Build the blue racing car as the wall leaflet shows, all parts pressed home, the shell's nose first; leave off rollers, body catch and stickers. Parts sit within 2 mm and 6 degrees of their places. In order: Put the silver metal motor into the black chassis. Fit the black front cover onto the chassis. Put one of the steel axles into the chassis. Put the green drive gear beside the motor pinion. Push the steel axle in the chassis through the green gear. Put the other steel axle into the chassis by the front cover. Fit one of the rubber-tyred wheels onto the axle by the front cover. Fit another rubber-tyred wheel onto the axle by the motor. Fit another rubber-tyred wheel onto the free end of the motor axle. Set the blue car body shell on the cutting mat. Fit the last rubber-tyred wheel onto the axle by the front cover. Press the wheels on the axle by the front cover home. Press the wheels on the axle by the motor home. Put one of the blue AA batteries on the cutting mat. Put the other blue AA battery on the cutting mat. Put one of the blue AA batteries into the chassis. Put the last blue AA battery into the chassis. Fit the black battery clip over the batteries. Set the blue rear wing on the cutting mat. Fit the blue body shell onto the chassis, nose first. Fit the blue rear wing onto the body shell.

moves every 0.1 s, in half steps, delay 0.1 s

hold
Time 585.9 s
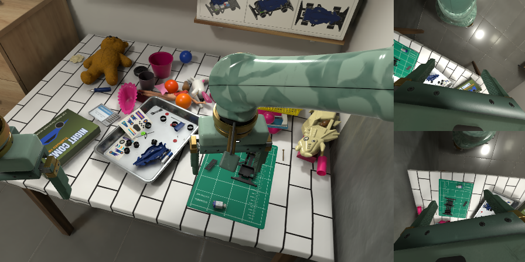C549 R517617329500600501400500494110e558525282 L433607307501600500400501494110e408552239

Le491500503
Le473500510
Le466500514
hold
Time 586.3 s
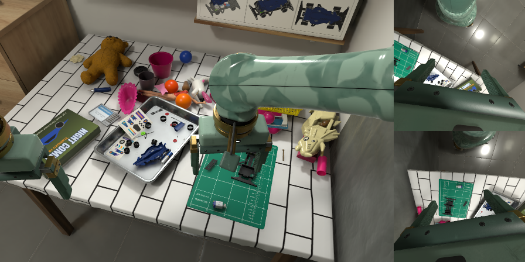C549 R517617329500600501400500494110e558525282 L434607307500600500400500494110e406552240

hold
R501498498
hold
hold
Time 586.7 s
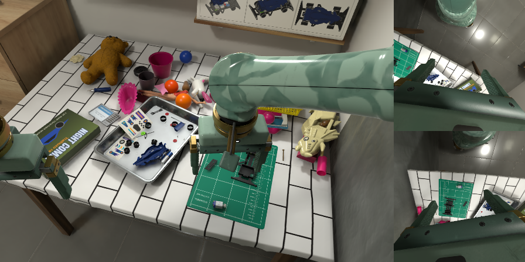C549 R517617329500600501400500494110e559525282 L434607307501600500400501494110e403552241

hold
B502502495
B506506483
B510512467
B515517453
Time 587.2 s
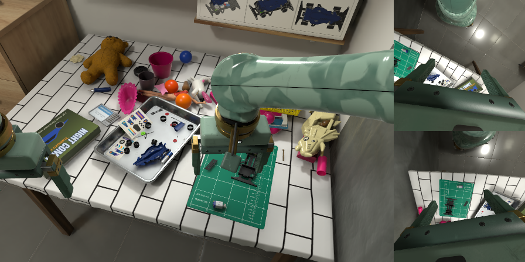C549 R518617328500600501400500496110e559525281 L434607309500600500400500496110e403552244

B519520443
L497500501 B522522435
B523524430
B523524430
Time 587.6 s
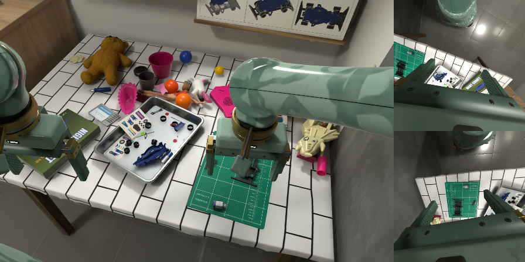C549 R526617325500600501401500513110e558525272 L440607320501600500401501513110e398552261

B523523433
B520521441
B516517452
B511512466
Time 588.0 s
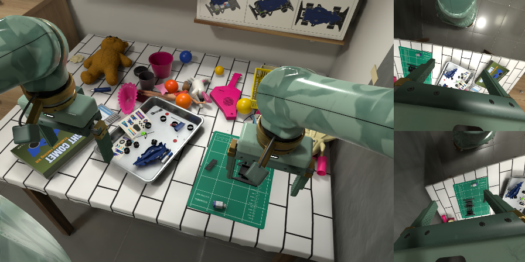C549 R534617320500600501405500532110e555525262 L449607332501600500405501532110e396552282

B506507481
hold
hold
hold
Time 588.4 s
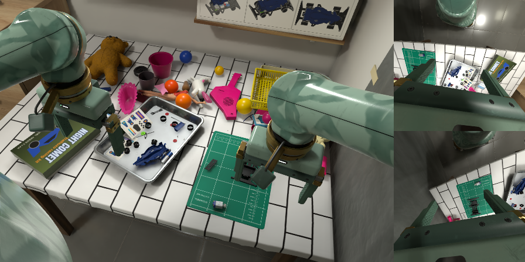C549 R537617318500600501408500539110e554525258 L452607336500600500408501538110e396552289

hold
hold
Le489498515
Le469494542
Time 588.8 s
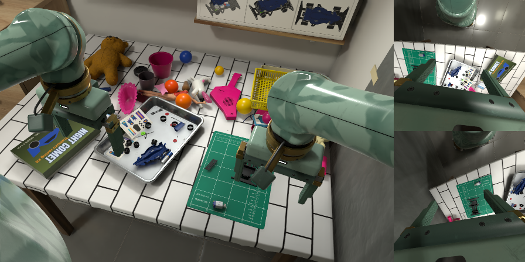C549 R537617318500600501408500538110e554525258 L452607336501600500408501538110e396552289

L500498500e456488563
Le457482572
Le461476573
Le467470575
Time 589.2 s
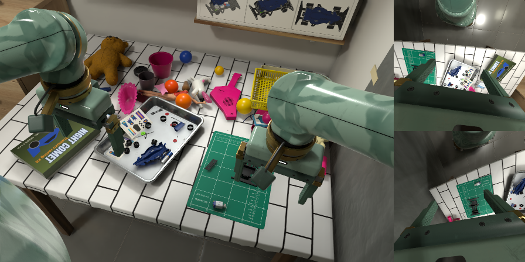C549 R537617318500600501408500538110e554525258 L453607335500600500408500538110e389550301

Le473464575
L498500499e480460573
L497500501e485456571
Le492452569
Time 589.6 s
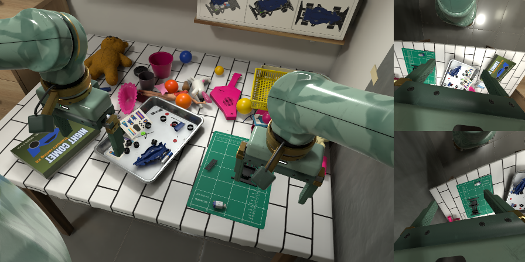C549 R537617318500600501408500538110e554525258 L453607335500600500408500539110e383543316

Le499450567
L499498502e501462547
Le501480522
hold
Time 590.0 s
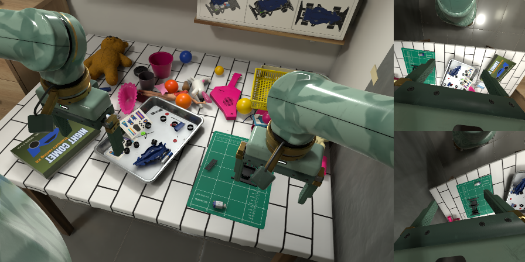C549 R537617318500600501408500538110e554525258 L452608335500600500408500539110e382533329

hold
hold
L501498498500498500500
hold
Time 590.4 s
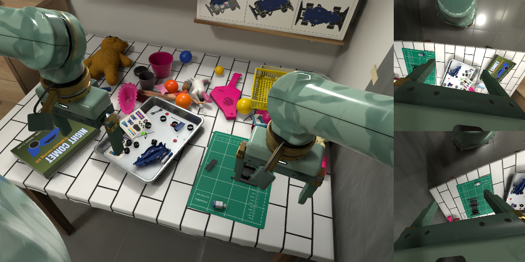C549 R537617318500600501408500538110e554525258 L452607335500600500408501538110e382533330

L500498500500500500500
Re504504499 L498500499e497504503
R500498500 Le497508503
hold
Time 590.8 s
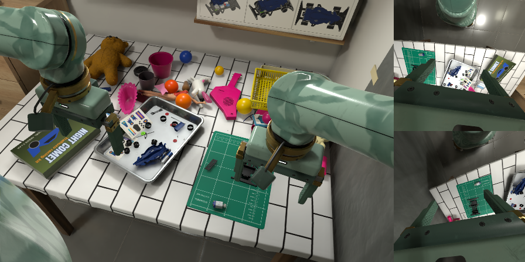C549 R537617318500600501408500538110e554526258 L452607335500600500408501538110e382533330

Re507506498 Le498508506
Re509510497 L500498500e497512508
Re510512495 L501498498e496514507
Re509510497 Le498512506
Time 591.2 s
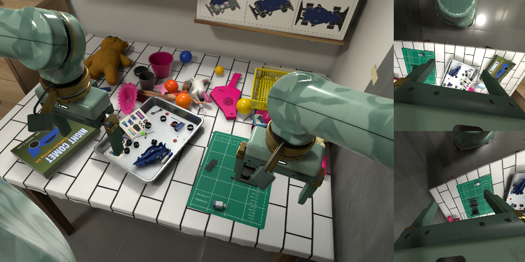C549 R537617318500600501408500538110e556527258 L452607335500600500408501538110e381535331

Re509512497 Le497514508
Re510514495 Le496516507
Re512516496 Le495518509
Re512516496 Le497518509
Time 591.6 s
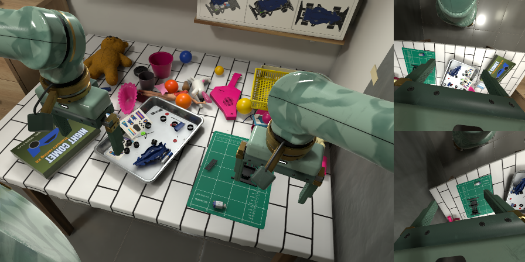C549 R537617318500600501408500538110e558530257 L452607335501600500408501538110e381538333

R500498500e514516496 Le496520511
Re513516498 Le498520512
Re514518496 Le498520512
Re514520496 L500498500e498522512
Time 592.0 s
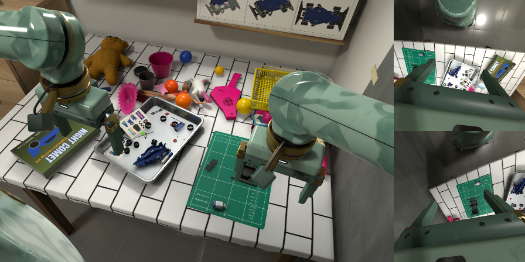C549 R537617318500600501408500538110e561533256 L452607335501600500408501538110e380542335

Re514520496 L500498500e499522515
Re513522498 Le499522515
Re513522498 Le501522515
Re513522498 Le501522517
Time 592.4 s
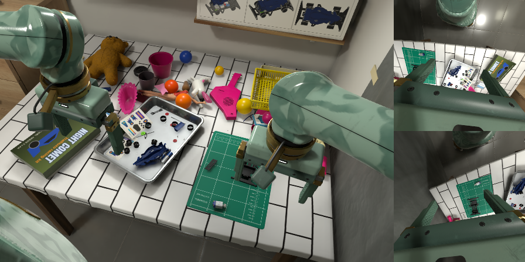C549 R537617318500600501408500538110e564538255 L452607335501600500408501538110e379547338

Re513522498 Le501522517
Re513522500 L501500498e501522517
Le500506494
L501536498
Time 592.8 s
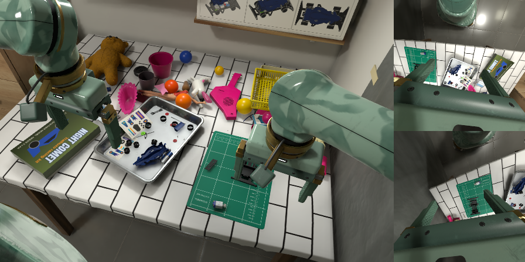C549 R537617318500600501408500538110e565540255 L452602336501600500408501538110e379548341

hold
hold
hold
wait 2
R500498500500500500500e503504499 Le499504502
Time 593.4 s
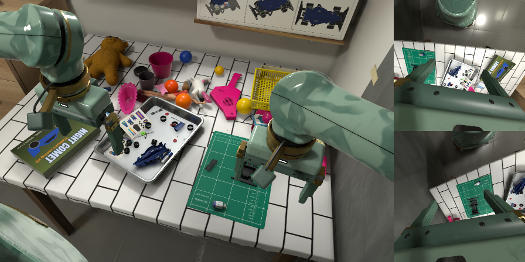C549 R537617318500600501408500538110e565540255 L452607335500600500408500538110e379550340

Re504506499
hold
Re504506499 L503498499e500506506
Re507510498 Le501508509
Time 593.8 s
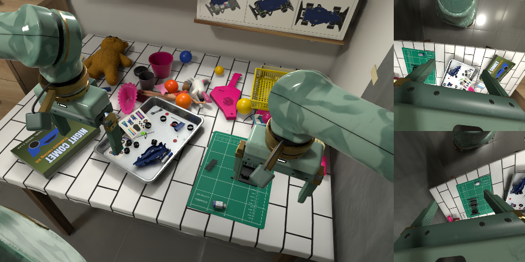C549 R536617318500600501408500538110e566541255 L452607335501600500408501538110e379551341

Re507512498 Le501512509
Re507512498 Le501510509
Re507512498 L509498499e501510511
Re509514499 L511498497e502512513
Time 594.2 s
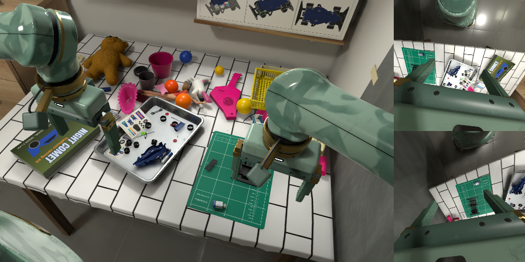C549 R535616319501600501408500538110e567544255 L451607335501600500408501538110e379553342

Re509516499 Le504512514
Re509516499 Le503514516
R515506499501500503500e498494499 Le499496496
hold
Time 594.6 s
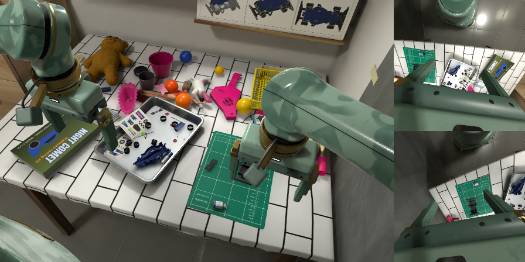C549 R534616318501600501408500538110e568546255 L450604336502600500408501538110e380553345

hold
hold
R523502499
R515506499499500502500
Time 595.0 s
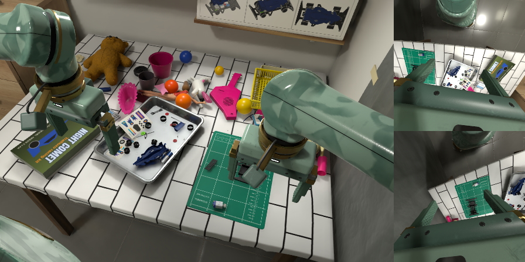C549 R534616318500600501407500538110e568546255 L450607335501600500408501538110e380554344

hold
R515506499
R510506501
R503504503
R498506506
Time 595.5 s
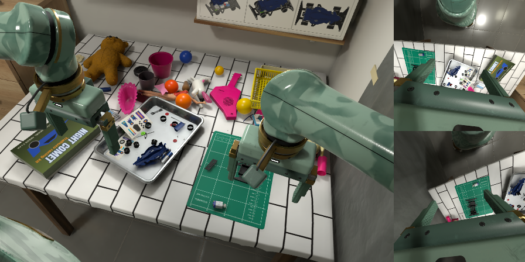C549 R533616318500600501408500538110e568546256 L450606335501600500408501538110e380554344

R496506505
hold
R519506500 L510502501
hold
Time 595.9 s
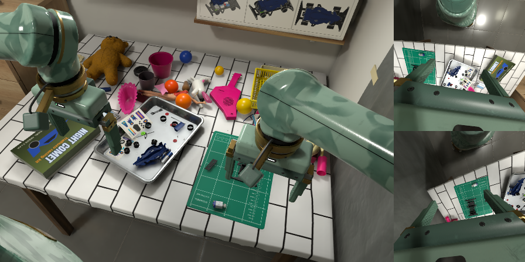C549 R532617319500600501408500538110e567546257 L451607335501600500408501538110e380554344

R519504500
hold
hold
R513500498e503500499 L509498499e499502502
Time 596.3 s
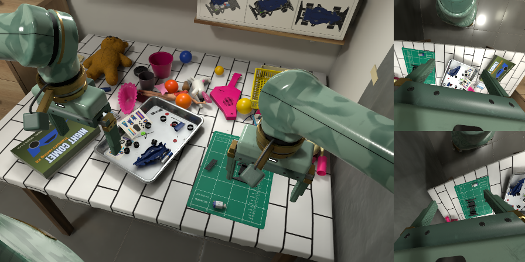C549 R533617319500600500407500538110e567546256 L451607335501600500408501538110e380554344

Re505504497 Le501504504
Re505506497 Le500506506
Re506508500 Le501506509
Re506510500 Le503508511
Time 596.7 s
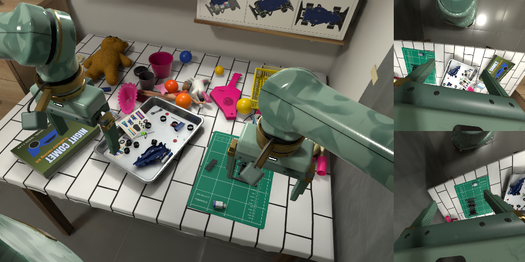C549 R533617319500600501407500538110e568547256 L450607336501600500408501538110e380555345

R516504497e506512500 Le503508511
R517504499
hold
hold
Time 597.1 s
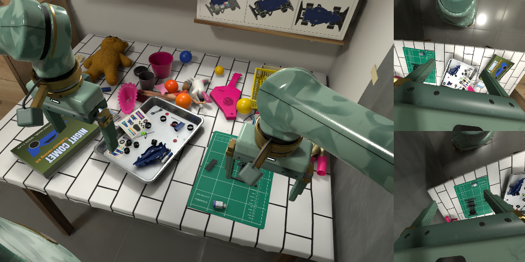C549 R532616319500600501407500538110e568548256 L450606335501600500408501538110e380555346

L515500499
hold
R513506500
R506506502
R501506503
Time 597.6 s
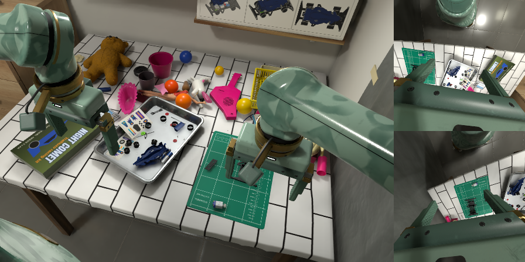C549 R532616319500600501408500538110e568548257 L450607335501600500408501538110e380556346

R496506505
hold
R512504502
R511506499 L512502502
hold
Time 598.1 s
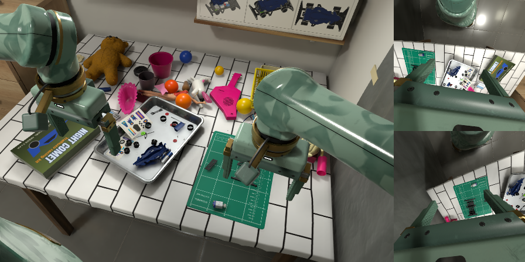C549 R531617319500600501408500538110e568549258 L451607335501600500408501538110e380556346

R510504501
R508506513 L513502511
R503508530497498501500 L520508528497498501500
R506502502500500500500 L506500502500500500500
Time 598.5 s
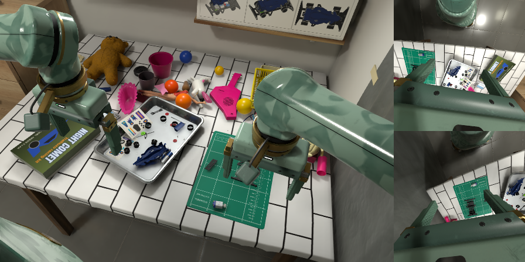C549 R532617320500600501407500538110e567549259 L452607336501600500408501538110e380556345

hold
hold
R506502500
hold
hold
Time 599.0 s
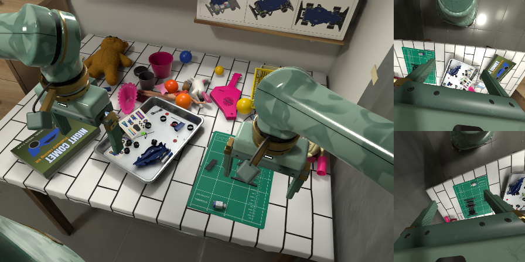C549 R532617321500600501407500538110e567549259 L452607336501600500408501538110e380556346

R497502501
R491502503
R488500504
R491500503
hold
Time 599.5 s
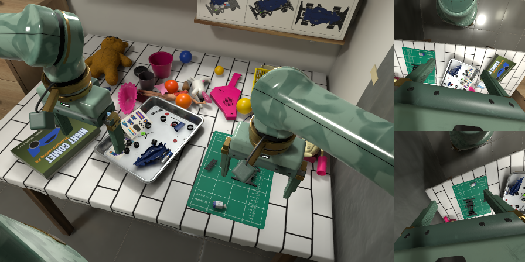C549 R530618321500600501408500538110e566549260 L453607336501600500408501538110e380556346

hold
hold
R499500502 L502500501
R497502514498498499500 L506504515
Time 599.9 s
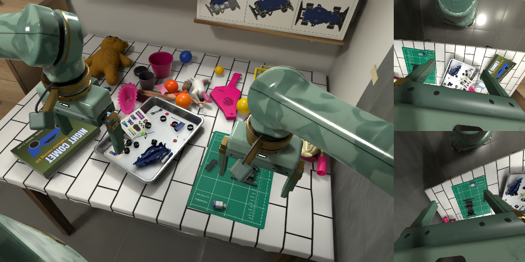C549 R529618321500600501407500538110e566549260 L452607336501600500408501538110e380556346

R496502532497498501500 L511508531497498501500
R491506558493494502500 L518514552495494503500
R488510580489490503500 L526518574493492502500
R486512594486488504500 L529520590491492503500
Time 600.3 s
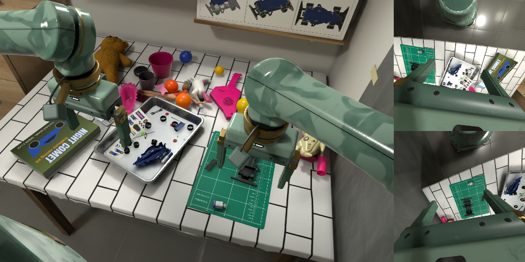C549 R529619328499600498407500536110e562550267 L455609343499600498407500536110e382556346

R484510600486488504500 L532522595489490503500
R484508594489490503500 L532520593491490501500
R485508584491490503500 L532520589493490502500
R489506564495492503500 L530520586493492502500
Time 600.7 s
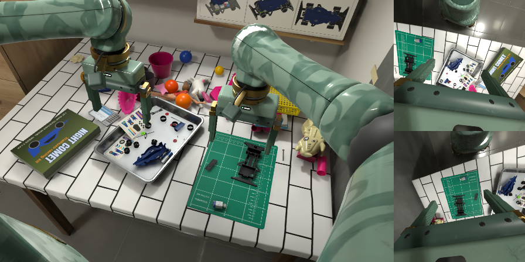C549 R525621349496599487404500528110e544551288 L462614362497599489405501530110e394555347

R494504544497496501500 L528518581495492503500
R498502525 L523514564497494503500
L517508546
R500500500 L508504526502498501500
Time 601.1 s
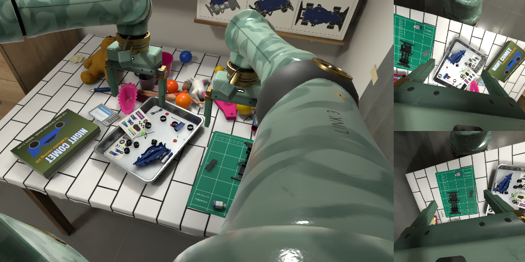C549 R524622359495598482403499524110e526548299 L468618379496598482403500524110e414550345

hold
hold
hold
hold
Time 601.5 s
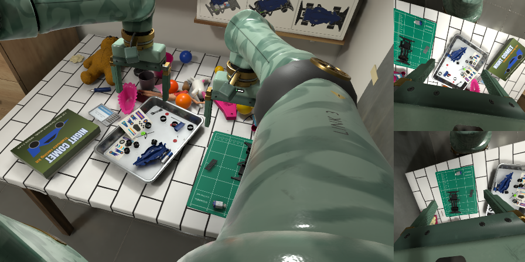C549 R524622359495598483403500524110e527548299 L469619382495598483403500524110e420547343

hold
hold
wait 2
R500498500
hold
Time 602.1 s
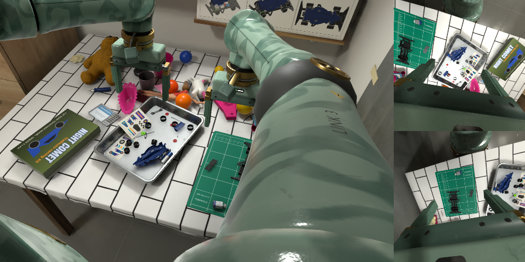C549 R524622360495598483403500524110e527548299 L469619382495598483403500524110e420548343

Re506504500 L501498498e495508503
Re511510497 Le492514506
Re515512499 Le489516507
Re516512497 Le489516509
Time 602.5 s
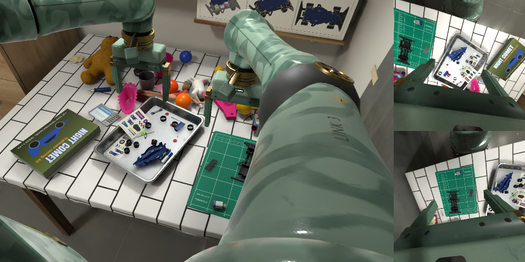C549 R524622360495598483403500524110e528549299 L469619382495598483403500524110e419549344

Re518516497 L500498500e489518509
Re518518497 Le488520511
R500496500e520518498 Le488522511
R500496500e519518500 Le487522513
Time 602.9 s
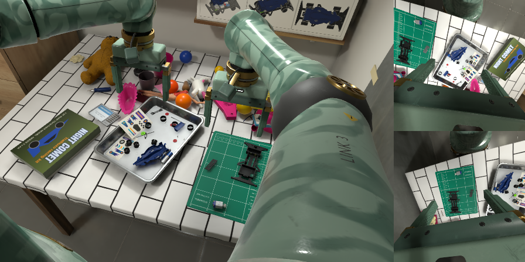C549 R524622360495598483403500524110e532552298 L469619382495598483403499524110e416553346

Re520520498 Le487524513
Re519522500 Le487526513
Re521522501 L501498498e487526515
Re520524503 Le489526515
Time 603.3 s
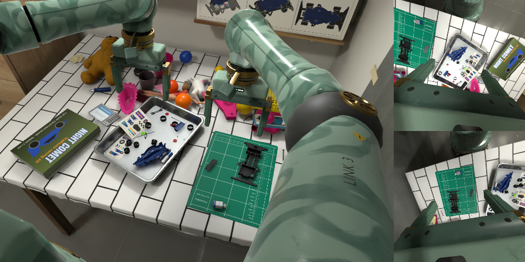C549 R524622360495599483403500525110e536556298 L469619382496599483403500524110e413558348

Re518526502 Le489526515
Re518522504 Le491526516
R500498500e518522504 Le491526516
Re518522504 L501496498e491524516
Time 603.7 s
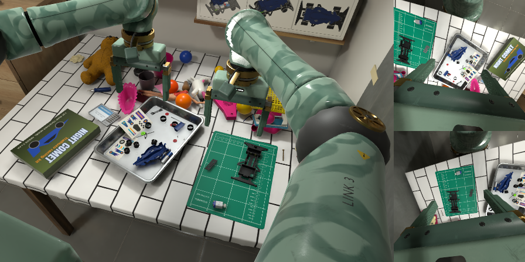C549 R524622360495599483403500524110e541562298 L469619383495599484403499524110e411564352

Re518522504 Le492524516
Re517522506 Le492522516
Re517520506 Le492522516
Re517518506 Le492520516
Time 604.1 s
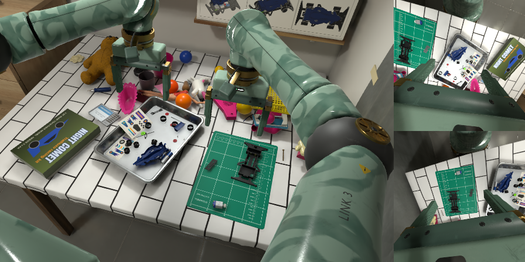C549 R524622360495599484403499524110e545567299 L469619382495599484403499524110e409570355

Re517520506 Le494518517
Re515520507 Le494518517
Re515518507 Le494518517
Re515516507 L501500498498500499500e494516517
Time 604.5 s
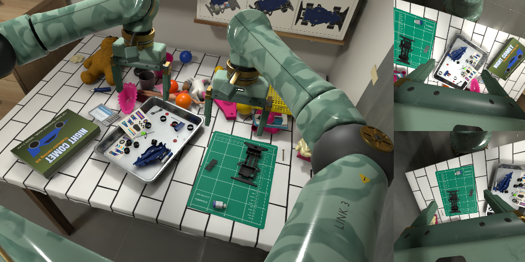C549 R524622360495599484403499525110e549571300 L469619382495599484403499524110e407574359

R503500499e515516507 Le494514517
Re512516508 Le496514518
Re512514508 Le497514516
Re512512508 Le497514516
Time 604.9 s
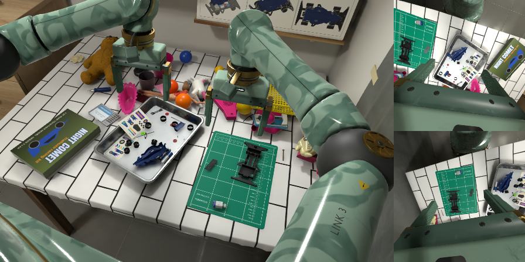C549 R524622360495598483403499525110e552575302 L469619382496598483403500524110e406577363

Re512514508 Le497512516
Re511514510 Le497512516
Re511514510 Le497512516
R500500500e510512508 Le497512514
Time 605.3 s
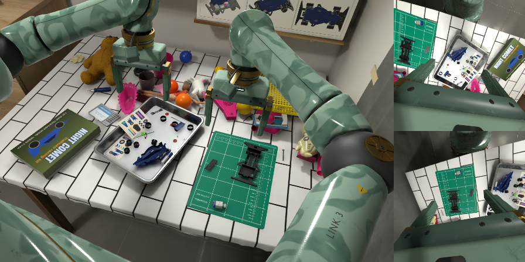C549 R524622360495598483403499524110e555578303 L469619382496598483403500524110e405580366

Re506508506 Le499508510
Re504506506 Le499506508
R499502497e504508506 L501500498e499506508
R501502498501498498500e505508504 Le498506506
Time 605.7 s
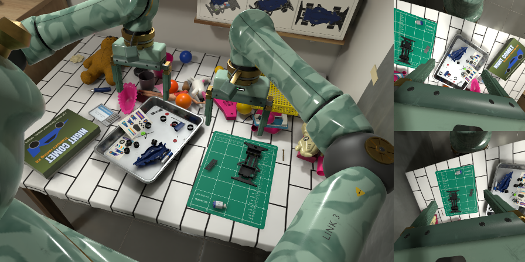C549 R524622360495598483403499525110e557580304 L469619382496598483403500524110e405582369

Re503506503 L500502500
R498500499500500500500
Re501504503 Le499504504
hold
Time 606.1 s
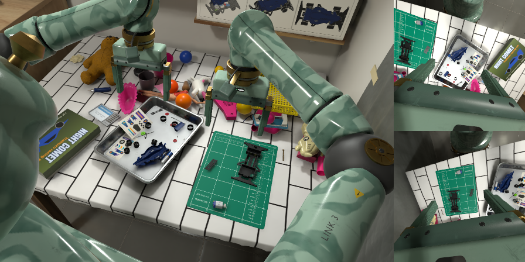C549 R524622360496599484403500524110e558581305 L469619382495598483403500524110e404583370

hold
hold
hold
hold
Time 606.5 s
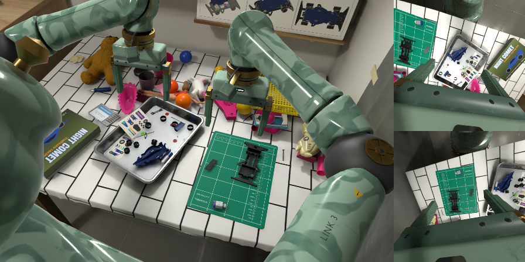C549 R524622360496599483403500524110e558581305 L469619382495598483403500524110e404583370

hold
B499501500
B493507500
R499498497 B485517500
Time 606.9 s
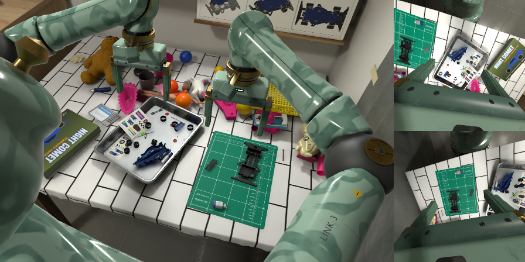C549 R523623360496598483403500524110e558581305 L469619382495598483403499524110e404583370

B479524500
B478524500
B483518500
B491509499
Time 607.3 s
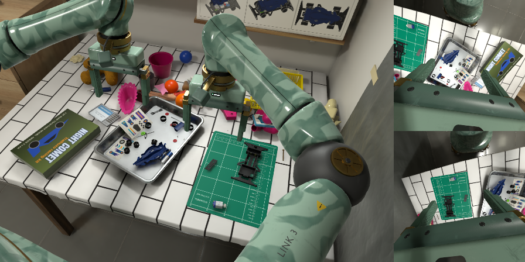C549 R510622355496599483403500524110e547581301 L456619378496598483403500524110e393583366

hold
hold
hold
hold
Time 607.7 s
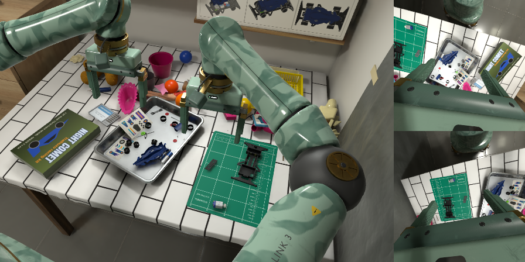C549 R510623354496598483403500524110e544581300 L455619377495598483403499524110e390583365

R502514494
R508532490503498499460
R509558484504498499460
R511578478507496498460
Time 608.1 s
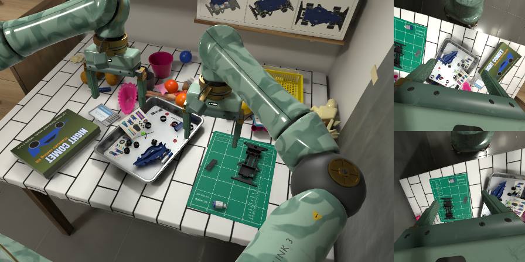C549 R511627353496599485403500523084e545583299 L455619377495598483403500524110e390583365

R515592475509496499460
R515598475511496499469e521586461
R515602475511494499500
R515604475511494497500
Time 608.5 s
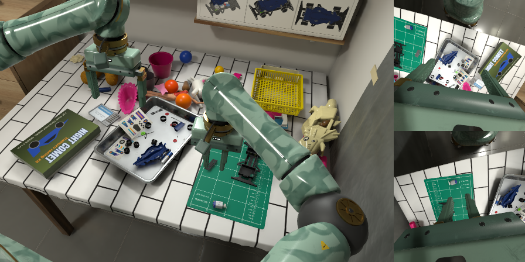C549 R514648348498600491402499520028e550599292 L455619377495598483403500524110e390583365

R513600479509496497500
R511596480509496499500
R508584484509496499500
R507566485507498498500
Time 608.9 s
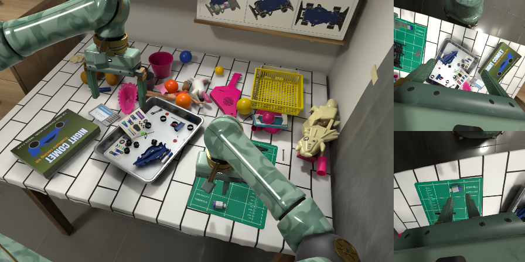C549 R517670344499600498401500516028e552615283 L455619377495598483403500524110e390583365

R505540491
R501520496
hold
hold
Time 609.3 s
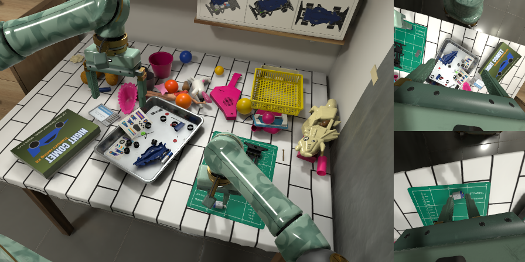C549 R518678342500600500401500516028e551621279 L455619377495598483403500524110e390583365

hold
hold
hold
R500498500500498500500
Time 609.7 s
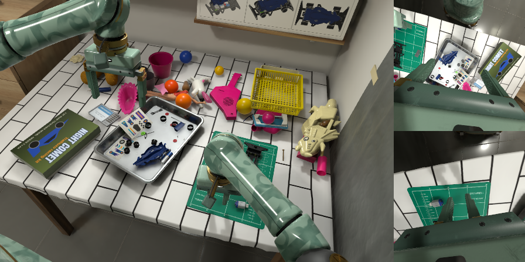C549 R518678342500600500401500516028e551621279 L455619377495598483403500524110e390583365

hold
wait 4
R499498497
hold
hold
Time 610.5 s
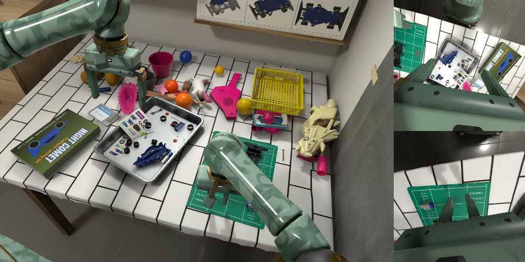C549 R517678342500600500401500515028e551621279 L455619377495598483403500524110e390583365

hold
R511494499500502500500
R523488499
R542484499500504500500
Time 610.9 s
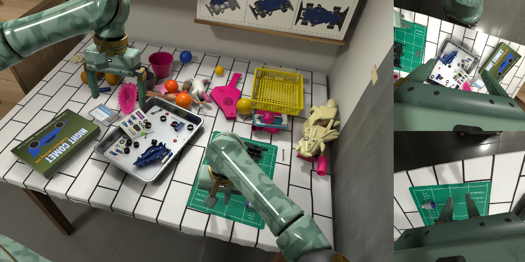C549 R519677342500600500401500516028e552620279 L455619377495598483403500524110e390583365

R559486499500508500500e518494478
R572494499500510500500
R577506498500510500500
R563510500500508500500
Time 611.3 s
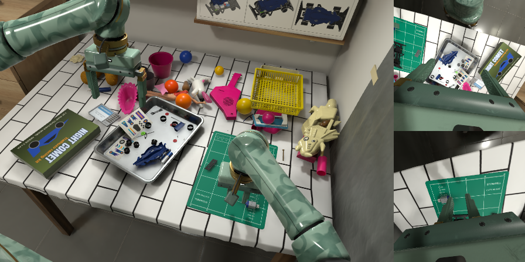C549 R533675342500600500402500521028e555619275 L455619377495598483403500524110e390583365

R547514499
R527512501503502499500
R511508499
hold
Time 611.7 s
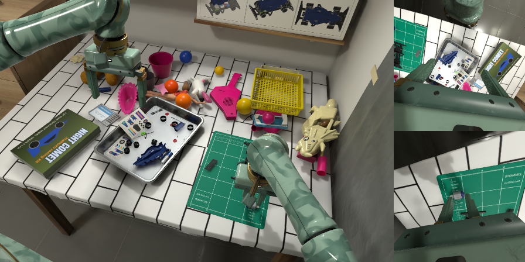C549 R541678343500600500403500524028e557619272 L455619377495598483403500524110e390583365

R501500498
hold
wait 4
R500512500
R502526501
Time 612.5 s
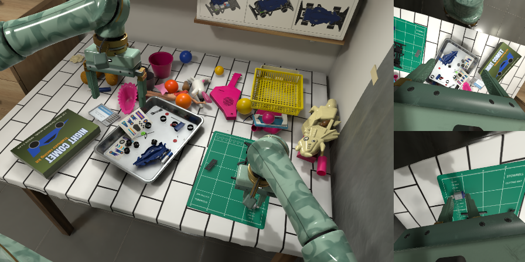C549 R542678342500600501403500525028e557619271 L455619377495598483403500524110e390583365

R500524500498502499500
R498514499
R498506499500500500500
hold
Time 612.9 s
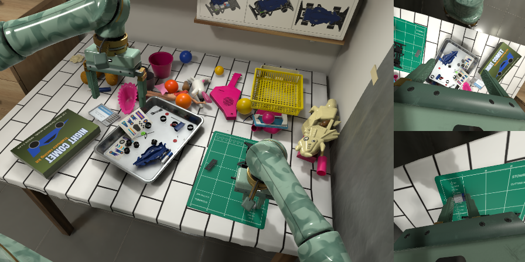C549 R542682343501600500403501525028e555621272 L455619377495598483403500524110e390583365

hold
hold
R498502499
hold
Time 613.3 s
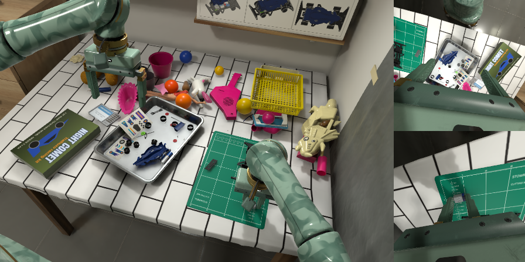C549 R542682343500600500403500525028e555621272 L455619377495598483403500524110e390583365

hold
R498502499500500500472
hold
R501502498
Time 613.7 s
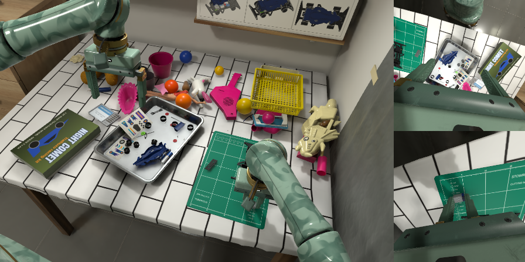C549 R542682343500600500403500525025e555621272 L455619377495598483403500524110e390583365

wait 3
R500488506
R501472517500504500500
R499460542500508500500
R499456565500510500500
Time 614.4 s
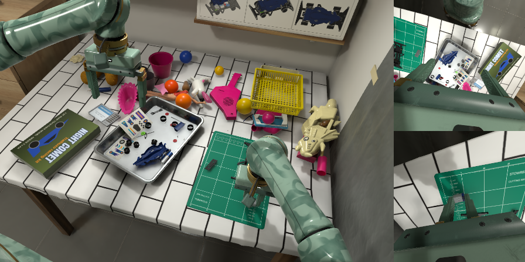C549 R542680344500600500404500526024e555620274 L455619377495598483403500524110e390583365

R498470588500512500500
R499490599500512500500
R498508588503510499500
R499518567503508497500
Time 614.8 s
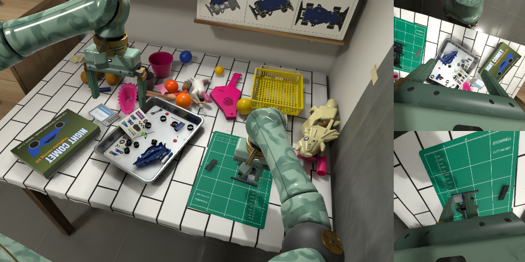C549 R542674362499600499406500534024e545616291 L455619377495598483403499524110e390583365

R502518539
R501512517503502499500
R500506506
hold
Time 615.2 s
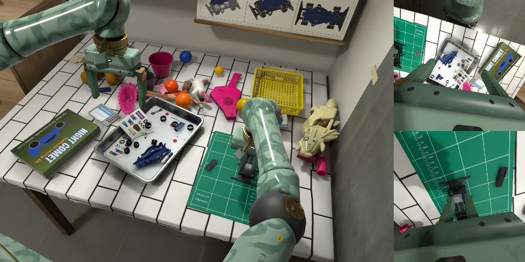C549 R542677372500600500407500538024e535614300 L455619377495598483403500524110e390583365

hold
hold
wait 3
R503510499
R506520500
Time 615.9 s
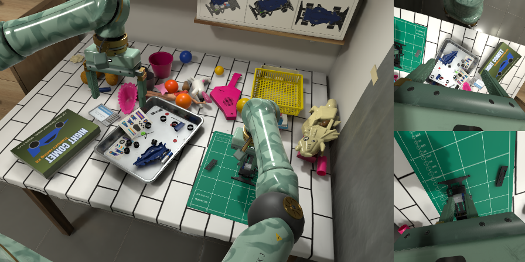C549 R542678372500600500408500538024e535614301 L455619377495598483403500524110e390583365

R504518499503500499500
R500512500
R501512498
R498512499
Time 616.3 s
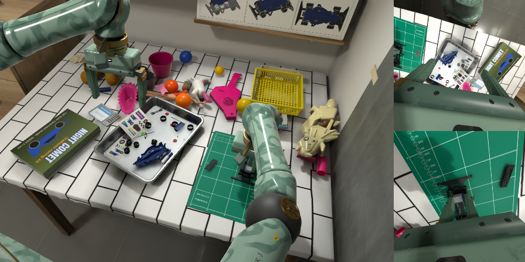C549 R543682372501600501408500538024e534615301 L455619377495598483403500524110e390583365

hold
hold
R499508497
R499502497
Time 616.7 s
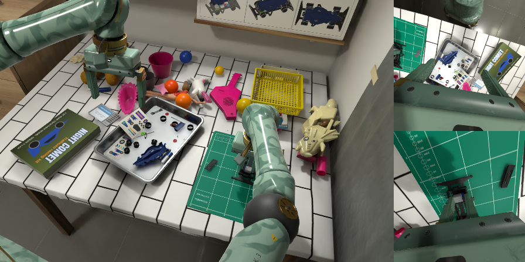C549 R543682372501600501407500538024e533615301 L455619377495598483403500524110e390583365

R501496498
R500492500
R498492499
R498494499
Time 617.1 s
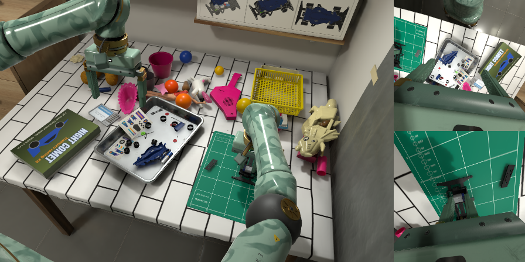C549 R543681372501600501408500538024e534615300 L455619377495598483403500524110e390583365

hold
hold
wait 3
R499486497
R499470496
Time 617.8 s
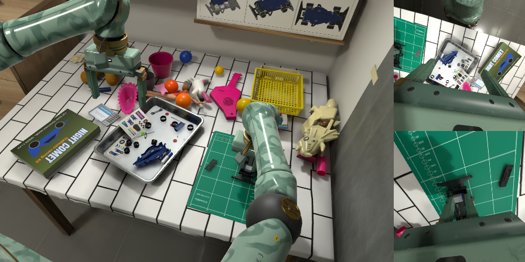C549 R543681372500600501408500538024e534615300 L455619377495598483403500524110e390583365

R501454490500494500500
R501448479499484502500
R499460458498472499500
R498480436498458499500
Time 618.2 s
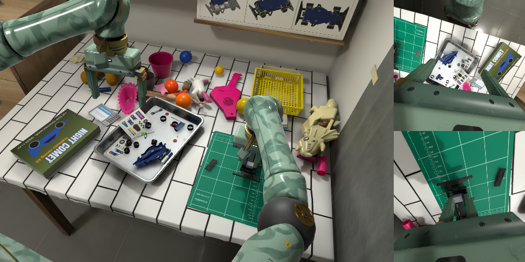C549 R543672370500600501406500533024e540614297 L455619377495598483403500524110e390583365

R497508419497448501500
R497530413497444501500
R497542419497448501500
R497546432499456502500
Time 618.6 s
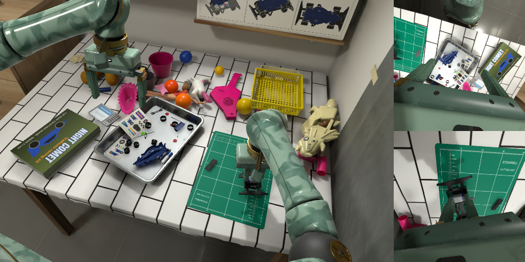C549 R542673354501600501400501498024e551618282 L455619377495598483403500524110e390583365

R498540455499470502500
R498530474500482500500
R498516487
hold
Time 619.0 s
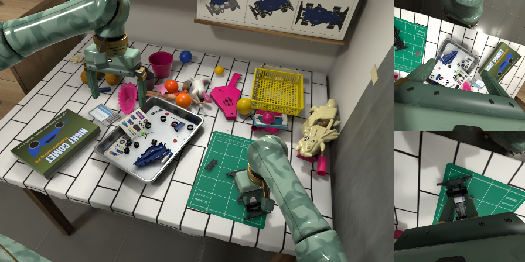C549 R542681344500600501404500474024e554622273 L455619377495598483403500524110e390583365

R501502498
hold
hold
R500502500498500499510
R500502500498500499507
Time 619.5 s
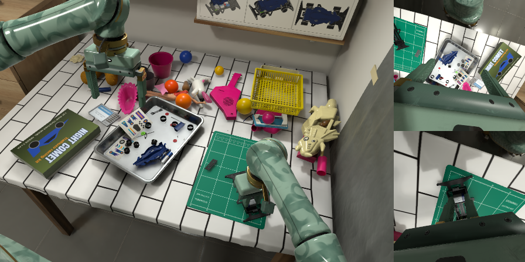C549 R542682344500600501404500473024e554623272 L455619377495598483403500524110e390583365

R498502499500500500500
hold
R501490498
R501468498
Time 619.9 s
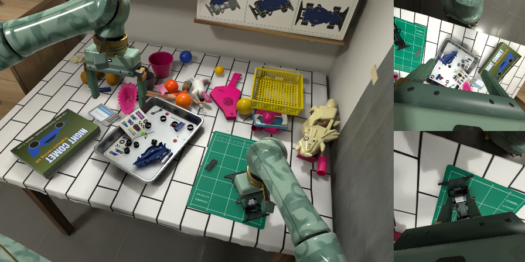C549 R542682344500600501404500473031e554623272 L455619377495598483403500524110e390583365

R500462500
R500478500
R498494499
hold
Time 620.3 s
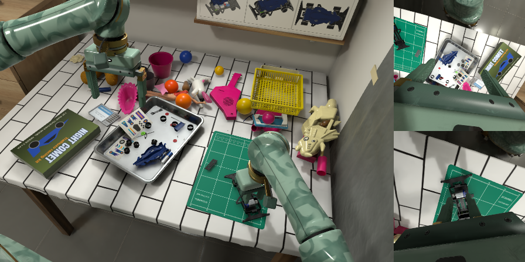C549 R542676344500600501404500473031e556620272 L455619377495598483403500524110e390583365

hold
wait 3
R501490498
R501482498
R500476500
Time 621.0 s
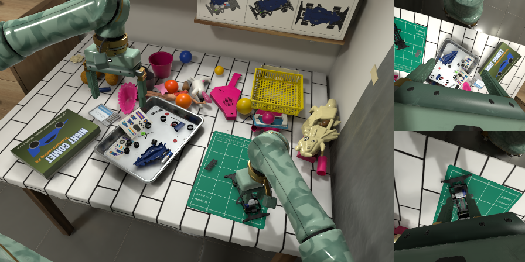C549 R542676343500600500404500473031e556620272 L455619377495598483403500524110e390583365

R498474499
R500476500
R500482500
R501488498
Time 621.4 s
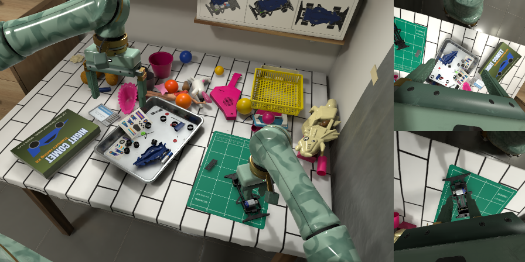C549 R542671343500600501404500473031e557617273 L455619377495598483403500524110e390583365

hold
hold
hold
B501500500
B505501500
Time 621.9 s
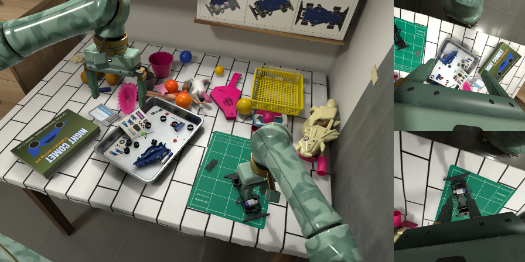C549 R542669343500600501404500473031e557617272 L455619377495598483403500524110e390583365

B510502500
B514502500
R499500502 B516502500
B514502500
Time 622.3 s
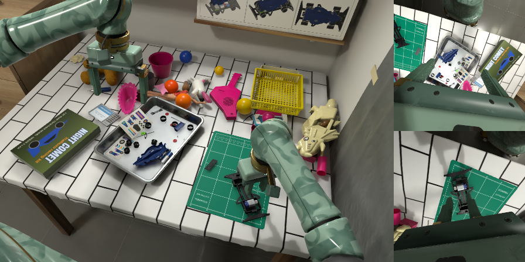C549 R543669347500600501404500473031e558617276 L456619381495598483403500524110e391583369

B511502500
B507501500
hold
hold
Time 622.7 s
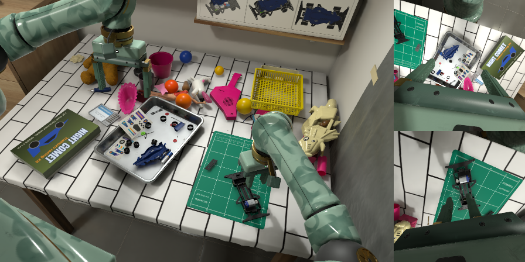C549 R544669352500600500404500473031e559617281 L457619386495598483403500524110e392583373

hold
hold
hold
hold
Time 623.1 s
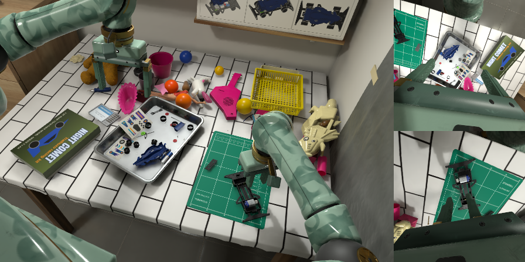C549 R544669352500600501404500473031e559617281 L457619386495598483403500524110e393583374

hold
R489496509499496497500
R474494521497488497494
R454496537492476493500
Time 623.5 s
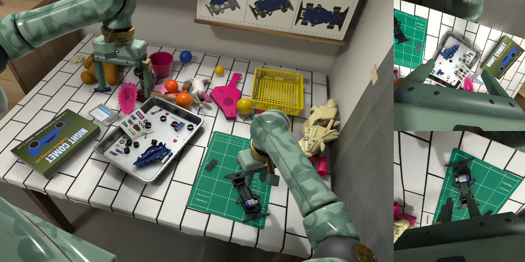C549 R542669354501600500404501471031e559617282 L457619386495598483403499524110e393583374

R439500549487466487500
R428506558484458484500
R425514561482454484500
R425522561482454485500
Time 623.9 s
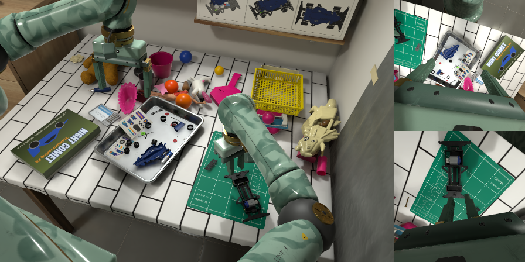C549 R529670365511599491416504446025e548616298 L457619386495598483403499524110e393583374

R428528558481456487500
R443532546484462491500
R457532534487472494500
R477524520493484496500
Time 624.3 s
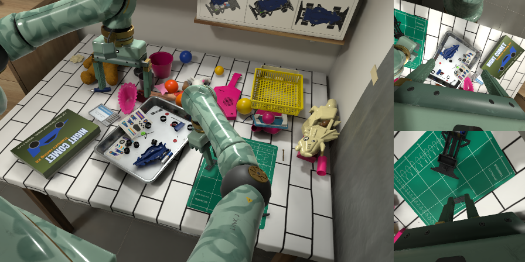C549 R516677376523596482436501423025e524616316 L457619386495598483403500524110e393583374

R491514508
R497506501
hold
hold
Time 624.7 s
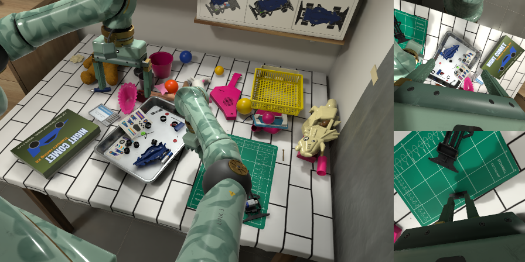C549 R513680378525595481440500420025e516616319 L457619386495598483403500524110e393583374

hold
hold
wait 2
R508512496
R515524494499498502500
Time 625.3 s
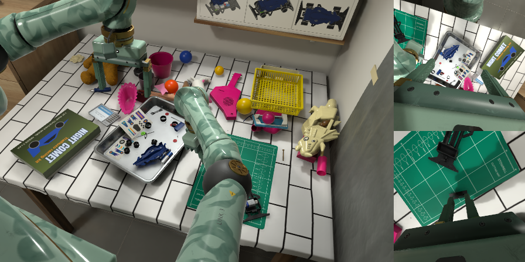C549 R513680378525595481440500420025e516616319 L457619386495598483403500524110e393583374

R513524494
R506516496500500500500
R501506496
hold
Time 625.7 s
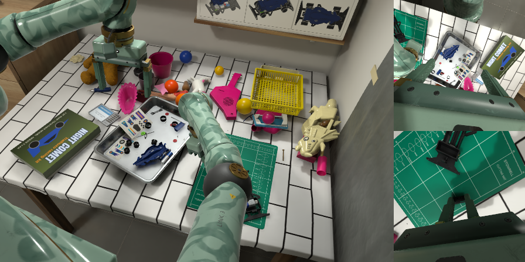C549 R516684377525595481440500420025e516618318 L457619386495598483403500524110e393583374

hold
hold
R499500497
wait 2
R501500498500500500474
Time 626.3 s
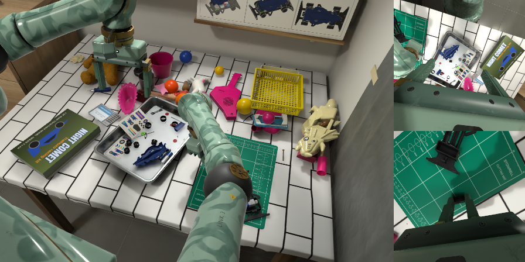C549 R516684377525595481440500420026e516618318 L457619386495598483403500524110e393583374

hold
hold
R501502498
hold
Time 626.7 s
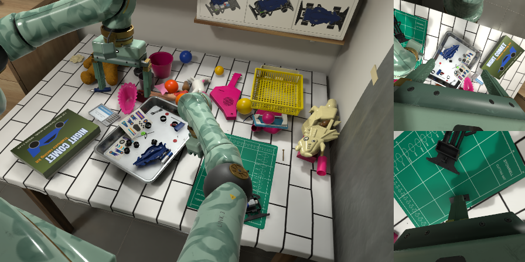C549 R515684377525595481440500420000e517618318 L457619386495598483403500524110e393583374

hold
R501502498500500500525
hold
hold
hold
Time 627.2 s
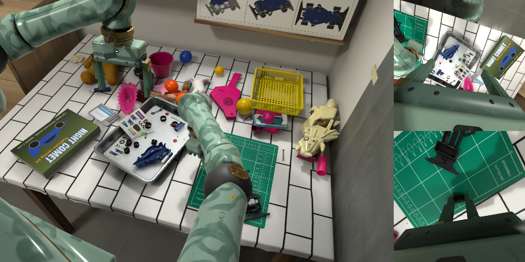C549 R515684377525595481440500420025e516618318 L457619386495598483403500524110e393583374

hold
hold
hold
R503504499
R503506499
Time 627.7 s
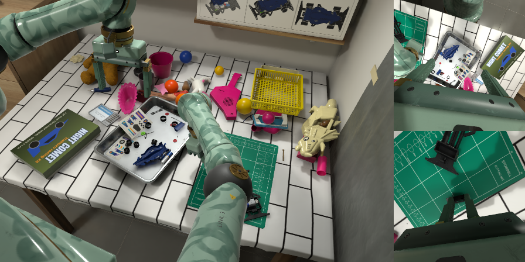C549 R515684377525595481440500420025e517618318 L457619386495598483403500524110e393583374

hold
hold
R498494499
R497484503
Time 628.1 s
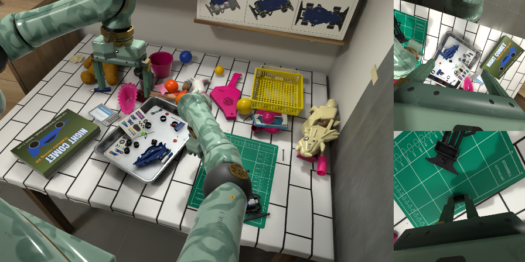C549 R515684377525595481440500420025e516618318 L457619386495598483403500524110e393583374

R497484503
hold
hold
hold
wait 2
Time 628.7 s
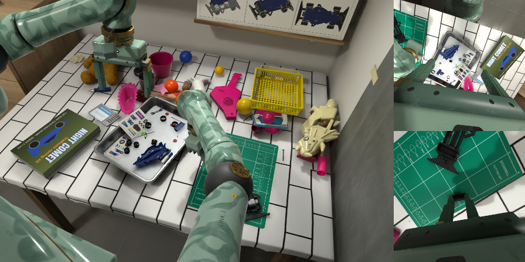C549 R515682377525595481440500420025e517617318 L457619386495598483403500524110e393583374

hold
R506502502500498500500
R509506505500496500500
R508508503
R504508499500498500500
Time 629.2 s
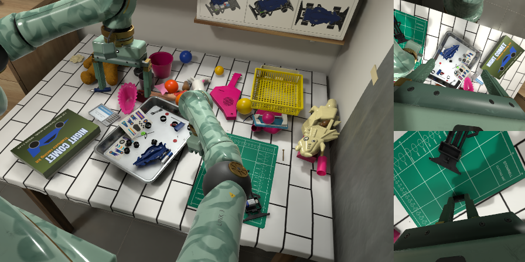C549 R516683378525595481442500419025e516617318 L457619386495598483403500524110e393583374

R504508499
R503508499
hold
hold
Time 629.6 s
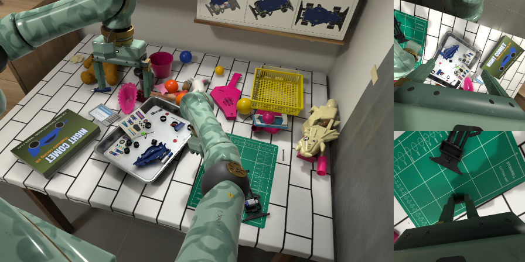C549 R517684378526595482442500419025e515617318 L457619386495598483403500524110e393583374

hold
R501506498500500500475
hold
hold
hold
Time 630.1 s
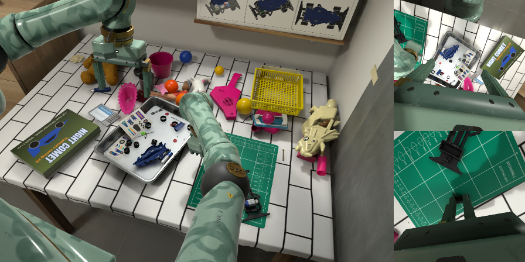C549 R517684378526595482442500418017e515617318 L457619386495598483403500524110e393583374

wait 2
R501496496497494503500
R503486497496484505500
R503474497494466511500
R504466495493450515500
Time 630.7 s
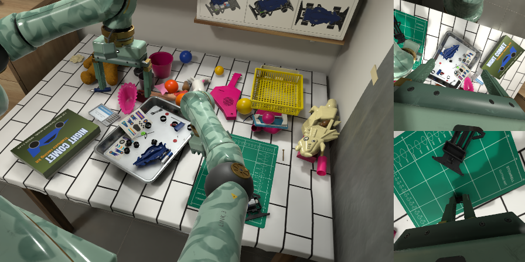C549 R517682378525595482450497414017e517617318 L457619386495598483403500524110e393583374

R507470492490438518500
R512476489489430520500
R515480486489426520500
R518484483490426518500
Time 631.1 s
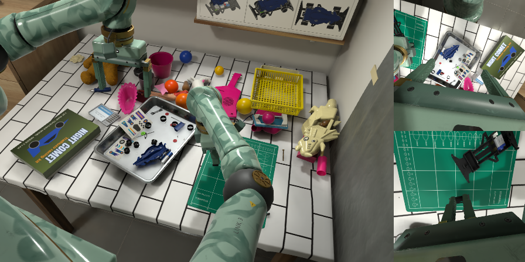C549 R519676376519597486497487401017e526617314 L457619386495598483403500524110e393583374

R520488484492426516500
R521492482494426517500
R521494482494426517500
R523496482495426515500
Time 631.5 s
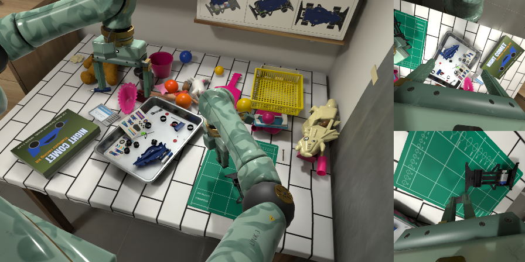C549 R524674372514599491552485416017e534619308 L457619386495598483403500524110e393583374

R523498482497424514500
R523498480499424515500
R523500480500424513500
R521502480500424513500
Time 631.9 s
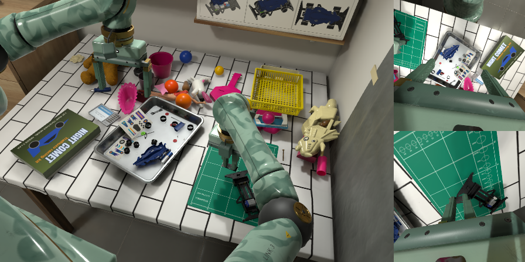C549 R529674368507600495590491458017e541621302 L457619386495598483403500524110e393583374

R521504480501424511500
R521506480503428509500
R520510484504442508500
R517512487503458505500
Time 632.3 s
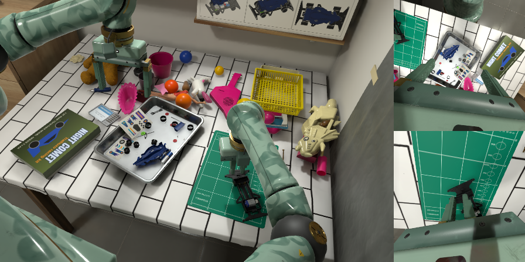C549 R534675364502600499599498512017e546624295 L457619386495598483403500524110e393583374

R512512489501474503500
R506508494
R501504496500498500500
hold
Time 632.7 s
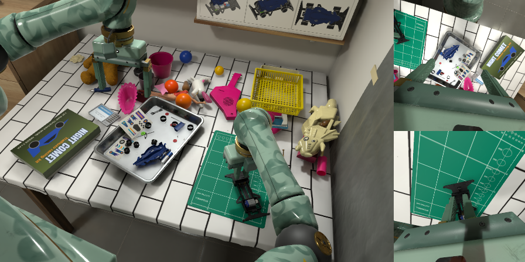C549 R536677363500600500596500527017e548626291 L457619386495598483403500524110e393583374

hold
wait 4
R503510499
R505520497
R504516499
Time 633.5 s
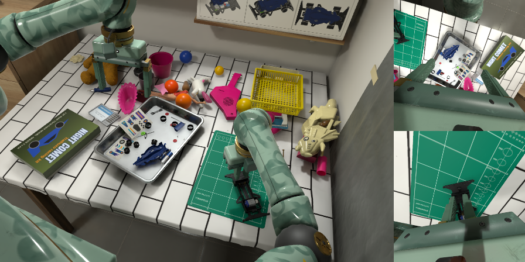C549 R536678363500600500596500527017e547626291 L457619386495598483403500524110e393583374

R502506501
R500502500
R501502498
R499502497
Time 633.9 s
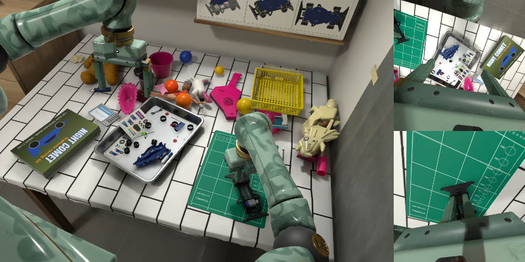C549 R537681363500600500596500527017e547627291 L457619386495598483403500524110e393583374

R498502499
R498500499
hold
hold
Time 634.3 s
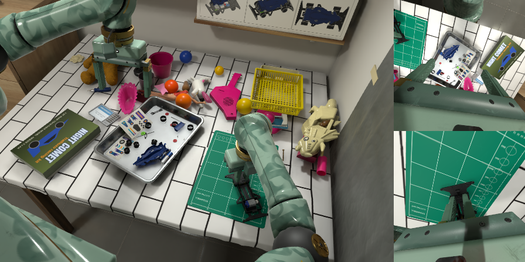C549 R536681363500600500596500527017e547628291 L457619386495598483403500524110e393583374

R500502500
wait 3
R501500498
R501498498
hold
hold
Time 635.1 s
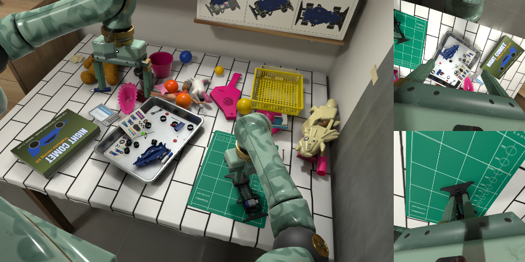C549 R537681362500600500596500527017e547628291 L457619386495598483403500524110e393583374

R500498500
hold
R500500500
R498500499
R496500499
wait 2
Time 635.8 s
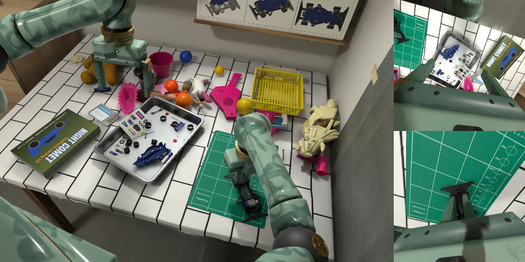C549 R536681363500600500596500527017e547628291 L457619386495598483403500524110e393583374

R501502498
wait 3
R501500498
R501498498
hold
R500498500
hold
hold
R502498501
R502500501
hold
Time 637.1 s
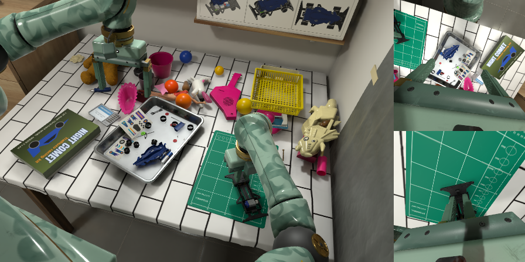C549 R537681363500600500596500527017e547627291 L457619386495598483403500524110e393583374

R497500497
R495500496
hold
R498502499
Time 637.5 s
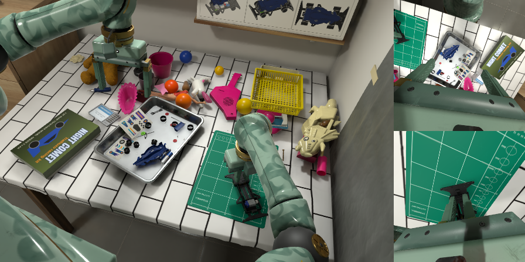C549 R536681362500600500596500527017e547628291 L457619386495598483403500524110e393583374

R502502501
hold
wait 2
R501500498
R501498498
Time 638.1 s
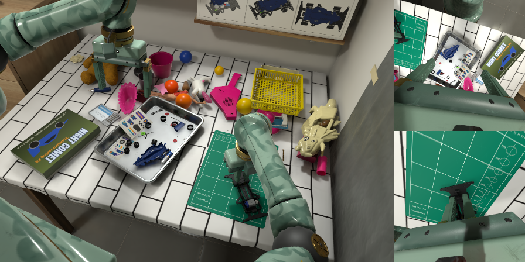C549 R536681363500600500596500527017e547628291 L457619386495598483403500524110e393583374

hold
R500498500
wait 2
R498502499
R499508497
R499512497
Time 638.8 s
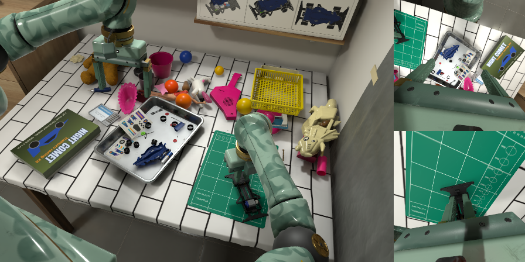C549 R537681363500600500596500527017e547628291 L457619386495598483403500524110e393583374

R499516497
R499518497
R501514498
R501510498
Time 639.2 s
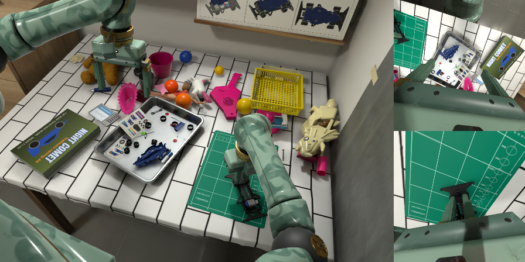C549 R537681363500600501596500527017e546628291 L457619386495598483403500524110e393583374

R501502498
R501496498
R501490498
hold
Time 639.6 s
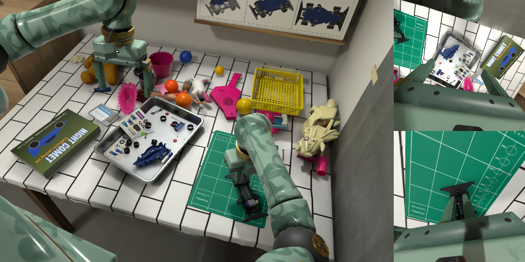C549 R537681362500600500596500527017e547628291 L457619386495598483403500524110e393583374

R498494499
hold
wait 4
R501504498
R501508498502500501500
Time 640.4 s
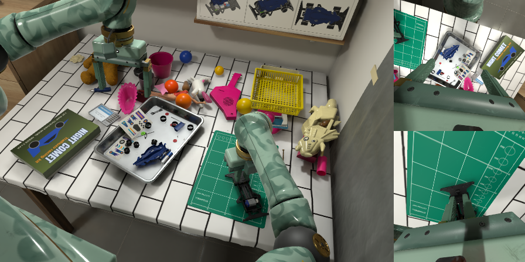C549 R537680362500600500596500527017e547627291 L457619386495598483403500524110e393583374

hold
hold
hold
R498500499500500500510
R498500499500500500507
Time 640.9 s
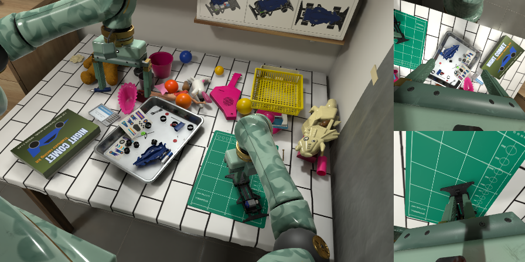C549 R537681362500600501596500527017e547628290 L457619386495598483403500524110e393583374

hold
hold
R501496498
R501478498
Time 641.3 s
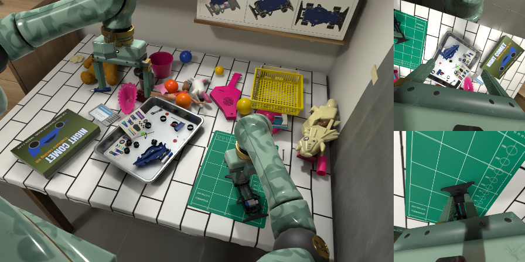C549 R536681362500600501596500527024e547628290 L457619386495598483403500524110e393583374

R500462500
R500470500
hold
hold
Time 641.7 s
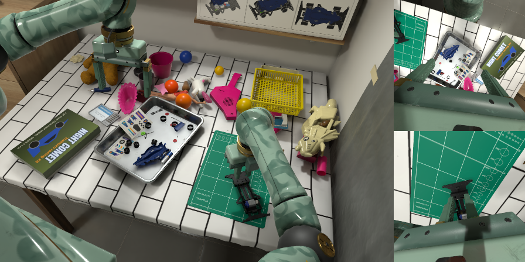C549 R537676362500600501596500527024e548625291 L457619386495598483403500524110e393583374

hold
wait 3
R503484497500504500500 L502510507501504498500
R508470496500508500500 L505526516501510498460e504512499
R521452494500514500500 L508548528503520497460
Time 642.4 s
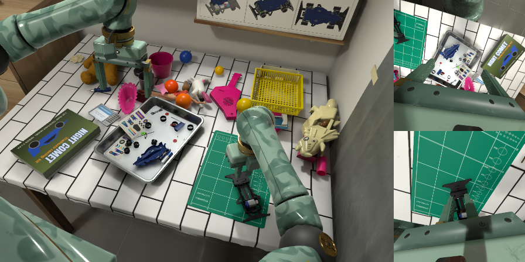C549 R537674362500600501597500525024e549625290 L458621387496598483403500526110e393584374

R537440489498522499500 L511566537506528494460
R554436484498528499500 L511580542507536492460
R566440480500534500500 L511590542509542492460
R576446475500536500500 L512594540508544494478
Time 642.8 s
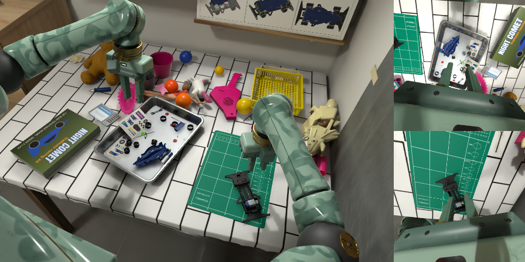C549 R546662360500600501600500508024e555618289 L460636395497599487412503547020e396594373

R583454473497534501500 L512594540508544494500
R580466476497532501500 L511596537511544493500
R573476478500528500500 L510600535511544493500
R554486482501518498500 L507598530510542495500
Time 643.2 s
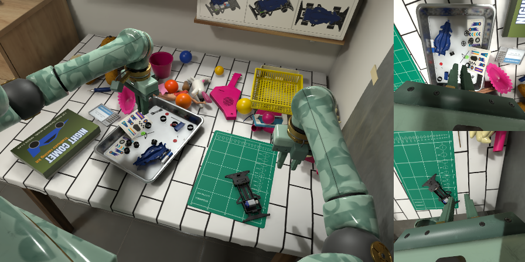C549 R563653354499600500598501482024e561611283 L463657404498600493432504573008e403609368

R535494489500510500500 L507594523509538497500
R519498494 L505580516509532497500
L503562511508522496500
L500538506505512497500
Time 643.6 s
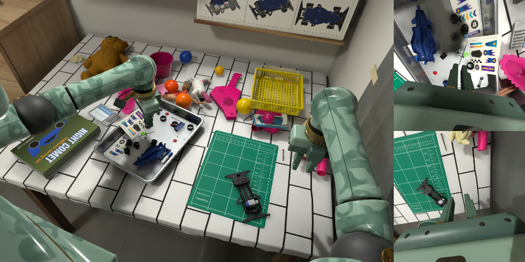C549 R570652352499600500597501476024e563609281 L464676408499600499454501589008e407617364

L499520502503506499500
hold
hold
hold
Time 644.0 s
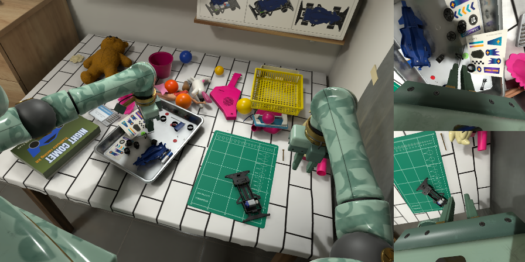C549 R570652352499600500597501476024e563609281 L464680409500600500457500590008e408619362

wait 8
L496498499500502500500
L494498500500504500500
hold
hold
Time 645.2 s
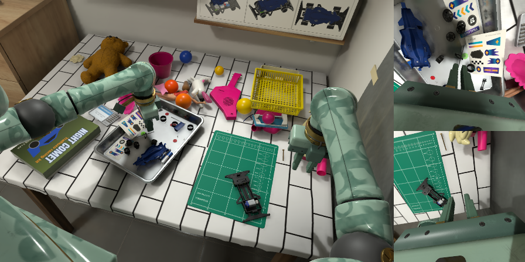C549 R570652352499600500597501476024e563609281 L463680409500600500458500591008e407619363

hold
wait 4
L500504500
L501512498
L499518497
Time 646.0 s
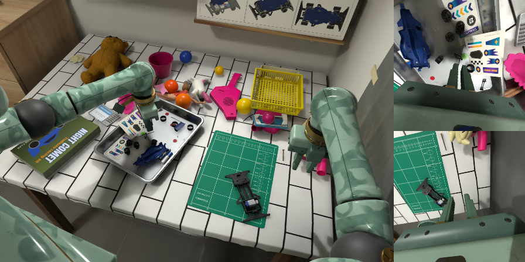C549 R570652352499600500597501476024e563609281 L463680409500600500459500591008e408619363

L499522497
L499520497
L501516498
L501508498
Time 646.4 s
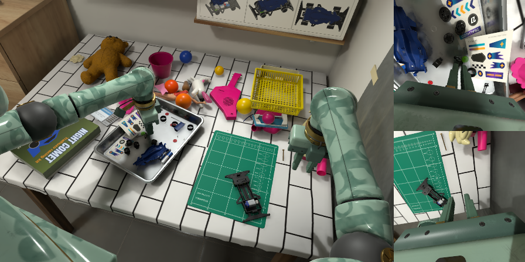C549 R570652352499600500597501476024e563609281 L463685408500600500459500591008e408621362

L501504498
hold
hold
hold
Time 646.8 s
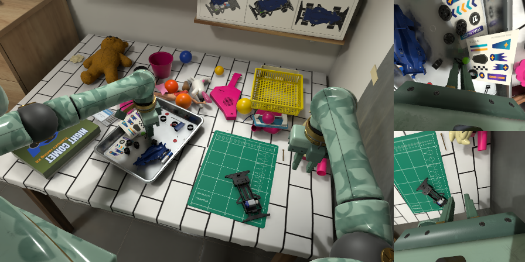C549 R570652352499600500597501476024e563609281 L463686408500600500459500591008e409621361

L498500499
L498502499
hold
hold
L498500499
hold
L500498500
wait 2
L498498499502500501492
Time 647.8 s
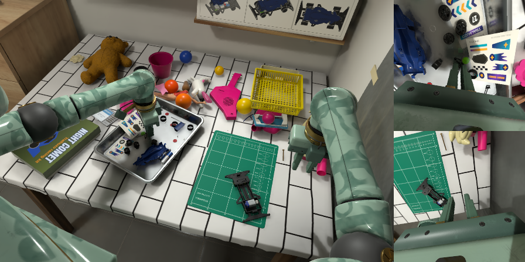C549 R570652352499600500597501476024e563609281 L463686408500600500459500591008e409621361

hold
hold
hold
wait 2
L501484498
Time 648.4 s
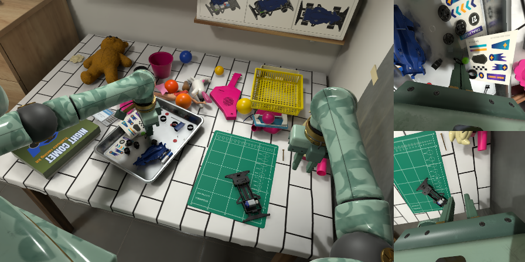C549 R570652352499600500597501476024e563609281 L463686408500600500459499591001e409621361

L501466498
L500444500
L500432500
L501440498
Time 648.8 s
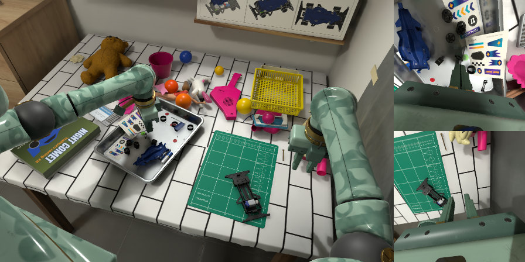C549 R570652352499600500597501476024e563609281 L463679408500600501459499591001e407620363

L499456497
L498476499
hold
hold
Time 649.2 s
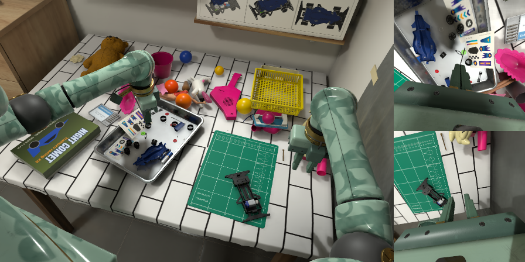C549 R570652352499600500597501476024e563609281 L463669408500600501459499591001e405617364

hold
R485498506
R469498517
R448498531
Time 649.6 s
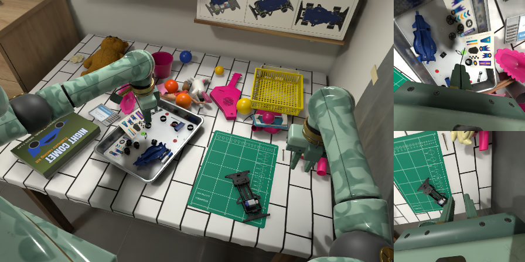C549 R568652353499600500597501476024e562609282 L463669408500600501459499591001e405617364

R431498542
R424498546
R424498544
R440498535
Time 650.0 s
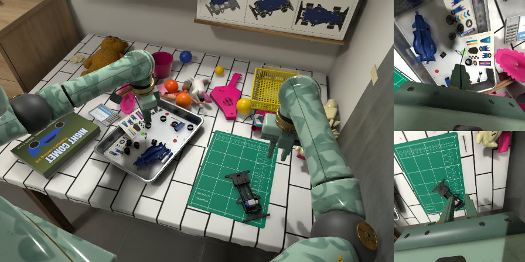C549 R554652362500600500597501476024e558609290 L463670408500600501459499591001e405617364

R461498523500500500500
R482500509
hold
R498498499
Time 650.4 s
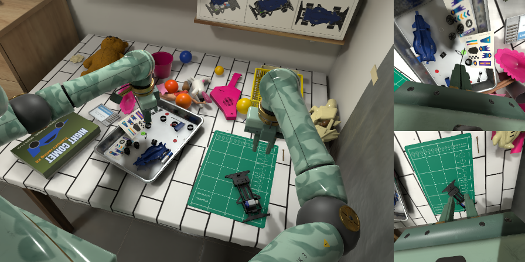C549 R547652367500600500597500476024e554609296 L463670408500600501459499591001e405617364

hold
hold
hold
B501500496
B505501486
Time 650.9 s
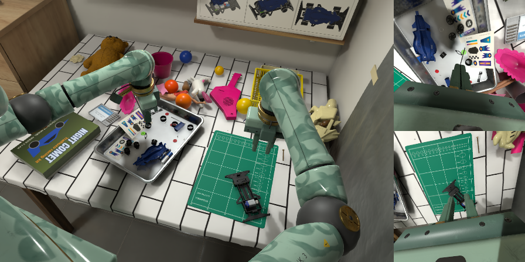C549 R546652367499600500597501476024e554609296 L463670408500600501459499591001e405617364

B509502473
B513503461
R503500499 B515504455
B515504454
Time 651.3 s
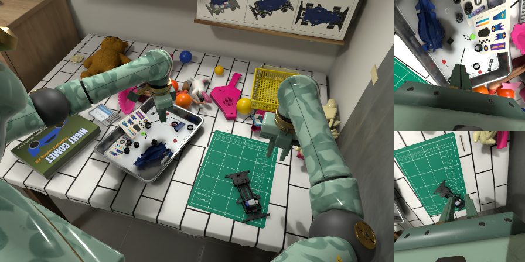C549 R557652360500600500594500467024e557609290 L479669409500600501467499595001e414617370

B514503458
B511502468
B506501481
hold
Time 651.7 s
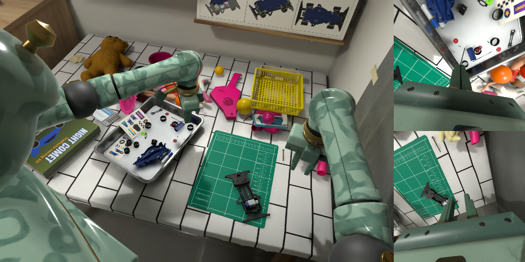C549 R570652351499600500590501457024e562609280 L497670408500600501478499598001e430617376

hold
hold
hold
hold
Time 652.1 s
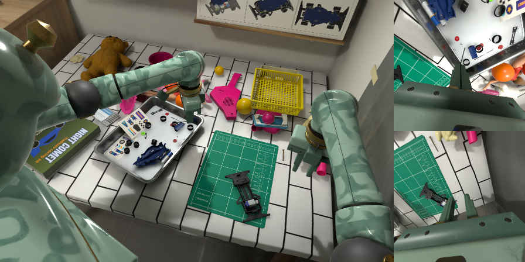C549 R570652350499600500590501456024e562609279 L497670408500600501478499598001e432617377

R498498499
hold
hold
hold
L506494489500510500500
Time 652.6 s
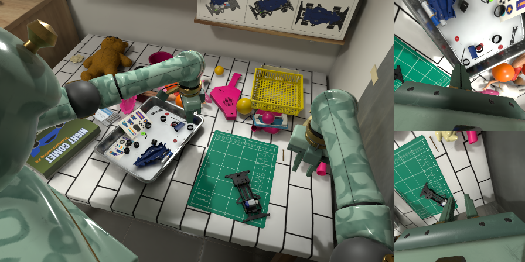C549 R570652350499600500590501456024e562609279 L497670408500600501478499598001e431617377

L512490477500524500500
L521490463500542500500
L526492454500556500500
L527494450499566502500
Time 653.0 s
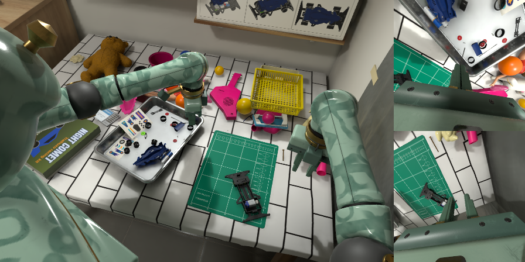C549 R570652350499600500590501456024e562609279 L500668404500600501496499600001e432617376

L527498450499572502500
L526500452500576500500
L526500452500576500500
L526502452500574500500
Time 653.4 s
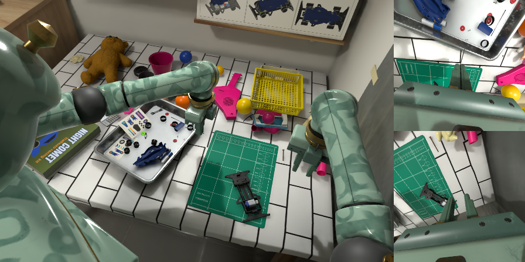C549 R570652350499600500590501456024e562609279 L506668393500600501548500588001e436619373

L529502451500574500500
L529502451499576502500
L526502452499574502500
L526504452500574500500
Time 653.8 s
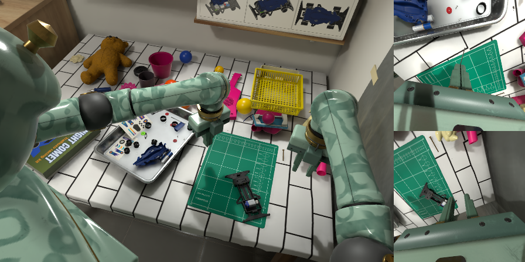C549 R570652350500600500590500456024e562609279 L512668382500600501587500549001e441620369

L526504452500574500500
L526504452500574500500
L526504452500574500500
L526506452498576499500
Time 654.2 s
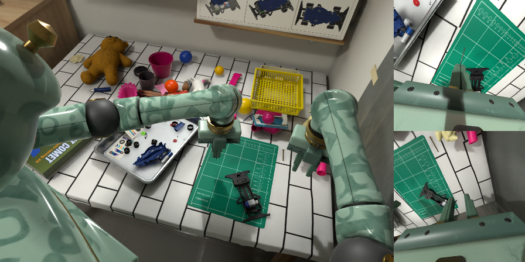C549 R570652350500600500590500456024e562609279 L518669372500600501600500494001e446620364

L526508452500576500500
L526508454500574500500
L526510454500574500500
L525516456500574500500
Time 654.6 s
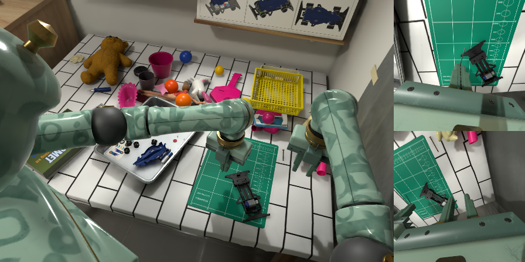C549 R570652350500600500590500456024e562609279 L524671362500600500581501441001e452620358

L525520458500572500500
L521524463500562500500
L516526472500548500500
L508522484500530500500
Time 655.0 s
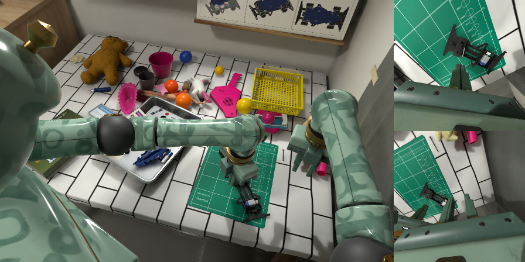C549 R570652350500600500590501456024e562609279 L529676353499600501541501409001e457619350

L503514492501514498500
L501506496
hold
hold
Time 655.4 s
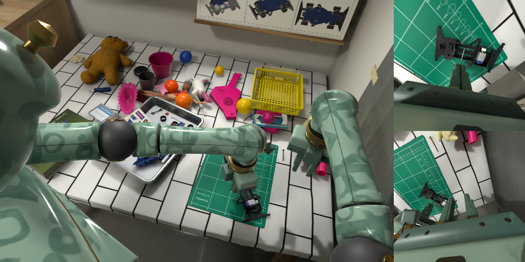C549 R570652350499600500590501456024e562609279 L530679350500600501527501404001e458620348

hold
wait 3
L506510496498502499500
L509518492
L508518494
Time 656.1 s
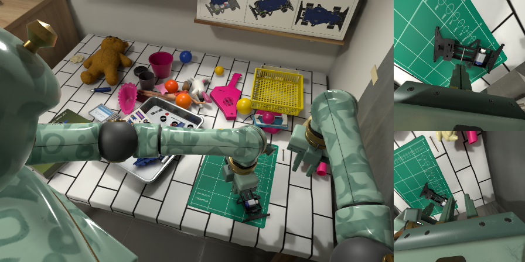C549 R570652350500600500590500456024e562609279 L531681350500600500526500404001e458620347

L505512497
hold
hold
hold
L498500499500500500510
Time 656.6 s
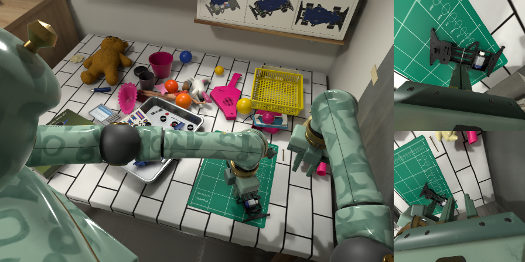C549 R570652350499600500590501456024e562609279 L532683349500600500526500404001e460619344

L498500499500500500508
hold
hold
L500496500
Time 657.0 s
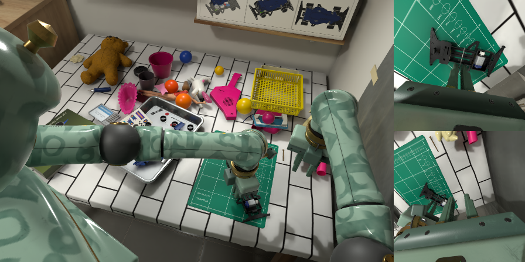C549 R570652350499600500590501456024e562609279 L532683349500600500526500404007e460619345

L500480500
L501464498
L498472499
hold
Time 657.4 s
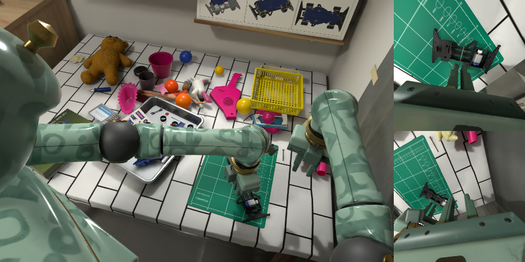C549 R570652350499600500590501456024e562609279 L532678349501600500526500404007e460618346

hold
hold
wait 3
R503494511 L495484503500494500500
R504490525 L486470510500486500517
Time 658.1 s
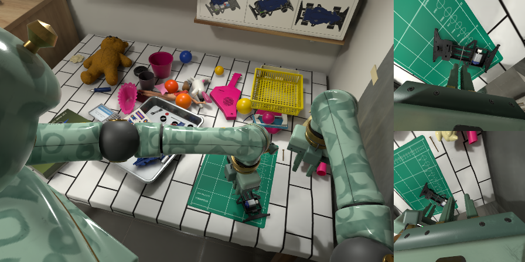C549 R570652350499600500590501456024e562609279 L532678349500600500526500404007e460618346

R505492542 L469458523500470500500
R507498549 L450454536500456500500
R506502544 L433460549499444502500e441514571
R506506532501500498500 L419472560499438502500e429510575
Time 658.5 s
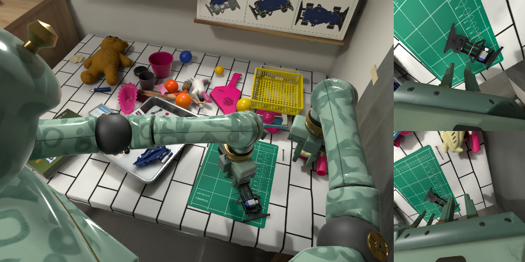C549 R572651358499600500590501456024e558607288 L526670354501600500546500411024e453621355

R503504516 L413480566499434502500e422510571
R501500504 L410488567497432501500
L410494567497432501500
L410496567499434502500
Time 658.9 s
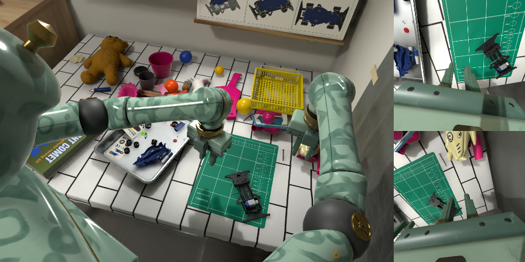C549 R572652362500600500590500456024e555606293 L508665368501600500582499443024e436623370

L410498567499434502500
L410500567499434502500
L410504567499434502500
L412506568499434502500e419496522
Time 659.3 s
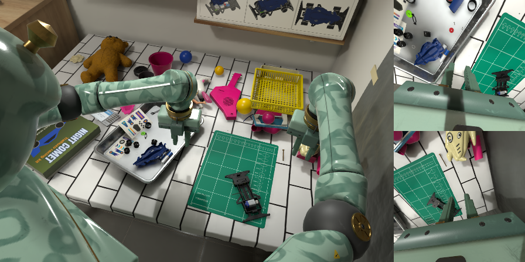C549 R573652362500600500590500456024e555606293 L489665383501600500599499489024e417622381

L412510568499432502500
L413516564499434502500
L419530560500436500500
L429540554500440500500
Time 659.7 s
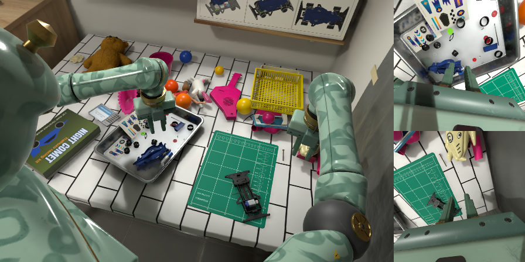C549 R573652362500600500590500456024e555606293 L470667397500600500592500538024e399621384

L449548540500452500500
L467548525500466500500
L482534511502480501500
L492518504502492501500
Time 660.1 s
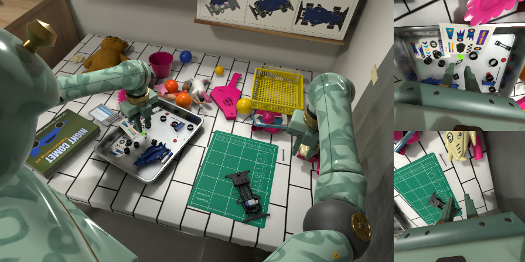C549 R573652362500600500590500456024e555606293 L459678406500600500572500569024e390624383

L498508499500498500500
hold
hold
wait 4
L500504500
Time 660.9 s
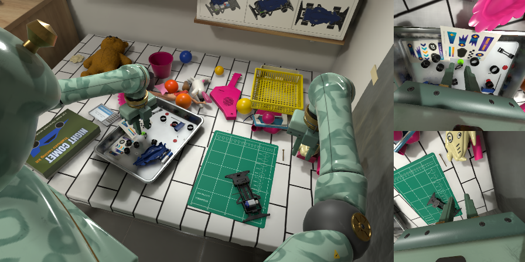C549 R573652362500600500590500456024e555606293 L458680407500600500569500572024e389625382

L502512501
L502518501
L500520500
L500520500
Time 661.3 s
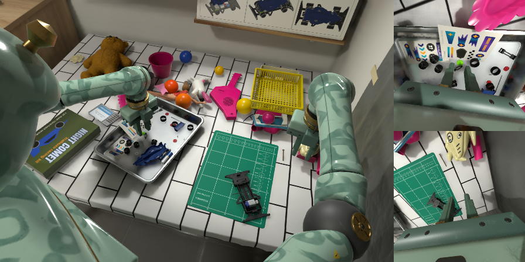C549 R573652363500600500590500456024e555606293 L458683407500600500569500572024e390626382

L500516500
L501508498
L500504500
hold
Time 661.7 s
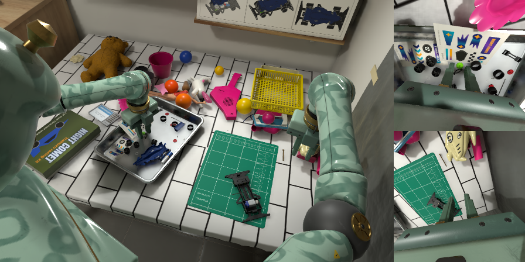C549 R573652363500600500590500456024e555606293 L459686407500600500569500572024e391628381

hold
hold
hold
L498500499
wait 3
L500500500500500500476
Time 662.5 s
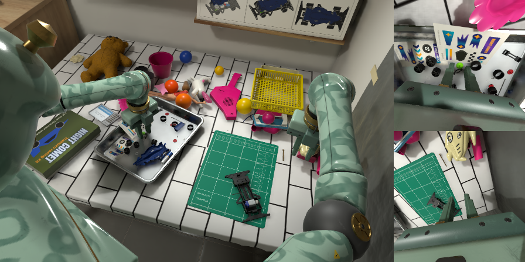C549 R573652362500600500590500456024e555606293 L459686407500600500569500572024e391628381

hold
hold
hold
hold
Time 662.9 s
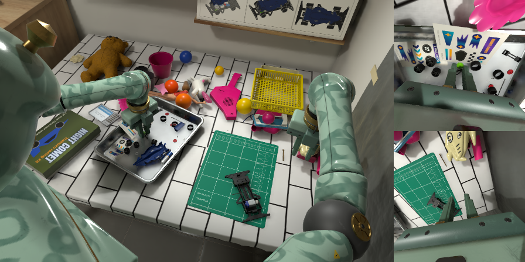C549 R573652362500600500590500456024e555606293 L459686407500600500569500572015e391628381

hold
hold
R487494500499510502500 L499484497
R475488500498522506490 L501464498500502500500
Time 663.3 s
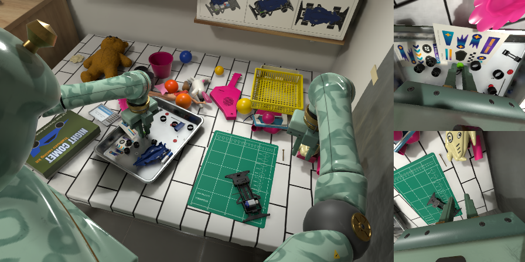C549 R572652362500600500589500455024e555606293 L459686407500600500569500572015e391628381

R461484502499538510500 L503440497501514496500
R451484503497554514500 L507426492501526492500
R445486501494566519500 L516428482501542485500e487486506
R442490502493572521500 L527440475504558482500
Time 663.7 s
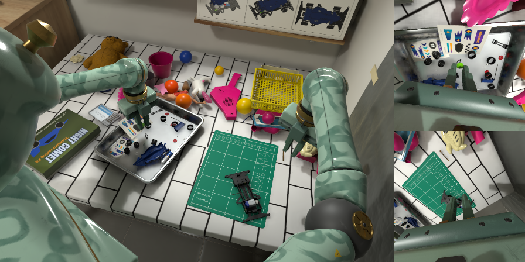C549 R563649363491600500570506429014e555605293 L460673406505600501579496562015e389623383

R444494503489572522500 L537458466507568479500
R444494503486572523500 L543470459508570477500
R442496502482572522500 L546478456512570477500
R442496502480572523500 L548482457516570476500
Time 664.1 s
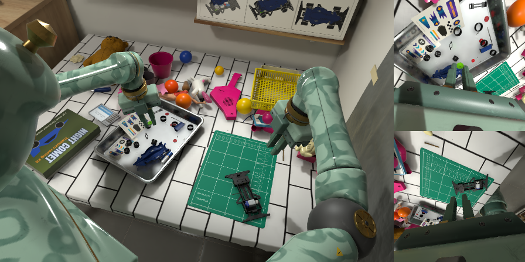C549 R551647364475597501521506402014e556604292 L468664399521598499597480515015e387624383

R444496503478572522500 L548486457518570477500
R445498501476570522500 L549486455520568477500
R443498500472568522500 L549488455525566477500e511534478
R442498502469568523500 L547488454527566475500e510538476
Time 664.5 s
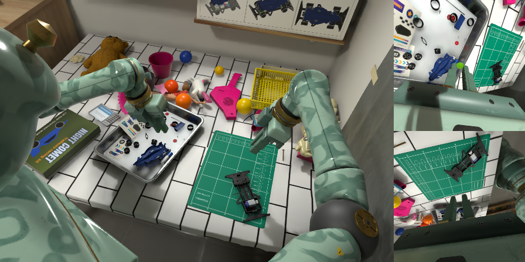C549 R539647365460592502469489406014e556604292 L479661389537593499586465462015e389629380

R442498504467566523500 L549490455530564474500
R442500502465564524500 L549490455533564475500
R444504503460562525500 L549490455536562474500
R444506503458560524500 L549492453538560475500
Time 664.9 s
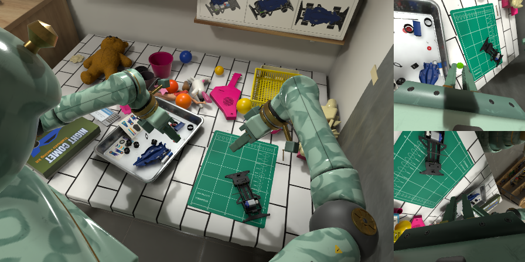C549 R526647365446584503434459438014e556604292 L489659380553585498550467420015e392636375

R442510502459558522500 L549494455540558475500
R445514501457554522500 L547498454540554475500
R453518501462546519500 L544502458534544480500e513526473
R460518501472534514500 L535504465528532484500
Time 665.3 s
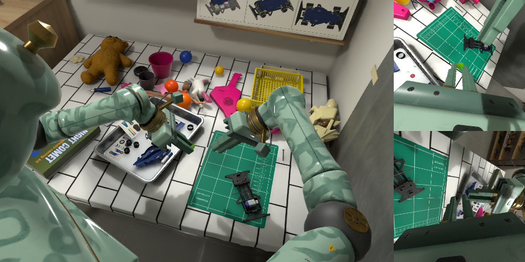C549 R514650366433574503426434486014e555606292 L500658370566575496508488401015e395641370

R473516499482520509500 L525504477518520489500
R484510499492510506500 L513504485508510494500
R491504501497504501500 L504502493503504499500
hold
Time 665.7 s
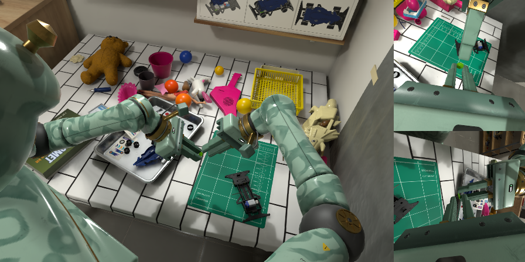C549 R509653366429571504429429504014e554609292 L504659366570571496494500400015e397645367

R500498500
hold
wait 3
R494508506503500503500
R490516511
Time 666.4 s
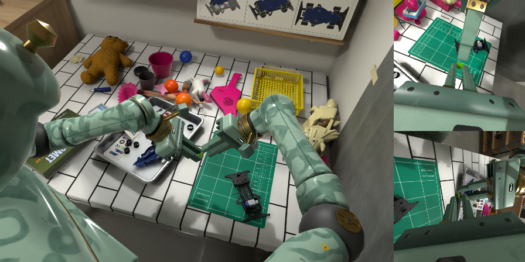C549 R509653366430571504429430504014e554609293 L504659365570571496494500400015e397644367

R489514509 L500500500
R491508503502500501500
hold
hold
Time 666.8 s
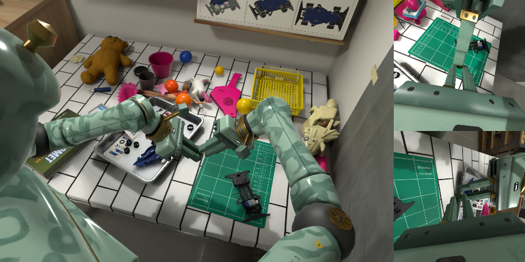C549 R507656368428570505430428503014e552611294 L504659366570571496494500400015e398644367

hold
R498500499500500500486
hold
hold
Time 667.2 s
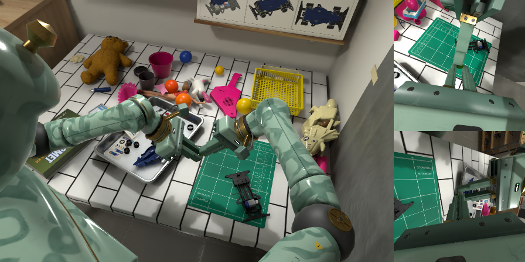C549 R507656368428570505430428502001e552612294 L504659366570571496494500400015e398644367

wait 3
L500498500501500498510
hold
L500498500500500500500
hold
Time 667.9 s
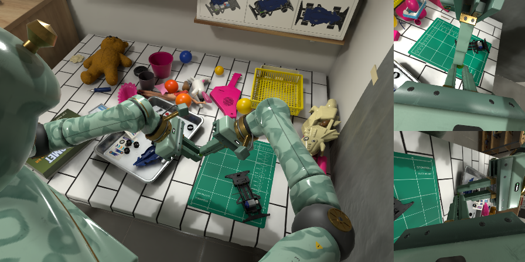C549 R507656368428570505430428503001e552612294 L504659366571571496494500400015e397645367

hold
hold
L499500497
R501498498
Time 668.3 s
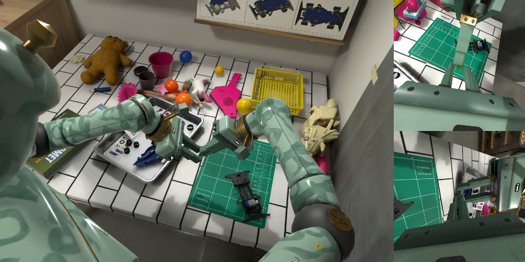C549 R507656368428570505430428503001e552612294 L505659366570571496494500400025e398644367

L496496499
L492492499
L487488500
L485484499
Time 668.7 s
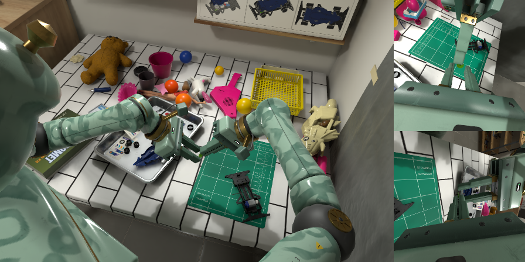C549 R507656368428570505430428502001e552612294 L504658366570571496494500400025e397644367

L483482501
L485484499
L492490499
hold
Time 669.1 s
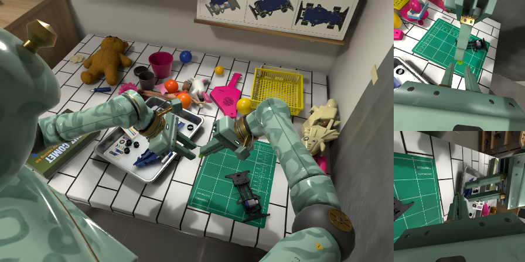C549 R507656368428570505430428502001e552612294 L500655366570571496494500400025e394643369

L498498499
hold
hold
B496499500
B486495500
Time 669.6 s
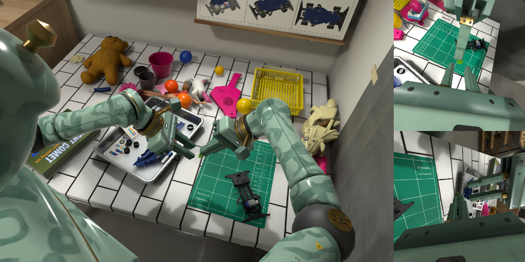C549 R507656368428570505430428503001e552612294 L500655366570571496494500400025e394642369

B476491500
B475490500
R499498497 B484494500
hold
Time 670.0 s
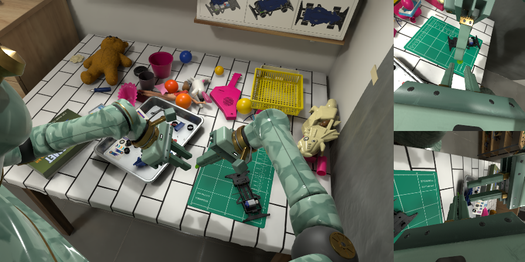C549 R505656358428570505430428502001e550611285 L498654355571571496494501400025e392642360

hold
hold
L499496496
hold
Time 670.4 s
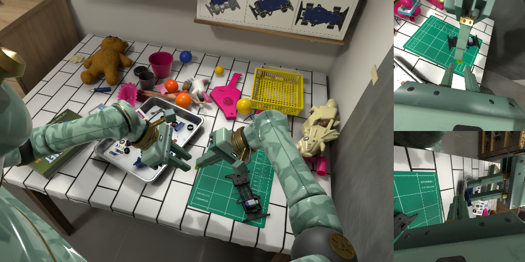C549 R505656358428570505430428502001e549612284 L497655356570571496494500400025e391642359

hold
hold
hold
hold
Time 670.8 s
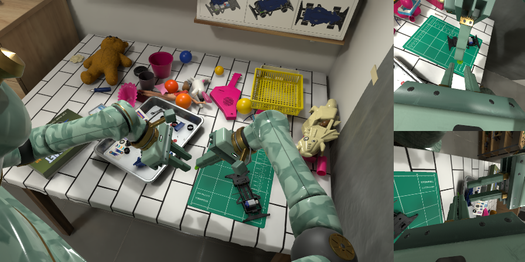C549 R505656358428570505430428502001e549612284 L498655356570571496494500400025e391642359

R508498496505496497500 L485494501500500506500
R517496493512488496500 L470488503501500515500
R525498489522476490500 L449484502503500530500
R532502487532464485500 L427482503501500547500
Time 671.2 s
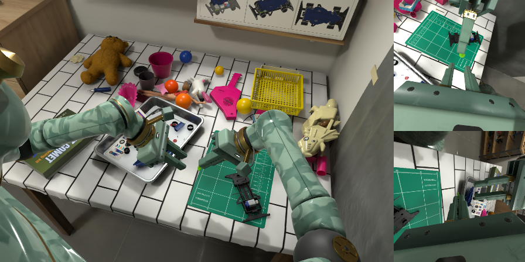C549 R507656357430571505429430494001e550611283 L493653356565576496494500400025e391640361

R532504485541452484500 L411484506501500559500
R532508487544446481500 L405488508503500566500
R532510487545444479500 L406496509503500566500
R532510487542442480500 L415502508502500558500
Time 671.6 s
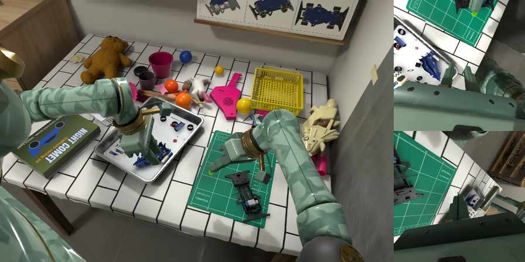C549 R514658355438579504431449448001e552612281 L474651358527596499494500400025e392623374

R530512487540440482500 L437506506501500540500
R529512489540440482500 L458506505502500526500
R529512489538440481500 L478504501
R532510487536436480500 L492500499500500506500
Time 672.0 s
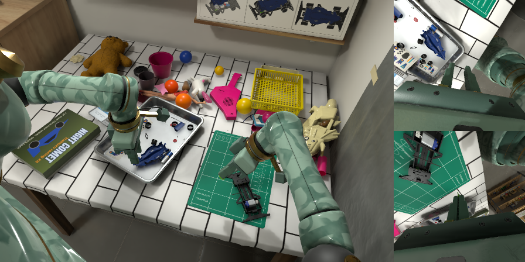C549 R521660352448586504459479411001e552614278 L462652359501600500494500400025e393611379

R530512487532434479500
R529512489530434478500
R529512489530434480500 L499500497
R530514487527434482500
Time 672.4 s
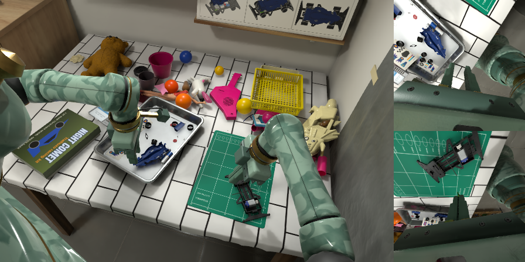C549 R527663350461592503506506400001e553616276 L462652359500600500494500400025e394610379

R530514487525432483500
R529512489521430482500
R529514489519430481500
R529514489519430481500
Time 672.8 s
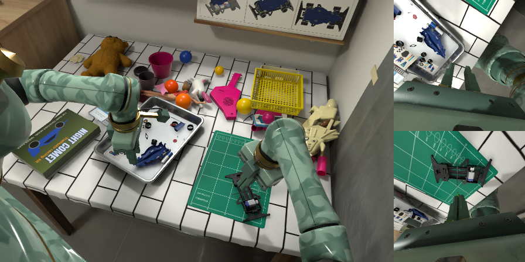C549 R534666347473596502556517419001e553619274 L462652359500600500494500400025e394610379

R529514489516430482500
R530516487513430481500
R529516489511428480500
R527518490508428482500
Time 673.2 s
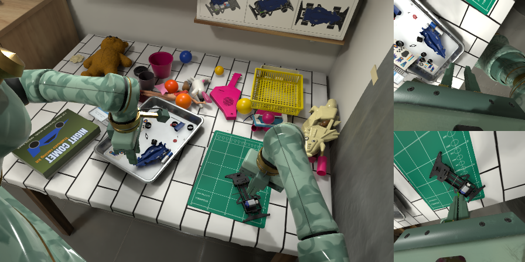C549 R541670345486599502591514461001e552622272 L462652359500600500494500400025e394610379

R525520489506430483500
R524522491503432484500
R520524492503444486500
R515524494501460490500
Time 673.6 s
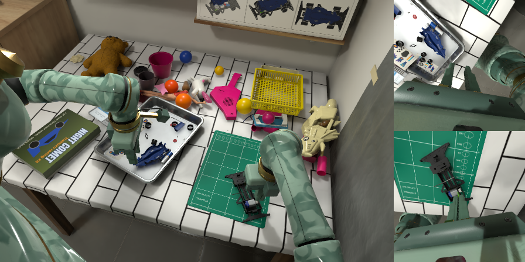C549 R546674343498600501599502512001e552625270 L462652359500600500494500400025e394610379

R508518494500478494500
R503512497
R501506498500498500500
hold
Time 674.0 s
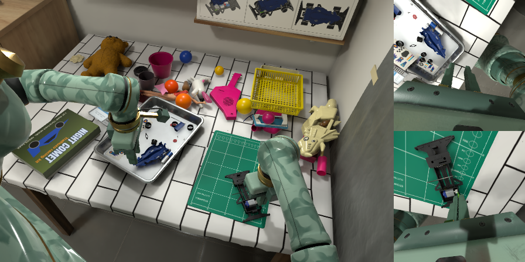C549 R548678342501600501597499526001e551627269 L462652359500600500494500400025e394610379

hold
R500498500
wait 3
R499510491
R496520486499500502500
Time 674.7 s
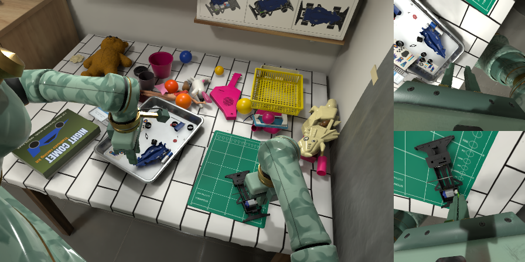C549 R548678342501600501596499526001e551627269 L462652359500600500494500400025e394610379

R498522487
R499516496
hold
R498500499
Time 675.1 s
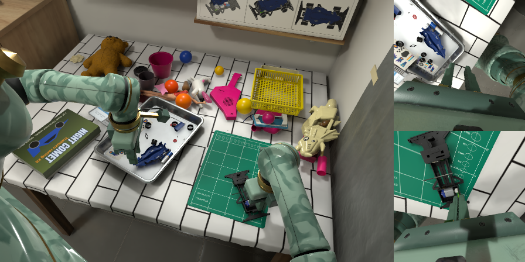C549 R548682340500600501596500526001e551629268 L462652359500600500494500400025e394610379

hold
R500500500500500500510
R500500500500500500506
R498498499
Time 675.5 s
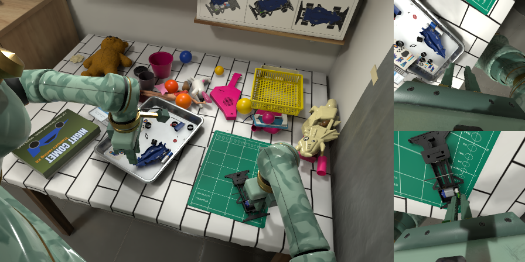C549 R548682340500600501596500526011e550629268 L462652359500600500494500400025e394610379

R499482497
R501468498
R500474500
hold
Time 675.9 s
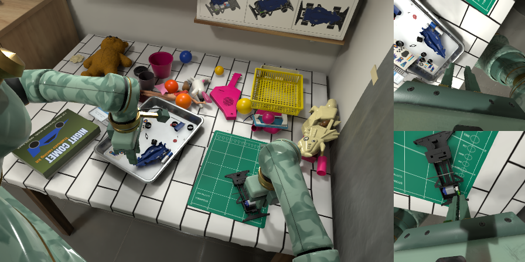C549 R548678340500600501596500526004e552627268 L462652359500600500494500400025e394610379

hold
hold
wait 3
R498494499500508500500 L516500497502498494500
R497490501500518500495 L536504493504496489487
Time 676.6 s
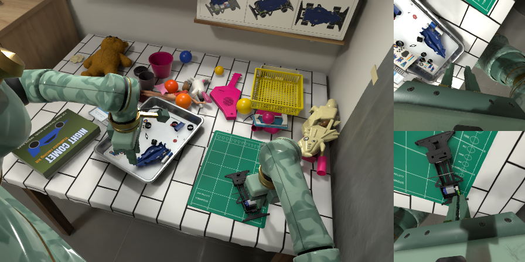C549 R548677340500600501597500526004e552627268 L462652359500600500494500400025e394610379

R494488504500536500500 L563512489505492478500
R492488506500552500500 L585518486506490468500e534560473
R491490508500564500500 L596528483509488461500e534580461
R491494508500570500500 L602536483511486455500
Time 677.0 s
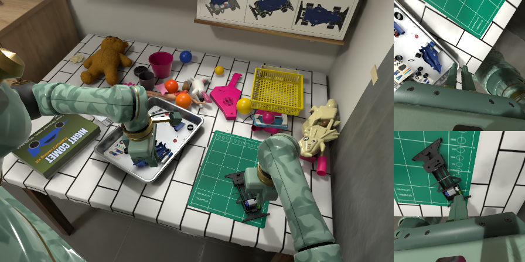C549 R546675341500600501600500495000e552625269 L477655356518598504501504400012e400618376

R491496508500572500500 L605540482509484453500
R491496508500572500500 L603540482508486452500
R489498507500574500500 L603542482506486451500
R490502505500572500500 L602544483506486451500
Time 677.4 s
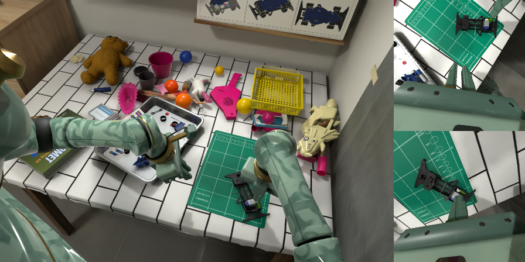C549 R545674343500600501583500444000e552624271 L500664353548587513514507401012e406635365

R492504506500572500500 L600546485506488451500
R491504508500570500500 L593548487505490453500
R492506506500558500500 L577546490502492461500
R494508504500544500500 L558542492502496469500
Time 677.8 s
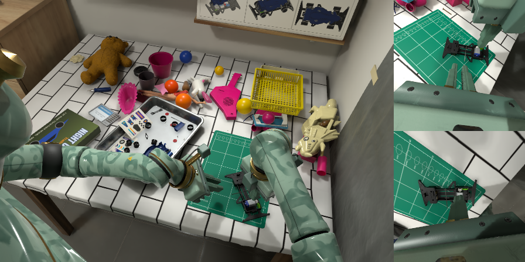C549 R543676345500600501543500410000e552623272 L521675350572567520525502403012e410646352

R495508503500526500500 L535528497503498480500
R497506501501512498500 L515516499
R497502501 L504506499
R498500499500500500500
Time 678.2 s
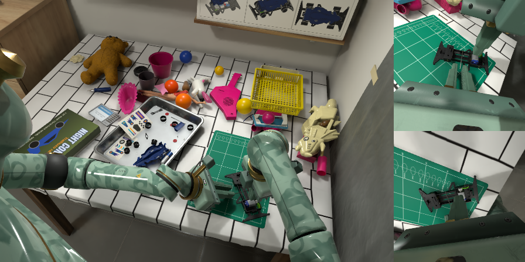C549 R542677345501600501527500404000e551623273 L528680349578558522527500404012e413649347

L500498500
hold
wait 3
R500512500
R500522500
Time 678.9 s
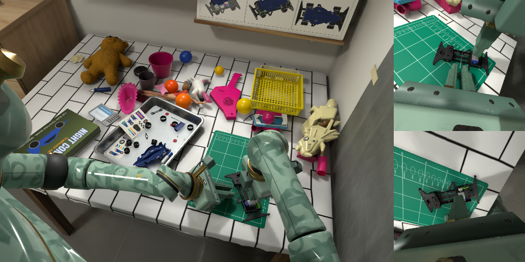C549 R542677345501600501527500404000e551623273 L528680349578558522527500404012e413649347

R498520499
R498512499
R501508498
R501508498
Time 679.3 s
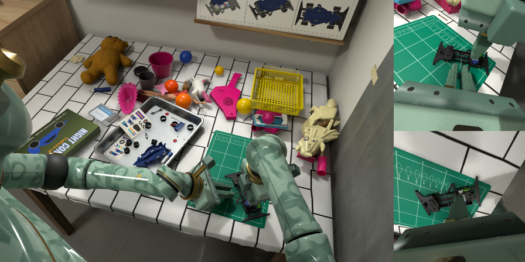C549 R542681345501600501527500404000e550625273 L528680349578558522527500404012e413649347

R501512498
R501516498
hold
hold
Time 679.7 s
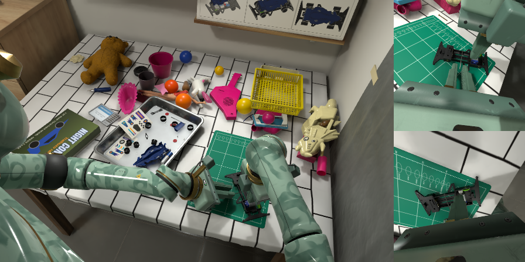C549 R542681345501600501527501404000e550625273 L528680349579558522527500404012e413649347

L508504501
L515506501501500498500
L516506501501502498500
L515508501
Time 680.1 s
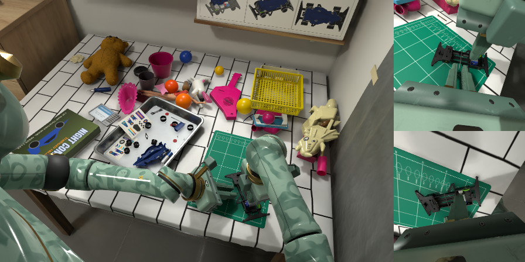C549 R542681345501600501527501404000e550625273 L530681349579557522527500404012e414649346

L511504499
hold
hold
L499500502500500500488
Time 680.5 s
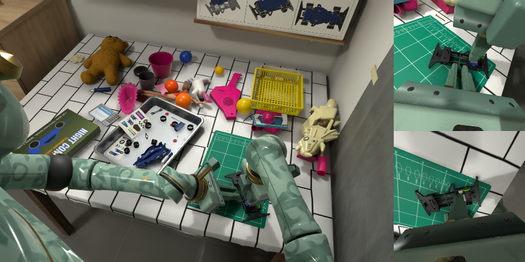C549 R542681345501600501527501404000e550625273 L531682349579557521526500403012e416649346

hold
hold
hold
hold
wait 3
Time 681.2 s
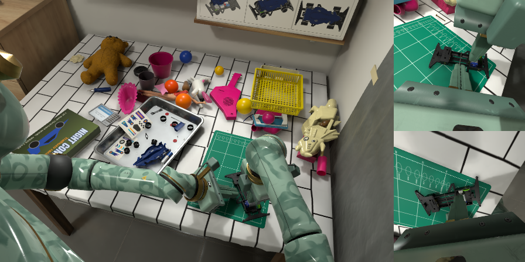C549 R542681345501600501527501404000e550625273 L531682349579557522526500403001e416649346

L504502501
hold
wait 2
L497498501
L494496500
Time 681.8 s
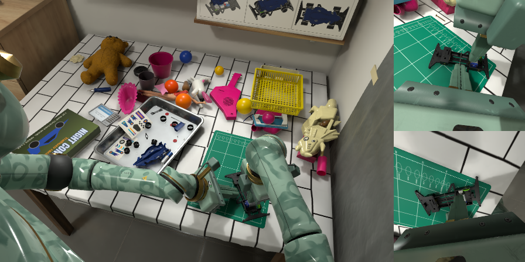C549 R542681345501600501527501404000e550625273 L531682349579557522526500403001e416649346

L485492495
L475492487e475512492
L468496475498498499500
L468500464
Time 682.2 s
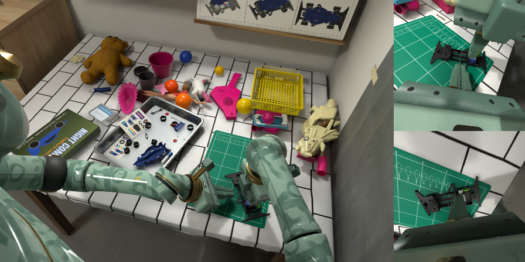C549 R542681345501600501527501404000e550625273 L527680347579557522526500403001e412650346

L474504451
L482508446
L490510453
L495510465
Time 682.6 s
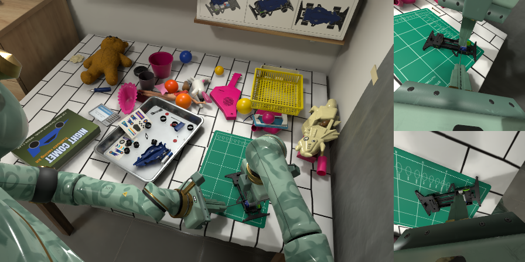C549 R542681345501600501527501404000e549625273 L521681337579557522527500404001e407655340

L500508481
L502506494
hold
L500502500
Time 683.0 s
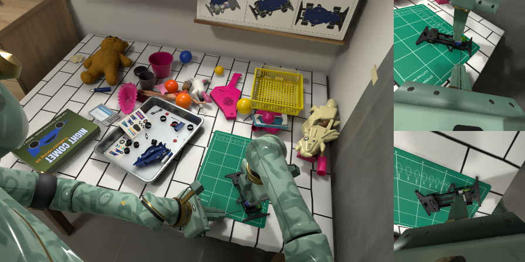C549 R542681345501600501527501404000e549625273 L521682333579557522527500404001e407656337

hold
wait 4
L504500501498500506500
L505498504497500509500
L507492504496500518500
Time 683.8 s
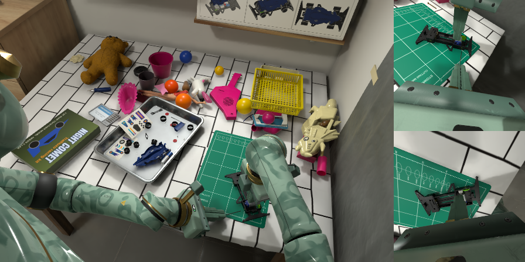C549 R542681345501600501527501404000e549625273 L521682333578558522527499404001e408656337

L509490505494500523500
L511490504491500527500
L511490504491500527500
L511490506493500521500
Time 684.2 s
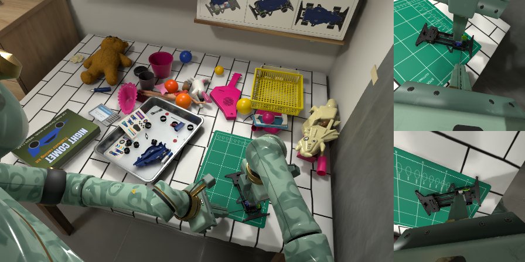C549 R542681345501600501527501404000e549625273 L523681334568570519527499404001e415653339

L509494503497500516500
L506498502
Le505502491
hold
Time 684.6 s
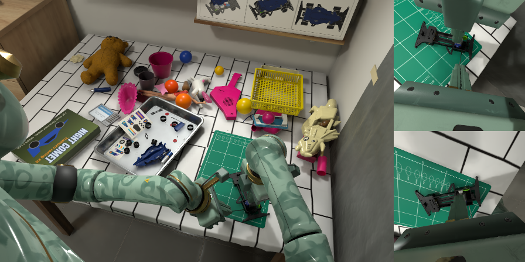C549 R542681345501600501527501404000e549625273 L525679335560578516527500404001e422651339

L502500501
hold
hold
L504500501
hold
L505502504
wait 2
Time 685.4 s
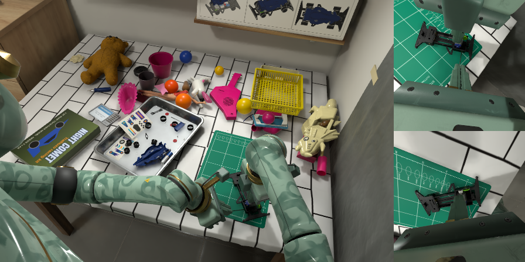C549 R542681345501600501527501404000e549625273 L525679335560579516527500404001e422651338

hold
L504502501
L504502499
hold
L504502499
L504502501
L503502503
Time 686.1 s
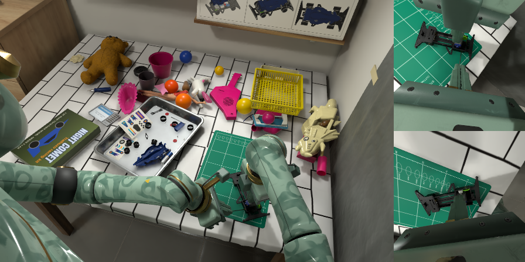C549 R542681345501600501527501404000e549625273 L525679334560579517527500404001e422651337

L503500505
L502500507
L503500503
L504500499
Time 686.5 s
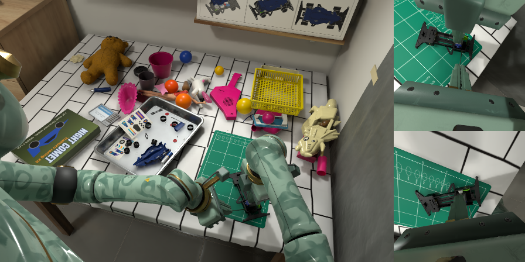C549 R542681345501600501527501404000e549625273 L525679335560579516527500404001e422651338

L505500497
hold
hold
L503500503
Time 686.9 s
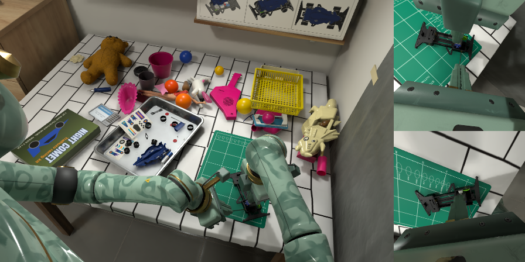C549 R542681345501600501527501404000e549625273 L525679334560579517527500404001e422651338

L503500505
L502500507
L501500503
L503500499
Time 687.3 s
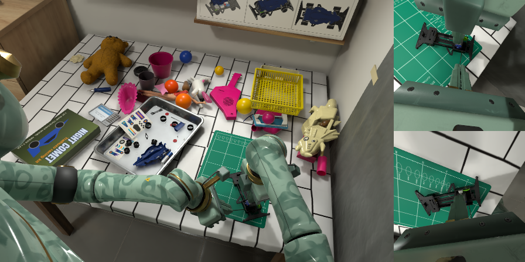C549 R542681345501600501527501404000e549625273 L525679335560578516527500404001e422651338

L503500497
L503500497
L503500499
L501500503
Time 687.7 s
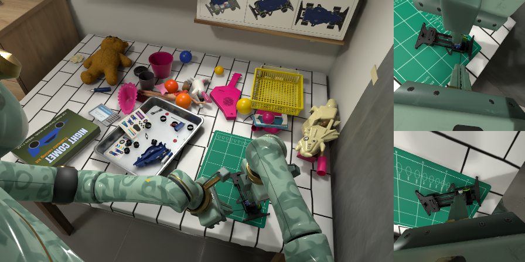C549 R542681345501600501527501404000e549625273 L525678334560578517527500404001e422651338

L500500506
L500500506
L501500503
R499516497 L503500499
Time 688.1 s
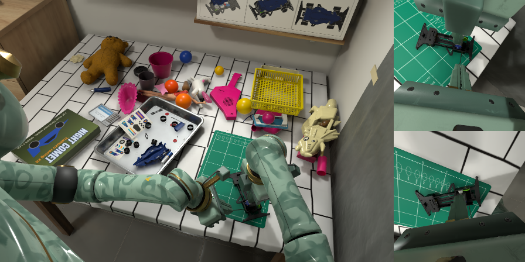C549 R542681345501600501527501404000e549625273 L525678335560578516527500404001e422651338

L501502498502498494500
L501506498502498488500
L500508500503500486500
L500508500504500487500
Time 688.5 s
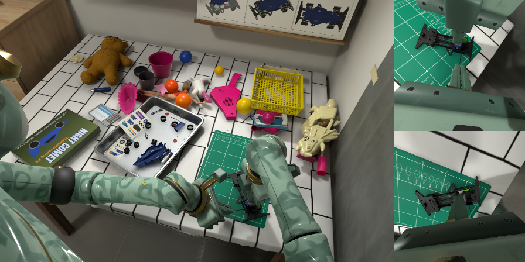C549 R542681345501600501527501404000e549625273 L525679335564575518528499404001e420652338

L501508498504500487500
L501508498503500486500
L500508500503500486500
L499508504504500487500
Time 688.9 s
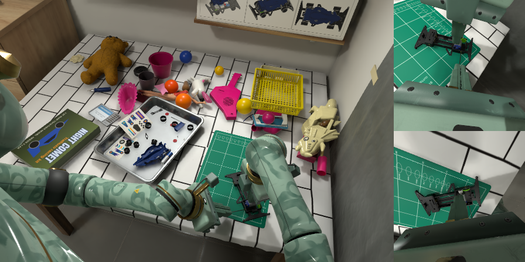C549 R542681346501600501527501404000e549625273 L525680334571567520528499404001e416653338

L501506504504500487500
L501506504504502489500
L502506501503502492500
L503504499502500494500
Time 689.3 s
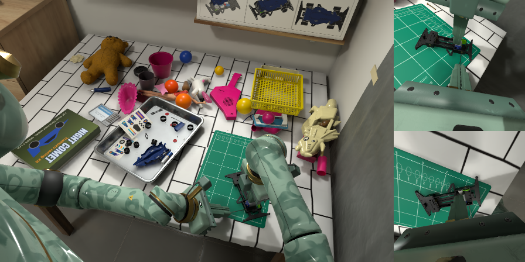C549 R542681346501600501527501404000e549625273 L524681335578559521527500404001e411655338

L503504499
L503504499499500496500
L504504501
hold
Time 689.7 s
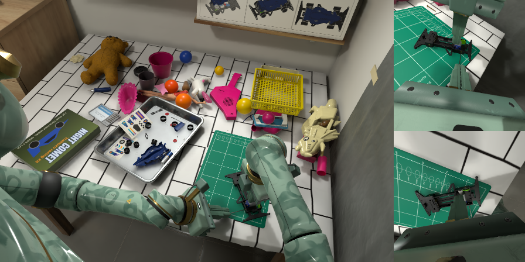C549 R542681346501600501527501404000e549625273 L524682334580556522527499404001e410655337

L506502502
L508502503
hold
hold
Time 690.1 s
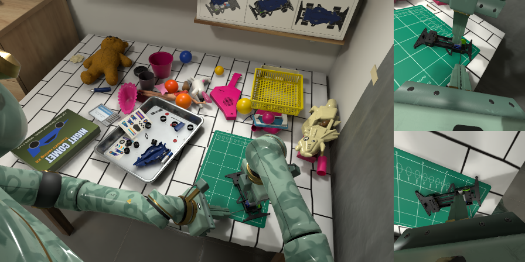C549 R542681346501600501527501404000e549625273 L524682334579557522527499404001e410655337

L499500502
L494500500
L487502496499500502500
L483504494499498504500
L489502496
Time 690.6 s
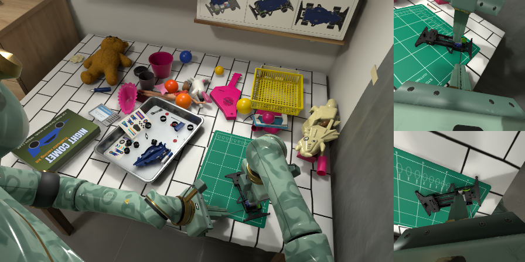C549 R542681346501600501527501404000e549625273 L523682334579557522527499404001e409656337

hold
hold
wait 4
L502498501499500504500
L506496502497500508500
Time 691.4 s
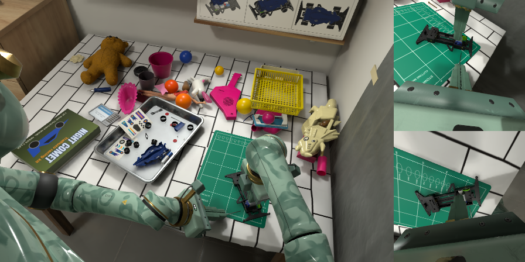C549 R542681346501600501527501404000e549625273 L522683334578558522528499404001e408656337

L509492503496500513500
L509490503496500518500
L511490504495500522500
L511488504493502521500
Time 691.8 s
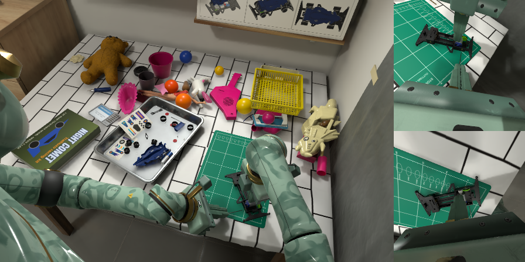C549 R542681346501600501527501404000e549625273 L523681334573565521528499404001e412654338

L509490503495502515500
L508494503497500509500
hold
L504500501499500502500
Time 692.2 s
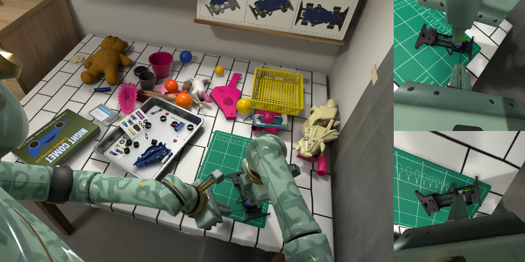C549 R542681346501600501527501404000e549625273 L525679335565574518527499404001e419652339

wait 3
L503502503
hold
hold
L504502501
L504502499
hold
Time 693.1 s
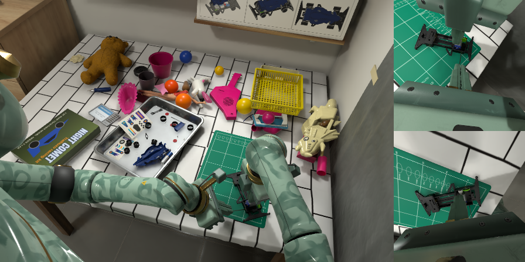C549 R542681346501600501527501404000e549625273 L525679335564575517527499404001e420651339

L504502499500500500500
L504502501
L503500505
L502500507
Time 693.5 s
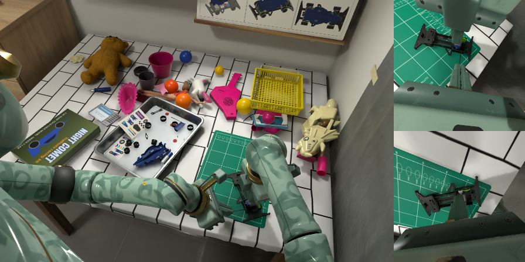C549 R542681346501600501527501404000e549625273 L525679334564575517527499404001e420651339

L502500507
L503500503
L504500499
L505500497e503504491
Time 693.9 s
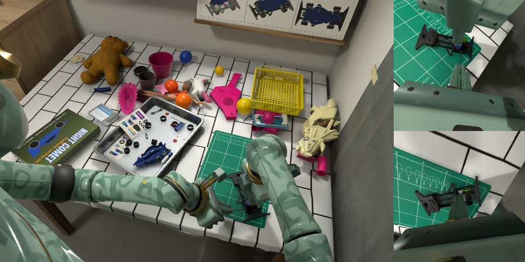C549 R542681346501600501527501404000e549625273 L525679335564575517527499404001e420651339

L505500497
L504500501
L503500503
L503500505
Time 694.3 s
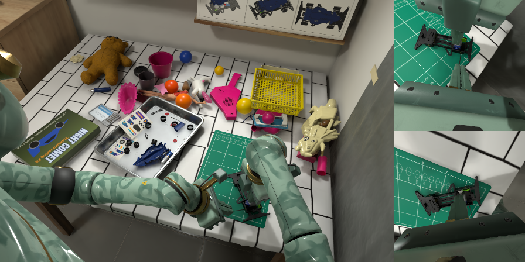C549 R542681346501600501527501404000e549625273 L525678335564575517527499404001e420652338

L503500505
L503498503
L504498499
L505500497
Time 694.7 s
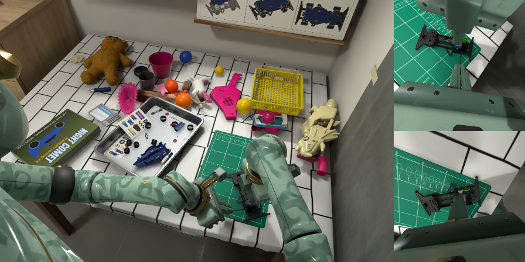C549 R542681346501600501527501404000e549625273 L525678335564575517527499404001e420651338

L503500497
hold
L501500503
L501500504
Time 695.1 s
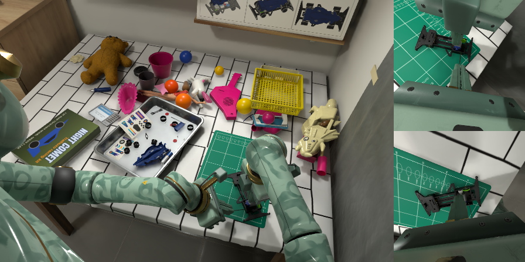C549 R542681346501600501527501404000e549625273 L526678335564575517527499404001e421651338

L500500506
L501500503
L501498498
L501498496
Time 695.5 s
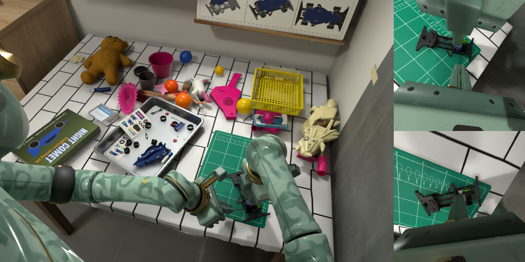C549 R542681346501600501527501404000e549625273 L526678335564575517527499404001e420651338

L501500496
L503500499
L501500503
L499502502502500494500
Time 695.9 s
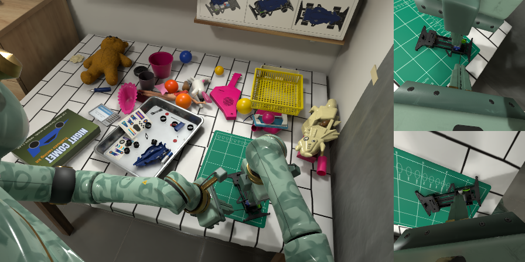C549 R542681346501600501527501404000e549625273 L526678335564575517527499404001e421651338

L499506502504500489500
L498508499503500486500
L498506499503500486500
L499506497504500487500
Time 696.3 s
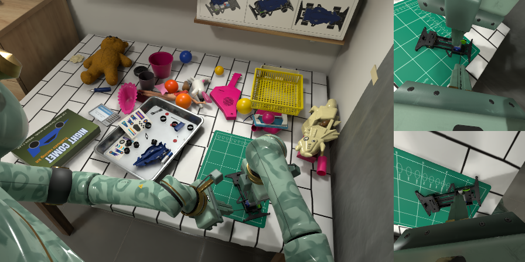C549 R542681346501600501527501404000e549625273 L526679335569570519527499404001e417653338

L499508497504500489500
L498508499502500488500
L499506502503500486500
L499506504504500487500
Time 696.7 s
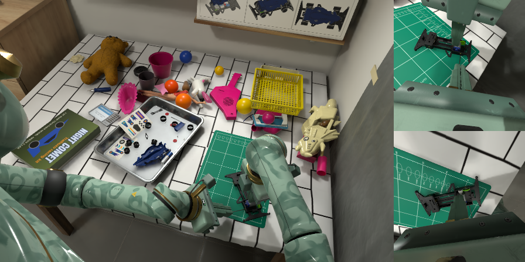C549 R542681346501600501527501404000e549625273 L525680334576562521527499404001e413654338

L499506504504500489500
L500506500503500491500
L500506500502500494500
L501504498501500496500
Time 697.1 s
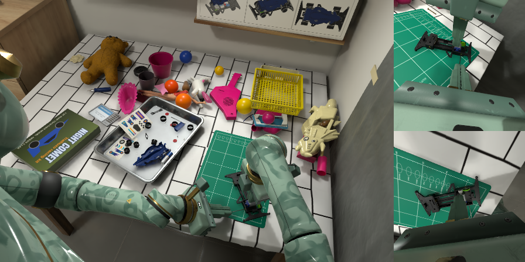C549 R542681346501600501527501404000e549625273 L525681335581554522527499404001e410656337

L501504498501500496500
L502502501
hold
L504500501
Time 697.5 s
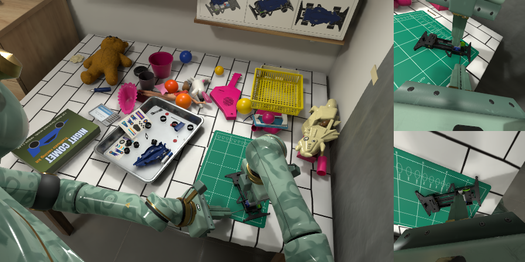C549 R542681346501600501527501404000e549625273 L525682335582552523527499404001e409656336

L506500502
hold
hold
hold
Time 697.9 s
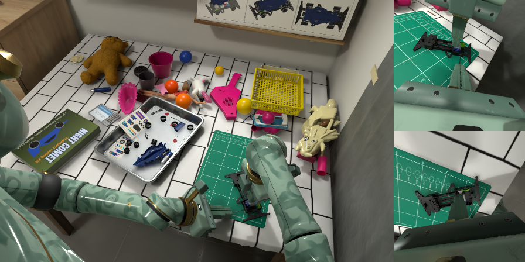C549 R542681346501600501527501404000e549625273 L526682335582552523527499404001e409656336

L501500503
L506502502
L511502504501500498500
L513502504
L515500505501502498500
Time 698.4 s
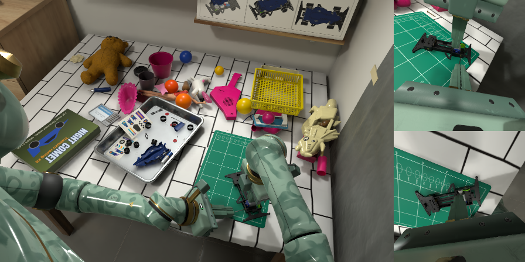C549 R542681346501600501527501404000e549625273 L527682335583551523527499404001e410656336

L517500506
L517500506501500498500
L517502506501500498500
L515502505
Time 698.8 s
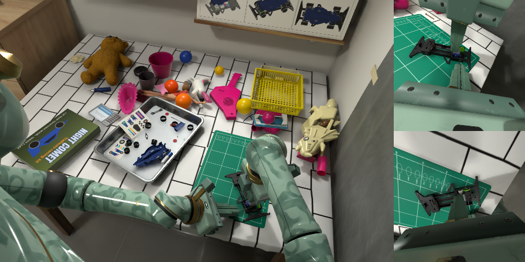C549 R542681346501600501527501404000e549625273 L531682336583550523527500404001e413655337

L513500504
L511500504499500504500
L509500503497500508500
L508500503
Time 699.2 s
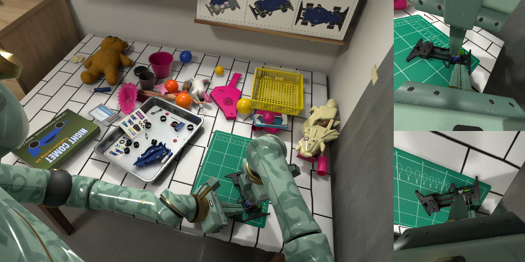C549 R542681346501600501527501404000e549625273 L534682337583552522526499404001e416653337

L508500503499500504500
L508500503499500504500
L508500503
hold
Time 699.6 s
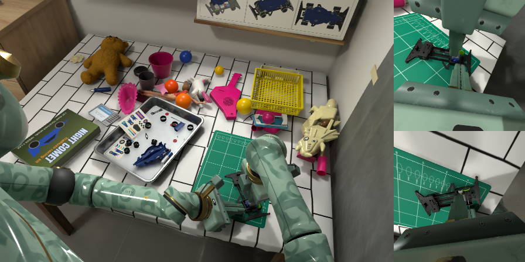C549 R542681346501600501527501404000e549625273 L534682337581555522526499404001e418652338

L509500503
hold
hold
hold
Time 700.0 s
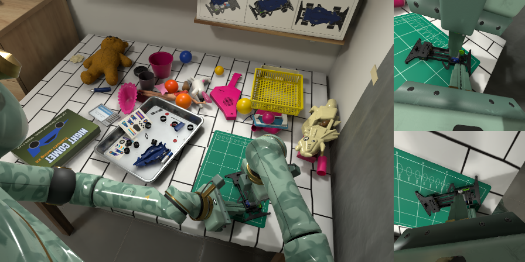C549 R542681346501600501527501404000e549625273 L535682337581555522526499404001e419652338

L505500504501506498500
L503500503501510498500
L501500504500510500500
L499500504500510500500
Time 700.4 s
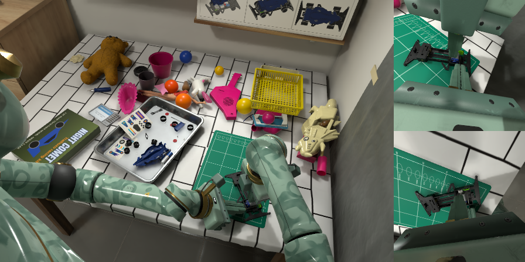C549 R542681346501600501527501404000e549625273 L535682337582555518522499402001e419651340

L497500503500512500500
L497500503501512498500
L497500503501508496500
L497502501502504494500
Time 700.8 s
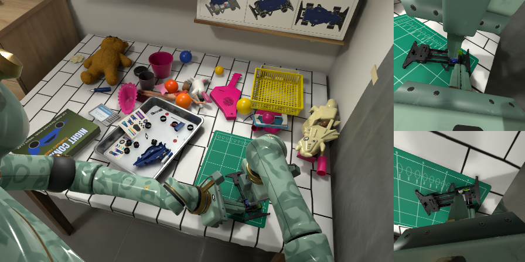C549 R542681346501600501527501404000e549625273 L535682338583554511514499401001e418649345

L499502502
L501502503501502498500
L503500503500504500500
L503500505500506500500
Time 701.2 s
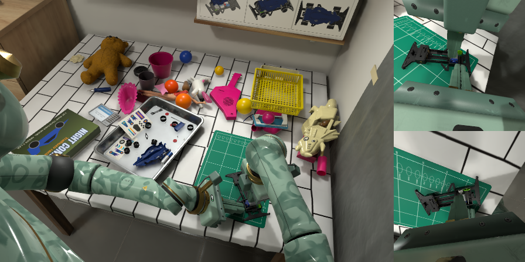C549 R542681346501600501527501404000e549625273 L535682338585552510512499401001e417649345

L503500505502506501500
L501500504502504501500
L501500503500498500500
L502500501500488500500e501518471
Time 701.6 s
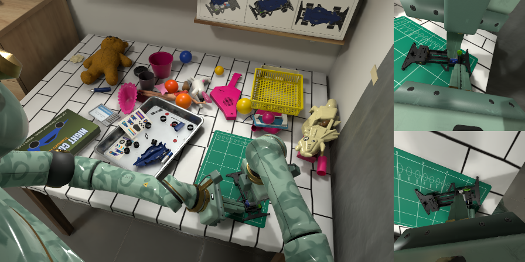C549 R542681346501600501527501404000e549625273 L535682338585552508509499400001e417647348

L503500499500484500500
L503500499500486500500
L502500501500498500500
L502500501500510500500
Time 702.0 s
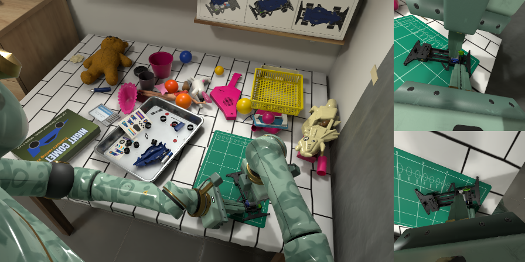C549 R542681346501600501527501404000e549625273 L535682338584552516519499402001e417651341

L501500503499516502500
L501500503499516502500
L502500501500504500500
L502500501500490500500
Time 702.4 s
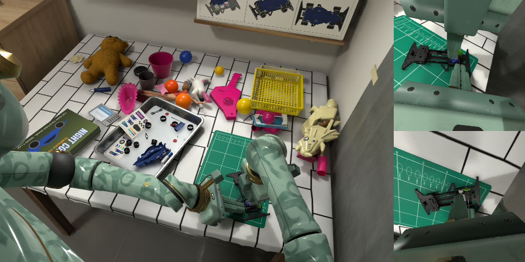C549 R542681346501600501527501404000e549625273 L535682338584553507510499400001e417647347

L503500499500484500500
L503500499500486500500
L503500499499498502500
L502500501499512502500
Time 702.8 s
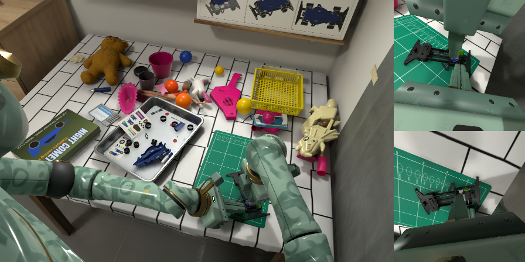C549 R542681346501600501527501404000e549625273 L535682338583553516519499402001e418650342

L501500503500518500500e499484529
L501500503500516500500
L502500501500504500500
L502500501500490500500
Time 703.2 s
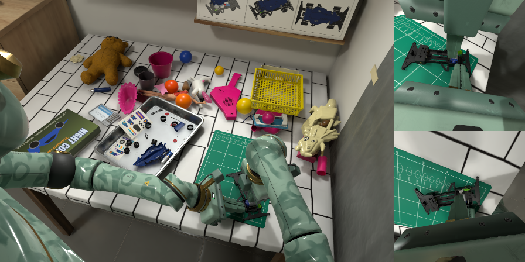C549 R542681346501600501527501404000e549625273 L535682338584554507509499400001e417648347

L503500499499484502500
L503500499499486502500
L503500499500498500500
L502500501500510500500
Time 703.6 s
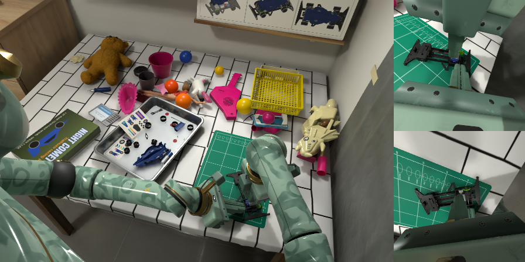C549 R542681346501600501527501404000e549625273 L535682338582555515519499402001e418650342

L501500503500516500500
L501500503500516500500
L502500501500504500500
L502500501499490502500
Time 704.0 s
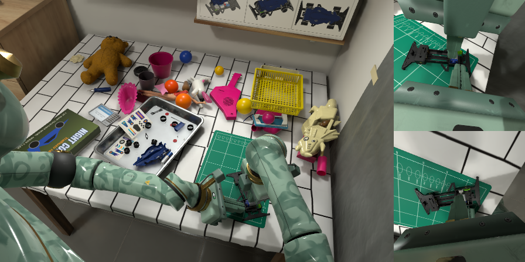C549 R542681346501600501527501404000e549625273 L535682338583555507509499400001e418647347

L503500499499484502500
L503500499500486500500
L504500499501494498500
L506500502501504496500
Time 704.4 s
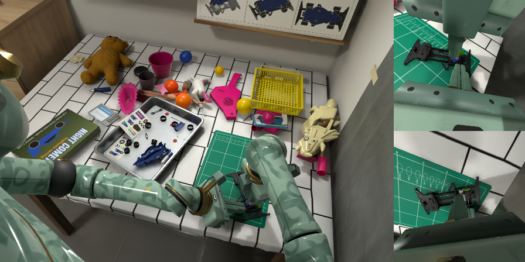C549 R542681346501600501527501404000e549625273 L535682338581556515520499402001e419650342

L506502502501508496500
L508500503501508496500
hold
L506500502501502498500
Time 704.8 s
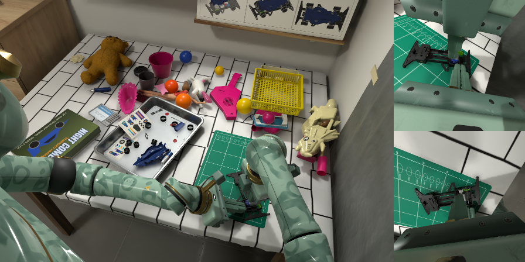C549 R542681346501600501527501404000e549625273 L535682338583554512515499401001e418649344

hold
hold
L504500501501500498500
L504500501501496496500
L502500501501494496500
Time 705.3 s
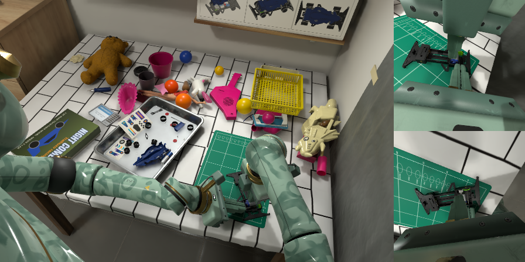C549 R542681346501600501527501404000e549625273 L535682338583554512515499401001e418649344

L502500501501496496500
hold
hold
L500500500499498502500
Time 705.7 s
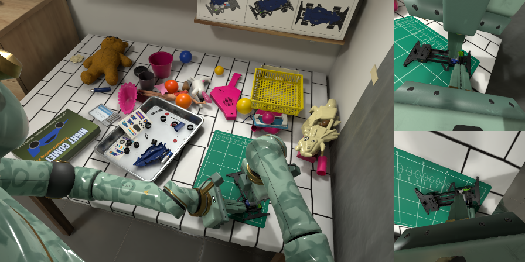C549 R542681346501600501527501404000e549625273 L535682338584552515518500402001e418651342

L500500500499494502500
L500500500499496502500
hold
hold
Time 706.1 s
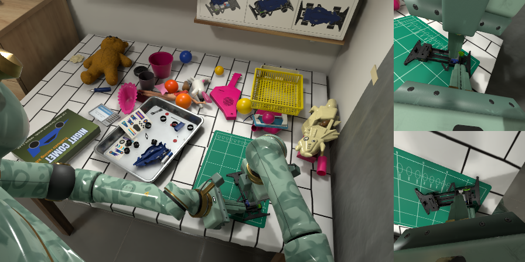C549 R542681346501600501527501404000e549625273 L535682338583553517521499402001e418651340

L501502503
L503502503
hold
hold
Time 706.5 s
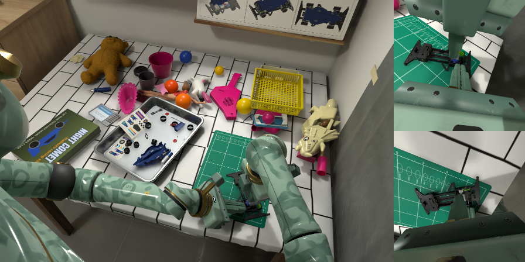C549 R542681346501600501527501404000e549625273 L535682338583553517521499402001e418651341

L503502503500504500500
L505500504500508500500
L505500504500508500500
L505500504501506498500
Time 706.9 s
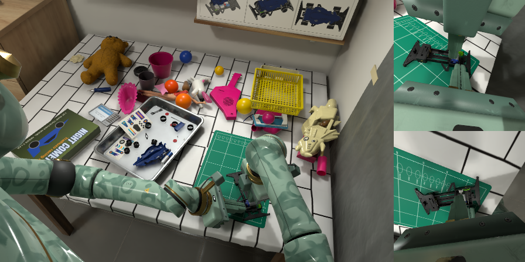C549 R542681346501600501527501404000e549625273 L535682338583553514517499401001e418650343

L505502504501498498500
L505502504503488499500
L506502502502482501500
L506502502500484500500
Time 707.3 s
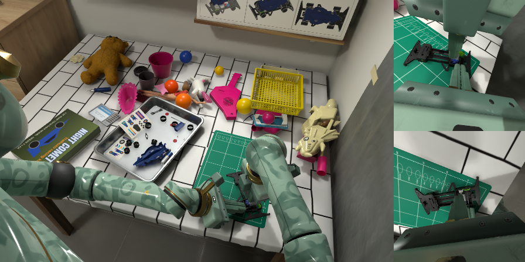C549 R542681346501600501527501404000e549625273 L535682338583553518521500402001e418651341

L506502502501496498500e503506486
L505502504501510498500e498494512
L505502504501518498500
L505502504501516498500
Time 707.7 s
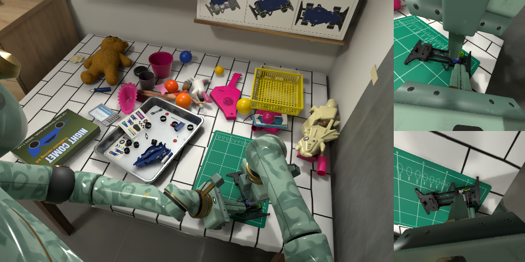C549 R542681346501600501527501404000e549625273 L535682338583552517520500402001e418652339

L505502504501502498500
L505502504501488498500
L506502502501482498500
L506502502500484500500
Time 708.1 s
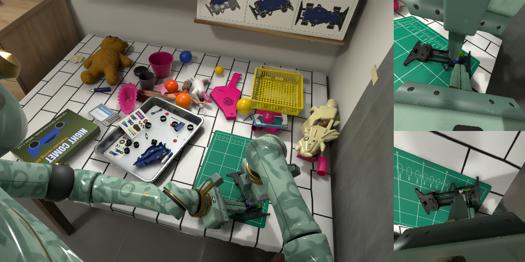C549 R542681346501600501527501404000e549625273 L535682338584551518521499402001e418651340

L506502502500496500500
L505502504501510498500
L505502504501518498500
L505502504501516498500
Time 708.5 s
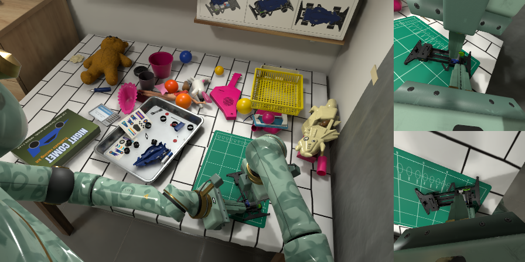C549 R542681346501600501527501404000e549625273 L535682338584551517520499402001e418652339

L505502504501502498500
L505502504501488498500
L506502502500482500500
L504502499500484500500
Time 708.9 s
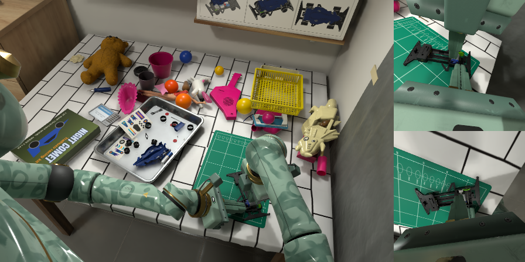C549 R542681346501600501527501404000e549625273 L535682338585550518521499402001e417652340

L504502501501498498500
L503502503501510498500
L505502504500516500500
L503502503500518500500
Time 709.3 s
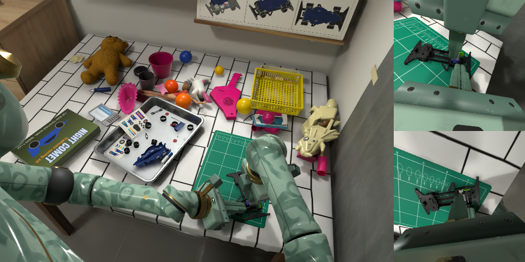C549 R542681346501600501527501404000e549625273 L536682338585550518521499402001e417652338

hold
L503502505503504499500
hold
hold
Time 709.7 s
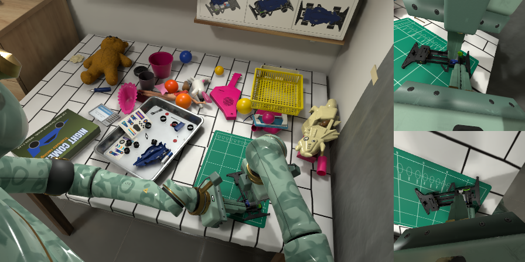C549 R542681346501600501527501404000e549625273 L536682338586549512514500401001e417650343

L503502503500492500500
L503502503500484500500
L504502501500482500500
L504502501501484498500
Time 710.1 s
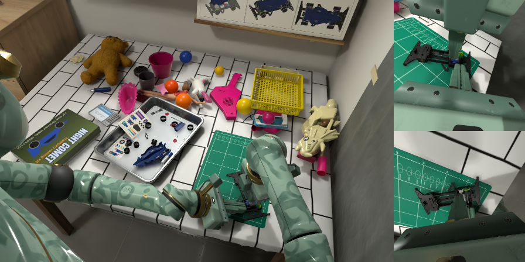C549 R542681346501600501527501404000e549625273 L536682338585549518521500402001e417652340

L504502501501496498500
L504502501500510500500
L503502503500518500500
L503502503501518498500e496486530
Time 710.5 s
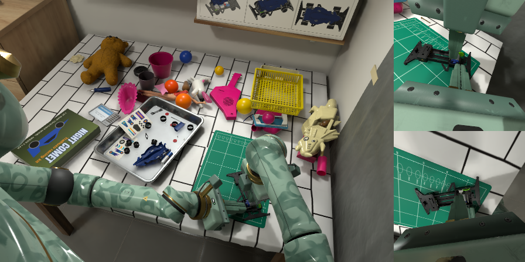C549 R542681346501600501527501404000e549625273 L536682338585549518521499402001e417653338

L501502503501504498500
L501502503500488500500
L502502501500482500500
L502502501500484500500
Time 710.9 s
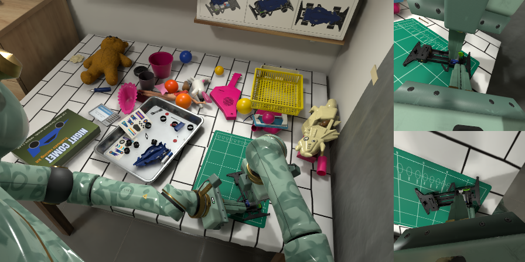C549 R542681346501600501527501404000e549625273 L536682338586548518521499402001e416653339

L502502501501496498500
L504502501501510498500
L503502503500518500500
L501502503500516500500
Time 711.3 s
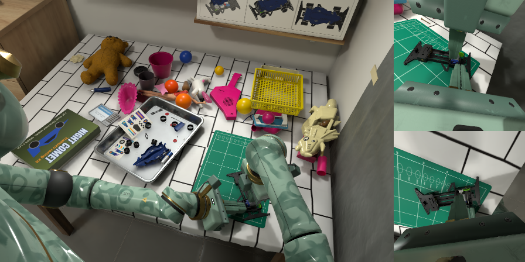C549 R542681346501600501527501404000e549625273 L536682338586547518521499402001e417654337

L501502503502504501500
L501502503503490499500
L502502501501482498500
L502502501500482500500
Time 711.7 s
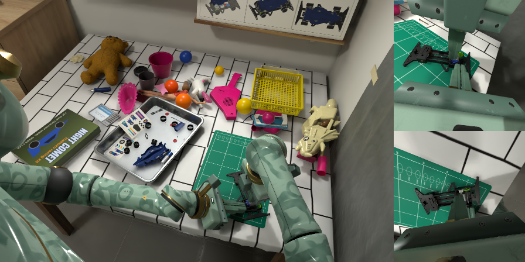C549 R542681346501600501527501404000e549625273 L536682338587547519521500402001e416653339

L504502499499492502500
L506502502499502502500
L508502503499506504500
L507502504499506504500
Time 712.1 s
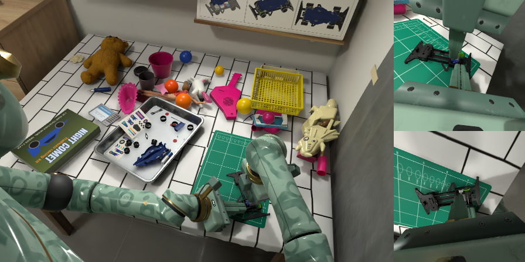C549 R542681346501600501527501404000e549625273 L536682338585548522525500403001e417654335

L509502505499506502500
L509502505499504502500
L506502502499502502500
hold
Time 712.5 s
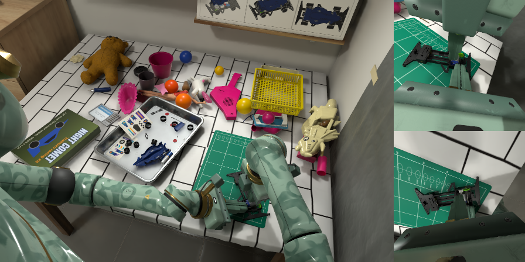C549 R542681346501600501527501404000e549625273 L537682338585550518521500402001e418652338

hold
L506502502500500500510
L506502502500500500508
hold
hold
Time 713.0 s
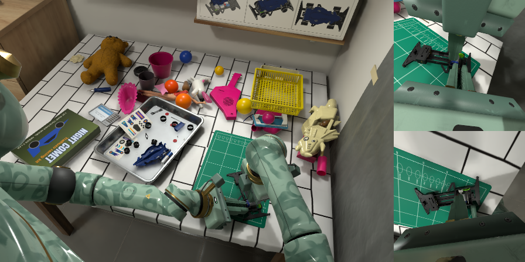C549 R542681346501600501527501404000e549625273 L537682339585550518521500402008e418652339

L502502501
L500502500
L496502499499500502500
L490502499499498504500
L485502499498498506500
L485502499498498506500
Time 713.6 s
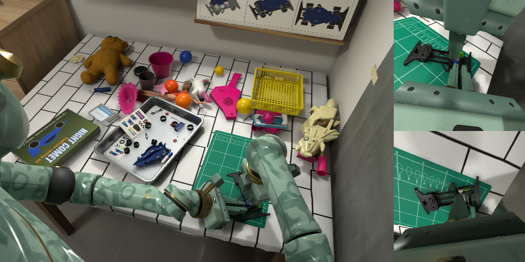C549 R542681346501600501527501404000e549625273 L536682339584551519522500402007e418652339

L487504500499496504500
L491506501499496504500
L494506500
L498504499499500502500
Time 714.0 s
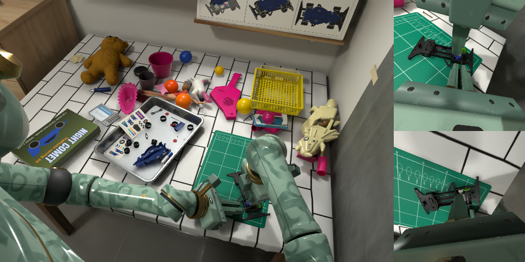C549 R542681346501600501527501404000e549625273 L533683339582554520524499403007e416653338

L500502500
hold
L500502500500500500493
hold
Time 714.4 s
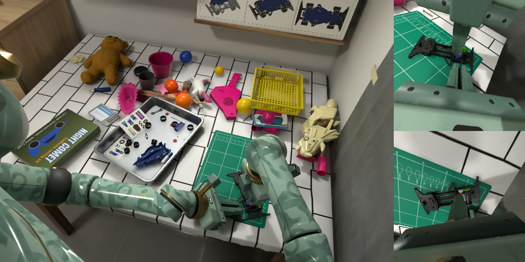C549 R542681346501600501527501404000e549625273 L533683338582554520524499403007e416653338

hold
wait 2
L504502501
L508502503
L509502503
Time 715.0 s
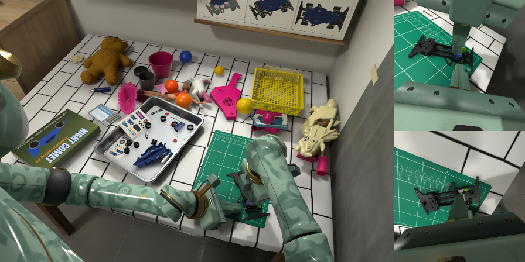C549 R542681346501600501527501404000e549625273 L533683338582554520524499403000e416653338

L509502503
L509502503
L511502504
L513502504
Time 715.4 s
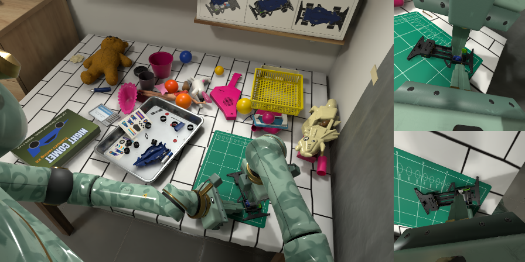C549 R542681346501600501527501404000e549625273 L534683339582554520524499403000e417653338

L513502504
L515502505
L515502505
hold
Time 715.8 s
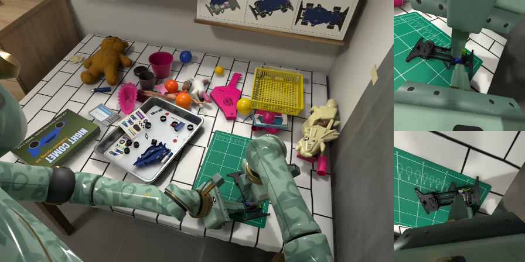C549 R542681346501600501527501404000e549625273 L535683339582554520524499403000e419652338

hold
hold
hold
L507500504
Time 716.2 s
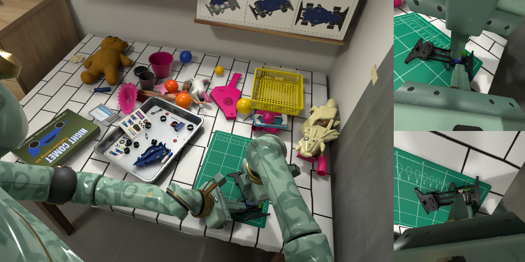C549 R542681346501600501527501404000e549625273 L536683339582554520524499403000e419652338

L509500505
hold
hold
hold
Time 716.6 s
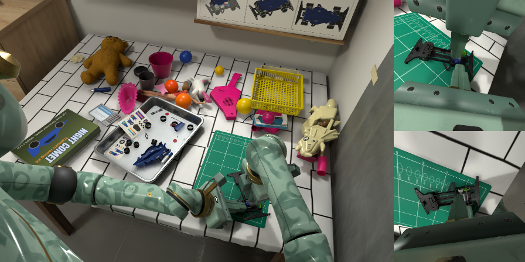C549 R542681346501600501527501404000e549625273 L536683339581555519524499403000e420652339

L494492500e491506495
L480484497e478510495
R499510496 L482484496
R501502496 L492486497
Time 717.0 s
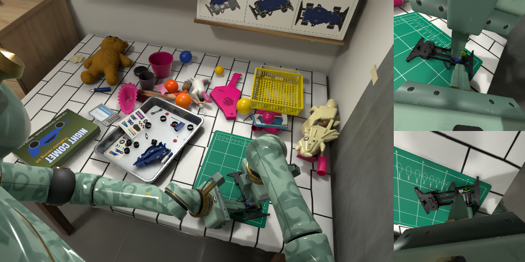C549 R542681346500600501527501404000e549625273 L534683339581555520524499403000e417653338

R501488496
R501474498
R498472499
R498480499
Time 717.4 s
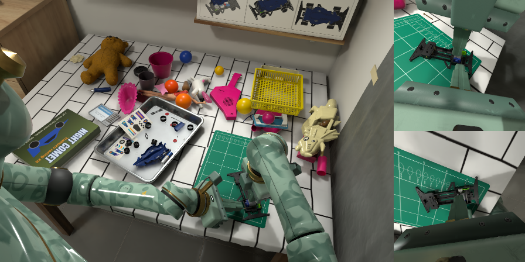C549 R542679345501600501527500404000e550624273 L533681339582554520524499403000e416653338

R500488500
hold
hold
hold
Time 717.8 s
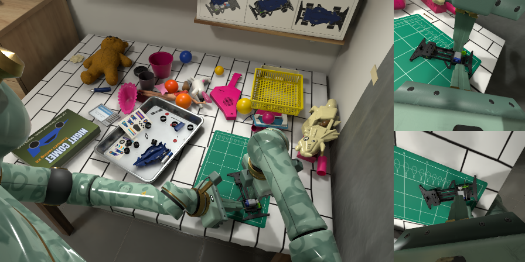C549 R542676345501600501527500404000e551622273 L533681339582554520524499403000e416653338

hold
hold
L499500497
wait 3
R499492497 L500486500
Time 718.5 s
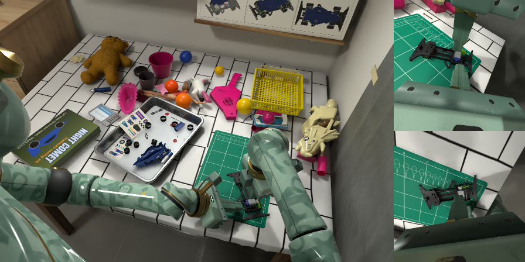C549 R542676345501600501527500404000e551622273 L533681339582554520524499403000e416653338

R499484497 L498470499
R500478500 L498454499
R500476500 L498446499
R500476500 L500452500
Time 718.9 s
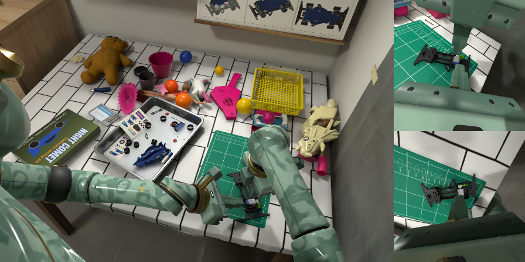C549 R542672345501600501527501404000e552621273 L533674339582554520524499403000e417652339

R501480498 L501464498
L501480498
R500496500
hold
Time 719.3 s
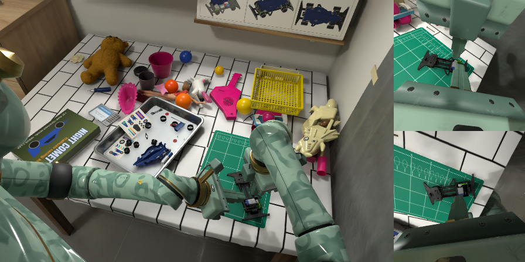C549 R542669345501600501527500404000e553619274 L533667338582554520524499403000e418651341

hold
hold
B503504500
B508510500
B513517500
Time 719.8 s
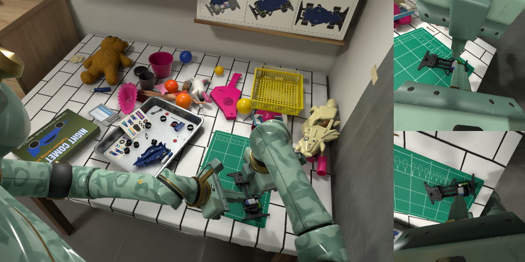C549 R542669346500600501527501404000e553619275 L533667339582554520524499403000e418651342

B517522500
L497500501 B519525500
B519526500
B518524500
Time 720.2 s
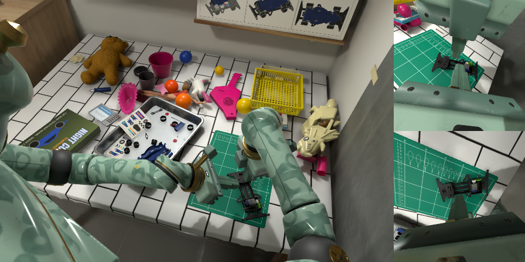C549 R538669357500600501527501404000e549619285 L529668350582554520524499403000e414651352

B515520501
B511514501
B506507500
hold
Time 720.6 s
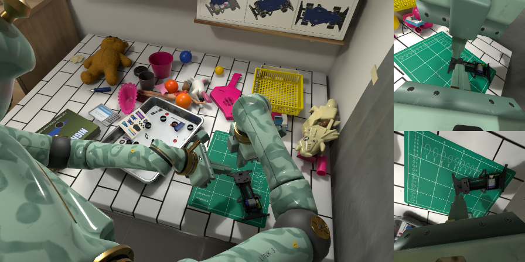C549 R535669367501600500527500404000e546619296 L525668361582554520524499403000e410651362

hold
hold
hold
R508490496 L492494510493496502500
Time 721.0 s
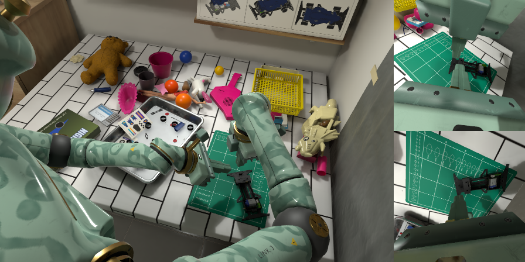C549 R535669368501600501527500404000e546619296 L525668361582554520524499403000e410651363

R516478490 L484488522484490503510
R530464487 L472486539470480507509
R547456480 L463486553458470511500
R564454473 L460490563451462513500
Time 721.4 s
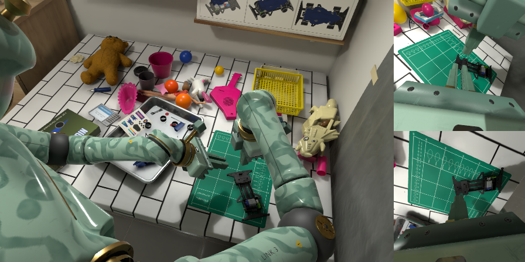C549 R538665366501600501527501404000e548617294 L522666366578559519532488406008e409651364

R573456470 L458494564446454516500
R580460468 L455496565446450518500e518498491
R581466466 L455496565448448518500
R576472466 L455500565451444520500
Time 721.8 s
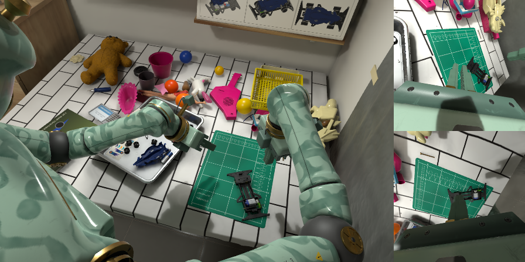C549 R553656360500600501527501404000e554611288 L513664380565574516561461431008e410650364

R568480472 L457500566456442519500
R549490478 L457498566460440520500
R532496485 L455498565461438521500
R515500492 L455500567465436522500e539472509
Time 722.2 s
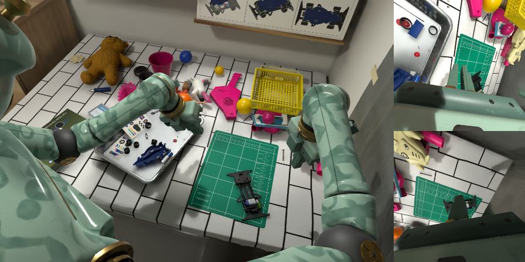C549 R568651354500600501527501404000e557608283 L504664394548587512587455478008e416647365

L455500565467436523500e540468511
L455500565471434524500e541462518
L455502567477432526500
L457506566480432527500
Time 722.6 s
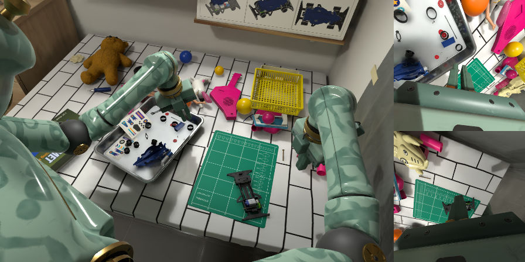C549 R570651353500600501527501404000e557607282 L494665409528596507590471532008e423641368

L458512562483434526500
L463528553488440523500
L469544542491448520500
L480552527496464513500
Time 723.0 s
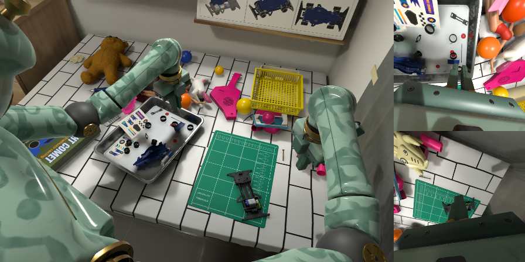C549 R570651353501600501527501404000e557607282 L486668422507600501568494573008e429630375

L489552513499482508500
L494540506
L497522503502498501500
hold
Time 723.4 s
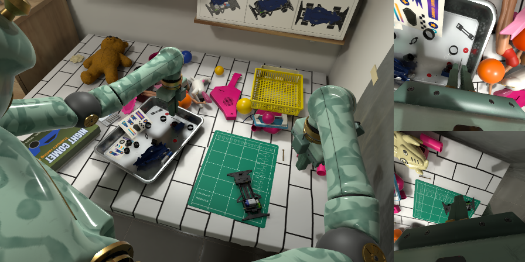C549 R570651353501600501527501404000e557607282 L483679426500600499554501584008e429626378

hold
hold
hold
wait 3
L501506498
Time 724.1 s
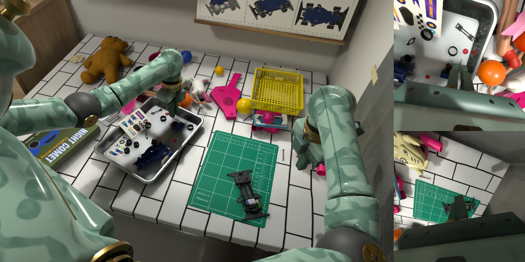C549 R570651353501600501527501404000e557607282 L483680426500600500554500584008e429627378

L502512501
L502518501
L502520501
L502518501500498500500
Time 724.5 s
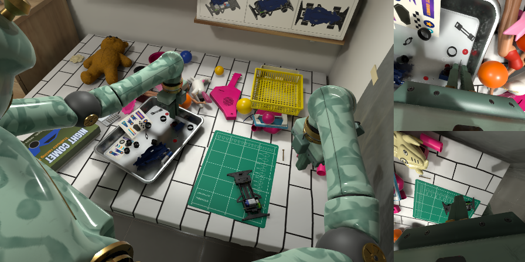C549 R570651353501600501527501404000e557607282 L483683426500600500554501584008e429626378

L501514503
L500510500
hold
hold
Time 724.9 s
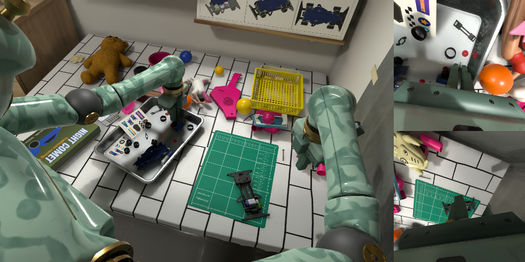C549 R570651353501600501527501404000e557607282 L483686426500600499553501585008e430625378

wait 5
L499502497500500500492
hold
hold
L498502499500500500500
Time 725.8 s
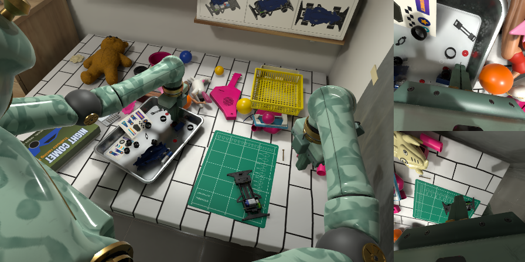C549 R570651353501600501527501404000e557607282 L483686426500600500553500585001e430625378

hold
hold
L499486497
L499468497
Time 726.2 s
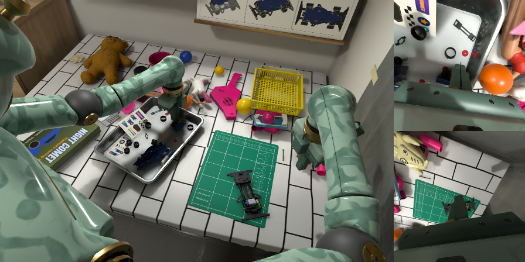C549 R570651353501600501527501404000e557607282 L483686426500600500553500585001e430625378

L500444500
L498432499
L499438497
L499458497
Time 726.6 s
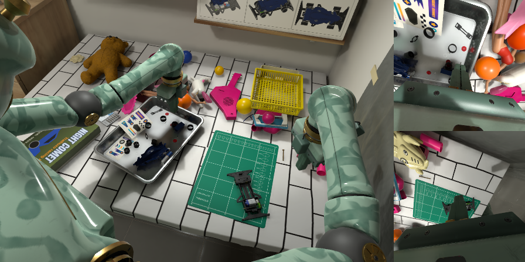C549 R570651353501600501527501404000e557607282 L483674426500600500553500585001e430626378

L500476500
hold
hold
hold
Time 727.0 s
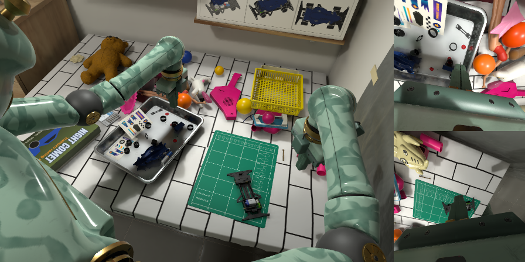C549 R570651353501600501527501404000e557607282 L483670426500600500553500585001e431625378

R491498509
R478498522
R465498537
R458498545
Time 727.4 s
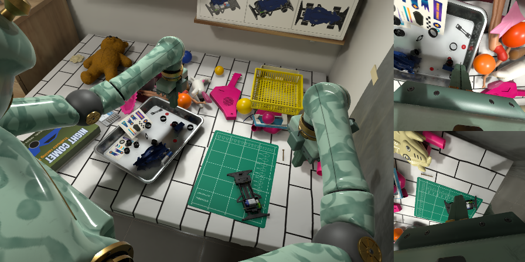C549 R567651356500600501527501404000e556607284 L483670426500600500553500585001e431625378

R461498540
R472500528501500498500
R485500514
hold
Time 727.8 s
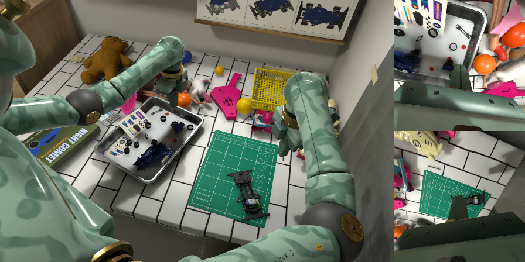C549 R560652364501600501527500404000e553607292 L483670426500600500553500585001e431625378

hold
B500499500
B503492500
B507482500
B510473500
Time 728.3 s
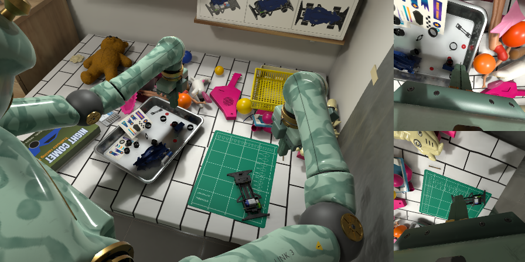C549 R560651364502600501527500404000e554607292 L484670426500600500553500585001e432625377

B510473499
B508481500
hold
hold
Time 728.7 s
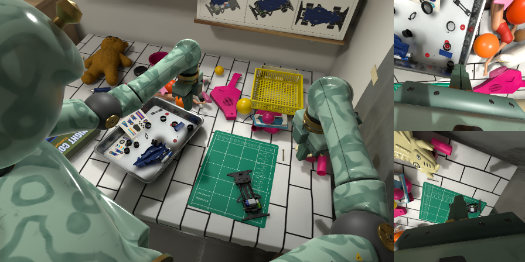C549 R573652361501600501527501404000e565607289 L496670423499600500553500585001e443625375

hold
hold
hold
hold
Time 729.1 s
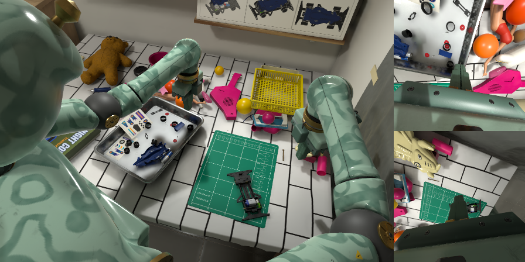C549 R572651361501600501527500404000e565607290 L496670423500600500553500585001e443625375

hold
hold
hold
L498488499
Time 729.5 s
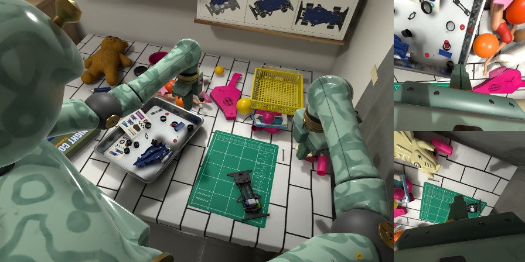C549 R572651361501600501527500404000e565607290 L496670423500600500553500585001e443625375

L498476499
L501466498
L501460498
L500462500
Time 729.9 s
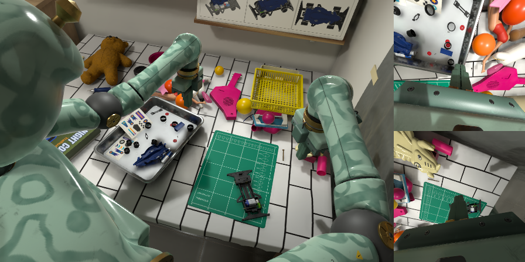C549 R572651361501600501527500404000e565607290 L496665423500600500553500585001e444624374

L500472500
L498486499
hold
hold
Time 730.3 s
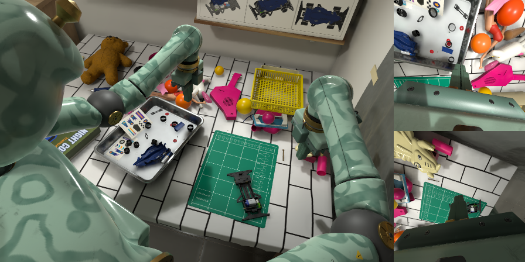C549 R572651361501600501527500404000e565607290 L496660424500600500553500585001e446622374

hold
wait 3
L507492485500496500500
L517488468500492500500
L529486444500486500500
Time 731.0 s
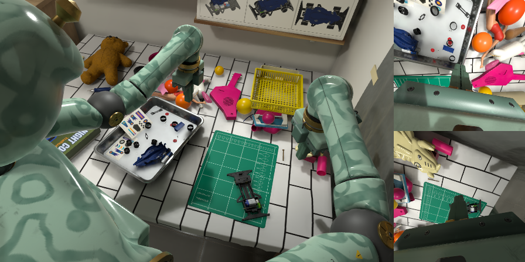C549 R572651361501600501527500404000e565607290 L497659422500600500552500586001e446622373

L539488427500480500500
L548490413500472500500
L553494404499468502500
L552496401499468502500e524510447
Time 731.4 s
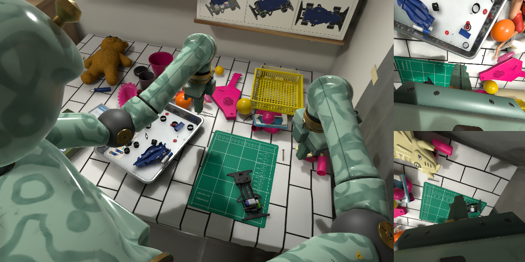C549 R572651361501600501527500404000e565607290 L506657405501600500536500593001e454626362

L551498403500468500500e507512473
L550500405500468500500e503508486
L551502403500468500500e505498491
L554502402498468499500e508492496
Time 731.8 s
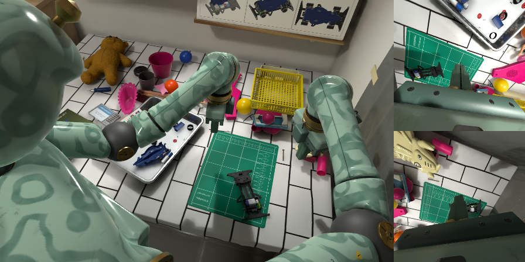C549 R572651361501600501527500404000e565607290 L517656384500600501512499599001e457628353

L554500402498468499500e512482502
L551504403498468499500e515474505
L549506409498470499500e516464509
L540510423498476499500e516460514
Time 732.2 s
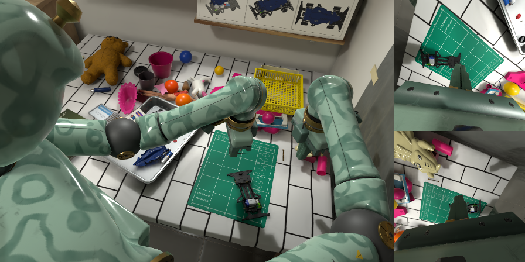C549 R572651361501600501527500404000e565607290 L529657363499600501488499599001e460624353

L530512441498482499500e514458515
L518510464496490499500e508468513
L509506484496496499500e503482509
L503504497498498499500e500494506
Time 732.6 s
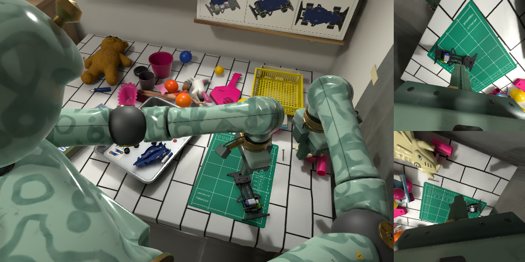C549 R572651361501600501527500404000e565607290 L535659352499600501477499597001e463616355

Le497498503
hold
hold
hold
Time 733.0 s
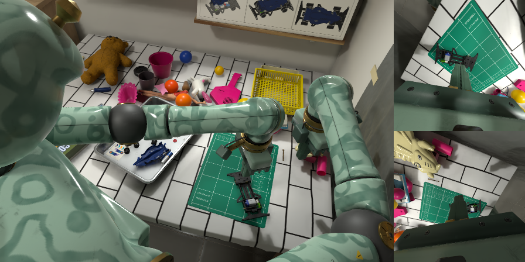C549 R572651361501600501527500404000e565607290 L535660352499600500476500597001e464615355

hold
hold
L498512499
L498530499e496502507
L500552500501500498500
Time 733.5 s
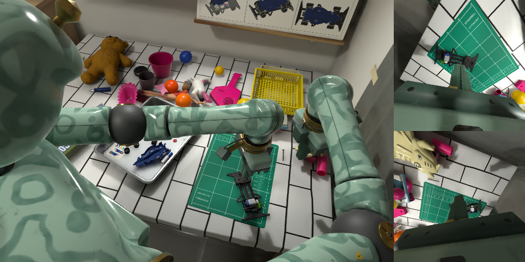C549 R572651361501600501527500404000e565607290 L535662352499600500476500597001e463615355

L500566500
L498566499
L498556499
L500536500
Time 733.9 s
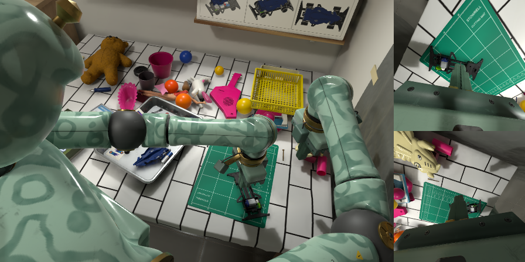C549 R572651361501600501527500404000e565607290 L535675352500600500476500597001e463618354

L500516500e502496501
L500506500
hold
hold
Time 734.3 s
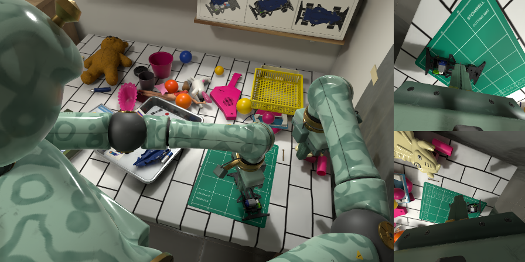C549 R572651361501600501527500404000e565607290 L535679352500600500477500597001e463619353

hold
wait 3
L497508495500502500500
L496518494498506499500
L496518494
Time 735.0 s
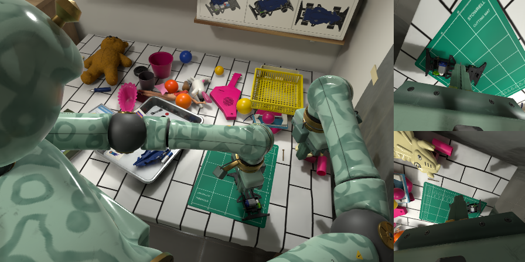C549 R572651361501600501527500404000e565607290 L535681351500600500478500597001e462619353

L499512497
hold
hold
L498500499
L498500499500500500510
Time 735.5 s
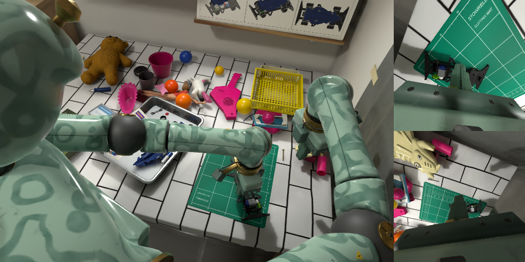C549 R572651361501600501527500404000e565607290 L535683351500600499479501598001e462620352

L498500499500500500508
hold
hold
L500496500
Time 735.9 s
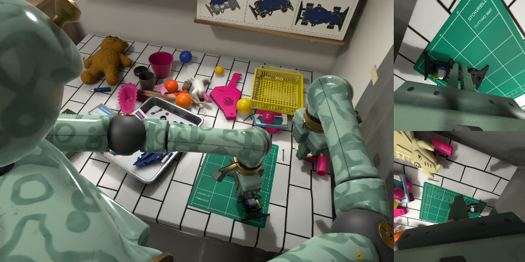C549 R572651361501600501527500404000e565607290 L534683351500600499479501598007e462620353

L500480500
L501464498
L498472499
hold
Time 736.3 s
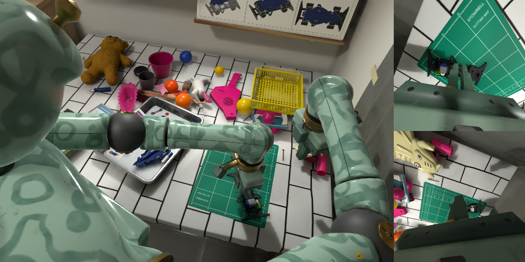C549 R572651361501600501527500404000e565607290 L535678351501600499479501598007e462620354

hold
hold
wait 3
L498494499501508496500
L498486499502518494505
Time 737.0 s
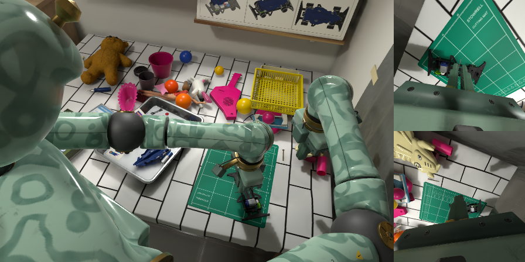C549 R572651361501600501527500404000e565607290 L534678351500600499479501598007e462620354

L496484499505534491500
L496486499506550487500
L494490498509560484500
L494492498513566481500
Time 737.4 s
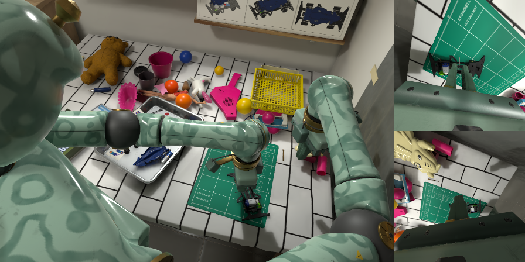C549 R572651361501600501527500404000e565607290 L534675351508600502504498600012e458623359

L494494498515570482500
L492496497518568483500
L492496497520568484500
L492496497524568485500
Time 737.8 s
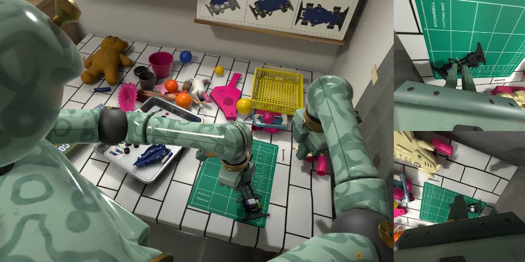C549 R572651361501600501527500404000e565607290 L533674351523597505551483585012e450627365

L492498497526566485500
L492500497528566486500
L492500497530564485500
R496498499 L492500497534562486500e469498530
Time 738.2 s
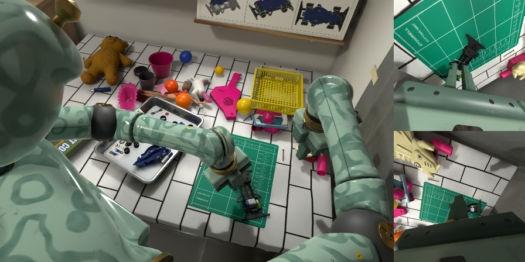C549 R572651361501600501527500404000e565607290 L531673350538592508581463545012e443630371

R484500499 L492502497536562487500
R468504500 L494502500538562487500
R442512502500502500500 L494504500542560489500
R423522504500504500500 L494504498544558487500
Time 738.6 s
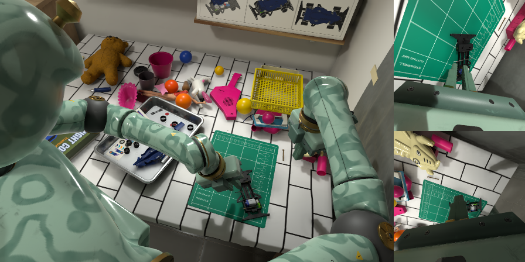C549 R569652361501600501527500404000e565608289 L530674350552585511585449492012e436629377

R413538503499506502500 L496506499546556488500
R411550502499506502500 L498506499546554488500
R420564501499506502500 L500506500547552490500
R430570500 L500506500552550490500
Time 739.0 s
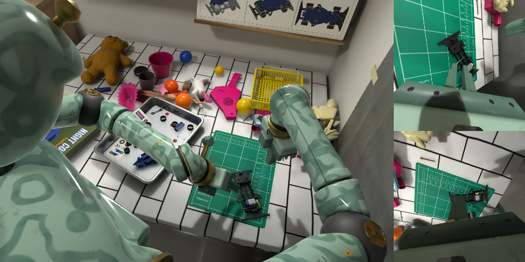C549 R551660362501600500523500403000e562613291 L529675350565575514566453441012e432627381

R451566501502504501500 L500506500554548490500
R470556501 L502508501554544490500
R485538499 L504510501547538492500
R494520500 L506512500538530494500
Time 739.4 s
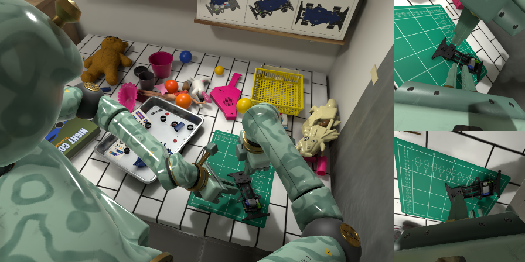C549 R540674362501600501520501402000e557621292 L529677350576563516536481409012e432624384

L506510500525518496500
L503510499513508498500
R501500498 L500506500
hold
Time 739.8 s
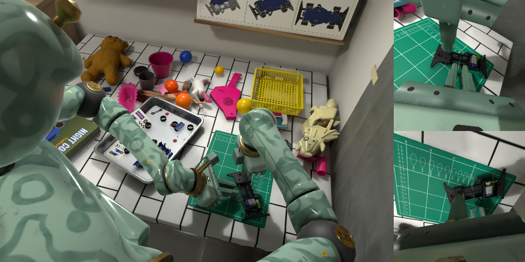C549 R539677362501600501520501402000e556623292 L531680350580557517521500402012e433623383

hold
hold
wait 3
R498510499
R496520499
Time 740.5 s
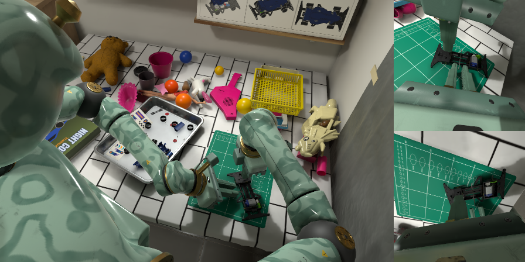C549 R539677362501600501520501402000e556623292 L531680350580557517521500402012e433623383

R497520497
R501512498
R500508500
R498508499
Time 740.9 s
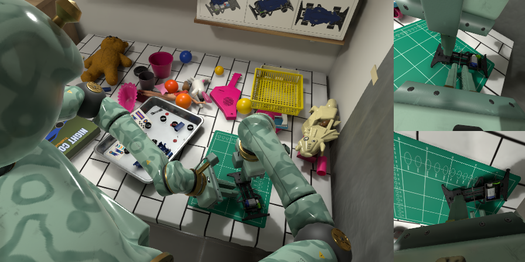C549 R539681362501600501520501402000e555625291 L531680350580557517521500402012e433623383

R498510499
R498514499
hold
hold
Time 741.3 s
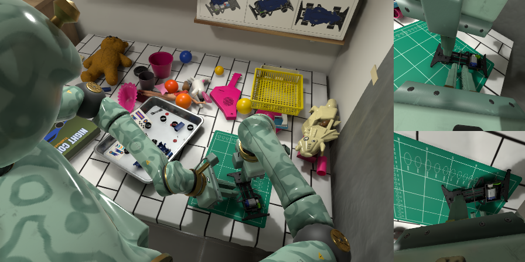C549 R539681362501600502520501402000e555625291 L530680350580557517521500402012e433623383

hold
L508502503
L512506502
L514510503
L514510503
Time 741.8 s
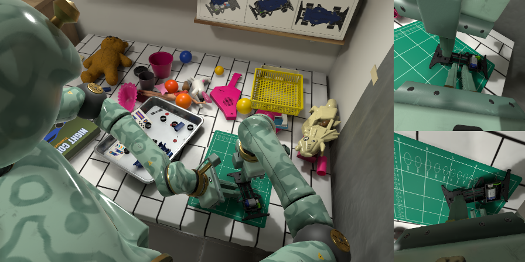C549 R539681362501600502520501402000e555625291 L532681350580557517521500402012e434624383

hold
hold
hold
L501500503500500500488
hold
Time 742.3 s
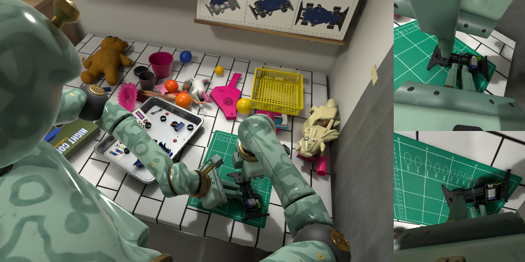C549 R539681362501600501520501402000e555625291 L533682350580557517521500402012e435624382

hold
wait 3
L500500500
hold
L498496499
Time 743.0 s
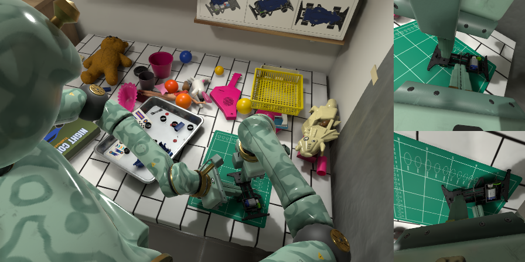C549 R539681362501600502520501402000e555625291 L534682350580557517521500402001e435624382

L496494501
L484492499
L472492495
L461494498
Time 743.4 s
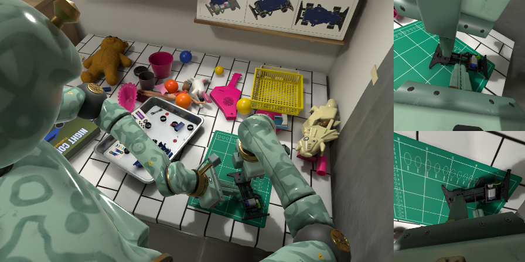C549 R539681362501600502520501402000e555625291 L531680350580557517521500402001e434624383

L452498505
L448504517
L454508525e458492524
L466512527
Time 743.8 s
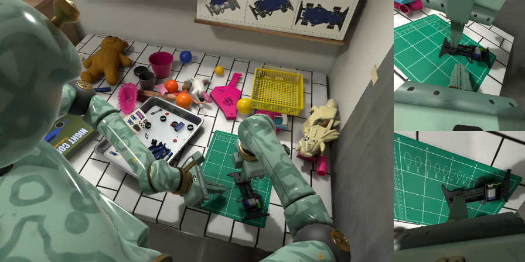C549 R539681362501600502520501402000e555625291 L520680352580557517521500402001e425624386

L478510522
L487508513
L496506505
hold
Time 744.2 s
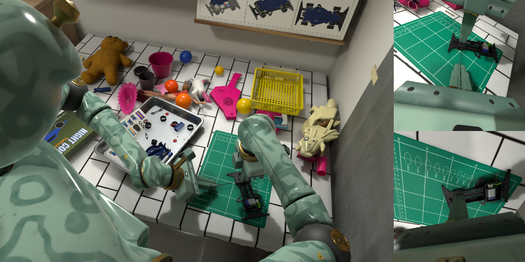C549 R539681362501600502520501402000e555625291 L516682355580557517521500402001e420623389

hold
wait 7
L501502503
hold
hold
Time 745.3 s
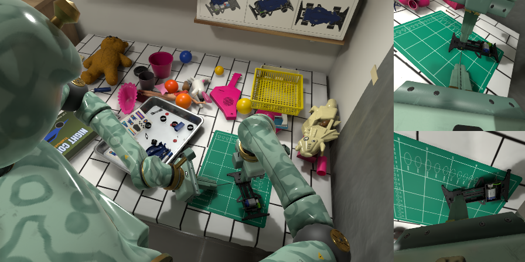C549 R539681362501600502520501402000e555625291 L516683356580557517521500402001e420623389

hold
L502498501499500504500
L504496501497502508500
L508494503497502514500
L509492505495500522500
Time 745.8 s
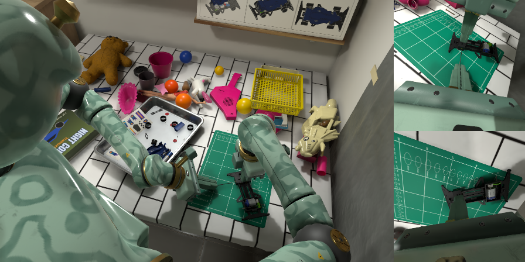C549 R539681362501600502520501402000e555625291 L517682356579559516520499402001e421622390

L511492506494498525500
L511490504494500525500
L511492504494500523500
L509492503496500520500
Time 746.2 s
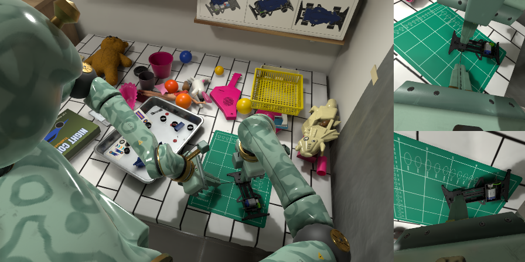C549 R539681362501600502520501402000e555625291 L519681357568572514520499402001e429612391

L508494503498500512500
L506496502498500506500
L506500502499500502500
R499514497497500501500
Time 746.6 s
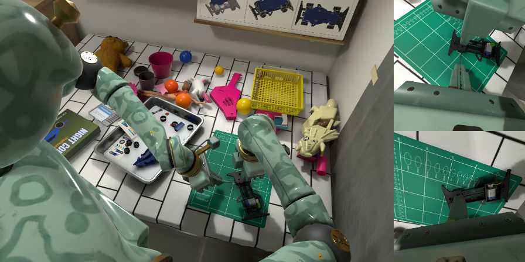C549 R539681362501600502520501402000e555625291 L520679357560579512520499402001e434606391

hold
hold
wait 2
L506500500
hold
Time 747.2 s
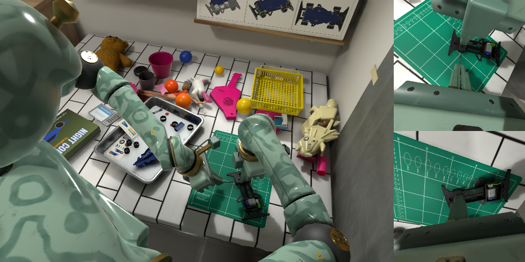C549 R539681362500600501520501402000e555625292 L520679357560579512520499402001e434606390

L506500502
L505502504
L504500506
L504500506
hold
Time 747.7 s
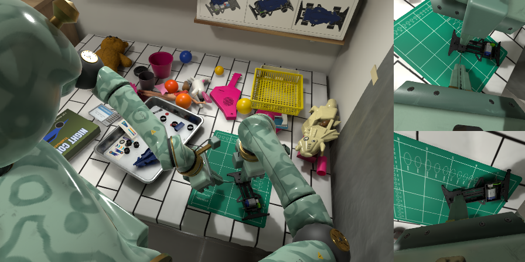C549 R539681362500600501520501402000e555625291 L520679357559580512520499402001e434605391

L504500501
L504500499
hold
hold
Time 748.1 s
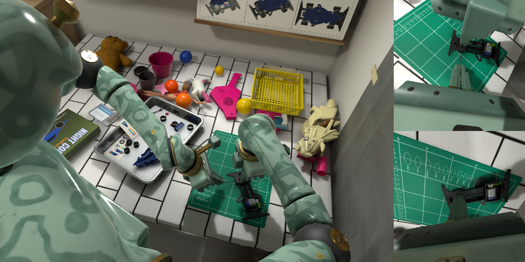C549 R539681362500600501520501402000e555625291 L520679357560579512520499402001e434605391

L503500503
hold
L503500505
L503500503
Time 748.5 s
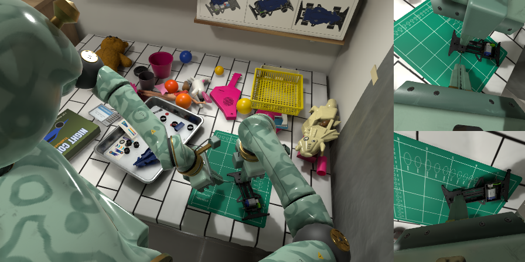C549 R539681362500600501520501402000e555625291 L520679357560579512520499402001e434605391

L504500501
L504504499500500494500
L503506499502500488500
L502506501503502486500
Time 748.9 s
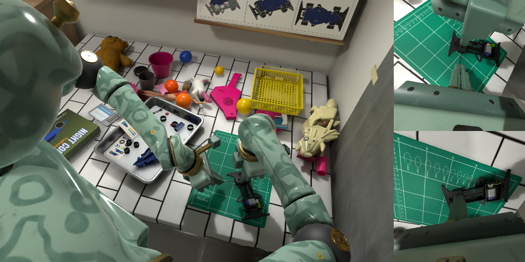C549 R539681362500600501520501402000e555625291 L520679357561578512520499402001e434606391

L500506500503500484500
L501508498503500484500
L501508498503500486500
L502508501503500486500
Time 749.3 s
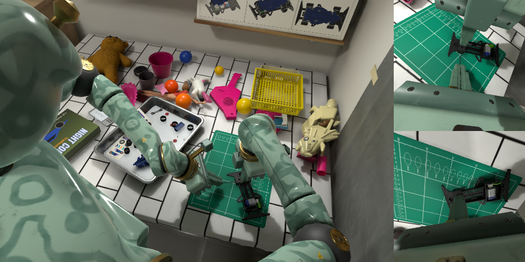C549 R539681362500600501520501402000e555625291 L520680357569571513520499402001e429613391

L501508503503500486500
L501506503503502486500
L501506504502502488500
L501506503503500492500
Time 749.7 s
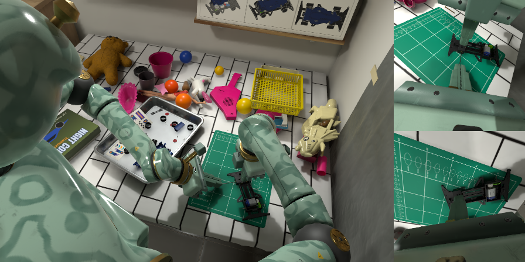C549 R539681362501600501520501402000e555625291 L520682357576563515520499402001e425619390

L502504501502500494500
L503504499501500496500
L503504499501500496500
hold
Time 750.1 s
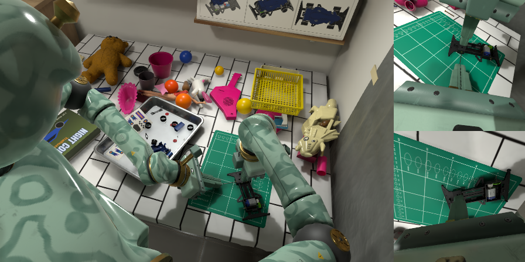C549 R539681362501600501520501402000e555625291 L520682357579559515520499402001e423622389

L504502499
L506502502
L508502503
hold
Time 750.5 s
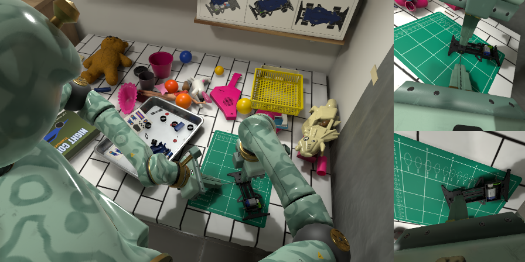C549 R539681362501600501520501402000e555625291 L520683357580558516520499402001e422623389

hold
L506500500
L507500498501498498500
L508498501
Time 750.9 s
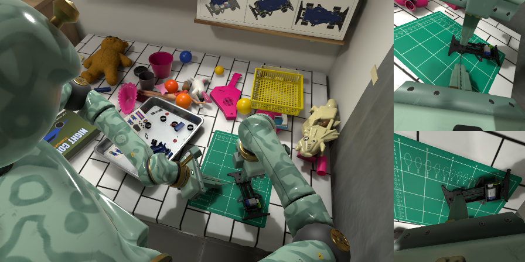C549 R539681362501600501520501402000e555625291 L520683357580558516520499402001e422622389

L508498503
L507498504500500500500
L505500504
L505502504
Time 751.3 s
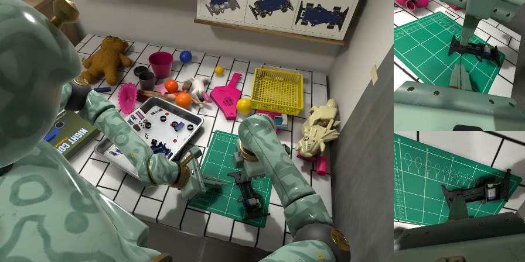C549 R539681362501600501520501402000e555625291 L520683357580558516521499402001e423623389

L506504502
L506502500
L506500500
L506498500
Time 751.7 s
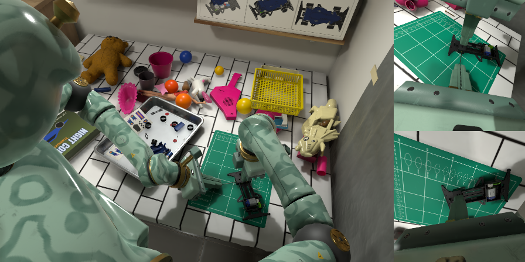C549 R539681362501600501520501402000e555625291 L520683357580558516521499402001e423623389

L506498502
hold
L505500504
L507500504
L509500503
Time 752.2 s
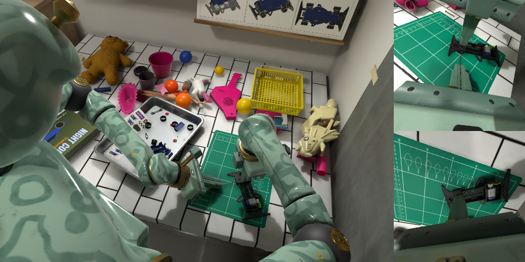C549 R539681362501600501520501402000e555625291 L520683357580558516520499402001e423623389

hold
L511500504
hold
hold
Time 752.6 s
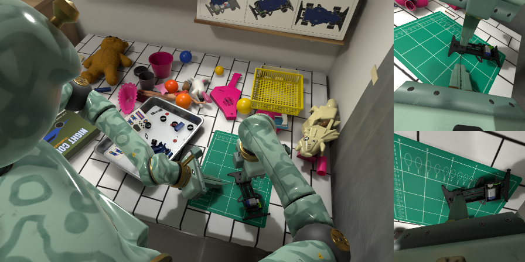C549 R539681362501600501520501402000e555625291 L521683357580558516520499402001e423623389

L508500503
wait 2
L511500504
L516500503
L522498505
L525498506
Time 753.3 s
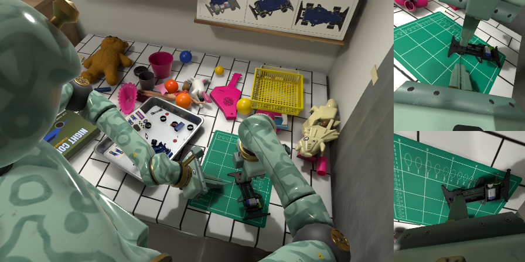C549 R539681362501600501520501402000e555625291 L521683357580558516520499402001e424622388

R495514496 L527498507500498500500
L529498508
L529498508
L527498507
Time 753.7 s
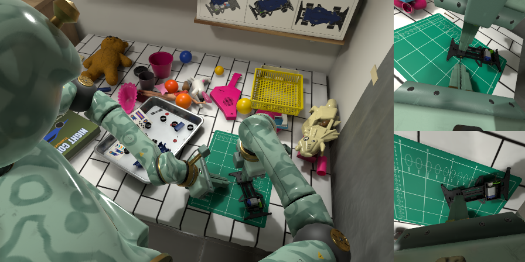C549 R540681363501600502520501402000e555625291 L525683358579559517521499402001e427622387

L525498506501498496500
L522500505502498494500
L515500505502500494500
L511498504
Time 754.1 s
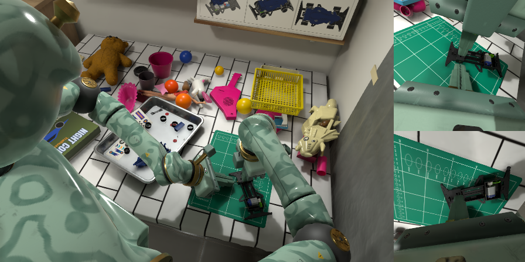C549 R540681363501600502520501402000e555625291 L529683359580558518522499402002e429622386

L509498503
hold
hold
L511500504
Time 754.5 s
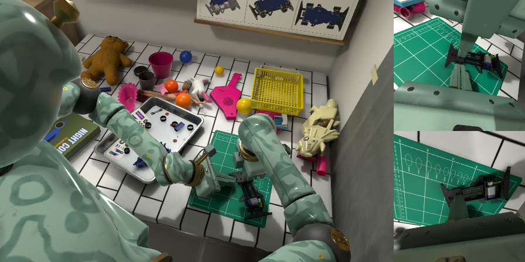C549 R540681363501600502520501402000e555625291 L530683359580557517522499402001e430622386

L513500504
L514498503501500496500
L514498503
hold
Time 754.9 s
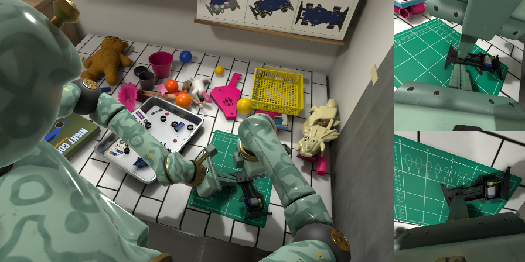C549 R540681363501600502520501402000e555625291 L531683359581556518522499402001e430623385

hold
hold
L508500503501504498500
L508500503501508498500
L508498503501508498500
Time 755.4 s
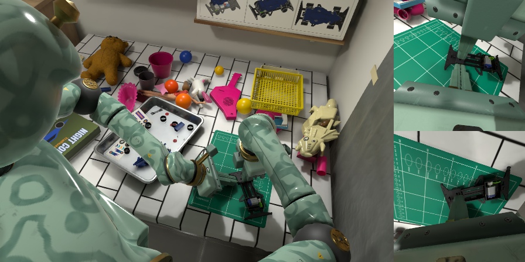C549 R540681363501600502520501402000e555625291 L531683359581556516520499402001e430622385

L508498503500506500500
L508498503500498500500
L506500500500488500500
L506500500501482498500
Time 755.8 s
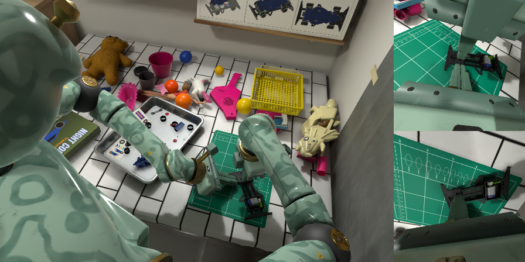C549 R540681363501600502520501402000e555625291 L531683359581556515519499402001e430621386

L506500500500482500500
L506500502500496500500
L506500502500512500500
L505500504500518500500
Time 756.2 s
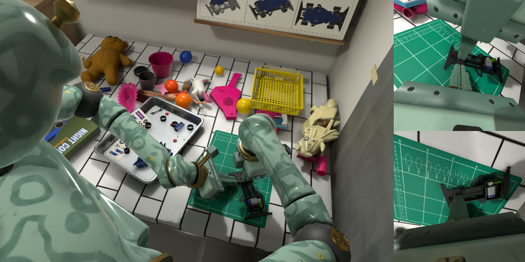C549 R540681363501600502520501402000e555625291 L531683359580557520525499403001e431624384

L505498504500516500500
L506498502500504500500
L506500502500490500500
L506500500501482498500
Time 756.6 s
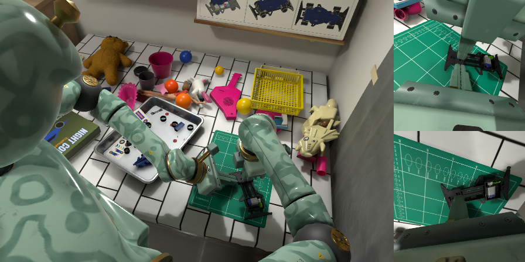C549 R540681363501600502520501402000e555625291 L531683359580558515519499402001e431621386

L506500500501482498500
L506500502500496500500
L506500502500512500500
L505498504500518500500
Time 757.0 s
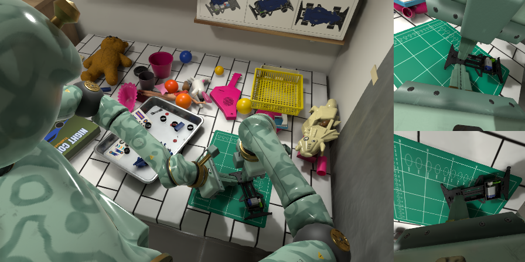C549 R540681363501600502520501402000e555625291 L531683359579558520525499403001e431623384

L505498504500516500500
L506498502500502500500
L506500502500488500500
L506500500502482501500
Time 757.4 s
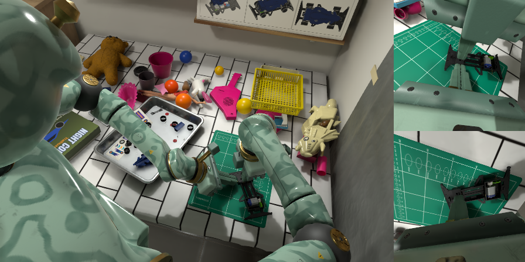C549 R540681363501600502520501402000e555625291 L531683359580558515519499402001e431620386

L506500500500484500500
L506500502500498500500
L506500502501510498500
L506500502501510498500
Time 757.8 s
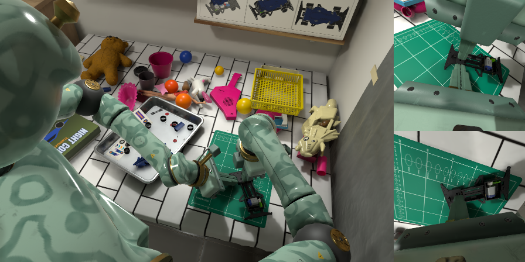C549 R540681363501600502520501402000e555625291 L531683359578559520525500403001e432622384

hold
hold
L506500502500508500500
L506500502500512500500
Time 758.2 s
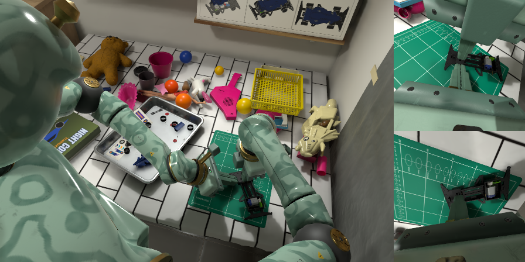C549 R540681363501600502520501402000e555625291 L531683359579559517521500402001e431621385

L506500502500502500500
L506500502500490500500
L506500500500482500500
L506500500500482500500
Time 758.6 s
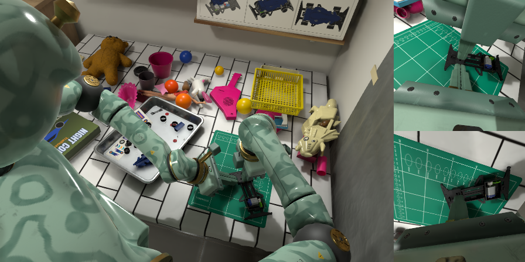C549 R540681363501600502520501402000e555625291 L531683359578560517522500402001e432620386

L506500502500496500500
L506500502500512500500
L506498502500518500500
L506498502500516500500
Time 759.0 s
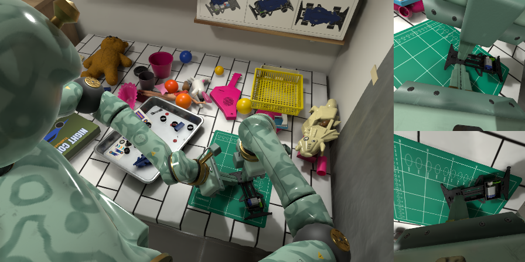C549 R540681363501600502520501402000e555625291 L532683359578560517522500402001e432621385

L506498502501504498500
L506500502501490498500e509506492
L506500502500482500500
L506500500500484500500
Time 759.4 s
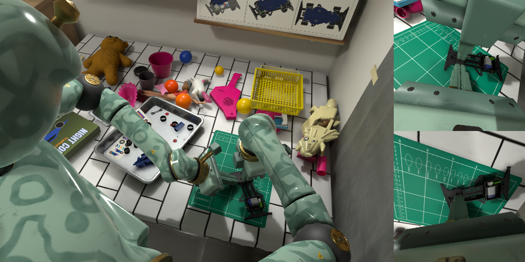C549 R540681363501600502520501402000e555625291 L532683359578560517522500403001e432619386

L506500502500496500500
L506500502500510500500
L506500502500518500500
L506500502500518500500
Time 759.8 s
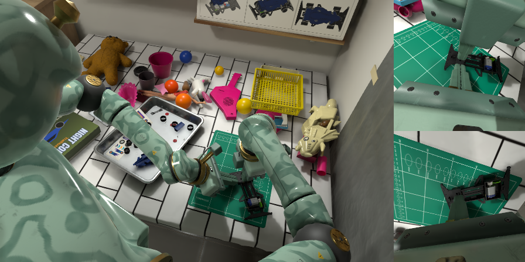C549 R540681363501600502520501402000e555625291 L532683359577561517522500402001e433619385

L506500502500504500500
L506500502500488500500
L506500502500482500500
L506500500501482498500
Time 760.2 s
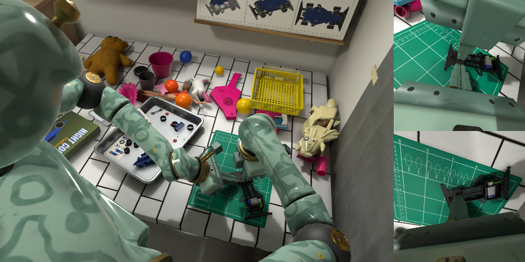C549 R540681363501600502520501402000e555625291 L532683359577562517522499403001e433618386

L506500500501492496500
L508500503501504496500
L508500503502510494500
L508500503502510494500
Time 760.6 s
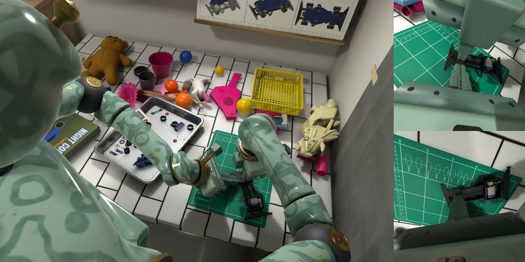C549 R540681363501600502520501402000e555625291 L532682359577561520525500403001e434620385

hold
hold
L508500503
L508500503500498500500
hold
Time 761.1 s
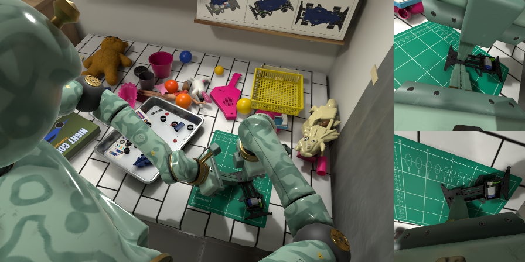C549 R540681363501600502520501402000e555625291 L532682359579559518522500402001e433620385

hold
L509502503
hold
L509502503498498499500
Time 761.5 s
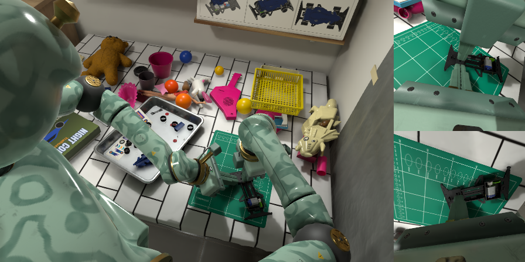C549 R540681363501600502520501402000e555625291 L532683359578560518523500403001e433620385

L509500503
L509500503
hold
hold
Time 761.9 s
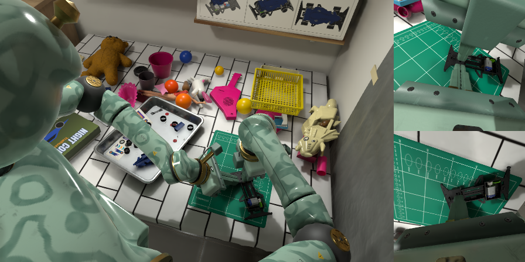C549 R540681363501600502520501402000e555625291 L533683360578560518523499403001e433620385

L508500503501504498500
L509500503501508498500
L509500503500510500500
L508500503502508501500
L508500503503498499500
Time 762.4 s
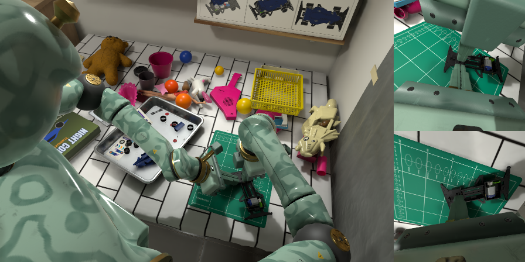C549 R540681363501600502520501402000e555625291 L533683360579560514519499402001e433618386

L508500503501486498500
L508500503501482498500
L506500500501484498500
L506500502501496498500
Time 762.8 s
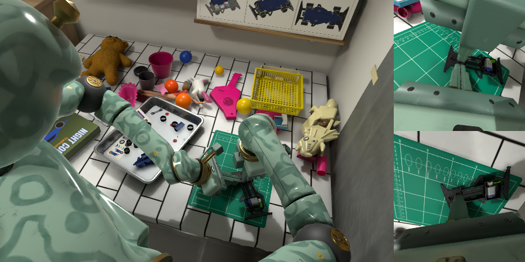C549 R540681363501600502520501402000e555625291 L533683360578560520525499403001e434621384

L506500502501510498500
L506500502501518498500
L505500504501518498500
L505500504501504498500
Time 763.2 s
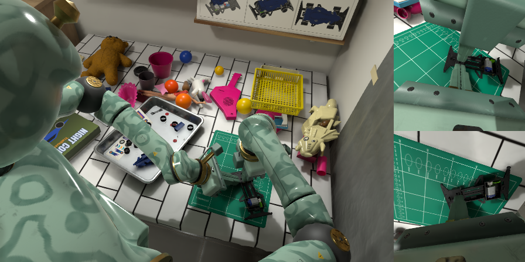C549 R540681363501600502520501402000e555625291 L533683360579559517521499402001e433620385

L506500502501488498500
L506500502501480498500
L506502500501482498500
L506502502501496498500
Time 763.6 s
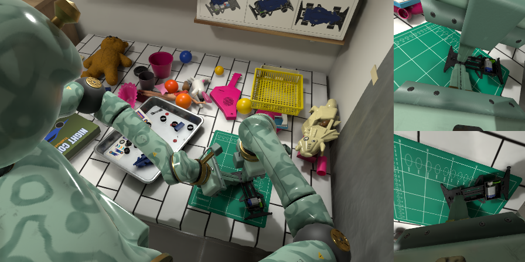C549 R540681363501600502520501402000e555625291 L533683360578559520525499403001e433621384

L506502502499512497500
L505500504501518498500
L505500504501516498500
L505500504501504498500
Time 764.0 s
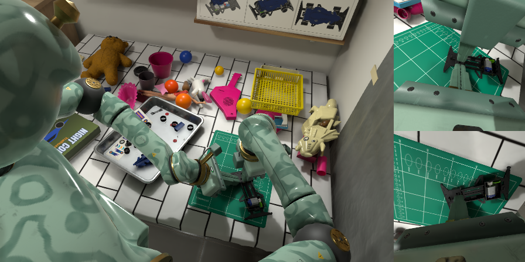C549 R540681363501600502520501402000e555625291 L533683360580558517521499402001e433621385

L506500502501490498500
L506500502501482498500
L506502502501482498500
L506502502501496498500
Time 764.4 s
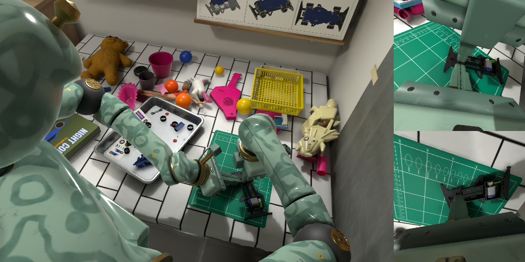C549 R540681363501600502520501402000e555625291 L533683360580557520525499403001e432622384

L506502502501512498500
L505500504500518500500
L505500504500518500500
hold
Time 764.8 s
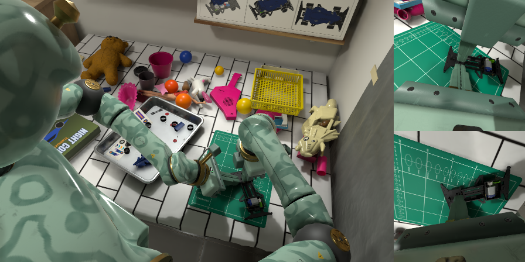C549 R540681363501600502520501402000e555625291 L533683360581557517521499402001e432622385

hold
hold
L506500502501492498500
L506502502501484498500
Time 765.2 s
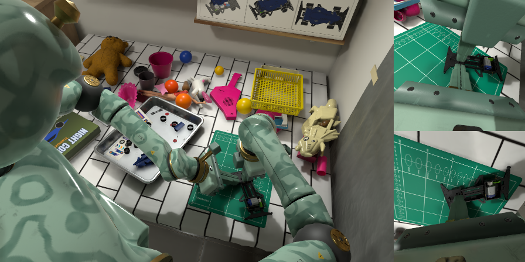C549 R540681363501600502520501402000e555625291 L533683360581557513516499401001e432620386

L506502502501482498500
L506502500501484498500
L506502502501496498500
L506502502500510500500
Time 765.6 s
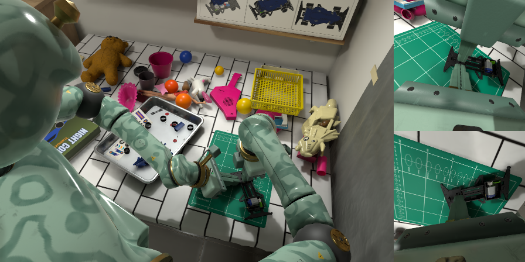C549 R540681363501600502520501402000e555625291 L533683360580556523528499404001e432624383

L506500502500518500500
L505500504501518498500
L505500504501504498500
L506500502501488498500
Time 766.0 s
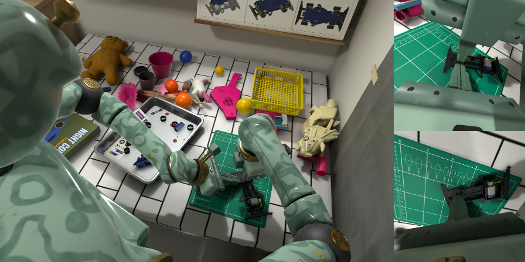C549 R540681363501600502520501402000e555625291 L533683360582555514518499402001e431622385

L506502502501480498500
L506502500501482498500
L506502502500496500500
L506502502500512500500
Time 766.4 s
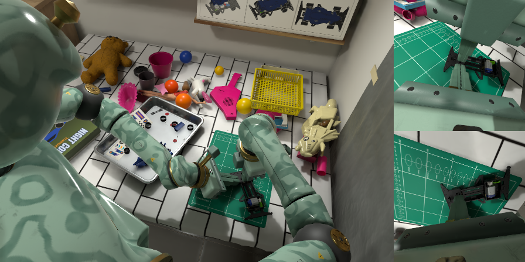C549 R540681363501600502520501402000e555625291 L533683360580555523528499404001e432625383

L506502502501518498500
L505500504501516498500
L505500504501504498500
L506502502501490498500
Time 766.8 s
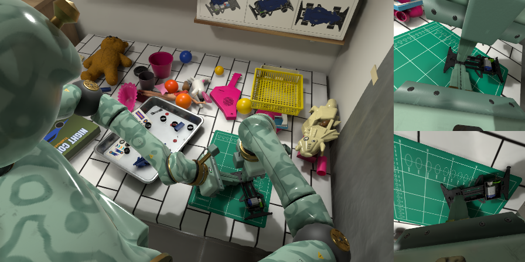C549 R540681363501600502520501402000e555625291 L533683360583554515518499402001e431623385

L506502502500482500500
L506502500500482500500
L506502502501496498500
L506502502501512498500
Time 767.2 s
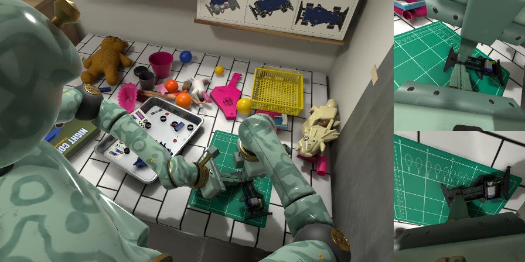C549 R540681363501600502520501402000e555625291 L533683360581554523528499404001e431626383

L506502502501518498500
L505500504500516500500
L505500504499506502500
L508500503499496504500
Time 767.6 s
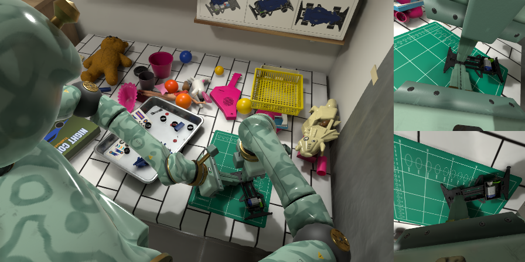C549 R540681363501600502520501402000e555625291 L533683360583553515518499402001e430623385

L508502503501492504500e519492494
L510500501501492504500e520492492
L510500501499494504500
hold
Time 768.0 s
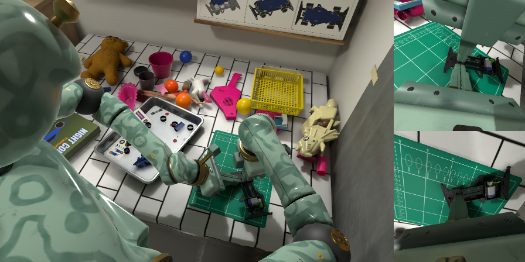C549 R540681363501600502520501402000e555625291 L533683360581556518522499402001e432622385

hold
L511502504501500498500
L513500504
hold
hold
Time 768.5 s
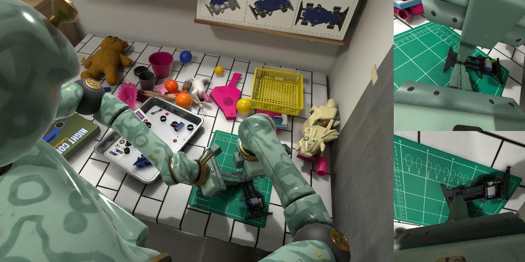C549 R540681363502600502520501402000e555625291 L533683360580557518523499403001e433621384

L511502504
hold
hold
L513502504
hold
L515502505
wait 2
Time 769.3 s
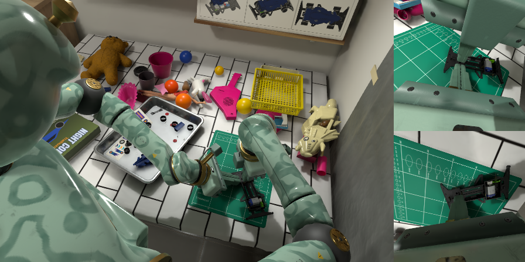C549 R540681363502600502520501402000e555625291 L534683360580557518523499403001e433621384

hold
L511502504
hold
L511502504501500498510
L511502504501500498508
hold
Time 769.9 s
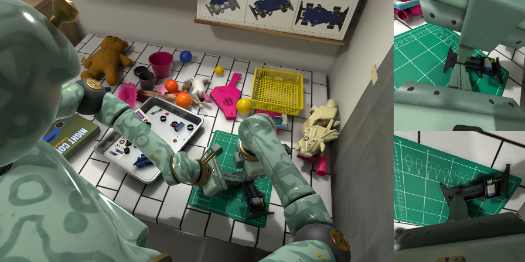C549 R540681363502600502520501402000e555625291 L534682360580557518523499403009e433621384

hold
L507504504
L499502502
L491502501
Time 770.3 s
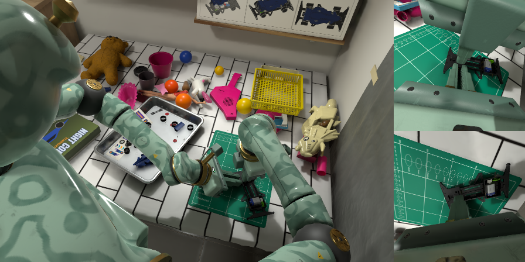C549 R540681362502600502520501402000e555625291 L535682360581556518523499403009e433622384

L485502501
L482502498
L485504499501498498500
L489508501
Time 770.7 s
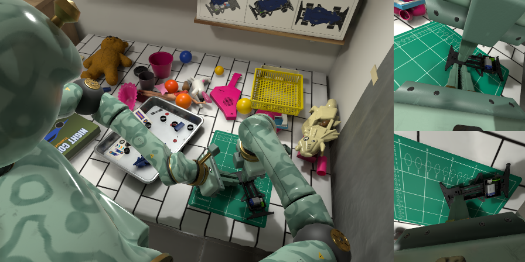C549 R540681362501600502520501402000e555625291 L532683360581556519523499403007e431622385

L494506498
L496504499
hold
L500504500499500502492
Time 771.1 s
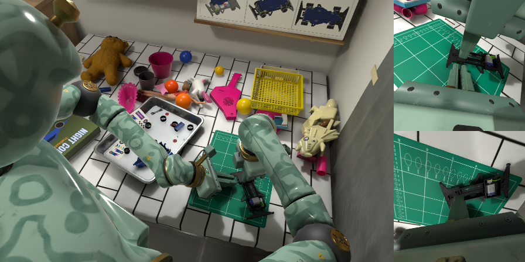C549 R540681362501600502520501402000e555625291 L530683360581555520524499403008e430624385

hold
hold
hold
hold
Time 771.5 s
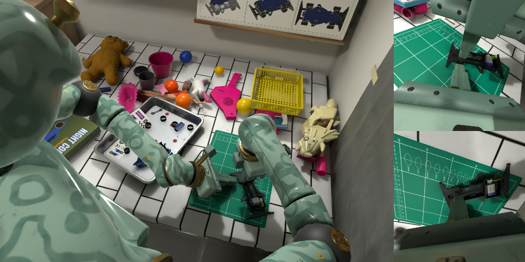C549 R540681362501600501520501402000e555625291 L531683360581555519524499403000e430623385

L501502503
L506502502
L508502503
L508502503
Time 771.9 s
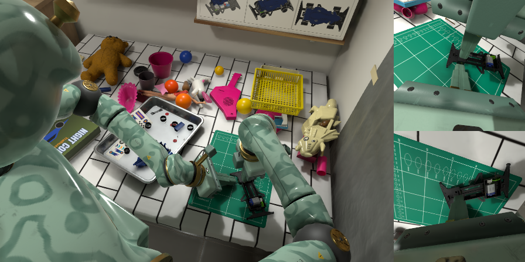C549 R540681362501600501520501402000e555625291 L531683360581556520524499403000e430623385

L508502503
L508502503
L508502503
L509502503
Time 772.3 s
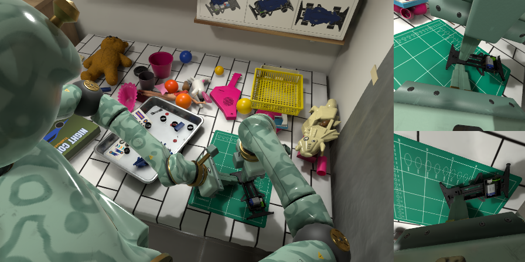C549 R540681362501600501520501402000e555625291 L532683360581556519524499403000e431623384

L509502503
L508502503
hold
hold
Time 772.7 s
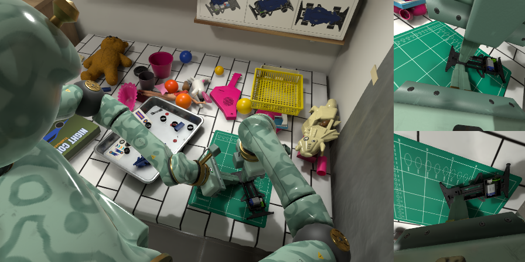C549 R540681362501600501520501402000e555625291 L533684361581556519524499403000e432623384

L503500499
L499498497
L491496495
L484492492500500500516
L480492491
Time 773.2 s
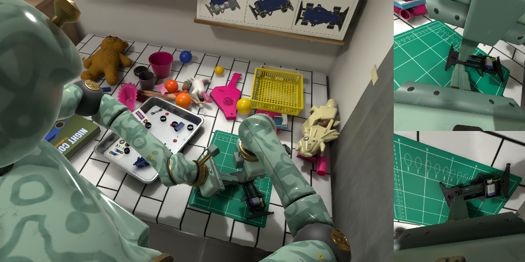C549 R539681362501600501520501402000e555625291 L532683360581556519524499403000e431623384

L482492492
L487496494
L492498497
hold
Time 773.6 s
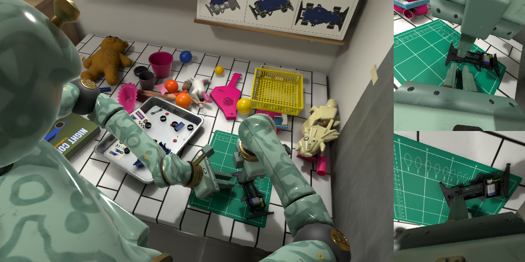C549 R539681362501600501520501402000e555625291 L529681358581556519524499403016e429623386

hold
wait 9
R497496497
R501476498
R513444504
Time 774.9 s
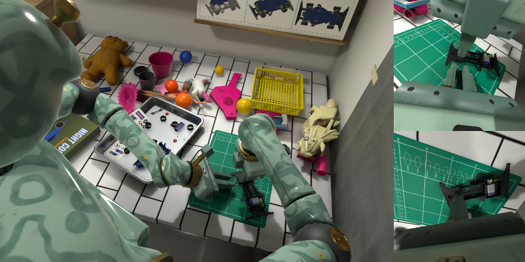C549 R539681362501600501520501402000e555625291 L528681358581556519524499403016e428623386

R527418507 L498496499
R547414511 L498494499497500508500
R566420518 L498492499496500520497
R581432523 L498488499492500535500
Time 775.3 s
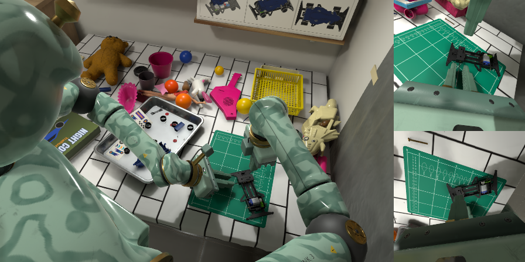C549 R545666364500600501520501402000e559616293 L528681359579558519524499403016e429622386

R591444524 L496486501488500549500
R593458525501500498500 L494486500484500560500
R587470523 L491490501484500566500
R566482518 L489494501484500566500
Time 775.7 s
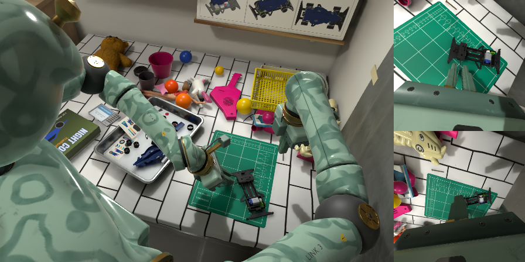C549 R564654369500600500520500402000e560607297 L527679359556582513524499403013e440604387

R544492513 L490496499485500565500
R522498505 L491500495486500554500
R506500502 L491504495488500542500
L492506497493500527500
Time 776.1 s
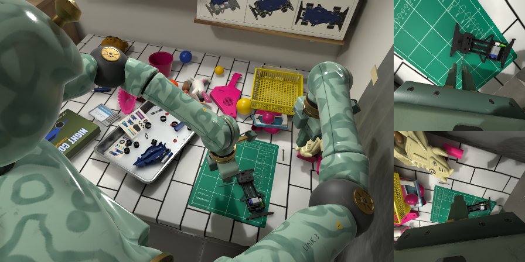C549 R575651372500600501520501402000e559604301 L525679359514599504524500403013e454595378

L496506499495500515500
L498504499498500506500
hold
L500498500
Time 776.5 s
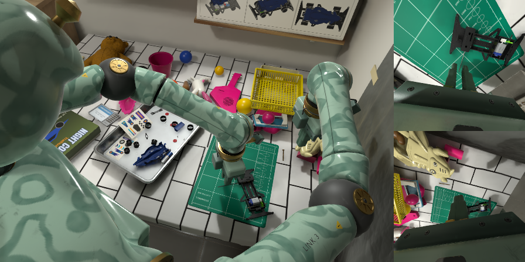C549 R575651372501600501520501402000e559604301 L524680358500600499524499403013e458598373

hold
hold
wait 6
L499506497
L497512495500502500500
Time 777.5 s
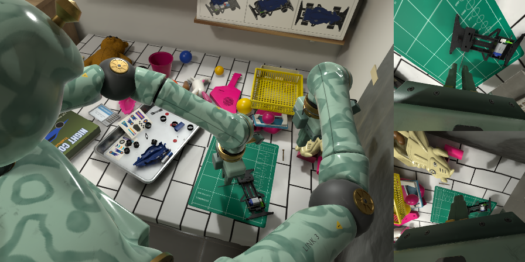C549 R575651372501600501520501402000e559604301 L524680359501600500524500403013e458598373

L497518495
L499522496500502500500
L499520496
L499514496
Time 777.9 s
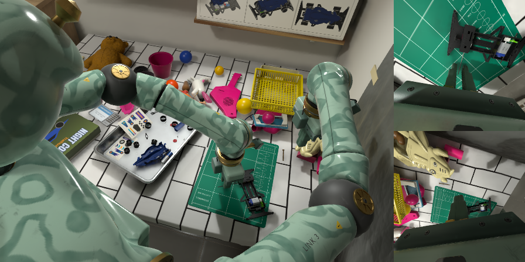C549 R575651372501600501520501402000e559604301 L524684358500600499522499402013e458601372

L499510497
hold
hold
L500500500
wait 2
L501502498
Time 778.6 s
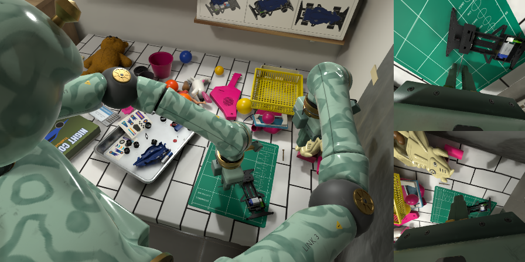C549 R575651372501600501520501402000e559604301 L524686357500600500522500402013e458603371

hold
L498504499
hold
hold
hold
L501502498
L501500498
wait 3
L498500499500500500487
hold
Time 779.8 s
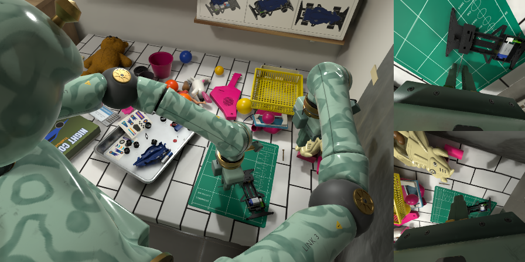C549 R575651372501600501520501402000e559604301 L524686357500600500522500402013e458603371

hold
L500500500
hold
hold
L500484500
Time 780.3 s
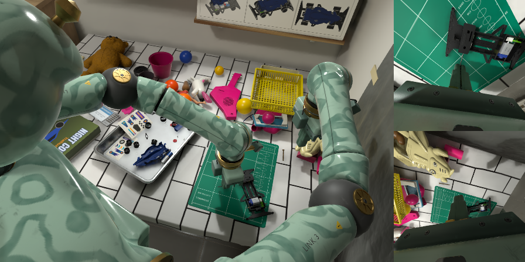C549 R575651372501600501520501402000e559604301 L524686357500600500522499402001e458603371

L500466500
L498444499
L498432499
L500440500e499456510
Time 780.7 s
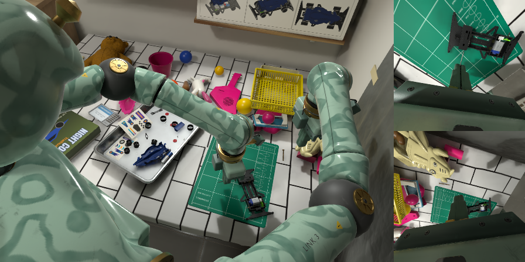C549 R575651372501600501520501402000e559604301 L524677357501600500522500402001e458598373

L501458498
L499478497
L498492499
hold
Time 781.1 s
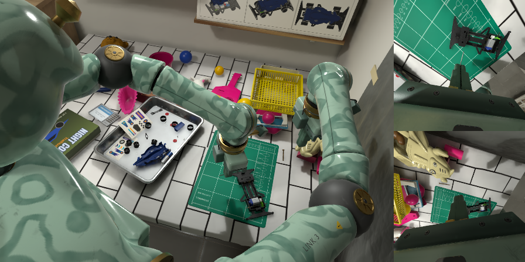C549 R575651372501600501520501402000e559604301 L524670357500600500522500402001e457592375

L500498500
R498498499 L498498499
R485498501 L484496503
R466498506 L466494508
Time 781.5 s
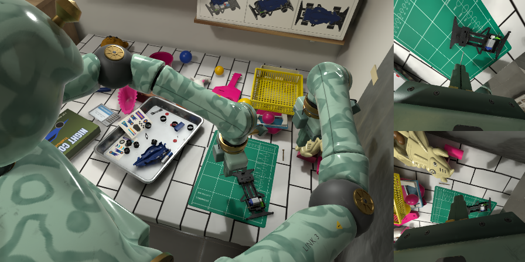C549 R574651372501600501520501402000e559604301 L524670357500600500522500402001e457591375

R441500512 L441488512
R421500516 L423484517
R411500515 L413484522e433464556
R413498515 L413484520
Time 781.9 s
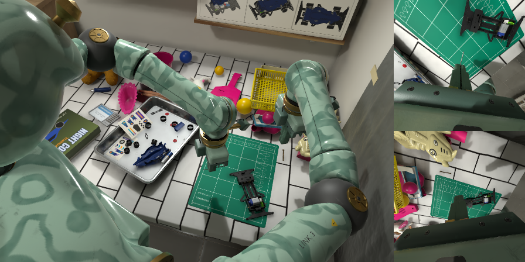C549 R561651375501600501520501402000e557605302 L510667361501600500522500402001e448587384

R433498511 L432488515
R458498507 L455492508
R480500504 L478496503
R494500500
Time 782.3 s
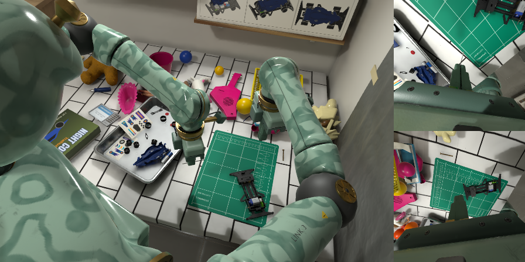C549 R548651377501600501520501402000e555606305 L498665364501600500522500402001e437582392

hold
hold
B500499500
B498492500
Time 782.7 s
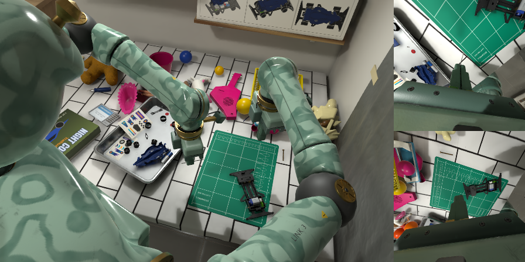C549 R548651377501600501520501402000e554606305 L498665364500600500522500402001e436582392

B494481500
R504498495500500500500 B492471500
B491468500
B492473500
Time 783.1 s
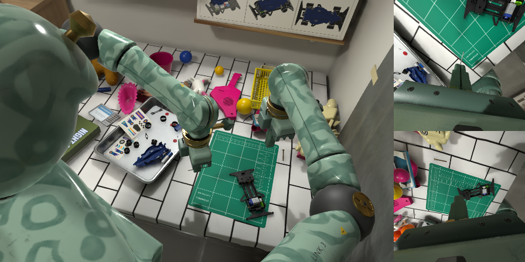C549 R554651370501600501520500402000e559606300 L504665356500600500522500402001e441582386

B495484500
hold
hold
hold
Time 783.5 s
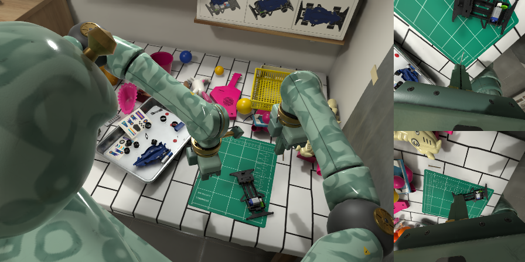C549 R558651365501600501520500402000e564606293 L507665352500600500522500402001e446582380

hold
hold
hold
hold
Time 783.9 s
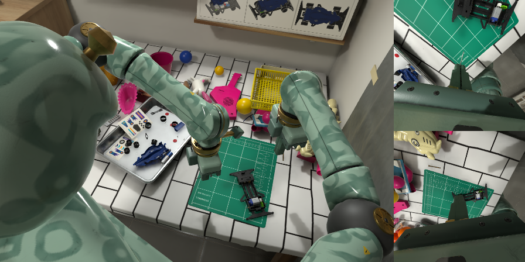C549 R558651365501600500520500402000e564606293 L508665352500600500522500402001e446582380

B502505499
B505517498
B509530497
B511535497
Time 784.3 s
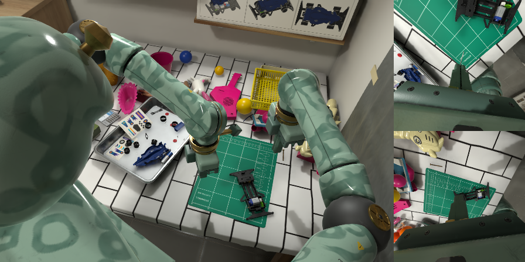C549 R556651368501600501520501402000e562606296 L505665355500600500522500402001e445582383

B510531497
B505517498
hold
hold
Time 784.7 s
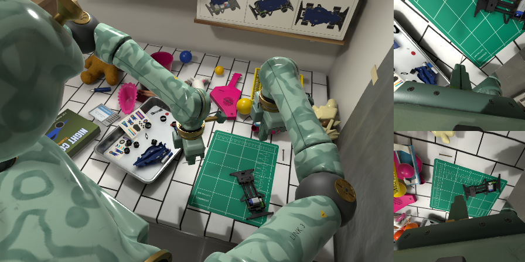C549 R549652377501600500519500402000e555606304 L498665364500600499521499402001e438582393

hold
hold
L498480499
L501462496
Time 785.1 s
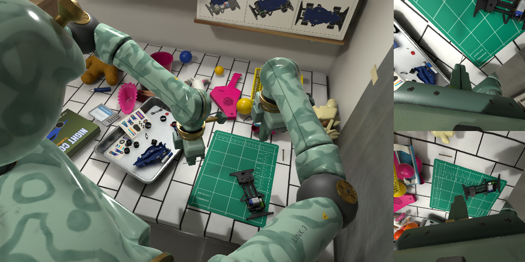C549 R549652376501600500519500402000e555606305 L499665364500600500521500402001e438582392

L499472497
L498490499
hold
hold
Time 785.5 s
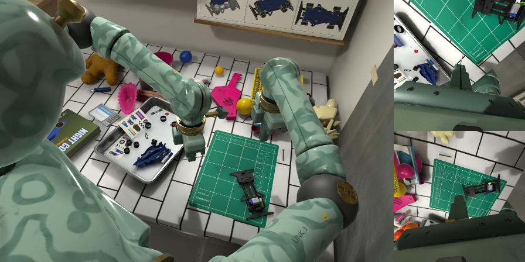C549 R549651376501600500519500402000e555606305 L499660363500600500521500402001e437579392

hold
hold
L500500500
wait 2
R507488498 L512494496
R516474497 L527488490
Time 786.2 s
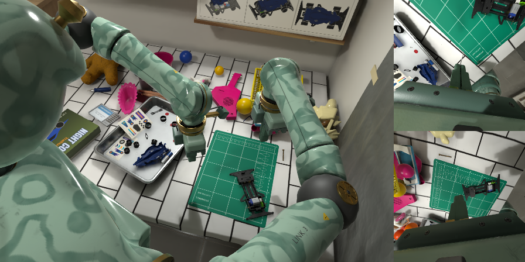C549 R549651376501600500519500402000e555606305 L499660363500600500521500402001e437579392

R531458496 L548484482
R544446494 L568484478500498500500
R556438491 L585490473
R564436490 L592494471503498499500
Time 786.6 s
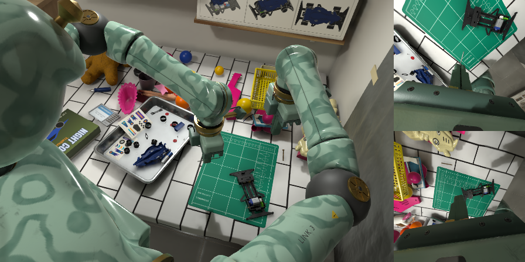C549 R557642375501600501519500402000e557601304 L511657360500600499522500402001e445579387

R566442490499500502500 L592500470e572518429
R562454491 L588506470501498498500e567524425
R547470492 L575510476501498498500e555530430
R531484496 L556512483e539528441
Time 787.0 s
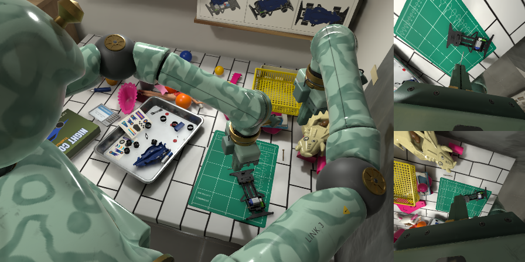C549 R571631373499600500519500402000e559593304 L530658353499600500523500403001e461584372

R515490499 L533508490
L516506495
hold
L502500501501498498500
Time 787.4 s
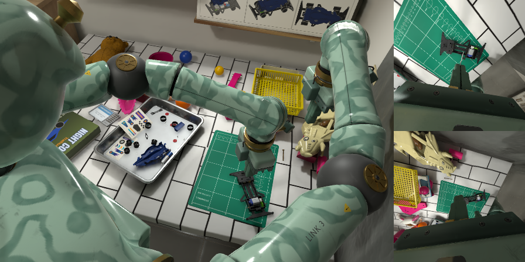C549 R574629373500600500519500402000e558591304 L537660351500600500523500403001e467588363

hold
hold
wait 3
R499498496498500499500
R501498496
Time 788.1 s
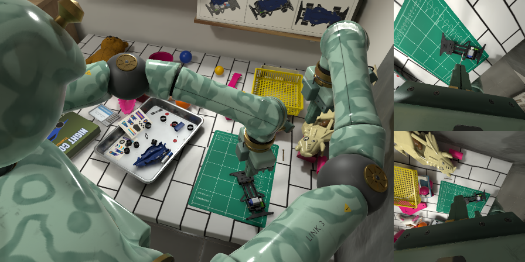C549 R574629373500600500519500402000e558591304 L537660351500600500524500403001e467588363

R501498496
hold
hold
hold
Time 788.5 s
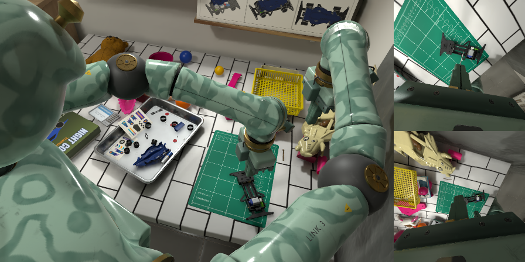C549 R574629372500600499519499402000e559591304 L537660351500600500524500403001e467588363

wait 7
R497498503 L497498501 B500500499
R492498510500498500500 L494498506500498500500 B499500495
R487498521500496500500 L489498515500496500500 B499500491
R482498528500494500500 L485498520500496500500 B499500487
R478498535500492500500 L483500526500494500500 B498500483
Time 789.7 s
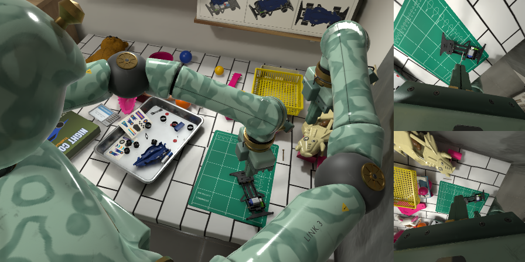C549 R574629372500600499519499402000e557591305 L537660351500600500524500403001e467588364

R475500538501492498500 L482500528500492500500 B497500481
R472498539503492499500 L480498529502492501500 B497501481
R474498540502492501500 L480498529502492501500 B498501481
R477498537500494500500 L482500528500492500500 B498500482
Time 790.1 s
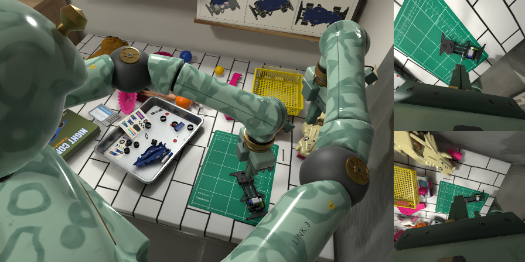C549 R574629372500600499520499402000e550588306 L537660351500600501524500403001e468587367

R482500530501496498500 L486500523 B498500485
R487498519501496498500 L489498513500496500500 B499500489
R492496512 L493496508 B499500494
hold
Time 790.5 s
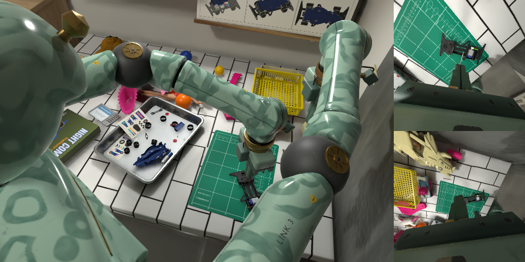C549 R574629372500600499519499402000e543585308 L537660351500600501524500403001e469586370

hold
hold
hold
hold
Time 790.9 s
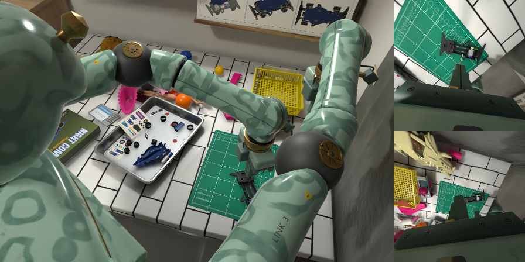C549 R574629372500600499519499402000e541584309 L537660351500600501524500403001e469586370

L498512499
L498530499
L500552500
L500566500
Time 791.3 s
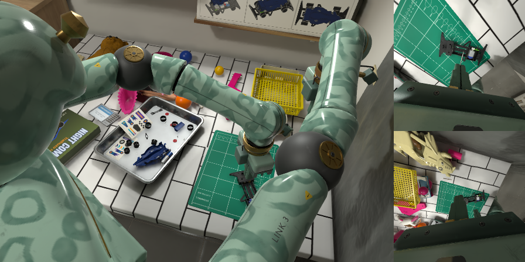C549 R574629372500600500519499402000e541584309 L537664351500600501524500403001e469588370

L498568499
L497558501500500500500
L497538501
L498520499
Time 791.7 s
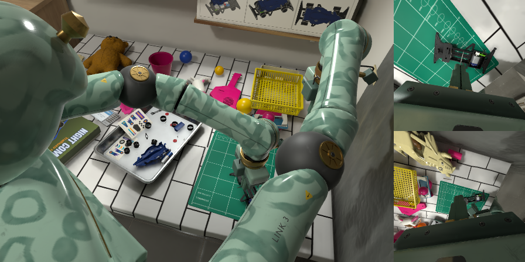C549 R574629372500600499519499402000e541584309 L537678352500600500524500403001e470598367

L500508500
hold
hold
hold
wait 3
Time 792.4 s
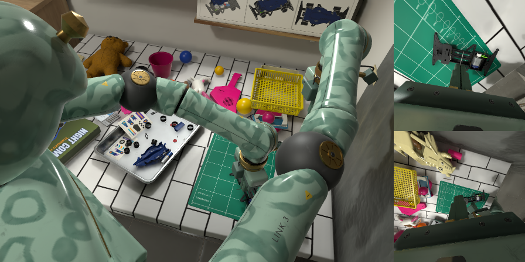C549 R574629372500600499519499402000e541584309 L537679352500600500524500403001e470600366

L503508499
L506518500501502498500
L506518500
L502514501
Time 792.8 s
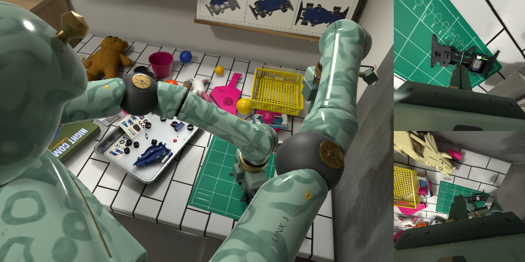C549 R574629372500600499519499402000e541584309 L538682352501600500523500403001e470602365

hold
hold
hold
L500500500500500500510
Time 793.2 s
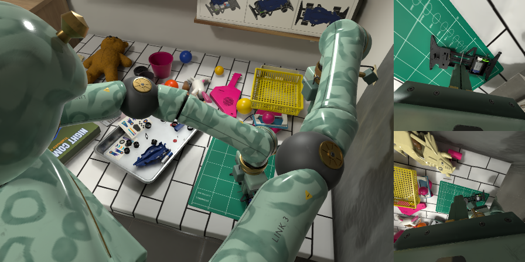C549 R574629372500600499519499402000e541584309 L538683352501600500523500403001e470603364

L500500500500500500508
L499496497e502490501
L499480497
L500464500
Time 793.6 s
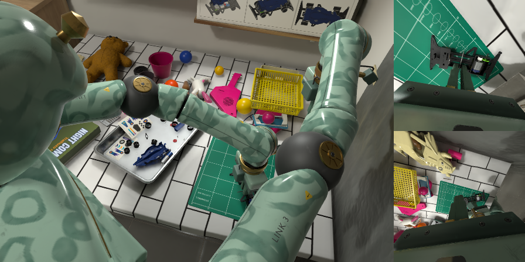C549 R574629372500600499519499402000e541584309 L538683352501600500523500403007e471603364

L498472499
hold
hold
hold
hold
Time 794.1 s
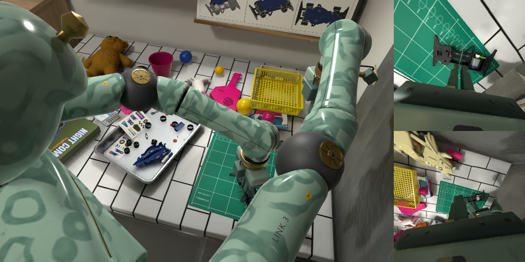C549 R574629372500600499519499402000e542584309 L538678352501600500523500403007e470599366

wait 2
R489506496500508500500 L498492499503500492500
R473516493500518500500 L494484498504500480505
R458532488499534502500 L488480498509500465500
R444546484499550504500 L482480498511500453500
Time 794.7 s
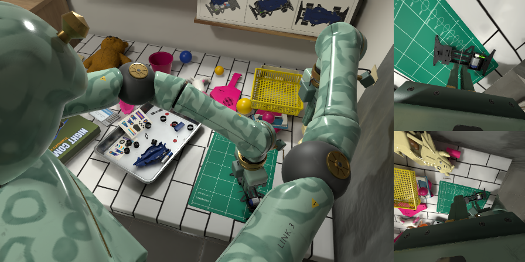C549 R572631372500600499513499401000e545588306 L538677352508600502523500403012e468596370

R441556482499560504500 L477488494512502445500
R441562482499564504500 L475498492513502441500
R442566483497570503500 L480508491514502437500
R441570482497574503500 L485516493515502435500
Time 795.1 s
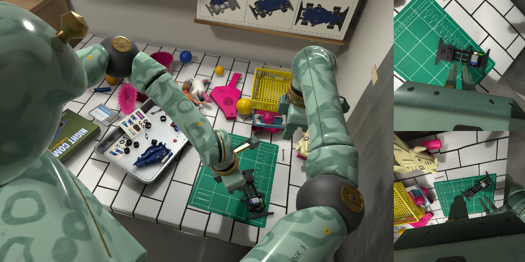C549 R560642368498600499472499404000e551599298 L533675351545589512523501403012e458591383

R442574483496574505500 L493520496512502445500
R446576484496574505500 L501522498510500457500
R454578487497572503500 L504518499507500473500
R460582489495568503500 L502512501505500485500
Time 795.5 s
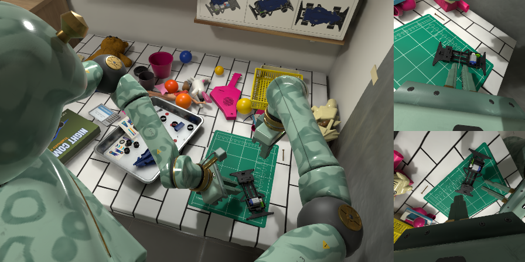C549 R548658365495600499425496434000e553607294 L531678350576563517523499403012e447609388

R470574490495556503500 L502506501
R479560493497542503500
R489540496499526502500 L500500500
R494522498
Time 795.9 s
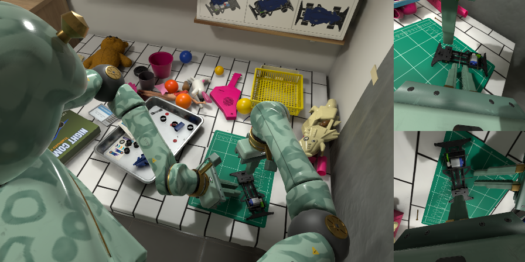C549 R541674363493600498405492471000e550615292 L532680350580557518523500403012e445613387

R498508499500502500500
hold
hold
hold
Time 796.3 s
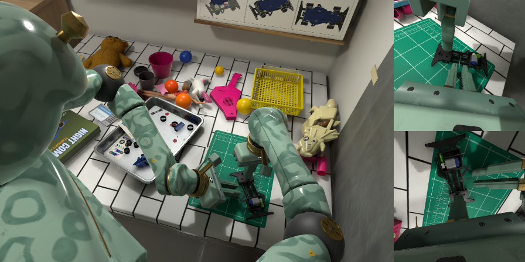C549 R541678363492600498403492475000e549616292 L532680350580557519523500403012e445613387

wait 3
R500504500
R502508501501502498500
R504514501
R504516499
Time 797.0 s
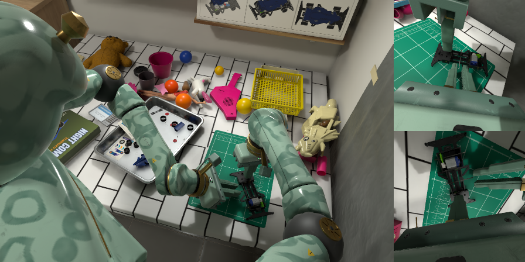C549 R541679363493600498403493476000e549617292 L532680350580557519523500403012e445613387

R503514499
R500512500
R498510499
R498514499
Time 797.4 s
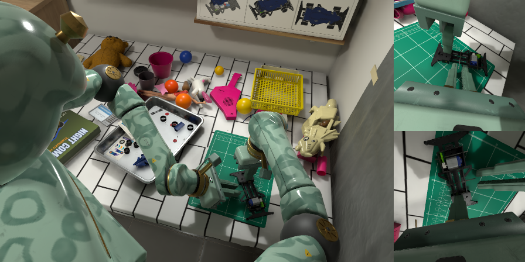C549 R542681363493600499403493476000e548618293 L532680350580557519523500403012e445613387

R498516499
hold
hold
L508504503
L514508503
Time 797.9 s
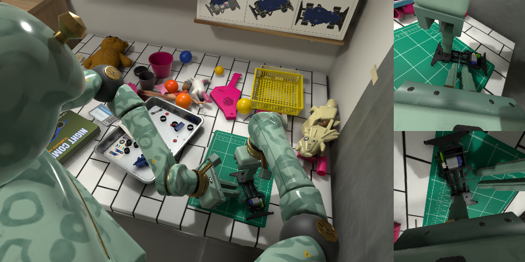C549 R542681363493600499403493476000e548618293 L532680350580557519523500403012e445613387

L516508503
L515508505498498499500
hold
L504500501
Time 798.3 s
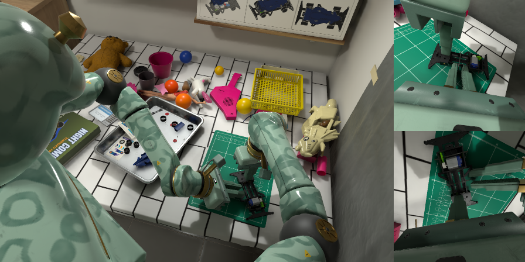C549 R542681363493600499403493476000e548618293 L535682351580557519523499403012e447614386

R498516499
L501500503500500500488
hold
hold
hold
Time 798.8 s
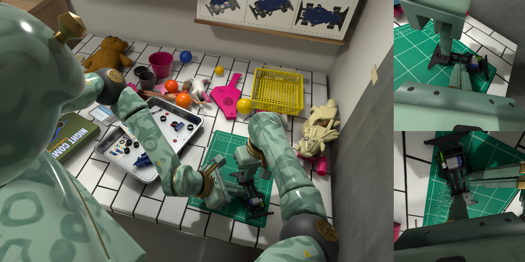C549 R542681363493600499403493476000e548618293 L535682351580557519523499403001e447614386

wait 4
L503502503
hold
hold
hold
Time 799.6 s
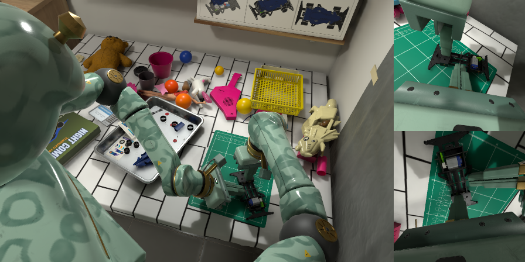C549 R542681363493600499403493476000e548618293 L535682351580557519523499403001e447614385

L499498502
L496496501
L486492497
L474490496
L462494500
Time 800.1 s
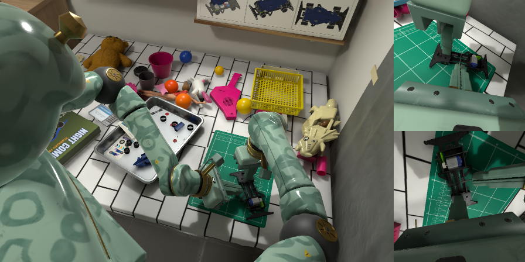C549 R542681364493600499403493476000e548618293 L533681350580557519523499403001e446614386

L454500506
L450506517
L454508525
L465510524
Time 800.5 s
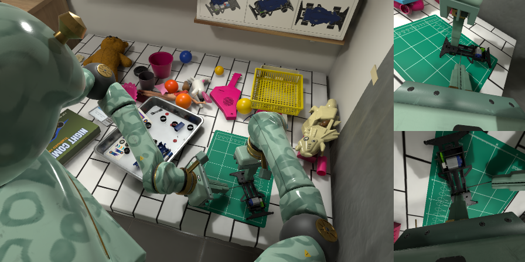C549 R542681364493600499403493476000e548618293 L523681353580557519524499403001e439614391

L477512520
L489510513
L498506506
L501504503
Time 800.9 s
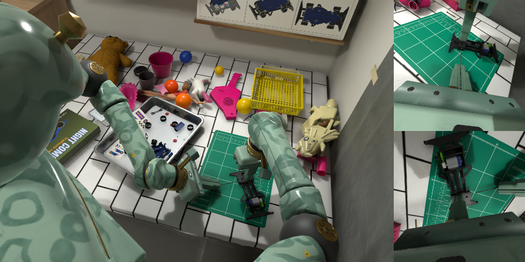C549 R542681364493600499403493476000e548618293 L519683356580557519523499403001e434614393

hold
hold
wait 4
L502498501499500504500
L504496501499500510500
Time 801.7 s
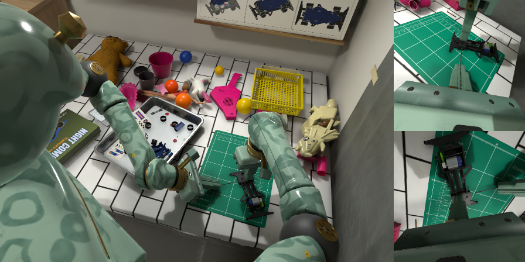C549 R542681364493600499403493476000e548618293 L519683356580557519523499403001e434615393

L508492503496500518500
L509490503494500523500
L509488503493500527500
L509488503492500529500
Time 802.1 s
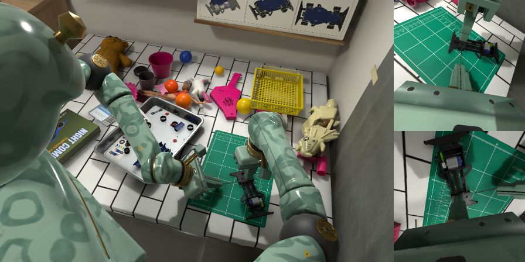C549 R542681364493600499403493476000e548618293 L520681356573567517523500403001e438608394

L509490505494500523500e537440491
L508492503497500516500e528456490
L506494502497500509500e515478494
L504498501e507492498
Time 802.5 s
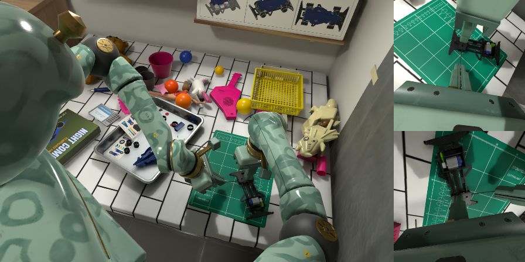C549 R542681364493600499403493476000e548618293 L521679357561578514523500403001e445596392

hold
hold
hold
L501504503
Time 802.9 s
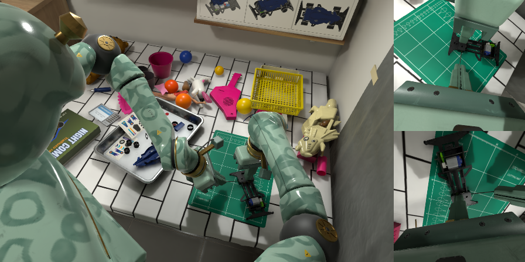C549 R542681364493600499403493476000e548618293 L522679357559580514523499403001e446595392

hold
L503504503
L505502504
L504500501
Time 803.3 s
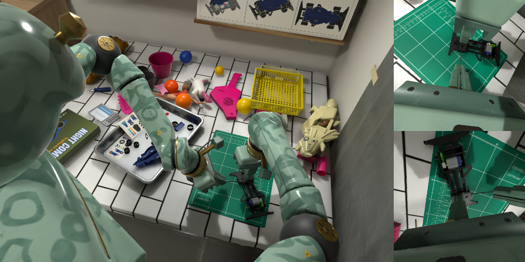C549 R542681364493600499403493476000e548618293 L522680357559580514523499403001e446596392

hold
L503500499
hold
L502500501
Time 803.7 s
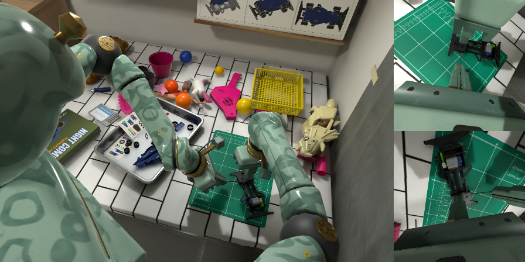C549 R542681364493600499403493476000e548618293 L523679357559580514523499403001e446596392

L501500503
L501500504
hold
hold
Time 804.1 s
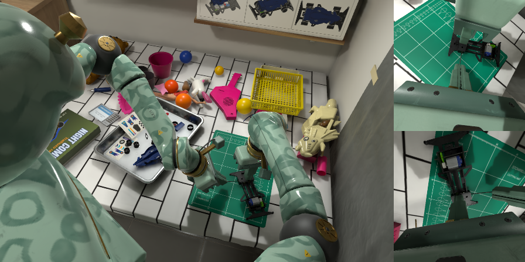C549 R542681364493600499403493476000e548618293 L523679357559580513523499403001e446596392

L502500501
L503500499
hold
hold
L501498503
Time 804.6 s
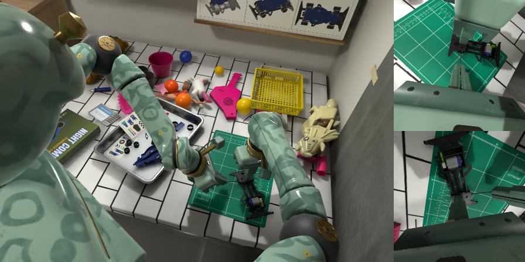C549 R542681364493600499403493476000e548618293 L523679357559580514523499403001e446595392

hold
L499500504
L499500502
L500500500
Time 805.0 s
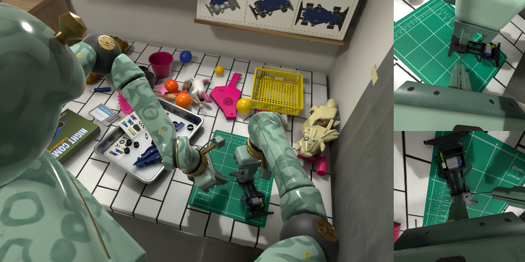C549 R542681364493600499403493476000e548618293 L523679357559580514523499403001e446595392

L501500498
hold
hold
L502500501
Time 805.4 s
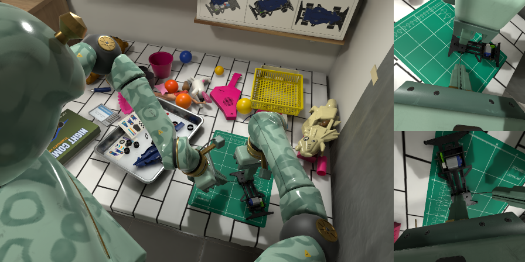C549 R542681364493600499403493476000e548618293 L523679357559580514523499403001e446595392

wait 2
L499500502499502497500
L499502502500502494500
L499506502503500491500
L499508502504498489500
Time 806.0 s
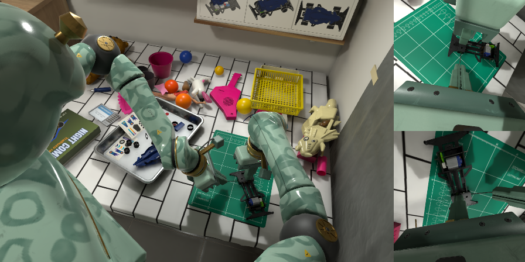C549 R542681364493600499403493476000e548618293 L523679357561578513523499403001e445596393

L499510502503500484500
L498510499504500482500
L498510499504500482500
L500508500504500482500
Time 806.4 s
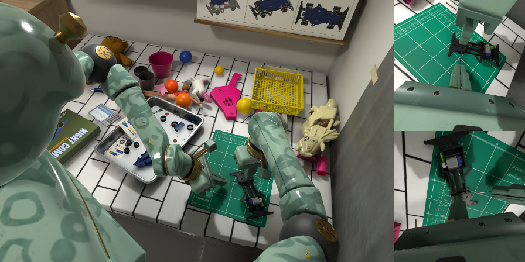C549 R542681364493600499403493476000e548618293 L522681357569570516523499403001e441604393

L499508502504500482500
L499508502503500484500
L502508501504500487500
L504506501504500489500
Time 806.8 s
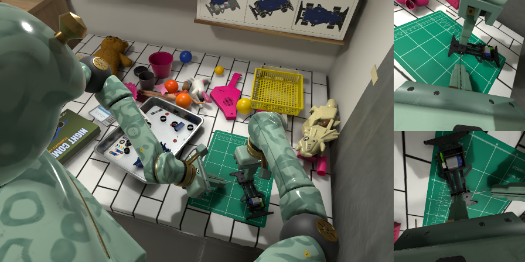C549 R542681364493600499403493476000e548618293 L522682357578560517523499403001e437612393

L506504502
L508502503499500496500
L508502503
L506502502500500500500
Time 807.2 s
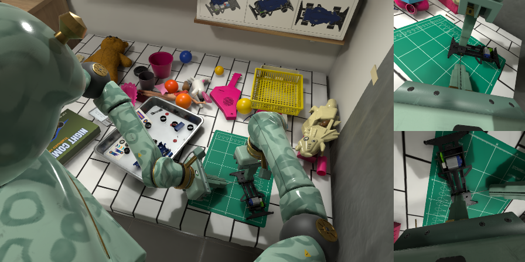C549 R542681364493600499403493476000e548618293 L523683357581555518523499403001e435615392

hold
hold
hold
L506500502
L511500504
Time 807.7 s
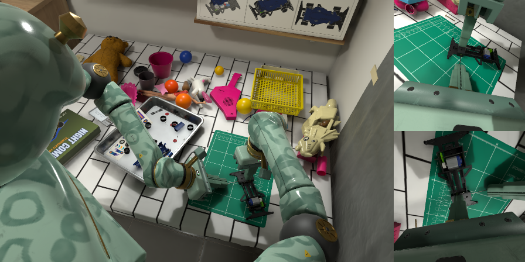C549 R542681364493600499403493476000e548618293 L524683358581555518523499403001e436615392

L513500504499500502500
L513500504
L513500504501500503500
L513500504
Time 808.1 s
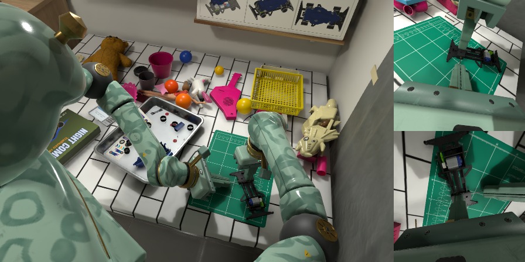C549 R542681364493600499403493476000e548618293 L527683358581556518523499403001e438614392

L511500504
L512498502
hold
L504500501
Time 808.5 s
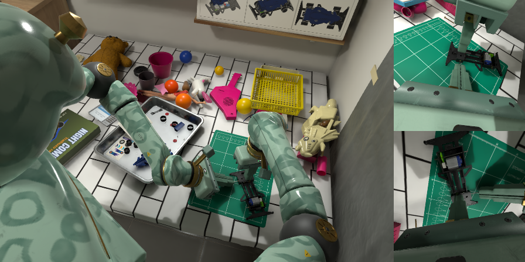C549 R542681364493600499403493476000e548618293 L529683359580556519523500403001e440614391

hold
hold
L508500503
L511500504
L513500504
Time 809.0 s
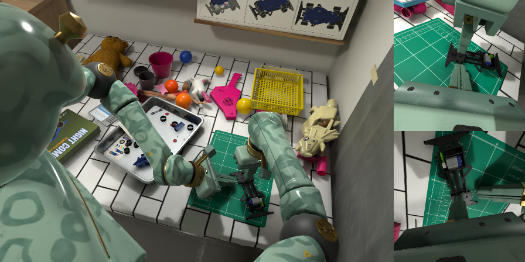C549 R542681364493600499403493476000e548618293 L530683359580556519523500403001e440613391

L511500504500498500500
L508500503
L506500502
hold
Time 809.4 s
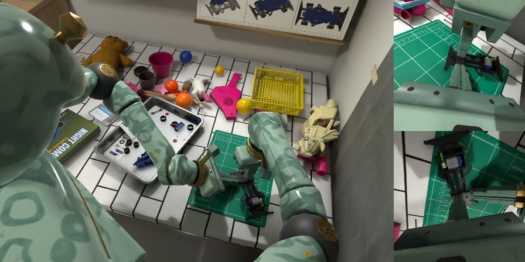C549 R542681364493600499403493476000e548618293 L532683360580556519524500403001e442613390

L506500502
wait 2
L505500504500504500500
L505500504500508500500
L505500504500508500500
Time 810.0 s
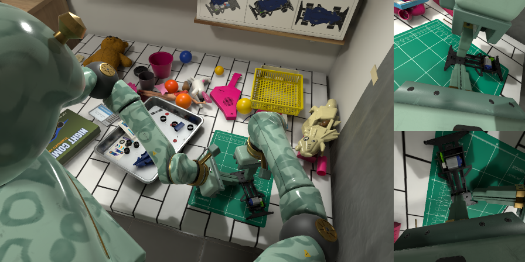C549 R542681364494600499403494476000e548618293 L532683360580557518522500402001e442613390

L503500503500508500500
L504500501501500498500
L504500501501490498500
L504500501501486498500
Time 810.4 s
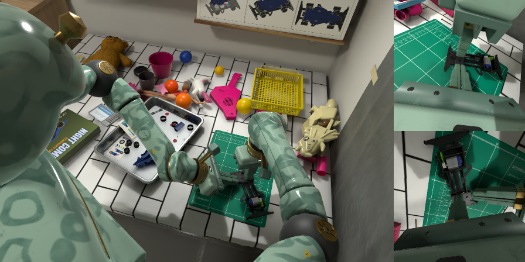C549 R542681364494600499403494476000e548618293 L532683360581557516520499402001e441612391

L504500501501488498500
L504500501500498500500
L503500503499508502500
L503500503499514502500
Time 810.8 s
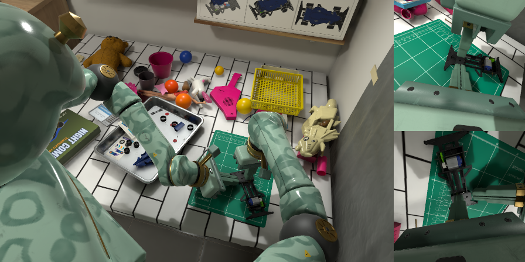C549 R542681364494600499403494476000e548618293 L532683360580557520525499403001e442614389

L504500501500512500500
L504500501500502500500
L506500502501492498500
L506500502501492498500e509502492
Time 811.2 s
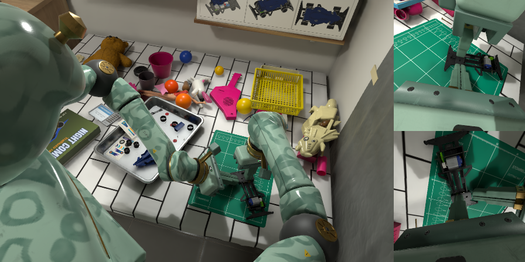C549 R542681364494600499403494476000e548618293 L532683360580558516520499402001e441612391

Le508496496
hold
hold
L504500501502502501500
L503498503502506501500
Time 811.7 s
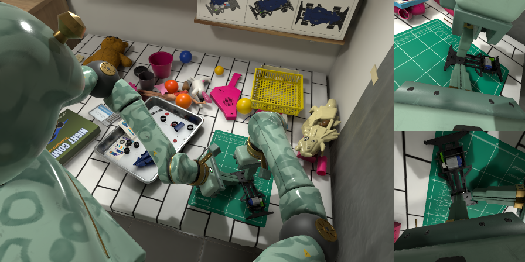C549 R542681364494600499403494476000e548618293 L532683360580557518523499403001e442612390

L505500504500508500500
hold
L504498501500498500500
L504498501499490502500
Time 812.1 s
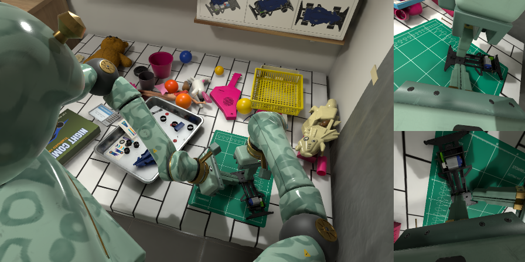C549 R542681364494600499403494476000e548618293 L532683360580558515519499402001e442611390

L504498501499486502500
L504500501500488500500
L502500501500498500500
L502498501500508500500
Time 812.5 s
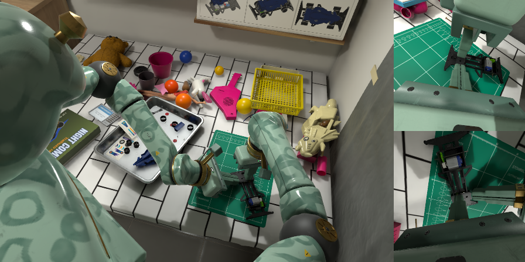C549 R542681364493600499403493476000e548618293 L533683360578559522527499404001e444612389

L501498503500514500500
L501498503500512500500
L501498503501502498500
L502498501501492496500
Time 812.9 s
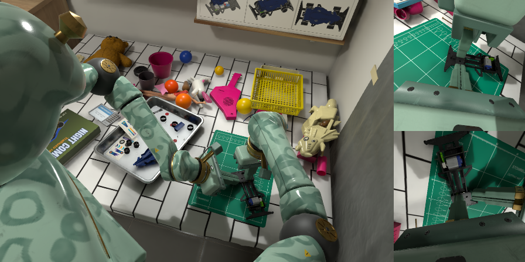C549 R542681364493600499403493476000e548618293 L533683360579559516520499402001e443610390

L502498501501492498500
hold
hold
L504500501
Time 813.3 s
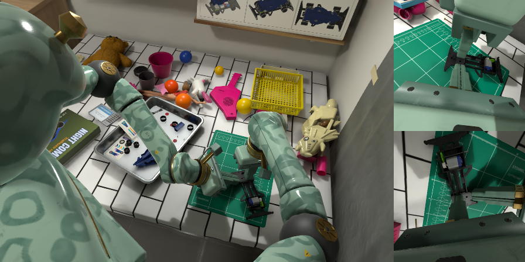C549 R542681364493600499403493476000e548618293 L533683360579559519524499403001e443612390

L506500502
L506500502
hold
hold
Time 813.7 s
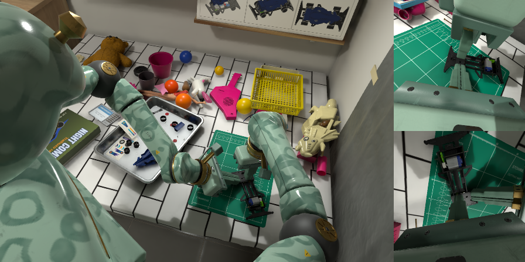C549 R542681364493600499403493476000e548618293 L533683360579558519524499403001e443612389

hold
L502498501500500500510
L502498501500500500508
hold
hold
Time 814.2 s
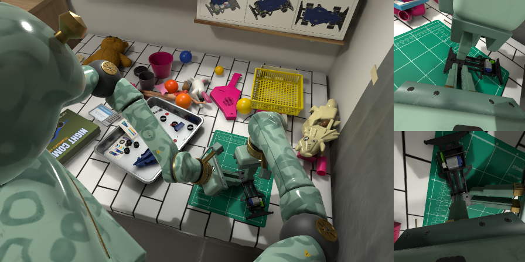C549 R542681364493600499403493476000e548618293 L534682360579558519524500403008e443611389

L492502499501500498500
L482500498
R499516496498500499500 L479502499501498498500
L483508501501498496500
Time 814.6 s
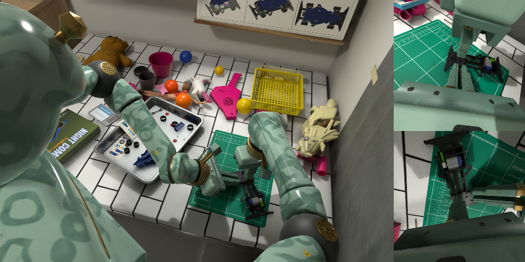C549 R542681364493600499403493476000e548618293 L532682360579558519524500403007e442612390

L489510503
hold
hold
hold
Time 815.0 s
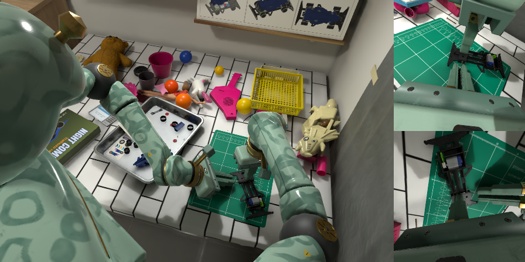C549 R542681364494600499403494476000e548618293 L529684360580556520525500403007e439614391

L502500501500498500493
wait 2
L500500500
L502500501
L506500502
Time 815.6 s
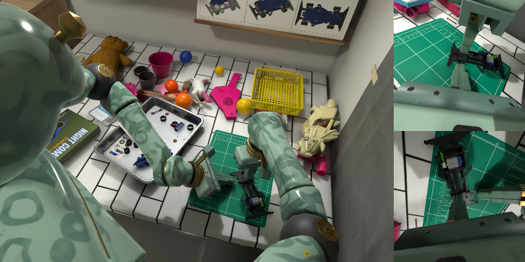C549 R542681364494600499403494476000e548618293 L529684360580556521525500403000e440614390

L508500503
L508500503
L508500503
L508500503
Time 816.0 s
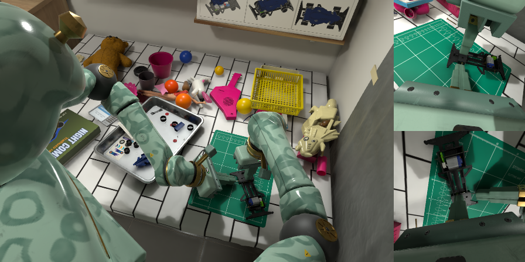C549 R542681364494600499403494476000e548618293 L531684360580556521526500403000e440614390

L508500503
L508502503
L506502500
hold
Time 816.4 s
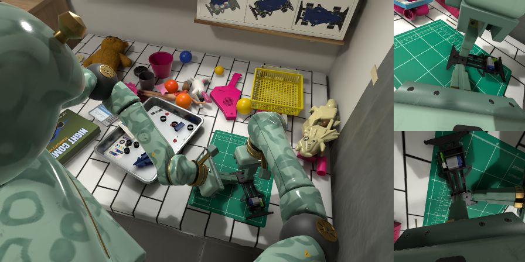C549 R542681364494600499403494476000e548618293 L532683361580556521525500403000e441614390

hold
hold
L486492497
L475484494
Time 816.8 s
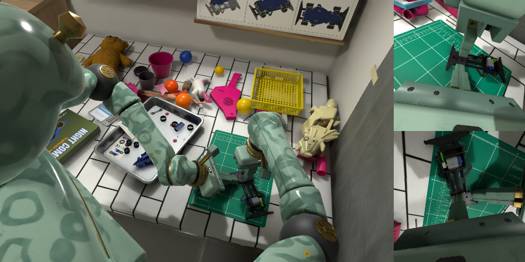C549 R542681364494600499403494476000e548618293 L532683361580556521526500403000e441614389

R499510497 L480486496
R499502496
R499488496
R499474497
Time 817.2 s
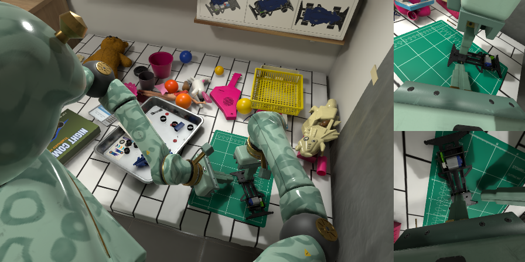C549 R542681364494600499403494476000e548618293 L528681360580556521525500403000e439613391

R498470499
R498480499
R500490500
hold
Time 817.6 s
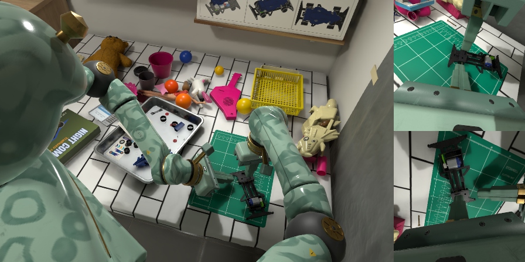C549 R542676363494600499403494476000e550616292 L529681360580556521525500403000e439613391

hold
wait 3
L499500497
hold
hold
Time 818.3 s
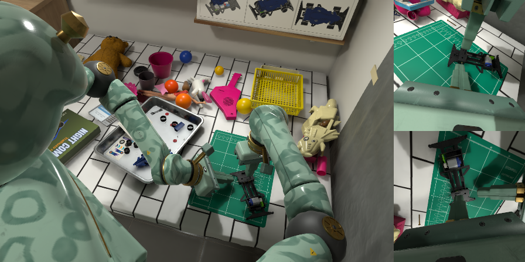C549 R542676364494600498403493476000e550615292 L528681360580556521525500403000e439613391

hold
L497486501492494499500
L495472503484486499531
L491460509471474499500
L486454516459462497500
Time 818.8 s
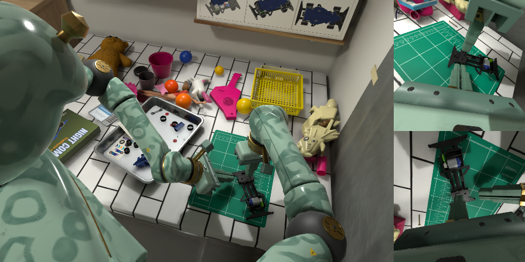C549 R542676364494600498403493476000e550615292 L528678360579557522530494405018e438612392

L479456525453452497500e470496515
L473466531449446496500e466502514
L469474536449444494500e460508512
L465482541452444492500e459514510
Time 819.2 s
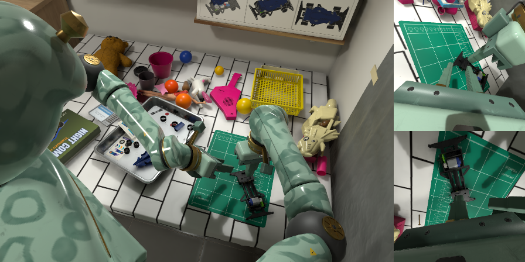C549 R542676363494600499403493476000e550615292 L524669365572564526559463428031e431612396

L463486542453442491500e460514508
L463490542454440491500
L463492542456440492500
L463494542459438491500
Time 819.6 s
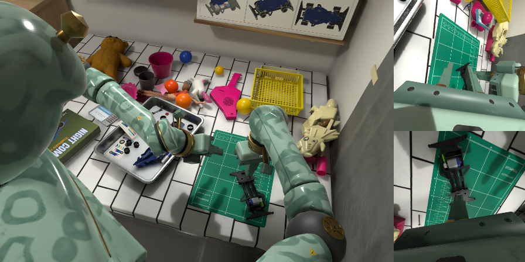C549 R542676364494600498403493476000e550615292 L516666375564570532577441476031e422615398

L465494543461436489500
L465496543462436487500
L462496544465436486500
L462496544467434485500
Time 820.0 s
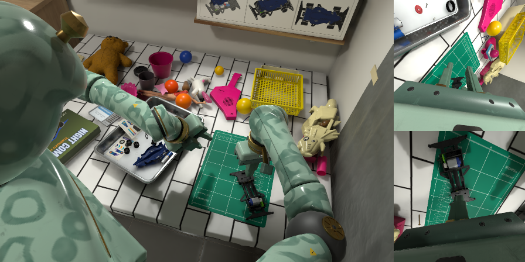C549 R542676364494600499403493476000e550615292 L508665384553577537570436532031e415618398

L463498542467432485500e477504501
L463498542469432485500e480500502
L462498544472432484500
L463498542474432483500
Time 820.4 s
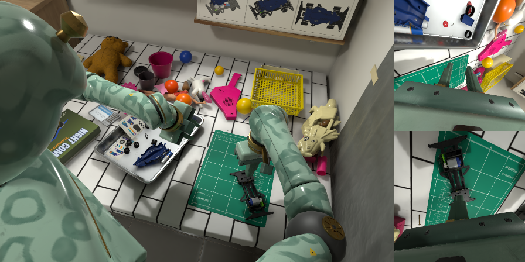C549 R542676364494600498403493476000e550615292 L500665394542581541535444575031e409619398

L462498544477430482500
L464498545478430482500
L463500542481430481500
L463500542483430482500
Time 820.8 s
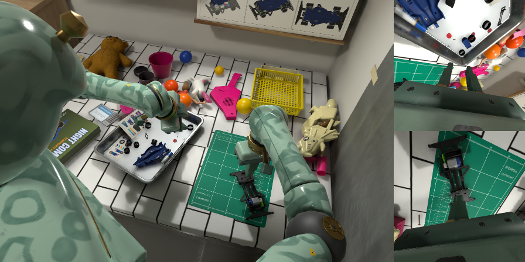C549 R542676364494600498403493476000e550615292 L492665404531584544484459590031e405620397

L463500542485428480500
L463500542488428479500
L462500544490428480500e491496501
L462502544492428479500
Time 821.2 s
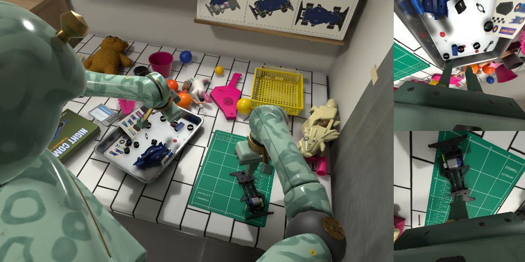C549 R542676364494600498403493476000e550615292 L484665413519586547435475571031e402621397

L463504542494428479500
L466508539496430480500
L470522534498436480500
L476536528499446483500
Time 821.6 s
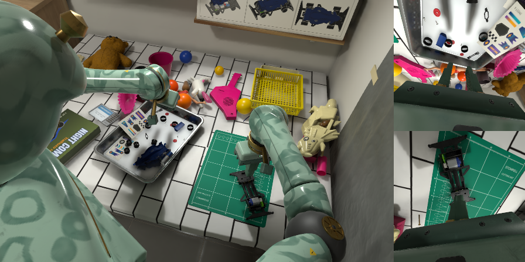C549 R542676364494600498403493476000e550615292 L476666423506587549404491528031e400621397

L484548518502464488500
L491548508502482494500
L496536501501494498500
L498518499
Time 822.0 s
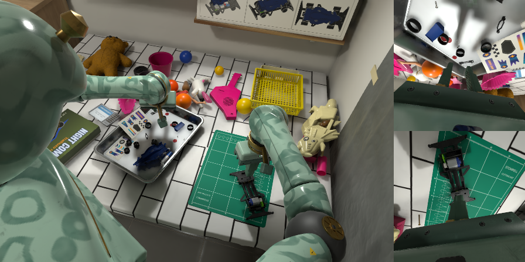C549 R542676364494600498403493476000e550615292 L472676427499587550400499499031e400625395

L501508498
hold
hold
L498498499
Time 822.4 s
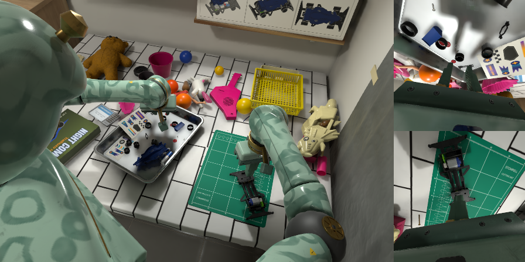C549 R542676364494600498403493476000e550615292 L472679427499587550400500498031e401626394

hold
hold
hold
L503516499
L507530498
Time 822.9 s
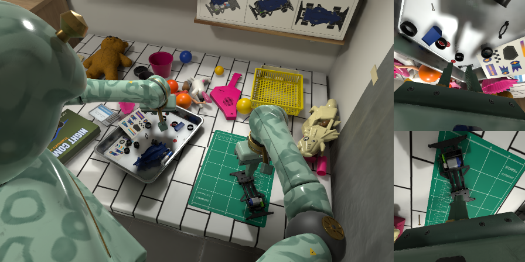C549 R542676364494600498403493476000e550615292 L472679427499587550400500498031e400626394

L505528497
L501518498
L499508497
hold
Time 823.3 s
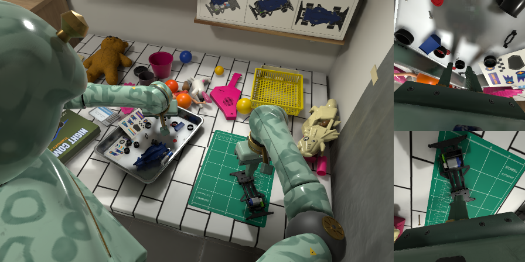C549 R542676364494600498403493476000e550615292 L473684427499587550400500498031e402628393

hold
L500498500500500500469
hold
hold
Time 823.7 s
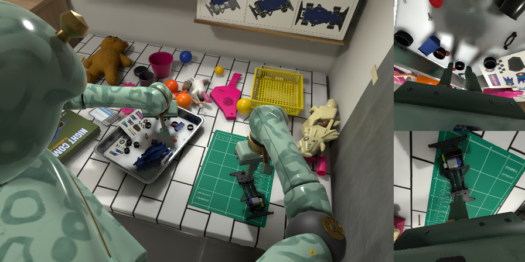C549 R542676364494600498403493476000e550615292 L473684427499587550400500498021e402629393

hold
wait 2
L499484497
L499466497500502500500e494484511
L496448492497510503500e491474516
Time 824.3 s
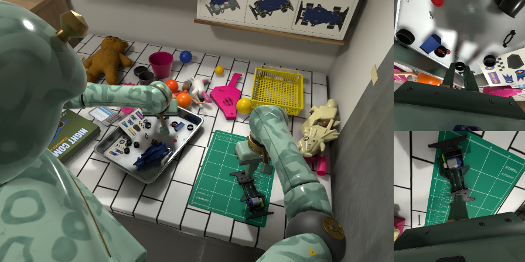C549 R542676364494600498403493476000e550615292 L473682427499587550400500499021e402628393

L490440484493522508500
L484448472487538515500
L479462461481552519500
L475480454479562520500
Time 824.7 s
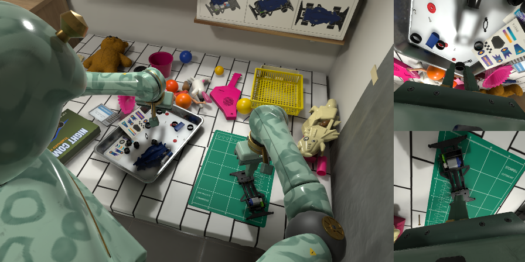C549 R542676363494600498403493476000e550615292 L471671422503590544402493520021e397622396

L473494449479566518500
L471502448480568516500
L471504446481570513500
L471506446482572511500
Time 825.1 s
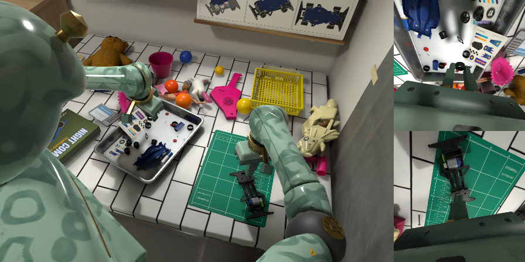C549 R542676363494600498403493476000e550615292 L465670412509596527425488566021e389618397

L471510448483572507500
L473516449484572503500
L475522454487568502500
L481528462489556501500
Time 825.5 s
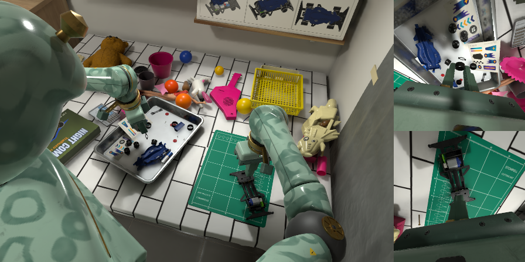C549 R542676364494600498403493476000e550615292 L459673400515598510471495595021e379616395

L486530472492542499500
L490522484496524499500
L494512494498512499500
L497506497
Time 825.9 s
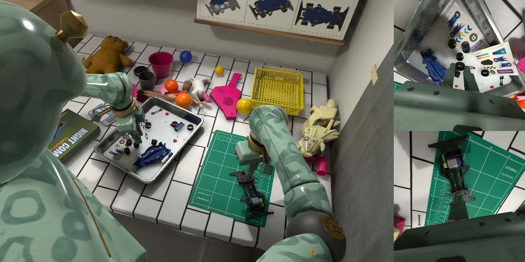C549 R542676364494600498403493476000e550615292 L457678395517599501497500600021e375617393

hold
hold
hold
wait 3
L499510497501500496500
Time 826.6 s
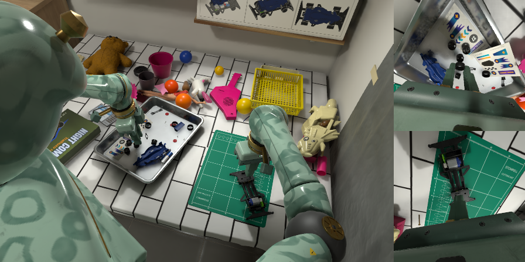C549 R542676364494600498403493476000e550615292 L456679395517599500498500600021e375617393

L499520497501502492500
L499520497
L500512500
L501506498
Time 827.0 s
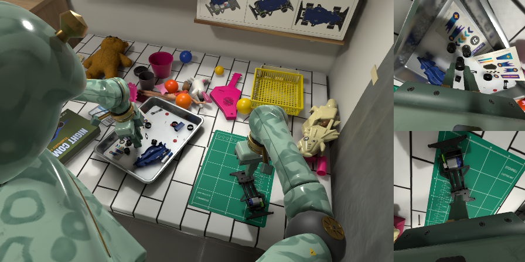C549 R542676364494600498403493476000e550615292 L456682395520598500499500600021e373618392

hold
hold
L498500499
L498496499
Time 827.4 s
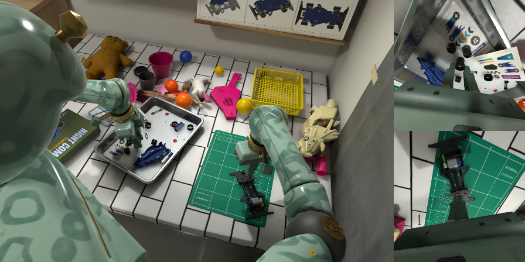C549 R542676363494600498403493476000e550615292 L456682395520598500499500600021e373618392

L496496499
L494498500
L494500500501500496500
L494500500501500492500
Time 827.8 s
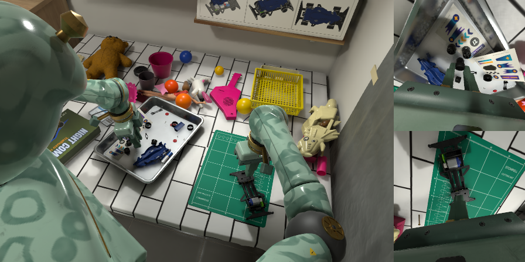C549 R542676364494600498403493476000e550615292 L455682395520598500499500600021e373618392

L496498499501498485500
L496500499499500477500
L496500499501500473500
L498498499501500471500
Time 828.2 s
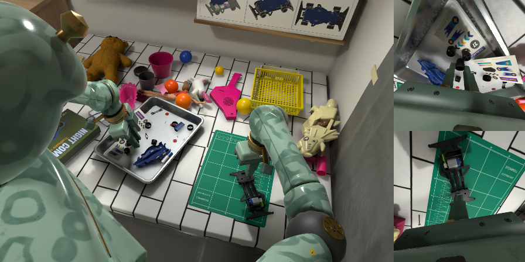C549 R542676364494600498403493476000e550615292 L455682395533594501498500600021e367615390

L498498499501500471500
L497498501501500473500
L498502499501500484500
L498506499501500492500
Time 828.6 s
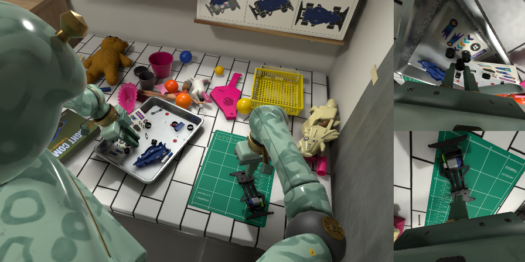C549 R542676363494600498403493476000e550615292 L454682395551586501498500600021e359611386

hold
hold
hold
hold
L500506500
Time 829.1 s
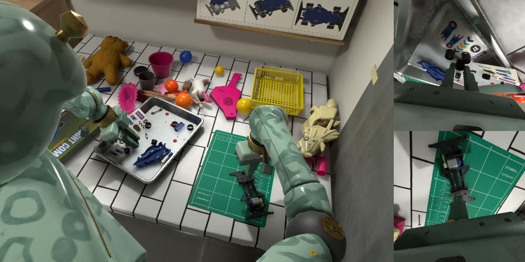C549 R542676363494600498403493476000e550615292 L454683395553585501498500600021e358610386

L500510500
L500514500
L500516500
hold
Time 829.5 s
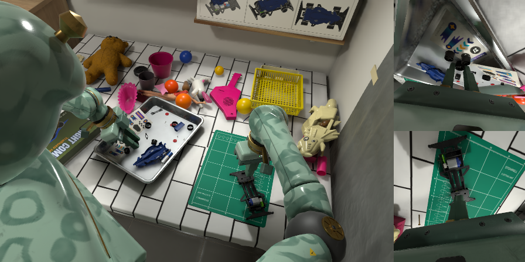C549 R542676363494600499403493476000e550615292 L454684395553585501498500600021e358611386

hold
L498512499
L498516499
hold
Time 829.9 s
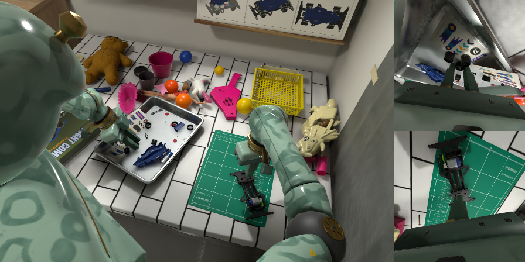C549 R542676363494600499403493476000e550615292 L454684395553585501498499600021e358611386

hold
R504494501500492500500 L498500499501502503500
R506490502502480501514 L501482498504504501500
R508486503503464499500 L508454496509514499500
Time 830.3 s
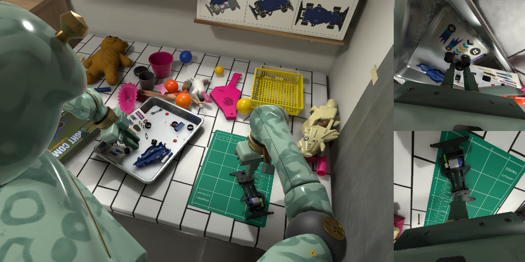C549 R542675364494600498404493472000e550615292 L454684395553585501499499600021e358611386

R510488501503448497500 L511432491518524497500
R512494502505436497500 L524434485529538495500
R514500503504430499500 L537448477536550493500
R515502501503428499500 L550462470542554493500
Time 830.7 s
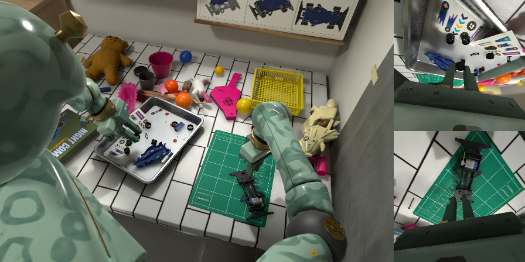C549 R544674364495600499423496436014e550615293 L458671393556583503521482596021e357606387

R512504502503426497500 L558474465547556492500
R508506503505426497500 L563486462549556493500
R506508502503426497500 L564492460549554493500
R506512500503428497500 L566494461551554494500
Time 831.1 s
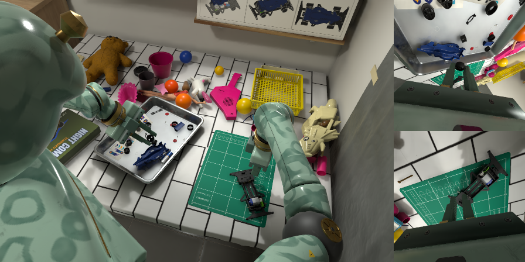C549 R547675365498600500469499405014e549616293 L471666385562578507555450567021e363614388

R504514499503432497500 L566498461550552496500
R504516499501444498500 L566500461552550496500
R502516501501456498500 L564500460554550497500
R500512500501474498500 L563502462554550497500
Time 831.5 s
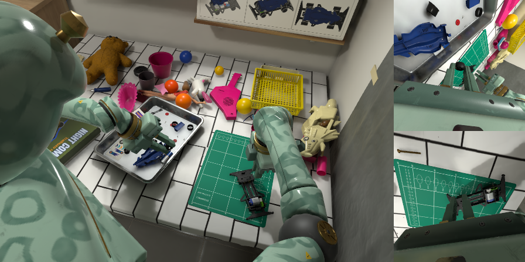C549 R548678365500600500515500401014e548619293 L485666377568572510570431518021e375625389

R500508500500490500500 L565504463554548497500
R500504500500498500500 L565506463556546497500
L565506463558546498500
L565510463559546501500
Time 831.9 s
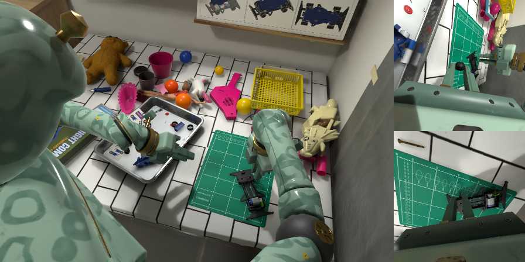C549 R548680365500600500523500403014e547620293 L500667369574566514566434464021e389632388

L564514466559544501500
L563518470559542501500
L561524474559540501500
L559534480558538502500
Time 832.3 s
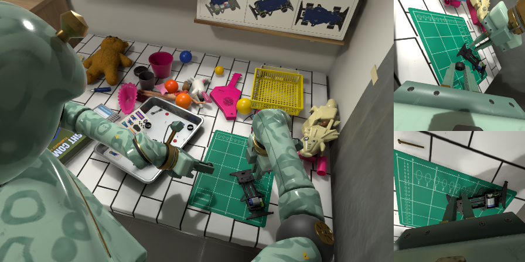C549 R548680365500600500523500403014e547620293 L514671362579559517546461420021e405636387

L552544488556534502500
L542546495544528502500
L530540499529520501500
L518528502516510501500
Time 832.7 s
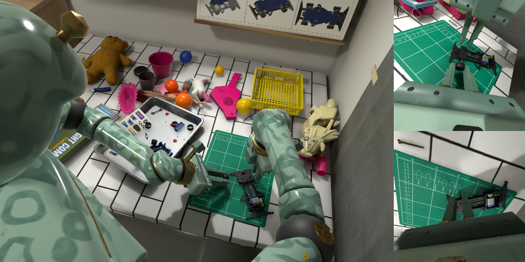C549 R548680365500600500523500403014e547620293 L525680359582553519525495403021e417637385

L508516503
L501506503
L499502502500500500500
hold
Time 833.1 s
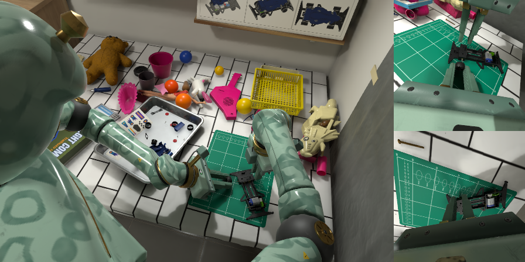C549 R548680365500600500523500403014e547620293 L527683360583553519523500403021e420637384

hold
L498500499
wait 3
R510510501
R518522502502498501500
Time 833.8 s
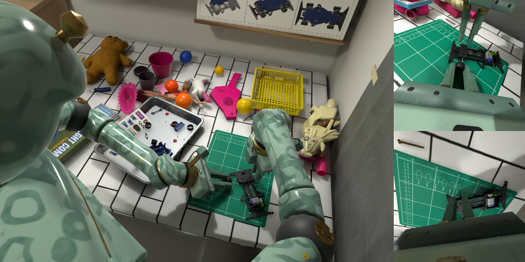C549 R548680365500600500523500403014e547620293 L527683360583552519523500403021e420637384

R514524503
R504516501
R500506500
hold
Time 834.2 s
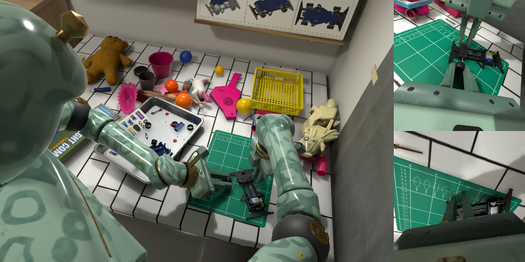C549 R551684366500600501524501403014e546621294 L527683360583553519523500403021e419637384

hold
R498500499500500500486
hold
hold
hold
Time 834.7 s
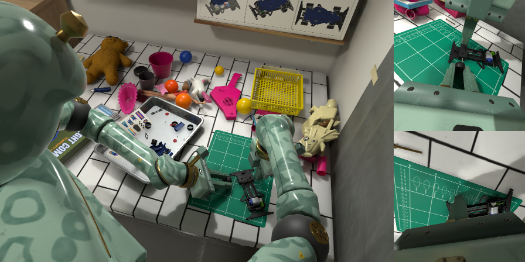C549 R551685366500600501524501403000e545621294 L527683360583553519523500403021e419637384

hold
hold
R500498500500500500512
hold
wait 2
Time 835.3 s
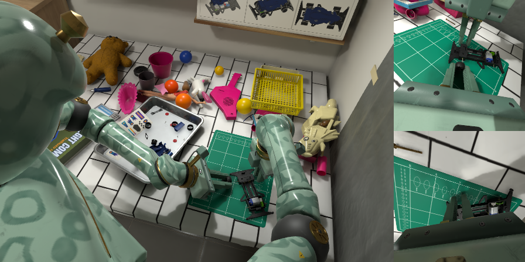C549 R551684366500600501524501403012e545621294 L527683360583553519523500403021e419637384

R495500496
R489500496
R489498496
R492498497
hold
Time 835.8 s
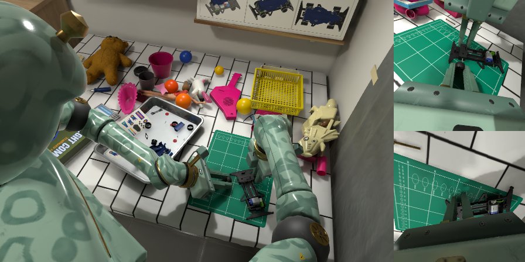C549 R549684365500600501524501403012e546621293 L527683360583553519523500403021e419637384

hold
R500498500501500498488
hold
hold
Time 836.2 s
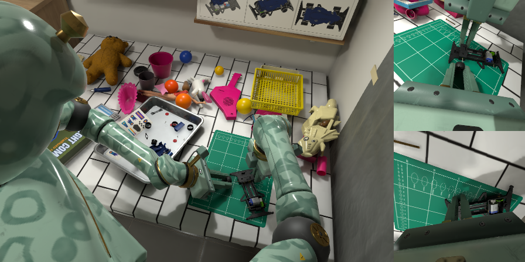C549 R549685365500600501524501403001e546622293 L527683360583553519523500403021e419637384

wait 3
R498494499
R500488500
R500486500499500502500
R501488498
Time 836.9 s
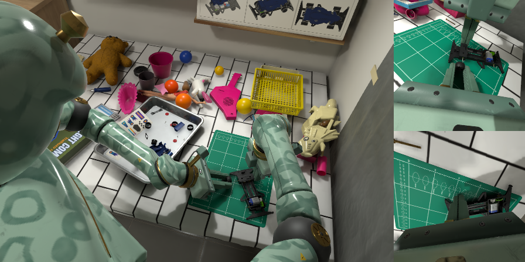C549 R549683365501600501524501403001e546621293 L527683360583553519523500403021e419637384

R501492498
hold
R498498499
hold
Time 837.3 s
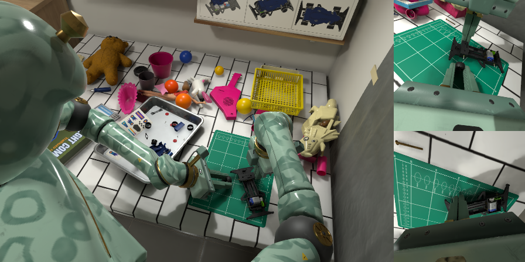C549 R549682365500600500524500403001e547620293 L527683360583553519523500403021e419637384

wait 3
L503498499500496500500
L507496498500492500500
L510496495499488502500
L513496494499484502500
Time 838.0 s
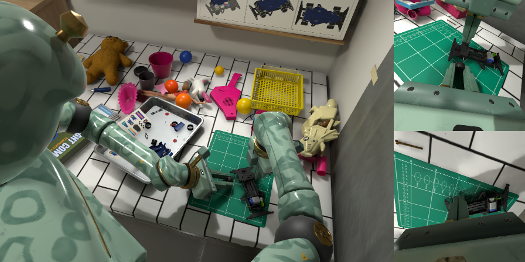C549 R549682365500600500524500403001e546620293 L528683360582553523526500404021e420638383

L512496496499484502500
L511494497499488502500
L509496499
L506498500500498500500
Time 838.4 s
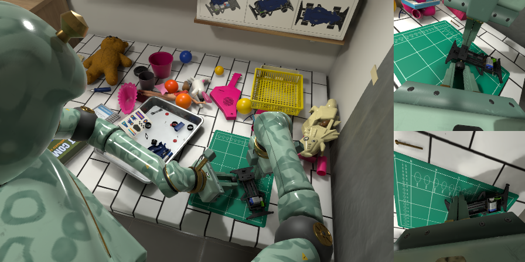C549 R549682365500600500524500403001e546620293 L530682359578554530536500407021e425641379

hold
L504498499
hold
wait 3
L503498497
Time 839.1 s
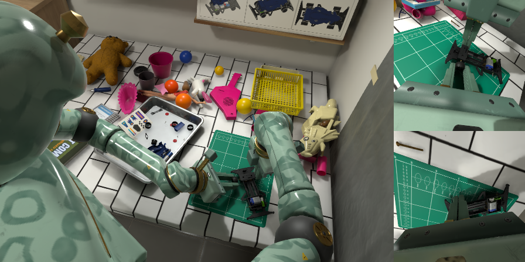C549 R550682365501600500524500403001e547620293 L531682359578555530536500407021e425641378

L504498495
hold
L502498501
L501498504
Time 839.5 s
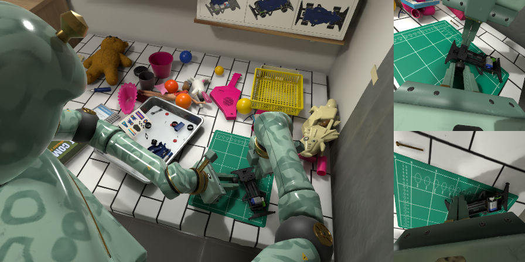C549 R550682365500600500524500403001e547620293 L531682358578555530536500407021e426641378

L499498508
L499498508
L501498503
L503500497
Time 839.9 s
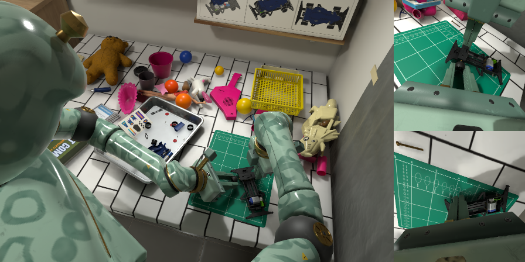C549 R549682365500600501524500403001e547620293 L531682360578554530536500407021e425641378

L504500493
L504500493
L503498497
L501498504
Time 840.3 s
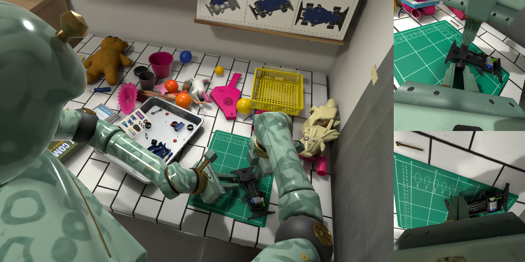C549 R550682365500600500524500403001e547620293 L531682358578554530536500407021e426641378

L499498508
L499498508
L501500503
L503500497
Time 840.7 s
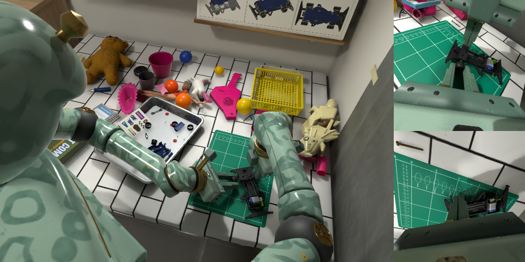C549 R549682365500600501524500403001e547620293 L531682360578554530536500407021e425641378

L504500493
L504498493
L503498499
L501498504
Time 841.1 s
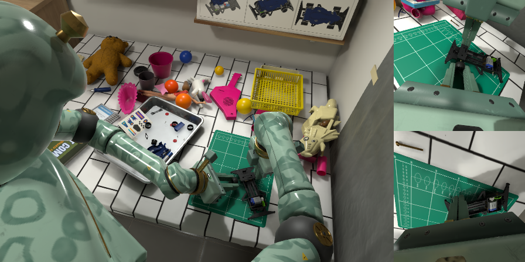C549 R549682365500600500524500403001e547620293 L531682358578554530536500407021e426641378

L499498508
L500498506
L501500503
L503500497
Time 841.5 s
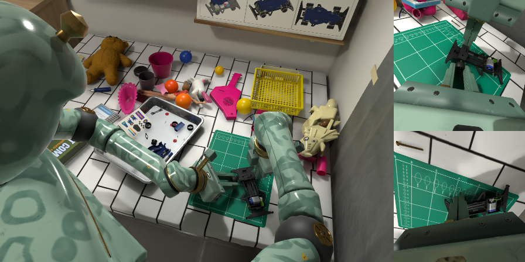C549 R549682365500600501524500403001e547620293 L531682359578554530536500407021e425641378

L504500493
L504498493
L503498499
L501498504
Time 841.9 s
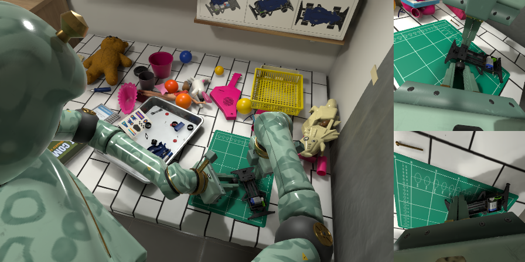C549 R549682365500600500524500403001e547620293 L531683358578555530536500407021e426641377

L499498508
L499498508
L501498503
L503500497
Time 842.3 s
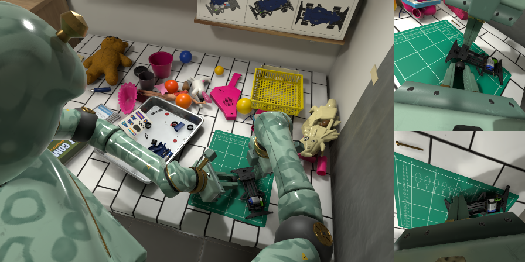C549 R549682365500600501524501403000e547620293 L531683360578554530536500407021e425641378

L503500492
L501500492
L499498496
L499500502
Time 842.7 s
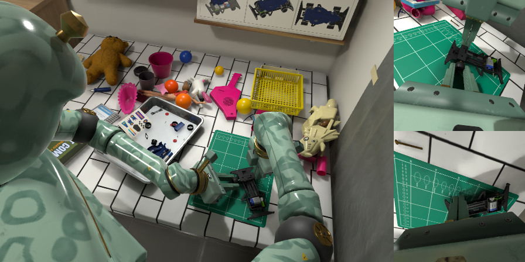C549 R549682365500600500524500403001e547621293 L531683359578554531536500407021e426641377

L497500508
L497500508
L499498504500506500500
L500498500500512500500
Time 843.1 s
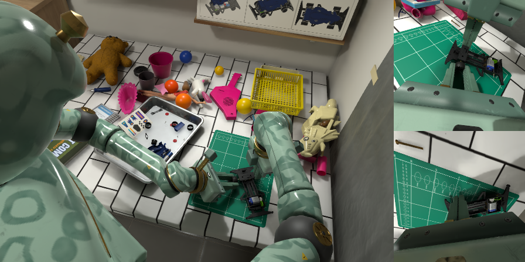C549 R549682365500600501524501403001e546620293 L531683360579554530535500406021e425641378

L501498498500514500500
L503496499500514500500e501478522
L504496499500512500500
L504498501500508500500
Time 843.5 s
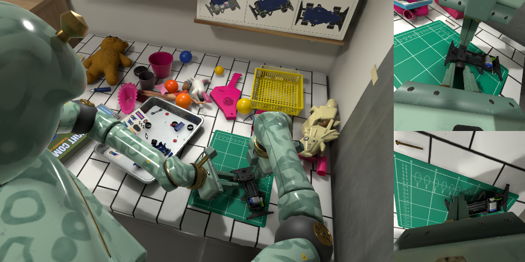C549 R549682365500600501524500403001e547620293 L531682359581554521525500403021e425638382

hold
L502498501
hold
hold
L506498502
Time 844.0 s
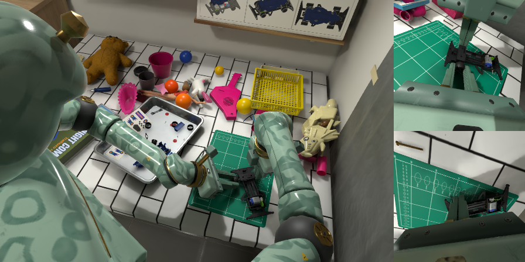C549 R549682365500600500524500403001e547620293 L532683359582554519523500403021e425636383

L510498501
L512498502
L511496504
L511496504
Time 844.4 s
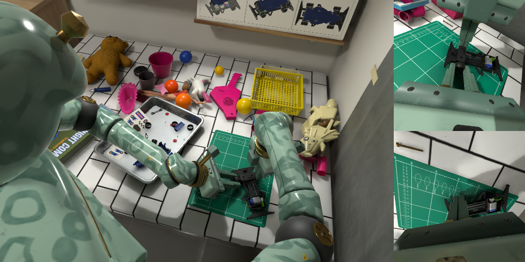C549 R550682365501600500524500403001e547620293 L533683360582554519523499403021e426636383

L511498504
hold
L508498503
L508498503
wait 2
L504498501
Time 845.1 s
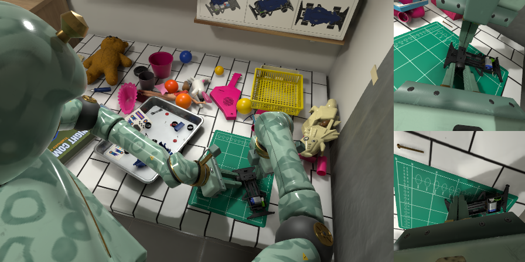C549 R550682365501600501523500403001e547620293 L534682360582554519523499403021e427635383

L500498500
L496498499
L494498498501500498510
L496500499501500498504
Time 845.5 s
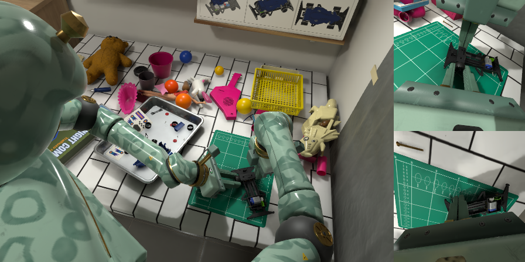C549 R549682365500600501524500403001e547620293 L533682360582554519523500403021e426636383

L498498499
L494496498
L487492496
L480486496
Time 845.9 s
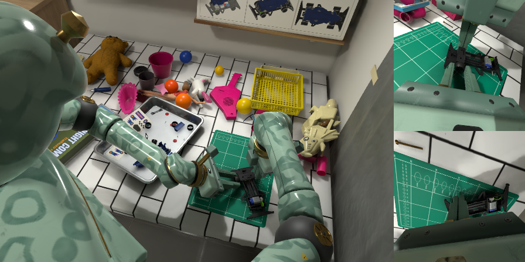C549 R549682365500600500524500403001e547621293 L532682359582554519523500403025e425636383

L478478495
R500502500 L482476496
R500506500 L487480496
R498508499
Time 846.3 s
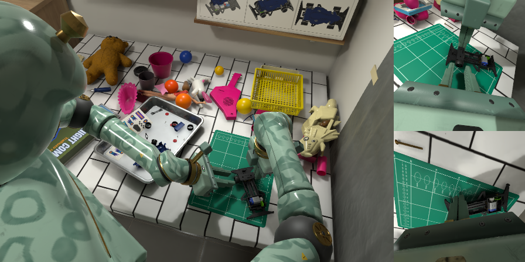C549 R549682365500600500524500403001e546621293 L528678359582554519523500403025e422635385

R499506497500500500511
R501504498
hold
hold
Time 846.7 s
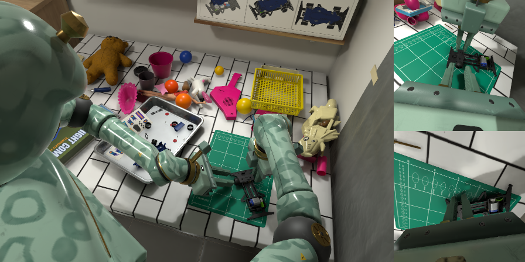C549 R549684365500600500524500403012e546621293 L527677358582554519523500403025e421635385

R498494499
R498474499
R500456500e517476499
R500466500
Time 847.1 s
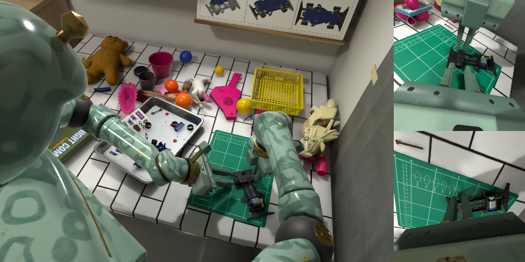C549 R549680365500600501524501403012e547621293 L527677358582554519523500403025e421635385

hold
hold
hold
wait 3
L497486503493498502500
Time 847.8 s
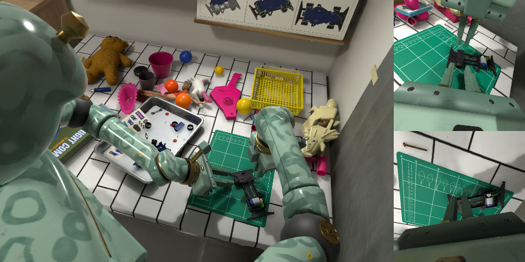C549 R549677365500600500524500403012e548618293 L527677358582554519523500403025e421635386

L495474509483492501503
L489462520468484500500
L484458530455476502500
L478462541444470503500
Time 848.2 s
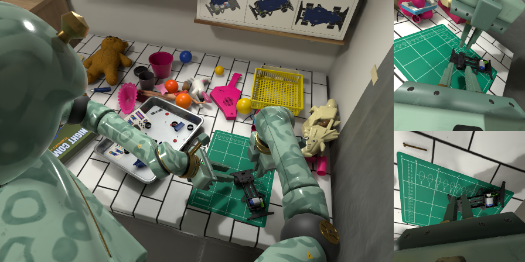C549 R549677365500600500524500403012e548618293 L526672361581556517529487405028e419633388

L474472548437466505500
L471480556437464506500
L470486558439462507500
L468490559440460510500
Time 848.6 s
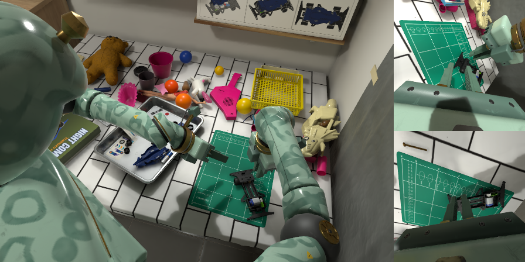C549 R549677365500600500524500403012e548618293 L521666371575565509551451430028e412628393

L468494559442460510500
L470496559443458513500
L468498559442456515500
L468498557444456515500
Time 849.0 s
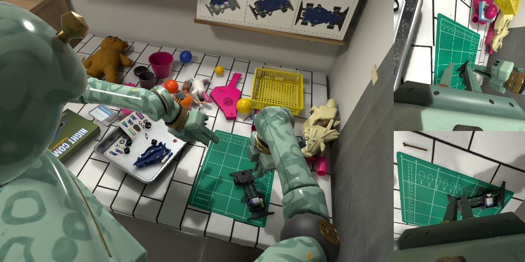C549 R549677365500600500524500403012e548618293 L514665384568573500571434476028e405622396

L468502559448454518500
L468504559449452521500
L468504557449452521500
L470510558451452522500
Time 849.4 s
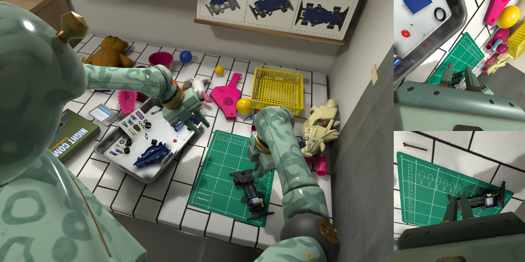C549 R549677365500600500524500403012e548618293 L507665397559580491578445529028e402617399

L471514556453450522500
L474526548456450525500
L478536541460452525500
L484540530468460521500
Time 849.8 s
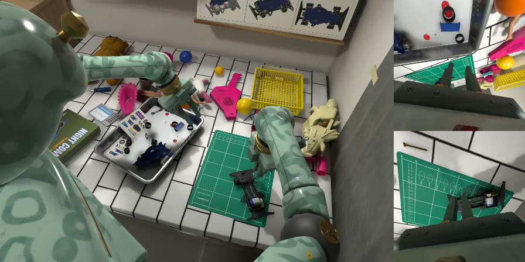C549 R549677365500600500524500403012e548618293 L501669409550584481566476571028e404615400

L487540519477470518500
L493528508488482511500
L497516501494492504500
hold
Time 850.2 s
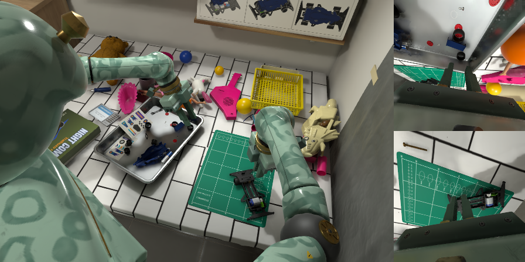C549 R549677365500600500524500403012e548618293 L499677414544586476549499587028e408616399

L500502500
hold
hold
hold
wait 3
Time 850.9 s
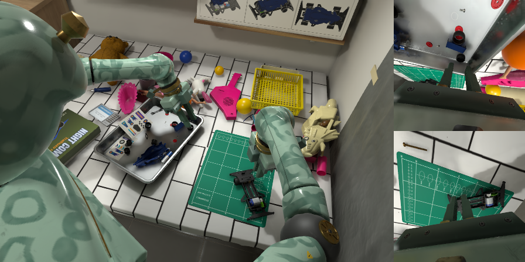C549 R549677365500600500524500403012e548618293 L499678414544587476548500588028e409617399

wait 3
L501514498
L501530498
L500530500
L500518500
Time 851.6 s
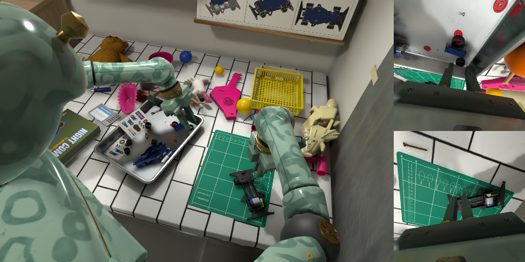C549 R549677365500600500524500403012e548618293 L499682414544587476548500588028e410618398

hold
hold
hold
L498500499499500502472
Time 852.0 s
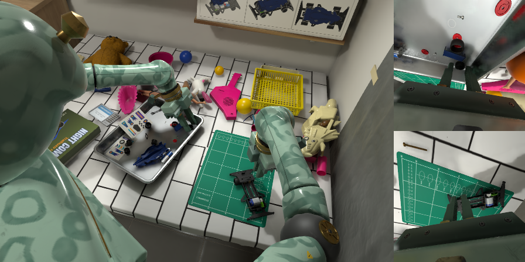C549 R549677365500600500524500403012e548618293 L499684414544586476548500588028e410620397

hold
hold
hold
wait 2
L501484498
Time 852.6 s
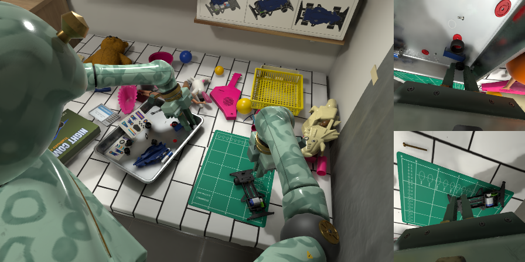C549 R549677365500600500524500403012e548618293 L499684414543587476548501588021e411620397

L497466497503504499500
L484452492508514501500e479470514
L470446484513526504500e470464515
L448454472519542506500e460468514
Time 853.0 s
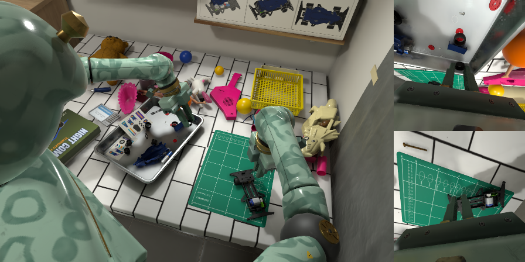C549 R549677365500600500524500403012e548618293 L497677413541588477554497584021e408616399

L430468462523558508500e450474511
L418482456523566508500
L412490454522568509500
L410496453520570511500
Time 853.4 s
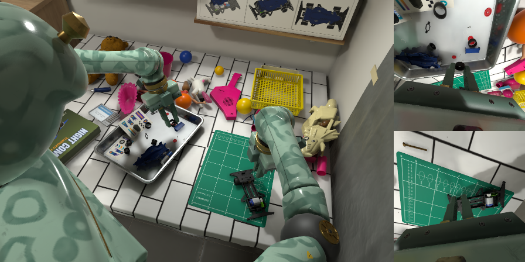C549 R549677365500600500524500403012e548618293 L481671405528594478584488553021e397610401

L410500453517572512500
L410502453515572513500
L412504454511572512500
L414512455508570513500
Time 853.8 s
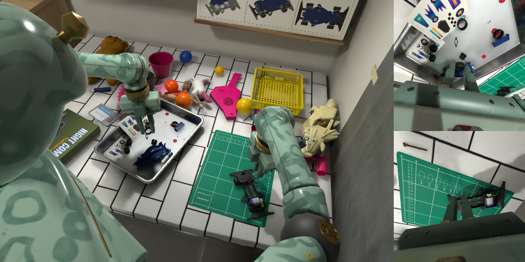C549 R549677365500600500524500403012e548618293 L462670395509598481600491502021e386607401

L422520457506566513500
L437526467503554511500
L457528477499540508500
L477522488501524504500
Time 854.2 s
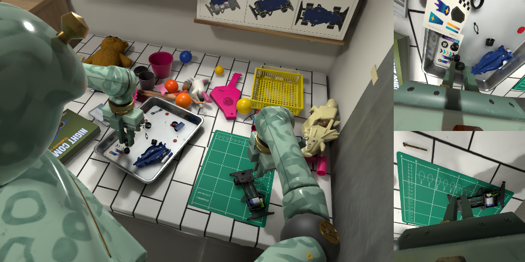C549 R549677365500600500524500403012e548618293 L447675387494599484591499459021e379607399

L489516494501510503500
hold
hold
hold
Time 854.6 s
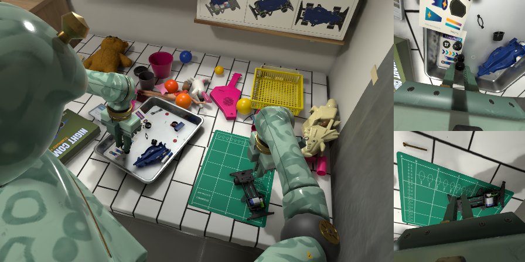C549 R549677365500600500524500403012e548618293 L445678386491599485588500452021e379608398

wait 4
L500510500496502501500
L501520498491502503500
L501518498
L499510497
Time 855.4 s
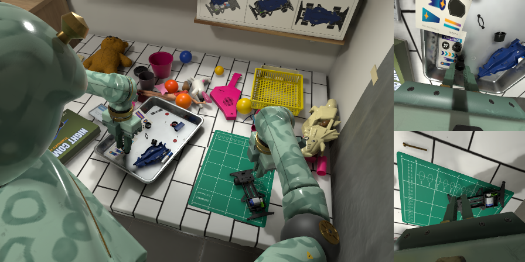C549 R549677365500600500524500403012e548618293 L445680386490598482587500451021e380609398

L498506499
L498506499
L500504500
hold
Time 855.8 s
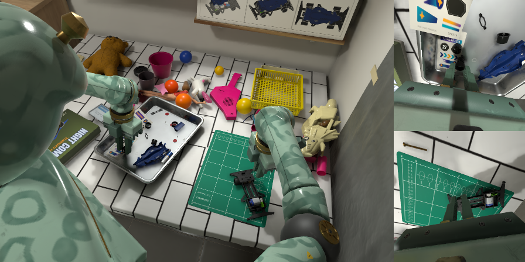C549 R549677365500600500524500403012e548618293 L445682386490598481587500451021e380610398

hold
L501500498
L500498500
L501498503
L503498505
L503498505497500501500
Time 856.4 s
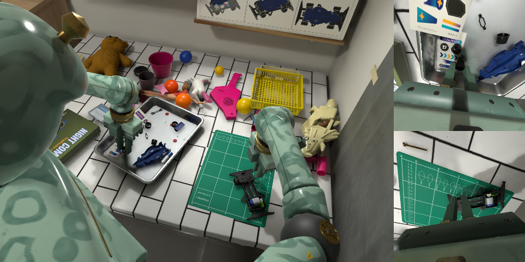C549 R549677365500600500524500403012e548618293 L445682387490598481587500451021e380610398

L503498503492500504500
L501500503485500508500
L501500503480500510500
L502500501477500511500
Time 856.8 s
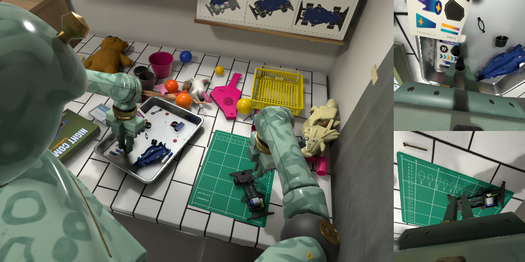C549 R549677365500600500524500403012e548618293 L446682388487596475587499451021e383611398

L500500500477500513500
L499500502477500513500
L500500500479500512500
L502502501487500508500
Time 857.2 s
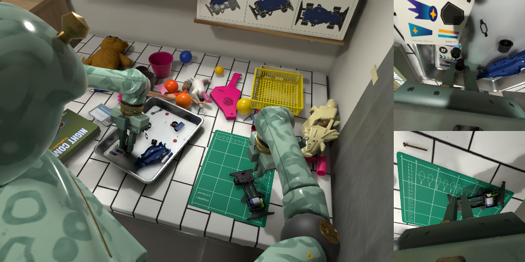C549 R549677365500600500524500403012e548618293 L446682388478588459587499451021e389612400

L500506500494500504500
hold
hold
L498502499500500500500
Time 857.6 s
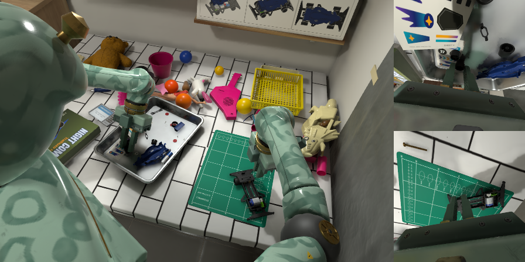C549 R549677365500600500524500403012e548618293 L447682388474584453587499451021e393613400

hold
hold
L499506497
L499510497
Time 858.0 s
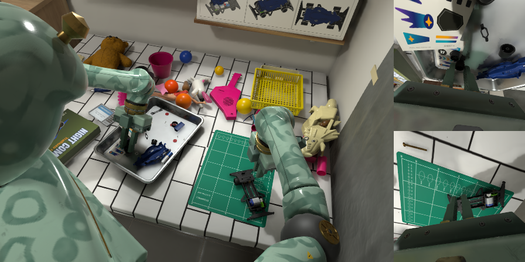C549 R549677365500600500524500403012e548618293 L446683388474584453587499451021e393613400

L498512499
L498514499
L498512499
hold
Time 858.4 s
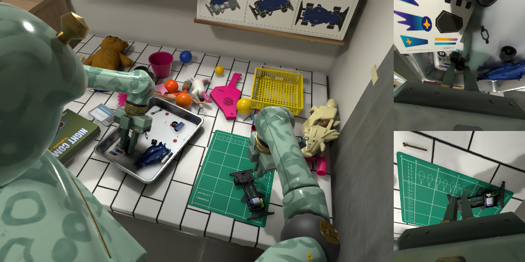C549 R549677365500600501524501403012e548618293 L446684388474584453587499451021e393614400

hold
R503492491 L501492498501500498500
R505486478500500500503 L503474497502502494500
R509482459 L514446490503504484500
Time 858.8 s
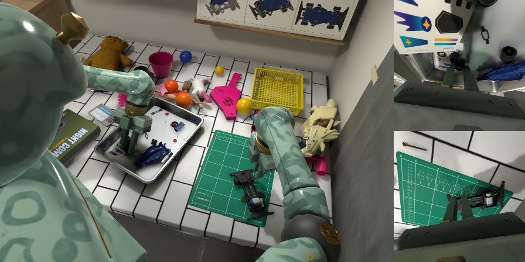C549 R549677364500600500524500403012e549618292 L446684388475584453587499451021e393614400

R513484441 L528430480506508475500
R516496432 L547436465510512463500
R516510432498502499500 L568450453513514456500e485490499
R513520443 L582466445515514454500
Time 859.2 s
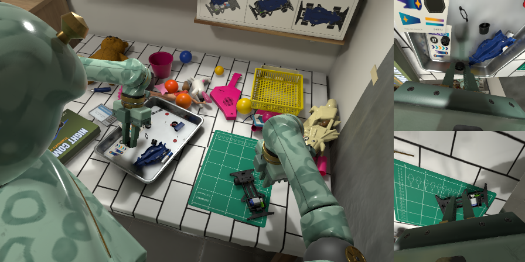C549 R552674353500600501524501403015e556618281 L453671384488590459583486446021e388609400

R509524459 L589480441518516453500
R506520477 L590492437520516454500
R501510490 L592496438521516454500
L592498438525516456500
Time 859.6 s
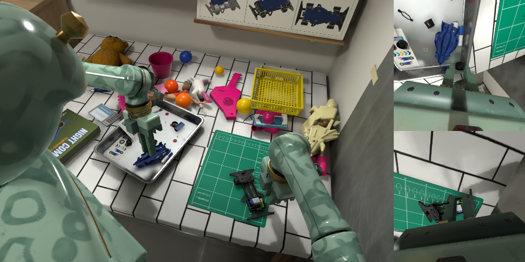C549 R554679344500600500523500403015e559620272 L471666371515594471568468434021e391613400

R501500498 L592500438527516456500
L592504438529514457500
L594506439533514458500
L594508439534514461500
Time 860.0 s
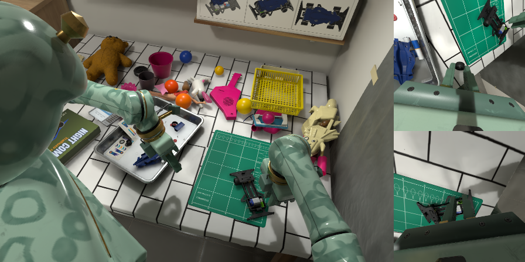C549 R554679344500600500523500403015e559621272 L491666358542589485548464420021e401623396

L594510439536512461500
L593516442538510462500
L592524446539510465500
L588536458540508467500
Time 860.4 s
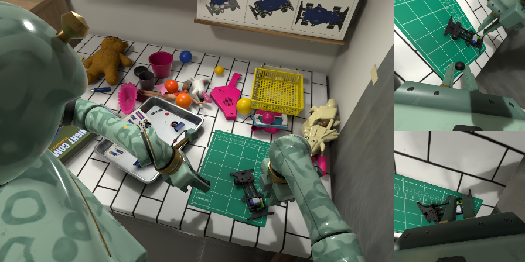C549 R554679344500600500523500403015e559621272 L511668346565576502531476408021e416636386

L581546466539506471500
L564550479531506477500
L546548490522504484500
L524536497513502492500
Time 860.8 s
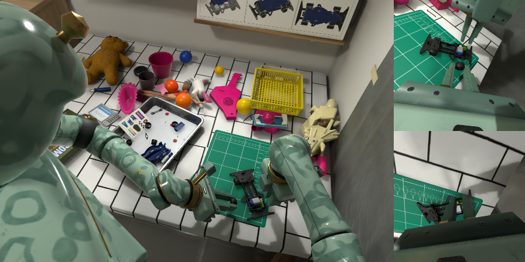C549 R554679344500600500523500403015e559621272 L529677339580558517524495403021e427644374

L511522499506502496500
hold
hold
hold
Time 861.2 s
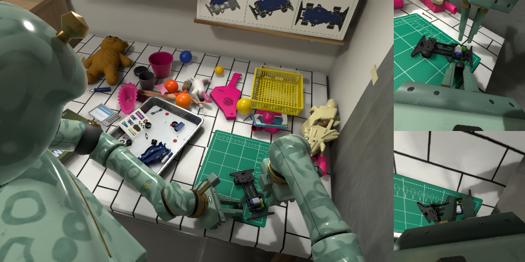C549 R554679344500600500523500403015e559621272 L532682338583553519522500402021e429646371

hold
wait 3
R500514500499498502500
R500528500499496504500
R500526500
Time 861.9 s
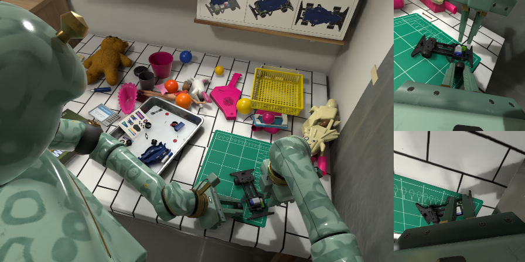C549 R554681344499600499524500403015e559621272 L532682338582554519522500402021e429646371

R500516500
R501508498
hold
hold
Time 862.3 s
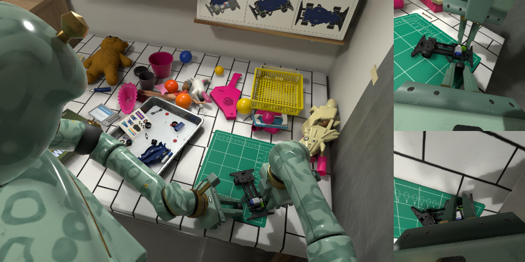C549 R555685344498600499525500403015e558623272 L532682338582554519522500402021e429646371

R498498499500500500485
hold
hold
hold
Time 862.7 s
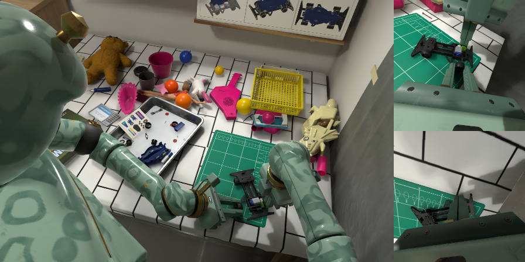C549 R554685344498600499525500403001e558623272 L532682338582554519522500402021e429646371

hold
hold
R500490500501500498500
R500482500501500496500
R500484500
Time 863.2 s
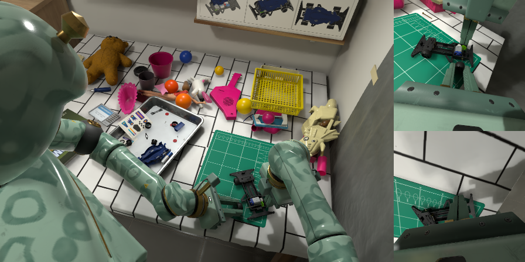C549 R554683344499600500525500403001e558623272 L532682338582554519522500402021e429646371

hold
hold
hold
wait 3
L503498499500494500500
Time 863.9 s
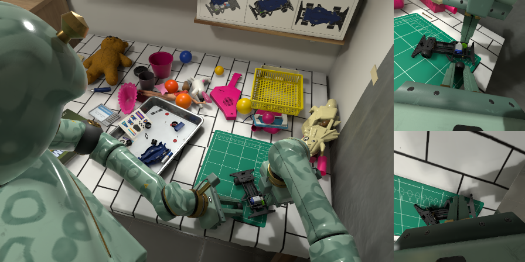C549 R554682344500600500525500403001e558622272 L532682338582554519522500402021e429646371

L505498497499490502500
L509498497499484502500
L509498497499480502500
L509496497499482502500
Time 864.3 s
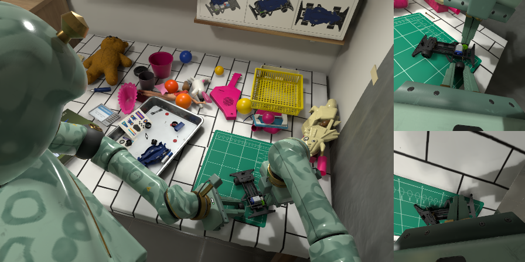C549 R554682344500600500525500403001e558622272 L534682338580554524529499404021e430647367

L509498497499488502500
L509498499497492501500
L506498500
hold
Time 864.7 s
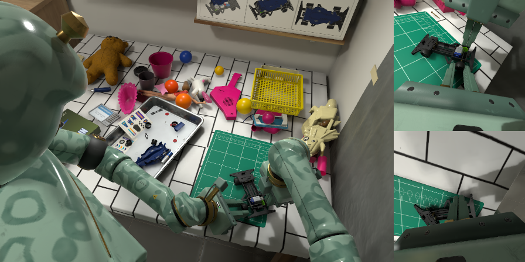C549 R555682344500600500525500403001e558622272 L536682338577556531539499408021e433650361

L504498501
R496500499
hold
hold
L503498499
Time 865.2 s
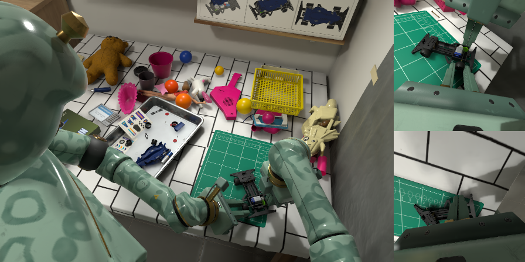C549 R555682344501600500525500403001e558622272 L536682338576556531539499408021e434650361

L503498497
L501498496
L501498496
L500498500
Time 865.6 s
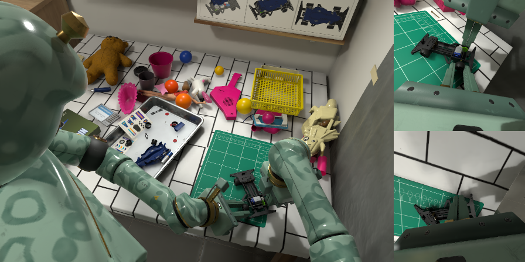C549 R555682344500600500525500403001e558622272 L536682337576556532539499408021e434650361

L499498504
L497498508
L497500508
L499500502
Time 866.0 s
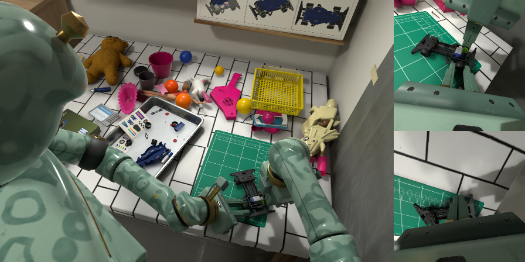C549 R554682344500600500525500403001e558622272 L536682338577556531539498408021e434649361

L499500496
L501500492
L501500492
L499500497
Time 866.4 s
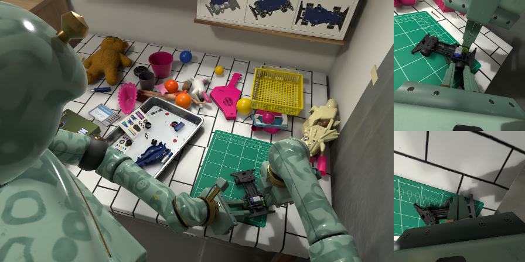C549 R554682344500600500525500403001e558622272 L536682337577556532539499408021e434650361

L499500504
L497500508
L497500508
L499500502
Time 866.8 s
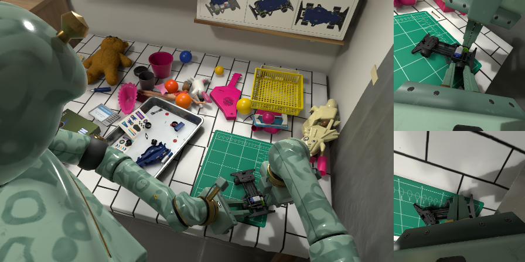C549 R554682344500600500525500403001e558622272 L536682338577556531539499408021e433650362

L501498496
L501500492
L501500492
L499500496
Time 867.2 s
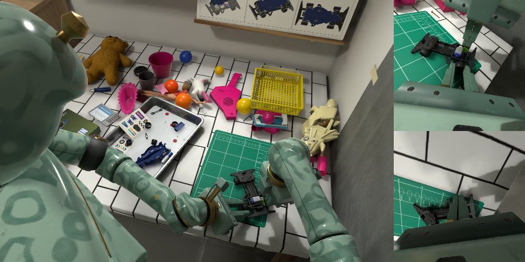C549 R555682344500600500525500403001e558622272 L536682337577556532539499408021e434650361

L499500504
L497500508
L497500508
L499500502
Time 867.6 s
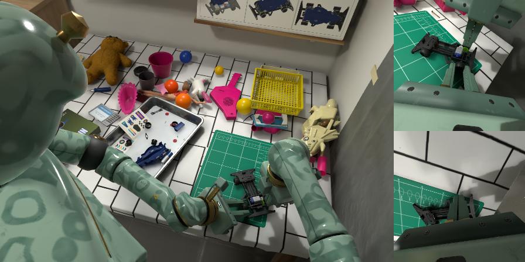C549 R554682344500600500525500403001e558622272 L536682338577556531539499408021e433650361

L499500496
L501500492
L501500492
hold
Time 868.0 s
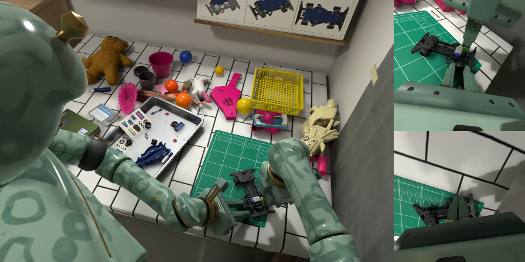C549 R554682344500600500525500403001e558622272 L536682337577556532539499408021e434650361

L499498504
L497498508
L497500508
L499500502
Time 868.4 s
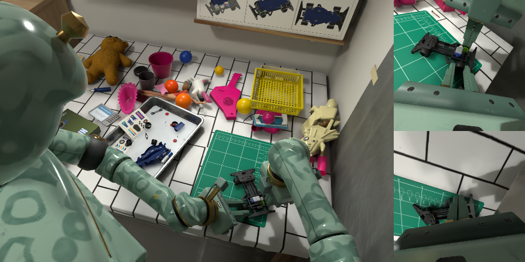C549 R554682344500600500525500403001e558622272 L536682338577556531539498408021e433650361

L499500496
L501500492
L501500492
L501500498
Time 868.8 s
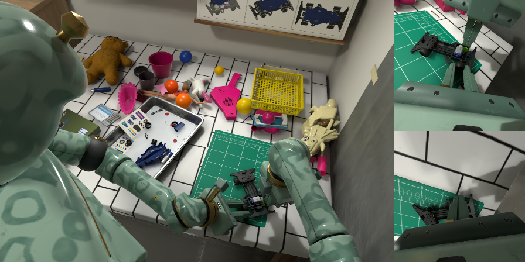C549 R555682344500600500525500403001e558622272 L536683337577556532539499408021e434650361

L499500504
L497500508
L497500508500502500500
L499498504502506501500
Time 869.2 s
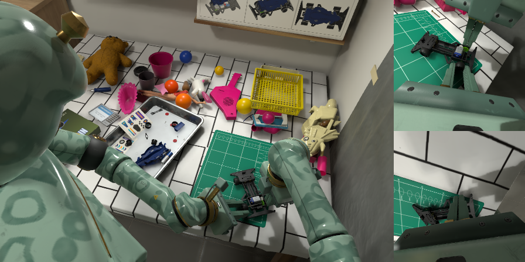C549 R554682344500600500525500403001e558622272 L536683338577556531539498408021e433650361

L500498500502512501500
L503498499500514500500
L503498499500514500500
L503496499500512500500
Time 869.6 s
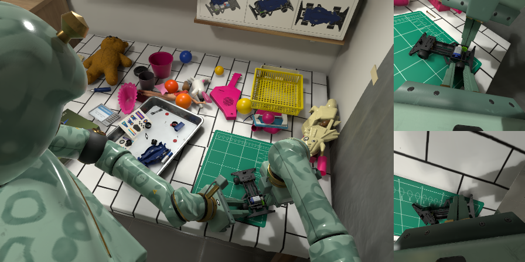C549 R555682344500600500525500403001e558622272 L536683338579556525530499405021e433648365

L504496501500508500500
hold
hold
L500498500
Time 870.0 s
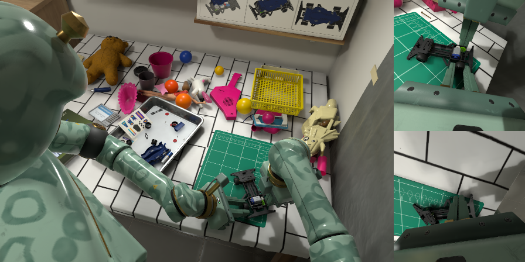C549 R555682344500600500525500403001e558622272 L537682338580556521525499403021e433646368

L500498500501500498500
hold
hold
L504500501
L508498503
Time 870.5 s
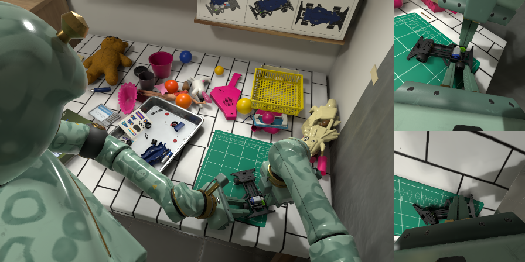C549 R555682344500600500525500403001e558622272 L537682338581556521525499403021e433646368

L511498504
L511498504
L513498504
L513498504
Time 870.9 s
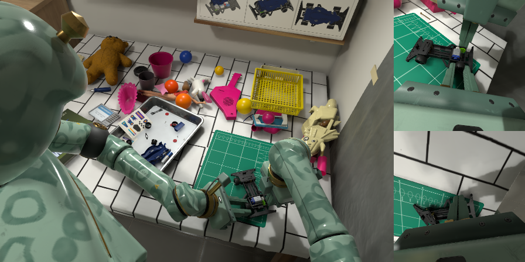C549 R555682344501600500525500403001e558622272 L538682338581556520525499403021e434645368

hold
hold
hold
L503498503
L499498502
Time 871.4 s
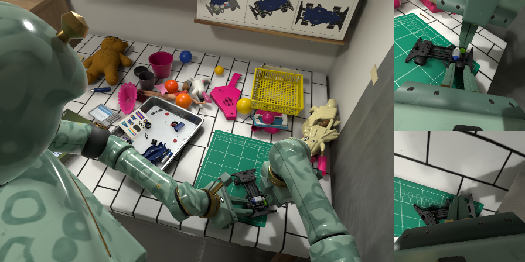C549 R555682344501600500524500403001e558622272 L539682338580556520525499403021e434645368

L496500501
L494500500500500500510
L496500501500500500503
L498498499
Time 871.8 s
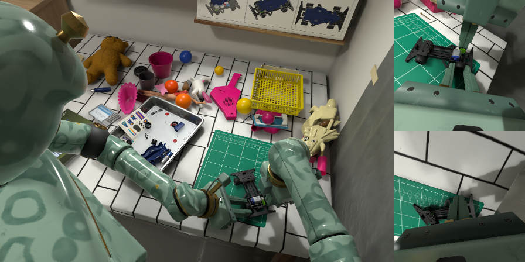C549 R554682344500600500525500403001e558622272 L538682338580556520525499403029e434645368

L494496498
L487492496
L480484496
L477478492
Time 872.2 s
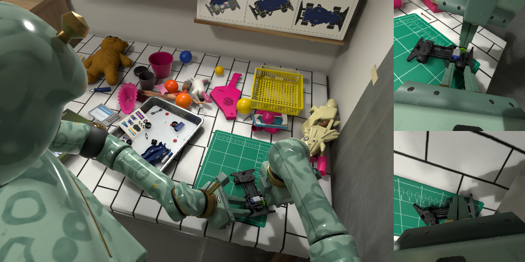C549 R554682344500600500525500403001e558622272 L537682338581556520525499403024e433646369

R500502500 L481478494
R500504500 L489482496
R498506499 L494490498
R498506499500500500511
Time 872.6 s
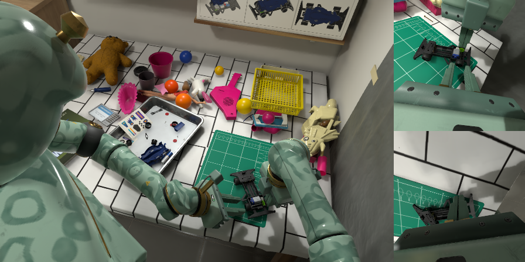C549 R555683344500600500525500403001e558622272 L533677337580556520525499403024e430646370

R498504499
hold
hold
R500494500
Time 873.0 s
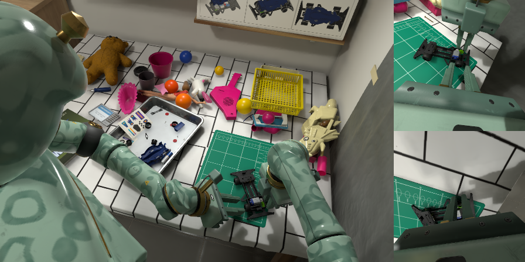C549 R554684344500600500525500403012e558623272 L532677337580556520525499403024e430646370

R500474500
R500458500
R501468498
R501488498
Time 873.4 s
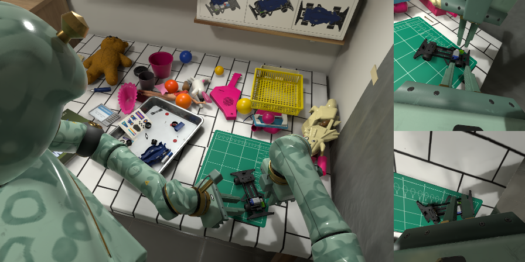C549 R554678344500600500525500403012e559621272 L532677337581556520525499403024e430646370

hold
hold
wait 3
L494486506494496500500
L487472515485490501504
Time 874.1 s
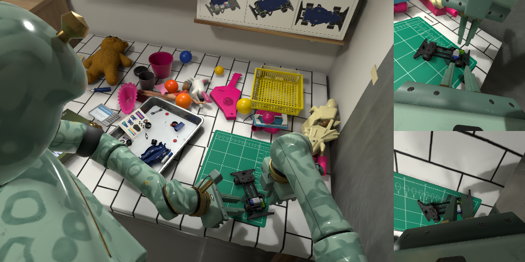C549 R554678344500600500525500403012e559620272 L533677337581556520525499403024e430646370

L471462530473482504500
L455456546460472506500
L441462563449462508500
L433474575444456509500
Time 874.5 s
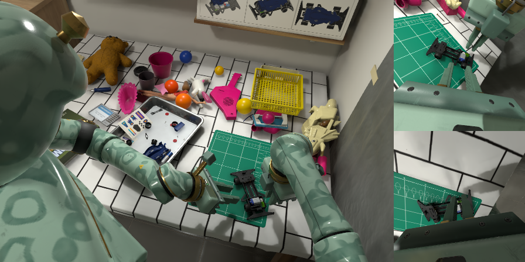C549 R554678344500600500525500403012e559620272 L526669344576562519538481409028e424646373

L427484581444452511500
L425490580446450511500
L424494582448448512500
L424496582449446515500
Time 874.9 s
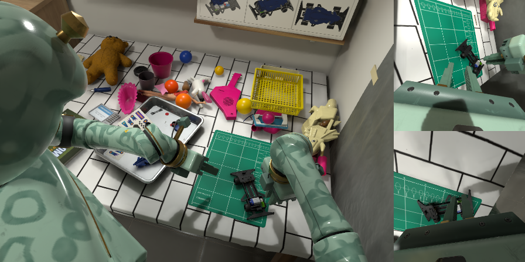C549 R554678344500600500525500403012e559620272 L511665360565574515566453442028e411646377

L426496583451444515500
R500498500 L424498582453440516500
L424498584456438517500
L424498584460438518500
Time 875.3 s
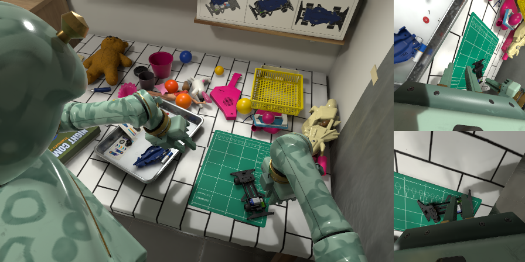C549 R554678344500600500525500403012e559620272 L495665378552585510586449493028e398640383

L424500584462436519500
L424502582465436518500
L424504582468434519500
L425508580470434522500e473466516
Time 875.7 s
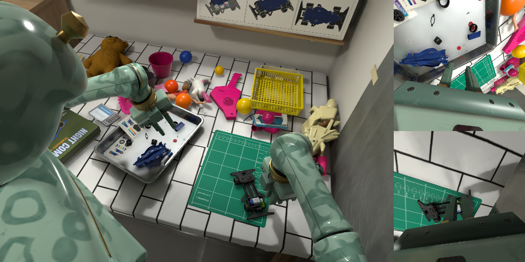C549 R555678344500600500525500403012e560620272 L479665396537593504582466546028e388631389

L434520573474440521500
L444536561481448519500
L461546542487462513500
L478548522493476508500
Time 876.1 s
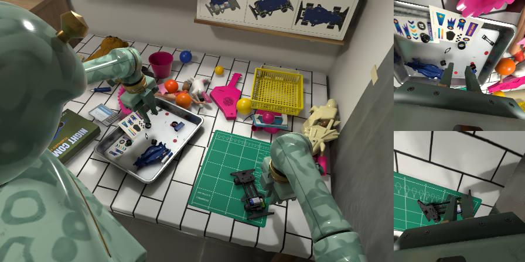C549 R555678344500600500525500403012e559620272 L465670412521598499555489583028e384626392

L489536509498488506500
L495520503
L500508500
hold
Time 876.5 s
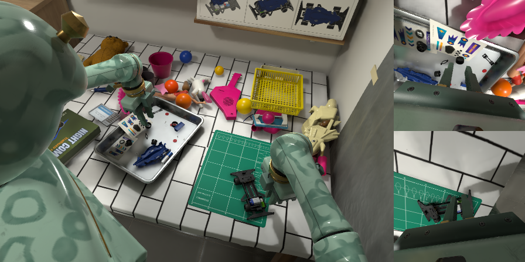C549 R555678344500600500525500403012e559620272 L461678415517598497545494589028e384628390

hold
hold
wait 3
L498506499499500497500
L500516500497500497500
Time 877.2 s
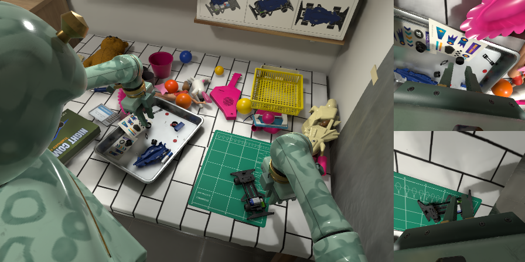C549 R554678344500600500525500403012e559620272 L462678415517598498546494589028e384628390

L500524500497500497500
L501524498497500497500
L501518498
L501510498
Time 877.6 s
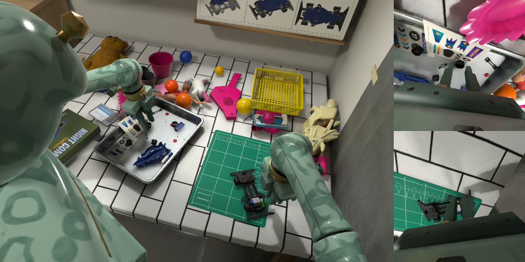C549 R554678344500600500525500403012e559620272 L462683415520598495546495589028e384630389

hold
L498502499
hold
hold
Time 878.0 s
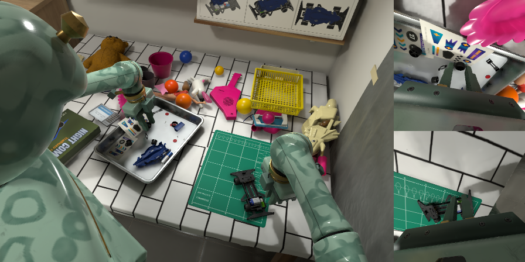C549 R554678344500600500525500403012e559620272 L462684415520598495545495589028e384631389

L500498500500500500472
hold
hold
hold
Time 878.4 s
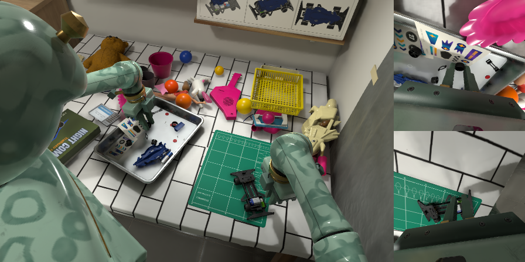C549 R554678344500600500525500403012e559620272 L462684415520598495545495589021e385631389

hold
hold
L498482499
L499464497500504500500
L496448494501514503500
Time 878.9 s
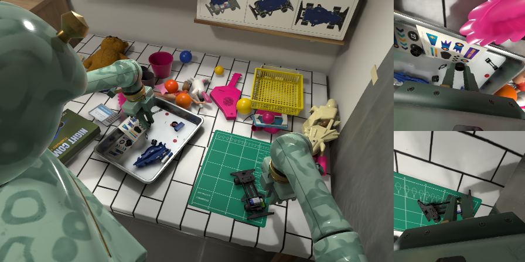C549 R554678344500600500525500403012e559620272 L462682416520598495546495589021e384630389

L493438489503526503500
L485448480503544505500
L478464472504560508500e494486506
L473482466504570508500
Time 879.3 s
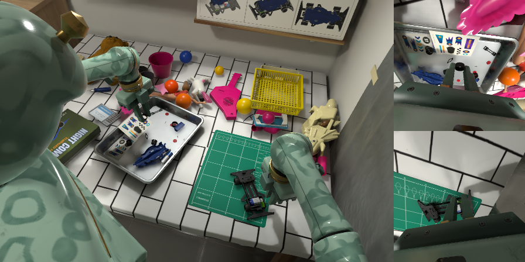C549 R555678344500600500525500403012e559620272 L459671412516599493567495574021e383624392

L472494463502574507500
L472500463500576506500
L470504463500574506500
L471506461498574506500
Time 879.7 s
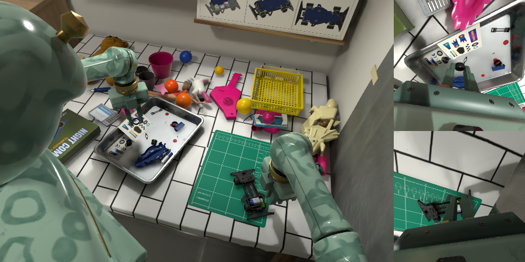C549 R554678344500600500525500403012e559620272 L453670405506599489596497527021e381623392

L472508463496574505500
L473516466494572504500e497514491
L476522471492566504500e500520487
L484528478493550502500
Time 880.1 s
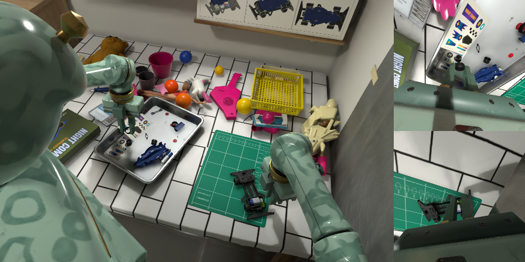C549 R554678344500600500525500403012e559620272 L447673397496599486596500473021e379624391

L490530486496534501500
L494524494497518501500
L499514497
L501506498502502501500
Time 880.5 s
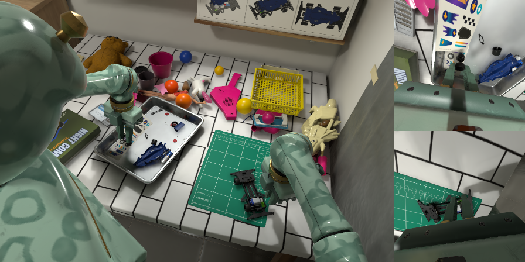C549 R554678344500600500525500403012e559620272 L445678395492598484588500452021e379628388

hold
hold
hold
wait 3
L500510500496500501500
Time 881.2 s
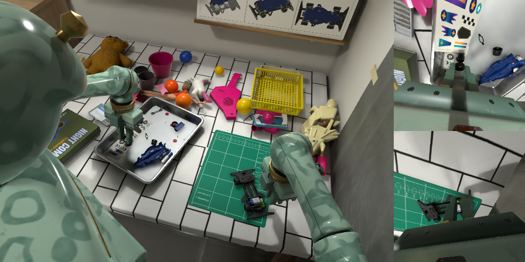C549 R554678344500600500525500403012e559620272 L446679395491598485588500452021e379629388

L500520500494502500500
L500518500
L498512499
L498506499500500500500
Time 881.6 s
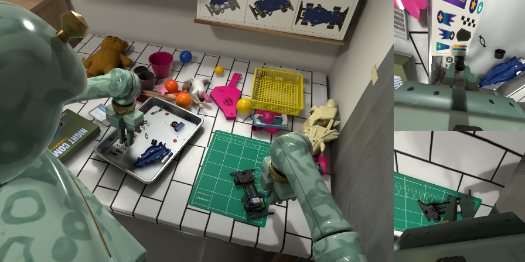C549 R554678344500600500525500403012e559620272 L446682395491598482587499451021e380630387

hold
hold
L500498500
L500496500
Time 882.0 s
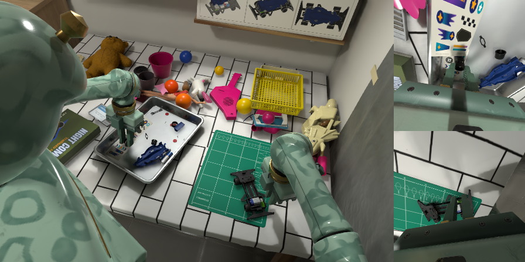C549 R555678344500600500525500403012e559620272 L446682395491598482587499451021e380630387

L499496502
L501498504
L503500505497500501500
L503500503492500504500
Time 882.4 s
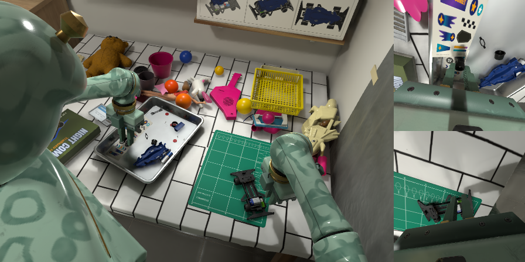C549 R554678344500600500525500403012e559620272 L446682395491598482587499451021e380630387

L503500503487500506500
L501500503480500510500
L499500502477500513500
L499500502477500513500
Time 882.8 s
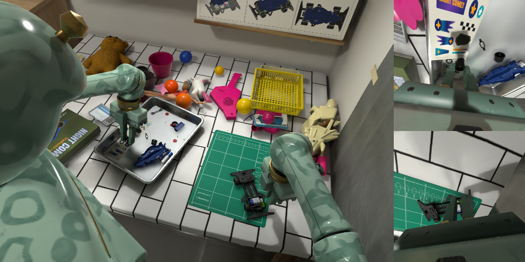C549 R554678344500600500525500403012e559620272 L446682396485594470587498451021e385629390

L499502502477500513500
L499502502479500512500
L500506500487500508500
L500508500494500504500
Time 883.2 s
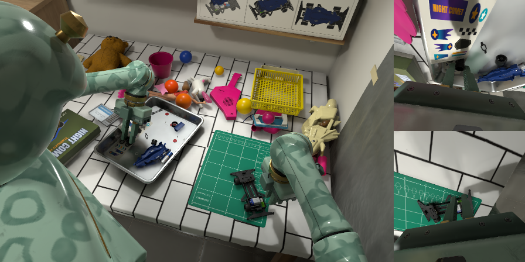C549 R554678344500600500525500403012e559620272 L447682396477586454587498451021e392627393

L498510499
hold
hold
L498506499
L499502497503500499500
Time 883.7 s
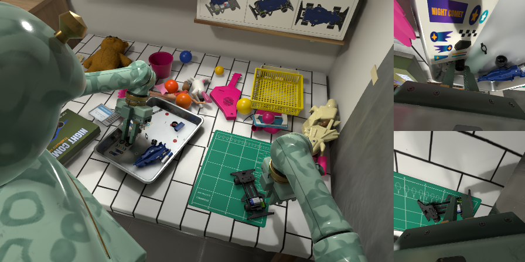C549 R554678344500600500525500403012e559620272 L447682397476585453587498451021e394626393

L499498497508500496500
L499492497513500494500
L497488497518500489500
L497488495525500487500
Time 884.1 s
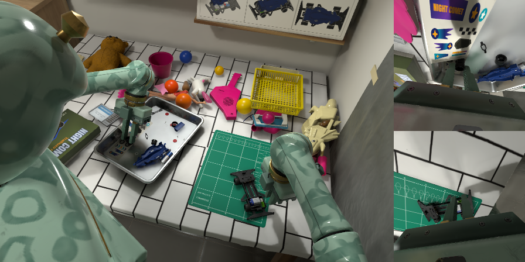C549 R554678344500600500525500403012e559620272 L446681396478588457587498451021e391627393

L497492495528500486500e459512482
L499492496526500485500
L499494497521500488500
L499494497513500492500
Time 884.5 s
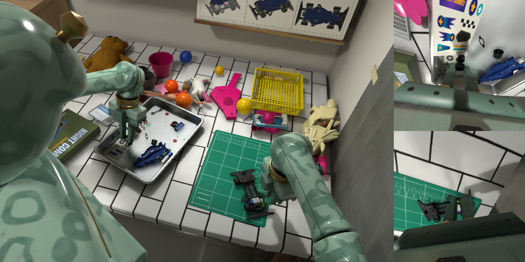C549 R554678344500600500525500403012e559620272 L446679396487596475587499451021e383628390

L499496497506500496500
L498498499503500499500
hold
hold
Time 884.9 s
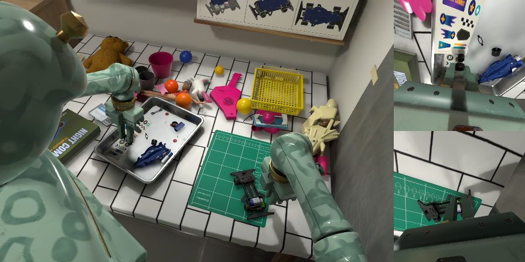C549 R555678344500600500525500403012e559620272 L446678395491598482587498451021e380628389

hold
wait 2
L502512501497500501500
L502522501495500503500
L500522500
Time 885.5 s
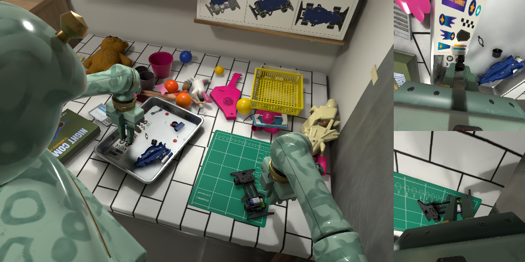C549 R554678344500600500525500403012e559620272 L446680396490598480587499451021e381629388

L500514500
hold
hold
hold
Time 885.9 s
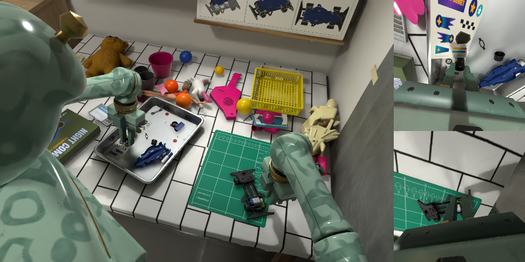C549 R554678344500600500525500403012e559620272 L446682396490597479587498451021e382630388

L498500499
L498496499
L501496503
L503498505
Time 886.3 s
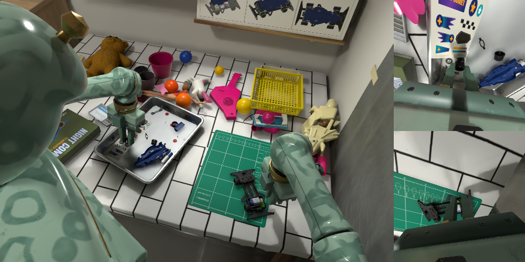C549 R554678344500600500525500403012e559620272 L446682396490597479587498451021e381630388

L503500505497502501500
L503500505493502502500
L501498503485500506500
L501498503480498510500
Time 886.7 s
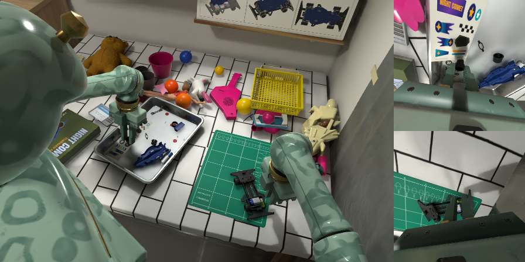C549 R554678344500600500525500403012e559620272 L447682397489596476587498450021e383630388

L501500503479500514500
L500500500477500513500
L500498500477500513500
L500500500479500512500
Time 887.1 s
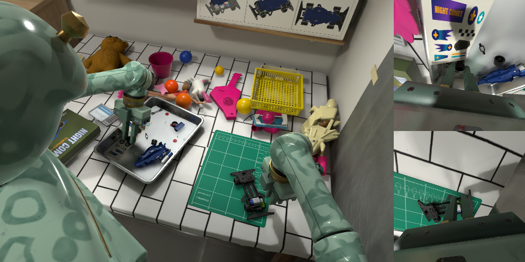C549 R555678344500600500525500403012e559620272 L447682397480589459587498451021e390628392

L499502502487500508500
L500504500492500504500
L500504500
hold
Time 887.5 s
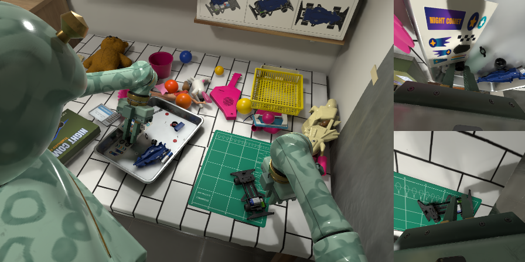C549 R554678344500600500525500403012e559620272 L447683397475583451587498451021e396627393

hold
hold
L498506499
L498512499
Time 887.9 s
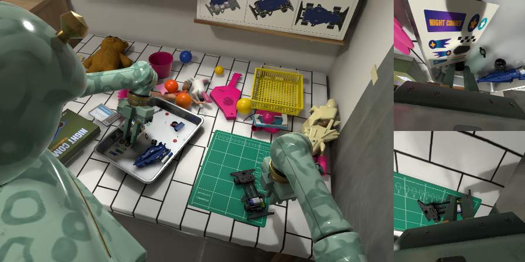C549 R554678344500600500525500403012e559620272 L447683397475584451587498451021e396627393

L498514499
L498518499
hold
hold
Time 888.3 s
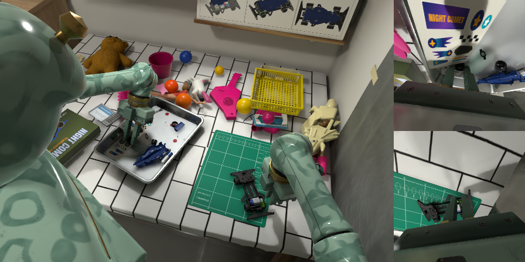C549 R554678344500600500525500403012e559620272 L447684397475583451587497451021e397628393

hold
L498510499
L498512499
L498514499
hold
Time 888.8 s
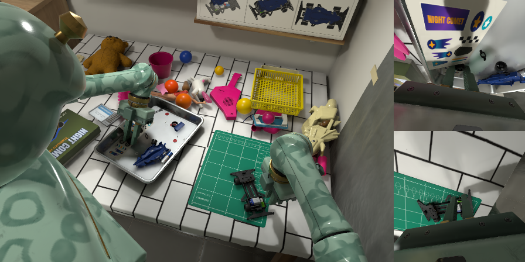C549 R554678344500600500525500403012e559620272 L447685397474583451587498451021e397628393

hold
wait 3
Le494490504
Le493476515
Le494472517
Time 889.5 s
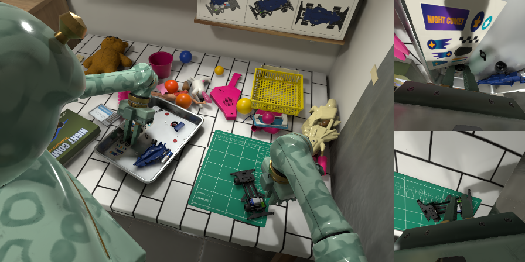C549 R554678343500600500525500403012e559620272 L447685397474583451587498451021e397626394

Le497470516
L498514499503500499500e499468515
Le501468515
Le502474513
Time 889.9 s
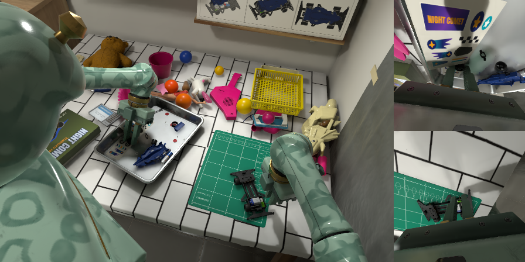C549 R554678343500600500525500403012e559620272 L447685397475583451587498451021e397619398

hold
hold
hold
R499492504500506500500 L498510499
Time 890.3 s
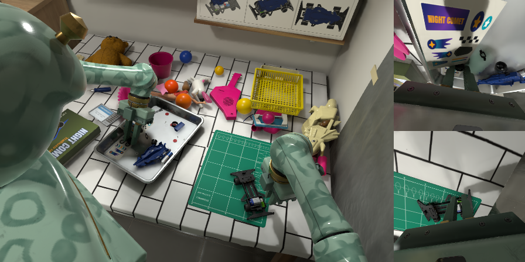C549 R554678343500600500525500403012e560620272 L447685397474583451587498451021e397614400

R496484507500516500538 L498506499
R492476510500534500500 L496500499500500500500
R487474513500550500500 L497490497
R484480518499564502500 L497472495501500498500
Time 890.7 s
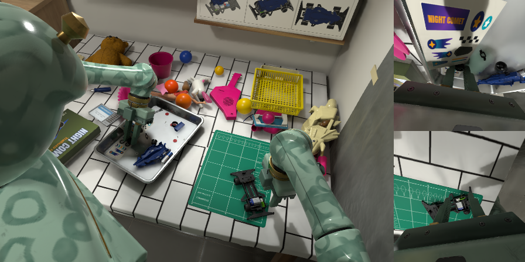C549 R554675345500600500512500401050e560618273 L447684397474583451587498451021e397614400

R481486519499572502500 L500456494499500496500
R480492521497574501500 L505442491501504484500
R480496521497576501500 L513436485506510470500
R479498520497576501500 L525440475513516456500
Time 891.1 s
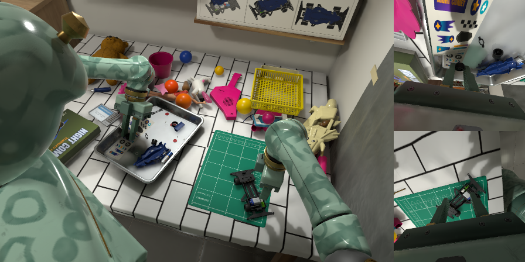C549 R550672349499600500461499408050e560615278 L447676396479585452586493450021e392610401

R480500521498576499500 L536450461517518442500
R480502523500574500500 L545466454521522437500
R480506521500570500500 L552478450525524437500
R483510520497558501500 L556486445532524437500
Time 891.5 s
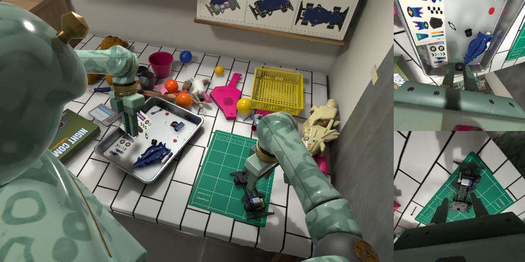C549 R546672354498600499417498444050e558613283 L455665389508593464571470436021e378608398

R487514515497542501500 L556490445537524439500
R489514509500522500500 L558492446541522440500
R494510504502508501500 L559494444544520443500
R497504501 L557496441549520447500
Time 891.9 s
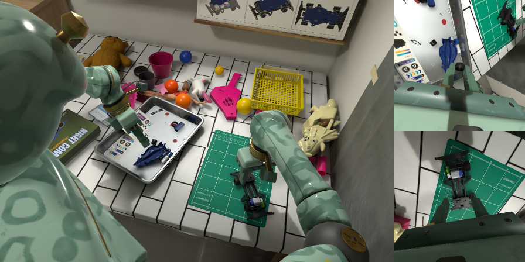C549 R543674357497600499404497474050e555613287 L467663377545588485542464417021e370611393

R500500500500500500500 L557498441552518450500
R500500500 L554502444549514455500
L551506447544510462500
L539508460534506473500
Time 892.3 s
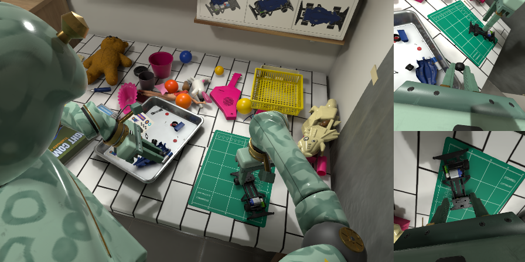C549 R542675358497600499403497475050e555614287 L479662365573568506520486403021e370625387

L526510473522502484500
L513508485
L504504493503500497500
hold
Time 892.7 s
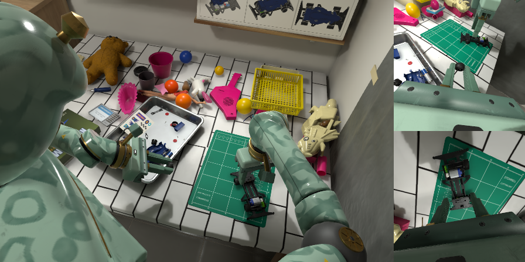C549 R542675358497600499403497474050e555614287 L485663359582555515517501401021e373636380

hold
hold
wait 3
R498506499
R498514499500502500500
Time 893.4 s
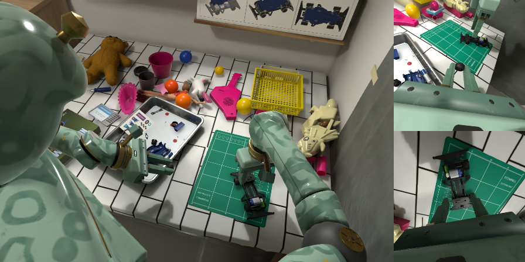C549 R542675358497600499403497474050e555614287 L485664359582555515517501401021e373636379

R498522499
R501528498500502500500
R501530498
R498524499502502501500
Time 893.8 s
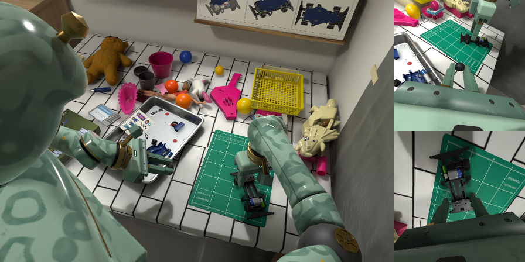C549 R542680358497600499403497476050e554616287 L485664359582555515517501401021e373636379

R498516499
R500508500
R500502500
hold
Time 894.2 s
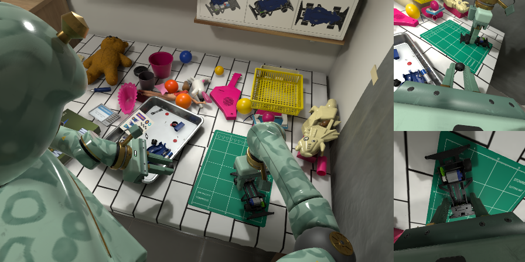C549 R542684358496600500403496476050e553618287 L485664359582555515517501401021e373636379

hold
R500498500500500500460
R500498500500500500460
R500500500500500500460
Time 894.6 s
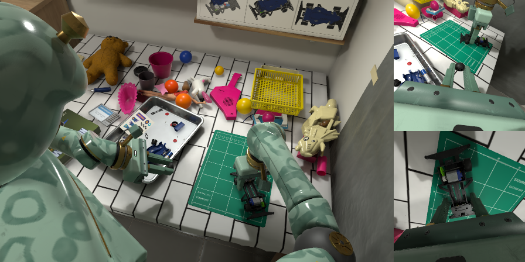C549 R542684358496600500403496476042e553618287 L485664359582555515517501401021e373636379

R501500498501500498490
R499500497500500500490
R498500499500500500490
hold
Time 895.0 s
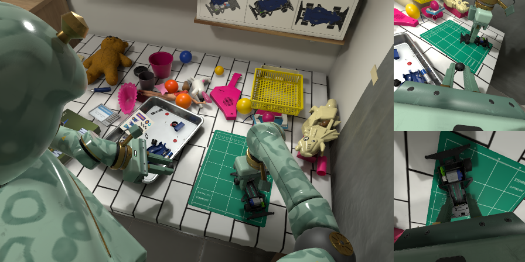C549 R542684358497600500403497476033e553618287 L485664359582555515517501401021e373636379

hold
hold
hold
hold
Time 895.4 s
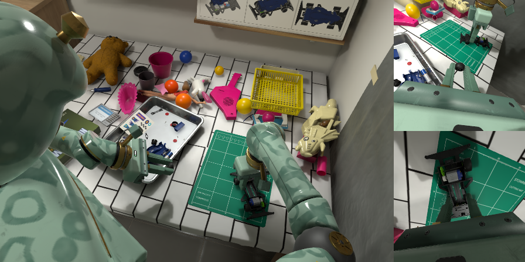C549 R542684358497600500403497476033e553618287 L485664359582555515517501401021e373636379

R501494498500492500500
R501488498500482500500
R499484497503464499500
R498484499503446499500
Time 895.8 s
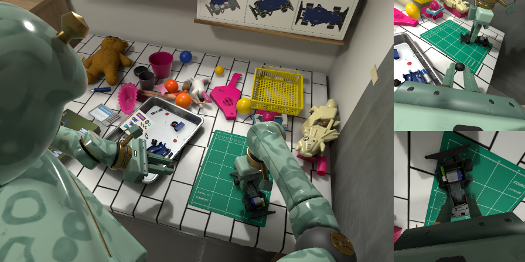C549 R542683358497600500405497470033e553618287 L485664359582555515517501401021e373636379

R499488497501434498500
R499490497501428498500
R497492497503426499500
R497492495502426501500
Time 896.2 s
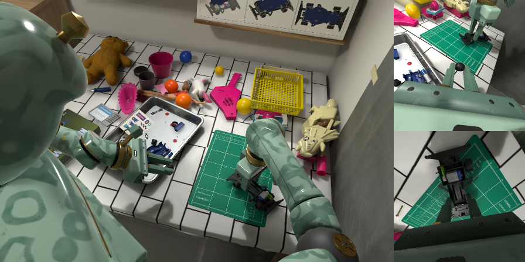C549 R542680357498600500429499430033e553618286 L485664359582555515517501401021e373636379

R497494495500426500500
R497494495501424498500
R496496494501424498500
R496498492501424498500
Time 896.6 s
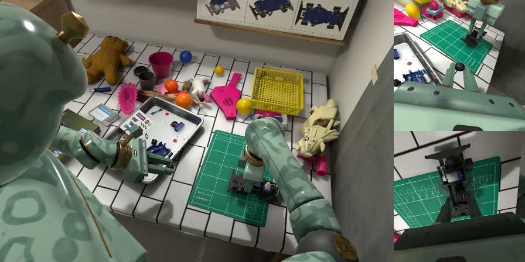C549 R541679356499600500477499403033e554618285 L485664359582555515517501401021e373636379

R496498492501426498500
R496498494501426498500
R496500494500424500500
R496502494500424500500
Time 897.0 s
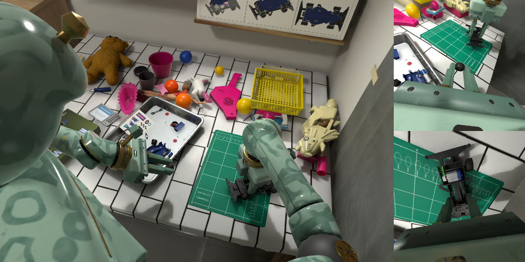C549 R541679355501600500534500406033e554620284 L485664359582555515517501401021e373636379

R496502494501426498500
R496502494501424498500
R497504495498424499500
R497506495498426499500
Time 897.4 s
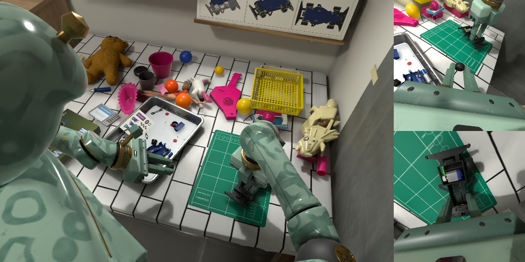C549 R540679354502600500579499439033e553621283 L485664359582555515517501401021e373636379

R497506497501426498500
R499506497501428498500
R499510497498436499500
R499512497498448499500
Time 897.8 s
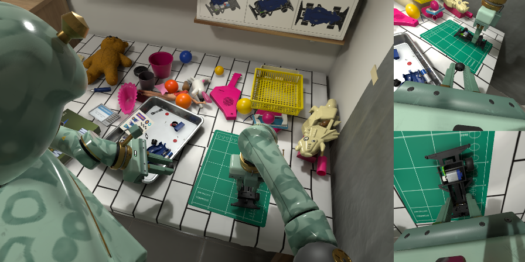C549 R539681353503600501600497491033e553623282 L485664359582555515517501401021e373636379

R499510497500468500500
R499508497500484500500
hold
hold
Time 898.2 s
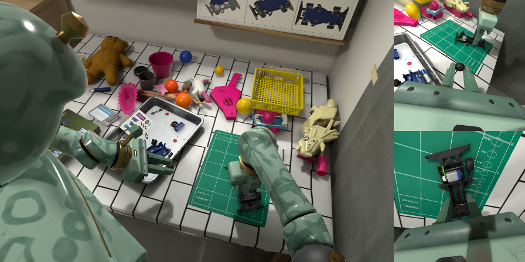C549 R539683353503600500598497518033e552625282 L485664359582555515517501401021e373636379

hold
R500500500500500500512
hold
hold
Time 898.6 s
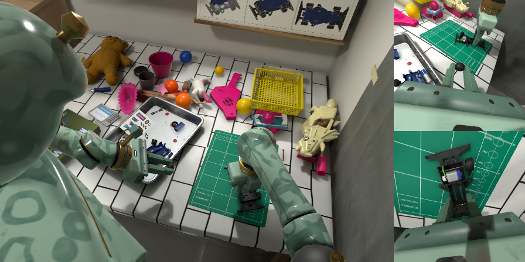C549 R539684353503600500598497518037e552625282 L485664359582555515517501401021e373636379

hold
hold
R498492499
R498482499
R500474500
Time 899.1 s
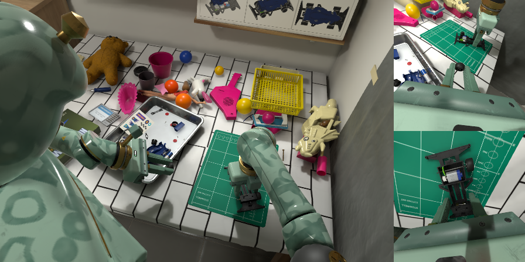C549 R539683353503600500598497518045e552624282 L485664359582555515517501401021e373636379

R502470501
R501472498
R501480498
R500488500
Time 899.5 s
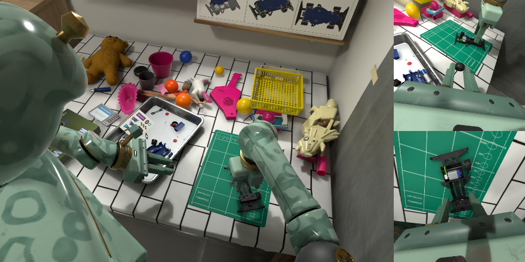C549 R539678353503600500598497518045e554622282 L485664359582555515517501401021e373636379

R500496500
hold
hold
hold
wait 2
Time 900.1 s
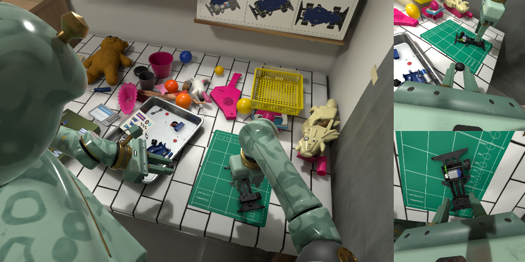C549 R539676353503600500598497518045e554621282 L485664359582555515517501401021e373636379

R501492504501506498500 L514496503
R503486511501516498484 L534494507
R506482519502534501500 L561500514499500502500
R509484524502552501500 L581506516
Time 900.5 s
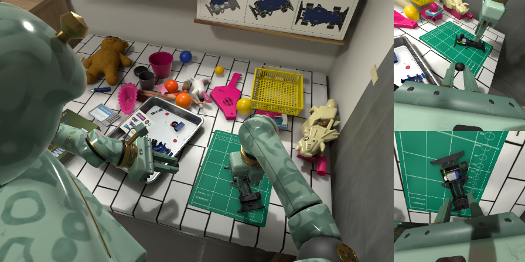C549 R540675354504600500599496510029e554620284 L490663360582555515517501401021e377637380

R510488527502566501500 L595518519499500504500
R510492527503572499500 L597532519
R510494528503574499500 L590548519501502503500
R510498528504576499500 L581560516501502503500
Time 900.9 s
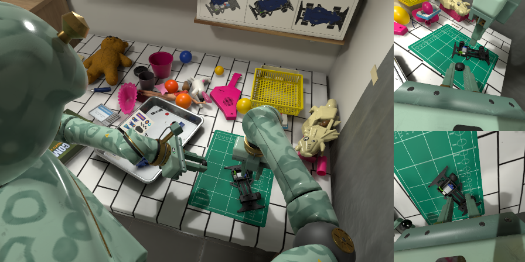C549 R542672360503600500592497461029e552617288 L511669364581557514517501401021e395643381

R510502528504576499500 L563560513499500502500
R510504527503576499500 L544552508
R508508526503574499500 L523536506
R507512523503570499500 L509520503
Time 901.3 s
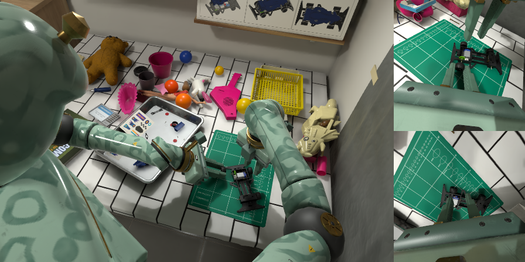C549 R544673367503600500556498417029e549615294 L524681367580558514516501401021e408645378

R506516519503558499500 L503508499
R506518515503542499500
R503516509502524501500
R501510504
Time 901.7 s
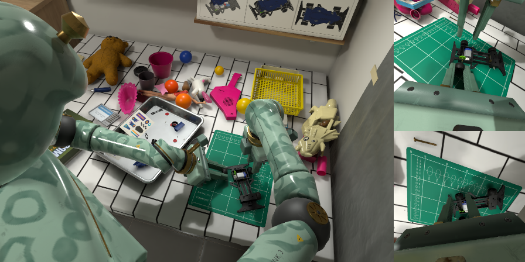C549 R546677371504600500520499402029e545615298 L524683367580558514516501401021e410646377

R500504500
R498502499501500498500
hold
hold
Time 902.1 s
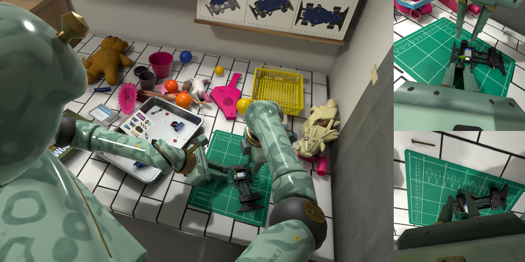C549 R546678371504600500518500402029e544615299 L524683367580558514516501401021e410646377

R501498498
hold
hold
hold
R499514497
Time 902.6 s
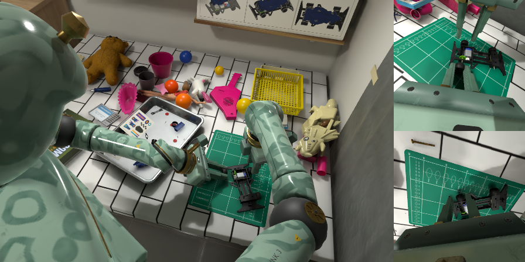C549 R546678371504600501518500402029e544615299 L524683367580558514516501401021e410646377

R499526497501500503500
R499524497 L500500500
R500514500
hold
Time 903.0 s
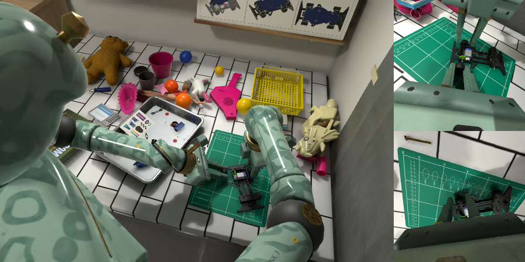C549 R546682371503600501518500402029e543617298 L524683367580558514516501401021e410646377

hold
hold
R501500498500500500471
hold
hold
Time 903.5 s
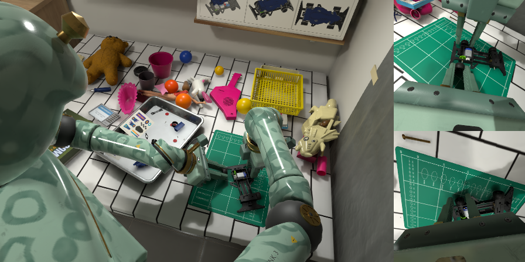C549 R546683371503600501518500402029e543618299 L524683367580558514516501401021e410646377

hold
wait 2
R498492499499500502500
R498486499498500506500
hold
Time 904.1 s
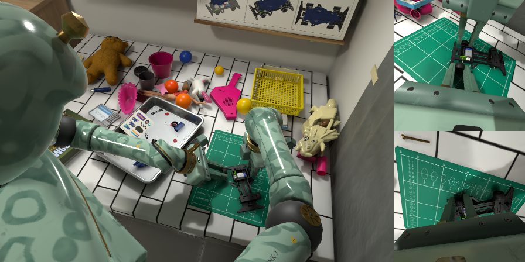C549 R546683370502600501518500402021e543618299 L524683367580558514516501401021e410646377

hold
hold
hold
hold
hold
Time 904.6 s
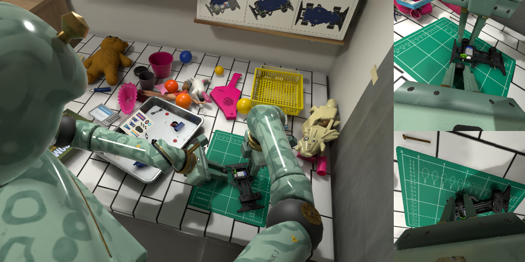C549 R546682371500600500518500402021e543617299 L524683367580558514516501401021e410646377

hold
L506498496501490498500
L511498493499482497500
L511496491499480496500
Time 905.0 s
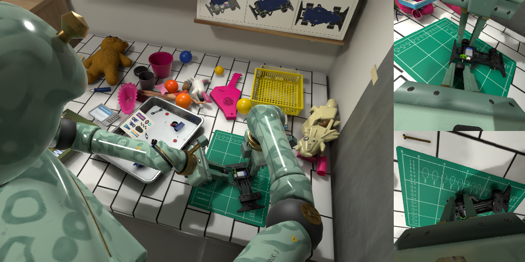C549 R546682371500600500518500402021e543617299 L525683367580557517521501402021e410647376

L508496494499484496500
R500498500 L505498497501490498500
L506498500
L504500499
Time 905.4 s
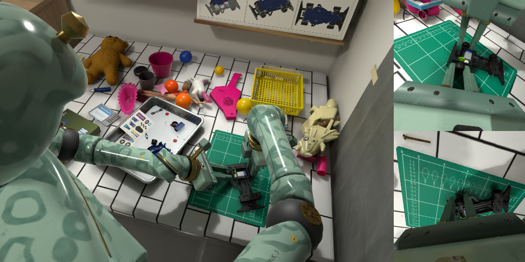C549 R546682371500600500518500402021e543617299 L527682366579556525530500405021e413651369

L504498499
L503498499
R496498499501500503500
hold
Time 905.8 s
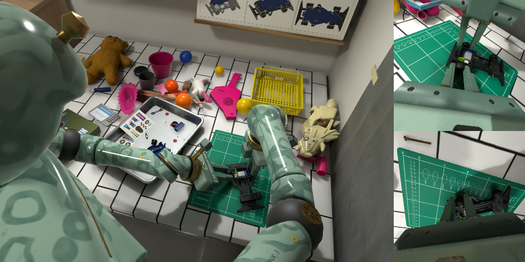C549 R546682371501600500518500402021e543617299 L528682366579556525530500405021e413651369

hold
L501498498
L501498496
L502500494
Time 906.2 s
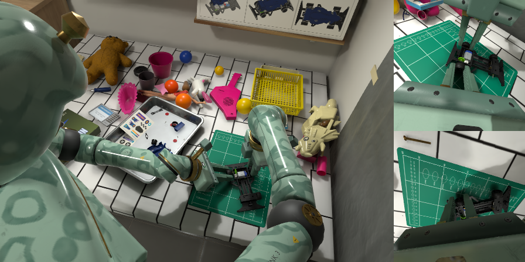C549 R546682371500600501518501402021e543617299 L527682366579556525530500405021e413651369

L502500494
L501498498
L499498504
L499500508
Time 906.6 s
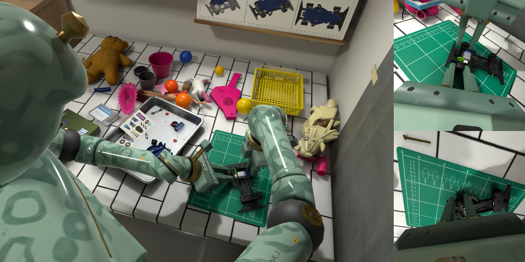C549 R546682371500600501518501402021e543617299 L528682365579556525530500405021e413652369

L499500508
L499500504
L501498498
L502500494
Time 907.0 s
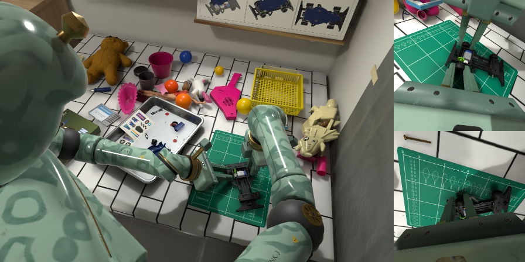C549 R546682371500600501518501402021e543617299 L527682366579556524530500405021e413651370

L503500492
L501500498
L499500504
L499500508
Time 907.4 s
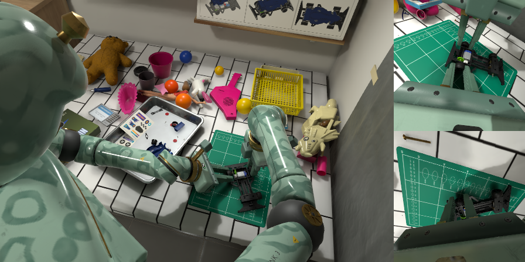C549 R546682371500600501518501402021e543617299 L527683365579556525530500405021e413652369

L499500508
L499500504
L501500498
L502500494
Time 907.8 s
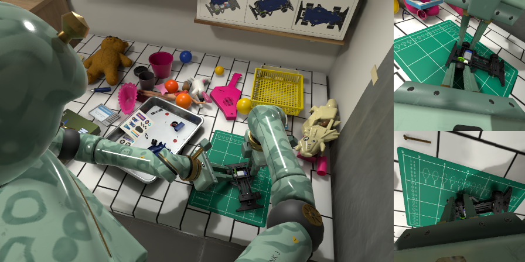C549 R546682371500600501518501402021e543617299 L527683366579556525530500405021e413651370

L503498492
L501498496
L499500504
L499500508
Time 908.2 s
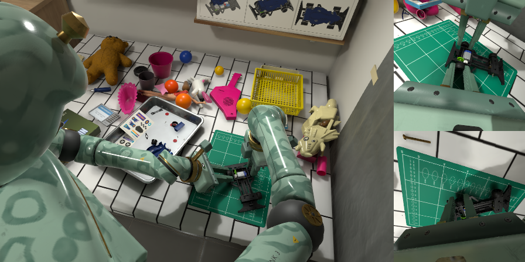C549 R546682370500600501518501402021e543617299 L527683365579556525530500405021e413652369

L499500508
L499500502
L501500498
L502500494
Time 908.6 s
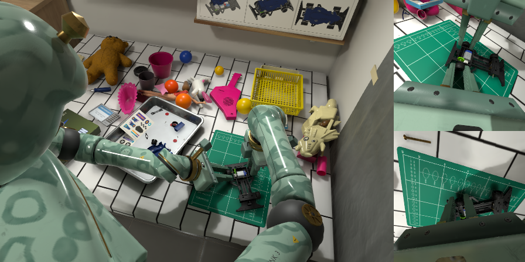C549 R546682371500600501518501402021e543617299 L527683366579556525530500405021e413651370

L503500492
L501500498
L499500504
L497500508
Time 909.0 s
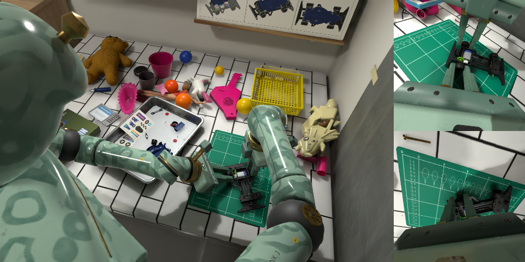C549 R546682370500600501518501402021e543617299 L527683365579556525530500405021e413652369

L499500508
L499500502
L501500498
L502500494
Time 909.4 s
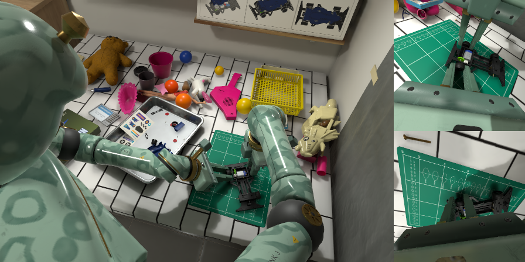C549 R546682371500600501518501402021e543617299 L527683366579556525530500405021e413651370

L503500492
L501500496
L499500504
L497500508
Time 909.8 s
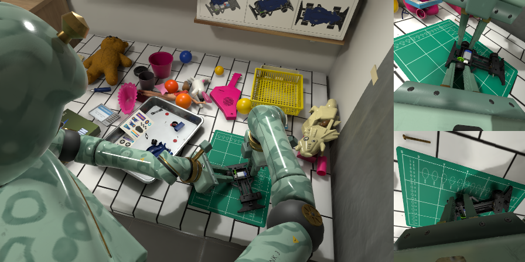C549 R546682370500600501518501402021e543617299 L527683365579556525530500405021e413652369

L499500508
L501500504500506500500
L501500503500512500500
L502498501500514500500
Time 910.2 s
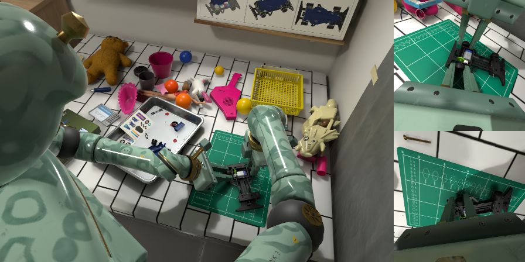C549 R546682371500600501518501402021e543617299 L527683366580556522527500404021e413650371

L503498499500514500500
L504496499500510500500
L506496500500508500500
hold
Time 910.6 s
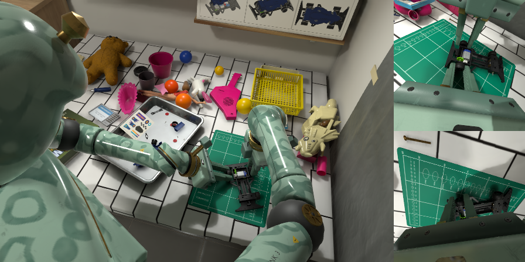C549 R546682371500600501518501402021e543617299 L528683366581556515518500402021e412647375

L504498501501502498500
hold
hold
L496498499e494504494
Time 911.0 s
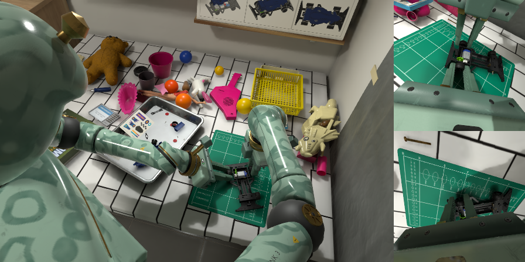C549 R546682371500600501518501402021e544617299 L528683366582556514517500401021e412646376

L489498496e487504494
L484498497e484502499
L484498497e485502501
L491498497e491502501
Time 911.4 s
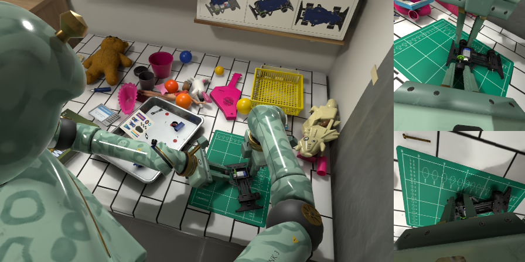C549 R546682371499600501518501402021e543617299 L525683366582556514517500401021e410647376

Le496500501
hold
hold
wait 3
L506498500499490497500
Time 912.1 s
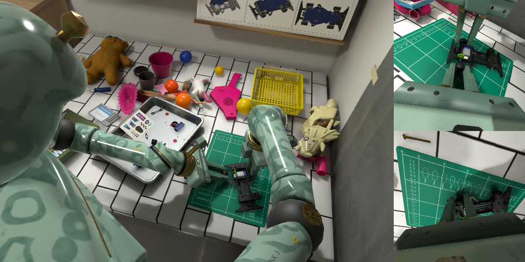C549 R546682371499600501518501402021e543617299 L525683366582556514517500401021e409647376

L512496502499478496500
L510496501499482496500
L506498500
L506498502
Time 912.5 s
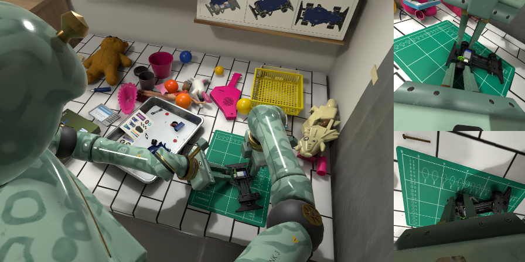C549 R546682370499600501518501402021e543617299 L526682366581554522527499404021e411651370

L504498499
L503498499
hold
hold
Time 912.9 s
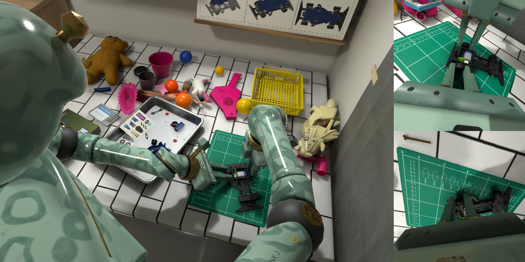C549 R546682370500600501518501402021e543617299 L527682366581554522527498404021e412651370

L501498498
L501498496
L502500494
L500500494
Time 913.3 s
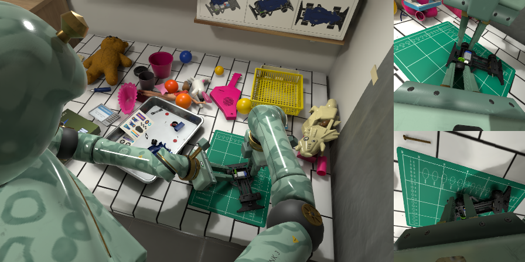C549 R546682371500600501518501402021e543617299 L527682366581554522527498404021e412651370

L500500500
L498500506
L497500508
L499498508
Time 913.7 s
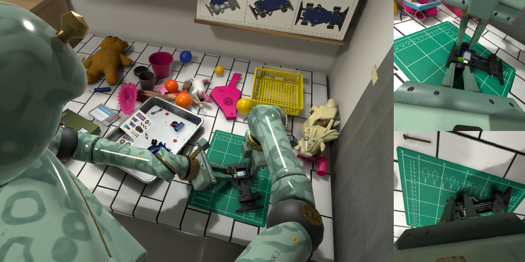C549 R546682371500600501518501402021e543617299 L527682366581554522527498404021e412651370

L499498502
L501500496
L503500492
L501498492
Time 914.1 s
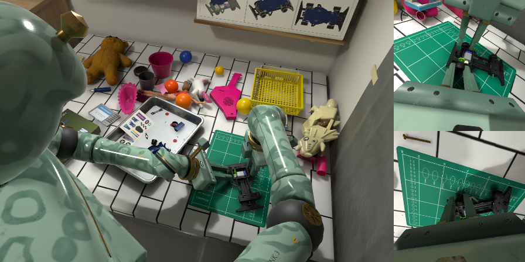C549 R546682371500600501518501402021e543617299 L527683366581554522527498404021e411651370

L501498496
L499500504
L499500508
L499500508
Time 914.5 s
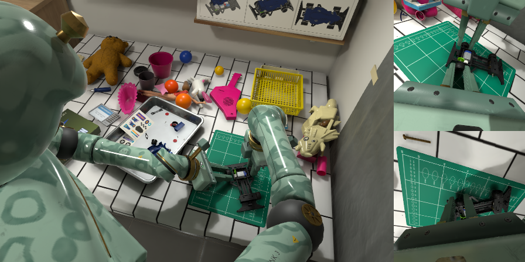C549 R546682371500600501518501402021e543617299 L527682366581554522527498404021e412651370

L499500502
L501500496
L501498490
L501498490
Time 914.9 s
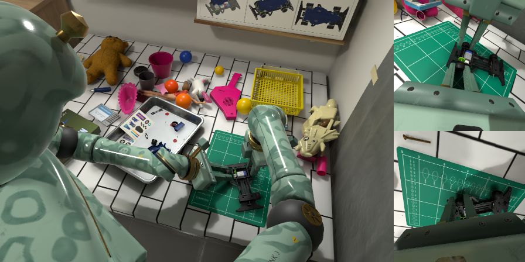C549 R546682371500600501518501402021e543617299 L527683366581554522527499404021e411651370

L501500498
L501500504
L499500508
L497500508
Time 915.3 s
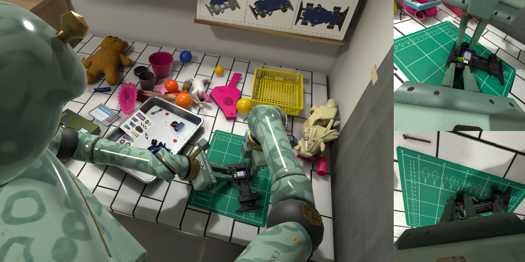C549 R546682371500600501518501402021e543617299 L527683366581554522527498404021e412651370

L499500502
L499498496
L501498492
L501500492
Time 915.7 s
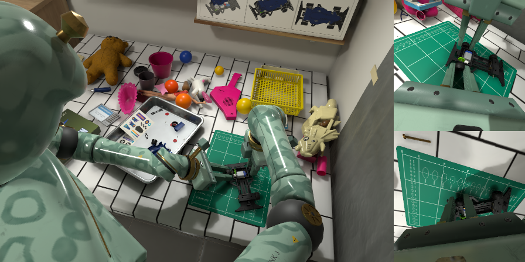C549 R546682371499600501518501402021e543617299 L527683366581554522527499404021e411651370

L501500496
L499500504
L497500508
L497500508
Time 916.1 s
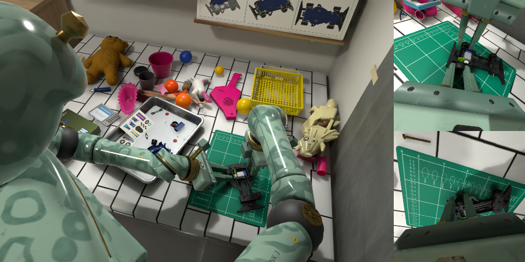C549 R546682371499600501518501402021e543617299 L527683366581554522527498404021e412651370

L500498500
L499498496
L501500492
L501500492
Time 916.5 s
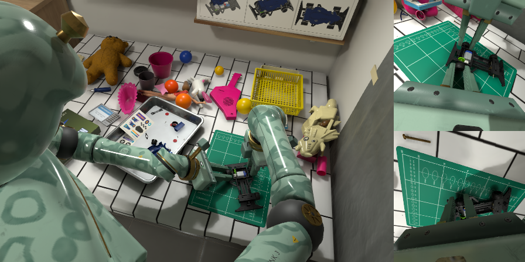C549 R546682371499600501518501402021e543617299 L527683366581554522527498404021e412651370

L501498496500506500500
L502498501502512501500
L501498504500516500500
L501498504500514500500
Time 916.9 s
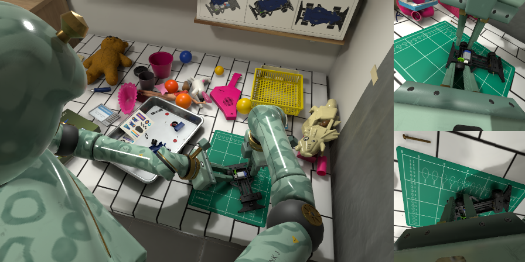C549 R546682371500600501518501402021e543617299 L528683366582554518522499402021e412649372

L501496504500512500500
L501496503500508500500
L502498501500504500500
hold
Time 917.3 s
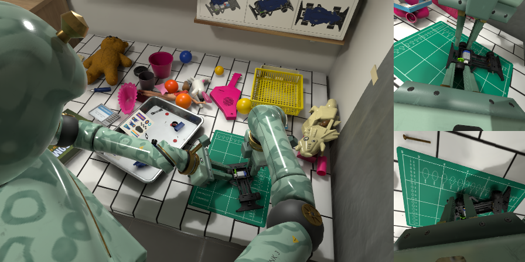C549 R546682371500600501518501402021e543617299 L528683367584554511514499401021e411646377

hold
L506498500
L508498501
L510498501
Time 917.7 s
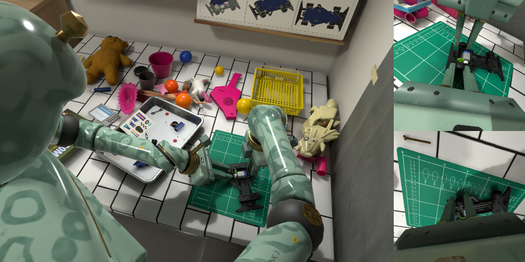C549 R546681371500600501518501402021e543617299 L528683367584554511514499401021e412645377

L512498502
L512498502
L512498502
hold
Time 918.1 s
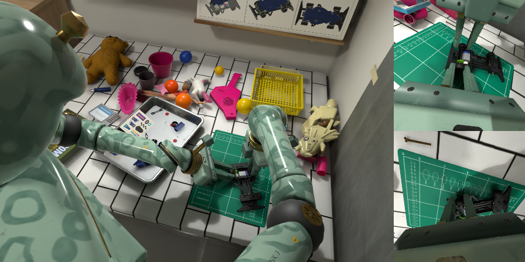C549 R547681371500600501518501402021e543617299 L530683367583554511514499401021e413645377

hold
hold
L502498501e500506494
L498498499
L496498499
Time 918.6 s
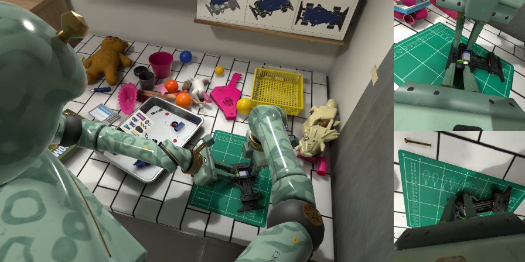C549 R547681371500600501518501402021e543617299 L530683367583554511514499401021e413645377

L494498498500500500510
L496498499500500500504
hold
L494496500
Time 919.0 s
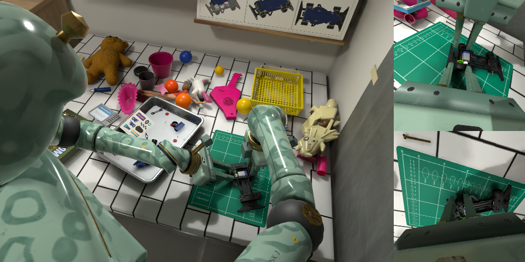C549 R546682371499600501518501402021e543617299 L529682366583554511514499401025e413646377

L486492497
L480486497
L478480497
R500502500 L480478497
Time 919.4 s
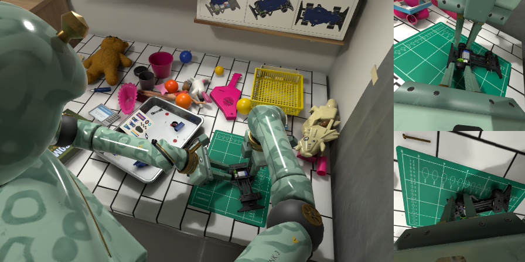C549 R546682371499600501518501402021e543617299 L527681366583554511514499401025e410645377

R500506500 L486482497
R500508500 L494490498
R501506498500500500510
R501502498500500500507
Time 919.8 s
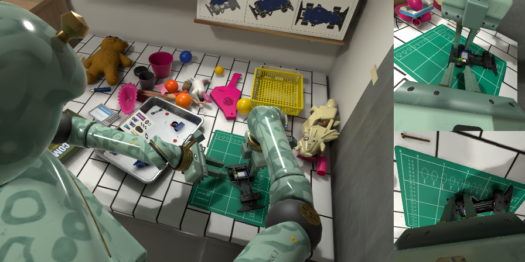C549 R546683371499600501518501402021e543617299 L523677366583554511514499401025e407645379

hold
R500500500
R500496500 L498498499
R498474499
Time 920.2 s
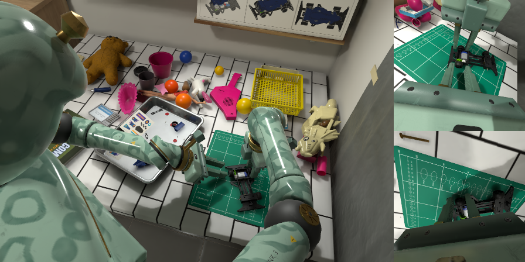C549 R546683371499600500518501402028e543618299 L524677366583554511514499401025e408645379

R500456500
R501466498
hold
hold
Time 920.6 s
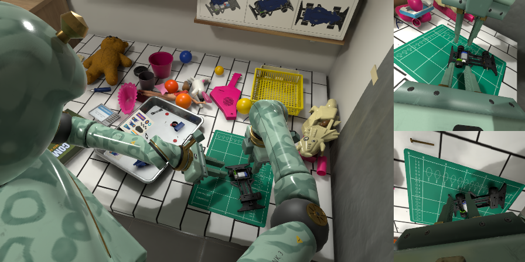C549 R546677370499600501518501402028e545615298 L523677366583554511514499401025e407644379

hold
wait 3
L494486500497500503500
L486472504495496509540
L468458513488492517540
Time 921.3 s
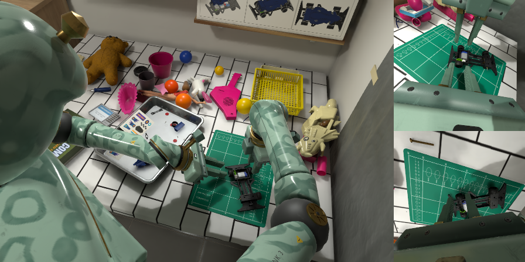C549 R546677370499600500518501402028e545615298 L523676366583555511514498401025e407644380

L448452518483490526537
L425458524480486534500
L408470530476484541500
L400482534475482542500
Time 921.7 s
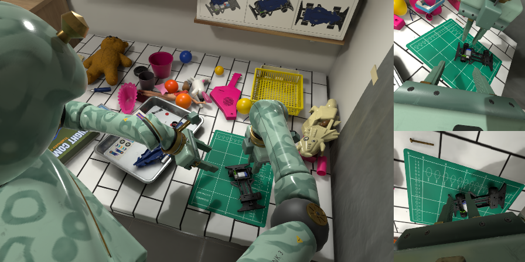C549 R546677370499600500518501402028e545615298 L512667370571570510522491403066e404636387

L399490536477480543500
L398498534481478544500
L398506534481476544500
L402518535483476545500
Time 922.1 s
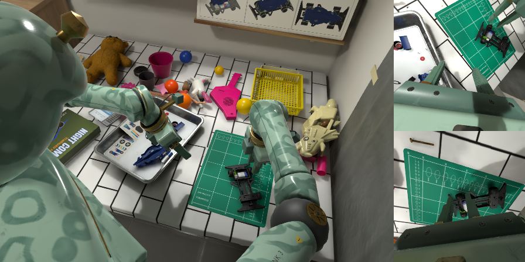C549 R546677370499600500518501402028e545615298 L491665377545589505540485410066e396624395

L411528532486478544500
L431534523491482535500
L452536518494486525500
L474530508495492515500
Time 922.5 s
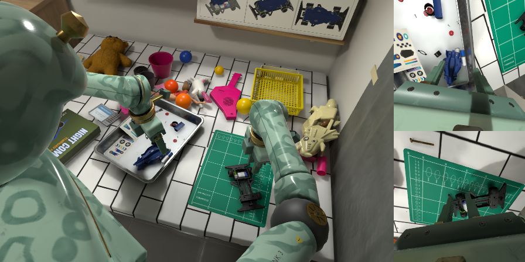C549 R546677370499600500518501402028e545615298 L472671384517598500557490419066e391617398

L489518503497496508500
hold
hold
hold
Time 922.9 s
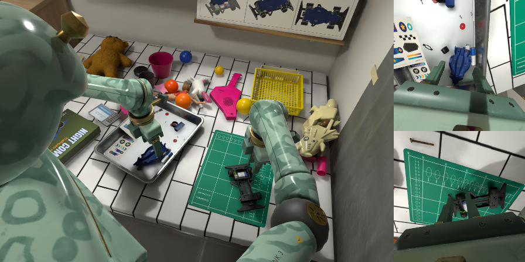C549 R546677370499600500518501402028e545615298 L469675385510599499561493421066e391618398

hold
L500500500
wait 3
L501504498
L501512498
L503520499501498498500
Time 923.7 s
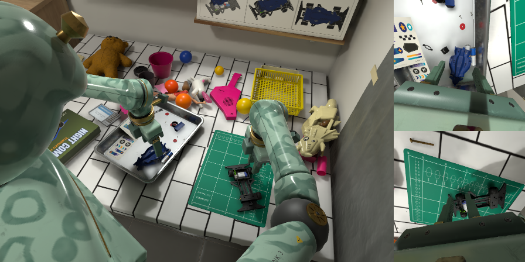C549 R546677370499600500518501402028e545615298 L469676385510599499561493421066e392618397

L503524499
L503524499501498496500e497520489
L503520499
L502514501
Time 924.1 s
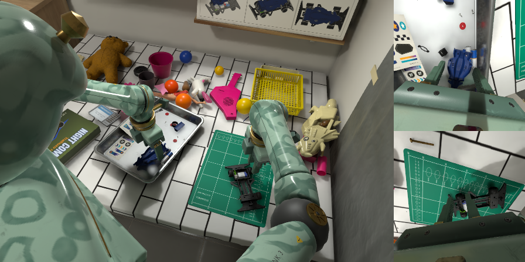C549 R546677370499600500518501402028e545615298 L470681385512599499562492422066e391621396

L502506501
hold
hold
hold
L500500500500500500497
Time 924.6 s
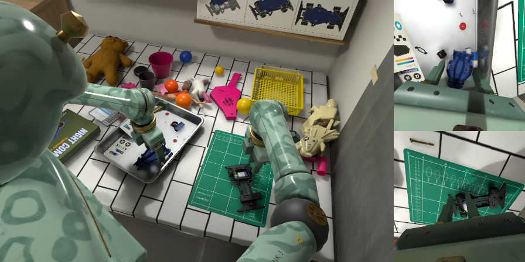C549 R546677370499600500518501402028e545615298 L470683385512599499562492422066e391623395

hold
L499500497500500500497
L499498497
L500498500500500500497
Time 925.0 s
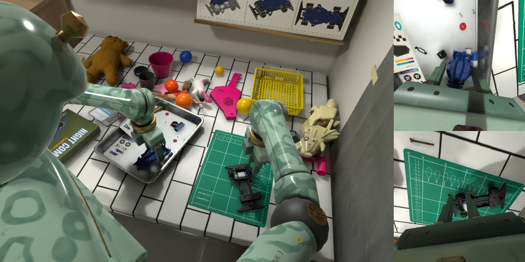C549 R546677370499600500518501402028e545615298 L470683385512599499562492422060e391623395

hold
L500500500500500500497
hold
L498498499500500500497
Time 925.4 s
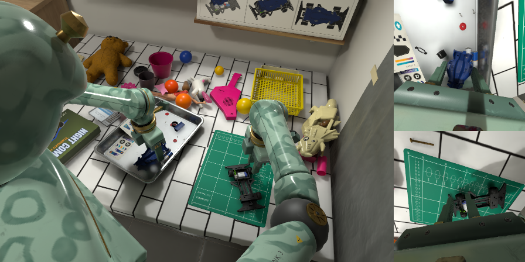C549 R546677370499600500518501402028e545615298 L470683385512599499562492422056e391623395

L499498497500500500497
hold
L500500500502500501497
hold
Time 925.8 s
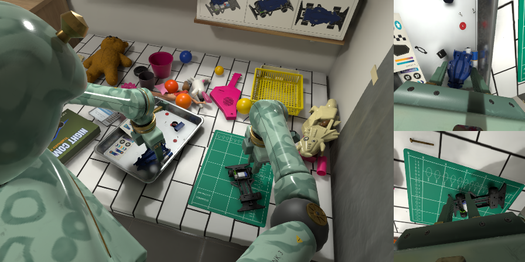C549 R546677370499600500518501402028e545615298 L470683385512599499562492422054e391623395

L500500500500500500497
hold
R498496499 L501496498500500500497
R498488499501506503500 L501486498499500497500
R496476499505514510534 L501470498497498495500
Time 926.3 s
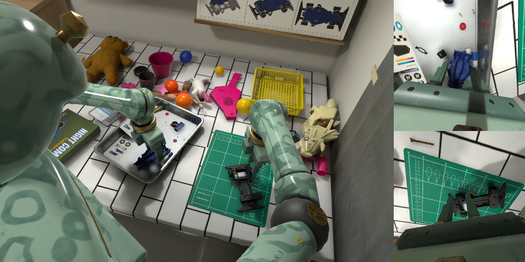C549 R546677371499600501518501402028e545615298 L470682385512599500562492422053e392623395

R492464497508528520500 L505446497491496489497
R487454496511540529500 L514426496484494480500
R481452494513550538500 L526418492473492466500
R477456492513554544500 L538416487464488456500
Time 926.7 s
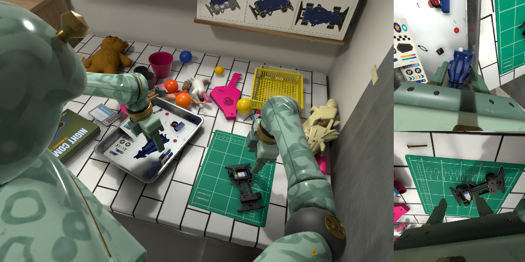C549 R544668370484598510493509401062e550614294 L472670384524597491563478426052e388618397

R473458491509554549500 L551418485457488452500
R470460490504552552500 L562422485453488451500
R467464491501550555500 L568426485451490450500
R465464491498548558500 L571430483451490450500
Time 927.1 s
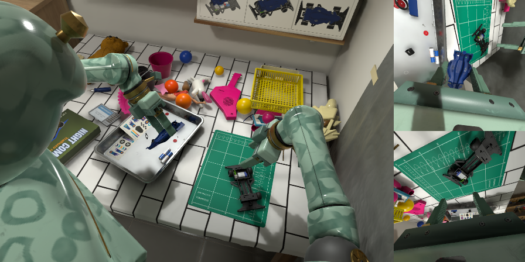C549 R538660368457586527452504413062e556617283 L484652381556575467554436445052e381617395

R463464490492546561500 L573434482452492455500
R463466492490542562500 L571440482453494457500
R461468491487538563500 L562454485461496466500
R459468491485534565500 L548468489472496476500
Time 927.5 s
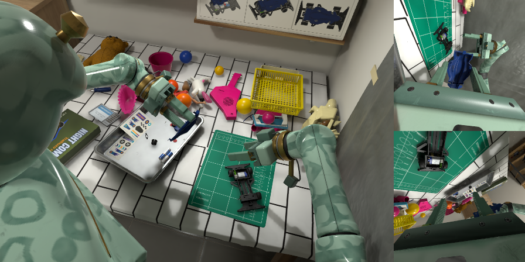C549 R530652366435564542430472434062e558622273 L499639377577539450530408475052e385625392

R461468491482530566500 L530480491484498484500
R459470491482526568500e490530472 L517492493
R458470492479520569500
R458470494479516571500 L501498498498498499500
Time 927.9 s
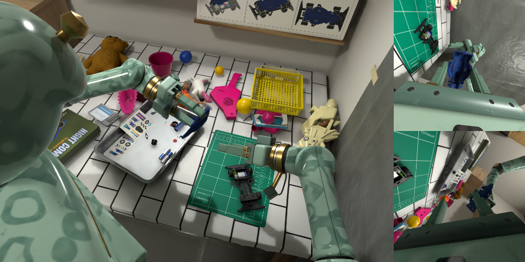C549 R522646365421534551442432455062e556629266 L505635376581526447522404485052e390631389

R456472498479510571500e465548491
R456472500477506570500e448560498
R454474504477502570500e430568506 L500500500
R454476506478498566500e422566514
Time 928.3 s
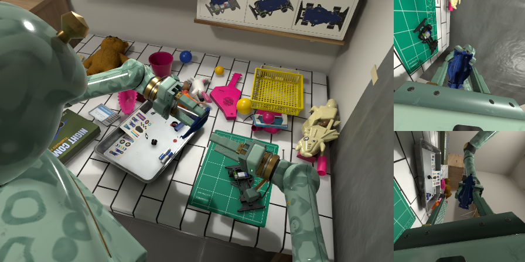C549 R513640364416500554483405473062e549639263 L505635376581526447522403486052e390632389

R457480509482496553500e426554520
R465484511487496540500e437538519
R475488511492496525500e454524517
R485492506e473512512
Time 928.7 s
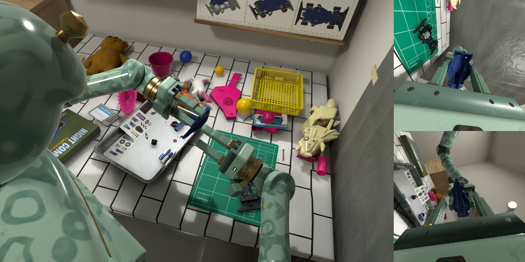C549 R504636366419476553519403485062e534650266 L505635376581526447522403486052e390632389

R493498502501500503500e488506504
hold
R498500499500500500500
hold
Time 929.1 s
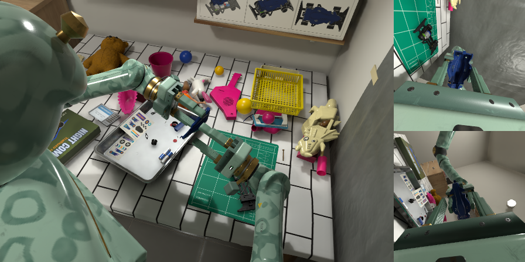C549 R503635367419474553522404485062e530652268 L505635376581526447522403486052e390632389

hold
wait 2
R497498503
R493498508e487504508
R487496513e479508514
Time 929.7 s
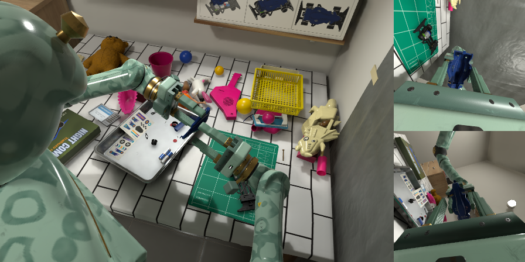C549 R503635368419474553522403486062e531652268 L505635376581526447522403486052e390632389

R485496514500502500500e479506514
R485496514
R487496513
R491496509
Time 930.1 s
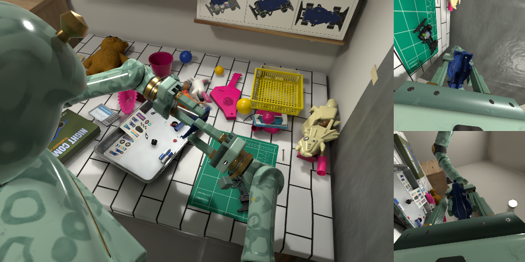C549 R500635371420474553522403485062e526653271 L505635376581526447522403486052e390632389

R494498504
hold
hold
hold
R500498500500500500497
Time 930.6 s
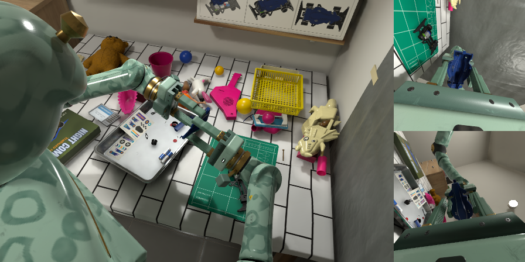C549 R499635372420474553522403485062e526653272 L505635376581526447522403486052e390632389

hold
R498498499502500501497
R499500497
R501500498500500500497
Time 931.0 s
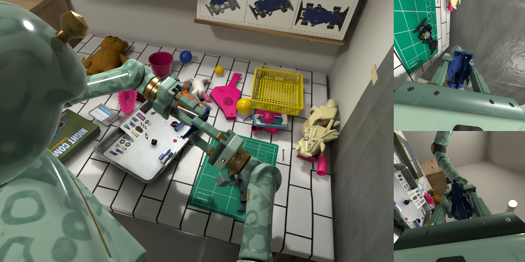C549 R499634372420473553522404485056e526653272 L505635376581526447522403486052e390632389

hold
R498498499500500500497
hold
R498500499500500500497
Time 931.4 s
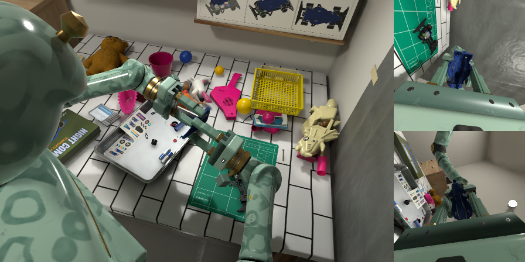C549 R499634372420473553522404485050e526653272 L505635376581526447522403486052e390632389

hold
R500500500500500500497
hold
R501498498500500500497
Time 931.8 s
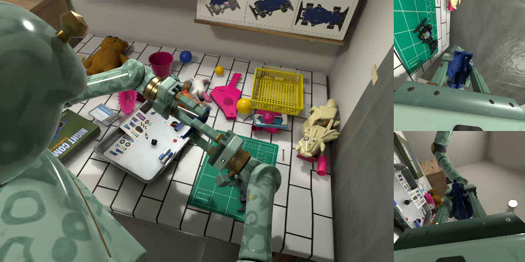C549 R499635372420473553522404485044e526653272 L505635376581526447522403486052e390632389

hold
R500498500500500500497
hold
R498498499500500500497 L498500499500502500497
hold
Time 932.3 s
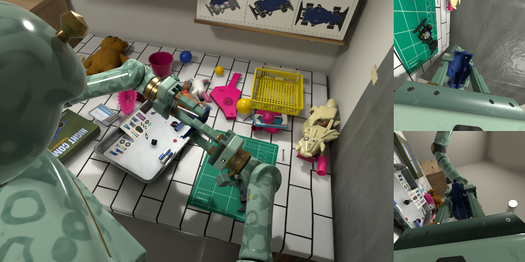C549 R499635372420473553522404485040e526653272 L505635376581526447522403486051e390632389

R501498498500500500497 L501500498502500501497
hold
hold
R498498499500500500497 L498500499500500500497
hold
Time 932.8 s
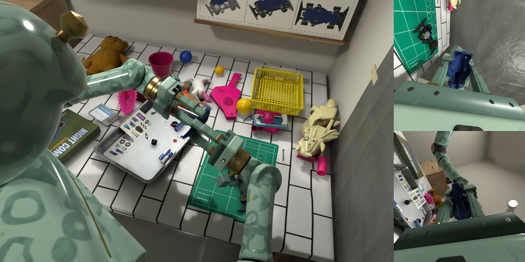C549 R499635372420474553522404485039e526653272 L505635376581526447522403486050e391632389

hold
hold
L500500500500500500516
hold
R500500500
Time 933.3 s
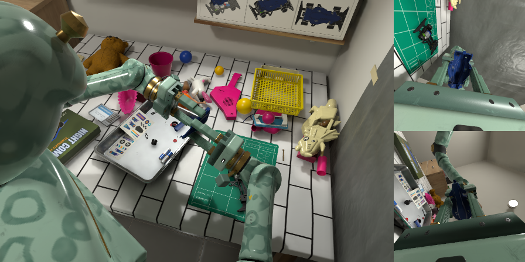C549 R499634372420474553522404485039e526653272 L505635376581526447522403486066e390632389

hold
L490494505
L471488518
L466488520
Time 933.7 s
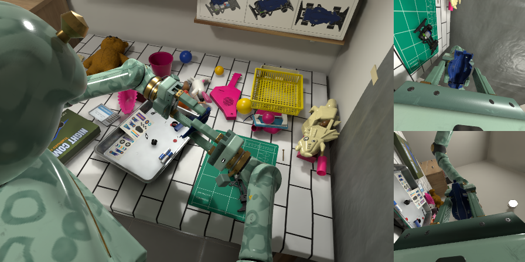C549 R499635372420473553522404485040e526653272 L504635377581526447522403486066e390631389

hold
L496498501
hold
hold
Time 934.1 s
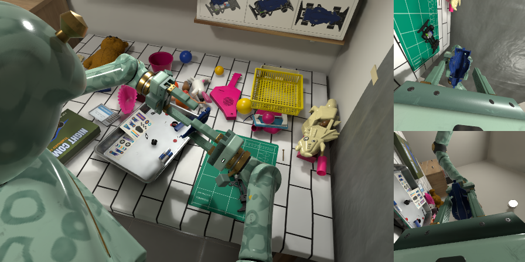C549 R499635372420474553522404485040e526653272 L500634379581526447522403486066e386630390

R506510502496500492500 L487504506506494502500
R513522506490500484500 L473512516515486507462
R521536513480500470500 L456524525527476515500
R526546517472500457500 L446534530535466522500
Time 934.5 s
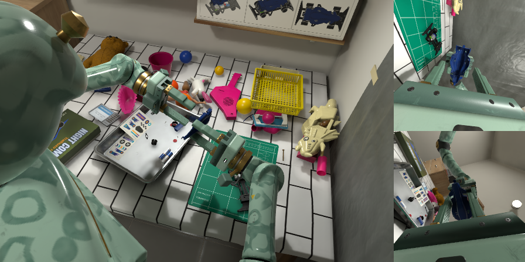C549 R500637373418480554517402488040e528651272 L497635381583530453525405482066e382628389

R528550518465500448500 L442544529542460527500
R528550518462500443500 L445550526545458530500e449474487
R528552516461500441500 L447558527549456531500e474514477
R528554516459500438500 L448562531552452534500e496540473
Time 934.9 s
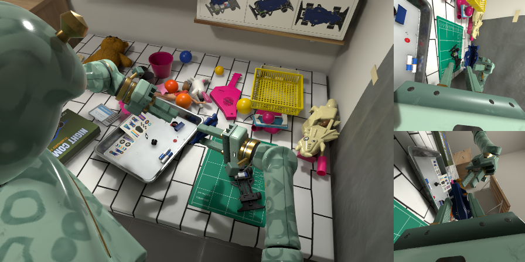C549 R506647377419523553481403512040e540641276 L485645387583555489549420466028e368618389

R527556515459500438500 L449564532553450537500e520562473
R525554515459500438500 L454566531551450538500e543582466
R522556511459500438500 L457572528548452539500e560598452
R520558511458500436500 L463574523547452541500e570602441
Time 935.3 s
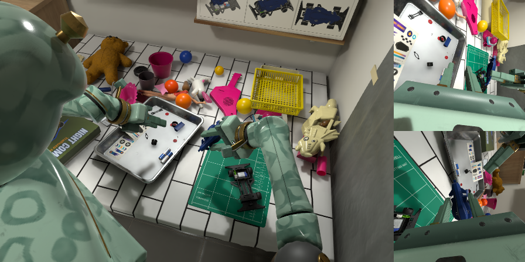C549 R512660380440570539442429539040e547627287 L475659393561569539579450465028e370630382

R516562509459500438500 L472570516541460537500
R512560508463500441500 L480562508530470529500
R505554504468500449500 L487546502518480521500
R502548501475500460500 L494526498509490511500
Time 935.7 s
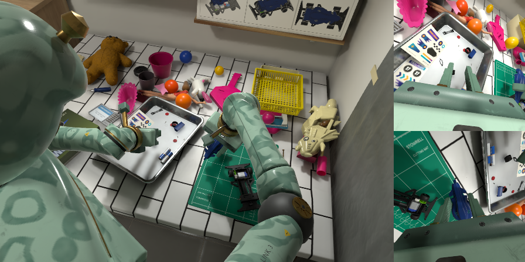C549 R516673382479597513420475554040e538616304 L468673398528564571596480480028e382647371

R498534499485498476500 L498512499504496506500
R496520499491498489500
L501500498
R496502499500500500500
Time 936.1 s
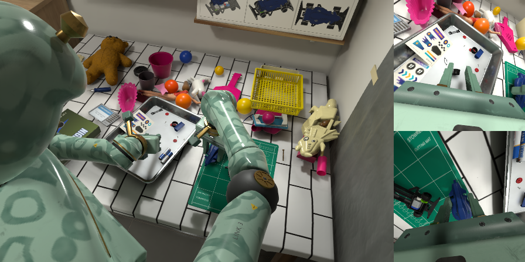C549 R516681383499600500417500555040e526614312 L468677398521562576598486484028e385650369

R498500499
hold
hold
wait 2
R497510497494502498500 L500504500498500499500
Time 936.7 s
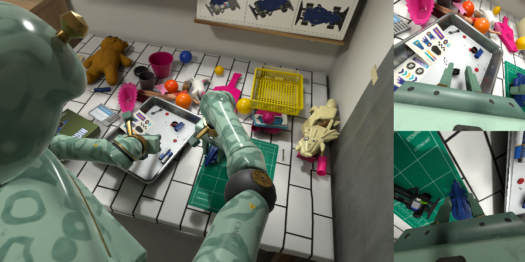C549 R516681383500600500417500555040e526614312 L468677398521562575598486484028e385650368

R495522496491504497500 L500510500
R494520498492504497500 L498516499496498501500
R498512499 L498520499496498501500
L500520500
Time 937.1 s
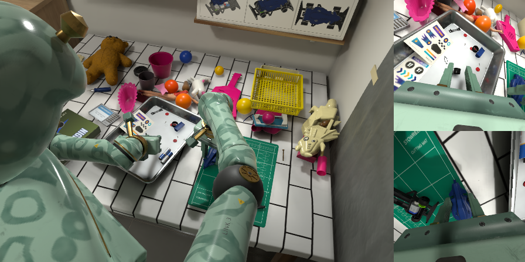C549 R515685382501600495418504557040e520614315 L468679398520564574598486485028e385650368

L500518500498500499500
L500512500
hold
L500502500
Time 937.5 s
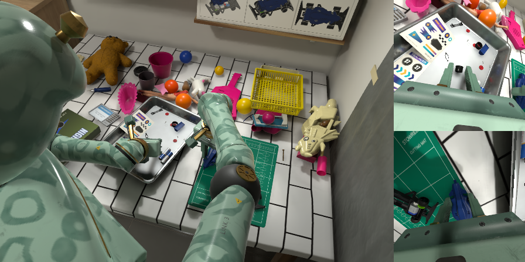C549 R515685382501600495418504557040e519614315 L468683398520565573598486486028e385650368

hold
hold
hold
hold
R500502500500500500514 L500498500500500500472
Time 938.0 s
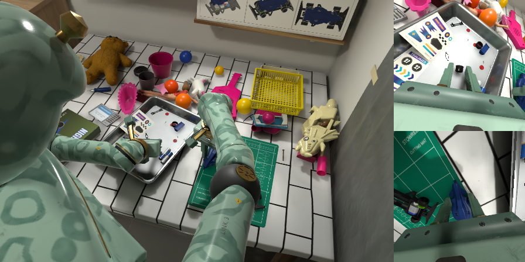C549 R515685382501600495418504557040e519614315 L468683398520565573598486486028e385650368

hold
hold
hold
hold
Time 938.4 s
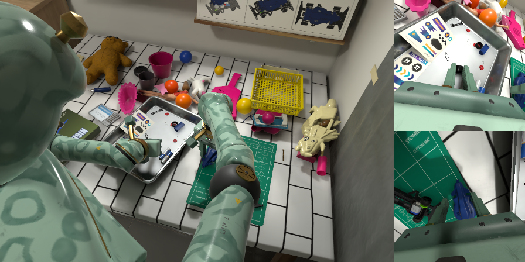C549 R516685382501600495418504557053e519614315 L468683398520565573598486486017e385650368

hold
R498494499 L501490498495498496500
R499484497500498500500 L501480498489494490500
R503466497500494500500 L499472497477490480500
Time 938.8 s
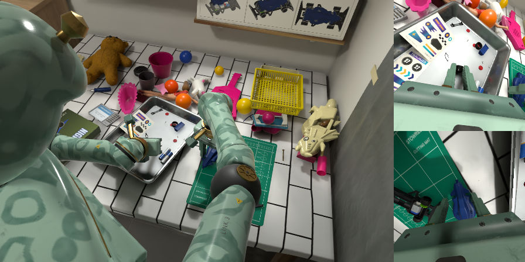C549 R515684382501600495418504557054e519614315 L468682398521566572598483487017e385650368

R507454492500488500500 L497470497466484470500
R513452485499474502500 L497476495456478462500
R525456477501456503475 L496480494448474460500
R531468470501442503500 L493486489444472460500e466482508
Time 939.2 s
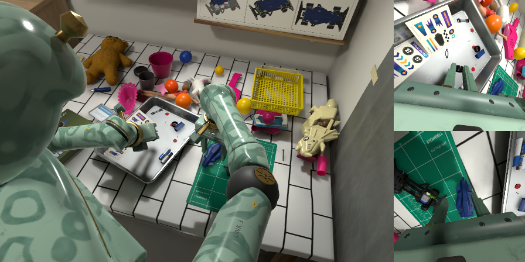C549 R518675380501600495410503544054e527612313 L467677397530578555591459509017e381649368

R535478465501432504500 L492488487442470464500e466480508
R537488464499428504500 L490494484439470469500e470484503
R538494462499426504500 L490500484437468475500
R536496461501426504500 L490506486435466479500
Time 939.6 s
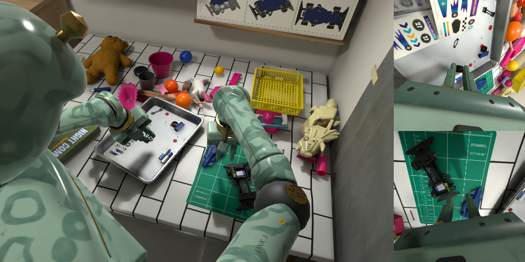C549 R525671373501600496400501495029e538613305 L465675394542587525572451548017e374645369

R538498462501426503500 L492510487434468482500
R537498464501428503500 L493514489434468489500
R537500464499428502500 L494518492437470494500
R537502464499428502500 L497520495446476497500e506502502
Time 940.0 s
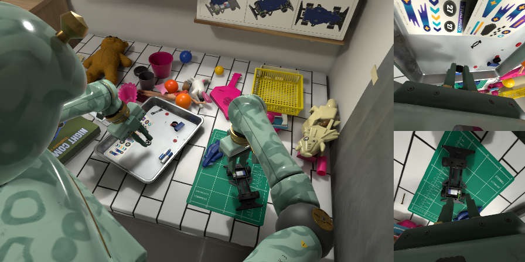C549 R533671365500600498418499443029e547616296 L464677392549587493551477583017e370643370

R537504464501426503500 L499522497458482499500
R536506461502426501500 L498518499477488499500
R535508463502426501500 L499512497492494499500
R535514465500428500500 L499506497
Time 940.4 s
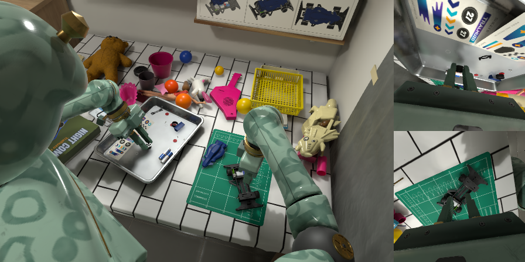C549 R541672357501600499461500408029e552618287 L464682391552582478540499592017e371643370

R534518467500432500500 L500502500499500502500
R527524471500442500500 L500500500
R521526480500456500500
R513522487500472500500
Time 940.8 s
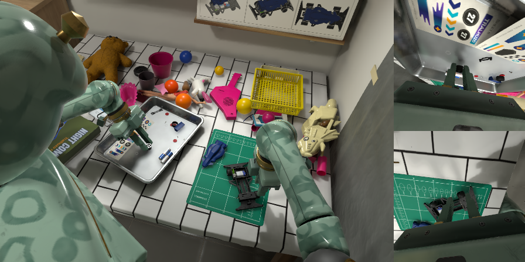C549 R548676350501600500507500400029e555622279 L464682391552582477540500592017e372643370

R506514494500486500500
hold
hold
hold
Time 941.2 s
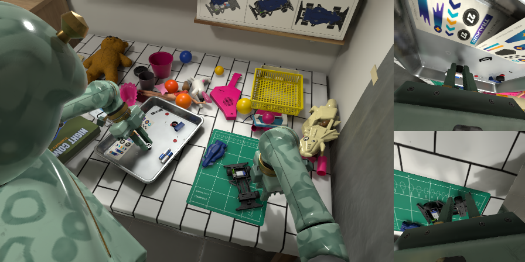C549 R550679349501600500517500401029e555624277 L464682391552582477540500592017e372643370

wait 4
L498502499
L498506499
L500508500
L501506498
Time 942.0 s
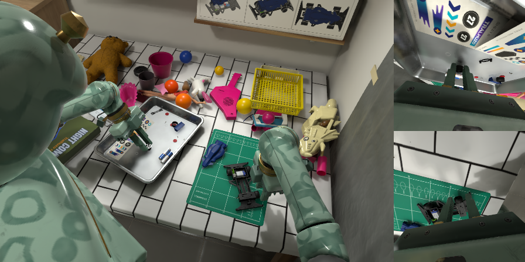C549 R549679349501600500516500401029e555624277 L463683391552582477540500592017e371644369

L501506498
L498506499
hold
hold
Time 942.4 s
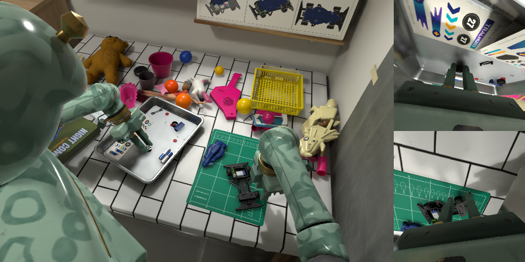C549 R549679349501600500516500401029e555624277 L464684391552582477540500592017e372644369

hold
L500502500
L500504500
hold
L500504500501500503500
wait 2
L500504500500500500510
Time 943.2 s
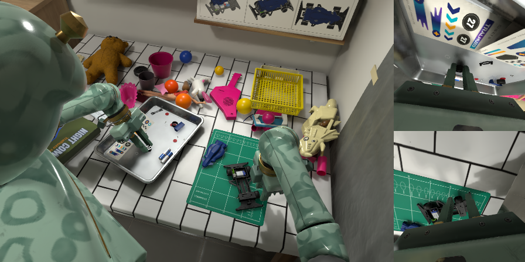C549 R549679349501600500516500401029e555624277 L463685391551583477540500592017e372644369

hold
hold
L499502497
L499500497
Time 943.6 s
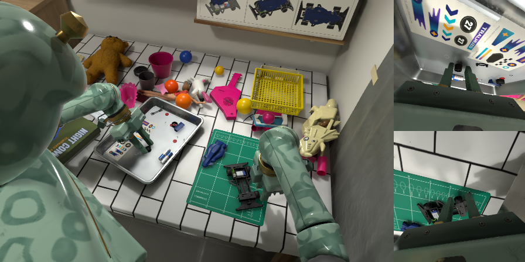C549 R549679349501600500516500401029e555624277 L464685391552582477540500592027e372644369

L500494500
L501484503
L509470511501504503500
L520462523503508505500
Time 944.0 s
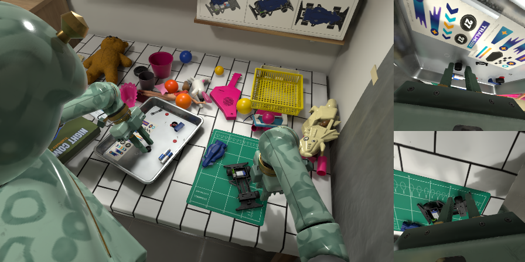C549 R549679349501600500516500401029e555624277 L464683392551583477540500592027e372643370

L537464546503514509500
L550474565501520515500e595480563
L558486578503526518500e621476561
L560496579503526518500e628470551
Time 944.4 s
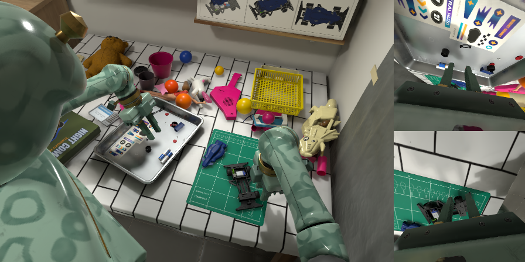C549 R549679349501600500516500401029e555624277 L471676401543586474549502587027e385639381

L553504568503522516500
L543510554503518511500
L527510534504510506500
L512508515503504503500
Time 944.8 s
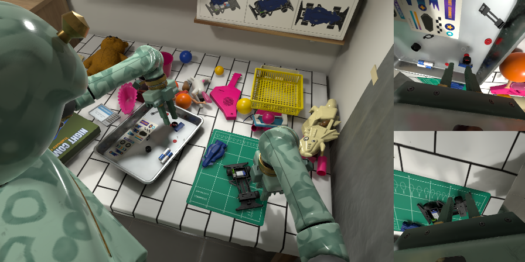C549 R550679349501600500516500401029e555624277 L483677416528591468564508577027e410632390

L503504505
hold
hold
hold
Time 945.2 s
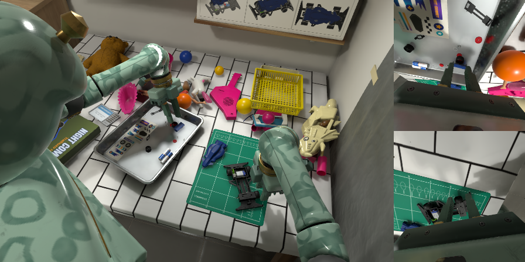C549 R550679349501600500516500401029e555624277 L484678418526591468565508576027e414631390

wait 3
L499504497
L499510497501500498500
L499516497
L499520497501500498500
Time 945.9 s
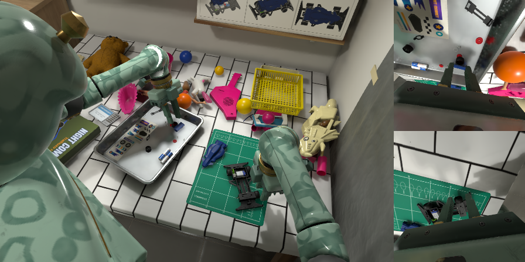C549 R550679349501600500516500401029e555624277 L484679418526591469565507576027e413632390

L499520496501500498500
L499518496
L499510497503500499500
L498506499
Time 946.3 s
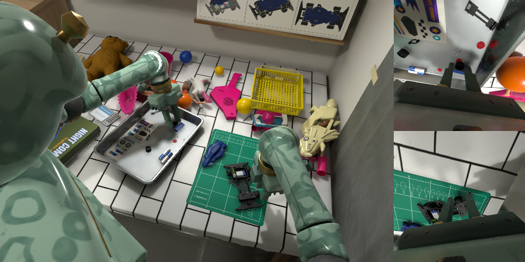C549 R549679349501600500516500401029e555624277 L484684417527591469565506576027e413634388

hold
hold
hold
L501500498
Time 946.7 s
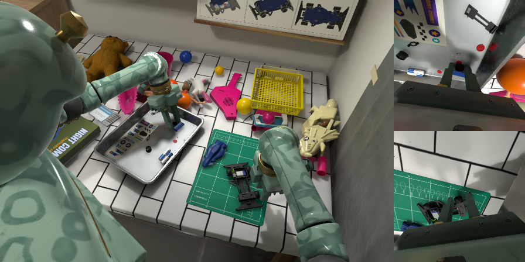C549 R549679349501600500516500401029e555624277 L484684417528591470565506576027e413634388

L500498500500500500473
L500498500
hold
hold
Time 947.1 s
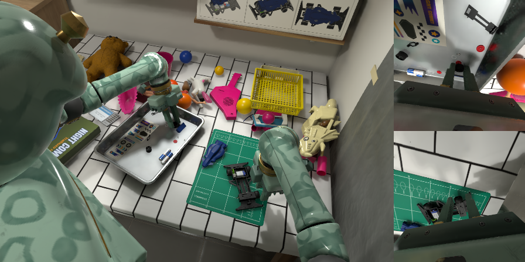C549 R550679349501600500516500401029e555624277 L484685417527591469565506576021e413634388

hold
hold
L498496499
L499484497500498500500
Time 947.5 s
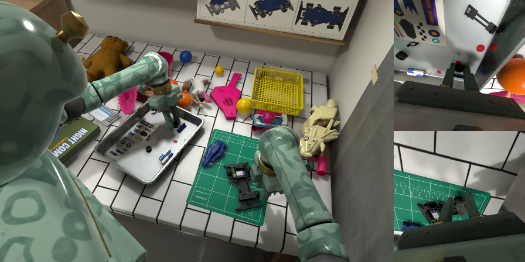C549 R550679349501600500516500401029e555624277 L484684417527591470565506576021e413634388

L497468495500496500500
L487454483503490505500
L475448467506480508500
L462458443508468513500
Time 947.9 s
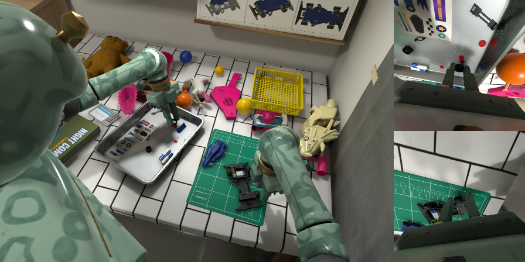C549 R550679349501600500516500401029e555624277 L483678416527592472562506578021e409633389

L451476427510460516500
L445496418510456514500e418506486
L445512418509456511500e429508480
L452522434508464509500e447508480
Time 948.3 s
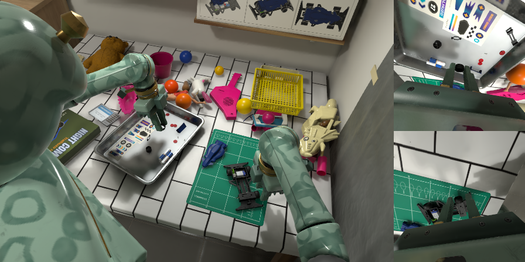C549 R550679349501600500516500401029e555624277 L473673402524596487537503593021e392634388

L466526451506474508500
L480522470503484505500
L490514486
hold
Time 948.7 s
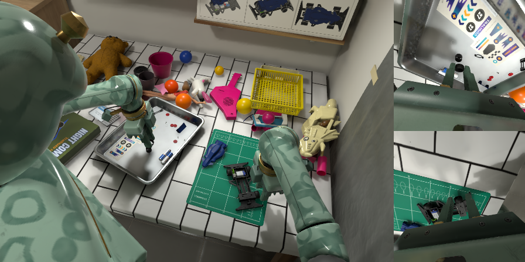C549 R549679349501600500516500401029e555624277 L466678391521598497516500599021e383635384

L498502499
hold
hold
hold
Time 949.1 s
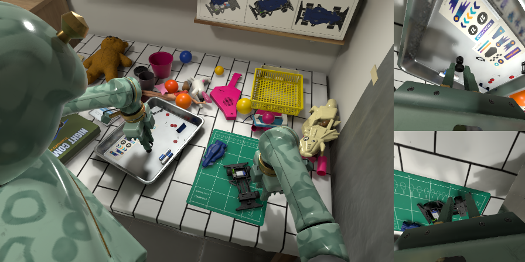C549 R550679349501600500516500401029e555624277 L465679390520598497516500599021e383636384

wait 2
L501510498501498498500
L503522499
L503520499
L501512498
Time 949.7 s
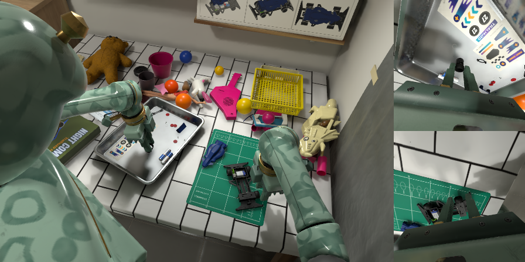C549 R549679349501600500516500401029e555624277 L466682390521598497515500599021e383637383

hold
L500506500
hold
hold
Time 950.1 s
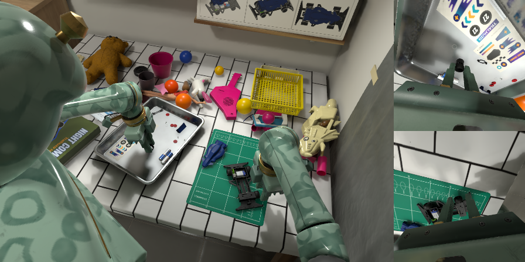C549 R549679349501600500516500401029e555624277 L466682390521598497515500599021e383637382

L498502499
L498500499
L500500500
L500496500
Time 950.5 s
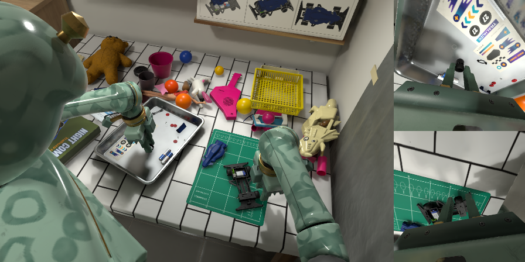C549 R549679349501600500516500401029e555624277 L466682390521598497515500599021e382637382

L496496499
L494498500499500497500
L494500500499500496500
L494500500498500493500
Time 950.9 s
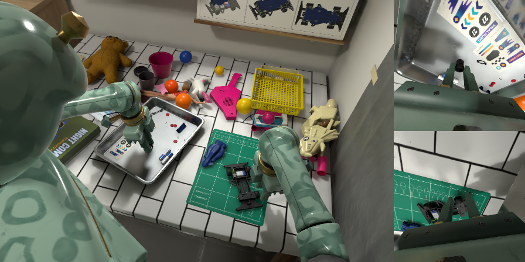C549 R550679349501600500516500401029e555624277 L465682390522597496515500599021e382637382

L496500501497500484500
L496500499497500478500
L496500499496500473500
L498500499497502472500e458506467
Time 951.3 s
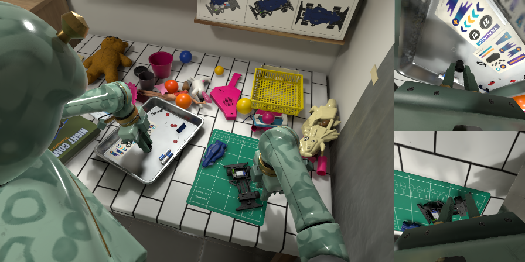C549 R549679349501600500516500401029e555624277 L464682390534594494515500599021e376637380

L498502499497502472500
L498502499496500475500
L497504501497498482500
L500506500
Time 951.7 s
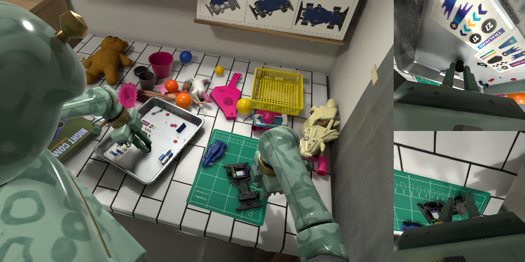C549 R549679349501600500516500401029e555624277 L464682390551585491515501599021e367638373

L498506499501500498500
hold
hold
hold
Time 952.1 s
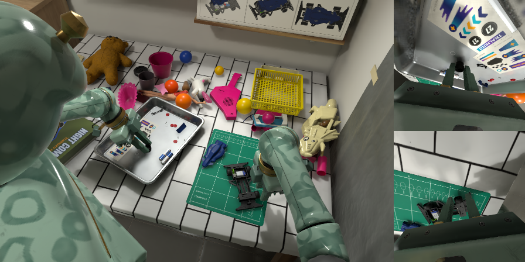C549 R550679349501600500516500401029e555624277 L463683391554584492515500599021e365638371

L501506498
L501510498
L501514498
L500514500
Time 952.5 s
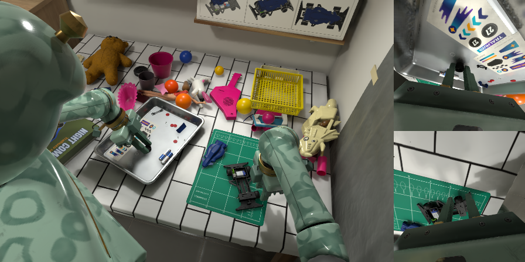C549 R549679349501600500516500401029e555624277 L463684391554584492515500599021e366638371

L500512500
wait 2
L501512498
L501514498
hold
R500500500
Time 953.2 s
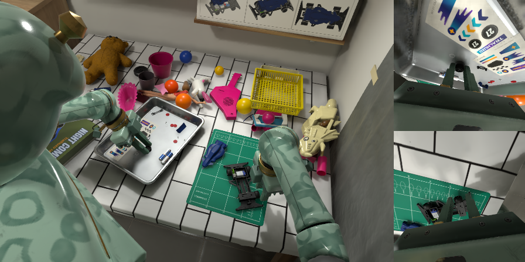C549 R549679349501600500516500401029e555624277 L463685391554584492515500599021e366639371

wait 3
R494498504 L500510500
R491496508 L501502498
R492498506 L501484498503502499500
L503462497505506497500
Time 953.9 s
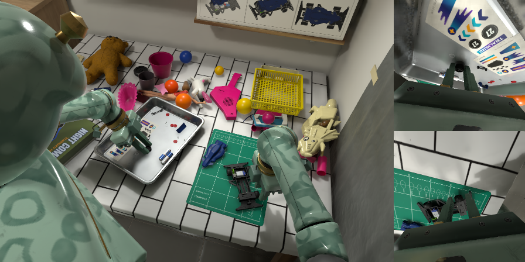C549 R548679350501600500516500401029e555624278 L463685391554584492515500599021e366639371

L509442491515518494500
L518436483523530493500e504488514
L530444472533542490500e514502509
L544456464542552487500
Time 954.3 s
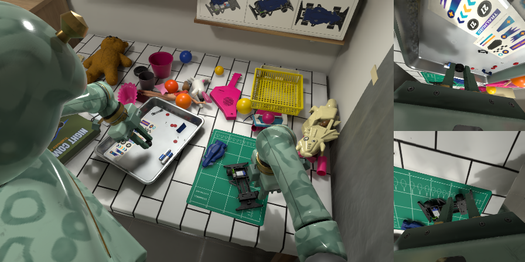C549 R548679350501600500516500401029e554624278 L466674389556583494527489596021e365635374

L552470456549556487500
L556480451549556487500
R500498500 L557488449551556487500
L559492450552556488500
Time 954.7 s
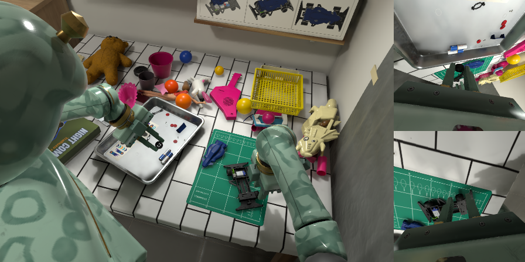C549 R548679350501600500516500401029e554624278 L476667380562579498559456568021e372640375

L558496452552554488500e547534484
L559498450554552489500
L559500450556550491500
L558502452558550492500
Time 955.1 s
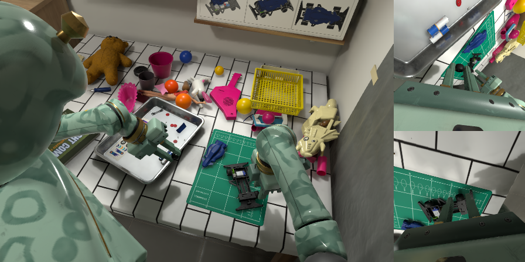C549 R548678350501600500516500401029e554624278 L489666369568573502572432516021e382647372

L558504452558550492500
L558506452559548494500
L558508452561546495500
L559512454561546495500
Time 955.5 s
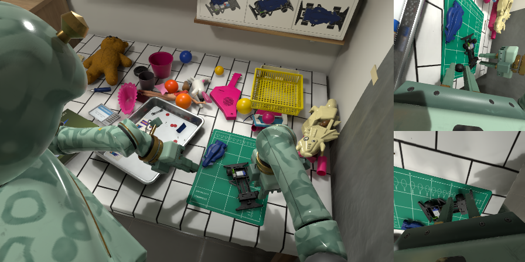C549 R548678350501600500516500401029e554624278 L502667359573567507564434460021e394650371

L559516456561546495500
L559522461560544497500
L557532468562542497500
L554540478559538499500
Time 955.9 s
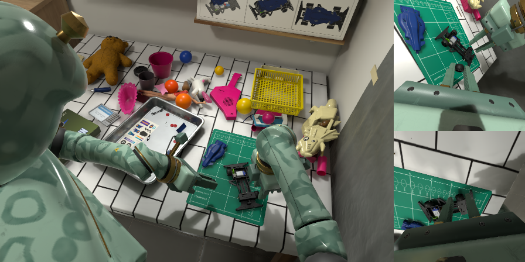C549 R548678350501600500516500401029e554624278 L516670349579561511541462417021e407651371

L544544489549530499500
L533544496536522499500
L519532500519512500500
L509518503508504501500
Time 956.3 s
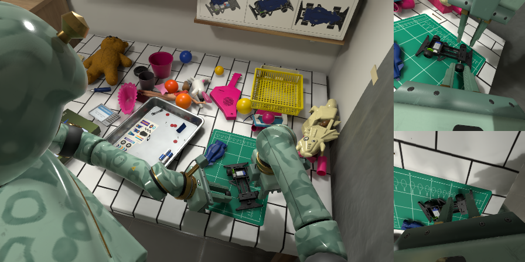C549 R548678350501600500516500401029e554624278 L526679346582555514519497402021e416649372

hold
hold
hold
hold
hold
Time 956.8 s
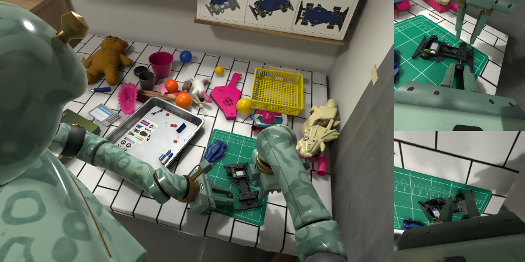C549 R548678350501600500516500401029e554624278 L527681346582555514517501401021e417649371

L500500500
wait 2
R500514500502498501500
R500526500
R500524500
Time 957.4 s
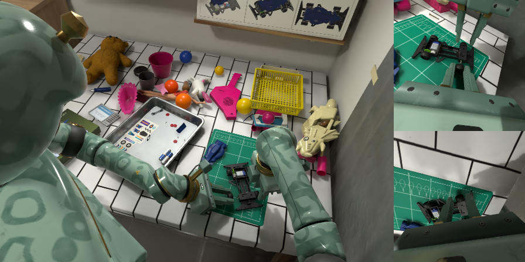C549 R548681350500600500517500401029e554624278 L527682346582555514517500401021e417649371

R498514499
R499506497
R501502498
hold
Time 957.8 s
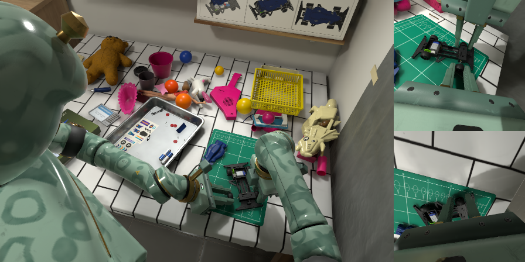C549 R548684350500600500517500402029e553626278 L527681346582555514517500401021e417649371

hold
R500498500500500500471
hold
hold
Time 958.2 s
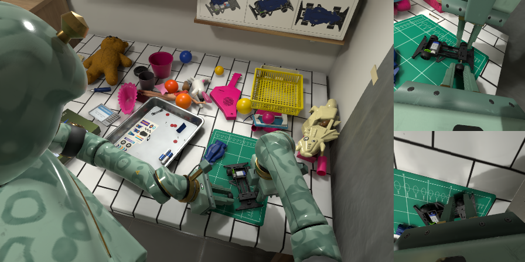C549 R548684350500600500517500402021e553626278 L527682346582555514517500401021e417649371

hold
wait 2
R498492499
R498484499
hold
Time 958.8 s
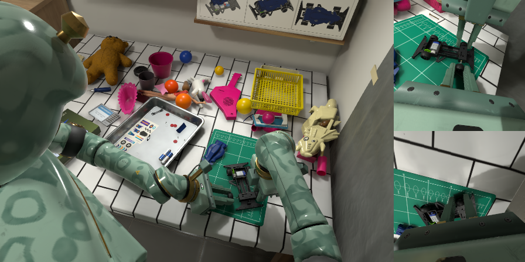C549 R548683350500600500517500402021e553626278 L527682346582555514517500401021e417649371

R500496500499500502500
hold
hold
hold
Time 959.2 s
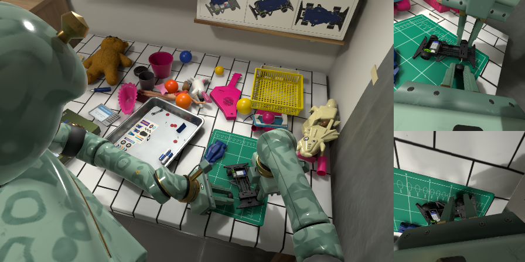C549 R548682350500600500517500401021e554625278 L527682346582555514517500401021e417649371

hold
hold
L506496496498488499500
L512494496496478499500
L512494496496480499500
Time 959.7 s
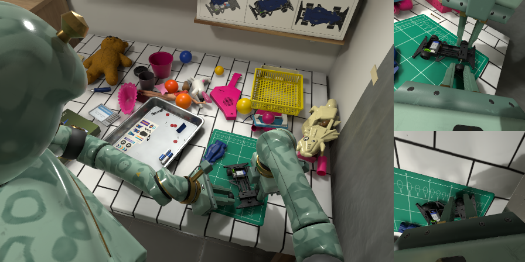C549 R548682350500600500517500401021e554625278 L528681346581555518523499403021e418650370

L509496499498488499500
L506498500
L506498500
hold
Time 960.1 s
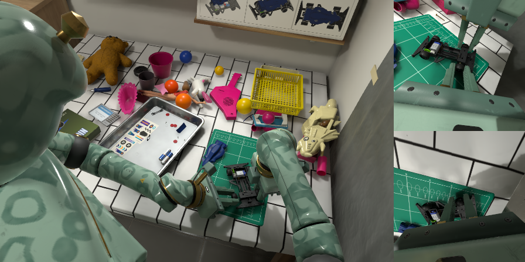C549 R548682350500600500517500401021e554625278 L530681346580555524530498405021e420653365

hold
hold
L501498498
hold
L501500496
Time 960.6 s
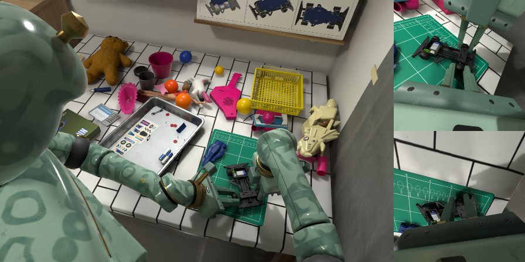C549 R549682350500600500517500401021e554625278 L530681346580555524530498405021e421653364

L501500496
L502498501
L500498506
L499500508
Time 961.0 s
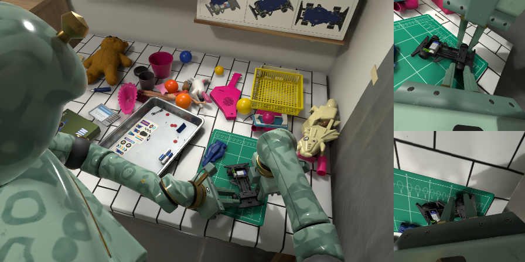C549 R549682350500600500517500401021e554625278 L530681345580555524530498405021e421653364

L499500508
L501500503
L503498497
L503498492
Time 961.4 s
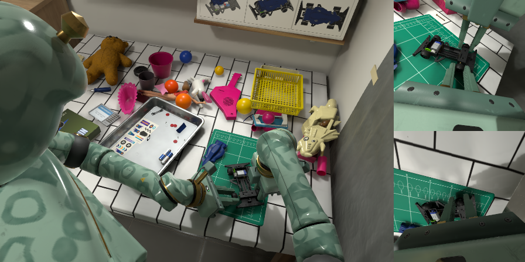C549 R549682350500600500517500401021e554625278 L530681346580555524530498405021e420652365

L503498492
L501500498
L501500504
L499500508
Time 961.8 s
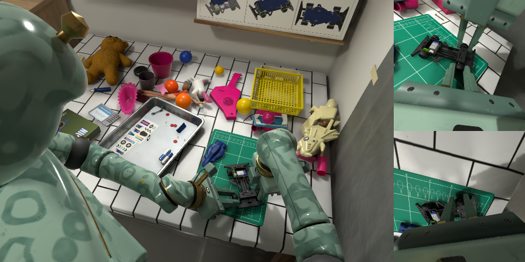C549 R548682350500600500517500401021e554625278 L530681345580555524530498405021e421653364

L499500508
hold
L503498497
L503498492
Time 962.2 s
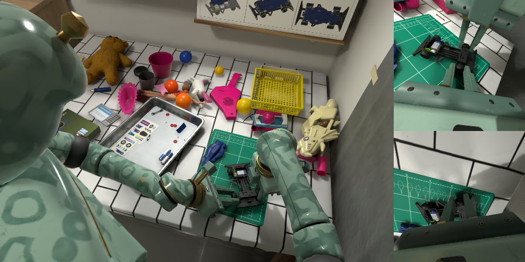C549 R548682350500600500517500401021e554625278 L530681346580555524530498405021e420652365

L503500492
L503500499
L501500504
L499498508
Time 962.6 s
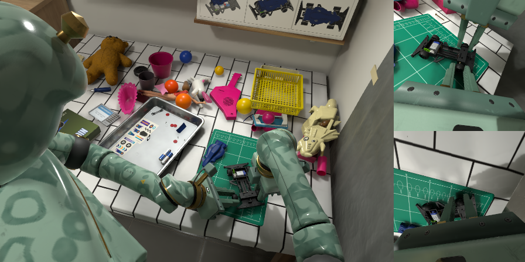C549 R549682350500600500517500402021e554625278 L530681345580555524530498405021e421653364

R496498499 L500498506
hold
L503500497
L503500492
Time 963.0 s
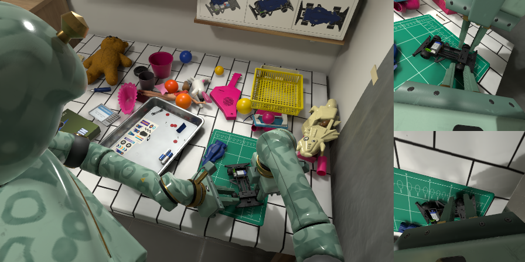C549 R548682350500600500517500401021e554625278 L530681346580555524530498405021e420652365

L501500492
L499500497
L497500503
L498500506
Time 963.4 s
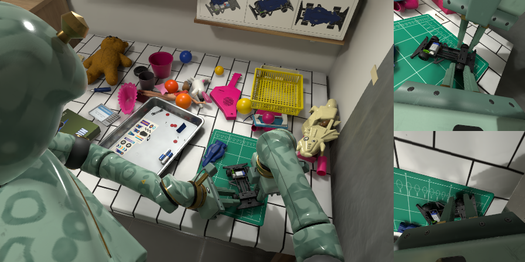C549 R548682350500600500517500402021e554625278 L530681346580555524530498405021e421653364

L498500506
L499500502
L499498496
L501498492
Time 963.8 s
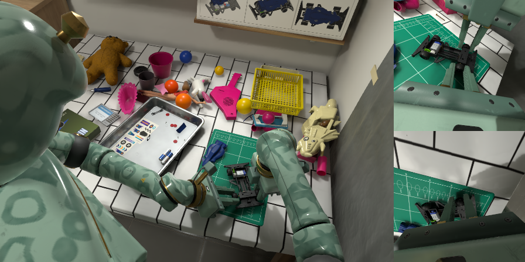C549 R548682350500600500517500401021e554625278 L530681346580555524530498405021e421652365

L501500492
L499500497
L499500504
L497500508
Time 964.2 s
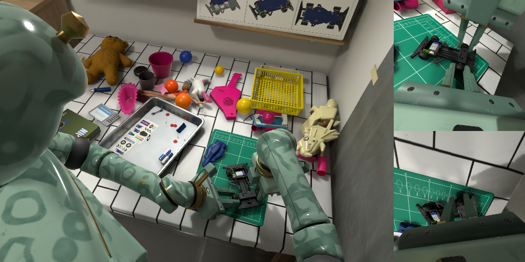C549 R548682350500600500517500402021e554625278 L530681345580555524530498405021e421653364

L497500508500502500500
L499498504500506500500
L500498500500512500500
L503498497500514500500
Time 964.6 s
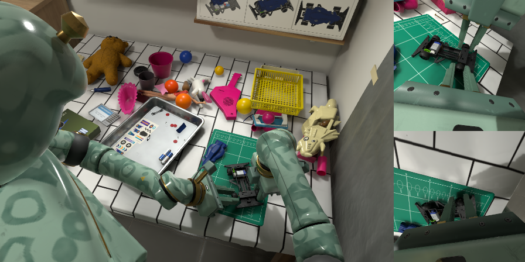C549 R548682350500600500517500401021e554625278 L530681346581555521527498404021e420652366

L503498497500514500500
L503496499500512500500
L502498501500508500500
L502498501
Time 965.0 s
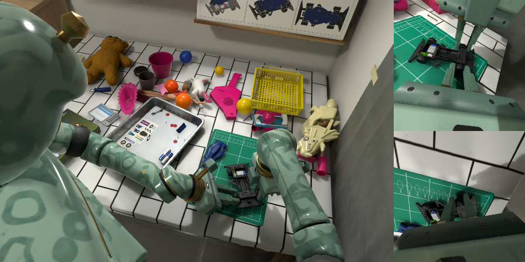C549 R548682350500600500517500401021e554625278 L531681346583555513517498402021e420649371

hold
hold
L504498499
L508500501
L510500501
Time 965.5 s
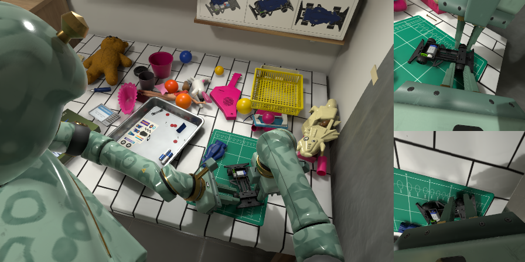C549 R548682350500600500517500401021e554625278 L531681346583555513517498401021e420648372

L512498502
L512498502
L512498502501500498500
L509498503
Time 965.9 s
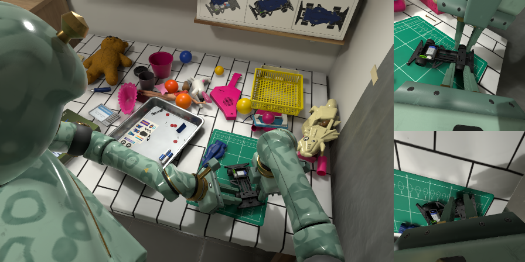C549 R549682350501600500517500401021e554625278 L533681346582555512516498401021e422648371

hold
hold
L504498501
L499498502
L496498501
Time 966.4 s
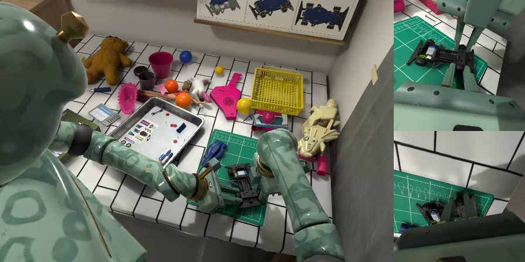C549 R549682350501600500517500401021e554625278 L533681346583555512516498401021e422648371

L494498500501500498510
L496500499500500500504
L498500499
L494496498
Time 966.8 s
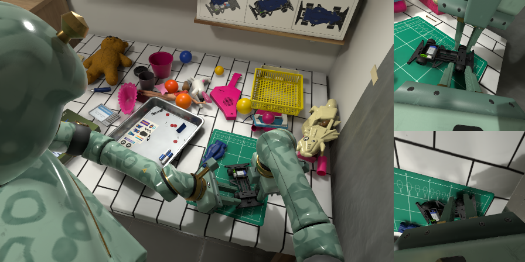C549 R548682350500600500517500401021e554625278 L532681346583555512516498401025e421648372

L486492497
L480484496e481504500
L478478495
R500502500 L480478496
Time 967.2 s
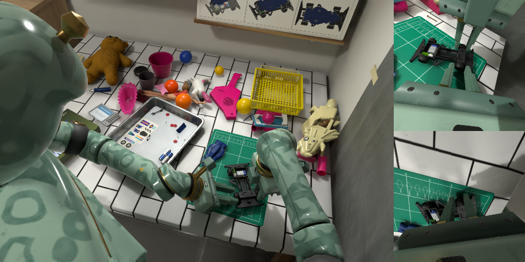C549 R548682350500600500517500401021e554625278 L529679346583555512516498401025e419648372

R500506500 L486482497
R500508500 L494490500
R501506498501500498510
R501504498501500498507 L500498500
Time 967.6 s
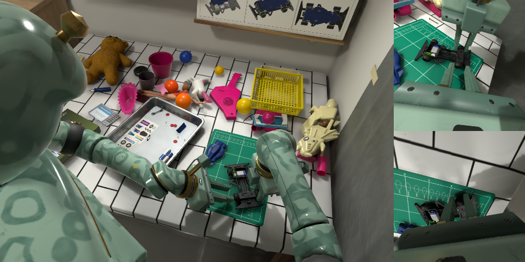C549 R548683350499600500517500402021e553626278 L526676345583555512516498401025e416648373

hold
hold
R498494499
R498474499
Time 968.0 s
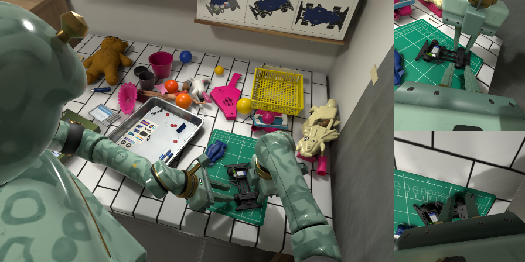C549 R548684350500600500517500402028e553626278 L526676346583555512516498401025e416648373

R500456500
R500466500
hold
hold
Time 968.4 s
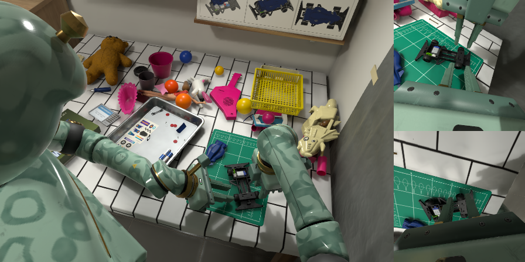C549 R548677350500600501517501401028e555623278 L526676346583555512516498401025e416648373

hold
hold
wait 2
R498494499500508500500 L491490501497498501500
R496488499500520500540 L479478508494496506494
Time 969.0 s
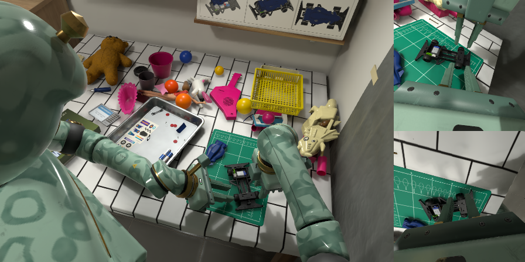C549 R548677350500600500517500401028e555623278 L526675346583555512516498401025e416648373

R492484497500538500540 L463468522486490516500
R488484498500554500540 L451464534480486523500
R488488498500566500518 L439466549473480529500
R488492498500572500500 L431474561469474536500
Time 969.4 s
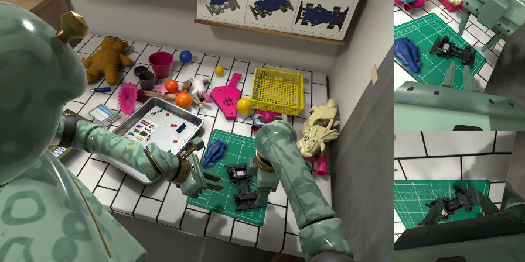C549 R546674350500600501484501401086e556621278 L517669351574566511525488404019e413645377

R487496496500574500500 L431482570470472539500
R487498496500574500500 L431490574472470539500
R486498497499574502500 L432494577474468540500
R486500497499574502500 L432498577476466541500
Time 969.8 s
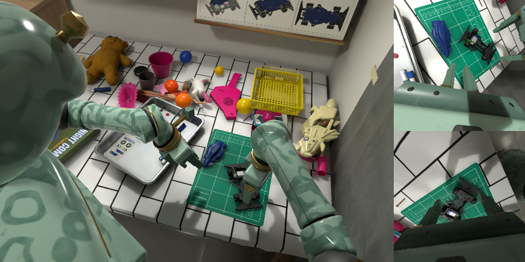C549 R544674349500600501434501425086e557619278 L502666366551586508549479416019e409638386

R486502497500574500500 L432504577480464542500
R486504497500570500500 L432512577482464542500
R486506497500560500500 L439526570485464539500e497470520
R489510496500544500500 L449536559488468536500e505484510
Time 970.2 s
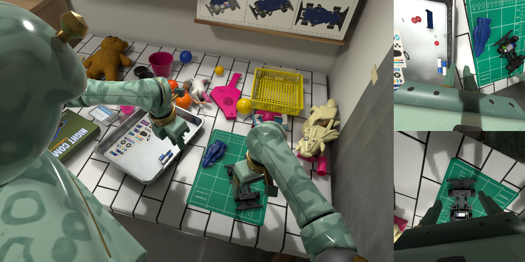C549 R541674349500600501405500469086e558618278 L488668383521598504574486435019e406627393

R492510497500526500500 L461542542492474531500
R496506499500510500500 L476540528497480522500
R498502499500502500500 L487530513498490512500
L494516504
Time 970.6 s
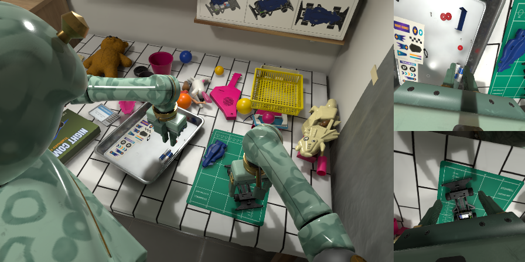C549 R539676349500600501401500486086e557619278 L481677391501600500586499449019e408626394

L498506499501498503500
L500500500502498501500
hold
R498500499
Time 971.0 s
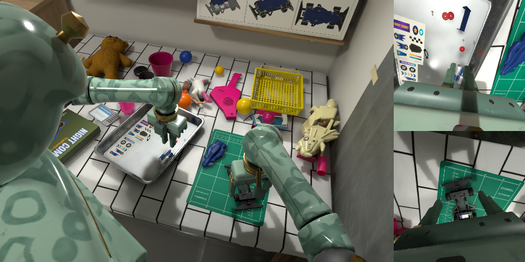C549 R539676349500600501401500486086e557619278 L481678391500600500587500450019e408626394

hold
hold
hold
R500506500
R500514500
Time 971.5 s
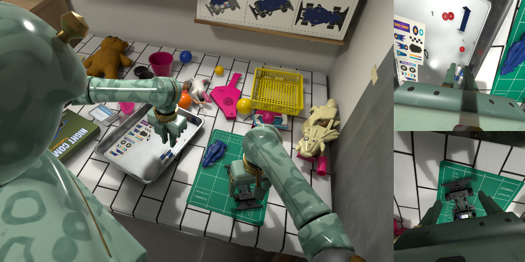C549 R539677349500600501401500485086e557619279 L481678391500600500587500450019e408626394

R500524500
R499530497
R499526497
R500518500e490516499
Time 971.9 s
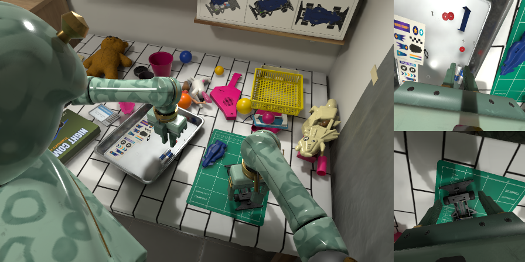C549 R539682349500600500401500485086e556621278 L481678391500600500587500450019e408626394

hold
R498502499
hold
R498500499500500500460
R498498499500500500460
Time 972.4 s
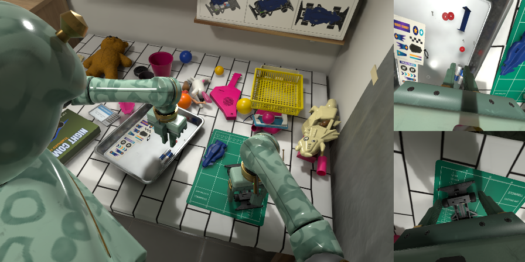C549 R539684349500600501401500485086e555623278 L481678391500600500587500450019e408626394

R500498500500500500460
R501498498500500500460
R500498500500500500460
R498498499500500500460
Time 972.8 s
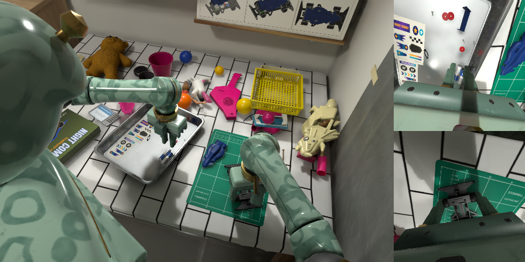C549 R539684349500600500401500486072e555623278 L481678391500600500587500450019e408626394

hold
hold
hold
hold
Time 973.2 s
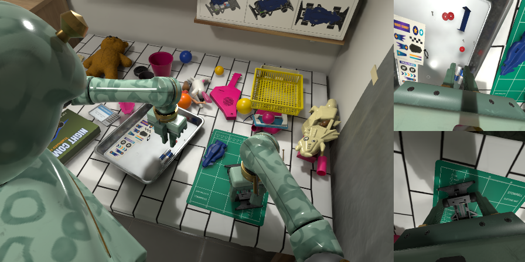C549 R539684349500600500401500486072e555623278 L481678391500600500587500450019e408626394

hold
hold
hold
hold
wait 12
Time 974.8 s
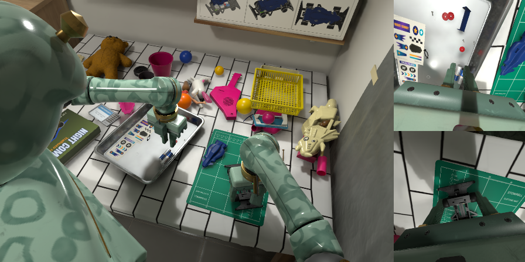C549 R539684349500600500401500486072e555623278 L481678391500600500587500450019e408626394

hold
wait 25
R500500500500500500512
hold
hold
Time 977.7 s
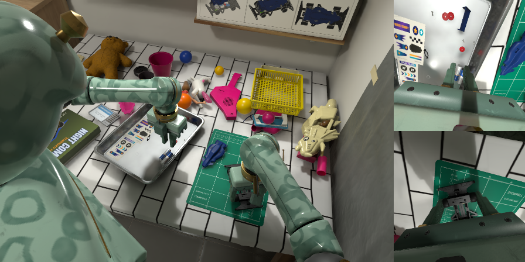C549 R539684349500600500401500486083e555623278 L481678391500600500587500450019e408626394

hold
R501496498
R500488500
R498480506
R496474518
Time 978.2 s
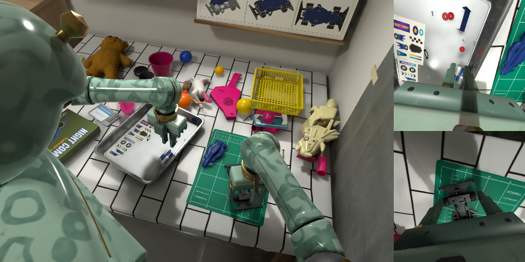C549 R539683349500600500401500486084e555623278 L481678391500600500587500450019e408626394

R495474534
R491482554
R490492568
R490502568
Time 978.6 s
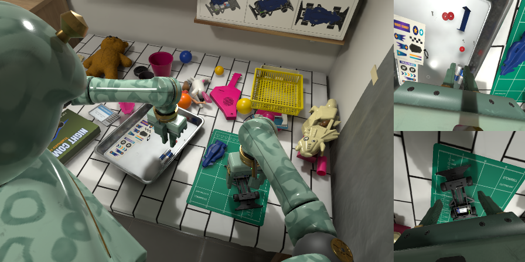C549 R538678358500600500401500486084e552620285 L481678391500600500587500450019e408626394

R491508560
R492518542
R496522524
R499522510
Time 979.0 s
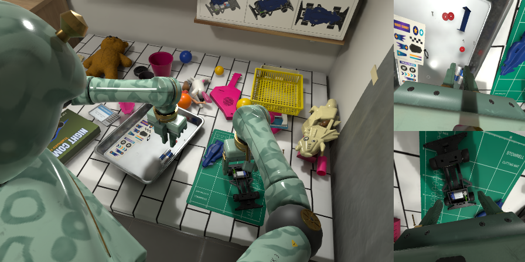C549 R536681369500600500401500486084e543619297 L481678391500600500587500450019e408626394

R499516502
hold
hold
hold
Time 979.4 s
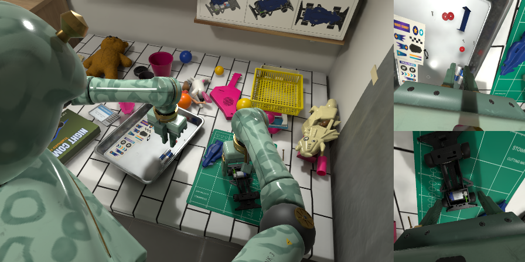C549 R536684370500600500401500486084e541620298 L481678391500600500587500450019e408626394

R501498498500500500460
R501500498500500500460
R498500499500500500460
R498498499500500500460
R498498499500500500460
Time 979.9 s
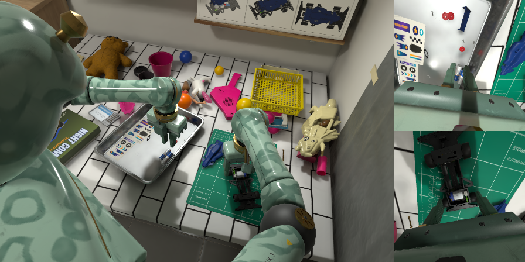C549 R536684370500600500401500486072e541620298 L481678391500600500587500450019e408626394

R500500500500500500460
hold
hold
hold
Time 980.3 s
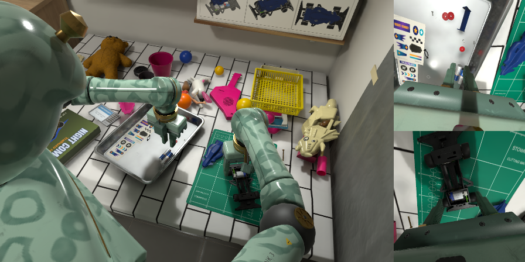C549 R536684370500600500401500486072e541620298 L481678391500600500587500450019e408626394

hold
hold
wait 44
R501498498500500500512 L501506498500504500500
L501514496500506500500
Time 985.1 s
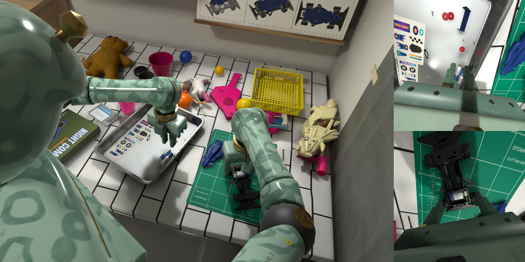C549 R536684370500600500401500485072e541620298 L481678391500600500587500450019e408626394

R498492499 L502518494500508500500
R498484499 L502520494500508500500
R500474500 L501520496500506500500
R500470500 L501516498
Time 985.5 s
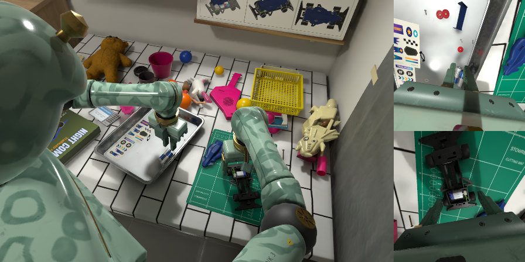C549 R536682370500600500401500485084e542620298 L481682391500600500584500445019e409628393

R500472500 L500510500
R500480500 L498504499
R501488498
hold
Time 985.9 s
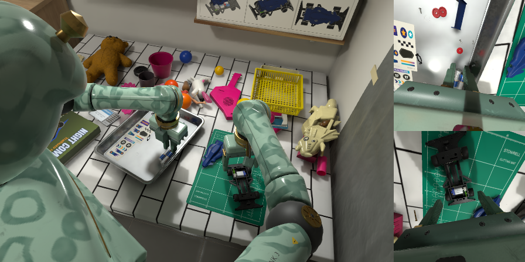C549 R536677370500600500401500485084e543617298 L482685390500600500583500445019e409629392

hold
R498500499
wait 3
L500500500500500500481
hold
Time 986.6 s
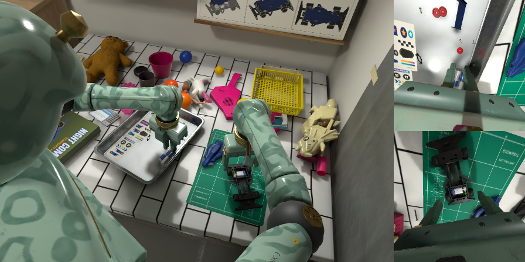C549 R536676370500600500401500485084e543617298 L481685390500600500583500445018e409629392

hold
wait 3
R500490500 L501484498
R500482500 L501468498
R500476500 L498450499
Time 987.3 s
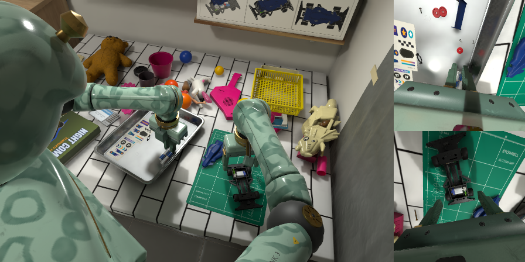C549 R536676370500600500401500485084e544617298 L482684390500600500583500444013e409629392

R501474498 L498438499
R499476497 L500444500
R501480498 L501460498
R500488500 L498480499
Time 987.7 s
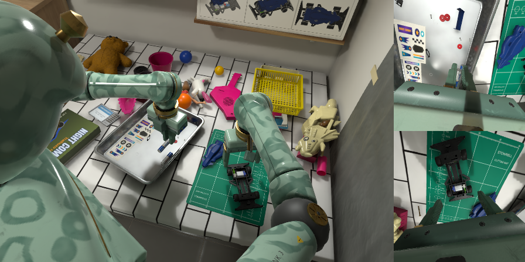C549 R536671370500600500401500485084e545615298 L482672390500600500583500444013e409623396

hold
hold
L501498498
L501498498 B500501500
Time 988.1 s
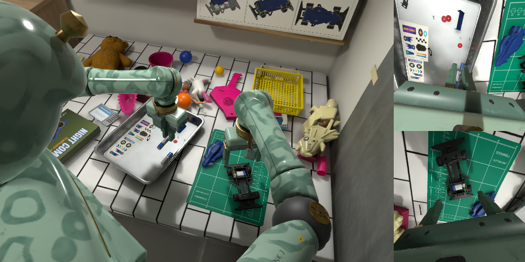C549 R536669370500600500401500486084e545614298 L481670390500600500583500444013e409621397

B496507500
B491516500
B487524499
B486526500
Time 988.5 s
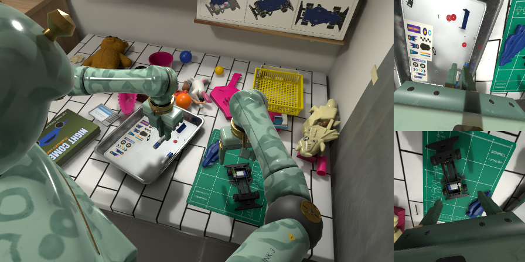C549 R531669371500600500401500486084e541614299 L477670391500600500583500444013e406621398

B488522500
B494512500
hold
hold
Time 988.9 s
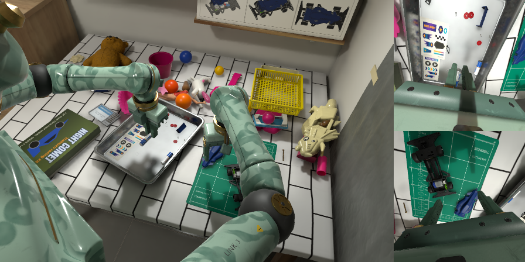C549 R522669373500600500401500486084e532614301 L468670394500600500583500444013e396621400

hold
hold
L503504499
L512510496
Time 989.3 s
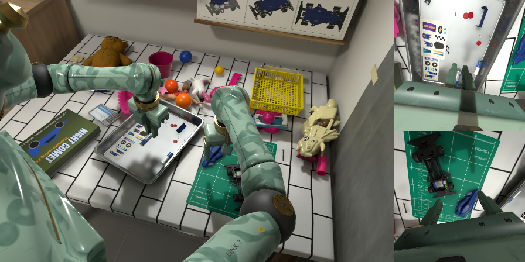C549 R523669373500600500401500486084e532614302 L468670394500600500583500444013e396621400

R501492498 L519516494
R501484498 L523522493
R500474500 L528526492
R498470499 L532530492
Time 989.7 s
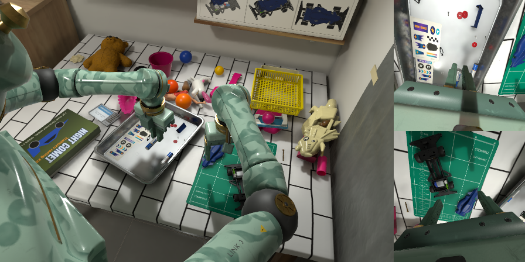C549 R523667373500600500401500485084e532613301 L473674392500600500583500444013e400623398

R498472499 L532530492
R500480500 L530528493
R500488500 L523524495
L515520494
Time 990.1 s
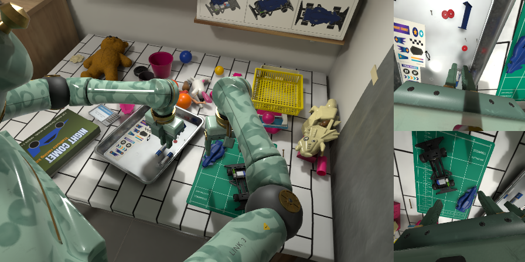C549 R523662373500600500401500486084e533610302 L479681391500600500583500444013e406627395

L508516496
L503512499
L500508500
hold
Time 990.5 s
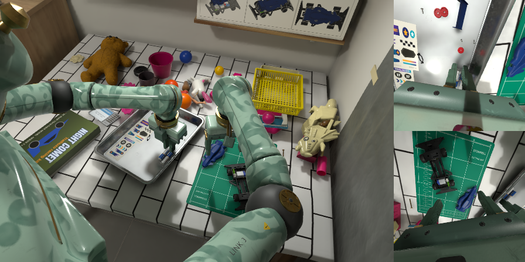C549 R523662373500600500401500486084e534610302 L481684391500600500583500444013e408629393

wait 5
L501500498
hold
hold
L498498499
hold
hold
R509492491 L492500504
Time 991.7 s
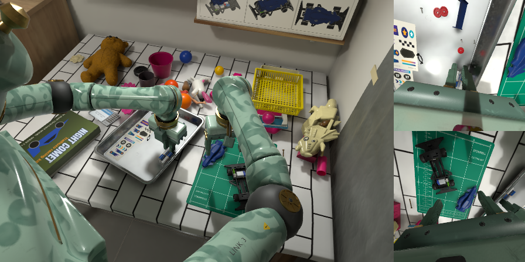C549 R523662373500600500401500486084e534610302 L481685390500600500583500444013e408629393

R524484478 L484500510
R547480461 L481498513
R564478447 L482498511
R575480439 L490498505
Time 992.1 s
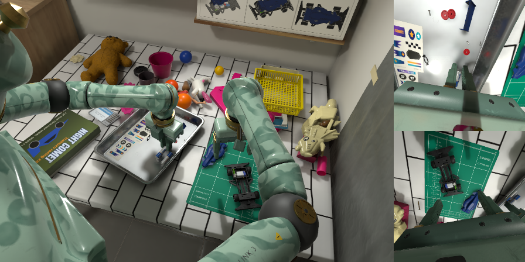C549 R530659367500600500401500486084e538609297 L478685393500600500583500445013e406629394

R583482433 L496498501500500500510
R585486429 L498498499500500500509
R585488429 L499500497
R584490431 L497500495503500499500
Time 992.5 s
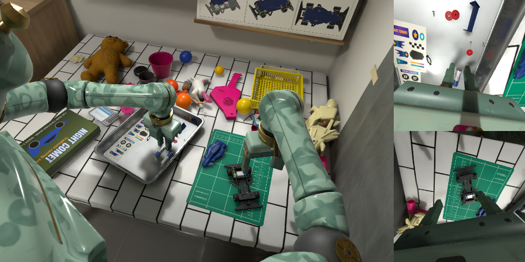C549 R548655353500600501401500485084e548607282 L477685393500600500583500445022e404629394

R584492431 L496500492506500496500
R578496435 L492500487508500494500
R571502439 L487498481511500493500
R553504454 L484498478513500492500
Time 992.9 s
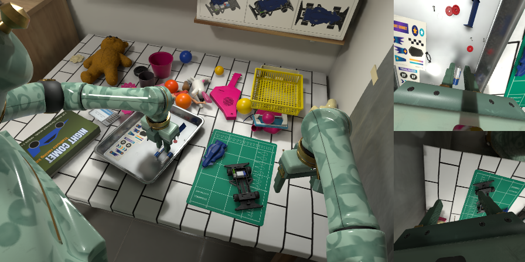C549 R566654338500600500401500485084e554606268 L476685391503600505583500445022e402630394

R535506471 L484500478514500490500
R517504487 L484500480513500492500
L487500481513500494500
L490500484510500495500
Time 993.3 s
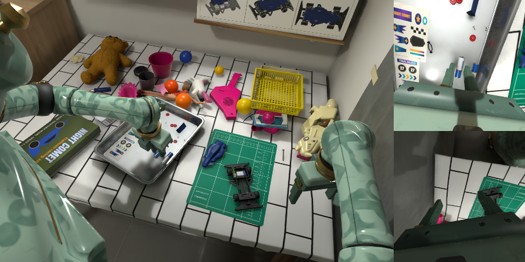C549 R572655333500600500401500485084e555606263 L473684386510598515583500445022e396632393

L493500489506500496500
L496498494
hold
hold
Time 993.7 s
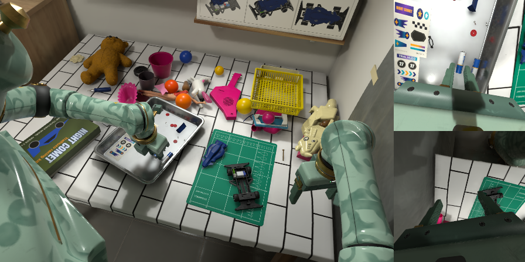C549 R572655333500600500401500486084e555606263 L471684385513597519583500445022e394633393

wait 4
L500500500503498499500
L500502500503498499478
hold
hold
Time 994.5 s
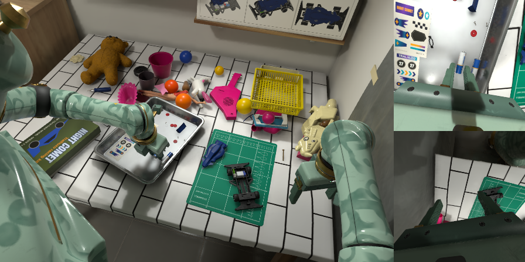C549 R572655333500600500401500486084e555606263 L471685385513597520584500445013e394633393

hold
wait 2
L501484498
L506466494500498500500
L520450485500490500500
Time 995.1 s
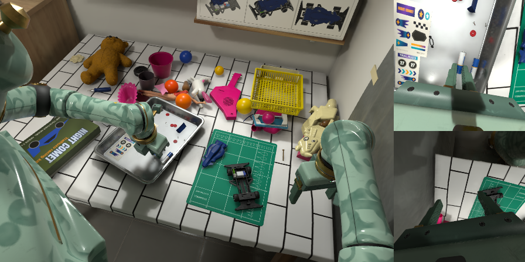C549 R572655333500600500401500486084e555606263 L472683384513597520584500445013e394633393

L535444471499484502500
L557454456499478502500
L574472442498472499500
L583486435500470500500e609496463
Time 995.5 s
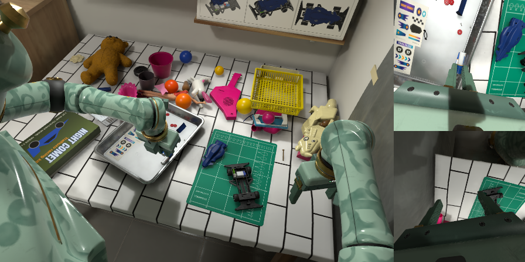C549 R572655333500600500401500486084e555606263 L481673377510597521590500457013e406629394

L586494432500470500500
L587500430501468498500
L586506432501468498500
L582518437501470498500
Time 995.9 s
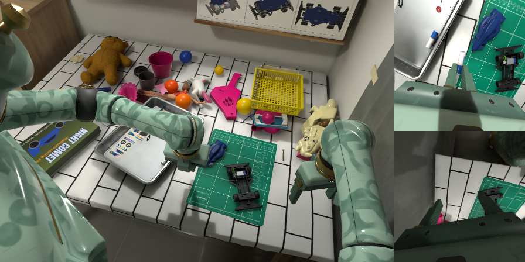C549 R572655333500600500401500486084e555606263 L500672362504597522598501480013e430627384

L574530442501472496500
L555540455501476496500
L535544471501484496500
L517534487501492498500
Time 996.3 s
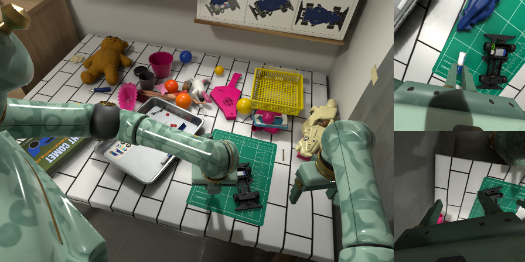C549 R573655333500600500401500486084e555606263 L514679351499597523600501500013e446626368

L506520496501496498500
L500510500
hold
hold
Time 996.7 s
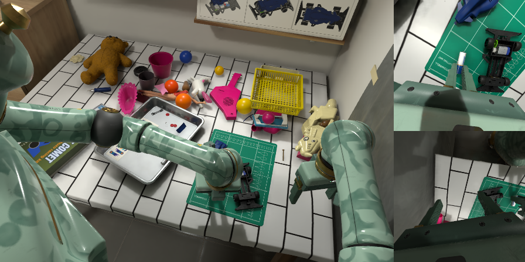C549 R572655333500600500401500486084e555606263 L516683350499597524600500503013e448627363

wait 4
L498502499498500499500
L498506499
L500508500498500499500
L500508500498500499500
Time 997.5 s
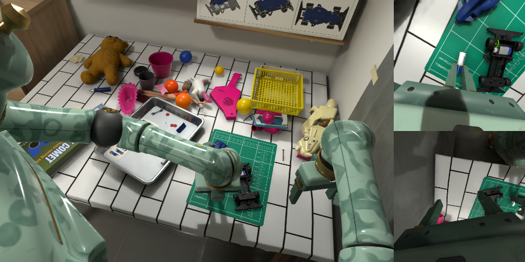C549 R572655333500600500401500486084e555606263 L515684350500597523600500503013e448627363

hold
L498504499
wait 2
L498502499
L498502499497500501510
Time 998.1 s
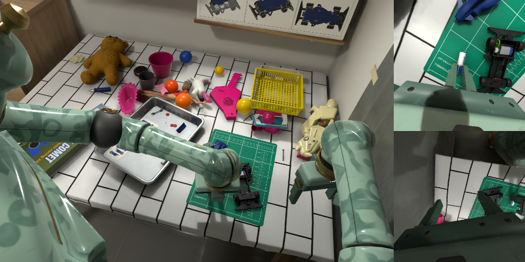C549 R572655333500600500401500486084e555606263 L516685350500597523600499503013e448628363

hold
L500500500500500500500
hold
hold
L498492499
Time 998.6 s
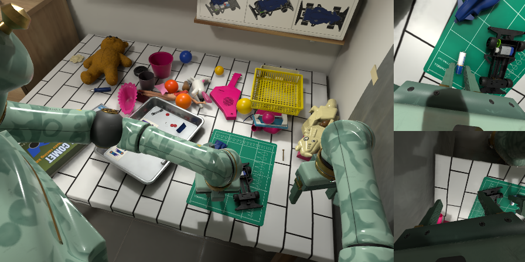C549 R572655333500600500401500486084e555606263 L516685350500598522600500503023e448628363

L497482501
L491466508499494497500
L482454515497484495534
L465454529496472494500
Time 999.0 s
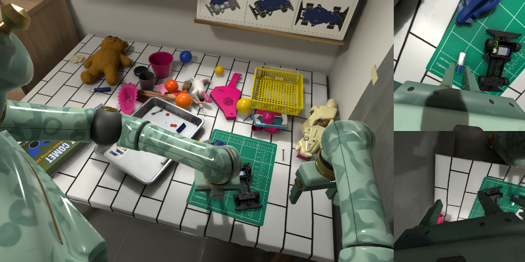C549 R573655333500600500401500486084e555606263 L515681351500598522600499504023e447627365

L448458542492462493500
L434470554488452492500
L425484561485444493500
L422494565485442495500e418506561
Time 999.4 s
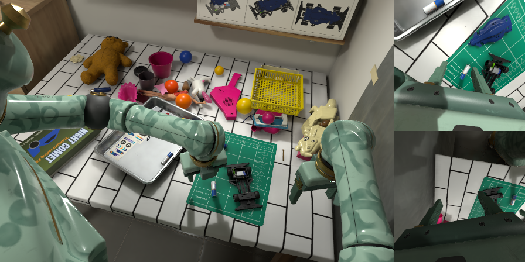C549 R572655333500600500401500486084e555606263 L505672359501599516595494531057e437626378

L422500565487442496500e413508553
L422510563486444497500e413506545
L428518558487448500500e419506534
L443522546490458499500
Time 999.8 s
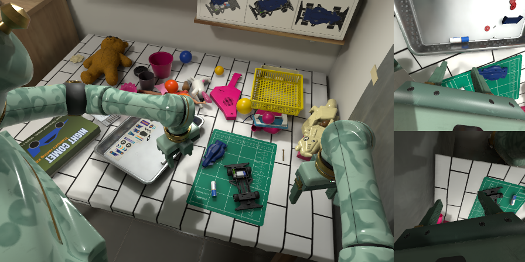C549 R572655333500600500401500486084e555606263 L489673373501600506574495568057e419627390

L458524532494470500500
L475518519496482501500
L491512509
L497506503
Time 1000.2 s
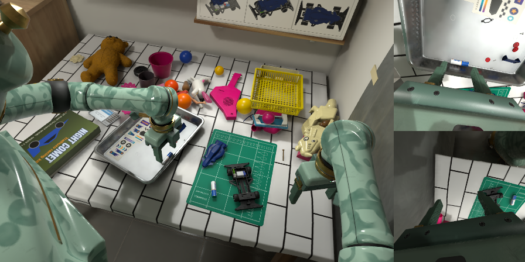C549 R572655333500600500401500486084e555606263 L479677381500600500555499583057e408629393

hold
hold
hold
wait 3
L498514499
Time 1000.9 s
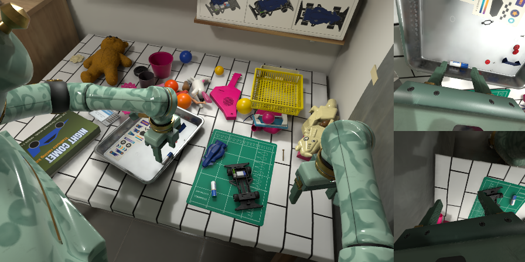C549 R572655333500600500401500486084e555606263 L479678381500600500555500584057e407630393

L498528499
L498526499
L498516499
hold
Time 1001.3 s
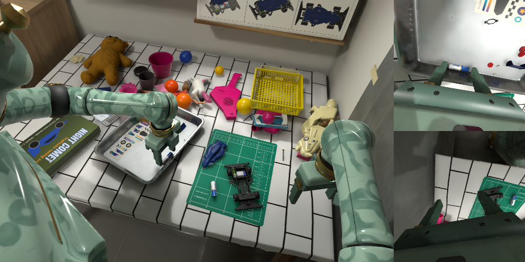C549 R572655333500600500401500486084e555606263 L479683381500600500555500584057e407632392

L500502500
hold
hold
L498498499500500500460
L498498499500500500460
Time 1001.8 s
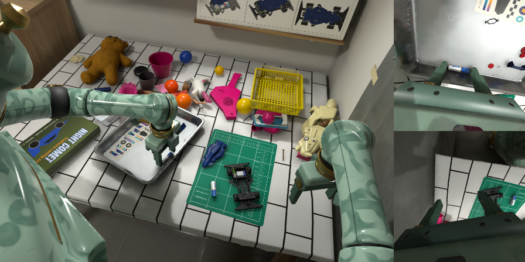C549 R572655333500600500401500486084e555606263 L479684381500600500555500584057e407632391

L500498500500500500460
L501498498500500500490
L501498498500500500490
L498500499500500500490
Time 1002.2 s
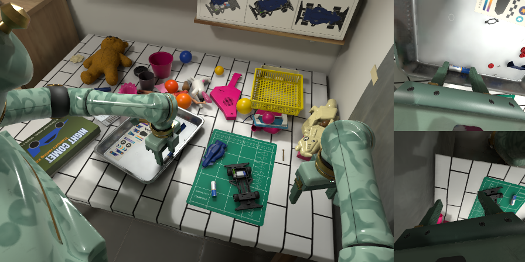C549 R572655333500600500401500486084e555606263 L479683381500600500555500584049e407632391

hold
hold
L500498500
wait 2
L498490499
L499480497500498500500
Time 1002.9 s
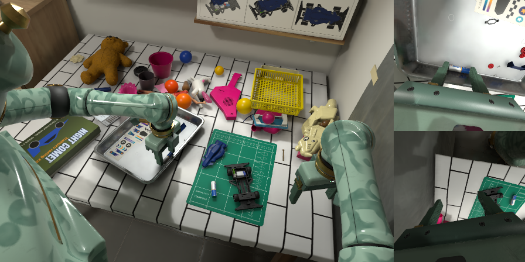C549 R572655333500600500401500486084e555606263 L479684382500600500555500584049e407632391

L505464491500494500500
L515452480500488500500
L532450460500476500500
L547460442500468500500
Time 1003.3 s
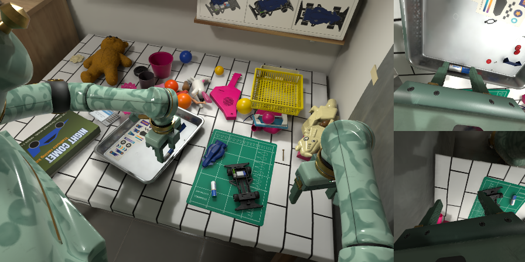C549 R572655333500600500401500486084e555606263 L480676380501600500551499586049e409628393

L558478427500462500500e575488476
L564496420500458500500e578498461
L564514420500458500500e573506452
L557528428499460497500
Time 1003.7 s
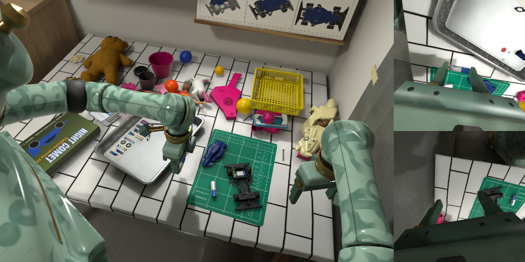C549 R572655333500600500401500486084e555606263 L492672365500600501525500597049e424625389

L543540447499466497490
L528542465501476498490
L513532481501486498490
L503520492
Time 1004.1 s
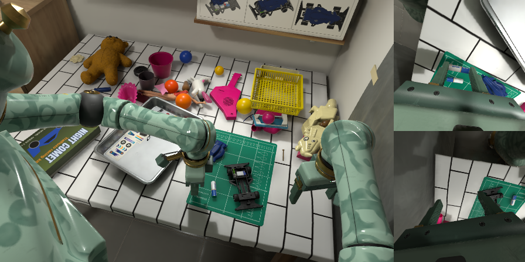C549 R572655333500600500401500486084e555606263 L502679353499600500500500600048e435628379

hold
hold
hold
L500500500
hold
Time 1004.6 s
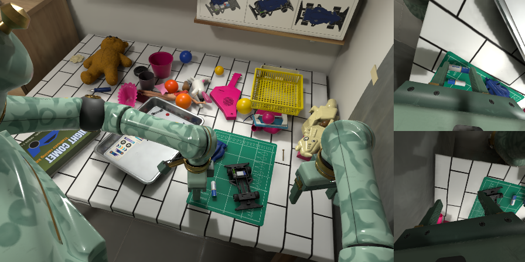C549 R572655333500600500401500486084e555606263 L503682352500600500498500600048e434630378

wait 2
L498504499
L498508499
L498508499
L500508500
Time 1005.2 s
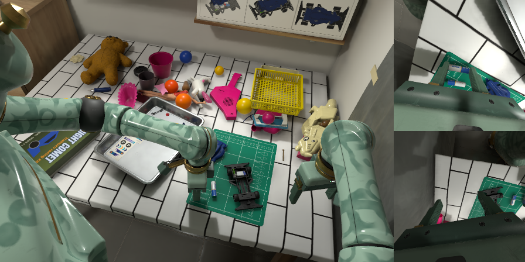C549 R572655333500600500401500486084e555606263 L502683352500600500498500600048e434630377

hold
L500504500
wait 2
L500502500
L500502500502500501510
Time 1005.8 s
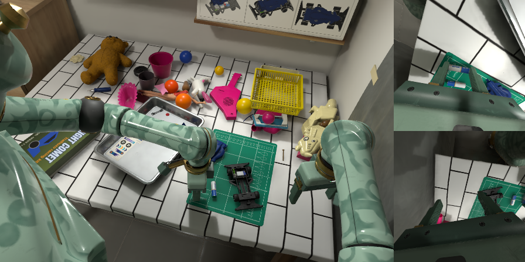C549 R572655333500600500401500486084e555606263 L502683352500600500498500600048e434630377

L500500500502500501509
hold
hold
hold
L498490499
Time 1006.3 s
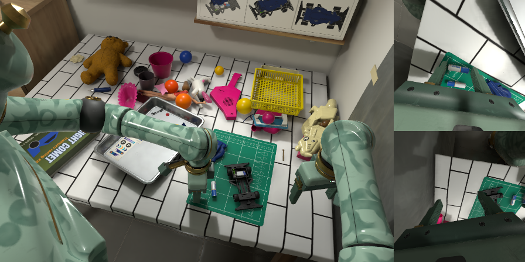C549 R572655333500600500401500486084e555606263 L503684352500600500498500600057e434630377

L498480499
L496462505500498500500
L492448516498496499460
L484440535498492499500
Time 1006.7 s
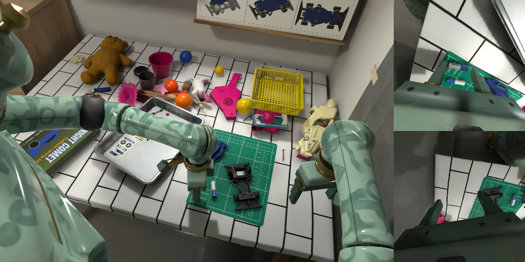C549 R572655333500600500401500486084e555606263 L502679352500600500497500600057e435628379

R496498501 L474442553500488500500
R484496503 L463454574500484500500e459474547
R468496508502502501460 L456470587500482500500e447484546
R444498517504504499460 L454482594499482502500e442486542
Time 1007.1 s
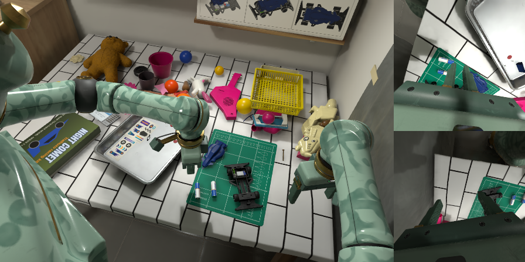C549 R571655333500600500401500485084e555606263 L497668363501600500489500599017e429622388

R421502522508504501460e496516501 L454488594499482502500e442486535
R406508528510504501479 L451492596500482500500e441490531
R399516530510504501500 L451496596500482500500e442492527
R399522530510506501500 L453498596502482501500e449492521
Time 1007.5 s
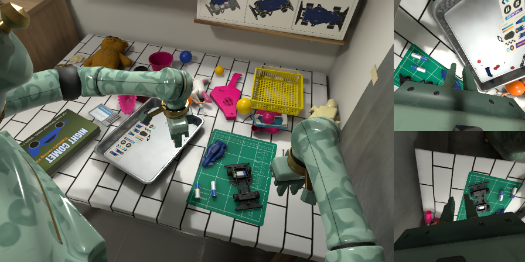C549 R556656338500600506401501489022e554609263 L487665384501600500476500597017e416619396

R398524529512506502500 L453498596502482501500e452492518
R399528530514506503500 L453500596500484500500e455494515
R404536529512506502500 L451504596500484500500e461496510
R413546526512504502500 L454510594502482501500
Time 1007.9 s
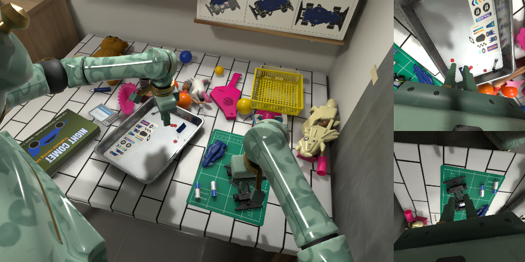C549 R534662345500599514400501493022e551615267 L477665405500600500463501593017e405618400

R424556521510504501500 L455516592502482501500
R444558515508504501500 L460528584502482501500
R465552510508502501500 L463540572502484501500
R482536503 L475548551503488499500
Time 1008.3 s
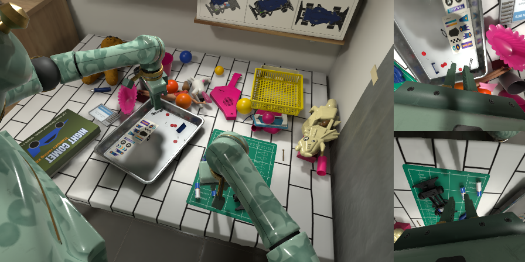C549 R518673350500598521400501497022e545624272 L468669425500600500451500587017e399617401

R494520500502500501500 L484546530503492499500
L494532513
L499518502500498500500
L500508500
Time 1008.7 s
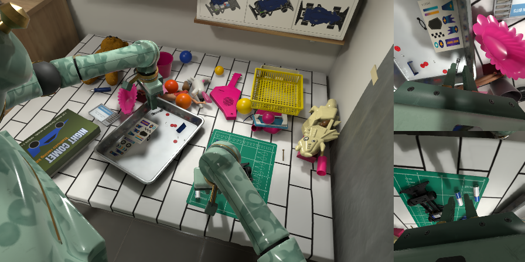C549 R515679351500597523400501497022e543628271 L464678433500600500446500584017e399620400

hold
hold
L501498498
hold
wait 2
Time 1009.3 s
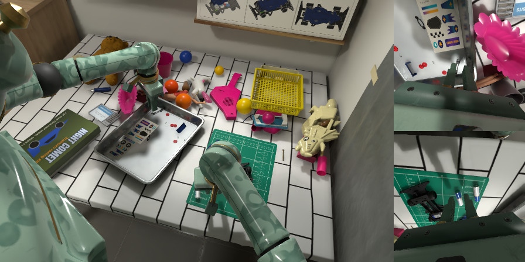C549 R515679350500597523400501497022e543628271 L464679433500600500445500584017e399621400

R500504500
R501510503
R501516504
R501520504499500502500
R501520503
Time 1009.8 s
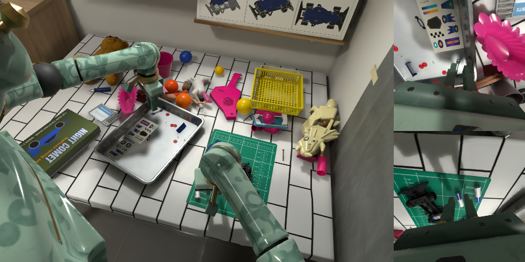C549 R516681351500597523400501497022e542629271 L464679433500600500445500584017e399621400

R501516503
R499510502
R500506500
hold
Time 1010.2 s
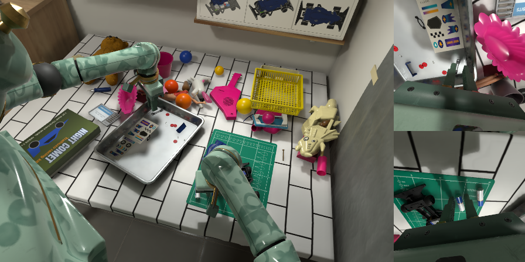C549 R516684352499597523400500497022e541630271 L464679433500600500445500584017e399621400

hold
R498498499
R498498499500500500478
hold
hold
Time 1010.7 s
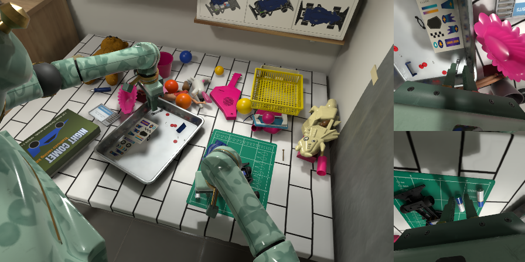C549 R516685352499597523400500497021e541631271 L464679433500600500445500584017e399621400

hold
hold
hold
R502486501498498499500
R506472500494498498500
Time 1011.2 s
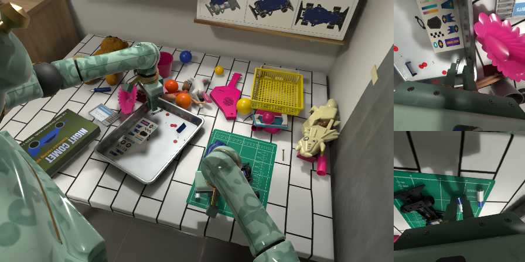C549 R516685352499597522400500497013e541631271 L464679433500600500445500584017e399621400

R523458501488496498500
R541454503480492497500
R561464506470490496500
R572480505465490497500
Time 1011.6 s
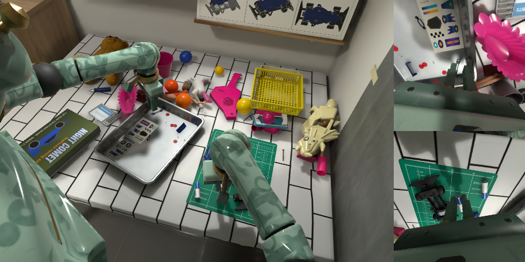C549 R523676352500599511400501492013e543624276 L464679433500600500445500584017e399621400

R566496505471490499500
R551508504480492497500
R533510502488496498500
R515508499
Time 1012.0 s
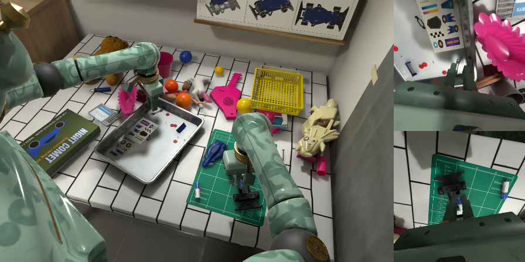C549 R536676353501600491401500486013e542618286 L464679433500600500445500584017e399621400

hold
R501500498
hold
hold
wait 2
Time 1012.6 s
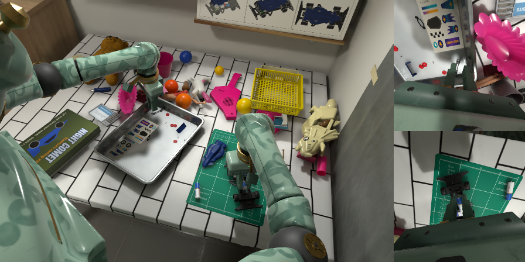C549 R537677353501600491401500486013e542618287 L464679433500600500445500584017e399621400

hold
R498508499501500498500
R496516499
R496516499503500499500
R498510499
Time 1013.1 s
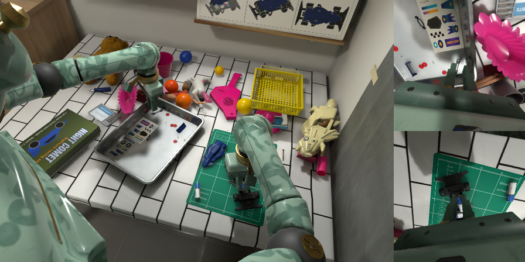C549 R536679353502600491401501486013e541619287 L464679433500600500445500584017e399621400

R499506502504500499500
R497502503508500501500
R499502504510498501500
R499502502510500501500
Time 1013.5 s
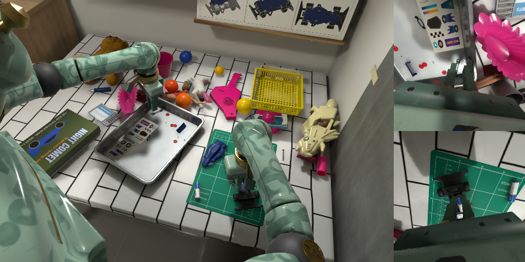C549 R536681354502600496401501486013e541620285 L464679433500600500445500584017e399621400

R500502500508500501500
R500502500508500503500
hold
R499500497502500501510
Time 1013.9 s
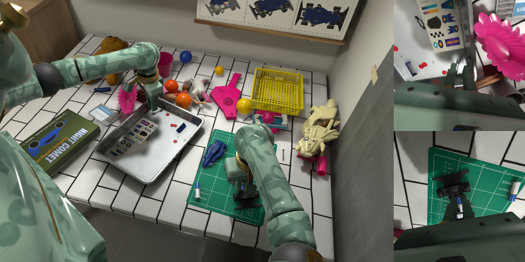C549 R536681354500600501401501486013e542622282 L464679433500600500445500584017e399621400

R499498497500500500505
hold
hold
R500500500
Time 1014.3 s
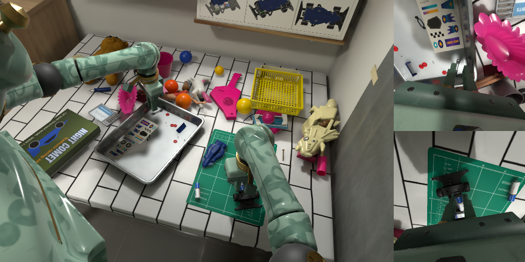C549 R536681354500600502401501486018e542622281 L464679433500600500445500584017e399621400

hold
hold
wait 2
R498482499
R498470499501500498482
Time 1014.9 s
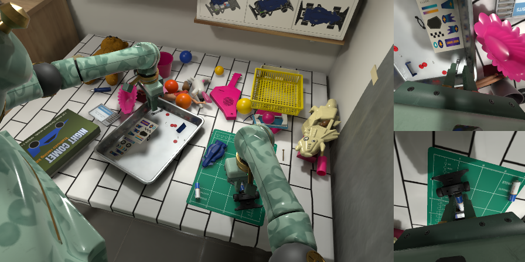C549 R536681354500600501401501486018e542622282 L464679433500600500445500584017e399621400

R500476500
R499492502
hold
R499500502498500499500
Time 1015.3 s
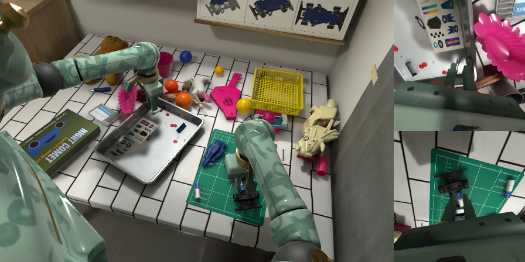C549 R536677354501600502401501486018e543620282 L464679433500600500445500584017e399621400

R499500502
hold
hold
hold
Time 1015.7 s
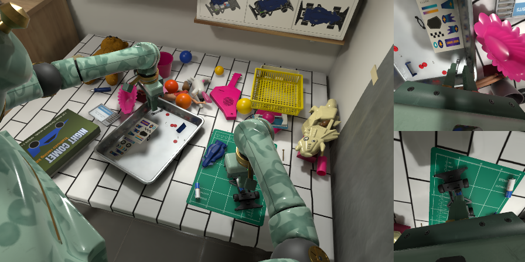C549 R536677355501600501401501486000e543620283 L464679433500600500445500584017e399621400

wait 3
R500506500499500502500
R500512500
R498514499
R498512499
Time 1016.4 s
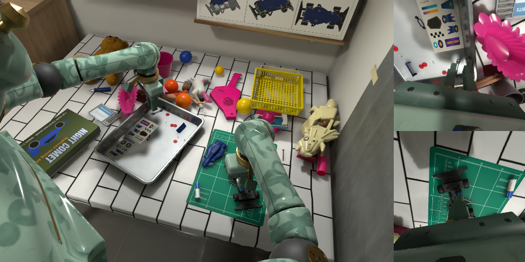C549 R536679355500600500401500486000e542620283 L464679433500600500445500584017e399621400

R499512497
R501510498
R501506498
hold
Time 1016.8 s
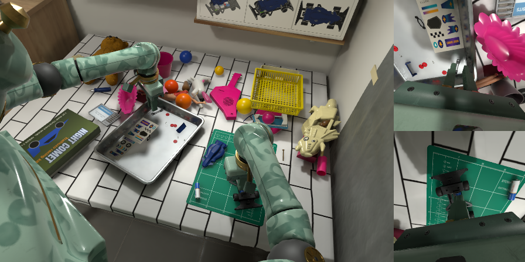C549 R536681355500600501401500486000e542622283 L464679433500600500445500584017e399621400

hold
R498496499
R494488500
R478474501496502501500
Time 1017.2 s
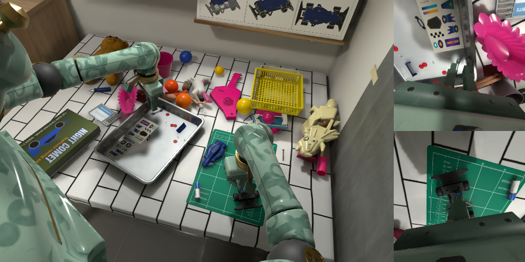C549 R536681355500600501401500486000e542621283 L464679433500600500445500584017e399621400

R460464501494504500522
R436466502487506500500
R415476503481508500500
R404490504477510499500
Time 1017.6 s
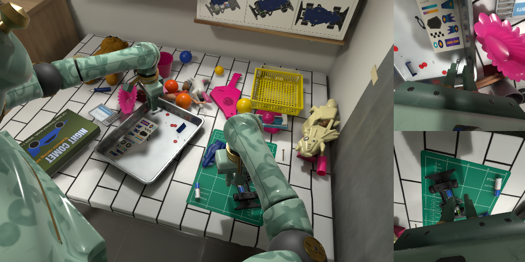C549 R527675355500600495401500488022e541618287 L464679433500600500445500584017e399621400

R402504503477510499500
R417516502482508498500
R439520501487506500500
R464516501494504500500
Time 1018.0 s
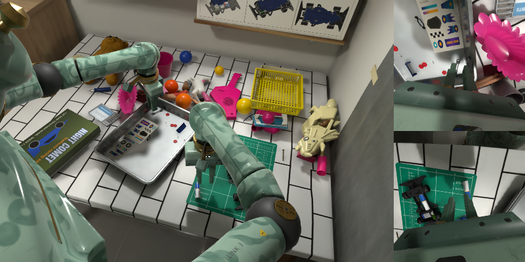C549 R508676356501598480400500496022e533616300 L464679433500600500445500584017e399621400

R483510501
hold
R498500499
hold
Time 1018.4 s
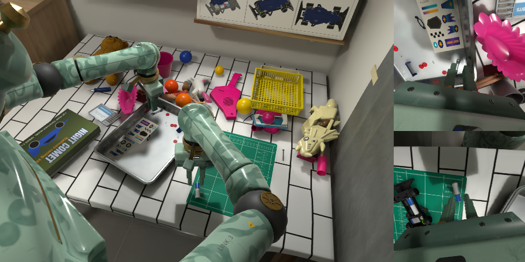C549 R503678357500597477400500497022e529617303 L464679433500600500445500584017e399621400

hold
hold
hold
hold
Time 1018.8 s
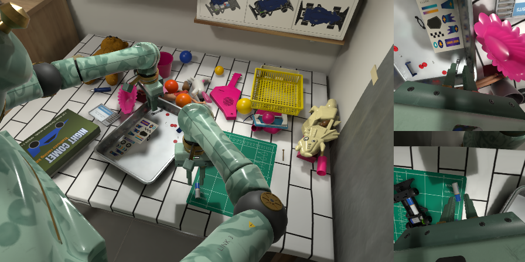C549 R503678357500597477400500497022e529617303 L464679433500600500445500584017e399621400

R505514497e495516496
R507528498
R505528497
R503518499500500500500
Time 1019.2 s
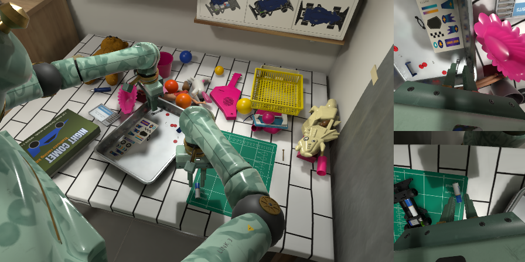C549 R504682356500597477400500497022e528619302 L464679433500600500445500584017e399621400

hold
R498502499
hold
hold
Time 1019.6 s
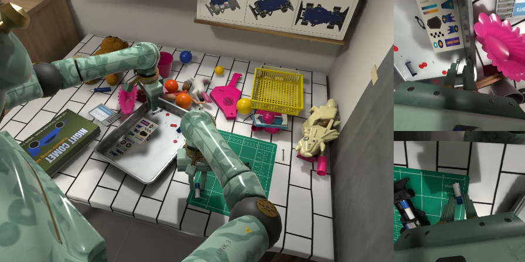C549 R504684356500597477400499497022e527621302 L464679433500600500445500584017e399621400

R500498500500500500478
hold
hold
hold
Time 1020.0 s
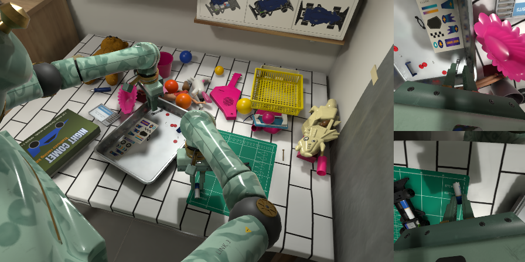C549 R504684356500597477400499497013e527621302 L464679433500600500445500584017e399621400

hold
hold
R504486499502500501500
R515472501506498502500
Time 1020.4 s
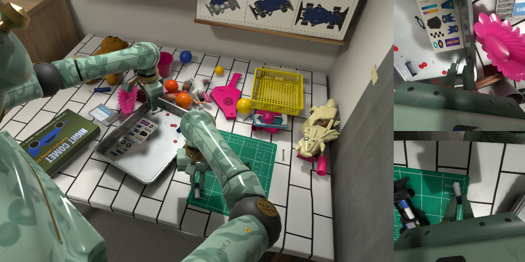C549 R504684356500597477400499497013e527621302 L464679433500600500445500584017e399621400

R535462503512496502500
R553458507518496502500
R573462509525494502500
R587472512527492502500
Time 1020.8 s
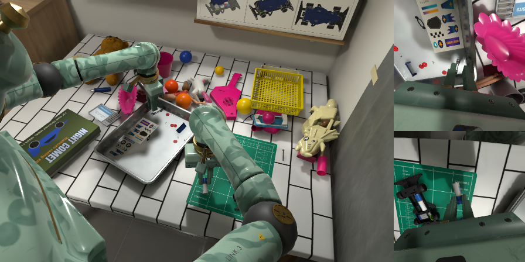C549 R511677357499599486400499495013e534618297 L464679433500600500445500584017e399621400

R593488512527492502500
R590500513527492501500
R577508511523494499500
R559512507517496499500
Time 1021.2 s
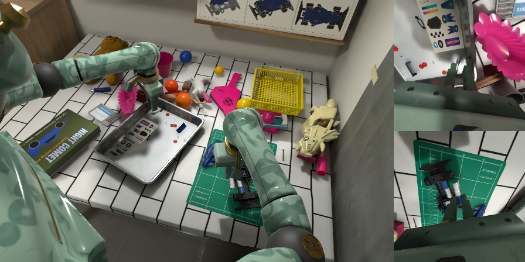C549 R530673360498600505401498488013e541619286 L464679433500600500445500584017e399621400

R535514503509498499500
R514508503504500499500
R502504501
hold
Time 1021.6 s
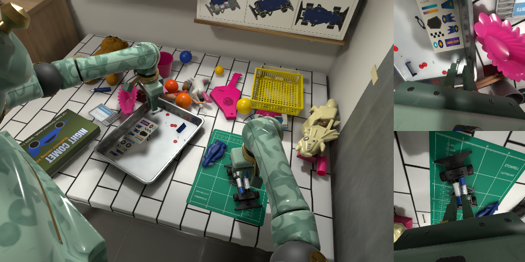C549 R539676361498599513401500486013e542621282 L464679433500600500445500584017e399621400

hold
hold
hold
hold
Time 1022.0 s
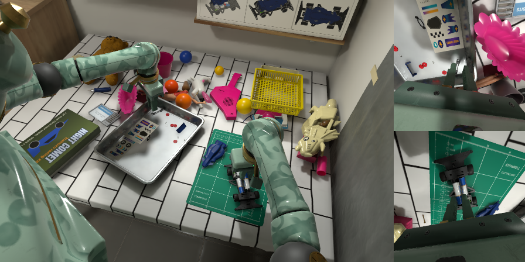C549 R539676361498599514401500487013e542621282 L464679433500600500445500584017e399621400

hold
R501508498
R501516498500498500500
R501518498
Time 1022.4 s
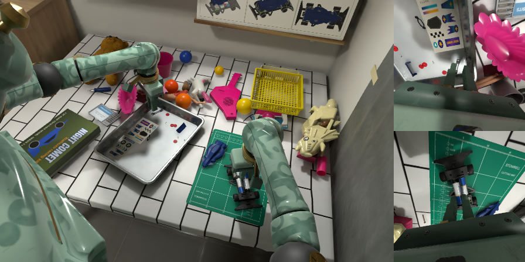C549 R539677361498599514401500487013e542621282 L464679433500600500445500584017e399621400

R501512498498498499500
R499506496496500499500
R500502494494500498500
R499502496492500497500
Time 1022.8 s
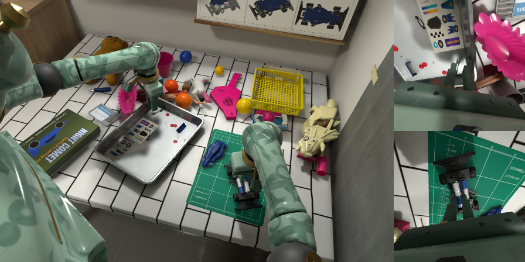C549 R539680361498599512401500485013e541623282 L464679433500600500445500584017e399621400

R499502497490500499500
R501502498490500499500
R501502498492500497500
R500500500496500499500
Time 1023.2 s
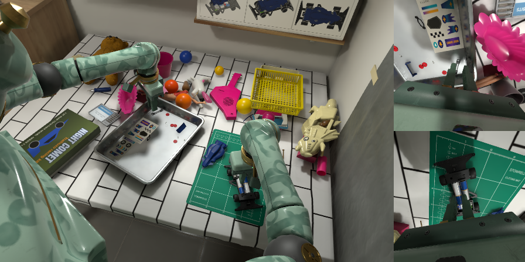C549 R539681360499600505401500485013e540622285 L464679433500600500445500584017e399621400

R500500500498500499510
R498498499500500500505
R499498497
hold
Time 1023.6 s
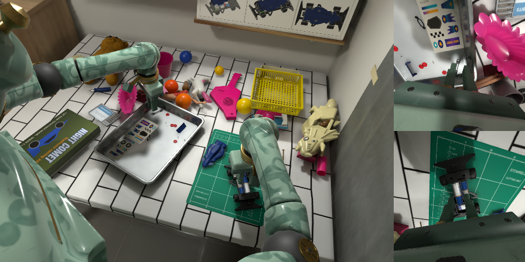C549 R539681360500600503401500485020e540621286 L464679433500600500445500584017e399621400

hold
hold
R500486500
R500476500498500499482
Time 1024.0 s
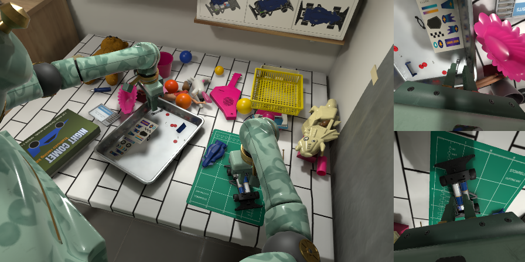C549 R539680360500600503401500485018e540621286 L464679433500600500445500584017e399621400

R501480498
R499494496496500501500
R500500494
R499500496496500499500
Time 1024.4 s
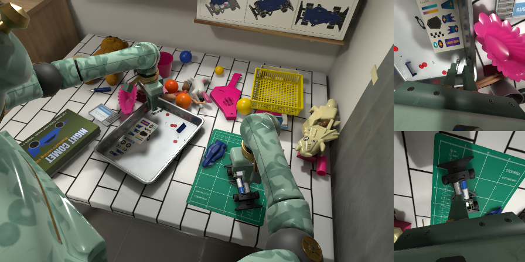C549 R539677360500600501401500485000e541619287 L464679433500600500445500584017e399621400

hold
hold
hold
hold
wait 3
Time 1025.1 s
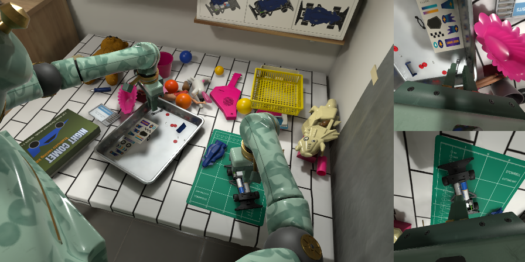C549 R540678359500600500401500485000e540619287 L464679433500600500445500584017e399621400

R499506497
R499512497
R499514497
R498512499
R500514500
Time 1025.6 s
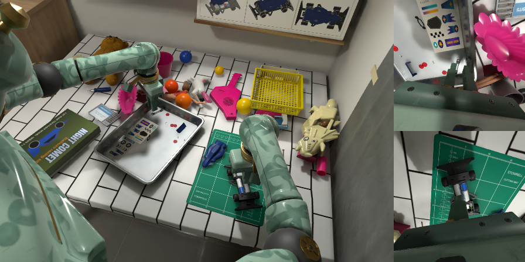C549 R539679359500600500401500485000e540620287 L464679433500600500445500584017e399621400

R500510500
R501506498
hold
hold
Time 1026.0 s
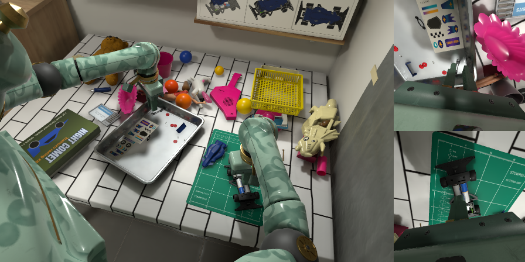C549 R539681359500600500401500485000e539621287 L464679433500600500445500584017e399621400

hold
hold
R499496497 L503510499
R501488498 L507522498
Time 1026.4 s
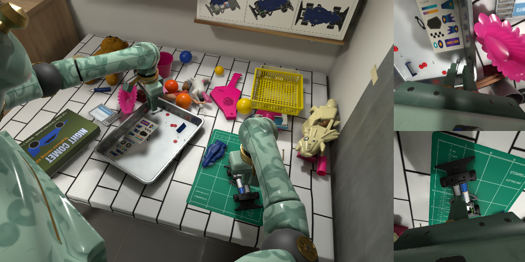C549 R539681359500600500401500485000e539621287 L464679433500600500445500584017e399621400

R500474500 L507526498502502501500
R499464502 L503520499
R498468499 L500512500
R500478500 L501504498
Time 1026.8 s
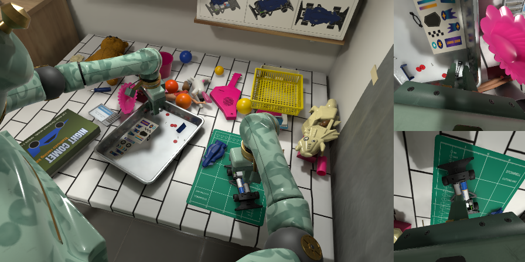C549 R539677359500600500401500485000e541619287 L465684433500600500446499584017e401623399

R500488500
hold
hold
hold
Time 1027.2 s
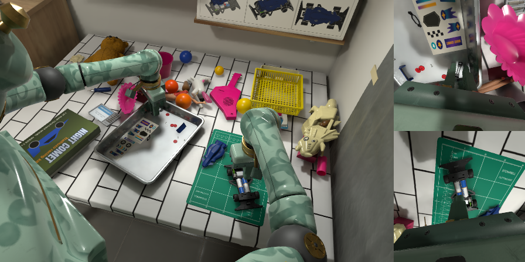C549 R539674360500600500401500485000e541617287 L465685433500600501446499584017e401623398

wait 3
L500502500
L500504500
L498506499
L498506499
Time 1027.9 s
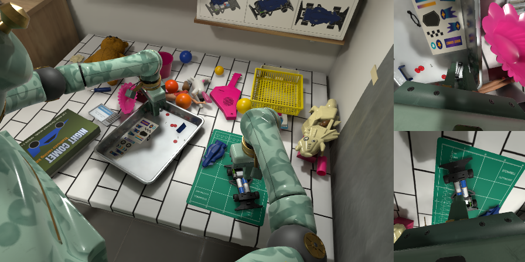C549 R539674360500600500401500485000e541617287 L465685433500600501446500584017e402623398

hold
hold
hold
hold
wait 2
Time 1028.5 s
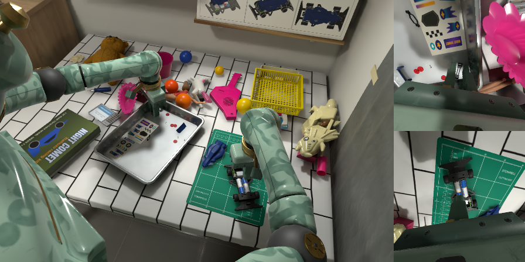C549 R539674360500600500401500485000e541617287 L465686433500600500446500584017e402623398

hold
L500500500500500500483
hold
hold
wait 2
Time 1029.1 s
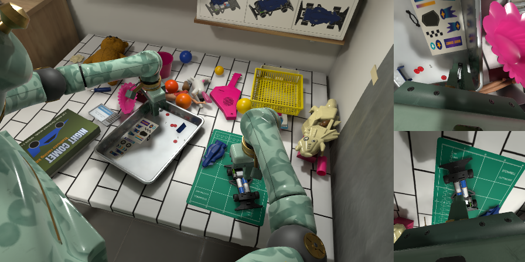C549 R539674360500600500401500485000e541617287 L465686433500600500446500584009e402623398

hold
R495486503503498503500 L499486497
R487472506507496511540 L499468497498500499500
R471456511512490521540 L502442494494496494500
R456446517518484529540 L502424488487492487500
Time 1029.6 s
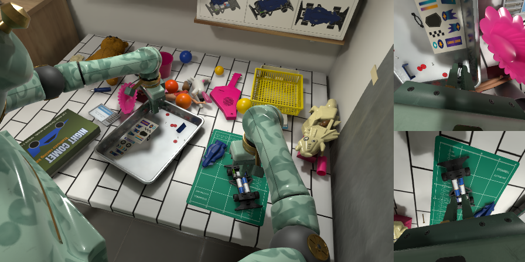C549 R537670361495600503402495483027e542617287 L465682433501600499445501584009e401622399

R439442526525480538516 L506418475478484476500
R427446530530478544500 L509422461468476468500
R419452534534478545500 L514432444458472461500
R414454537535480545500 L519440430451472458500
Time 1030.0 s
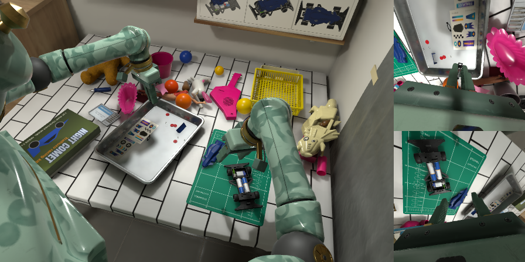C549 R524658367465592519410473465056e543617285 L467665426521596484437526573009e393618402

R412460538538480544500 L520448420446472459500
R412462538540482545500e461556504 L521452416444472460500
R412466538542484544500 L522456415441474461500
R410470537543486542500 L522458415441478463500
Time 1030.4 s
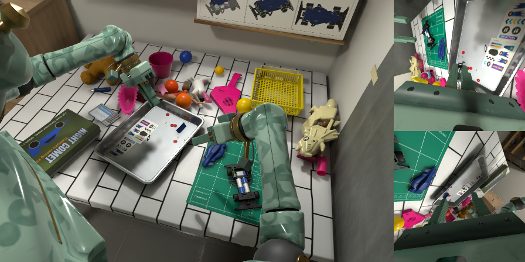C549 R505649375435567535428460443056e537627285 L471654410553574458438567541009e380621399

R411476540542488539500 L522462415440482465500
R415482539541492537500 L523468417443484468500
R428490533533494528500 L520478427451488475500
R444496523523496518500 L515486442464492482500
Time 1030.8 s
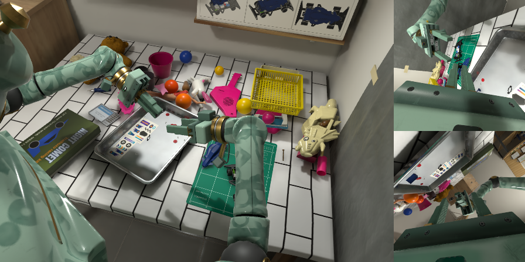C549 R486645384417534544445462425056e524638288 L476647392572538442454589500009e372630392

R463498515513498511500 L510492463478496489500
R482500509506500506500 L504498480
R495500503 L503498492496500499500
R498500499 L501500496
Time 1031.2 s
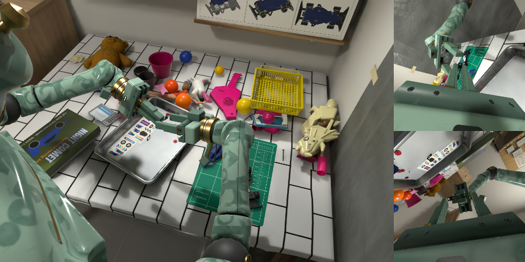C549 R480645387414524545449465421056e516642291 L477645385576525440460591487009e370636387

hold
hold
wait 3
R499504504501502498500
R495510509503502499500
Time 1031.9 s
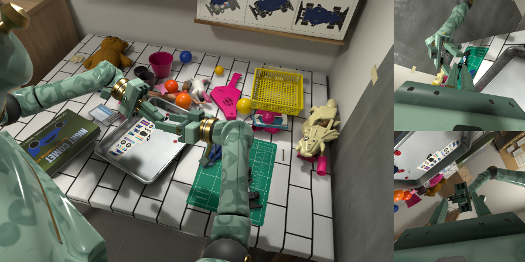C549 R480645387414524545449465421056e516642291 L478646385576524440460591486009e370636387

R493508508503502499500
R494502504
R496500501
hold
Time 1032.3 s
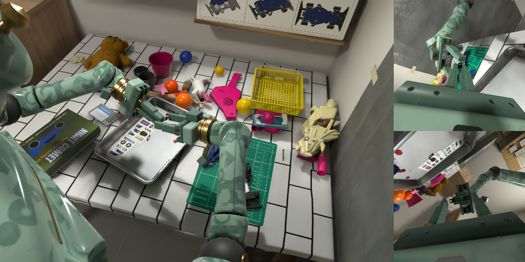C549 R479646388415524547447467422056e515643291 L478646385576524440460591486009e370636387

hold
R500498500500500500460
R500498500500500500460
R498498499500500500460
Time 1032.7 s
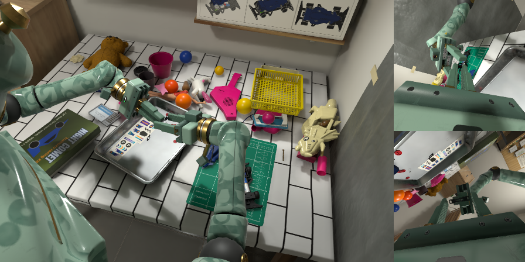C549 R478646388415524547447467422048e515643291 L478646385576524440460591486009e370636387

R498498499500500500490
R498498499500500500490
R498498499500500500490
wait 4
L500500500500500500510
hold
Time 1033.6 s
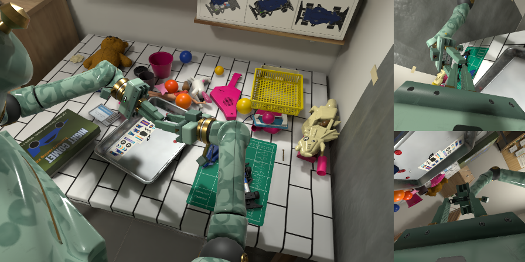C549 R478646389415524547447467422046e515643292 L478645385576524440460591486009e370636387

R501500498
hold
L497498501
L492496504
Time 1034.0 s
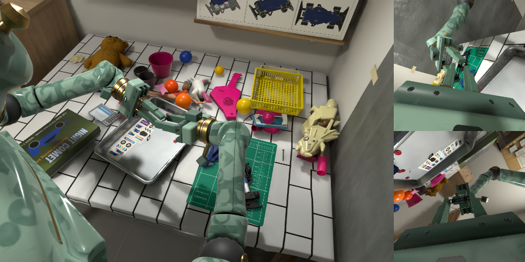C549 R478646388415524547447467422046e515643291 L478646385576524440460591486019e370636387

L487494508
L482494511
L481494513
L484494511e492498497
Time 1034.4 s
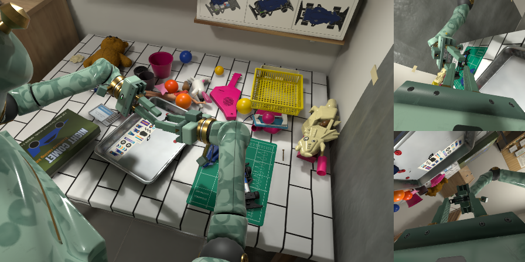C549 R478646388415524547447467422046e515643291 L475645387576524440460591486019e368635387

L491496508
hold
L500498500
hold
hold
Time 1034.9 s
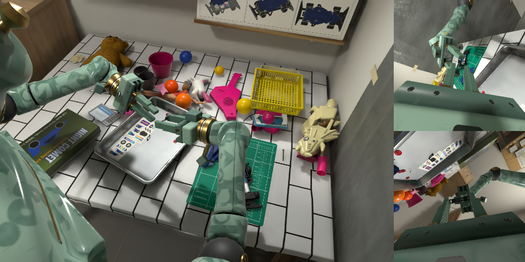C549 R478646388415524547447467422046e515642291 L473644389576524440460591486019e368635387

R510502495506498494500 L504504506509502499500
R523508487514498484500 L508510515517504499527
R539514479526496473500 L513518523532508500500
R549518474536492461500 L518524527547514499500
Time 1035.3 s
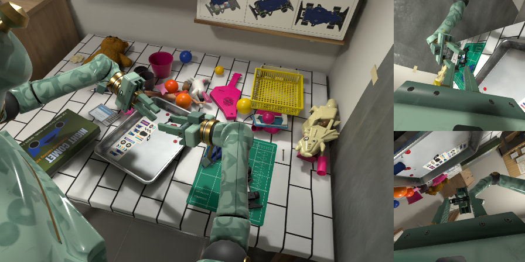C549 R482648387417528548446477419046e516643290 L474646391575529440461592495036e369634388

R551518473542488451500 L520524530558522498500
R551518473544486445500 L519524532566526499500
R551518473544484443500 L519522532567530501500
R553518473544482443500 L518524529565534502500
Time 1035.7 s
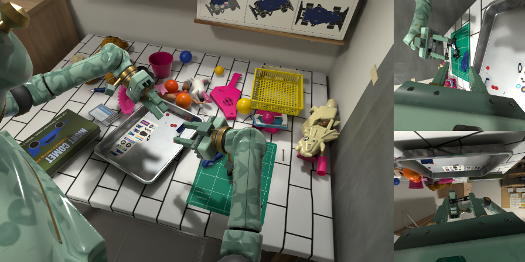C549 R493652381425542552454523414046e520644284 L479651398566553447466584542046e378632392

R551520473540478442500 L518524529562538504500
R551520475539474441500 L518526529559540505500
R551518475537472441500e509504478 L518526529556544508500
R551518473533472439500 L518526529553548511500
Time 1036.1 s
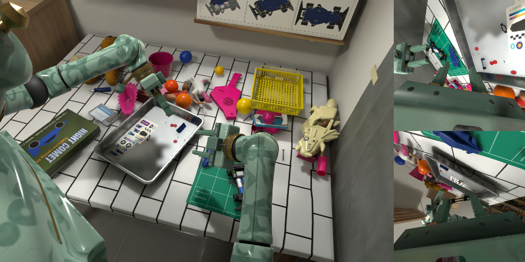C549 R505656375438556555489563423046e524645277 L483657404550577460483554582046e389628396

R551520473531470439500 L516528527551550513500
R551520473528466440500 L515530524548552514500
R549520472526464441500 L513532523545554517500
R549520474522462440500 L512534521542556520500
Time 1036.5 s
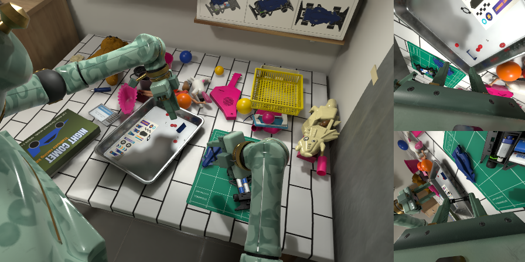C549 R516660369453569556537572442046e526645272 L486664410529593476516520597046e402625397

R549522474520460439500 L510538516539556523500
R551522475518458441500e507500479 L508540513532554523500
R549524474513456441500e506502481 L506538508525544521500
R546526475509456440500 L504534506518532516500
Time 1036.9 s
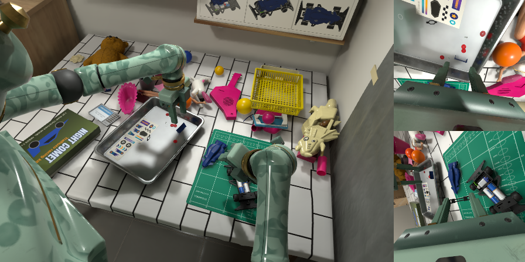C549 R527665364470578555580552470046e529645267 L489672414506600494553502585046e415622395

R544532477507456441500 L501524503510518508500
R543534478506456445500 L500514500505508504500
R533536482502462454500
R526534485501472465500 L501502498
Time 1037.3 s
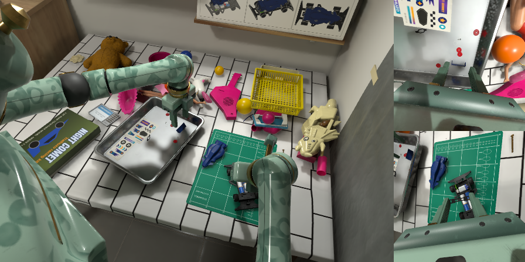C549 R537672359487585551599513502046e531645262 L489677415500600500563500578046e420623393

R516526490501482479500
R506516494499492489500
hold
hold
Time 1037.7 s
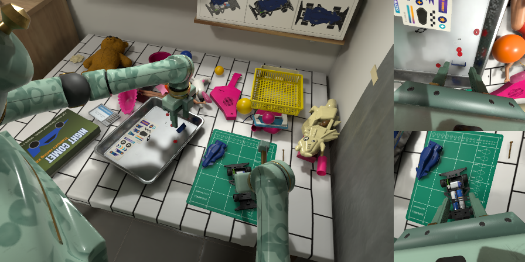C549 R539678357494586550599499514046e530645260 L489677414500600500562500578046e420623392

hold
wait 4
R496508501500498500500
R489516501
R491516501
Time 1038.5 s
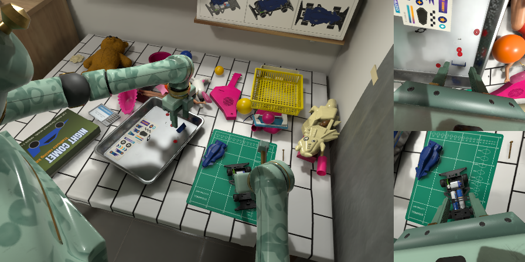C549 R539678357494586550599499514046e530645260 L489677414500600500562500578046e420623392

R494512500
R496512499
R498512499
R500512500
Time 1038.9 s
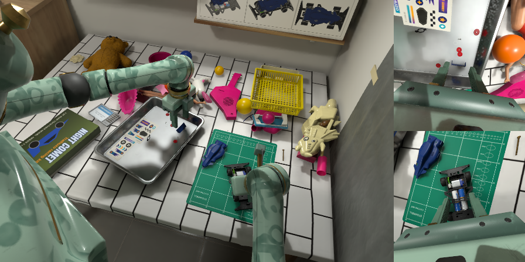C549 R538682358494586550599499514046e529647260 L489677414500600500562500578046e420623392

R501514498
R501514498
hold
R499506497e494504504
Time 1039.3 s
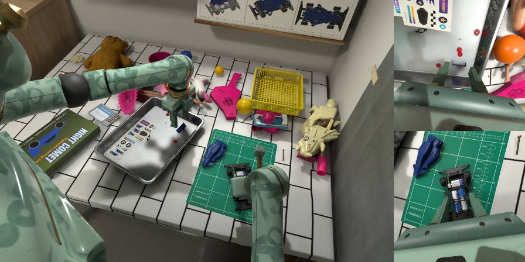C549 R538682358494586551599499514046e529647260 L489677414500600500562500578046e420623392

R499498497e496502505
R500492500
R500488500
R498488499
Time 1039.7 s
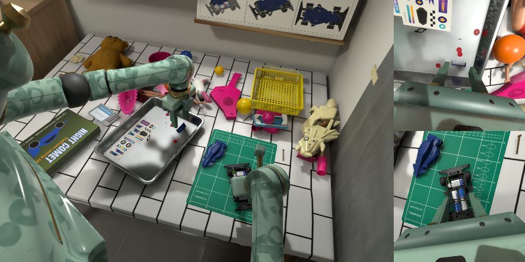C549 R538682358494587550599499514046e528647260 L489677414500600500562500578046e420623392

hold
hold
R500498500
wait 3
R500504500
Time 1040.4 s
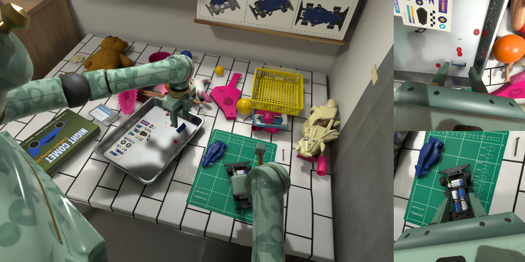C549 R538680358494586550599499514046e529647260 L489677414500600500562500578046e420623392

R500508500
hold
hold
hold
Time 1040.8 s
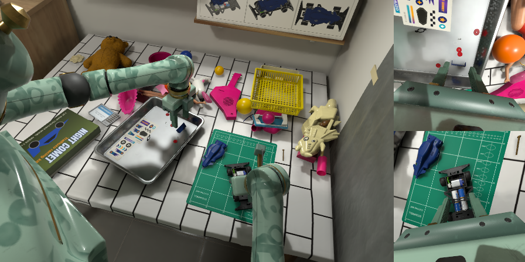C549 R538682358494586550599499514046e528647260 L489677414500600500562500578046e420623392

R498498499500500500510
R500498500500500500507
hold
hold
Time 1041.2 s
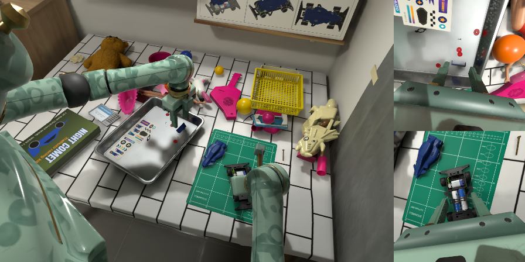C549 R538681358494586550599499514052e528647260 L489677414500600500562500578046e420623392

R499496497
R500478494
R501464490
R501472490
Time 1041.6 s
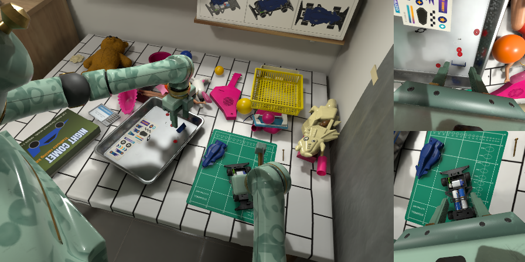C549 R538678357494586550599499514053e529646260 L489677414500600500562500578046e420623392

hold
hold
hold
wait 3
R495492503499506502500
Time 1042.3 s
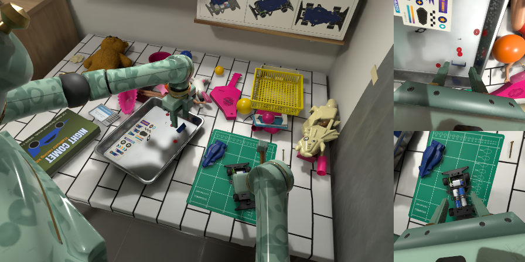C549 R538676356494586550599499514053e531645259 L489677414500600500562500578046e420623392

R492484504496516507505
R489480507492530516500
R487480513490546524500e492500531
R485484514487558527500e487502538
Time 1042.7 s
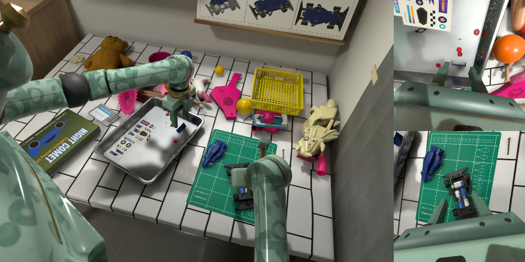C549 R537674357494587548600506502058e531645261 L489677414500600500562500578046e420623392

R484488516485564531500e487500540
R484492518485568531500
R484494518486570529500
R484496518487570527500
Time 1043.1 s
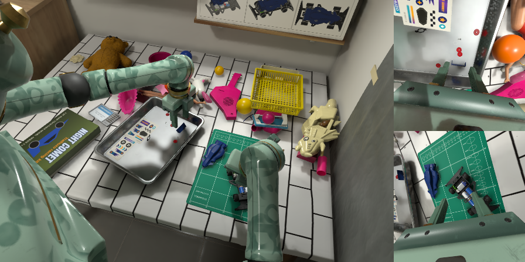C549 R534671361495591542586525456058e528645270 L489677414500600500562500578046e420623392

R484496518487570527500
R484496518485570525500e478498541
R484496518485570525500e475498542
R484498518486572523500e477498539
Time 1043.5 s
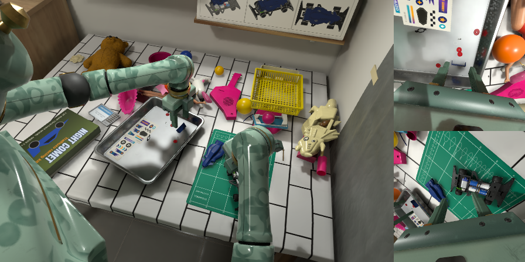C549 R530671365496594535545533417058e524644278 L489677414500600500562500578046e420623392

R484498518487572521500e477496537
R484498518487572519500e475494538
R484498518487574519500
R484498518488574517500 L501504498503496503500
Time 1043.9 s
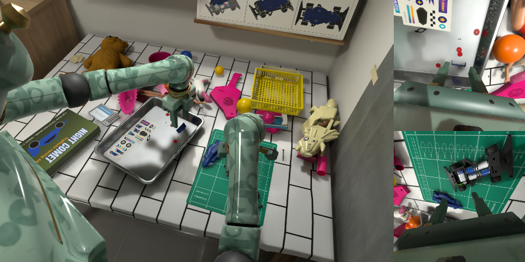C549 R527670369497596527491527404058e519643287 L489677414500600500562500578046e420623392

R483498520489574515500 L501512496508492509500
R484500518489574513500 L504514495509490511500
R484500518487574513500 L502512494509492511500
R484500518487574513500 L501506496
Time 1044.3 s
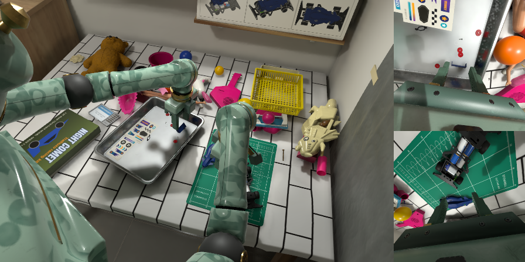C549 R523671373498598520438514423058e514641294 L490679414494600504558500581046e423623391

R484502518489574509500 L501502498501498503500
R484504518489574507500
R484502518489574507500
R484502518490574505500
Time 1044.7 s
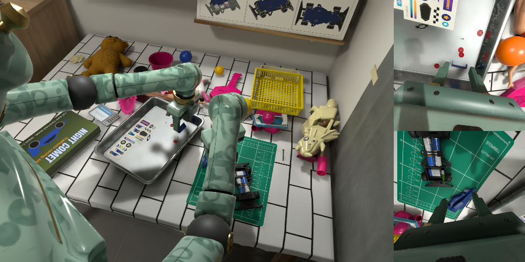C549 R520671377499599512405503468058e507638302 L490680413491599506557500582046e425623390

R484506516490576505500e485478527 L498498499
R484510516491574503500e492476523
R485514514491570501500e499472523
R487516513492558499500e498476518
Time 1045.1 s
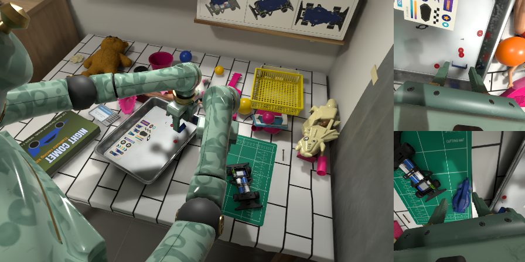C549 R517673381499600504403498523058e503632308 L490680414491599506557500582046e425623390

R491516509496544501500e495482515
R494514506498526499500e495490509
R497508503500510500500e499496504
R498506499
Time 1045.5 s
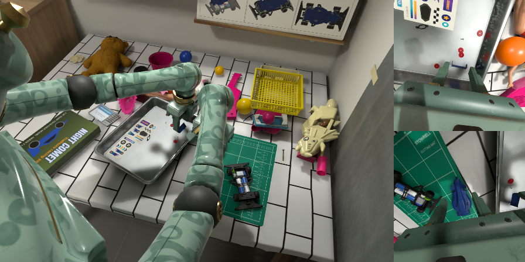C549 R515677383500600500416500555058e502628312 L490680414491599506557500582046e425623390

R500502500
L500498500
hold
hold
hold
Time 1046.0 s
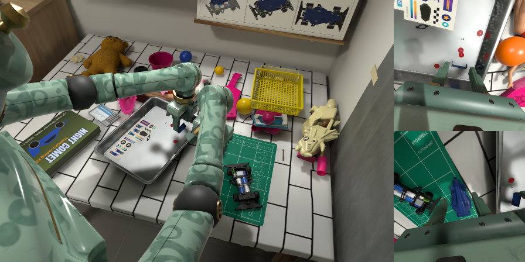C549 R514678383500600500417500555058e503628312 L490680414491599506557500582046e425623390

hold
R499504497 L500508500501500498500
R499510497501502498500 L500518500
R501518498 L498520499
R501522498501502498500 L499512497
R499522497 L501506498
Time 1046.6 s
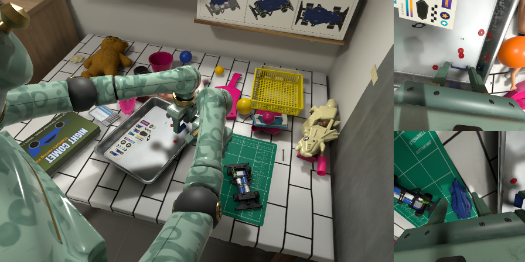C549 R514680383501600500417500556058e502629311 L490683414492599506557500582046e425624389

R499518497
R498512499
R498506499
hold
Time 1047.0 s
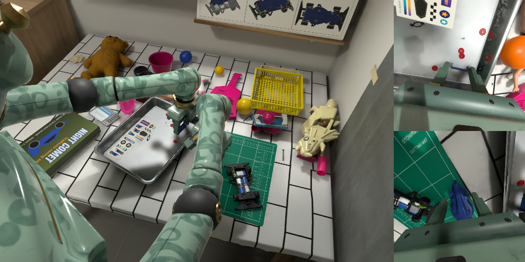C549 R514684383501600500418501557058e502630311 L490684413492599506557499582046e425624389

hold
L498498499500500500460
L498498499500500500460
L500498500500500500463
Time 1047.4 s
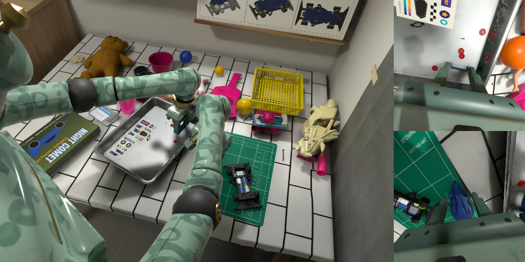C549 R514685383501600500418501557058e502630311 L490684414492599506557499582037e425624389

hold
hold
hold
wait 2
R500500500500502500497
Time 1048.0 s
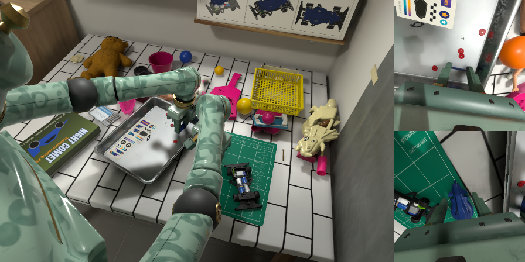C549 R514685383501600500418501557058e502630311 L490684414492599506557499582037e425624389

hold
R500498500500500500497
hold
R499498497500500500497
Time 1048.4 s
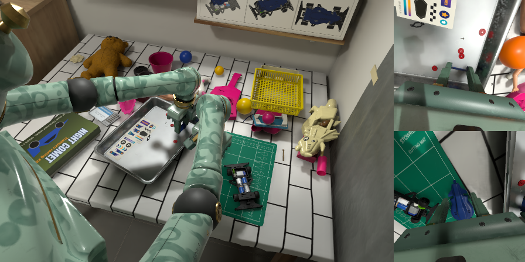C549 R514685383501600500418501557051e502629311 L490684414492599506557499582037e425624389

hold
R500500500501500498497
hold
R500498500500500500497
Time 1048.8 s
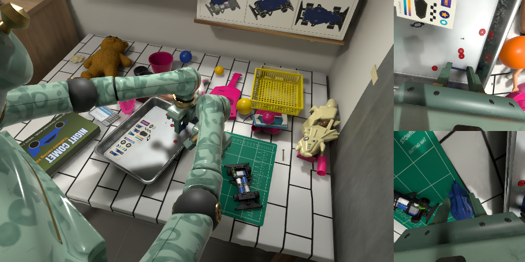C549 R514685383502600501418501557045e502630311 L490684414492599506557499582037e425624389

hold
R499498497500500500497
hold
R500500500500500500497
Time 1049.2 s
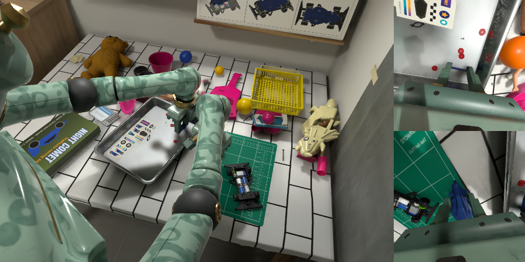C549 R514684383502600500418501557043e502630311 L490684414492599506557499582037e425624389

hold
R500498500500500500497
hold
R498498499500500500497
R501490498500498500500 L499490497
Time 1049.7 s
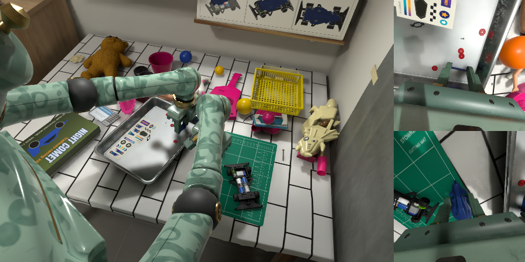C549 R514685383501600500418501557041e502629311 L490684414492599506557499582037e425624389

R501476496 L499474497501498498500
R509462486502490501497 L503452491502494494500
R522450472504476499500 L506432477502488488500
R540454454506462500500 L511428455503478480500
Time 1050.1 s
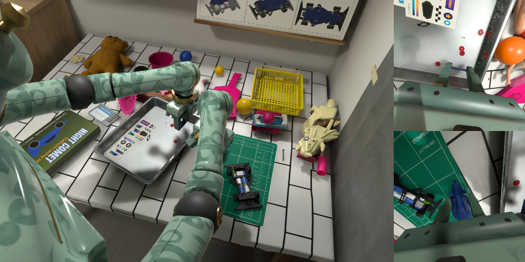C549 R516679381501600502415500552040e503631310 L490677412495600507554497584037e423623391

R555470436508448501500 L520442429502470473500
R564488422509440499500 L526462408500468468500
R569502418509438497500 L531478394499466466500e479536487
R563510426509446497500 L532492391497466465500
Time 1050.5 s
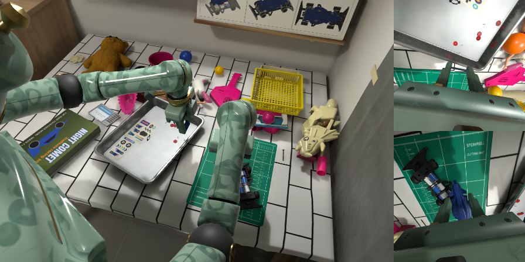C549 R528673367500600509401499515040e509641298 L495666396514598511533485593037e416625393

R550518439507458498500 L533500389494466462500
R535518457504472499500 L530508390492466461500
R518512477503484499500 L530516392491468463500
R508508490500494500500 L530528398489470463500
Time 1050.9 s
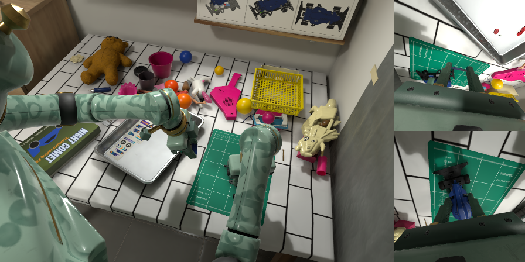C549 R538676356499599514401500488040e517646284 L502666373538592513502485599037e414635387

L526544410487472464500
L520556429487476468500
R498498499500500500507 L512560451492482474500
L507550473494488481500
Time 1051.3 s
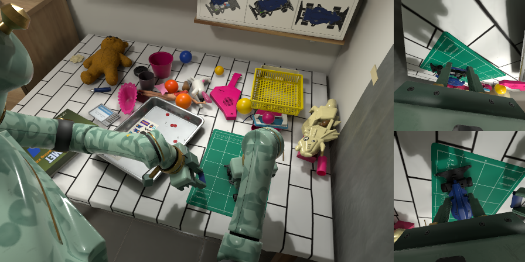C549 R538677355498599514401500486042e517647282 L507676355556582515480496598037e411647374

L501532490497494491500
L498516499
R500498500500500500507
L500502500500500500500
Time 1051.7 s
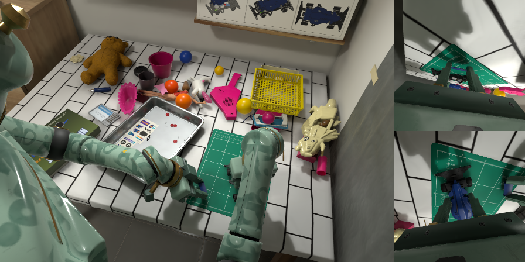C549 R538677355498599514401500486043e517647282 L508682353560578515476500597037e407651370

hold
hold
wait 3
L498504499
L498510499
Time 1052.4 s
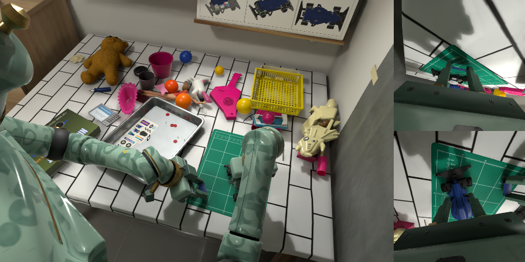C549 R538677355498599514401500486043e517647282 L508682353560578515476500597037e407651370

L498512499
L500508500
hold
hold
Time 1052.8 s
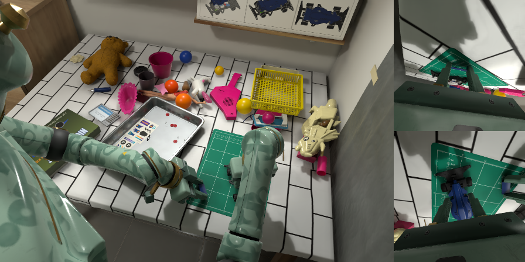C549 R538677355498599514401500486043e517647282 L508684353561578515476500597037e407652370

L498504499
hold
L498502499
L498500499499502502511
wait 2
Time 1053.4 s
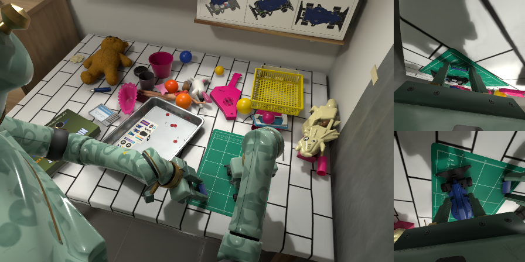C549 R538677355498599514401500486043e517647282 L507684353560578515476500597048e407652370

hold
hold
L498492499
L494482498
L490466499500498500500
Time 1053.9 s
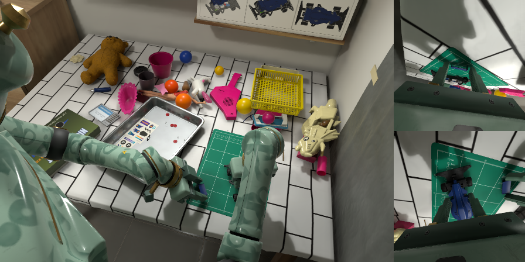C549 R538677355498599514401500486043e517647282 L507683353560578515476500597048e407651370

L485452501499498504512
L473438506497498514500
L460432514495498522500e518482516
L442436521492498529500e515476526
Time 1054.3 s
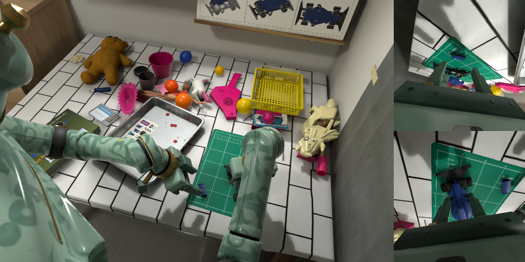C549 R538677355498599514401500486043e517647282 L502672354555582514475500597060e408651371

L425444528491498535500e511472535
L415454533490498537500e502462551
L410462537489498539500
L407470539489498539500e478412592
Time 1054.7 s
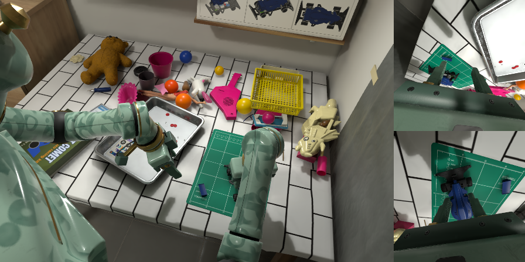C549 R538677355498599514401500486043e517647282 L486661360534594508474501597060e409645379

L405472540489496539500e468396597
L408476537490496537500e460406575
L418480532492498531500e460428550
L437484523495498522500e467452531
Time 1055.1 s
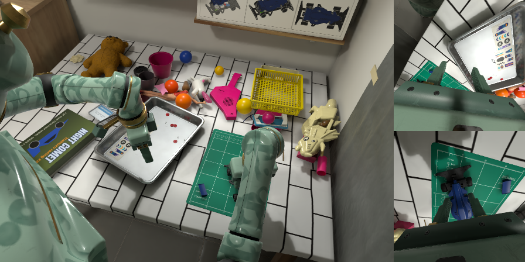C549 R538677355498599514401500486043e517647282 L467655368509600502473500596060e402626396

L457490515496498513500
L478494510
L492498504499500504500
hold
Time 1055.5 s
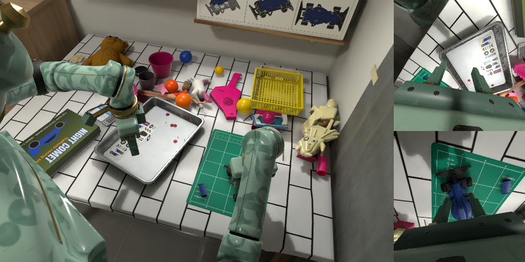C549 R538677355498599514401500486043e517647282 L459653371501600500472500596060e396620401

hold
hold
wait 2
R499506496501498498500
R501510492501498496500
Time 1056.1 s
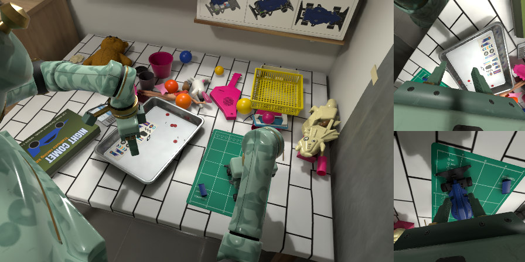C549 R538677355498599514401500486043e517647282 L459654371500600500472500596060e396619401

R502510494
R501508498
R499506497
R499502496
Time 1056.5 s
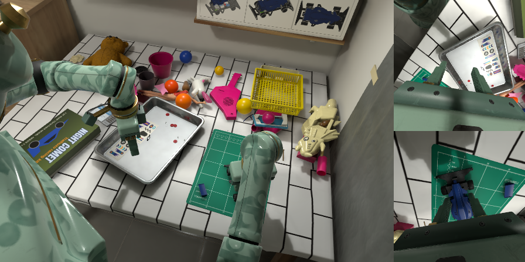C549 R538679354500599514401502485043e517648281 L459654371500600500472500596060e396619401

R499500496
R499500496
R501500496
hold
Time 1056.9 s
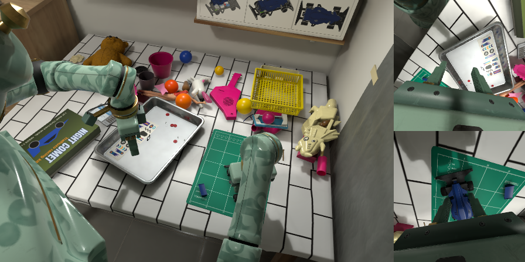C549 R538680353500599514401502485043e517648280 L459654371500600500472500596060e396619401

hold
hold
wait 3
R498498499
R499498497
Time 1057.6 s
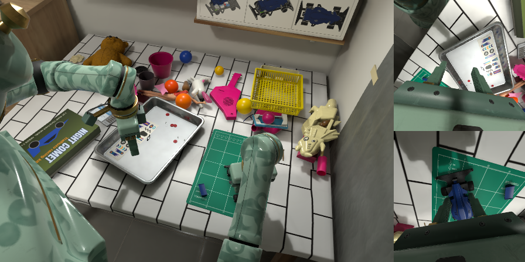C549 R539680353500599514401502485043e517648280 L459654371500600500472500596060e396619401

hold
hold
R501498496
hold
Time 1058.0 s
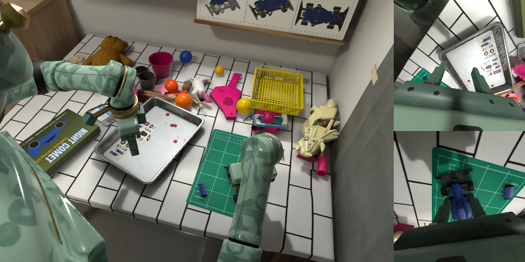C549 R538680353500599514401502485043e517648280 L459654371500600500472500596060e396619401

hold
R499498497
hold
R499498497
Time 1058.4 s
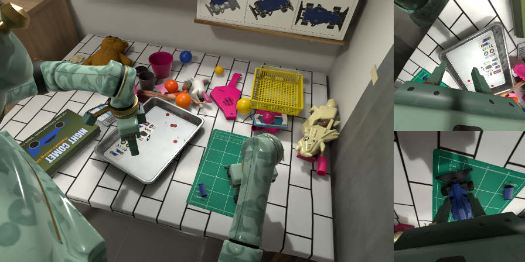C549 R539680352500599514401502485043e517648279 L459654371500600500472500596060e396619401

R499498497
R501500496
hold
R501498498
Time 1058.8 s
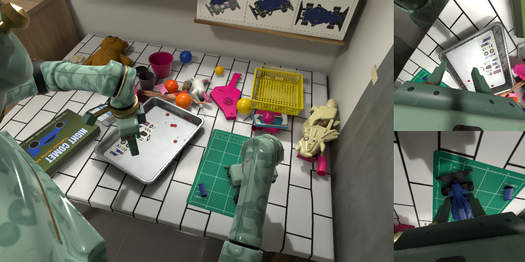C549 R539680352500599514401502485043e517648279 L459654371500600500472500596060e396619401

R499498497
hold
R499498496
hold
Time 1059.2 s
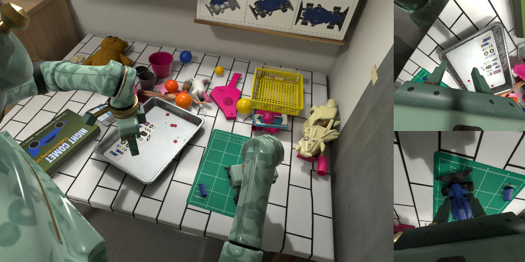C549 R539679351500599514401502485043e517649278 L459654371500600500472500596060e396619401

hold
R499500497
R501500496
hold
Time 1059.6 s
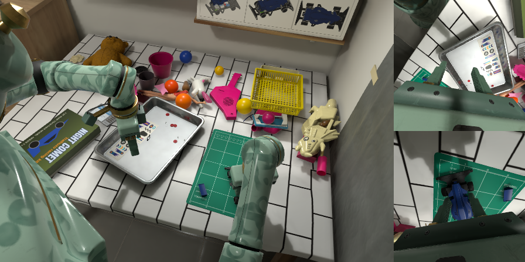C549 R539679351500599514401502485043e517649278 L459654371500600500472500596060e396619401

hold
R499500497
hold
R499498497
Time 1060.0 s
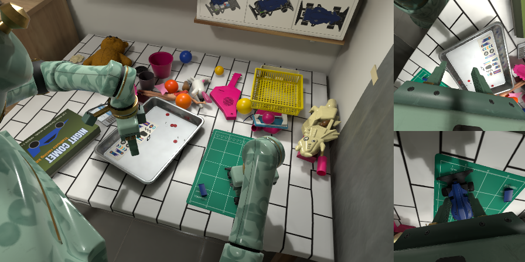C549 R539680350500599514401502485043e517649278 L459654371500600500472500596060e396619401

R499498497
hold
hold
hold
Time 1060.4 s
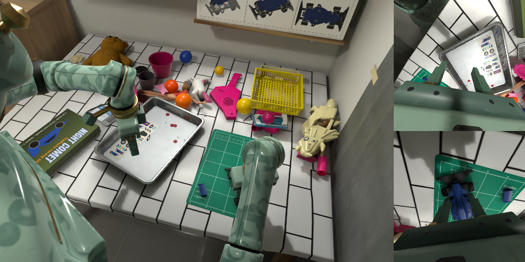C549 R539679350500599514401502485043e517649277 L459654371500600500472500596060e396619401

hold
hold
hold
R500500500496500501500
R500502500490498499500
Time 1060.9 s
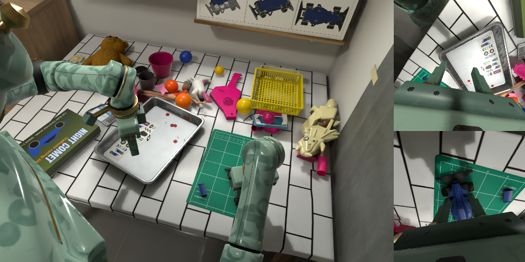C549 R539679350500599514401502485043e517649277 L459654371500600500472500596060e396619401

R500502500489498496500
R500502500491500497500
R500504500490500499500
R498504499490500499500
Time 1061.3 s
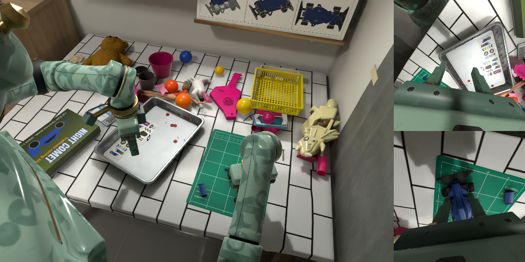C549 R539680350501600506401502485043e518647281 L459654371500600500472500596060e396619401

R498504499490500499500
R500506500492500497500
R500508500496500499500
R500510500497500501500
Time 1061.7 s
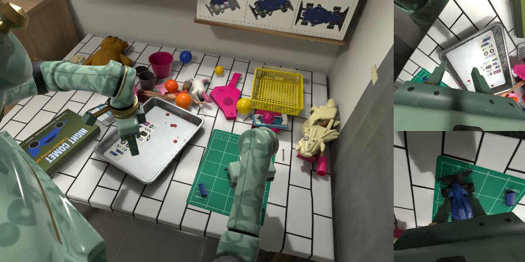C549 R539681351502600500401502484043e517646284 L459654371500600500472500596060e396619401

R499506497
R499502497
R499498497503500499500
R501496498
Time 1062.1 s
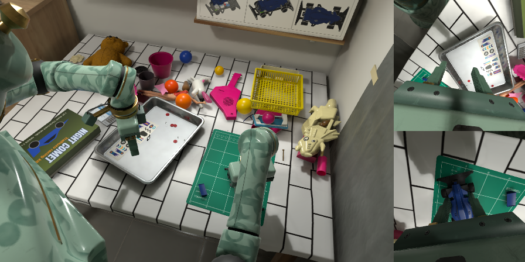C549 R539682351502600499401502484043e517646284 L459654371500600500472500596060e396619401

R501496498
hold
hold
hold
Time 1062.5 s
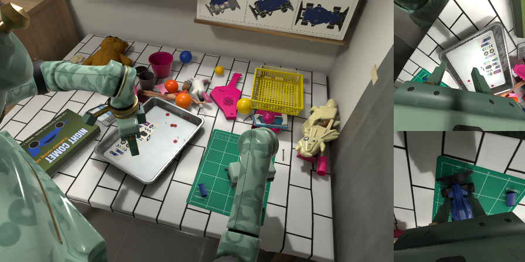C549 R539681350502600500401502484043e517646284 L459654371500600500472500596060e396619401

hold
hold
hold
R498492499
R500488500
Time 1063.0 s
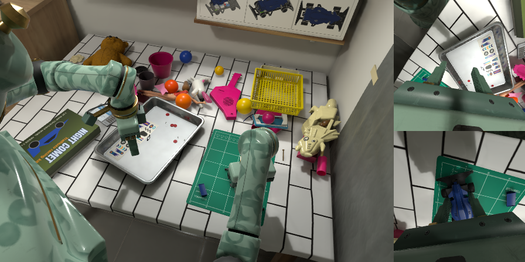C549 R539681350502600500401502484043e517646284 L459654371500600500472500596060e396619401

R500490500
hold
hold
hold
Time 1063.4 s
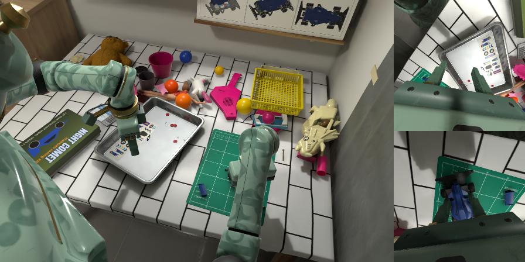C549 R539680350502600500401502484043e517646284 L459654371500600500472500596060e396619401

hold
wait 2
R500504500
R500508500
hold
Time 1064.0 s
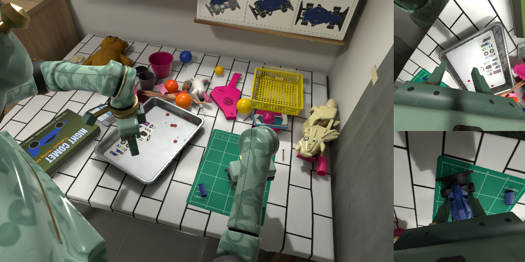C549 R539680351502600500401502484043e517646284 L459654371500600500472500596060e396619401

R499502497
hold
R498500499500500500510
hold
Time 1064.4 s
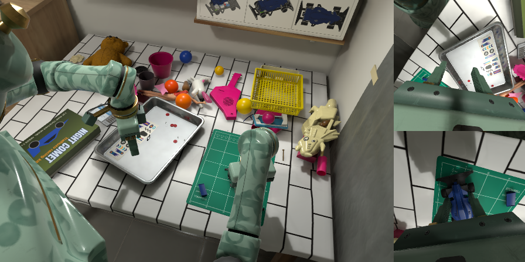C549 R539681350502600500401502484043e517646284 L459654371500600500472500596060e396619401

R500498500
hold
hold
R500492500
R500482500
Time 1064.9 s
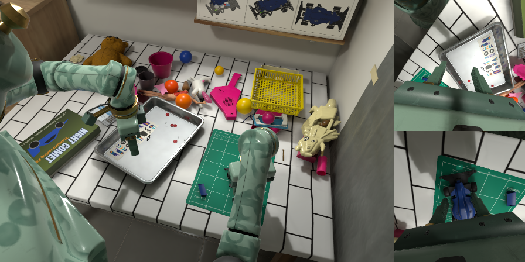C549 R539681350502600500401502484053e517646284 L459654371500600500472500596060e396619401

R500474500e515490499
R500470500e529484495
R501472498e529482495
R499480497e522486497
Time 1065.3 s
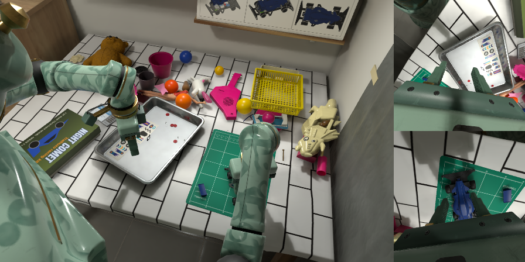C549 R539676351502600500401502484053e521644284 L459654371500600500472500596060e396619401

R498488499
hold
hold
hold
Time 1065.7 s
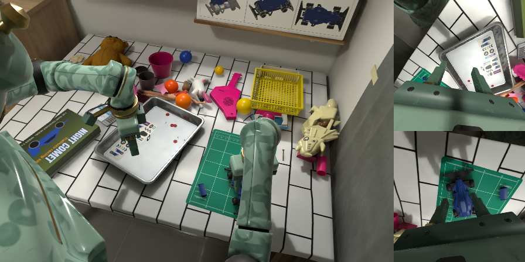C549 R539674350502600500401502484053e524642283 L459654371500600500472500596060e396619401

hold
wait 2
R489494501500490500500e510494495
R477488501500476500495e521486492
R463486503499458502500e530478491
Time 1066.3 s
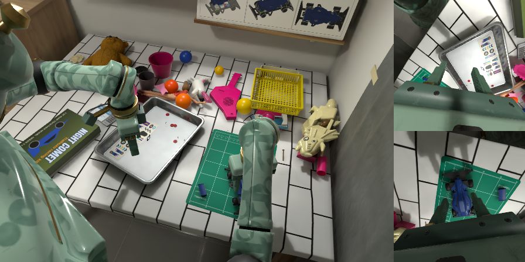C549 R537673351502600500402502479051e524641283 L459654371500600500472500596060e396619401

R454488504499444502500e536472493
R451492503499432502500e531474496
R451496503499426502500e519480500
R451498503499424504500e507490504
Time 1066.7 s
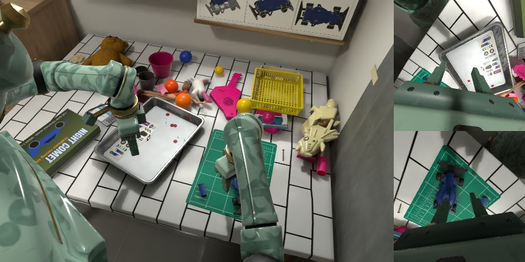C549 R528671351502600500421502439048e531636282 L459654371500600500472500596060e396619401

R451500503499424502500
R451504503501424503500
R451506503501426503500e491504508
R453512503499426502500e489504509
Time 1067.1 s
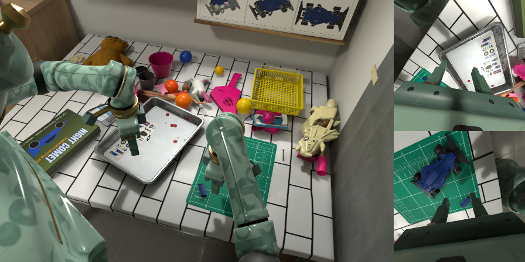C549 R517672352500600501466501406048e530636283 L459654371500600500472500596060e396619401

R457516503499428502500
R461522502502440501500
R470524501502454501500
R481520500500470500500
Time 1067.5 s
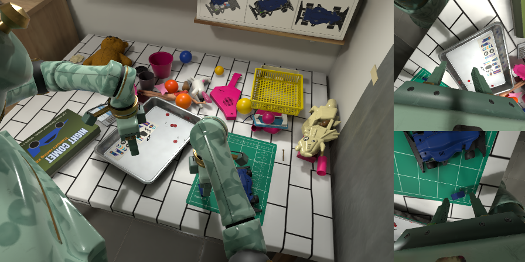C549 R509676353500600501515501401048e526639285 L459654371500600500472500596060e396619401

R489514501500486500500
R496506501500496500500
hold
hold
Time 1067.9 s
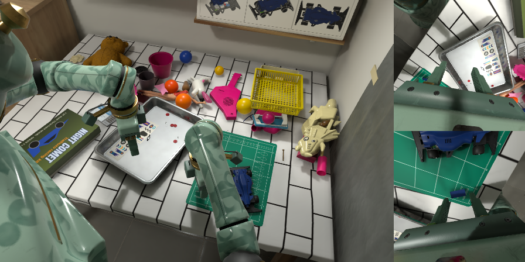C549 R507678353499600500525500403048e524641285 L459654371500600500472500596060e396619401

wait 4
R502504501
R504510501
R504514501501500498500
R503518503501502498500
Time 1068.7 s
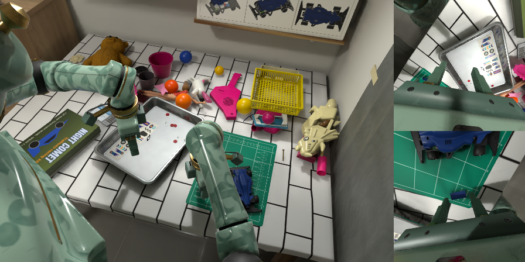C549 R507680353500600500525500403048e523641285 L459654371500600500472500596060e396619401

R503518503
R501514503503502499500e487512496
R500510500
R501506498
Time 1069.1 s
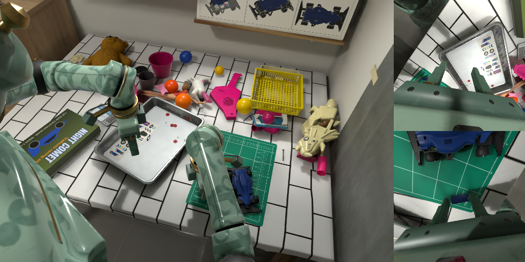C549 R508684354500600501524501403048e521643284 L459654371500600500472500596060e396619401

hold
R500500500
hold
R498500499500500500460
R498498499500500500460
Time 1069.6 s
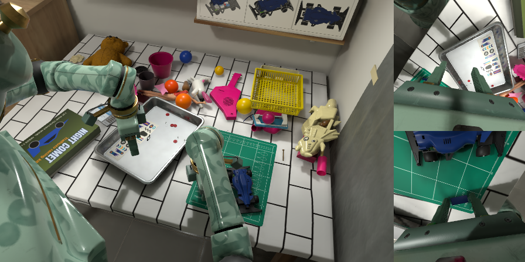C549 R508684354501600501523501403048e521644284 L459654371500600500472500596060e396619401

R498498499500500500460
R500500500500500500490
R501500498500500500490
R501498498500500500490
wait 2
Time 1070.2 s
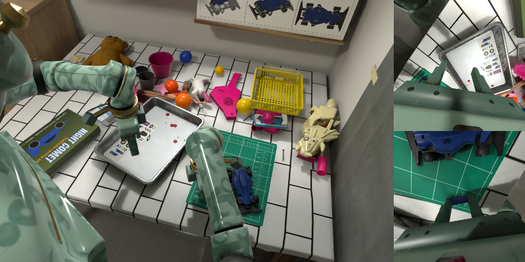C549 R508684354501600501523501403037e521644283 L459654371500600500472500596060e396619401

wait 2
R502486501500510500500
R504472501500522500500
R509458503500540500500
R516450508500556500500
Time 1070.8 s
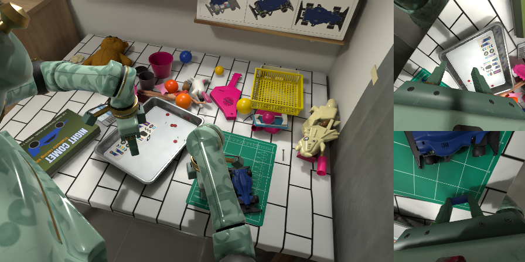C549 R508681354501600501516501401037e522643284 L459654371500600500472500596060e396619401

R525452513500568500500
R533460515500574500500e524468516
R541470518500578500500e518472515
R546478520502578501500e515474513
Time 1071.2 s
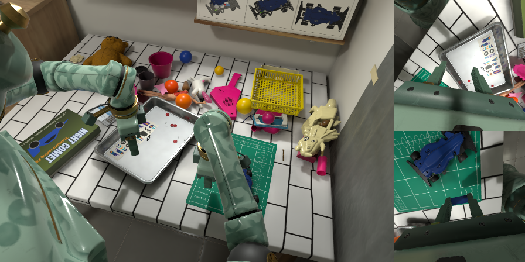C549 R514672356501600501468501405037e527636288 L459654371500600500472500596060e396619401

R550488521502576501500e511478512
R552494521502576501500e508480513
R551500523502576501500e504484514
R551504523503574499500
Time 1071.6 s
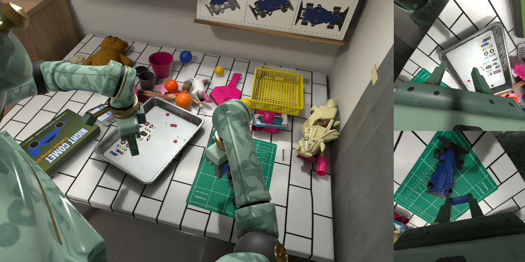C549 R524669361501600501421501439037e530630290 L459654371500600500472500596060e396619401

R544512519501564498500
R537516516501550498500
R524514510503530499500
R513510506503514499500
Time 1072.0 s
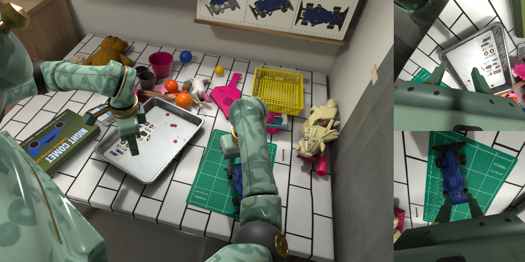C549 R534671366502600500401502483037e530628294 L459654371500600500472500596060e396619401

R504506501 L499498497
hold
hold
hold
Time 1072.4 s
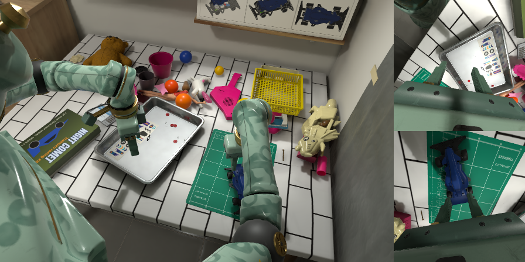C549 R536673366502600501401502489037e529628294 L459654371500600500472500596060e396619401

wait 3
R500508500499502502500
R500516500501502504500
R500518500
R500514500
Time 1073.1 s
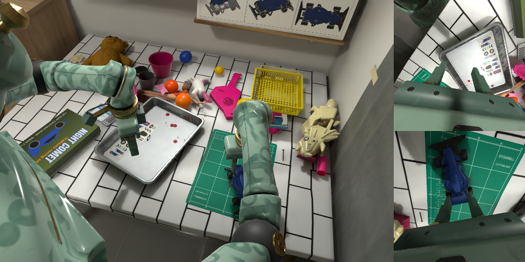C549 R536675366500600501401500490037e529628294 L459654371500600500472500596060e396619401

R499512502
R498510499
R498510499
R501514498
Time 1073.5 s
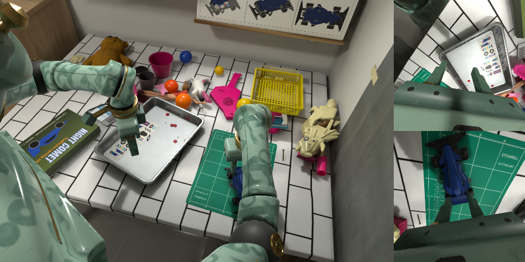C549 R536677367500600502401500490037e528629294 L459653371500600500472500596060e396619401

hold
hold
R499506497
R499500497
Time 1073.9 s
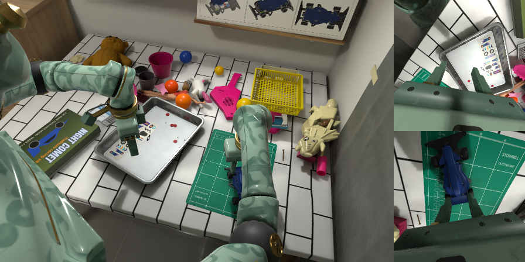C549 R536677367500600502401501490037e528629294 L459653371500600500472500596060e396619401

R501494498
R501490498
hold
R498494499
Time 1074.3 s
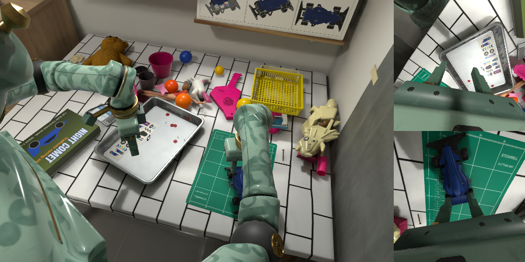C549 R536676367500600502401500490037e528629294 L459654371500600500472500596060e396619401

hold
hold
hold
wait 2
R500504500
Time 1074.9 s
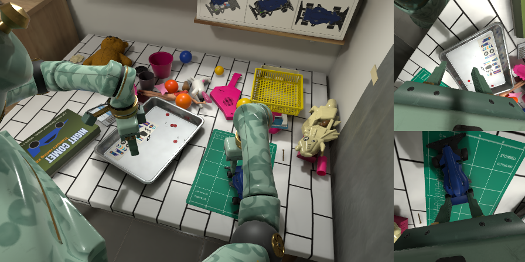C549 R536676367500600502401500490037e529629294 L459654371500600500472500596060e396619401

R500506500
R499504497
hold
hold
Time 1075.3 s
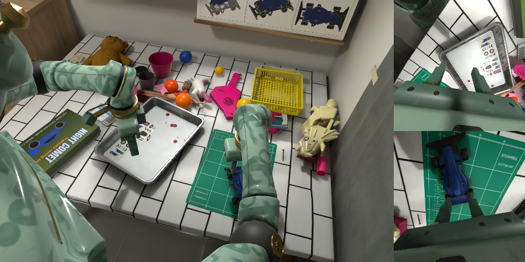C549 R536677367500600501401500490037e528629294 L459654371500600500472500596060e396619401

R500500500499500502510
R500500500499500502507
hold
hold
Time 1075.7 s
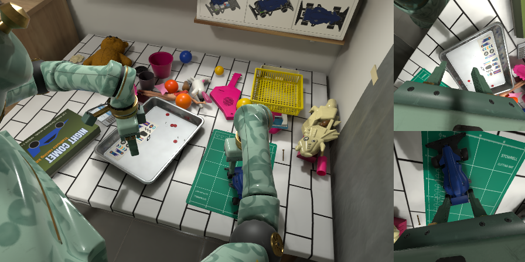C549 R536677367499600501401500490044e528629294 L459654371500600500472500596060e396619401

R500496500
R500478500
R500462500
R501470498
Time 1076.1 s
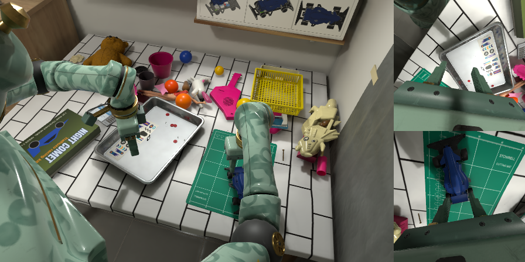C549 R536674367499600501401500490044e529628294 L459654371500600500472500596060e396619401

hold
hold
hold
R498498499
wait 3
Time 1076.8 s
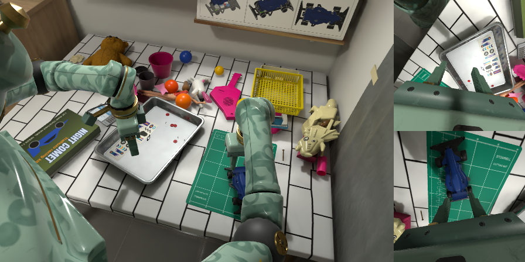C549 R536672367499600501401500490044e530627295 L459654371500600500472500596060e396619401

R500486500501500498540
R500470500501500498540
R501448498500500500540
R501432498500500500511
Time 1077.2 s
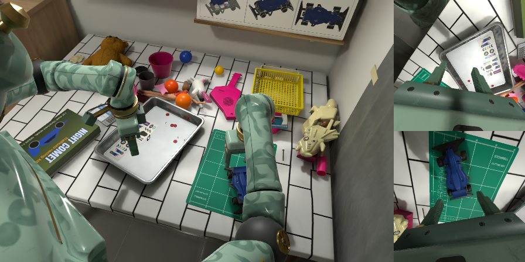C549 R536667367500600501401500490085e530626295 L459654371500600500472500596060e396619401

R501424498
R498426499
R500442500
R501462498
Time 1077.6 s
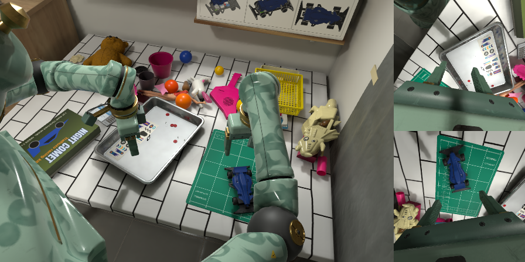C549 R536652367500600502401501490090e535618296 L459654371500600500472500596060e396619401

R501480498
Re497500503
hold
hold
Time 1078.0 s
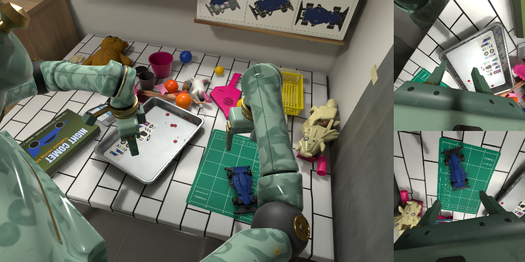C549 R536648366500600501401500490090e536615297 L459654371500600500472500596060e396619401

hold
hold
hold
hold
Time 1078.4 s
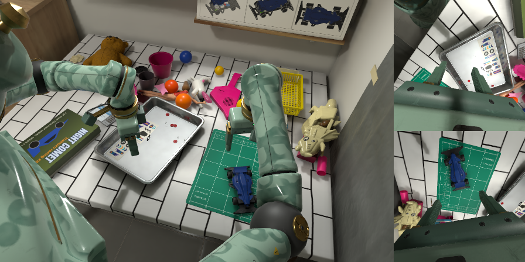C549 R536648366500600501401500490090e536615297 L459654371500600500472500596060e396619401

hold
hold
hold
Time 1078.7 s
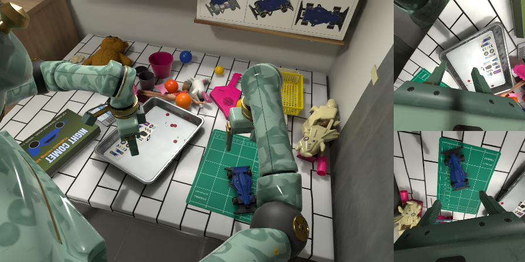C549 R536648366500600501401500490090e536615297 L459654371500600500472500596060e396619401

hold
hold
hold
hold
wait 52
done
